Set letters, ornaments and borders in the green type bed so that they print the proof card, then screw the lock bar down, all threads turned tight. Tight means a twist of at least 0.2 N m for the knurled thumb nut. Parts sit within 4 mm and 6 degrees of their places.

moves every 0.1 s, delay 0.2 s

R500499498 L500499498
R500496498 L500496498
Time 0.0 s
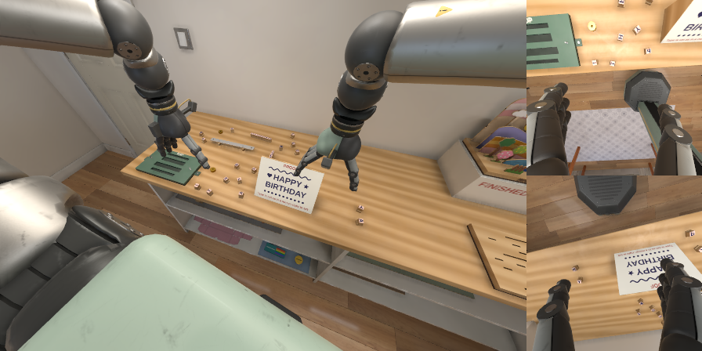C548 R542589329501600500412500547126t500425645i523574647m500574647r477574647e586502269 L442588348500600500588500452126t500576645i523426647m500426647r477426647e393495294

R500490499e499491501 L501489499e501491502
R501481499e499483501 L501481499e501482502
R501475499e499478501 L500475498e502477501
R501475498e498478500 L500474498e502477500
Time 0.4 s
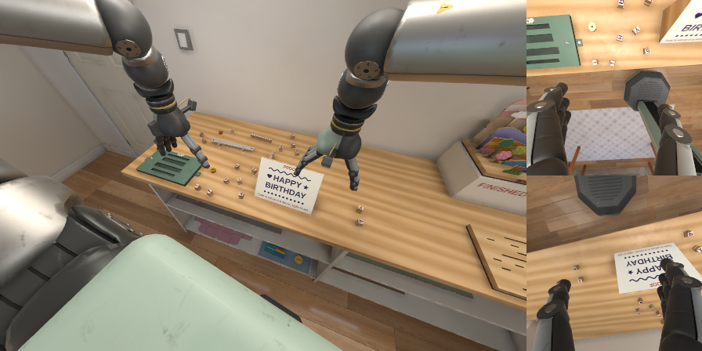C548 R542588329501600500412501547126t500425645i523574647m500574647r477574647e586503269 L442587348501600500588500452126t500576645i523426647m500426647r477426647e393496293

R500476498e498479500 L500476499e502478501
R500480498e499481501 L500480499e501480502
R500484499e500483503 L500484498e500482504
R501491499e500489503 L501490498e500488505
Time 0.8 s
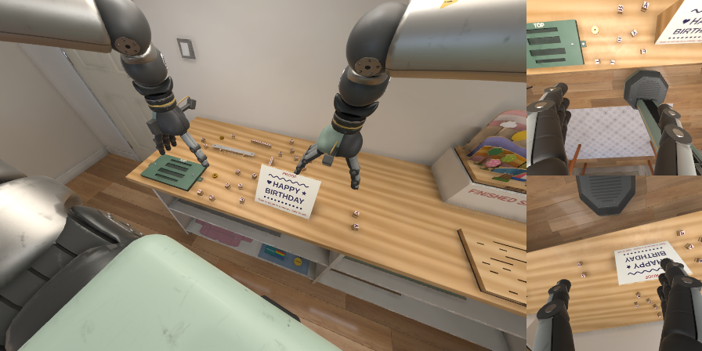C548 R542587329501600500412500547126t500425645i523574647m500574647r477574647e586502269 L442586349500600500588500452126t500576645i523426647m500426647r477426647e393496293

Le500495504
hold
R500499498
hold
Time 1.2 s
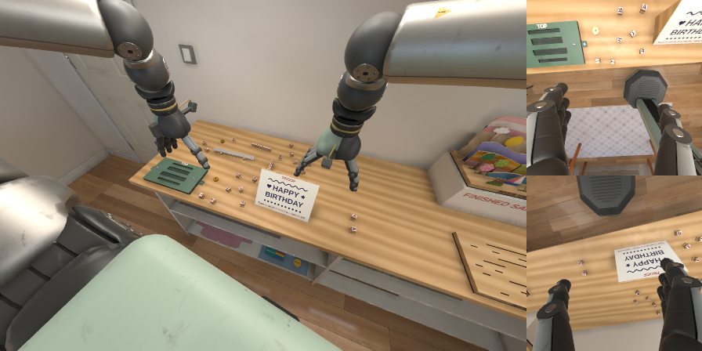C548 R542589329501600500412501547126t500425645i523574647m500574647r477574647e586502269 L442588348500600500588500453126t500576645i523426647m500426647r477426647e393496294

hold
B502503503
L500499499 B505510510
B510519518
B515529527
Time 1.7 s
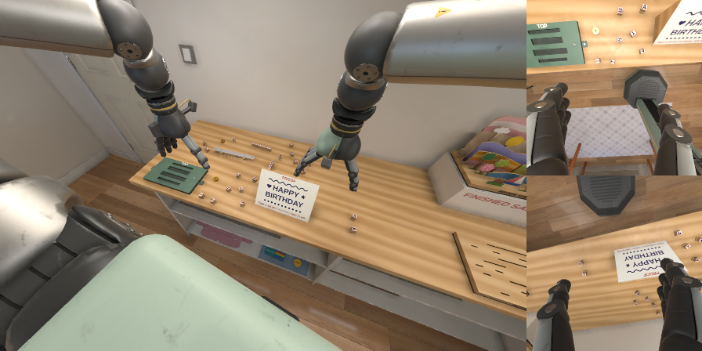C548 R542589330500600500412500547126t500425645i523574647m500574647r477574647e584502272 L442587349500600501588500452126t500576645i523426647m500426647r477426647e391496295

B519537535
B522545541
B525551547
B527556552
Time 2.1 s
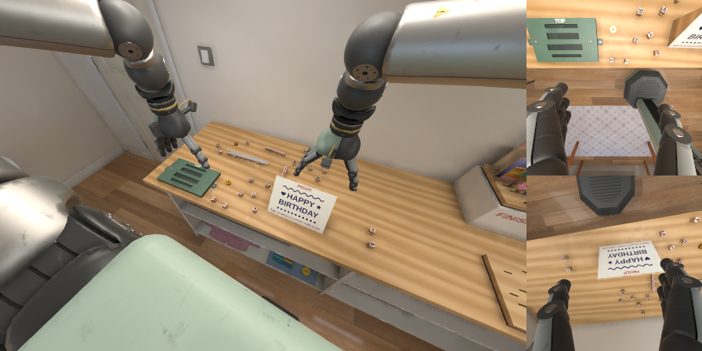C548 R542589330500600500412500547126t500425645i523574647m500574647r477574647e583502274 L442588349500600500588500452126t500576645i523426647m500426647r477426647e390496295

B528558555
B528560557
B529561558
B528560556
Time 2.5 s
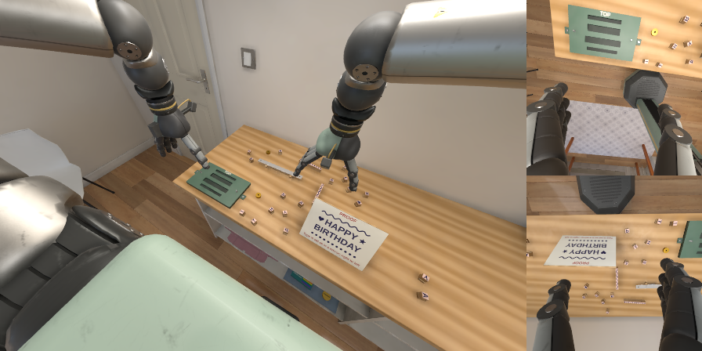C548 R542589329500600500412501547126t500425645i523574647m500574647r477574647e582502274 L442588348500600500588500452126t500576645i523426647m500426647r477426647e389496294

B527557553
B525553550
B524547545
B520540538
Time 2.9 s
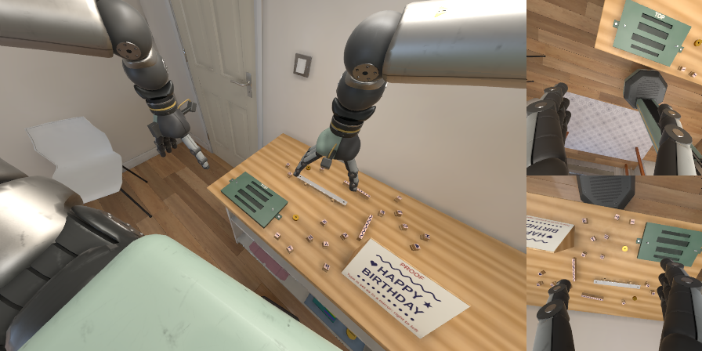C548 R542589329501600500412501547126t500425645i523574647m500574647r477574647e586502268 L442588348501600500588499453126t500576645i523426647m500426647r477426647e393496293

B516532531
B512524523
B508515515
hold
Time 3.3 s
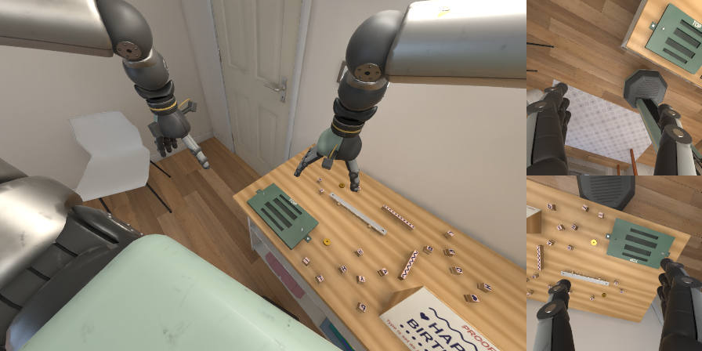C548 R543589329501600500412501547126t500425645i523574647m500574647r477574647e587502268 L443588348501600500588499452126t500576645i523426647m500426647r477426647e394495292

hold
hold
hold
hold
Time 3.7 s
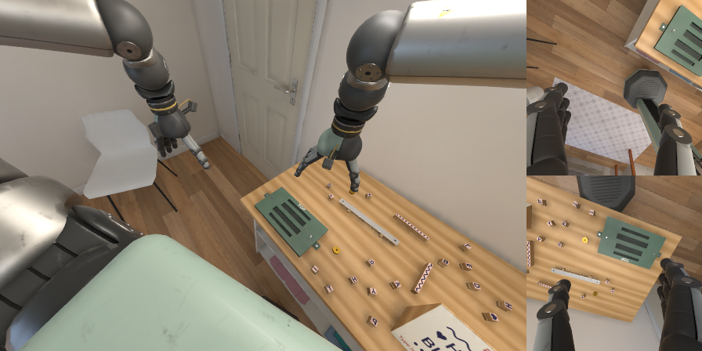C548 R543589329501600500412501547126t500425645i523574647m500574647r477574647e587502269 L443588348500600500588500452126t500576645i523426647m500426647r477426647e393495293

hold
hold
hold
hold
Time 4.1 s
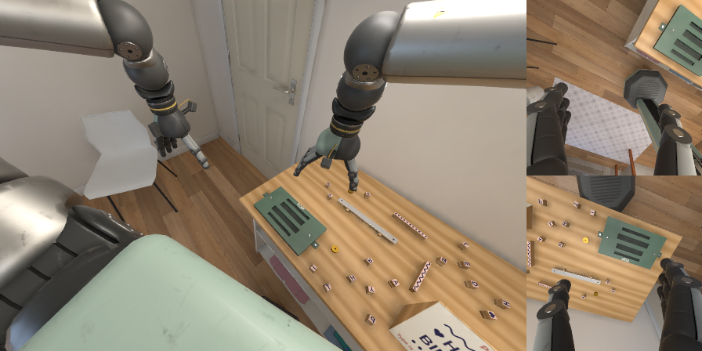C548 R542589329501600500412501547126t500425645i523574647m500574647r477574647e586502269 L442588349500600500588500452126t500576645i523426647m500426647r477426647e393496294

hold
hold
Ri500505498r500505498
Ri500514493r500514493
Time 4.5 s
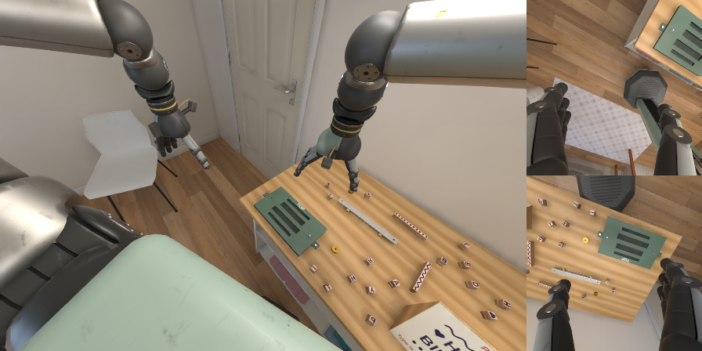C548 R542589329501600500412500547126t500425645i523574647m500574647r477574647e586502269 L442588348500600500588500452126t500576645i523426647m500426647r477426647e393495294

Ri500523487r500523487
hold
Ri500513491r500513491
Ri500509493r500509493
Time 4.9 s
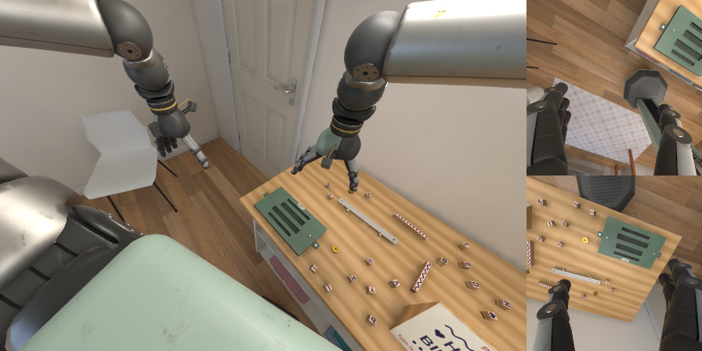C548 R542589329501600500412501547126t500425645i523586641m500574647r477586641e586502269 L442588348500600500588500452126t500576645i523426647m500426647r477426647e393496294

hold
hold
R504504491500496500500t500502500m500499500
R507509484500493500500t500505500m500495500
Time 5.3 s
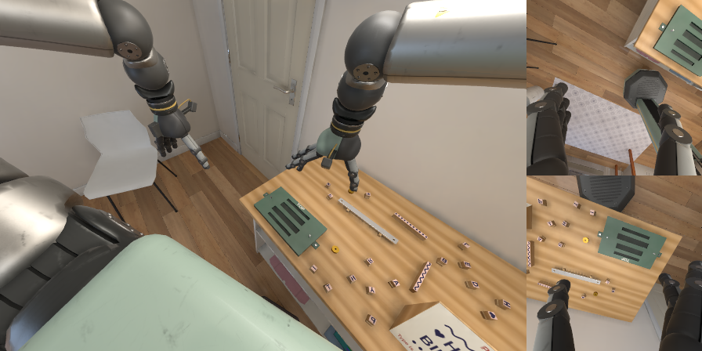C548 R542589329501600500412501547126t500424645i523602630m500574647r477602630e586502269 L442588348500600500588500452126t500576645i523426647m500426647r477426647e393496294

R510515478500490501500t500508500m500492500
R512520475500488501500t500510500m500490500
R513522474499487501500t500510500m500490500
R512522474499487501500t500509500m500490500
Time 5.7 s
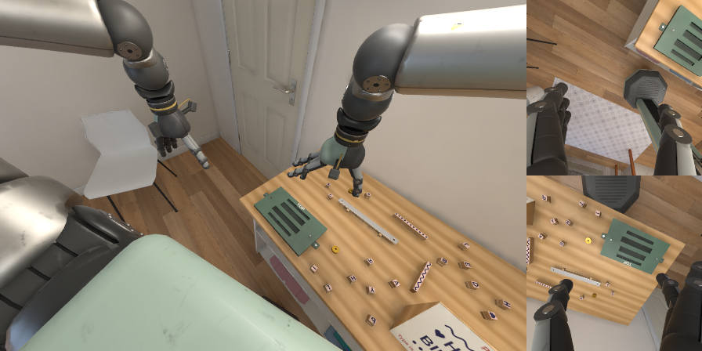C548 R545593324500600500408500539122t500429645i523603629m500568647r477603629e592503267 L442588348500600500588500452126t500576645i523426647m500426647r477426647e393495294

R512521474500487501500t500507499m500489499
R512521473500487500500t500506499m500489499
R512520473500487500500t500506500m500489500e516505491
R513520473500487501500t500507500m500490500e516505489
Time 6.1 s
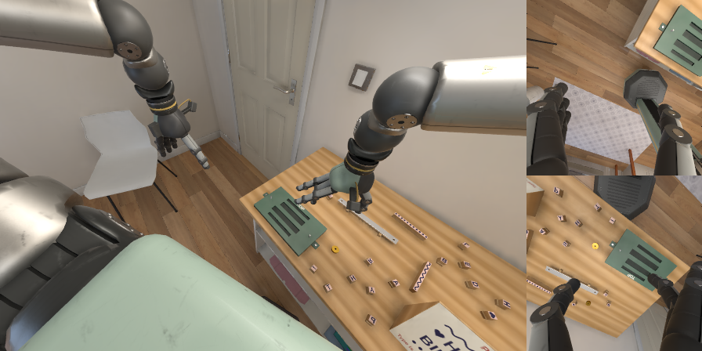C548 R551604312499600499402499518095t500441645i523603629m500554647r477603629e603507262 L442588349500600500588500452126t500576645i523426647m500426647r477426647e393496294

R513521473499487501500t500508500m500489500
R513521473499487501500t500509500m500489500
R512521474500487501500t500509500m500488500
R512520474500487501500t500509500m500488500
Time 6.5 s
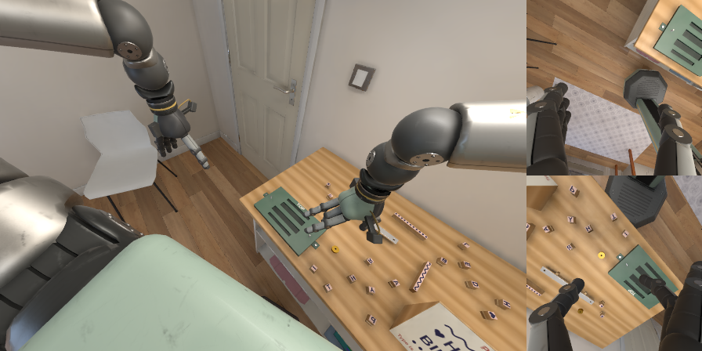C548 R555612303499600498400499500078t500447645i523603629m500543646r477603629e608509259 L442588349500600500588500452126t500576645i523426647m500426647r477426647e393496294

R513520473500487501500t500509500m500488500
R513520473500487501500t500509500m500495500
R512521473500487501500t500509500m500495500
R513521474500487500500t500510499m500497500e512510491
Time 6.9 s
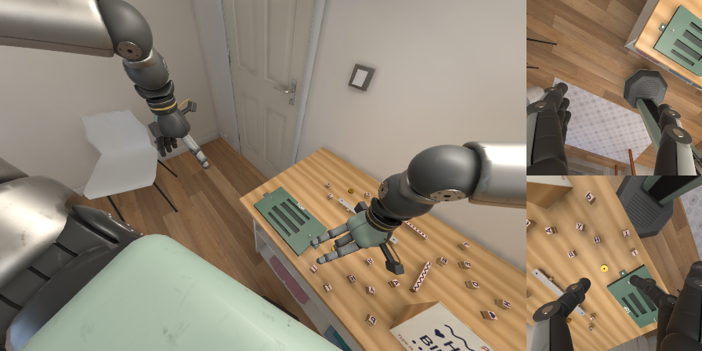C548 R561621292498600498402497480055t500456645i523603629m500529647r477603629e616514255 L442588349500600500588500452126t500576645i523426647m500426647r477426647e393496294

R513521474500487500500t500511499e512510491
R512520474500487501500t500505500m500499500
R512521473500487501500t500505499i500499501m500490498r500499501e519524486
R513521473500487501500t500501500i500500499m500499500r500499500e523535482
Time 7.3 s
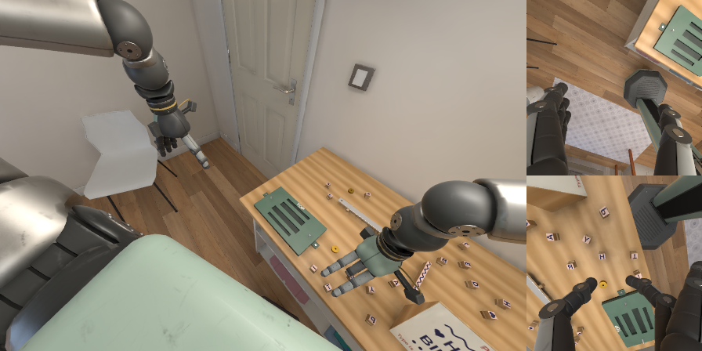C548 R566631281498600497408497461040t500467645i523603629m500524646r477603629e621519250 L442588349500600500588500452126t500576645i523426647m500426647r477426647e393496294

R513521473500487501500t500504500e523536479
R512521474500487501500t500504500i500501499m500504501r500501499e520534478
R512522474500487501500t500501500i500502498m500500499e516534477
R512521475500488500500t500507498i500501499m500488496r500502498
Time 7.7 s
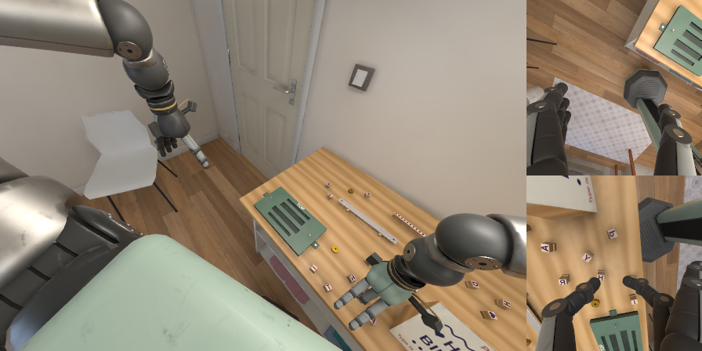C548 R572642269496600496419495442033t500471645i523600632m500522646r477599632e633536240 L442588349500600500588500452126t500576645i523426647m500426647r477426647e393496294

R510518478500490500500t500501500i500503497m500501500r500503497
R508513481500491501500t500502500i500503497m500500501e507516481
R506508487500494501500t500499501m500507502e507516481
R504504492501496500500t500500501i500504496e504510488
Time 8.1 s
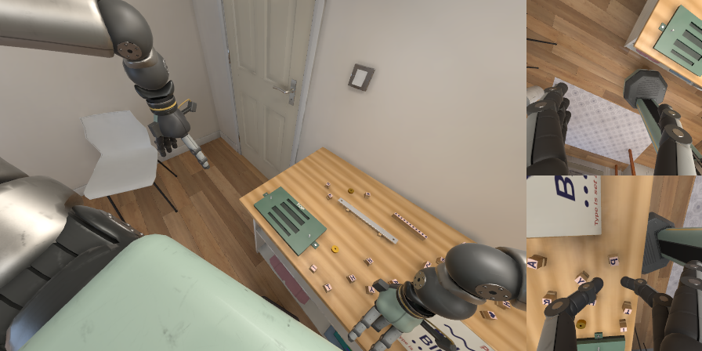C548 R577650259496600495430494429025t500475644i523599632m500518645r477599632e637545231 L442588349500600500588500452126t500576645i523426647m500426647r477426647e393496294

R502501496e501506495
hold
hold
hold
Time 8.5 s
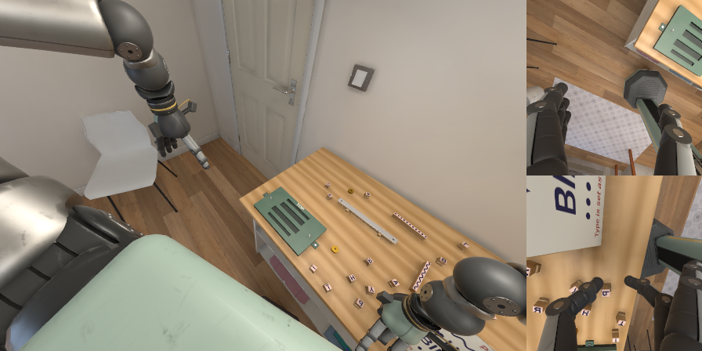C548 R578652256496600496434494425030t500475645i523599632m500523646r477599632e638548227 L442588349500600500588500452126t500576645i523426647m500426647r477426647e393496294

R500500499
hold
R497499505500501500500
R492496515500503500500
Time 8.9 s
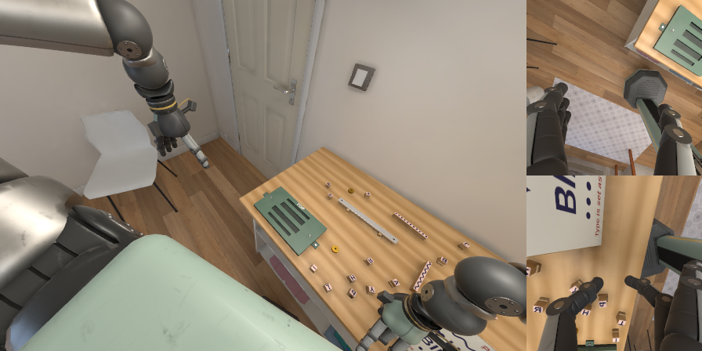C548 R578652256496600496434494425031t500475645i523599632m500523646r477599632e639548227 L442587349500600500588500452126t500576645i523426647m500426647r477426647e393495294

R488497524500505500500
R486500528500506500500
R488503523500505500500
R492504514500503500500
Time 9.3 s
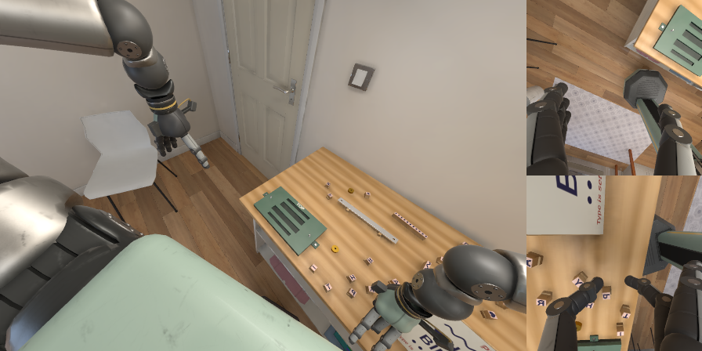C548 R575651264496600496430494429031t500475645i523599632m500523646r477599632e635547238 L442587349500600500588500452126t500576645i523426647m500426647r477426647e393495294

R497503505
R499501500
R500500499
hold
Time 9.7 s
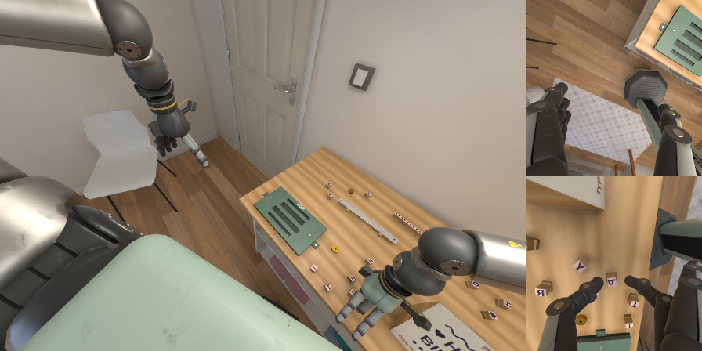C548 R572652269496600495427494432031t500475645i523599632m500523646r477599632e633548242 L442587349500600500588500452126t500576645i523426647m500426647r477426647e393495294

hold
R498499503
R495499507500499500500
R495500507500498500500
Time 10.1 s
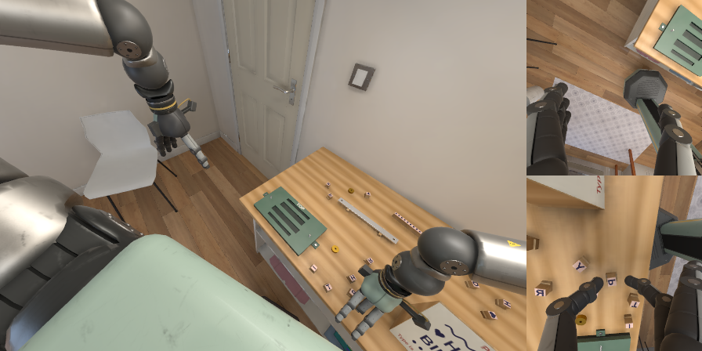C548 R571652270495600496427494431031t500475645i523599632m500523646r477599632e633548243 L442587349500600500588500452126t500576645i523426647m500426647r477426647e393495294

R497500505
hold
hold
hold
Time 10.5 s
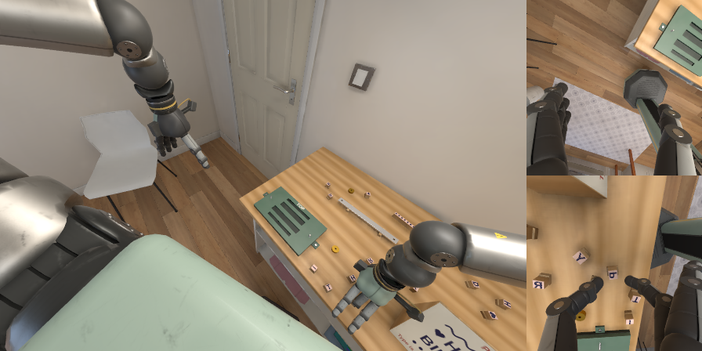C548 R570652273496600495429494430031t500475645i523599632m500523646r477599632e632548246 L442587349500600500588500452126t500576645i523426647m500426647r477426647e393495294

hold
hold
R500499498
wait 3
R500508499t500504500i500504497m500497500
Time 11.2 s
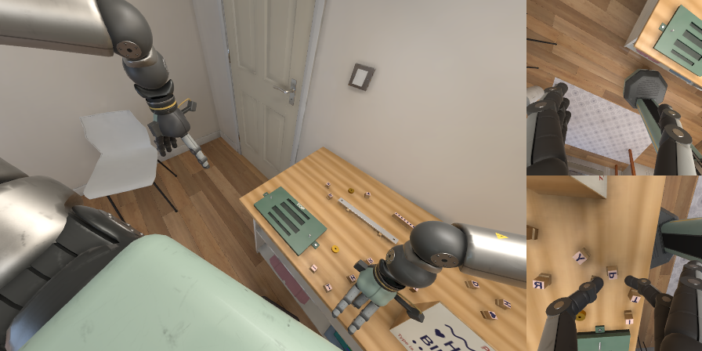C548 R570652272496600495429494430031t500475645i523599632m500523646r477599632e632548246 L442587349500600500588500452126t500576645i523426647m500426647r477426647e393495294

R499517500t500505500m500496500e498510505
R500518500t500505500e498510506
R500512500t500505500m500496500e500507504
R500506499t500505500m500496500
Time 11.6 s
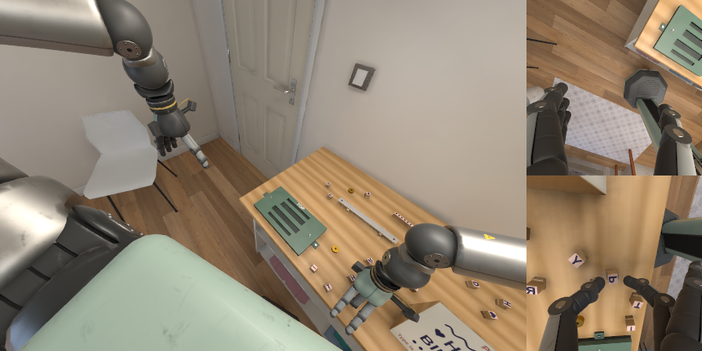C548 R570658273496600495429493430024t500479645i523602630m500520646r477599632e631551247 L442587349500600500588500452126t500576645i523426647m500426647r477426647e393495294

Rt500505500m500496500
Rt500505500m500496500
Rt500505500m500496500
R500499499t500501500m500499500
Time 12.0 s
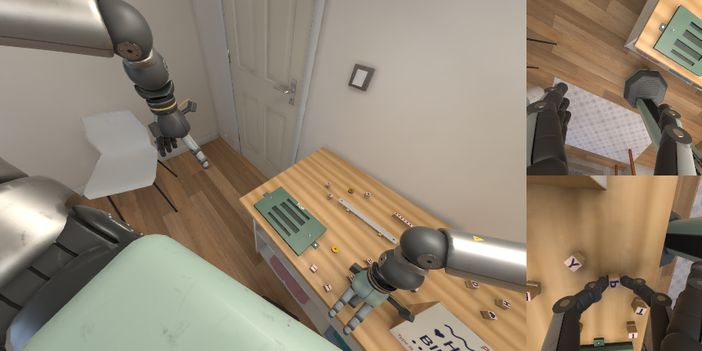C548 R570660273496600495429494430015t500483645i523602629m500516646r477599632e631553248 L442588349500600500588500452126t500576645i523426647m500426647r477426647e393496294

R500497499t500505498i500498502m500492497r500502498
R500488499t500509496i500495504m500485494r500499501
R499479501t500512494i500494505m500481491r500496503
R494478510500501500500i500494505m500482492r500494504
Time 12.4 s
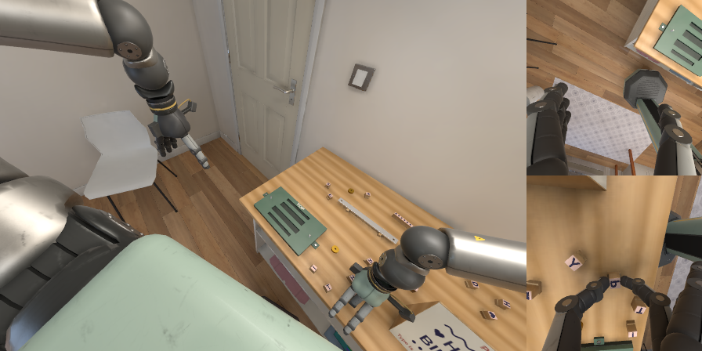C548 R570659273496600495429494430012t500485645i523602630m500515646r477599633e631552247 L442588349500600500588500452126t500576645i523426647m500426647r477426647e393496294

R487482522t500512495i500494505m500481492r500494505
R479490537500501500500i500494505r500493504
R472495548500502500500i500493505r500493504e470497542
R470499552500502500500m500482492r500493504e466497543
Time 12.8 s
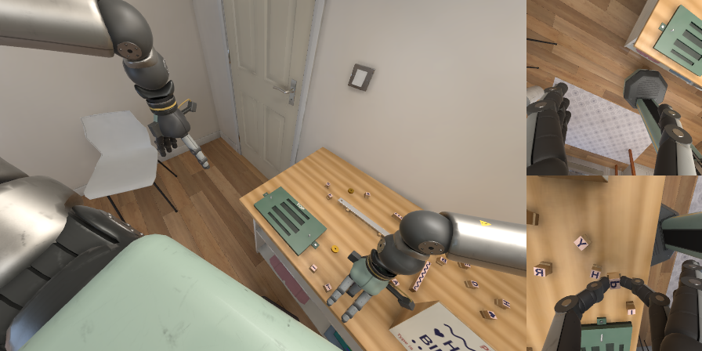C548 R566651280495600495428494431011t500486644i523595636m500514646r477592637e629547251 L442588349500600500588500452126t500576645i523426647m500426647r477426647e393496294

R470499552501502500500r500493504
R469499552501502500500i500498501r500493504
R470500550500502500500
R470500551i500497501r500496502
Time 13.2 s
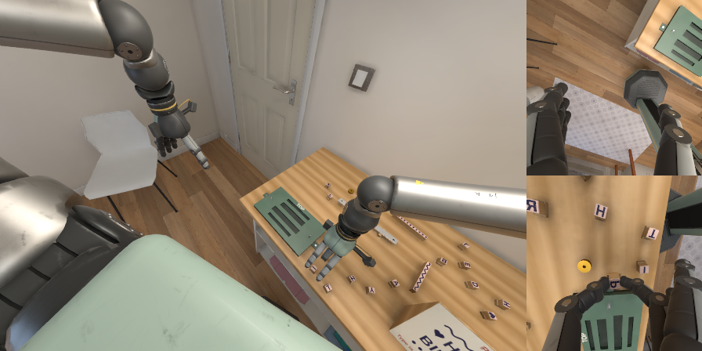C548 R551650305496600495426494434010t500486644i523589640m500514646r477582643e610547272 L442588349500600500588500452126t500576645i523426647m500426647r477426647e393496294

R471500551501502500500i500496502
R471500552i500495502
R472500550501502500500i500495503r500499500
R475500544i500495502r500499500
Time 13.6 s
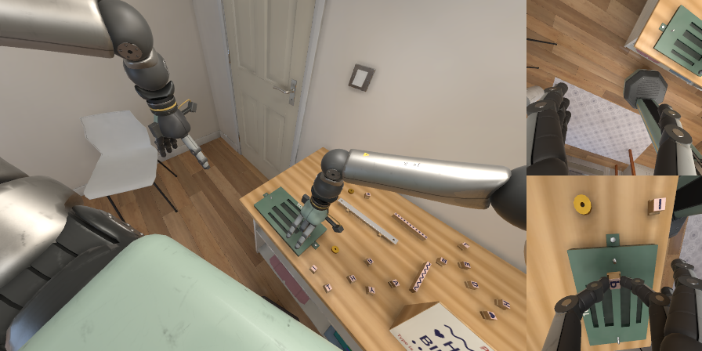C548 R538651328495600495424493435010t500486644i523584642m500514646r477579645e591550285 L442588348500600500588500452126t500576645i523426647m500426647r477426647e393496294

R480500535501501500500i500495502
R488501523501501500500
R494501512
R498501505
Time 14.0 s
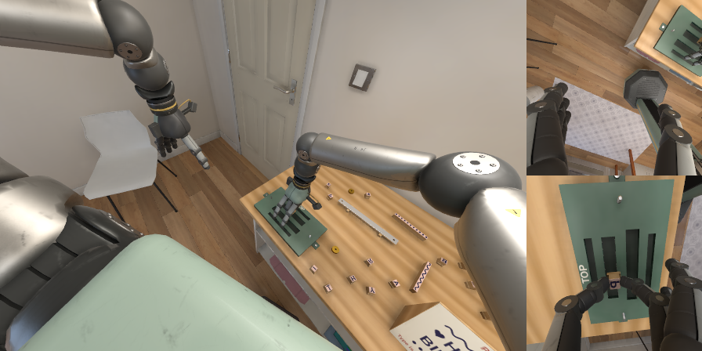C548 R529651343495600495423493437010t500486644i523578645m500514646r477578645e576552290 L442588348500600500588500452126t500576645i523426647m500426647r477426647e393496293

hold
R500499498501500500500
hold
hold
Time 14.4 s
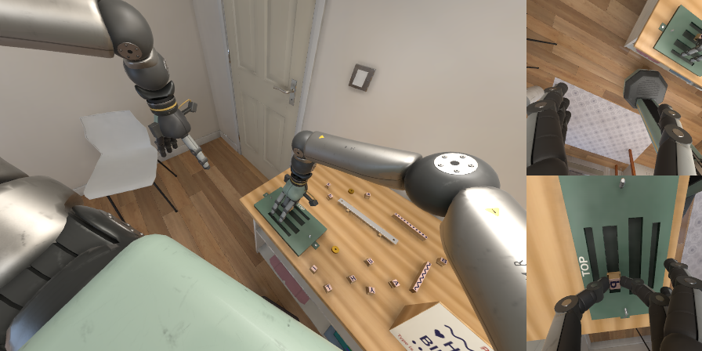C548 R528651345495600496423494437010t500486644i523578645m500514646r477578645e571553291 L442588348500600500588500452126t500576645i523426647m500426647r477426647e393496294

R501498499
R502497498501500501500
R502496497
R502496497501500501500
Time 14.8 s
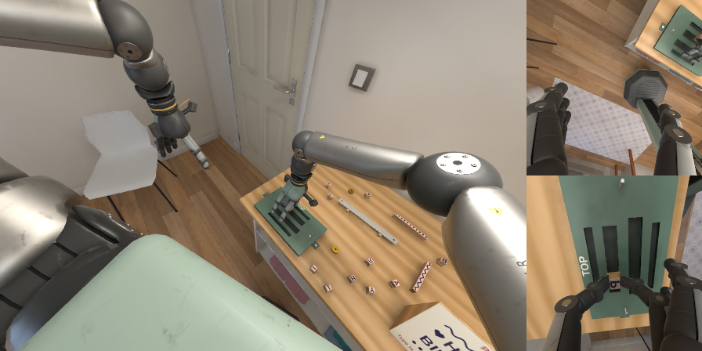C548 R528651345495600496423494437010t500486644i523578645m500514646r477578645e572552291 L442588348500600500588500452126t500576645i523426647m500426647r477426647e393496294

R502497498e501496500
R501498498500500501500
R500498498
hold
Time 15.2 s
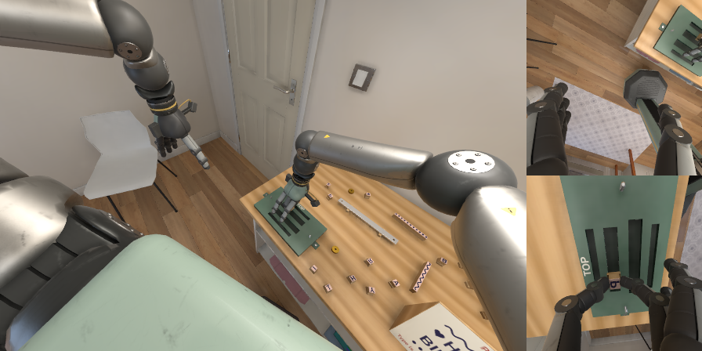C548 R528650345494600497423493437010t500486644i523578645m500514646r477578645e574551290 L442588348500600500588500452126t500576645i523426647m500426647r477426647e393496294

hold
hold
R501505499500500501500
R501511499499500501500
R501512499499500501500
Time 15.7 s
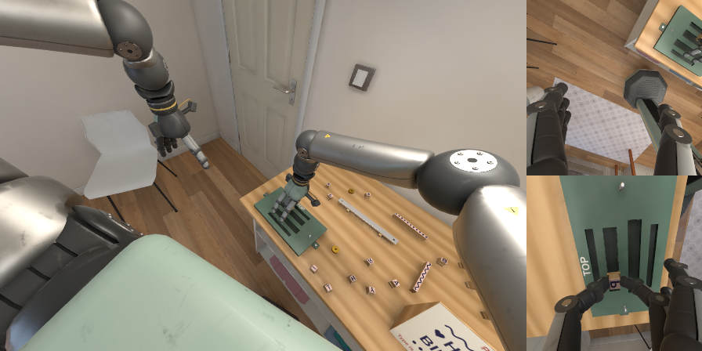C548 R528650345493600497423493437010t500486644i523578645m500514646r477578645e574551290 L442588348500600500588500452126t500576645i523426647m500426647r477426647e393496293

R500508499
R500506498
R500505498
R500504499
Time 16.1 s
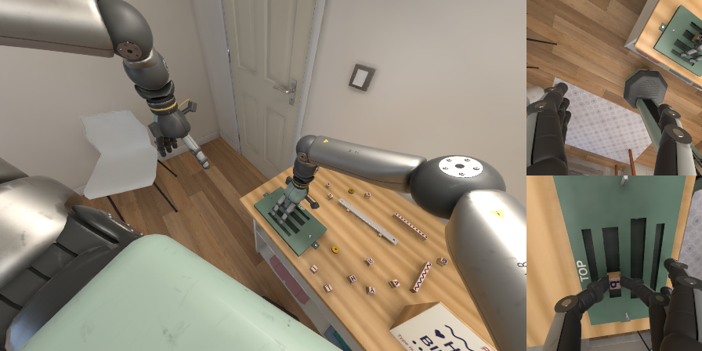C548 R528655345492600496423491437010t500486644i523578645m500514646r477578645e573554290 L442588348500600500588500452126t500576645i523426647m500426647r477426647e393495293

R500504499
hold
hold
hold
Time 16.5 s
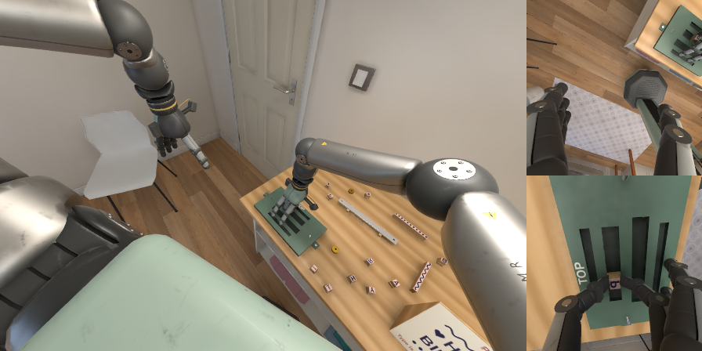C548 R528657345492600496423491437010t500486644i523578645m500514646r477578645e572555291 L442588348500600500588500452126t500576645i523426647m500426647r477426647e393495293

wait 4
R500498499t500506498m500490497
Rt500501500m500499500
R500499499t500499500m500501500
hold
Rt500499499m500500499
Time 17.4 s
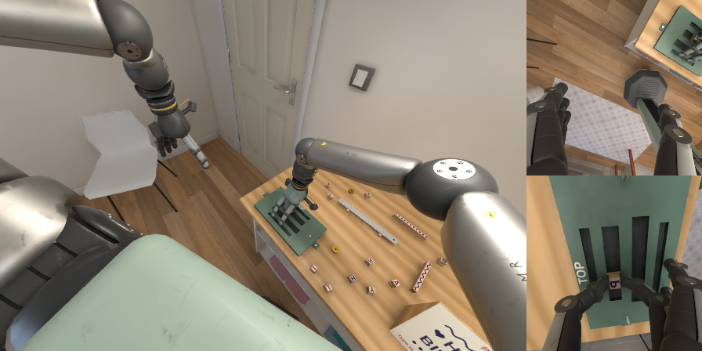C548 R528657345492600496423491437013t500485645i523578645m500515647r477578645e572555291 L442588348500600500588500452126t500576645i523426647m500426647r477426647e393495293

R500498499t500499499m500501499
R500495499t500494500i500502499m500505500r500502499
R500492499t500490500i500512494m500508500r500512493
R501486498t500492501i500517491m500506501r500514492
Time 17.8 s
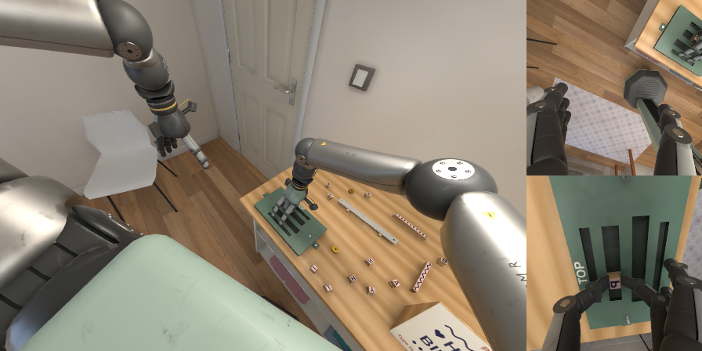C548 R528656345492600496423491437016t500484644i523578645m500517646r477578645e572555291 L442588348500600500588500452126t500576645i523426647m500426647r477426647e393495293

R502482496500501500500i500516490r500514492
R510486488500511499500i500512491r500511493
R518494476499522498500t500499500i500509493r500509493
R528498465499533498500r500508494e546504485
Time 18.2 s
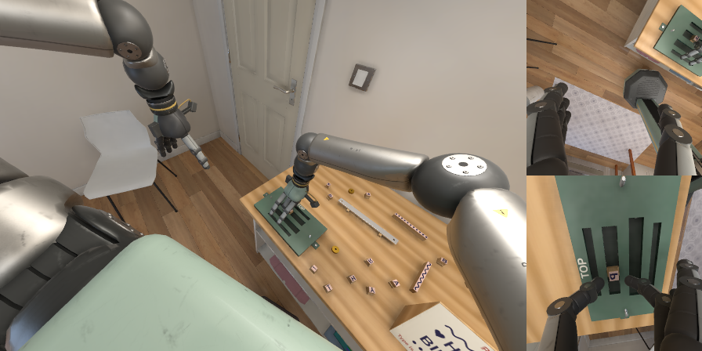C548 R528651345492600496423491437030t500476645i523593637m500523647r477591638e574552290 L442588348500600500588500452126t500576645i523426647m500426647r477426647e393495293

R533498458499540498500i500504497r500506495e550497479
R535498455499543498500e549496476
R534499455499544498500e544496474
R534499454499545498500r500503497e541496472 Le501499502
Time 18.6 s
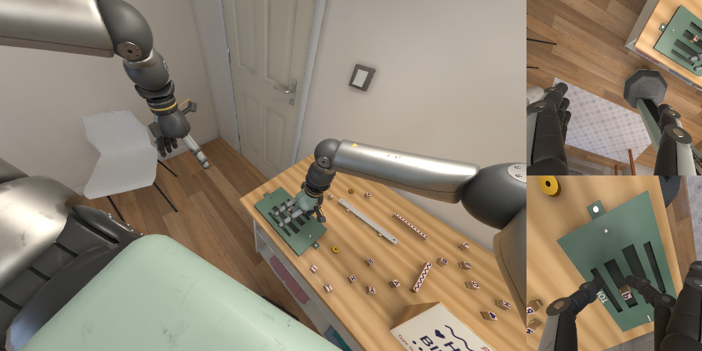C548 R541650329494600499401494486031t500475645i523602630m500523647r477602630e598551281 L442588348500600500588500452126t500576645i523426647m500426647r477426647e393495293

R535499454499545498500r500504496e540499469
R536499455499545498500r500504496e538504466
R536500455500544499500e537506463 Le501500502
R535500455500544499500e534500461
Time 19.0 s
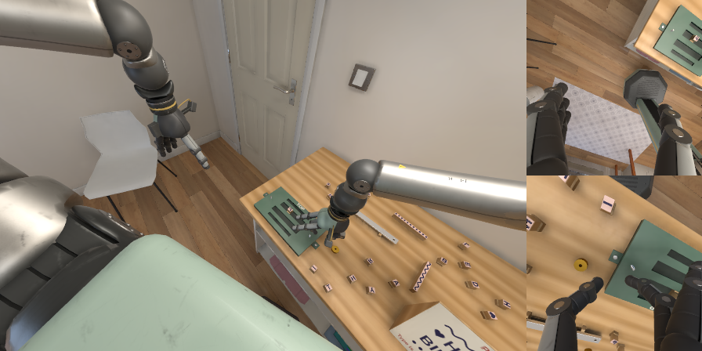C548 R554650313496600501410496543031t500475645i523602630m500523647r477600632e612550271 L442588348501600500588500452126t500576645i523426647m500426647r477426647e393495294

R535499455500544500500e530492460 Le501499503
R534499455501544500500e528494456 Le501500501
R534500456501544500500e527500451
R530503461501538500500
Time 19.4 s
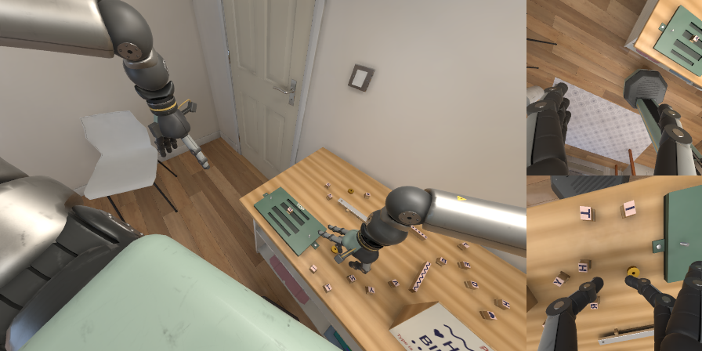C548 R572650292499600504463496593031t500475645i523602630m500523647r477600632e630550249 L442588349500600500588500452126t500576645i523426647m500426647r477426647e393496294

R524505469501530500500
R515507479500520500500
R508507488500511500500
R503504495500504500500
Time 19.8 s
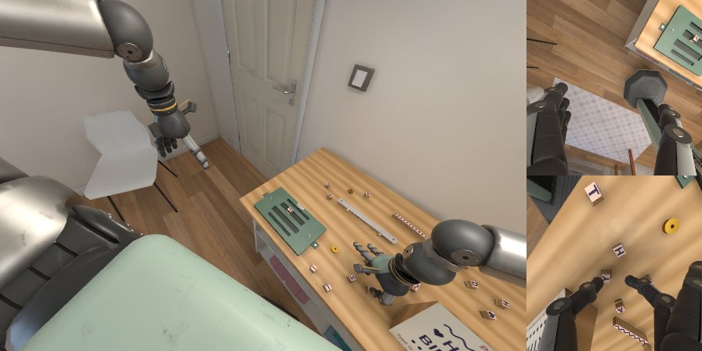C548 R583652277501600506514494599031t500475645i523602630m500523647r477600632e637552232 L442588349500600500588500452126t500576645i523426647m500426647r477426647e393496294

hold
hold
hold
hold
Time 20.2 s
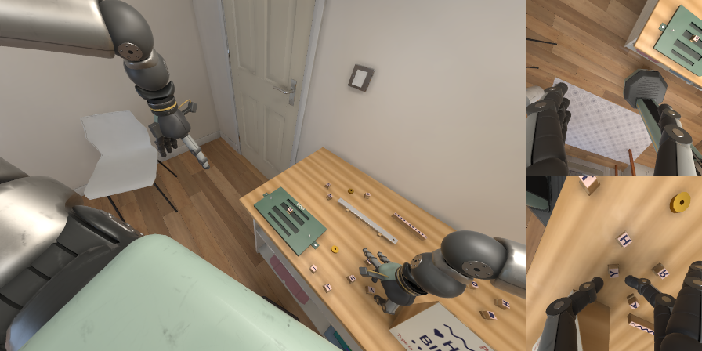C548 R585653275501600506520494598031t500475645i523602630m500523647r477600632e638553230 L442588349500600500588500452126t500576645i523426647m500426647r477426647e393496294

hold
R500500500
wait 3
R499508500500502500500t500504500m500496500r500503497
R500517500500504500500t500505500m500495500
R500517500t500505500m500495500
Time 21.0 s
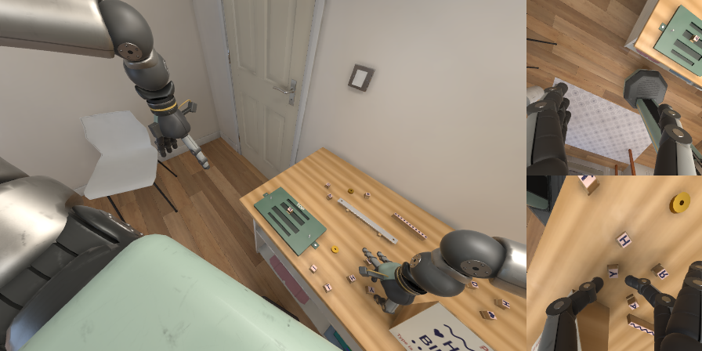C548 R585654275501600506520494598031t500475645i523602630m500523647r477600632e638553231 L442588349500600500588500452126t500576645i523426647m500426647r477426647e393496294

R500512499t500505500m500495500
R500506499t500505500m500495500
Rt500505500m500495500
Rt500505500m500495500
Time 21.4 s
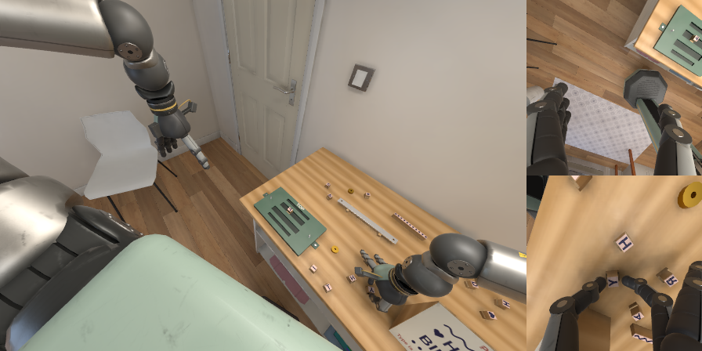C548 R585660276502600505524494597021t500480645i523602630m500518647r477599632e637557232 L442588349500600500588500452126t500576645i523426647m500426647r477426647e393496294

Rt500505500m500494500
Rt500503499m500494498r500503497
R500497499t500507497i500498502m500487494r500501499
R500488499t500512494i500494505m500481490r500498502
R499479501500499500500i500492507m500481491r500495504e501486501
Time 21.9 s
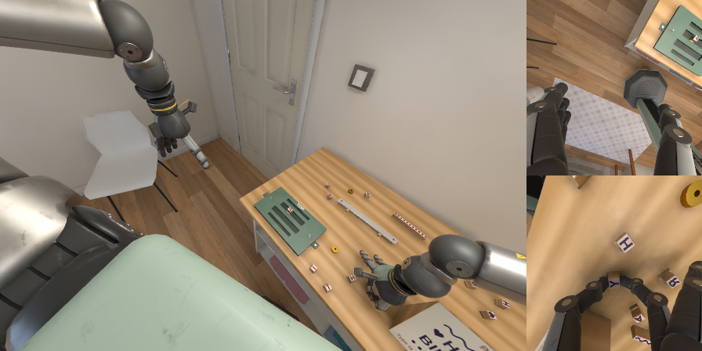C548 R585661276502600505523494597012t500484645i523602630m500514647r477598633e637558232 L442588349500600500588500452126t500576645i523426647m500426647r477426647e393496294

R492476509500491500500t500514494i500493506m500481491r500494504e497483513
R483478519499481499500i500494505r500494504e490486529
R473485533499469499500t500513495i500495504r500495503e482489544
R465494543498460499500i500496503r500493504e474491555
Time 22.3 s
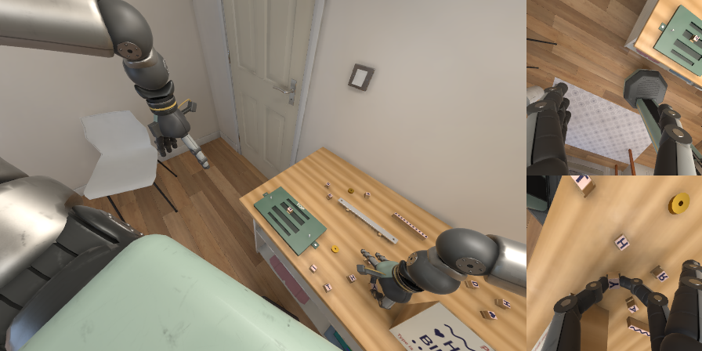C548 R584653277501600506518494598010t500485645i523595636m500513646r477593637e637552234 L442587349500600500588500452126t500576645i523426647m500426647r477426647e393495294

R462498547498456499500e467494557
R461498548499455500500i500498501r500493504e462496553
R462499546499455501500e462496546
R461500545499454501500r500495502e459495543
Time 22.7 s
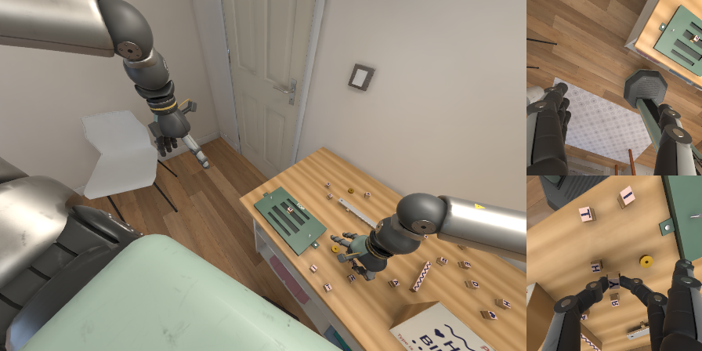C548 R568649297500600503457498590010t500485645i523590640m500513646r477585642e622548260 L442588349500600500588500452126t500576645i523426647m500426647r477426647e393495294

R463500545500455501500i500497501
R462500547500455501500i500496502r500497501
R463499546500455501500i500495503r500498501
R462499546501454502500i500494503e446494529
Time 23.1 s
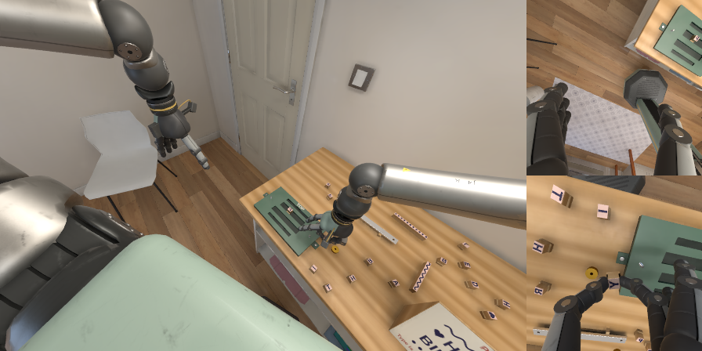C548 R553650314498600500413498550010t500485645i523587641m500513646r477580644e608547274 L442588348500600500588500452126t500576645i523426647m500426647r477426647e393496294

R462499546501455502500e440494526
R464499545501457502500e436497522
R469500538501462502500i500498501
R475500531501469502500
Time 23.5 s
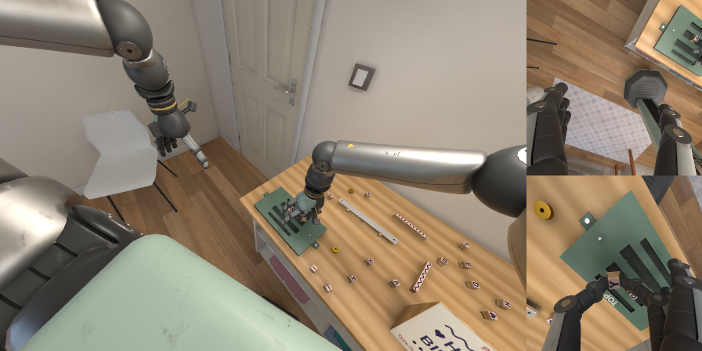C548 R536649335497600498401496484010t500485645i523581644m500513646r477578645e584544287 L442588348500600500588500452126t500576645i523426647m500426647r477426647e393495293

R484501521501479501500e466510507
R491502512501487501500e479511504
R497501504e491509502
R500500500501499500500e497504501
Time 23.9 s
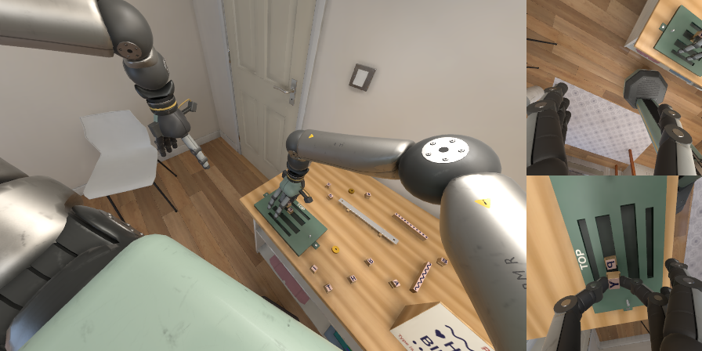C548 R525650349496600496419494442010t500485645i523579645m500513646r477578645e563546292 L443588348500600500588500452126t500576645i523426647m500426647r477426647e394495293

R501499498501500500500
hold
R500500499
R501506499500499499500
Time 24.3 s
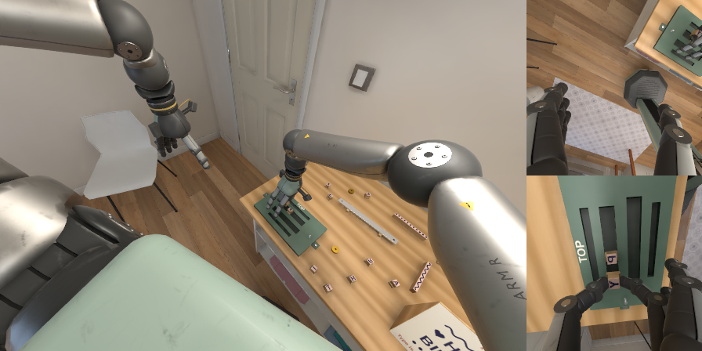C548 R523650350495600497422494437010t500485645i523579645m500513646r477578645e562548292 L442588348500600500588500452126t500576645i523426647m500426647r477426647e393495293

R501512498499498498500e489518502
R501512497
R501509496
R502505497
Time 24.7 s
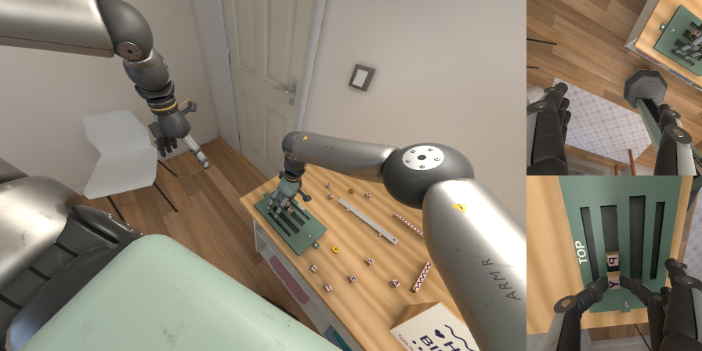C548 R523654350497600496423495436010t500485645i523579645m500513646r477578645e559552292 L442588348500600500588500452126t500576645i523426647m500426647r477426647e393495293

R502505497
R502504497
R501503498
hold
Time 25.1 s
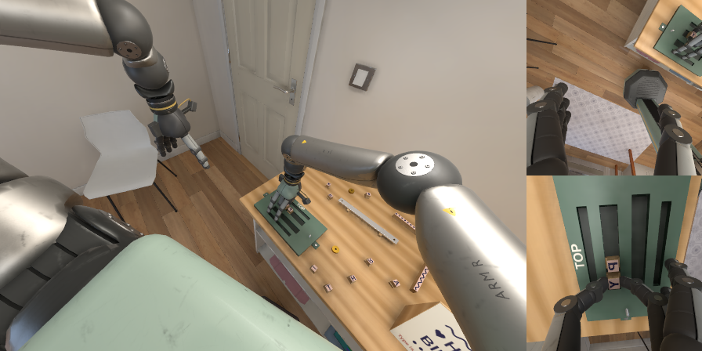C548 R524656350497600496423495436010t500485645i523579645m500513646r477578645e560553292 L442587348500600500588500452126t500576645i523426647m500426647r477426647e393495293

R500500498
hold
hold
R501500498t500507498m500490497
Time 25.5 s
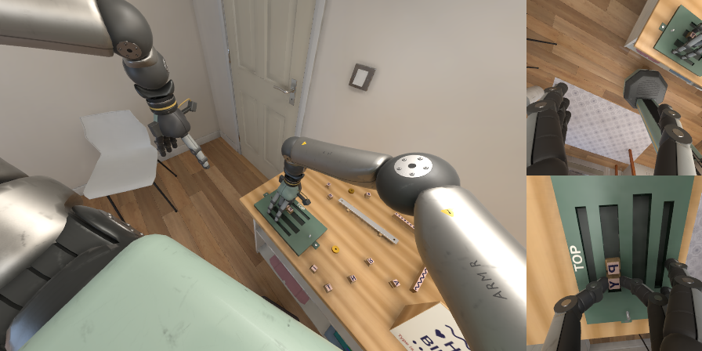C548 R524657350497600496423495436010t500485645i523579645m500513646r477578645e560554292 L442587348500600500588500452126t500576645i523426647m500426647r477426647e393495293

Rt500499500m500499500
Rm500501500
hold
R502499498t500498500m500500499
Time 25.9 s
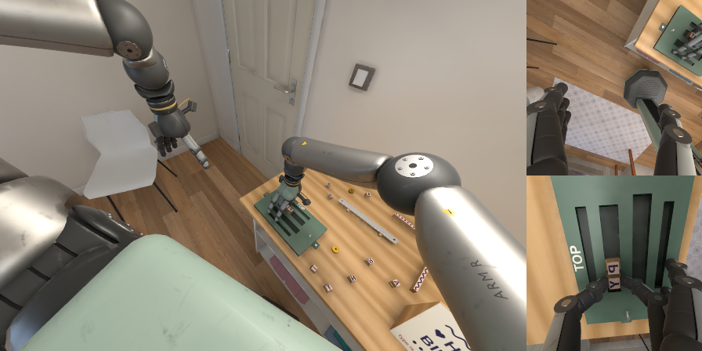C548 R524657350497600496423495436012t500485645i523579645m500515647r477578645e560554292 L442588348500600500588500452126t500576645i523426647m500426647r477426647e393495293

Rm500500499
R501496498t500494500i500502499m500504499r500502499
R500492498t500489500i500512493m500509499r500513493
R500486499t500491500i500514492m500508500r500514492
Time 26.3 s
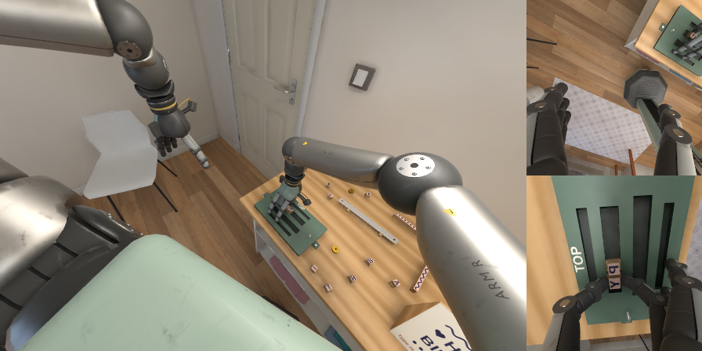C548 R525657349497600496423495436015t500483644i523579645m500516647r477578645e560554292 L442587348500600500588500452126t500576645i523426647m500426647r477426647e393495293

R500482496500498500500t500495500i500514492m500505500r500514492
R504485486500490500500t500499500i500513491r500513491
R508491473500480500500i500510492r500510492
R513495461501470501500r500507494
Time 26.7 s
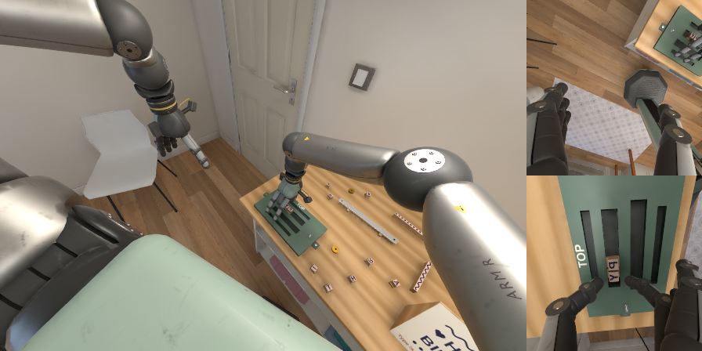C548 R525651348497600496425495434032t500474645i523594636m500524646r477594637e564549292 L442587348500600500588500452126t500576645i523426647m500426647r477426647e393495293

R515497452501464501500i500503497
R515498448500461501500i500504497e529478490
R515499448500461500500e522478490
R515499449500461500500i500503497e521479489
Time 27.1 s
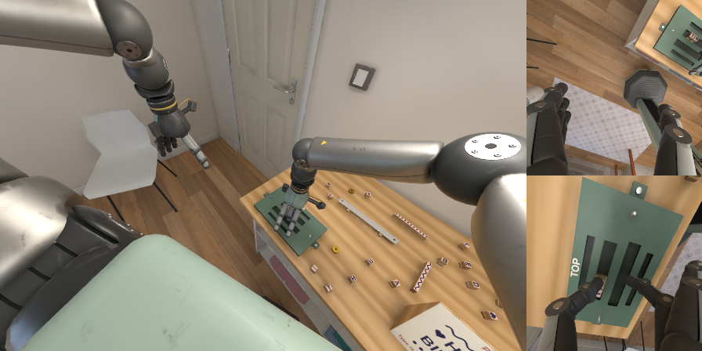C548 R529650334499600496456496410032t500474645i523600632m500524646r477602630e576542289 L442587348500600500588500452126t500576645i523426647m500426647r477426647e393495293

R515499448499461501500i500501499e518481489
R515499448499461501500
R515500450499462500500
R514502456499466500500
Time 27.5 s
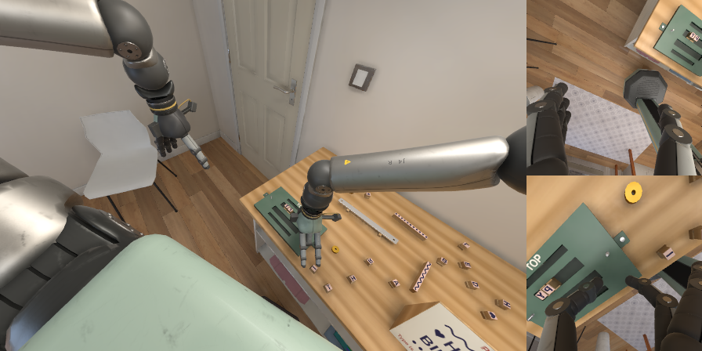C548 R536650312501600496514496401032t500474645i523603629m500524646r477602629e586532284 L442588348500600500588500452126t500576645i523426647m500426647r477426647e393495294

R510503464499473500500
R507504477499483500500
R504505487499490500500
R502504493
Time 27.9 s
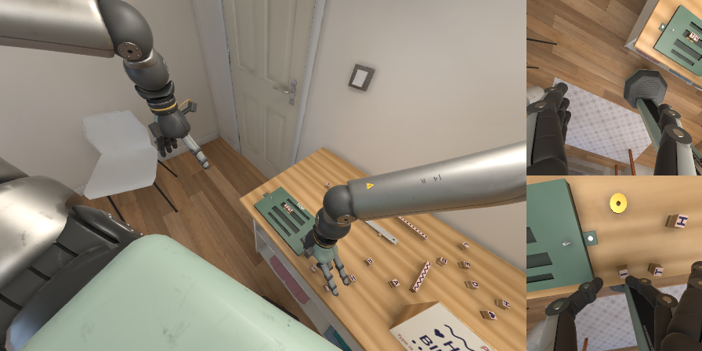C548 R542651294503600496560495420032t500475645i523603629m500524646r477602629e591528281 L442588349500600500588500452126t500576645i523426647m500426647r477426647e393496294

hold
R500499499500500500500
hold
R500501499t500501500m500499500
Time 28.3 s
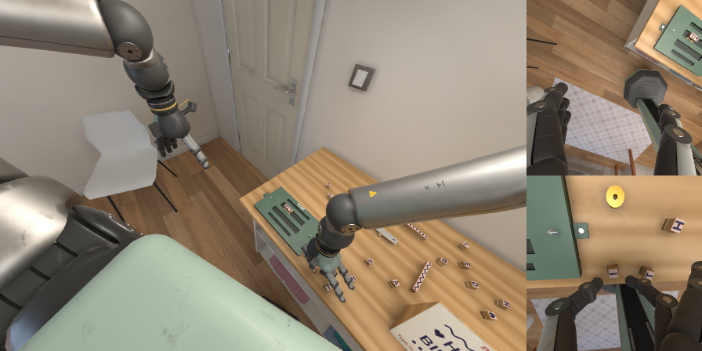C548 R543653290504600495567494426032t500475645i523603629m500524646r477602629e591528281 L442588349500600500588500452126t500576645i523426647m500426647r477426647e393495294

R501509499t500504500m500496500
R501516499500499500500
R501516498t500504500m500496500e502521504
R500512498t500504500m500496500e505520502
R500507499t500504500m500496500e503512501
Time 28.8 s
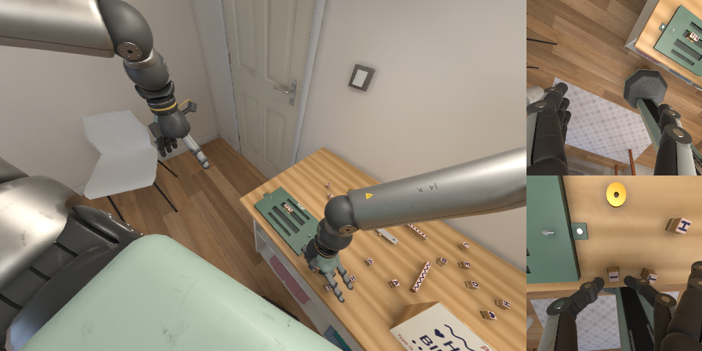C548 R543657291504600495567494426027t500477645i523603629m500521646r477602629e591531282 L442588349500600500588500452126t500576645i523426647m500426647r477426647e393495294

Rt500504500m500496500e502505500
Rt500504500m500496500
Rt500504500m500496500
Rt500504500m500496500
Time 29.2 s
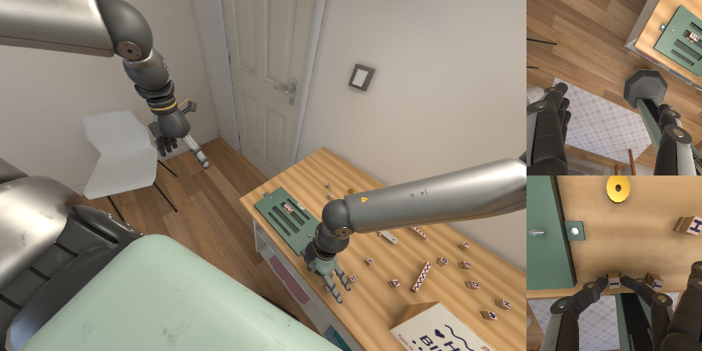C548 R543660290504600495568494427018t500481645i523603629m500517646r477602629e592536282 L442588348500600500588500452126t500576645i523426647m500426647r477426647e393495294

R501497499t500501500m500499500
R501488499t500504498i500498502m500492497r500498502
R500479500500502500500t500509496i500494505m500485493r500495505
R497478506500510500500t500512495m500481491r500494505
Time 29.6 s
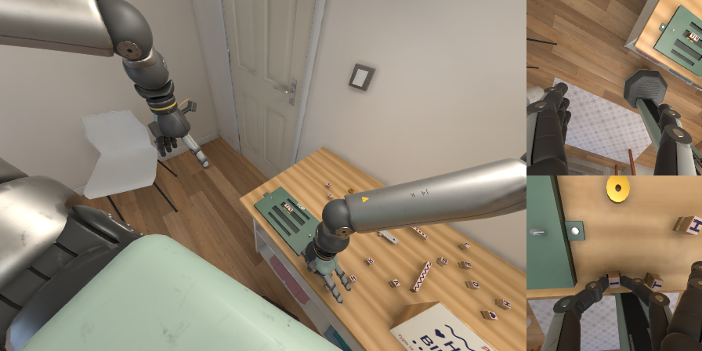C548 R543660290504600495568494427014t500484645i523603629m500515647r477602629e593536282 L442588349500600500588500452126t500576645i523426647m500426647r477426647e393495294

R495482514501519500500i500494505m500483492r500494505
R492488522501528500500i500494505m500483493r500494505
R490493528501536500500i500494505r500494505
R489497530501540500500i500493505r500494504e494509506
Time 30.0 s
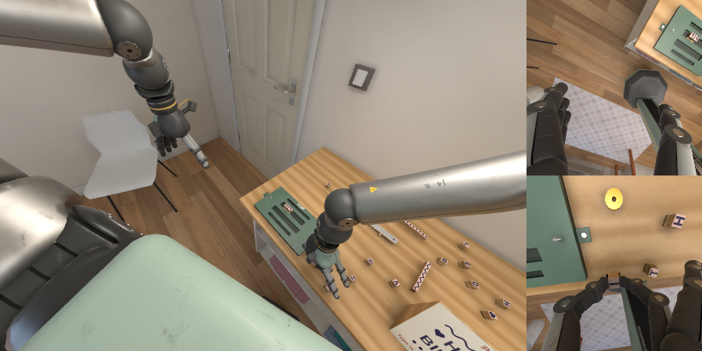C548 R542651294503600495556494418011t500485644i523597634m500513646r477597634e594531281 L442587349500600500588500452126t500576645i523426647m500426647r477426647e393495294

R489499530501541501500r500496503e493511506
R489499529500540501500r500497502
R490500529500540500500i500498501r500496502
R489500530500540500500i500497502r500499501
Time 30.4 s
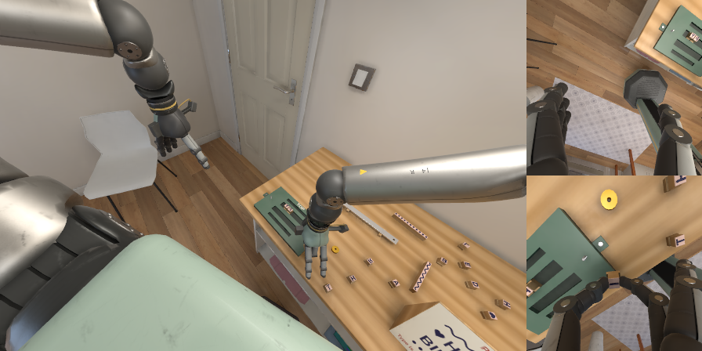C548 R536650308499600496495496400011t500485644i523589640m500513646r477590639e591536283 L442588348500600500588500452126t500576645i523426647m500426647r477426647e393495294

R489500529500539500500i500497502r500498501
R491501525500534500500i500497502r500497502
R493501520500528501500i500499500r500498501
R496501513500519501500
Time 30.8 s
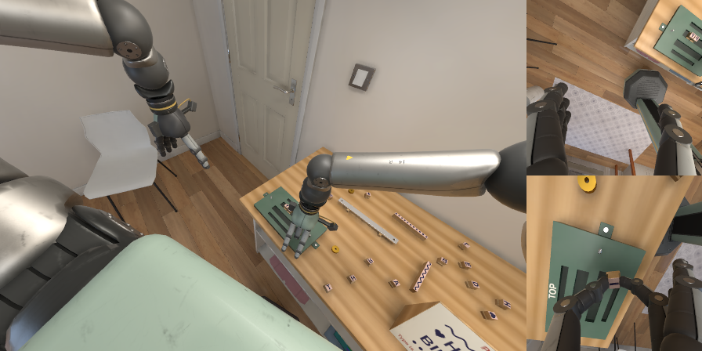C548 R531650321497600496441495420011t500485644i523586642m500513646r477587641e587544286 L442588348500600500588500452126t500576645i523426647m500426647r477426647e393495293

R498501507500511500500
Ri500497501r500498501
Ri500495502
R500499499500500500500
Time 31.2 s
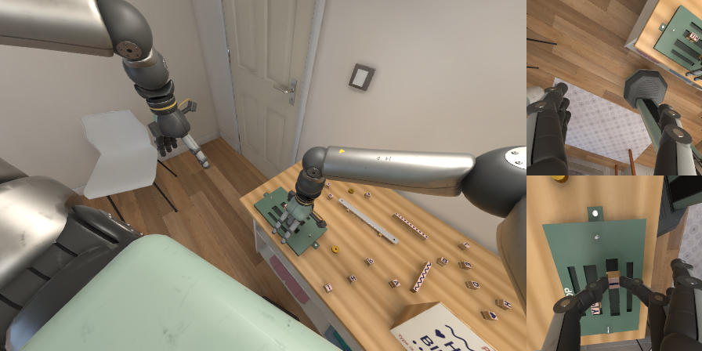C548 R529650327495600497423494437011t500485644i523585642m500513646r477585642e585546287 L442587348500600500588500452126t500576645i523426647m500426647r477426647e393495293

Ri500495502r500498501
hold
hold
hold
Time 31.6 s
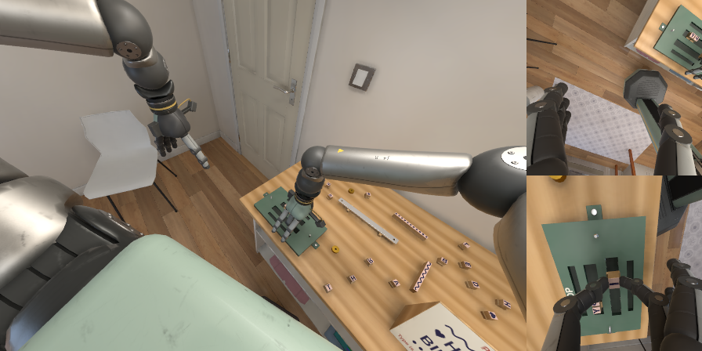C548 R529650327495600496422494437011t500485644i523578645m500513646r477583643e585546287 L442588348500600500588500452126t500576645i523426647m500426647r477426647e393495293

Rr500498501
R501499498
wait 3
R500505499500500499500
R500511499
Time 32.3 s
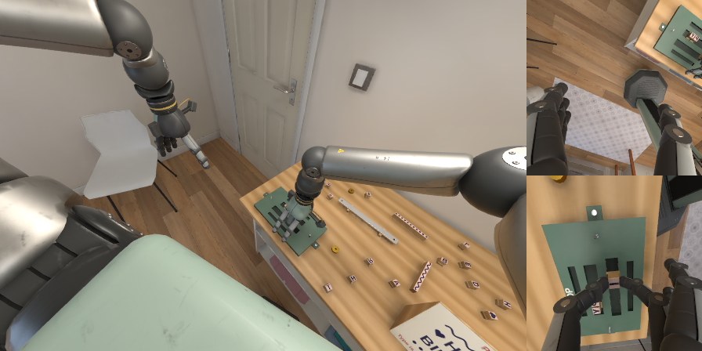C548 R529650327495600496422494437011t500485644i523578645m500513646r477581644e585546287 L442588348500600500588500452126t500576645i523426647m500426647r477426647e393495293

R500511498499499499500
R500508498
R500506499
R500505499
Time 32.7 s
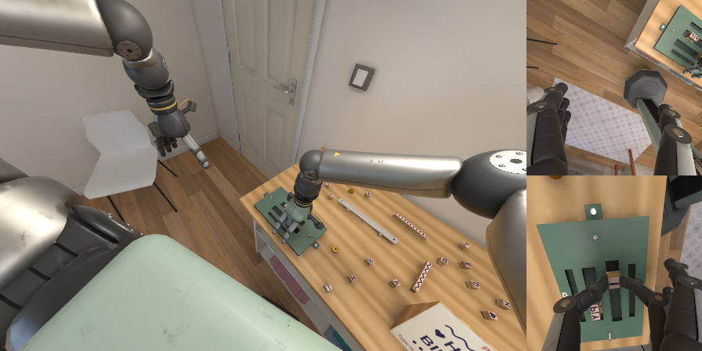C548 R529654327496600496423495437011t500485644i523578645m500513646r477581644e584549288 L442588348500600500588500452126t500576645i523426647m500426647r477426647e393495293

R500504499
R500504499
hold
hold
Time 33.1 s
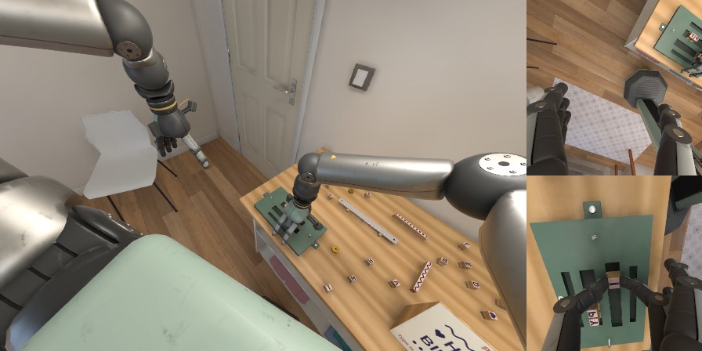C548 R529657327497600495423495437011t500485644i523578645m500513646r477581644e583551288 L442587348500600500588500452126t500576645i523426647m500426647r477426647e393495293

hold
R500499499t500506498m500491497
Rt500501500m500499500
Rt500499500m500501500
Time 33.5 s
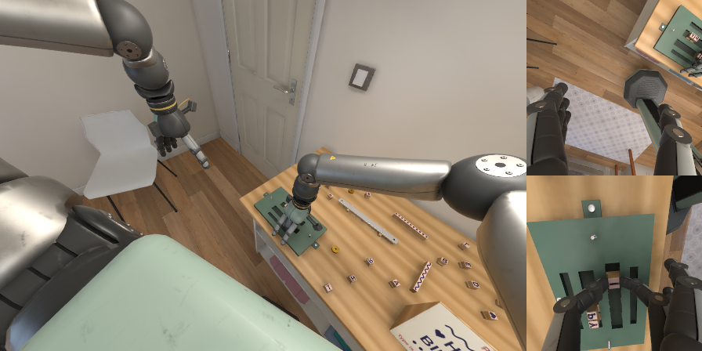C548 R529657327497600495423495437011t500485644i523578645m500513646r477581644e582551288 L442588348500600500588500452126t500576645i523426647m500426647r477426647e393495293

R500499499
Rt500499499m500500499e496496501
Rt500499500m500501500
R500496499t500495500i500502499m500505500r500501499
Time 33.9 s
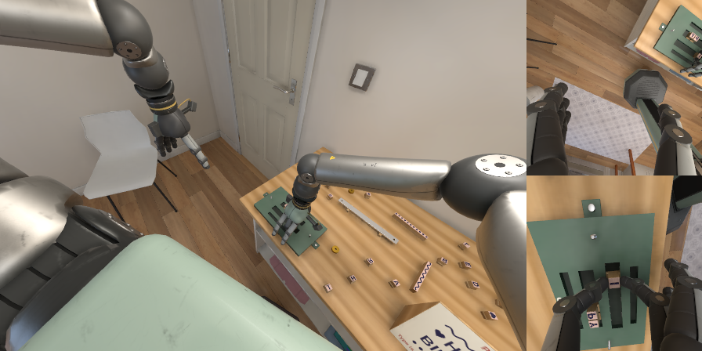C548 R529657327497600495423495437014t500483645i523578645m500515646r477581644e582551288 L442588348500600500588500452126t500576645i523426647m500426647r477426647e393495293

R500492499t500491500i500512494m500508500r500511493
R500486499t500493500i500514492r500516490
R503482498501502500500i500516490r500515490
R514485492501512500500i500514490r500511492
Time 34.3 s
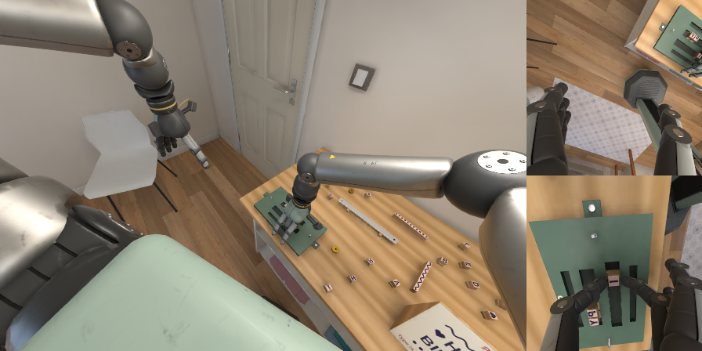C548 R529655327497600495423495437025t500478645i523584642m500520646r477586641e582548288 L442587348500600500588500452126t500576645i523426647m500426647r477426647e393495293

R528492485500523499500i500511492r500507494
R542496478500534499500
R551498474501541499500r500503498
R554499472501544499500
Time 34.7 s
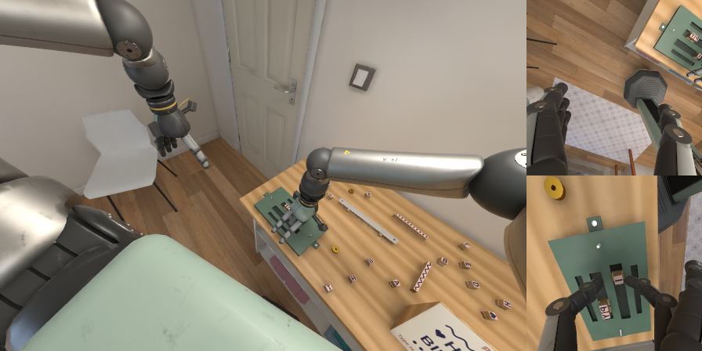C548 R537650323497600497410496457030t500475644i523600631m500523646r477600631e596547282 L442587348501600500588500452126t500576645i523426647m500426647r477426647e394495293

R554500471500545499500i500501499e547504464
R553500472500545500500e544503460
R553499472501545500500r500501499e541503456
R553499472501545500500r500502498
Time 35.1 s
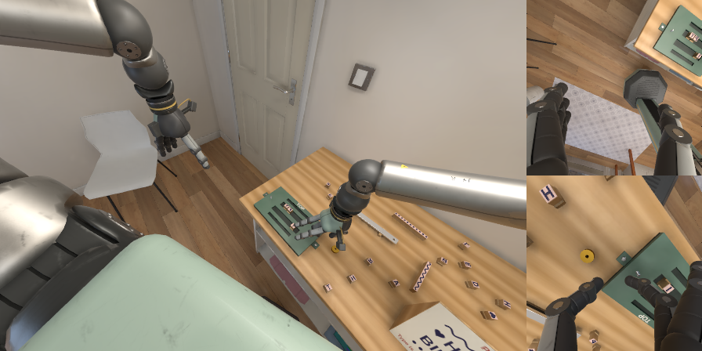C548 R560650312497600501402497521031t500475644i523602630m500523646r477601630e617549266 L442588348500600500588500452126t500576645i523426647m500426647r477426647e393495294

R553500472501544501500
R546503476501538501500
R537504480500530501500
R524506487500520500500
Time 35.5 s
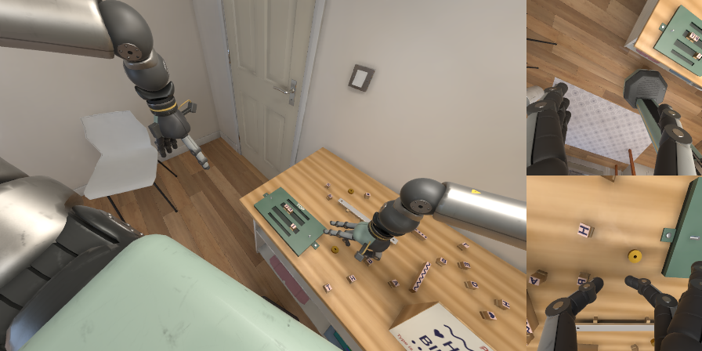C548 R583651301497600505436495577031t500475644i523602629m500523646r477601631e632552245 L442588349500600500588500452126t500576645i523426647m500426647r477426647e393496294

R513506493500512500500
R505504497
hold
hold
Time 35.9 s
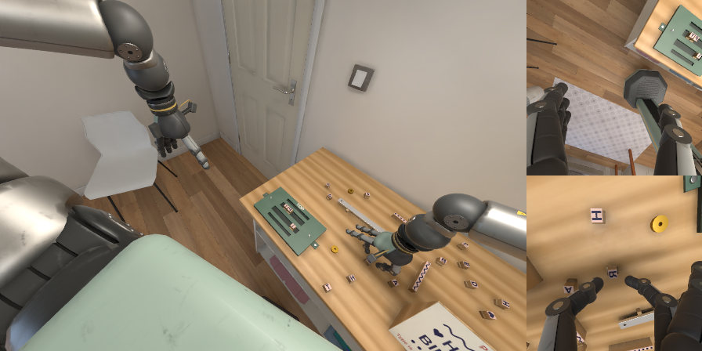C548 R592653297497600506458494591031t500475644i523603629m500523646r477601631e635554238 L442588349500600500588500452126t500576645i523426647m500426647r477426647e392496294

hold
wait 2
R499499500
hold
hold
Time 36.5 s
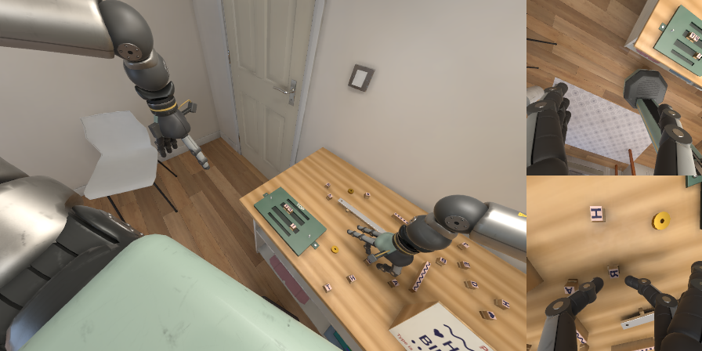C548 R592654296498600505459494591031t500475644i523603629m500523646r477601631e635554238 L442588349500600500588500452126t500576645i523426647m500426647r477426647e393496294

hold
R500508499500498500500t500503500m500498500r500502498
R500516499500495500500t500504500m500496500e497507506
R499517499e498505505
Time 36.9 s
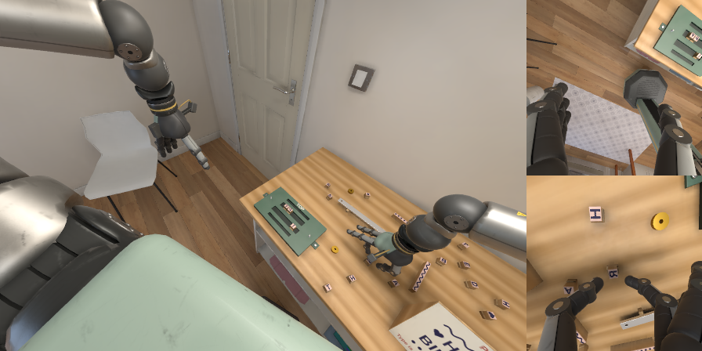C548 R592654297498600505459494591031t500475644i523603629m500523646r477601631e635554238 L442588349500600500588500452126t500576645i523426647m500426647r477426647e393496294

R500512500t500504500m500496500
R500506499t500504500m500496500
Rt500504500m500496500
Rt500504500m500496500
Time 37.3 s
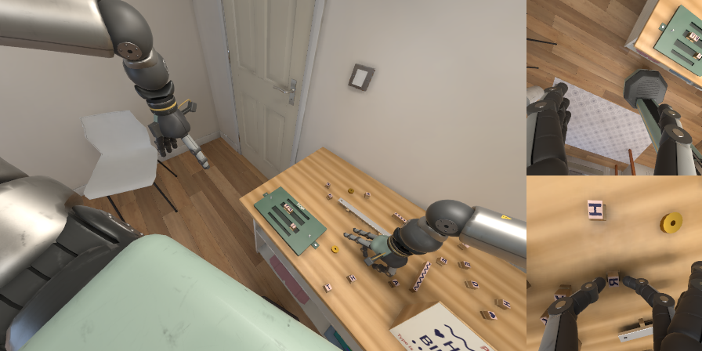C548 R592660297497600505455494589022t500479644i523603629m500519646r477600631e634556240 L442588349500600500588500452126t500576645i523426647m500426647r477426647e393495294

Rt500504500m500496500
R500498499t500504500m500496500
R500496499t500499500m500501500
R500488500t500503499i500498502m500493498r500501499
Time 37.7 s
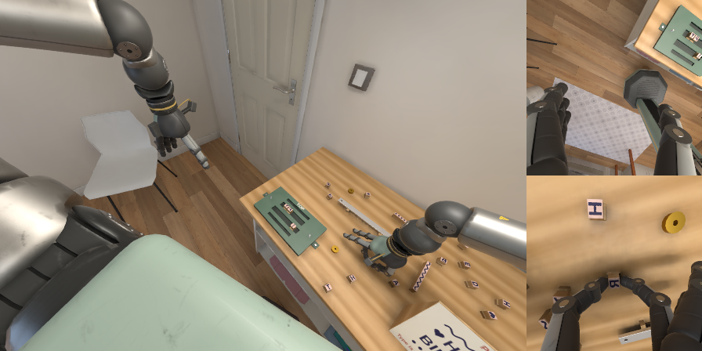C548 R592660297497600505455494589015t500483644i523603629m500515646r477600631e634556240 L442588349500600500588500452126t500576645i523426647m500426647r477426647e393495294

R498479500500498500500t500508497i500494505m500486494r500498501
R488477505500491500500t500512495i500494505m500481492r500495504
R476480512500482499500i500494505m500484492r500494505
R460487521499470499500t500512495i500494505m500483492r500495503
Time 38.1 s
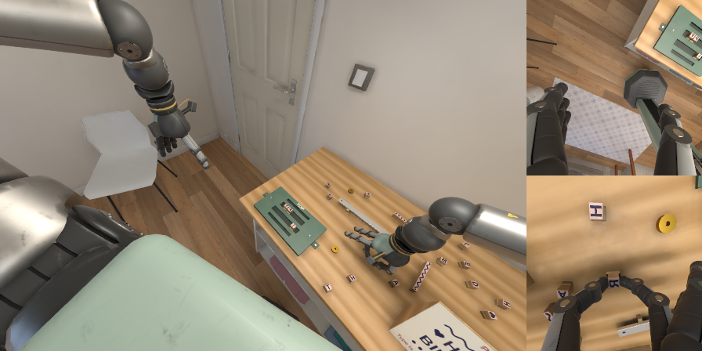C548 R591655297497600505454494588012t500484645i523601631m500513646r477599633e634554239 L442588349500600500588500452126t500576645i523426647m500426647r477426647e393495294

R448494528499460499500i500493505m500483493r500497502e469492553
R443498531499457499500i500493505r500498502e462492556
R442498531500456499500i500493504r500494503e456494553
R442499529500456500500i500493504r500496502e454497547
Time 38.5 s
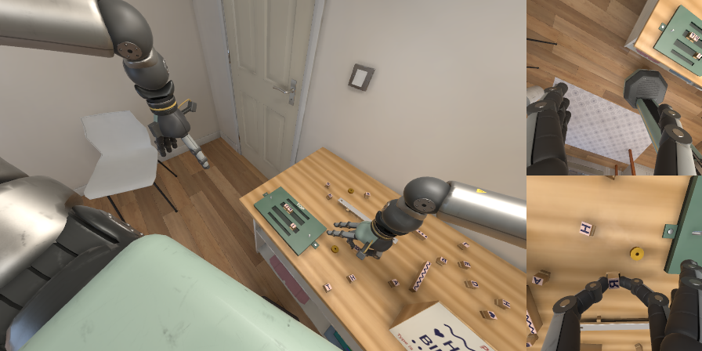C548 R573650307497600503417496555011t500484644i523592638m500513646r477591639e621549261 L442588349500600500588500452126t500576645i523426647m500426647r477426647e393495294

R443500528500456501500i500494503r500499500e448496543
R443499529500456501500i500494503
R445499529500457501500
R451500526500462502500i500495502
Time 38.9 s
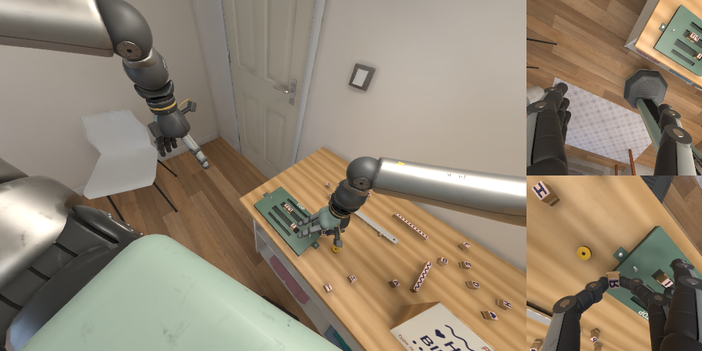C548 R547650320496600499400496492011t500484644i523584642m500513646r477583644e600547280 L442587348500600500588500452126t500576645i523426647m500426647r477426647e393495293

R460501521501469502500
R474501513501479501500
R486501506501488501500
R494500502501494501500
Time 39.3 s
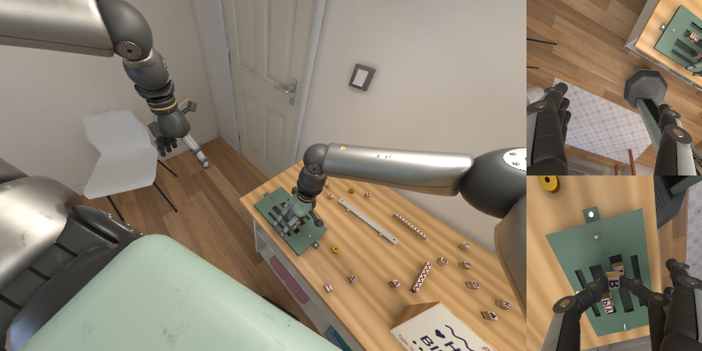C548 R529650329496600497415495447011t500484644i523579644m500513646r477583644e584547287 L442588348500600500588500452126t500576645i523426647m500426647r477426647e393495293

R499500499
hold
hold
hold
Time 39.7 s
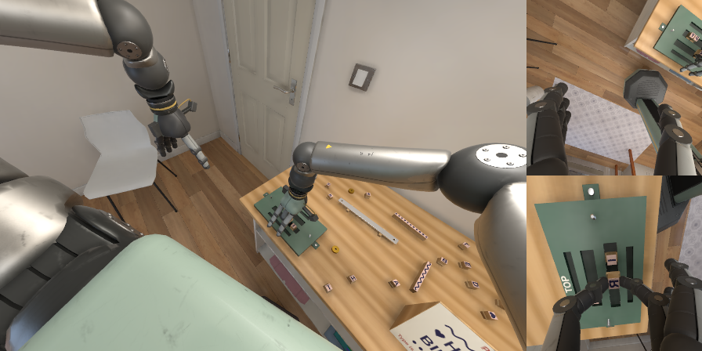C548 R525650332495600497422494437011t500484644i523578645m500513646r477583644e579547289 L442588348500600500588500452126t500576645i523426647m500426647r477426647e393495293

hold
hold
R501499498
hold
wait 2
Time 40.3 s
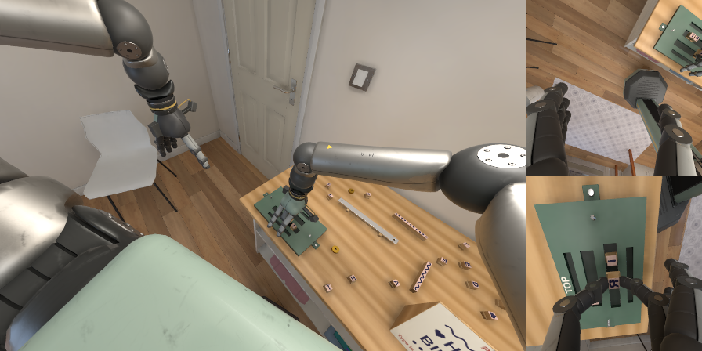C548 R525650331495600497422494437011t500484644i523578645m500513646r477583644e579547289 L442588348500600500588500452126t500576645i523426647m500426647r477426647e393495293

R501506499499500499500
R501512498498499498500
R501511498
R501507498
R501506497
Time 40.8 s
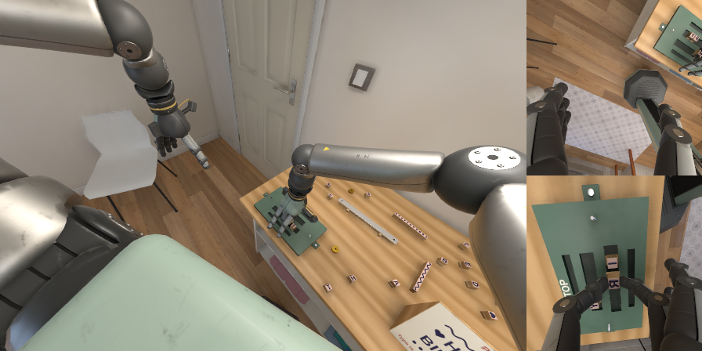C548 R525653331497600495423495437011t500484644i523578645m500513646r477583644e577549290 L442588348500600500588500452126t500576645i523426647m500426647r477426647e393495294

R502505497
R502504498
R501503498
hold
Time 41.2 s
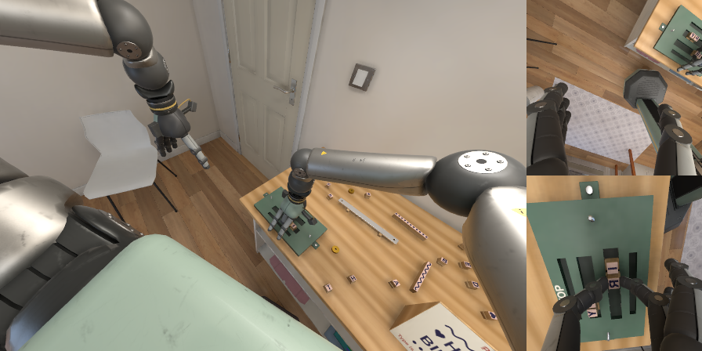C548 R526656331497600495423495437011t500484644i523578645m500513646r477583644e577550290 L442588348500600500588500452126t500576645i523426647m500426647r477426647e393495293

hold
hold
Rt500506498m500491497r500503498
R501499498t500499500m500499500r500501500
Rm500501500
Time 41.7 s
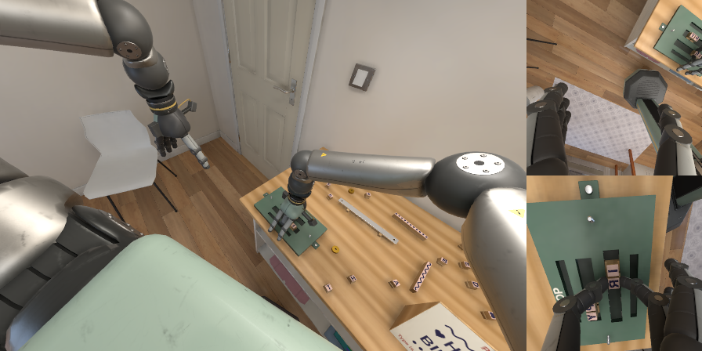C548 R526657331497600495423495437011t500484644i523578645m500513646r477583644e577551290 L442588348500600500588500452126t500576645i523426647m500426647r477426647e393495293

Rt500499500
hold
Rt500499500i500502499m500501500
R501496499t500494500i500506497m500506500r500504497
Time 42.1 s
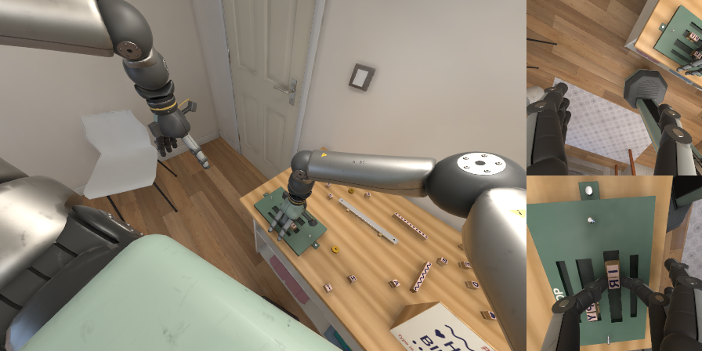C548 R526657330497600495423495437014t500483644i523578645m500515646r477583643e578551290 L442588348500600500588500452126t500576645i523426647m500426647r477426647e393495293

R501492499t500490500i500513493m500510500r500511493
R500486498t500493500i500514492m500508500r500514490e500488500
R501482496500499500500t500497500i500513492m500504500
R507485485500490500500i500511492r500509493
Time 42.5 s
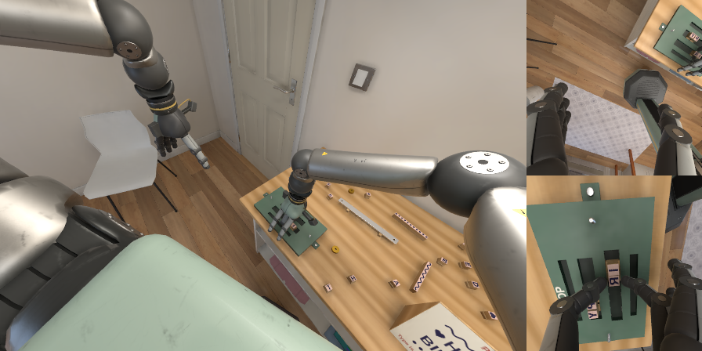C548 R526656331497600495423495437023t500478645i523584642m500519646r477587641e578550289 L442588348500600500588500452126t500576645i523426647m500426647r477426647e393495293

R514492470500480501500i500509493r500506495
R521495456501470501500
R525498446501464501500r500502498
R526499442500461500500
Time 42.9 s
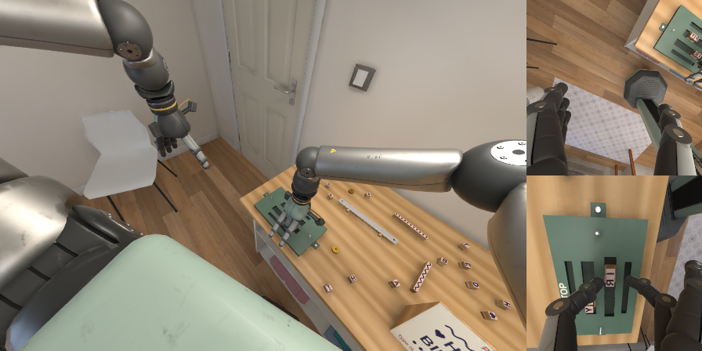C548 R529651324498600495433495426031t500475645i523599632m500523646r477600631e584544287 L442588348501600500588500452126t500576645i523426647m500426647r477426647e393495293

R526499441500461500500i500501499
R526499442499461501500r500503498e525483482
R526499443499461501500
R522501451499467500500r500502498
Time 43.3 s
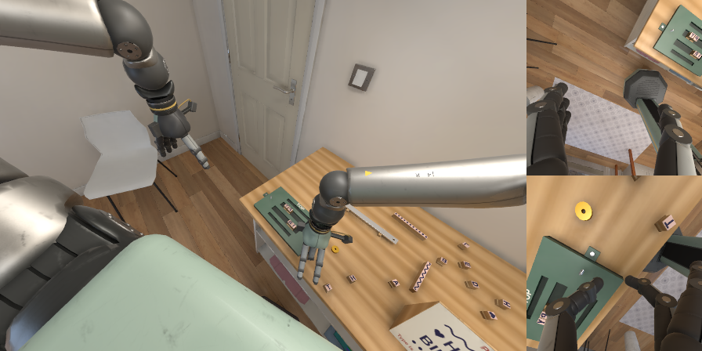C548 R542650298500600495491495401031t500475645i523602630m500523646r477600631e600535278 L442588348500600500588500452126t500576645i523426647m500426647r477426647e393495294

R518504459499473500500
R512507474499483500500
R506507486499491500500
R502504494500496500500
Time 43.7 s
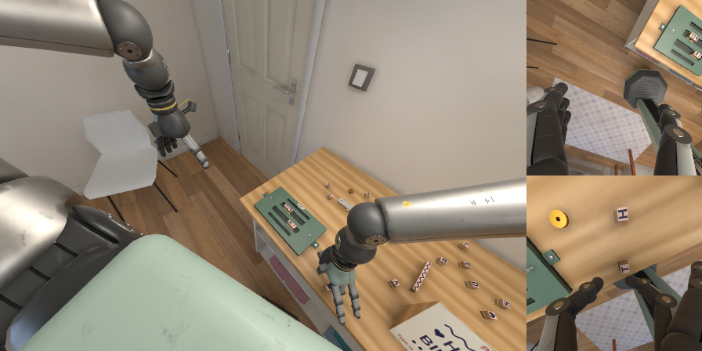C548 R551652279502600495536494407031t500475645i523602629m500523646r477603629e606533273 L442588349500600500588500452126t500576645i523426647m500426647r477426647e393495294

R501501498500499500500
hold
hold
R500508499500503500500t500501500m500499500
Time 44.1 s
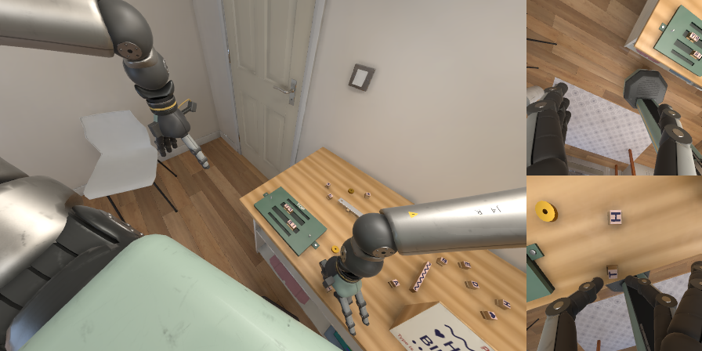C548 R552653276503600495541494409031t500475645i523602629m500523646r477603629e607534273 L442588349500600500588500452126t500576645i523426647m500426647r477426647e393495294

R500516499500505500500t500504500m500495500
R500517499500504500500
R500512499t500504500m500495500e503515501
R500506498t500504500m500495500
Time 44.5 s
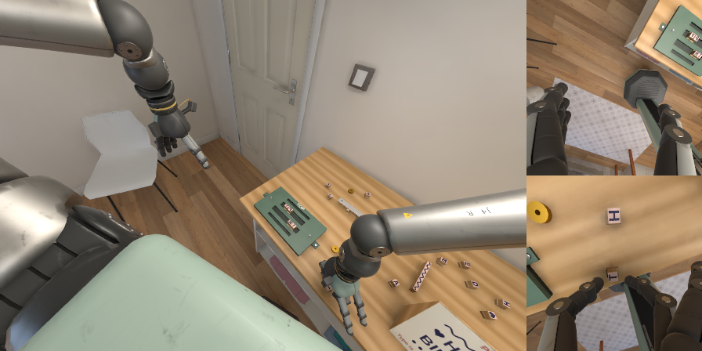C548 R552658277502600494537493407027t500477645i523602629m500521647r477603629e607539274 L442588349500600500588500452126t500576645i523426647m500426647r477426647e393495294

Rt500504500m500495500
Rt500504500m500495500
Rt500504500m500495500
Rt500504500m500495500e504503498
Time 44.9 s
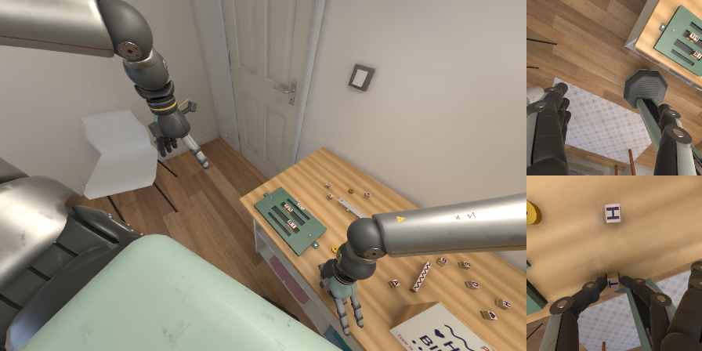C548 R552660276502600494536494407018t500481645i523602629m500516647r477603629e607542274 L442588349500600500588500452126t500576645i523426647m500426647r477426647e393495294

R500497499t500501499m500496498
R501488499t500506498i500496503m500489495r500496504e506496495
R500479501500501500500t500511495i500494505m500483491r500494505e503488495
R495477509500506500500t500512495i500494505m500483492r500494505
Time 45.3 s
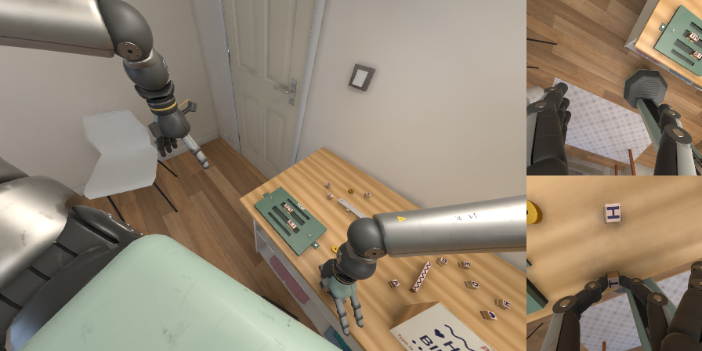C548 R552659276502600494536494407013t500482645i523602629m500513647r477603629e608542273 L442588349500600500588500452126t500576645i523426647m500426647r477426647e393496294

R490481519501513500500t500513495i500494505m500483492r500494505
R484487534501521500500i500494505r500494505
R478493545500528500500i500493505r500494505
R476498549500531500500t500512496i500493504r500494504
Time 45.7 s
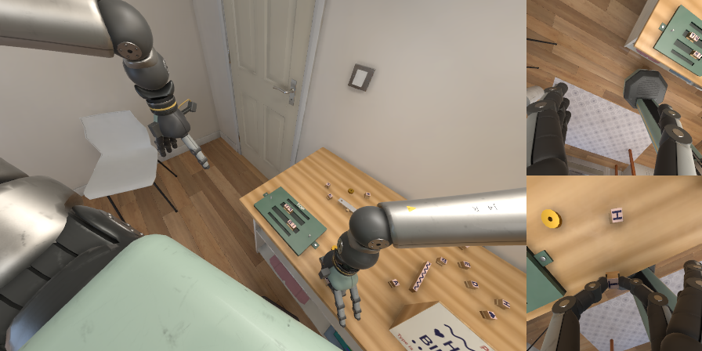C548 R550651281502600495527494404011t500483644i523596634m500512646r477597634e608537273 L442588349500600500588500452126t500576645i523426647m500426647r477426647e393495294

R475500550501532500500i500493504
R476500550501532500500i500493504r500497502e471509518
R476500549501531500500t500512495i500493504r500496503e471510517
R475499550501531500500i500493504m500483493e467514517
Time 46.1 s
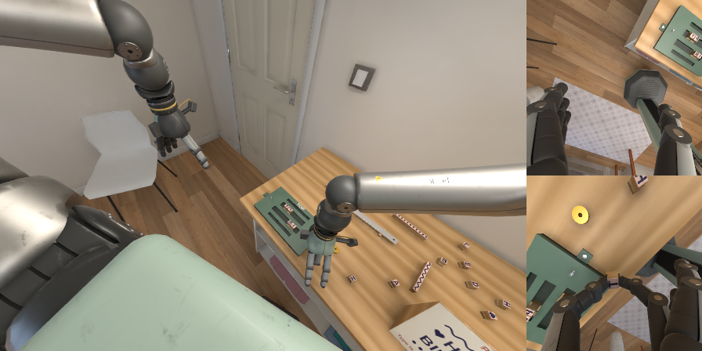C548 R538650304499600495477495403010t500484644i523587640m500512646r477589640e595541282 L442588349500600500588500452126t500576645i523426647m500426647r477426647e393495294

R476500548500531500500r500499501e465515516
R480500542500527500500i500497501r500502499
R484501534500522500500
R489501522501515501500
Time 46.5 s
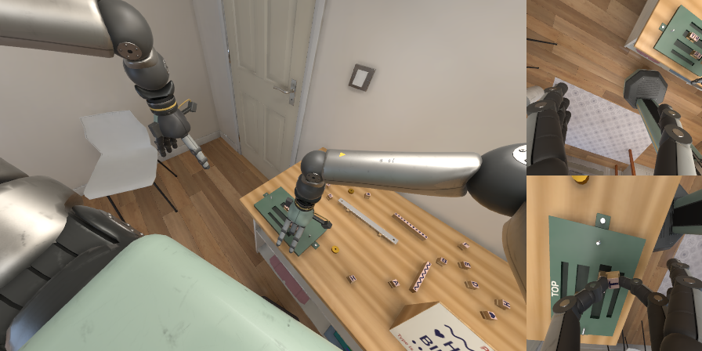C548 R527650326497600495436494423011t500484644i523580645m500512646r477587642e581547288 L442588348500600500588500452126t500576645i523426647m500426647r477426647e393496294

R494501512501508501500
R499501504501503500500
R500500500
hold
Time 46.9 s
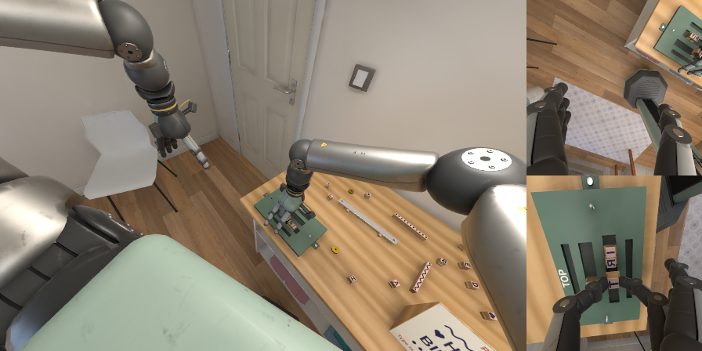C548 R523651334495600496423493437011t500484644i523578645m500512646r477589640e576549290 L442588348500600500588500452126t500576645i523426647m500426647r477426647e393496294

hold
R500505498
R501511498499499499500
R501511498
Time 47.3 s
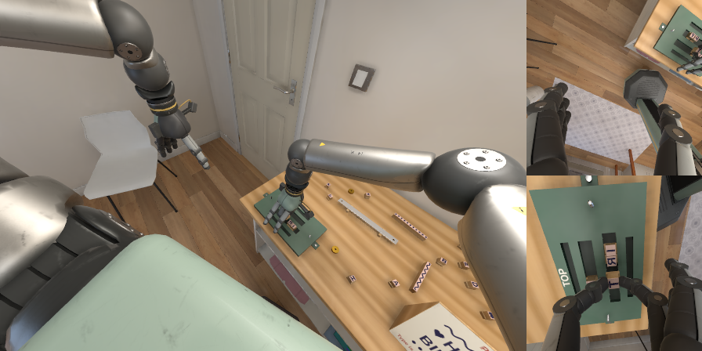C548 R523651335495600496422494437011t500484644i523579645m500512646r477589640e575550290 L442588348500600500588500452126t500576645i523426647m500426647r477426647e393496294

R501507498
R501506497
R501506497
R501505498
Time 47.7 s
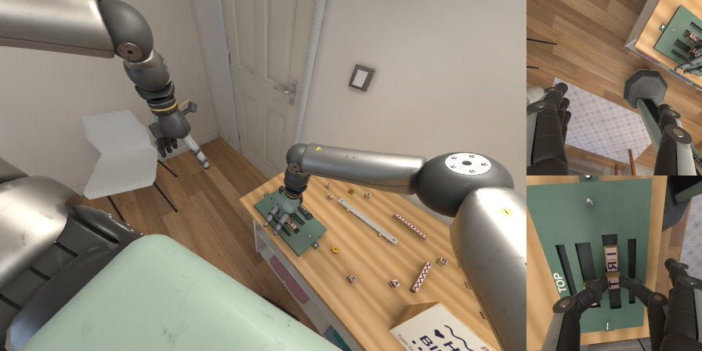C548 R523655334496600495423494437011t500484644i523579645m500512646r477589640e574552290 L442588348500600500588500452126t500576645i523426647m500426647r477426647e393496294

R501504498
hold
hold
hold
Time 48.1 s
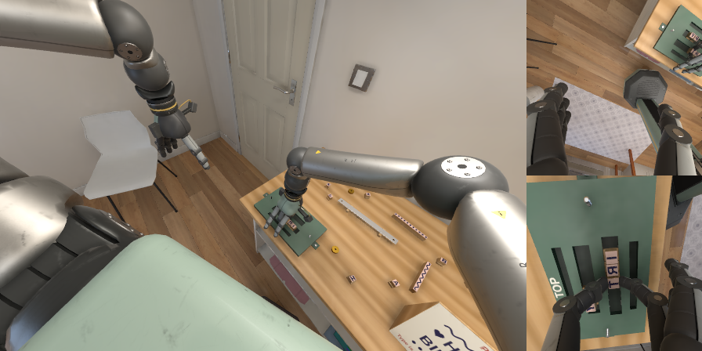C548 R523658334496600495423494437011t500484644i523579645m500512646r477589640e574554290 L442588348500600500588500452126t500576645i523426647m500426647r477426647e393496294

R501499498t500506498m500491497
Rt500501500m500499500
Rt500499500m500501500
Rt500499500
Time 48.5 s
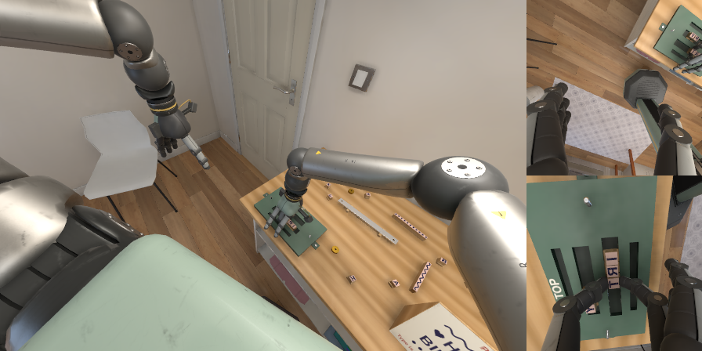C548 R523658334496600495423494437012t500484644i523579645m500513647r477589640e574554290 L442588348500600500588500452126t500576645i523426647m500426647r477426647e393496294

Rt500499500m500500499
R500498498t500498500
R501496498t500494500i500502499m500505500r500501499
R501492499t500490500i500512494m500510500r500507495
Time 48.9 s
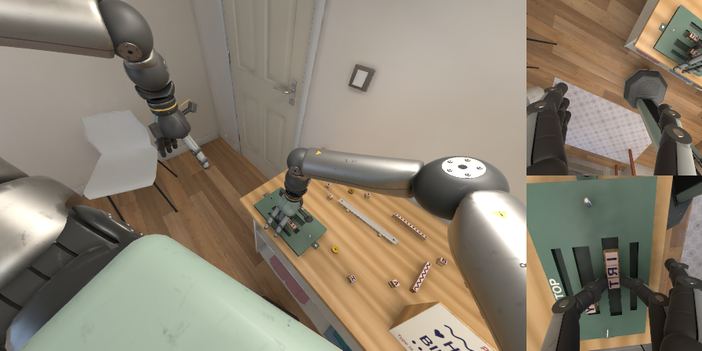C548 R523658334496600495423494437015t500482645i523579645m500515647r477589640e574554290 L442588348500600500588500452126t500576645i523426647m500426647r477426647e393496294

R500486499t500493500i500514492m500508500r500508494
R502482497t500497500i500514492r500508494
R515485492i500513491r500505496
R531491486i500510492
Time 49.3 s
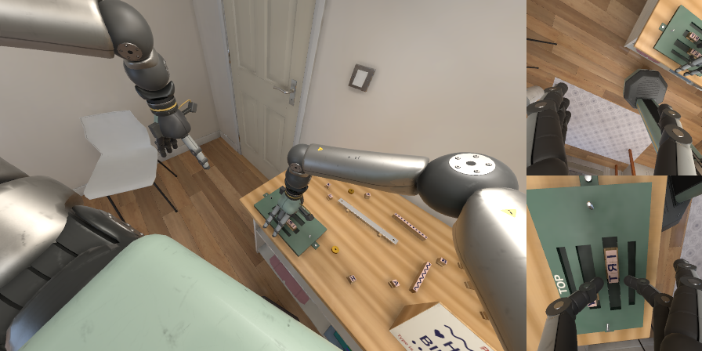C548 R523654334496600495423494437030t500475645i523590639m500522646r477595636e575552290 L442588348500600500588500452126t500576645i523426647m500426647r477426647e393496294

R546497480r500504496
R555499475i500503497r500504496e548491479
R559499474
R559499473i500503498r500502498
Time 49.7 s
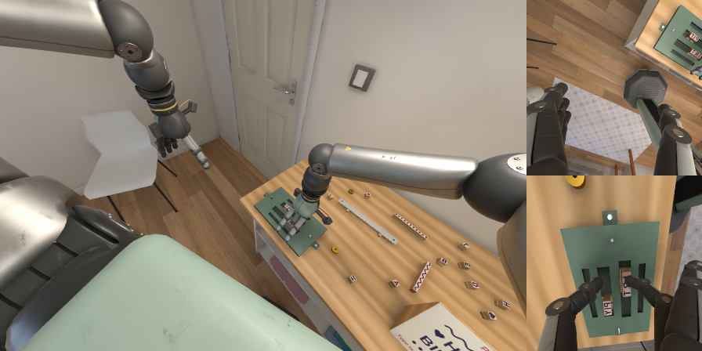C548 R541651326496600496423494437031t500475645i523599633m500523646r477598633e593547283 L442588348500600500588500452126t500576645i523426647m500426647r477426647e393495294

R558499473500504500500
R558499474500508500500i500504497r500505496
R559500474500513499500e538495463
R560500473500517499500
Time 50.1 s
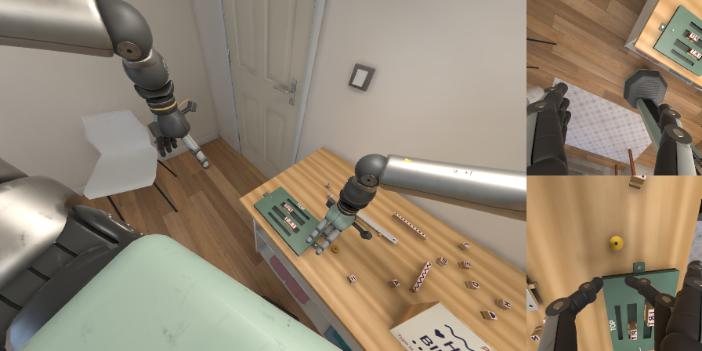C548 R564650317496600496420494440031t500475645i523601631m500523646r477597634e609545273 L442588348500600500588500452126t500576645i523426647m500426647r477426647e393495294

R559499473500518499500
R558499473500518499500r500502498
R559500474500519500500
R559500474500519500500e522500456
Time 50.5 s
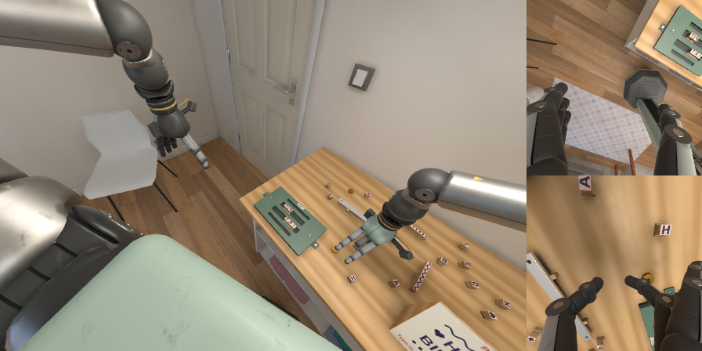C548 R592650305496600498407495464031t500475645i523601630m500523646r477601630e629544250 L442588349500600500588500452126t500576645i523426647m500426647r477426647e393495294

R559500473500519499500r500503498e517499459
R559499474500518499500e514500461
R559500474500518500500r500502498e512502461
R558500474500519500500e509503465
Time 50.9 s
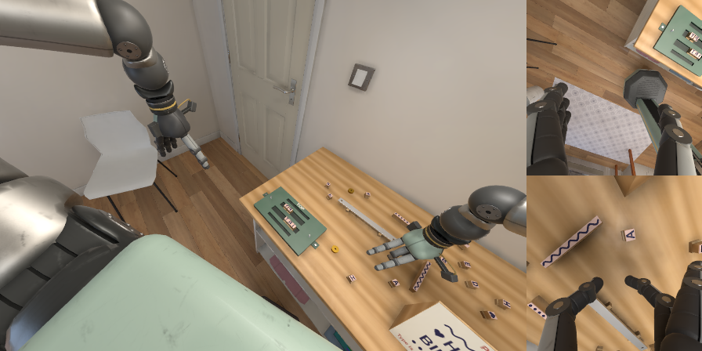C548 R618650294495600499400495492031t500475645i523601630m500523646r477602630e637544231 L442588349500600500588500452126t500576645i523426647m500426647r477426647e393496294

R558500474500519499500e506503471
R559499474500518499500
R558499474500518500500
R557499474500519500500
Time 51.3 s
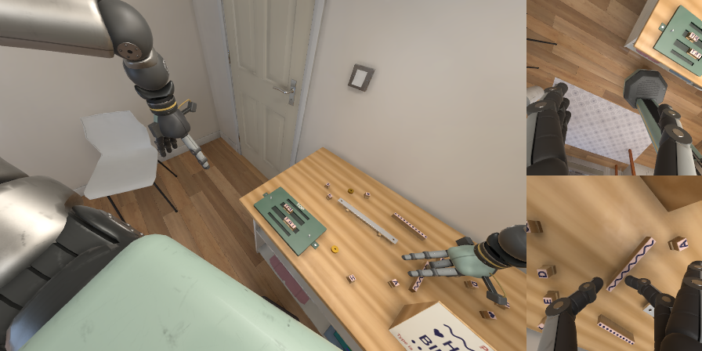C548 R644651283495600501402495520031t500475645i523601630m500523646r477603629e640546216 L442588349500600500588500452126t500576645i523426647m500426647r477426647e392496294

R558499474500519500500
R556500475500518499500
R549502477500515499500
R539504482500512500500
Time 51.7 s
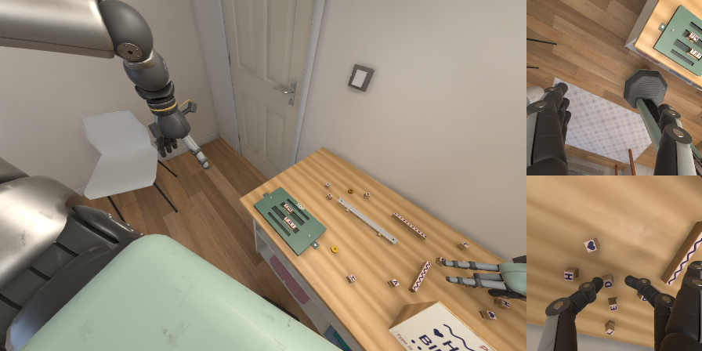C548 R669651273495600503412494546031t500475645i523601630m500523646r477603629e641549211 L442588349500600500588500452126t500576645i523426647m500426647r477426647e392496294

R525506489500508500500
R513506494500505499500
R504503497
hold
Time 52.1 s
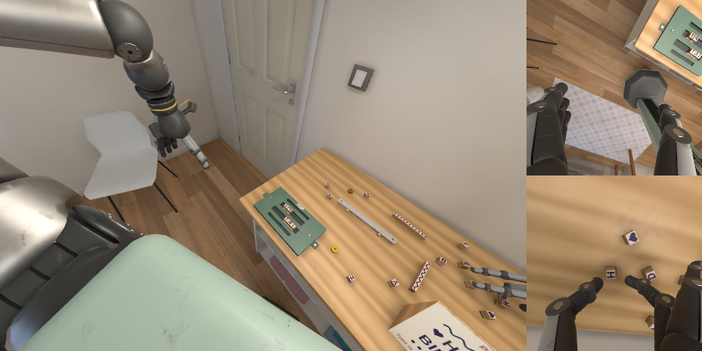C548 R681654267495600503419494558031t500475645i523601630m500523646r477603629e641551213 L442588349500600500588500452126t500576645i523426647m500426647r477426647e392496294

hold
hold
hold
hold
R499499500
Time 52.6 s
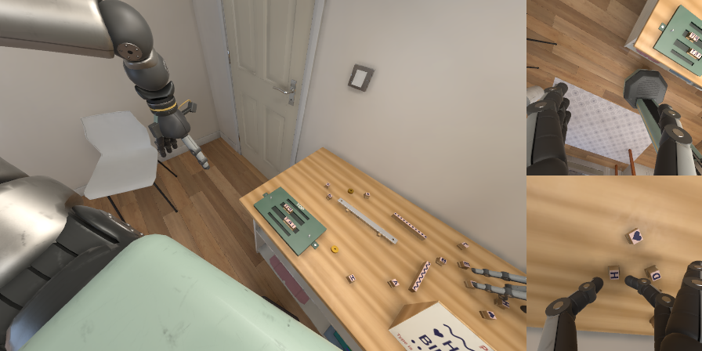C548 R682654267495600503419494558031t500475645i523601630m500523646r477603629e641551213 L442588349500600500588500452126t500576645i523426647m500426647r477426647e392496294

R498499501
hold
hold
hold
R499508500500503500500t500503500m500497500
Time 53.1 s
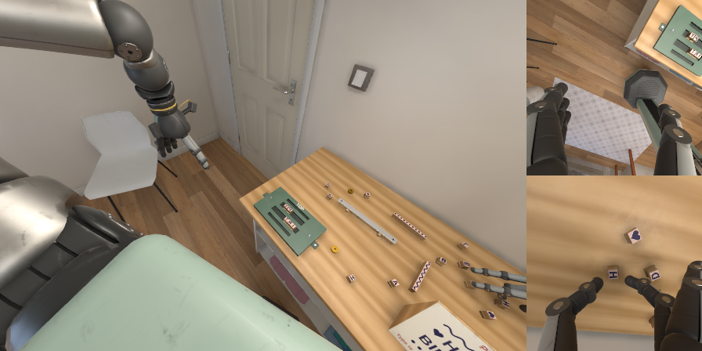C548 R682654268495600503419494558031t500475645i523601630m500523646r477603629e641551213 L442588349500600500588500452126t500576645i523426647m500426647r477426647e392496294

R499516501500505500500t500505500m500496500
R499516500500504500500m500496500
R500511499t500505500m500496500
R500506499t500505500m500496500
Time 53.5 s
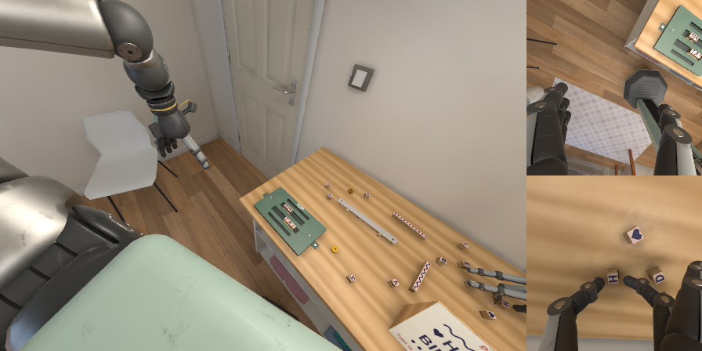C548 R681659268495600503422494562024t500478645i523601630m500520646r477603629e641554215 L442588349500600500588500452126t500576645i523426647m500426647r477426647e392496294

R499501499m500496500
Rt500505500m500496500
Rt500504500m500496500
Rt500505500m500495500
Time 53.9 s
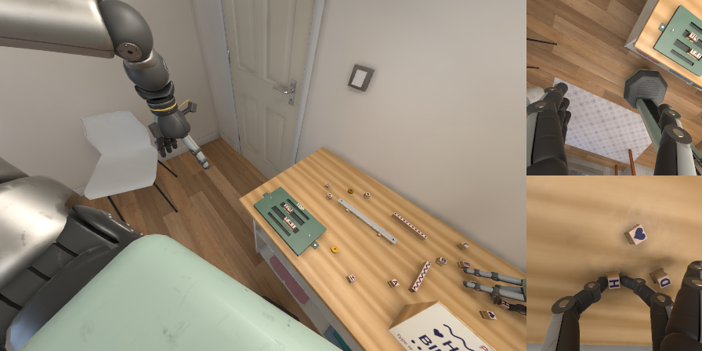C548 R682661268495600504422494562016t500482645i523601630m500516646r477603629e640555215 L442588349500600500588500452126t500576645i523426647m500426647r477426647e392496294

R499496499t500502499i500501499m500495498r500499501
R499488499t500507497i500499501m500488495r500495505
R497479501500499500500t500511495i500495504m500482491r500494505
R489476507501491499500t500512495i500493506m500482492r500494505
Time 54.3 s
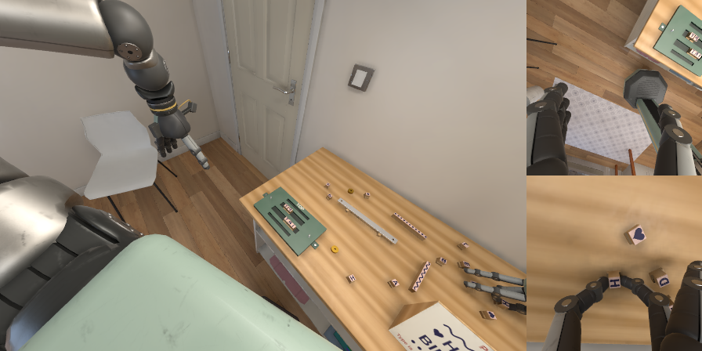C548 R681659268495600503422494562012t500484645i523601631m500514646r477602630e641554214 L442588349500600500588500452126t500576645i523426647m500426647r477426647e392496294

R478478515501481499500t500513495i500493506m500482492r500494505
R464486525501469499500i500494505r500494505
R453493532502460498500t500512495i500495504r500493505
R448497534502456498500
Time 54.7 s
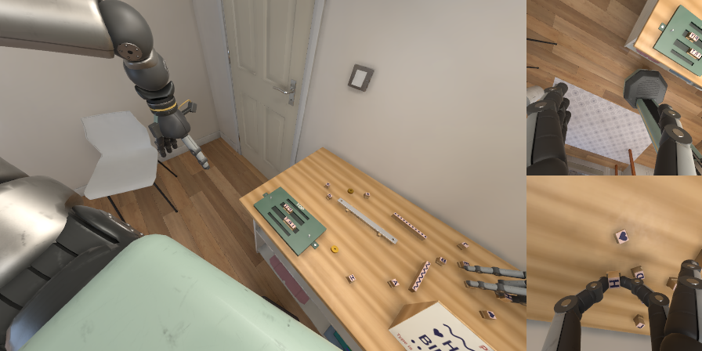C548 R673651275496600504408495539011t500485645i523593637m500513646r477595636e641549213 L442588349500600500588500452126t500576645i523426647m500426647r477426647e392496295

R447498533502456498500e497491520
R446499532502455498500i500499501r500496503e496490524
R446499530501455498500r500495503e495492527
R446499529501456498500r500497502e493493531
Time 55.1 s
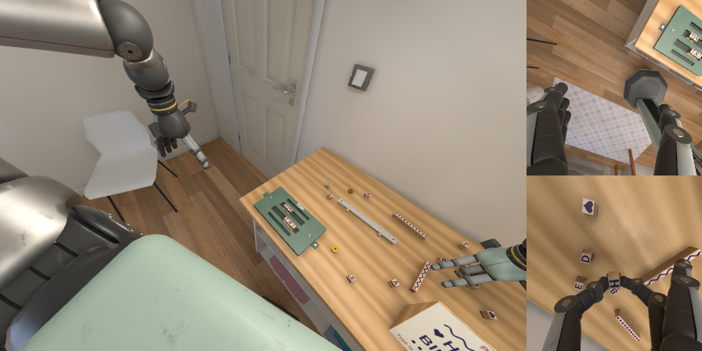C548 R650649289498600504404499473011t500485645i523589640m500513646r477589640e640545220 L442588349500600500588500452126t500576645i523426647m500426647r477426647e392495294

R446499529501456498500r500499500e491491533
R445499528501456498500r500499500e488492537
R444499527501456498500e486493538
R444499526501456499500r500497502e482493541
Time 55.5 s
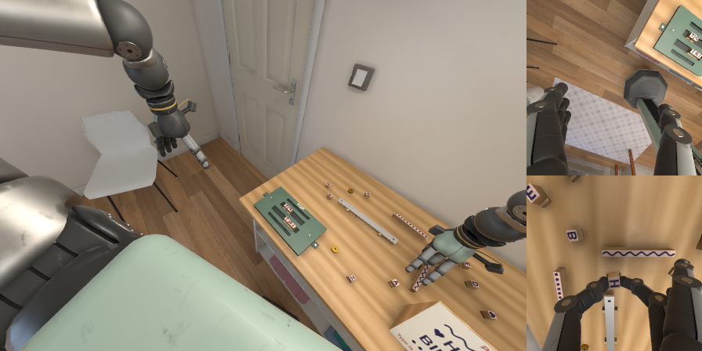C548 R630649300499600504435502424010t500485645i523589640m500513646r477586642e637542230 L442587349500600500588500452126t500576645i523426647m500426647r477426647e393495294

R443499525501455499500r500496502
R444499524501456498500
R444499523501456498500
R443499522500456498500
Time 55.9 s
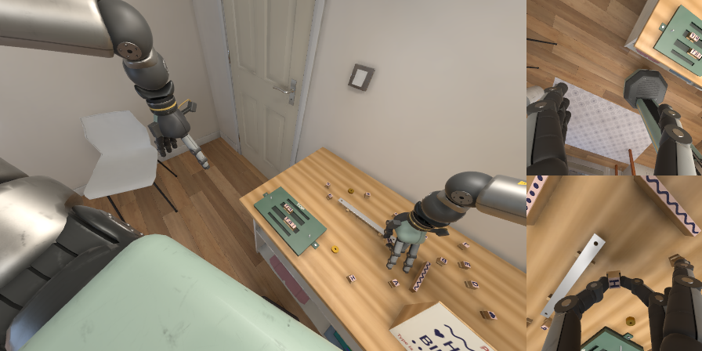C548 R605650311499600504497504400010t500485645i523589640m500513646r477582644e630539247 L442588349500600500588500452126t500576645i523426647m500426647r477426647e393495294

R442499521500456498500r500498501e462492543
R442499521500455498500
R443499520500455497500
R443499519500456498500
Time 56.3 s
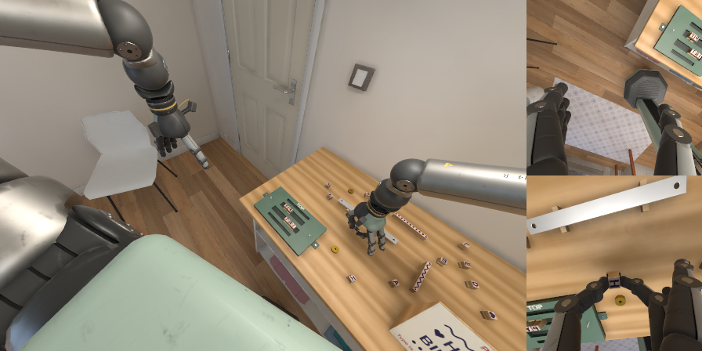C548 R577650322501600503566502425010t500485645i523589640m500513646r477580645e612535269 L442588348500600500588500452126t500576645i523426647m500426647r477426647e393495294

R443499518500456498500
R442499517500456498500
R441498517499456498500
R441498516499455498500e446502521
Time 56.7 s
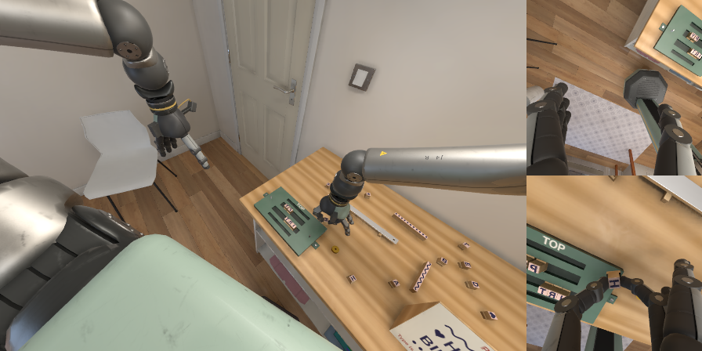C548 R555650329503600504597498474010t500485645i523589640m500513646r477579645e597534279 L442588348500600500588500452126t500576645i523426647m500426647r477426647e393495293

R443499515499456498500e454514517
R450501512499462498500e463521513
R460501509500470499500e466515509
R474501506500479499500e473506505
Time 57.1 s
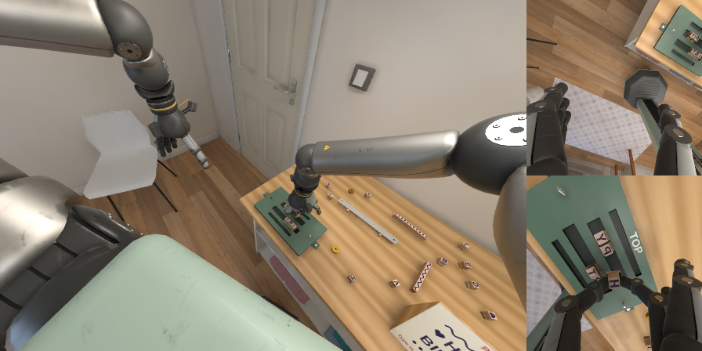C548 R528650337504600503590495544010t500485645i523589640m500513646r477579645e571538290 L442588348500600500588500452126t500576645i523426647m500426647r477426647e394495293

R485501503500488499500e481504503
R494500500500495500500
R499500499
hold
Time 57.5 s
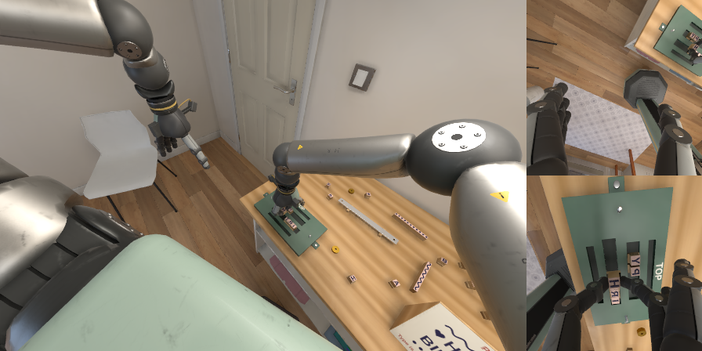C548 R520650339505600504578494562010t500485645i523589640m500513646r477579645e563539291 L443588348500600500588500452126t500576645i523426647m500426647r477426647e394495293

hold
hold
hold
R501499497
hold
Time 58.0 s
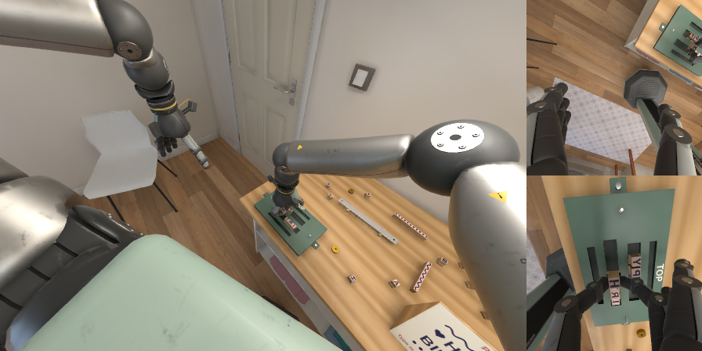C548 R520651339504600504578494562010t500485645i523589640m500513646r477579645e563539291 L442588348500600500588500452126t500576645i523426647m500426647r477426647e393495293

hold
R501499499
hold
R501499499500499500500
R501502498
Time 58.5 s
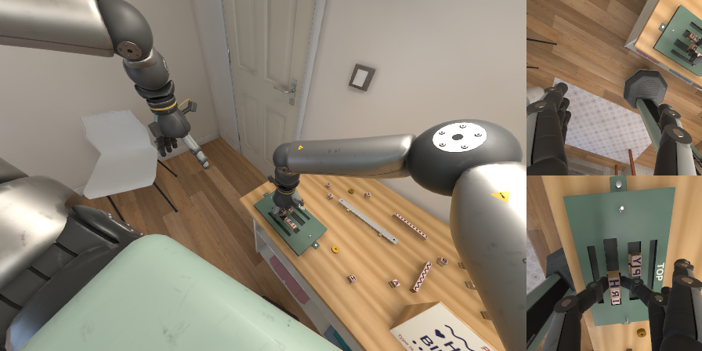C548 R520651339504600504578494562010t500485645i523589640m500513646r477579645e563539291 L442588348500600500588500452126t500576645i523426647m500426647r477426647e393495293

R500508498
R500511498
R501509498
R501507498501501500500
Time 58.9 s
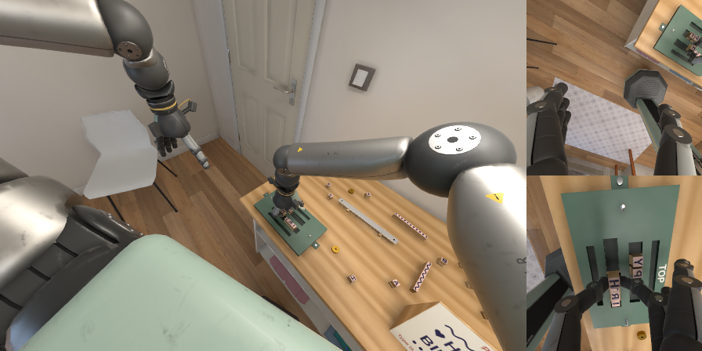C548 R520654338504600504578494563010t500485645i523589640m500513646r477579645e563541292 L442588348500600500588500452126t500576645i523426647m500426647r477426647e393495293

R501506497e500509501
R502505497e501511501
R502504498e503510501
R500502498e500508500 Le501502502
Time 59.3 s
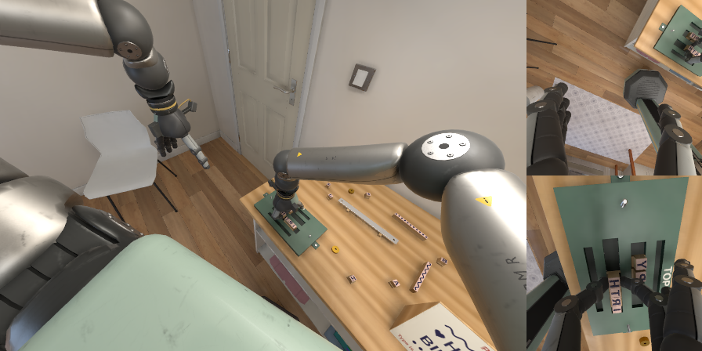C548 R520657338505600504578494562010t500485645i523589640m500513646r477579645e564545292 L442588348500600500588500452126t500576645i523426647m500426647r477426647e393495294

Re498505500
hold
R501499499
hold
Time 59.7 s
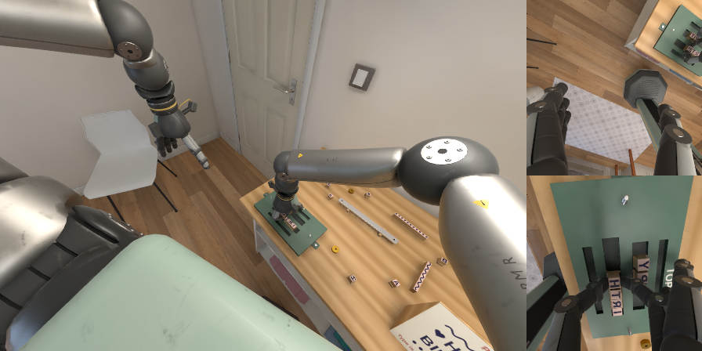C548 R520657338504600504578494562010t500485644i523589640m500513646r477579645e564546292 L442588348500600500588500452126t500576645i523426647m500426647r477426647e393496294

Rt500506498m500491497 L501499498500499500500
R501499498t500499500m500499500 L501499498500497500500
Rm500501500 L501499498500496500500
L501499498500495500500
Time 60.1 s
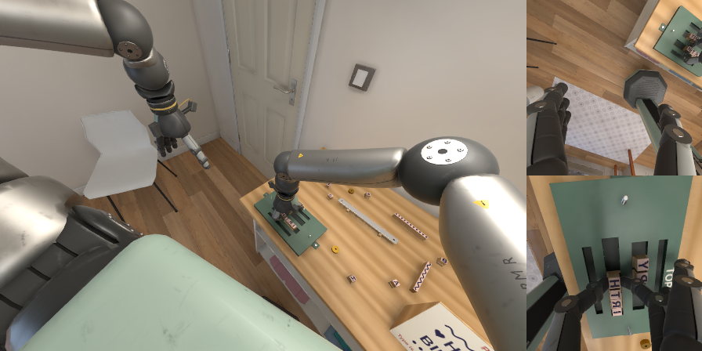C548 R520658338504600504578494562011t500485645i523589640m500514646r477579645e565546292 L443588348500600500589500454126t500576645i523426647m500426647r477426647e393496294

Rt500499500 L501499497500494500500
R500498498m500501500 L502499497500493500500
R500497498t500495500i500501499m500505500r500502499 L502499497500493500500
R500494498t500491500i500507495m500509500r500512493 L502499497500493500500
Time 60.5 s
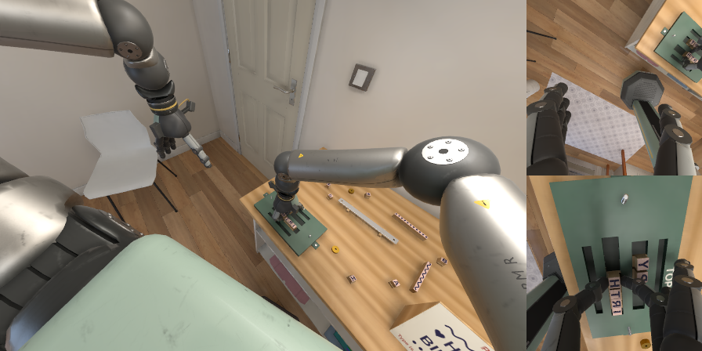C548 R520658338504600504578494562015t500483645i523589640m500516646r477579645e565546292 L443588348501600500592499461126t500576645i523426647m500426647r477426647e393496294

R500489498t500492500i500510492m500507500r500517490 L502499498501492500500
R500483498t500495500m500504500r500517489 L502499498501492500500
R508483497500505500500i500507494r500511492 L502499497500492500500
R522489495500515501500r500506495 L502499497500492500500
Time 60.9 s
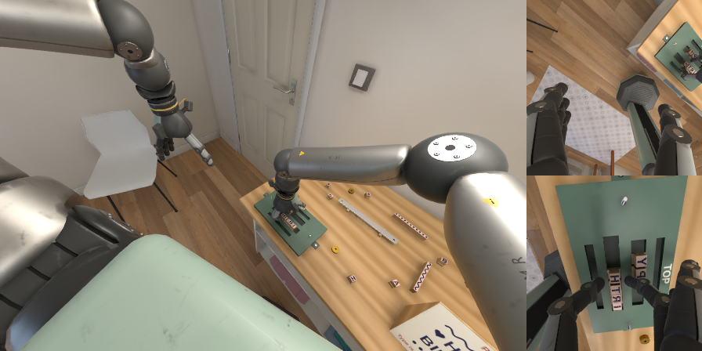C548 R520653337504600504578494562030t500476645i523595635m500523647r477595636e566543291 L444588348501600501596500473126t500576645i523426647m500426647r477426647e393496294

R538494492501527502500r500504496 L503499497500493500500
R551497488501536502500 L503499497500493501500
R558499486501541502500i500504496r500504496 L503499497500493501500
R558500485501543503500r500502498 L502499498500494500500
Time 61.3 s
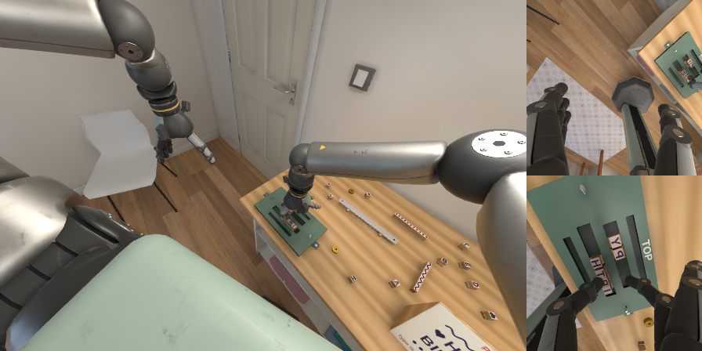C548 R532650335504600504593495537031t500475645i523600632m500524647r477598633e576542289 L444588347501600500599499483126t500576645i523426647m500426647r477426647e393497294

R557500484501543503500r500505496 L501499498500495500500
R557499483500543502500i500504496 L500499498500495500500
R557500483500543502500i500504496
R558500482500543502500 L500499498500498500500
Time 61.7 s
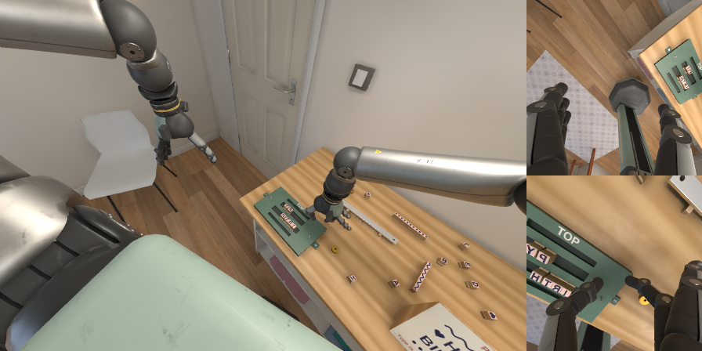C548 R560650329502600504594499466031t500475645i523600632m500524647r477600632e603545277 L445588347500600500600500493126t500576645i523426647m500426647r477426647e392497295

R557499482500542502500r500502498
R556499481500542502500
R556500479500543502500
R556500479499543502500r500502498
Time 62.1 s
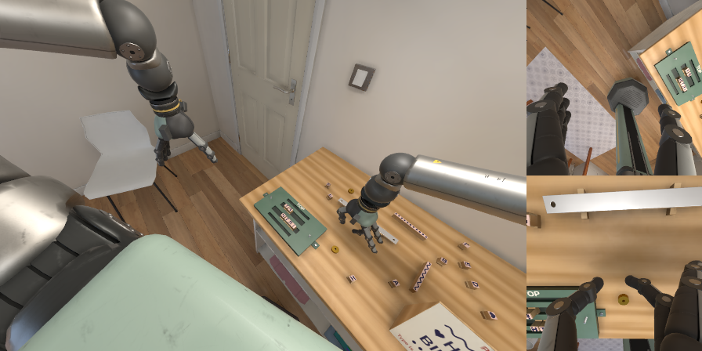C548 R585650321500600503555502416031t500475645i523600632m500524647r477601631e621548262 L444588347500600500600500495126t500576645i523426647m500426647r477426647e392497295

R556500478499542502500
R556499476499543502500
R555499476499543502500r500503497
R555499475499543502500e515502467
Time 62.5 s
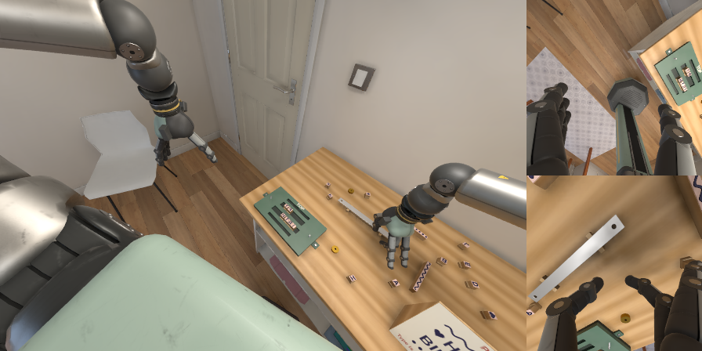C548 R609650312498600502493502400031t500475645i523600632m500524647r477601631e632551245 L444588347500600500600500495126t500576645i523426647m500426647r477426647e392497295

R553500474499542501500e512501470
R553500473498542501500
R552500471498543501500
R551499471498543501500
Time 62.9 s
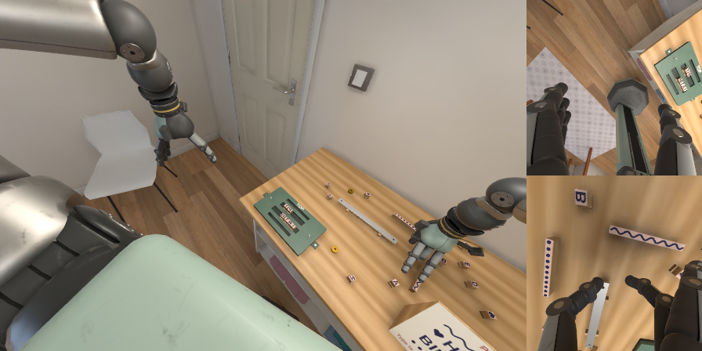C548 R629651303497600502440500420031t500475645i523600632m500524647r477601631e636552234 L444588347500600500600500495126t500576645i523426647m500426647r477426647e392497295

R552499470498543501500
R551499469498542501500
R546501469498539501500
R538502474498533501500
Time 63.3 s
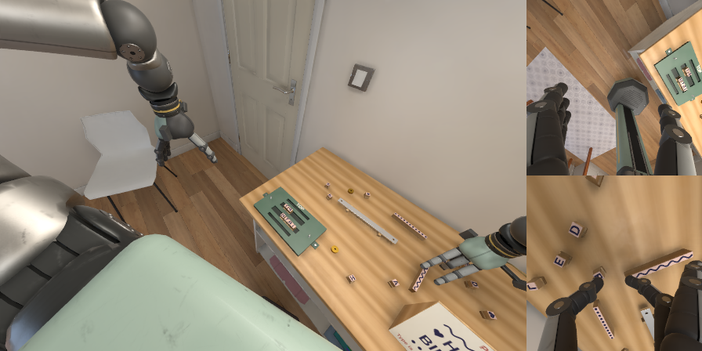C548 R655651289495600502402495480031t500475645i523600632m500524647r477601631e640555221 L444588347500600500600500494126t500576645i523426647m500426647r477426647e392497295

R527505480498524501500
R515506488499514500500
R507504494499507499500
hold
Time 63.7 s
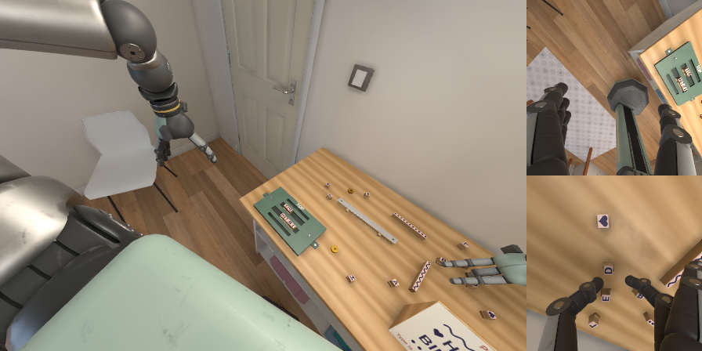C548 R667653281494600502402493518031t500475645i523600632m500524647r477601631e640557218 L444588347500600500600500494126t500576645i523426647m500426647r477426647e392497296

R499500499500500500500
hold
hold
hold
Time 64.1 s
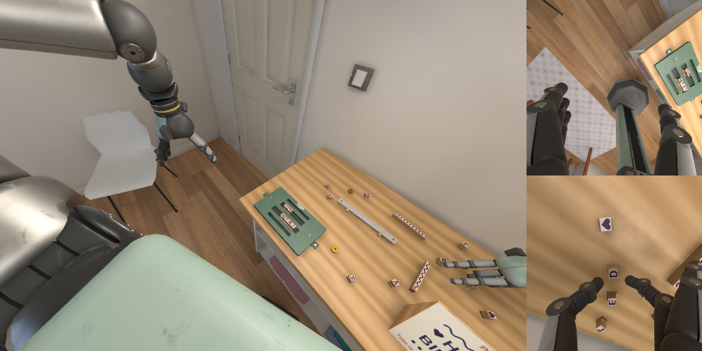C548 R668654280494600501402494520031t500475645i523600632m500524647r477601631e640558218 L444588347500600500600500494126t500576645i523426647m500426647r477426647e392497296

hold
R499498501 L498499499
hold
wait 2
R498508498500505500500t500503500i500503497m500497500r500502498
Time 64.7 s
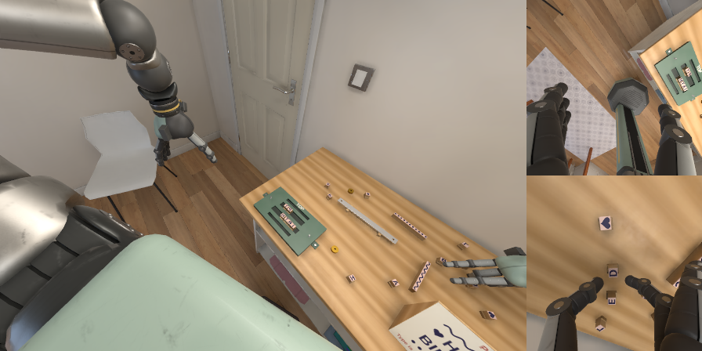C548 R668653281494600501402494520031t500475645i523600632m500524647r477601631e640557218 L444588347500600500600500494126t500576645i523426647m500426647r477426647e392497295

R498516497500509500500t500505500m500495500
R499516497500507500500t500505500
R499511498t500505500i500503497m500495500
R499505499t500505500m500495500
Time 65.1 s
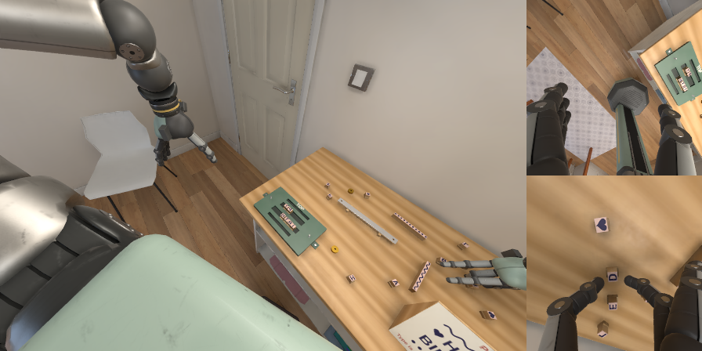C548 R668658280494600502404494527025t500478645i523599632m500521647r477600632e640560218 L444588347500600500600500494126t500576645i523426647m500426647r477426647e392497295

Rt500505500m500495500
Rt500505500m500495500
Rt500505500m500495500
Rt500502499m500496498
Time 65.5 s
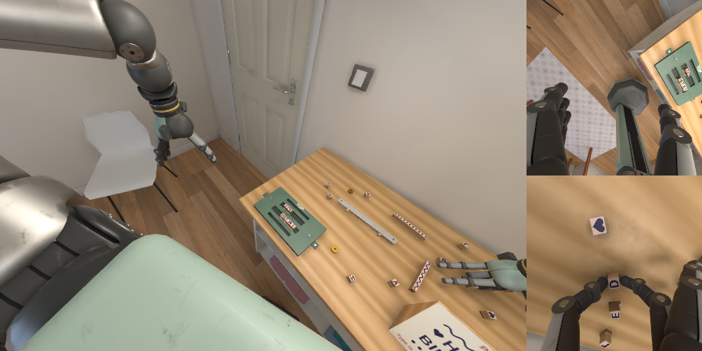C548 R668660280494600502404493528015t500483645i523599633m500515647r477600632e640561218 L444588347500600500600500494126t500576645i523426647m500426647r477426647e392497295

R499497500t500506497i500502498m500489495r500501499e500497503
R499488500t500511495i500498501m500482492r500497502e500492500
R497479501500499499500t500512495i500495504m500482492r500494505
R489476506501491499500t500512495i500495504m500482492r500494505 L499499498
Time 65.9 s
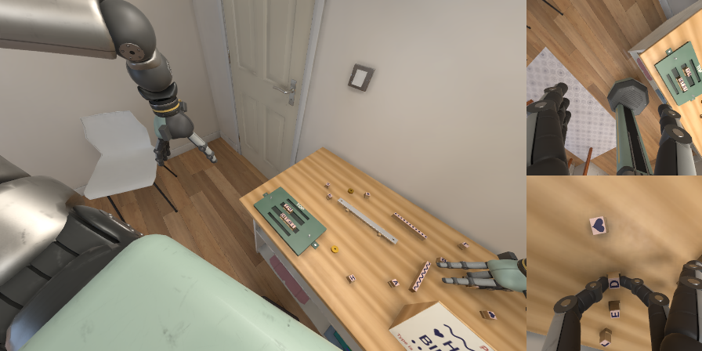C548 R668658280494600502404494528011t500485645i523597634m500513646r477598633e640559218 L444588347500600500600500494126t500576645i523426647m500426647r477426647e392497295

R478480515502481499500i500496503r500496503e501487504
R464487525502469499500t500512495r500496502e499485514
R453493532502460499500i500498501r500497502
R448497533502457499500i500498501r500497502
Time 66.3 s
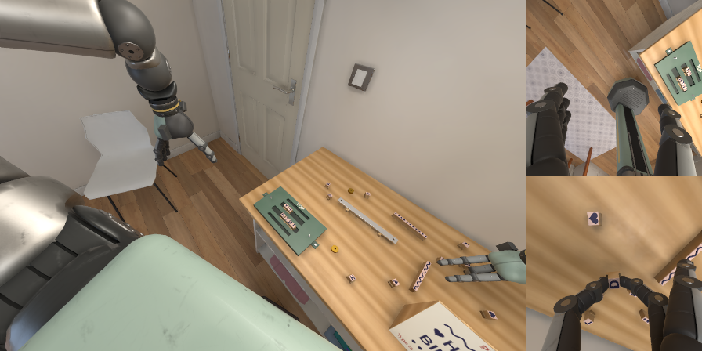C548 R659650287495600503400495501011t500485644i523591639m500513646r477591639e640553219 L444587347500600500600500494126t500576645i523426647m500426647r477426647e392497295

R447500531502457499500r500495503
R446499530502456498500i500497502r500496502
R445499529502456498500i500496503e490495533
R445499528502456499500r500497501e488493535
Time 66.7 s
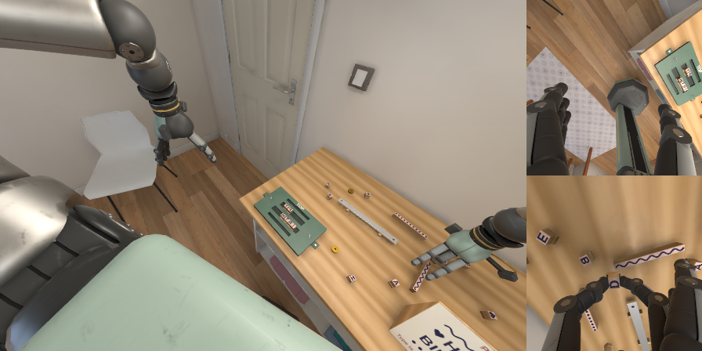C548 R639650299496600502416498447011t500485644i523589640m500513646r477587641e639552226 L444588347500600500600500495126t500576645i523426647m500426647r477426647e392497295

R445499527502457499500i500499500r500496502e486494536
R445499526502457498500i500503498r500495502e483495538 Le501500501
R443499526502456498500i500503498r500495502e479493540
R444499523501456498500e477495539
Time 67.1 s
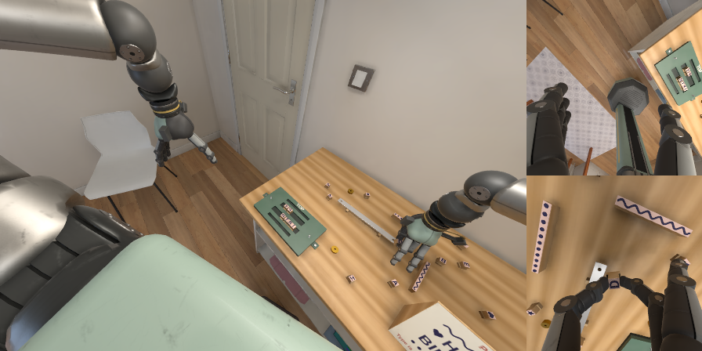C548 R612650313498600503474502403011t500485644i523584643m500513646r477582643e632549245 L444588347500600500600500495126t500576645i523426647m500426647r477426647e392497295

R443498523501456498500e472495541
R442500521501456498500e468496541
R443499521501456498500
R443499520500456498500
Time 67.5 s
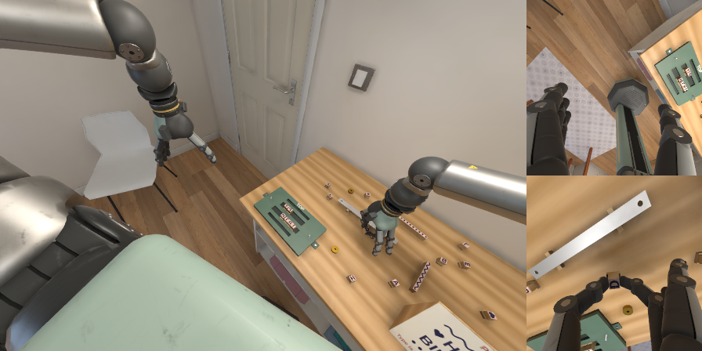C548 R591650321500600503532503405011t500485644i523586642m500513646r477579645e624547258 L444588347500600500600500494126t500576645i523426647m500426647r477426647e392497295

R442499519500456498500e459498536
R441499518500456498500e457499533
R442499517500456498500
R442498516500456498500
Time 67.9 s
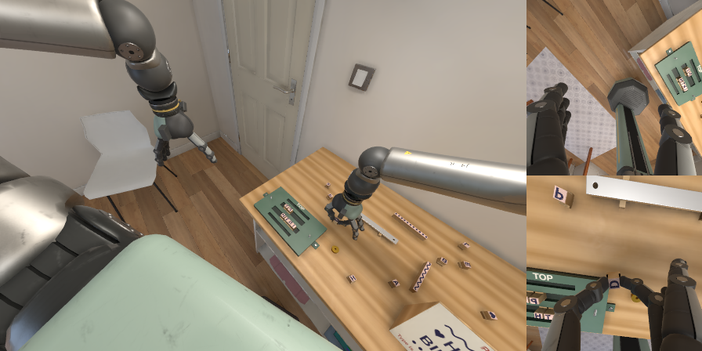C548 R562649331502600503588500452011t500485644i523586642m500513646r477579645e603544277 L444587346500600500600500494126t500576645i523426647m500426647r477426647e392497294

R441498515500456498500
R441499514500456498500
R442499513499457498500
R450500511499463497500
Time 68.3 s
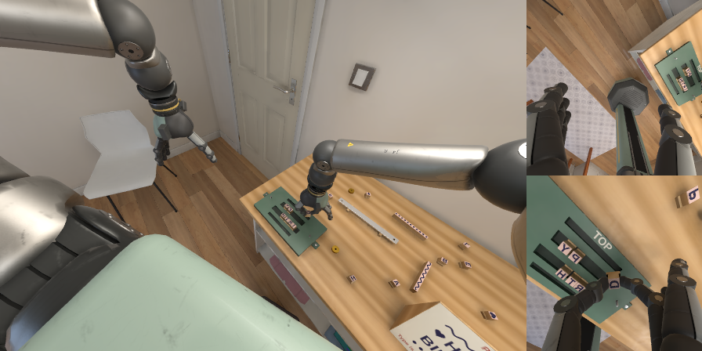C548 R540649337503600504600497508011t500485644i523586642m500513646r477579645e586542286 L444587346500600500600500495126t500576645i523426647m500426647r477426647e392497294

R460500509500470498500
R474501505500479499500
R485501502500488500500
R494501500500495500500
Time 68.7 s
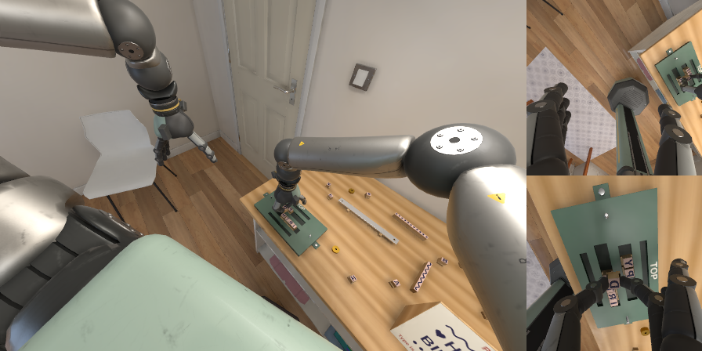C548 R520650342505600504582494557011t500485644i523586642m500513646r477578645e564541291 L445587346500600500600500495126t500576645i523426647m500426647r477426647e393496294

R499500499
hold
hold
hold
R501499498
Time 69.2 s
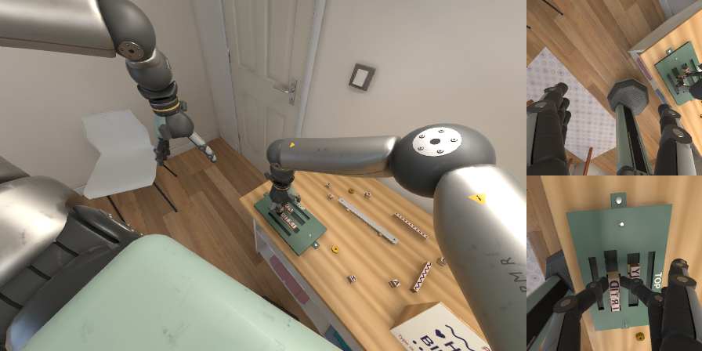C548 R517650342505600504578494563011t500485644i523586642m500513646r477578645e559541292 L445587346500600500600500494126t500576645i523426647m500426647r477426647e393496294

R502499497
hold
hold
hold
R500505499501499500500
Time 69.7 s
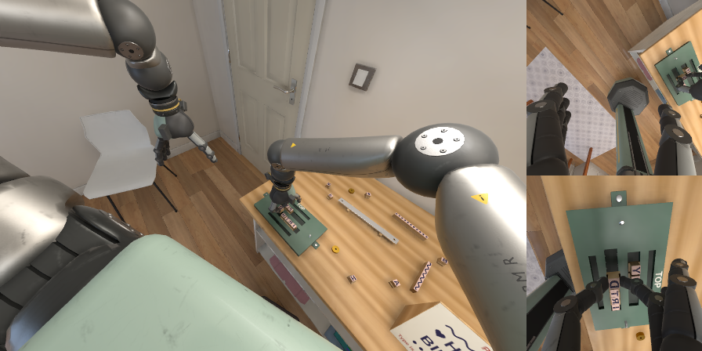C548 R517650342505600504578494562011t500485644i523586642m500513646r477578645e559541292 L445587346500600500600500494126t500576645i523426647m500426647r477426647e393497294

R500511499
R500512498501499501500
R501508498
R502506497
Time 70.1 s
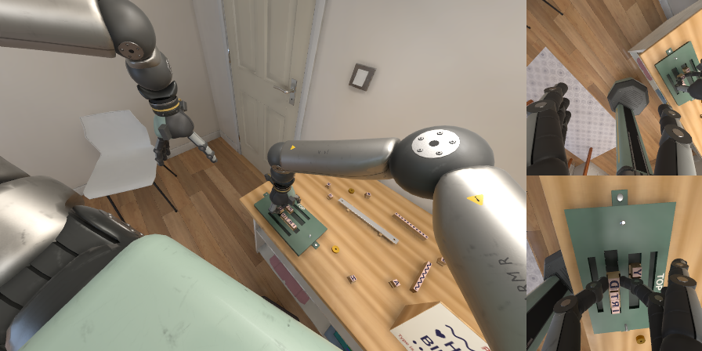C548 R517653342505600505577493563011t500485644i523586642m500513646r477578645e559543292 L445587346500600500600500494126t500576645i523426647m500426647r477426647e393497294

R502505497
R501504497
R501503498
Re500506501
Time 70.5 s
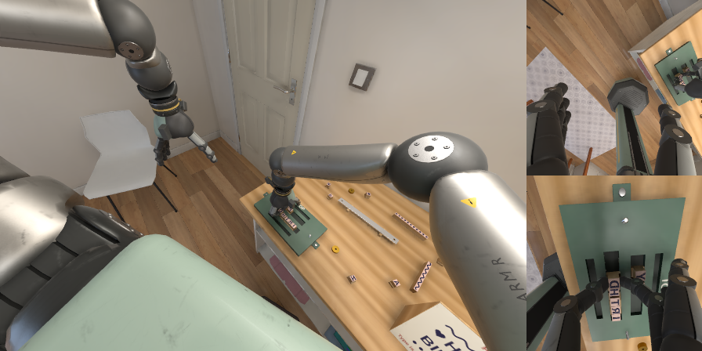C548 R517656342504600505577494564011t500485644i523586642m500513646r477578645e560545292 L445587346500600500600500494126t500576645i523426647m500426647r477426647e393497294

Le500500502
hold
hold
R500499498t500509497i500502499m500486495
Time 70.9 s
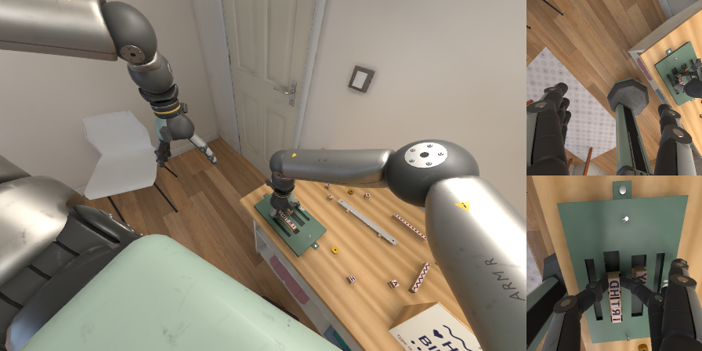C548 R518658342504600505577494563011t500485644i523586642m500513646r477579645e560548292 L445589346500600500600500495126t500576645i523426647m500426647r477426647e393497295

R501500497t500503499i500501500m500495499
Rt500500499m500501500
Rt500499500
R500498498m500500499
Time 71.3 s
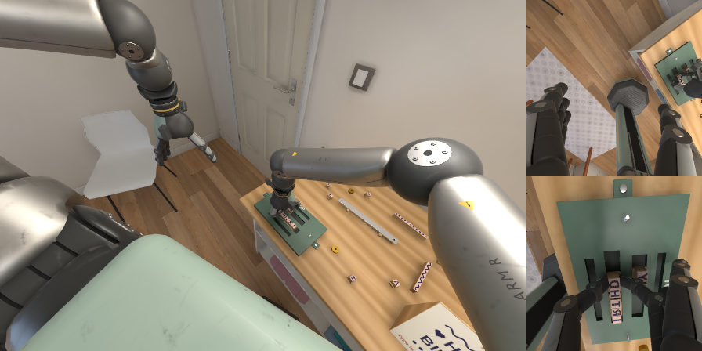C548 R518658341504600505577494563011t500485644i523587641m500514647r477578645e561547292 L445587346500600500600500494126t500576645i523426647m500426647r477426647e393497295

R499498498t500499500m500500499
R499495498t500497500i500502499m500503500r500502499
R500492498t500492500i500507495m500507500r500509495
R500486499t500492500i500506496m500508500r500514492
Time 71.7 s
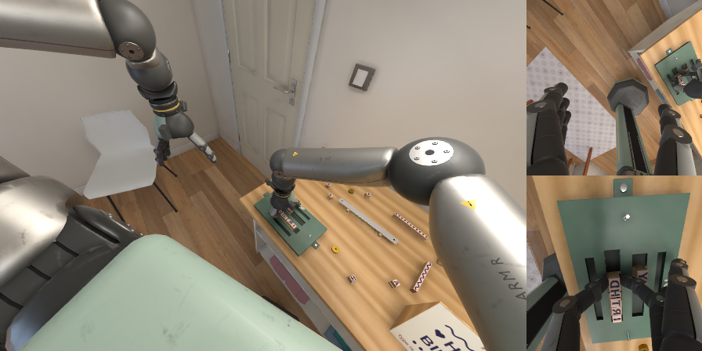C548 R518657341504600505577494563015t500483644i523586642m500516646r477578645e561547292 L445587346500600500600500494126t500576645i523426647m500426647r477426647e393497295

R500480499i500510492m500505500r500514492
R500472499i500508494r500511493
R501470499i500508494r500509493
R501480499i500507494r500508494
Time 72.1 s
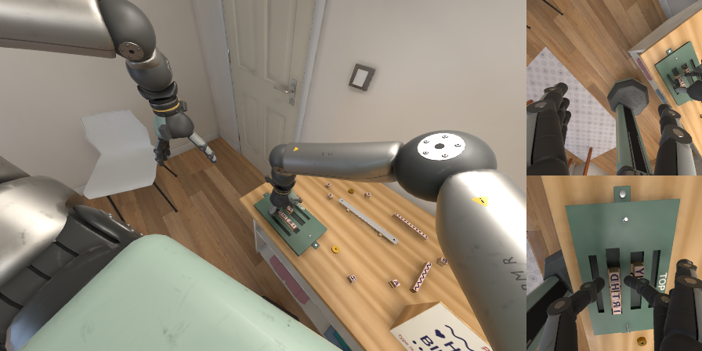C548 R517650341504600505577493564029t500476645i523594637m500523646r477592637e562541291 L445588346500600500600500494126t500576645i523426647m500426647r477426647e393497295

Rr500506495
R500499498i500503497
Ri500504496
Ri500504496r500501499 B500500501
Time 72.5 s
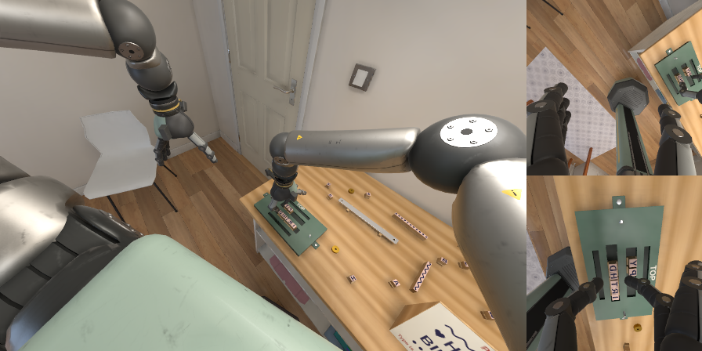C548 R517644341504600505577493563030t500475645i523599632m500523646r477601630e563538291 L445587346500600500600500494126t500576645i523426647m500426647r477426647e393497295

B502502511
B504505528
B506507545
B507509555
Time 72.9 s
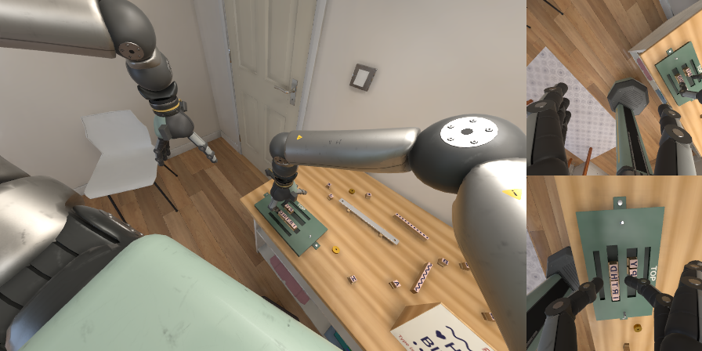C548 R517644341504600505577494563030t500475645i523599632m500523646r477602629e561537293 L444587347500600500600500494126t500576645i523426647m500426647r477426647e391497294

B508510559
B508510555
R501499498500500500500 B506507544
B503504525
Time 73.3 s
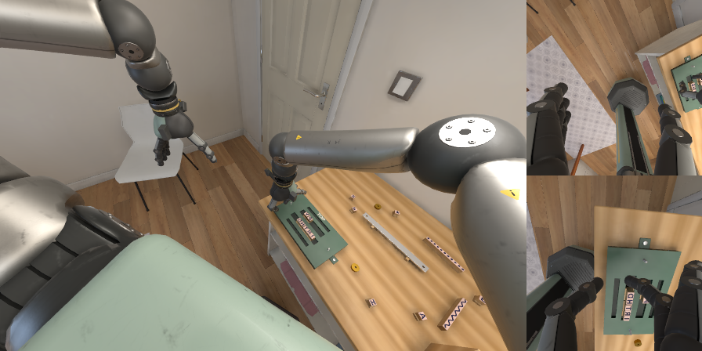C548 R517644341504600505577494564030t500475645i523599632m500523646r477602629e561537293 L444588346500600500600500495126t500576645i523426647m500426647r477426647e391497293

hold
hold
hold
R500499499
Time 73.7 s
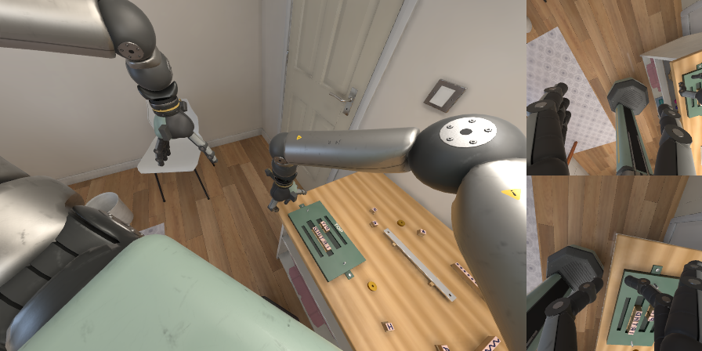C548 R518644340504600505577494564030t500475645i523599632m500523646r477602629e564537291 L445588346500600500600500494126t500576645i523426647m500426647r477426647e393497294

hold
hold
hold
hold
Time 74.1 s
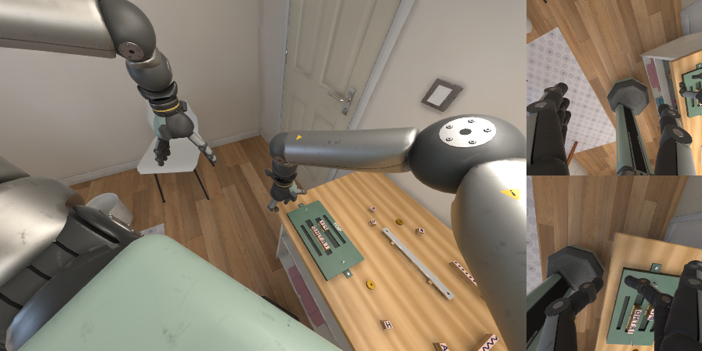C548 R517644341504600505577494564030t500475645i523599632m500523646r477602629e563538291 L445588346500600500600500494126t500576645i523426647m500426647r477426647e393497295

hold
hold
R515501497500503500500
R531502495500506500500
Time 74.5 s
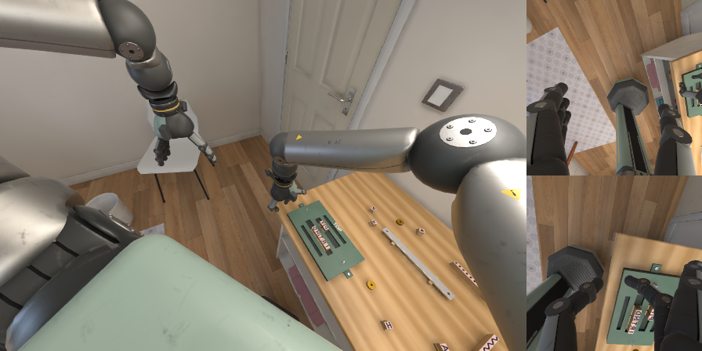C548 R517644341504600505577494564030t500475645i523599632m500523646r477602629e563537291 L445587346500600500600500494126t500576645i523426647m500426647r477426647e393497295

R546504494500508500500
R555505493500510500500
R559505493500511500500
R558505493500511500500
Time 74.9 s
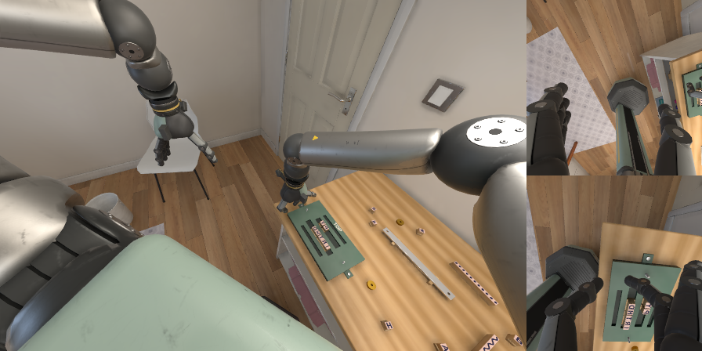C548 R529645340505600505581494558030t500475645i523599632m500523646r477602629e572537289 L445588346500600500600500495126t500576645i523426647m500426647r477426647e393497295

R558505492499511500500
R558505492499511500500
R558505493500511500500
R558505493500511500500
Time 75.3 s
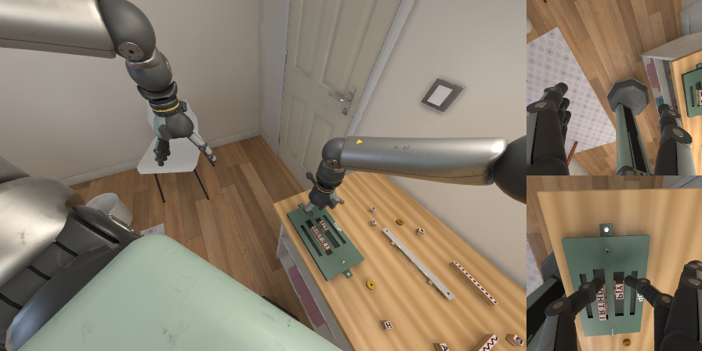C548 R557648337505600503591494542030t500475645i523599632m500523646r477602629e594538282 L444588346500600500600500494126t500576645i523426647m500426647r477426647e392497295

R559504493500511499500
R559503493500511499500
R558501493500511500500
R557501493500511500500
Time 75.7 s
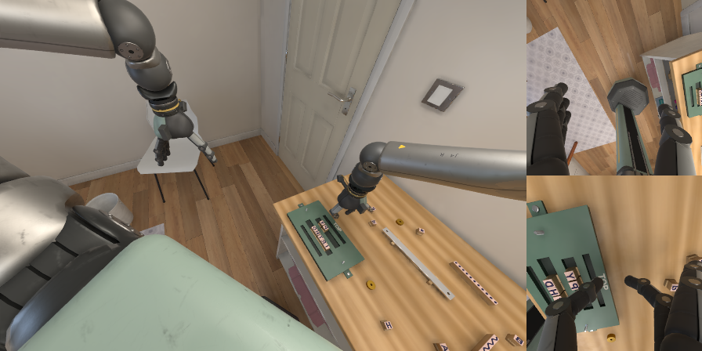C548 R579650335505600502596494528030t500475645i523599632m500523646r477602629e604538276 L444587346500600500600500494126t500576645i523426647m500426647r477426647e392497295

R549502494500510499500
R540503494500508499500
R526504496500505500500
R514505497
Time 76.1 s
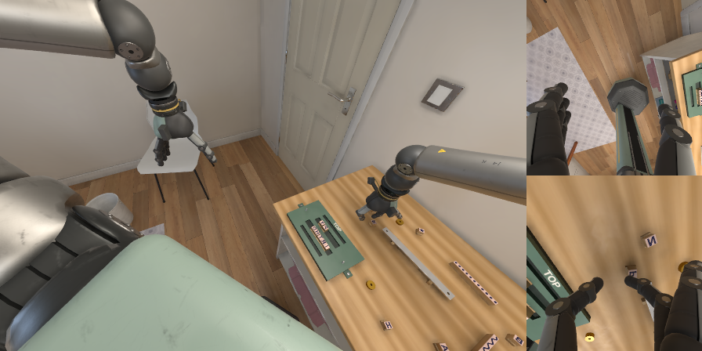C548 R603651333506600501599494512030t500475645i523599632m500523646r477602629e612540269 L444587347500600500600500494126t500576645i523426647m500426647r477426647e392497295

R505503498500501499500
hold
hold
hold
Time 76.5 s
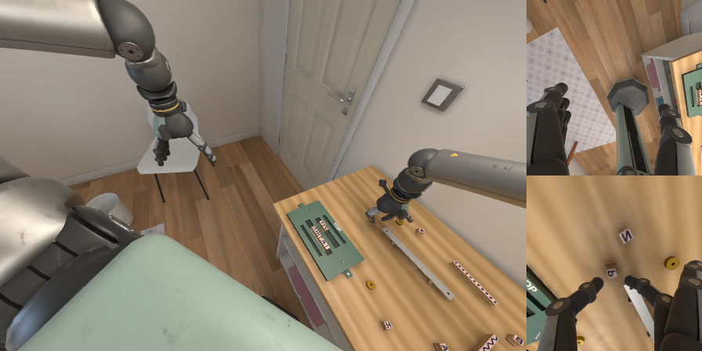C548 R610653332506600501600494507030t500475645i523599632m500523646r477602629e614542268 L444587347500600500600500494126t500576645i523426647m500426647r477426647e392497295

hold
hold
R500500500
hold
hold
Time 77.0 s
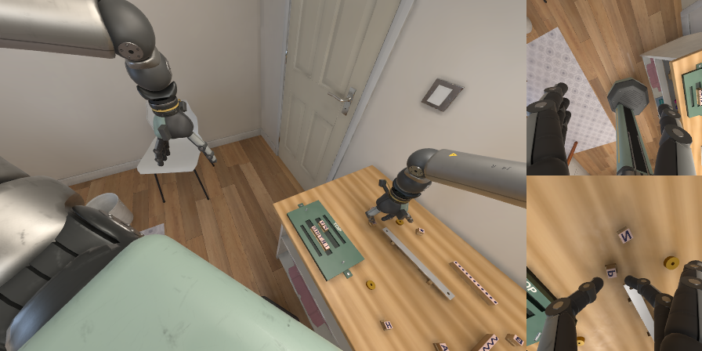C548 R610653332507600501600493507030t500475645i523599632m500523646r477602629e614541268 L444587347500600500600500494126t500576645i523426647m500426647r477426647e392497295

hold
R499507498501496500500t500503500i500503497m500497500
R498515498501492500500t500504500m500496500
R499516498500494500500m500496500
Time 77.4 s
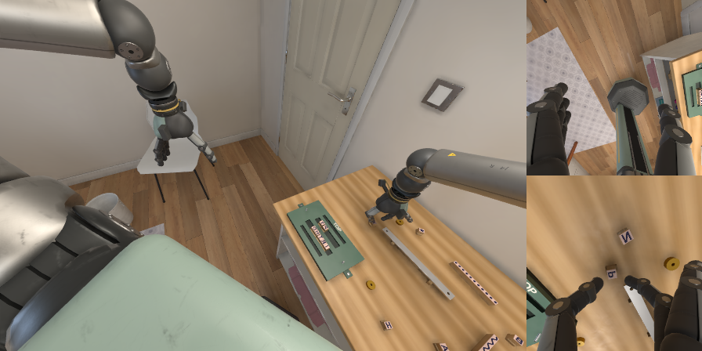C548 R610653333507600501599493508030t500475645i523599632m500523646r477602629e614542268 L444588347500600500600500494126t500576645i523426647m500426647r477426647e392497295

R500512499t500504500m500496500
R501507498t500504500m500496500
Rt500504500m500496500
R500499499t500504500m500496500
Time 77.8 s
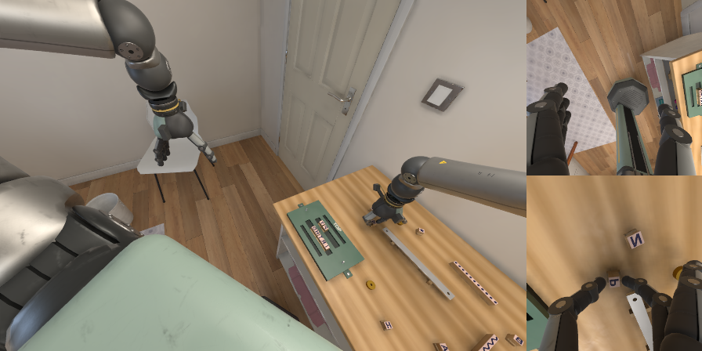C548 R610659332506600501599493515021t500479644i523599633m500518646r477602629e613545269 L444588347500600500600500494126t500576645i523426647m500426647r477426647e392497294

Rt500504500m500496500
R500498499t500504500m500496500
R501496499t500501500m500497499
R501488499t500505498i500502498m500490496r500497503
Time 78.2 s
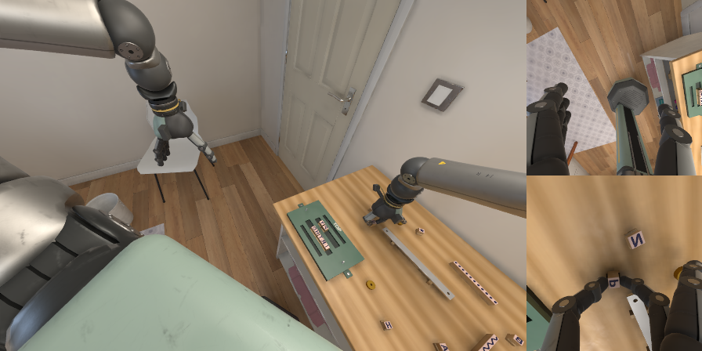C548 R610659332507600502599493514014t500483645i523599633m500514647r477602629e613545269 L444587347500600500600500494126t500576645i523426647m500426647r477426647e392497295

R499480499500501501500t500510496i500499501m500483492r500495504
R493479497501510501500t500512495i500496503m500482492r500494505
R487483496501522501500t500512495i500495504m500482492r500494505
R481489494501533501500i500494504r500494505
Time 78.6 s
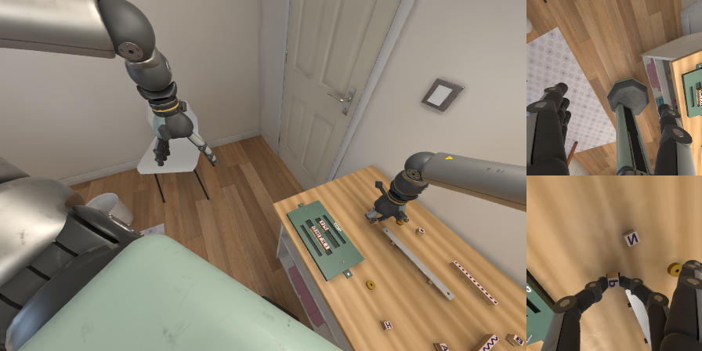C548 R609654332506600502599494512011t500484644i523597634m500512646r477599632e614543268 L444588346500600500600500494126t500576645i523426647m500426647r477426647e392497295

R476493493501541502500i500494504r500493505
R474496492501545502500r500493504
R474497493501546502500i500495503r500493504
R474499493501545501500i500495503r500493504
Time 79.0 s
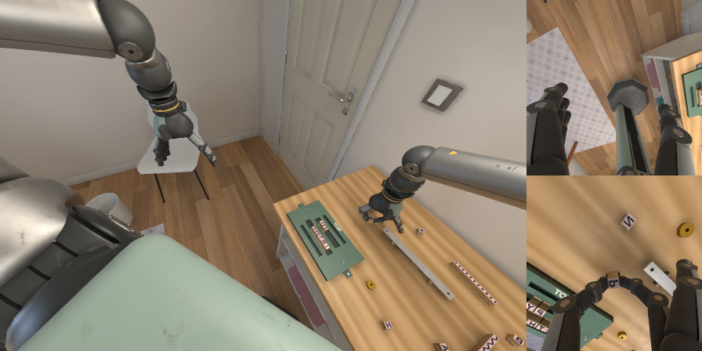C548 R600650330504600501592496461011t500484644i523590639m500512646r477592638e616542266 L444588347500600500600500494126t500576645i523426647m500426647r477426647e392497295

R474499493500546501500i500495503r500493504
R474500492500545502500i500496502r500493504
R474499493500545502500r500494503e496505504
R475499493500545501500e494499506
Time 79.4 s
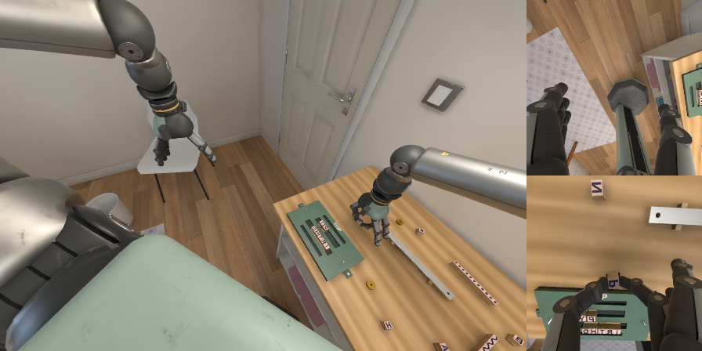C548 R587649327502600499539499408011t500484644i523584643m500512646r477582643e617549266 L444588347500600500600500494126t500576645i523426647m500426647r477426647e392497295

R474499493499546501500i500497501r500497501e491497508
R474499493499546501500e493500507
R474499493499546501500i500497501e494503506
R475500492498545502500i500497501e494501506
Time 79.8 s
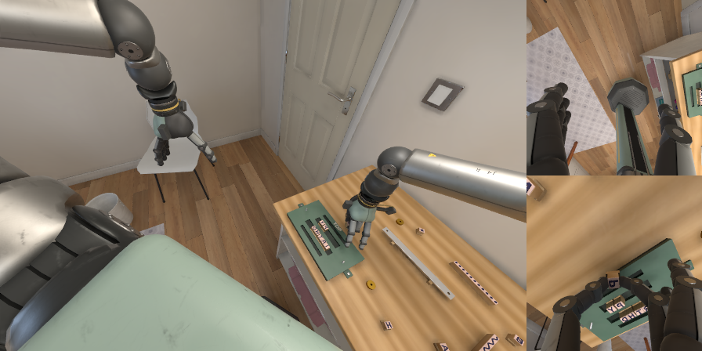C548 R577649325499600498481498402011t500484644i523581644m500512646r477578645e615548268 L444587347500600500600500494126t500576645i523426647m500426647r477426647e392497295

R475500492498544502500e494505506 Le501499502
R478500494498539501500e494502506
R482502494498531500500e494502506
R488499497499521500500e495498505
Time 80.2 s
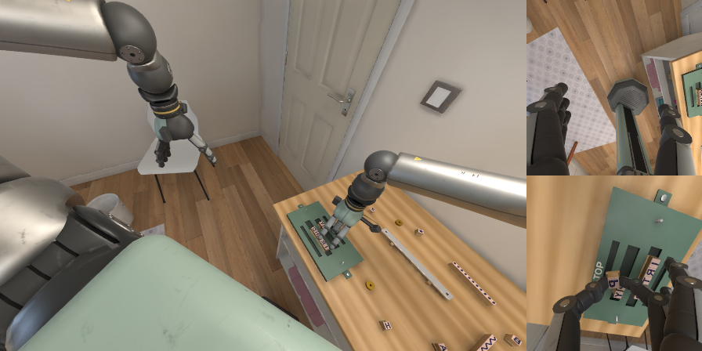C548 R565650321496600497421495439011t500484644i523578645m500512646r477577645e612550271 L444588346500600500600500494126t500576645i523426647m500426647r477426647e392497295

R494502496499513501500
R498500498500506501500
R500501498500502500500
R500499499
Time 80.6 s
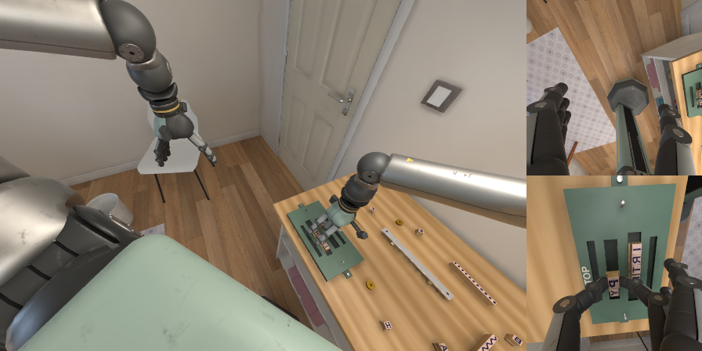C548 R562651321495600497409494458011t500484644i523578645m500512646r477577645e611550272 L444588347500600500600500495126t500576645i523426647m500426647r477426647e392497295

hold
R500500499
R501505499
R501511499501499500500
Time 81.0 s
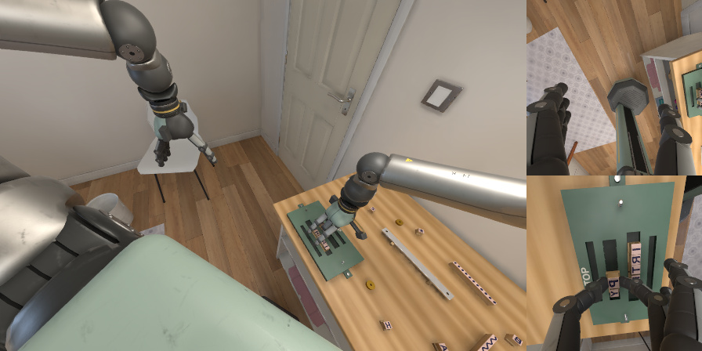C548 R562651321495600497409494459011t500484644i523578645m500512646r477577645e611551272 L444588347500600500600500494126t500576645i523426647m500426647r477426647e392497295

R500511500
R499508501
R499506501
R499505500
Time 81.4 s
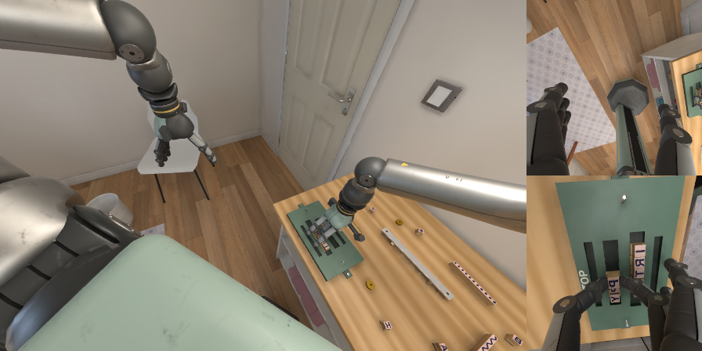C548 R561655321495600497409494458011t500484644i523578645m500512646r477577645e610553272 L444588347500600500600500494126t500576645i523426647m500426647r477426647e392497295

R500504500
R500503500
R501502499
hold
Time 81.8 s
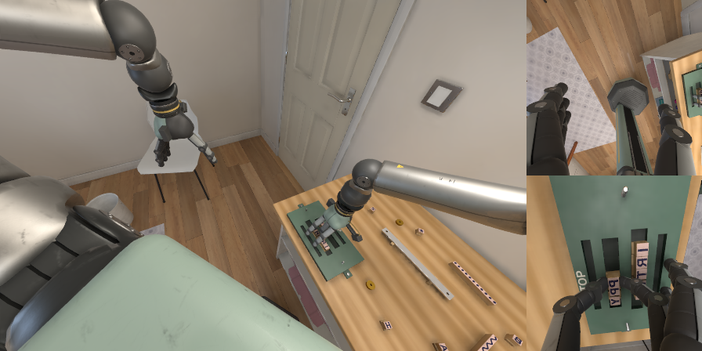C548 R561658322495600498409494458011t500484644i523578645m500512646r477577645e609555273 L444588347500600500600500494126t500576645i523426647m500426647r477426647e392497295

hold
hold
hold
R500499499t500509497m500487495
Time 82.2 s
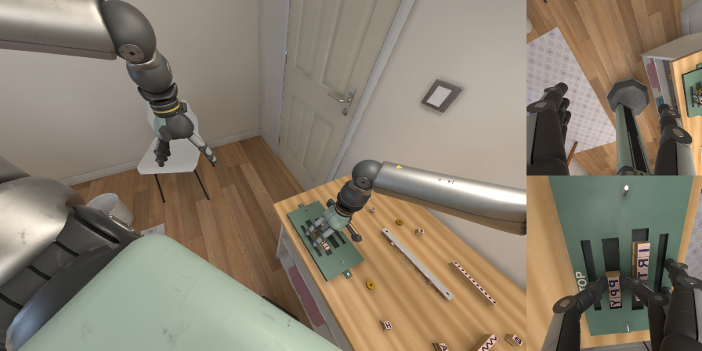C548 R561658322495600498409494458011t500484644i523578645m500512646r477577645e609555273 L444588347500600500600500494126t500576645i523426647m500426647r477426647e392497295

Rt500503499m500495499
R500499500t500499500m500501500
hold
Rt500499500m500500499
Rt500499500m500500499
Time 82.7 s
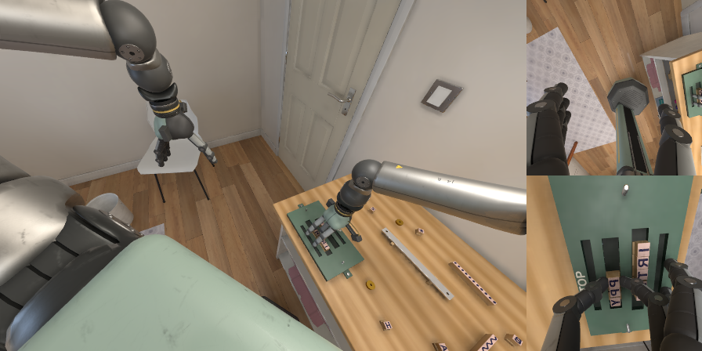C548 R561658322495600498409494458014t500483644i523578645m500514647r477577645e609555273 L444588347500600500600500494126t500576645i523426647m500426647r477426647e392497295

R501496499t500497500m500502500
R501492499t500492500i500508496m500508500r500508496
R501486499t500492500i500514492m500509500r500516491
R503482499t500495500i500514492m500506500r500517491
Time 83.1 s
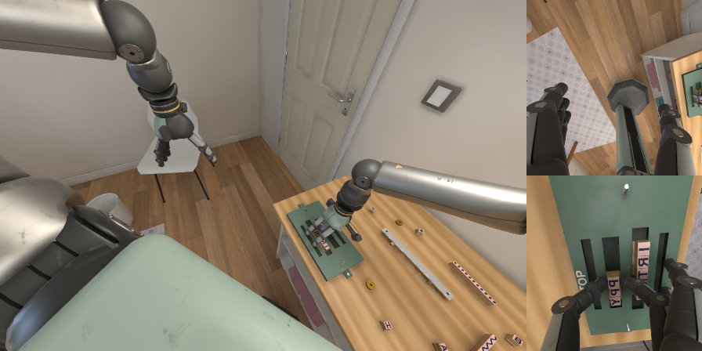C548 R561658322495600498409494458016t500482645i523578645m500515646r477577645e609555273 L444588347500600500600500494126t500576645i523426647m500426647r477426647e392497295

R517485499500497500500i500513492r500516489
R533492499500494500500i500510494r500511492
R551497500500491500500i500508494
R561499500500489500500i500506495r500504497e518490482
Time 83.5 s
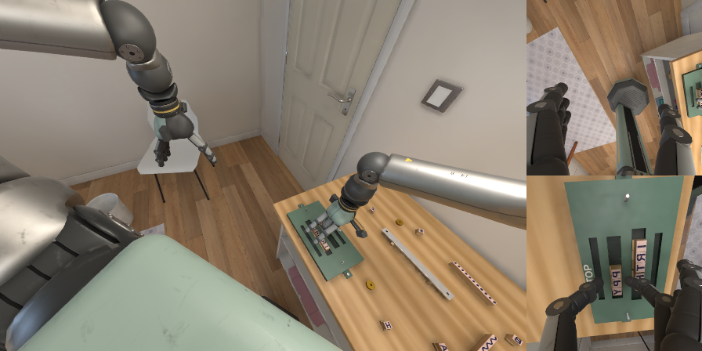C548 R564651323495600498410494456030t500475645i523593637m500523646r477595635e611551272 L444588347500600500600500494126t500576645i523426647m500426647r477426647e392497295

R565500499500488500500
R565499500500488500500
R565499500500488500500r500501499
R565500500500488500500i500501499
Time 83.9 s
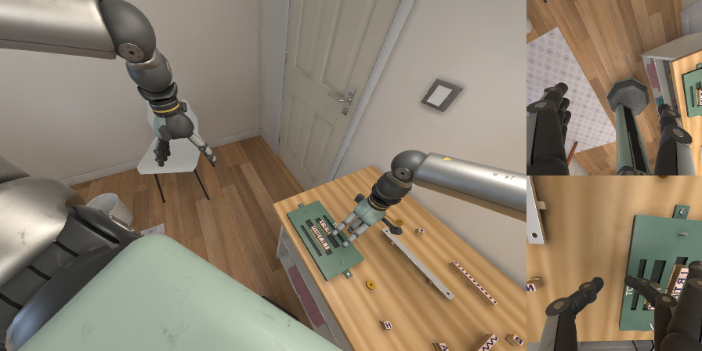C548 R592650323495600496419494441030t500475645i523601630m500523646r477602630e620546262 L444588347500600500600500494126t500576645i523426647m500426647r477426647e392497295

R566500499500488500500
R565500499500488499500
R565500500500488499500
R564500500500488499500
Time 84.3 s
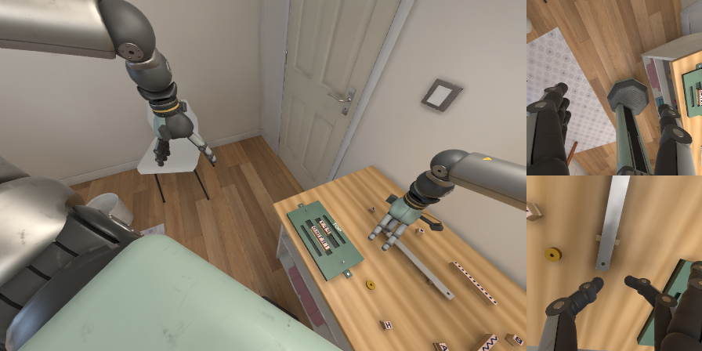C548 R617650324495600496430493429030t500475645i523602629m500523646r477601630e622546259 L444588347500600500600500494126t500576645i523426647m500426647r477426647e392497295

R555501500500490500500e486521517
R544503499500492500500e483526519
R528506498500494499500
R516504499
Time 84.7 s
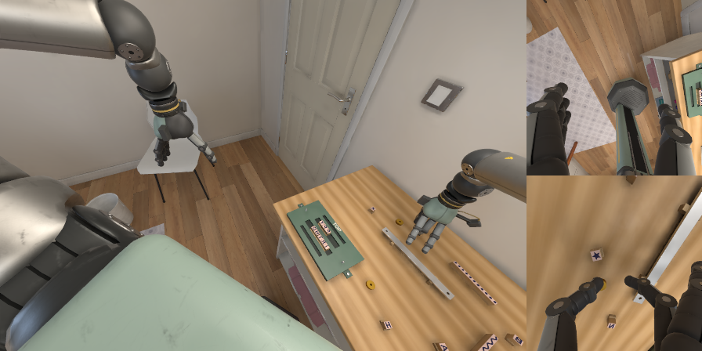C548 R644650325496600495442493419030t500475645i523603629m500523646r477601630e619550264 L444588347500600500600500494126t500576645i523426647m500426647r477426647e392497295

R506502499500499499500
hold
hold
hold
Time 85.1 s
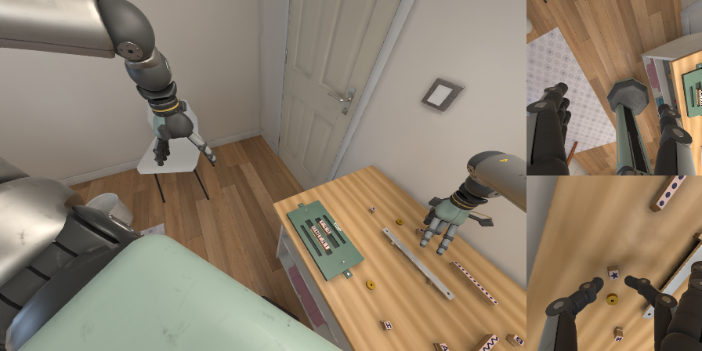C548 R653652325497600494447493415030t500475645i523603629m500523646r477601630e614556268 L444587346500600500600500494126t500576645i523426647m500426647r477426647e392497294

hold
hold
R499499497
hold
hold
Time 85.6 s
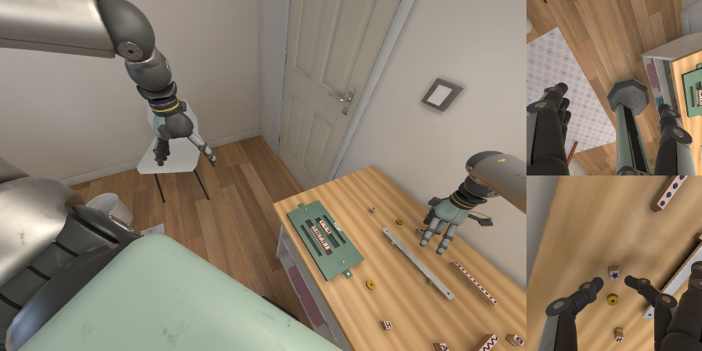C548 R652652325497600494447494415030t500475645i523603629m500523646r477601630e614556268 L444587346500600500600500494126t500576645i523426647m500426647r477426647e392497294

hold
R497508498500497500500t500503500m500498500
R495516498500494500500t500504500m500496500
R496517498500495500500t500504500
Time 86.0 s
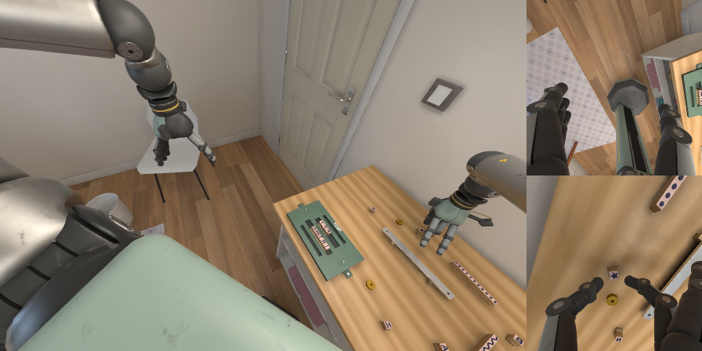C548 R652654325497600494448494415029t500475645i523603629m500522646r477601630e615557268 L444587346500600500600500494126t500576645i523426647m500426647r477426647e392497295

R499513498t500504500m500496500
Rt500504500m500496500
R500501498t500504500
Rt500504500m500496500
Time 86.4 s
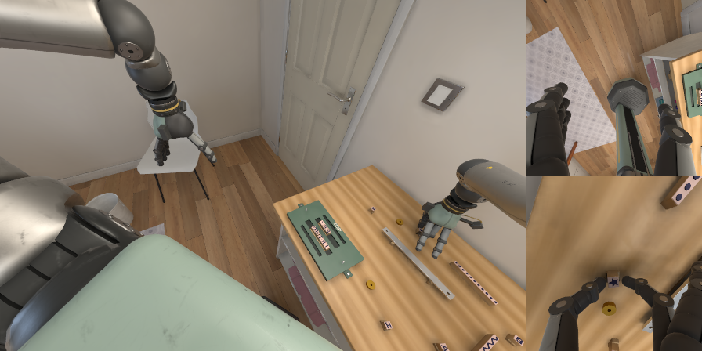C548 R651659324498600494452493412021t500479645i523603629m500518646r477601630e613560269 L444587346500600500600500494126t500576645i523426647m500426647r477426647e392497294

Rt500504500m500496500
R499499498t500504500
R499497498t500501500m500499500
R499488498t500504498i500498502m500493497r500500499
R498479498t500509496i500494505m500485493r500497503e503491499
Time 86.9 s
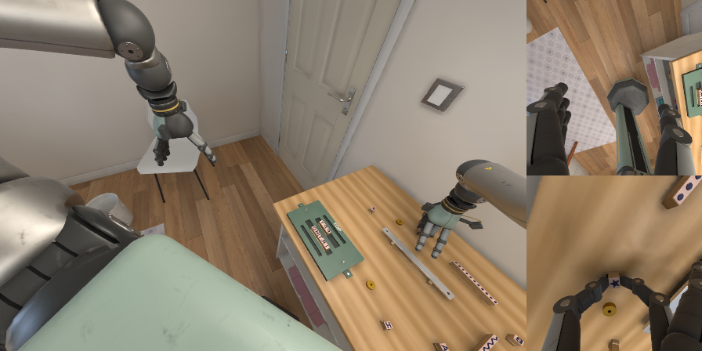C548 R651659325498600494452494412014t500484645i523603629m500515647r477601630e613560269 L444587346500600500600500494126t500576645i523426647m500426647r477426647e392497294

R487477499501502500500t500511495m500481492r500494505e509487492
R473481501500505501500i500494505m500483493r500493505e511485489
R458487504500508500500t500511496i500494505r500493505e510484490 Le502501502
R444493505500511500500i500493505r500493505e507489492
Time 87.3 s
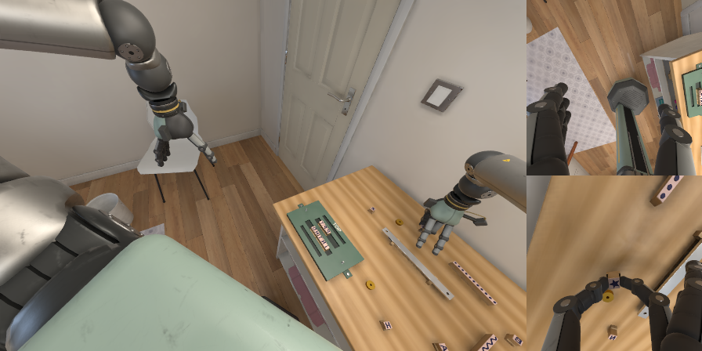C548 R648652325497600495450494413011t500485644i523598633m500513645r477597634e616556266 L444588346500600500600500495126t500576645i523426647m500426647r477426647e392497295

R439495507501512500500i500493505r500493504
R439500506500511500500i500493504r500494504
R439499507500512501500i500493504m500483493r500496503
R440500506500512501500i500494503r500496502
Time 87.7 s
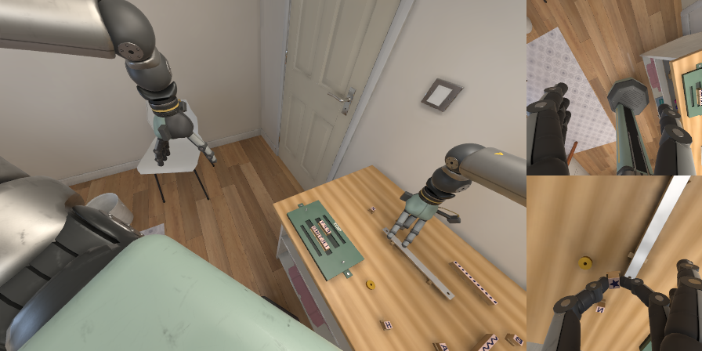C548 R624649328497600495437495422011t500485644i523590639m500513646r477587641e621550262 L444588347500600500600500494126t500576645i523426647m500426647r477426647e392497295

R440500506500512500500i500494503r500499500e486499515
R439499507500512500500i500494503r500501499e482491520
R439498507500511501500i500495503r500498501e480497520
R440499506500511501500e479505519
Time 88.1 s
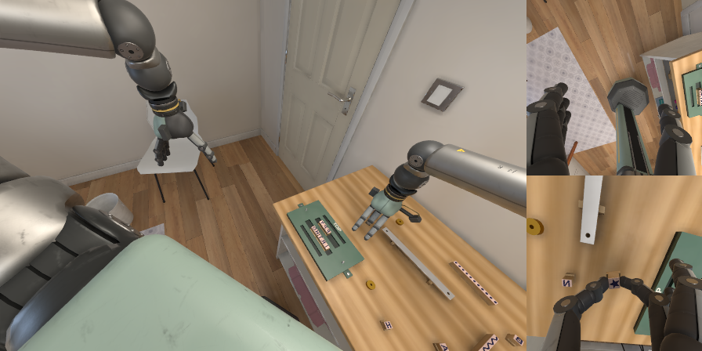C548 R594650331496600496423495436011t500485644i523582643m500513646r477584642e615550268 L444588347500600500600500494126t500576645i523426647m500426647r477426647e392497295

R440500506500512501500e477503521
R441499506500512500500e472497523
R449499505500510500500e473500520
R459501503500508501500e478505514
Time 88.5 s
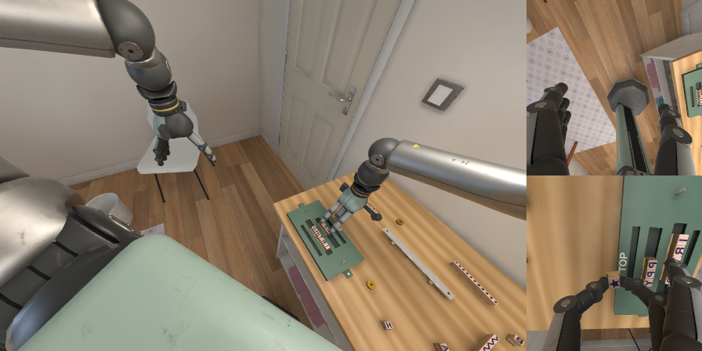C548 R572649334495600496414494449011t500485644i523579645m500513646r477582644e608550274 L444587347500600500600500495126t500576645i523426647m500426647r477426647e392497294

R473501502500505501500
R485501501501503500500
R494501500
hold
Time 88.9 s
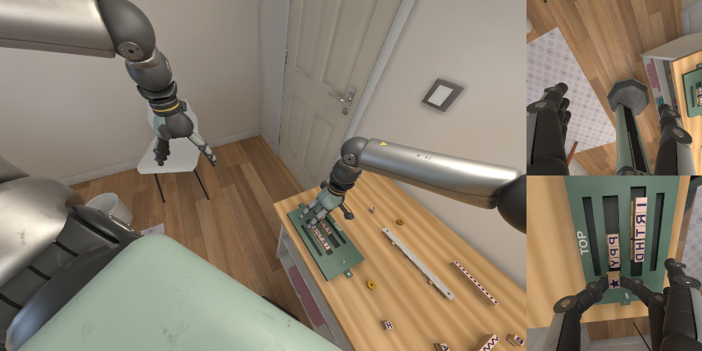C548 R556650335495600497410494458011t500485644i523578645m500513646r477582644e599551280 L444587346500600500600500494126t500576645i523426647m500426647r477426647e392497294

R500499499500500501500
hold
R501500498
R501504498
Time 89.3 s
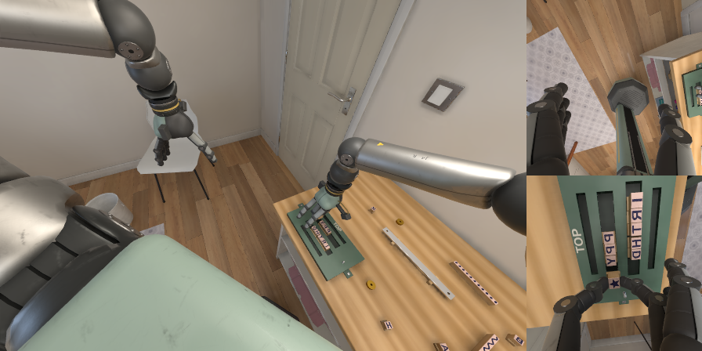C548 R555650336494600497409494459011t500485644i523578645m500513646r477582644e598551281 L444587346500600500600500494126t500576645i523426647m500426647r477426647e392497294

R502508498
R502508496
R503505493
R502504494
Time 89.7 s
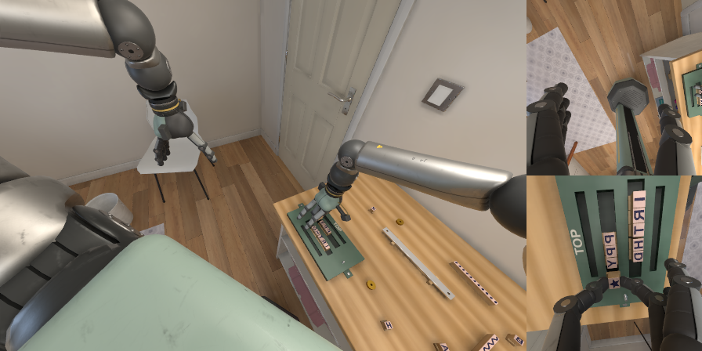C548 R555653335494600497409494459011t500485644i523578645m500513646r477582644e598553281 L444587346500600500600500494126t500576645i523426647m500426647r477426647e392497294

R501504497
R500504499
R500504499
R500505499
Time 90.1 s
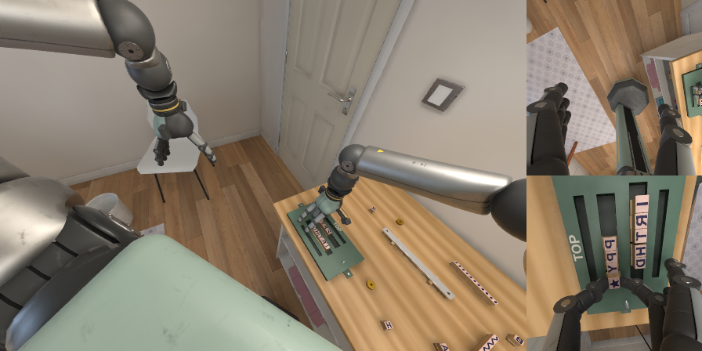C548 R556655334494600497409494459011t500485644i523578645m500513646r477582644e599554280 L444587346500600500600500494126t500576645i523426647m500426647r477426647e392497295

R500504499
hold
R501500498
hold
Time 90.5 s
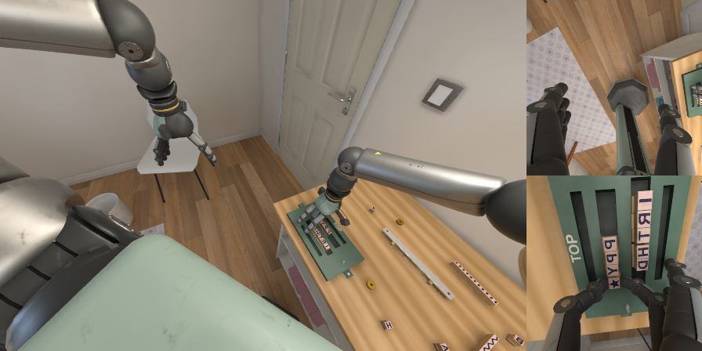C548 R556657334494600497409494459011t500485644i523578645m500513646r477582644e599555280 L444587346500600500600500494126t500576645i523426647m500426647r477426647e392497294

hold
R500499499
hold
hold
R501499500
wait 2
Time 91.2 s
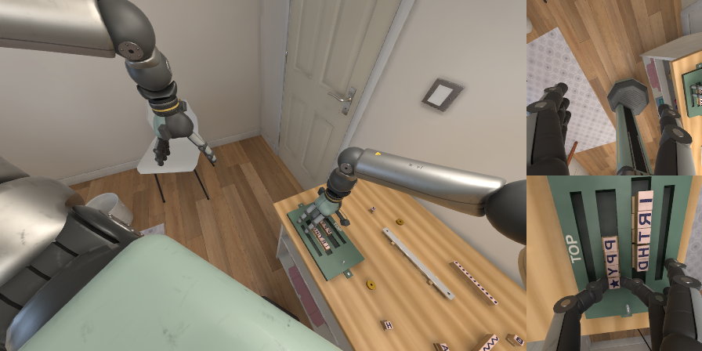C548 R556657334494600497409494459011t500485644i523578645m500513646r477582644e599556280 L444587346500600500600500494126t500576645i523426647m500426647r477426647e392497294

hold
R500499499t500506498m500491497
R499499500t500500499m500499500
Rt500499500m500501500
hold
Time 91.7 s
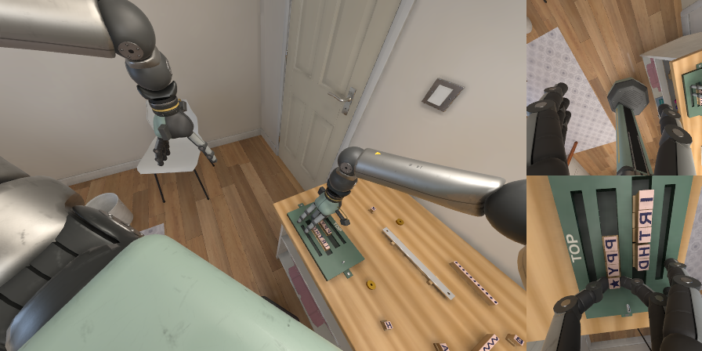C548 R556657334494600497409494459011t500485644i523578645m500513646r477582644e599556280 L444587346500600500600500494126t500576645i523426647m500426647r477426647e392497295

Rt500499500m500500499
R500498498t500499500m500501500
R500495498t500495500i500502499m500505500r500501499
R501492499t500492500i500512493m500508500r500511493
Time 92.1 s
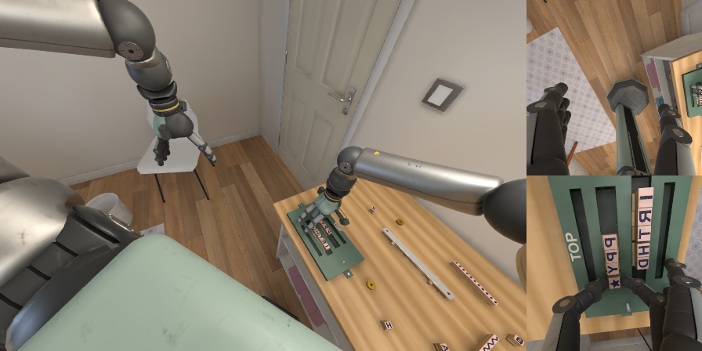C548 R555657335494600497409494459015t500483644i523578645m500515646r477582644e598556281 L444587346500600500600500494126t500576645i523426647m500426647r477426647e392497294

R501486499i500517489r500516490
R502482497i500517489
R513485489i500513491r500511492
R527492479500499500500i500508493
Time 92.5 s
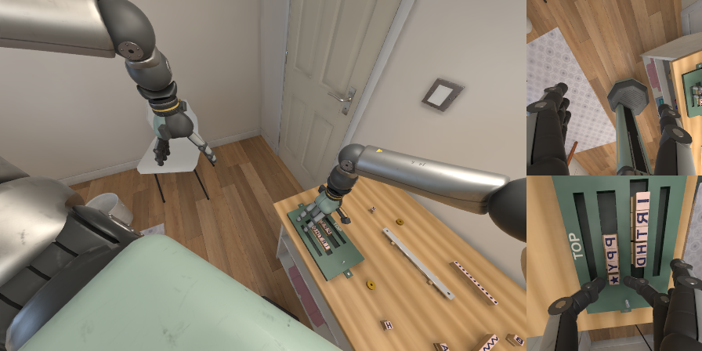C548 R556653334494600497409494459028t500476645i523591638m500522646r477594637e600552280 L444587346500600500600500494126t500576645i523426647m500426647r477426647e392497294

R540497469500498500500i500504496r500504496
R548498463500498500500i500502498r500503497e540493466
R552499460500498500500i500502498r500504496e540491461
R552499459500498500500r500504496
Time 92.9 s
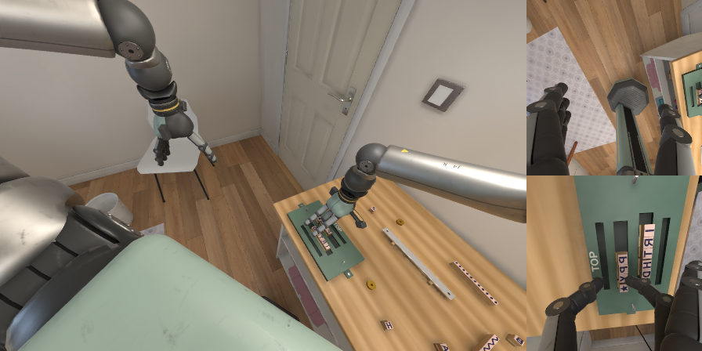C548 R566650327495600497410494457031t500475645i523599632m500523646r477600632e610551273 L445587346500600500600500494126t500576645i523426647m500426647r477426647e392497294

R551499460500498500500
R551499460499498500500i500503498
R552500460499497500500
R552500460i500504496e522496453
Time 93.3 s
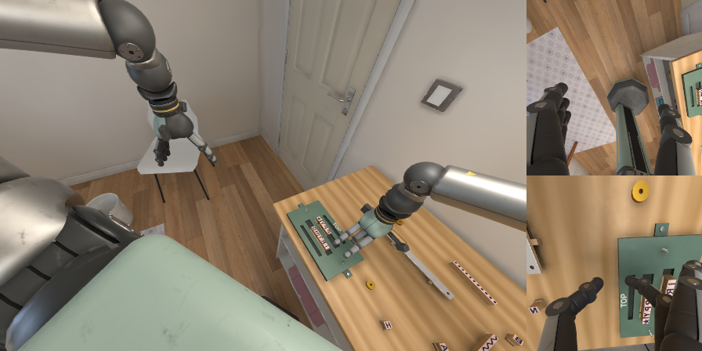C548 R591650308495600498411494454031t500475645i523598634m500523646r477599633e630548249 L444588347500600500600500494126t500576645i523426647m500426647r477426647e392497295

R551499460500498500500i500503497e518495453
R550499460500498500500e514498454
R551500460500498500500e511498455
R551500460500498500500e508501456
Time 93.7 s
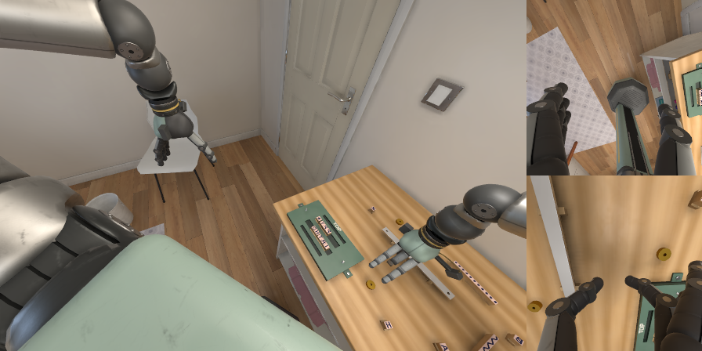C548 R613650292494600497413494451031t500475645i523601630m500523646r477599633e638546227 L444587347500600500600500494126t500576645i523426647m500426647r477426647e392497295

R551499462500498499500e505500460
R551500461499498499500
R551499461499498499500
R550499460500498500500r500504496
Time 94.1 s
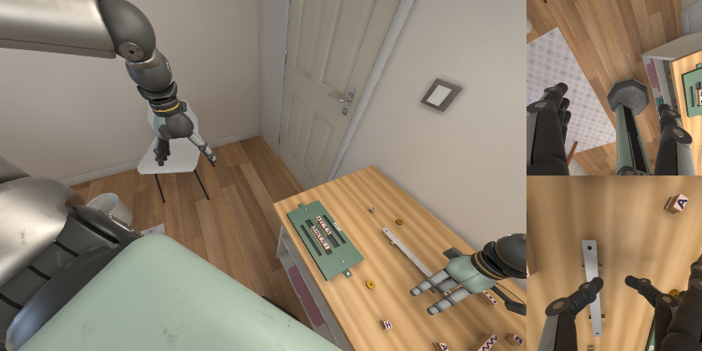C548 R633650277494600497414494449031t500475645i523602629m500523646r477599633e641546213 L444587347500600500600500494126t500576645i523426647m500426647r477426647e392497295

R551499460500498500500
R549500461499498499500
R542502466499498499500
R534504474r500504496e500500493
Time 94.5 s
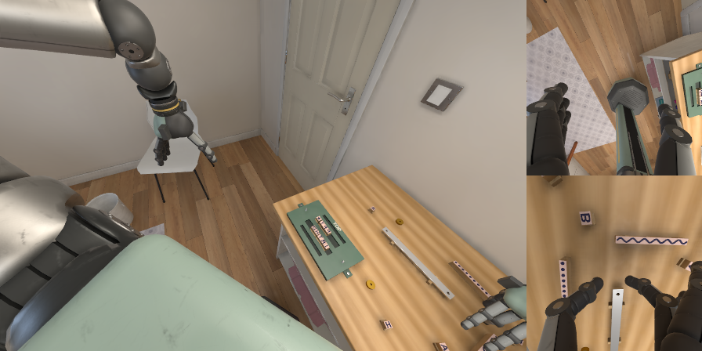C548 R656650260494600497416493446031t500475645i523602629m500523646r477598633e641548198 L444587347500600500600500494126t500576645i523426647m500426647r477426647e392497295

R522506483500499499500
R511505491
R503503496
Rr500504496
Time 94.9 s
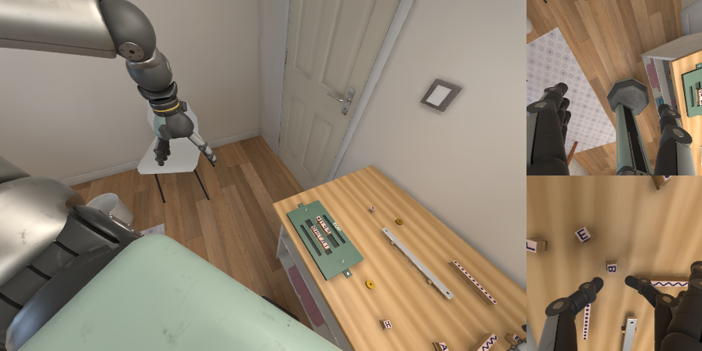C548 R671652249495600496417494444031t500475645i523602629m500523646r477598633e640549194 L444587347500600500600500495126t500576645i523426647m500426647r477426647e392497296

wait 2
Rr500506494
hold
R499499500r500504496
Rr500504496
R498499500
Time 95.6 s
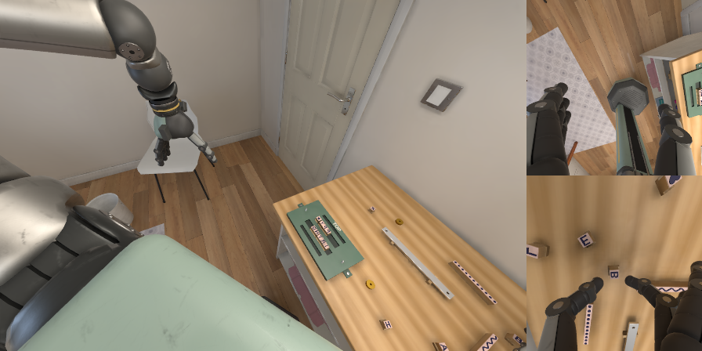C548 R672653248495600496417494444031t500475645i523602629m500523646r477599633e640549194 L444588347500600500600500494126t500576645i523426647m500426647r477426647e392497295

Rr500504496
hold
R499501499t500501500
R498508499500501500500t500504500m500496500
R498515498500502500500
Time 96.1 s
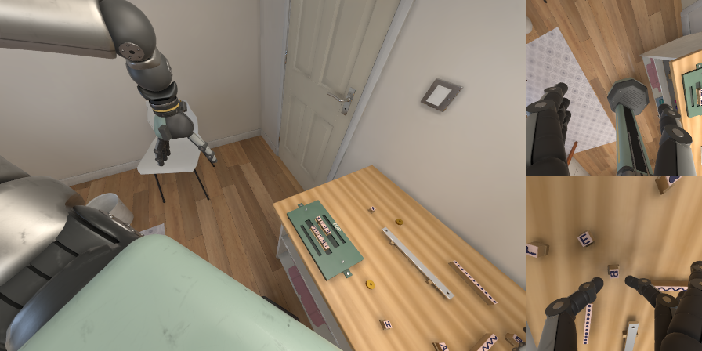C548 R672653248495600496417494444031t500475645i523602629m500523646r477598633e640549194 L444588347500600500600500494126t500576645i523426647m500426647r477426647e392497295

R498515498t500504500e501510503
R499511499t500504500m500496500e500508503
R499505499t500504500
R499501500t500504500m500496500
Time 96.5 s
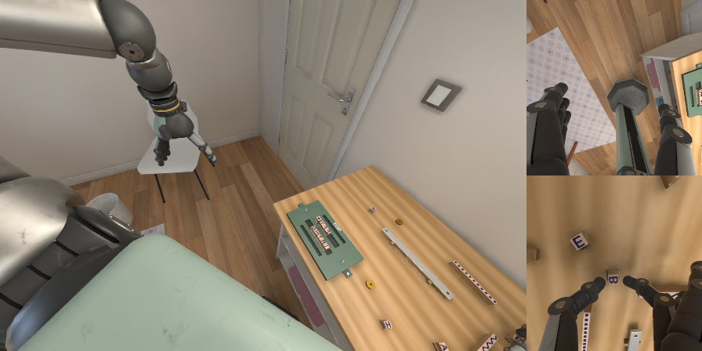C548 R671659248495600496416494446023t500479645i523602629m500520646r477598633e640552195 L444587347500600500600500494126t500576645i523426647m500426647r477426647e392497295

Rt500504500m500496500
Rt500504501m500496501
R499498499t500504500m500496500
R499496499t500501500m500499500
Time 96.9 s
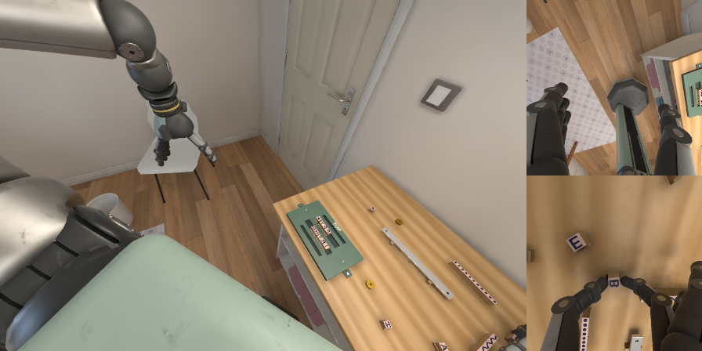C548 R671660248495600496416494446015t500483645i523602629m500516646r477598633e640553195 L444588347500600500600500494126t500576645i523426647m500426647r477426647e392497295

R499488500t500504498i500498502m500492497r500503497
R498479501t500509496i500494505m500485493r500500499
R488476505t500512495m500481491r500497503
R476479511500501500500i500494505r500496503
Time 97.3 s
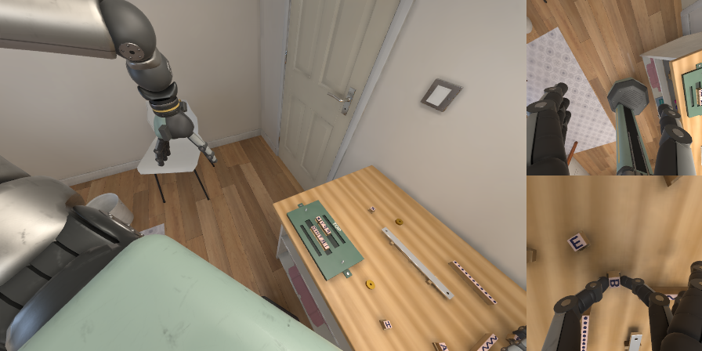C548 R671657248495600496416494446012t500484645i523601630m500514646r477597634e640551194 L444588347500600500600500494126t500576645i523426647m500426647r477426647e392497295

R461486519500502500500t500512495i500494505m500482492r500496503
R449493526500502500500i500493505r500496503
R444498527500502501500i500493505r500495503e502496515 Le502500501
R444499527500502501500i500493504r500497502e502496521
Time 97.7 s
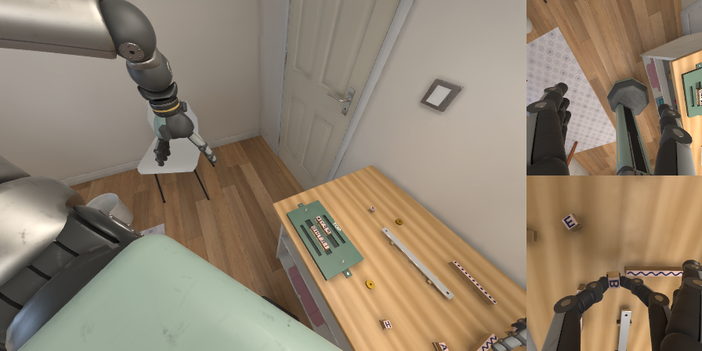C548 R659650254495600497415494447011t500485644i523594636m500513646r477592638e640550193 L444588347500600500600500494126t500576645i523426647m500426647r477426647e392497296

R444498528500502500500i500494504e503496524
R443499527500502500500i500495503r500497502e502495531
R444499527500502501500i500495502r500497501e501493536
R444499527501502501500i500498501r500498501e499495538
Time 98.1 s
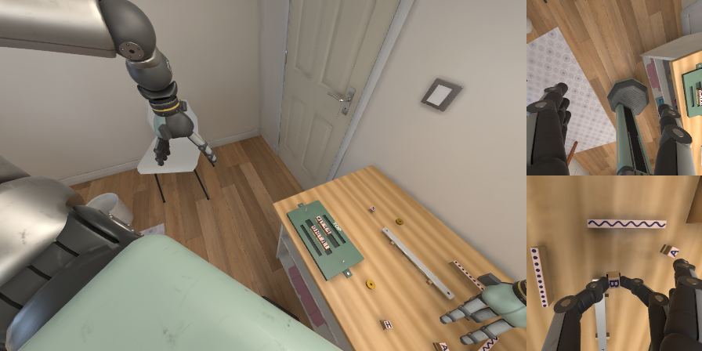C548 R637649265495600496414494449011t500485644i523587641m500513646r477589640e641548200 L444587347500600500600500494126t500576645i523426647m500426647r477426647e392497295

R444499527500502501500i500498501r500498501
R444499527500502501500i500496502r500496502
R445499527500502501500i500497501r500496502
R444499527501503501500e486500551
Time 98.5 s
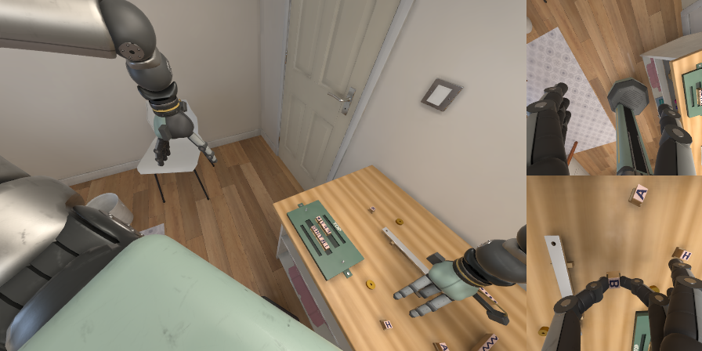C548 R613649277495600496412494452011t500485644i523583643m500513646r477586642e640547217 L444587347500600500600500494126t500576645i523426647m500426647r477426647e392497295

R444499527i500498501r500497501
R445499527501502500500
R445500527500502500500r500497501
R446499526500502500500
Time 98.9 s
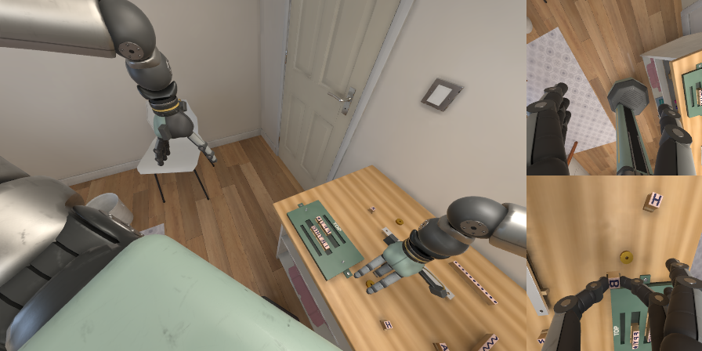C548 R589649288494600497411493455011t500485644i523579644m500513646r477582644e635547238 L444587347500600500600500494126t500576645i523426647m500426647r477426647e392497295

R452500523500502501500e470503543
R463501518
R475501511501501501500
R486502505
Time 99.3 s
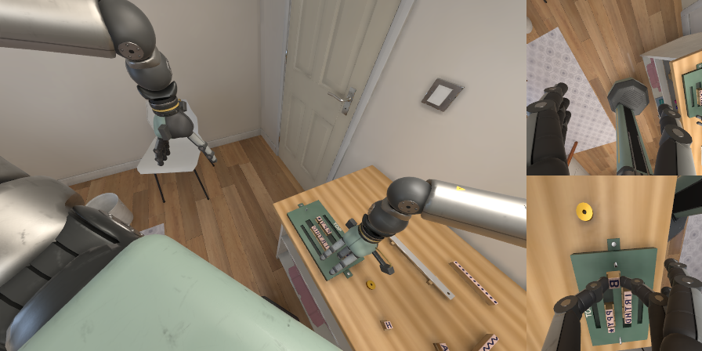C548 R566649299494600496410493458011t500485644i523578645m500513646r477579644e623549259 L444587347500600500600500494126t500576645i523426647m500426647r477426647e392497295

R495501502
hold
hold
hold
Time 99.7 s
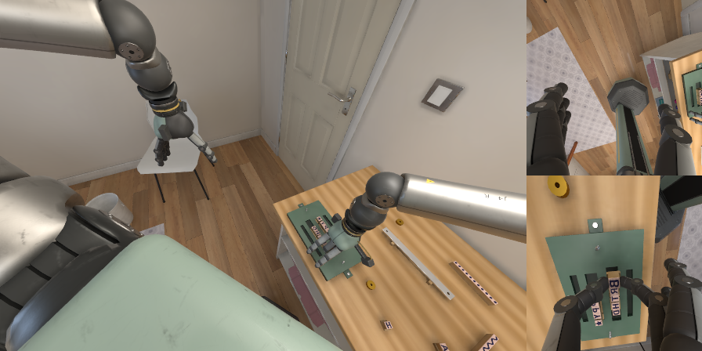C548 R558650303494600497409493459011t500485644i523578645m500513646r477579644e618550265 L444588347500600500600500494126t500576645i523426647m500426647r477426647e392497295

hold
hold
R502500498
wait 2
R501499498
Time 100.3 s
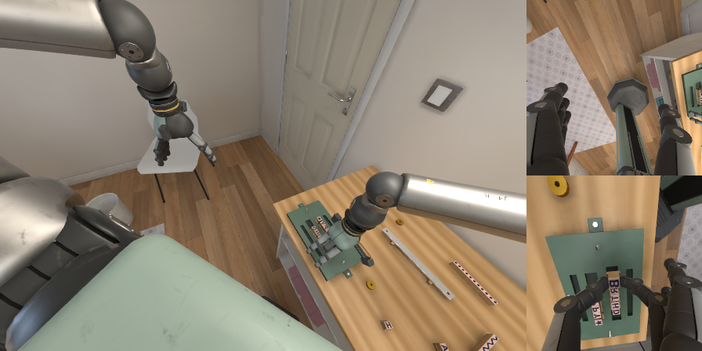C548 R559650303493600497409493458011t500485644i523578645m500513646r477579644e618551265 L444588347500600500600500494126t500576645i523426647m500426647r477426647e392497295

hold
hold
R501504498500500499500
R501509497501500498500
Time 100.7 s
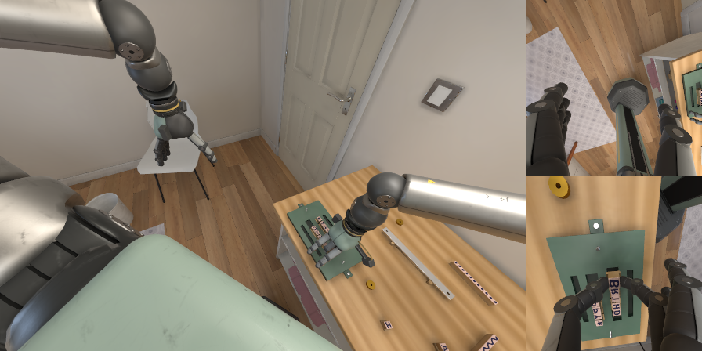C548 R559650303493600497409493458011t500485644i523578645m500513646r477579644e618550265 L444588347500600500600500494126t500576645i523426647m500426647r477426647e392497295

R499509500
R498506503
R498505503
R500505501
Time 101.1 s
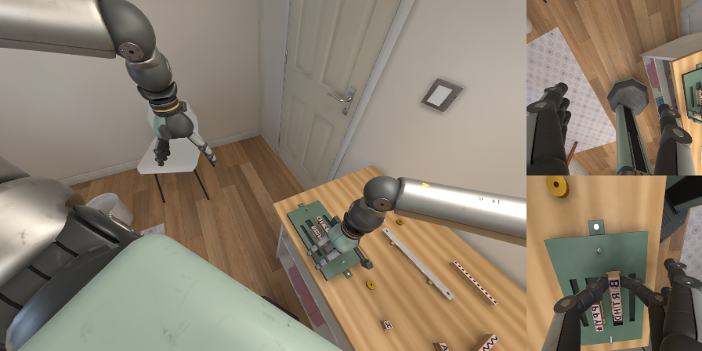C548 R559653303495600498409495458011t500485644i523578645m500513646r477579644e618552266 L444588347500600500600500494126t500576645i523426647m500426647r477426647e392497295

R500504499
R500504498
R500505498
R501504499
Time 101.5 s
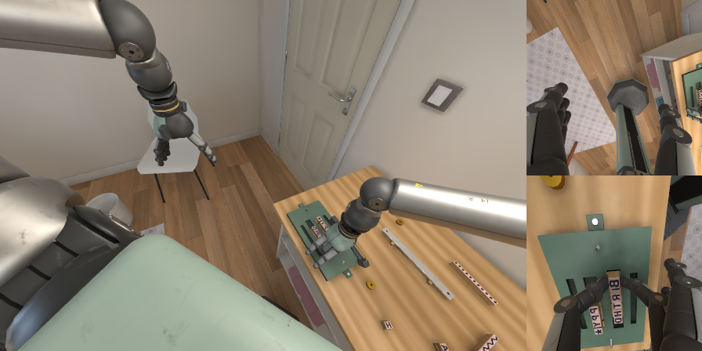C548 R558656304495600498409495458011t500485644i523578645m500513646r477579644e617554267 L444588347500600500600500494126t500576645i523426647m500426647r477426647e392497295

R501503499
hold
hold
hold
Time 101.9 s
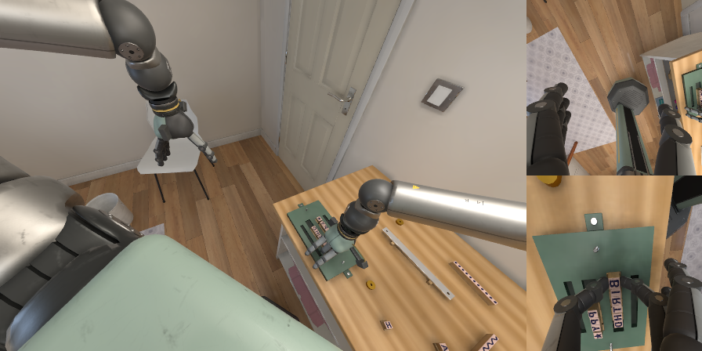C548 R558658304495600498409495458011t500485644i523578645m500513646r477579644e616555267 L444588347500600500600500494126t500576645i523426647m500426647r477426647e392497295

R501499498t500507498m500490497r500499500
R501499497t500501500m500499500r500499500
Rt500499500m500501500r500501500
Rr500501500
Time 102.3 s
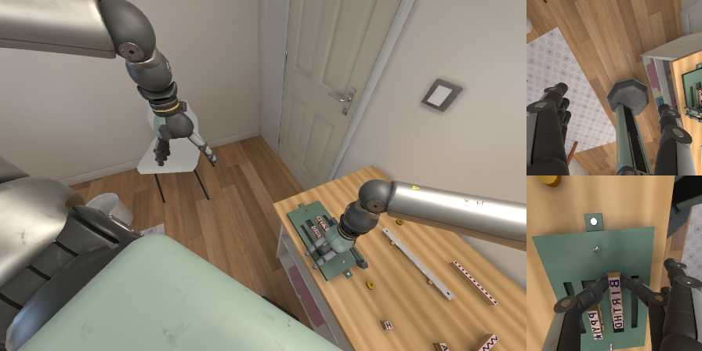C548 R559658304495600498409495458012t500485645i523578645m500514646r477578645e617555266 L444588347500600500600500494126t500576645i523426647m500426647r477426647e392497295

Rt500499499m500500499
R500498498t500499499m500500499
R500496499t500495500m500504500
R501492499t500491500i500512493m500508500r500511494
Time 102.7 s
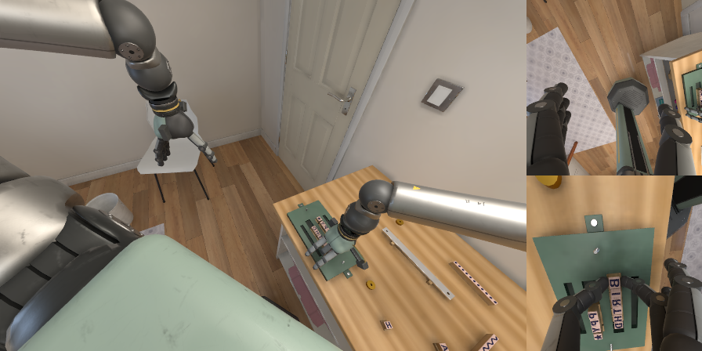C548 R559658304495600498409495458015t500483644i523578645m500516646r477579645e617555266 L444588347500600500600500494126t500576645i523426647m500426647r477426647e392497295

R501486499i500514492r500516491
R501482498500498500500t500495500i500516491r500518488
R508485491500489500500i500514490r500513491
R517492482500477500500i500511492m500501501r500508493e511486487
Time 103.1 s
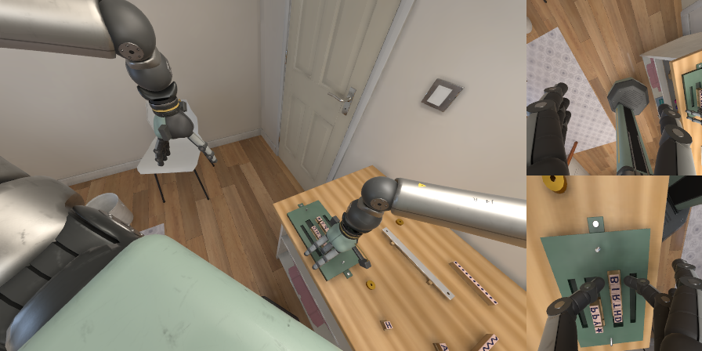C548 R559652304495600498410495457030t500475644i523591638m500523646r477593637e617552266 L444588347500600500600500494126t500576645i523426647m500426647r477426647e392497295

R525497474499466500500i500507494r500505496
R530498469499458500500
R532499467498455501500r500503497
R532499467498454501500i500501499r500502498
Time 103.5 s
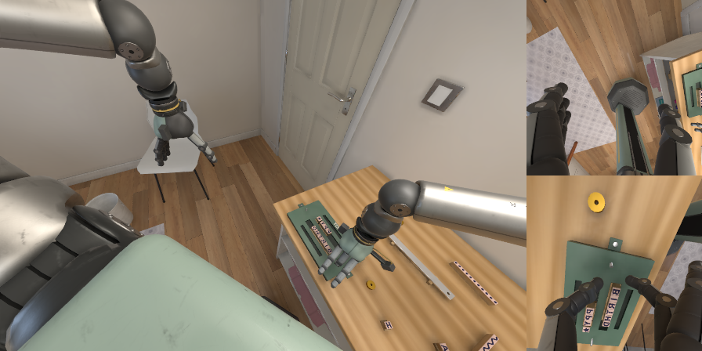C548 R567650295497600495432495426031t500475644i523601630m500524647r477600631e622547261 L444588347500600500600500494126t500576645i523426647m500426647r477426647e392497295

R533500466498453501500e516489472
R533500467497453502500r500503497e514490472
R532499467496454503500r500503497e514493470
R532499466496454503500e514493468
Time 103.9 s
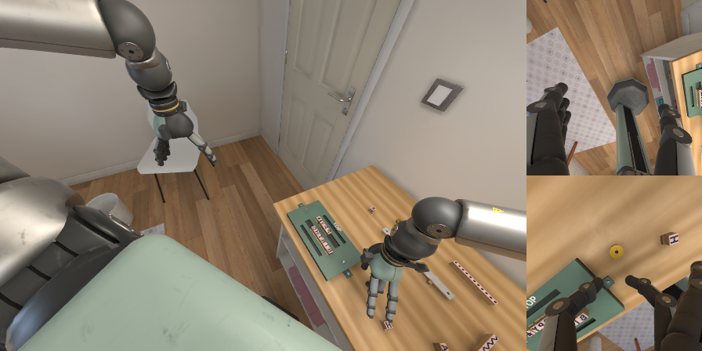C548 R581650282500600491495491401031t500475644i523602629m500524647r477601631e630543248 L444587347500600500600500494126t500576645i523426647m500426647r477426647e392497295

R533499467497454503500e511493469
R532500467496454504500e511494467
R532500467495454505500
R532500467495454505500
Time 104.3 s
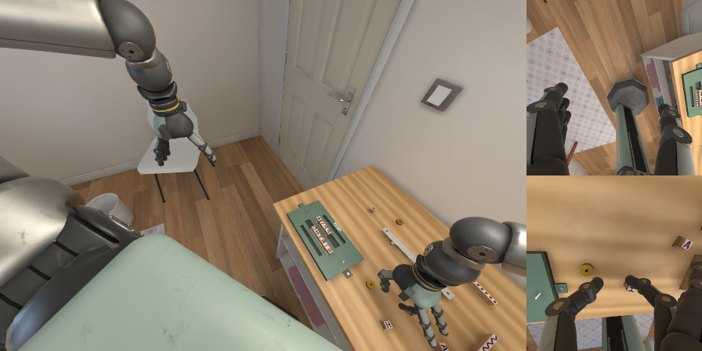C548 R597650266503599486566487426031t500475644i523602629m500524647r477601631e637540230 L444588347500600500600500495126t500576645i523426647m500426647r477426647e392497295

R532499467495454506500e508506460
R532500467495455506500e506511459
R529502470496464505500e503508465
R524504475496476503500
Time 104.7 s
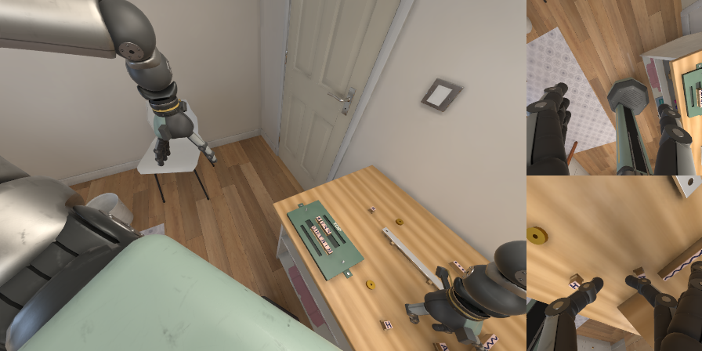C548 R610650253505598482597491477031t500475644i523602629m500524647r477600631e640540217 L444587347500600500600500494126t500576645i523426647m500426647r477426647e392497295

R516506482498487501500
R510506490
R504504495
hold
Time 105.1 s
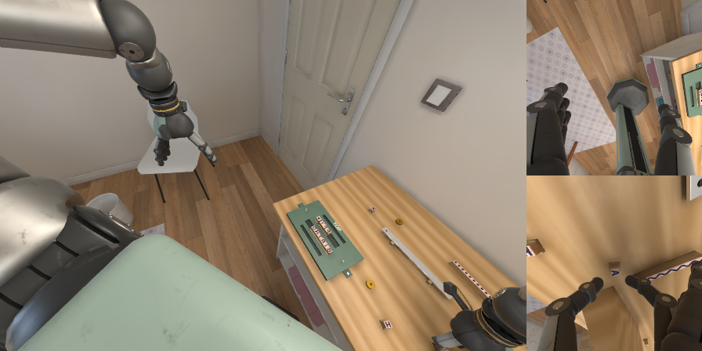C548 R619653245507598480600494508031t500475644i523602629m500524647r477600631e641543204 L444587347500600500600500494126t500576645i523426647m500426647r477426647e392497295

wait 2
R500499499
R500500499t500501501m500497500r500502498
R500508498t500504501m500494500
R499516498500501500500
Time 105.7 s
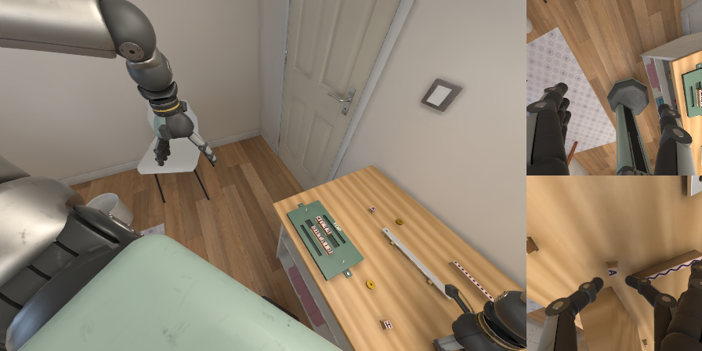C548 R620653244508598480600494508031t500475644i523602629m500524647r477600631e641544203 L444587347500600500600500494126t500576645i523426647m500426647r477426647e392497295

R499516498t500505500m500494500e501511504
R500511499t500506500m500494500e501510501
R500506499t500506500m500494500e500508501
Rt500506500m500494500e500504500
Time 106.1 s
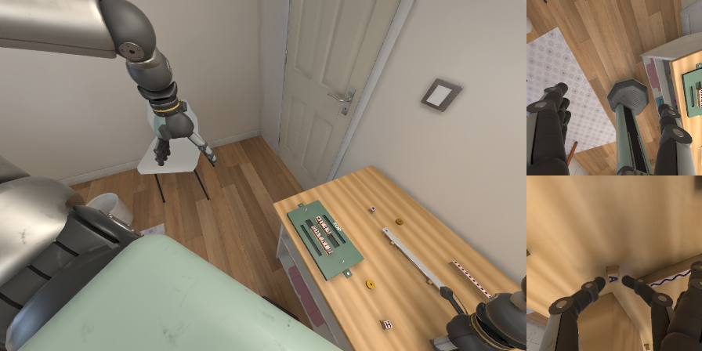C548 R620659243507598480600494507021t500479645i523602629m500517647r477600632e641548204 L444588347500600500600500494126t500576645i523426647m500426647r477426647e392497295

Rt500506500m500494500
R499499499t500503498m500494497
R499499499t500508496i500495504m500486493r500500499
R500497499t500512494i500494505m500480489r500497503
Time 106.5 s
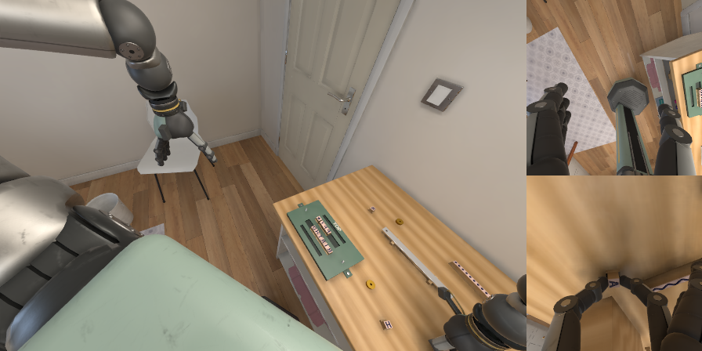C548 R620660244507598480600494507013t500483646i523602629m500514648r477600632e641549204 L444587347500600500600500494126t500576645i523426647m500426647r477426647e392497295

R500488499i500494505m500481491r500494505
R498479501t500513495i500494505r500494504
R491477509i500493505r500494504
R482480519500499500500i500493505r500496503
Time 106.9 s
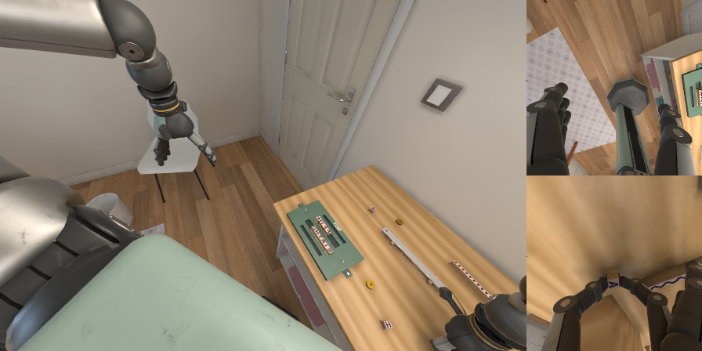C548 R620657243507598480600494507010t500484645i523597634m500512646r477595636e641547202 L444587347500600500600500494126t500576645i523426647m500426647r477426647e392497295

R471487532500497500500i500493504r500494504e496482552
R463494543500495500500i500493504e491482570
R460497548499494500500i500493504r500498501
R459499547500494501500i500493504r500499501
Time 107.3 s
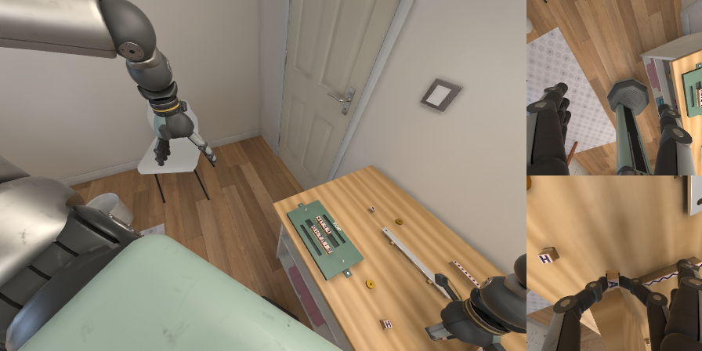C548 R611650254508598481599494510010t500484645i523588640m500512646r477588640e639541222 L444587347500600500600500494126t500576645i523426647m500426647r477426647e392497296

R459500546501494501500i500493504r500498501
R459499546501494500500r500498501
R460499547500494500500r500501499e468500556
R460500548500494500500r500499500e463500553
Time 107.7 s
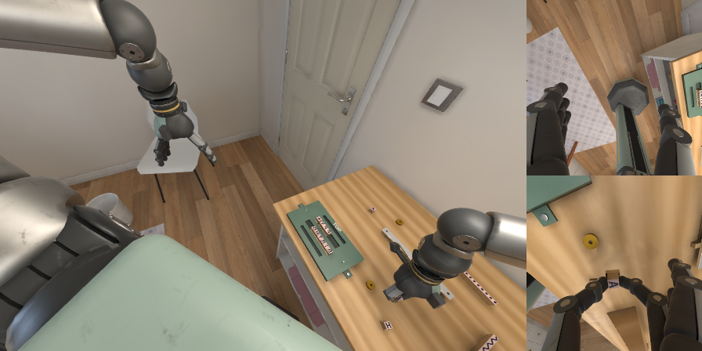C548 R593650275510598481598494519010t500484645i523580644m500512646r477585642e629541249 L444588347500600500600500494126t500576645i523426647m500426647r477426647e392497295

R461500547501494500500e459497548
R461500547501494501500r500497502e457497543
R462499547501494501500r500496502
R460499547501493500500e447495538
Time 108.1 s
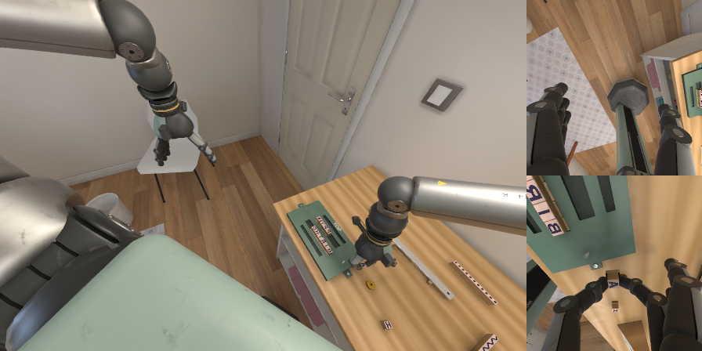C548 R577650293512598482596494527010t500484645i523578645m500512646r477584642e616540266 L444588347500600500600500494126t500576645i523426647m500426647r477426647e392497295

R461500546500493500500r500499500e442494535
R462499546500494500500r500499500e445502529
R467500540501495500500r500498501
R474501531501496500500
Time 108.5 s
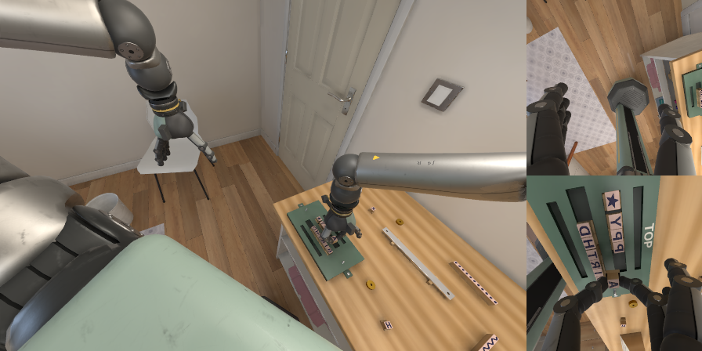C548 R558650316513598482593494537010t500484645i523578645m500512646r477581644e588539285 L444588347500600500600500494126t500576645i523426647m500426647r477426647e392497295

R483502520501497500500
R491501511
R497500504
hold
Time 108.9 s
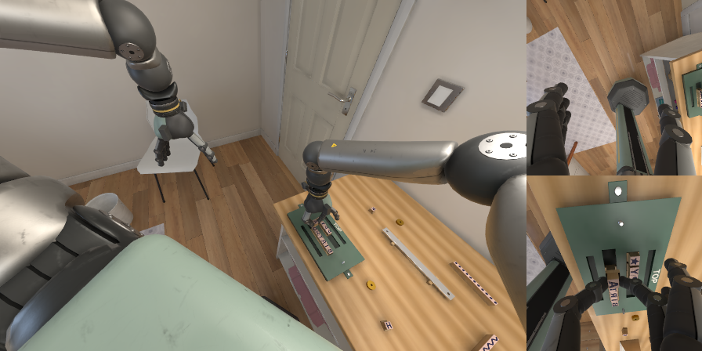C548 R548651329514598483590494542010t500484645i523578645m500512646r477579645e576542289 L445588346500600500600500495126t500576645i523426647m500426647r477426647e393497294

R500500499
hold
R500500499
R501506498501499500500
R501512498
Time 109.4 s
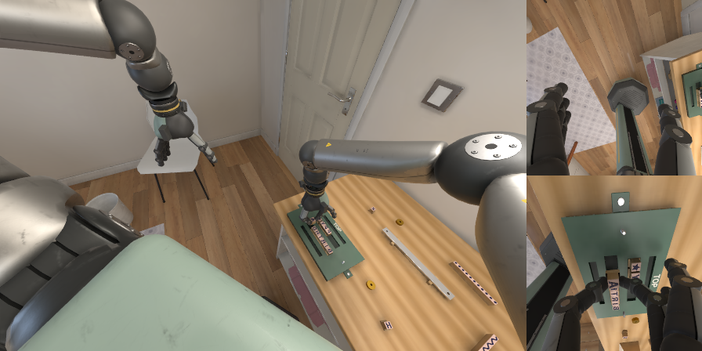C548 R547651330514598484590494542010t500484645i523578645m500512646r477579645e575543290 L445588346500600500600500494126t500576645i523426647m500426647r477426647e392497295

R501511497
R501508498
R501506497
R500505497
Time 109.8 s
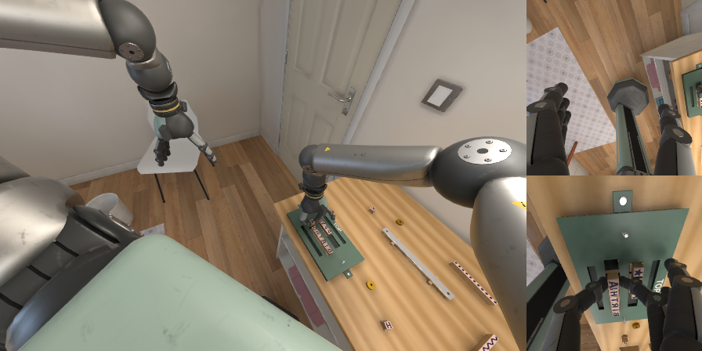C548 R547655329514598485590494543010t500484645i523578645m500512646r477579645e575545290 L445588346500600500600500494126t500576645i523426647m500426647r477426647e392497295

R500504498
R501503498
hold
hold
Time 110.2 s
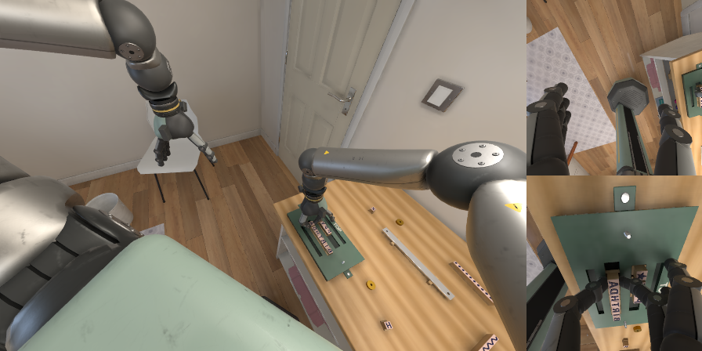C548 R547657329514598485590494543010t500484645i523578645m500512646r477579645e575547290 L445588346500600500600500494126t500576645i523426647m500426647r477426647e392497295

R501500498t500507498m500490497
R500500497t500499500m500499500
Rm500500499
Rm500500499
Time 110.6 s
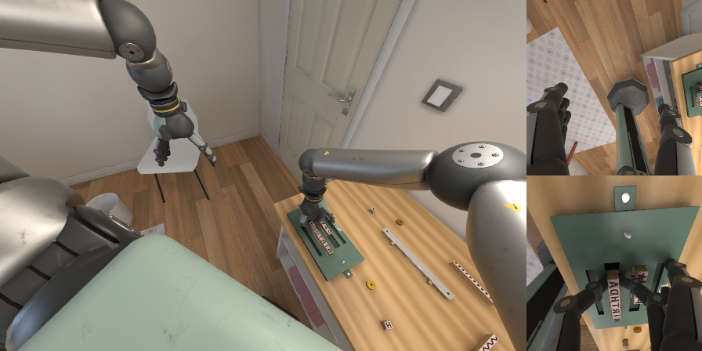C548 R547658329514598485590494543011t500484645i523578645m500512647r477579645e575547290 L445588346500600500600500494126t500576645i523426647m500426647r477426647e393497295

R500500497t500498500m500500499
R500499497
R500496498t500493500i500502499m500504499r500502499
R500492498t500489501i500513493m500509500r500512493
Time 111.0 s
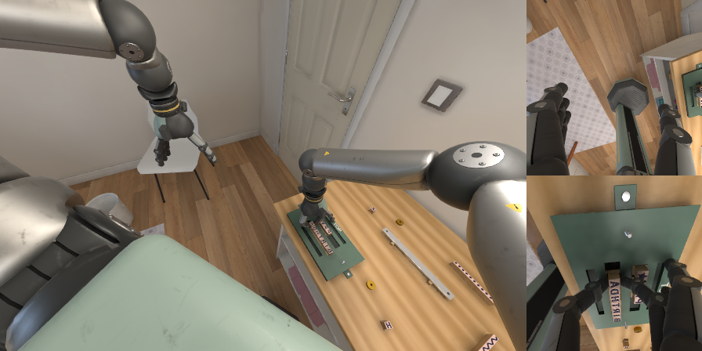C548 R547658329514598485590494543014t500484644i523578645m500515647r477579645e575547290 L445588346500600500600500494126t500576645i523426647m500426647r477426647e392497295

R500486499t500492500i500514492r500517490
R500480499t500496500i500513492r500518488
R500473499i500510493m500502500r500512491
R500470499i500510492r500508494
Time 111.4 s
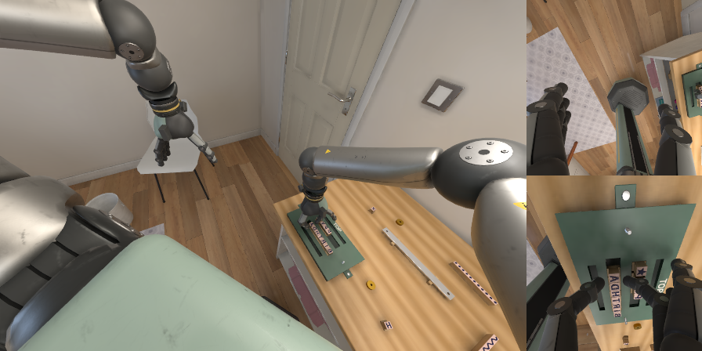C548 R547653328514598485590493543030t500475645i523590639m500523647r477592638e576543289 L444588346500600500600500494126t500576645i523426647m500426647r477426647e392497295

R500479499
Rr500503498
R501499498i500504496
hold
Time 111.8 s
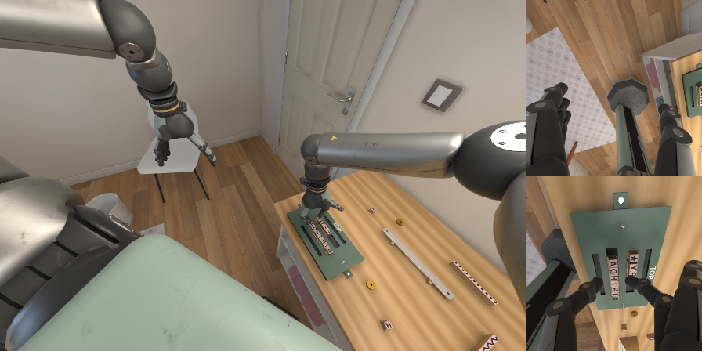C548 R547644328514598485590493543032t500474645i523599633m500524647r477601630e577538288 L444588346500600500600500494126t500576645i523426647m500426647r477426647e392497295

Rr500501499
B500503493
B501508482
B502513468
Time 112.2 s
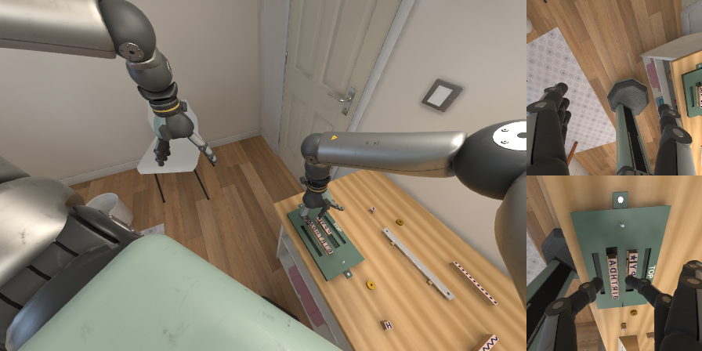C548 R547644328514598485590493543032t500474645i523598633m500524647r477601631e577538288 L445588346500600500600500494126t500576645i523426647m500426647r477426647e392497295

B502518457
B503522446
B504526438
B505529431
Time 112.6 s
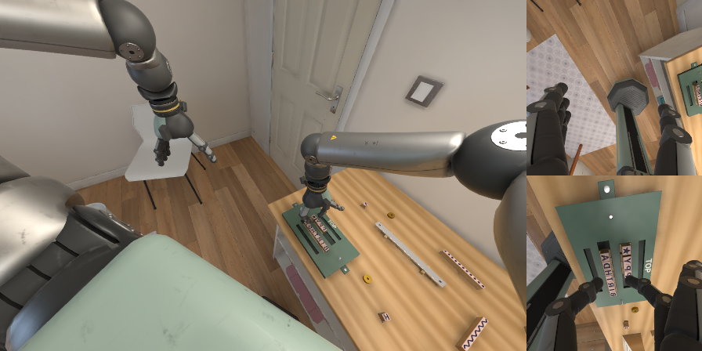C548 R546644329514598485590493543032t500474645i523598633m500524647r477601630e577538289 L444588347500600500600500494126t500576645i523426647m500426647r477426647e392497295

B505530427
B505531423
B505531425
B505530427
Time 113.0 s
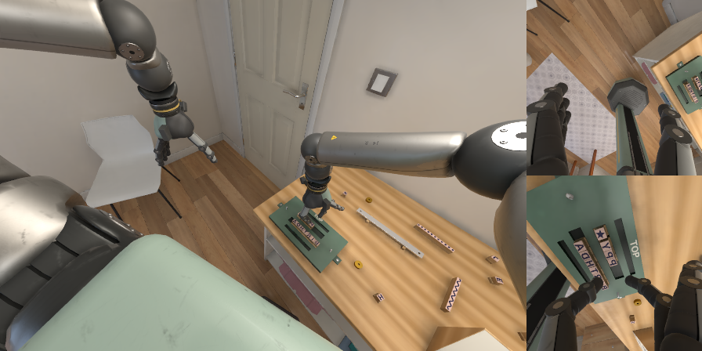C548 R547644328514598485590493543032t500474645i523598633m500524647r477601630e578538287 L445588347500600500600500494126t500576645i523426647m500426647r477426647e394497299

B504528431
B503525439
B503521448
B503517459
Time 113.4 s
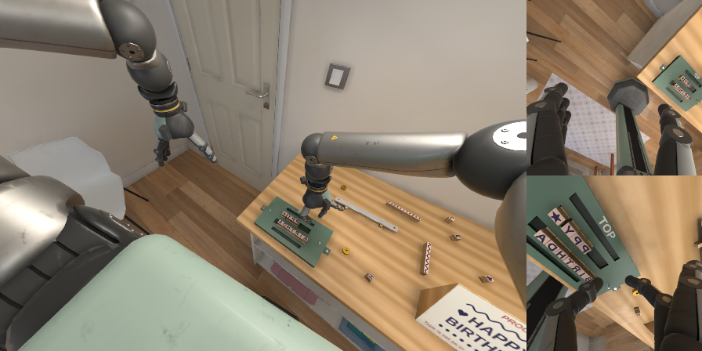C548 R547644328514598485590494543032t500474645i523598633m500524647r477601630e578538287 L445588346500600500600500494126t500576645i523426647m500426647r477426647e393497297

B502512470
B501507483
hold
hold
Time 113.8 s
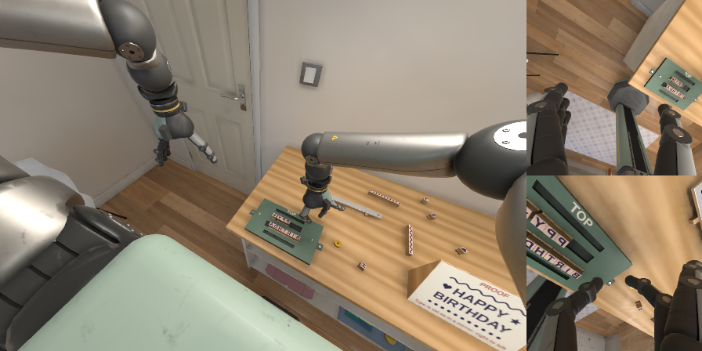C548 R547644328514598485590494543032t500474645i523598633m500524647r477601630e578537288 L445588346500600500600500494126t500576645i523426647m500426647r477426647e393497294

hold
hold
hold
R502484499500501500500
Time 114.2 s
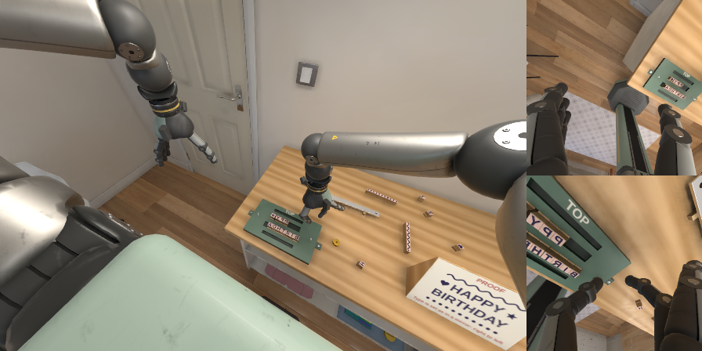C548 R547644328514598485590493543032t500474645i523598633m500524647r477601630e577538288 L445588346500600500600500494126t500576645i523426647m500426647r477426647e392497295

R504466497501502500500e501470493
R508450495502505500500e503457488
R514444492502509499500e507453482
R527449486503517498500e522462477
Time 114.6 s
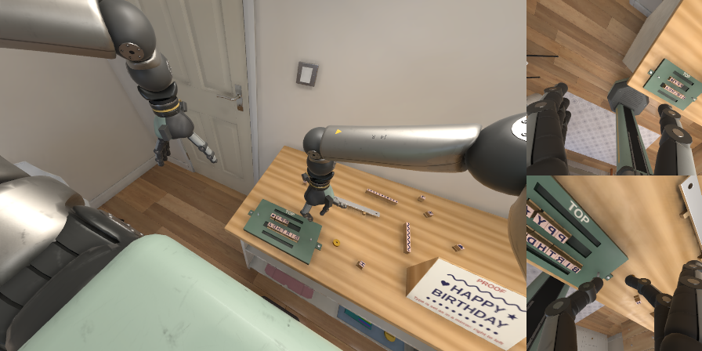C548 R547637328514598485591493541032t500474645i523598633m500524647r477601630e578531286 L444588346500600500600500494126t500576645i523426647m500426647r477426647e392497294

R539463481503525498500e533471473
R550480476504531498500e541480470
R556494473505535497500e547492468
R558500470505537497500e550502466
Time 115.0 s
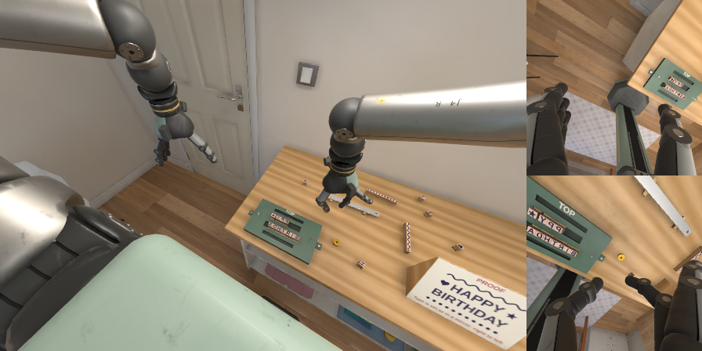C548 R558617323513598486598489518032t500474645i523598633m500524647r477601630e588514277 L445588346500600500600500494126t500576645i523426647m500426647r477426647e393497295

R557499470505537497500e547505463
R557499470505538497500e544506460
R555500470505537497500e539507459
R556500469504537497500e535508457
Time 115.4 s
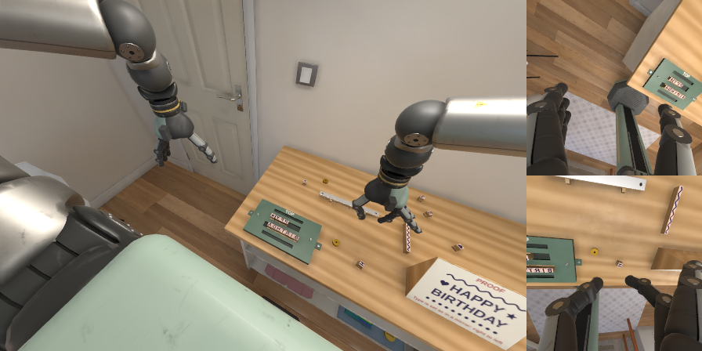C548 R585615310509599488589487457032t500474645i523598633m500524647r477601630e614513256 L444588347500600500600500494126t500576645i523426647m500426647r477426647e392497295

R557500469504537498500e531510455
R557500469504537498500
R556499468504537498500
R555499468503537498500
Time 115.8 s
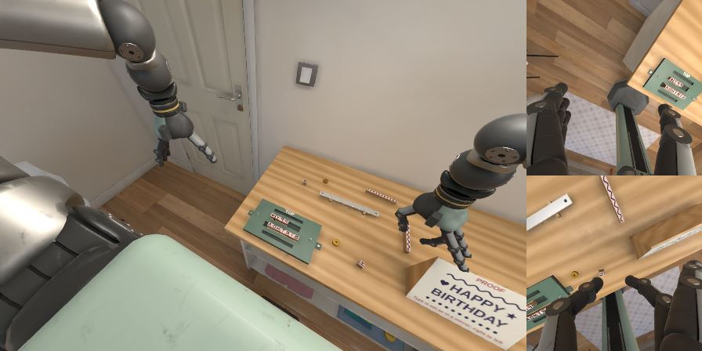C548 R607615299507599490558488420032t500474645i523598633m500524647r477601630e625516241 L444588347500600500600500494126t500576645i523426647m500426647r477426647e392497295

R554500468502537498500
R554500467502537499500e512512461
R553499466503537499500e509511463
R553499466502537499500e507512467
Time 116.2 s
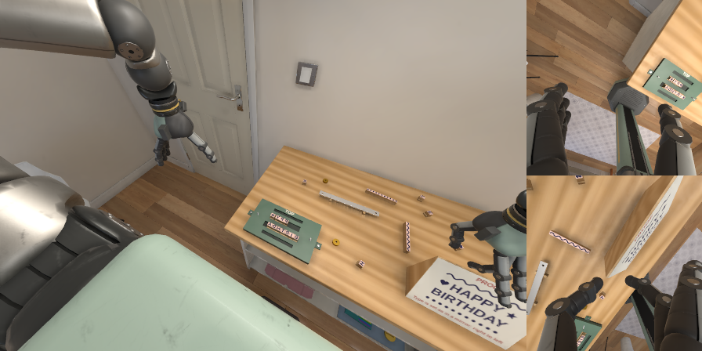C548 R631615286504600493505493400032t500474645i523598633m500524647r477601630e634522221 L444587347500600500600500494126t500576645i523426647m500426647r477426647e392497295

R552500465502537499500e505513472
R552500464501537499500
R551499464501537500500
R550499462501537500500e501508484
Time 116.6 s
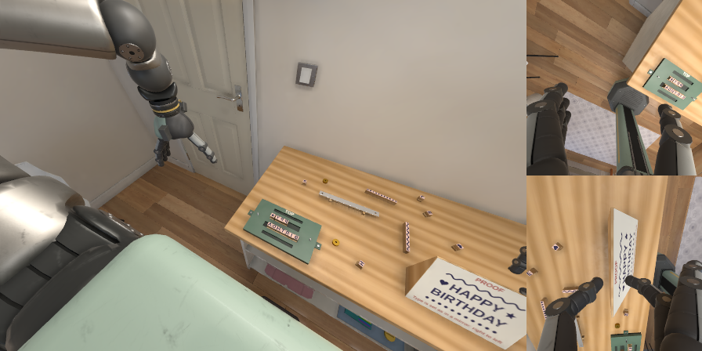C548 R657616270500600496445497416032t500474645i523598633m500524647r477601630e638530203 L444588347500600500600500494126t500576645i523426647m500426647r477426647e392497295

R549500461501537500500e500504489
R548499460500537500500e500502496
R547499457500538500500e501503500
R545501456500537500500e502504505
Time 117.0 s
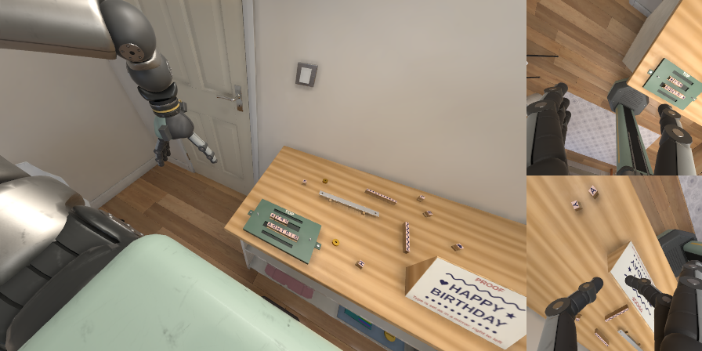C548 R679616254497600499409496459032t500474645i523598633m500524647r477601630e638532197 L444588347500600500600500494126t500576645i523426647m500426647r477426647e392497295

R541506457499535501500e503509513
R533523463499529501500
R523543472499521500500
R514555481499513499500
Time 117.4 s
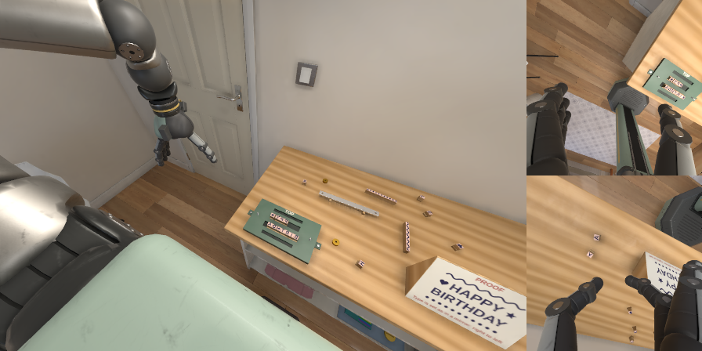C548 R696617238494600501400494506032t500474645i523598633m500524647r477601630e639534199 L444588347500600500600500494126t500576645i523426647m500426647r477426647e392497296

R507557487500508499500
R503551492500505499500e503533506
R501541496e501531509
R500528498e500522508
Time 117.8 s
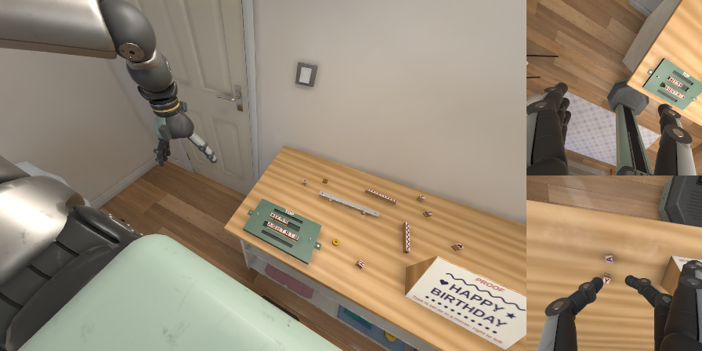C548 R704639229493600501405493529032t500474645i523598633m500524647r477601630e641546203 L444588347500600500600500494126t500576645i523426647m500426647r477426647e392497295

R499515499501500500500
R498506499
hold
R499498500
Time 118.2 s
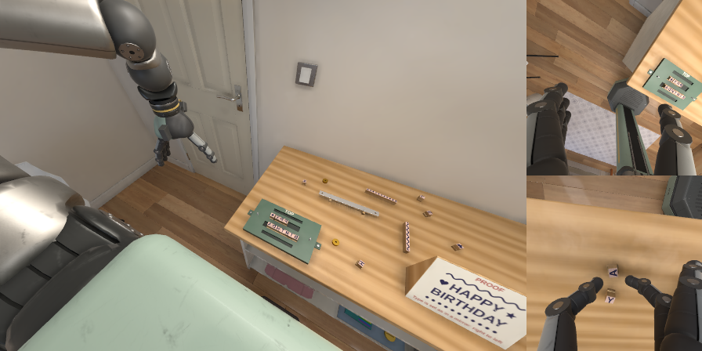C548 R704653228493600502405493531032t500474645i523598633m500524647r477601630e641556207 L444588347500600500600500494126t500576645i523426647m500426647r477426647e392497295

hold
R499500500t500501500m500498500r500501499
R499507500t500504500m500495500
R498514500500501499500
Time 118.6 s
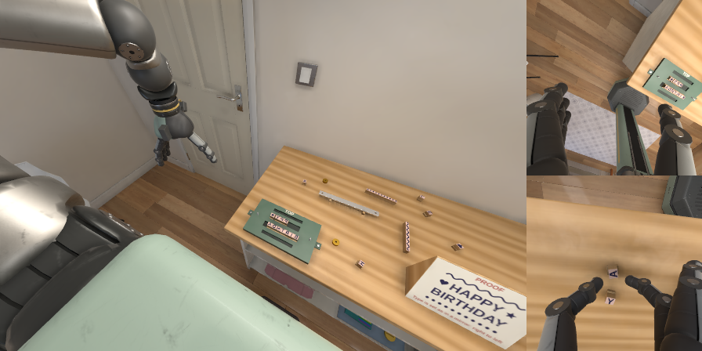C548 R705653228493600502405493531032t500474645i523598633m500524647r477601630e641556207 L444588347500600500600500494126t500576645i523426647m500426647r477426647e392497295

R498515499t500504500m500495500
R499511499t500504500m500495500r500502498
R499505500t500504500m500495500
Rt500504500m500495500
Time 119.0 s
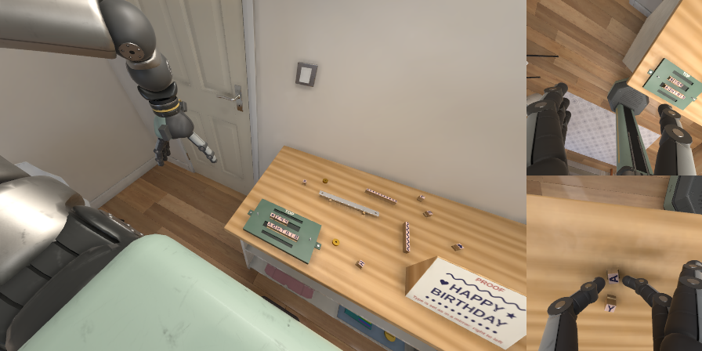C548 R705659228494600502406494532022t500478645i523598633m500518647r477601631e641560208 L444588347500600500600500494126t500576645i523426647m500426647r477426647e392497295

R499498499500500500500t500504500m500495500
Rt500504500m500495500
Rt500501500m500498499
R498496499t500504498i500503497m500491496r500501499
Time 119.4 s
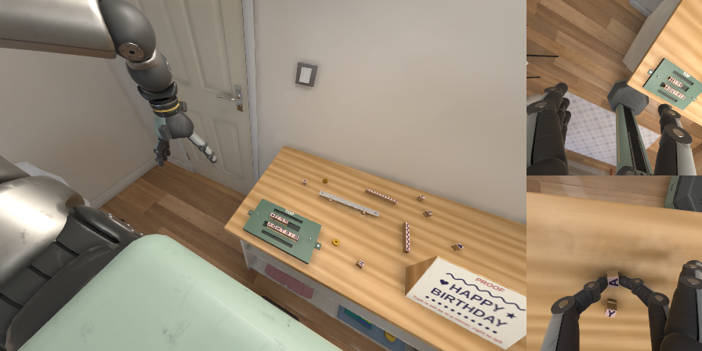C548 R705660228494600502405493532014t500482645i523598633m500514647r477600631e641560208 L444588347500600500600500494126t500576645i523426647m500426647r477426647e392497295

R498487500t500509496i500499500m500485493r500498502
R499477500t500512495i500496503m500481491r500494504
R499469501i500495503m500482492r500493505
R499462501t500512495i500497502r500494505
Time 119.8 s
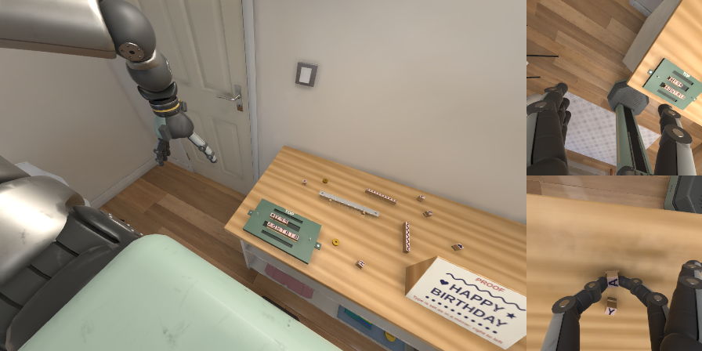C548 R704658228494600502406493532012t500483644i523597634m500512646r477599632e641559207 L444588347500600500600500494126t500576645i523426647m500426647r477426647e392497295

R499451504500499500500i500499501r500493504
R499441508500498501500i500501500r500493504
R496438513500497501500i500501499r500493504
R490442520500496500500r500493504
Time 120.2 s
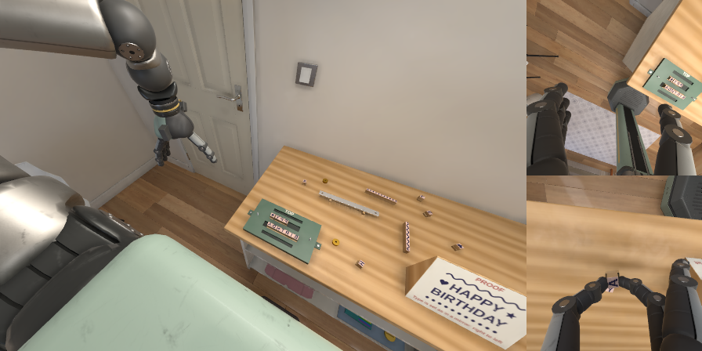C548 R705642229494600502405494531011t500483644i523588641m500512646r477591638e641551204 L444588347500600500600500494126t500576645i523426647m500426647r477426647e392497295

R477456528500493500500i500498501r500493504
R465471535500491500500i500496502r500494503
R455487537500489500500
R450495537500488500500i500496502r500497501e496489485
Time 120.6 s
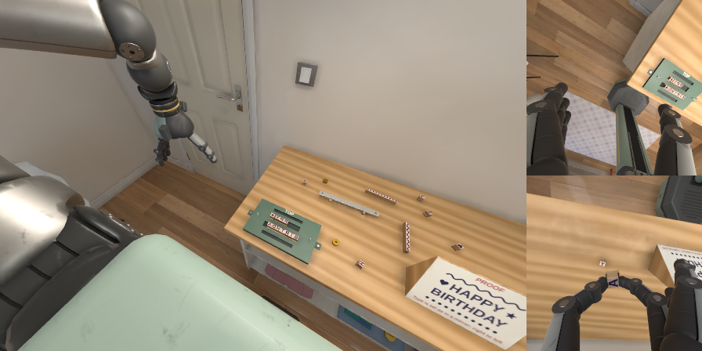C548 R699617239494600502403494523010t500483644i523588641m500512646r477582644e639535201 L444588347500600500600500494126t500576645i523426647m500426647r477426647e392497295

R447499536500488500500i500496502e498494492
R445499534500488500500e499497496
R444499533501488500500i500496502e499496500
R444498532501488501500
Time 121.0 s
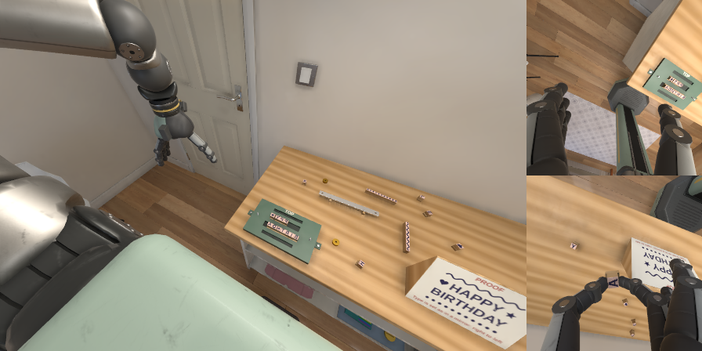C548 R677615255495600500400495506010t500483644i523583643m500512646r477578645e638532196 L444588347500600500600500494126t500576645i523426647m500426647r477426647e392497296

R444499530501488501500
R443499530501487501500
R443499530500487501500
R443499530500488501500i500498500e497487528
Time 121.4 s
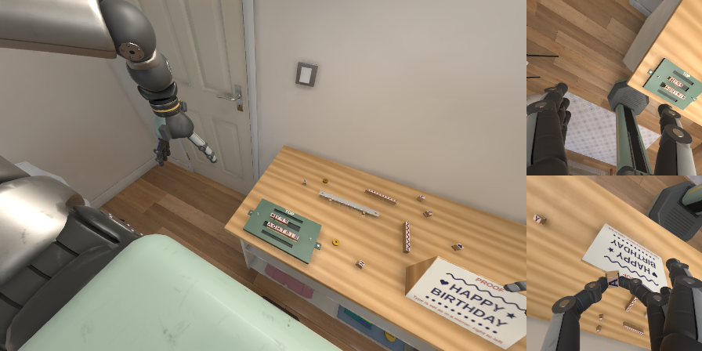C548 R653615268495600500401495488010t500483644i523580644m500512646r477578645e638530200 L444588347500600500600500494126t500576645i523426647m500426647r477426647e392497295

R443499529501488501500e496487530
R443498528501488501500e494487533
R444499528501488501500e492488538
R443500528500487500500e490489542
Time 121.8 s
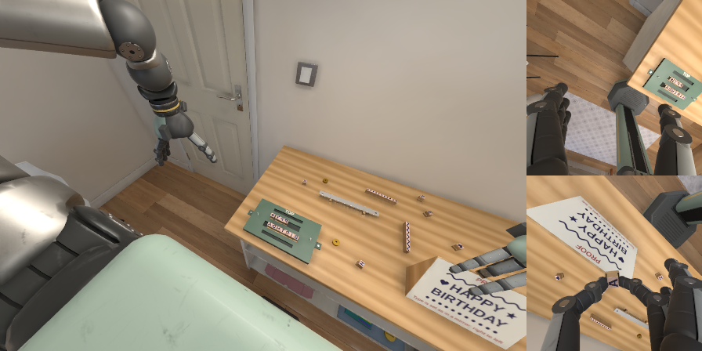C548 R632615280496600499404495472010t500483644i523578645m500512646r477578645e637526209 L444588347500600500600500494126t500576645i523426647m500426647r477426647e392497295

R443499528500487500500e487489545
R442499527501488501500e484490545
R443499526501488501500e481491544
R444499526500488501500
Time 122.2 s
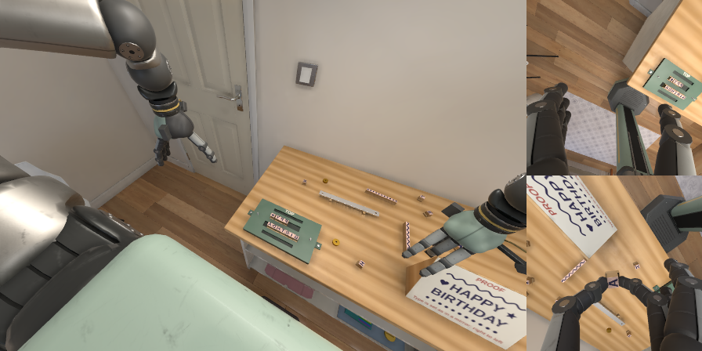C548 R604615293497600497412496452010t500483644i523578645m500512646r477578645e631519231 L444588347500600500600500494126t500576645i523426647m500426647r477426647e392497295

R443499526500488501500
R443499526501488501500
R443499526501488501500e465496545
R444499526500488501500
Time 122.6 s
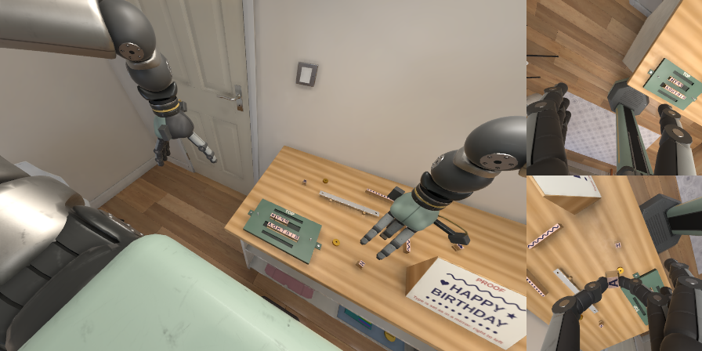C548 R579615305496600497422495437010t500483644i523578645m500512646r477578645e619517252 L444588347500600500600500494126t500576645i523426647m500426647r477426647e392497295

R443499526500488501500
R444499525501488500500
R444499525501487500500
R445503524500488501500e451502531
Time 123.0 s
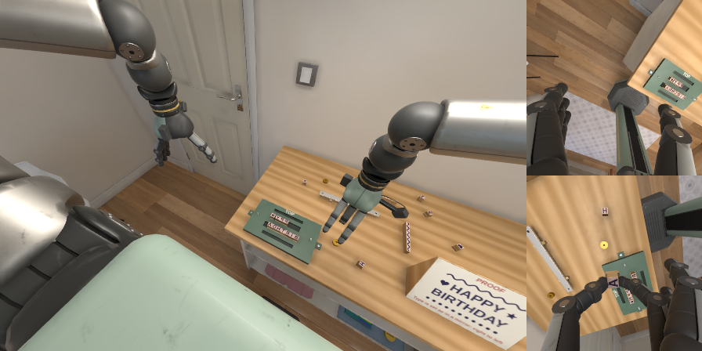C548 R557615315496600496433494426010t500483644i523578645m500512646r477578645e607516265 L444588347500600500600500494126t500576645i523426647m500426647r477426647e392497295

R453520520500490501500
R465539515501493500500
R478553509501495501500
R488557504501497501500
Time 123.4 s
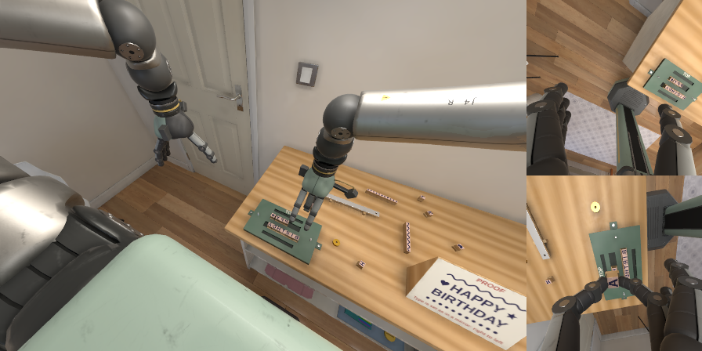C548 R534618325497600495448494415010t500483644i523578645m500512646r477578645e586518279 L444588347500600500600500495126t500576645i523426647m500426647r477426647e393497295

R494554501
R497543499501499500500
R498528499
R499516499
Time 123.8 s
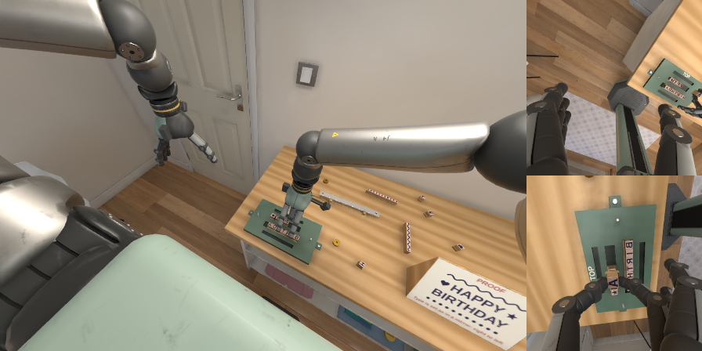C548 R527642329497600495452494413010t500483644i523578645m500512646r477578645e578534287 L445588346500600500600500494126t500576645i523426647m500426647r477426647e392497295

R501506499
hold
hold
R500499498
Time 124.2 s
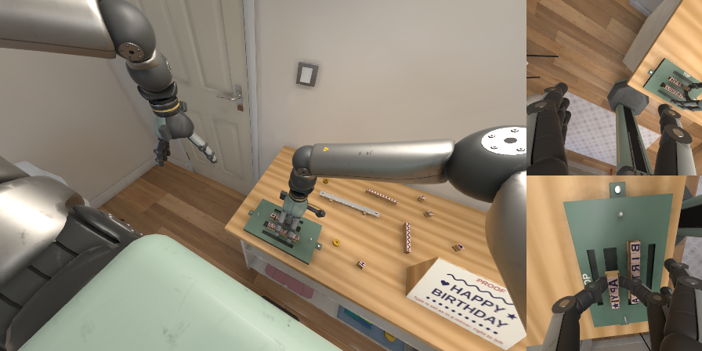C548 R526651329497600495453494412010t500483644i523578645m500512646r477578645e577540289 L445588346500600500600500494126t500576645i523426647m500426647r477426647e393497295

hold
hold
R500506499499500500500
R501511498499500499500e491506503
R501511499
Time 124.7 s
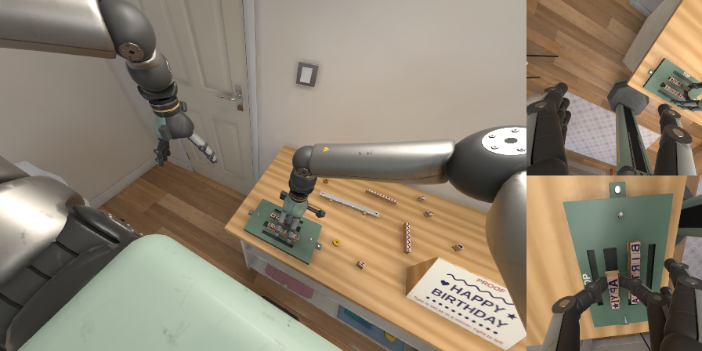C548 R526651329497600495453494412010t500483644i523578645m500512646r477578645e576541289 L445588346500600500600500494126t500576645i523426647m500426647r477426647e393497295

R500508500
R499506499
R499505499
R500505499
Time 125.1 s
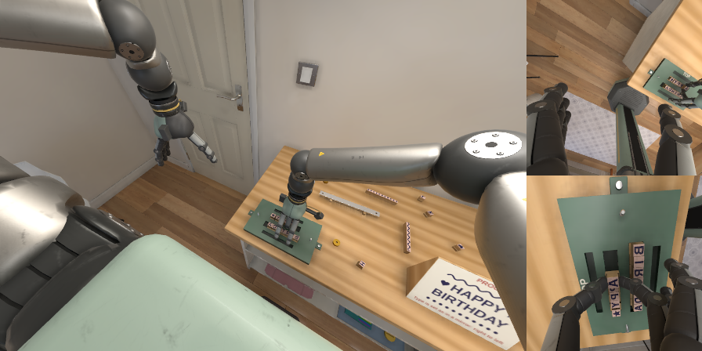C548 R526655329498600494453494412010t500483644i523578645m500512646r477578645e574542290 L445588346500600500600500494126t500576645i523426647m500426647r477426647e393497295

R500504499
hold
R500500499
hold
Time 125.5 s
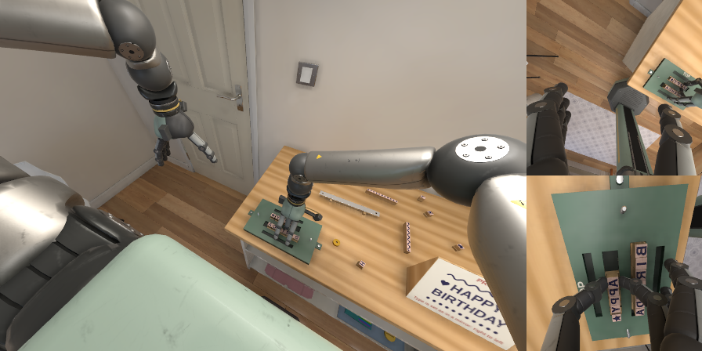C548 R526657329498600494453494412010t500483644i523578645m500512646r477578645e574544290 L445588346500600500600500494126t500576645i523426647m500426647r477426647e393497295

hold
R500499499t500509497m500487495
Rt500503499m500495498
R500499499t500499500m500500499
Rm500501500
R500499500t500499500
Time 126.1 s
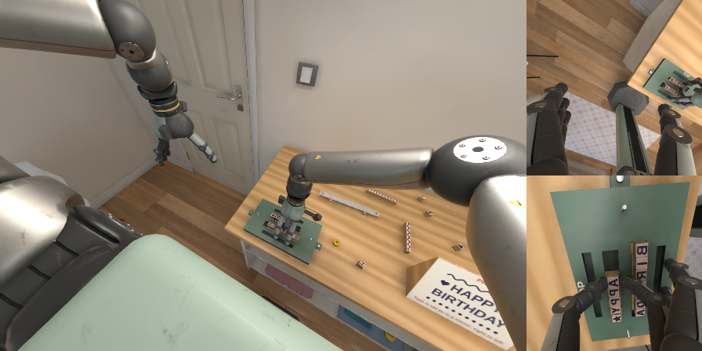C548 R525658329498600494453494412012t500483644i523578645m500512646r477578645e573544290 L445588346500600500600500494126t500576645i523426647m500426647r477426647e393497295

R500498500t500499500m500501500
R501495499t500497500i500503499m500503500r500503499
R501492499t500492500i500510495m500509500r500510495
R501486499i500513493m500509500r500516491
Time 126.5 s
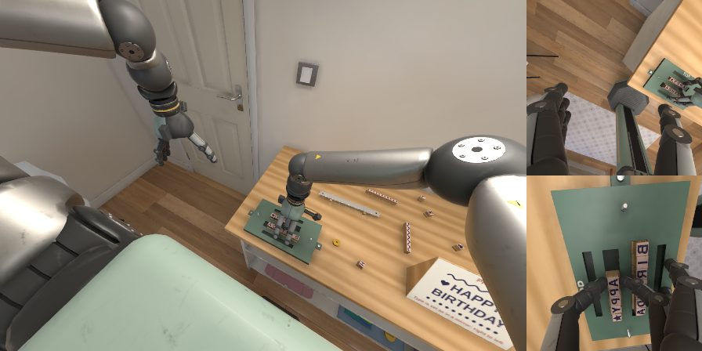C548 R525658330498600494453494412015t500482644i523578645m500514646r477578645e573544290 L445588346500600500600500494126t500576645i523426647m500426647r477426647e393497295

R503482498500499500500t500495500i500514492r500515491
R513486491500493500500t500499500i500512492m500503500r500513491
R525492483500485500500i500510493r500510492
R538496475500478500500i500508494
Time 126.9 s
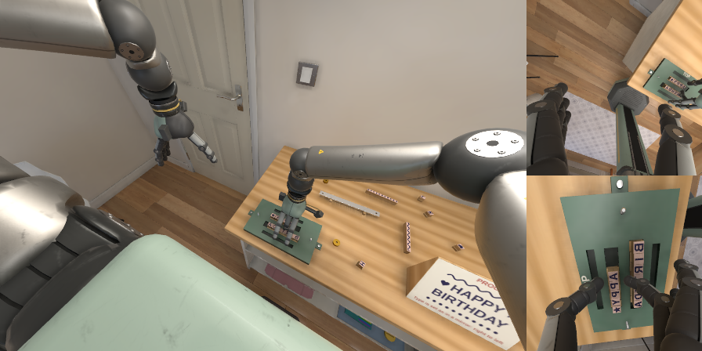C548 R526652329498600494453494412030t500475644i523590638m500522646r477592638e575541290 L445588346500600500600500494126t500576645i523426647m500426647r477426647e393497295

R547498470501473501500e535479483
R550499468500471501500i500503498r500502498
R550499467500470500500e536487479
R549499467500470500500e540494476
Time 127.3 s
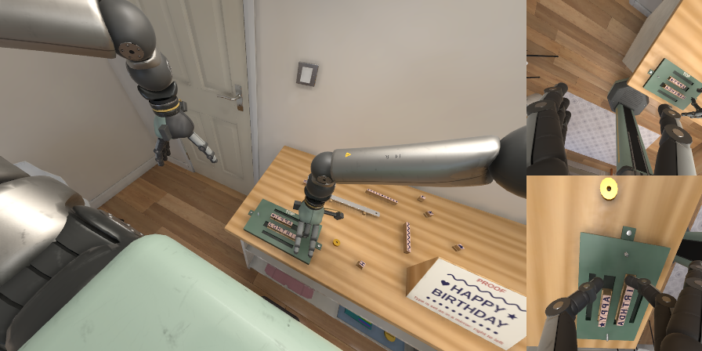C548 R541650320499600495482495402031t500475645i523602630m500523646r477601630e587533284 L445588346500600500600500494126t500576645i523426647m500426647r477426647e393497295

R550500467500470500500i500502498e546503471
R550500467500470500500i500502498e548509466
R548500468499470500500e546514463
R542502472499474500500e536513467
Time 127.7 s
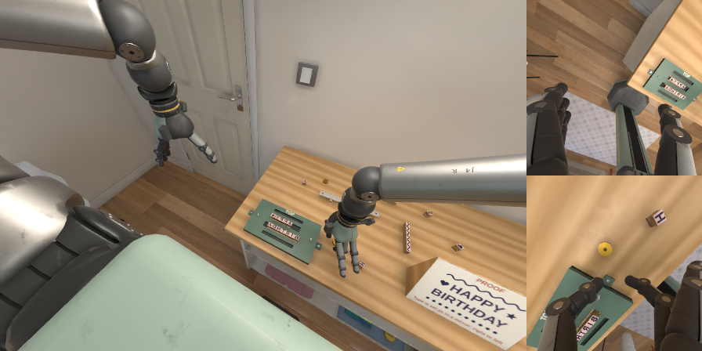C548 R563651307502600495526495404031t500475645i523601631m500523646r477602629e605530273 L444588347500600500600500494126t500576645i523426647m500426647r477426647e392497295

R534504478499479499500e529514472
R522505485500486499500e517513482
R511506491500493500500e509511490
R505503496e504506496
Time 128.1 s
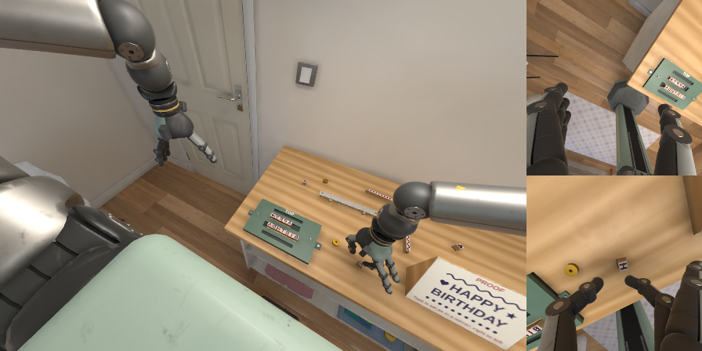C548 R582652295504600495563494422031t500475645i523601631m500523646r477602629e623537257 L444588347500600500600500494126t500576645i523426647m500426647r477426647e392497295

Ri500503497e502503499
hold
hold
hold
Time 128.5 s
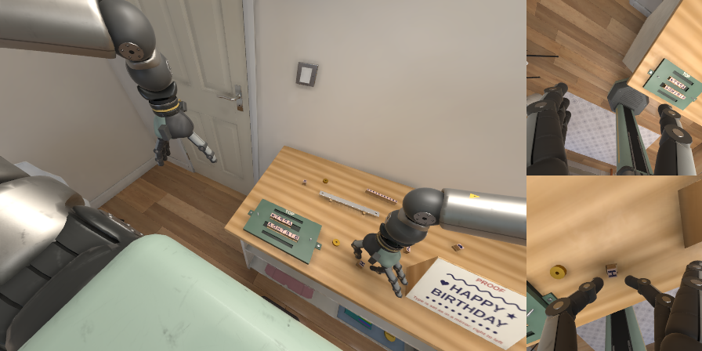C548 R584653294504600495566494425031t500475645i523601631m500523646r477602629e625539255 L444588347500600500600500495126t500576645i523426647m500426647r477426647e392497295

hold
R500509500500497500500t500503500i500502498m500497500e499511503
R500517500500494500500t500504500m500495500e501520503
R500517499e500521503
R501512499t500504500m500495500
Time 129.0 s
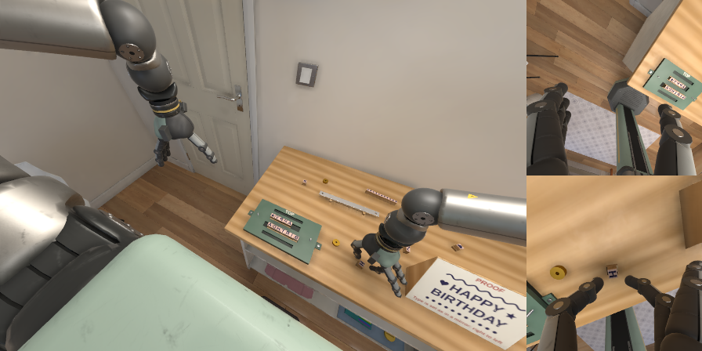C548 R584654294504600495567494426030t500476645i523601631m500523646r477602629e625540256 L444588347500600500600500494126t500576645i523426647m500426647r477426647e392497295

R500507498t500504500m500495500
Rt500504500m500495500
Rt500504500m500495500
Rt500504500m500495500
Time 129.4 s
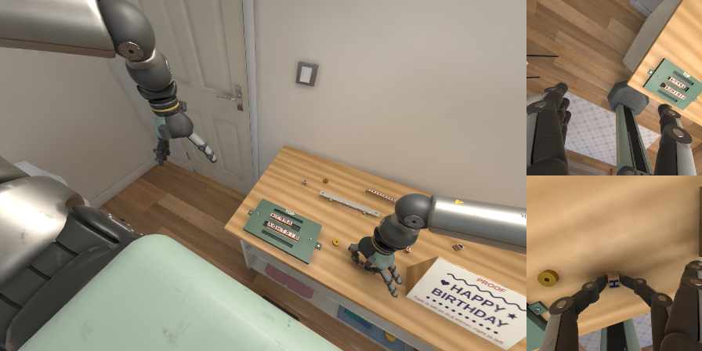C548 R584660294504600495569494428018t500481644i523600632m500516647r477602629e625545256 L444587347500600500600500494126t500576645i523426647m500426647r477426647e392497295

Rt500501500m500498500
R500497499t500503499i500502498m500493497r500499501
R500488499t500508497i500499501m500486494r500496503
R499479500500501500500t500512495i500495504m500481491r500494505
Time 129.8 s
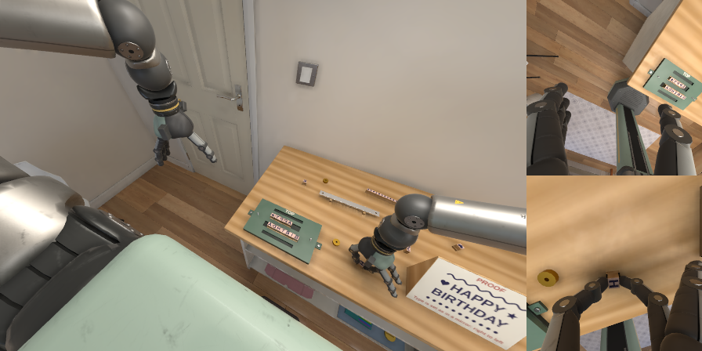C548 R584660294504600495569494428013t500483645i523600632m500514647r477602629e625545256 L444587347500600500600500494126t500576645i523426647m500426647r477426647e392497295

R491477505500506500500i500493505m500483492r500494505
R482481511501513500500t500513495i500493505m500482492r500494505
R468487519501521500500i500493505r500493505
R459493525500528500500i500493504r500493504e473502533
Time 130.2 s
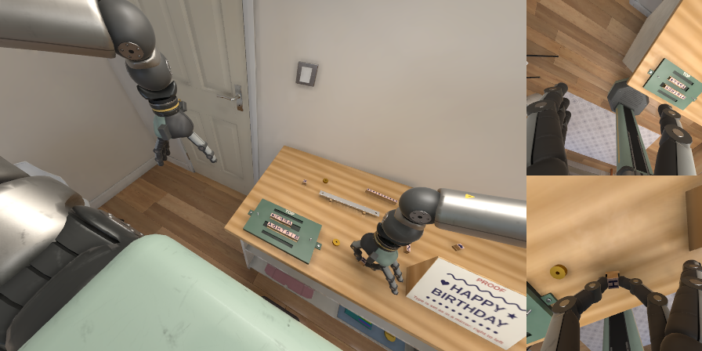C548 R581652296504600495565494424011t500483644i523594636m500512646r477596634e624541257 L444587347500600500600500494126t500576645i523426647m500426647r477426647e392497295

R454497528500531500500i500493504r500493504e466502537
R454499528501531500500i500495503r500493504e467507533
R453500528501531500500i500494503r500494503e465512531
R454500527500532501500r500495503
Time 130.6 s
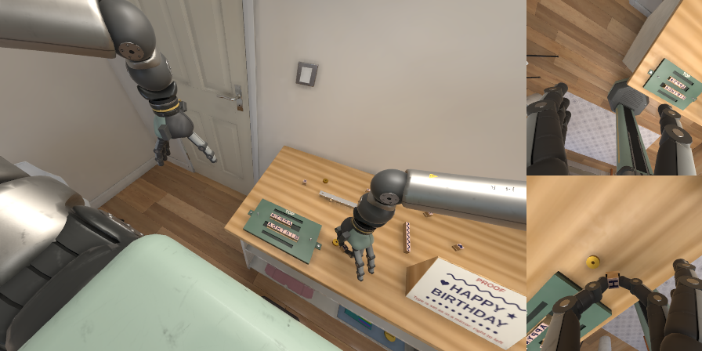C548 R566649305502600495534494406010t500484644i523586641m500512646r477589639e614542268 L444588347500600500600500495126t500576645i523426647m500426647r477426647e392497295

R455499527500532501500r500495503
R455499527500531500500i500497501e461510524
R461500523500527500500i500497501r500495503e462505520
R468501519500522500500
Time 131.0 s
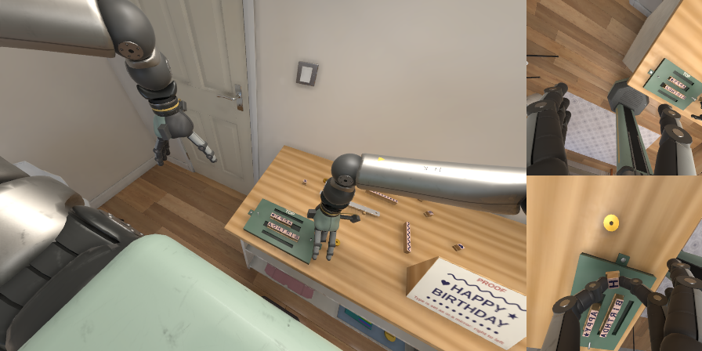C548 R543649319499600494482494402010t500484644i523581644m500512646r477582643e595548283 L444587347500600500600500494126t500576645i523426647m500426647r477426647e392497294

R480501512500514500500
R489502506500508500500
R496501502501504500500
hold
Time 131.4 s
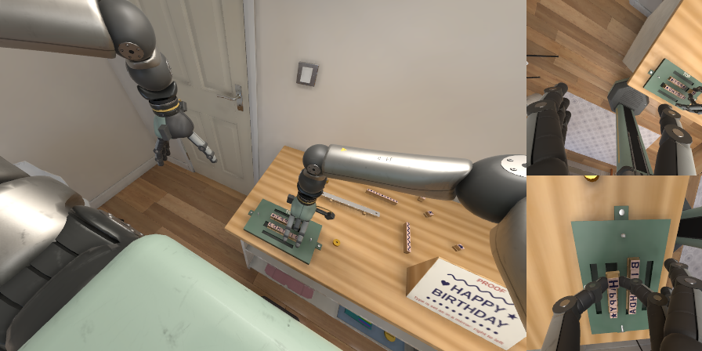C548 R532650326498600494456494410010t500484644i523578645m500512646r477578645e586550287 L445588346500600500600500495126t500576645i523426647m500426647r477426647e393497294

hold
hold
R500504499
R500510499500500499500
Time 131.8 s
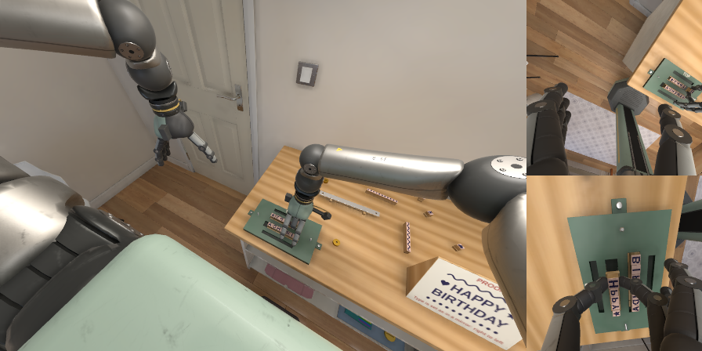C548 R530651327498600495453494412010t500484644i523578645m500512646r477578645e585551287 L444587346500600500600500494126t500576645i523426647m500426647r477426647e392497295

R500511499
R499508499
R499506499
R499505499
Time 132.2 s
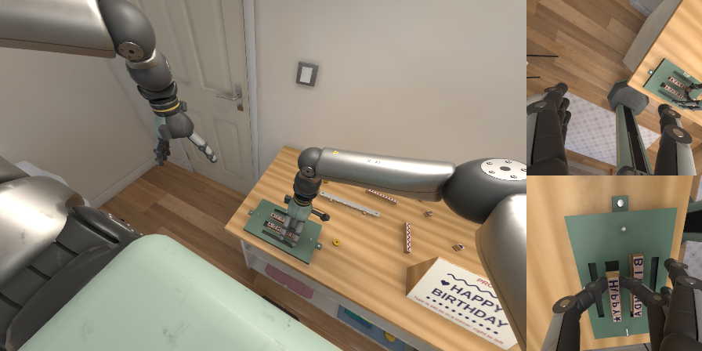C548 R530654327498600495453494412010t500484644i523578645m500512646r477578645e584553288 L444587346500600500600500494126t500576645i523426647m500426647r477426647e392497295

R500504499
R500504499
hold
hold
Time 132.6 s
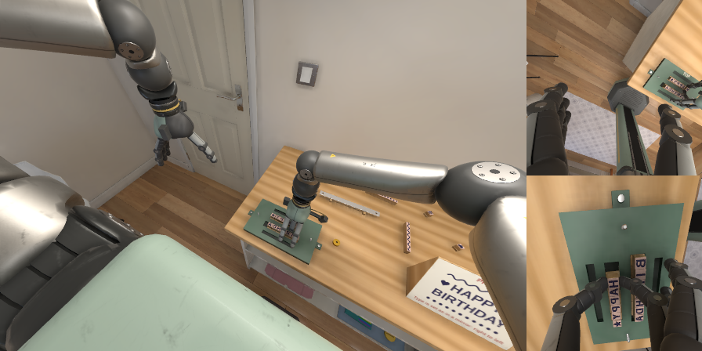C548 R530657327498600495453494412010t500484644i523578645m500512646r477578645e583554288 L445587346500600500600500494126t500576645i523426647m500426647r477426647e393497295

hold
R500499499t500506498m500491497
Rt500499500m500499500
Rm500501500
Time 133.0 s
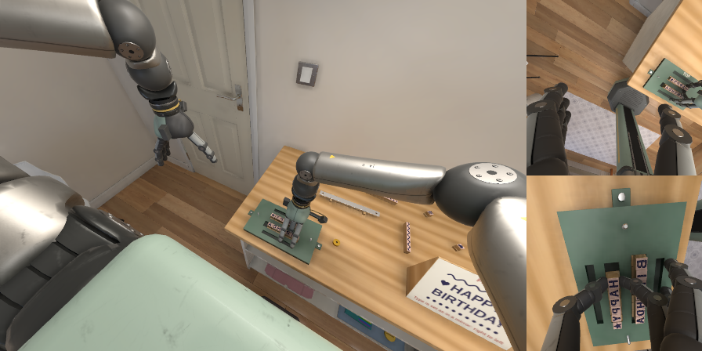C548 R530657327498600495453495412011t500484644i523578645m500512646r477578645e583555288 L445587346500600500600500494126t500576645i523426647m500426647r477426647e392497295

R500499499
Rt500499500
R500498500m500501500
R501496500t500495500i500502499m500505500r500502499
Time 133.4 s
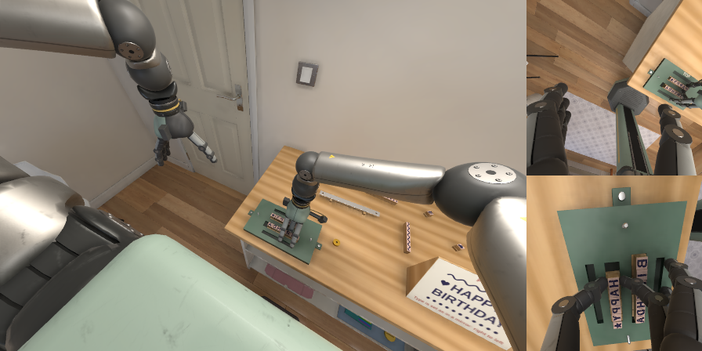C548 R529657327498600495453495412014t500482645i523578645m500514647r477578645e582555288 L445587346500600500600500494126t500576645i523426647m500426647r477426647e392497295

R501492500t500491500i500512494m500511499r500513493
R501486499t500493500i500517491m500508500r500518489
R503482499500502500500t500496500i500516490r500518488e501482500
R514485497500511499500t500499500i500512492r500512491e508481497
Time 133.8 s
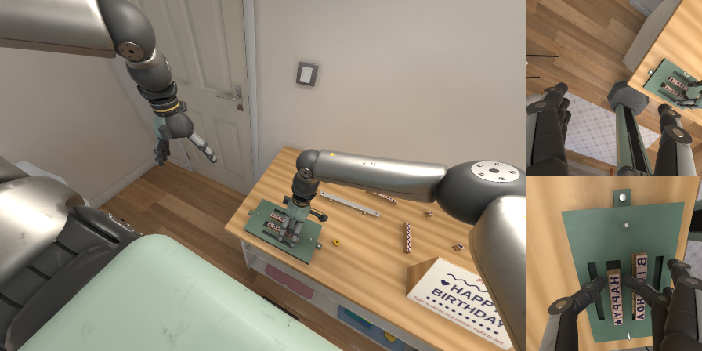C548 R530655328499600495453495412026t500477645i523585642m500520646r477585642e582554288 L445587346500600500600500494126t500576645i523426647m500426647r477426647e392497295

R528492495500522498500i500507494r500508494e520493492
R542497493500532498500i500508493r500505496e534503486
R552499492500539498500e537500482
R555499491501542498500i500504496e537494479
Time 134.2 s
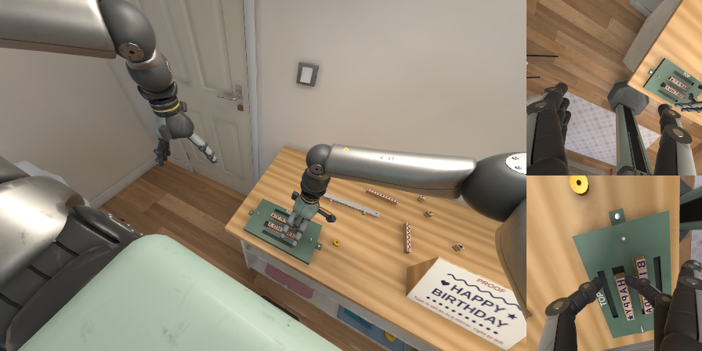C548 R541650326499600495429496430031t500474645i523598633m500523647r477601630e592549284 L445587346500600500600500494126t500576645i523426647m500426647r477426647e393497294

R555499491501543497500i500504496r500501499e535497478
R554499491500542497500e534502477
R554499492500542497500i500502498
R556501492501543497500e527503476
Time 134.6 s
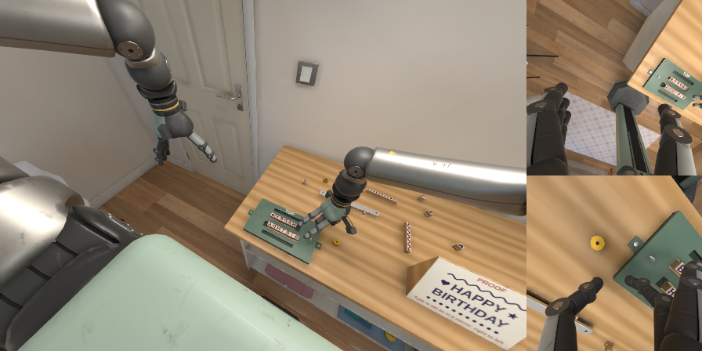C548 R564650324500600497401499486031t500474645i523599632m500523647r477602629e608548274 L444587347500600500600500494126t500576645i523426647m500426647r477426647e392497295

R555500492501543498500e525496476
R556499491501543498500e523496476
R555499491501543498500i500503498
R554501491501542498500
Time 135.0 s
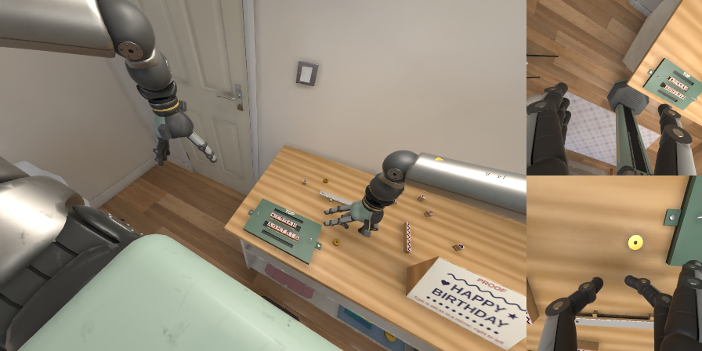C548 R588650321501600498413502549031t500474645i523598633m500523647r477602629e619547263 L444588347500600500600500494126t500576645i523426647m500426647r477426647e392497295

R555499492502542497500i500504496
R555499492502543497500i500503497
R555500491502543498500
R554500491502542498500e510504485
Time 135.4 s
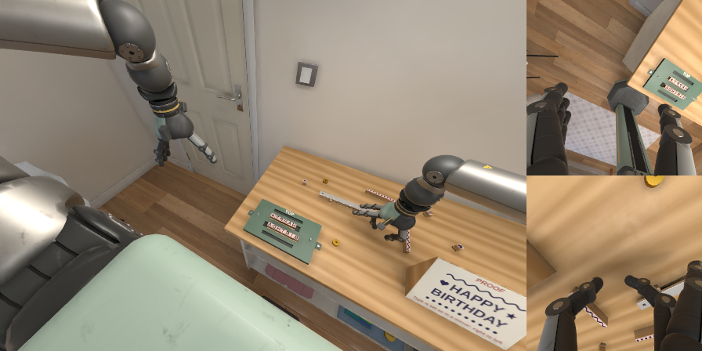C548 R612650318503600499461502592031t500474645i523601630m500523647r477602629e627551253 L444588347500600500600500494126t500576645i523426647m500426647r477426647e392497295

R555499492502542498500e508503489
R554499492502542498500e505500493
R554500491502543498500e503501496
R554499492503542498500e501504497
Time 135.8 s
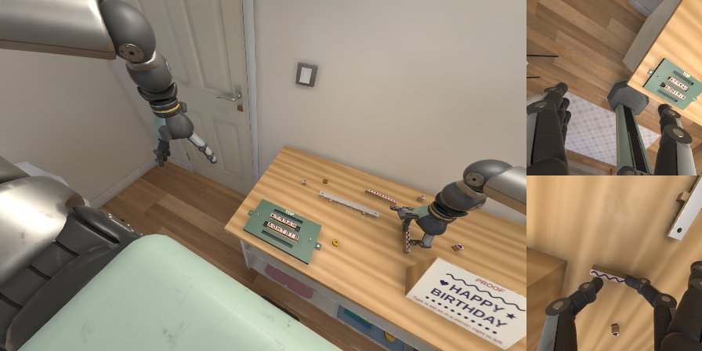C548 R636651315504600499524500597031t500474645i523602629m500523647r477602629e631552247 L444588347500600500600500494126t500576645i523426647m500426647r477426647e392497295

R555499492503542498500e498507501
R554499492503542499500
R553500492503542499500
R546502492503537498500
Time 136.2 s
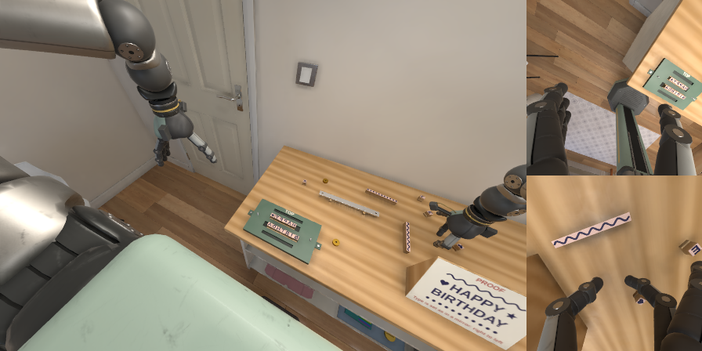C548 R660650312505600500577496564031t500474645i523602629m500523647r477602629e631554247 L444588347500600500600500494126t500576645i523426647m500426647r477426647e392497295

R536503494502529498500
R524504495501519499500e482513526
R513504497501510499500e486511520
R506502499501505499500e491506511
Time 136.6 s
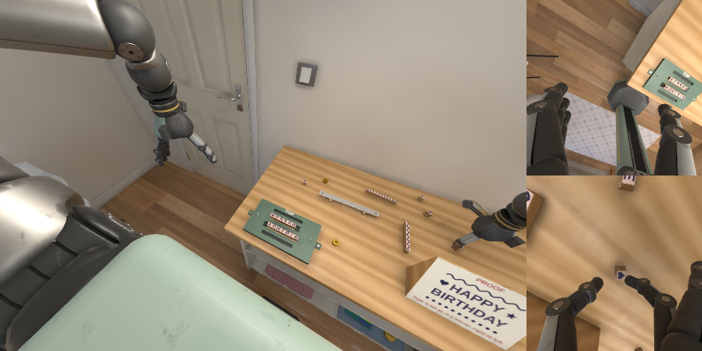C548 R675652310505600501597495526031t500474645i523602629m500523647r477602629e627559253 L444588347500600500600500494126t500576645i523426647m500426647r477426647e391497295

R501500499
R500498498
hold
hold
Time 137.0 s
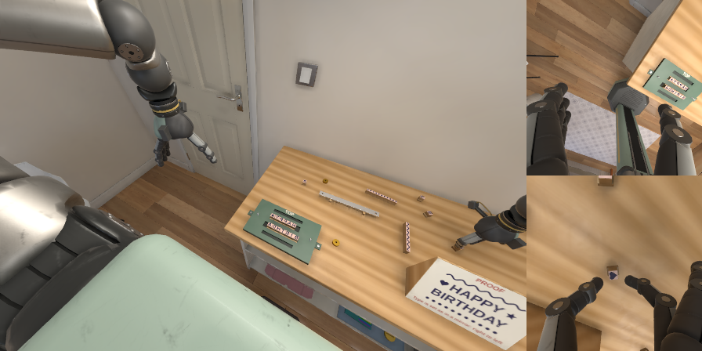C548 R678653310506600501598494519031t500474645i523602629m500523647r477602629e623562258 L444588346500600500600500494126t500576645i523426647m500426647r477426647e392497295

hold
R497499498
hold
hold
hold
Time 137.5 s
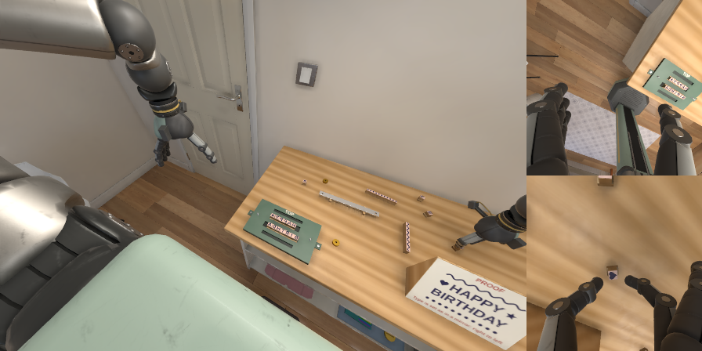C548 R678653310506600501598494519031t500474645i523602629m500523647r477602629e624561257 L444588347500600500600500494126t500576645i523426647m500426647r477426647e392497295

R499508497500499500500t500501500m500498500
R500516496t500505500m500495500
R499516496m500495500
R499512497m500495500
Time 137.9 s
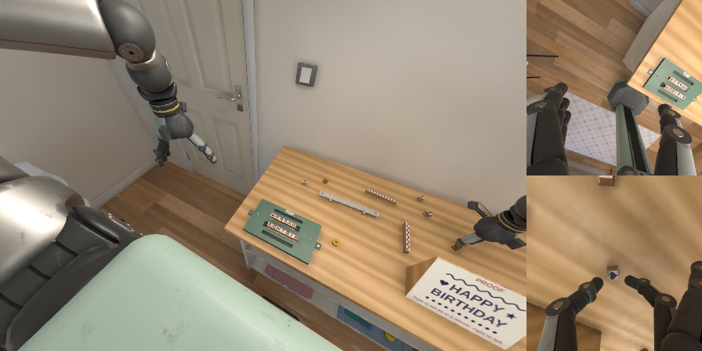C548 R678654310506600501598494520031t500475645i523602629m500523647r477602629e624562257 L444588347500600500600500494126t500576645i523426647m500426647r477426647e392497295

Rt500505500m500495500
R498501498m500495500
Rt500504500m500495500
R498499498t500504500m500495500
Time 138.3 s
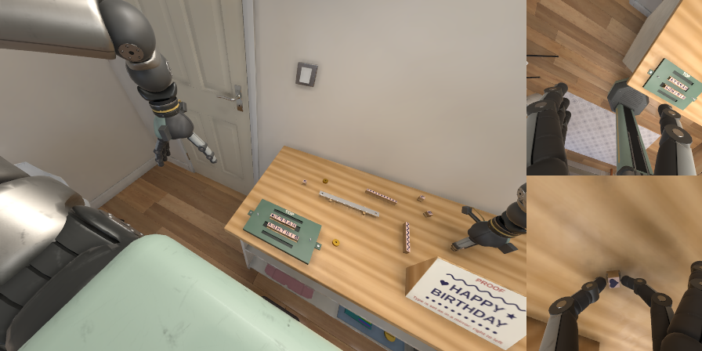C548 R678660309506600501598494520020t500479645i523602629m500517647r477602629e621567259 L444588347500600500600500494126t500576645i523426647m500426647r477426647e392497295

Rt500504500m500494500
R499497498t500504499i500499501m500493497r500499501
R499488498t500508496i500495504m500486493r500496504
R496479499500498500500t500512495i500494505m500480490r500494505
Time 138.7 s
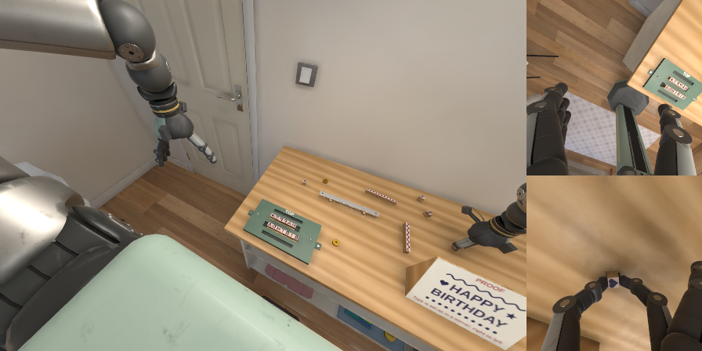C548 R678660309506600501598494520012t500483645i523602629m500513648r477602629e621567259 L444588347500600500600500494126t500576645i523426647m500426647r477426647e392497295

R487477502499491500500t500512495i500494505m500482491r500494505
R475480507499481500500t500513495i500494505m500481491r500494505
R461487512498469501500i500493505r500494505
R452493515497461502500i500493505r500493505
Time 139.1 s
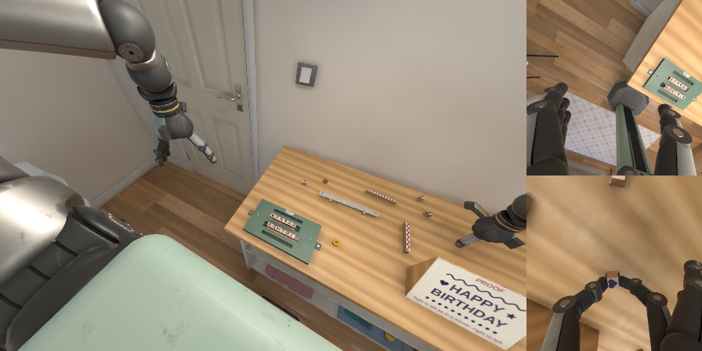C548 R673651311506600501594494534011t500484645i523596635m500512646r477596635e627558253 L444588347500600500600500494126t500576645i523426647m500426647r477426647e392497295

R447498517497457502500i500493504e498486503
R447499516498457501500i500493504
R446499513498457501500i500493504r500496503
R446498512498458502500i500493504r500495503
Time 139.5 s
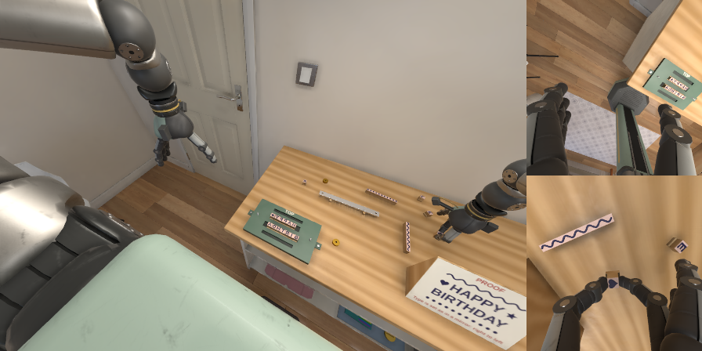C548 R655649317505600500563497578010t500484644i523588640m500512646r477589639e628553251 L444587347500600500600500494126t500576645i523426647m500426647r477426647e392497295

R446499511497457502500i500494503r500497502
R447499510498458502500r500500499e487492517
R446499509498458502500i500497501r500499500e487489517
R446499508498458503500
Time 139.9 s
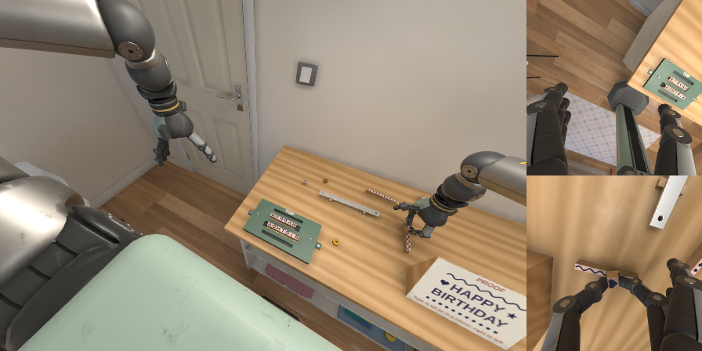C548 R631649323504600499503501600010t500484644i523580644m500512646r477585642e626549254 L444587347500600500600500494126t500576645i523426647m500426647r477426647e392497295

R445499507498457503500r500495502
R446499505499457502500
R446499504499457502500r500495502
R446499503499457503500r500496502e479491521
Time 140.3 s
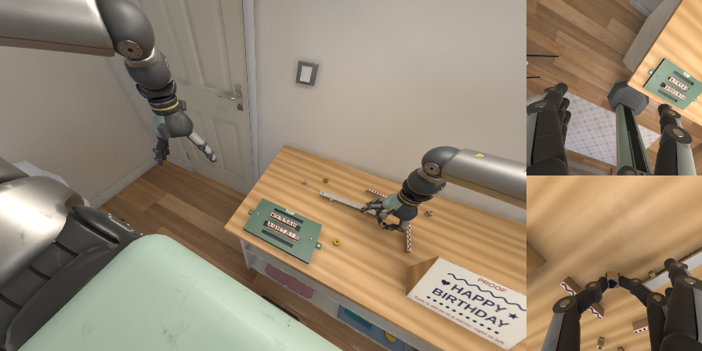C548 R608649326502600498443503582010t500484644i523578645m500512646r477582643e621544261 L444587347500600500600500494126t500576645i523426647m500426647r477426647e392496294

R445499502499457503500e476489522
R446499501499458503500
R446500499500458503500
R446499499500457503500
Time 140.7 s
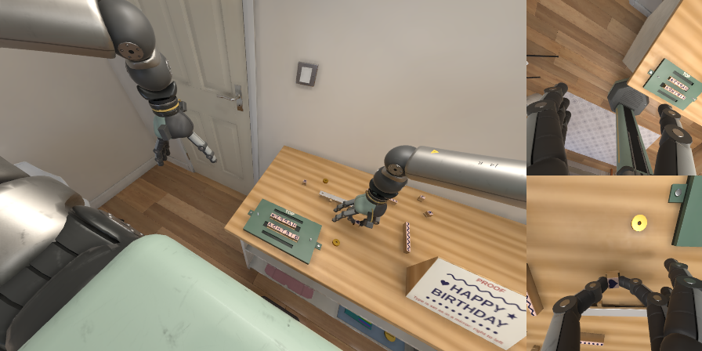C548 R581649327500600497403501523010t500484644i523578645m500512646r477578645e610540272 L444588347500600500600500495126t500576645i523426647m500426647r477426647e392497295

R446498498500457503500
R446498497500457504500e467490519
R446499497500457504500e466492518
R447499495500458503500e464494517
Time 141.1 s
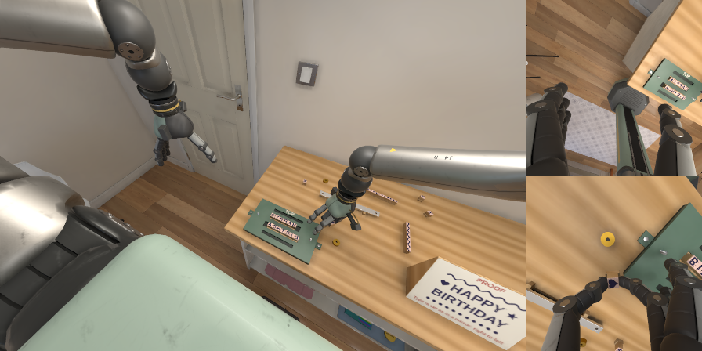C548 R558649327499600496408497460010t500484644i523578645m500512646r477578645e597537280 L444588346500600500600500494126t500576645i523426647m500426647r477426647e392497295

R454500495501464503500e467496514
R464500495501471503500
R476501496501480502500
R486501497500488501500
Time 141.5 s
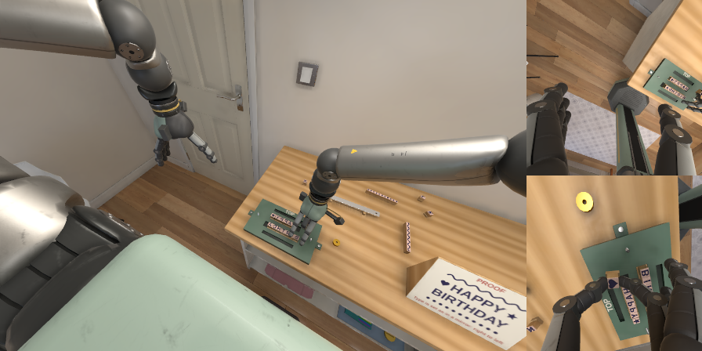C548 R538650325497600495443494418010t500484644i523578645m500512646r477578645e584534285 L445588346500600500600500495126t500576645i523426647m500426647r477426647e393497295

R494501499500495501500
hold
hold
hold
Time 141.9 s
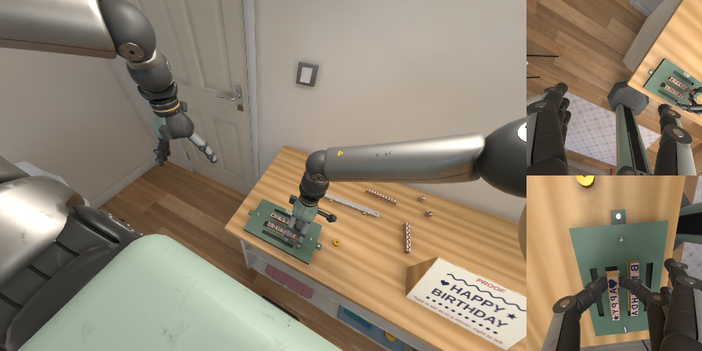C548 R534651325497600495453494412010t500484644i523578645m500512646r477578645e581534287 L445588346500600500600500494126t500576645i523426647m500426647r477426647e393497295

hold
hold
R501499499
R502499499
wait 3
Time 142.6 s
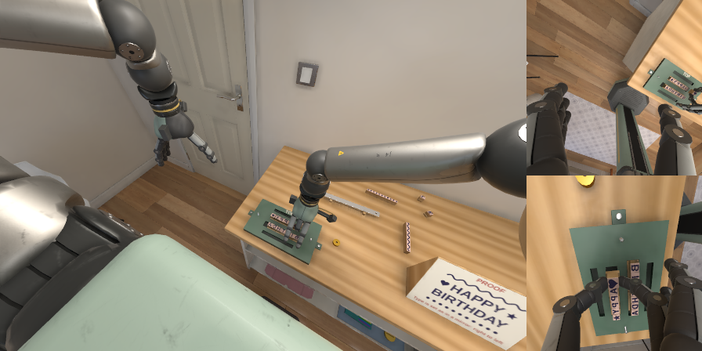C548 R534651325497600495453494412010t500484644i523578645m500512646r477578645e582534286 L445588346500600500600500494126t500576645i523426647m500426647r477426647e392497295

R501505498501499499500
R501510498502499499500
R498509499
R496506501
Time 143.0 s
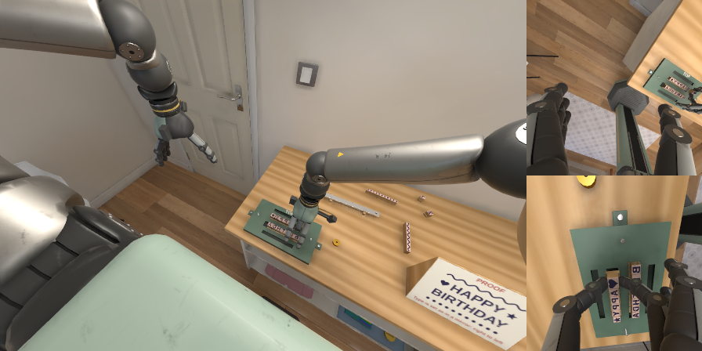C548 R534653325498600496453495412010t500484644i523578645m500512646r477578645e581536287 L444588346500600500600500494126t500576645i523426647m500426647r477426647e392497295

R497504501
R499504500
R500504499m500482492
R501505498
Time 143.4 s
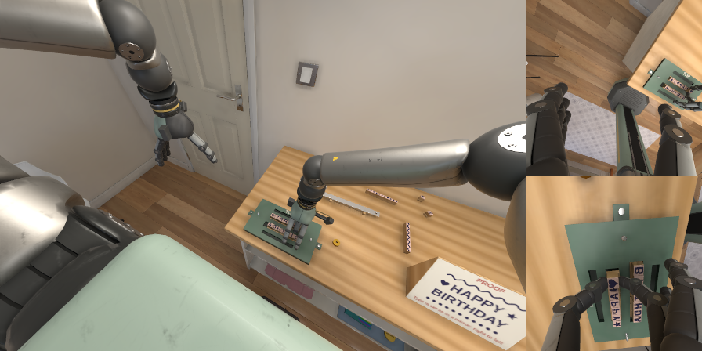C548 R533655325498600496453496412010t500484644i523578645m500512646r477578645e580537288 L445588346500600500600500494126t500576645i523426647m500426647r477426647e392497295

R501505498
R500503499
R500501499
hold
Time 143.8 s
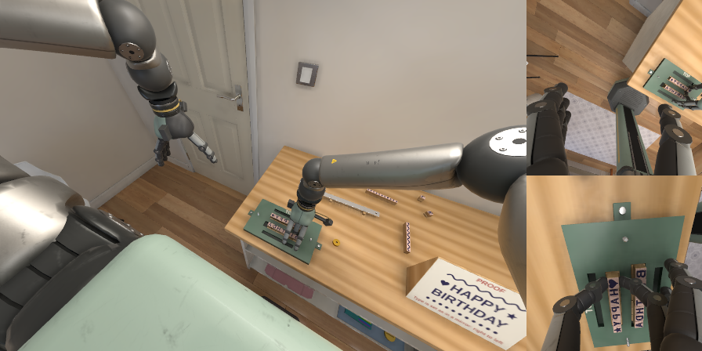C548 R533657325498600496453496412010t500484644i523578645m500512646r477578645e579539288 L445588346500600500600500494126t500576645i523426647m500426647r477426647e392497295

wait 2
R501499499t500506498m500491497
R502499498t500499500m500499500
Rm500501500
Rt500499500
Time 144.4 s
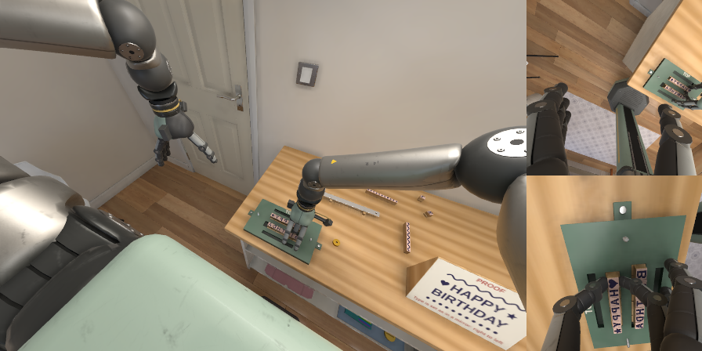C548 R533658325498600496453496412011t500484645i523578645m500512647r477578645e579540288 L445588346500600500600500494126t500576645i523426647m500426647r477426647e392497295

hold
R501498500t500499500m500501500
R501496500t500495500i500502499m500505500r500502499
R501492500t500490500i500512494m500511499r500513493
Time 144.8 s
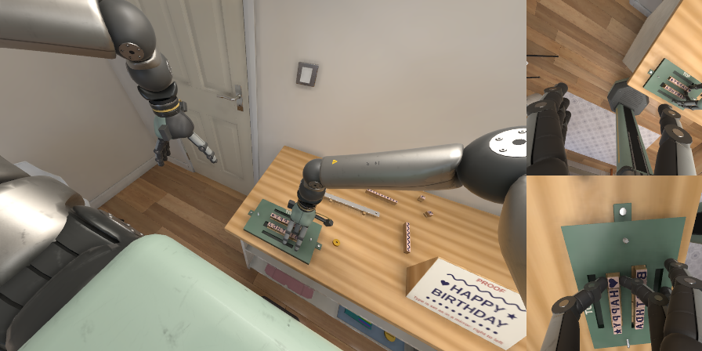C548 R533658325498600496453496412015t500482645i523578645m500514647r477578645e580539288 L445588346500600500600500494126t500576645i523426647m500426647r477426647e392497295

R500486499t500493500i500514492m500509499r500517491
R501480499t500496500i500514492m500505500r500516490
R502472499i500513491r500512491
R503463498500501500500i500511492r500508494e505474492
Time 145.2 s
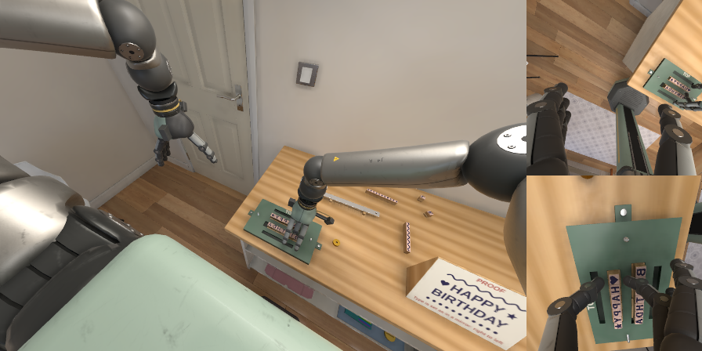C548 R533655326498600496454496412029t500475645i523587640m500522646r477588640e580537287 L444588346500600500600500494126t500576645i523426647m500426647r477426647e392497295

R505451497500503500500t500501500i500507494r500509492e507466488
R508442495500505500500r500506494e511463483
R515440492500508500500i500502498r500503497e517464478
R525445487499512499500i500503497e523468474
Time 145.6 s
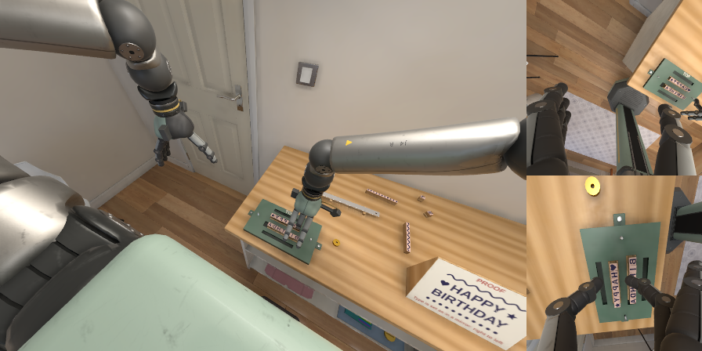C548 R535639325498600497452496413032t500474645i523601631m500524647r477600632e583526283 L444588346500600500600500494126t500576645i523426647m500426647r477426647e392497295

R539463480499520499500e533480472
R550482475500527499500e542492469
R556495472500531499500e545500467
R558499471499531498500e542503466
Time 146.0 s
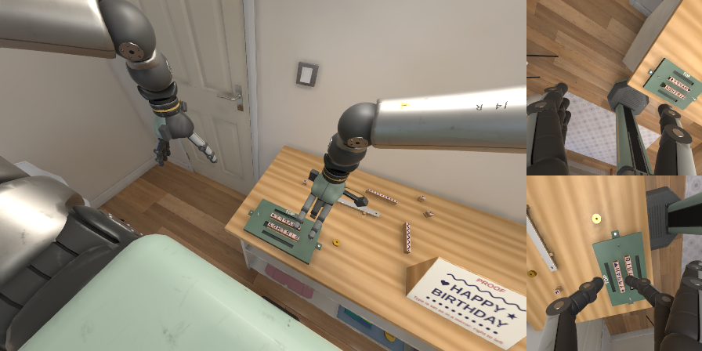C548 R548616319498600497431497427031t500475645i523600631m500523647r477603629e600512268 L445588347500600500600500494126t500576645i523426647m500426647r477426647e393497295

R557500471499531498500e539504463
R557500471500532498500e537505459
R556500471500531498500e534506458
R557499471500531499500e531508456
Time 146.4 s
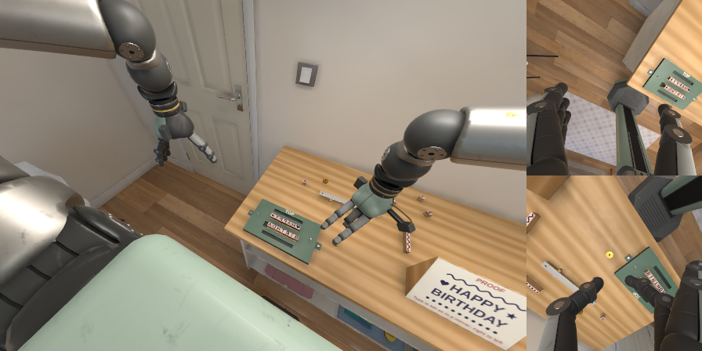C548 R570615309499600498408498461031t500475645i523600631m500523647r477603629e613513256 L444588347500600500600500494126t500576645i523426647m500426647r477426647e392497295

R558500470500531499500e528509454
R557500471500531498500e524511455
R556499471500531498500e519512457
R557500471500531499500e516513456
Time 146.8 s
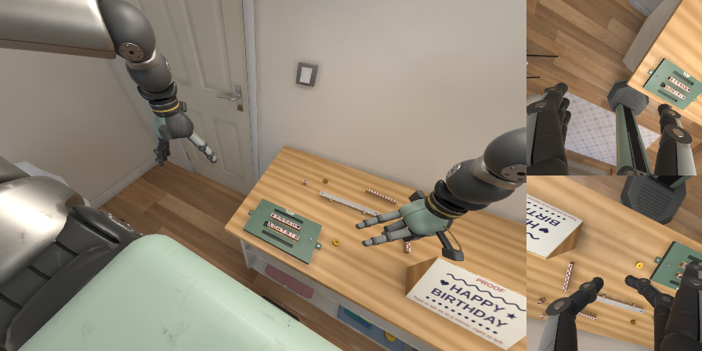C548 R598616295499600499401499513031t500475645i523600631m500523647r477603629e630518231 L444588347500600500600500494126t500576645i523426647m500426647r477426647e392497295

R557500472501531499500e513513457
R556500472501531498500e510514461
R557499471500532498500e508515463
R556500472500531499500e505514469
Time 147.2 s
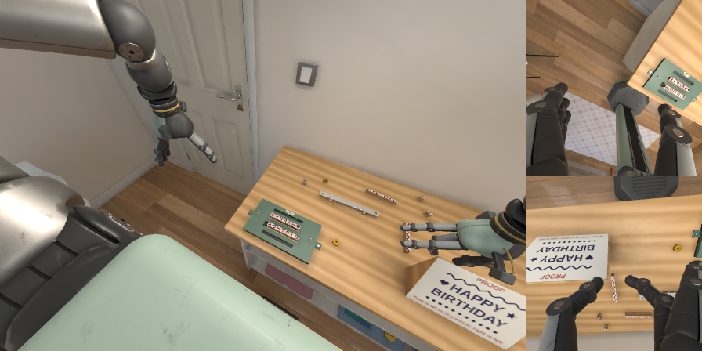C548 R623616284500600501418500557031t500475645i523600631m500523647r477603629e636524211 L444588347500600500600500494126t500576645i523426647m500426647r477426647e392497295

R556500472501531499500e503513472
R556500472501531499500e502513476
R557499471501531499500e501511480
R556499471501531499500
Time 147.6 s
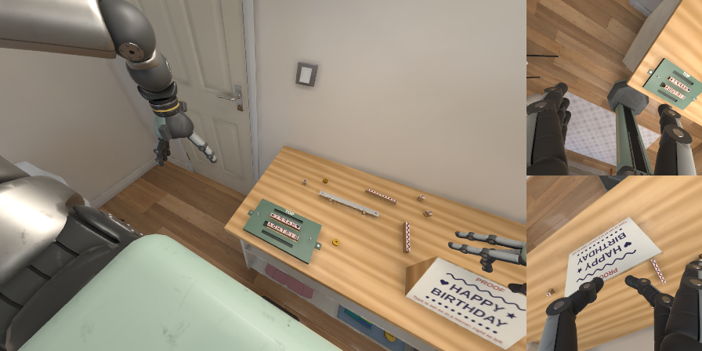C548 R647616272501600502454499589031t500475645i523600631m500523647r477603629e638530198 L444588347500600500600500494126t500576645i523426647m500426647r477426647e392497295

R557499472501532499500
R557500472500531499500
R557499472501531499500
R556499472501531499500e501499510
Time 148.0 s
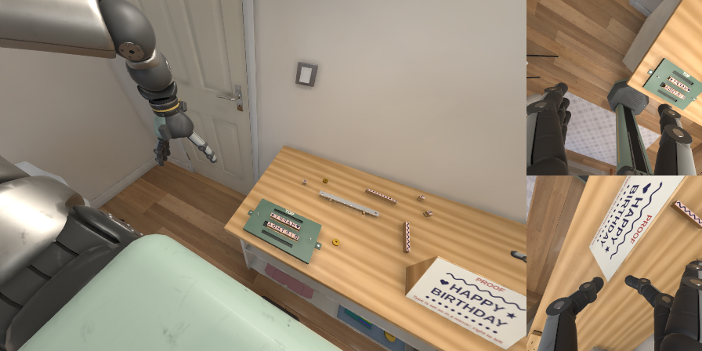C548 R669615261501600503493497600031t500475645i523600631m500523647r477603629e638534194 L444587347500600500600500494126t500576645i523426647m500426647r477426647e392497295

R556500472501531499500e502497520
R554504474501530499500
R544523479501524499500
R532542484501518499500
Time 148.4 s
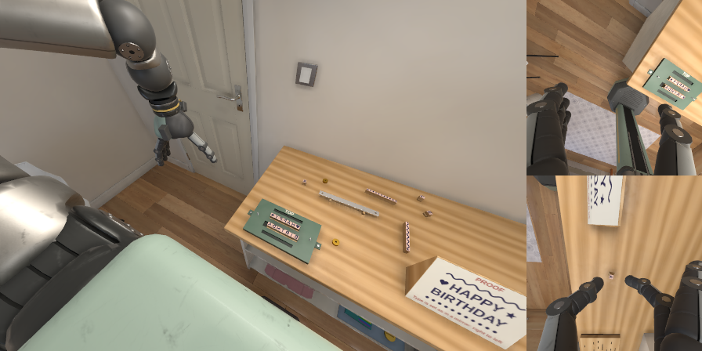C548 R694616249502600504540496592031t500475645i523600631m500523647r477603629e639534198 L444588347500600500600500494126t500576645i523426647m500426647r477426647e392497296

R521555489500512499500e505537523
R512558494500507499500e503539520
R506553496500503499500e501535516
R502543499501501499500e499531513
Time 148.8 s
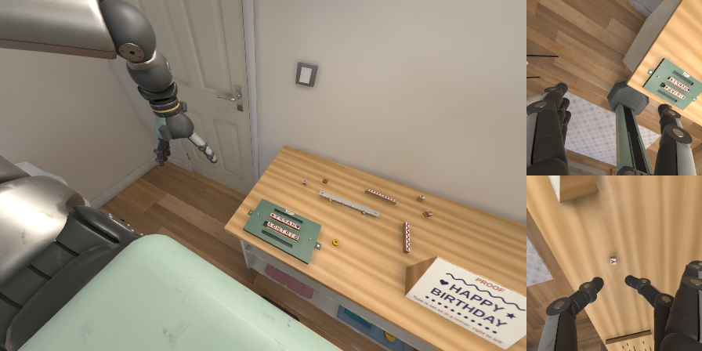C548 R710632242503600504565495576031t500475645i523600631m500523647r477603629e641544209 L444588347500600500600500494126t500576645i523426647m500426647r477426647e392497295

R500528500
R499517499500500499500
hold
R498501500
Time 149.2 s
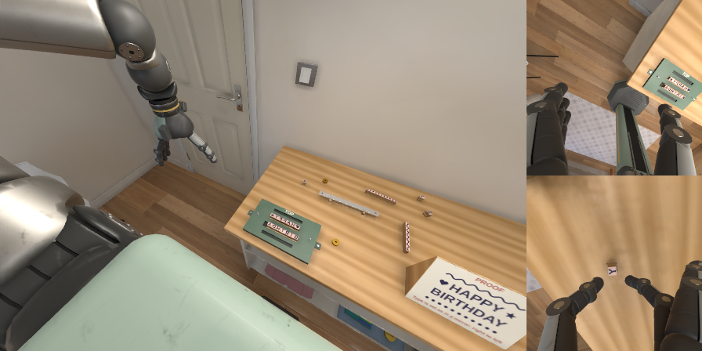C548 R712651241503600504568494573031t500475645i523600631m500523647r477603629e640557215 L444588347500600500600500494126t500576645i523426647m500426647r477426647e391497295

hold
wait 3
R498498500
R497498501
hold
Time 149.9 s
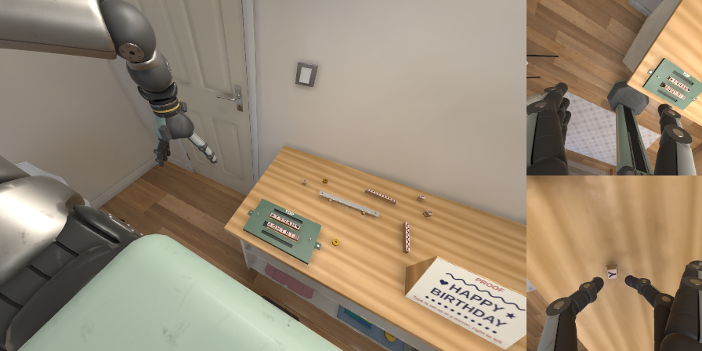C548 R712653241504600504567494574031t500475645i523600631m500523647r477603629e640558215 L444588347500600500600500494126t500576645i523426647m500426647r477426647e392497295

hold
hold
R499507497t500504500i500502498m500496500
R499516496500501500500t500505500m500495500
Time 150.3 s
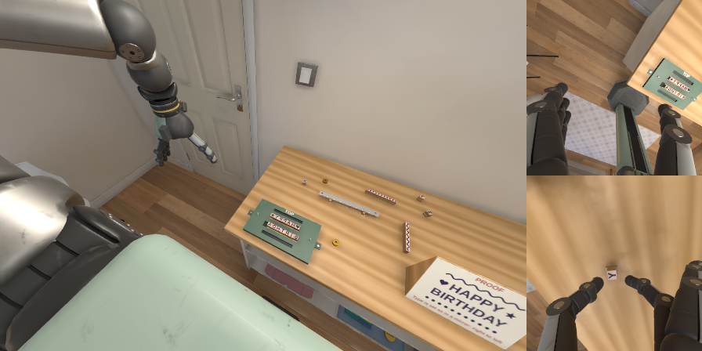C548 R712653241504600504567494574031t500475645i523600631m500523647r477603629e640558215 L444588347500600500600500494126t500576645i523426647m500426647r477426647e392497295

R499516497t500505500m500495500
R499511499t500505500m500495500
R499505500t500505500i500503497m500495500
Rt500505500m500495500
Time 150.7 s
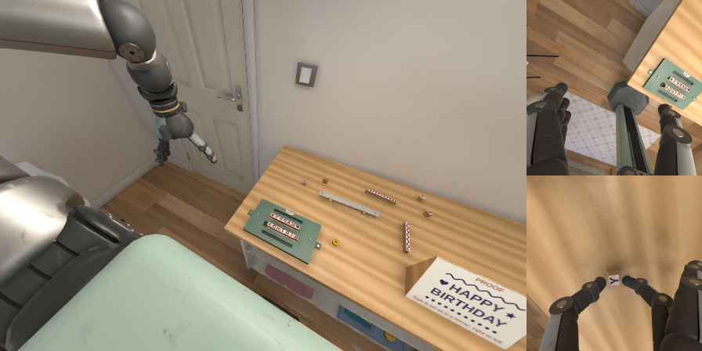C548 R712659240504600504568494573022t500480645i523599632m500519647r477603629e640562216 L444588347500600500600500494126t500576645i523426647m500426647r477426647e392497295

Rt500505500m500495500
Rt500505500m500494500
Rt500504498i500503497m500493497r500499501
R499496499t500508496i500500499m500486493r500496504
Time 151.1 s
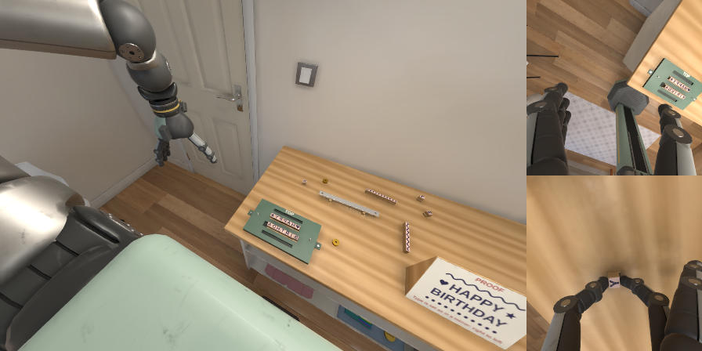C548 R712660241504600504568494573013t500484645i523599632m500515647r477603629e640563217 L444588347500600500600500494126t500576645i523426647m500426647r477426647e392497295

R499488499t500512494i500497503m500480490r500494505
R498478500i500495504m500481491r500494505
R497468501t500513495i500495504r500494505
R495460501500499500500t500512495i500495503r500494505
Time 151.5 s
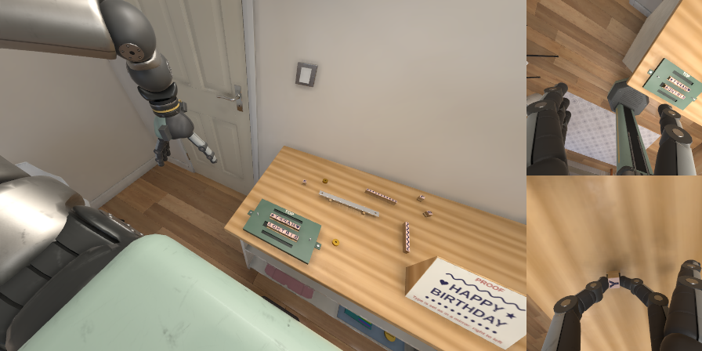C548 R712657240504600504568494573011t500485644i523596635m500513646r477598633e640562216 L444588347500600500600500494126t500576645i523426647m500426647r477426647e391497295

R494449501500498500500i500496503r500493505
R491440503500496500500
R485437506500494500500e498467485
R478441510499491501500r500495503e497471485
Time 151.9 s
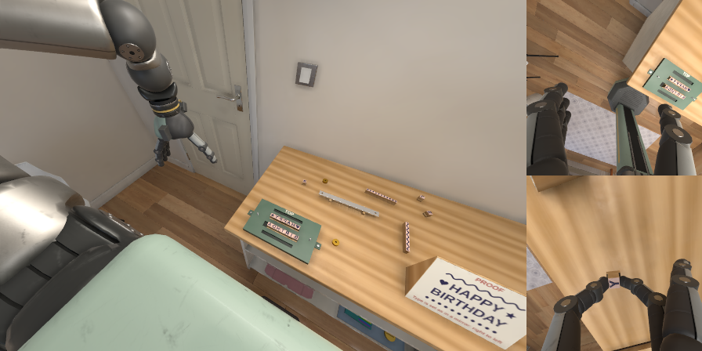C548 R710635241504600505566494575010t500485644i523589640m500513646r477590639e641548207 L444588347500600500600500494126t500576645i523426647m500426647r477426647e392497295

R466456515498485500500e496476479
R453474521498479500500i500499500r500495503e495480475
R444489523499475501500e495486477
R441496525499473501500e496492484
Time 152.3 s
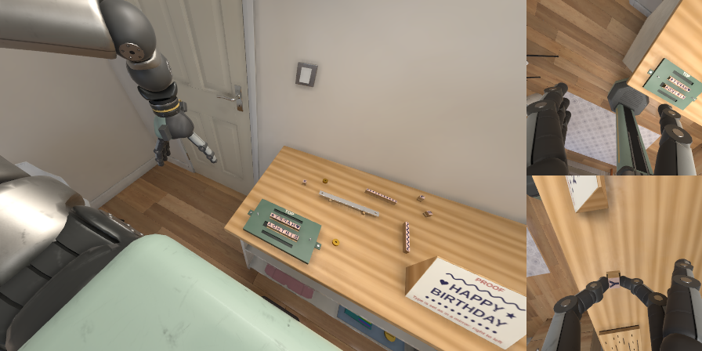C548 R699617246504600504552495585010t500485644i523589640m500513646r477586642e640539200 L444588347500600500600500494126t500576645i523426647m500426647r477426647e392497295

R440499526498472501500i500496502r500498501e498496493
R439499527498472501500i500494503e499495499
R438499527499472501500e499493504
R439499527499472501500i500495503r500498501e500492511
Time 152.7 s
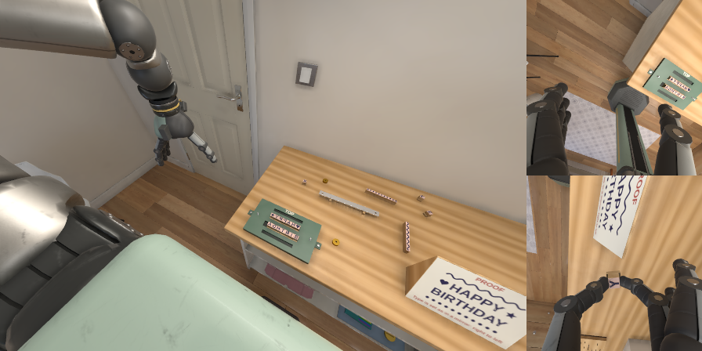C548 R674615257504600502514497599010t500485644i523586641m500513646r477583643e638535191 L444587347500600500600500494126t500576645i523426647m500426647r477426647e392497296

R439499526499473501500i500495502e500490516
R439500526499473501500e500488521
R439500526499472502500e499485527
R439499527499472502500e497483533
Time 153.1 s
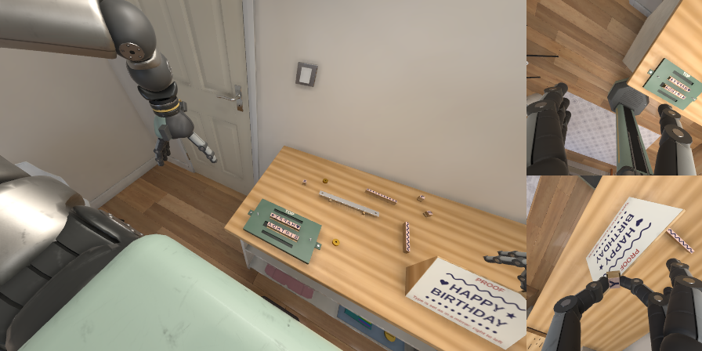C548 R648614268503600501473500596010t500485644i523579645m500513646r477582644e638532194 L444588347500600500600500494126t500576645i523426647m500426647r477426647e392497295

R440499527499472502500e495482537
R438500527499472502500e493483542
R439499526500472502500e490484545
R440500525500473502500e487485546
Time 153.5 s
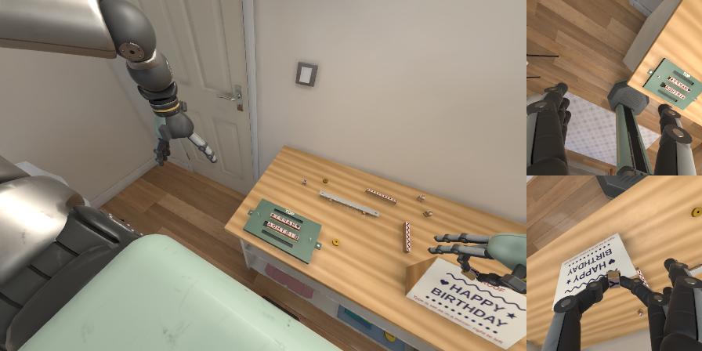C548 R622614279502600500436502577010t500485644i523578645m500513646r477582644e637524208 L444588347500600500600500494126t500576645i523426647m500426647r477426647e392497295

R440499526500472502500
R439499526499472502500
R440499525499473501500
R441499526500473502500e471490550
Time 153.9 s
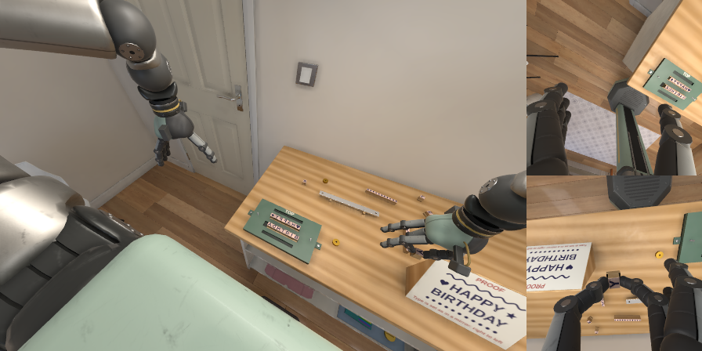C548 R593615292501600498408501539010t500485644i523578645m500513646r477582644e629516233 L444588347500600500600500494126t500576645i523426647m500426647r477426647e392497295

R441499525500472502500e467491548
R440499525500472502500e463494547
R441499525500473502500e460496545
R442499525500473502500e457497542
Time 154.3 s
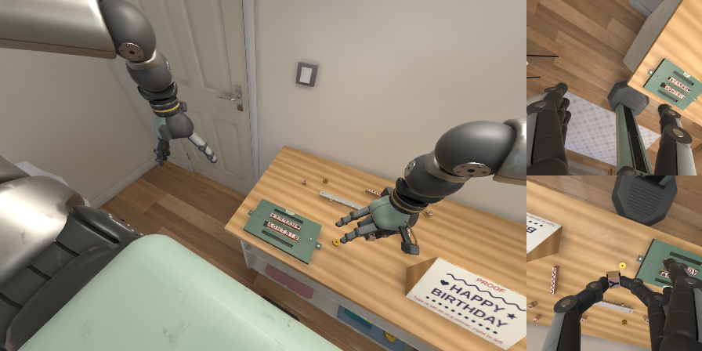C548 R567615303500600497400500498010t500485644i523578645m500513646r477582644e614512255 L444588347500600500600500494126t500576645i523426647m500426647r477426647e392497295

R442499525500473502500e455499538
R442500524500473502500e452501534
R442499524500473502500e449501530
R442498524501472502500e446501526
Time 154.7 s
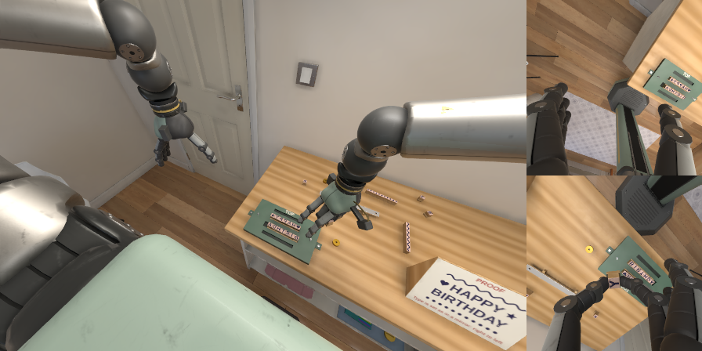C548 R544615313499600496407498463010t500485644i523578645m500513646r477582644e600512268 L444588347500600500600500494126t500576645i523426647m500426647r477426647e392497295

R441498525501472502500e443501522
R443501524500473502500e442505519
R451518521500477502500e447515518
R461537516501482502500
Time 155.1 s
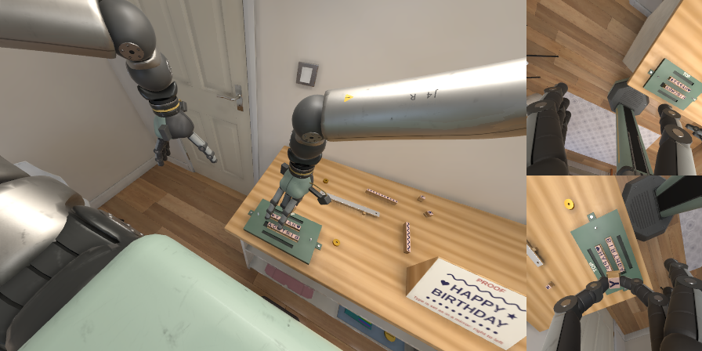C548 R519615323499600495430496428010t500485644i523578645m500513646r477582644e576512280 L444588346500600500600500495126t500576645i523426647m500426647r477426647e393497295

R474551510501487502500
R485559506501492501500e485551518
R494555502e496556516
R498546499501499500500e502553511
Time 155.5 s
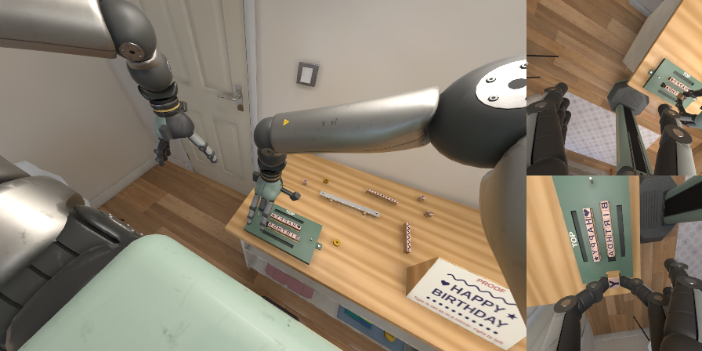C548 R503635331498600494452494413010t500485644i523578645m500513646r477582644e556528289 L445588346500600500600500495126t500576645i523426647m500426647r477426647e393497295

R500531499501499500500e502541506
R500519498e501528503
R500507499
R500502498500500500500
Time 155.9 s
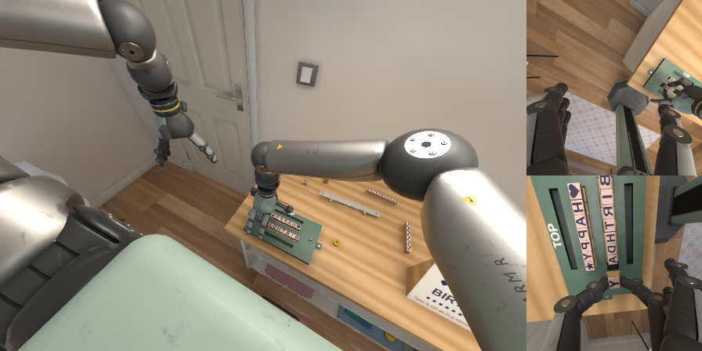C548 R501650331498600495453494412010t500485644i523578645m500513646r477581644e556545292 L445588346500600500600500494126t500576645i523426647m500426647r477426647e393497294

hold
hold
hold
hold
R502499498
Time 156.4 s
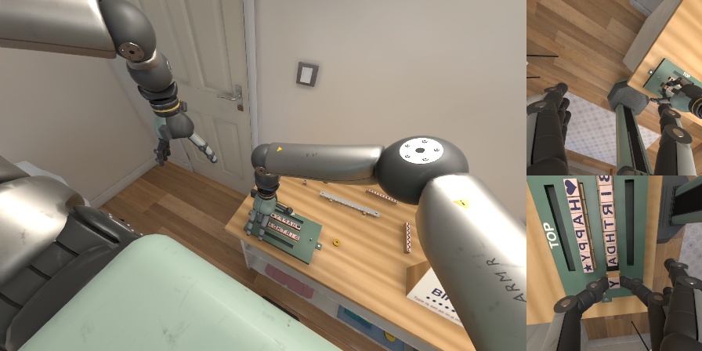C548 R501651331498600495453494412010t500485644i523578645m500513646r477581644e556546292 L445588346500600500600500494126t500576645i523426647m500426647r477426647e393497295

hold
R502499498
hold
hold
R500504498501500499500e498507501
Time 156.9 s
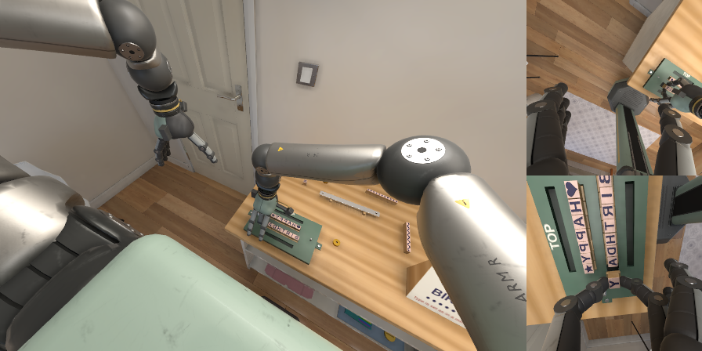C548 R502651331498600495453494412010t500485644i523578645m500513646r477581644e556546292 L445588346500600500600500494126t500576645i523426647m500426647r477426647e393497295

R500509497e498512501
R502509496e501511501
R505507496
R505504497
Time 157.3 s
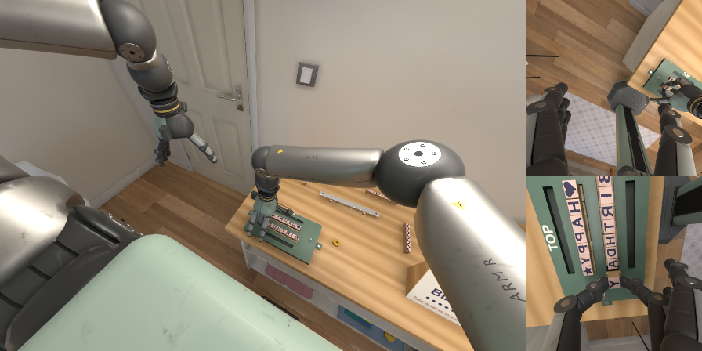C548 R502653330499600495453495412010t500485644i523578645m500513646r477581644e557549293 L445588346500600500600500494126t500576645i523426647m500426647r477426647e393497295

R502504498
R501505498
R501505498
R501503498
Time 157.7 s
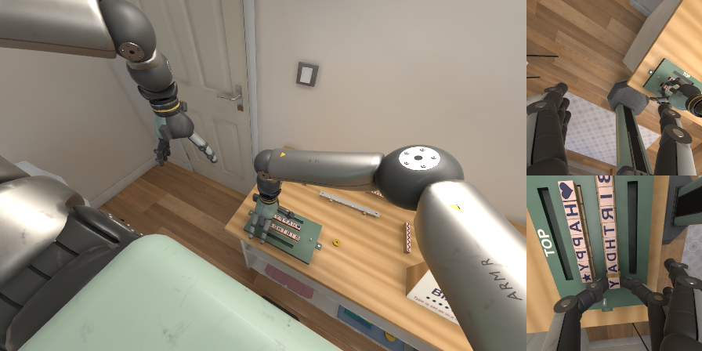C548 R503656330499600495453495412010t500485644i523578645m500513646r477581644e558551293 L445588346500600500600500494126t500576645i523426647m500426647r477426647e393497295

R501502498
hold
hold
hold
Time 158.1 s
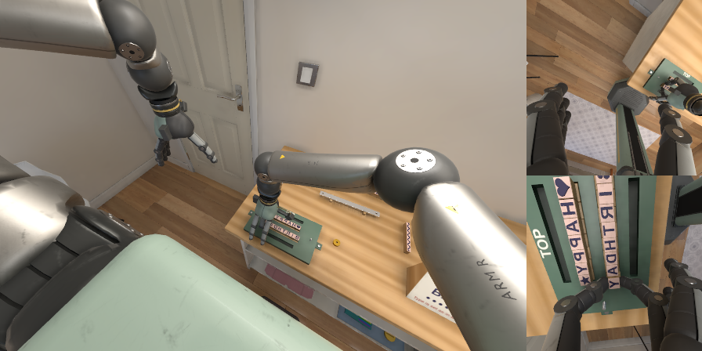C548 R503657330499600495453495412010t500485644i523578645m500513646r477581644e558552292 L445588346500600500600500495126t500576645i523426647m500426647r477426647e393497295

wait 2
R500499499t500507497m500490496
Rt500501500m500499500
R500499499t500499500m500501500
hold
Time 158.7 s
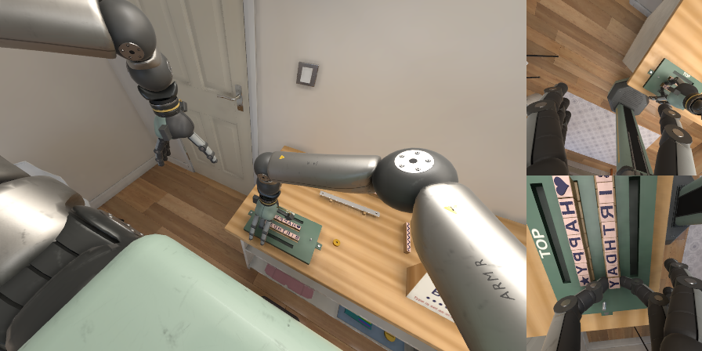C548 R503658330499600495453495412011t500485644i523578645m500513646r477581644e557552293 L445588346500600500600500494126t500576645i523426647m500426647r477426647e393497295

R499499498t500499500
R499498498t500499500m500500499
R500495498t500495500m500504500
R500492498t500491500i500512494m500510500r500510494
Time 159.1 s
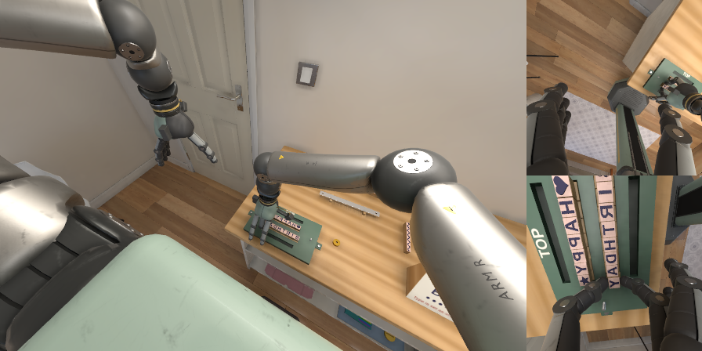C548 R503657330499600495453495412015t500483645i523578645m500515646r477581644e557552293 L445588346500600500600500494126t500576645i523426647m500426647r477426647e393497295

R500486498i500514492m500508500r500515490
R500481499t500495500i500514492m500505500r500516489
R502478499i500513491r500512491
R503478499i500510493r500508494
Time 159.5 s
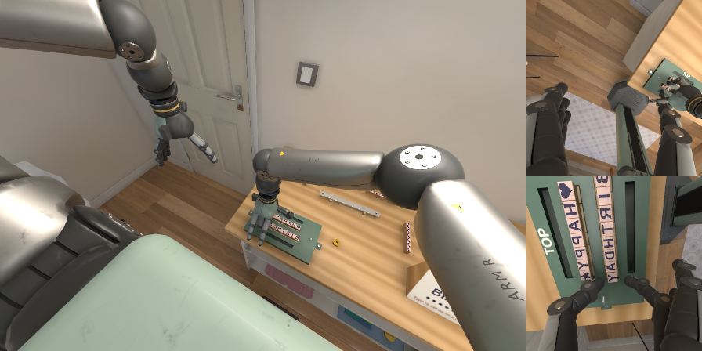C548 R503652330499600496453495412030t500475645i523590638m500523646r477594636e558549292 L445588346500600500600500494126t500576645i523426647m500426647r477426647e393497295

R502486499i500508494
R501494499i500505496r500502498
hold
Rr500501499
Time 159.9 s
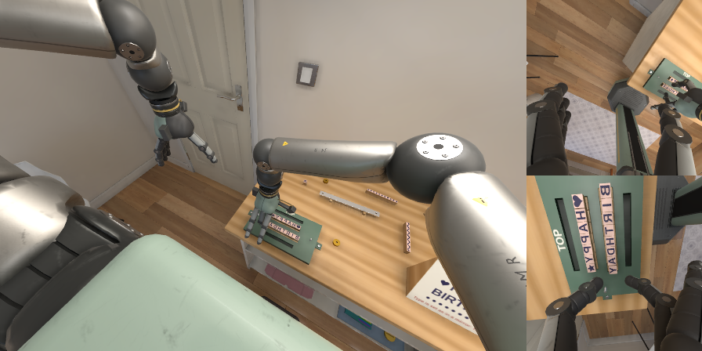C548 R503646330499600495453495412031t500475645i523601631m500523646r477602630e560545292 L445588346500600500600500494126t500576645i523426647m500426647r477426647e393497295

Rr500501499
Rt500493503i500496504m500507503r500497503
Rt500478505i500489509m500524505r500487510
Rt500460503i500480514m500535503r500478515
Rt500457497i500476513m500541497r500477513
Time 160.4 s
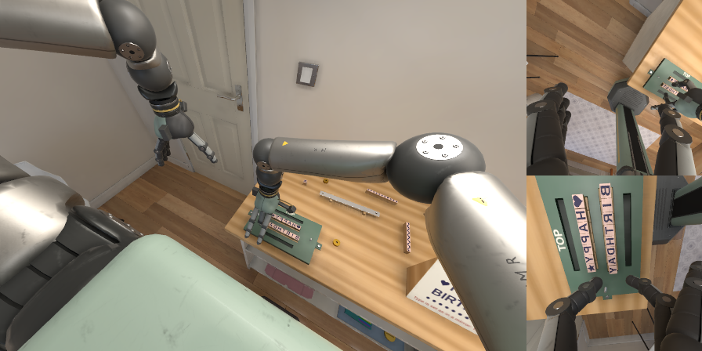C548 R503646330499600495453495412038t500471646i523601631m500527648r477601631e560545292 L445588346500600500600500494126t500576645i523426647m500426647r477426647e393497295

Rt500469495i500482509m500529495r500483508
Ri500490504m500517496r500491504
Rt500492498
Rt500495499
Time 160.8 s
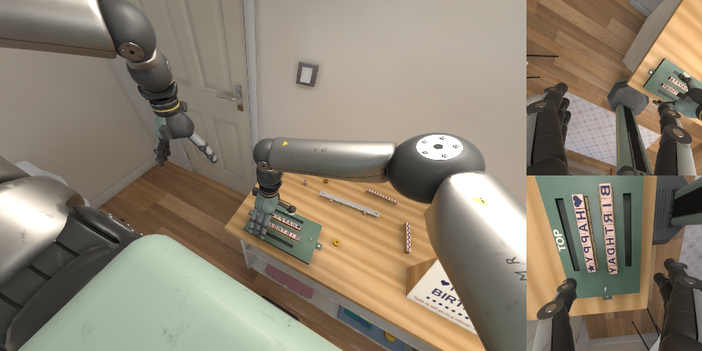C548 R503646330499600495453495412122t500430647i523577646m500570648r477576645e559545292 L445588346500600500600500494126t500576645i523426647m500426647r477426647e393497295

Rt500497499
R502499498501499500500t500501499i500498500m500498500r500498500
R512500498501496500500t500505500i500494500m500495500r500494500
R524500498500492500500t500508500i500491500m500492500r500491500
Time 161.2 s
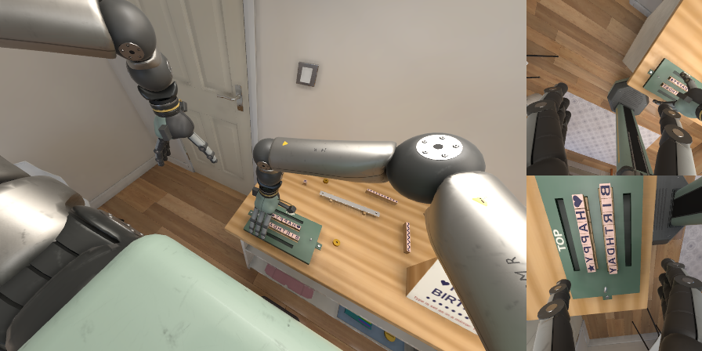C548 R504646329499600496454496412126t500425645i523574646m500573647r477574647e560545292 L445588346500600500600500494126t500576645i523426647m500426647r477426647e393497295

R537501497500488500500t500510500i500490500m500490500r500490500
R544501496500485500500t500510500i500490500m500490500r500490500
R547501496500484500500t500508500i500490500m500490500r500490500
R546501496500485500500t500506500i500489500m500490500r500489500
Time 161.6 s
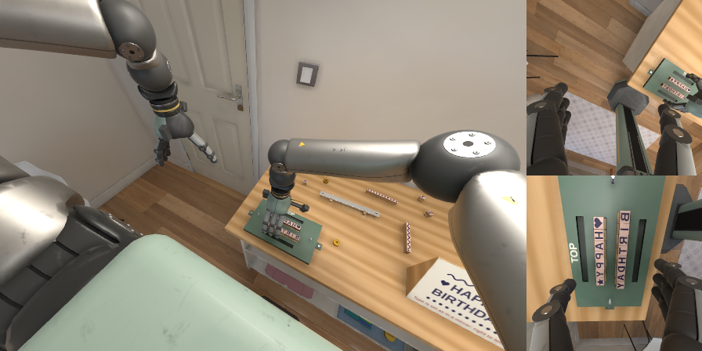C548 R518647329500600496469496405108t500436646i523562647m500562647r477562647e571542290 L445588346500600500600500494126t500576645i523426647m500426647r477426647e393497295

R546502496500485500500t500506499i500489500m500489500r500489500e529488490
R547502496500484500500t500506499i500489500m500489500r500489500
R547501496500484500500t500507499i500489500m500489500r500489500
R547501497500484500500t500508500i500488500m500489500r500489500
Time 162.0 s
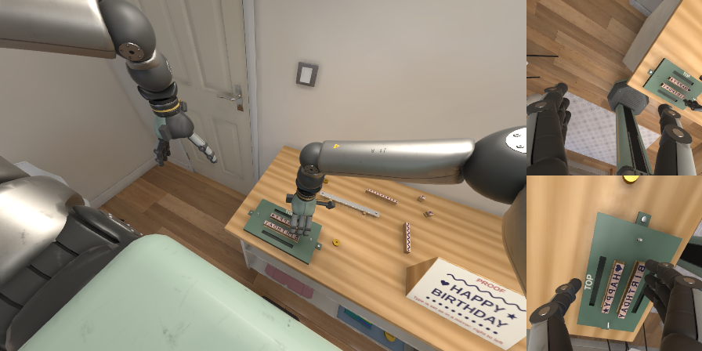C548 R535648328501600496489496401091t500442646i523550647m500551647r477550647e581539287 L445588346500600500600500494126t500576645i523426647m500426647r477426647e392497295

R547502496500484500500t500509500i500488500m500489500r500489500
R547502496500485500500t500510500i500488500m500489500r500488500
R546501497500485500500t500510500i500488500m500488500r500488500
R547501497500484500500t500510500i500488500m500488500r500488500e524501486
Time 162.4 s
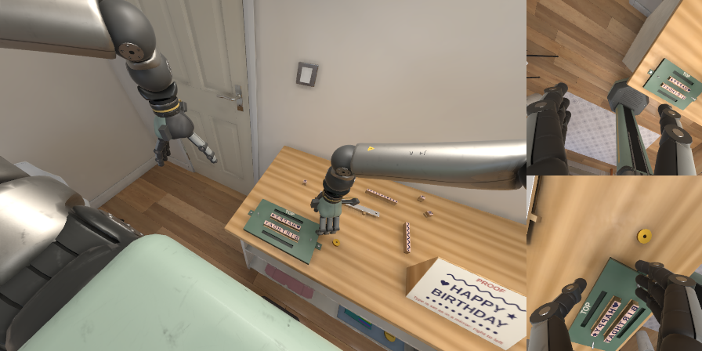C548 R558649327501600496516496401067t500452645i523535647m500536647r477536647e595534281 L444588346500600500600500494126t500576645i523426647m500426647r477426647e392497295

R547501496500484500500t500510500i500495500m500489500r500494500e528509484
R547502496500484500500t500511500i500495500m500494500r500494500e526510484
R548502496500484499500t500511500i500496500m500496500e524511484
R547502496500484499500t500512500e522511484
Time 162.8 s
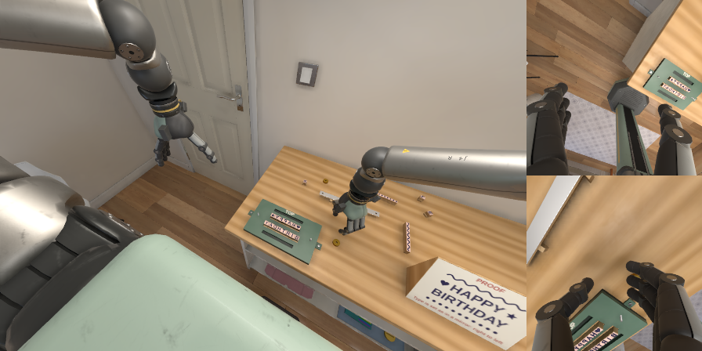C548 R578650327502600496539496408043t500463645i523525647m500524647r477525647e606536274 L444588346500600500600500494126t500576645i523426647m500426647r477426647e392497295

R546501496500484500500t500502499m500498499r500498499e519509485
R546500497500484500500t500505498i500496499m500497499r500496499e517510486
R547500497500484500500t500503500i500499500m500500499r500499500e515509487
R547500496500484500500t500504500i500501500m500501500e513509488
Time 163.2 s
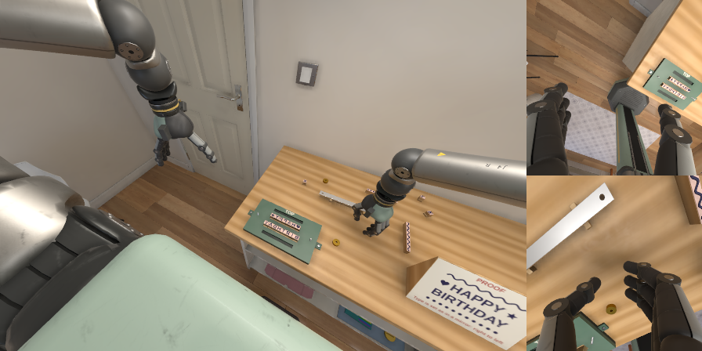C548 R598650326503600497559495420033t500471645i523521647m500521646r477522646e615540266 L444588347500600500600500494126t500576645i523426647m500426647r477426647e392497295

R547500496500484499500t500504500e511507489
R547499496500484499500t500502500i500499500m500499500r500499500e508509492
R546499496499484500500t500506498i500496499m500496499r500496499e507509493
R545500496499485500500t500501500i500501500m500501500r500501500e505509495
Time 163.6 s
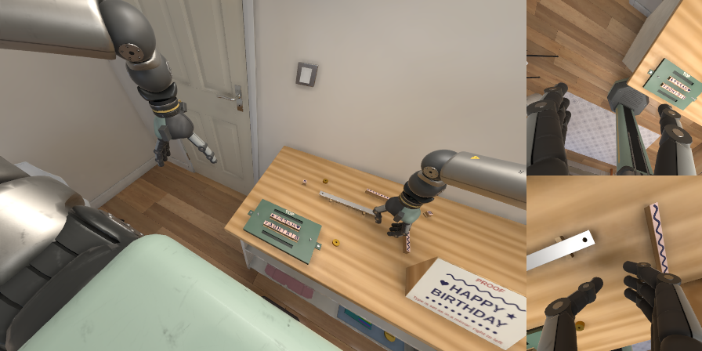C548 R616651325504600497575495434029t500475645i523522647m500522646r477521647e620543262 L444588347500600500600500494126t500576645i523426647m500426647r477426647e392497295

R540502497500487499500i500502500e504511497
R531503498500489499500t500499501m500502501
R520504498500492500500r500501500
R511504498500496500500
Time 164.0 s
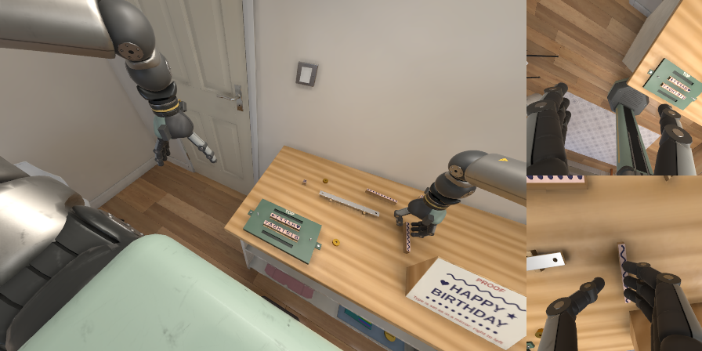C548 R636652324505600497588494453028t500476644i523522646m500522646r477522647e622548259 L444588347500600500600500495126t500576645i523426647m500426647r477426647e392497295

hold
R501500498
hold
hold
hold
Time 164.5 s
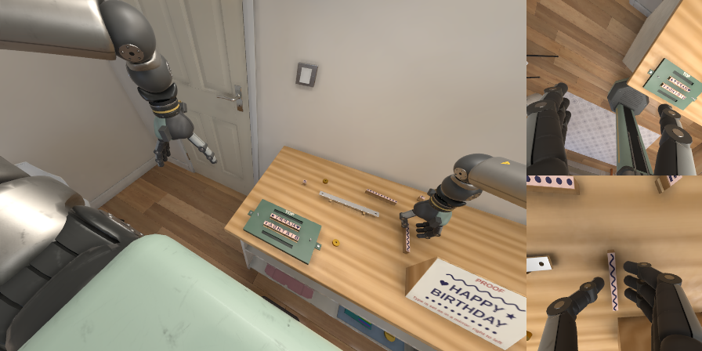C548 R639653324505600497590494456028t500476645i523522646m500522647r477522647e622548260 L444588346500600500600500494126t500576645i523426647m500426647r477426647e392497295

hold
R499500499
hold
hold
R499499499
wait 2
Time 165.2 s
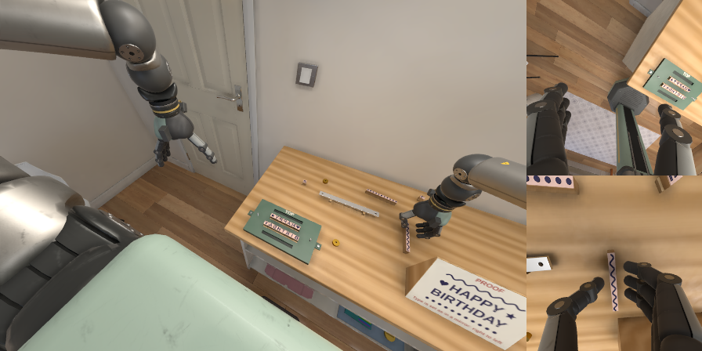C548 R639653324505600497589494456028t500476645i523522646m500522647r477522647e622549260 L444588347500600500600500494126t500576645i523426647m500426647r477426647e392497295

R500508499t500503500i500497500m500496500r500497500
R500516499500501500500t500505500i500496500m500495500r500495500
R499517498i500496500m500495500
R500511499t500504500i500496500m500495500r500495500
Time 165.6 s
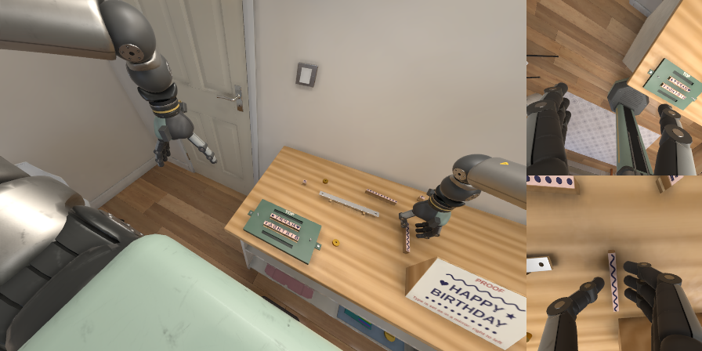C548 R639654324505600497589494456027t500477645i523522646m500521647r477521647e622549260 L444588347500600500600500494126t500576645i523426647m500426647r477426647e392497295

R500506498t500504500i500496500m500495500r500495500
Rt500504500i500496500m500495500r500495500
Rt500504500i500496500m500494500r500495500
Rt500504500i500496500m500494500r500495500
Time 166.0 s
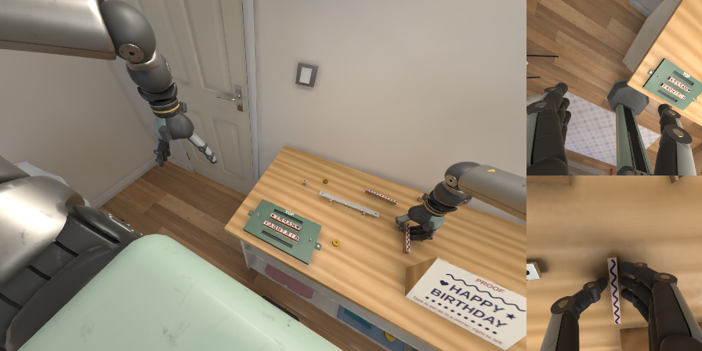C548 R639660324505600497589494455015t500482645i523516646m500514647r477515647e621553261 L444588346500600500600500494126t500576645i523426647m500426647r477426647e392497295

Rt500504500i500496500m500494500r500495500
Rt500499500i500496500m500499499r500499500
R500499499i500495500m500500499
R500497499t500502499i500501500m500497499r500498499
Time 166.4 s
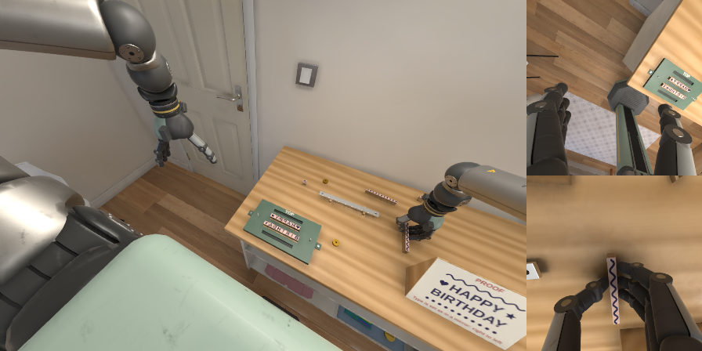C548 R639660324505600497589494455009t500484645i523512646m500511648r477511647e621553261 L444588347500600500600500494126t500576645i523426647m500426647r477426647e392497295

R500488499t500508497i500499499m500494498r500496498
R498478499500501500500t500513496i500498499m500492498r500494498
R488476501500505500500t500515494i500494498m500491497r500493498
R474480502500511500500
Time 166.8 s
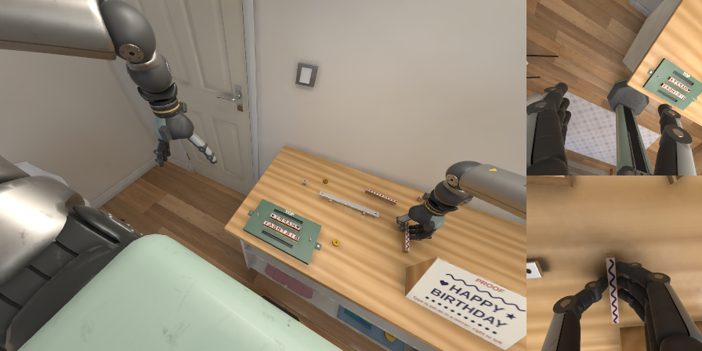C548 R639657324505600497589494455008t500484645i523511646m500510647r477510646e622550260 L444588346500600500600500494126t500576645i523426647m500426647r477426647e392497295

R458487504500517500500i500493497m500490496
R446493506499523500500r500493497
R440497506499525501500
R439499506500526501500
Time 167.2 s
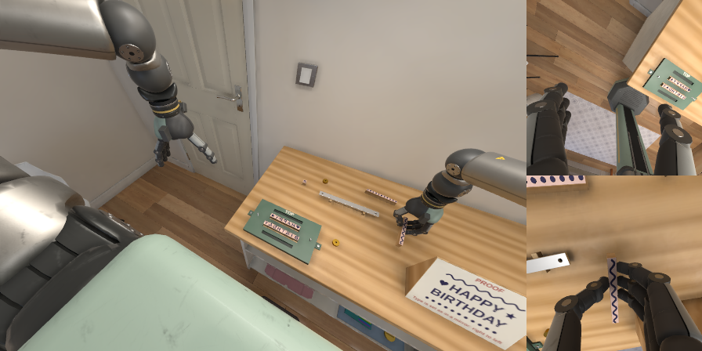C548 R628650325505600497581494442007t500485645i523511646m500510647r477509647e622547260 L444588347500600500600500494126t500576645i523426647m500426647r477426647e392497295

R441499506500526501500e482499518
R440499506500525501500e478497521
R439498507500525501500e478498521 L500499498
R440500505500526501500e477503520
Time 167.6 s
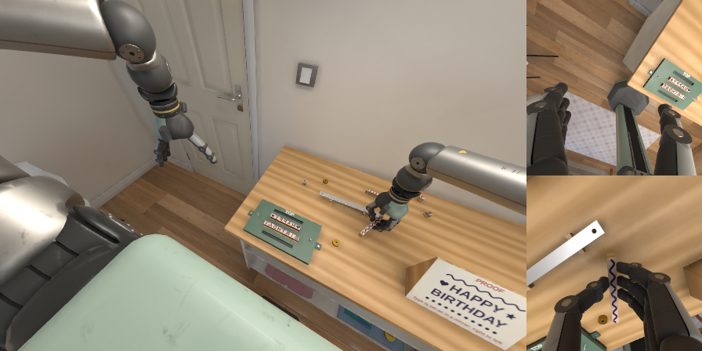C548 R599650329502600495550494413007t500485645i523511646m500510647r477509647e615548268 L444588347500600500600500494126t500576645i523426647m500426647r477426647e392497295

R441499506500526501500e477500520
R441500505500526502500e475503519
R441499506500526502500e475506519
R440498506500526501500e471506520
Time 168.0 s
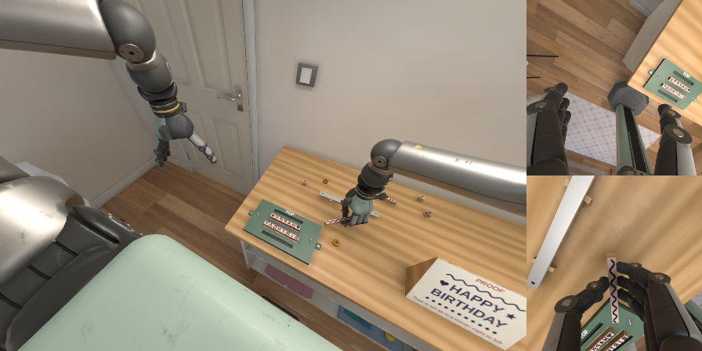C548 R573649331498600494514495401007t500485645i523511646m500510647r477509647e605548276 L444588346500600500600500494126t500576645i523426647m500426647r477426647e392497295

R441498506501525501500e468503518
R442500505501525501500e467507517 Le501501501
R449500505501522501500
R459502502500518501500
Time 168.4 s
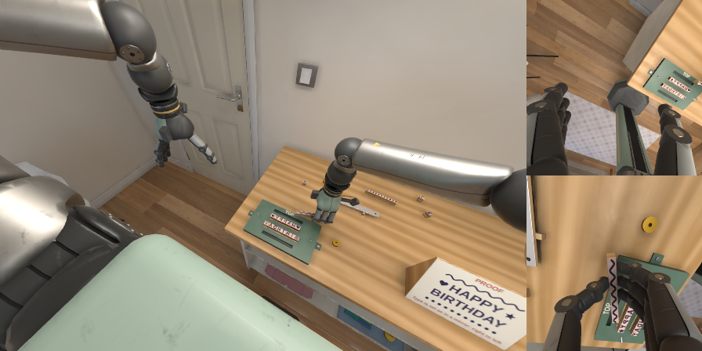C548 R550651334495600496481495402007t500485645i523511646m500510647r477509647e595551282 L444589346500600500600500495126t500576645i523426647m500426647r477426647e392497295

R473499503501512501500
R485502500500507500500
R494500500
hold
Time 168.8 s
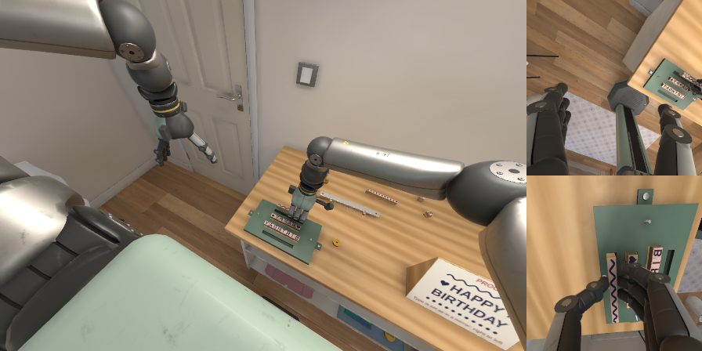C548 R531650336493600498455495411007t500485645i523511646m500510647r477509647e584554287 L445588346500600500600500495126t500576645i523426647m500426647r477426647e393497295

hold
hold
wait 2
R501499498
hold
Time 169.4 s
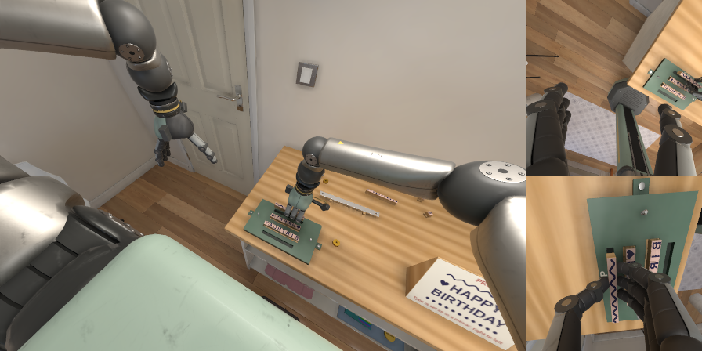C548 R530650336493600498453495412007t500485645i523511646m500510647r477509647e583554288 L444588346500600500600500494126t500576645i523426647m500426647r477426647e392497295

hold
R501499499
hold
R501500499
R500505499499499503500
R500510499497497505500
R501511499t500513495i500495498m500489495
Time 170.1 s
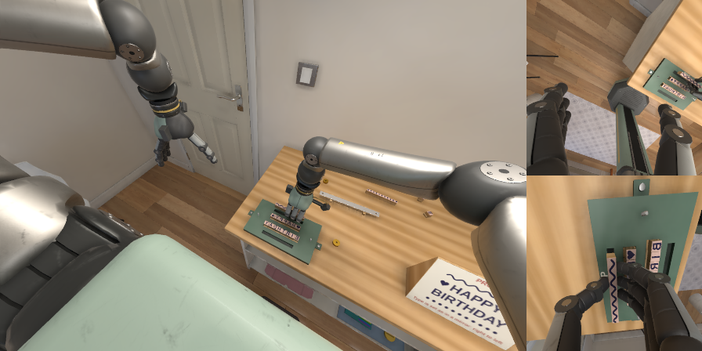C548 R530650336493600498453495412007t500485645i523511646m500510647r477509647e584554288 L445588346500600500600500494126t500576645i523426647m500426647r477426647e392497295

R500508499
R500505498
R501504498
R503502497
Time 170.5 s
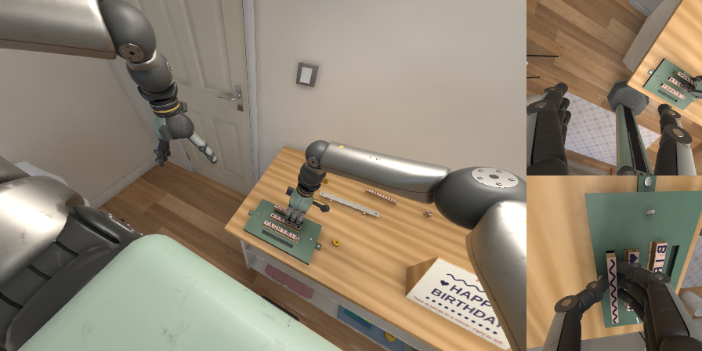C548 R530655336489599495456490411007t500485645i523511646m500509647r477509647e583557287 L444588346500600500600500494126t500576645i523426647m500426647r477426647e392497295

R504501497
R502501498499500499500
R501502498498500497500
R501502498498500496500
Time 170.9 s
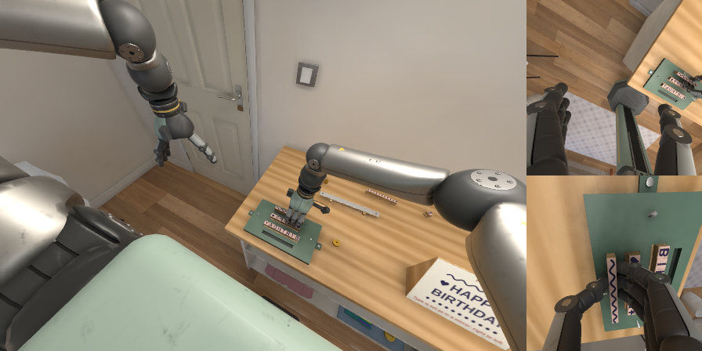C548 R531656336489599495456490411007t500485645i523511646m500509647r477509647e584558287 L445588346500600500600500494126t500576645i523426647m500426647r477426647e392497295

R501502499498500497500
hold
R502501498
hold
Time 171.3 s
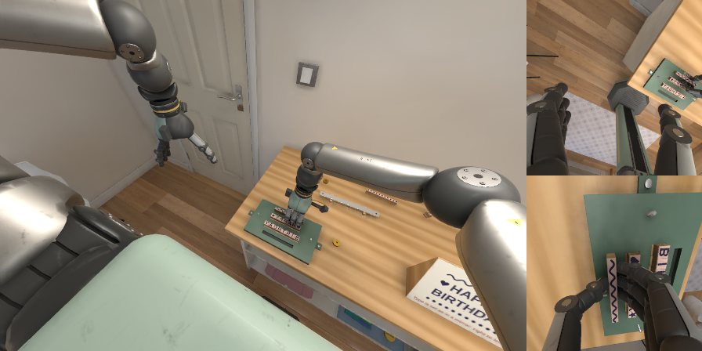C548 R531657336493599492456490411007t500485645i523510646m500509647r477509647e580558289 L445588346500600500600500495126t500576645i523426647m500426647r477426647e393497295

hold
R501494498502500502500
R500488498504500505500
R499486499505500506500
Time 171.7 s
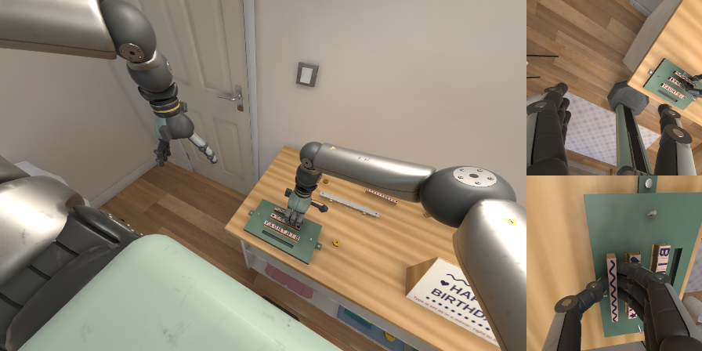C548 R531657336493599492456490411007t500485645i523510646m500509647r477509647e579558289 L445588346500600500600500494126t500576645i523426647m500426647r477426647e393497295

R499488499504500505500
R499492499502500503500
hold
hold
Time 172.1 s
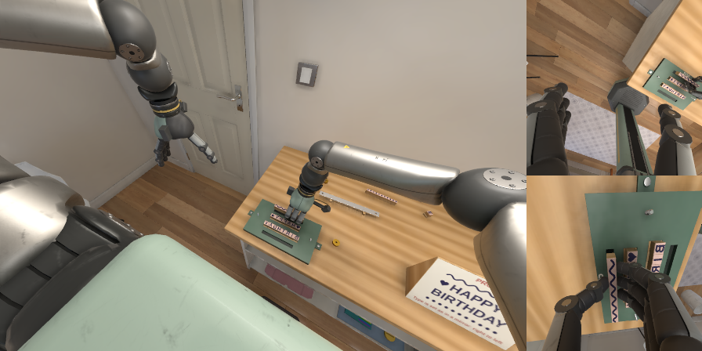C548 R530652336487599497457492410007t500485645i523511646m500509647r477509647e587556286 L444588346500600500600500494126t500576645i523426647m500426647r477426647e392497295

hold
R501503499500500499500
R501506499499500498500
R500507499499500498500
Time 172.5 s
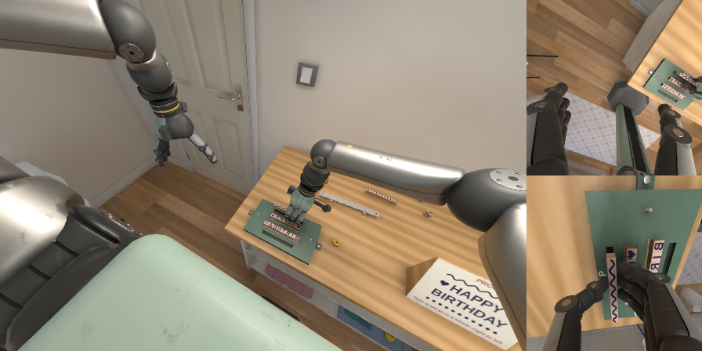C548 R530652336486599498457492410007t500485645i523511646m500509647r477509647e588556286 L444588346500600500600500495126t500576645i523426647m500426647r477426647e392497295

R499506498500500499500
R500505498
R502504498
R503502498
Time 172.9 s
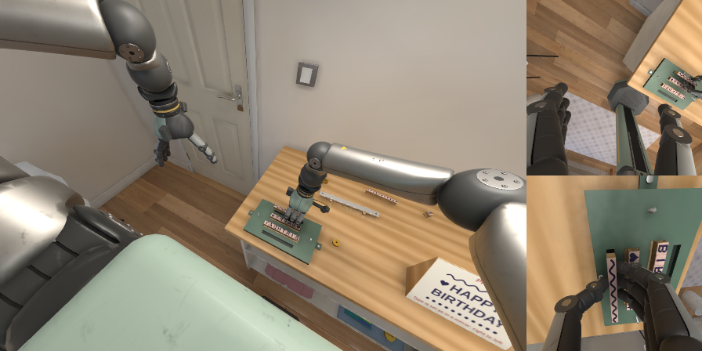C548 R530655336488599497457492410007t500485645i523511646m500509647r477509647e585558287 L444588346500600500600500494126t500576645i523426647m500426647r477426647e392497295

R504501497500500499500
R502501498499500498500
R500501499499500497500
R500502499499500497500
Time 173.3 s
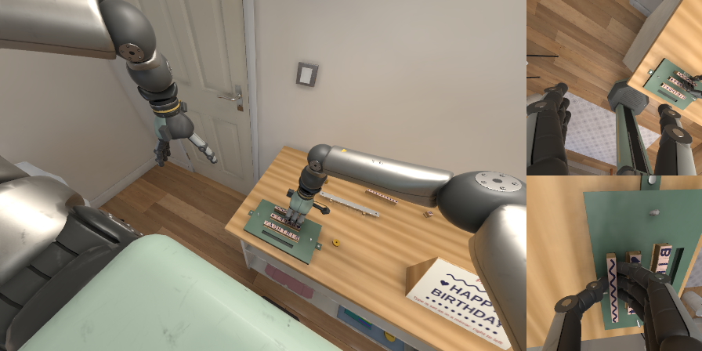C548 R531656336489599497456492410007t500485645i523511646m500509647r477509647e585558287 L444588346500600500600500494126t500576645i523426647m500426647r477426647e392497295

R500502499499500497500
R501501498499500498500
hold
R501499499t500513495r500495498
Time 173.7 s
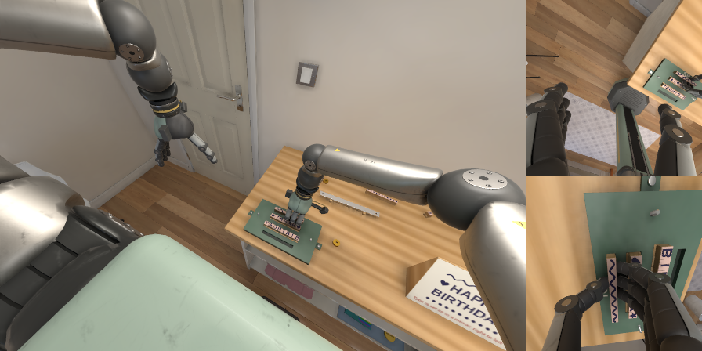C548 R531657336493600495456492411007t500485645i523511646m500509647r477509647e582558288 L445588346500600500600500495126t500576645i523426647m500426647r477426647e392497295

hold
Rt500510497i500496499m500492497r500496499
Rt500503499i500499500m500497499r500499500
R500499499t500499500i500501500m500501500r500501500
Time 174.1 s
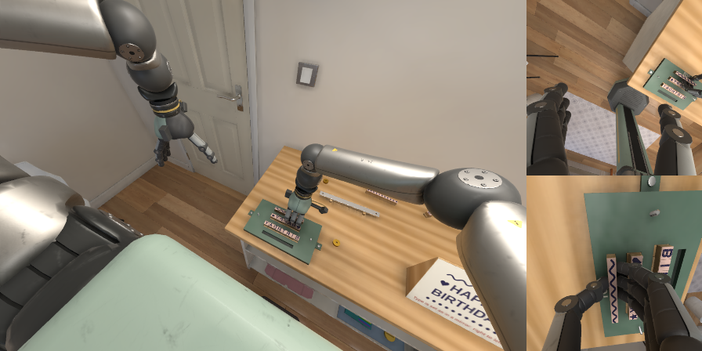C548 R531658336493600494456492411007t500485645i523511646m500509647r477509647e581558288 L445588346500600500600500494126t500576645i523426647m500426647r477426647e393497295

hold
Rm500501500
R500499499t500499500i500501500r500501500
R500498499t500497500i500504500m500503500r500503500
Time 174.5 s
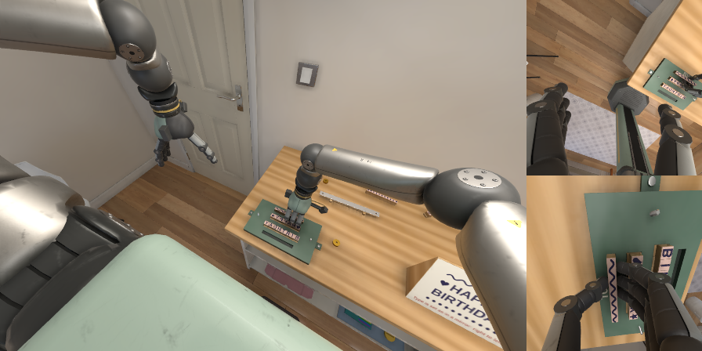C548 R531657336493600494456492411010t500483646i523512646m500511647r477510647e581558288 L445588346500600500600500494126t500576645i523426647m500426647r477426647e392497295

R501496499t500493499i500509500m500509499r500509500
R501492500t500492499i500511500m500511499r500511500
R500486500t500495499i500508500
R500480499t500499500i500504500e499481501
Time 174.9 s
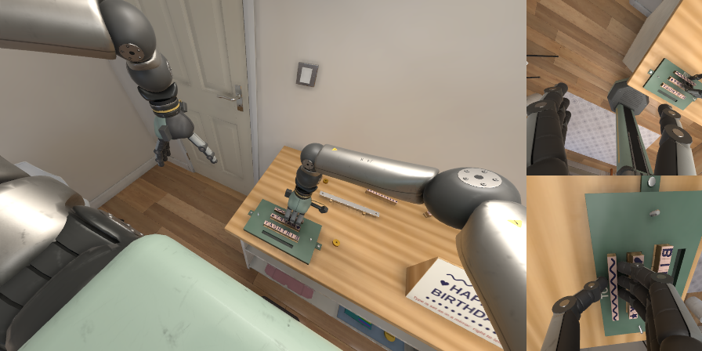C548 R531657336493600494456492411016t500480646i523515646m500514647r477513647e581558288 L445588346500600500600500494126t500576645i523426647m500426647r477426647e392497295

R501474498i500501500e499473500
R500471499
R500481498
hold
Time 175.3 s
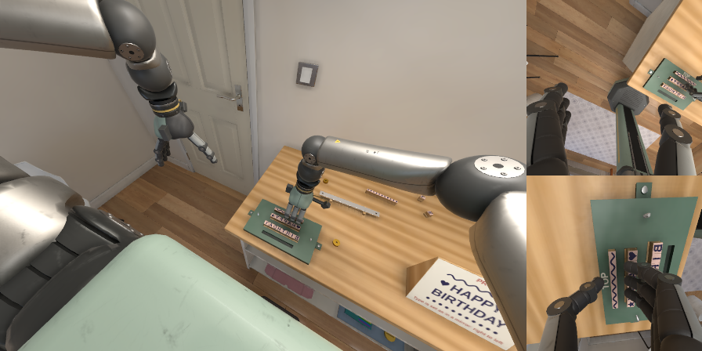C548 R531648337494600495456492411029t500476645i523522646m500522646r477522647e581550288 L444587346500600500600500494126t500576645i523426647m500426647r477426647e392497294

R500499499
hold
B500500501
B503502510
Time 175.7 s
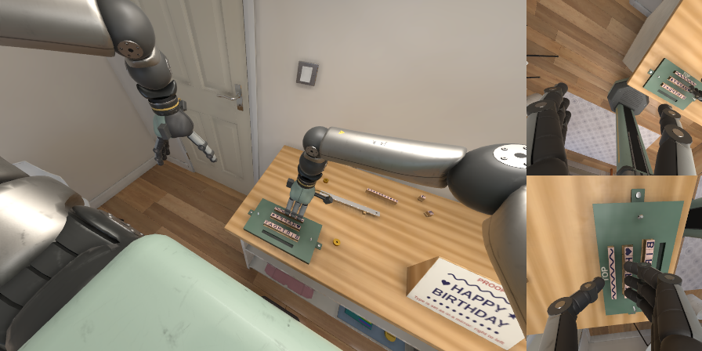C548 R531643337494600494456492411028t500477645i523522646m500522646r477522647e582546288 L445587346500600500600500494126t500576645i523426647m500426647r477426647e393496294

B508505527
R500500499 B512509544
B515511556
B517513560
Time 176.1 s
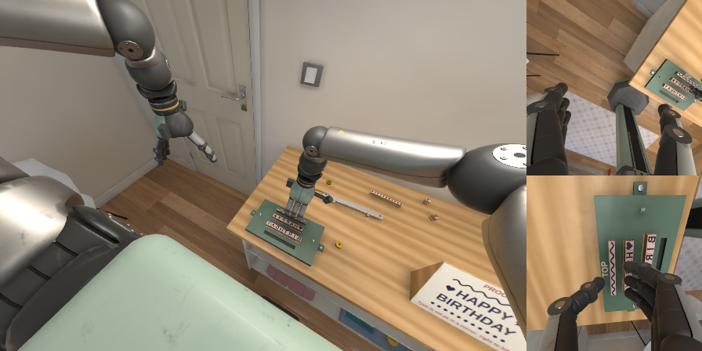C548 R530643337493600495456492411028t500477645i523522646m500523646r477522647e579546292 L444587347500600500600500494126t500576645i523426647m500426647r477426647e390496294

B517512557
B514510548
B508506532
B503503514
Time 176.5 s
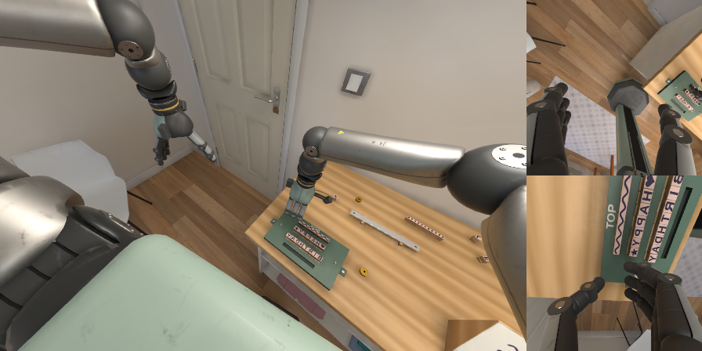C548 R531643336494600494456492411028t500477645i523522646m500523646r477522647e581546289 L445587346500600500600500495126t500576645i523426647m500426647r477426647e392496293

hold
hold
hold
hold
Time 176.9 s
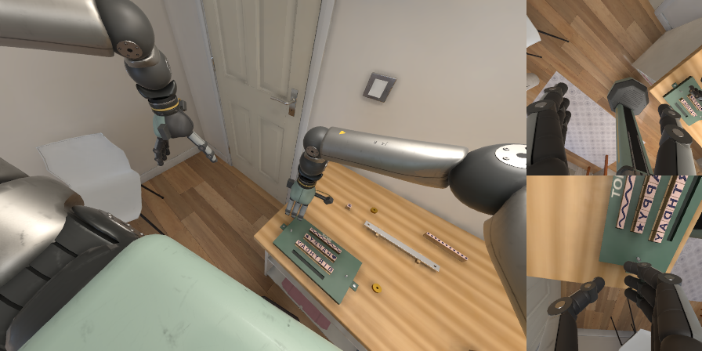C548 R531643336494600494456492411028t500477645i523522646m500523646r477522647e583546288 L445587346500600500600500494126t500576645i523426647m500426647r477426647e393496294

hold
hold
hold
hold
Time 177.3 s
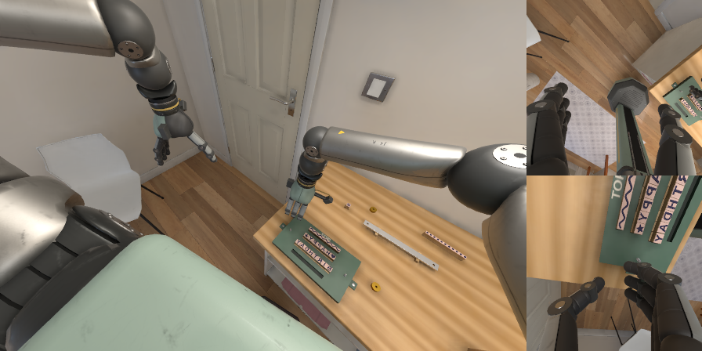C548 R531643336494600494456492411028t500477645i523522646m500523646r477522647e582546288 L444587346500600500600500494126t500576645i523426647m500426647r477426647e393496294

hold
R516500495500501500500
R532501491500503500500
R548502488500504500500m500499500
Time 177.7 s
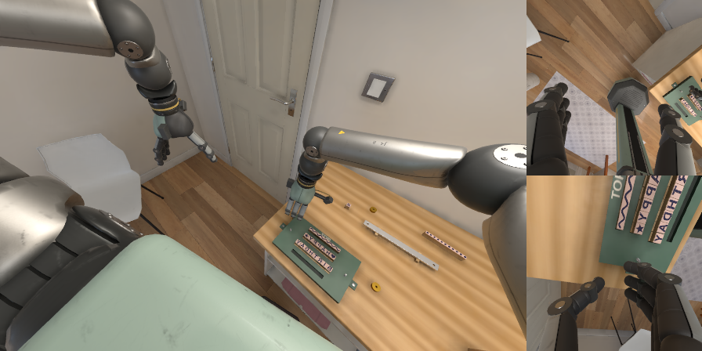C548 R531643336493600494456492411028t500477645i523522646m500523646r477522647e584546287 L445587346500600500600500494126t500576645i523426647m500426647r477426647e393496294

R558503486500504499500
R561504485500505499500
R561504484500505499500
R560503484500505499500
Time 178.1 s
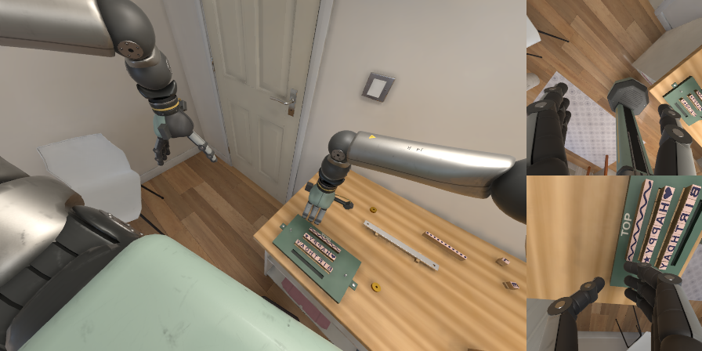C548 R549644332494600495452493413028t500477645i523522646m500522646r477522647e597546281 L445587346500600500600500494126t500576645i523426647m500426647r477426647e393496294

R560503485500505499500e530496475
R561503485500505500500
R561503485500505500500
R562504484499505499500
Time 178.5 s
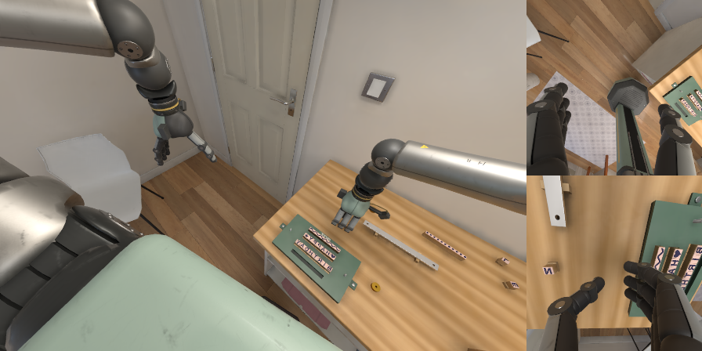C548 R579647326494600495444493417027t500477645i523522646m500522646r477522647e616545267 L444587346500600500600500494126t500576645i523426647m500426647r477426647e392497294

R561503485499505499500
R560503485500505499500
R561503485500505499500
R561504484500505499500e511500484
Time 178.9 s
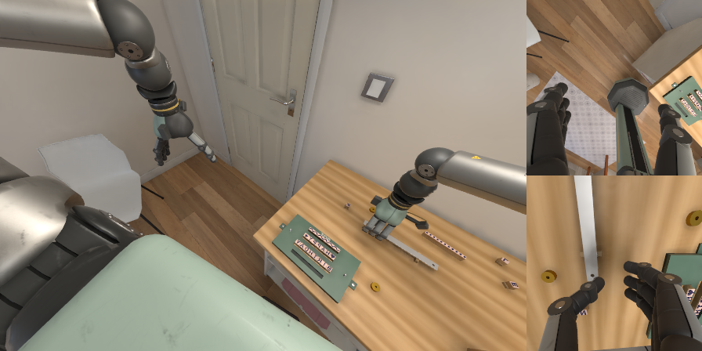C548 R605648320494600495438493422027t500477645i523522646m500522646r477522647e625546256 L444587347500600500600500494126t500576645i523426647m500426647r477426647e392497294

R560503485500505499500e508500488
R560502485500505499500e507502490
R560501485500505499500e504504494
R560500485500505499500
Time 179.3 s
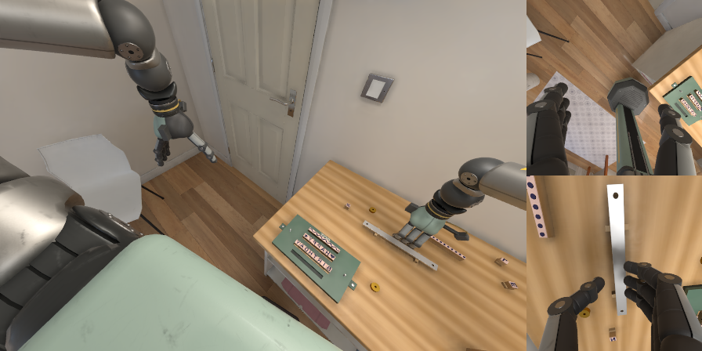C548 R629650315495600495433493426027t500477645i523522646m500522646r477522647e628546251 L444588347500600500600500495126t500576645i523426647m500426647r477426647e392497295

R559499486500505499500
R552500487500504499500e496515510
R541503489500503499500e493518513
R527505492500503499500
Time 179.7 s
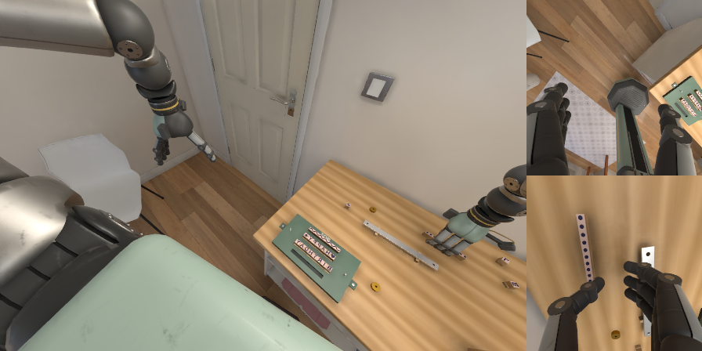C548 R658650309495600496427494432027t500477645i523522646m500522646r477522647e629550250 L444587347500600500600500494126t500576645i523426647m500426647r477426647e392496294

R514504496
R505502498
hold
hold
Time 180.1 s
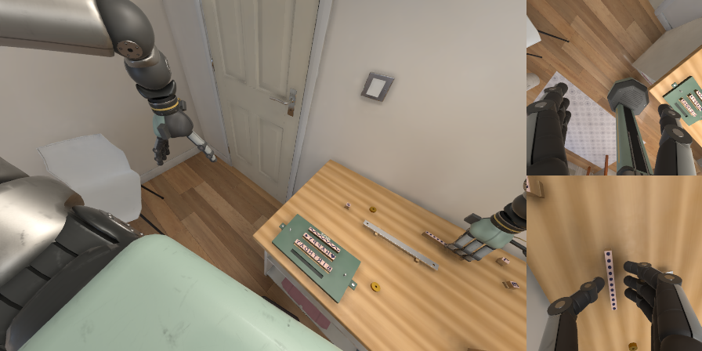C548 R668652306495600496425494434027t500477645i523522646m500522646r477522647e627554253 L444587346500600500600500494126t500576645i523426647m500426647r477426647e392496294

hold
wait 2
R498500499
R497500499
hold
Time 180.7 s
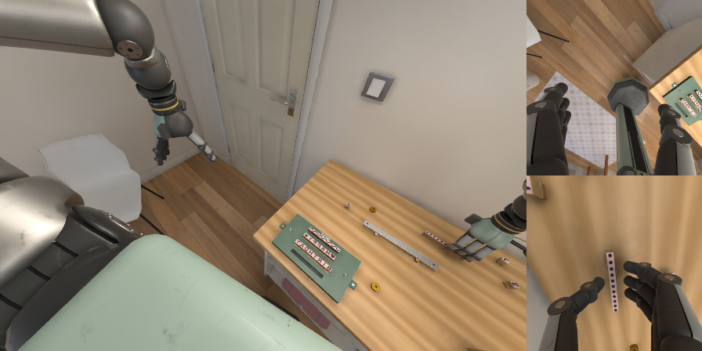C548 R668652306496600496425494434027t500477645i523522646m500522646r477522647e627554253 L444587346500600500600500494126t500576645i523426647m500426647r477426647e392496294

hold
hold
R501507499t500504500i500497500m500497500r500496500
R502515499t500505500i500496500m500496500r500494500
R501516499t500505500i500496500m500496500
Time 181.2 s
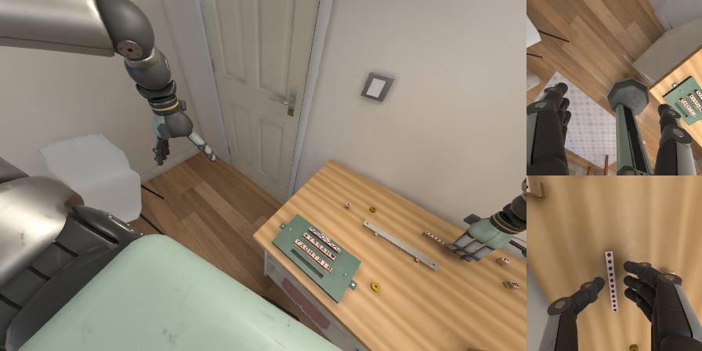C548 R668652307496600496425494434027t500477645i523522646m500522646r477522647e627555254 L444587346500600500600500494126t500576645i523426647m500426647r477426647e392496294

R500510499t500505500i500496500m500496500r500494500
R499505498t500505500i500496500m500496500r500494500
R499501498t500505500i500496500m500496500r500494500
Rt500505500i500495500m500496500r500494499
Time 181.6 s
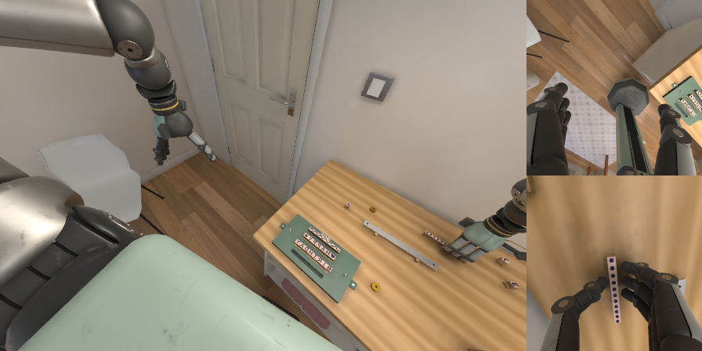C548 R668658307495600496425494434018t500482645i523518646m500517646r477516647e625559256 L444587346500600500600500494126t500576645i523426647m500426647r477426647e392496294

Rt500505500i500495500m500496500r500494499
Rt500500499i500498500m500496500r500499499
Ri500501500m500495500
R499499499t500506498i500497499m500499499r500497499
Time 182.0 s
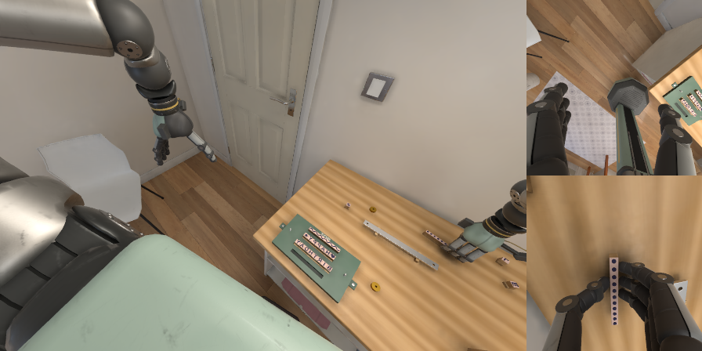C548 R669659307496600496425494434010t500486646i523514647m500513647r477511647e625559256 L444587346500600500600500494126t500576645i523426647m500426647r477426647e392496294

R499497499t500512496i500495498m500498498r500494498
R499487499t500516494i500493497m500496497r500492497
R497478498500498500500t500514494m500494497
R487477498500491500500i500493498m500494498
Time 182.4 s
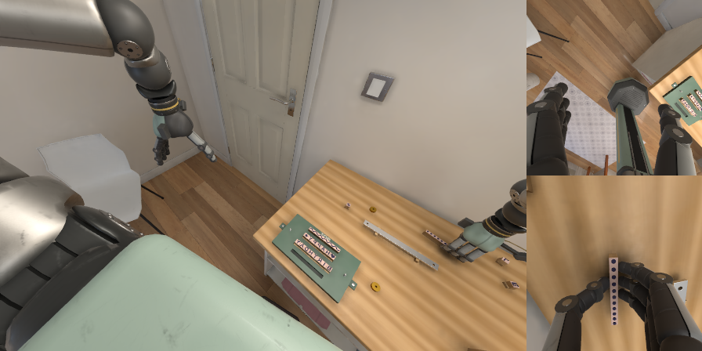C548 R668658307496600496425494434009t500486645i523514647m500512646r477510647e625559256 L444587346500600500600500494126t500576645i523426647m500426647r477426647e392496294

R474481497500483500500
R457487497501472501500
R444492496501463501500
R438497496500459501500
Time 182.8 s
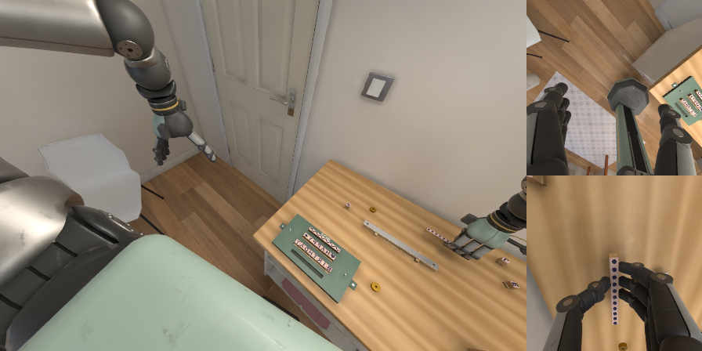C548 R663650306497600496434494425007t500487645i523514647m500512646r477511647e629550250 L444587346500600500600500494126t500576645i523426647m500426647r477426647e392496294

R438499496500458502500e503494493
R438499496500459502500
R439499496500459502500
R438499496500458502500
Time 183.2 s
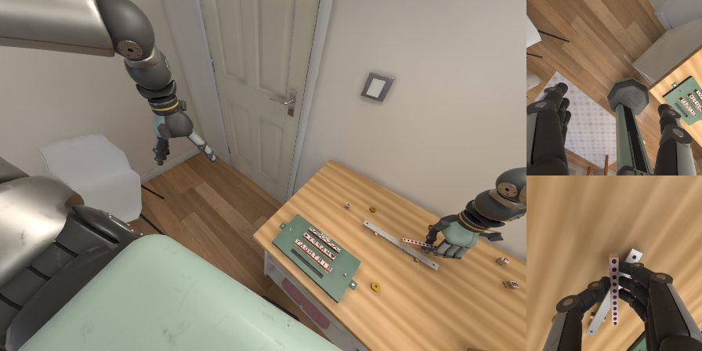C548 R635649305499600495495494400007t500487645i523513647m500512646r477510647e633543242 L444587347500600500600500495126t500576645i523426647m500426647r477426647e392497295

R438499496500459501500
R438499496500459501500
R439499496499459501500
R440499496499459501500e480492529
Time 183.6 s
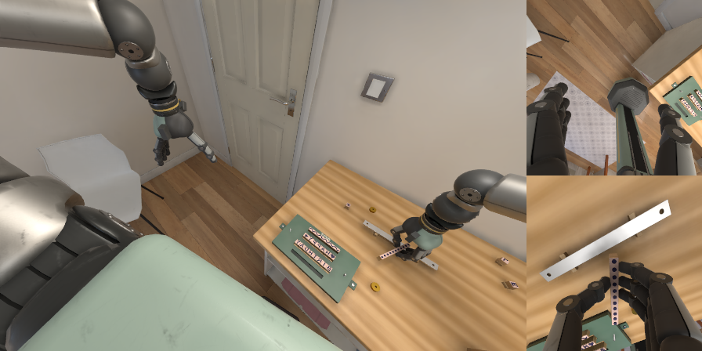C548 R608649303502600494554494416007t500487645i523513647m500512646r477510647e629540248 L444587347500600500600500494126t500576645i523426647m500426647r477426647e392497295

R439499496499459501500e477492531
R439498496500459501500e474494532
R439498495500459501500e469496534
R440499495499459501500e464495535
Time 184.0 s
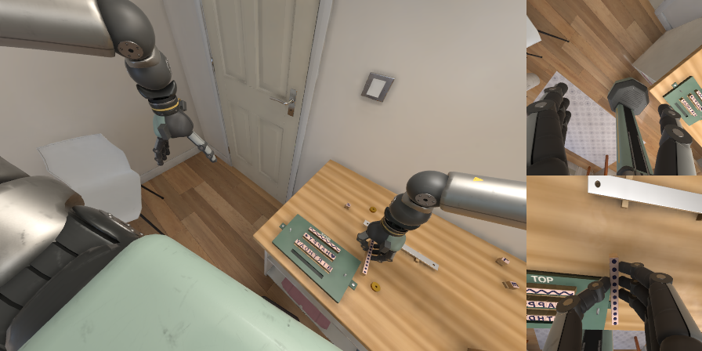C548 R582648301505600495593494464007t500487645i523513647m500512646r477510647e619536261 L444587347500600500600500494126t500576645i523426647m500426647r477426647e392496294

R439499495499459501500
R439499496499459501500
R442499496500460501500t500512495i500492497r500491497
R449500495500465501500
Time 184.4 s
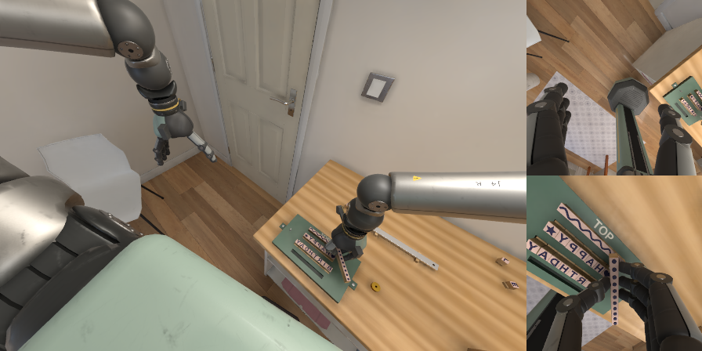C548 R556648300507600497596494526007t500487645i523513647m500512646r477510647e602534276 L444587347500600500600500494126t500576645i523426647m500426647r477426647e392496294

R459501496500472500500
R473501497500481500500
R485501498500489501500
R494501499
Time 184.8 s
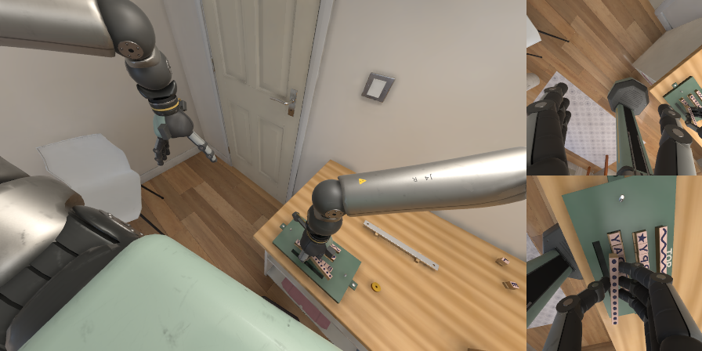C548 R535649298508600500573494568007t500487645i523513647m500512646r477510647e587534284 L445587346500600500600500495126t500576645i523426647m500426647r477426647e393496294

R499500499500499500500
hold
hold
hold
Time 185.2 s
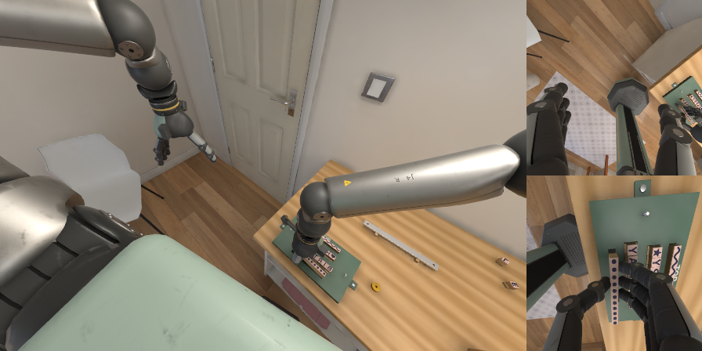C548 R533649298508600500568494573007t500487645i523513647m500512646r477510647e586535285 L445587346500600500600500494126t500576645i523426647m500426647r477426647e393496294

hold
hold
R502499499
hold
hold
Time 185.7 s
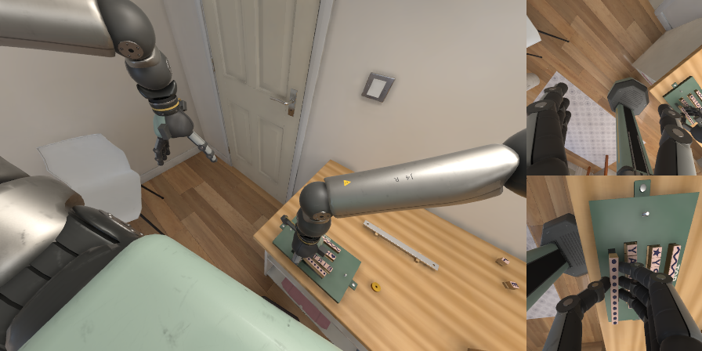C548 R533649298508600500568494573007t500487645i523513647m500512646r477510647e586535285 L445587347500600500600500494126t500576645i523426647m500426647r477426647e393496294

hold
R500507498501496499500
R501513497501493499500
R501512497500495499500
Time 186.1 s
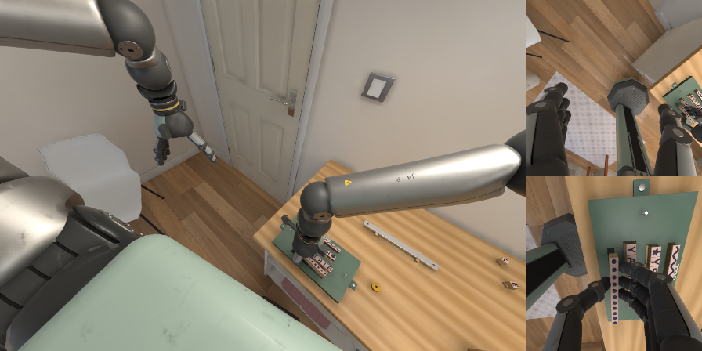C548 R533650298508600501567494574007t500487645i523513647m500512646r477510647e586535285 L444587347500600500600500494126t500576645i523426647m500426647r477426647e393496294

R500508499
R500506499r500490495
R500504499
R499502500
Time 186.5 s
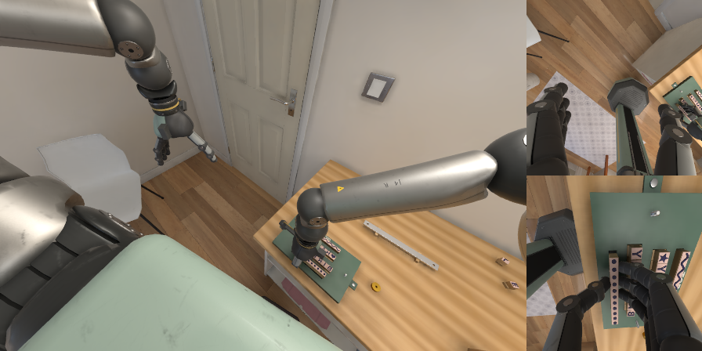C548 R533655298509600501563493577007t500487645i523513647m500512646r477510647e584538286 L445587346500600500600500494126t500576645i523426647m500426647r477426647e393496294

R498501501501500501500
R499501501502500502500
R500502499503500502500
R500502498503500502500
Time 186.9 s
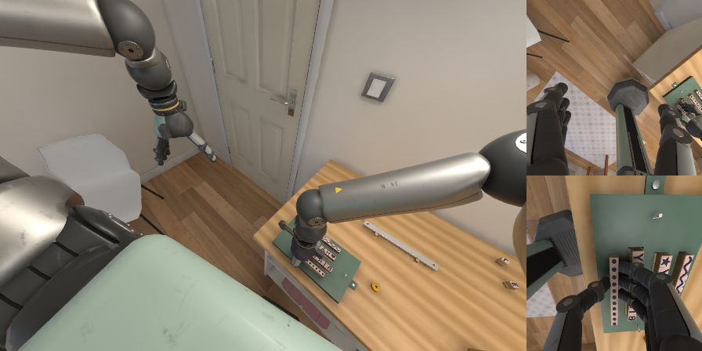C548 R533656299508600502563493577007t500487645i523513647m500512646r477510646e585539286 L445587346500600500600500494126t500576645i523426647m500426647r477426647e393496294

R500502498502500503500
hold
hold
hold
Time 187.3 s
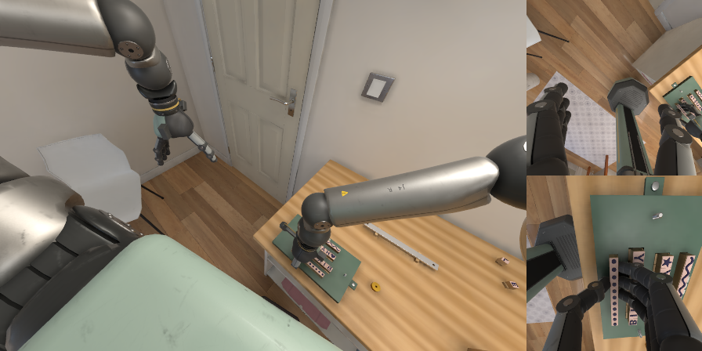C548 R533657298505600505564493577007t500487645i523513647m500512646r477510646e587540286 L444587347500600500600500494126t500576645i523426647m500426647r477426647e392496295

R501499499t500506498i500496498m500497499r500495498
Rt500499500i500499500m500499500r500499500
R501500498i500501500m500501500r500501500
hold
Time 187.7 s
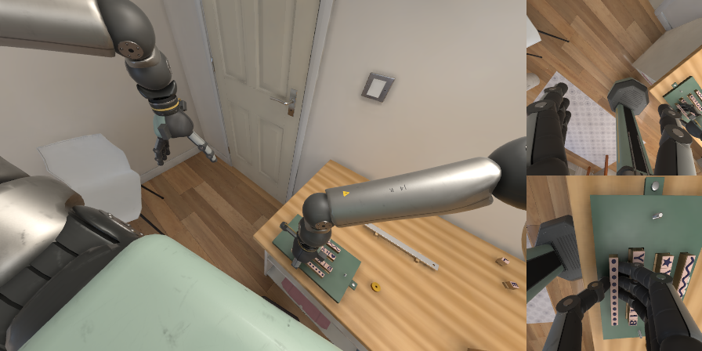C548 R533657298505600505564493577008t500486645i523513646m500512646r477510646e587540285 L444587347500600500600500494126t500576645i523426647m500426647r477426647e393496294

R500499498t500500499i500502500m500502500r500501500
Ri500502500m500502500r500502500
R500496498t500495500i500505500m500506500r500506500
R500492498t500490500i500508500m500509500r500512500
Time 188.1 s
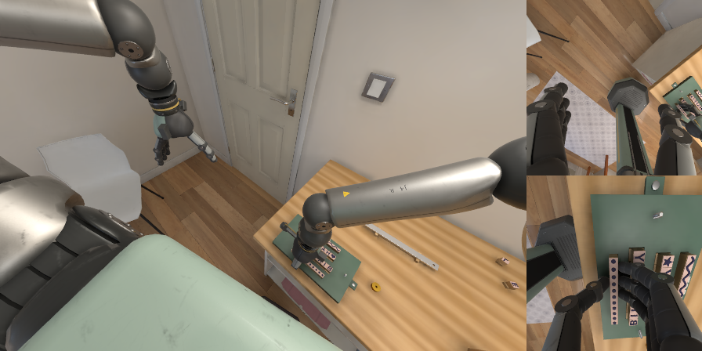C548 R533657298505600505564493577011t500485645i523515647m500513646r477512646e587540285 L445587347500600500600500494126t500576645i523426647m500426647r477426647e393496294

R500486499t500492500i500506500m500507500r500509500
R500481499
R501478500
R501478501
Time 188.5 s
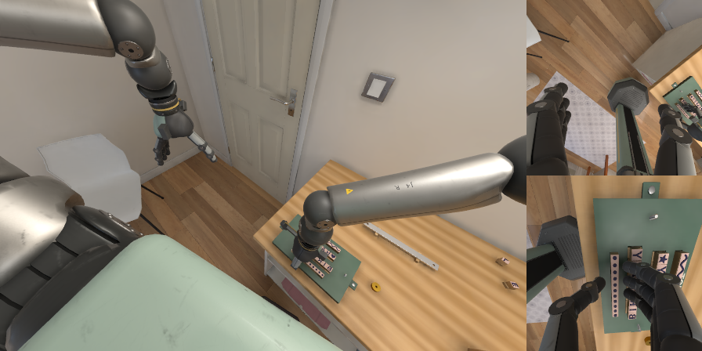C548 R532653298505600505564493577026t500477645i523522647m500521646r477521646e588538285 L444587346500600500600500494126t500576645i523426647m500426647r477426647e393496294

R501486500
R500495499
hold
hold
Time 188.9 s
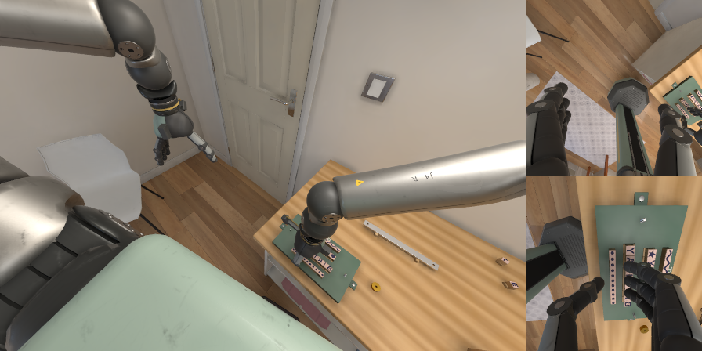C548 R533646298505600505564493577028t500476645i523522647m500522646r477522646e589532283 L444587347500600500600500494126t500576645i523426647m500426647r477426647e393496295

hold
Rt500493503i500511503m500508503r500511503
Rt500478505i500537503m500524505r500538503
Rt500463503i500563492m500541502r500564492
Rt500458499i500560485m500541498r500560485
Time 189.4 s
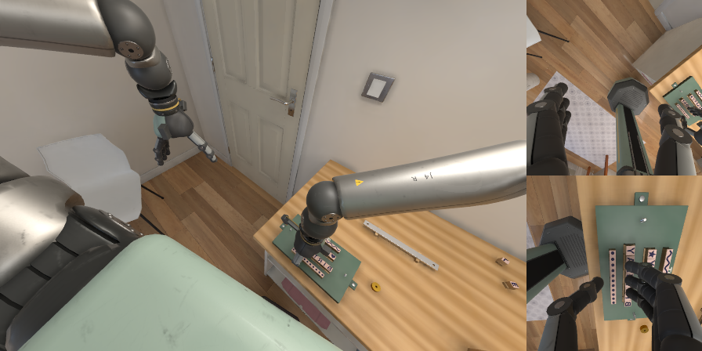C548 R533646298505600505564493577035t500473646i523528649m500526648r477528648e589532283 L444587347500600500600500494126t500576645i523426647m500426647r477426647e393496294

Ri500540484m500530495r500539484
Ri500519489r500518489
Rt500488496i500511492r500510492
Ri500508493r500507495
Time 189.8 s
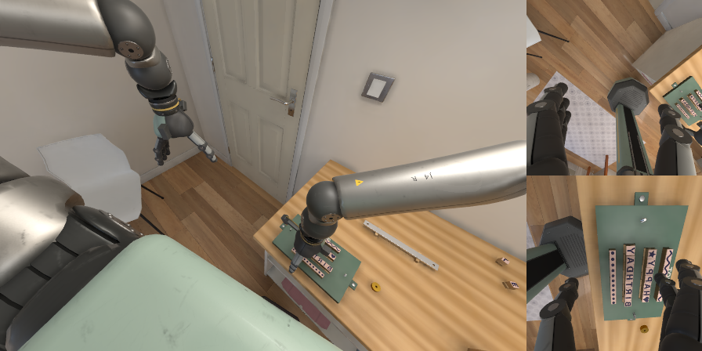C548 R533646298505600505564493577120t500433648i523593637m500570648r477592637e589532283 L444587347500600500600500494126t500576645i523426647m500426647r477426647e393496294

R502500499501502500500t500497498i500506495m500499500r500506495
R511500500501510500500t500503499m500495500
R521501500500519501500t500508499m500491500
R531502500500527502500t500510500m500490500e528503486
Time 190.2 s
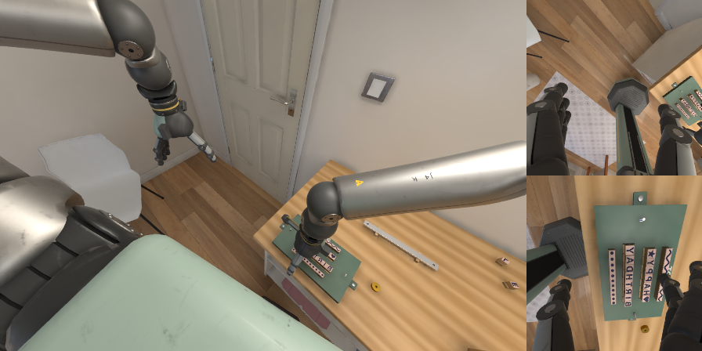C548 R535646299505600506568492573126t500427645i523602629m500571647r477601630e591532282 L445587347500600500600500494126t500576645i523426647m500426647r477426647e393496294

R538503501501534503500t500510500m500490500r500501500e532505482
R540503501501536502500t500509500m500490500e534507480
R540504501501537502500t500507500m500489500e533506478
R540504501501537502500t500506500m500489500
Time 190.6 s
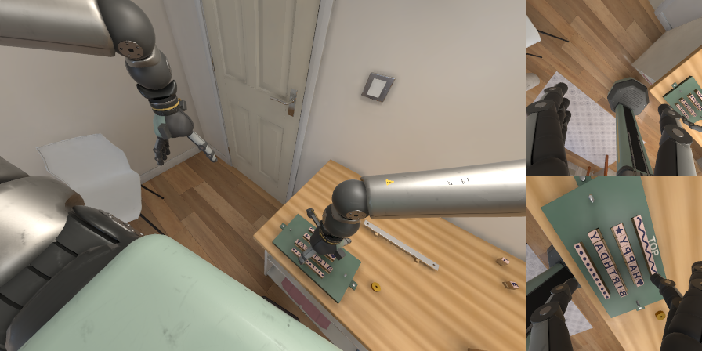C548 R549647300504600504594495534103t500438646i523603629m500558647r477604628e604534275 L444587347500600500600500494126t500576645i523426647m500426647r477426647e392496294

R540503501500537502500t500506500m500489500
R541503501500537502500t500507499m500489495
R541504501500537501500t500508499m500489490
R540503501500537501500t500508499m500489487
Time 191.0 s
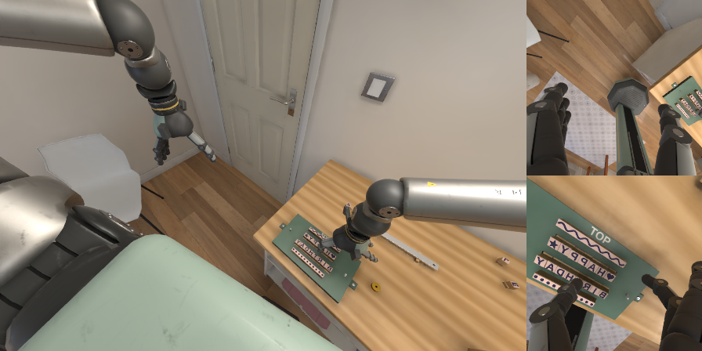C548 R566649301502600503598498478082t500445646i523603629m500544646r477603629e617537264 L444587347500600500600500494126t500576645i523426647m500426647r477426647e392496294

R540502501500537501500t500509497m500490488
R540501501500536501500t500509494m500491493
R540500501500536501500t500509491m500496497e514504480
R540500501500537501500t500509488m500497499e513503480
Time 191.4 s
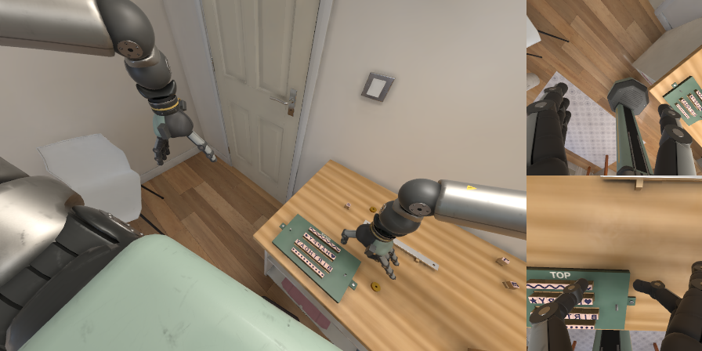C548 R582650302502600502576500435060t500454644i523603629m500532632r477603629e624540256 L444587347500600500600500494126t500576645i523426647m500426647r477426647e392496294

R540500501500537500500t500510489
R540500501499537500500t500509493m500498500
R540499502500537501500t500501503i500499501m500496499r500499501
R540499501500536500500t500495504i500500501m500499500r500499500
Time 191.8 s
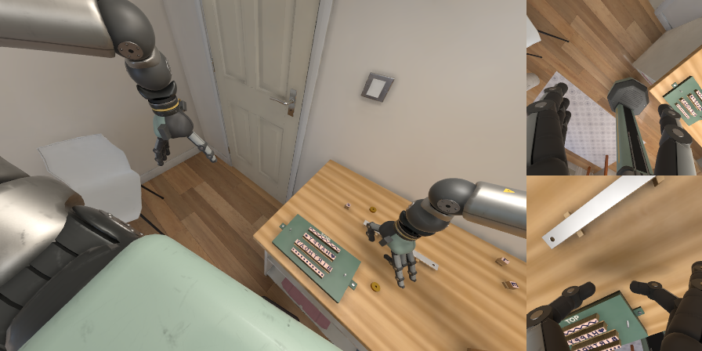C548 R599650303501600501530501405044t500467631i523603629m500528631r477603629e630542247 L444587347500600500600500494126t500576645i523426647m500426647r477426647e392497295

R540500501499536500500t500498499
R539501502499536500500t500503496r500501499
R538502501499536500500e502505496
R534505501499532500500t500504499
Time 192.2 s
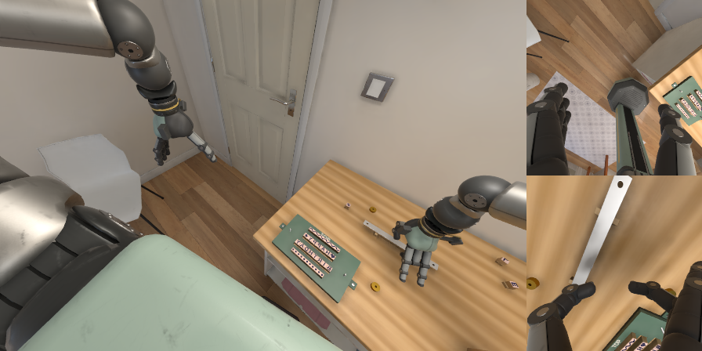C548 R618650304500600499468499405042t500467630i523602630m500526631r477599632e634546240 L444587347500600500600500494126t500576645i523426647m500426647r477426647e392497295

R527508501500525500500t500502500
R517509500500515499500t500502500i500502498
R508509499500508499500
R502505499
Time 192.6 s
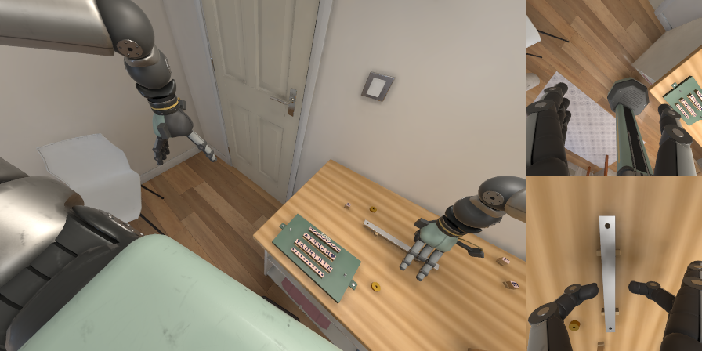C548 R630653305499600499436498423039t500470629i523601631m500526631r477601631e634547239 L444586347500600500600500494126t500576645i523426647m500426647r477426647e392496294

hold
hold
hold
hold
hold
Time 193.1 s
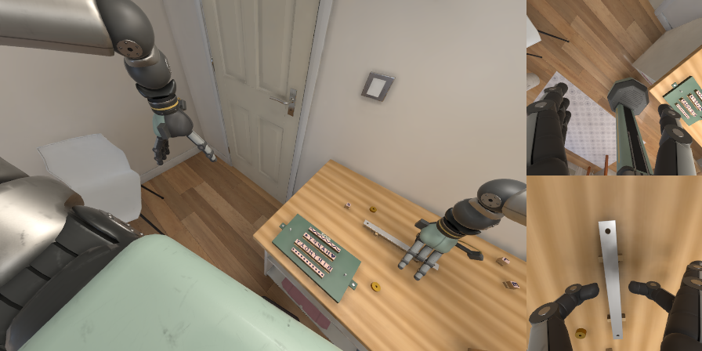C548 R631655305499600499433499426038t500471629i523601631m500526631r477601631e634549239 L444586347500600500600500494126t500576645i523426647m500426647r477426647e392496294

hold
R499499499
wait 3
R492503507t500504500i500502498m500497500
R484506514t500505500m500495500
R482509516m500495500
R485510514500501500500t500504500m500495500
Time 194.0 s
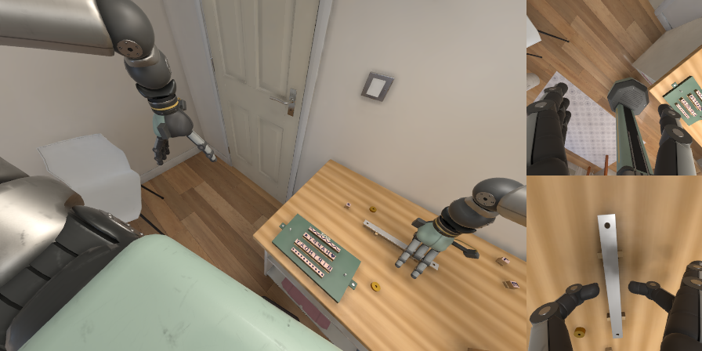C548 R627656308499600499433499426034t500473629i523601631m500524631r477601631e633550243 L444586347500600500600500494126t500576645i523426647m500426647r477426647e392496295

R491511508m500495500
R497509502t500503500m500495500
R500505499t500503499m500495500
Rt500504499m500495500
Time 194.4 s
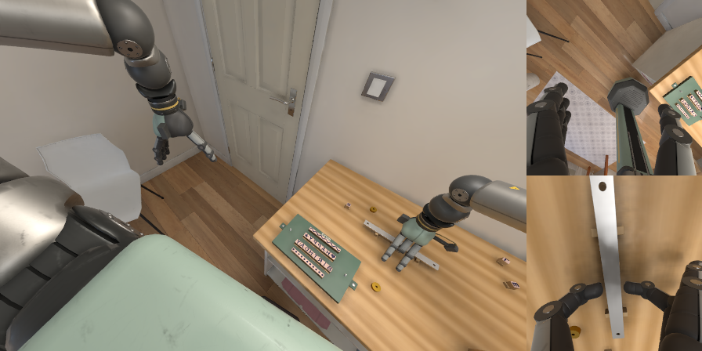C548 R623660312499600498433498426025t500476629i523600631m500519631r477601631e631553247 L444587346500600500600500494126t500576645i523426647m500426647r477426647e392496294

Rt500504500m500495500
Rt500504500m500495500
Rt500501499i500502498m500497498
Rt500502498i500500499m500495497r500499500
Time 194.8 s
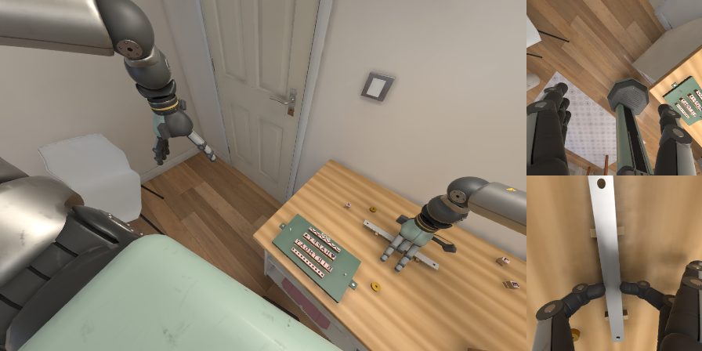C548 R623661312499600499433499426018t500479629i523600631m500515631r477601631e630554248 L444586347500600500600500494126t500576645i523426647m500426647r477426647e392496294

Rt500503498i500499501m500493497r500498501
Rt500504498r500498501
Ri500499500m500493497r500499500
R500498499t500505498i500499501m500492496r500501499
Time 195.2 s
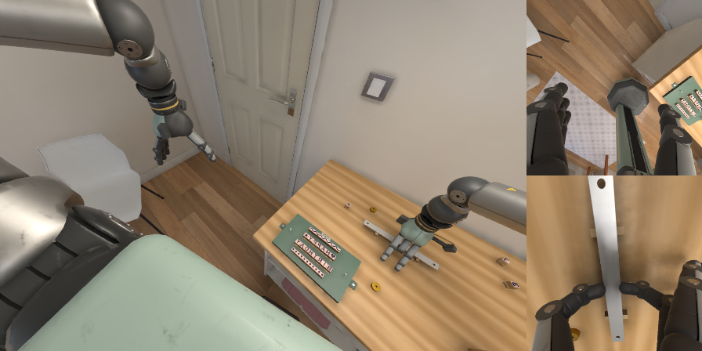C548 R623661312499600499433499426017t500480629i523598633m500514631r477597634e630554248 L444586347500600500600500494126t500576645i523426647m500426647r477426647e392496294

R500489499i500498502m500491496r500502499
R498479499t500507497i500495504m500490495r500502498
R490473499i500497502m500489495r500501499
R479474497t500508496i500498501m500488494r500499501
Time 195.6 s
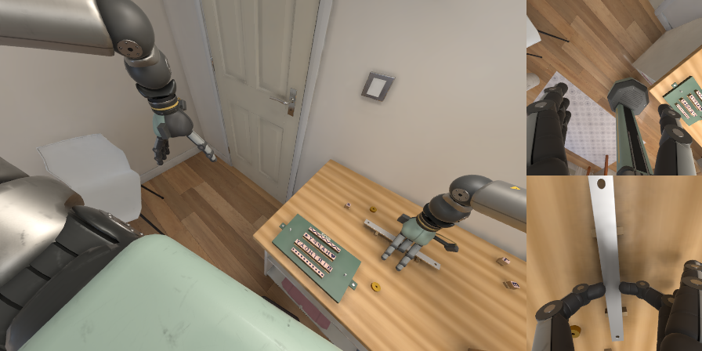C548 R623658312499600499433499426017t500479629i523597634m500514631r477594636e630553247 L444586347500600500600500494126t500576645i523426647m500426647r477426647e392496294

R462482495i500498501r500495503e498489503
R448490494t500509495i500495503m500487492r500496503e495495509
R442496493t500510495i500493504m500486492e493499514
R441498494500501500500i500493504r500496502
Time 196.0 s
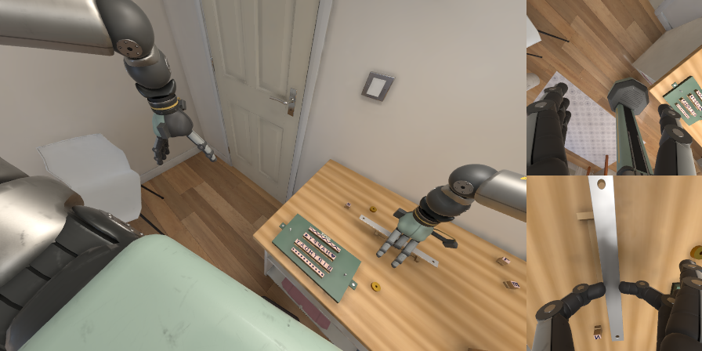C548 R608649310500600499433499426016t500480629i523592637m500514631r477591638e630547247 L444586347500600500600500494126t500576645i523426647m500426647r477426647e392496294

R441499493i500493504m500484491r500497502
R440499493t500511494i500494503m500484490r500497502
R441498493i500495503m500483490r500496502
R442499493t500512493i500496502m500483489r500497502e479504528
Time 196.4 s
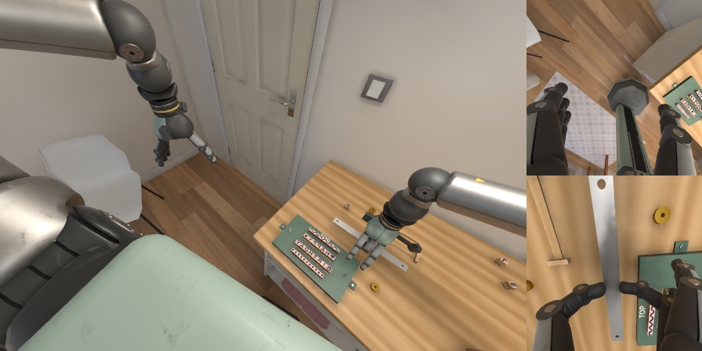C548 R582650308500600499432499427016t500480630i523583642m500514631r477588640e625550256 L444588347500600500600500495126t500576645i523426647m500426647r477426647e392497295

R441499493500501501500e471495532
R444500494i500497501r500497502e469491532
R452504494r500499501
R462509494
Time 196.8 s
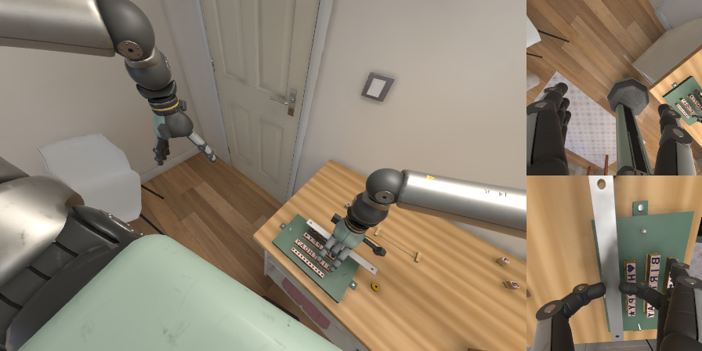C548 R557650305500600499431499427016t500480630i523579644m500514631r477585642e614548269 L444587347500600500600500494126t500576645i523426647m500426647r477426647e392496294

R478511496r500502499
R490509498r500504497
R497505498
R500501498501500500500
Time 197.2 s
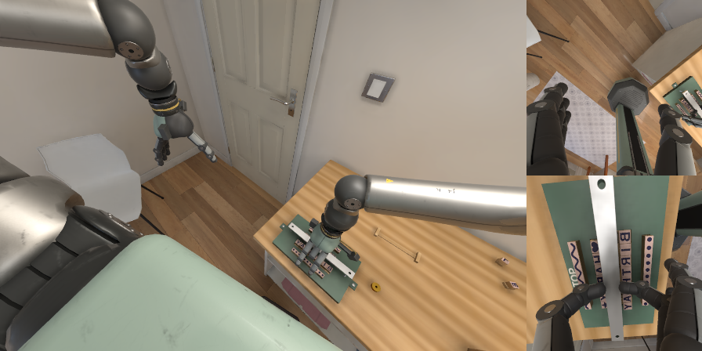C548 R546654304500600499431499427016t500480630i523578645m500514631r477586642e607551275 L444587346500600500600500495126t500576645i523426647m500426647r477426647e393496294

hold
hold
hold
hold
R501499499
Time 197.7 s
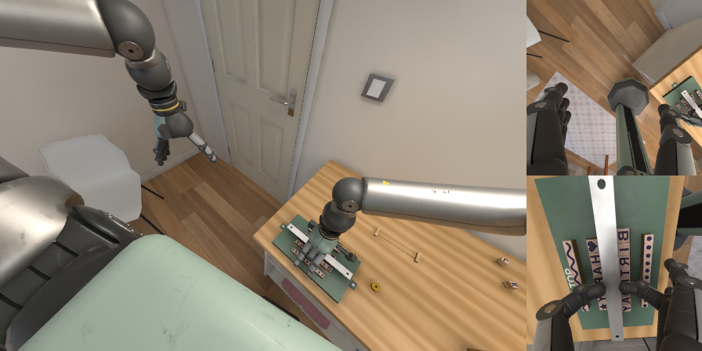C548 R546655303500600499431499427016t500480630i523578645m500514631r477584643e606552275 L444587347500600500600500494126t500576645i523426647m500426647r477426647e392496294

hold
R501499499
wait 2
R500502499501500499500
R499505499501500498500
R499505498
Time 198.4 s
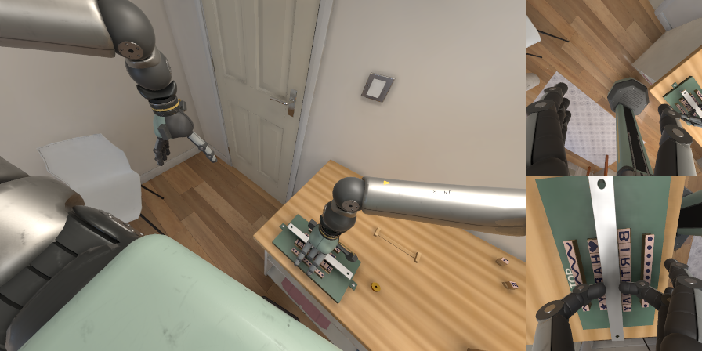C548 R546655304500600500431500427016t500480630i523578645m500514631r477584643e606553276 L444587347500600500600500494126t500576645i523426647m500426647r477426647e392497294

R500504499
R501503499
R501503499
hold
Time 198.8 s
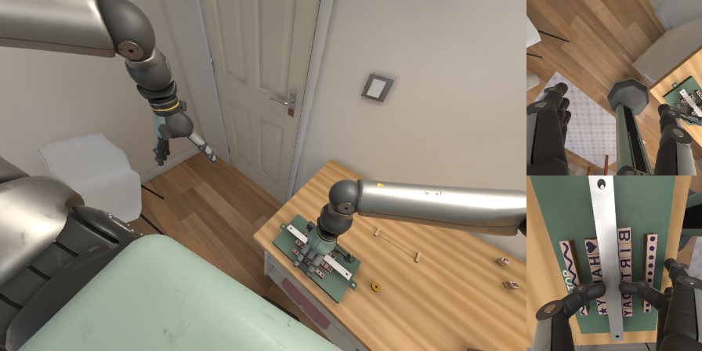C548 R546657304501600500431501427016t500480630i523578645m500514631r477584643e605554276 L444587346500600500600500495126t500576645i523426647m500426647r477426647e392496294

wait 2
Rt500509495m500487492r500504498
Rt500503499m500495498r500501499
Rt500499500m500501500r500499500
Rr500499501
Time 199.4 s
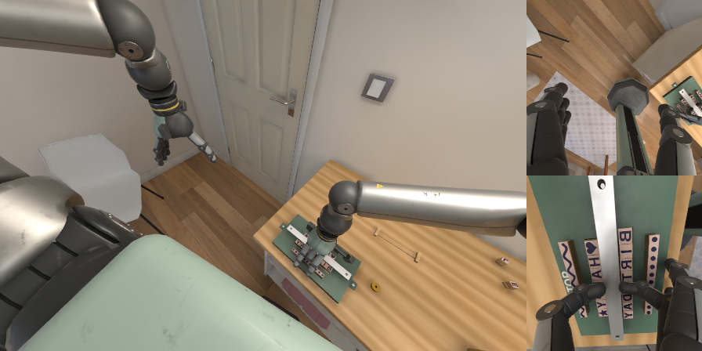C548 R546658304501600500431501427016t500480630i523578645m500514631r477584643e605554276 L444587347500600500600500494126t500576645i523426647m500426647r477426647e392497295

Rt500499500
Rt500497500i500507497m500505500r500505497
Rt500495500i500509495m500507500r500506496
Rt500493500i500515491m500509500r500510493
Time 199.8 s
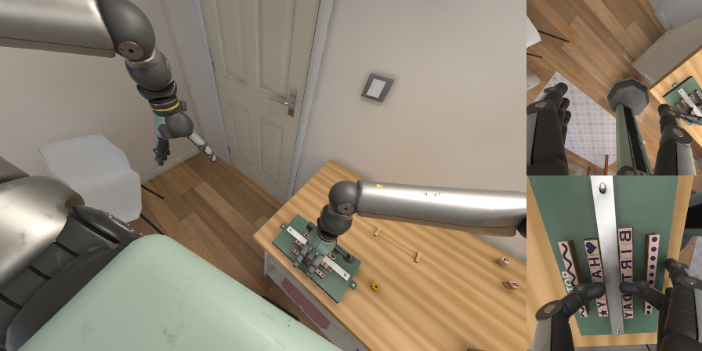C548 R546658304501600500431501427018t500479630i523578645m500514631r477585643e605554276 L444587347500600500600500494126t500576645i523426647m500426647r477426647e392496294

Rt500491501i500515490m500510500r500510493
Ri500513491r500510493
Ri500509493r500508493
Ri500505496
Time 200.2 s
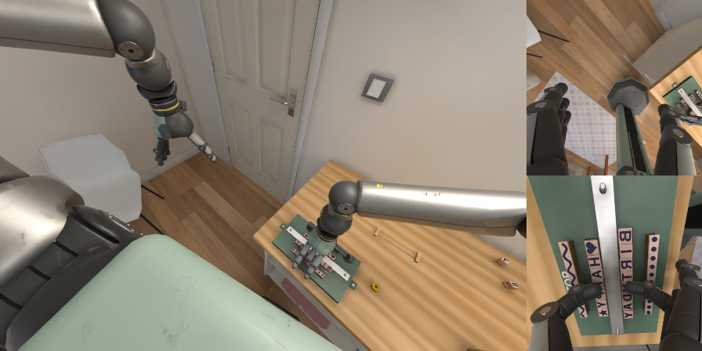C548 R546658304501600500431501427032t500473629i523592637m500523631r477594637e605554276 L444587347500600500600500494126t500576645i523426647m500426647r477426647e392497295

Ri500503498
Rt500499500i500502499r500503498
Rt500499499i500501499
R500496498t500500499r500504496
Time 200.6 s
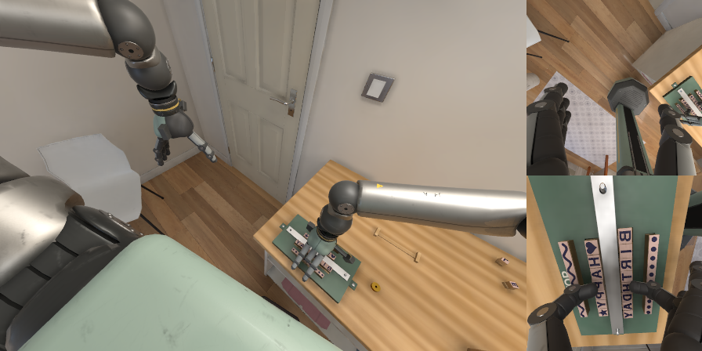C548 R546658304501600500431501427041t500469630i523602630m500527631r477598633e605554276 L444587347500600500600500494126t500576645i523426647m500426647r477426647e392497295

R500491498t500501499m500500499r500503497
R500483499t500503500i500501499
R503479498500499500500
R513484492500492500500t500502500
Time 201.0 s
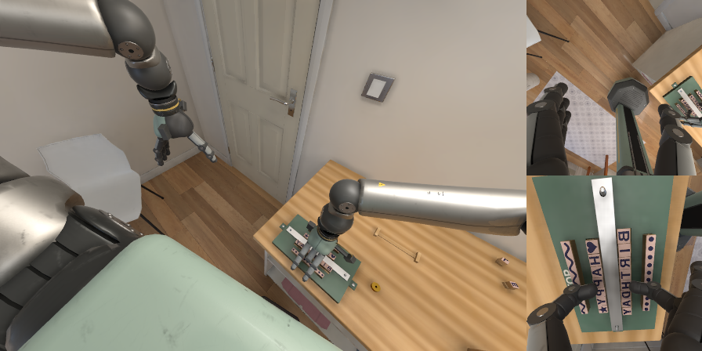C548 R546654304501600500431501427040t500469629i523602629m500527630r477602630e606552276 L444587347500600500600500494126t500576645i523426647m500426647r477426647e392496294

R525493484500483500500
R538498476499475500500e531487473
R547499471499469501500
R550499469499466501500
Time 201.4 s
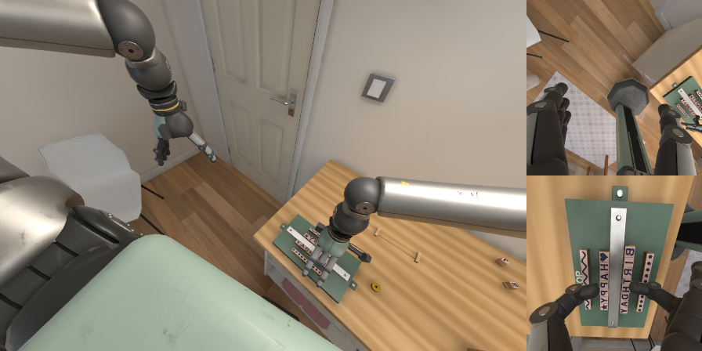C548 R556650298502600500450501414038t500471629i523602629m500527630r477602629e615547269 L445587346500600500600500495126t500576645i523426647m500426647r477426647e393497294

R549500468499466501500
R549501469499466500500
R547504471500468500500e526495452
R539511475500473500500
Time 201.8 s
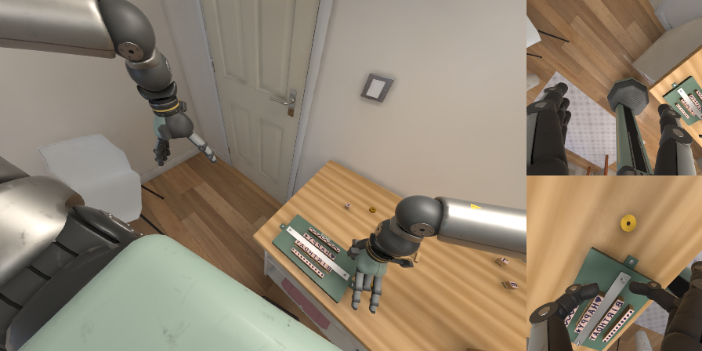C548 R577651285501600499497499400038t500471629i523602629m500527630r477602629e630544249 L444587347500600500600500494126t500576645i523426647m500426647r477426647e392497295

R528517481499480500500e513513472
R516517489499489500500e507517485
R506512495500496500500e502514495
R501506499e500508500
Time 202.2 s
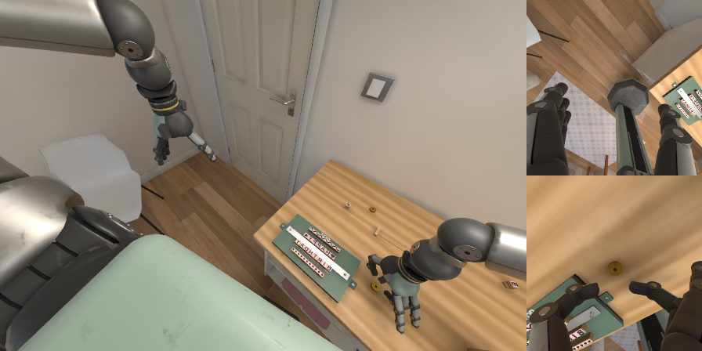C548 R590656277500600498528498404038t500471629i523602629m500527630r477602629e636547235 L444587347500600500600500494126t500576645i523426647m500426647r477426647e392496295

Re500503500
R500499499500500500500
hold
R500500499t500501500m500499501
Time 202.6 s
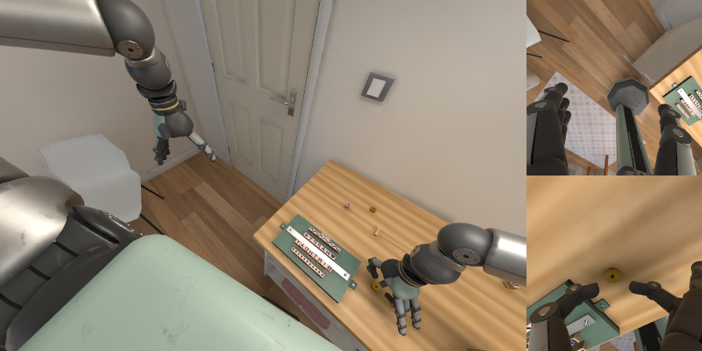C548 R591657277500600499528498404038t500471629i523602629m500527630r477602629e637548234 L444586347500600500600500494126t500576645i523426647m500426647r477426647e392496294

R499508500t500505500m500496501
R499516500m500495500
R500516499m500495500
R500511499t500503500m500495500
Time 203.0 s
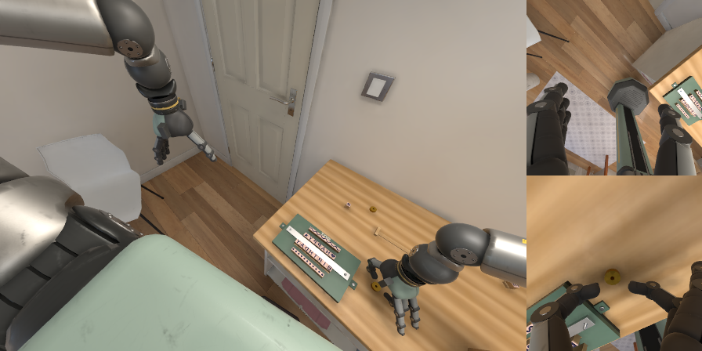C548 R590661277500600498529498404033t500474629i523602629m500524631r477602629e636551236 L444586347500600500600500494126t500576645i523426647m500426647r477426647e392496295

R500505499t500503500m500495500
R500502498m500495500
Rt500503500m500495500
Rt500504500m500495500
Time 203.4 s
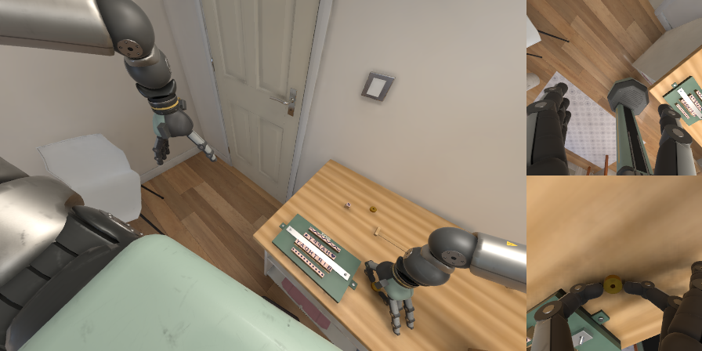C548 R590664277500600498528498404025t500477629i523602629m500519631r477602629e636553236 L444586347500600500600500494126t500576645i523426647m500426647r477426647e392496294

Rt500500499m500499499
Rt500502498i500498502m500496497r500498502
Rt500503497i500496504m500493496r500494505
Rt500502498i500495504m500495498
R500499499t500503499i500494505m500495499r500494505
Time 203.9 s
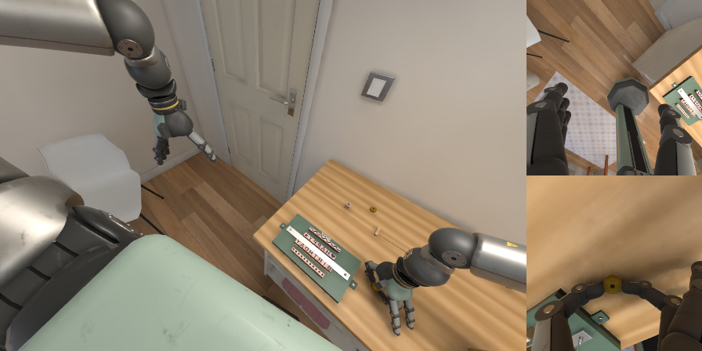C548 R590664277500600499528498404021t500478629i523602630m500516630r477601630e636553236 L444586347500600500600500494126t500576645i523426647m500426647r477426647e392496294

R500497499i500494505r500494505
R500488500t500504499i500494504r500495504
R499478500500498500500t500505499i500496503m500495498r500498501
R495473501500492500500t500505498i500496502m500493497r500499500
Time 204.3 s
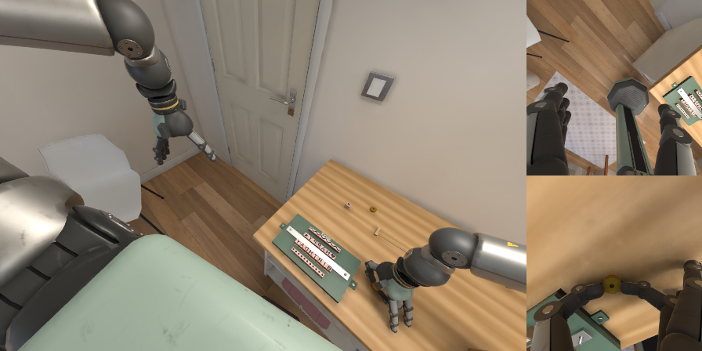C548 R590663277500600498528498404020t500478629i523595635m500515630r477594636e636552235 L444586347500600500600500494126t500576645i523426647m500426647r477426647e392496294

R490473503500485500500t500504499i500494504m500495498r500497502
R482477505500474500500t500504498i500493504m500493497r500493504
R477483507500465500500t500505498i500493504m500493497e490485523
R475490508500462500500t500506497i500494504m500492496r500493504e487490527
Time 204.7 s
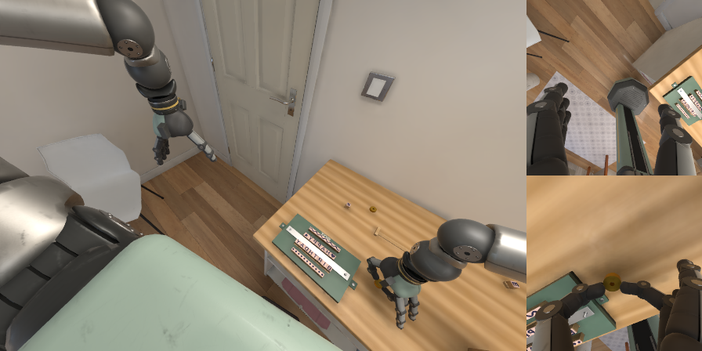C548 R588654278501600499539498408018t500479629i523590639m500515631r477592638e636547236 L444586347500600500600500494126t500576645i523426647m500426647r477426647e392496295

R475496508501462500500t500505498i500493503m500494497r500493504e486493527
R475500507500462500500t500499502i500519487m500502503r500517488
R485501504500476500500t500502502m500500504
R495501501t500504502m500499504
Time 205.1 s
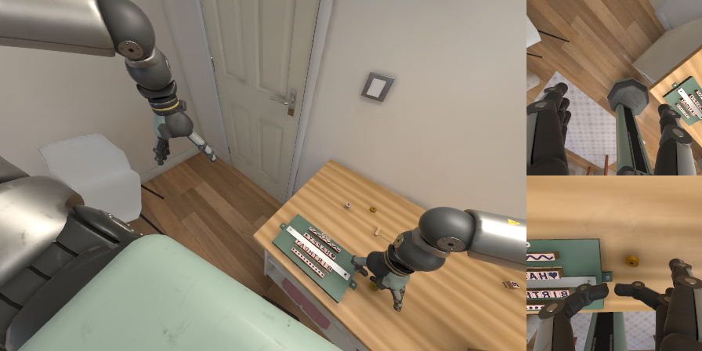C548 R577650282502600500586498448004t500485627i523581644m500506627r477583643e629542249 L444587347500600500600500494126t500576645i523426647m500426647r477426647e392496295

Rt500505501m500496501
Rt500506500
R502500498500499500500t500499500m500505500
R508502497500498500500t500495500m500510500
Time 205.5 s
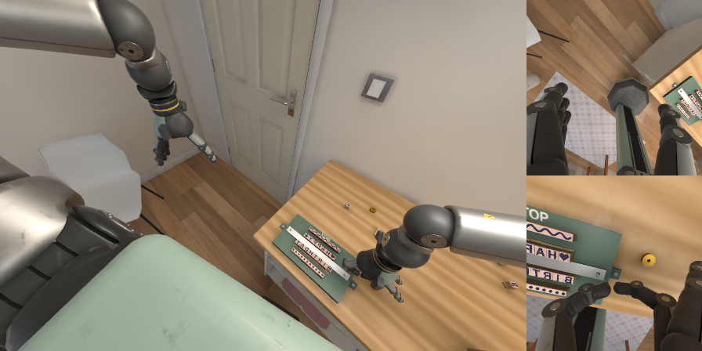C548 R574650283502600500592498461002t500487629i523602630m500506631r477602630e628542251 L444587347500600500600500494126t500576645i523426647m500426647r477426647e392497295

R515505495500496500500t500491500m500513500
R521506493500494500500t500489500m500513500
R525506492500493500500t500488500m500512500
R527506491500493500500t500489501m500510500
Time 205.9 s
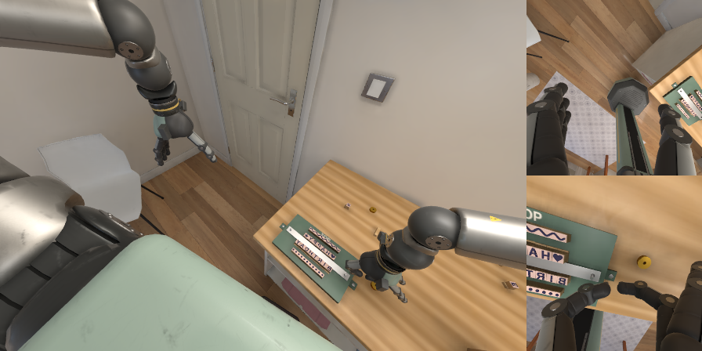C548 R579652282502600499594498465015t500483629i523603629m500515631r477602630e631543246 L444587347500600500600500494126t500576645i523426647m500426647r477426647e392497295

R525507492500493501500
R519509494500495501500
R512510495500497500500t500498500e505510489
R506509498e503513494
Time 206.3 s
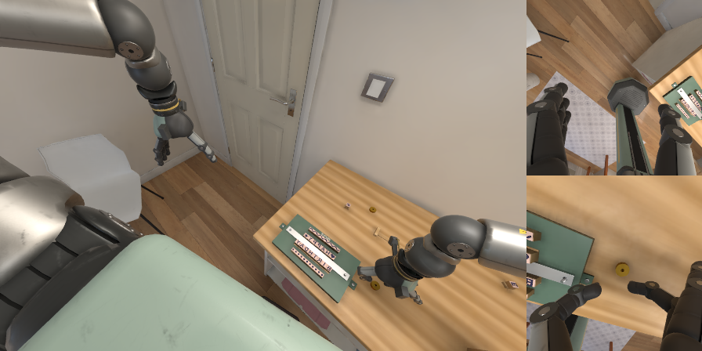C548 R588654279501600499597498474035t500473630i523603629m500526631r477602630e635544238 L444587347500600500600500494126t500576645i523426647m500426647r477426647e392497295

R502506499e502509497
Re501504499
hold
hold
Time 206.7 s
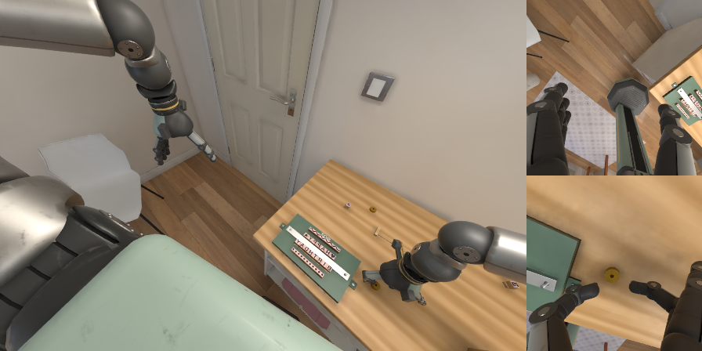C548 R592658278501600499597499477039t500471629i523603629m500527631r477602630e636549235 L444587347500600500600500495126t500576645i523426647m500426647r477426647e392496295

hold
R500510499t500504500m500497500
R499520499t500507500m500495500
R499518499m500495500
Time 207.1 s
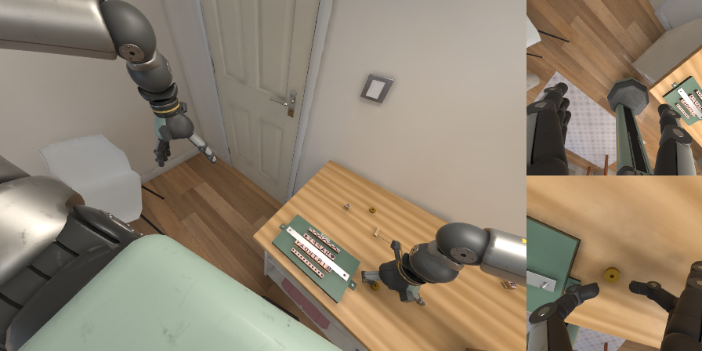C548 R592659279501600500597499477039t500471629i523603629m500527631r477602630e636551235 L444588347500600500600500494126t500576645i523426647m500426647r477426647e392497295

R500510500m500495500
R500503499m500495500
Rm500495500
Rt500503499m500495500
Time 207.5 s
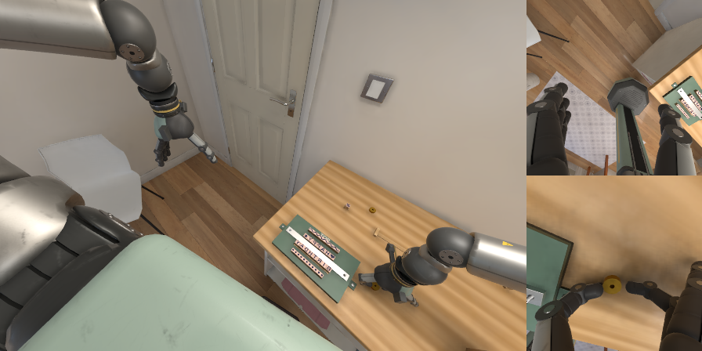C548 R591666279501600499597499477028t500477630i523603629m500522631r477602630e636554236 L444588347500600500600500494126t500576645i523426647m500426647r477426647e392497295

Rt500503499m500495500
Rt500504499m500498500
Rt500501498i500499501m500496497r500499501
Rt500504497i500496503m500491495r500495504
Rt500506496i500494505m500487493r500494505
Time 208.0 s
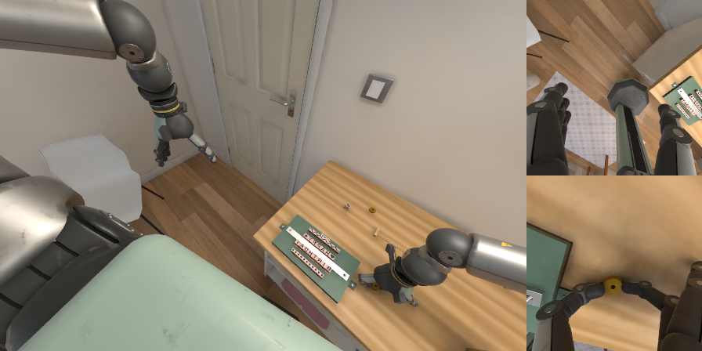C548 R591666278501600499597499477020t500479630i523603629m500517631r477602630e636554236 L444588347500600500600500494126t500576645i523426647m500426647r477426647e392497295

Ri500494505m500489495r500494505
R500497499t500508497i500494505m500488495r500494505
R500488499i500494505r500494505
R499478500500499500500i500493505m500488494r500493505
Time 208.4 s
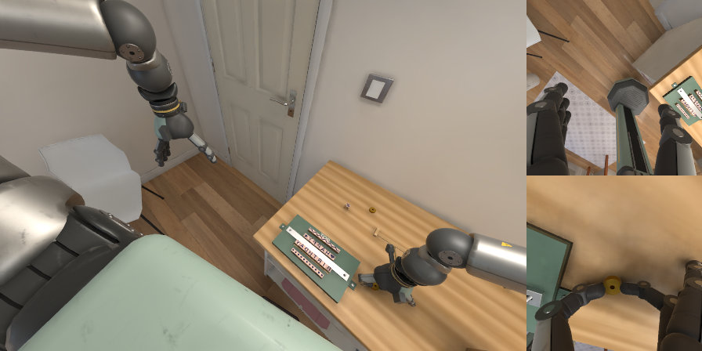C548 R591666278501600499597499477018t500479628i523598633m500515630r477597634e636554236 L444588347500600500600500494126t500576645i523426647m500426647r477426647e392497295

R494471501500498500500t500508496i500494504
R485470503500496500500
R468475509500492500500i500496502r500497502
R454483513500489500500i500496502r500497502e479488544
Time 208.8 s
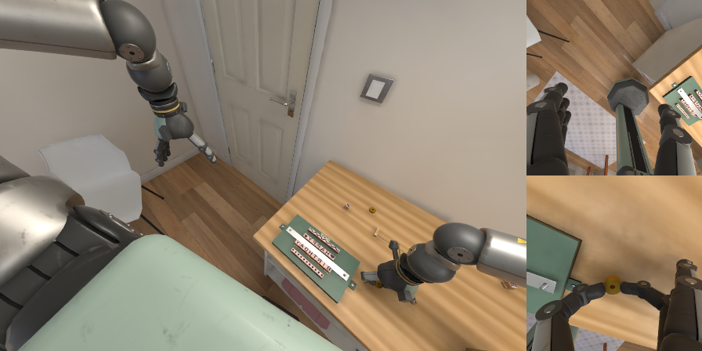C548 R590658279501600499598499478018t500479629i523590639m500515631r477590640e636550235 L444588347500600500600500494126t500576645i523426647m500426647r477426647e392497295

R453496513500489499500i500496502
R461506510500491499500i500495502r500499500
R476510505500494500500
R489509501i500495502r500499500
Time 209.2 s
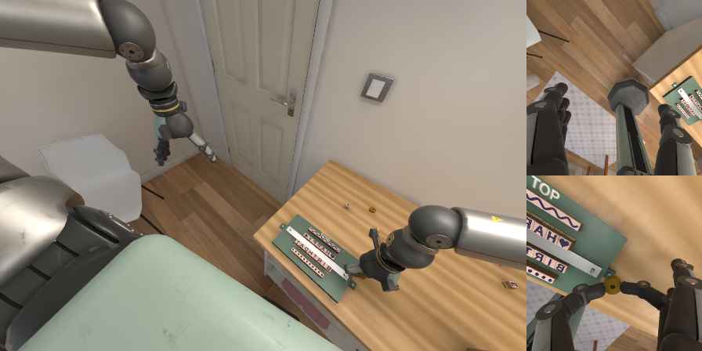C548 R572651284503600500600497494018t500479629i523585642m500515631r477586642e626546255 L444587347500600500600500494126t500576645i523426647m500426647r477426647e392497295

R498505499501499501500i500496502r500496502
R500501499
Rr500495502
hold
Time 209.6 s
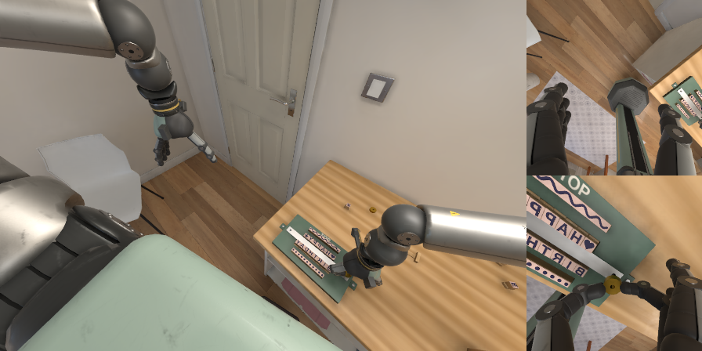C548 R567654285502600500600498498018t500479629i523579645m500515631r477584643e624548258 L444587347500600500600500494126t500576645i523426647m500426647r477426647e392497295

Rr500497501
hold
R501502498
R502507498
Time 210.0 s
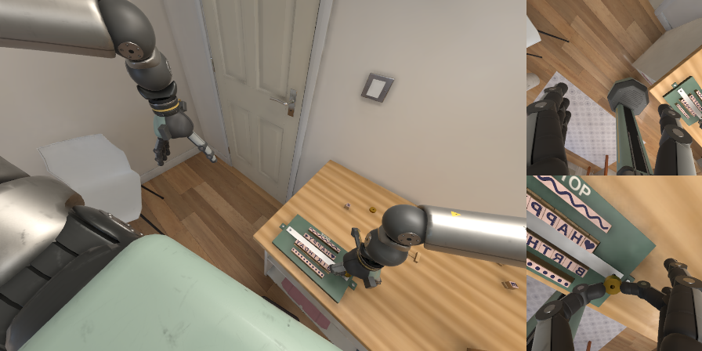C548 R567654285502600500600498498018t500479629i523578645m500515631r477579644e624548257 L444587347500600500600500494126t500576645i523426647m500426647r477426647e392497295

R502509499
R501507499
R501505499500503501500
R500503499500506501500
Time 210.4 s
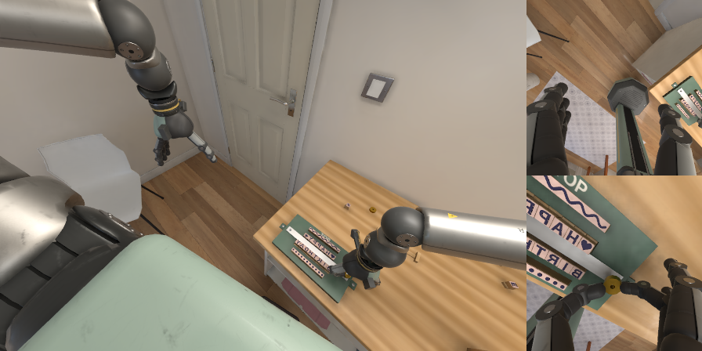C548 R567657285502600500600498498018t500479629i523578645m500515631r477579644e624550257 L444587347500600500600500494126t500576645i523426647m500426647r477426647e392497295

R501502498500518500500
R501502498500535500500
R501501498500547500500
R501500498500551500500e500506498
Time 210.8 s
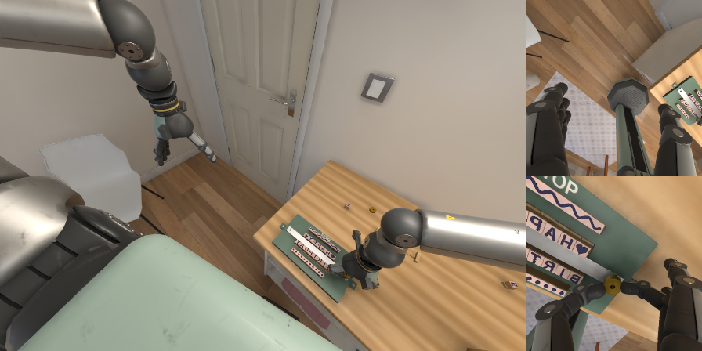C548 R567659285501600500597499478018t500479629i523578645m500515631r477579644e625553257 L444587347500600500600500494126t500576645i523426647m500426647r477426647e392497295

R501500499500545500500
R501500499500534500500
R501499499500521500500
R502499499500509500500
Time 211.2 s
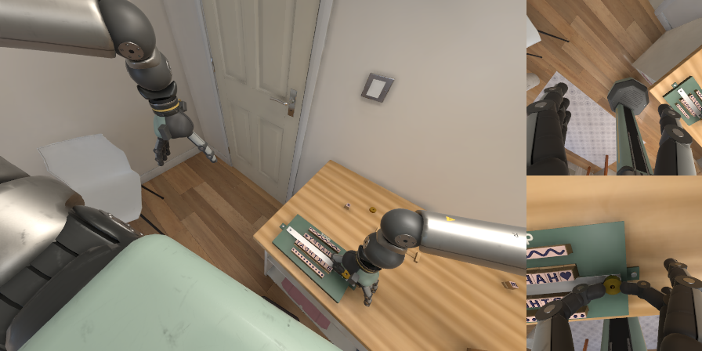C548 R567659285500600499562499421018t500479629i523578645m500515631r477579644e626555255 L444587347500600500600500494126t500576645i523426647m500426647r477426647e392497295

hold
hold
hold
R501499498500507499500t500504498m500493497
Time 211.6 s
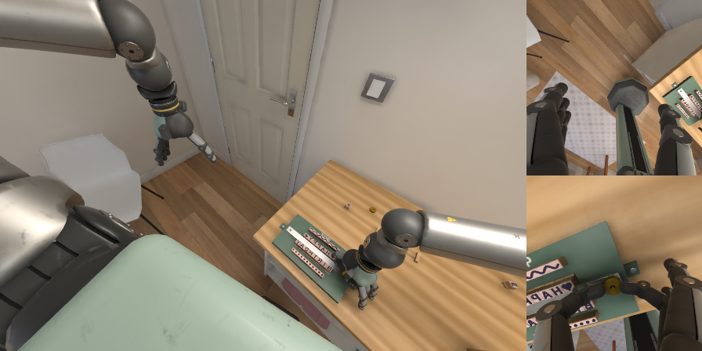C548 R567659285500600499550499414018t500479629i523578645m500515631r477579644e626556255 L444587347500600500600500494126t500576645i523426647m500426647r477426647e392497295

R500499498500514499500t500501500m500499500
R500499498500517499500t500499500m500501500
R500499498500517500500
R500499498500517500500t500498500m500502500
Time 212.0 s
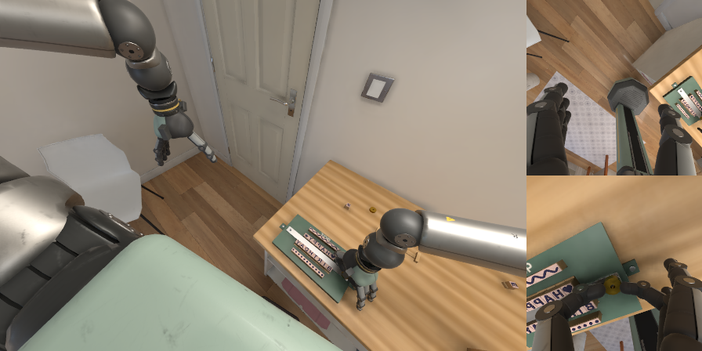C548 R567659284501600499541499409018t500479629i523578645m500515631r477579644e626556255 L444587347500600500600500494126t500576645i523426647m500426647r477426647e392497295

R500498498500515500500t500498500m500502500
R500495499500509500500t500494501i500502499m500505500r500502499
R500493499499503500500t500492500i500513493m500509500r500512494e498492503
R500493496495500499500t500495500i500514492r500517490e494485510
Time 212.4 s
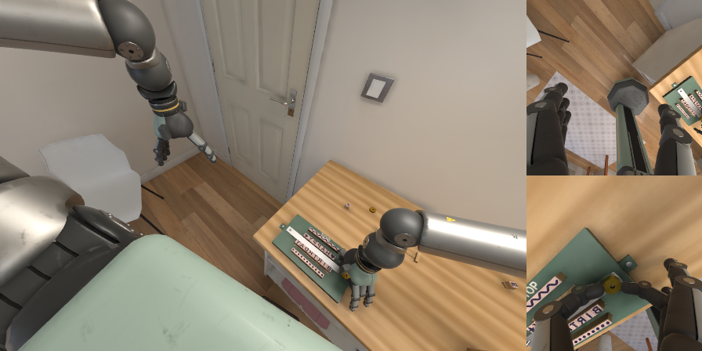C548 R567659284501600499517499402021t500478629i523578645m500517631r477579644e626557255 L444587347500600500600500494126t500576645i523426647m500426647r477426647e392497295

R500494494491500499500i500514492r500516490e490483515
R501497492493500499500i500513491r500512491e494490509
R501501491i500511492r500508494e498498502
R501505492t500501500i500507494r500505496
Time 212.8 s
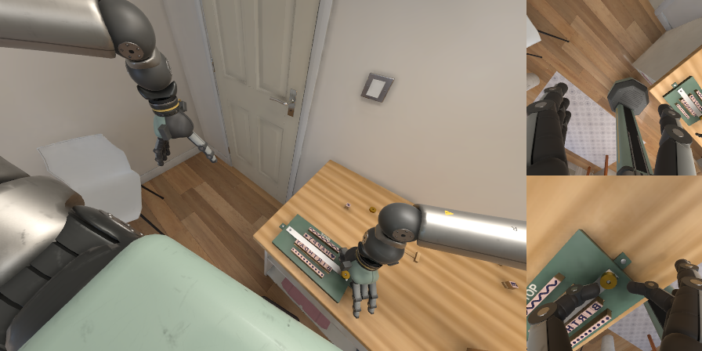C548 R567656283502600490514490402036t500472629i523593637m500525631r477596635e623551259 L444587347500600500600500494126t500576645i523426647m500426647r477426647e392497295

R503505495
R506505497500499500500i500502498r500501499
R508504498500498500500
R508502496500497500500
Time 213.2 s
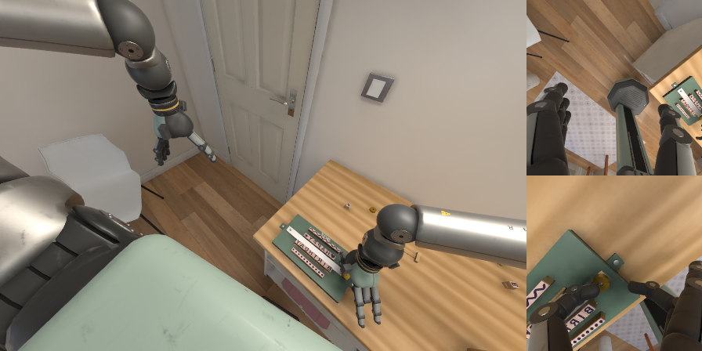C548 R568657280502599489515489402036t500472629i523601630m500526631r477602630e624552258 L444587347500600500600500494126t500576645i523426647m500426647r477426647e392497295

R508502492500497500500r500502498
R506502489500497500500t500499501
R504501488499498500500
R502501488499498500500t500500502
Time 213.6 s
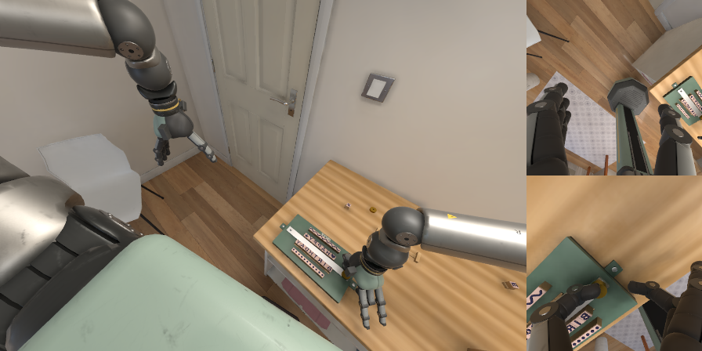C548 R571658279502599490519490402035t500473628i523602629m500526631r477601631e627552255 L444587347500600500600500495126t500576645i523426647m500426647r477426647e393497295

R500502490499497500500
R497502491499497500500
R495502493499497500500
R493502495499497500500
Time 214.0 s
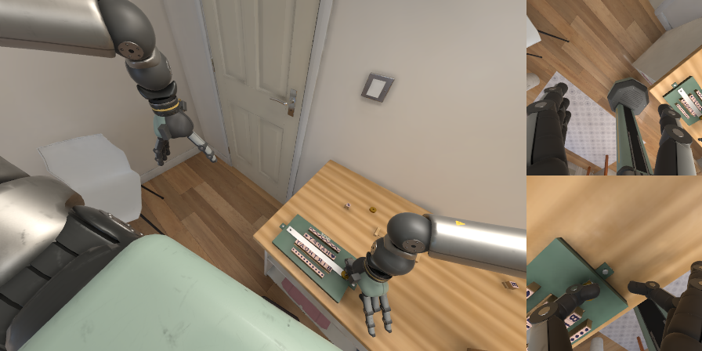C548 R571658275503599490523490403036t500472628i523602629m500526631r477601631e627552254 L444587347500600500600500494126t500576645i523426647m500426647r477426647e392497295

R492502498499497500500
R491502501500497500500
R491502504500497500500t500498502
R493501506499497500500
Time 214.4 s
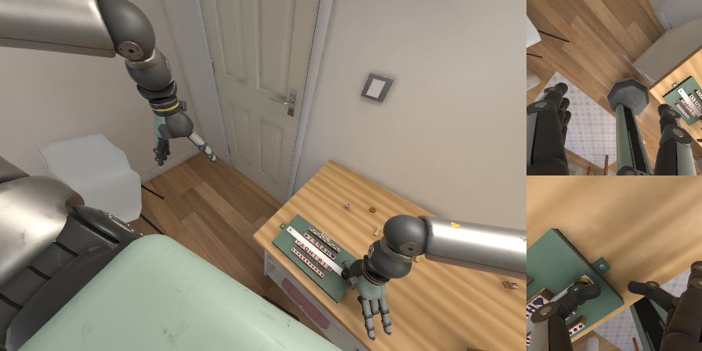C548 R569658274503599490526489404034t500474628i523602629m500526631r477601631e626552256 L444587347500600500600500494126t500576645i523426647m500426647r477426647e392497295

R494501508499497500500
R495501509500497500500t500495503
R497502509500497500500t500494503
R501502509500497500500t500493503
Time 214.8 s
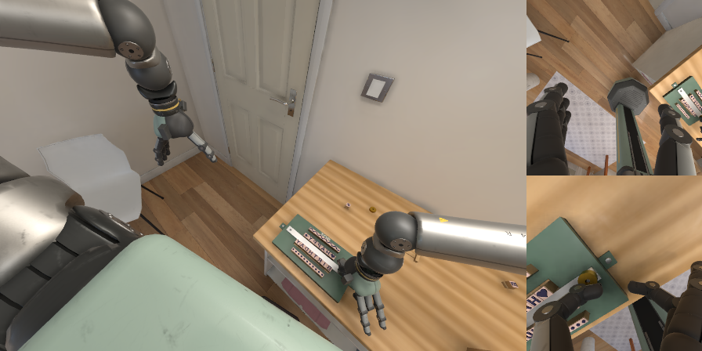C548 R566658278504599490530489405032t500476628i523602629m500526631r477601631e623553260 L444587347500600500600500494126t500576645i523426647m500426647r477426647e392497295

R503502508500497500500t500492503
R505502506500497500500
R507502504499497500500t500492504
R509502502499498500500
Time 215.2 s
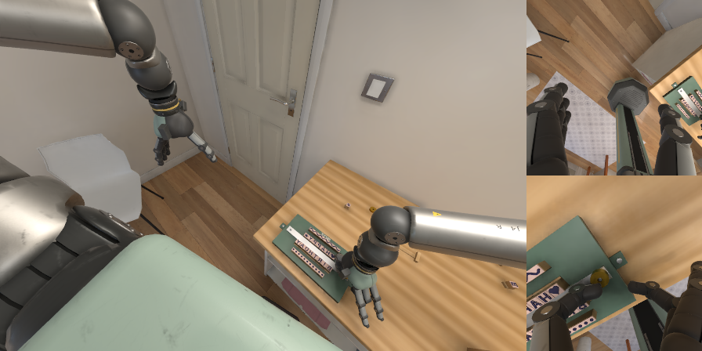C548 R566658281504599490534489407033t500475628i523602629m500526631r477601631e622553261 L444587347500600500600500494126t500576645i523426647m500426647r477426647e393497295

R511502499500498500500t500493504
R511503495500498499500
R511503493499497499500t500496503
R510503491
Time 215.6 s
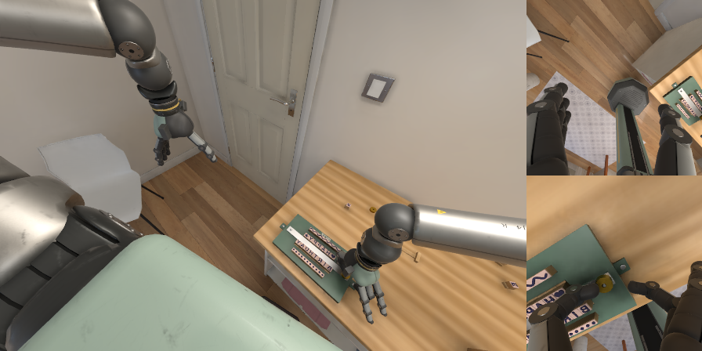C548 R570658282504600491538490408038t500470629i523602629m500526631r477601631e624552258 L444587347500600500600500495126t500576645i523426647m500426647r477426647e393497295

R510504489499498500500t500500503
R508504488499497500500t500502502e503499495
R506505487498497499500t500504502
R503505487498498499500t500505501
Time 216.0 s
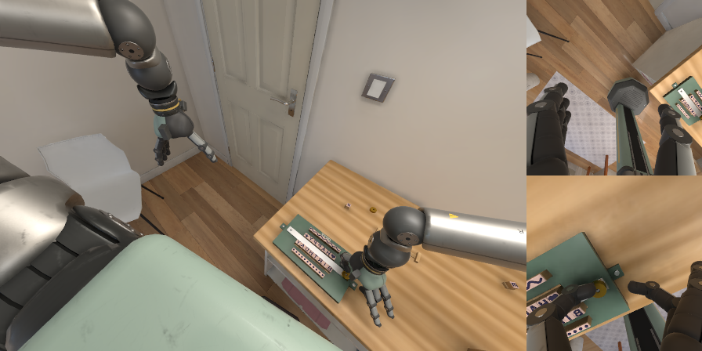C548 R572657280504600492541491409042t500466630i523602629m500526631r477601631e626551255 L445587347500600500600500494126t500576645i523426647m500426647r477426647e393497295

R501505487498498499500t500506501
R498504489498497499500t500506501
R495504491498497499500t500506501
R493504494498497500500
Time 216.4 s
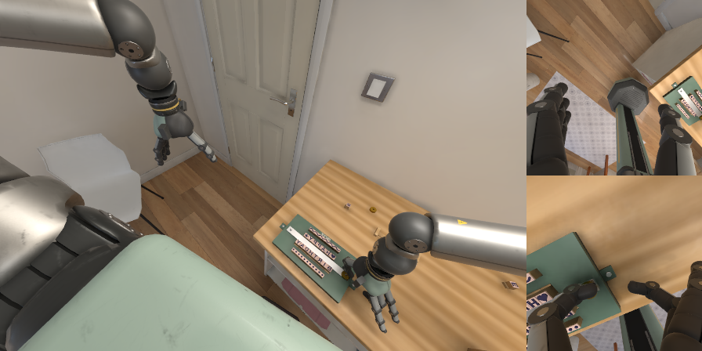C548 R573657277505600492544491411039t500469630i523602629m500526631r477601631e627550254 L444587347500600500600500494126t500576645i523426647m500426647r477426647e393496295

R492503497498497500500t500503501
R491503500499497500500t500501501
R490503503499496500500t500499501
R491502505499496500500t500497502
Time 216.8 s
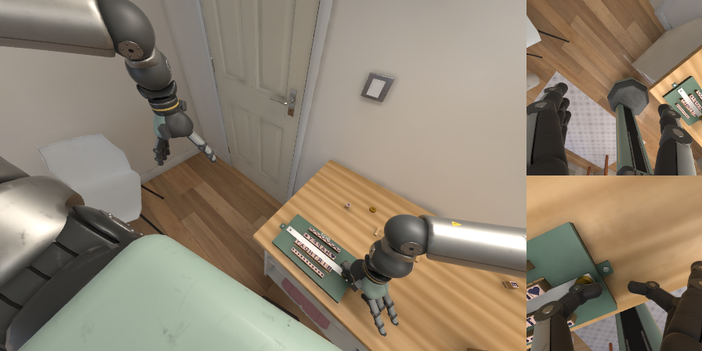C548 R571658275505599491548490413032t500476629i523602629m500526631r477601630e625551256 L444587347500600500600500494126t500576645i523426647m500426647r477426647e392496295

R493502507499497500500t500495502
R495502509500497500500t500493502
R496501510500497500500t500491503
R499502508500497500500t500490503
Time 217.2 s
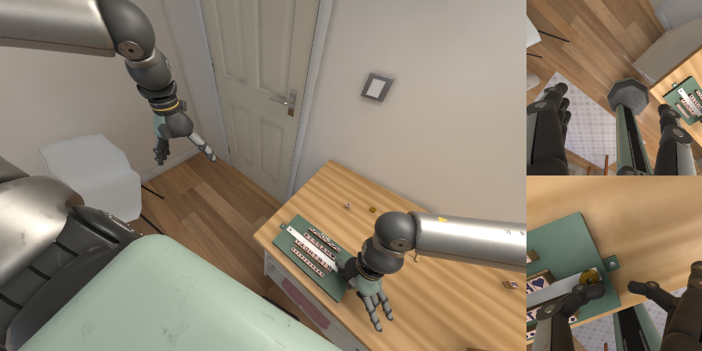C548 R568658278506599491552489415029t500479627i523602629m500526631r477601630e623551260 L444587347500600500600500494126t500576645i523426647m500426647r477426647e392497295

R502502507t500490504
R506502505500498499500t500490504
R508502504499497499500t500491504
R510503502499497500500t500492504
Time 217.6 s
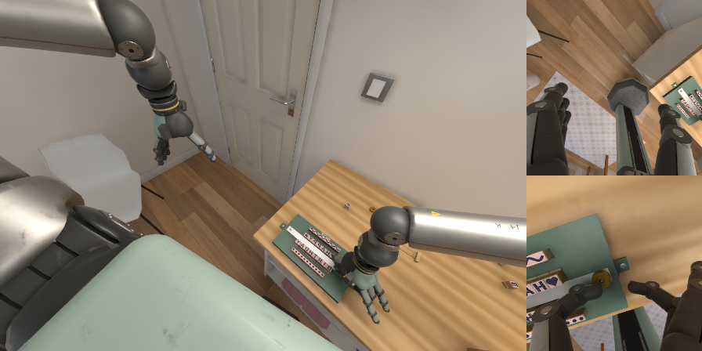C548 R568658281506599491555490417033t500475627i523602629m500526631r477601630e622551262 L444587347500600500600500494126t500576645i523426647m500426647r477426647e393496295

R511503500500498500500
R512503496500498499500
R512504494499498499500
R511504492499497499500t500499503
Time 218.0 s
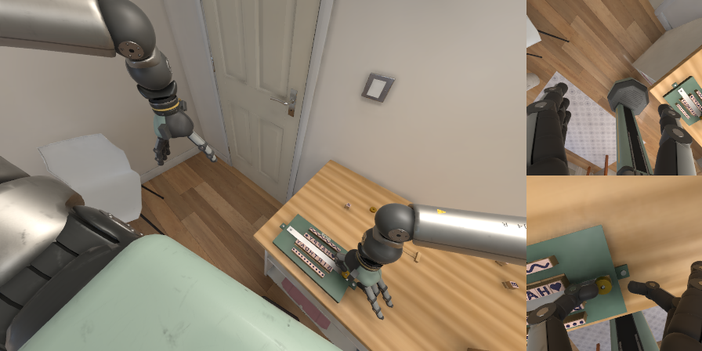C548 R571658282506600492559490420039t500469629i523602629m500526631r477601630e624550259 L445587347500600500600500495126t500576645i523426647m500426647r477426647e393496295

R511504490499497499500t500501503
R508504488498498499500t500503503
R505505487498498499500t500504503
R503505487498497499500t500506502
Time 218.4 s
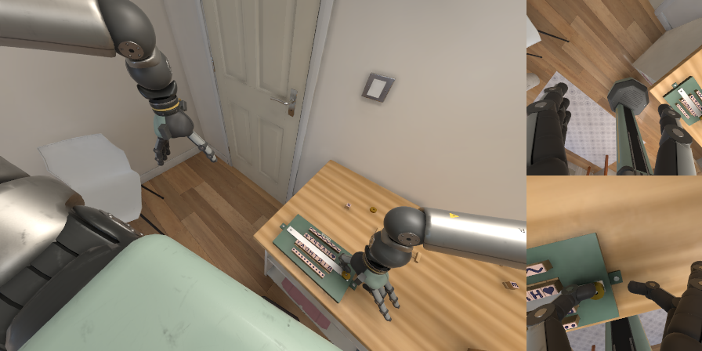C548 R575657281506600493562491422042t500466630i523602629m500526631r477601630e626549255 L445587347500600500600500494126t500576645i523426647m500426647r477426647e393496295

R500505488498497499500t500506501
R497505490498497499500t500506501
R495505491498497499500t500506501
R493505493498497499500
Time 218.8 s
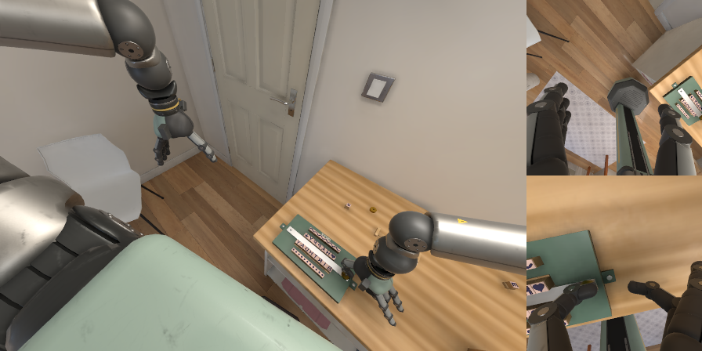C548 R575657278507600493565491424039t500469630i523602629m500526631r477601630e627549254 L444587347500600500600500494126t500576645i523426647m500426647r477426647e393496295

R491504496498497499500t500503501
R490504499499497499500t500500501
R490503502499496500500t500498502e489500514
R491503504499496500500t500495503
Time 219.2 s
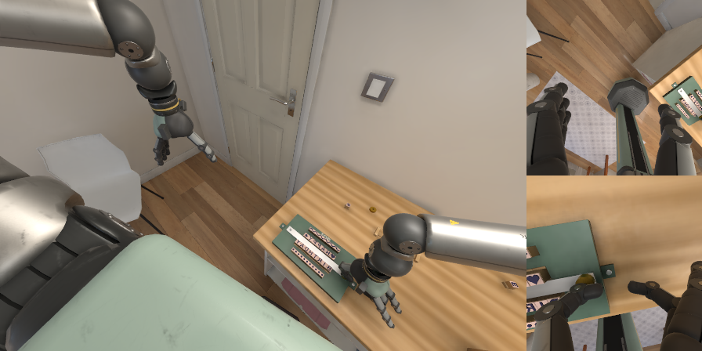C548 R572658277508599493567490427031t500477629i523602629m500526631r477601630e625550257 L444587347500600500600500494126t500576645i523426647m500426647r477426647e392496295

R493502506499497499500t500493503
R495502507500497500500t500492503
R497502508500497500500t500490504
R499502505t500490504
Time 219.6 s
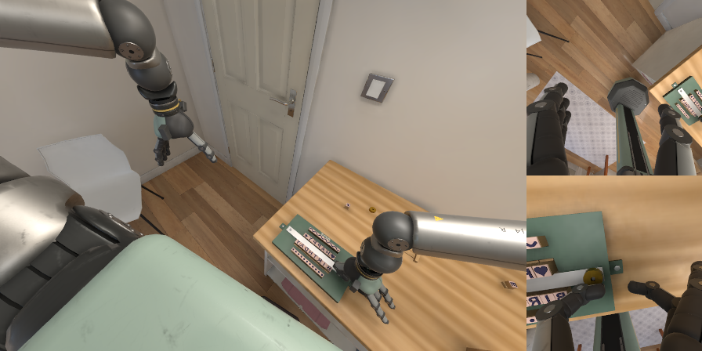C548 R569659279508599493571489431029t500478627i523602629m500526631r477602630e621550262 L444587347500600500600500494126t500576645i523426647m500426647r477426647e392497295

Rt500489504
R500503501
Rt500490504
hold
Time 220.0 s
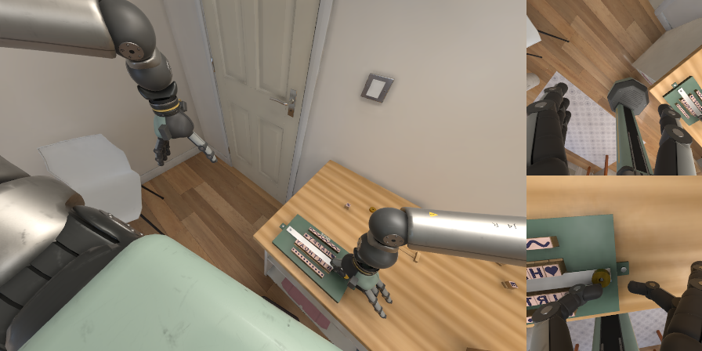C548 R568658281508599493573489432033t500475628i523602629m500526631r477602630e621550263 L444587347500600500600500494126t500576645i523426647m500426647r477426647e392497295

Rt500491505
R502503500
R503503503499499499500
R505503504499498499500
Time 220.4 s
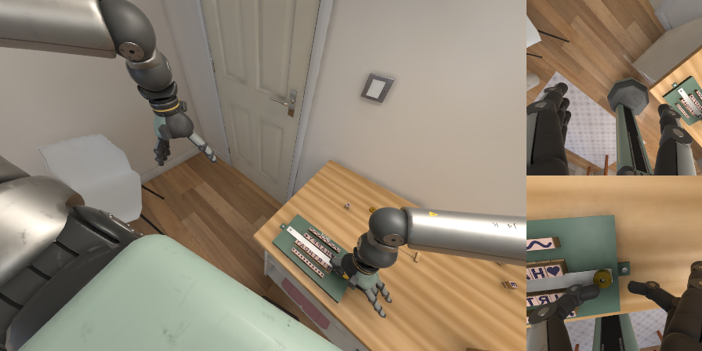C548 R568658281508599493573489432036t500472628i523602629m500526631r477602630e621550263 L444587347500600500600500494126t500576645i523426647m500426647r477426647e393497295

R508503505500497499500t500494505
R510504504
R512504502499498499500
R514504499499498499500t500496504
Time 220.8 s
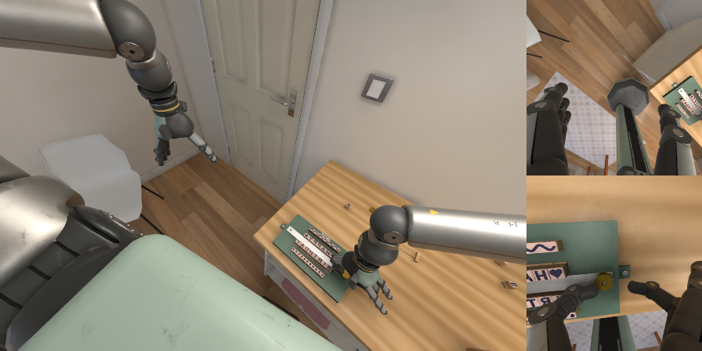C548 R570658283508599494575490435038t500470629i523602629m500526631r477602630e622549262 L445588347500600500600500494126t500576645i523426647m500426647r477426647e393497295

R514505496499498499500t500498504
R513506494499498499500
R512506491499498499500t500501503
R510506489499497499500t500502503
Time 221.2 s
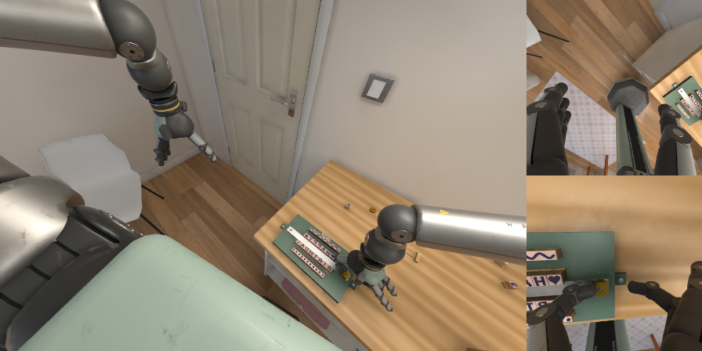C548 R573658284508600494577490437041t500467630i523602629m500526631r477602630e624549259 L445588347500600500600500495126t500576645i523426647m500426647r477426647e393497295

R509506487498497498500t500505502
R507507486t500508501
R504508484497497498500t500511500
R502508483497496498500t500514499
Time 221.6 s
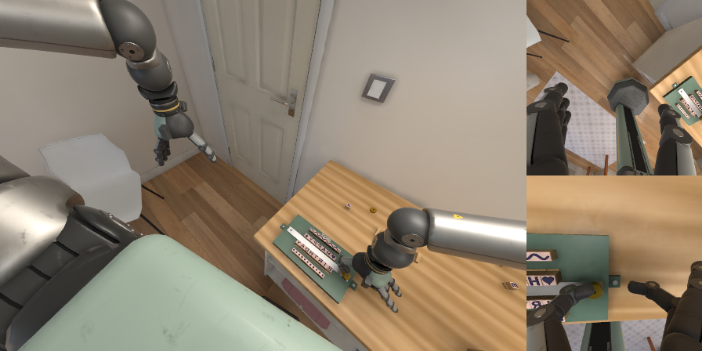C548 R576657282507600496580492440045t500463631i523602629m500526631r477602630e626548255 L445588347500600500600500494126t500576645i523426647m500426647r477426647e393497295

R499508482497496498500t500516498
R495507482497495498500t500518498
R492507482496494498500t500519497
R490507487497494498500t500516496
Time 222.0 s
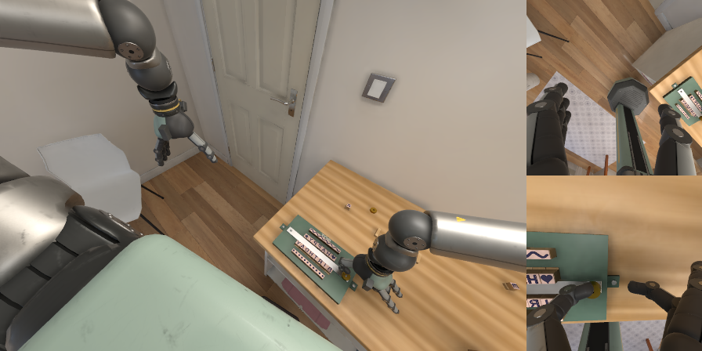C548 R575657281508600497581492441045t500463631i523602629m500526631r477602630e626548254 L445588346500600500600500494126t500576645i523426647m500426647r477426647e392497294

R491504498
R491503502499496499500t500503499
R492502505499496499500t500499500
R494501507499497500500t500496501
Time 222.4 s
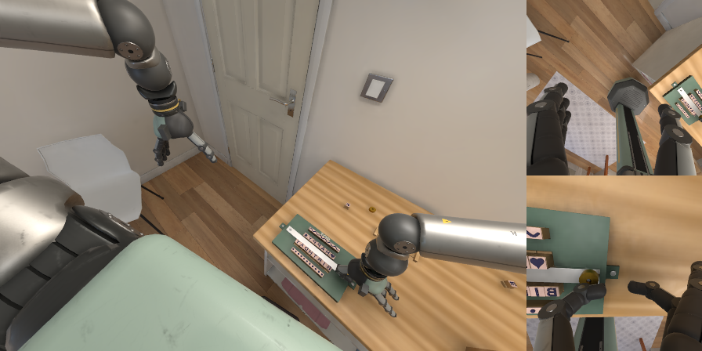C548 R572659279509599495584490446026t500481627i523602629m500526631r477602630e623549260 L444587347500600500600500494126t500576645i523426647m500426647r477426647e392497295

R496501507500497500500t500493503
R499501507500497500500t500491503
R502501506500497500500t500490504
R505501506500497499500t500489504
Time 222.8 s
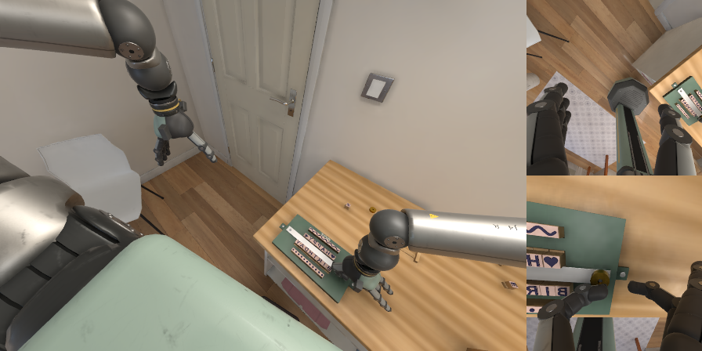C548 R569659281510599495586489451026t500482626i523602629m500526631r477602630e620550263 L444587347500600500600500494126t500576645i523426647m500426647r477426647e392497295

R507502506500497499500t500489505
R509502505t500489505
R511503502500498500500t500490505
R513503500500498500500t500491505
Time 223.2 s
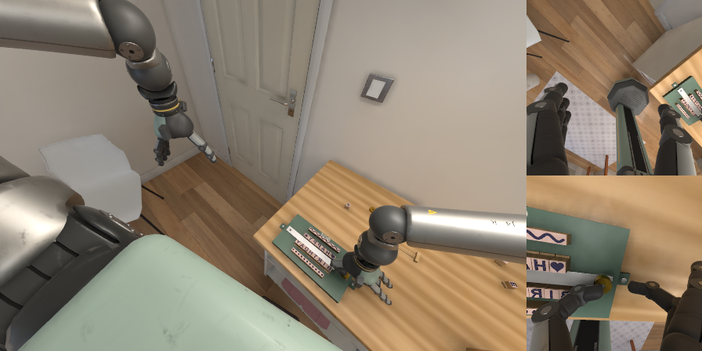C548 R571659284510599495588489454032t500476626i523602629m500526631r477602630e621549263 L444587347500600500600500494126t500576645i523426647m500426647r477426647e393497295

R513504498500498499500
R512505497500498499500t500496504
R512505495499498498500t500499504e502498498
R511506492499498498500t500502504
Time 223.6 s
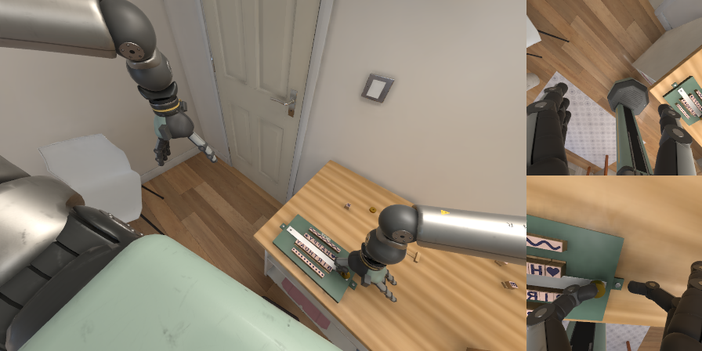C548 R575658285509600496590490458041t500467629i523602629m500526631r477602630e625548258 L445588347500600500600500494126t500576645i523426647m500426647r477426647e393497295

R508506491499498498500t500504503
R505507489499497498500t500506503
R502507489499497498500t500506502
R499506489498497498500t500506502
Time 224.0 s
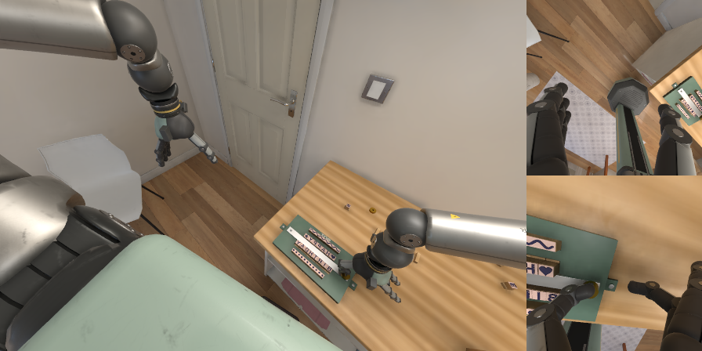C548 R577659283509600497592491461041t500467630i523602629m500526631r477602630e626547256 L445588347500600500600500494126t500576645i523426647m500426647r477426647e393497295

R496506490498497498500t500505502
R493506491498497498500t500504502
R491505493499497498500
R490505495499497499500
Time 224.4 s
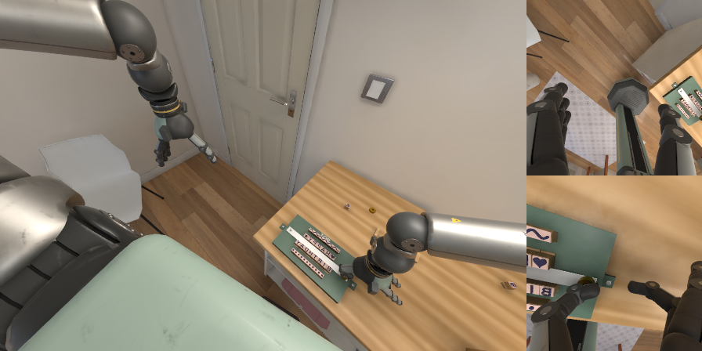C548 R576659281509600498593490464035t500473629i523602629m500526631r477602630e625548256 L444588347500600500600500494126t500576645i523426647m500426647r477426647e392497295

R490504498499496499500t500496503
R490504500499496499500t500494503
R491504503499497499500t500491504
R493503505499497500500t500490504
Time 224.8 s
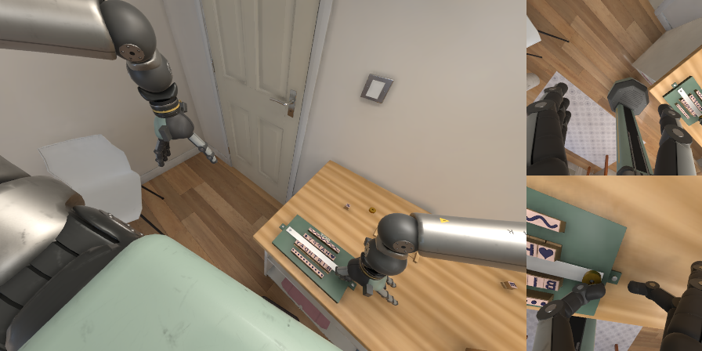C548 R572659281511599497594489469028t500480627i523602629m500526631r477602630e621549261 L444588347500600500600500494126t500576645i523426647m500426647r477426647e392497295

R497503506500497500500t500489505
R499503507500497499500t500488505
R502503508500498499500t500488505
R505504508500498499500t500488505
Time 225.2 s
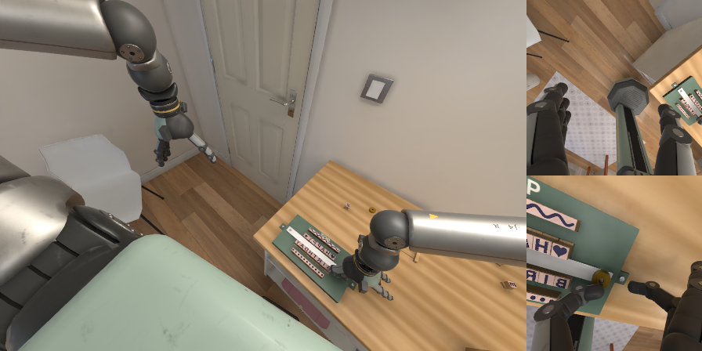C548 R570659283510599497596489473031t500477627i523602629m500526631r477602630e620549263 L444588347500600500600500494126t500576645i523426647m500426647r477426647e392497296

R508504507500498499500t500489505
R510504505500498499500t500490505
R512505504500498499500t500492505
R513506502500498499500t500494505
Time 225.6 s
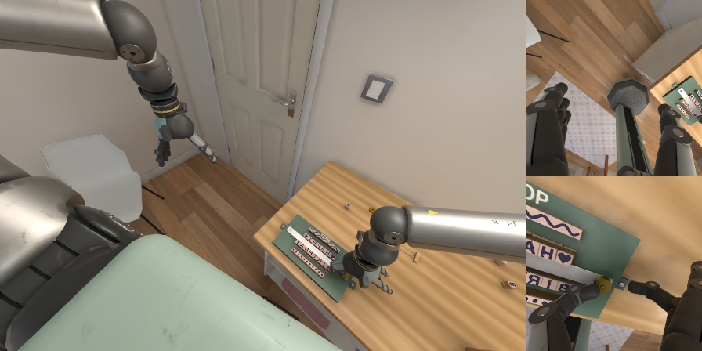C548 R572659286511599498597489477037t500471628i523602629m500526631r477602630e621548263 L444588347500600500600500494126t500576645i523426647m500426647r477426647e393497296

R513506499500498498500t500497505
R513506496500498498500t500499505
R512507494499498498500t500502504
R509507492499498498500t500503504
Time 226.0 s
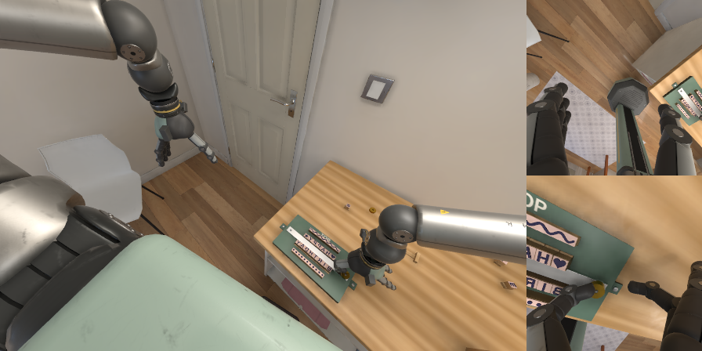C548 R576658287510600499598490481043t500465630i523602629m500526631r477602630e624547259 L445588347500600500600500495126t500576645i523426647m500426647r477426647e393497296

R507507489499497497500t500505503
R506508487499497497500t500507502
R502508487499497497500t500508501
R499507487498497498500t500507501
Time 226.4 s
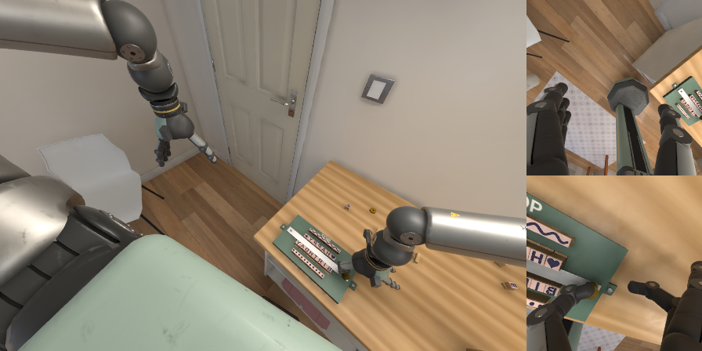C548 R577658286509600500598491484042t500465631i523602629m500526631r477602630e626547256 L445588347500600500600500494126t500576645i523426647m500426647r477426647e393497295

R496507488498496498500t500506501
R493506491499496498500t500504501
R491505493499497498500t500501501
R490504495499497498500t500498502
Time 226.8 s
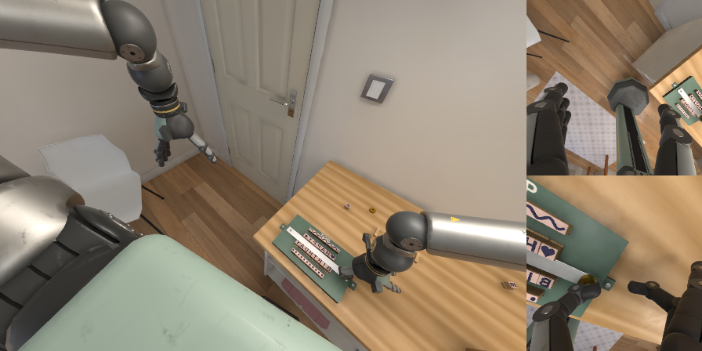C548 R576659283510600500599490488033t500475629i523602629m500526631r477602630e625547257 L444588347500600500600500494126t500576645i523426647m500426647r477426647e392497295

R490504497500496499500t500495502e488501514
R491503500500496500500t500493503e489500512
R492502503500497500500t500490504e491502510
R494502505500497499500t500489505e494502508
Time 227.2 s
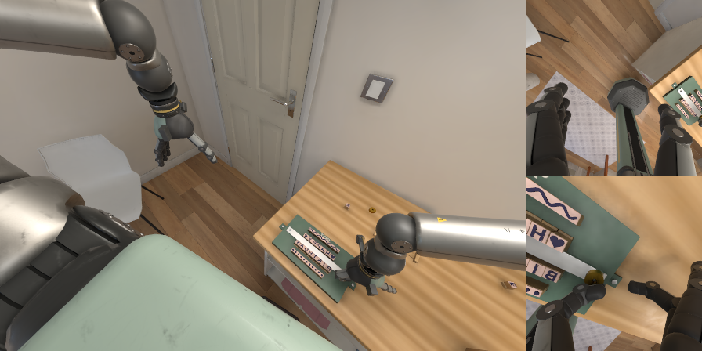C548 R572659282511599500599489492028t500480626i523602629m500526631r477602630e622547261 L444588347500600500600500494126t500576645i523426647m500426647r477426647e392497295

R497503506500497499500t500489505
R498501506500498500500t500489505
R499497504t500489506
R499494502500500500500t500489505
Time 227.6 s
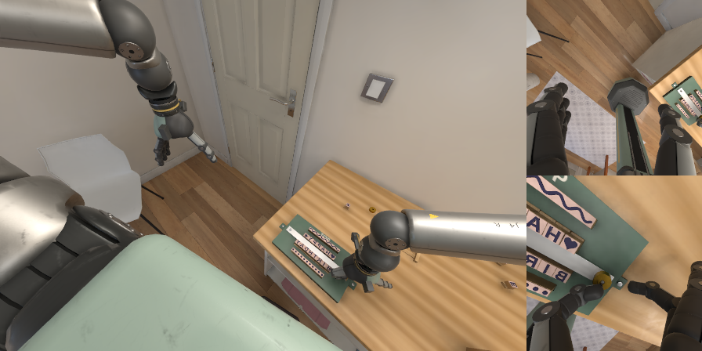C548 R570659284511599500599489497031t500477627i523602629m500526631r477602630e620547264 L444587347500600500600500494126t500576645i523426647m500426647r477426647e392497295

R497496500500500503500
R494499499500500505500t500498501
R494500498500500506500t500505498
R495501498501500505500t500506497
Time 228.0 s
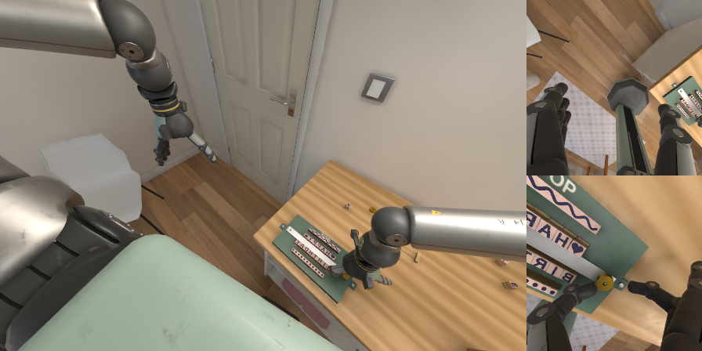C548 R570657285509600500600491497042t500466632i523602629m500526631r477602630e620546262 L444588347500600500600500494126t500576645i523426647m500426647r477426647e392497295

R498505498501500503500t500506498
R500506499500500501500
Rt500502499
R500501499
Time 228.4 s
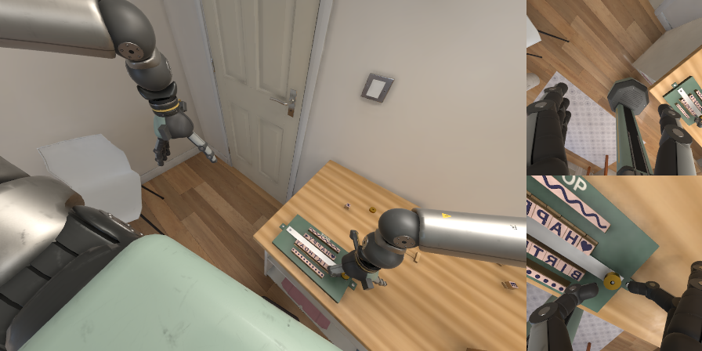C548 R567659285502600500600498498037t500471630i523602629m500526631r477602630e623548260 L444587347500600500600500494126t500576645i523426647m500426647r477426647e392497295

R500500498
hold
Rt500502500m500497500r500501499
R500501499t500504500m500495500
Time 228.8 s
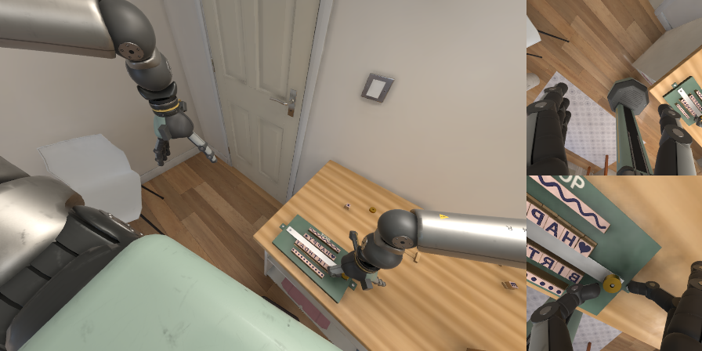C548 R567659285502600500600498497035t500472629i523602629m500526631r477602630e623548260 L444588347500600500600500494126t500576645i523426647m500426647r477426647e392497295

R500502499t500504500m500495500
Rt500504500m500495500
R500501499t500503500m500495500
R500501499t500503500m500495500
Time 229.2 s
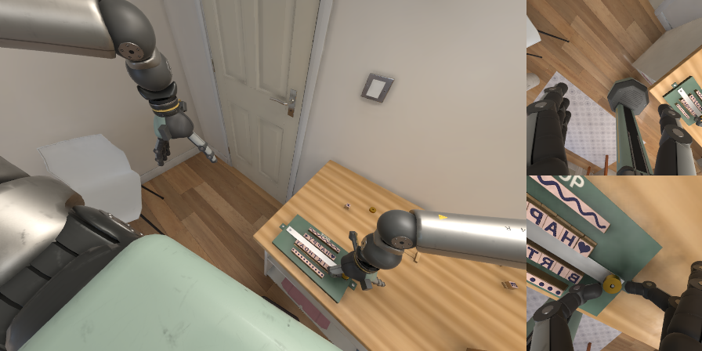C548 R567660285502600500600498497027t500476629i523602629m500520631r477601631e623548260 L444588347500600500600500494126t500576645i523426647m500426647r477426647e392497295

R501501498t500503500m500495500
R501501498t500504500m500495500
Rt500503498i500499501m500494497r500501499
R500501499t500507496i500494505m500487492r500498501
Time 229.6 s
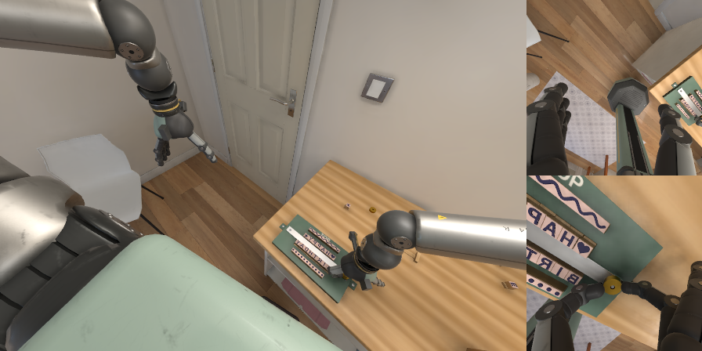C548 R567660285502600500600498497021t500478629i523602629m500516631r477601631e623549260 L444588347500600500600500494126t500576645i523426647m500426647r477426647e392497295

Rt500511493m500480487r500495504
Ri500494505r500493505
R500500499500502500500t500513493i500494505m500479487r500495504
R500500499500507500500i500493505r500497502
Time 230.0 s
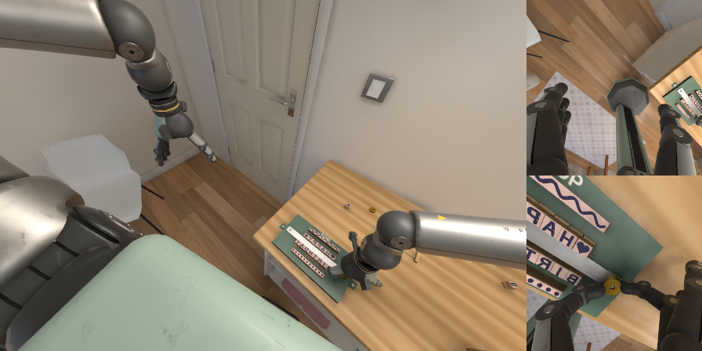C548 R567660285502600500600498497019t500479629i523598633m500515630r477595636e623549260 L444588347500600500600500494126t500576645i523426647m500426647r477426647e392497295

R500500499500512500500i500493505
R501500499500514500500i500493504r500499500
R501500499500514500500i500493504r500497502
R500500499500514500500i500494503r500495503
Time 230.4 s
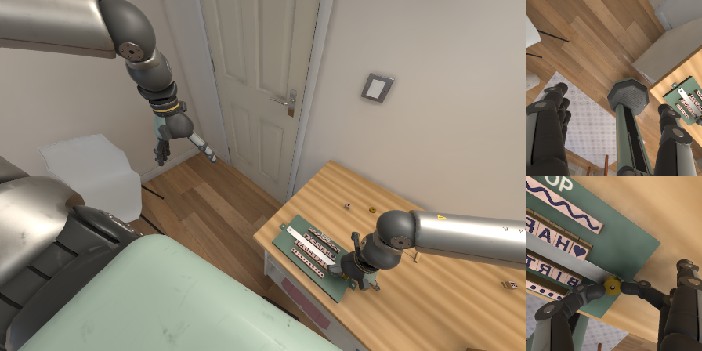C548 R567660285502600500598498483019t500479629i523589640m500515630r477589640e623550259 L444588347500600500600500494126t500576645i523426647m500426647r477426647e392497295

R500500499500514500500i500494503r500495503
R500500499501514500500i500495503r500497501
R501500499501514500500i500495502r500498501
R500500499500514500500m500479488r500497501
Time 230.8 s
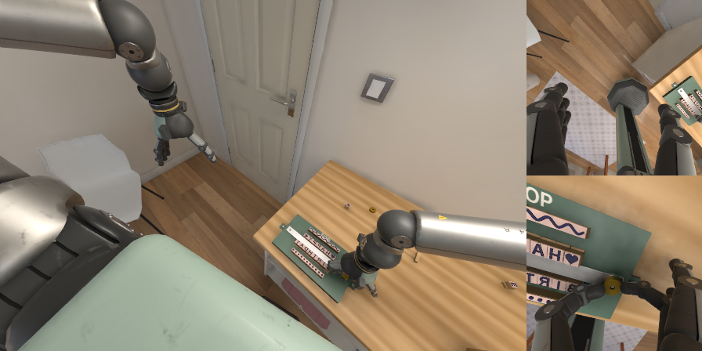C548 R567660285502600499594498465019t500479629i523583643m500515630r477585642e623551259 L444588347500600500600500494126t500576645i523426647m500426647r477426647e392497295

R500500499500514500500r500496502
R500500499500514499500
R500500499500514499500i500499500m500479487r500497501e498500503
R500500499500514500500
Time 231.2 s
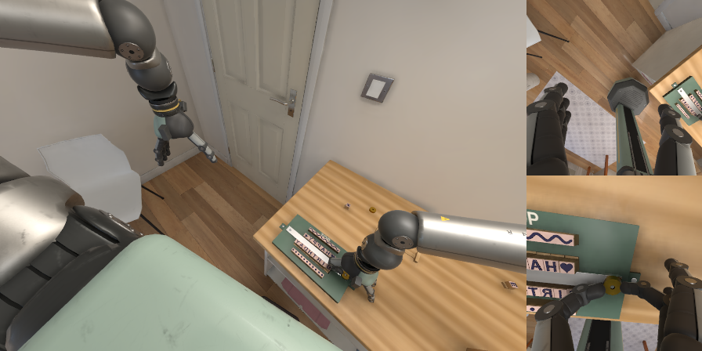C548 R567660285502600500583498444018t500479629i523578645m500515631r477581644e624552258 L444588347500600500600500494126t500576645i523426647m500426647r477426647e392497295

R500500499500514500500
R500500499500513500500
R500500499500513500500
R501500498500514500500
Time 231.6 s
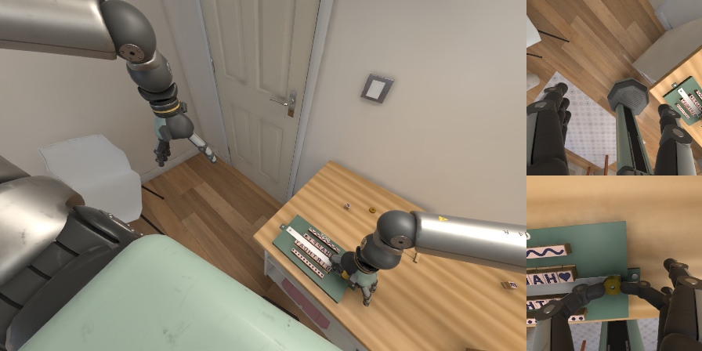C548 R567661285502600499571498429018t500479629i523577645m500515631r477579645e624553258 L444588347500600500600500495126t500576645i523426647m500426647r477426647e392497295

R501500498500514500500
R500500498500514500500
R500500499500514500500
R500500499500514500500
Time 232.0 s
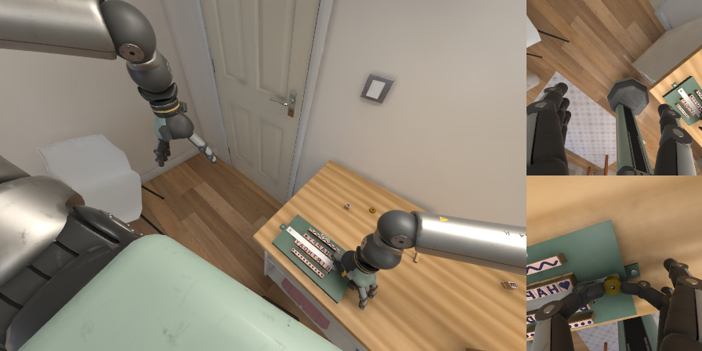C548 R567661284501600499555498416018t500479629i523577645m500515631r477579645e625554257 L444588347500600500600500494126t500576645i523426647m500426647r477426647e392497295

R500500499500513500500
R500500499500513500500
R501500499500514500500e500500500
R501500499500514500500
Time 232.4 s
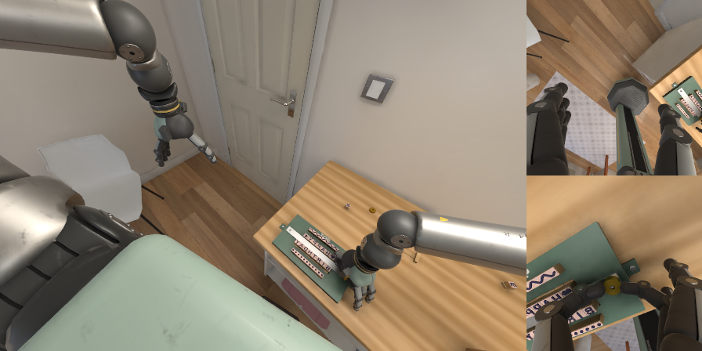C548 R567661285501600499534498406018t500479629i523577645m500515631r477579645e625555257 L444588347500600500600500494126t500576645i523426647m500426647r477426647e392497295

R500500498500514500500
R500501498500514500500
R500500499500511500500
R500500499500506500500
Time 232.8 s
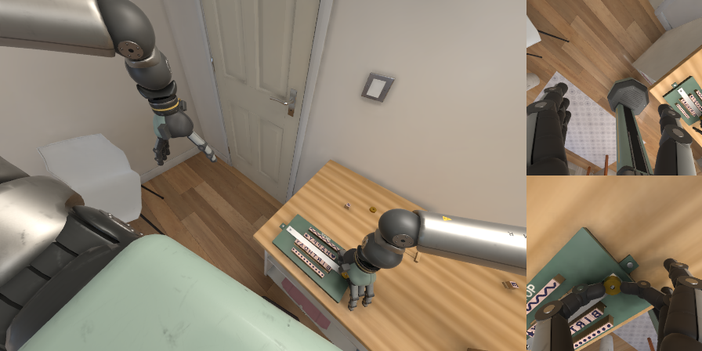C548 R567660284501600499516499401018t500479629i523577645m500515631r477579645e625555257 L444587347500600500600500494126t500576645i523426647m500426647r477426647e392496295

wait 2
Rt500508496m500487493r500499500
R501499499t500501499m500497499r500499500
Rt500499500m500501500r500501500
Rr500501500
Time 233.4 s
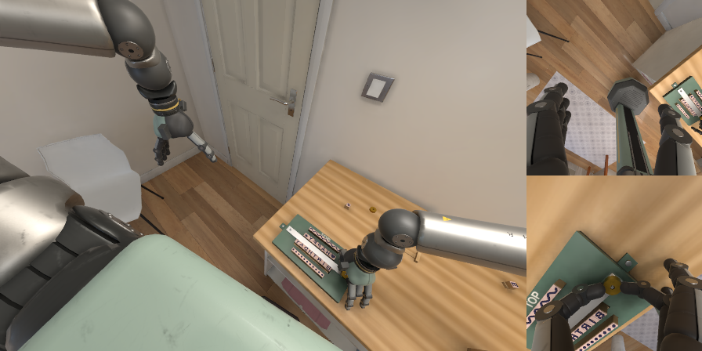C548 R567660284500600499508499400018t500479629i523577645m500515631r477578645e625555256 L444587347500600500600500494126t500576645i523426647m500426647r477426647e392497295

R500498499t500499500m500501500
R500497499t500498500m500501500
R500494499t500495500i500503499m500505500r500503499
R500491498499499500500t500493501i500513493m500509500r500512493
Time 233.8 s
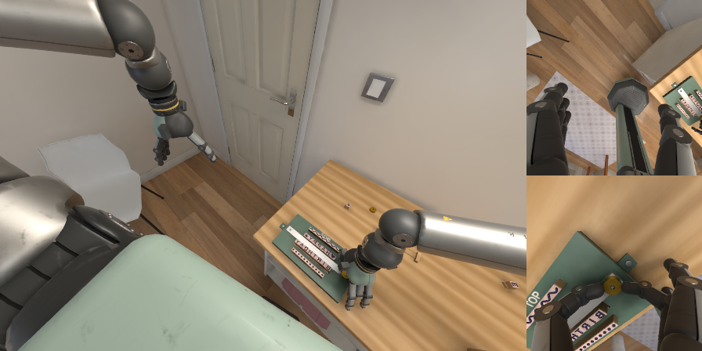C548 R567659284501600499508499400021t500478629i523577645m500517631r477579645e625555256 L444587347500600500600500494126t500576645i523426647m500426647r477426647e392497295

R501492495495496499500t500494500i500515492r500515491
R501495493491493499500t500498500i500518489r500515490
R501499492493495500500i500513491r500513491
R502502491497498500500i500509494
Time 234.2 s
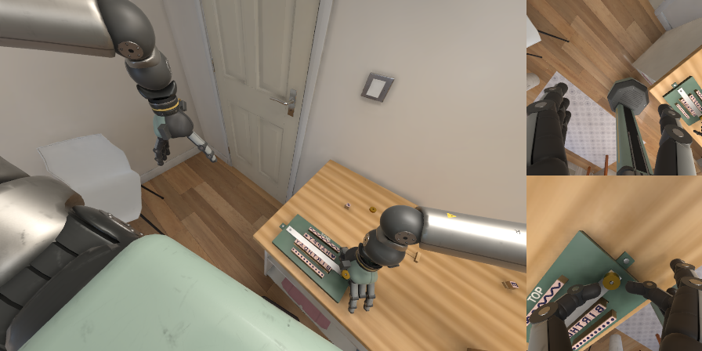C548 R567656283501600494512494401035t500472629i523590638m500524631r477591638e624552258 L444587347500600500600500494126t500576645i523426647m500426647r477426647e392497295

R502505492i500505496r500505496
R502507494i500503497r500502498
R506506497500495500500
R511506497500491500500
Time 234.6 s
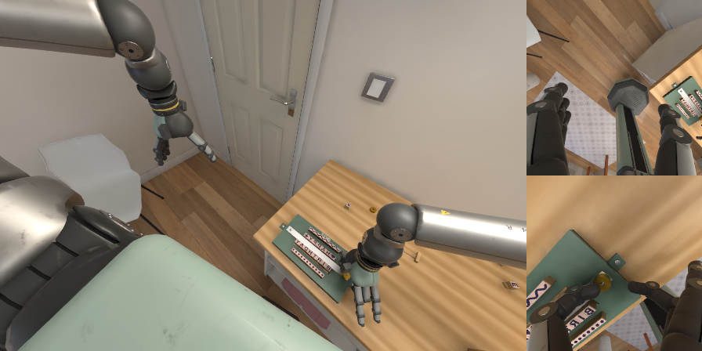C548 R567658281502599489515489402036t500472628i523601630m500526631r477601631e624554258 L444587347500600500600500494126t500576645i523426647m500426647r477426647e392496295

R513505494500489499500i500501499
R513505490499489499500t500499503
R511504489498489500500e502498498
R509504488498489500500t500499504e502497498
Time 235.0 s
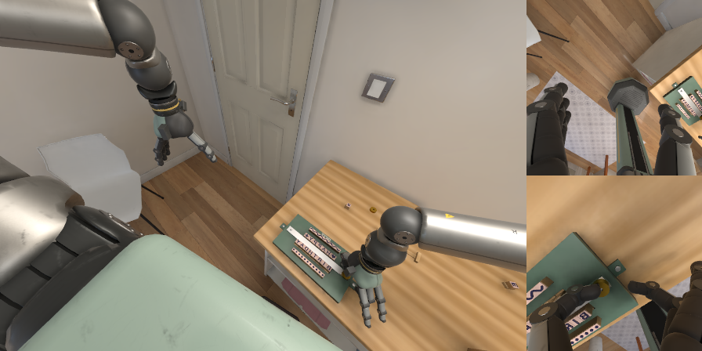C548 R571658280503600491528490405035t500473627i523602629m500526631r477602629e626553255 L445587347500600500600500495126t500576645i523426647m500426647r477426647e393496295

R505505488499488499500t500500504
R503505488499488499500
R500505490498488499500t500501504
R497506492498488500500
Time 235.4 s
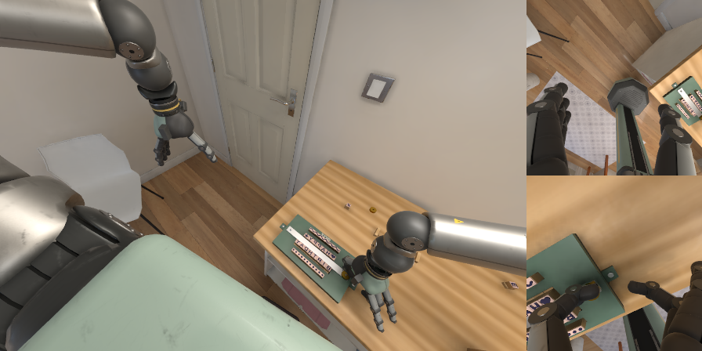C548 R573658278505600492542491410037t500471628i523602629m500526631r477602629e627551254 L444587347500600500600500495126t500576645i523426647m500426647r477426647e393497295

R494506495498488500500t500501504
R493505498498488499500
R492505501498488499500t500498504
R492505503498488499500t500496504
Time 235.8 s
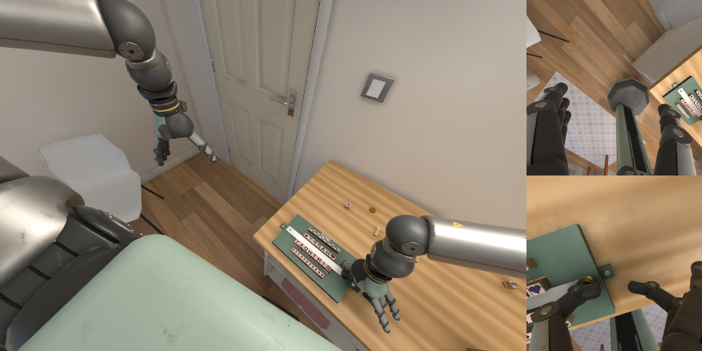C548 R572658277506600493558491419033t500475628i523602629m500526631r477602629e625551256 L444587347500600500600500494126t500576645i523426647m500426647r477426647e392497295

R492505506498488500500t500493505
R492505508499487500500t500491505
R492504509499487500500t500487505
R496504510499487499500t500485506
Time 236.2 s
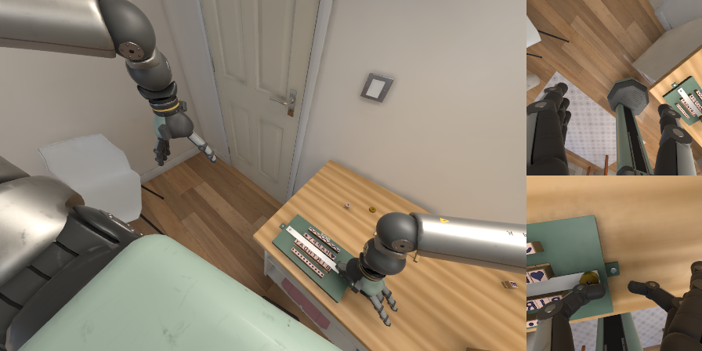C548 R570659279508599493571490430027t500481627i523602629m500526631r477602629e622551260 L444587347500600500600500494126t500576645i523426647m500426647r477426647e392497295

R500504510499488499500t500484506
R504504509500488499500t500483506
R507504508500488499500t500483506
R510505508500489499500t500484506
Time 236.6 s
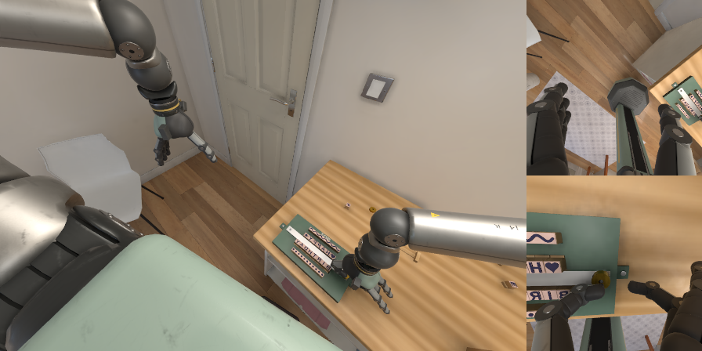C548 R570659282509599494583489445031t500477627i523602629m500526631r477602629e621550262 L444587347500600500600500495126t500576645i523426647m500426647r477426647e393497295

R513505507499489499500t500486506
R514505504499489499500t500488506e500498499
R514506502500490498500t500491506e502496498
R514507499500489498500t500495506
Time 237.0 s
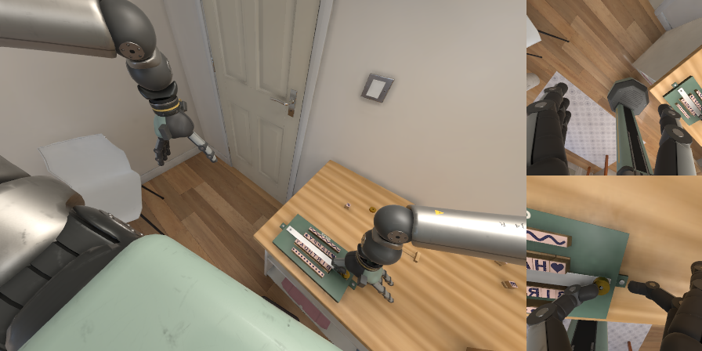C548 R573658285509600496592490461041t500467628i523602629m500526631r477602629e623548260 L445587347500600500600500494126t500576645i523426647m500426647r477426647e393497296

R514507498499489498500t500498506
R511508495499489498500t500501505
R509508493499489497500t500503505
R507509491498489496500t500506504
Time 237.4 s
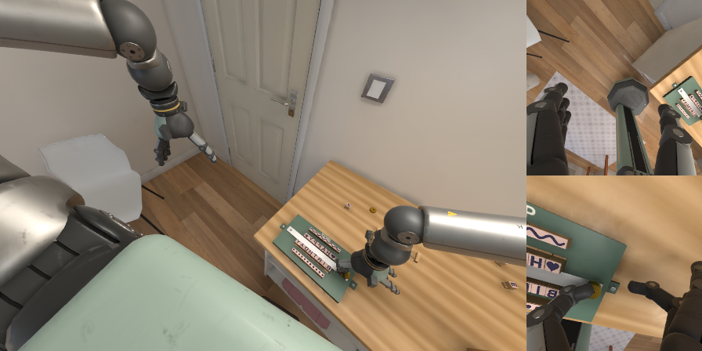C548 R576658286509600499596491475045t500463630i523602629m500526631r477602629e625547258 L445588347500600500600500495126t500576645i523426647m500426647r477426647e393497295

R504509488498488497500t500509503
R502509487498488497500t500511502
R502504488498492497500t500510502
R501498493t500508502
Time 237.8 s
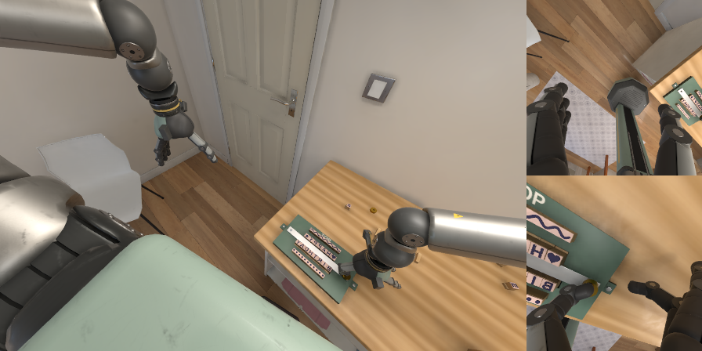C548 R577657285509600501599491490044t500464631i523602629m500526631r477602629e626546256 L445588347500600500600500494126t500576645i523426647m500426647r477426647e393497295

R493498498500499500500t500506501
R483499503500499503500
R478499504500499505500t500499497
R480500504500500506500t500497497
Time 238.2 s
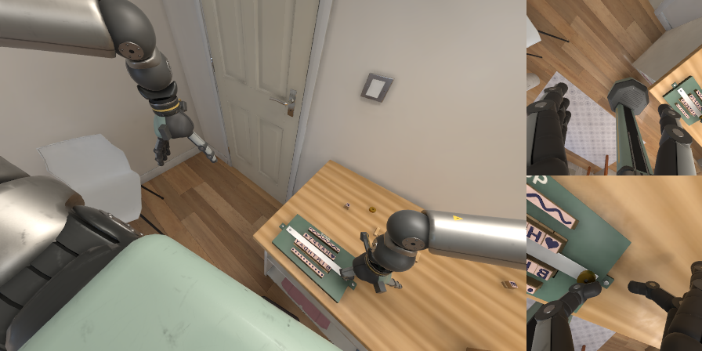C548 R574657283508600500600492497033t500475632i523602629m500526631r477602629e624546258 L444587347500600500600500494126t500576645i523426647m500426647r477426647e392497295

R488504502
R496506500
R500504499
hold
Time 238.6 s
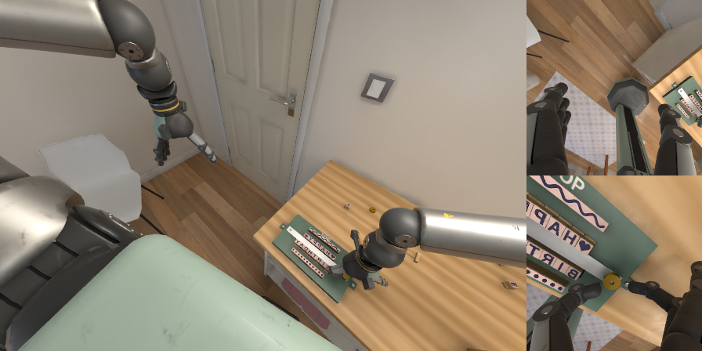C548 R567658285502600500600498497035t500473630i523602629m500526631r477602629e623548259 L444587347500600500600500494126t500576645i523426647m500426647r477426647e392497295

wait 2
R501501498t500505500m500496500
R501502498t500506500m500494500
R500502499
R500501499m500494500
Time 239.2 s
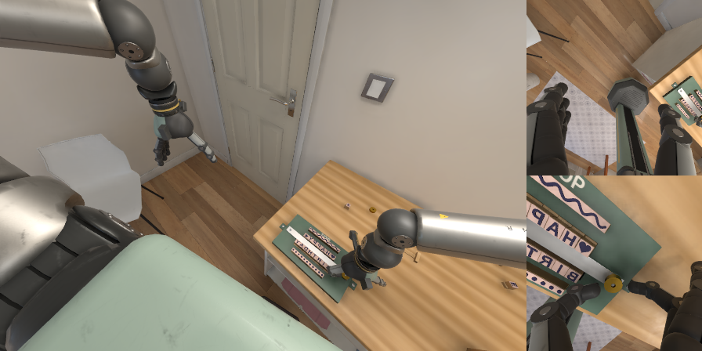C548 R567659285502600500600498497032t500474629i523602629m500524631r477602629e623549259 L444587347500600500600500494126t500576645i523426647m500426647r477426647e392497295

R500501499t500502500m500494500
Rt500497499m500494499
R501501499t500499499m500499499
Rt500504497i500499501m500492495r500498502
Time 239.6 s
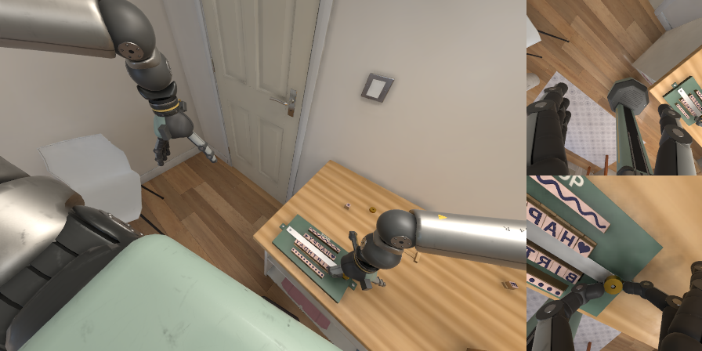C548 R567660285502600500600498497022t500478630i523602629m500518631r477602629e623549259 L444587347500600500600500494126t500576645i523426647m500426647r477426647e392497295

R500501499t500510495i500497503m500486491r500494505
Rt500513494i500494505m500482489
Ri500494505r500494505
R500500499501501500500t500513494i500494505m500481489r500494505
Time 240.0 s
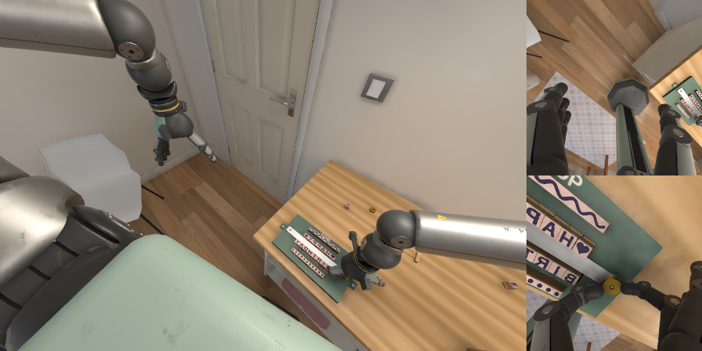C548 R567660285502600500600498497020t500478628i523601631m500515629r477599632e623550260 L444587347500600500600500494126t500576645i523426647m500426647r477426647e392497295

R500500498501506500500t500513494i500494505r500493505
R501500498500511500500i500493505m500480489r500493505
R501500499500513500500i500493504
R500501499500514500500i500493504r500495503e499500501
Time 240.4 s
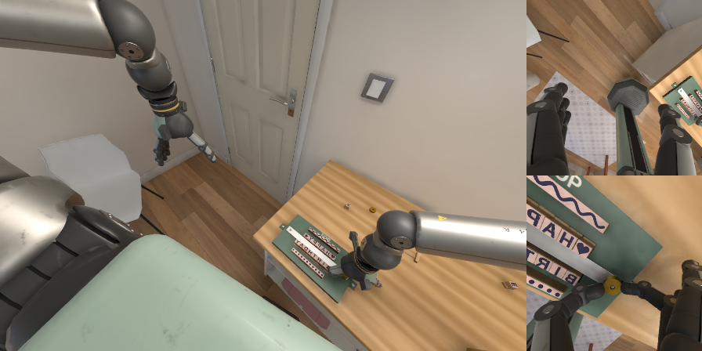C548 R567660285502600500600498491020t500479628i523593637m500516630r477591638e623550259 L444587347500600500600500494126t500576645i523426647m500426647r477426647e392497295

R500501499500514500500i500493504
R500501498500514500500i500493504
R500501498500514500500i500493504r500497501
R500501498500514500500
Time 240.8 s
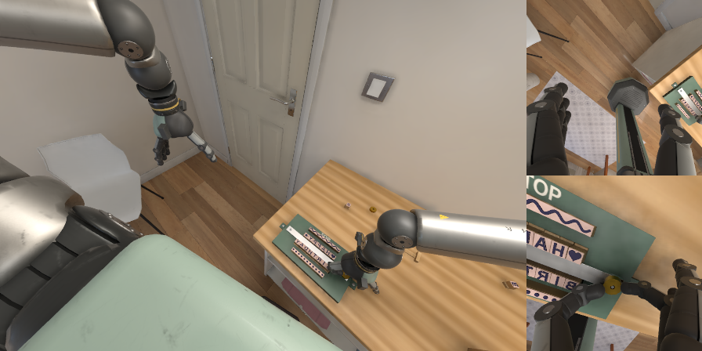C548 R567659285502600500596498471019t500479628i523585642m500516630r477586642e623550259 L444587347500600500600500494126t500576645i523426647m500426647r477426647e392496295

R500501498500514500500i500496502r500497502
R500501498500514500500r500495502
R500501499500514500500
R500501499500515500500r500498501
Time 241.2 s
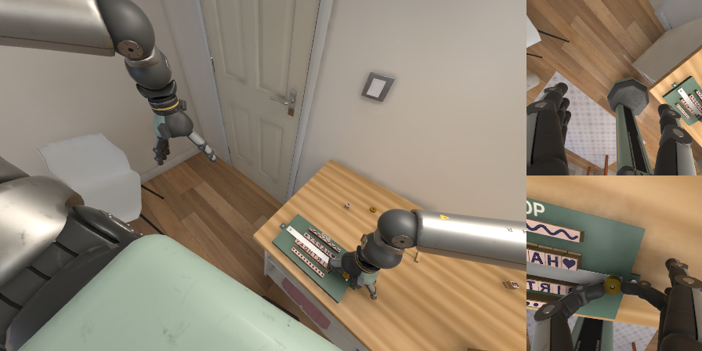C548 R567659285502600499589498455019t500479628i523579645m500516630r477583643e624550259 L444587347500600500600500494126t500576645i523426647m500426647r477426647e392496295

R500501499500515500500r500498501
R500501499500514500500
R500501498500514500500
R500501498500514500500
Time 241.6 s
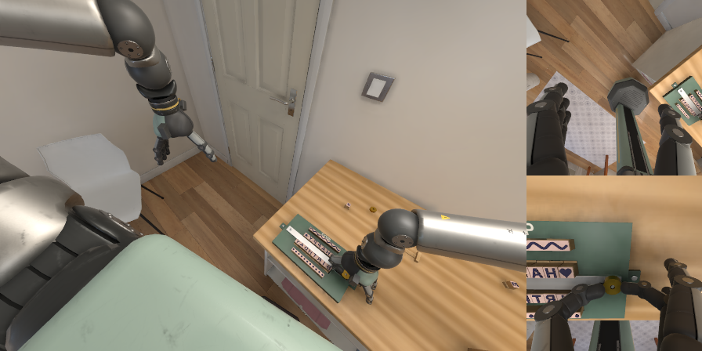C548 R567659285502600499577498437019t500479628i523578645m500516630r477579645e624552258 L444587347500600500600500494126t500576645i523426647m500426647r477426647e392496295

R500501498500514500500
R501501498500514500500
R501501499500514500500
R500501499500514500500
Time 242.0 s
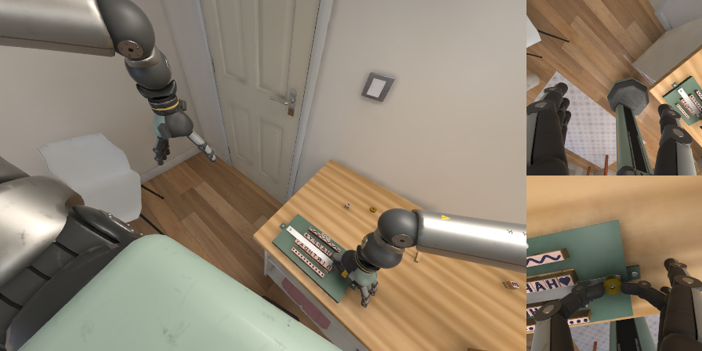C548 R567659285501600499561498421019t500479628i523578645m500516630r477578645e625553257 L444587347500600500600500494126t500576645i523426647m500426647r477426647e392496295

R500501498500514500500
R500501498500515500500e501499500
R500501498500515500500
R500501499500514500500
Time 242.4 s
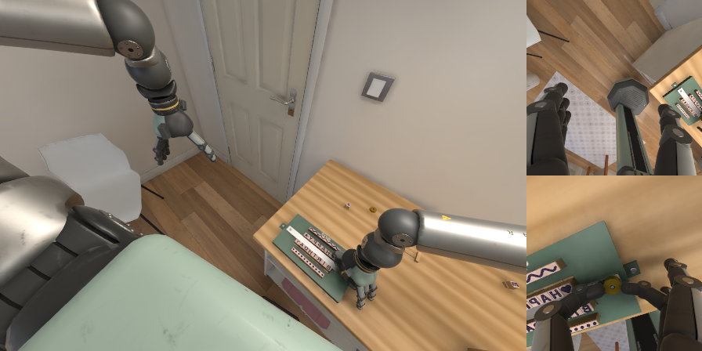C548 R567659285501600499545498411019t500479628i523578645m500516630r477578645e625554257 L444587347500600500600500494126t500576645i523426647m500426647r477426647e392496295

R500501499500514500500
R501501499500514500500
R501501499500514500500
R500501498500513500500
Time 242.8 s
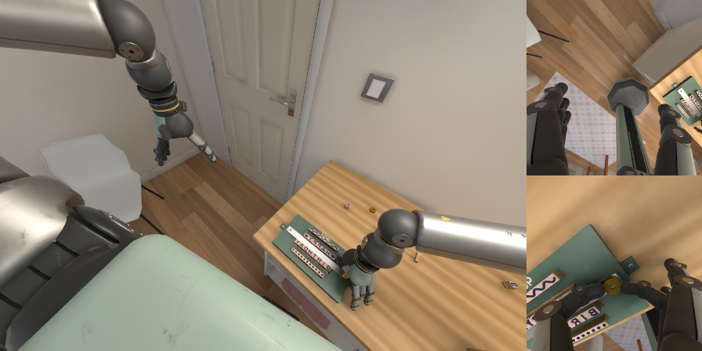C548 R567660285501600499523498403019t500479628i523578645m500516630r477578645e625555257 L444587347500600500600500494126t500576645i523426647m500426647r477426647e392497295

R500501498500508500500
hold
R501501499
hold
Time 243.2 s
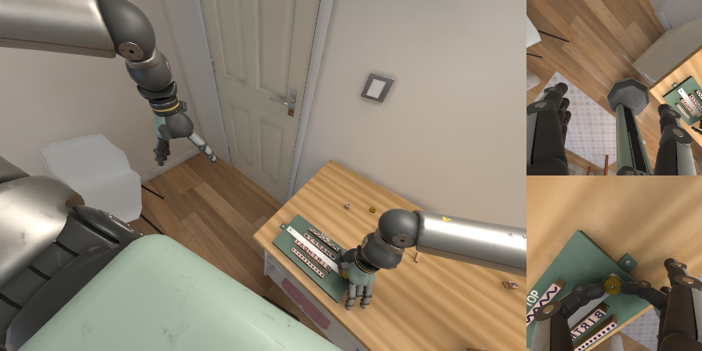C548 R567660284500600498509498400019t500479628i523578645m500516630r477578645e625556256 L444587347500600500600500494126t500576645i523426647m500426647r477426647e392497295

R501501499500499500500
R501500499500492500500
R501499499500485500500
R501498499501482500500
R501497499501481500500
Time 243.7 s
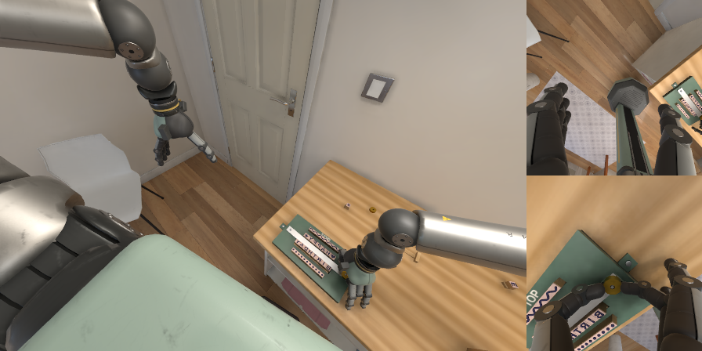C548 R567660285500600498513498401019t500479629i523578645m500516630r477578645e625555256 L444587347500600500600500494126t500576645i523426647m500426647r477426647e392497295

R501497499500480500500
R501497499500481500500
R501497499500481500500
R501497499500481500500e499494502
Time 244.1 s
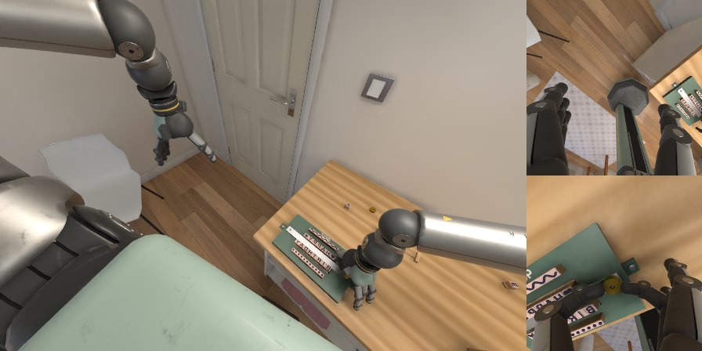C548 R567659284501600499540498408019t500479629i523578645m500515631r477578645e625554257 L444587347500600500600500494126t500576645i523426647m500426647r477426647e392497295

R500498499500481500500
R500498499500481500500
R500499499501482501500
R501499499501482501500
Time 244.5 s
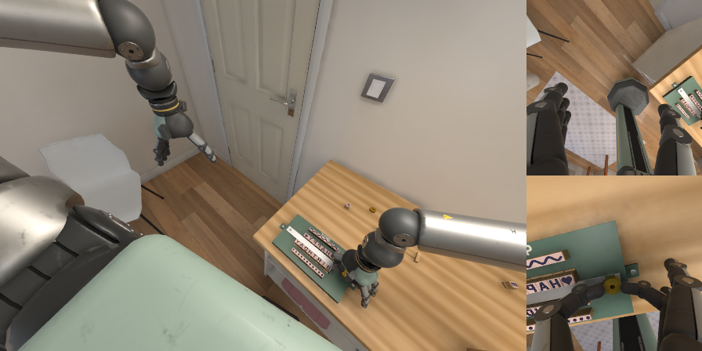C548 R567658285502600499565498424019t500479629i523578645m500515631r477578645e624552258 L444587347500600500600500494126t500576645i523426647m500426647r477426647e392497295

R501499499500481500500
R500499499500481500500
R500500499500481500500e497495504
R500500499500481500500
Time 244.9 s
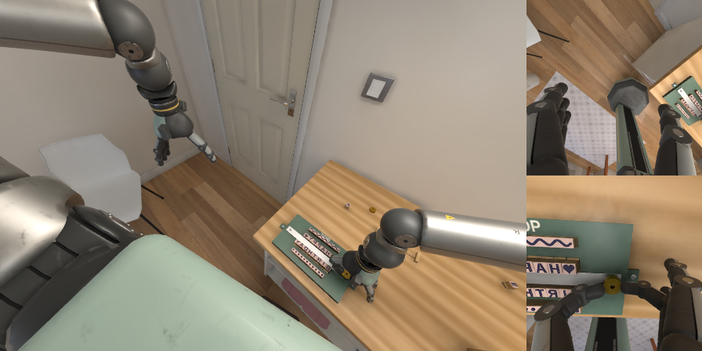C548 R567658285501600499585498448019t500479629i523578645m500515631r477578645e624551258 L444587347500600500600500494126t500576645i523426647m500426647r477426647e392497295

R500499500500481500500
R500500499500483500500
R500499499500489500500
hold
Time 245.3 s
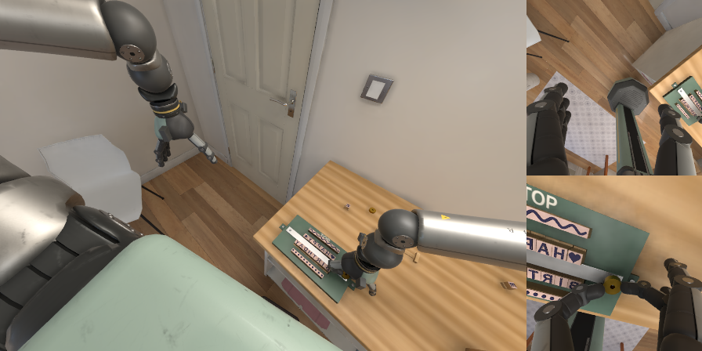C548 R567659285502600500597498474019t500479629i523578645m500515631r477578645e624550259 L444588347500600500600500495126t500576645i523426647m500426647r477426647e392497295

hold
hold
R501500499501504500500
R501501499501508500500
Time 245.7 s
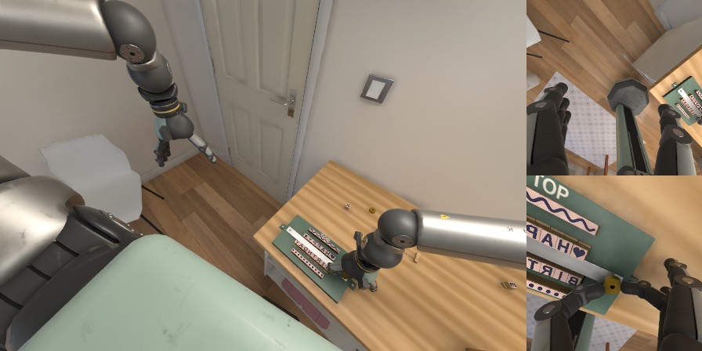C548 R567659285502600499598498480019t500479629i523578645m500516631r477578645e623550259 L444588347500600500600500494126t500576645i523426647m500426647r477426647e392497295

R500501499500512500500
R500500499500515500500
R500500498500516500500
R500500498500516500500
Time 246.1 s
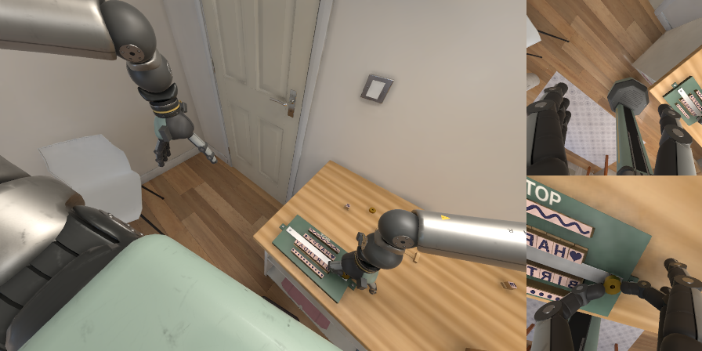C548 R567660285502600500595498470019t500479629i523578645m500516631r477578645e624551258 L444588347500600500600500494126t500576645i523426647m500426647r477426647e392497295

R500500499500517500500
R500500499500516500500
R500500498500516500500
R501500498500516500500
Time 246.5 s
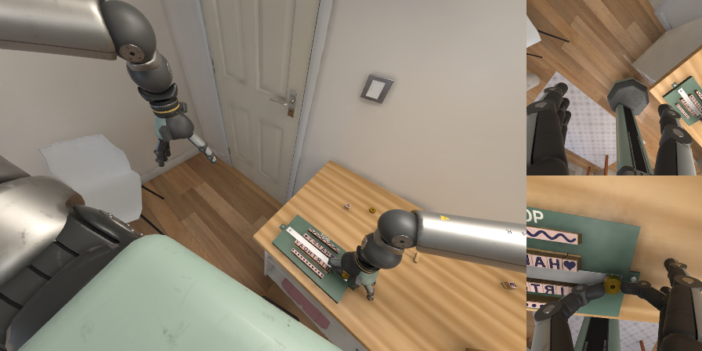C548 R567660285502600499583498445019t500479629i523578645m500516631r477578645e624553258 L444588347500600500600500494126t500576645i523426647m500426647r477426647e392497295

R500500499500517500500
R500500499500518500500
R500500499500519500500
R501499499500517500500e501500499
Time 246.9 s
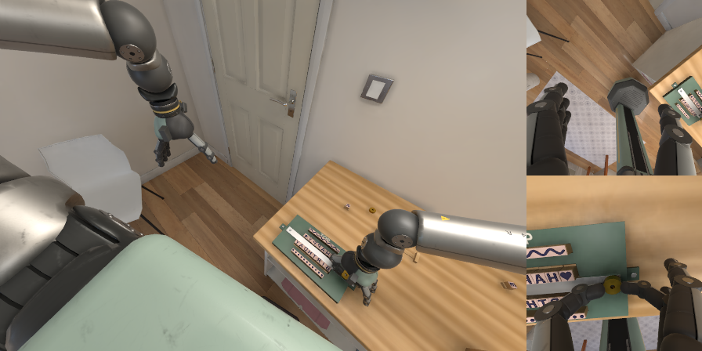C548 R567660285501600499567498426019t500479629i523578645m500516631r477578645e625554257 L444588347500600500600500494126t500576645i523426647m500426647r477426647e392497295

R500499498501510500500
hold
hold
R501500499500500500500
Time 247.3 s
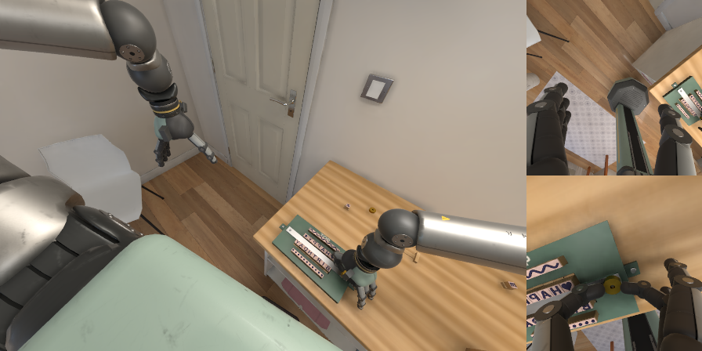C548 R567660284501600499551499414019t500479629i523578645m500516631r477578645e625554257 L444588347500600500600500494126t500576645i523426647m500426647r477426647e392497295

R501500499500501500500
R500500499500505500500m500480487
R500500499500509500500
R500500499500511500500
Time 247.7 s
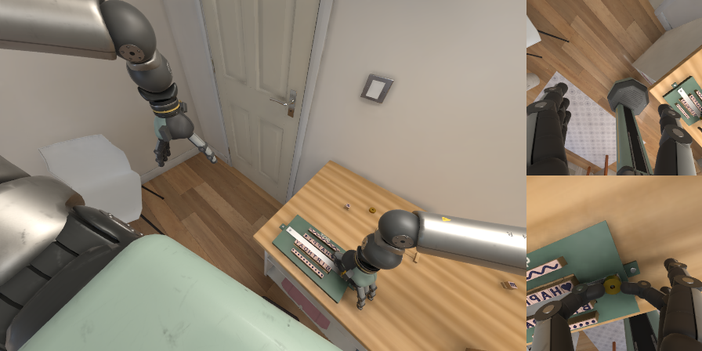C548 R567660284501600499549499413019t500479629i523578645m500516631r477578645e625554257 L444588347500600500600500494126t500576645i523426647m500426647r477426647e392497295

R500500499500511500500
R500500499500511500500
R500500499500512500500
R500499499500512500500
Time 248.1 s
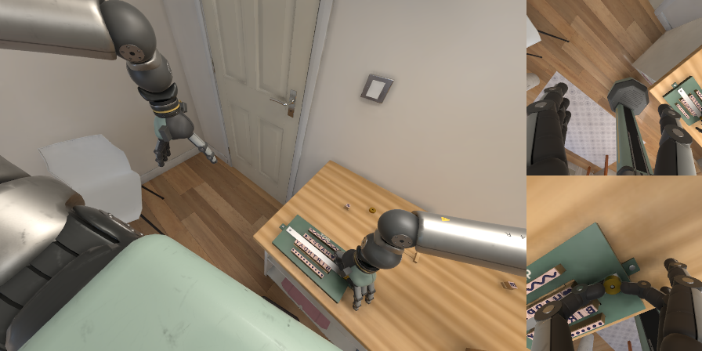C548 R567660285501600499533499406019t500479629i523578645m500516631r477578645e625556256 L444588347500600500600500494126t500576645i523426647m500426647r477426647e392497295

R500499499500511500500
R500500498500510500500
R501500498500509500500
R501500499500506500500
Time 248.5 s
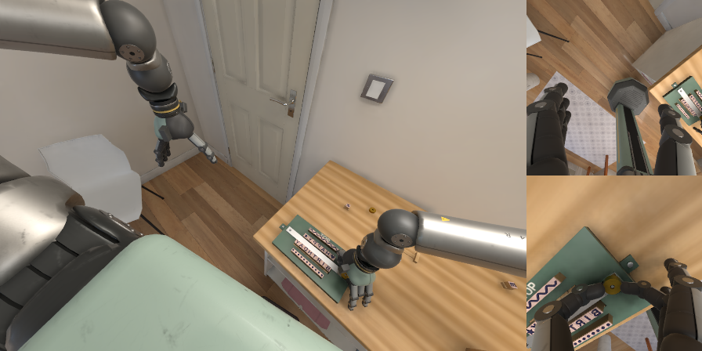C548 R567660285501600498518498402019t500479629i523578645m500516631r477578645e625556256 L444588347500600500600500494126t500576645i523426647m500426647r477426647e392497295

hold
hold
R501499499t500510495m500484490
R501498499t500503498m500494497
Rt500499500m500500501
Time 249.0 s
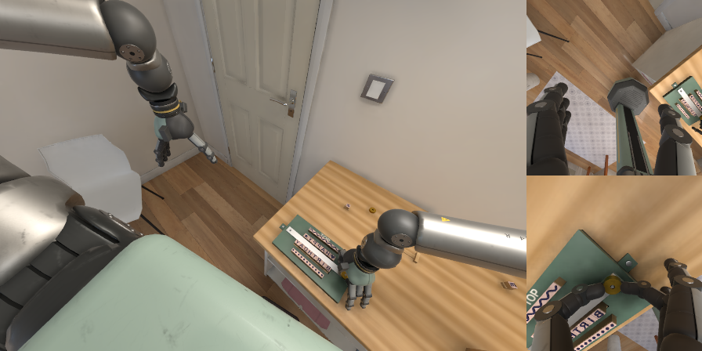C548 R567661285500600498511498401019t500479629i523578645m500516631r477578645e626557256 L444588347500600500600500494126t500576645i523426647m500426647r477426647e392497295

Rm500501500
R500498499t500499500
R500497499t500498500m500502500
R500493499t500497500i500506497m500505500r500506497
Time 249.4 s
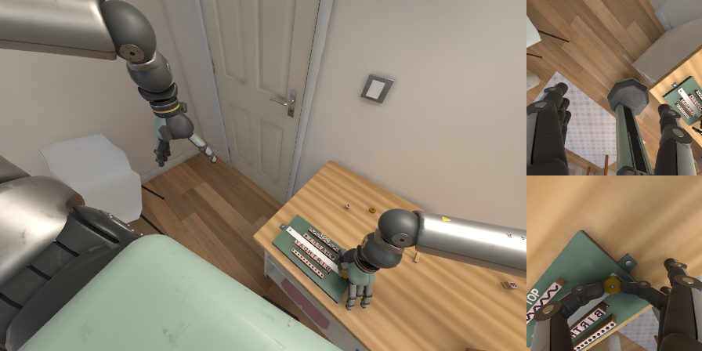C548 R567660284500600498511498401020t500478629i523578645m500516631r477578645e625557256 L444588347500600500600500494126t500576645i523426647m500426647r477426647e392497295

R500489499t500494500i500514492m500508500r500514492
R500484499t500493500i500517490m500509499r500516491e501486500
R501481500t500495501i500515490m500507500r500515490
R509485510500504500500t500498501i500511491m500504500r500512491
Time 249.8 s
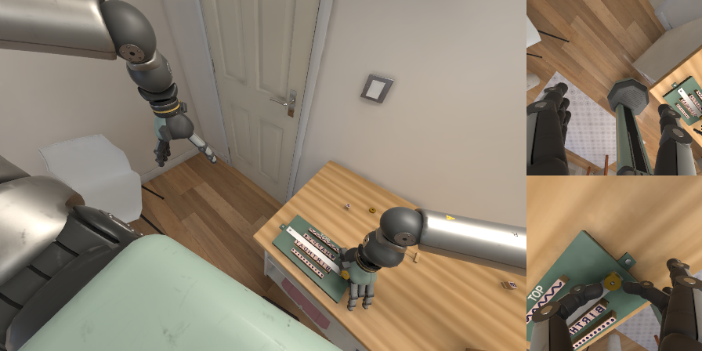C548 R567657285501600498511498401027t500475628i523584643m500520631r477583643e626555256 L444588347500600500600500494126t500576645i523426647m500426647r477426647e392497295

R519491523500510500500i500508494r500508493
R529497535500514500500r500505496
R535499543500517500500r500503498
R537500546500519500500i500501499
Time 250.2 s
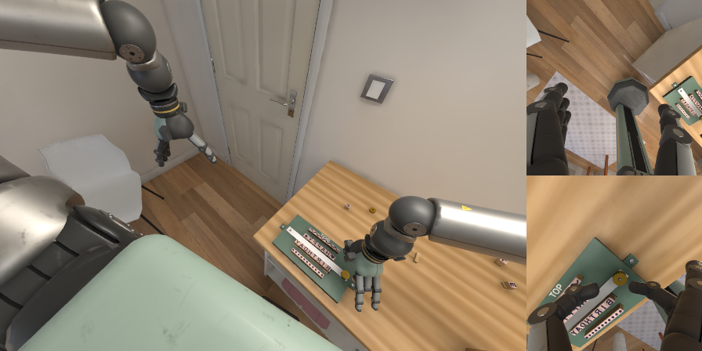C548 R571651290500600498504498400038t500471629i523599632m500527631r477599632e627550254 L444588347500600500600500494126t500576645i523426647m500426647r477426647e392497295

R537500546501519500500
R537500546501518499500e490500514
R537500546500518499500e486499520
R537500546500518500500
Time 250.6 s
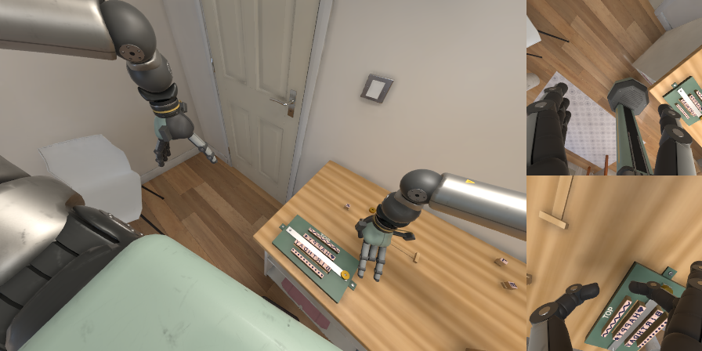C548 R586651309499600498478498403038t500471629i523602629m500527631r477603629e626551255 L444588347500600500600500494126t500576645i523426647m500426647r477426647e392497295

R537500545501519500500
R537500545501518499500
R535502542500517499500e463506534
R529508534500514499500e460512534
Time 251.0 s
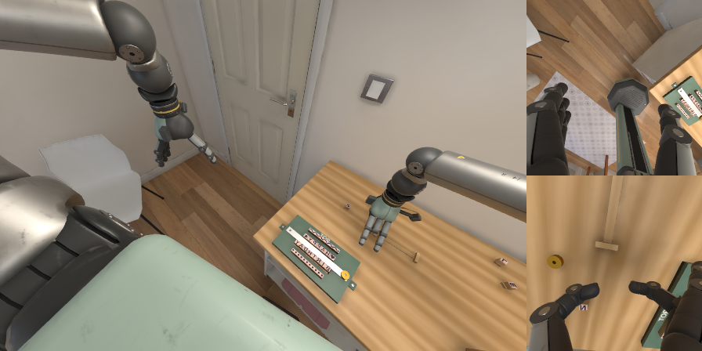C548 R604651333498600498449498414038t500471629i523602629m500527631r477602629e615553268 L444588347500600500600500494126t500576645i523426647m500426647r477426647e392497295

R523512527501511499500e459523529
R515515516501508499500
R508513508
R504508502501501499500
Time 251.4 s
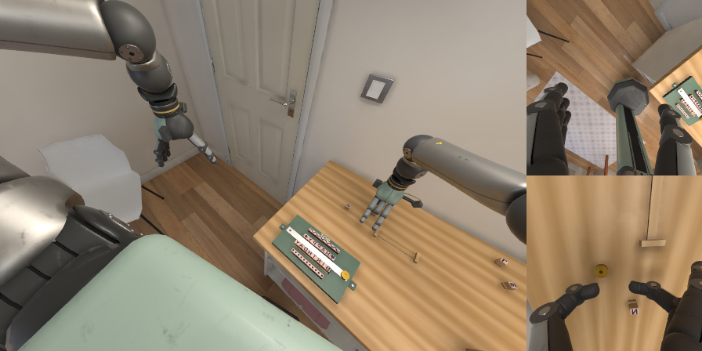C548 R614655346498600498434497425038t500471629i523603629m500527631r477602630e602558278 L444588346500600500600500494126t500576645i523426647m500426647r477426647e392497295

hold
R501500498
hold
hold
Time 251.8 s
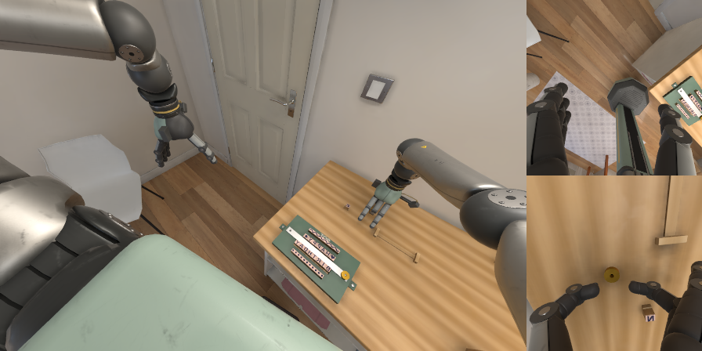C548 R616659349499600498432498427038t500471629i523602629m500527631r477602630e596563281 L444588346500600500600500494126t500576645i523426647m500426647r477426647e392497295

R501509497t500504500m500496500
R502519497t500505500m500495500
R501517497m500495500
R500508498t500504500m500495500
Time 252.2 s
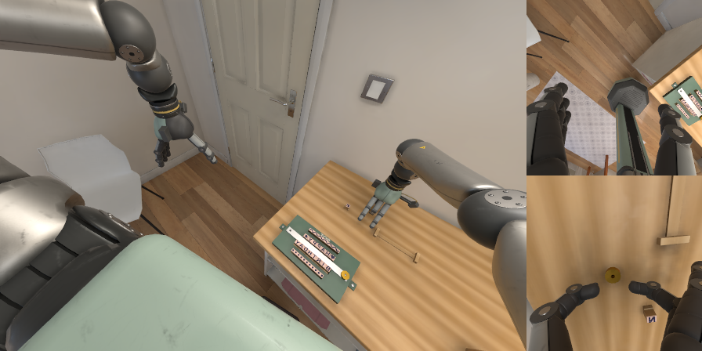C548 R617662349499600499432498427035t500473629i523603629m500525631r477602630e592567282 L444588346500600500600500494126t500576645i523426647m500426647r477426647e392497295

R499503498m500495500
Rt500503499m500495500
Rt500503499m500495500
Rt500504500m500495500
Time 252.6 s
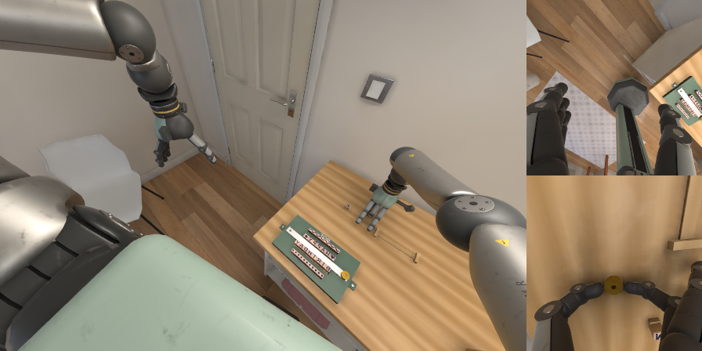C548 R617666349499600499432498427026t500477630i523603629m500520631r477602630e590569283 L444588346500600500600500494126t500576645i523426647m500426647r477426647e392497295

Rt500500499m500498499
Rt500503498i500497503m500494497r500498501
Rt500505496i500494505m500490494r500495504
Rt500507496i500494505m500489493r500494505
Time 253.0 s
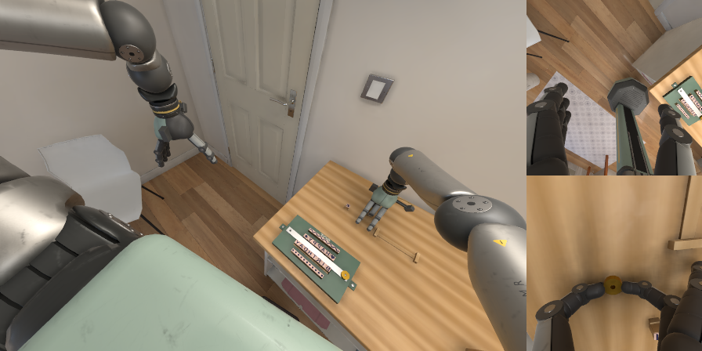C548 R617666349499600499432498427021t500478629i523602629m500517631r477602630e590569283 L444588346500600500600500494126t500576645i523426647m500426647r477426647e392497295

R500498497t500508496i500494505m500488494r500494505
R500496497t500508497i500494505r500494505
R500487497i500493505r500493505
R498478496500501500500i500493505r500493505
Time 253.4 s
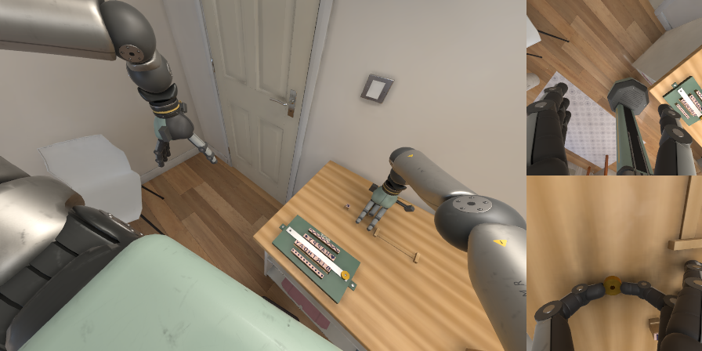C548 R617666349499600499432498427019t500479628i523597634m500515630r477596634e590569283 L444588346500600500600500494126t500576645i523426647m500426647r477426647e392497295

R492471495500502500500
R483470492500504500500i500496503r500495503
R467476488500509500500
R451484485500513500500i500499500e521485486
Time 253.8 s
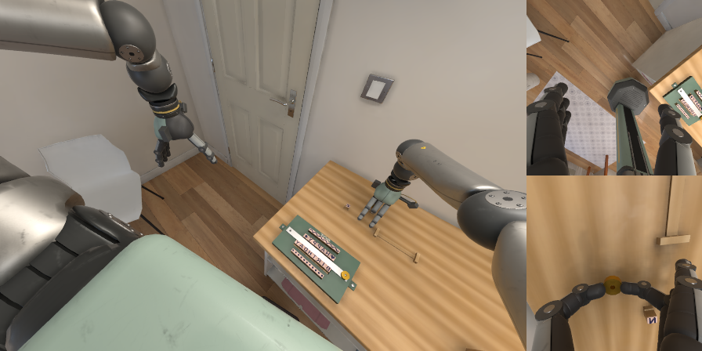C548 R615658348499600499431498428019t500479629i523589640m500515630r477589640e597562281 L444588346500600500600500494126t500576645i523426647m500426647r477426647e392497295

R442491484500515500500i500501499r500498501e511485493
R439496483500515501500e504488498 Le502499503
R439499481500516501500r500497501e498491502
R439499482500516501500e493496506
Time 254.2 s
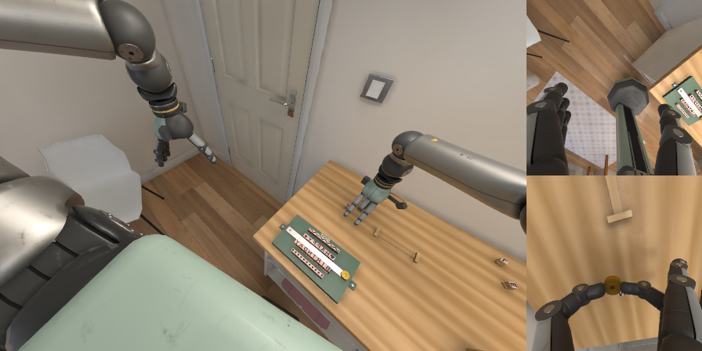C548 R596650344500600500419499441019t500479629i523585642m500515630r477585642e607553275 L444587346500600500600500494126t500576645i523426647m500426647r477426647e392497294

R440501481500516501500r500497501e487498509 Le502501503
R441499483500516500500r500496502e483497512
R440499483500516500500e480503514
R439498483500516501500e477499515
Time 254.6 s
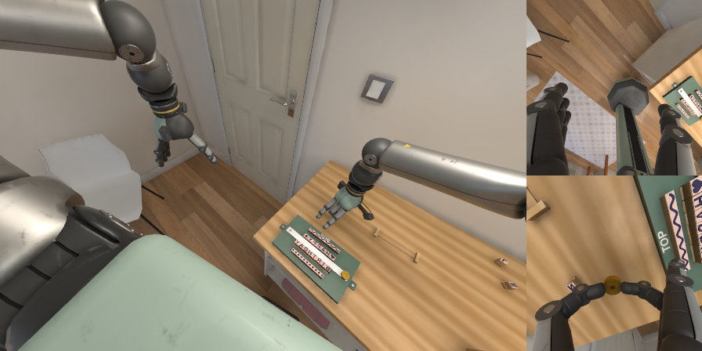C548 R567651335499600500407499464019t500479629i523584643m500515630r477581643e603550278 L444588346500600500600500494126t500576645i523426647m500426647r477426647e392497295

R441499482500516501500e473498516 Le501499502
R441500482500516501500e469500516 Le502500502
R449503485500514501500e470500514
R461507488500511500500e473503512
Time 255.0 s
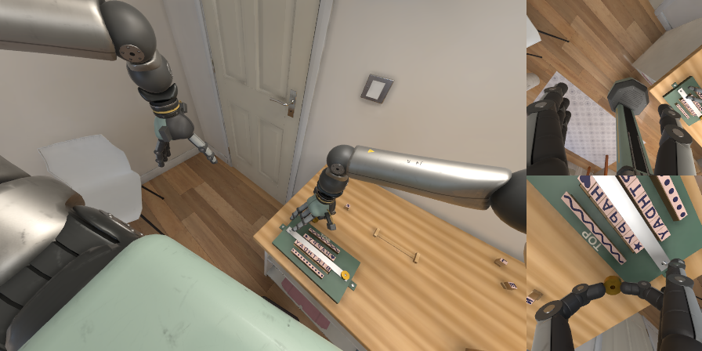C548 R545651329499600500401499484019t500479629i523584643m500515630r477579645e596550282 L444588346500600500600500495126t500576645i523426647m500426647r477426647e392497295

R476510491500507500500
R488509495500504501500
R496506498
R499501499
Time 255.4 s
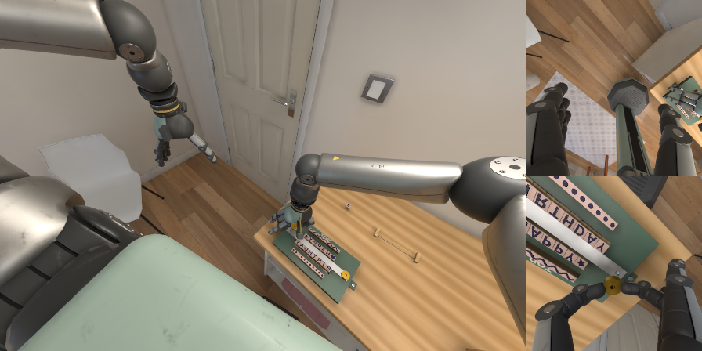C548 R527654323499600500400499502019t500479629i523584643m500515630r477578645e585553287 L445588346500600500600500495126t500576645i523426647m500426647r477426647e393497295

hold
hold
R500503498
R500508498
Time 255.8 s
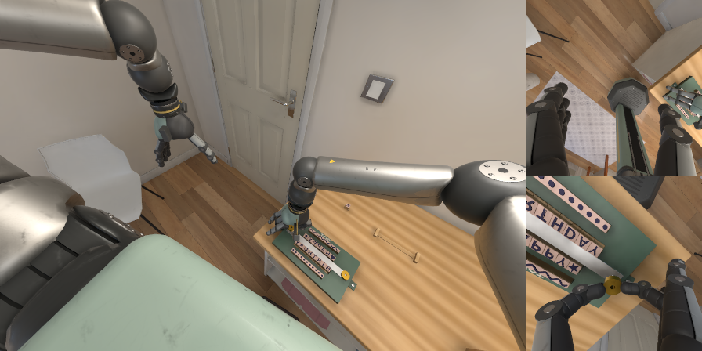C548 R526656323498600500400498503019t500479629i523584643m500515630r477578645e584553287 L445588346500600500600500494126t500576645i523426647m500426647r477426647e392497295

R500508498
R500505499
R500503499500504500500
R500503498500510500500
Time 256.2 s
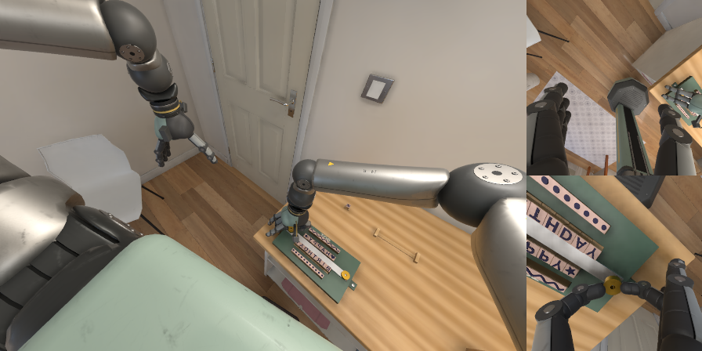C548 R525658323498600500400498503019t500479629i523584643m500515630r477578645e584555288 L445588346500600500600500494126t500576645i523426647m500426647r477426647e392497295

R501502499500526500500
R501501499500542500500
R501501499500550499500m500487493r500499500e501514498
R501501499500550500500e498503501
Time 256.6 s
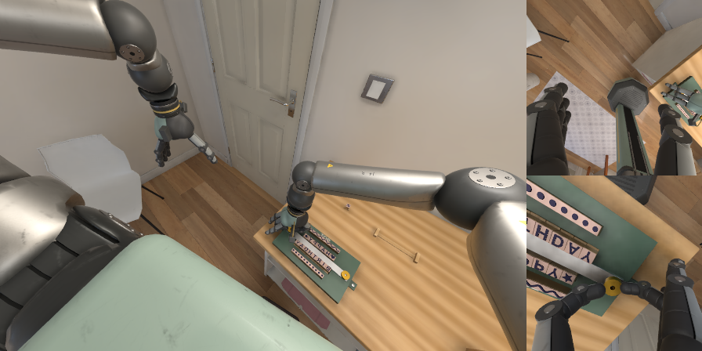C548 R526660323498600500402498521018t500480628i523584643m500515630r477578645e584558287 L445588346500600500600500494126t500576645i523426647m500426647r477426647e392497295

R501501499500540500500
R501501499500528500500
R501501499500515500500
hold
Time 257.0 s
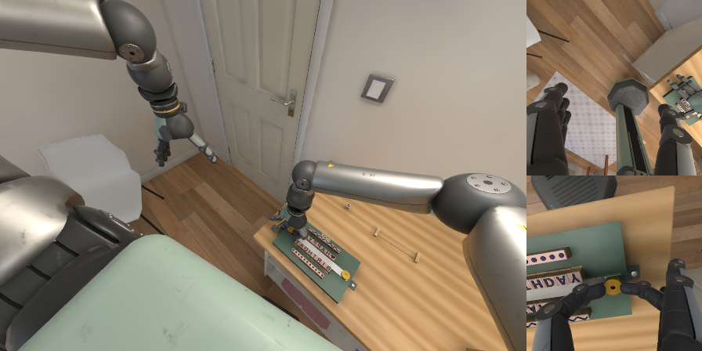C548 R526659324499600501442499581018t500480628i523584643m500515630r477577645e585561287 L445588346500600500600500494126t500576645i523426647m500426647r477426647e393497295

hold
R500499499500500500500
hold
hold
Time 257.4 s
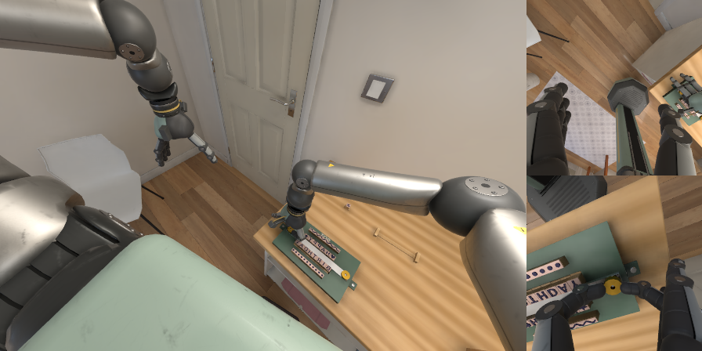C548 R526659324499600501449499586018t500480628i523584643m500515630r477577645e585562287 L445588347500600500600500494126t500576645i523426647m500426647r477426647e392497295

hold
R501500499501507500500t500506497m500489494e497496502
R501500499501514500500t500503499i500502499m500495498e497494502
R501500499500517500500t500499500i500501500m500500501
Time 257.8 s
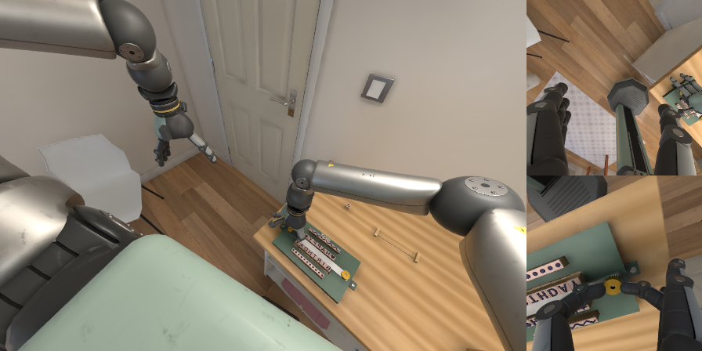C548 R526659324500600501450499587018t500480628i523584643m500515630r477577645e584562287 L444588346500600500600500494126t500576645i523426647m500426647r477426647e392497295

R501500499500517500500m500501500
R501500499500517500500t500499500
R501499499500516500500t500498500i500499500m500501499
R500495498500510500500t500497500i500503498m500504500r500505498
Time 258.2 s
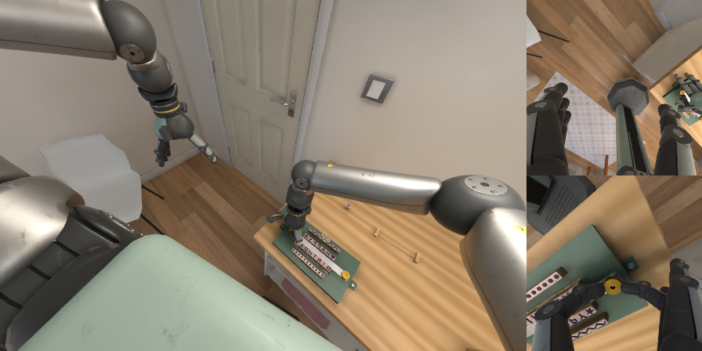C548 R526659324500600501473499596020t500479628i523585643m500516631r477577645e584561287 L445588346500600500600500494126t500576645i523426647m500426647r477426647e393497295

R500492499501503500500t500493501i500507496m500508500r500509495
R500491502506500501500t500493501i500512492m500509500r500514492
R500494504510500502500t500496500i500511492r500514492
R500498506i500508494m500503500r500512492
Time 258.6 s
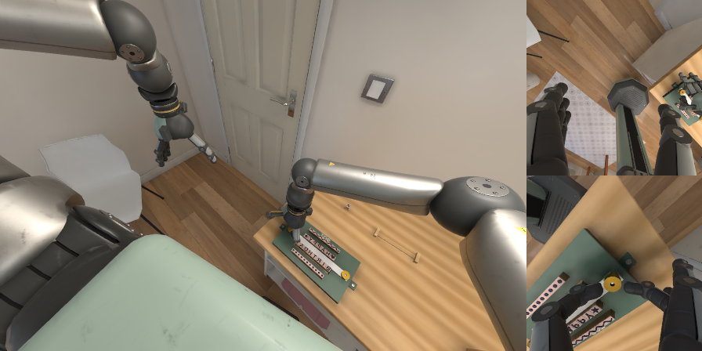C548 R526657324500600503485497599029t500475629i523589640m500522631r477583642e585562287 L445588346500600500600500494126t500576645i523426647m500426647r477426647e392497295

R500501507502500500500i500507494r500510492
R499504506i500505495r500508494
R498506503i500503497
R495505500501498500500t500500501i500504496
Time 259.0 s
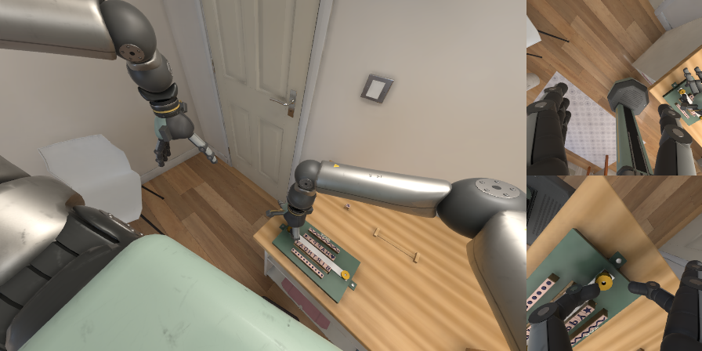C548 R525657328499599511485489598036t500472628i523599632m500526631r477599632e587562286 L444588346500600500600500494126t500576645i523426647m500426647r477426647e392497295

R491505499i500503498r500501499
R490505502500497501500
R492504506500497501500t500500503i500504496
R494504509501498500500
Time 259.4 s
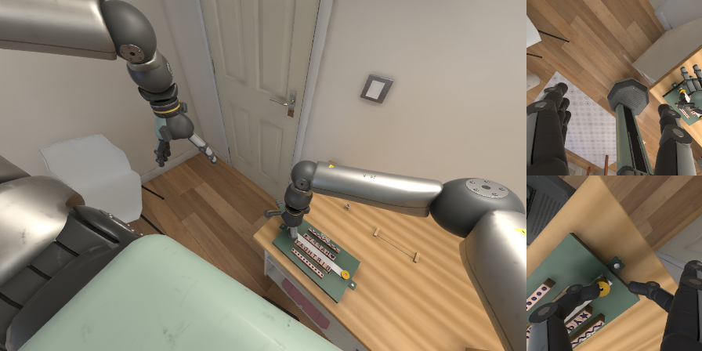C548 R523658329498599510482490598035t500473627i523600632m500526631r477602629e584563287 L444588347500600500600500494126t500576645i523426647m500426647r477426647e392497296

R497504509501498500500t500499504i500502498
R499504508501497500500
R500504507502497500500t500499505
R502504506502497501500
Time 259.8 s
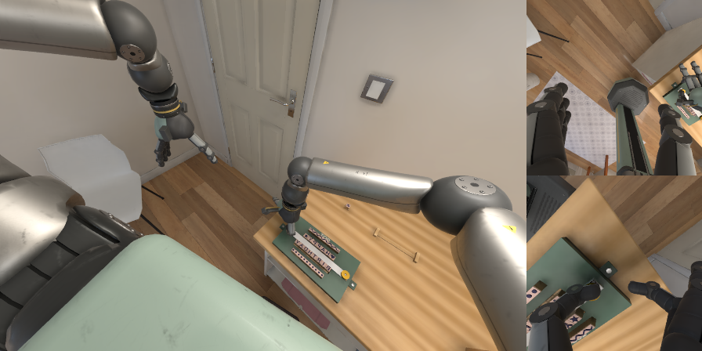C548 R522658332498600510479490597035t500473627i523602629m500526631r477603629e582562288 L445588347500600500600500495126t500576645i523426647m500426647r477426647e393497296

R505505505501498501500
R508506502501498500500
R509505499501497500500
R510505496502497500500
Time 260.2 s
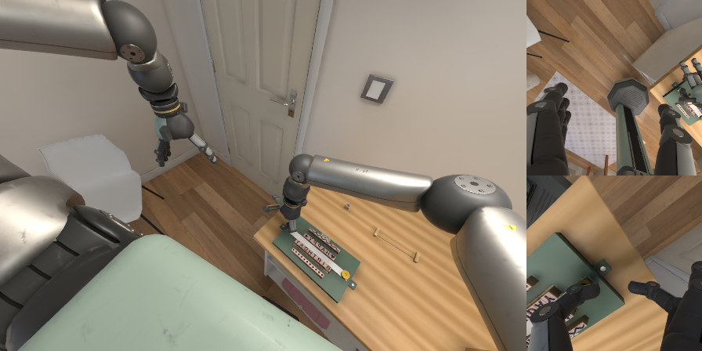C548 R523658334498600510475490596036t500473629i523603629m500526631r477603629e581562289 L445588347500600500600500494126t500576645i523426647m500426647r477426647e393497296

R510505494502497500500t500497504
R510505491501497500500
R508505489501497500500t500494504
R506505487501497500500t500492504
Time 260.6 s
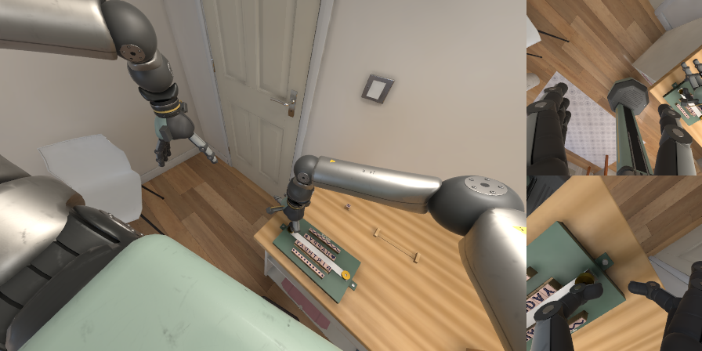C548 R525658333497599510472489595032t500477628i523603629m500526631r477603629e584561287 L445588347500600500600500494126t500576645i523426647m500426647r477426647e393497295

R504504486500497500500t500490504
R501504484500496500500t500487505
R497503483500496501500t500485505
R491503485500497501500t500483505
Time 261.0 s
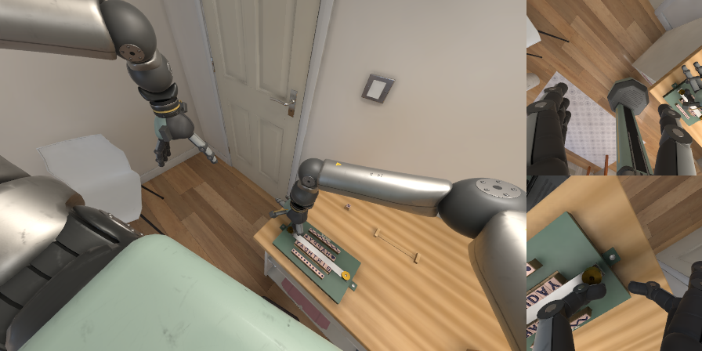C548 R528658330498599511468489594028t500480627i523603629m500526631r477603629e588561285 L445588346500600500600500494126t500576645i523426647m500426647r477426647e392497294

R487502489500497501500t500485504
R487500495500497500500t500491502
R489501499500497500500t500496501
R492501502t500501500
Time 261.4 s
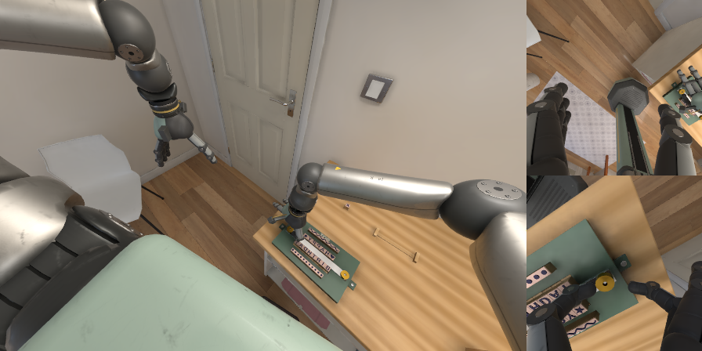C548 R525659327496599510463489592043t500465632i523603629m500526631r477603629e588562286 L444588346500600500600500494126t500576645i523426647m500426647r477426647e392497295

R494500503501498500500t500504499
R493499505501497500500t500507498
R493499508501497500500t500509497
R495499510500497500500t500511497
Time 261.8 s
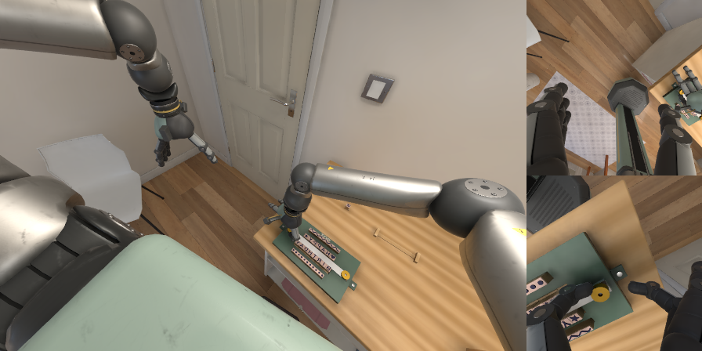C548 R521660328496599510459489591046t500462632i523603629m500526631r477603629e584562287 L445588347500600500600500495126t500576645i523426647m500426647r477426647e392497295

R498499512501497500500t500513496
R503499513501497500500t500514495
R507499511t500513495
R512500509501497500500t500510497
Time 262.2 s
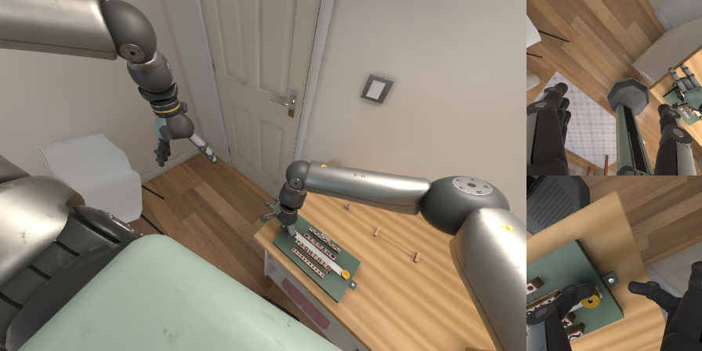C548 R518659331495599510456489589039t500469629i523603629m500526631r477603629e582563288 L445588347500600500600500495126t500576645i523426647m500426647r477426647e393497296

R514502506501496500500t500508498
R512503502501496500500t500504500
R510503500501496500500t500502501
R510503497501496500500t500499502
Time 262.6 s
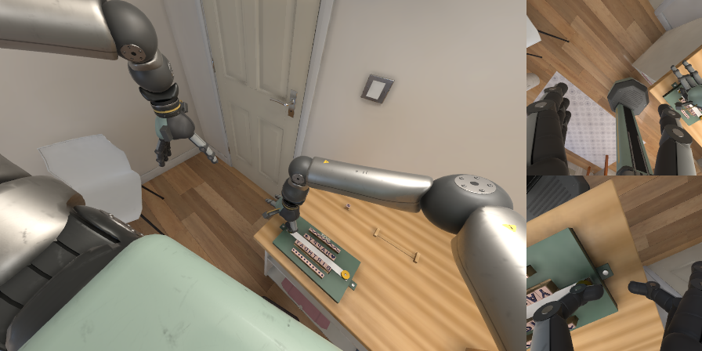C548 R521659333495599509454490588030t500478626i523603629m500526631r477603629e581562288 L445588347500600500600500494126t500576645i523426647m500426647r477426647e393497296

R512503495501496500500t500497503e510497497
R512503492501496501500t500495503
R510503490501497501500t500493504
R508503489501497500500t500491504
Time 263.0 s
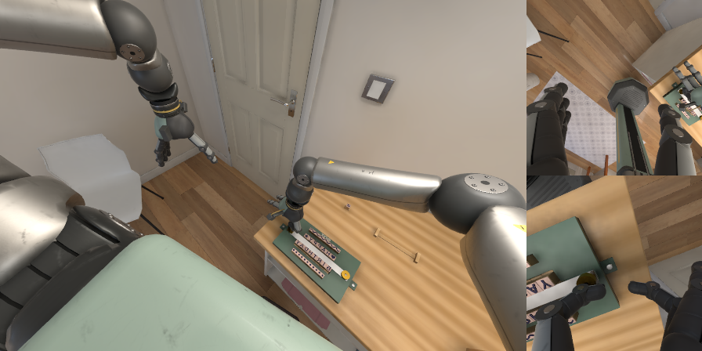C548 R524658332495599509449490586028t500480626i523603629m500526631r477603629e584560287 L445588347500600500600500494126t500576645i523426647m500426647r477426647e393497295

R504502488501497500500t500490505
R500503488500497500500t500488505
R497503489500497501500t500488505
R495503491500497501500t500488505
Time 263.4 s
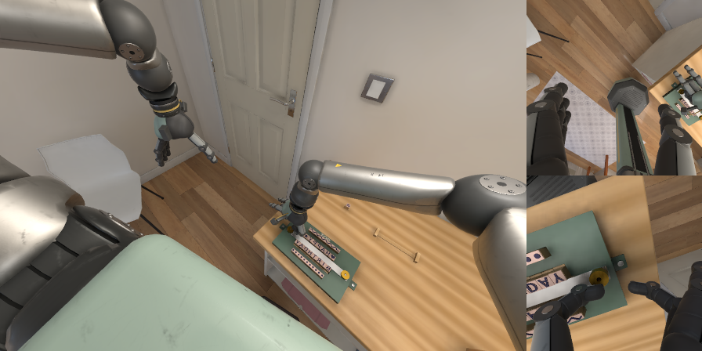C548 R526658328495599509446489583031t500477626i523603629m500526631r477603629e588559286 L444588346500600500600500494126t500576645i523426647m500426647r477426647e392497295

R494504493500497500500t500489505
R493504495500497500500t500490506
R491504497501497501500t500491506
R490504499501497501500
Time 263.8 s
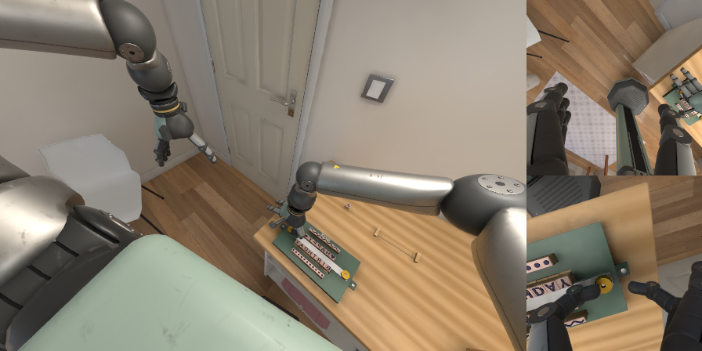C548 R523658326495600508442490581036t500472627i523603629m500526631r477603629e587559286 L445588347500600500600500494126t500576645i523426647m500426647r477426647e392497295

R490505502501498501500
R491506504501498501500t500495505
R492506506501497501500t500498505
R495507507501497501500t500500504
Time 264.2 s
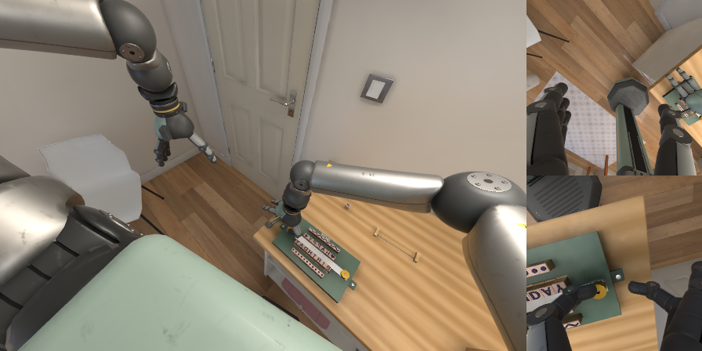C548 R519658328494600508439490579041t500467629i523603629m500526631r477603629e583559288 L445588347500600500600500494126t500576645i523426647m500426647r477426647e393497296

R498507508502497501500t500501504
R501507508502497501500t500502504
R503507506t500502504
R506507505501497502500t500502504
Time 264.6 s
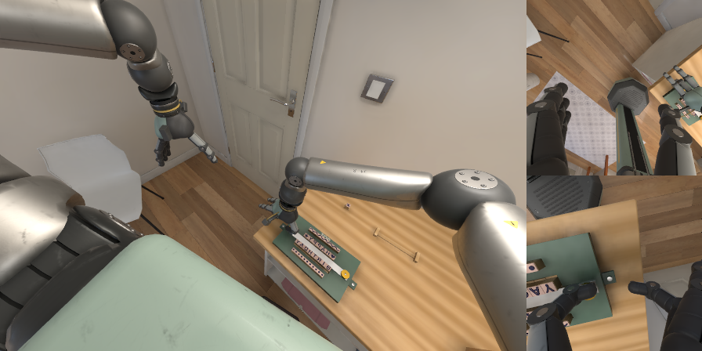C548 R518658330495600508436491576040t500468630i523603629m500526631r477603629e580559289 L445588347500600500600500494126t500576645i523426647m500426647r477426647e393497296

R507507503t500502503
R510507501502497501500
R511506499502497501500t500500503
R512506497502497501500
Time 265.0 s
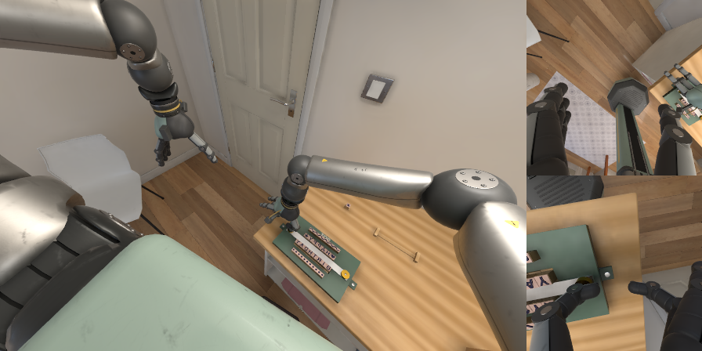C548 R519658332494600507434491574035t500473629i523603629m500526631r477603629e581559289 L445588347500600500600500494126t500576645i523426647m500426647r477426647e393497296

R512506495501497501500t500496504
R512505492501497501500t500494504e510499497
R510505490501497501500t500492504
R506505488501497501500t500490505
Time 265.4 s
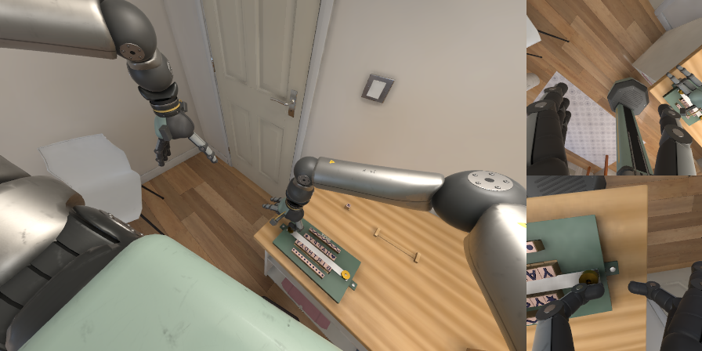C548 R523658331493599508430490571030t500478628i523603629m500526631r477603629e585558287 L445588347500600500600500494126t500576645i523426647m500426647r477426647e393497295

R504505488500497500500t500489505
R502504490t500488505
Rt500487505
hold
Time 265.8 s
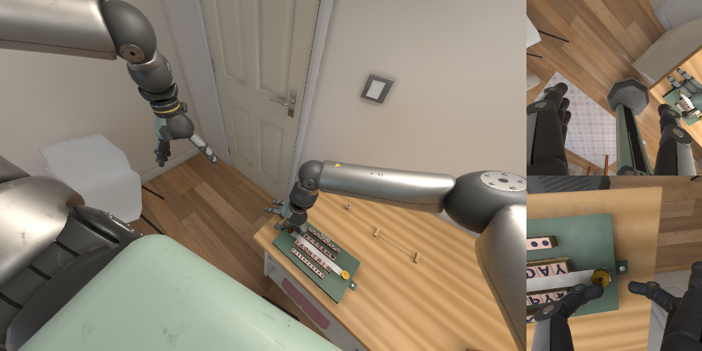C548 R525659328493599507428490568032t500476628i523603629m500526631r477603629e587558286 L445588346500600500600500494126t500576645i523426647m500426647r477426647e392497295

R502505497t500488505
hold
Rt500489505
R501505494501499501500
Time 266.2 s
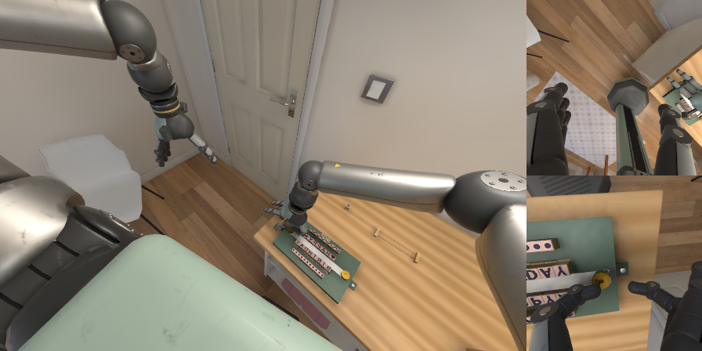C548 R524658328493599507428490568035t500473628i523603629m500526631r477603629e588558286 L445588347500600500600500494126t500576645i523426647m500426647r477426647e393497295

R499505491501497501500t500489506
R497505491500497501500
R494505492500497501500
R491506494500497501500
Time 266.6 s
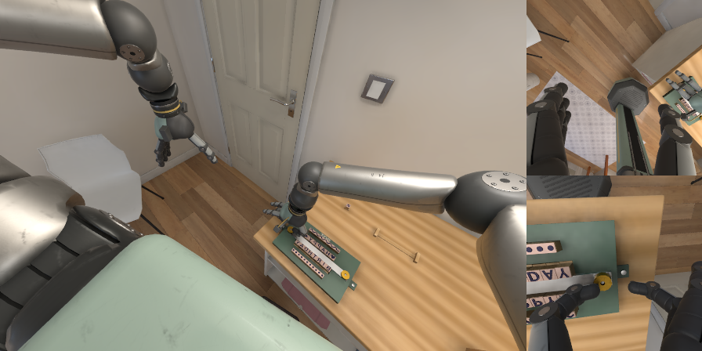C548 R523658326492599507426489566037t500471629i523603629m500526631r477603629e587557286 L445588347500600500600500494126t500576645i523426647m500426647r477426647e393497295

R489506496500497501500
R488506498501497501500t500494505
R488507500501498501500
R489507503501498502500t500498504
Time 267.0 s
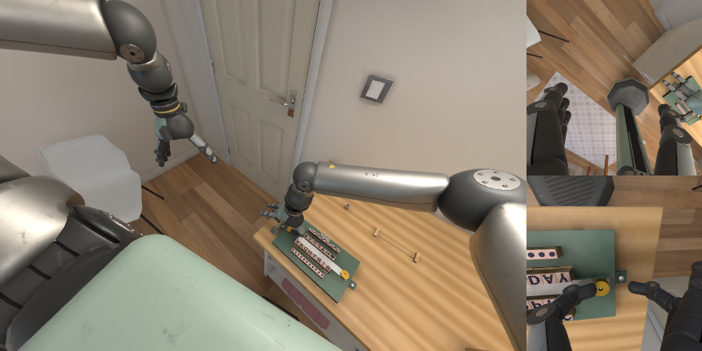C548 R520658326493600507423490563042t500466630i523603629m500526631r477603629e584557288 L444588347500600500600500494126t500576645i523426647m500426647r477426647e392497295

R491507505501497502500t500500504
R495507506501497502500t500502504
R498507507501497502500t500503503
R501507506501497502500t500504503
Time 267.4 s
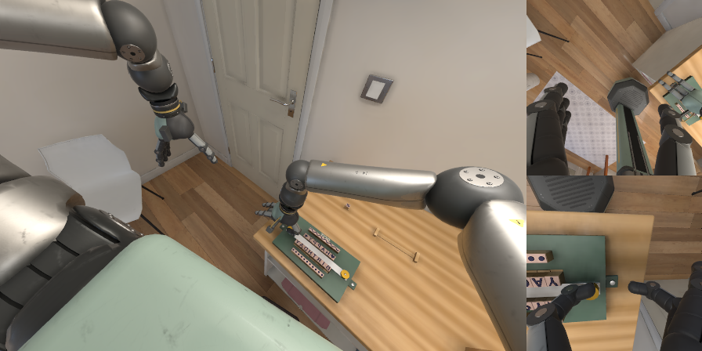C548 R517658327493600506421491560042t500466630i523603629m500526631r477603629e581558289 L445588347500600500600500494126t500576645i523426647m500426647r477426647e393497296

R503507505501497502500t500503503
R505507505502497502500t500503503
R507507504502497502500t500503503
R509507502501497502500t500502502
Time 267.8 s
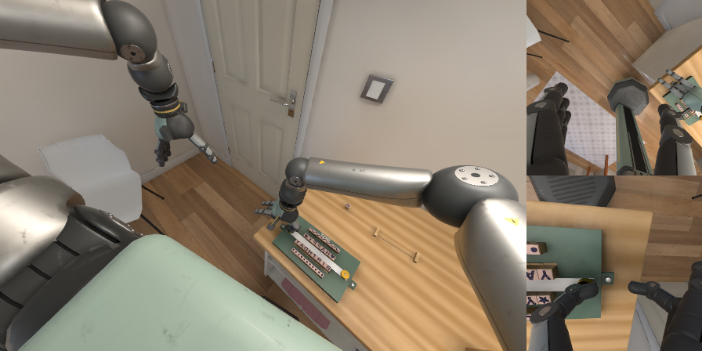C548 R517658330492600506418491557037t500471630i523603629m500526631r477603629e580557289 L445588347500600500600500494126t500576645i523426647m500426647r477426647e393497296

R511506500501497501500
R512506498501497501500
R511505495501497501500t500497503
R511504493501497501500t500495503
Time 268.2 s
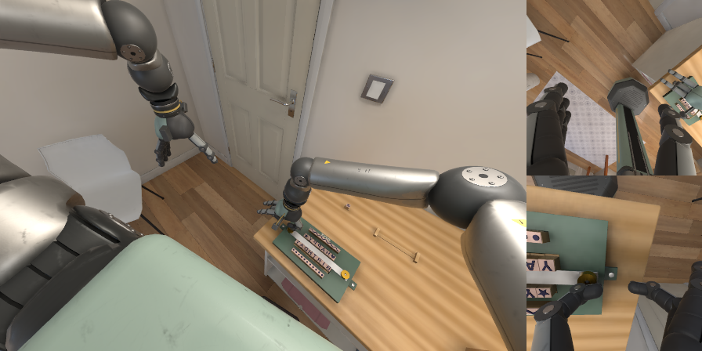C548 R521659330492600506416490553031t500477628i523603629m500526631r477603629e583557288 L445588347500600500600500495126t500576645i523426647m500426647r477426647e393497295

R509504491500497501500t500492504
R506504489500497501500t500491504
R503504489t500490504e505498498
R500504489500498501500t500489505e503499499
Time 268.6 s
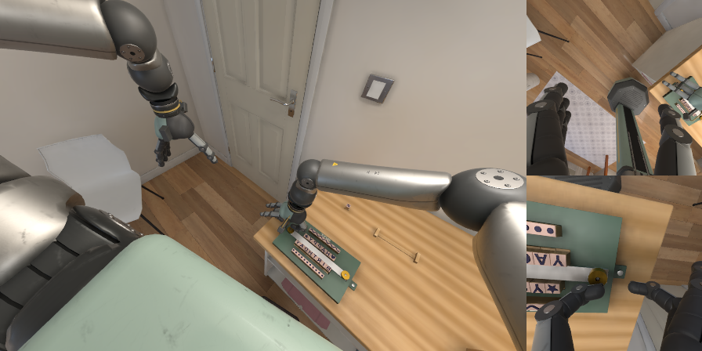C548 R523659328491599505414490550030t500478627i523603629m500526631r477603629e586557287 L445588346500600500600500494126t500576645i523426647m500426647r477426647e393497295

R497504490500497500500t500489505e501504499
R495504491500497500500e498503500
R493505492500497501500t500490505e497503501 Le501500502
R491505493500497501500
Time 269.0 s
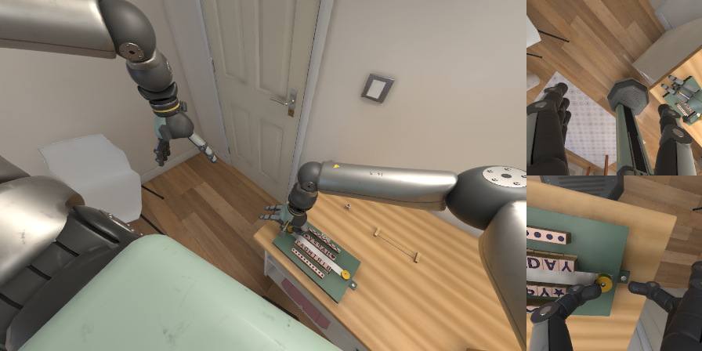C548 R523658325491599505412490547035t500473628i523603629m500526631r477603629e587555287 L445588347500600500600500494126t500576645i523426647m500426647r477426647e393497295

R490505494500497501500t500493505
R489505497500497501500
R489506500500497502500t500496504
R491506502501498502500t500498504
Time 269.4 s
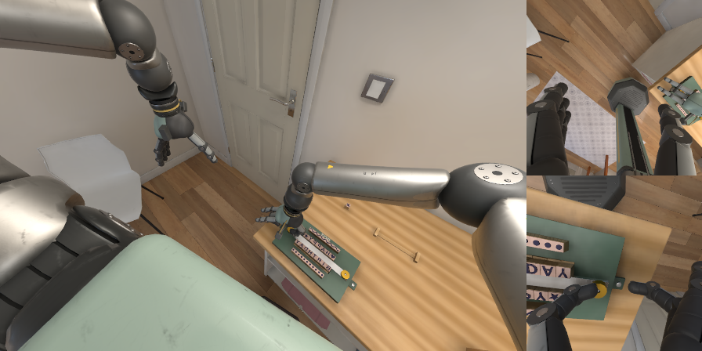C548 R519658324492600505410491543040t500469629i523603629m500526631r477603629e584555288 L445588347500600500600500494126t500576645i523426647m500426647r477426647e392497295

R493506504501498502500t500500504
R495507505501497502500t500501503
R497507506501497502500t500502503
R500507505500497502500t500503503
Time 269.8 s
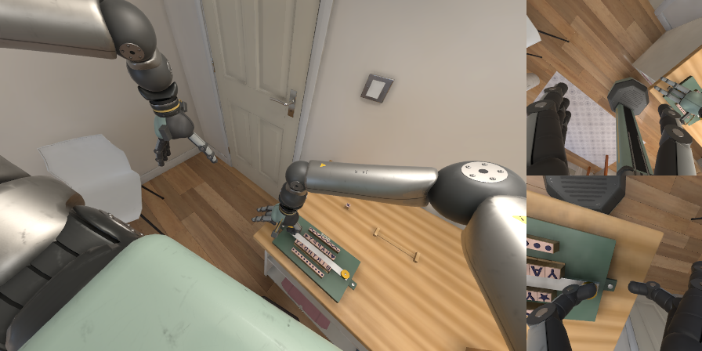C548 R516658326492600504409491540041t500467630i523603629m500526631r477603629e580555289 L445588347500600500600500495126t500576645i523426647m500426647r477426647e393497296

R503506505500497502500t500503503
R506506504501497502500t500503502
R508506504501497502500t500503502
R509506502501497502500
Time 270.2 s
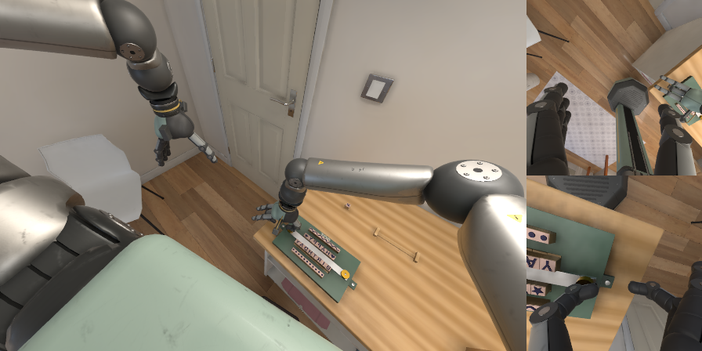C548 R517658328492600503407491536037t500471629i523603629m500526631r477603629e579555290 L445588347500600500600500494126t500576645i523426647m500426647r477426647e393497296

R510505500501497502500
R511505498501497502500t500499503
R511504496501497501500t500497503
R511504494500497501500t500494503
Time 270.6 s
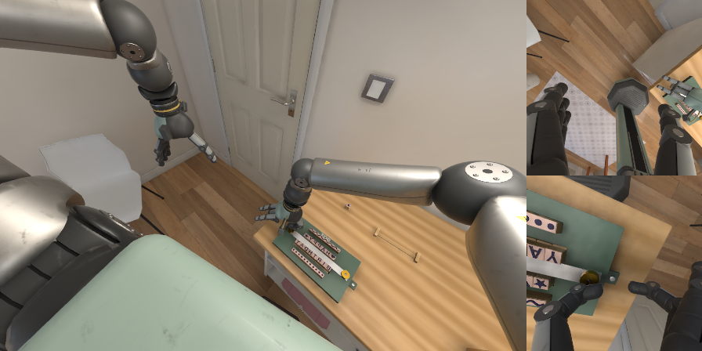C548 R520659328490599504406490532031t500478627i523603629m500526631r477603629e583555288 L445588347500600500600500494126t500576645i523426647m500426647r477426647e393497295

R509504492500497501500t500492504
R506503490500497500500t500491504
R504503489500497500500t500490505
R501503488500497501500t500489505
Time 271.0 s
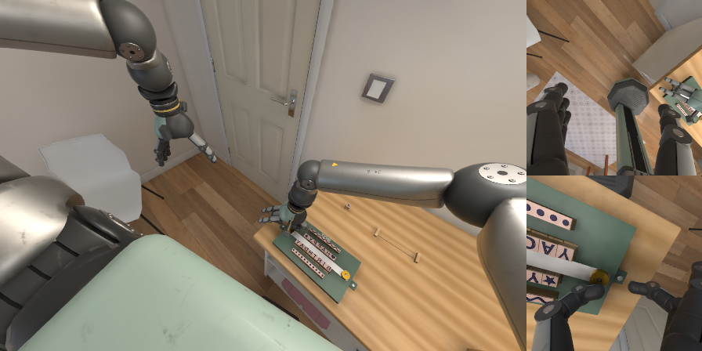C548 R523659327490599504405489528030t500478627i523603629m500526631r477603629e585554287 L445588346500600500600500494126t500576645i523426647m500426647r477426647e393497295

R498504489500497501500t500489505
R495504490t500489505
R492504490499498500500t500490505
R490505492499497501500
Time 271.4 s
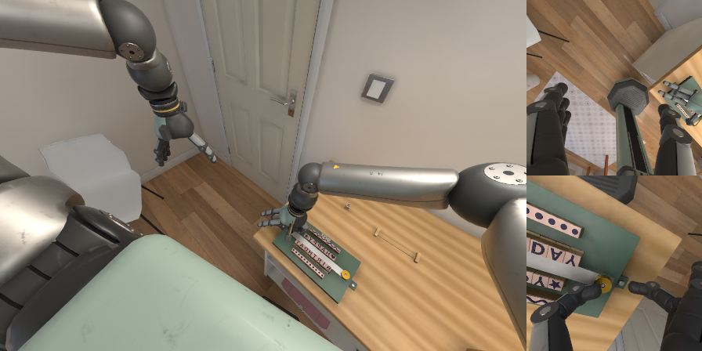C548 R522659324490599504403489524035t500474628i523603629m500526631r477603629e586554287 L445588346500600500600500494126t500576645i523426647m500426647r477426647e393497295

R489505494500497501500
R489505495500498502500
R488506497500498502500t500498504e491503504
R488506499500497502500t500502504
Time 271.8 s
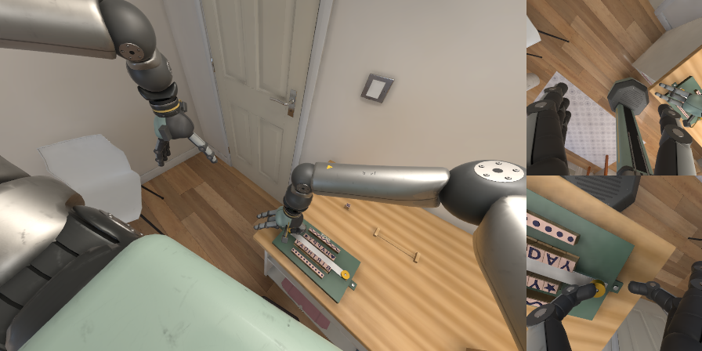C548 R518658323491600503402491520043t500465629i523603629m500526631r477603629e583553288 L444588347500600500600500494126t500576645i523426647m500426647r477426647e392497295

R489506501500497503500t500505504
R491507504500497503500t500509503
R492508506500497503500t500512501
R494508509501497504500t500515500
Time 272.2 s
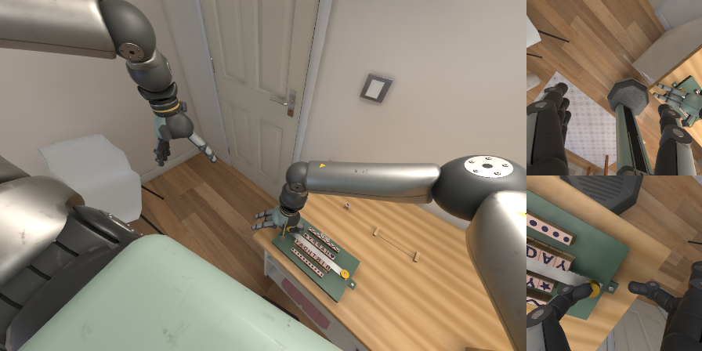C548 R516658324492600502402492517047t500461630i523603629m500526631r477603629e579552290 L444588347500600500600500494126t500576645i523426647m500426647r477426647e392497296

R500507507500497503500t500512500
R505506505500497503500t500510500
R507505504501496503500t500507501
R510504502501497502500
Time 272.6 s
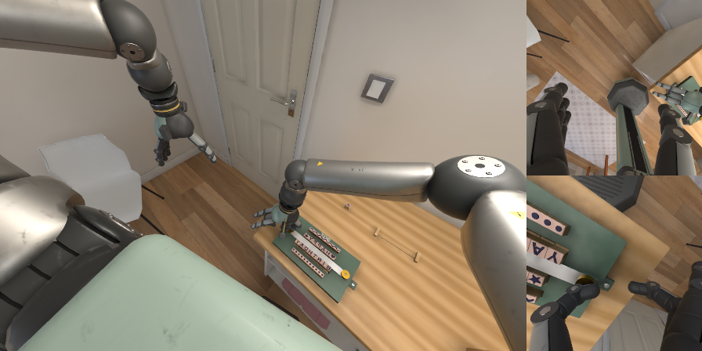C548 R516658326491600501401491513035t500473628i523603629m500526631r477603629e578553290 L444588347500600500600500495126t500576645i523426647m500426647r477426647e393497295

R511504501501497502500t500500501
R512504499500497502500t500497501
R513503497500497501500t500494502
R511502494500497501500t500491504
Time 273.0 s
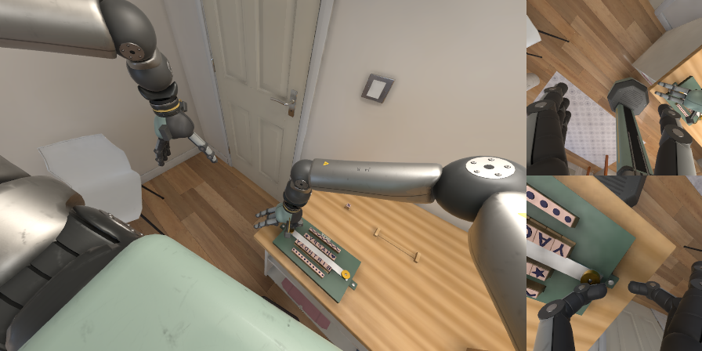C548 R520659327490599501401489508026t500482626i523603629m500526631r477603629e582552289 L445588347500600500600500494126t500576645i523426647m500426647r477426647e393497295

R508502492500497501500t500489504
R505502490500497500500t500488504
R503502490500497500500t500488505
R502498493t500488505
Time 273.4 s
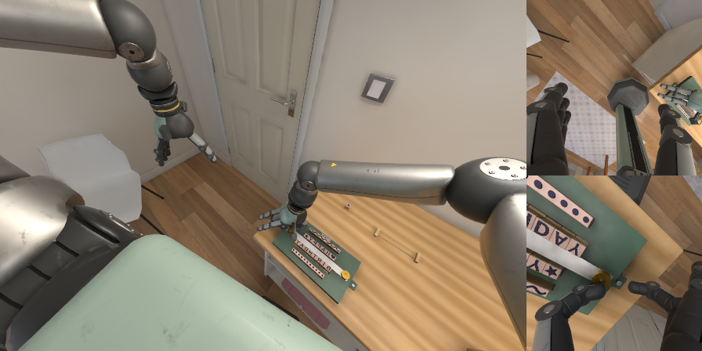C548 R522659325489599501401489504031t500478627i523603629m500526631r477603629e585552287 L445588346500600500600500494126t500576645i523426647m500426647r477426647e393497295

R503494495t500489505
R505495497500500498500t500491504
R506497499500500495500t500497501
R506499500500500494500t500504498
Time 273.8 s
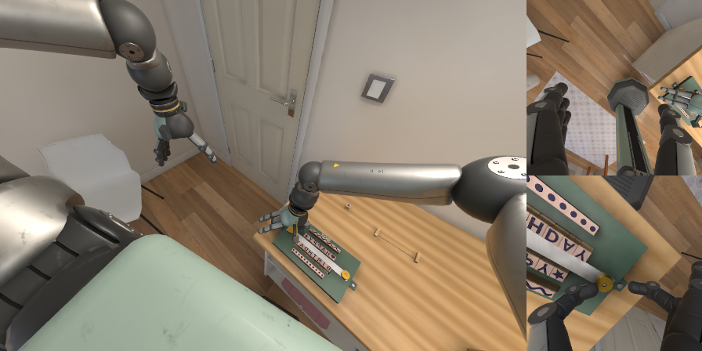C548 R523657323491600501400491502041t500467631i523603629m500526631r477603629e585550287 L445588346500600500600500494126t500576645i523426647m500426647r477426647e392497295

R505501499500500494500t500506497
R504504499500500496500
R502505499
R501504499
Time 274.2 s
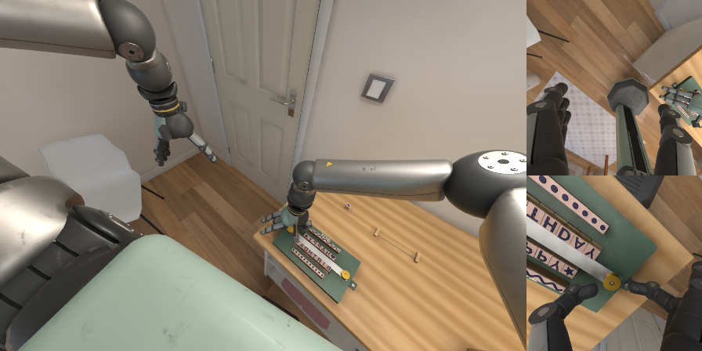C548 R526658323499600500400499502038t500471629i523603629m500526631r477603629e582549288 L445588346500600500600500495126t500576645i523426647m500426647r477426647e393497295

hold
hold
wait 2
R500500498m500498500
R500501498t500504500m500495500
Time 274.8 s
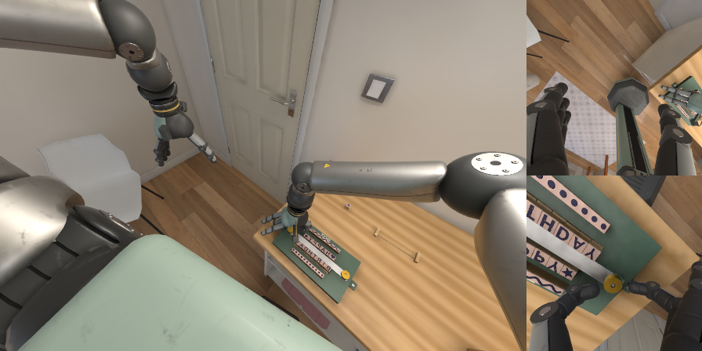C548 R526659323499600500400499502036t500472629i523603629m500526631r477603629e581550288 L445588346500600500600500494126t500576645i523426647m500426647r477426647e393497295

R501502499
R501501499t500504500m500495500
R500501499t500504500m500495500
Rm500495500
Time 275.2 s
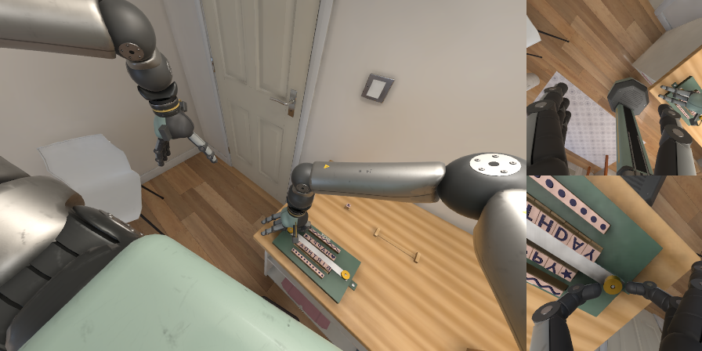C548 R526660323499600500400499502030t500474629i523603629m500522630r477603629e581551289 L445588346500600500600500494126t500576645i523426647m500426647r477426647e392497295

Rt500503500m500495500
R501500498t500504500m500495500
Rt500499500m500498500
Rt500504497i500498502m500493496r500498502
Rt500508495i500494505m500485491r500494505
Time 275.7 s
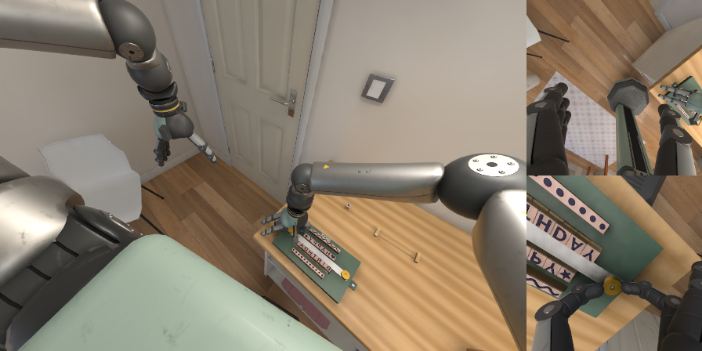C548 R525660323499600500400499502021t500478629i523603629m500516631r477603629e581551289 L445588346500600500600500494126t500576645i523426647m500426647r477426647e393497295

R501500499500501500500t500513493i500494505m500480487
R501500499500506500500t500511494i500494505m500481488r500494505
R501500499500511500500t500513494i500494505m500479488r500494505
R501499499500514500500i500493505r500494505e500502501
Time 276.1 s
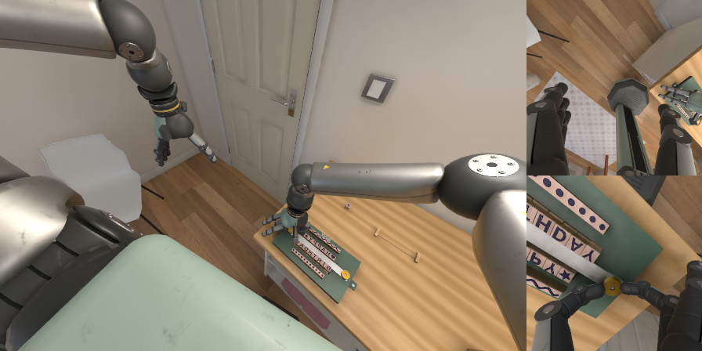C548 R526660323499600500400499503019t500479628i523598633m500515630r477598633e581551289 L445588346500600500600500494126t500576645i523426647m500426647r477426647e393497295

R501500499500514500500i500493505r500493505
R501500499500514500500i500493504
R501500499500514500500i500493504
R501500499500515500500i500494504m500479487r500497502
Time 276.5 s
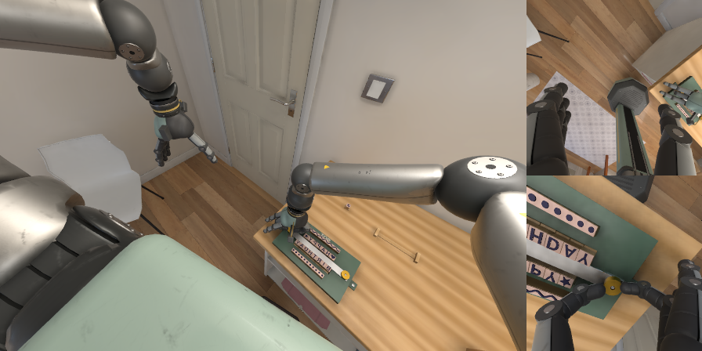C548 R526661323499600500403499523018t500479629i523590639m500515630r477590639e582553288 L445588346500600500600500494126t500576645i523426647m500426647r477426647e393497295

R501500499500514500500i500493503r500497502
R501500499500510500500
R501500499501507500500i500498501
R501500499501506500500i500497501
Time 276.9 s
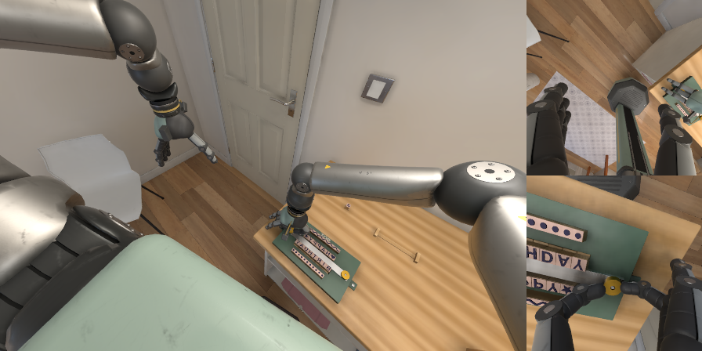C548 R526661323499600500408499540018t500479629i523583643m500515630r477587641e582555288 L445588346500600500600500494126t500576645i523426647m500426647r477426647e393497295

R501500499500506500500
R501500499500505500500
R501500499500505500500
R501500499500506500500
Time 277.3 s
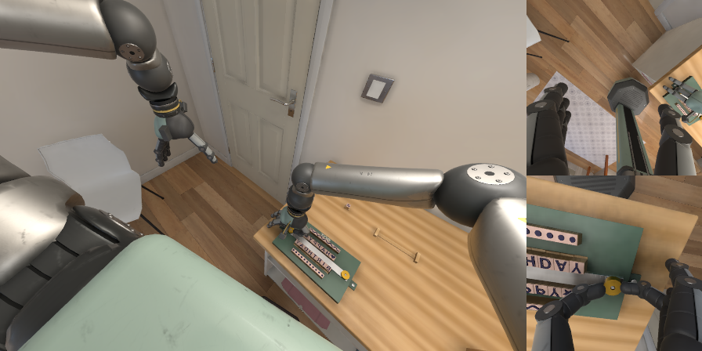C548 R526661323499600501413499549018t500479629i523578645m500515630r477586642e583556288 L445588346500600500600500494126t500576645i523426647m500426647r477426647e393497295

R501500499500506500500
R500499499500499500500
hold
hold
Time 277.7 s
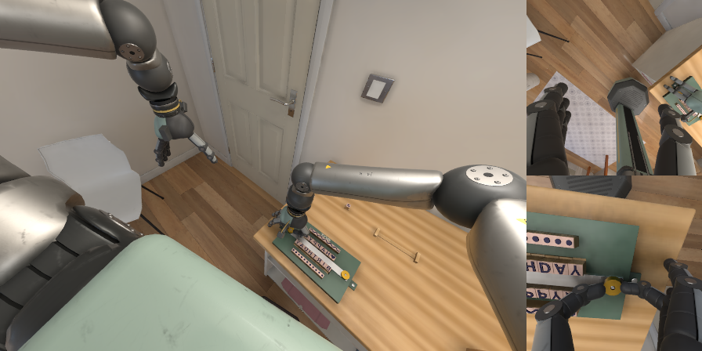C548 R526661323499600501416499554018t500479629i523577645m500516630r477586642e583556288 L445588346500600500600500494126t500576645i523426647m500426647r477426647e393497295

hold
hold
R501499499500502500500
R501499499500503500500
hold
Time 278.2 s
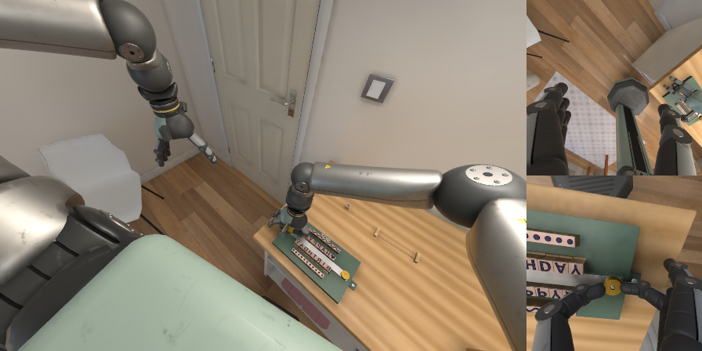C548 R525661323499600501414499552018t500479629i523577645m500515630r477586642e583556288 L445588346500600500600500494126t500576645i523426647m500426647r477426647e392497295

hold
R501499499501502500500
R501499499501503500500
hold
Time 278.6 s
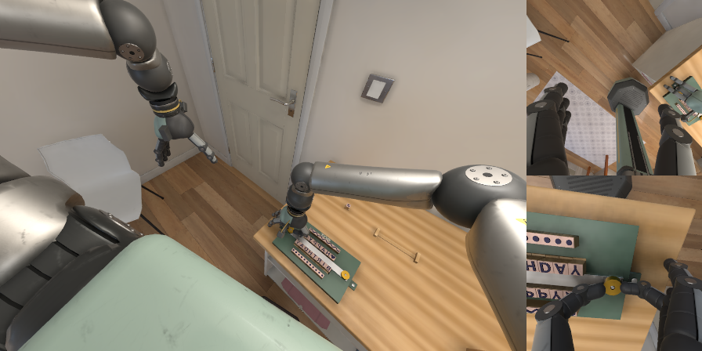C548 R526660323499600501415499553018t500479629i523577645m500515630r477586642e583556288 L445588346500600500600500494126t500576645i523426647m500426647r477426647e393497295

hold
Rt500509495m500483490
Rt500503498m500494497
R500498499t500499500m500500501
Rm500501500
R500498498t500499500m500501500
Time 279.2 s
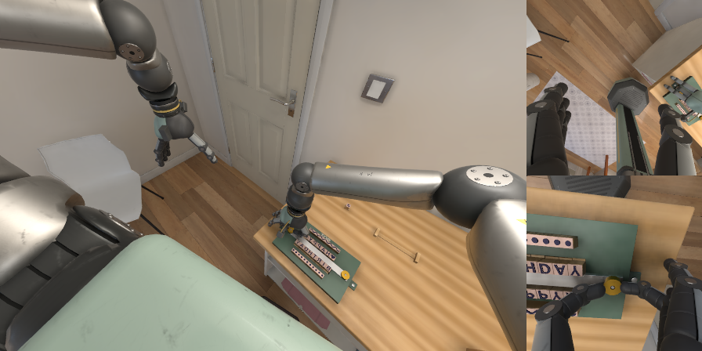C548 R526660323499600501416499555019t500479629i523577645m500516631r477586642e583556288 L445588346500600500600500494126t500576645i523426647m500426647r477426647e393497295

R501496498t500499500m500501499
R501493499t500496500i500502499m500504499r500501499
R500490499t500494500i500510495m500508500r500506496
R500484498t500493500i500514493m500509500r500509493
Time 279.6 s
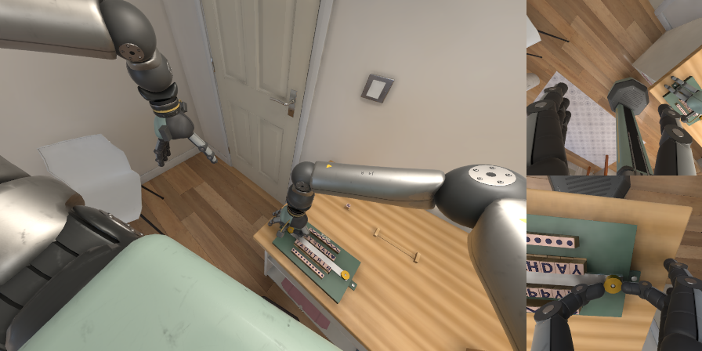C548 R526659323499600501417499555021t500478629i523577645m500517631r477586642e583556288 L445588346500600500600500494126t500576645i523426647m500426647r477426647e392497295

R501480498500498500500t500496500i500517490m500506500r500510493
R504486495500489500500i500515490r500510492
R508495491500479500500i500511492r500508493
R513499487500468500500i500507495r500506495e508487496
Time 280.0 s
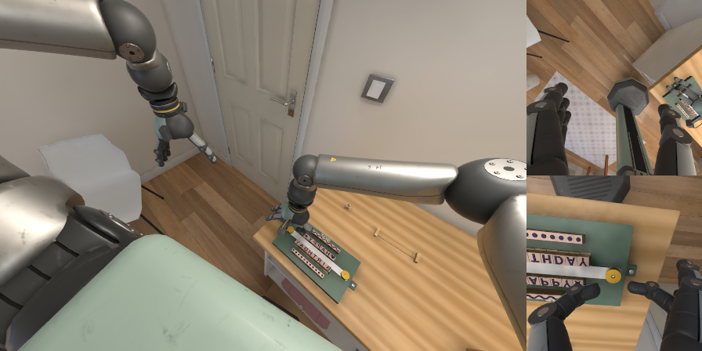C548 R526652323499600501413499550036t500472628i523595635m500526631r477596634e585551287 L445588346500600500600500494126t500576645i523426647m500426647r477426647e392497295

R516499484500460500500
R517499483500457500500i500501499
R517499483500457500500t500501500i500502498
R517499483500457499500
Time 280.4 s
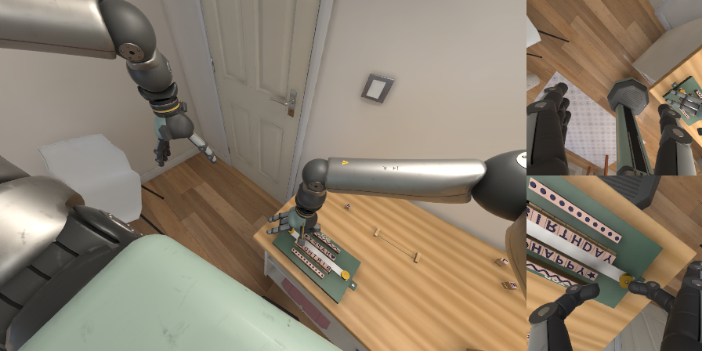C548 R533652317499600501400499497037t500472629i523601631m500526631r477603629e590545285 L445588346500600500600500494126t500576645i523426647m500426647r477426647e392497295

R517499483500457499500e508483494
R517499484500457500500e506484494
R516499483500457500500e508485493
R517500483500457500500e507487493
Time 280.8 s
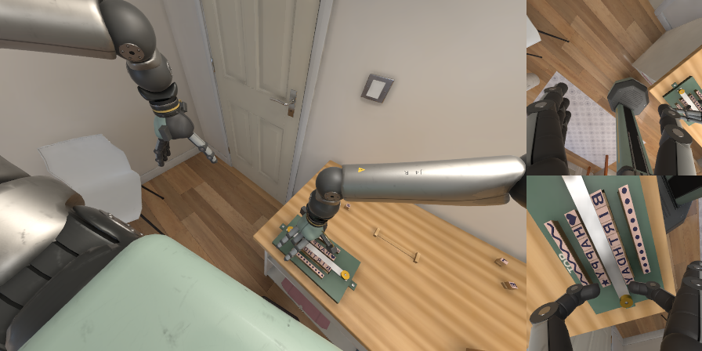C548 R540652310500600500422500437036t500472628i523601631m500526631r477603629e595539282 L444588347500600500600500495126t500576645i523426647m500426647r477426647e392497295

R517499484500457500500e506486493
R517499483500457499500
R517499483500457499500
R517499483500457500500
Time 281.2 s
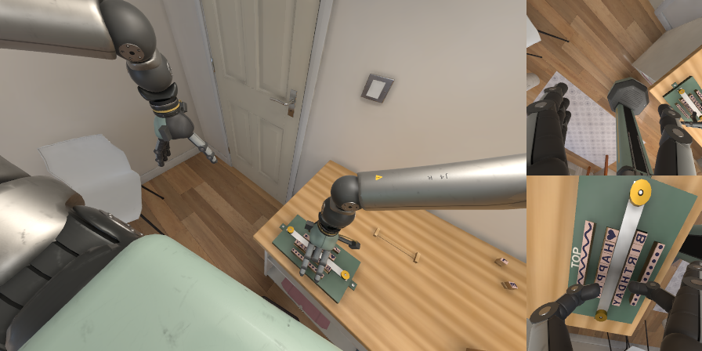C548 R547652304501600500476500403036t500472628i523601631m500526631r477603629e598532278 L444588346500600500600500494126t500576645i523426647m500426647r477426647e392497295

R517499483500457500500e512493490
R516500483499457500500e521507488
R517500483499456499500e528517485
R517500483500456499500e524513485
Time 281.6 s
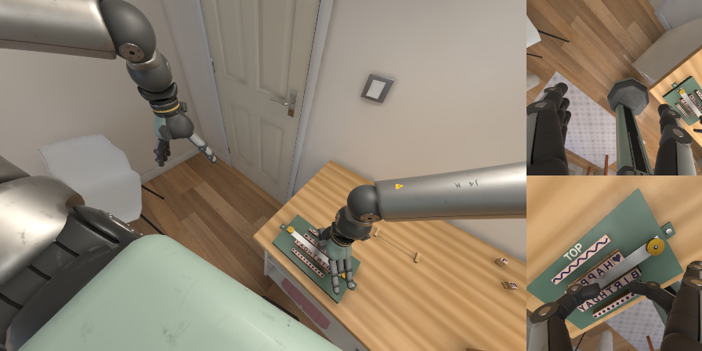C548 R554652298501600500531500405036t500472628i523601631m500526631r477603629e601529275 L444588347500600500600500494126t500576645i523426647m500426647r477426647e392497295

R517500483500457499500e521508485
R517502483499457500500e519508485
R516504484499458500500e521514483
R514506485500463499500e517513486
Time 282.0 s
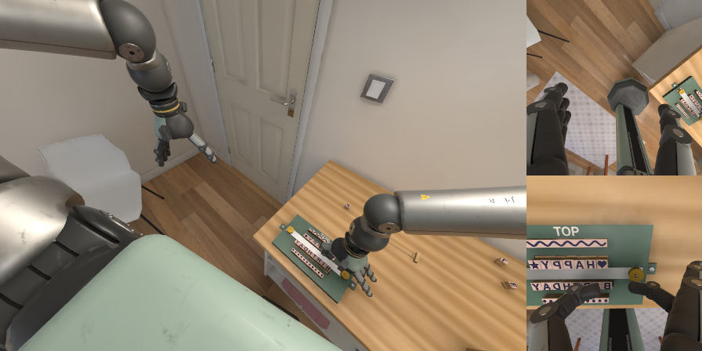C548 R561653291502600500583498444036t500472628i523601631m500526631r477603629e612534269 L444588347500600500600500495126t500576645i523426647m500426647r477426647e392497295

R512507488500470499500e513512489
R508508492499480500500e508514493
R504509495499489500500e506513496
R502509497e501511500
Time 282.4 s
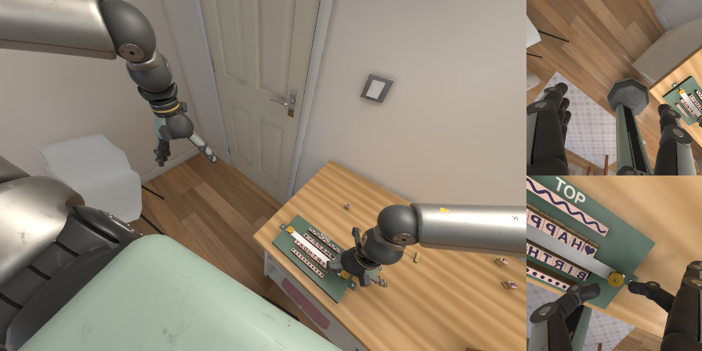C548 R567656285503600500600497494036t500472628i523601631m500526631r477603629e620541262 L444588347500600500600500494126t500576645i523426647m500426647r477426647e392497295

R501509498
hold
R500501499
R500500499
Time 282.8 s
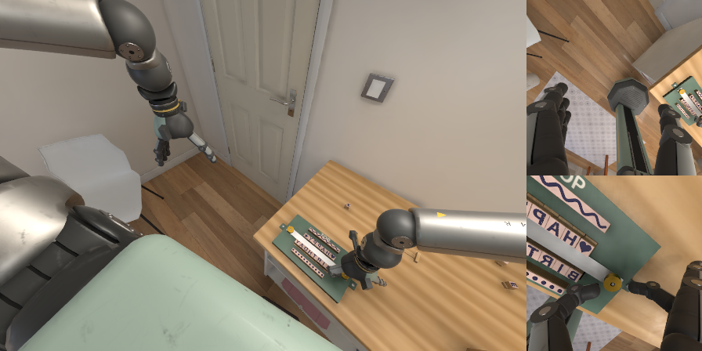C548 R567659285503600500600497497036t500472628i523601631m500526631r477603629e621544262 L444588347500600500600500494126t500576645i523426647m500426647r477426647e392497295

hold
Rt500501500i500502498m500498500
R500500499t500505500m500495500
R500501499
R500502499i500502498m500495500
Rt500503500m500495500
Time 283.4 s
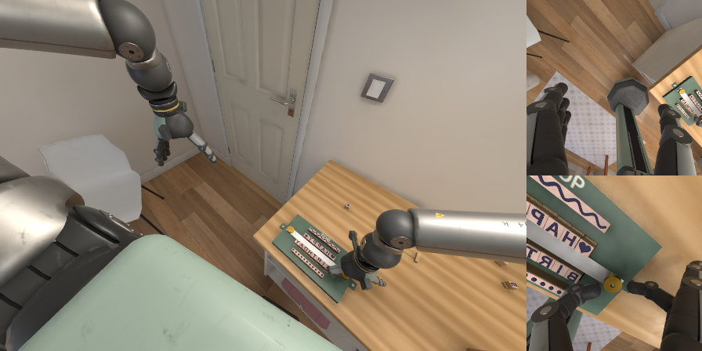C548 R567659285503600500600497497031t500474629i523601631m500523631r477603629e620544262 L444588347500600500600500494126t500576645i523426647m500426647r477426647e392497295

R500501499m500495500
Rt500503500m500495500
R501501499t500503500m500495500
Rt500504500m500501500
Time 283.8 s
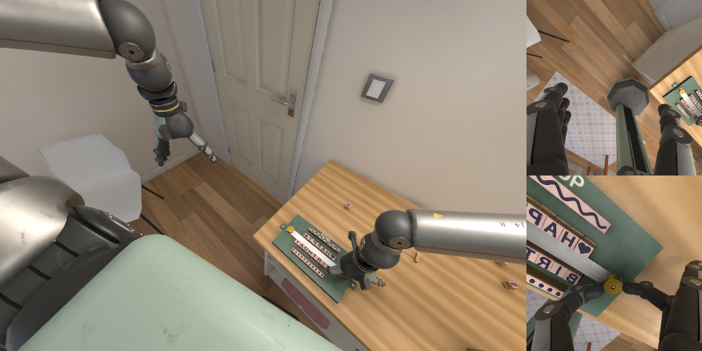C548 R567660285503600500600497497022t500478629i523600632m500518631r477603629e620545262 L444588347500600500600500494126t500576645i523426647m500426647r477426647e392497295

Rt500501499i500502498m500496498
Rt500504497i500499501m500492495r500496503
Rt500506496i500496504m500487493r500494505
Ri500494505r500494505
Rt500507497i500493505m500488495r500494505
R500499498i500494505r500494505
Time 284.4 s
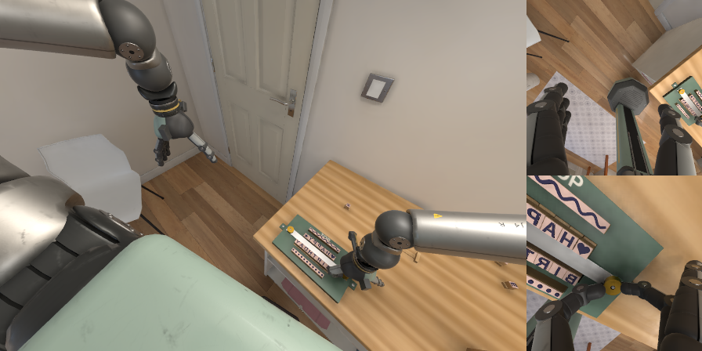C548 R567661285503600500600497497019t500479628i523598633m500516630r477599632e620545262 L444588347500600500600500494126t500576645i523426647m500426647r477426647e392497295

R500497498i500495503r500493505
R500495499i500495503r500494504
R500494499i500495503
R500493499i500494503r500496502
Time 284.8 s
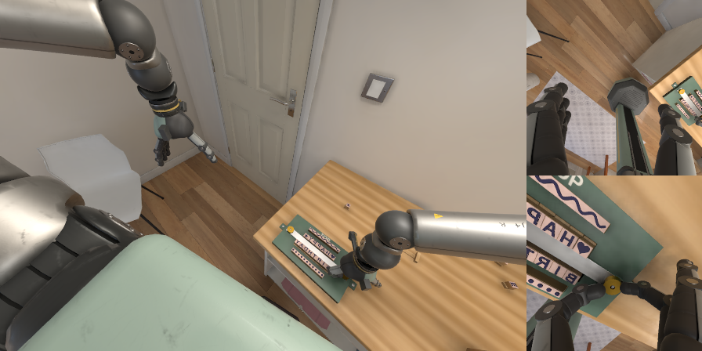C548 R567660285503600500600497497018t500479629i523590639m500515630r477592638e620545262 L444588347500600500600500494126t500576645i523426647m500426647r477426647e392497295

R500493499i500495503r500496502
R500494499i500496502r500496502
Ri500496502r500495503
hold
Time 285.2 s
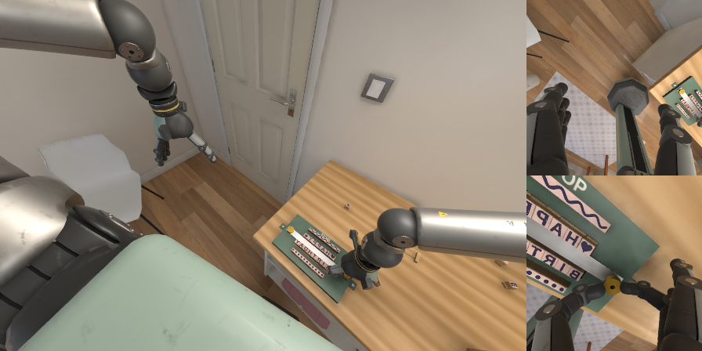C548 R567658285503600500600497497018t500479629i523584642m500515630r477586641e621543261 L444588347500600500600500494126t500576645i523426647m500426647r477426647e392497295

hold
R501500499i500498501
R501501499
R500503499
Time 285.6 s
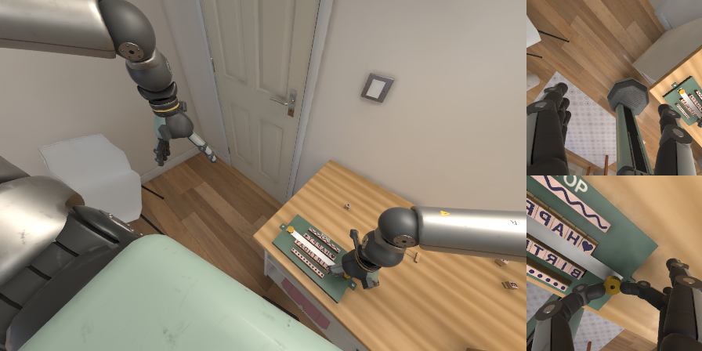C548 R567657285503600500600497497018t500479629i523580644m500515630r477581644e621543261 L444588347500600500600500494126t500576645i523426647m500426647r477426647e392497295

R500504499
R500504498501503500500
R500503498501510500500
R500502498500527500500
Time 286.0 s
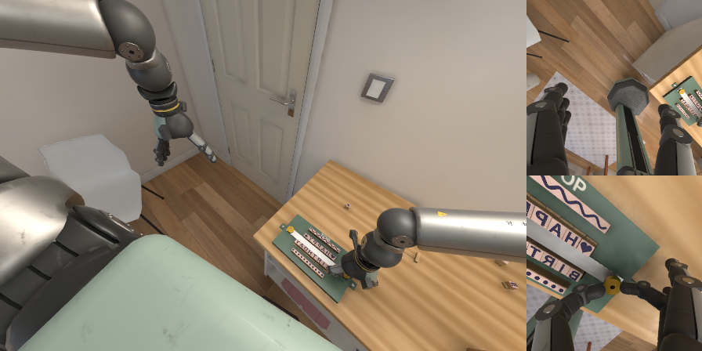C548 R567658285503600500600497495018t500479629i523579645m500515630r477581644e621544262 L444588347500600500600500494126t500576645i523426647m500426647r477426647e392497295

R500501498500542500500
R500500498500549500500e502508498
R500500498500549500500
R500500499500540500500
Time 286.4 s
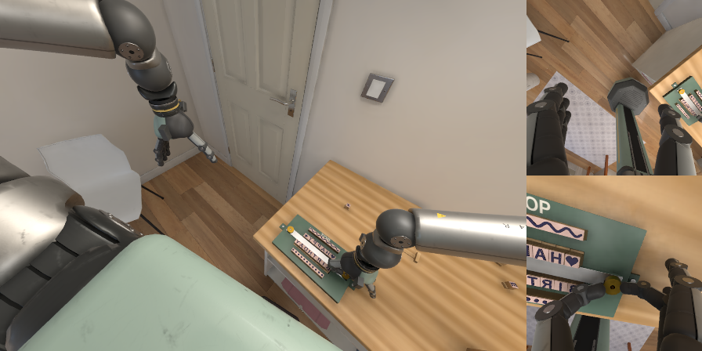C548 R567660285502600499583497444018t500479629i523579645m500515630r477581644e622547261 L444588347500600500600500494126t500576645i523426647m500426647r477426647e392497295

R500500499500527500500
R500499499501514500500
hold
hold
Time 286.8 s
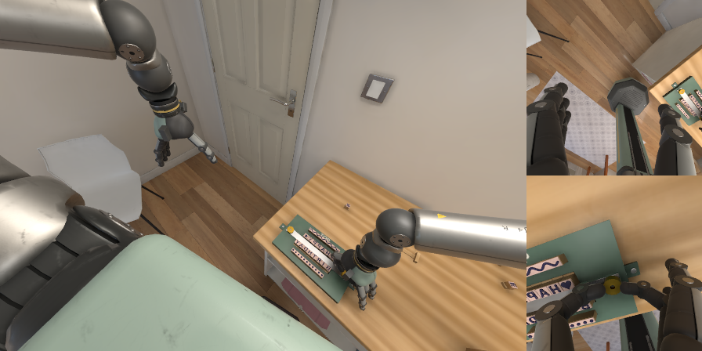C548 R567660285502600498553497415018t500479629i523579645m500515630r477581644e623550260 L444588347500600500600500494126t500576645i523426647m500426647r477426647e392497295

R500500498500509500500
R500501498500519500500
R500502499500523500500
R500501499500522500500e500503500
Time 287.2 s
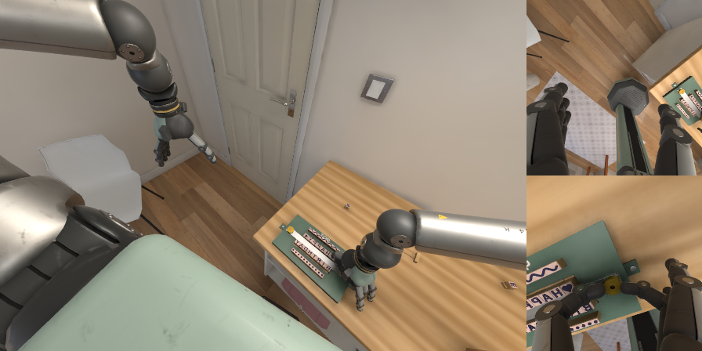C548 R567660284501600498539498408018t500479629i523579645m500515630r477581644e623551259 L444588347500600500600500494126t500576645i523426647m500426647r477426647e392497295

R500500499500514500500
hold
hold
hold
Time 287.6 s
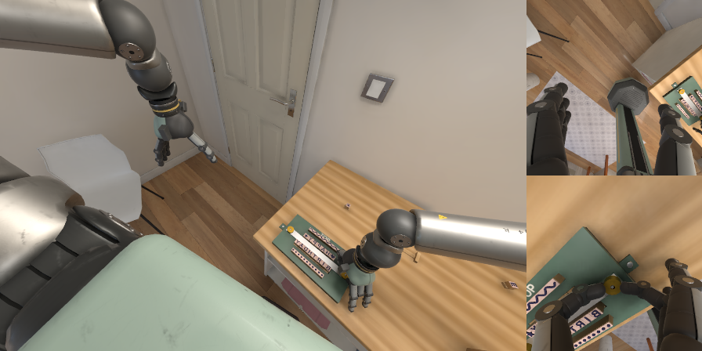C548 R567660284501600498518498402018t500479629i523579645m500515630r477581644e624552259 L444588347500600500600500494126t500576645i523426647m500426647r477426647e392497295

Rt500504498m500494497
Rt500500499m500499500
Rt500499500m500501500
Rt500499500
Rt500499500m500501500
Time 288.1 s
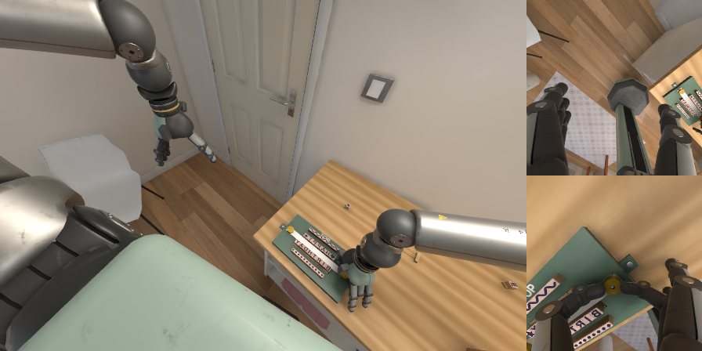C548 R567660284501600498519498402019t500479629i523579645m500515630r477581644e624552259 L444588347500600500600500494126t500576645i523426647m500426647r477426647e392497295

Rt500498500m500501500
Rt500494501i500502499m500506500r500501499
Rt500491501i500512493m500511500r500511493
Rt500490501i500514492m500512500r500513492
Rt500490503i500513492m500512501r500513491
Rt500494502i500512491r500512491
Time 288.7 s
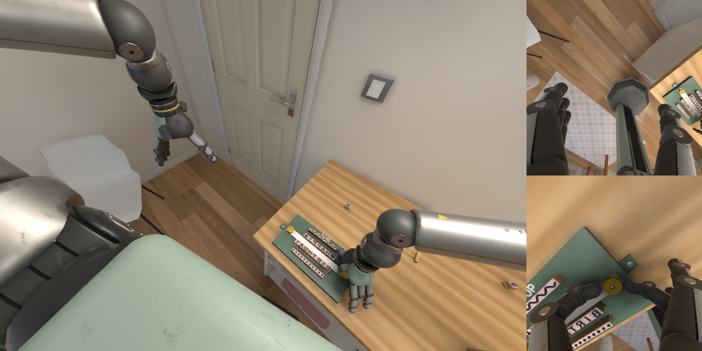C548 R567660284501600498519498402034t500472629i523585642m500524631r477586641e624552259 L444588347500600500600500494126t500576645i523426647m500426647r477426647e392497295

Rt500497500i500510492m500504501r500509493
hold
R501498499r500503497
R501495499
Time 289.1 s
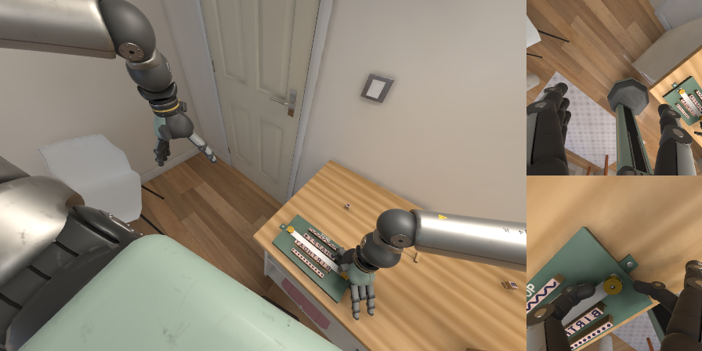C548 R567660284501600498519498402050t500465630i523601631m500533632r477601631e624552259 L444588347500600500600500494126t500576645i523426647m500426647r477426647e392497295

R500490499i500501499
R500486498503506504500
R501483497508516511500
R503485497511525518500
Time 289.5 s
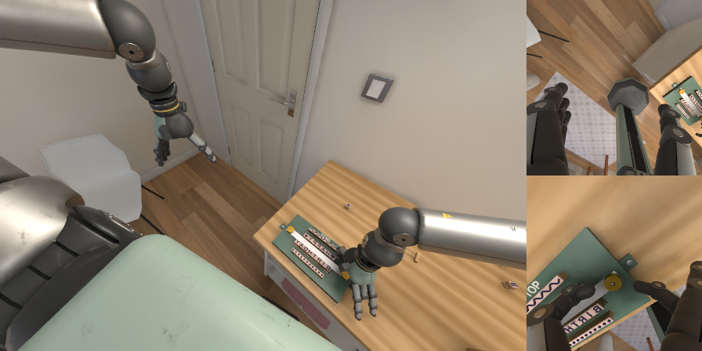C548 R567657284499600500515500401050t500465630i523602630m500533632r477602629e626550256 L444588347500600500600500494126t500576645i523426647m500426647r477426647e392497295

R504491496513530524500
R503496495512533529500e528522403
R503500496509535534500
R503502498507532535500
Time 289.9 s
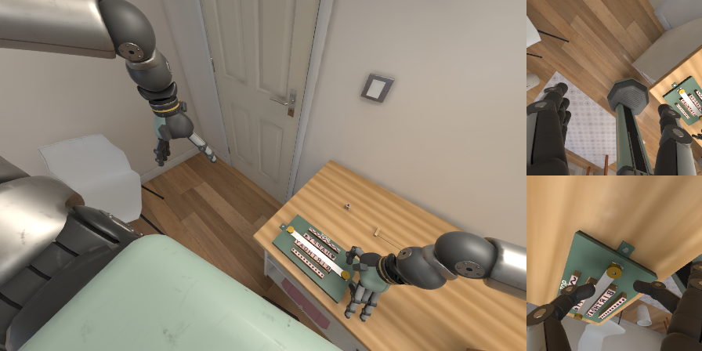C548 R567652284475595519478514403050t500465630i523602629m500533632r477602629e637553232 L444588347500600500600500494126t500576645i523426647m500426647r477426647e392497295

R504504498505525529500
R503504499503516521500
R501503499501507511500
hold
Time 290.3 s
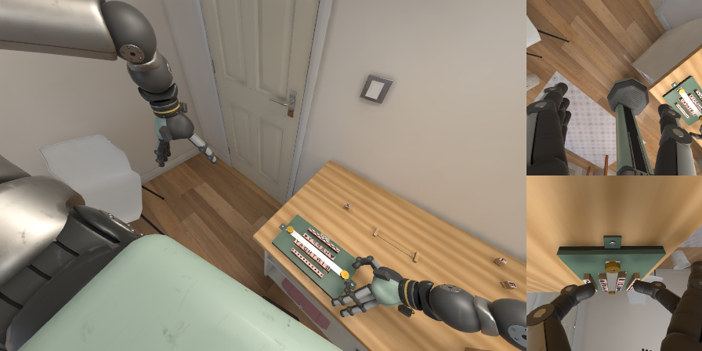C548 R568654285447572544435499424050t500465630i523602629m500533632r477602629e640563196 L444588347500600500600500495126t500576645i523426647m500426647r477426647e392497296

hold
hold
hold
hold
R498500499
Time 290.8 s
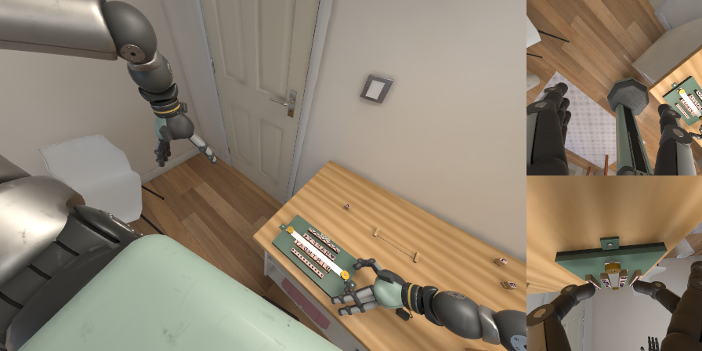C548 R568654284446571545434497425050t500465630i523602629m500533632r477602629e640563195 L444588347500600500600500494126t500576645i523426647m500426647r477426647e392497296

hold
hold
hold
R499499499t500505503i500501499m500497502r500501499
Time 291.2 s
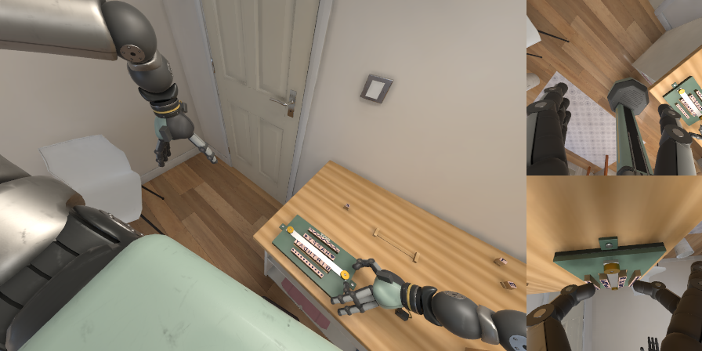C548 R567654284446571545434497425050t500465630i523602629m500533632r477602629e640564195 L444588347500600500600500494126t500576645i523426647m500426647r477426647e392497296

Rt500506502
Rt500507502
Rt500507501m500497502
Rt500508501m500497502
Rt500508500
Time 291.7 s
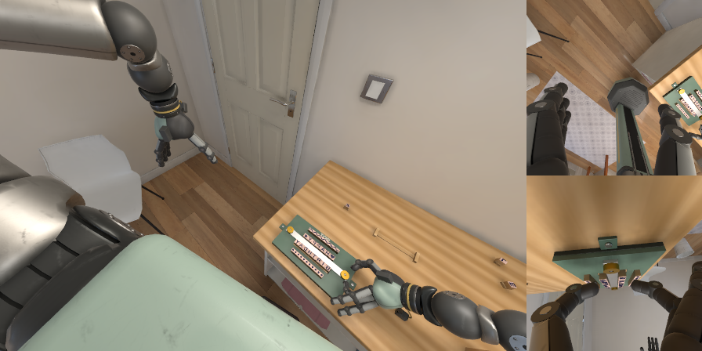C548 R567654284446571545434497425040t500472632i523603628m500530634r477603628e640564195 L444588347500600500600500494126t500576645i523426647m500426647r477426647e392497296

Rt500507500m500497502
Rm500497502
hold
Rm500497501
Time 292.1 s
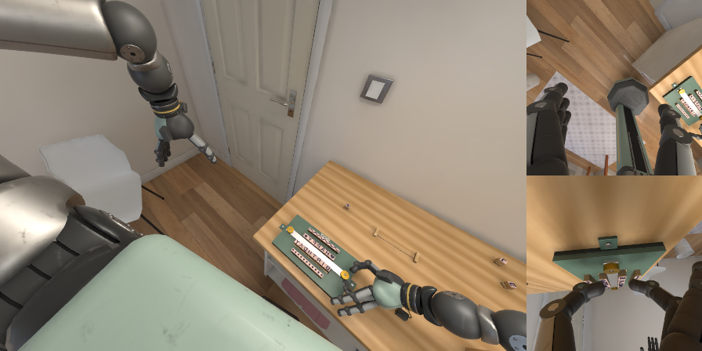C548 R567654284446571545434497425030t500479633i523603628m500527637r477603628e640564195 L444588347500600500600500494126t500576645i523426647m500426647r477426647e392497296

Rt500501500m500497501
Rt500500501m500497501
Rm500497501
Rt500500501m500497501
Rt500500501m500497501
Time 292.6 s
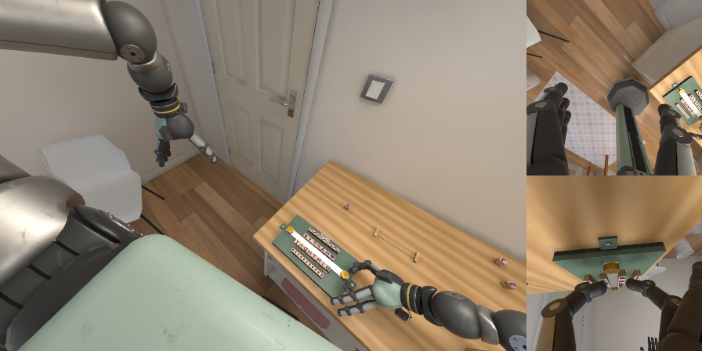C548 R567654284446571545434497425025t500481633i523603628m500524638r477603628e640564195 L444588347500600500600500494126t500576645i523426647m500426647r477426647e392497296

R500500500m500498501
Rt500500501m500499501
R500499499t500499501m500501501
R500499499m500501502
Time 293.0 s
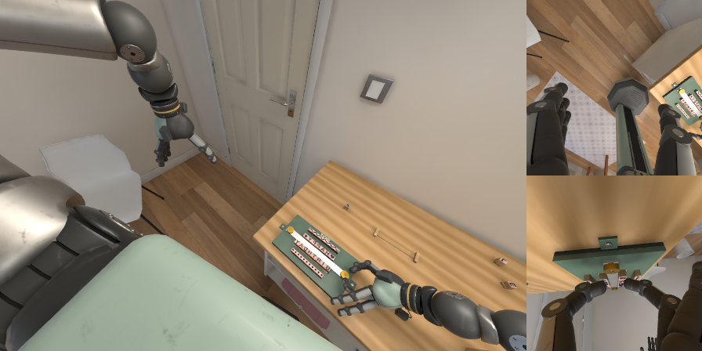C548 R567654284446571545434497425023t500480635i523603628m500520640r477603628e640564195 L444588347500600500600500494126t500576645i523426647m500426647r477426647e392497296

Rt500499501
Rt500497503m500503503
Rt500486508m500515506
Rt500470511m500530507r500500501
Rt500456508i500499501m500542504
Rt500460502m500538499
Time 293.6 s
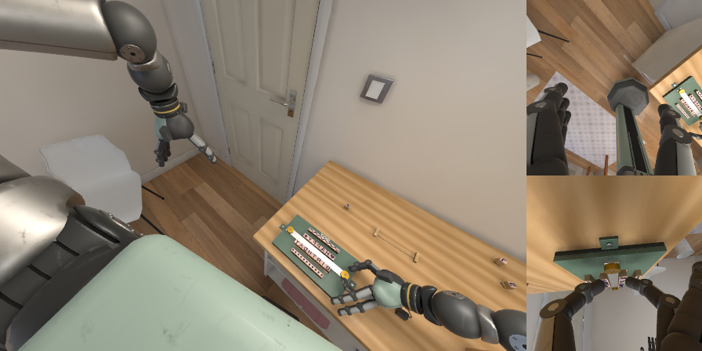C548 R567654284446571545434497425033t500475639i523603628m500526644r477603628e640564195 L444588347500600500600500494126t500576645i523426647m500426647r477426647e392497296

Rt500473498
hold
Rt500491497m500504499
Rt500495498
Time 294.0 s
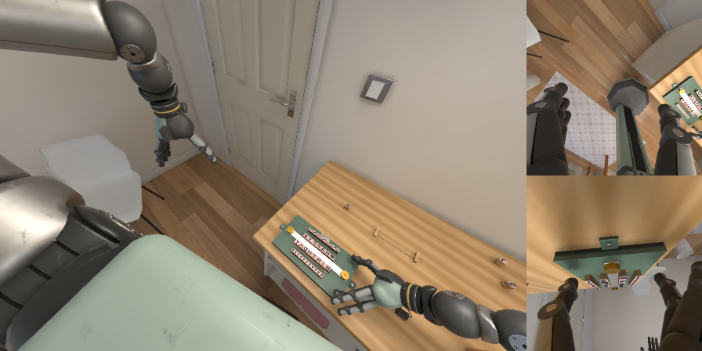C548 R567654284446571545434497425121t500432647i523602629m500570648r477603629e640564195 L444588347500600500600500494126t500576645i523426647m500426647r477426647e392497296

Rt500496497i500501499m500500499r500501499
Rt500508503m500492503
Rt500511504m500492503
Rt500512504m500492502
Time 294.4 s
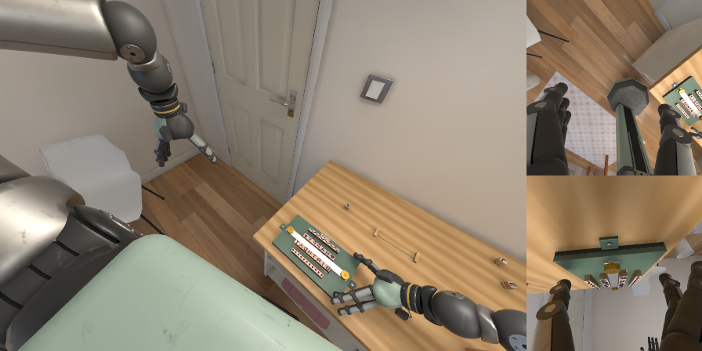C548 R567654284446571545434497425126t500425645i523602629m500574646r477603629e640564195 L444588347500600500600500494126t500576645i523426647m500426647r477426647e392497296

Rm500492502
Rt500505501m500491502
Rt500505501m500491502
Rt500505501m500491502
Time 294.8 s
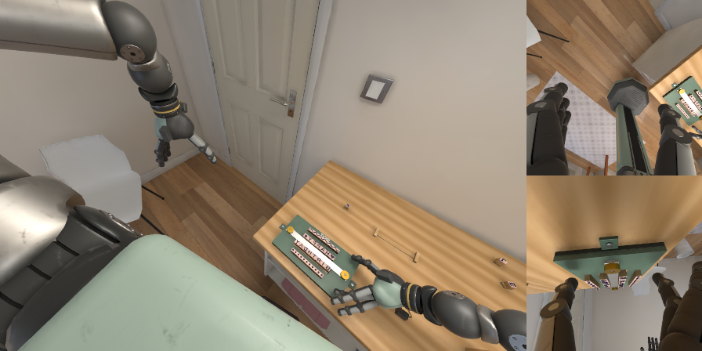C548 R567654284446571545434497425111t500436649i523603628m500564649r477604628e640564195 L444588347500600500600500494126t500576645i523426647m500426647r477426647e392497296

Rt500505501m500491501
Rt500505501m500491501
hold
Rt500503500m500494500
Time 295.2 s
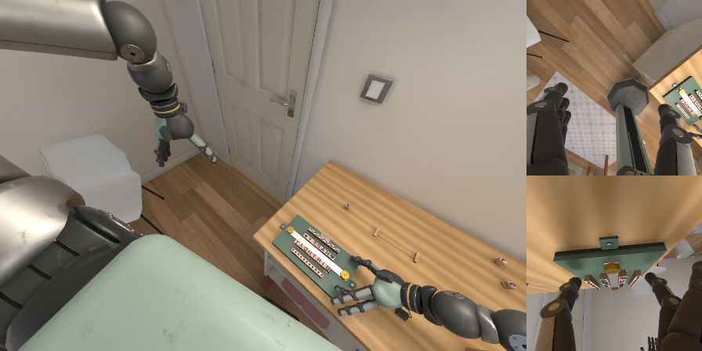C548 R567654284446571545434497425095t500440650i523603628m500554652r477604628e640564195 L444588347500600500600500494126t500576645i523426647m500426647r477426647e392497296

Rt500503500
Rt500503500m500496500
R500500499t500504500m500496500
R500501499t500504500
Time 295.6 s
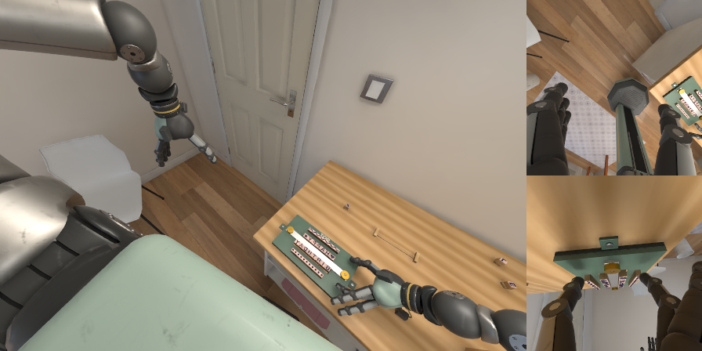C548 R567654284446571545434497425084t500444650i523603628m500546652r477604628e640564195 L444588347500600500600500494126t500576645i523426647m500426647r477426647e392497296

Rt500505499m500497499
R499501499t500505499
R499501499t500505499m500498499
R500501499t500506499m500497499
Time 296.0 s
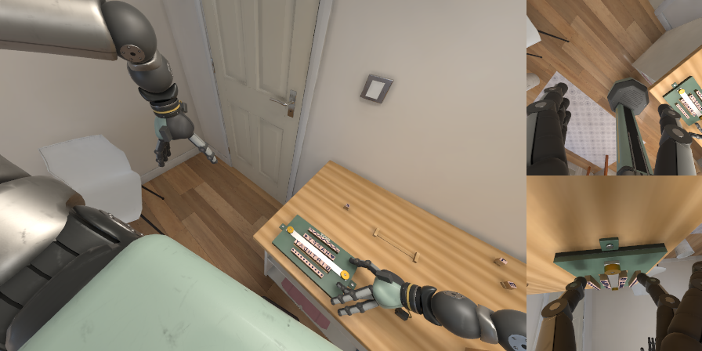C548 R567655284446571545434497425076t500449650i523603628m500542652r477604628e640564195 L444588347500600500600500494126t500576645i523426647m500426647r477426647e392497296

R500501499t500507499m500497499
R499501499t500507499m500497499
R499501499t500507499m500497499
R500501500t500507498m500497499
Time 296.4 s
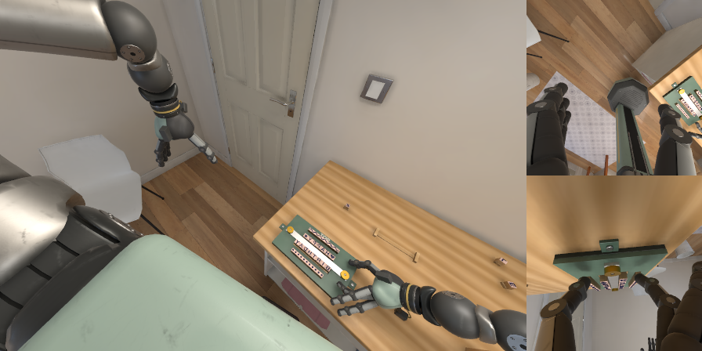C548 R567655284446571545434497425065t500455649i523603628m500538650r477604628e640564196 L444588347500600500600500494126t500576645i523426647m500426647r477426647e392497296

R500501500t500506498m500497499
Rt500506498m500497499
R500500499t500506498m500497499
Rm500497499
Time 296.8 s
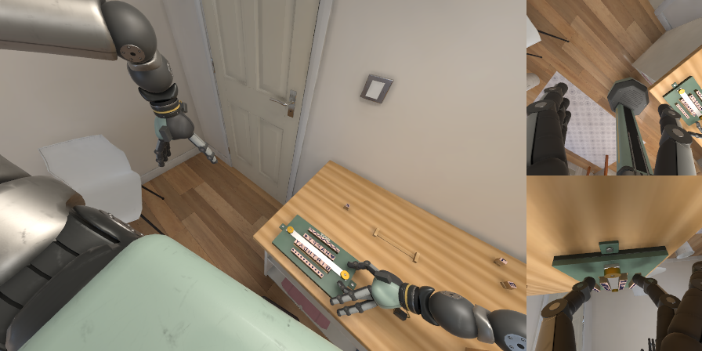C548 R567656284446571545434497425054t500463647i523603628m500535649r477604628e640564196 L444588347500600500600500494126t500576645i523426647m500426647r477426647e392497296

Rm500497499
hold
R500501499m500498499
R500505500
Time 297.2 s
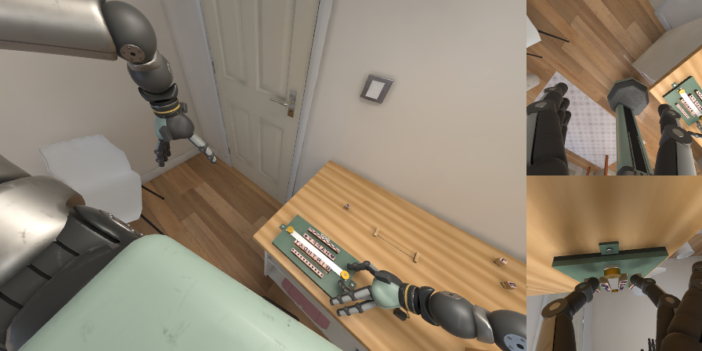C548 R567656284446571545434497425045t500468645i523603628m500531648r477604628e640565196 L444588347500600500600500494126t500576645i523426647m500426647r477426647e392497296

R500508500
R500507500
R499503499
hold
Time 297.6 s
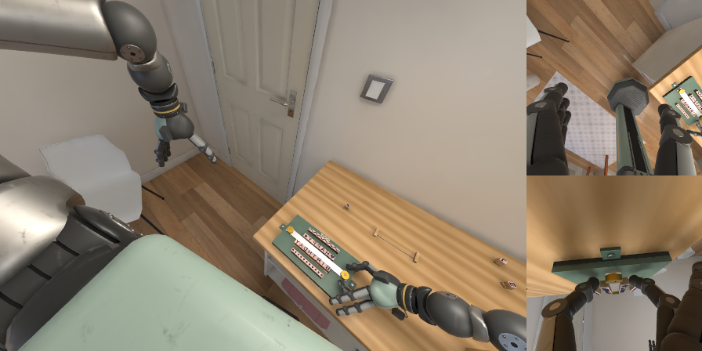C548 R567659285445571545434497425043t500469645i523603628m500529647r477604628e640566197 L444588347500600500600500494126t500576645i523426647m500426647r477426647e392497296

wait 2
Rt500498499m500496501
Rt500508501
Rt500506502m500496501
Rm500496501
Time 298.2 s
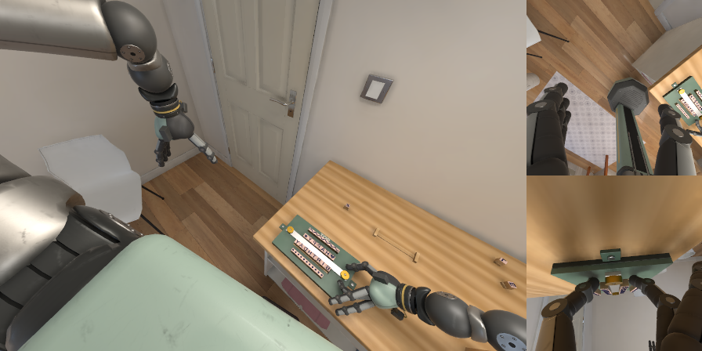C548 R567659285446571545434497425043t500469645i523603628m500529647r477604628e640566197 L444588347500600500600500494126t500576645i523426647m500426647r477426647e392497296

Rm500496501
Rm500495500
Rm500494500
Rm500494500
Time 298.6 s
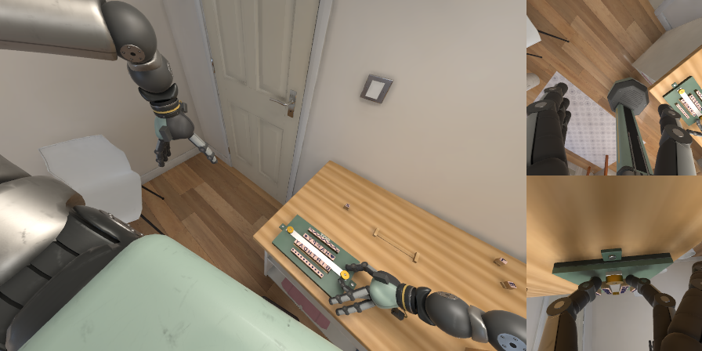C548 R567659285446571546434498425034t500472647i523603628m500524649r477604628e640566197 L444588347500600500600500494126t500576645i523426647m500426647r477426647e392497296

Rm500494500
Rm500493499
Rm500492498
R499502499m500494498
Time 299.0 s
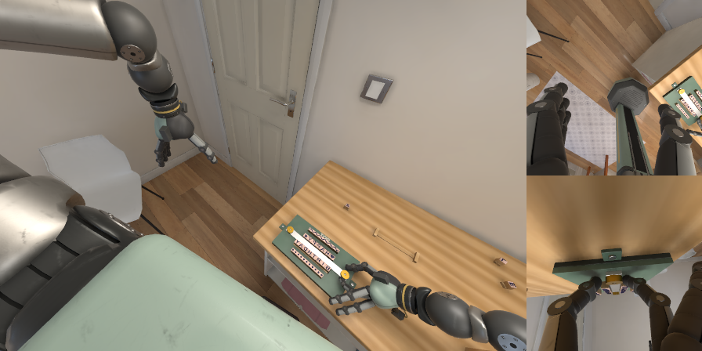C548 R567659285446571546434498425029t500472647i523603628m500519649r477604628e640566197 L444588347500600500600500494126t500576645i523426647m500426647r477426647e392497296

hold
Rt500502500m500496499
Rt500501500
R500500498501500499500
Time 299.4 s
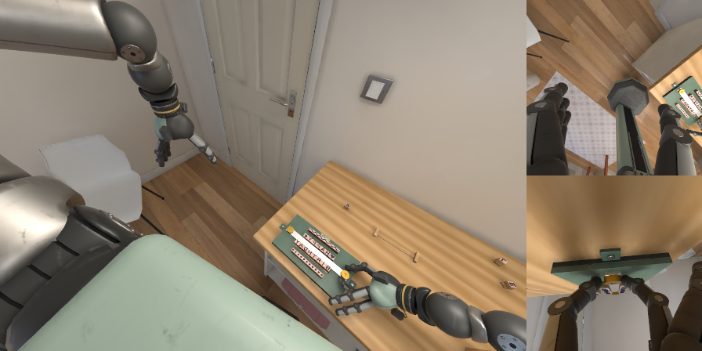C548 R567659285446570546434498425027t500472647i523603628m500517649r477604628e640566197 L444588347500600500600500494126t500576645i523426647m500426647r477426647e392497296

R500499498502500498500
hold
R501499499t500503500m500495498
hold
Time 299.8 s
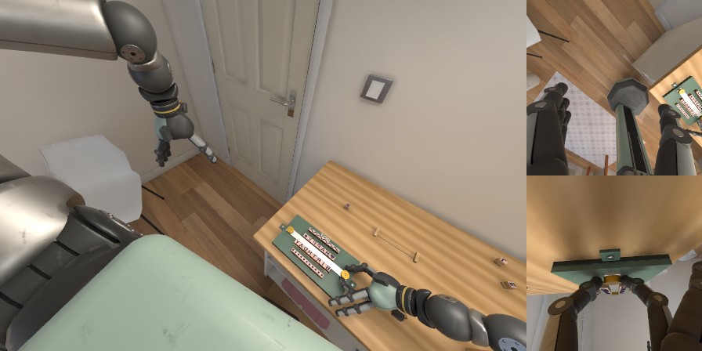C548 R567659284447571547434500425025t500473647i523603628m500516649r477604628e640566196 L444588347500600500600500494126t500576645i523426647m500426647r477426647e392497296

hold
hold
hold
Rt500512498m500494498
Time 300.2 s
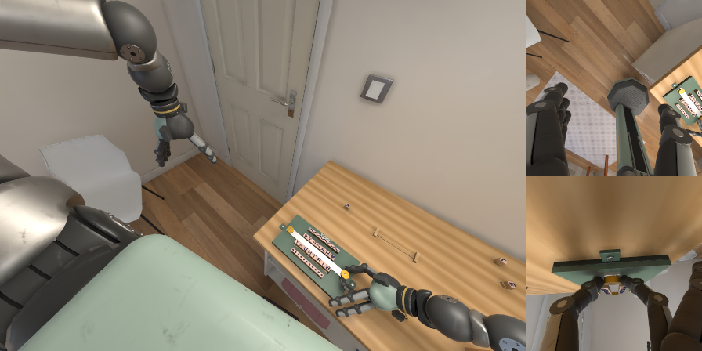C548 R567659284447571547434500425023t500475647i523603628m500516648r477604628e640566196 L444588347500600500600500494126t500576645i523426647m500426647r477426647e392497296

Rm500491497
Rt500513497
Rt500515495
Rt500516493
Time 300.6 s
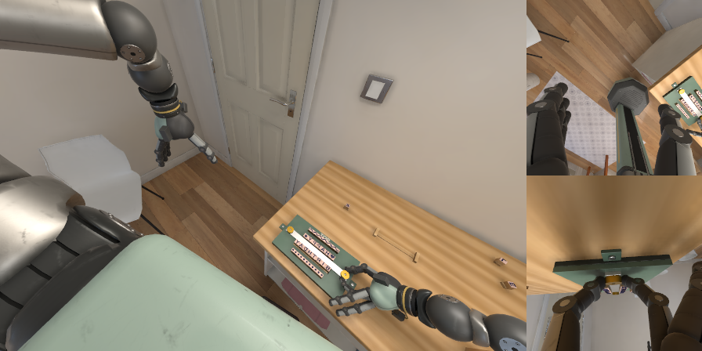C548 R568659284447571547434500425020t500480647i523603628m500517649r477604628e640566196 L444588347500600500600500494126t500576645i523426647m500426647r477426647e392497296

Rt500515494m500488496
hold
Rt500512495m500485495
hold
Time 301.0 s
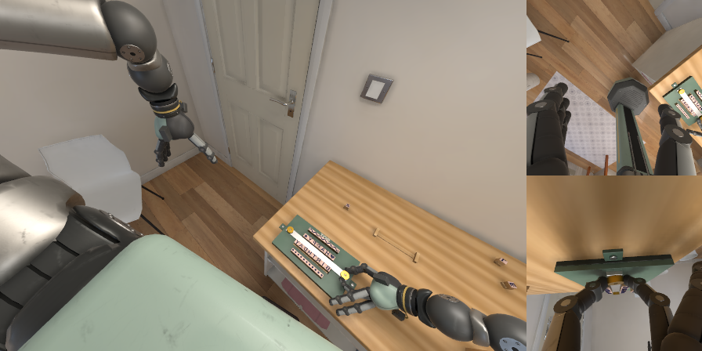C548 R568659285447571547434500425019t500483646i523603628m500519649r477604628e640566196 L444588347500600500600500494126t500576645i523426647m500426647r477426647e392497295

hold
R498499498
R499497498
R499495498
R499493498
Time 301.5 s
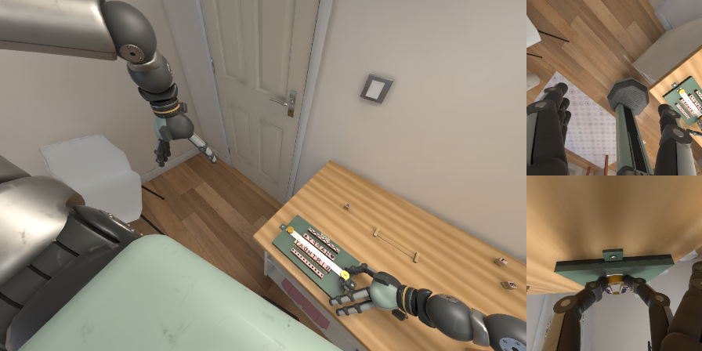C548 R568659285447571547434500425019t500483645i523603628m500519649r477604628e640566196 L444588347500600500600500494126t500576645i523426647m500426647r477426647e392497295

R499491498
R499491499
R499494500
hold
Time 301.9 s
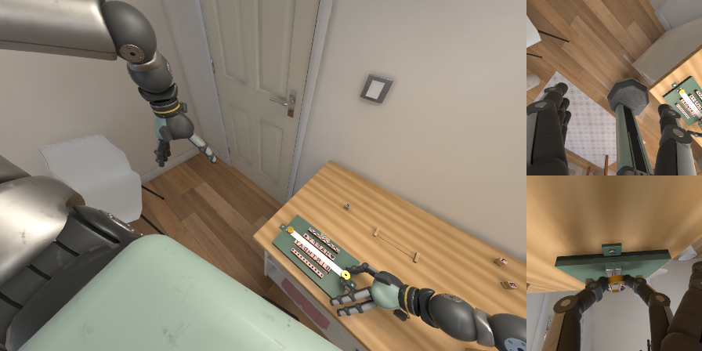C548 R568656284447571547434500425019t500484645i523603628m500520649r477604628e640565195 L444588347500600500600500494126t500576645i523426647m500426647r477426647e392497296

hold
hold
R502495496495500495500
R504490492489500490500
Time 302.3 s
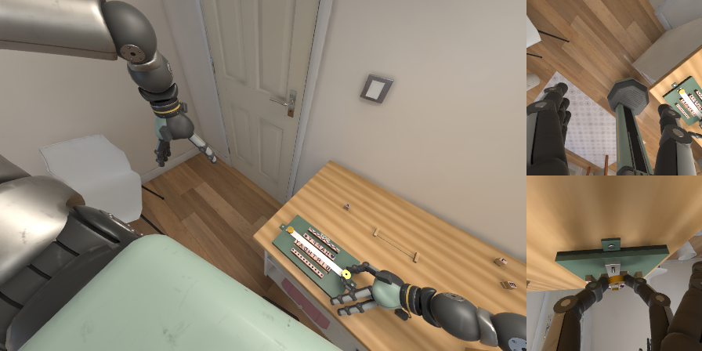C548 R567655284447571547434500425019t500484645i523603628m500520649r477604628e640564194 L444588347500600500600500494126t500576645i523426647m500426647r477426647e392497296

R506489487482501484500e505481531
R509492483476501478500
R512496482473501475500
R513499481471501473500
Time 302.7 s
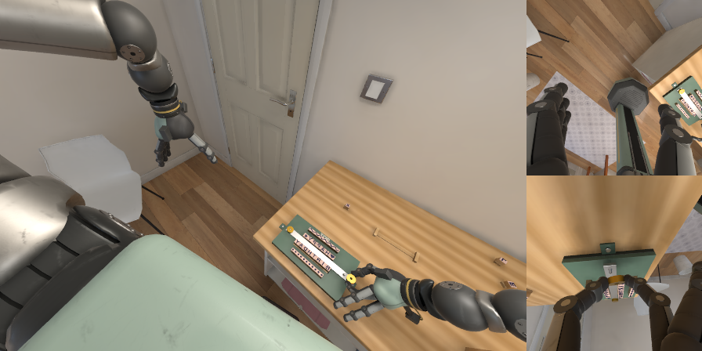C548 R570652280461586532433497426019t500484645i523603628m500520649r477604628e641560201 L444588347500600500600500494126t500576645i523426647m500426647r477426647e392497296

R512504483470502472500
R511507485471502472500
R508509487472501474500
R505512490473501476500e440505582
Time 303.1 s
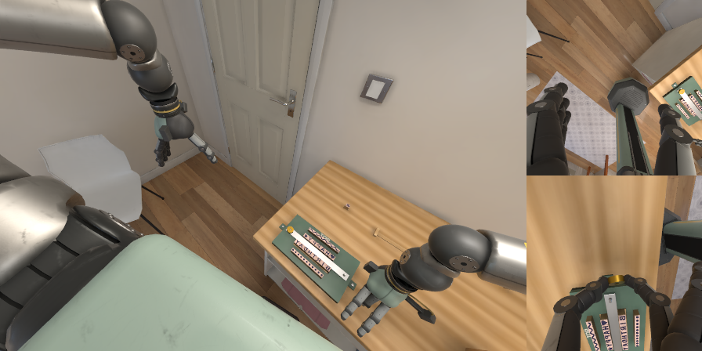C548 R577653271504599487429494430019t500484645i523603628m500520649r477604628e631551247 L444588347500600500600500494126t500576645i523426647m500426647r477426647e392497295

R503513493475501477500e431502574
R501513496478501479500e427502563
R500511498482501483500e435508545
R500508499488501489500e454509527
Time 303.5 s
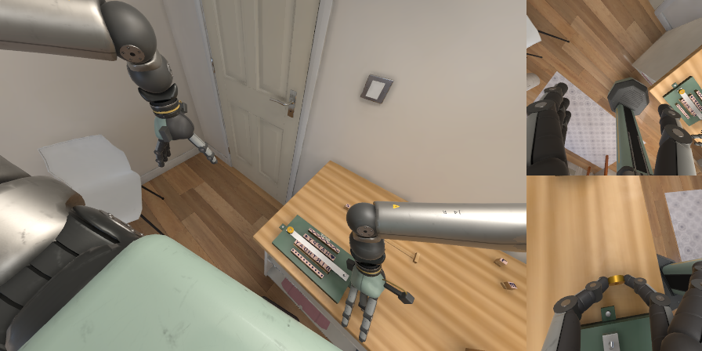C548 R579657267532584456426493434019t500484645i523603628m500520649r477604628e611551272 L444588347500600500600500494126t500576645i523426647m500426647r477426647e392496295

R501507498494501494500e473507514
R501503498498500498500e489504506
hold
R500500499
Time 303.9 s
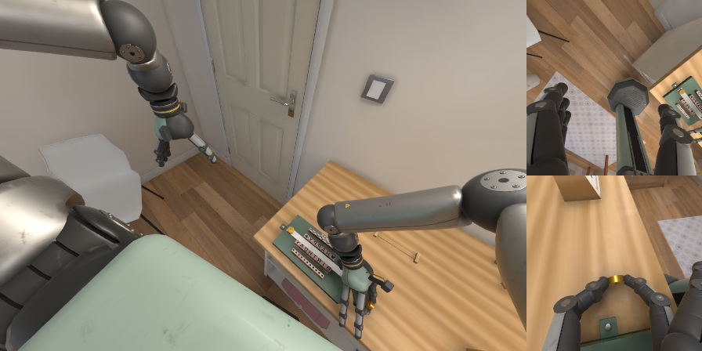C548 R580661267542571443424494436019t500484645i523603628m500520649r477604628e591555285 L445588346500600500600500494126t500576645i523426647m500426647r477426647e392497295

hold
hold
R500501499e496498502
R501503499e494498504
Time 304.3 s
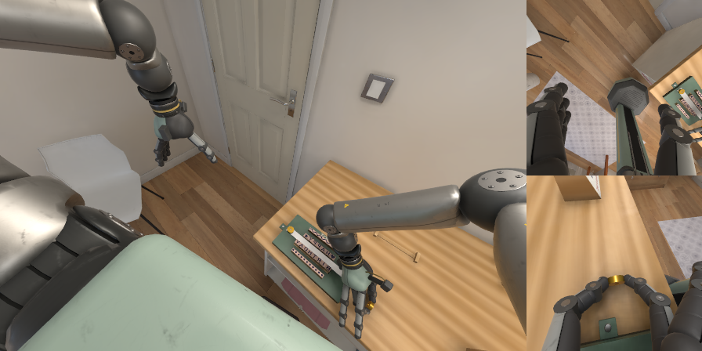C548 R579661267542571444424494436019t500484645i523603628m500520649r477604628e590555285 L444588347500600500600500494126t500576645i523426647m500426647r477426647e392497295

R501503499e493496503
R500502499e493496503
Re494496503
hold
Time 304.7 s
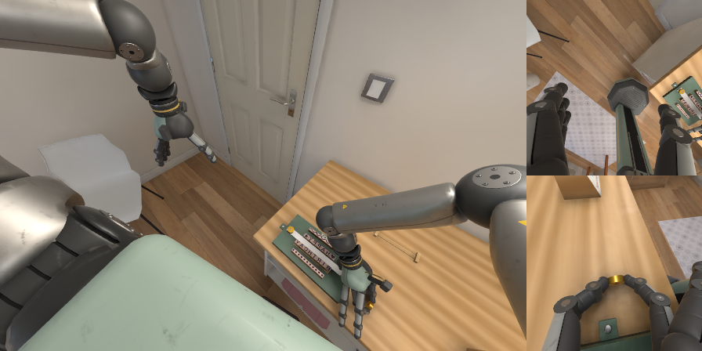C548 R580662267542571444424494436019t500484645i523603628m500520649r477604628e589554286 L444588347500600500600500494126t500576645i523426647m500426647r477426647e392497295

Re497497502
hold
hold
hold
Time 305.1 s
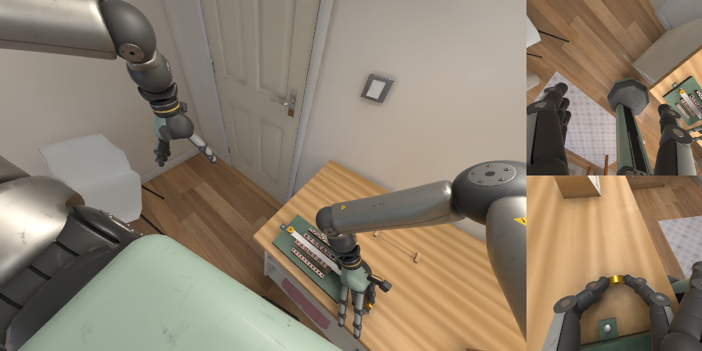C548 R580662267542571444424494436019t500484645i523603628m500520649r477604628e587552287 L444588346500600500600500494126t500576645i523426647m500426647r477426647e392497295

R500501499e496499502
Re495498502
hold
hold
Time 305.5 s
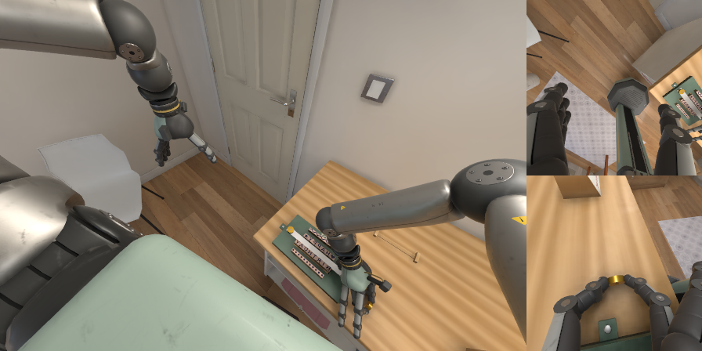C548 R579663267542571444424494436018t500484645i523603628m500520649r477604628e586552287 L444588347500600500600500495126t500576645i523426647m500426647r477426647e392497295

hold
R501500498t500493500m500506500
Rt500494499m500505500
Rt500495498m500505500
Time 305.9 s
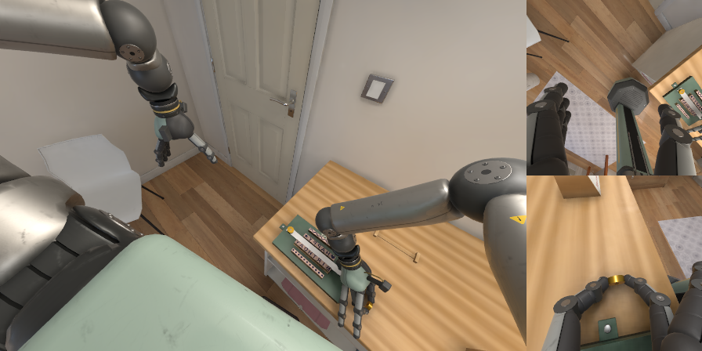C548 R580663267542571444424494436020t500484645i523603628m500521649r477604628e586552287 L444588347500600500600500494126t500576645i523426647m500426647r477426647e392497295

Rt500495498m500506500
Rt500492499m500503500
Rt500489501m500503499
Rt500492502m500503499
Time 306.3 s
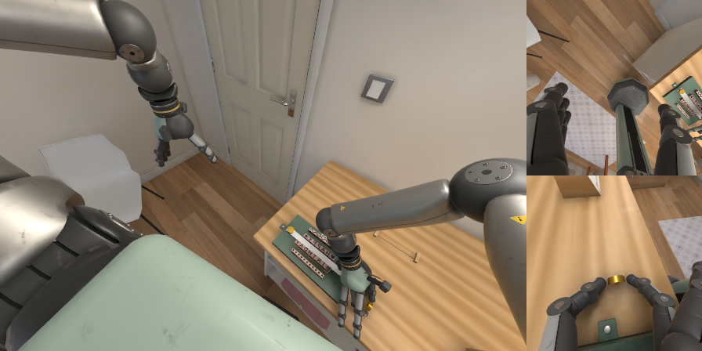C548 R580663267542571444424494436031t500478643i523603628m500527649r477604628e586552287 L444588347500600500600500494126t500576645i523426647m500426647r477426647e392497295

Rm500503499
R500500499t500494503m500501499
Rt500493503m500500499
Rt500492503m500499499
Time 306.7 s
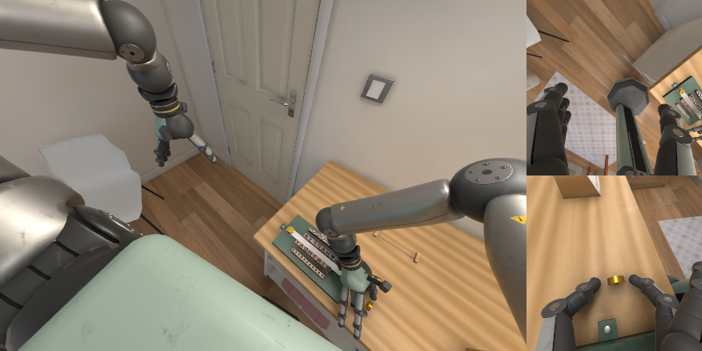C548 R580663267542571444424494436042t500471644i523603628m500530648r477604628e586552287 L444588347500600500600500494126t500576645i523426647m500426647r477426647e392497295

Rt500492502
R501501499t500493500
R501497499t500495499
R502492499501500501500t500497498
R502487498506500506500t500502498
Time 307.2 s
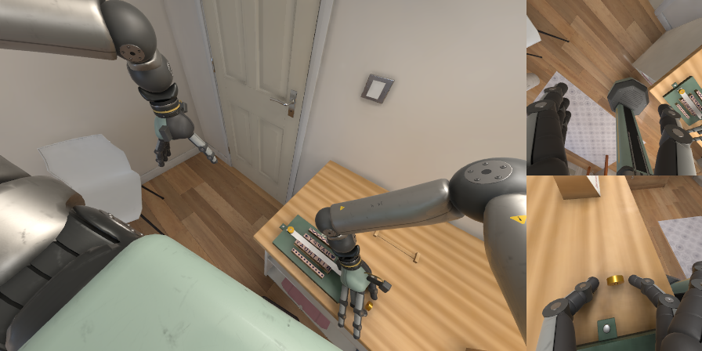C548 R580662267543571444424495436044t500467646i523603628m500529647r477604628e586552287 L445588347500600500600500494126t500576645i523426647m500426647r477426647e393497295

R501485497513499513500t500504499e538464479
R502486495520498519500t500504500e553456464
R502488494524498523500e567461446
R502491494525499525500m500501499e570474432
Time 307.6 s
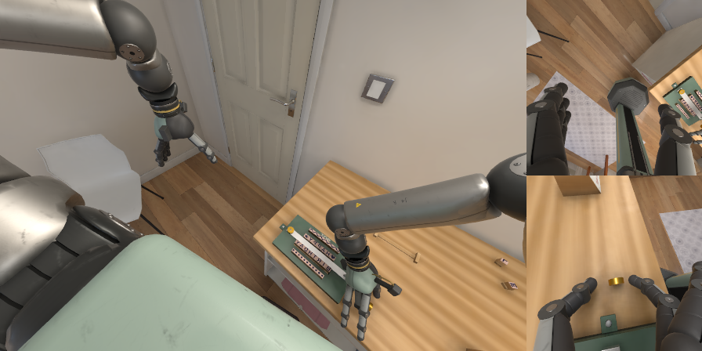C548 R580657267534582454426494434045t500466644i523603628m500529647r477604628e601538278 L445588346500600500600500494126t500576645i523426647m500426647r477426647e392497294

R502496495523499522500
R502498496521499520500
R502498496520499520500
R502500496520499519500
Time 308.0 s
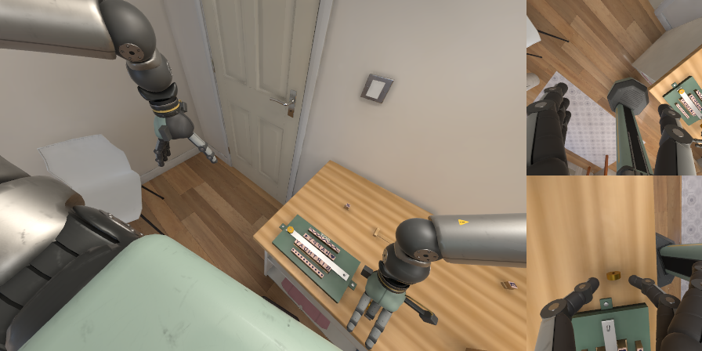C548 R580655266503599487430493429043t500469645i523603628m500529647r477604628e627531248 L444588347500600500600500494126t500576645i523426647m500426647r477426647e392497295

R502502495519499518500
R502503495518498517500
R502504496517498516500
R502507496519499518500e492542414 Le503499502
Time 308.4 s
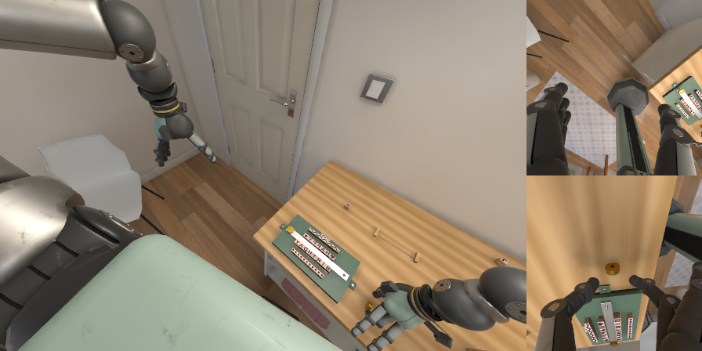C548 R580655265475596515433494426043t500469645i523603628m500530646r477604628e641543207 L444588347500600500600500494126t500576645i523426647m500426647r477426647e392497295

R502510496522499521500e484538424
R504511496519499517500e486524454
R503510497512499510500
R501506499
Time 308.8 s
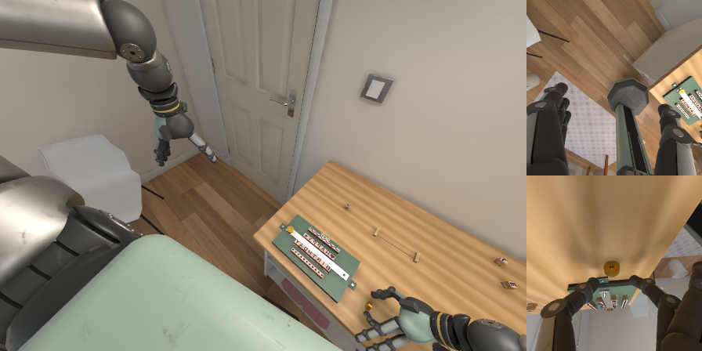C548 R580658265450577540436498423043t500469645i523603628m500530646r477604628e637557178 L444588347500600500600500495126t500576645i523426647m500426647r477426647e392497296

hold
hold
R499499498501500500500
hold
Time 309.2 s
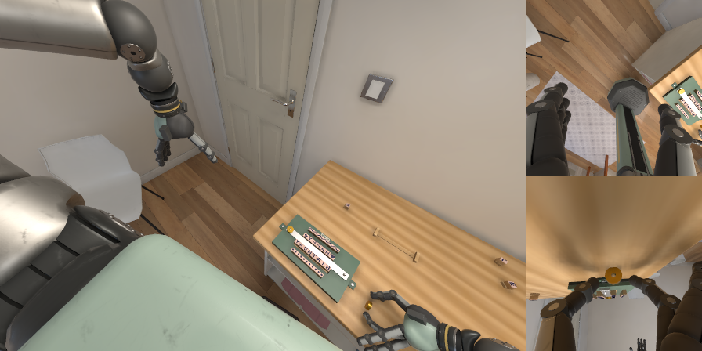C548 R581660265445571544437499423043t500469645i523603628m500530646r477604628e636558178 L444588347500600500600500495126t500576645i523426647m500426647r477426647e392497295

R499500499
hold
hold
R500501500
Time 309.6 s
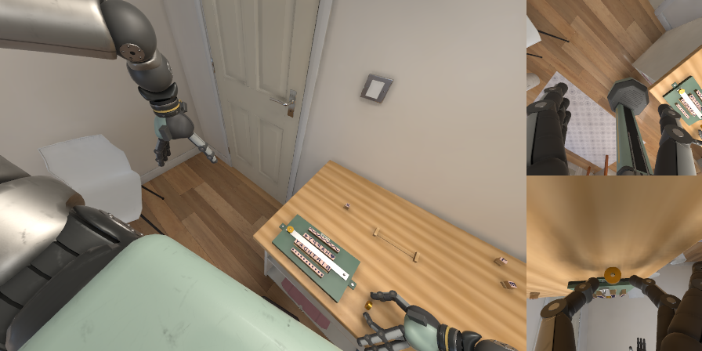C548 R581660265445571545437500423043t500469645i523603628m500530646r477604628e636558178 L444588347500600500600500494126t500576645i523426647m500426647r477426647e392497296

R500504500
R500504500
R501503499
Re499503500
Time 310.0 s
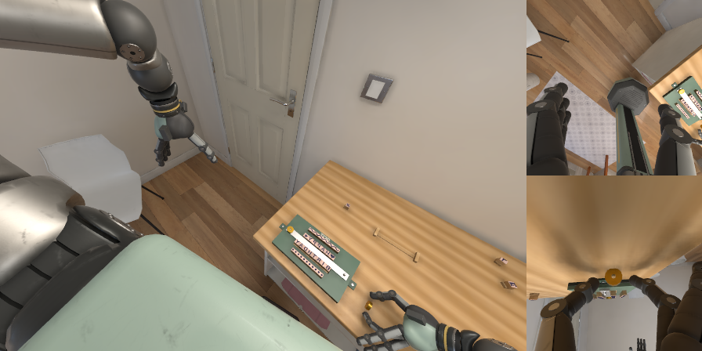C548 R581662265445571545437500423043t500469645i523603628m500530646r477604628e637558179 L444588347500600500600500494126t500576645i523426647m500426647r477426647e392497296

R499500499
hold
R500499500500500500500
Rt500505500m500495500
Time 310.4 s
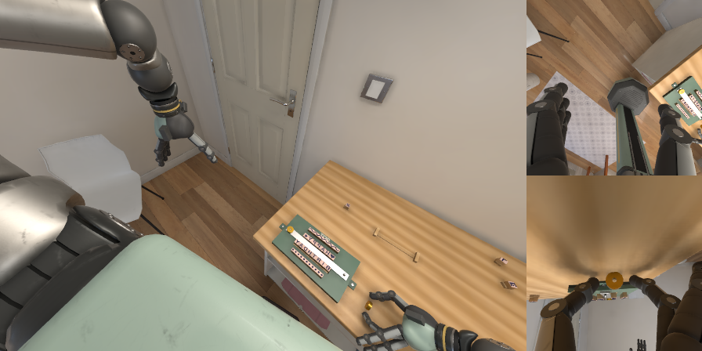C548 R581662265445571545437500423043t500469645i523603628m500530646r477604628e637559179 L444588347500600500600500494126t500576645i523426647m500426647r477426647e392497296

Rt500507501m500496501
Rm500496501
Rt500507501m500496501
Rt500508500m500495500
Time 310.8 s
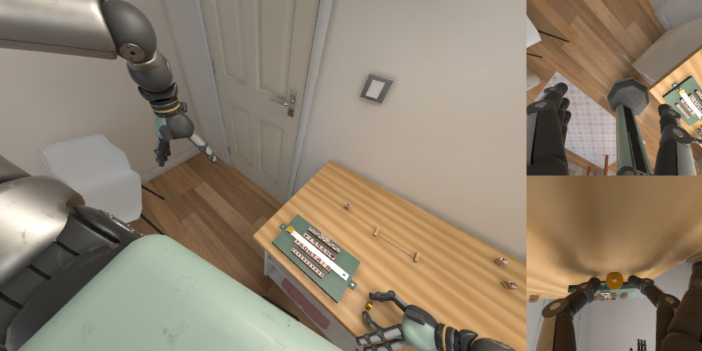C548 R581662265445571545437500423036t500473645i523603628m500527647r477604628e637559179 L444588347500600500600500494126t500576645i523426647m500426647r477426647e392497296

Rt500509500m500494500
Rt500509499m500494499
Rt500510499m500494500
Rt500510498m500494499
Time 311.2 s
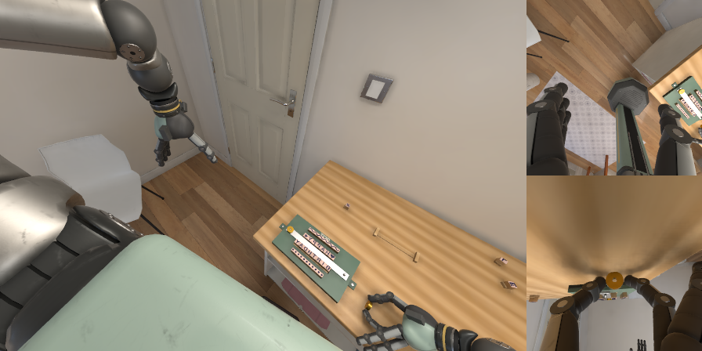C548 R581662265445571545437500423023t500481646i523603628m500521647r477604628e637559179 L444588347500600500600500494126t500576645i523426647m500426647r477426647e392497296

Rt500510498m500493499
R499500499t500511497
Rt500512497
Rt500512496
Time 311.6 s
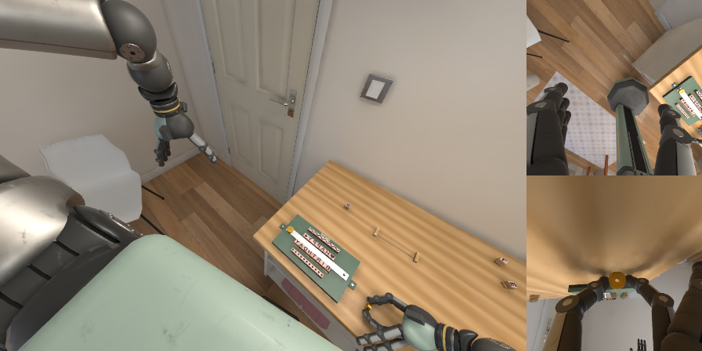C548 R581662265445571545437500423019t500486646i523603628m500523649r477604628e637559179 L444588347500600500600500494126t500576645i523426647m500426647r477426647e392497296

Rt500513495
hold
R499499499
R499498499
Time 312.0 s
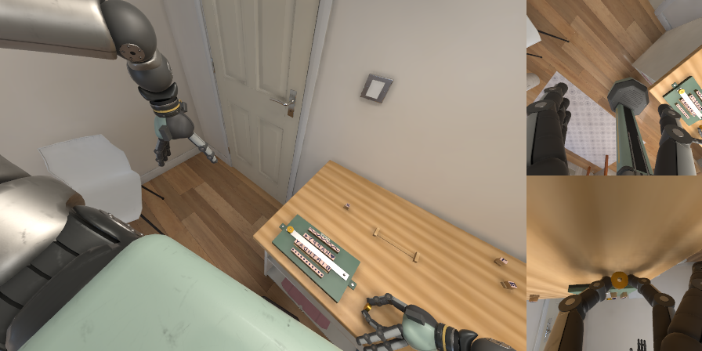C548 R581662265445571545437500423019t500489645i523603628m500526649r477604628e637559179 L444588347500600500600500494126t500576645i523426647m500426647r477426647e392497296

R500496499
R500493500e497501494
R500492500e497502493
R499494499
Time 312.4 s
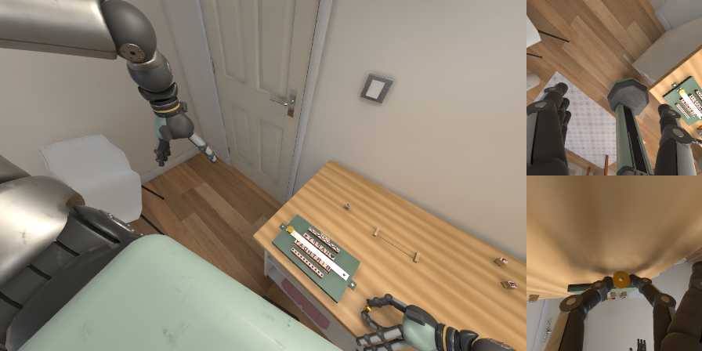C548 R581662265445571544437500423019t500491645i523603628m500528650r477604628e636558178 L444588347500600500600500494126t500576645i523426647m500426647r477426647e392497296

hold
hold
hold
R500494500497504502500
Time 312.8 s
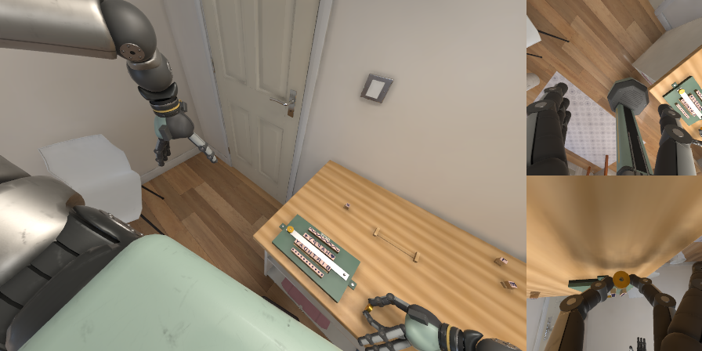C548 R581659265445571545437500423019t500491645i523603628m500528650r477604628e636559176 L444588347500600500600500494126t500576645i523426647m500426647r477426647e392497296

R499489501494509505500
R497487503488518511500
R496486505482526516500
R495487508477533520500
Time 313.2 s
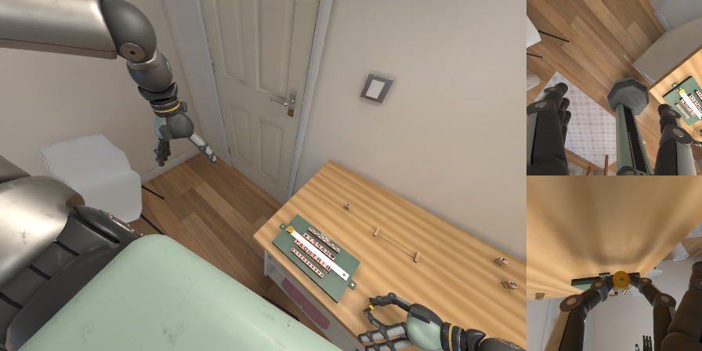C548 R581657265446571545432494427019t500491645i523603628m500528650r477604628e635558174 L444588347500600500600500494126t500576645i523426647m500426647r477426647e392497296

R493490510475537523500
R490493512474539525500
R489494512474540526500
R488495512474539526500
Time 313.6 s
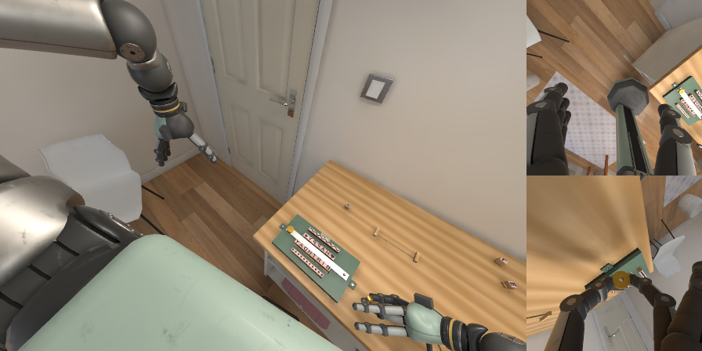C548 R579652269447570547415455472019t500491645i523603628m500528650r477604628e635558174 L444588347500600500600500494126t500576645i523426647m500426647r477426647e392497296

R488498511474539526500
R488500511475539526500
R488501511475539526500
R488502510475539527500
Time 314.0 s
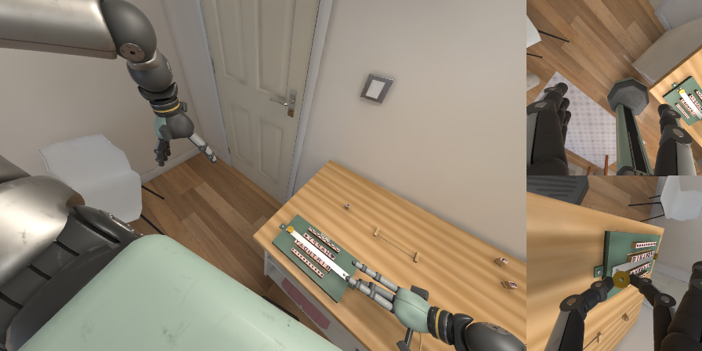C548 R573650275449569551450428548019t500491645i523603628m500528650r477604628e637560180 L444588347500600500600500494126t500576645i523426647m500426647r477426647e392497296

R489503509476538528500
R491504507476537528500
R492505506477535526500
R494504504481531522500
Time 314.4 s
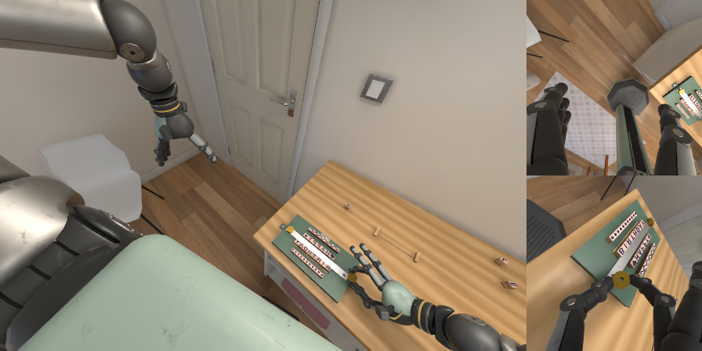C548 R569651279450569553508442581019t500491645i523603628m500528650r477604628e638562185 L444588347500600500600500494126t500576645i523426647m500426647r477426647e392497295

R495504503485525518500
R497504501490517512500e501502507
R499503500495509507500
R500501499498504503500
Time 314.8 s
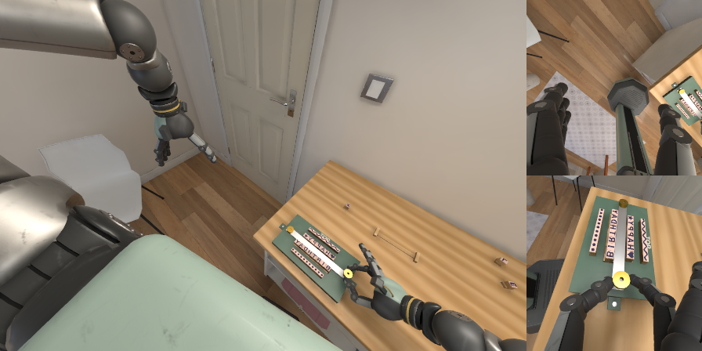C548 R566654282452568555559479578019t500491645i523603628m500528650r477604628e639564189 L444588347500600500600500494126t500576645i523426647m500426647r477426647e392497295

hold
hold
hold
R499502500
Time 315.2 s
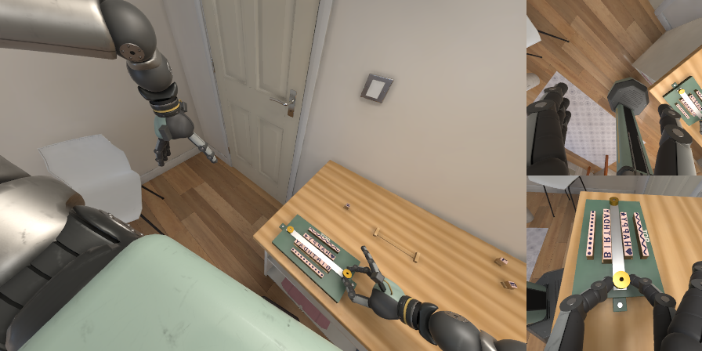C548 R566655282453568556567487573019t500491645i523603628m500528650r477604628e639564190 L444588347500600500600500494126t500576645i523426647m500426647r477426647e392497296

R499505500
R500505499
R500503499
R499502499
R499502499
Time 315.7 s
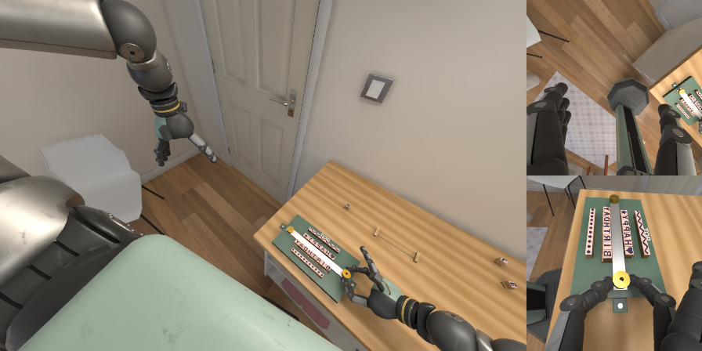C548 R566656282453568556567487573019t500491645i523603628m500528650r477604628e639565191 L444588347500600500600500494126t500576645i523426647m500426647r477426647e392497295

R500502499
R500502499
R500502499
hold
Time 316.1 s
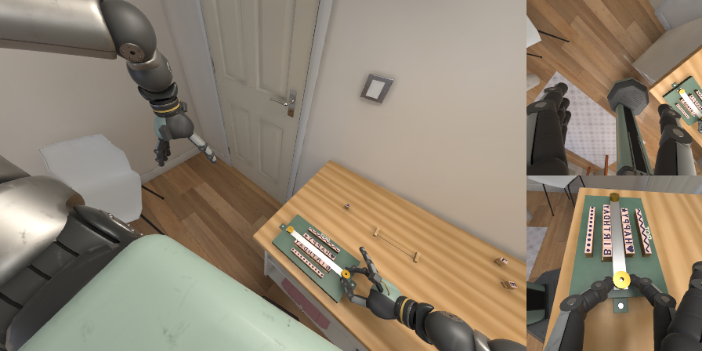C548 R566658282453568556567487573019t500492644i523603628m500528650r477604628e639566191 L444588347500600500600500494126t500576645i523426647m500426647r477426647e392497295

hold
hold
R498500499500508500500
R497500499500515500500
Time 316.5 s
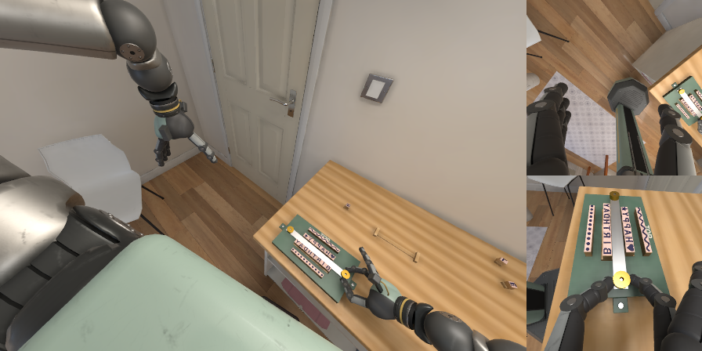C548 R566658282453568556567487573019t500492644i523603628m500528650r477604628e639566191 L444588347500600500600500494126t500576645i523426647m500426647r477426647e392497295

R497500499500518500500
R497501499500518500500
R498501499500511500500
R500500499500504500500
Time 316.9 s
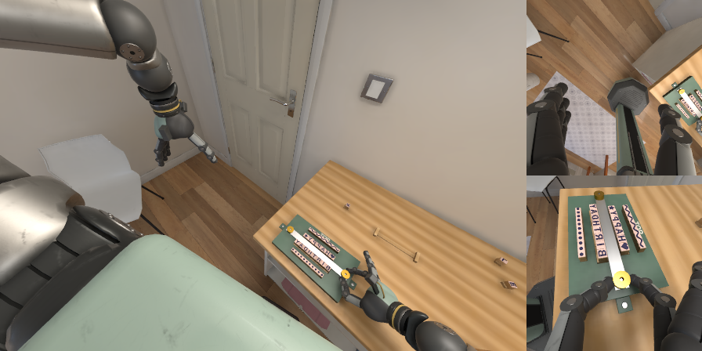C548 R565658283465568565581487557019t500492644i523603628m500528650r477604628e638569191 L444588347500600500600500494126t500576645i523426647m500426647r477426647e392497296

hold
hold
R500498499
R500497499
R500497499
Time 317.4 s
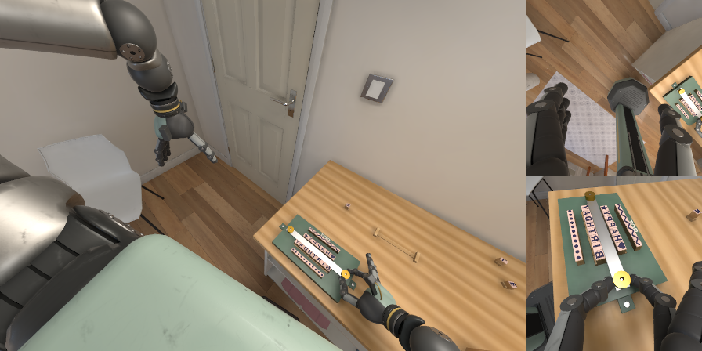C548 R565658282470568567584487552019t500492644i523603628m500529650r477604628e638571191 L444588347500600500600500494126t500576645i523426647m500426647r477426647e392497296

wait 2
R500498499t500501500m500493499
R500499499t500500499m500499500
R501499500t500499500m500501500
R502499500
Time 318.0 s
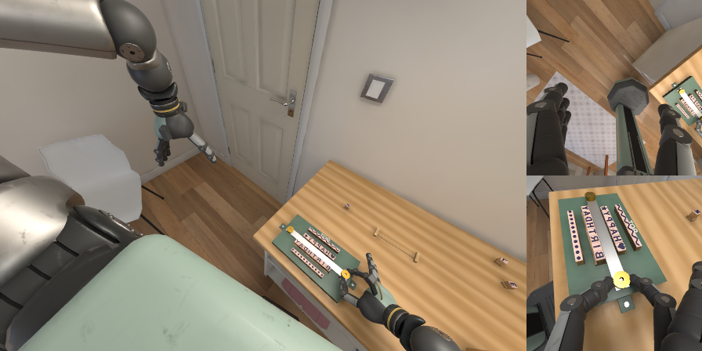C548 R565658283470568567584487552021t500491645i523603628m500529650r477604628e638570190 L444588347500600500600500494126t500576645i523426647m500426647r477426647e392497295

R502497500m500501500
R501495500t500500499m500502499
R500490500t500496499m500505499
R500485500t500487499m500504498r500499501
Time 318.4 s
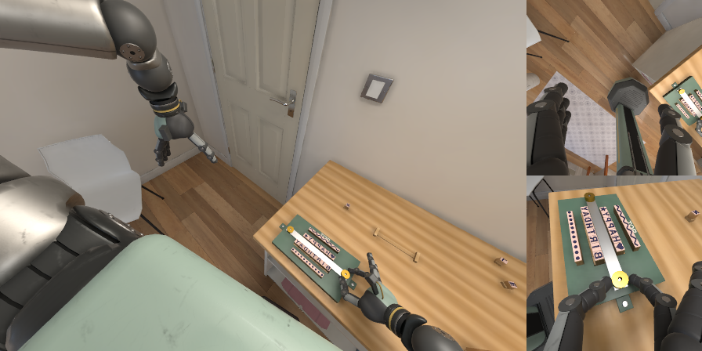C548 R566657283469568567584487552023t500489645i523603628m500530650r477604628e638570190 L444588347500600500600500494126t500576645i523426647m500426647r477426647e392497296

R500484499t500481499m500504498
R500487499t500482500i500499501m500504498
R499492499t500485501m500506499
Rt500488500m500509499
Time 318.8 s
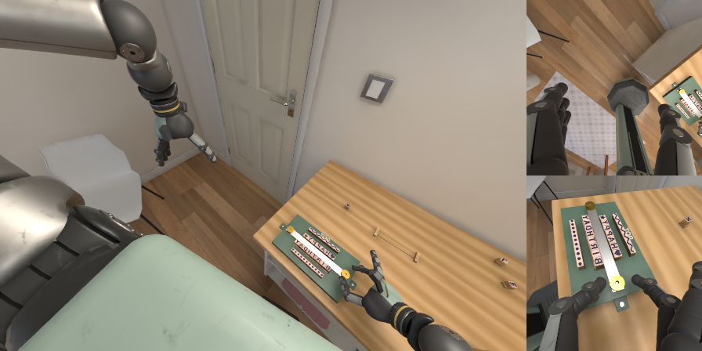C548 R566651283470568567585487552044t500473644i523603628m500535647r477603629e638567187 L444588347500600500600500494126t500576645i523426647m500426647r477426647e392497296

Rt500491500
Rm500503500
Rt500496500
Rt500493502m500504501
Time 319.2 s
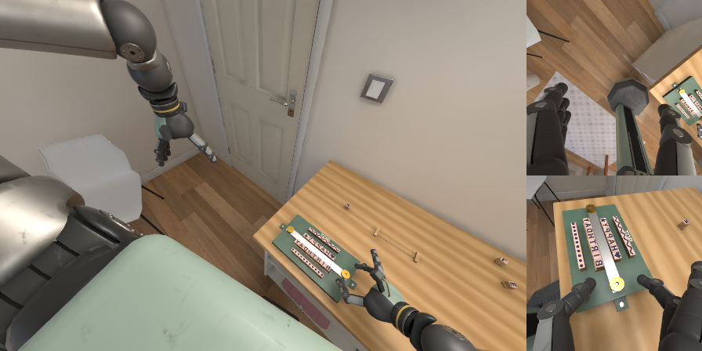C548 R566650283470568567584487552063t500462645i523602629m500542647r477603629e638567187 L444588347500600500600500494126t500576645i523426647m500426647r477426647e392497296

Rt500483504m500515502
Rt500474502m500522501
Rt500472500m500526499
Rt500480498
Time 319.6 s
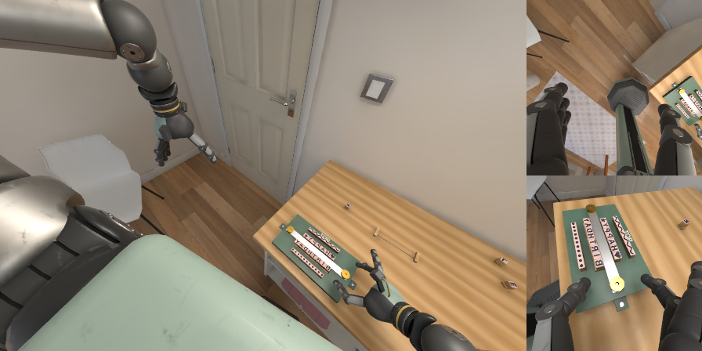C548 R566650283470568567584487552091t500447648i523602629m500556649r477603629e638567187 L444588347500600500600500494126t500576645i523426647m500426647r477426647e392497296

Rm500510498
Rt500491497
Rt500495498
R500498499500499499500t500499499m500499500
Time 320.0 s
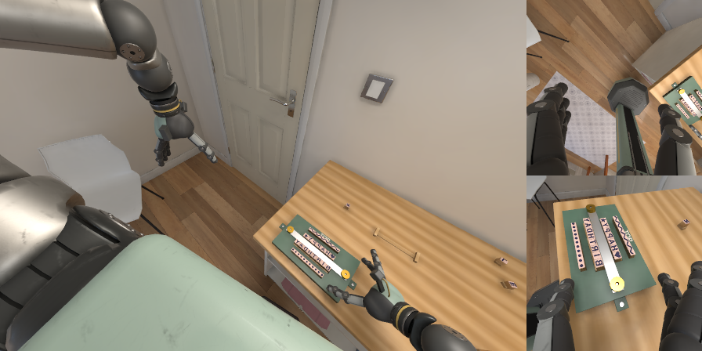C548 R566650283470568567584487552126t500429647i523602629m500573647r477603629e638567187 L444588347500600500600500494126t500576645i523426647m500426647r477426647e392497296

R500495499501493493500t500504499m500495500
R500492500502486486500t500508500m500492500
R499489500503477478500t500510500m500490500e503491512
R499488500503470472500t500510499m500490499e505489518
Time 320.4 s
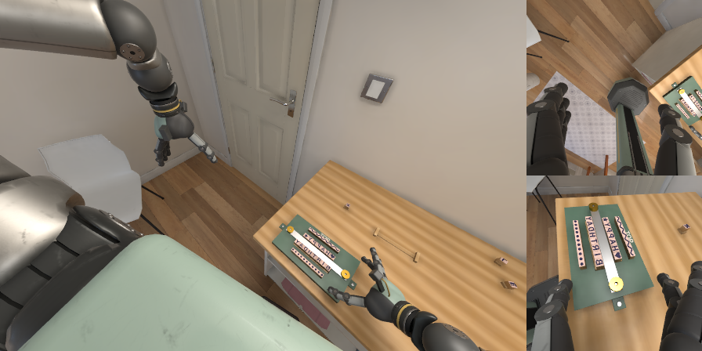C548 R566649283470569565579480557124t500429645i523602629m500570647r477603629e638566187 L444588347500600500600500494126t500576645i523426647m500426647r477426647e392497296

R500491500503466469500t500508499m500490499e505490525
R499495500503463469500t500506500m500490500e505492530
R500496500503461470500t500506500m500490500e504490533
R500497500502460472500t500506500m500489500e503488537
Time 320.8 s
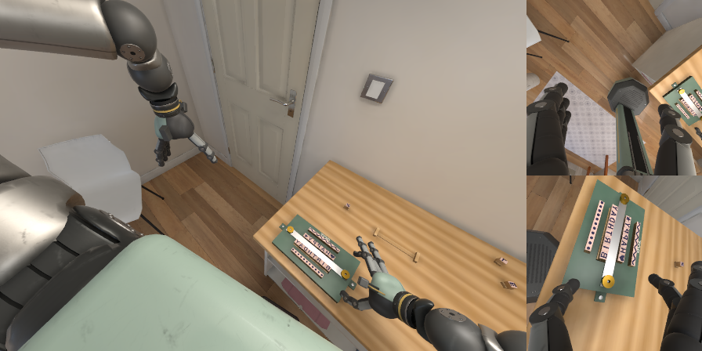C548 R566645283474580555523450584098t500440645i523602629m500556646r477603629e640561196 L444588347500600500600500494126t500576645i523426647m500426647r477426647e392497296

R500499500501459473500t500508500m500488496
R500500501501459474500t500508500m500488491
R499501500500458476500t500509499m500489487
R499502500499457478500t500508498m500490488e495485542
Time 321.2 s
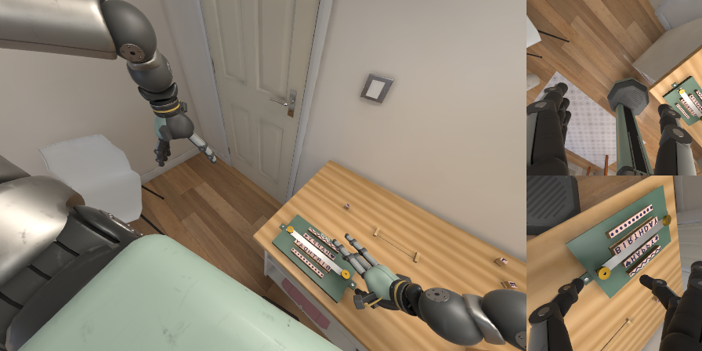C548 R566645283478587544459451577079t500446645i523602629m500543644r477603629e641558208 L444588347500600500600500494126t500576645i523426647m500426647r477426647e392497296

R500501500499456479500t500509494m500490492
R500501500498455481500t500509492m500496497
R500502500497454483500t500509488m500497499e490485536
R500502500497454484500t500510488m500497500
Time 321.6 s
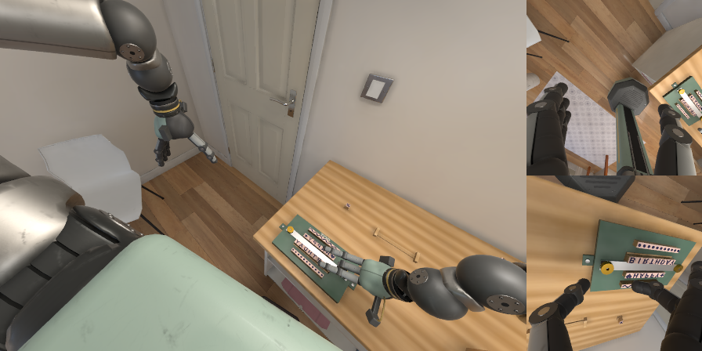C548 R566646283484594529406477524053t500458641i523602629m500529631r477603629e639551228 L444588347500600500600500494126t500576645i523426647m500426647r477426647e392497295

R500501500497454486500t500510492
R499501500496454488500t500505499
R500503500495453489500t500499504i500498502m500493498r500498502e485488531
R500505500494452491500t500496500i500501500m500500499r500499500
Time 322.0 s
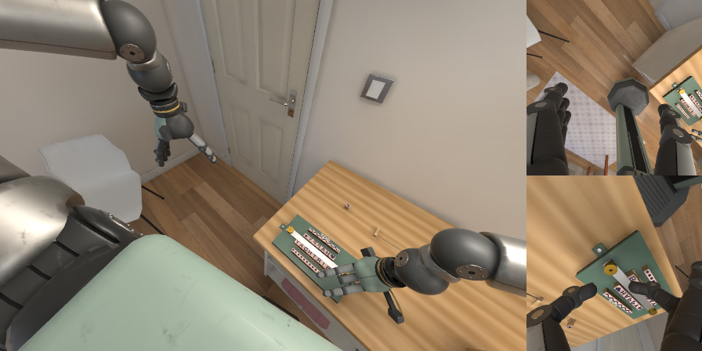C548 R566647283490598515409497458039t500470629i523602629m500526631r477603629e634546241 L444588347500600500600500494126t500576645i523426647m500426647r477426647e392497295

R500505500493453493500t500500498m500501500
R500506499493454494500t500502497
R500505499493457496500t500503499e482493525
R500505499493461498500t500503499
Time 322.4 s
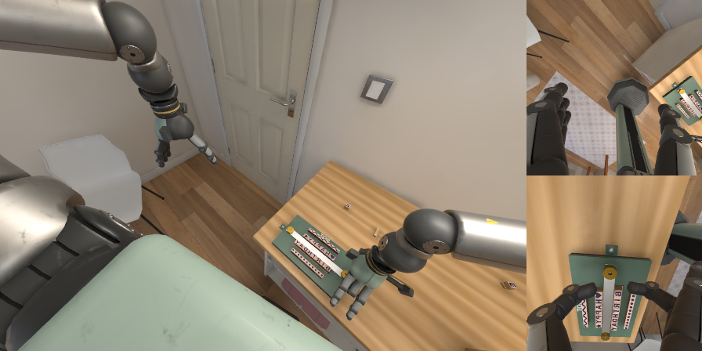C548 R567650283496600502451499413039t500468630i523602629m500525630r477599632e629544251 L444589347500600500600500494126t500576645i523426647m500426647r477426647e392497295

R500506500494467499500t500503500r500502498
R500507499495475500500
R500508499497484500500
R501507499499491500500r500502498
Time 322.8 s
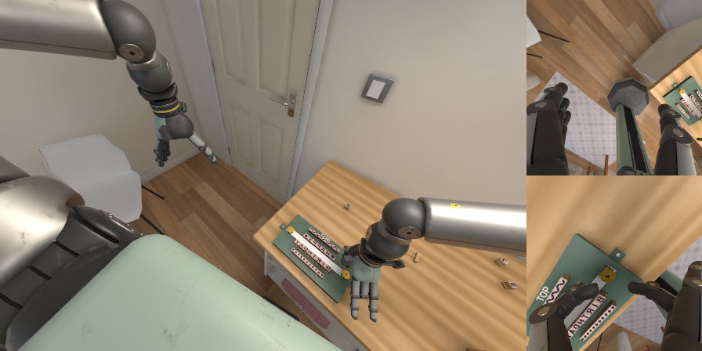C548 R567652283501600491503491401037t500471629i523602630m500525630r477597634e622541260 L444588347500600500600500494126t500576645i523426647m500426647r477426647e392497295

R501504499
Rr500503497
Rr500505496
Rr500505496
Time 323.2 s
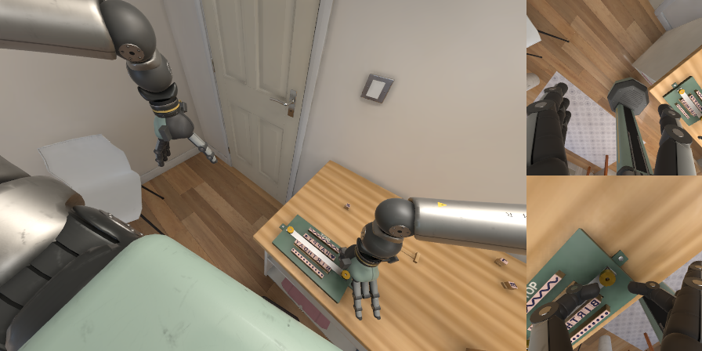C548 R567654283502599489515489402036t500472629i523602630m500525630r477595636e620543262 L444588347500600500600500494126t500576645i523426647m500426647r477426647e392497295

R500500499
R500503499r500504496
R500506498r500504497
R501506495
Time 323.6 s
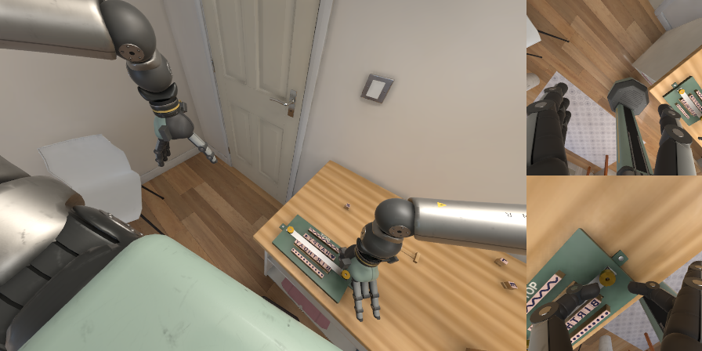C548 R567655283502599489515489402036t500472629i523602630m500525630r477599632e620543262 L444588347500600500600500494126t500576645i523426647m500426647r477426647e392497295

R501504492
R501504492
R502505495
R506505497500499500500
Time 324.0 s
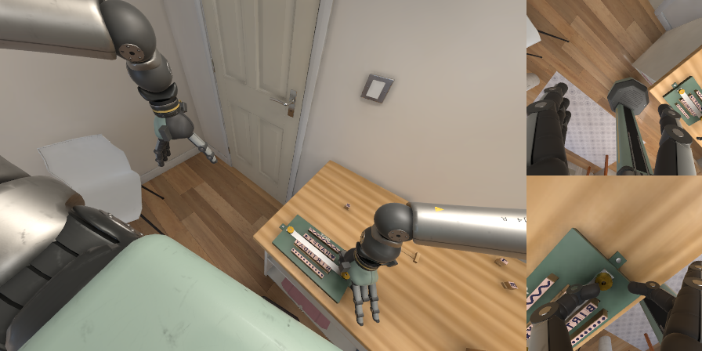C548 R567657281502599489515489402036t500472629i523602630m500525630r477602630e620545262 L444588347500600500600500494126t500576645i523426647m500426647r477426647e392497295

R510506497499498500500
R511505494499497500500
R510504490499497500500
R507504487499498500500t500500503
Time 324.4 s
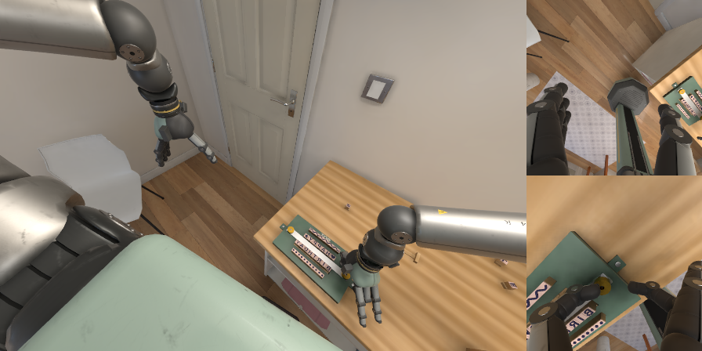C548 R570658281502599490518490402035t500473627i523602630m500525630r477603629e623545260 L445588347500600500600500495126t500576645i523426647m500426647r477426647e393497295

R504504486499498500500t500500503
R502504487498497500500e499499501
R500504489498497499500t500499504e496500505
R498504490498498499500
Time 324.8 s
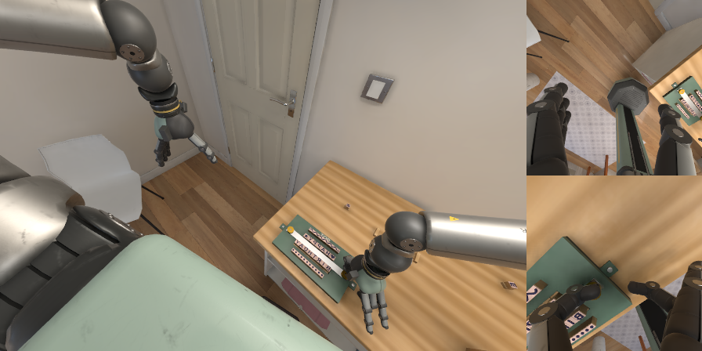C548 R571658277502600490521490403035t500472627i523602630m500525630r477603629e624544258 L444588347500600500600500494126t500576645i523426647m500426647r477426647e392497295

R496504491498498500500
R495505493498497500500t500500504
R494505495498497500500
R492505498498497500500t500499504
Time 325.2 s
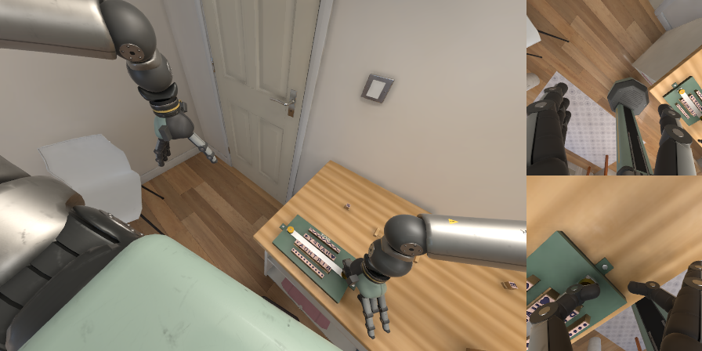C548 R570658275503599490524490403035t500472628i523602630m500525630r477603629e623544258 L444588347500600500600500495126t500576645i523426647m500426647r477426647e392497295

R492505501498497500500
R492505503498497500500
R494505505499497500500t500495505
R496504507499497500500
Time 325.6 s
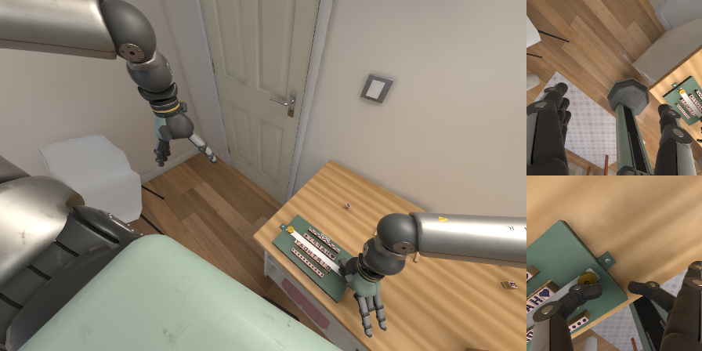C548 R567658277504599490528489405032t500476628i523602630m500525630r477603629e621545262 L444588347500600500600500494126t500576645i523426647m500426647r477426647e392497295

R498504508499497500500t500492505
R500504509499497500500t500491505
R503504508499497500500t500490505
R506504506499497500500t500489505
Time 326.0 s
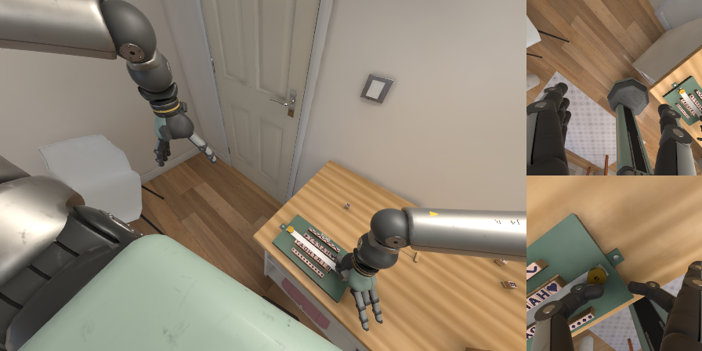C548 R566658280504599490532490406031t500477628i523602630m500525630r477603629e619545265 L444588347500600500600500494126t500576645i523426647m500426647r477426647e393497296

R508504504499498499500t500489505
R509505502499498499500t500489505
R510505499499497500500
R511505496499497500500t500490506
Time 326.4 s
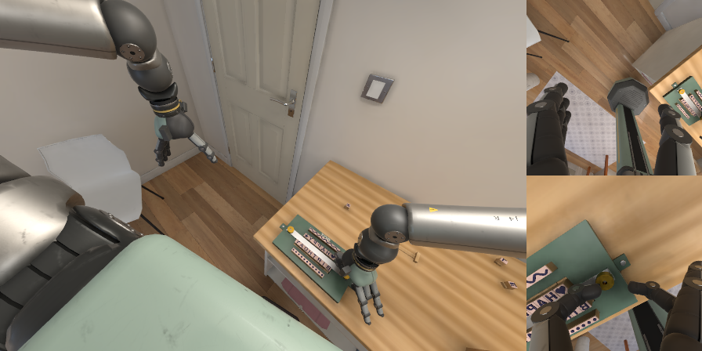C548 R568658282505599490536489407035t500473628i523602630m500525630r477603629e619544264 L444588347500600500600500495126t500576645i523426647m500426647r477426647e393497295

R511505493
R511505490498498499500
R511506488498497499500t500496505e504508495
R509507487e506511494
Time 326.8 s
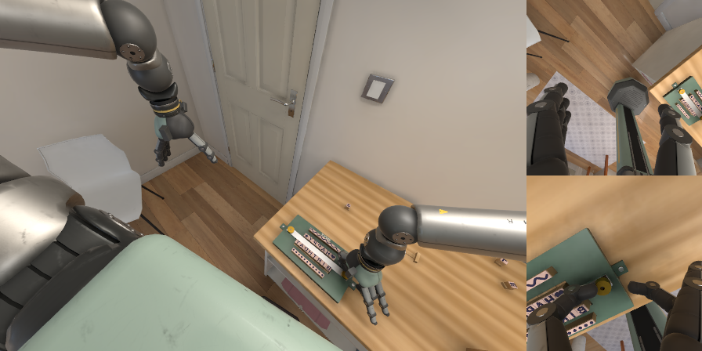C548 R571658282504600491539491409040t500468629i523602630m500525630r477603629e622544261 L445588347500600500600500495126t500576645i523426647m500426647r477426647e393497295

R507507486497498499500t500501504e504513496
R504508485497497499500t500503503
R501508486497497499500t500505503
R498508487497497499500t500506503
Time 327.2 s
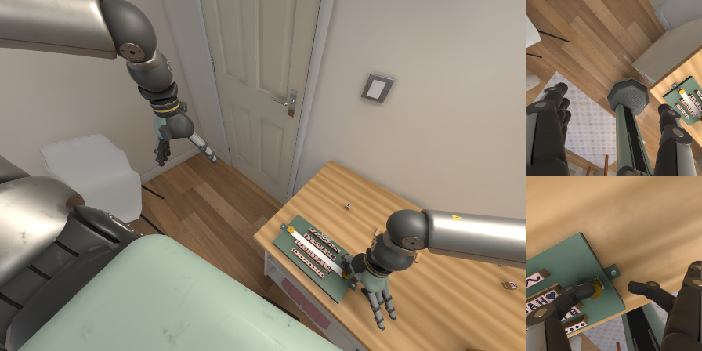C548 R573657278504600492543491410043t500465630i523602630m500525630r477603629e625545256 L445588347500600500600500494126t500576645i523426647m500426647r477426647e393497295

R496507489497497499500t500506502
R494507492497497499500t500506502
R493507495497497499500t500505502
R492506497497497499500t500504502
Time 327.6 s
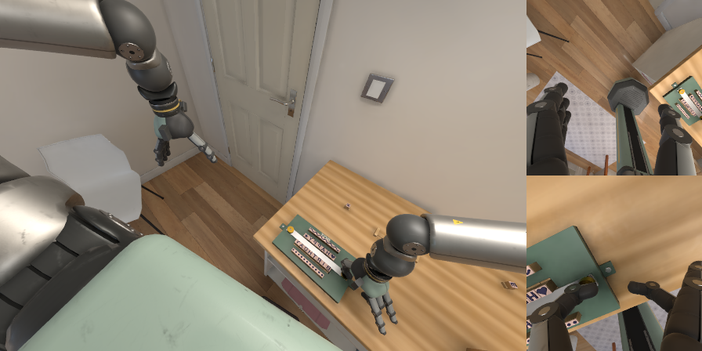C548 R571657276505600493546491412037t500471630i523602630m500525630r477603629e624546258 L444588347500600500600500494126t500576645i523426647m500426647r477426647e392497295

R491506499497496499500
R492506501t500500502
R493505503498497500500
R495504505498496500500t500495503
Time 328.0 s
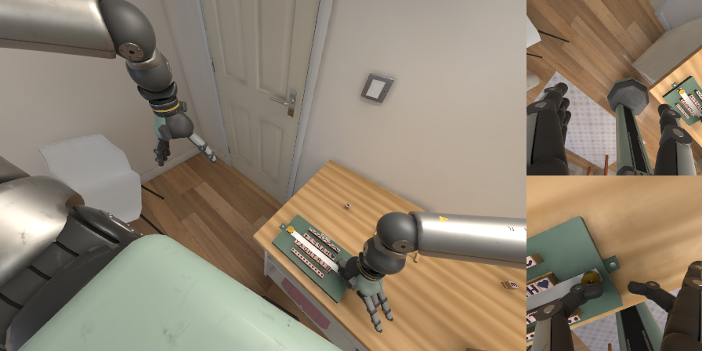C548 R568658278506599492549490414031t500477628i523602630m500525630r477603629e622546261 L444588347500600500600500494126t500576645i523426647m500426647r477426647e392497295

R496504507499496500500t500493504
R499504507499497499500t500491504
R502503507499497499500t500489505
R505503506500497500500t500488505
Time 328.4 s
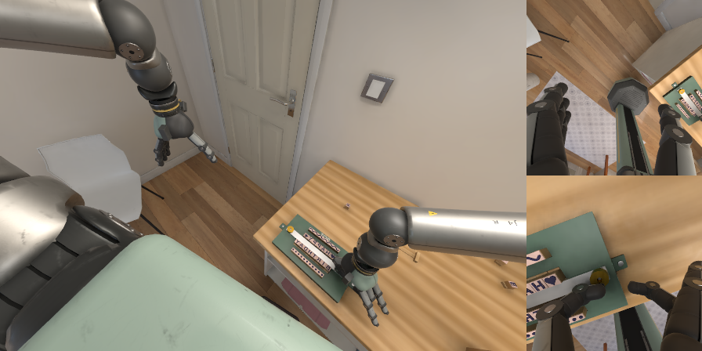C548 R567658280506599491553489416028t500479627i523602630m500525630r477603629e619547264 L444588347500600500600500494126t500576645i523426647m500426647r477426647e392497295

R507504504500498500500t500488505
R510504502499498500500t500487505
R511504500499497499500
R511504497499497499500t500489505
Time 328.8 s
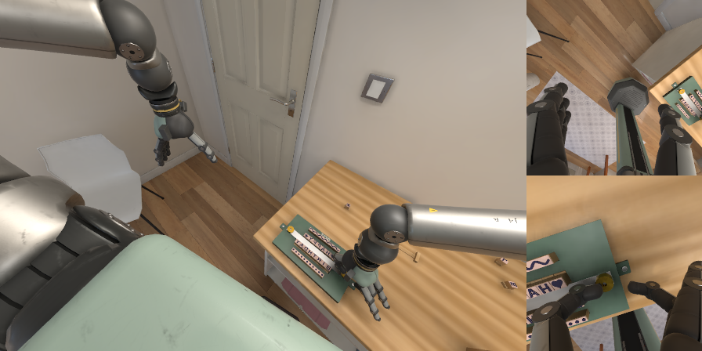C548 R569658283506599491557489418034t500474627i523602630m500525630r477603629e620546263 L444588347500600500600500495126t500576645i523426647m500426647r477426647e393497295

R511505495499498499500t500490505
R511505493499498499500t500492505
R510505490499498499500t500494505
R508506489498498499500t500496505
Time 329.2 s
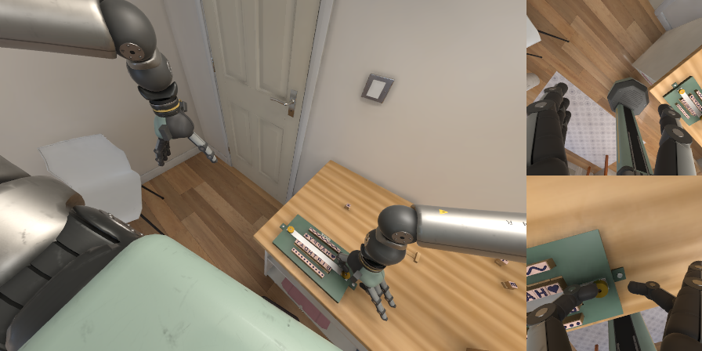C548 R573658282507599492560490421040t500468628i523602630m500525630r477603629e623545260 L445588347500600500600500495126t500576645i523426647m500426647r477426647e393497295

R505506488498497499500t500499505
R502507488498497499500t500501504
R499507488497497499500t500503504
R497507489497497499500t500503503
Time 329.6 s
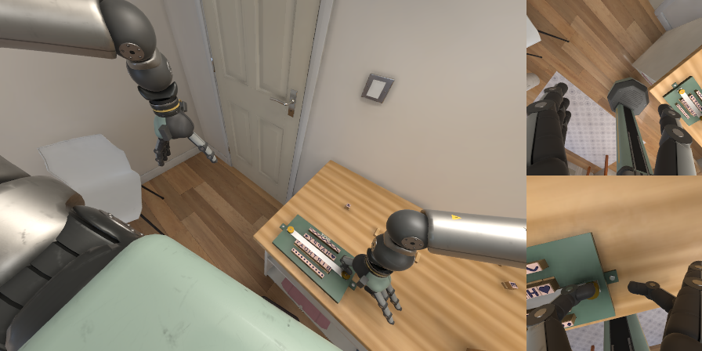C548 R575658279507600494563491423041t500467630i523602630m500525630r477603629e625545257 L444588347500600500600500494126t500576645i523426647m500426647r477426647e393497295

R494507491497497499500t500503503
R493507493498497499500t500502503
R492506496498497499500t500501502e488502515
R491506498498496499500e486501517
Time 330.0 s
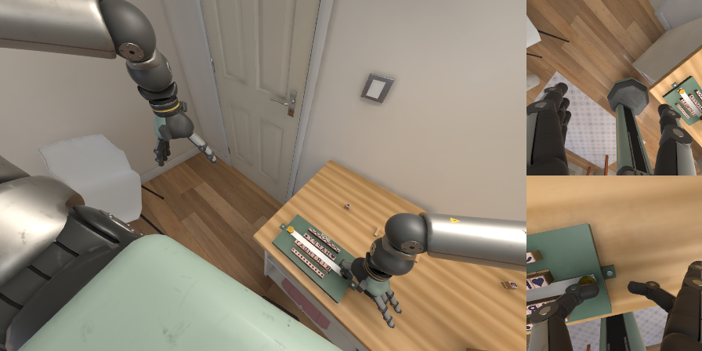C548 R573658278507600493565490425036t500471629i523602630m500525630r477603629e624545258 L444588347500600500600500494126t500576645i523426647m500426647r477426647e392497295

R490506500498496499500e487504516
R491505502498497499500e488506514
R493504504498497499500
R495504506499497499500t500494504
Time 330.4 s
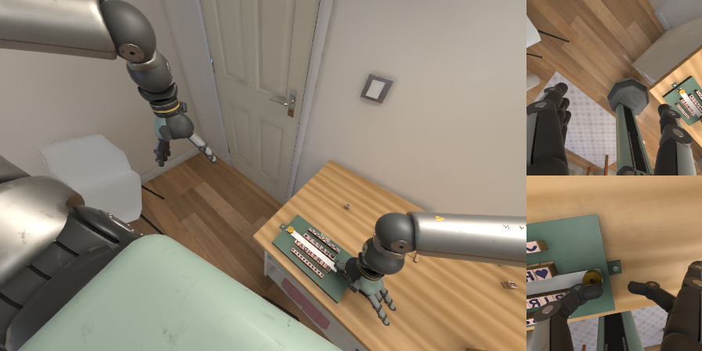C548 R569659278508599493568489428032t500476628i523602630m500525630r477603629e621545262 L444588347500600500600500494126t500576645i523426647m500426647r477426647e392497295

R497504507499497500500t500492504
R500504507499497500500t500491505
R502504507500497499500t500489505
R505503506500497499500t500489505
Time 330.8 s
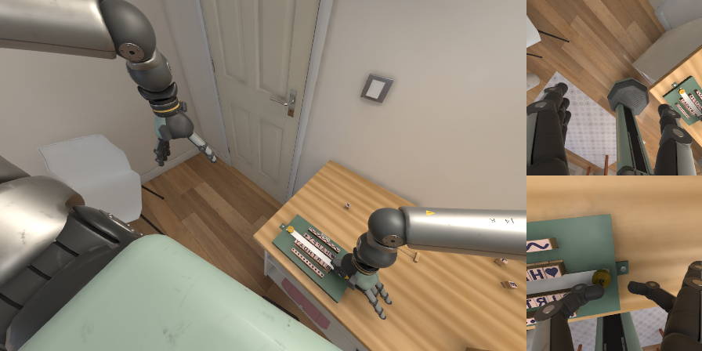C548 R568659281508599492571489430030t500478627i523602630m500525630r477603629e618545265 L444588347500600500600500494126t500576645i523426647m500426647r477426647e392497295

R508504504499497500500t500488506
R510504502499498500500t500488506
R511504500500498499500t500489506
R512505498500497499500t500490506
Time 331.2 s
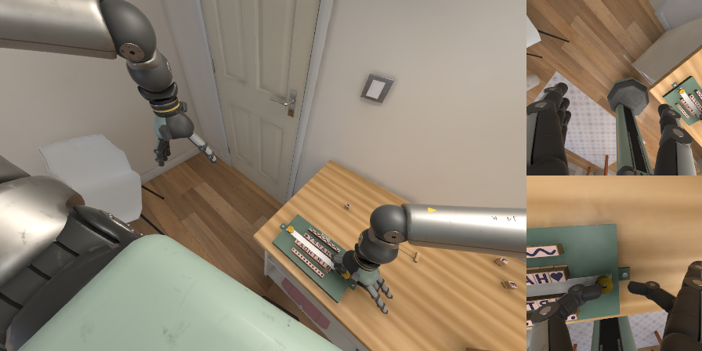C548 R571658283508599493574489434035t500473628i523602630m500525630r477603629e620545264 L444588347500600500600500494126t500576645i523426647m500426647r477426647e393497295

R512505496
hold
R505506497498500498500
Rt500496504
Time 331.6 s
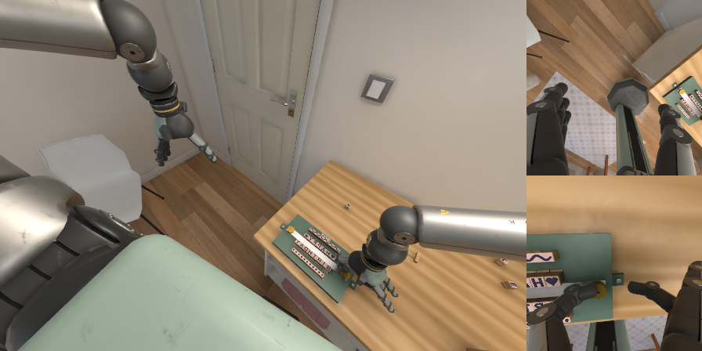C548 R574658283508600494576490436039t500469629i523602630m500525630r477603629e622544261 L445588347500600500600500495126t500576645i523426647m500426647r477426647e393497295

Rt500497504
Rt500498504
Rt500498504
R505506494499499499500t500498503
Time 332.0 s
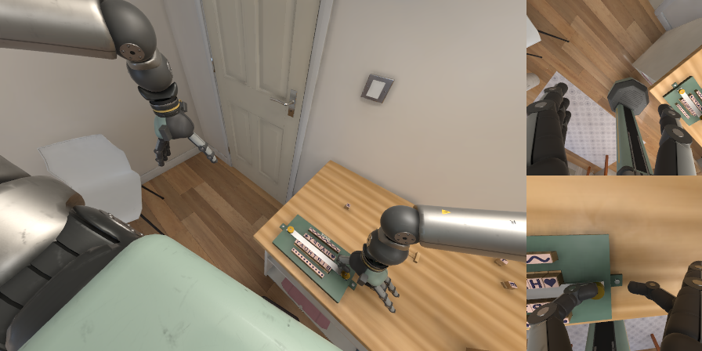C548 R574658283508599494576490436038t500470629i523602630m500525630r477603629e622544261 L444588347500600500600500494126t500576645i523426647m500426647r477426647e393497295

R507506491499498499500t500498503
R506506489498497498500t500499503
R504506489498497498500t500500503e500509501
R502506489498497499500e503513498
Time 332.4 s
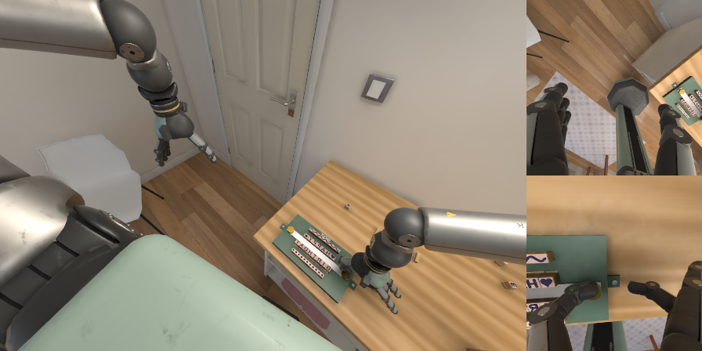C548 R576658282508600495578490438038t500470629i523602630m500525630r477603629e623544259 L444588347500600500600500494126t500576645i523426647m500426647r477426647e393497295

R499506489498497499500t500500503e500514501
R497506491498497498500
R494506493498497498500t500500502
R492506494498497499500
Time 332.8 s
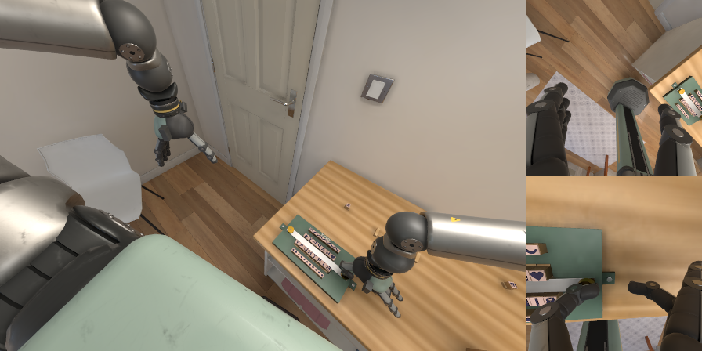C548 R575658279509599495580490441036t500472629i523602630m500525630r477603629e625546257 L444588347500600500600500494126t500576645i523426647m500426647r477426647e392497295

R491505496499497499500
R490505499499497499500
R490504501499497499500
R491504503499497499500t500494504
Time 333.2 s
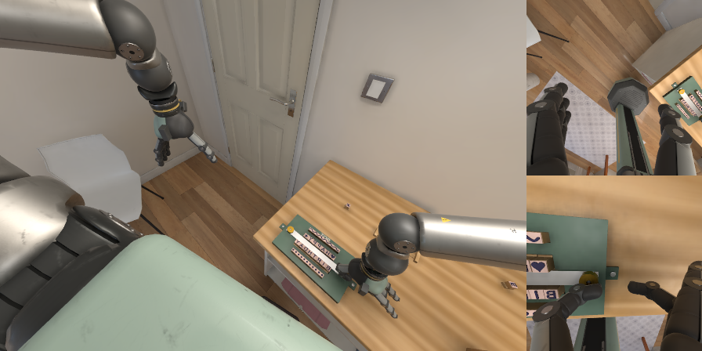C548 R572659279510599495582489444032t500476628i523602630m500525630r477603629e623547260 L444588347500600500600500494126t500576645i523426647m500426647r477426647e392497295

R493504505499497500500t500492504
R496504506499497500500
R498503506499497499500t500490505
R501503506500497499500t500489505
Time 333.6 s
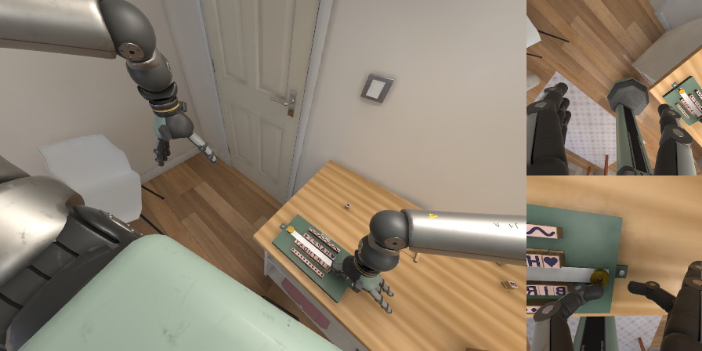C548 R569659281510599494584489447031t500477627i523602630m500525630r477603629e620548263 L444588347500600500600500494126t500576645i523426647m500426647r477426647e392497295

R503504507500497499500
R506504506500497499500t500489505
R509504504t500489506
R511504502499498499500
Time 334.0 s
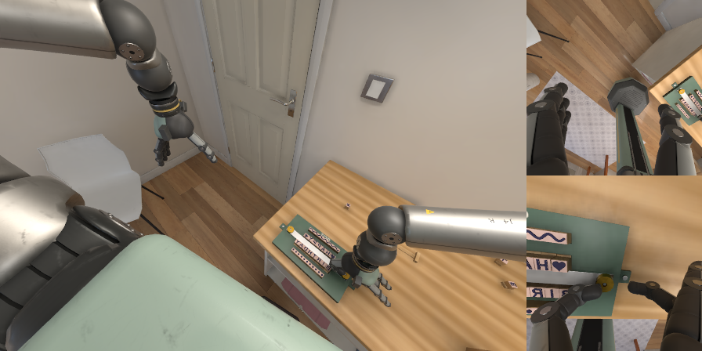C548 R570659284510599495587489451033t500474627i523602630m500525630r477603629e619547264 L444588347500600500600500494126t500576645i523426647m500426647r477426647e392497295

R512505501499497499500t500491506
R513505498499497499500
R513506495499498499500t500495505
R511506492499498498500t500498504
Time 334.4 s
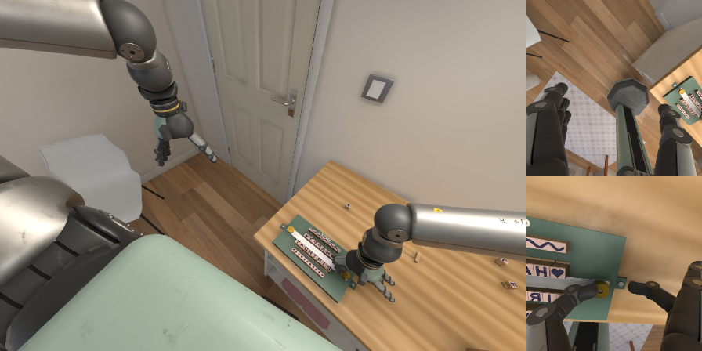C548 R574658285510599496589489455041t500467629i523602630m500525630r477603629e622546261 L445588347500600500600500495126t500576645i523426647m500426647r477426647e393497295

R510507490499498498500t500500504
R508507489499497498500t500502503
R505507487498497498500t500504503
R501507487498497498500t500504502
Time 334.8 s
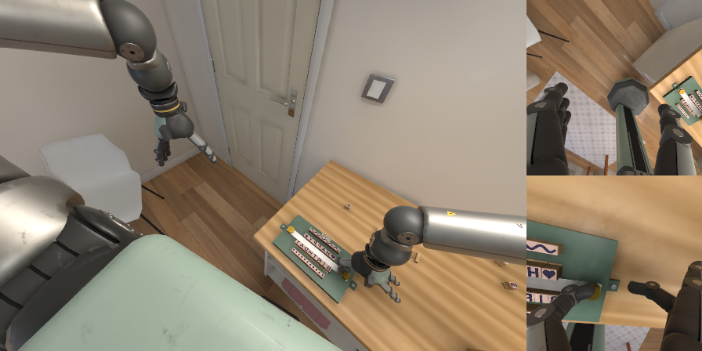C548 R577658284509600497590490457042t500466630i523602630m500525630r477603629e624546258 L445588347500600500600500494126t500576645i523426647m500426647r477426647e393497295

R498507489498497498500t500503502
R496506491498497498500t500502502
R494506492499497498500t500501502
R492505494499496498500
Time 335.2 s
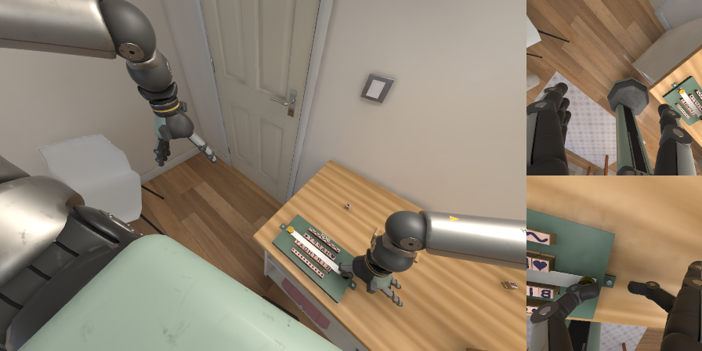C548 R576658281510599497592490461035t500473629i523602630m500525630r477603629e624546258 L444588347500600500600500494126t500576645i523426647m500426647r477426647e393497295

R491505495499496499500t500499503
R490505498499497499500t500497503
R490504500499497499500
R491504502499497499500t500493504
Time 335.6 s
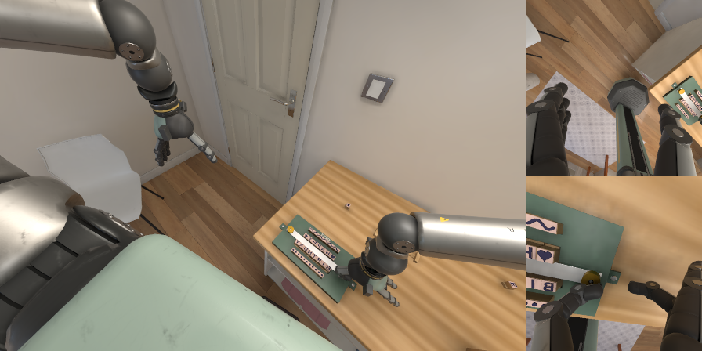C548 R573659280511599497593489465031t500477627i523602630m500525630r477603629e622547260 L444588347500600500600500494126t500576645i523426647m500426647r477426647e392497295

R493503504499497499500t500492504
R496503506499497500500t500490505
R498503507500497500500t500489505
R501503507500497499500t500489505
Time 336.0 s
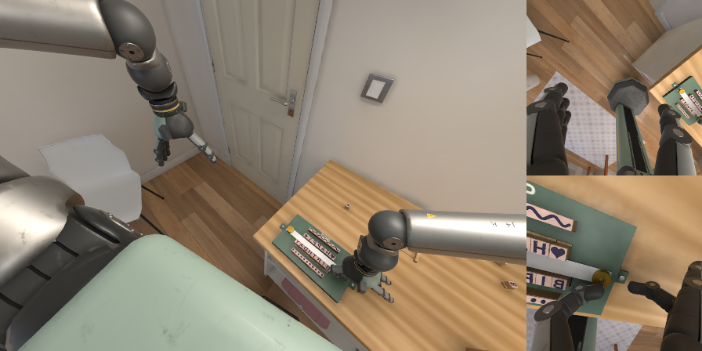C548 R570659282511599497594488469030t500478627i523602630m500525630r477603629e619547264 L444588347500600500600500494126t500576645i523426647m500426647r477426647e392497295

R504503507500497499500t500488505
R507504507500498499500t500488506e498498502
R510504506500498499500
R512504505500498499500t500491506
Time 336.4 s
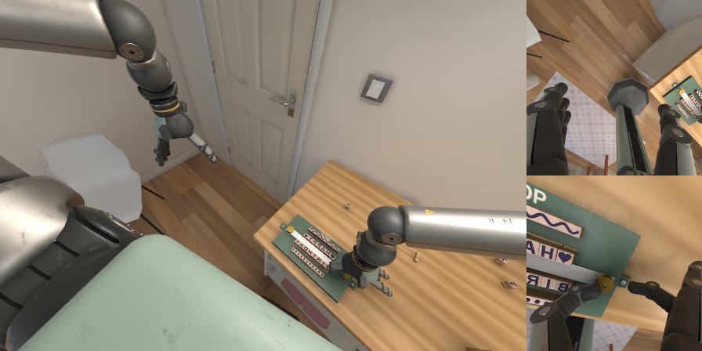C548 R571659285511599497596489474036t500472628i523602630m500525630r477603629e619546265 L444588347500600500600500494126t500576645i523426647m500426647r477426647e393497296

R514505503500498499500
R515506500t500496504
R515506498500499498500t500499504
R515507497500498497500t500503504
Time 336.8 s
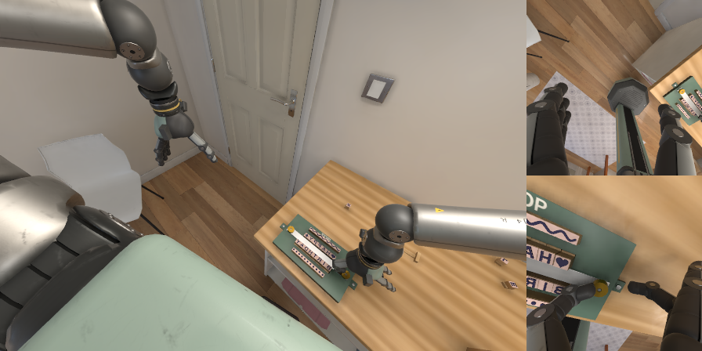C548 R574658286510599498597490477043t500465629i523602630m500525630r477603629e621545262 L445588347500600500600500495126t500576645i523426647m500426647r477426647e393497296

R514508495499498497500t500508503
R513508492499499497500t500512502
R511509490499499496500t500515501
R507509488499498496500t500517499
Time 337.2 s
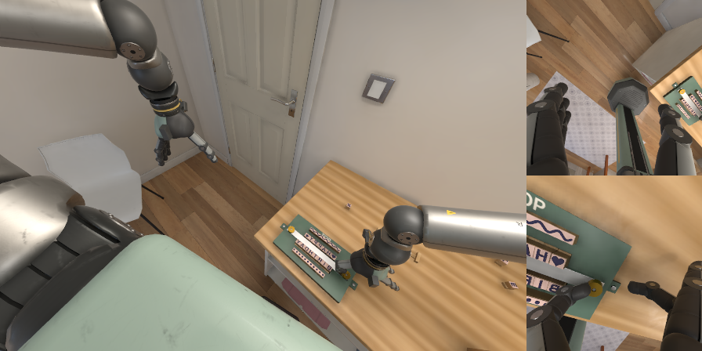C548 R576657286509600499598491481049t500459631i523602630m500525630r477603629e624544259 L445588347500600500600500495126t500576645i523426647m500426647r477426647e394497295

R504508487498497497500t500517499
R501508485497497497500t500518498
R497507487499496497500t500516497
R494505492
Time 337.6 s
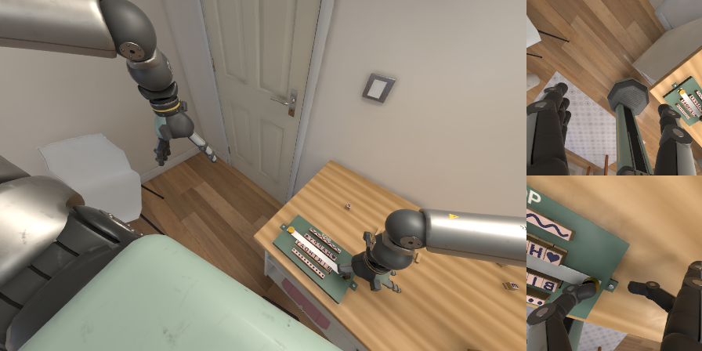C548 R576658283510599499598490484035t500473629i523602630m500526630r477603629e624544258 L445588346500600500600500494126t500576645i523426647m500426647r477426647e393496295

R491504496499497498500
R490503499499496499500t500501500
R491502501t500496501
R492502503500497499500t500493503
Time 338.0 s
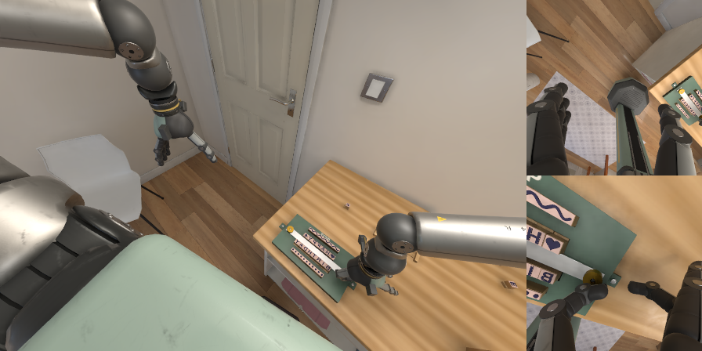C548 R572659282511599499599488488024t500484626i523602630m500526630r477603629e620546262 L444587347500600500600500494126t500576645i523426647m500426647r477426647e392497295

R494501505500497499500t500490504
R497501506500497500500t500489504
R499502507500497500500t500488505
R502502508500497500500t500488505
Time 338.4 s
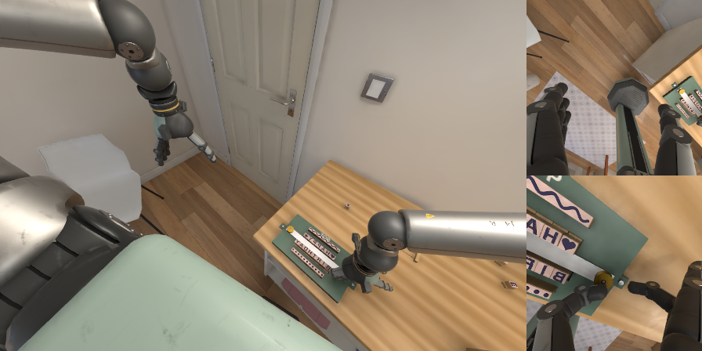C548 R570659284512599499599488492028t500480626i523602630m500526630r477603629e618546265 L444587347500600500600500494126t500576645i523426647m500426647r477426647e392497295

R505502509500498499500t500488505
R508503508500498499500t500488505
R509503507501498499500t500490505
R507499505t500491505
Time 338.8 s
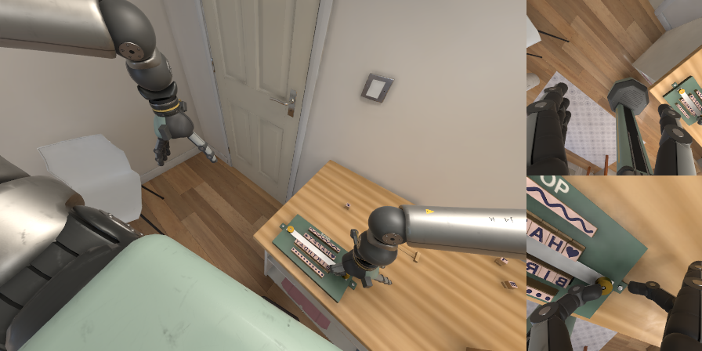C548 R572659287512599499599488497035t500473627i523602630m500526630r477603629e619545265 L444587347500600500600500494126t500576645i523426647m500426647r477426647e393497295

R503495503t500493505
R496496499500501502500t500496504
R489498494500500505500t500499502
R487500491500500506500t500504499
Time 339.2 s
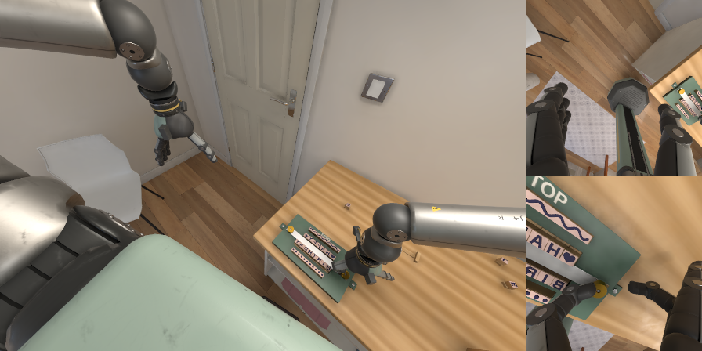C548 R572657287511599500599489497043t500465632i523602630m500526630r477603629e620544263 L444587347500600500600500495126t500576645i523426647m500426647r477426647e392497295

R488501492500500505500t500507497
R492503495500500504500
R497506498
hold
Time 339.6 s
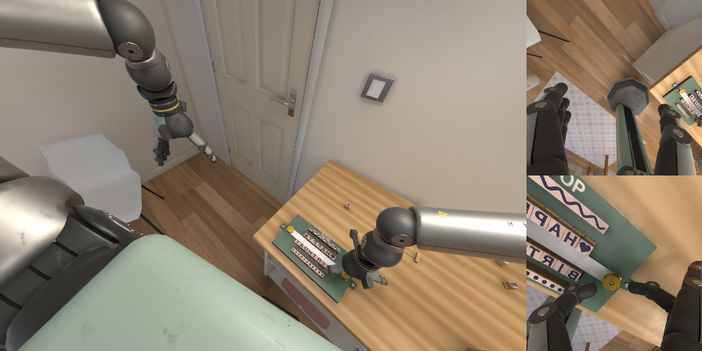C548 R567658285504600500600496498039t500469630i523602630m500526630r477603629e621545261 L444587347500600500600500494126t500576645i523426647m500426647r477426647e392497295

hold
hold
hold
R501501499t500503499i500501499m500497500
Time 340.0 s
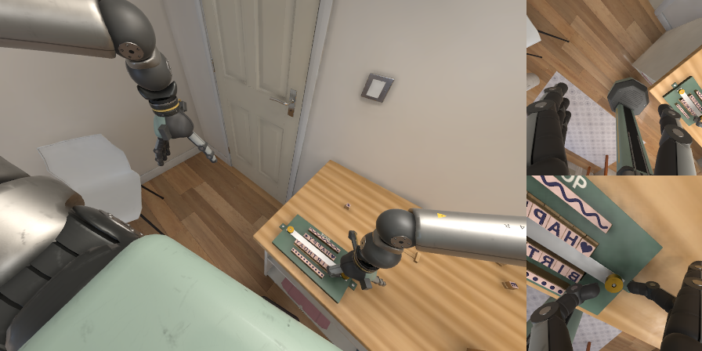C548 R567659285503600500600497498036t500471629i523602630m500526630r477603629e622547261 L444587347500600500600500494126t500576645i523426647m500426647r477426647e392497295

R501502499t500504499m500495500e497499503
R500502499t500504500
R500501499t500504500m500495500
R500501499m500495500
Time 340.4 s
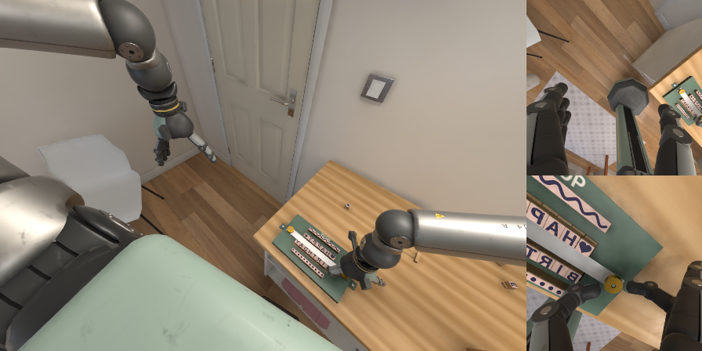C548 R567660285503600500600497498031t500474629i523601630m500522630r477603629e621547261 L444588347500600500600500494126t500576645i523426647m500426647r477426647e392497295

R500501499t500503500m500495500
Rt500503500m500495500
Rt500504500m500501500
R500500499t500504500m500501500
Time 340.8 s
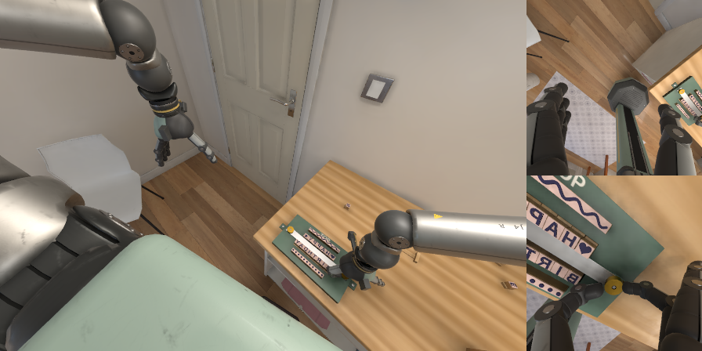C548 R567661285503600500600497498023t500477629i523601631m500518630r477603629e621547261 L444588347500600500600500494126t500576645i523426647m500426647r477426647e392497295

Rt500505500
Rt500503498i500500499m500491497r500498502
R501500499500501500500t500507495i500497502m500483492r500494505
R501500499500506500500t500511492i500495504m500478487
R500500498501511500500i500494504r500494505
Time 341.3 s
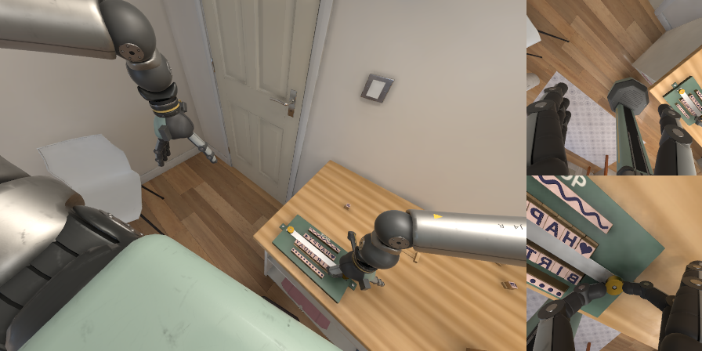C548 R567661285503600500600497497019t500480629i523598633m500517630r477601631e621547261 L444588347500600500600500494126t500576645i523426647m500426647r477426647e392497295

R500500498501514500500t500513493i500496503m500479488r500494505
R500500498500514500500i500497502r500494505
R500500499500514500500t500512493r500493505
R500500499500514500500
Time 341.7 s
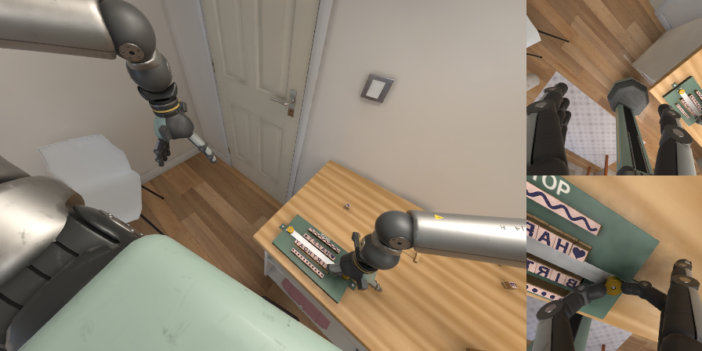C548 R567661285503600500598497479018t500481629i523589640m500516630r477594637e622548261 L444588347500600500600500494126t500576645i523426647m500426647r477426647e392497295

R500500499500514500500
R500500498500514500500i500502498r500498501
R500500498500511500500r500498501
R500500499500498500500r500497502
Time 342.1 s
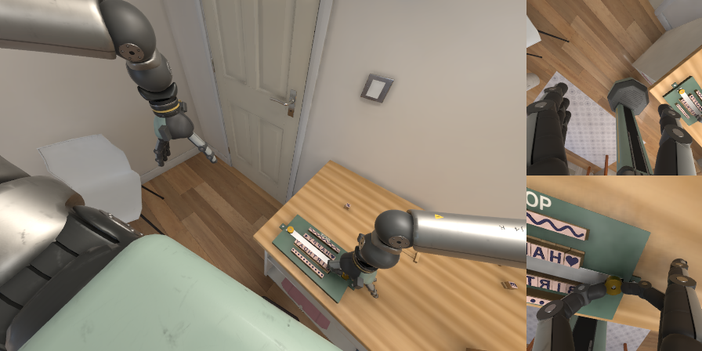C548 R567661285502600499593497462018t500481629i523586642m500516630r477589640e622549261 L444588347500600500600500494126t500576645i523426647m500426647r477426647e392497295

Rr500496502
hold
hold
Rr500498501
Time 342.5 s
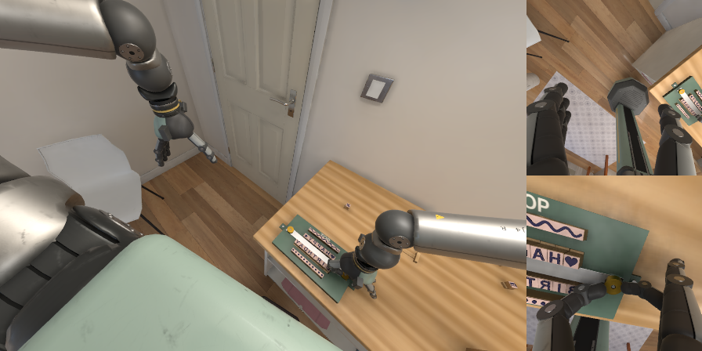C548 R567661285502600499592498461018t500481629i523584643m500516630r477584643e622549260 L444588347500600500600500494126t500576645i523426647m500426647r477426647e392497295

R500500499500500500500r500497501
R500500499500502500500
R500500499500504500500
Ri500505497r500497501
R500500499500502500500
hold
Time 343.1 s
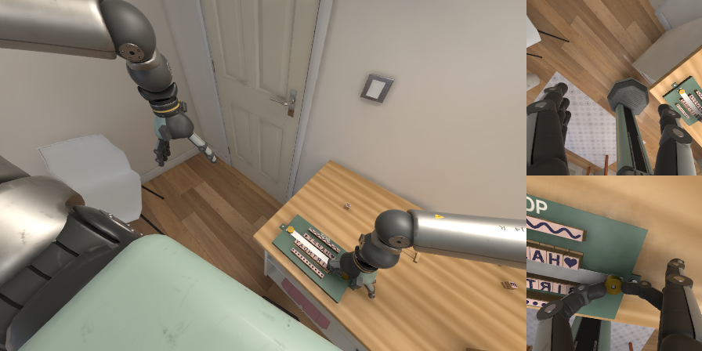C548 R567661285502600499591497458018t500481629i523584643m500516630r477580644e622550260 L444588347500600500600500494126t500576645i523426647m500426647r477426647e392497295

hold
R500499499t500507496i500500499m500488494
Rt500501500i500499501m500498500r500501500
Rt500499500m500501500
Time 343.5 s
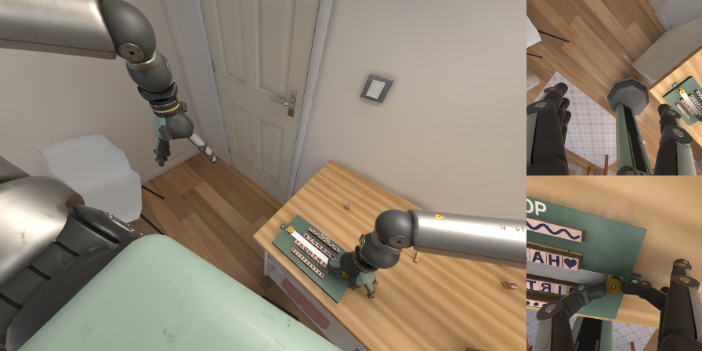C548 R567661285502600499591498458018t500481629i523588640m500516630r477578645e622550260 L444588347500600500600500494126t500576645i523426647m500426647r477426647e392497295

R500498499
Rt500498500m500501500r500499500
R501497499m500501500r500499500
R501493499t500495500m500504500
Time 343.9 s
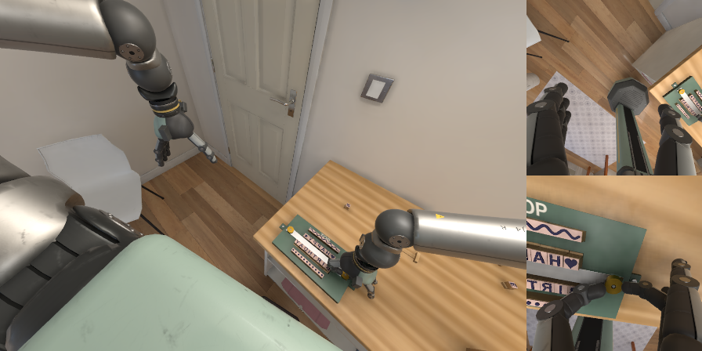C548 R567660285502600499590497457020t500480629i523587641m500517631r477579645e622549260 L444588347500600500600500494126t500576645i523426647m500426647r477426647e392497295

R500489499t500492501i500507495m500508500r500512494
R500484499t500490500i500511492m500511500r500514492
R500476499t500489502i500511492m500512501r500514492
R498457497t500488506i500508494m500512506r500513491
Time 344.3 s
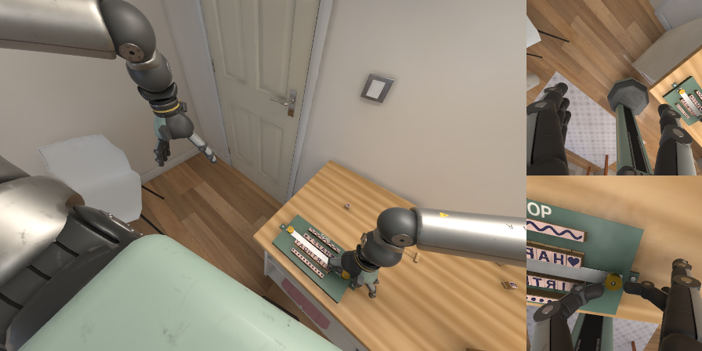C548 R567658285502600499590497457027t500476629i523588641m500521631r477580644e622548260 L444588347500600500600500494126t500576645i523426647m500426647r477426647e392497295

R495440494t500490507i500505495m500510507r500510493e500457489
R490441490i500504496m500506506r500508494
R484452485t500497503
R478468479r500502498
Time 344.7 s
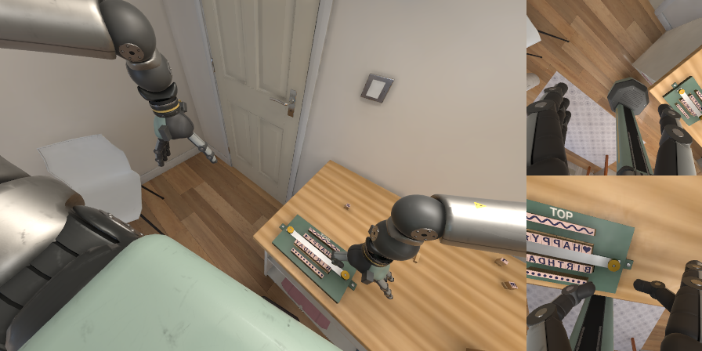C548 R565637283503600500590497457057t500462635i523599632m500537637r477599632e623531255 L444588347500600500600500494126t500576645i523426647m500426647r477426647e392497295

R475480478
R484491485r500501499
Ri500501500r500503497
R500500498500500501500r500503497
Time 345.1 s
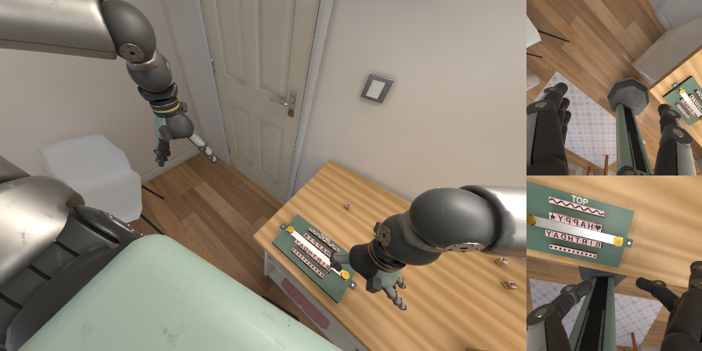C548 R556625276503600499590497457060t500460638i523602629m500538639r477600631e619524257 L444588347500600500600500494126t500576645i523426647m500426647r477426647e392497295

hold
hold
Rr500503497
hold
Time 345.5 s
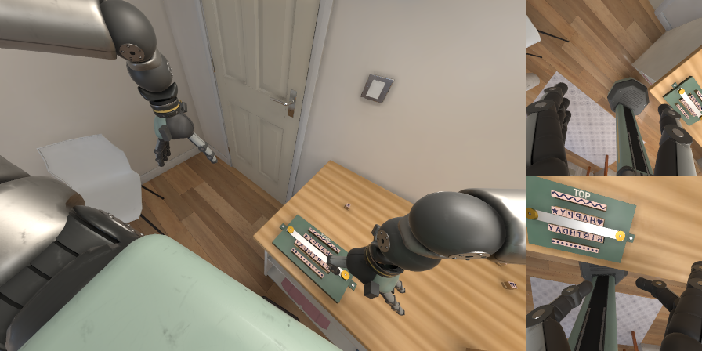C548 R556625275502600499590498457060t500460637i523603629m500538639r477600631e619524257 L444588347500600500600500494126t500576645i523426647m500426647r477426647e392497295

hold
hold
hold
hold
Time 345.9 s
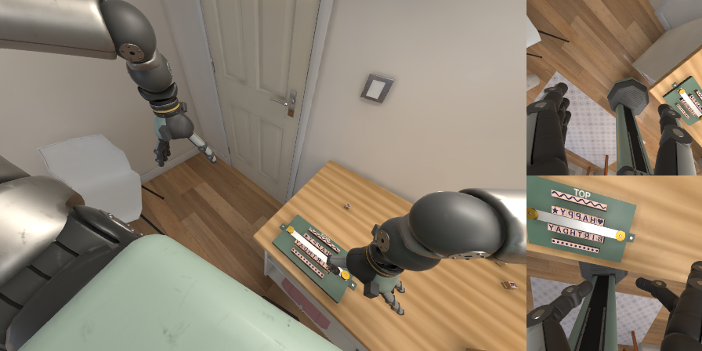C548 R556625275502600499590498457060t500461637i523603629m500538639r477600631e619524257 L444588347500600500600500494126t500576645i523426647m500426647r477426647e392497295

hold
hold
hold
hold
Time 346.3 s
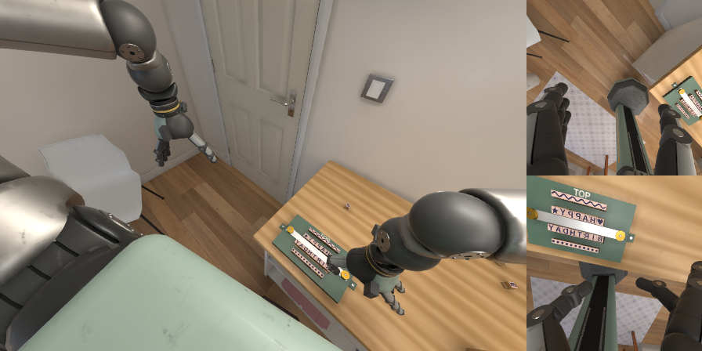C548 R556625275502600499590498457060t500461637i523603629m500538639r477600631e619524257 L444588347500600500600500494126t500576645i523426647m500426647r477426647e392497295

hold
hold
hold
hold
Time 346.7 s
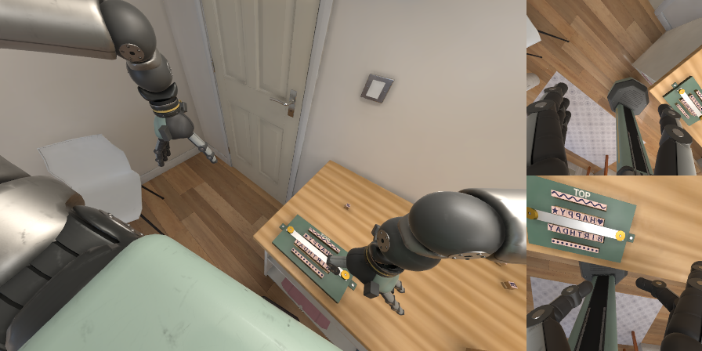C548 R556625275502600499590498457060t500461637i523603629m500538639r477600631e619524257 L444588347500600500600500494126t500576645i523426647m500426647r477426647e392497295

done
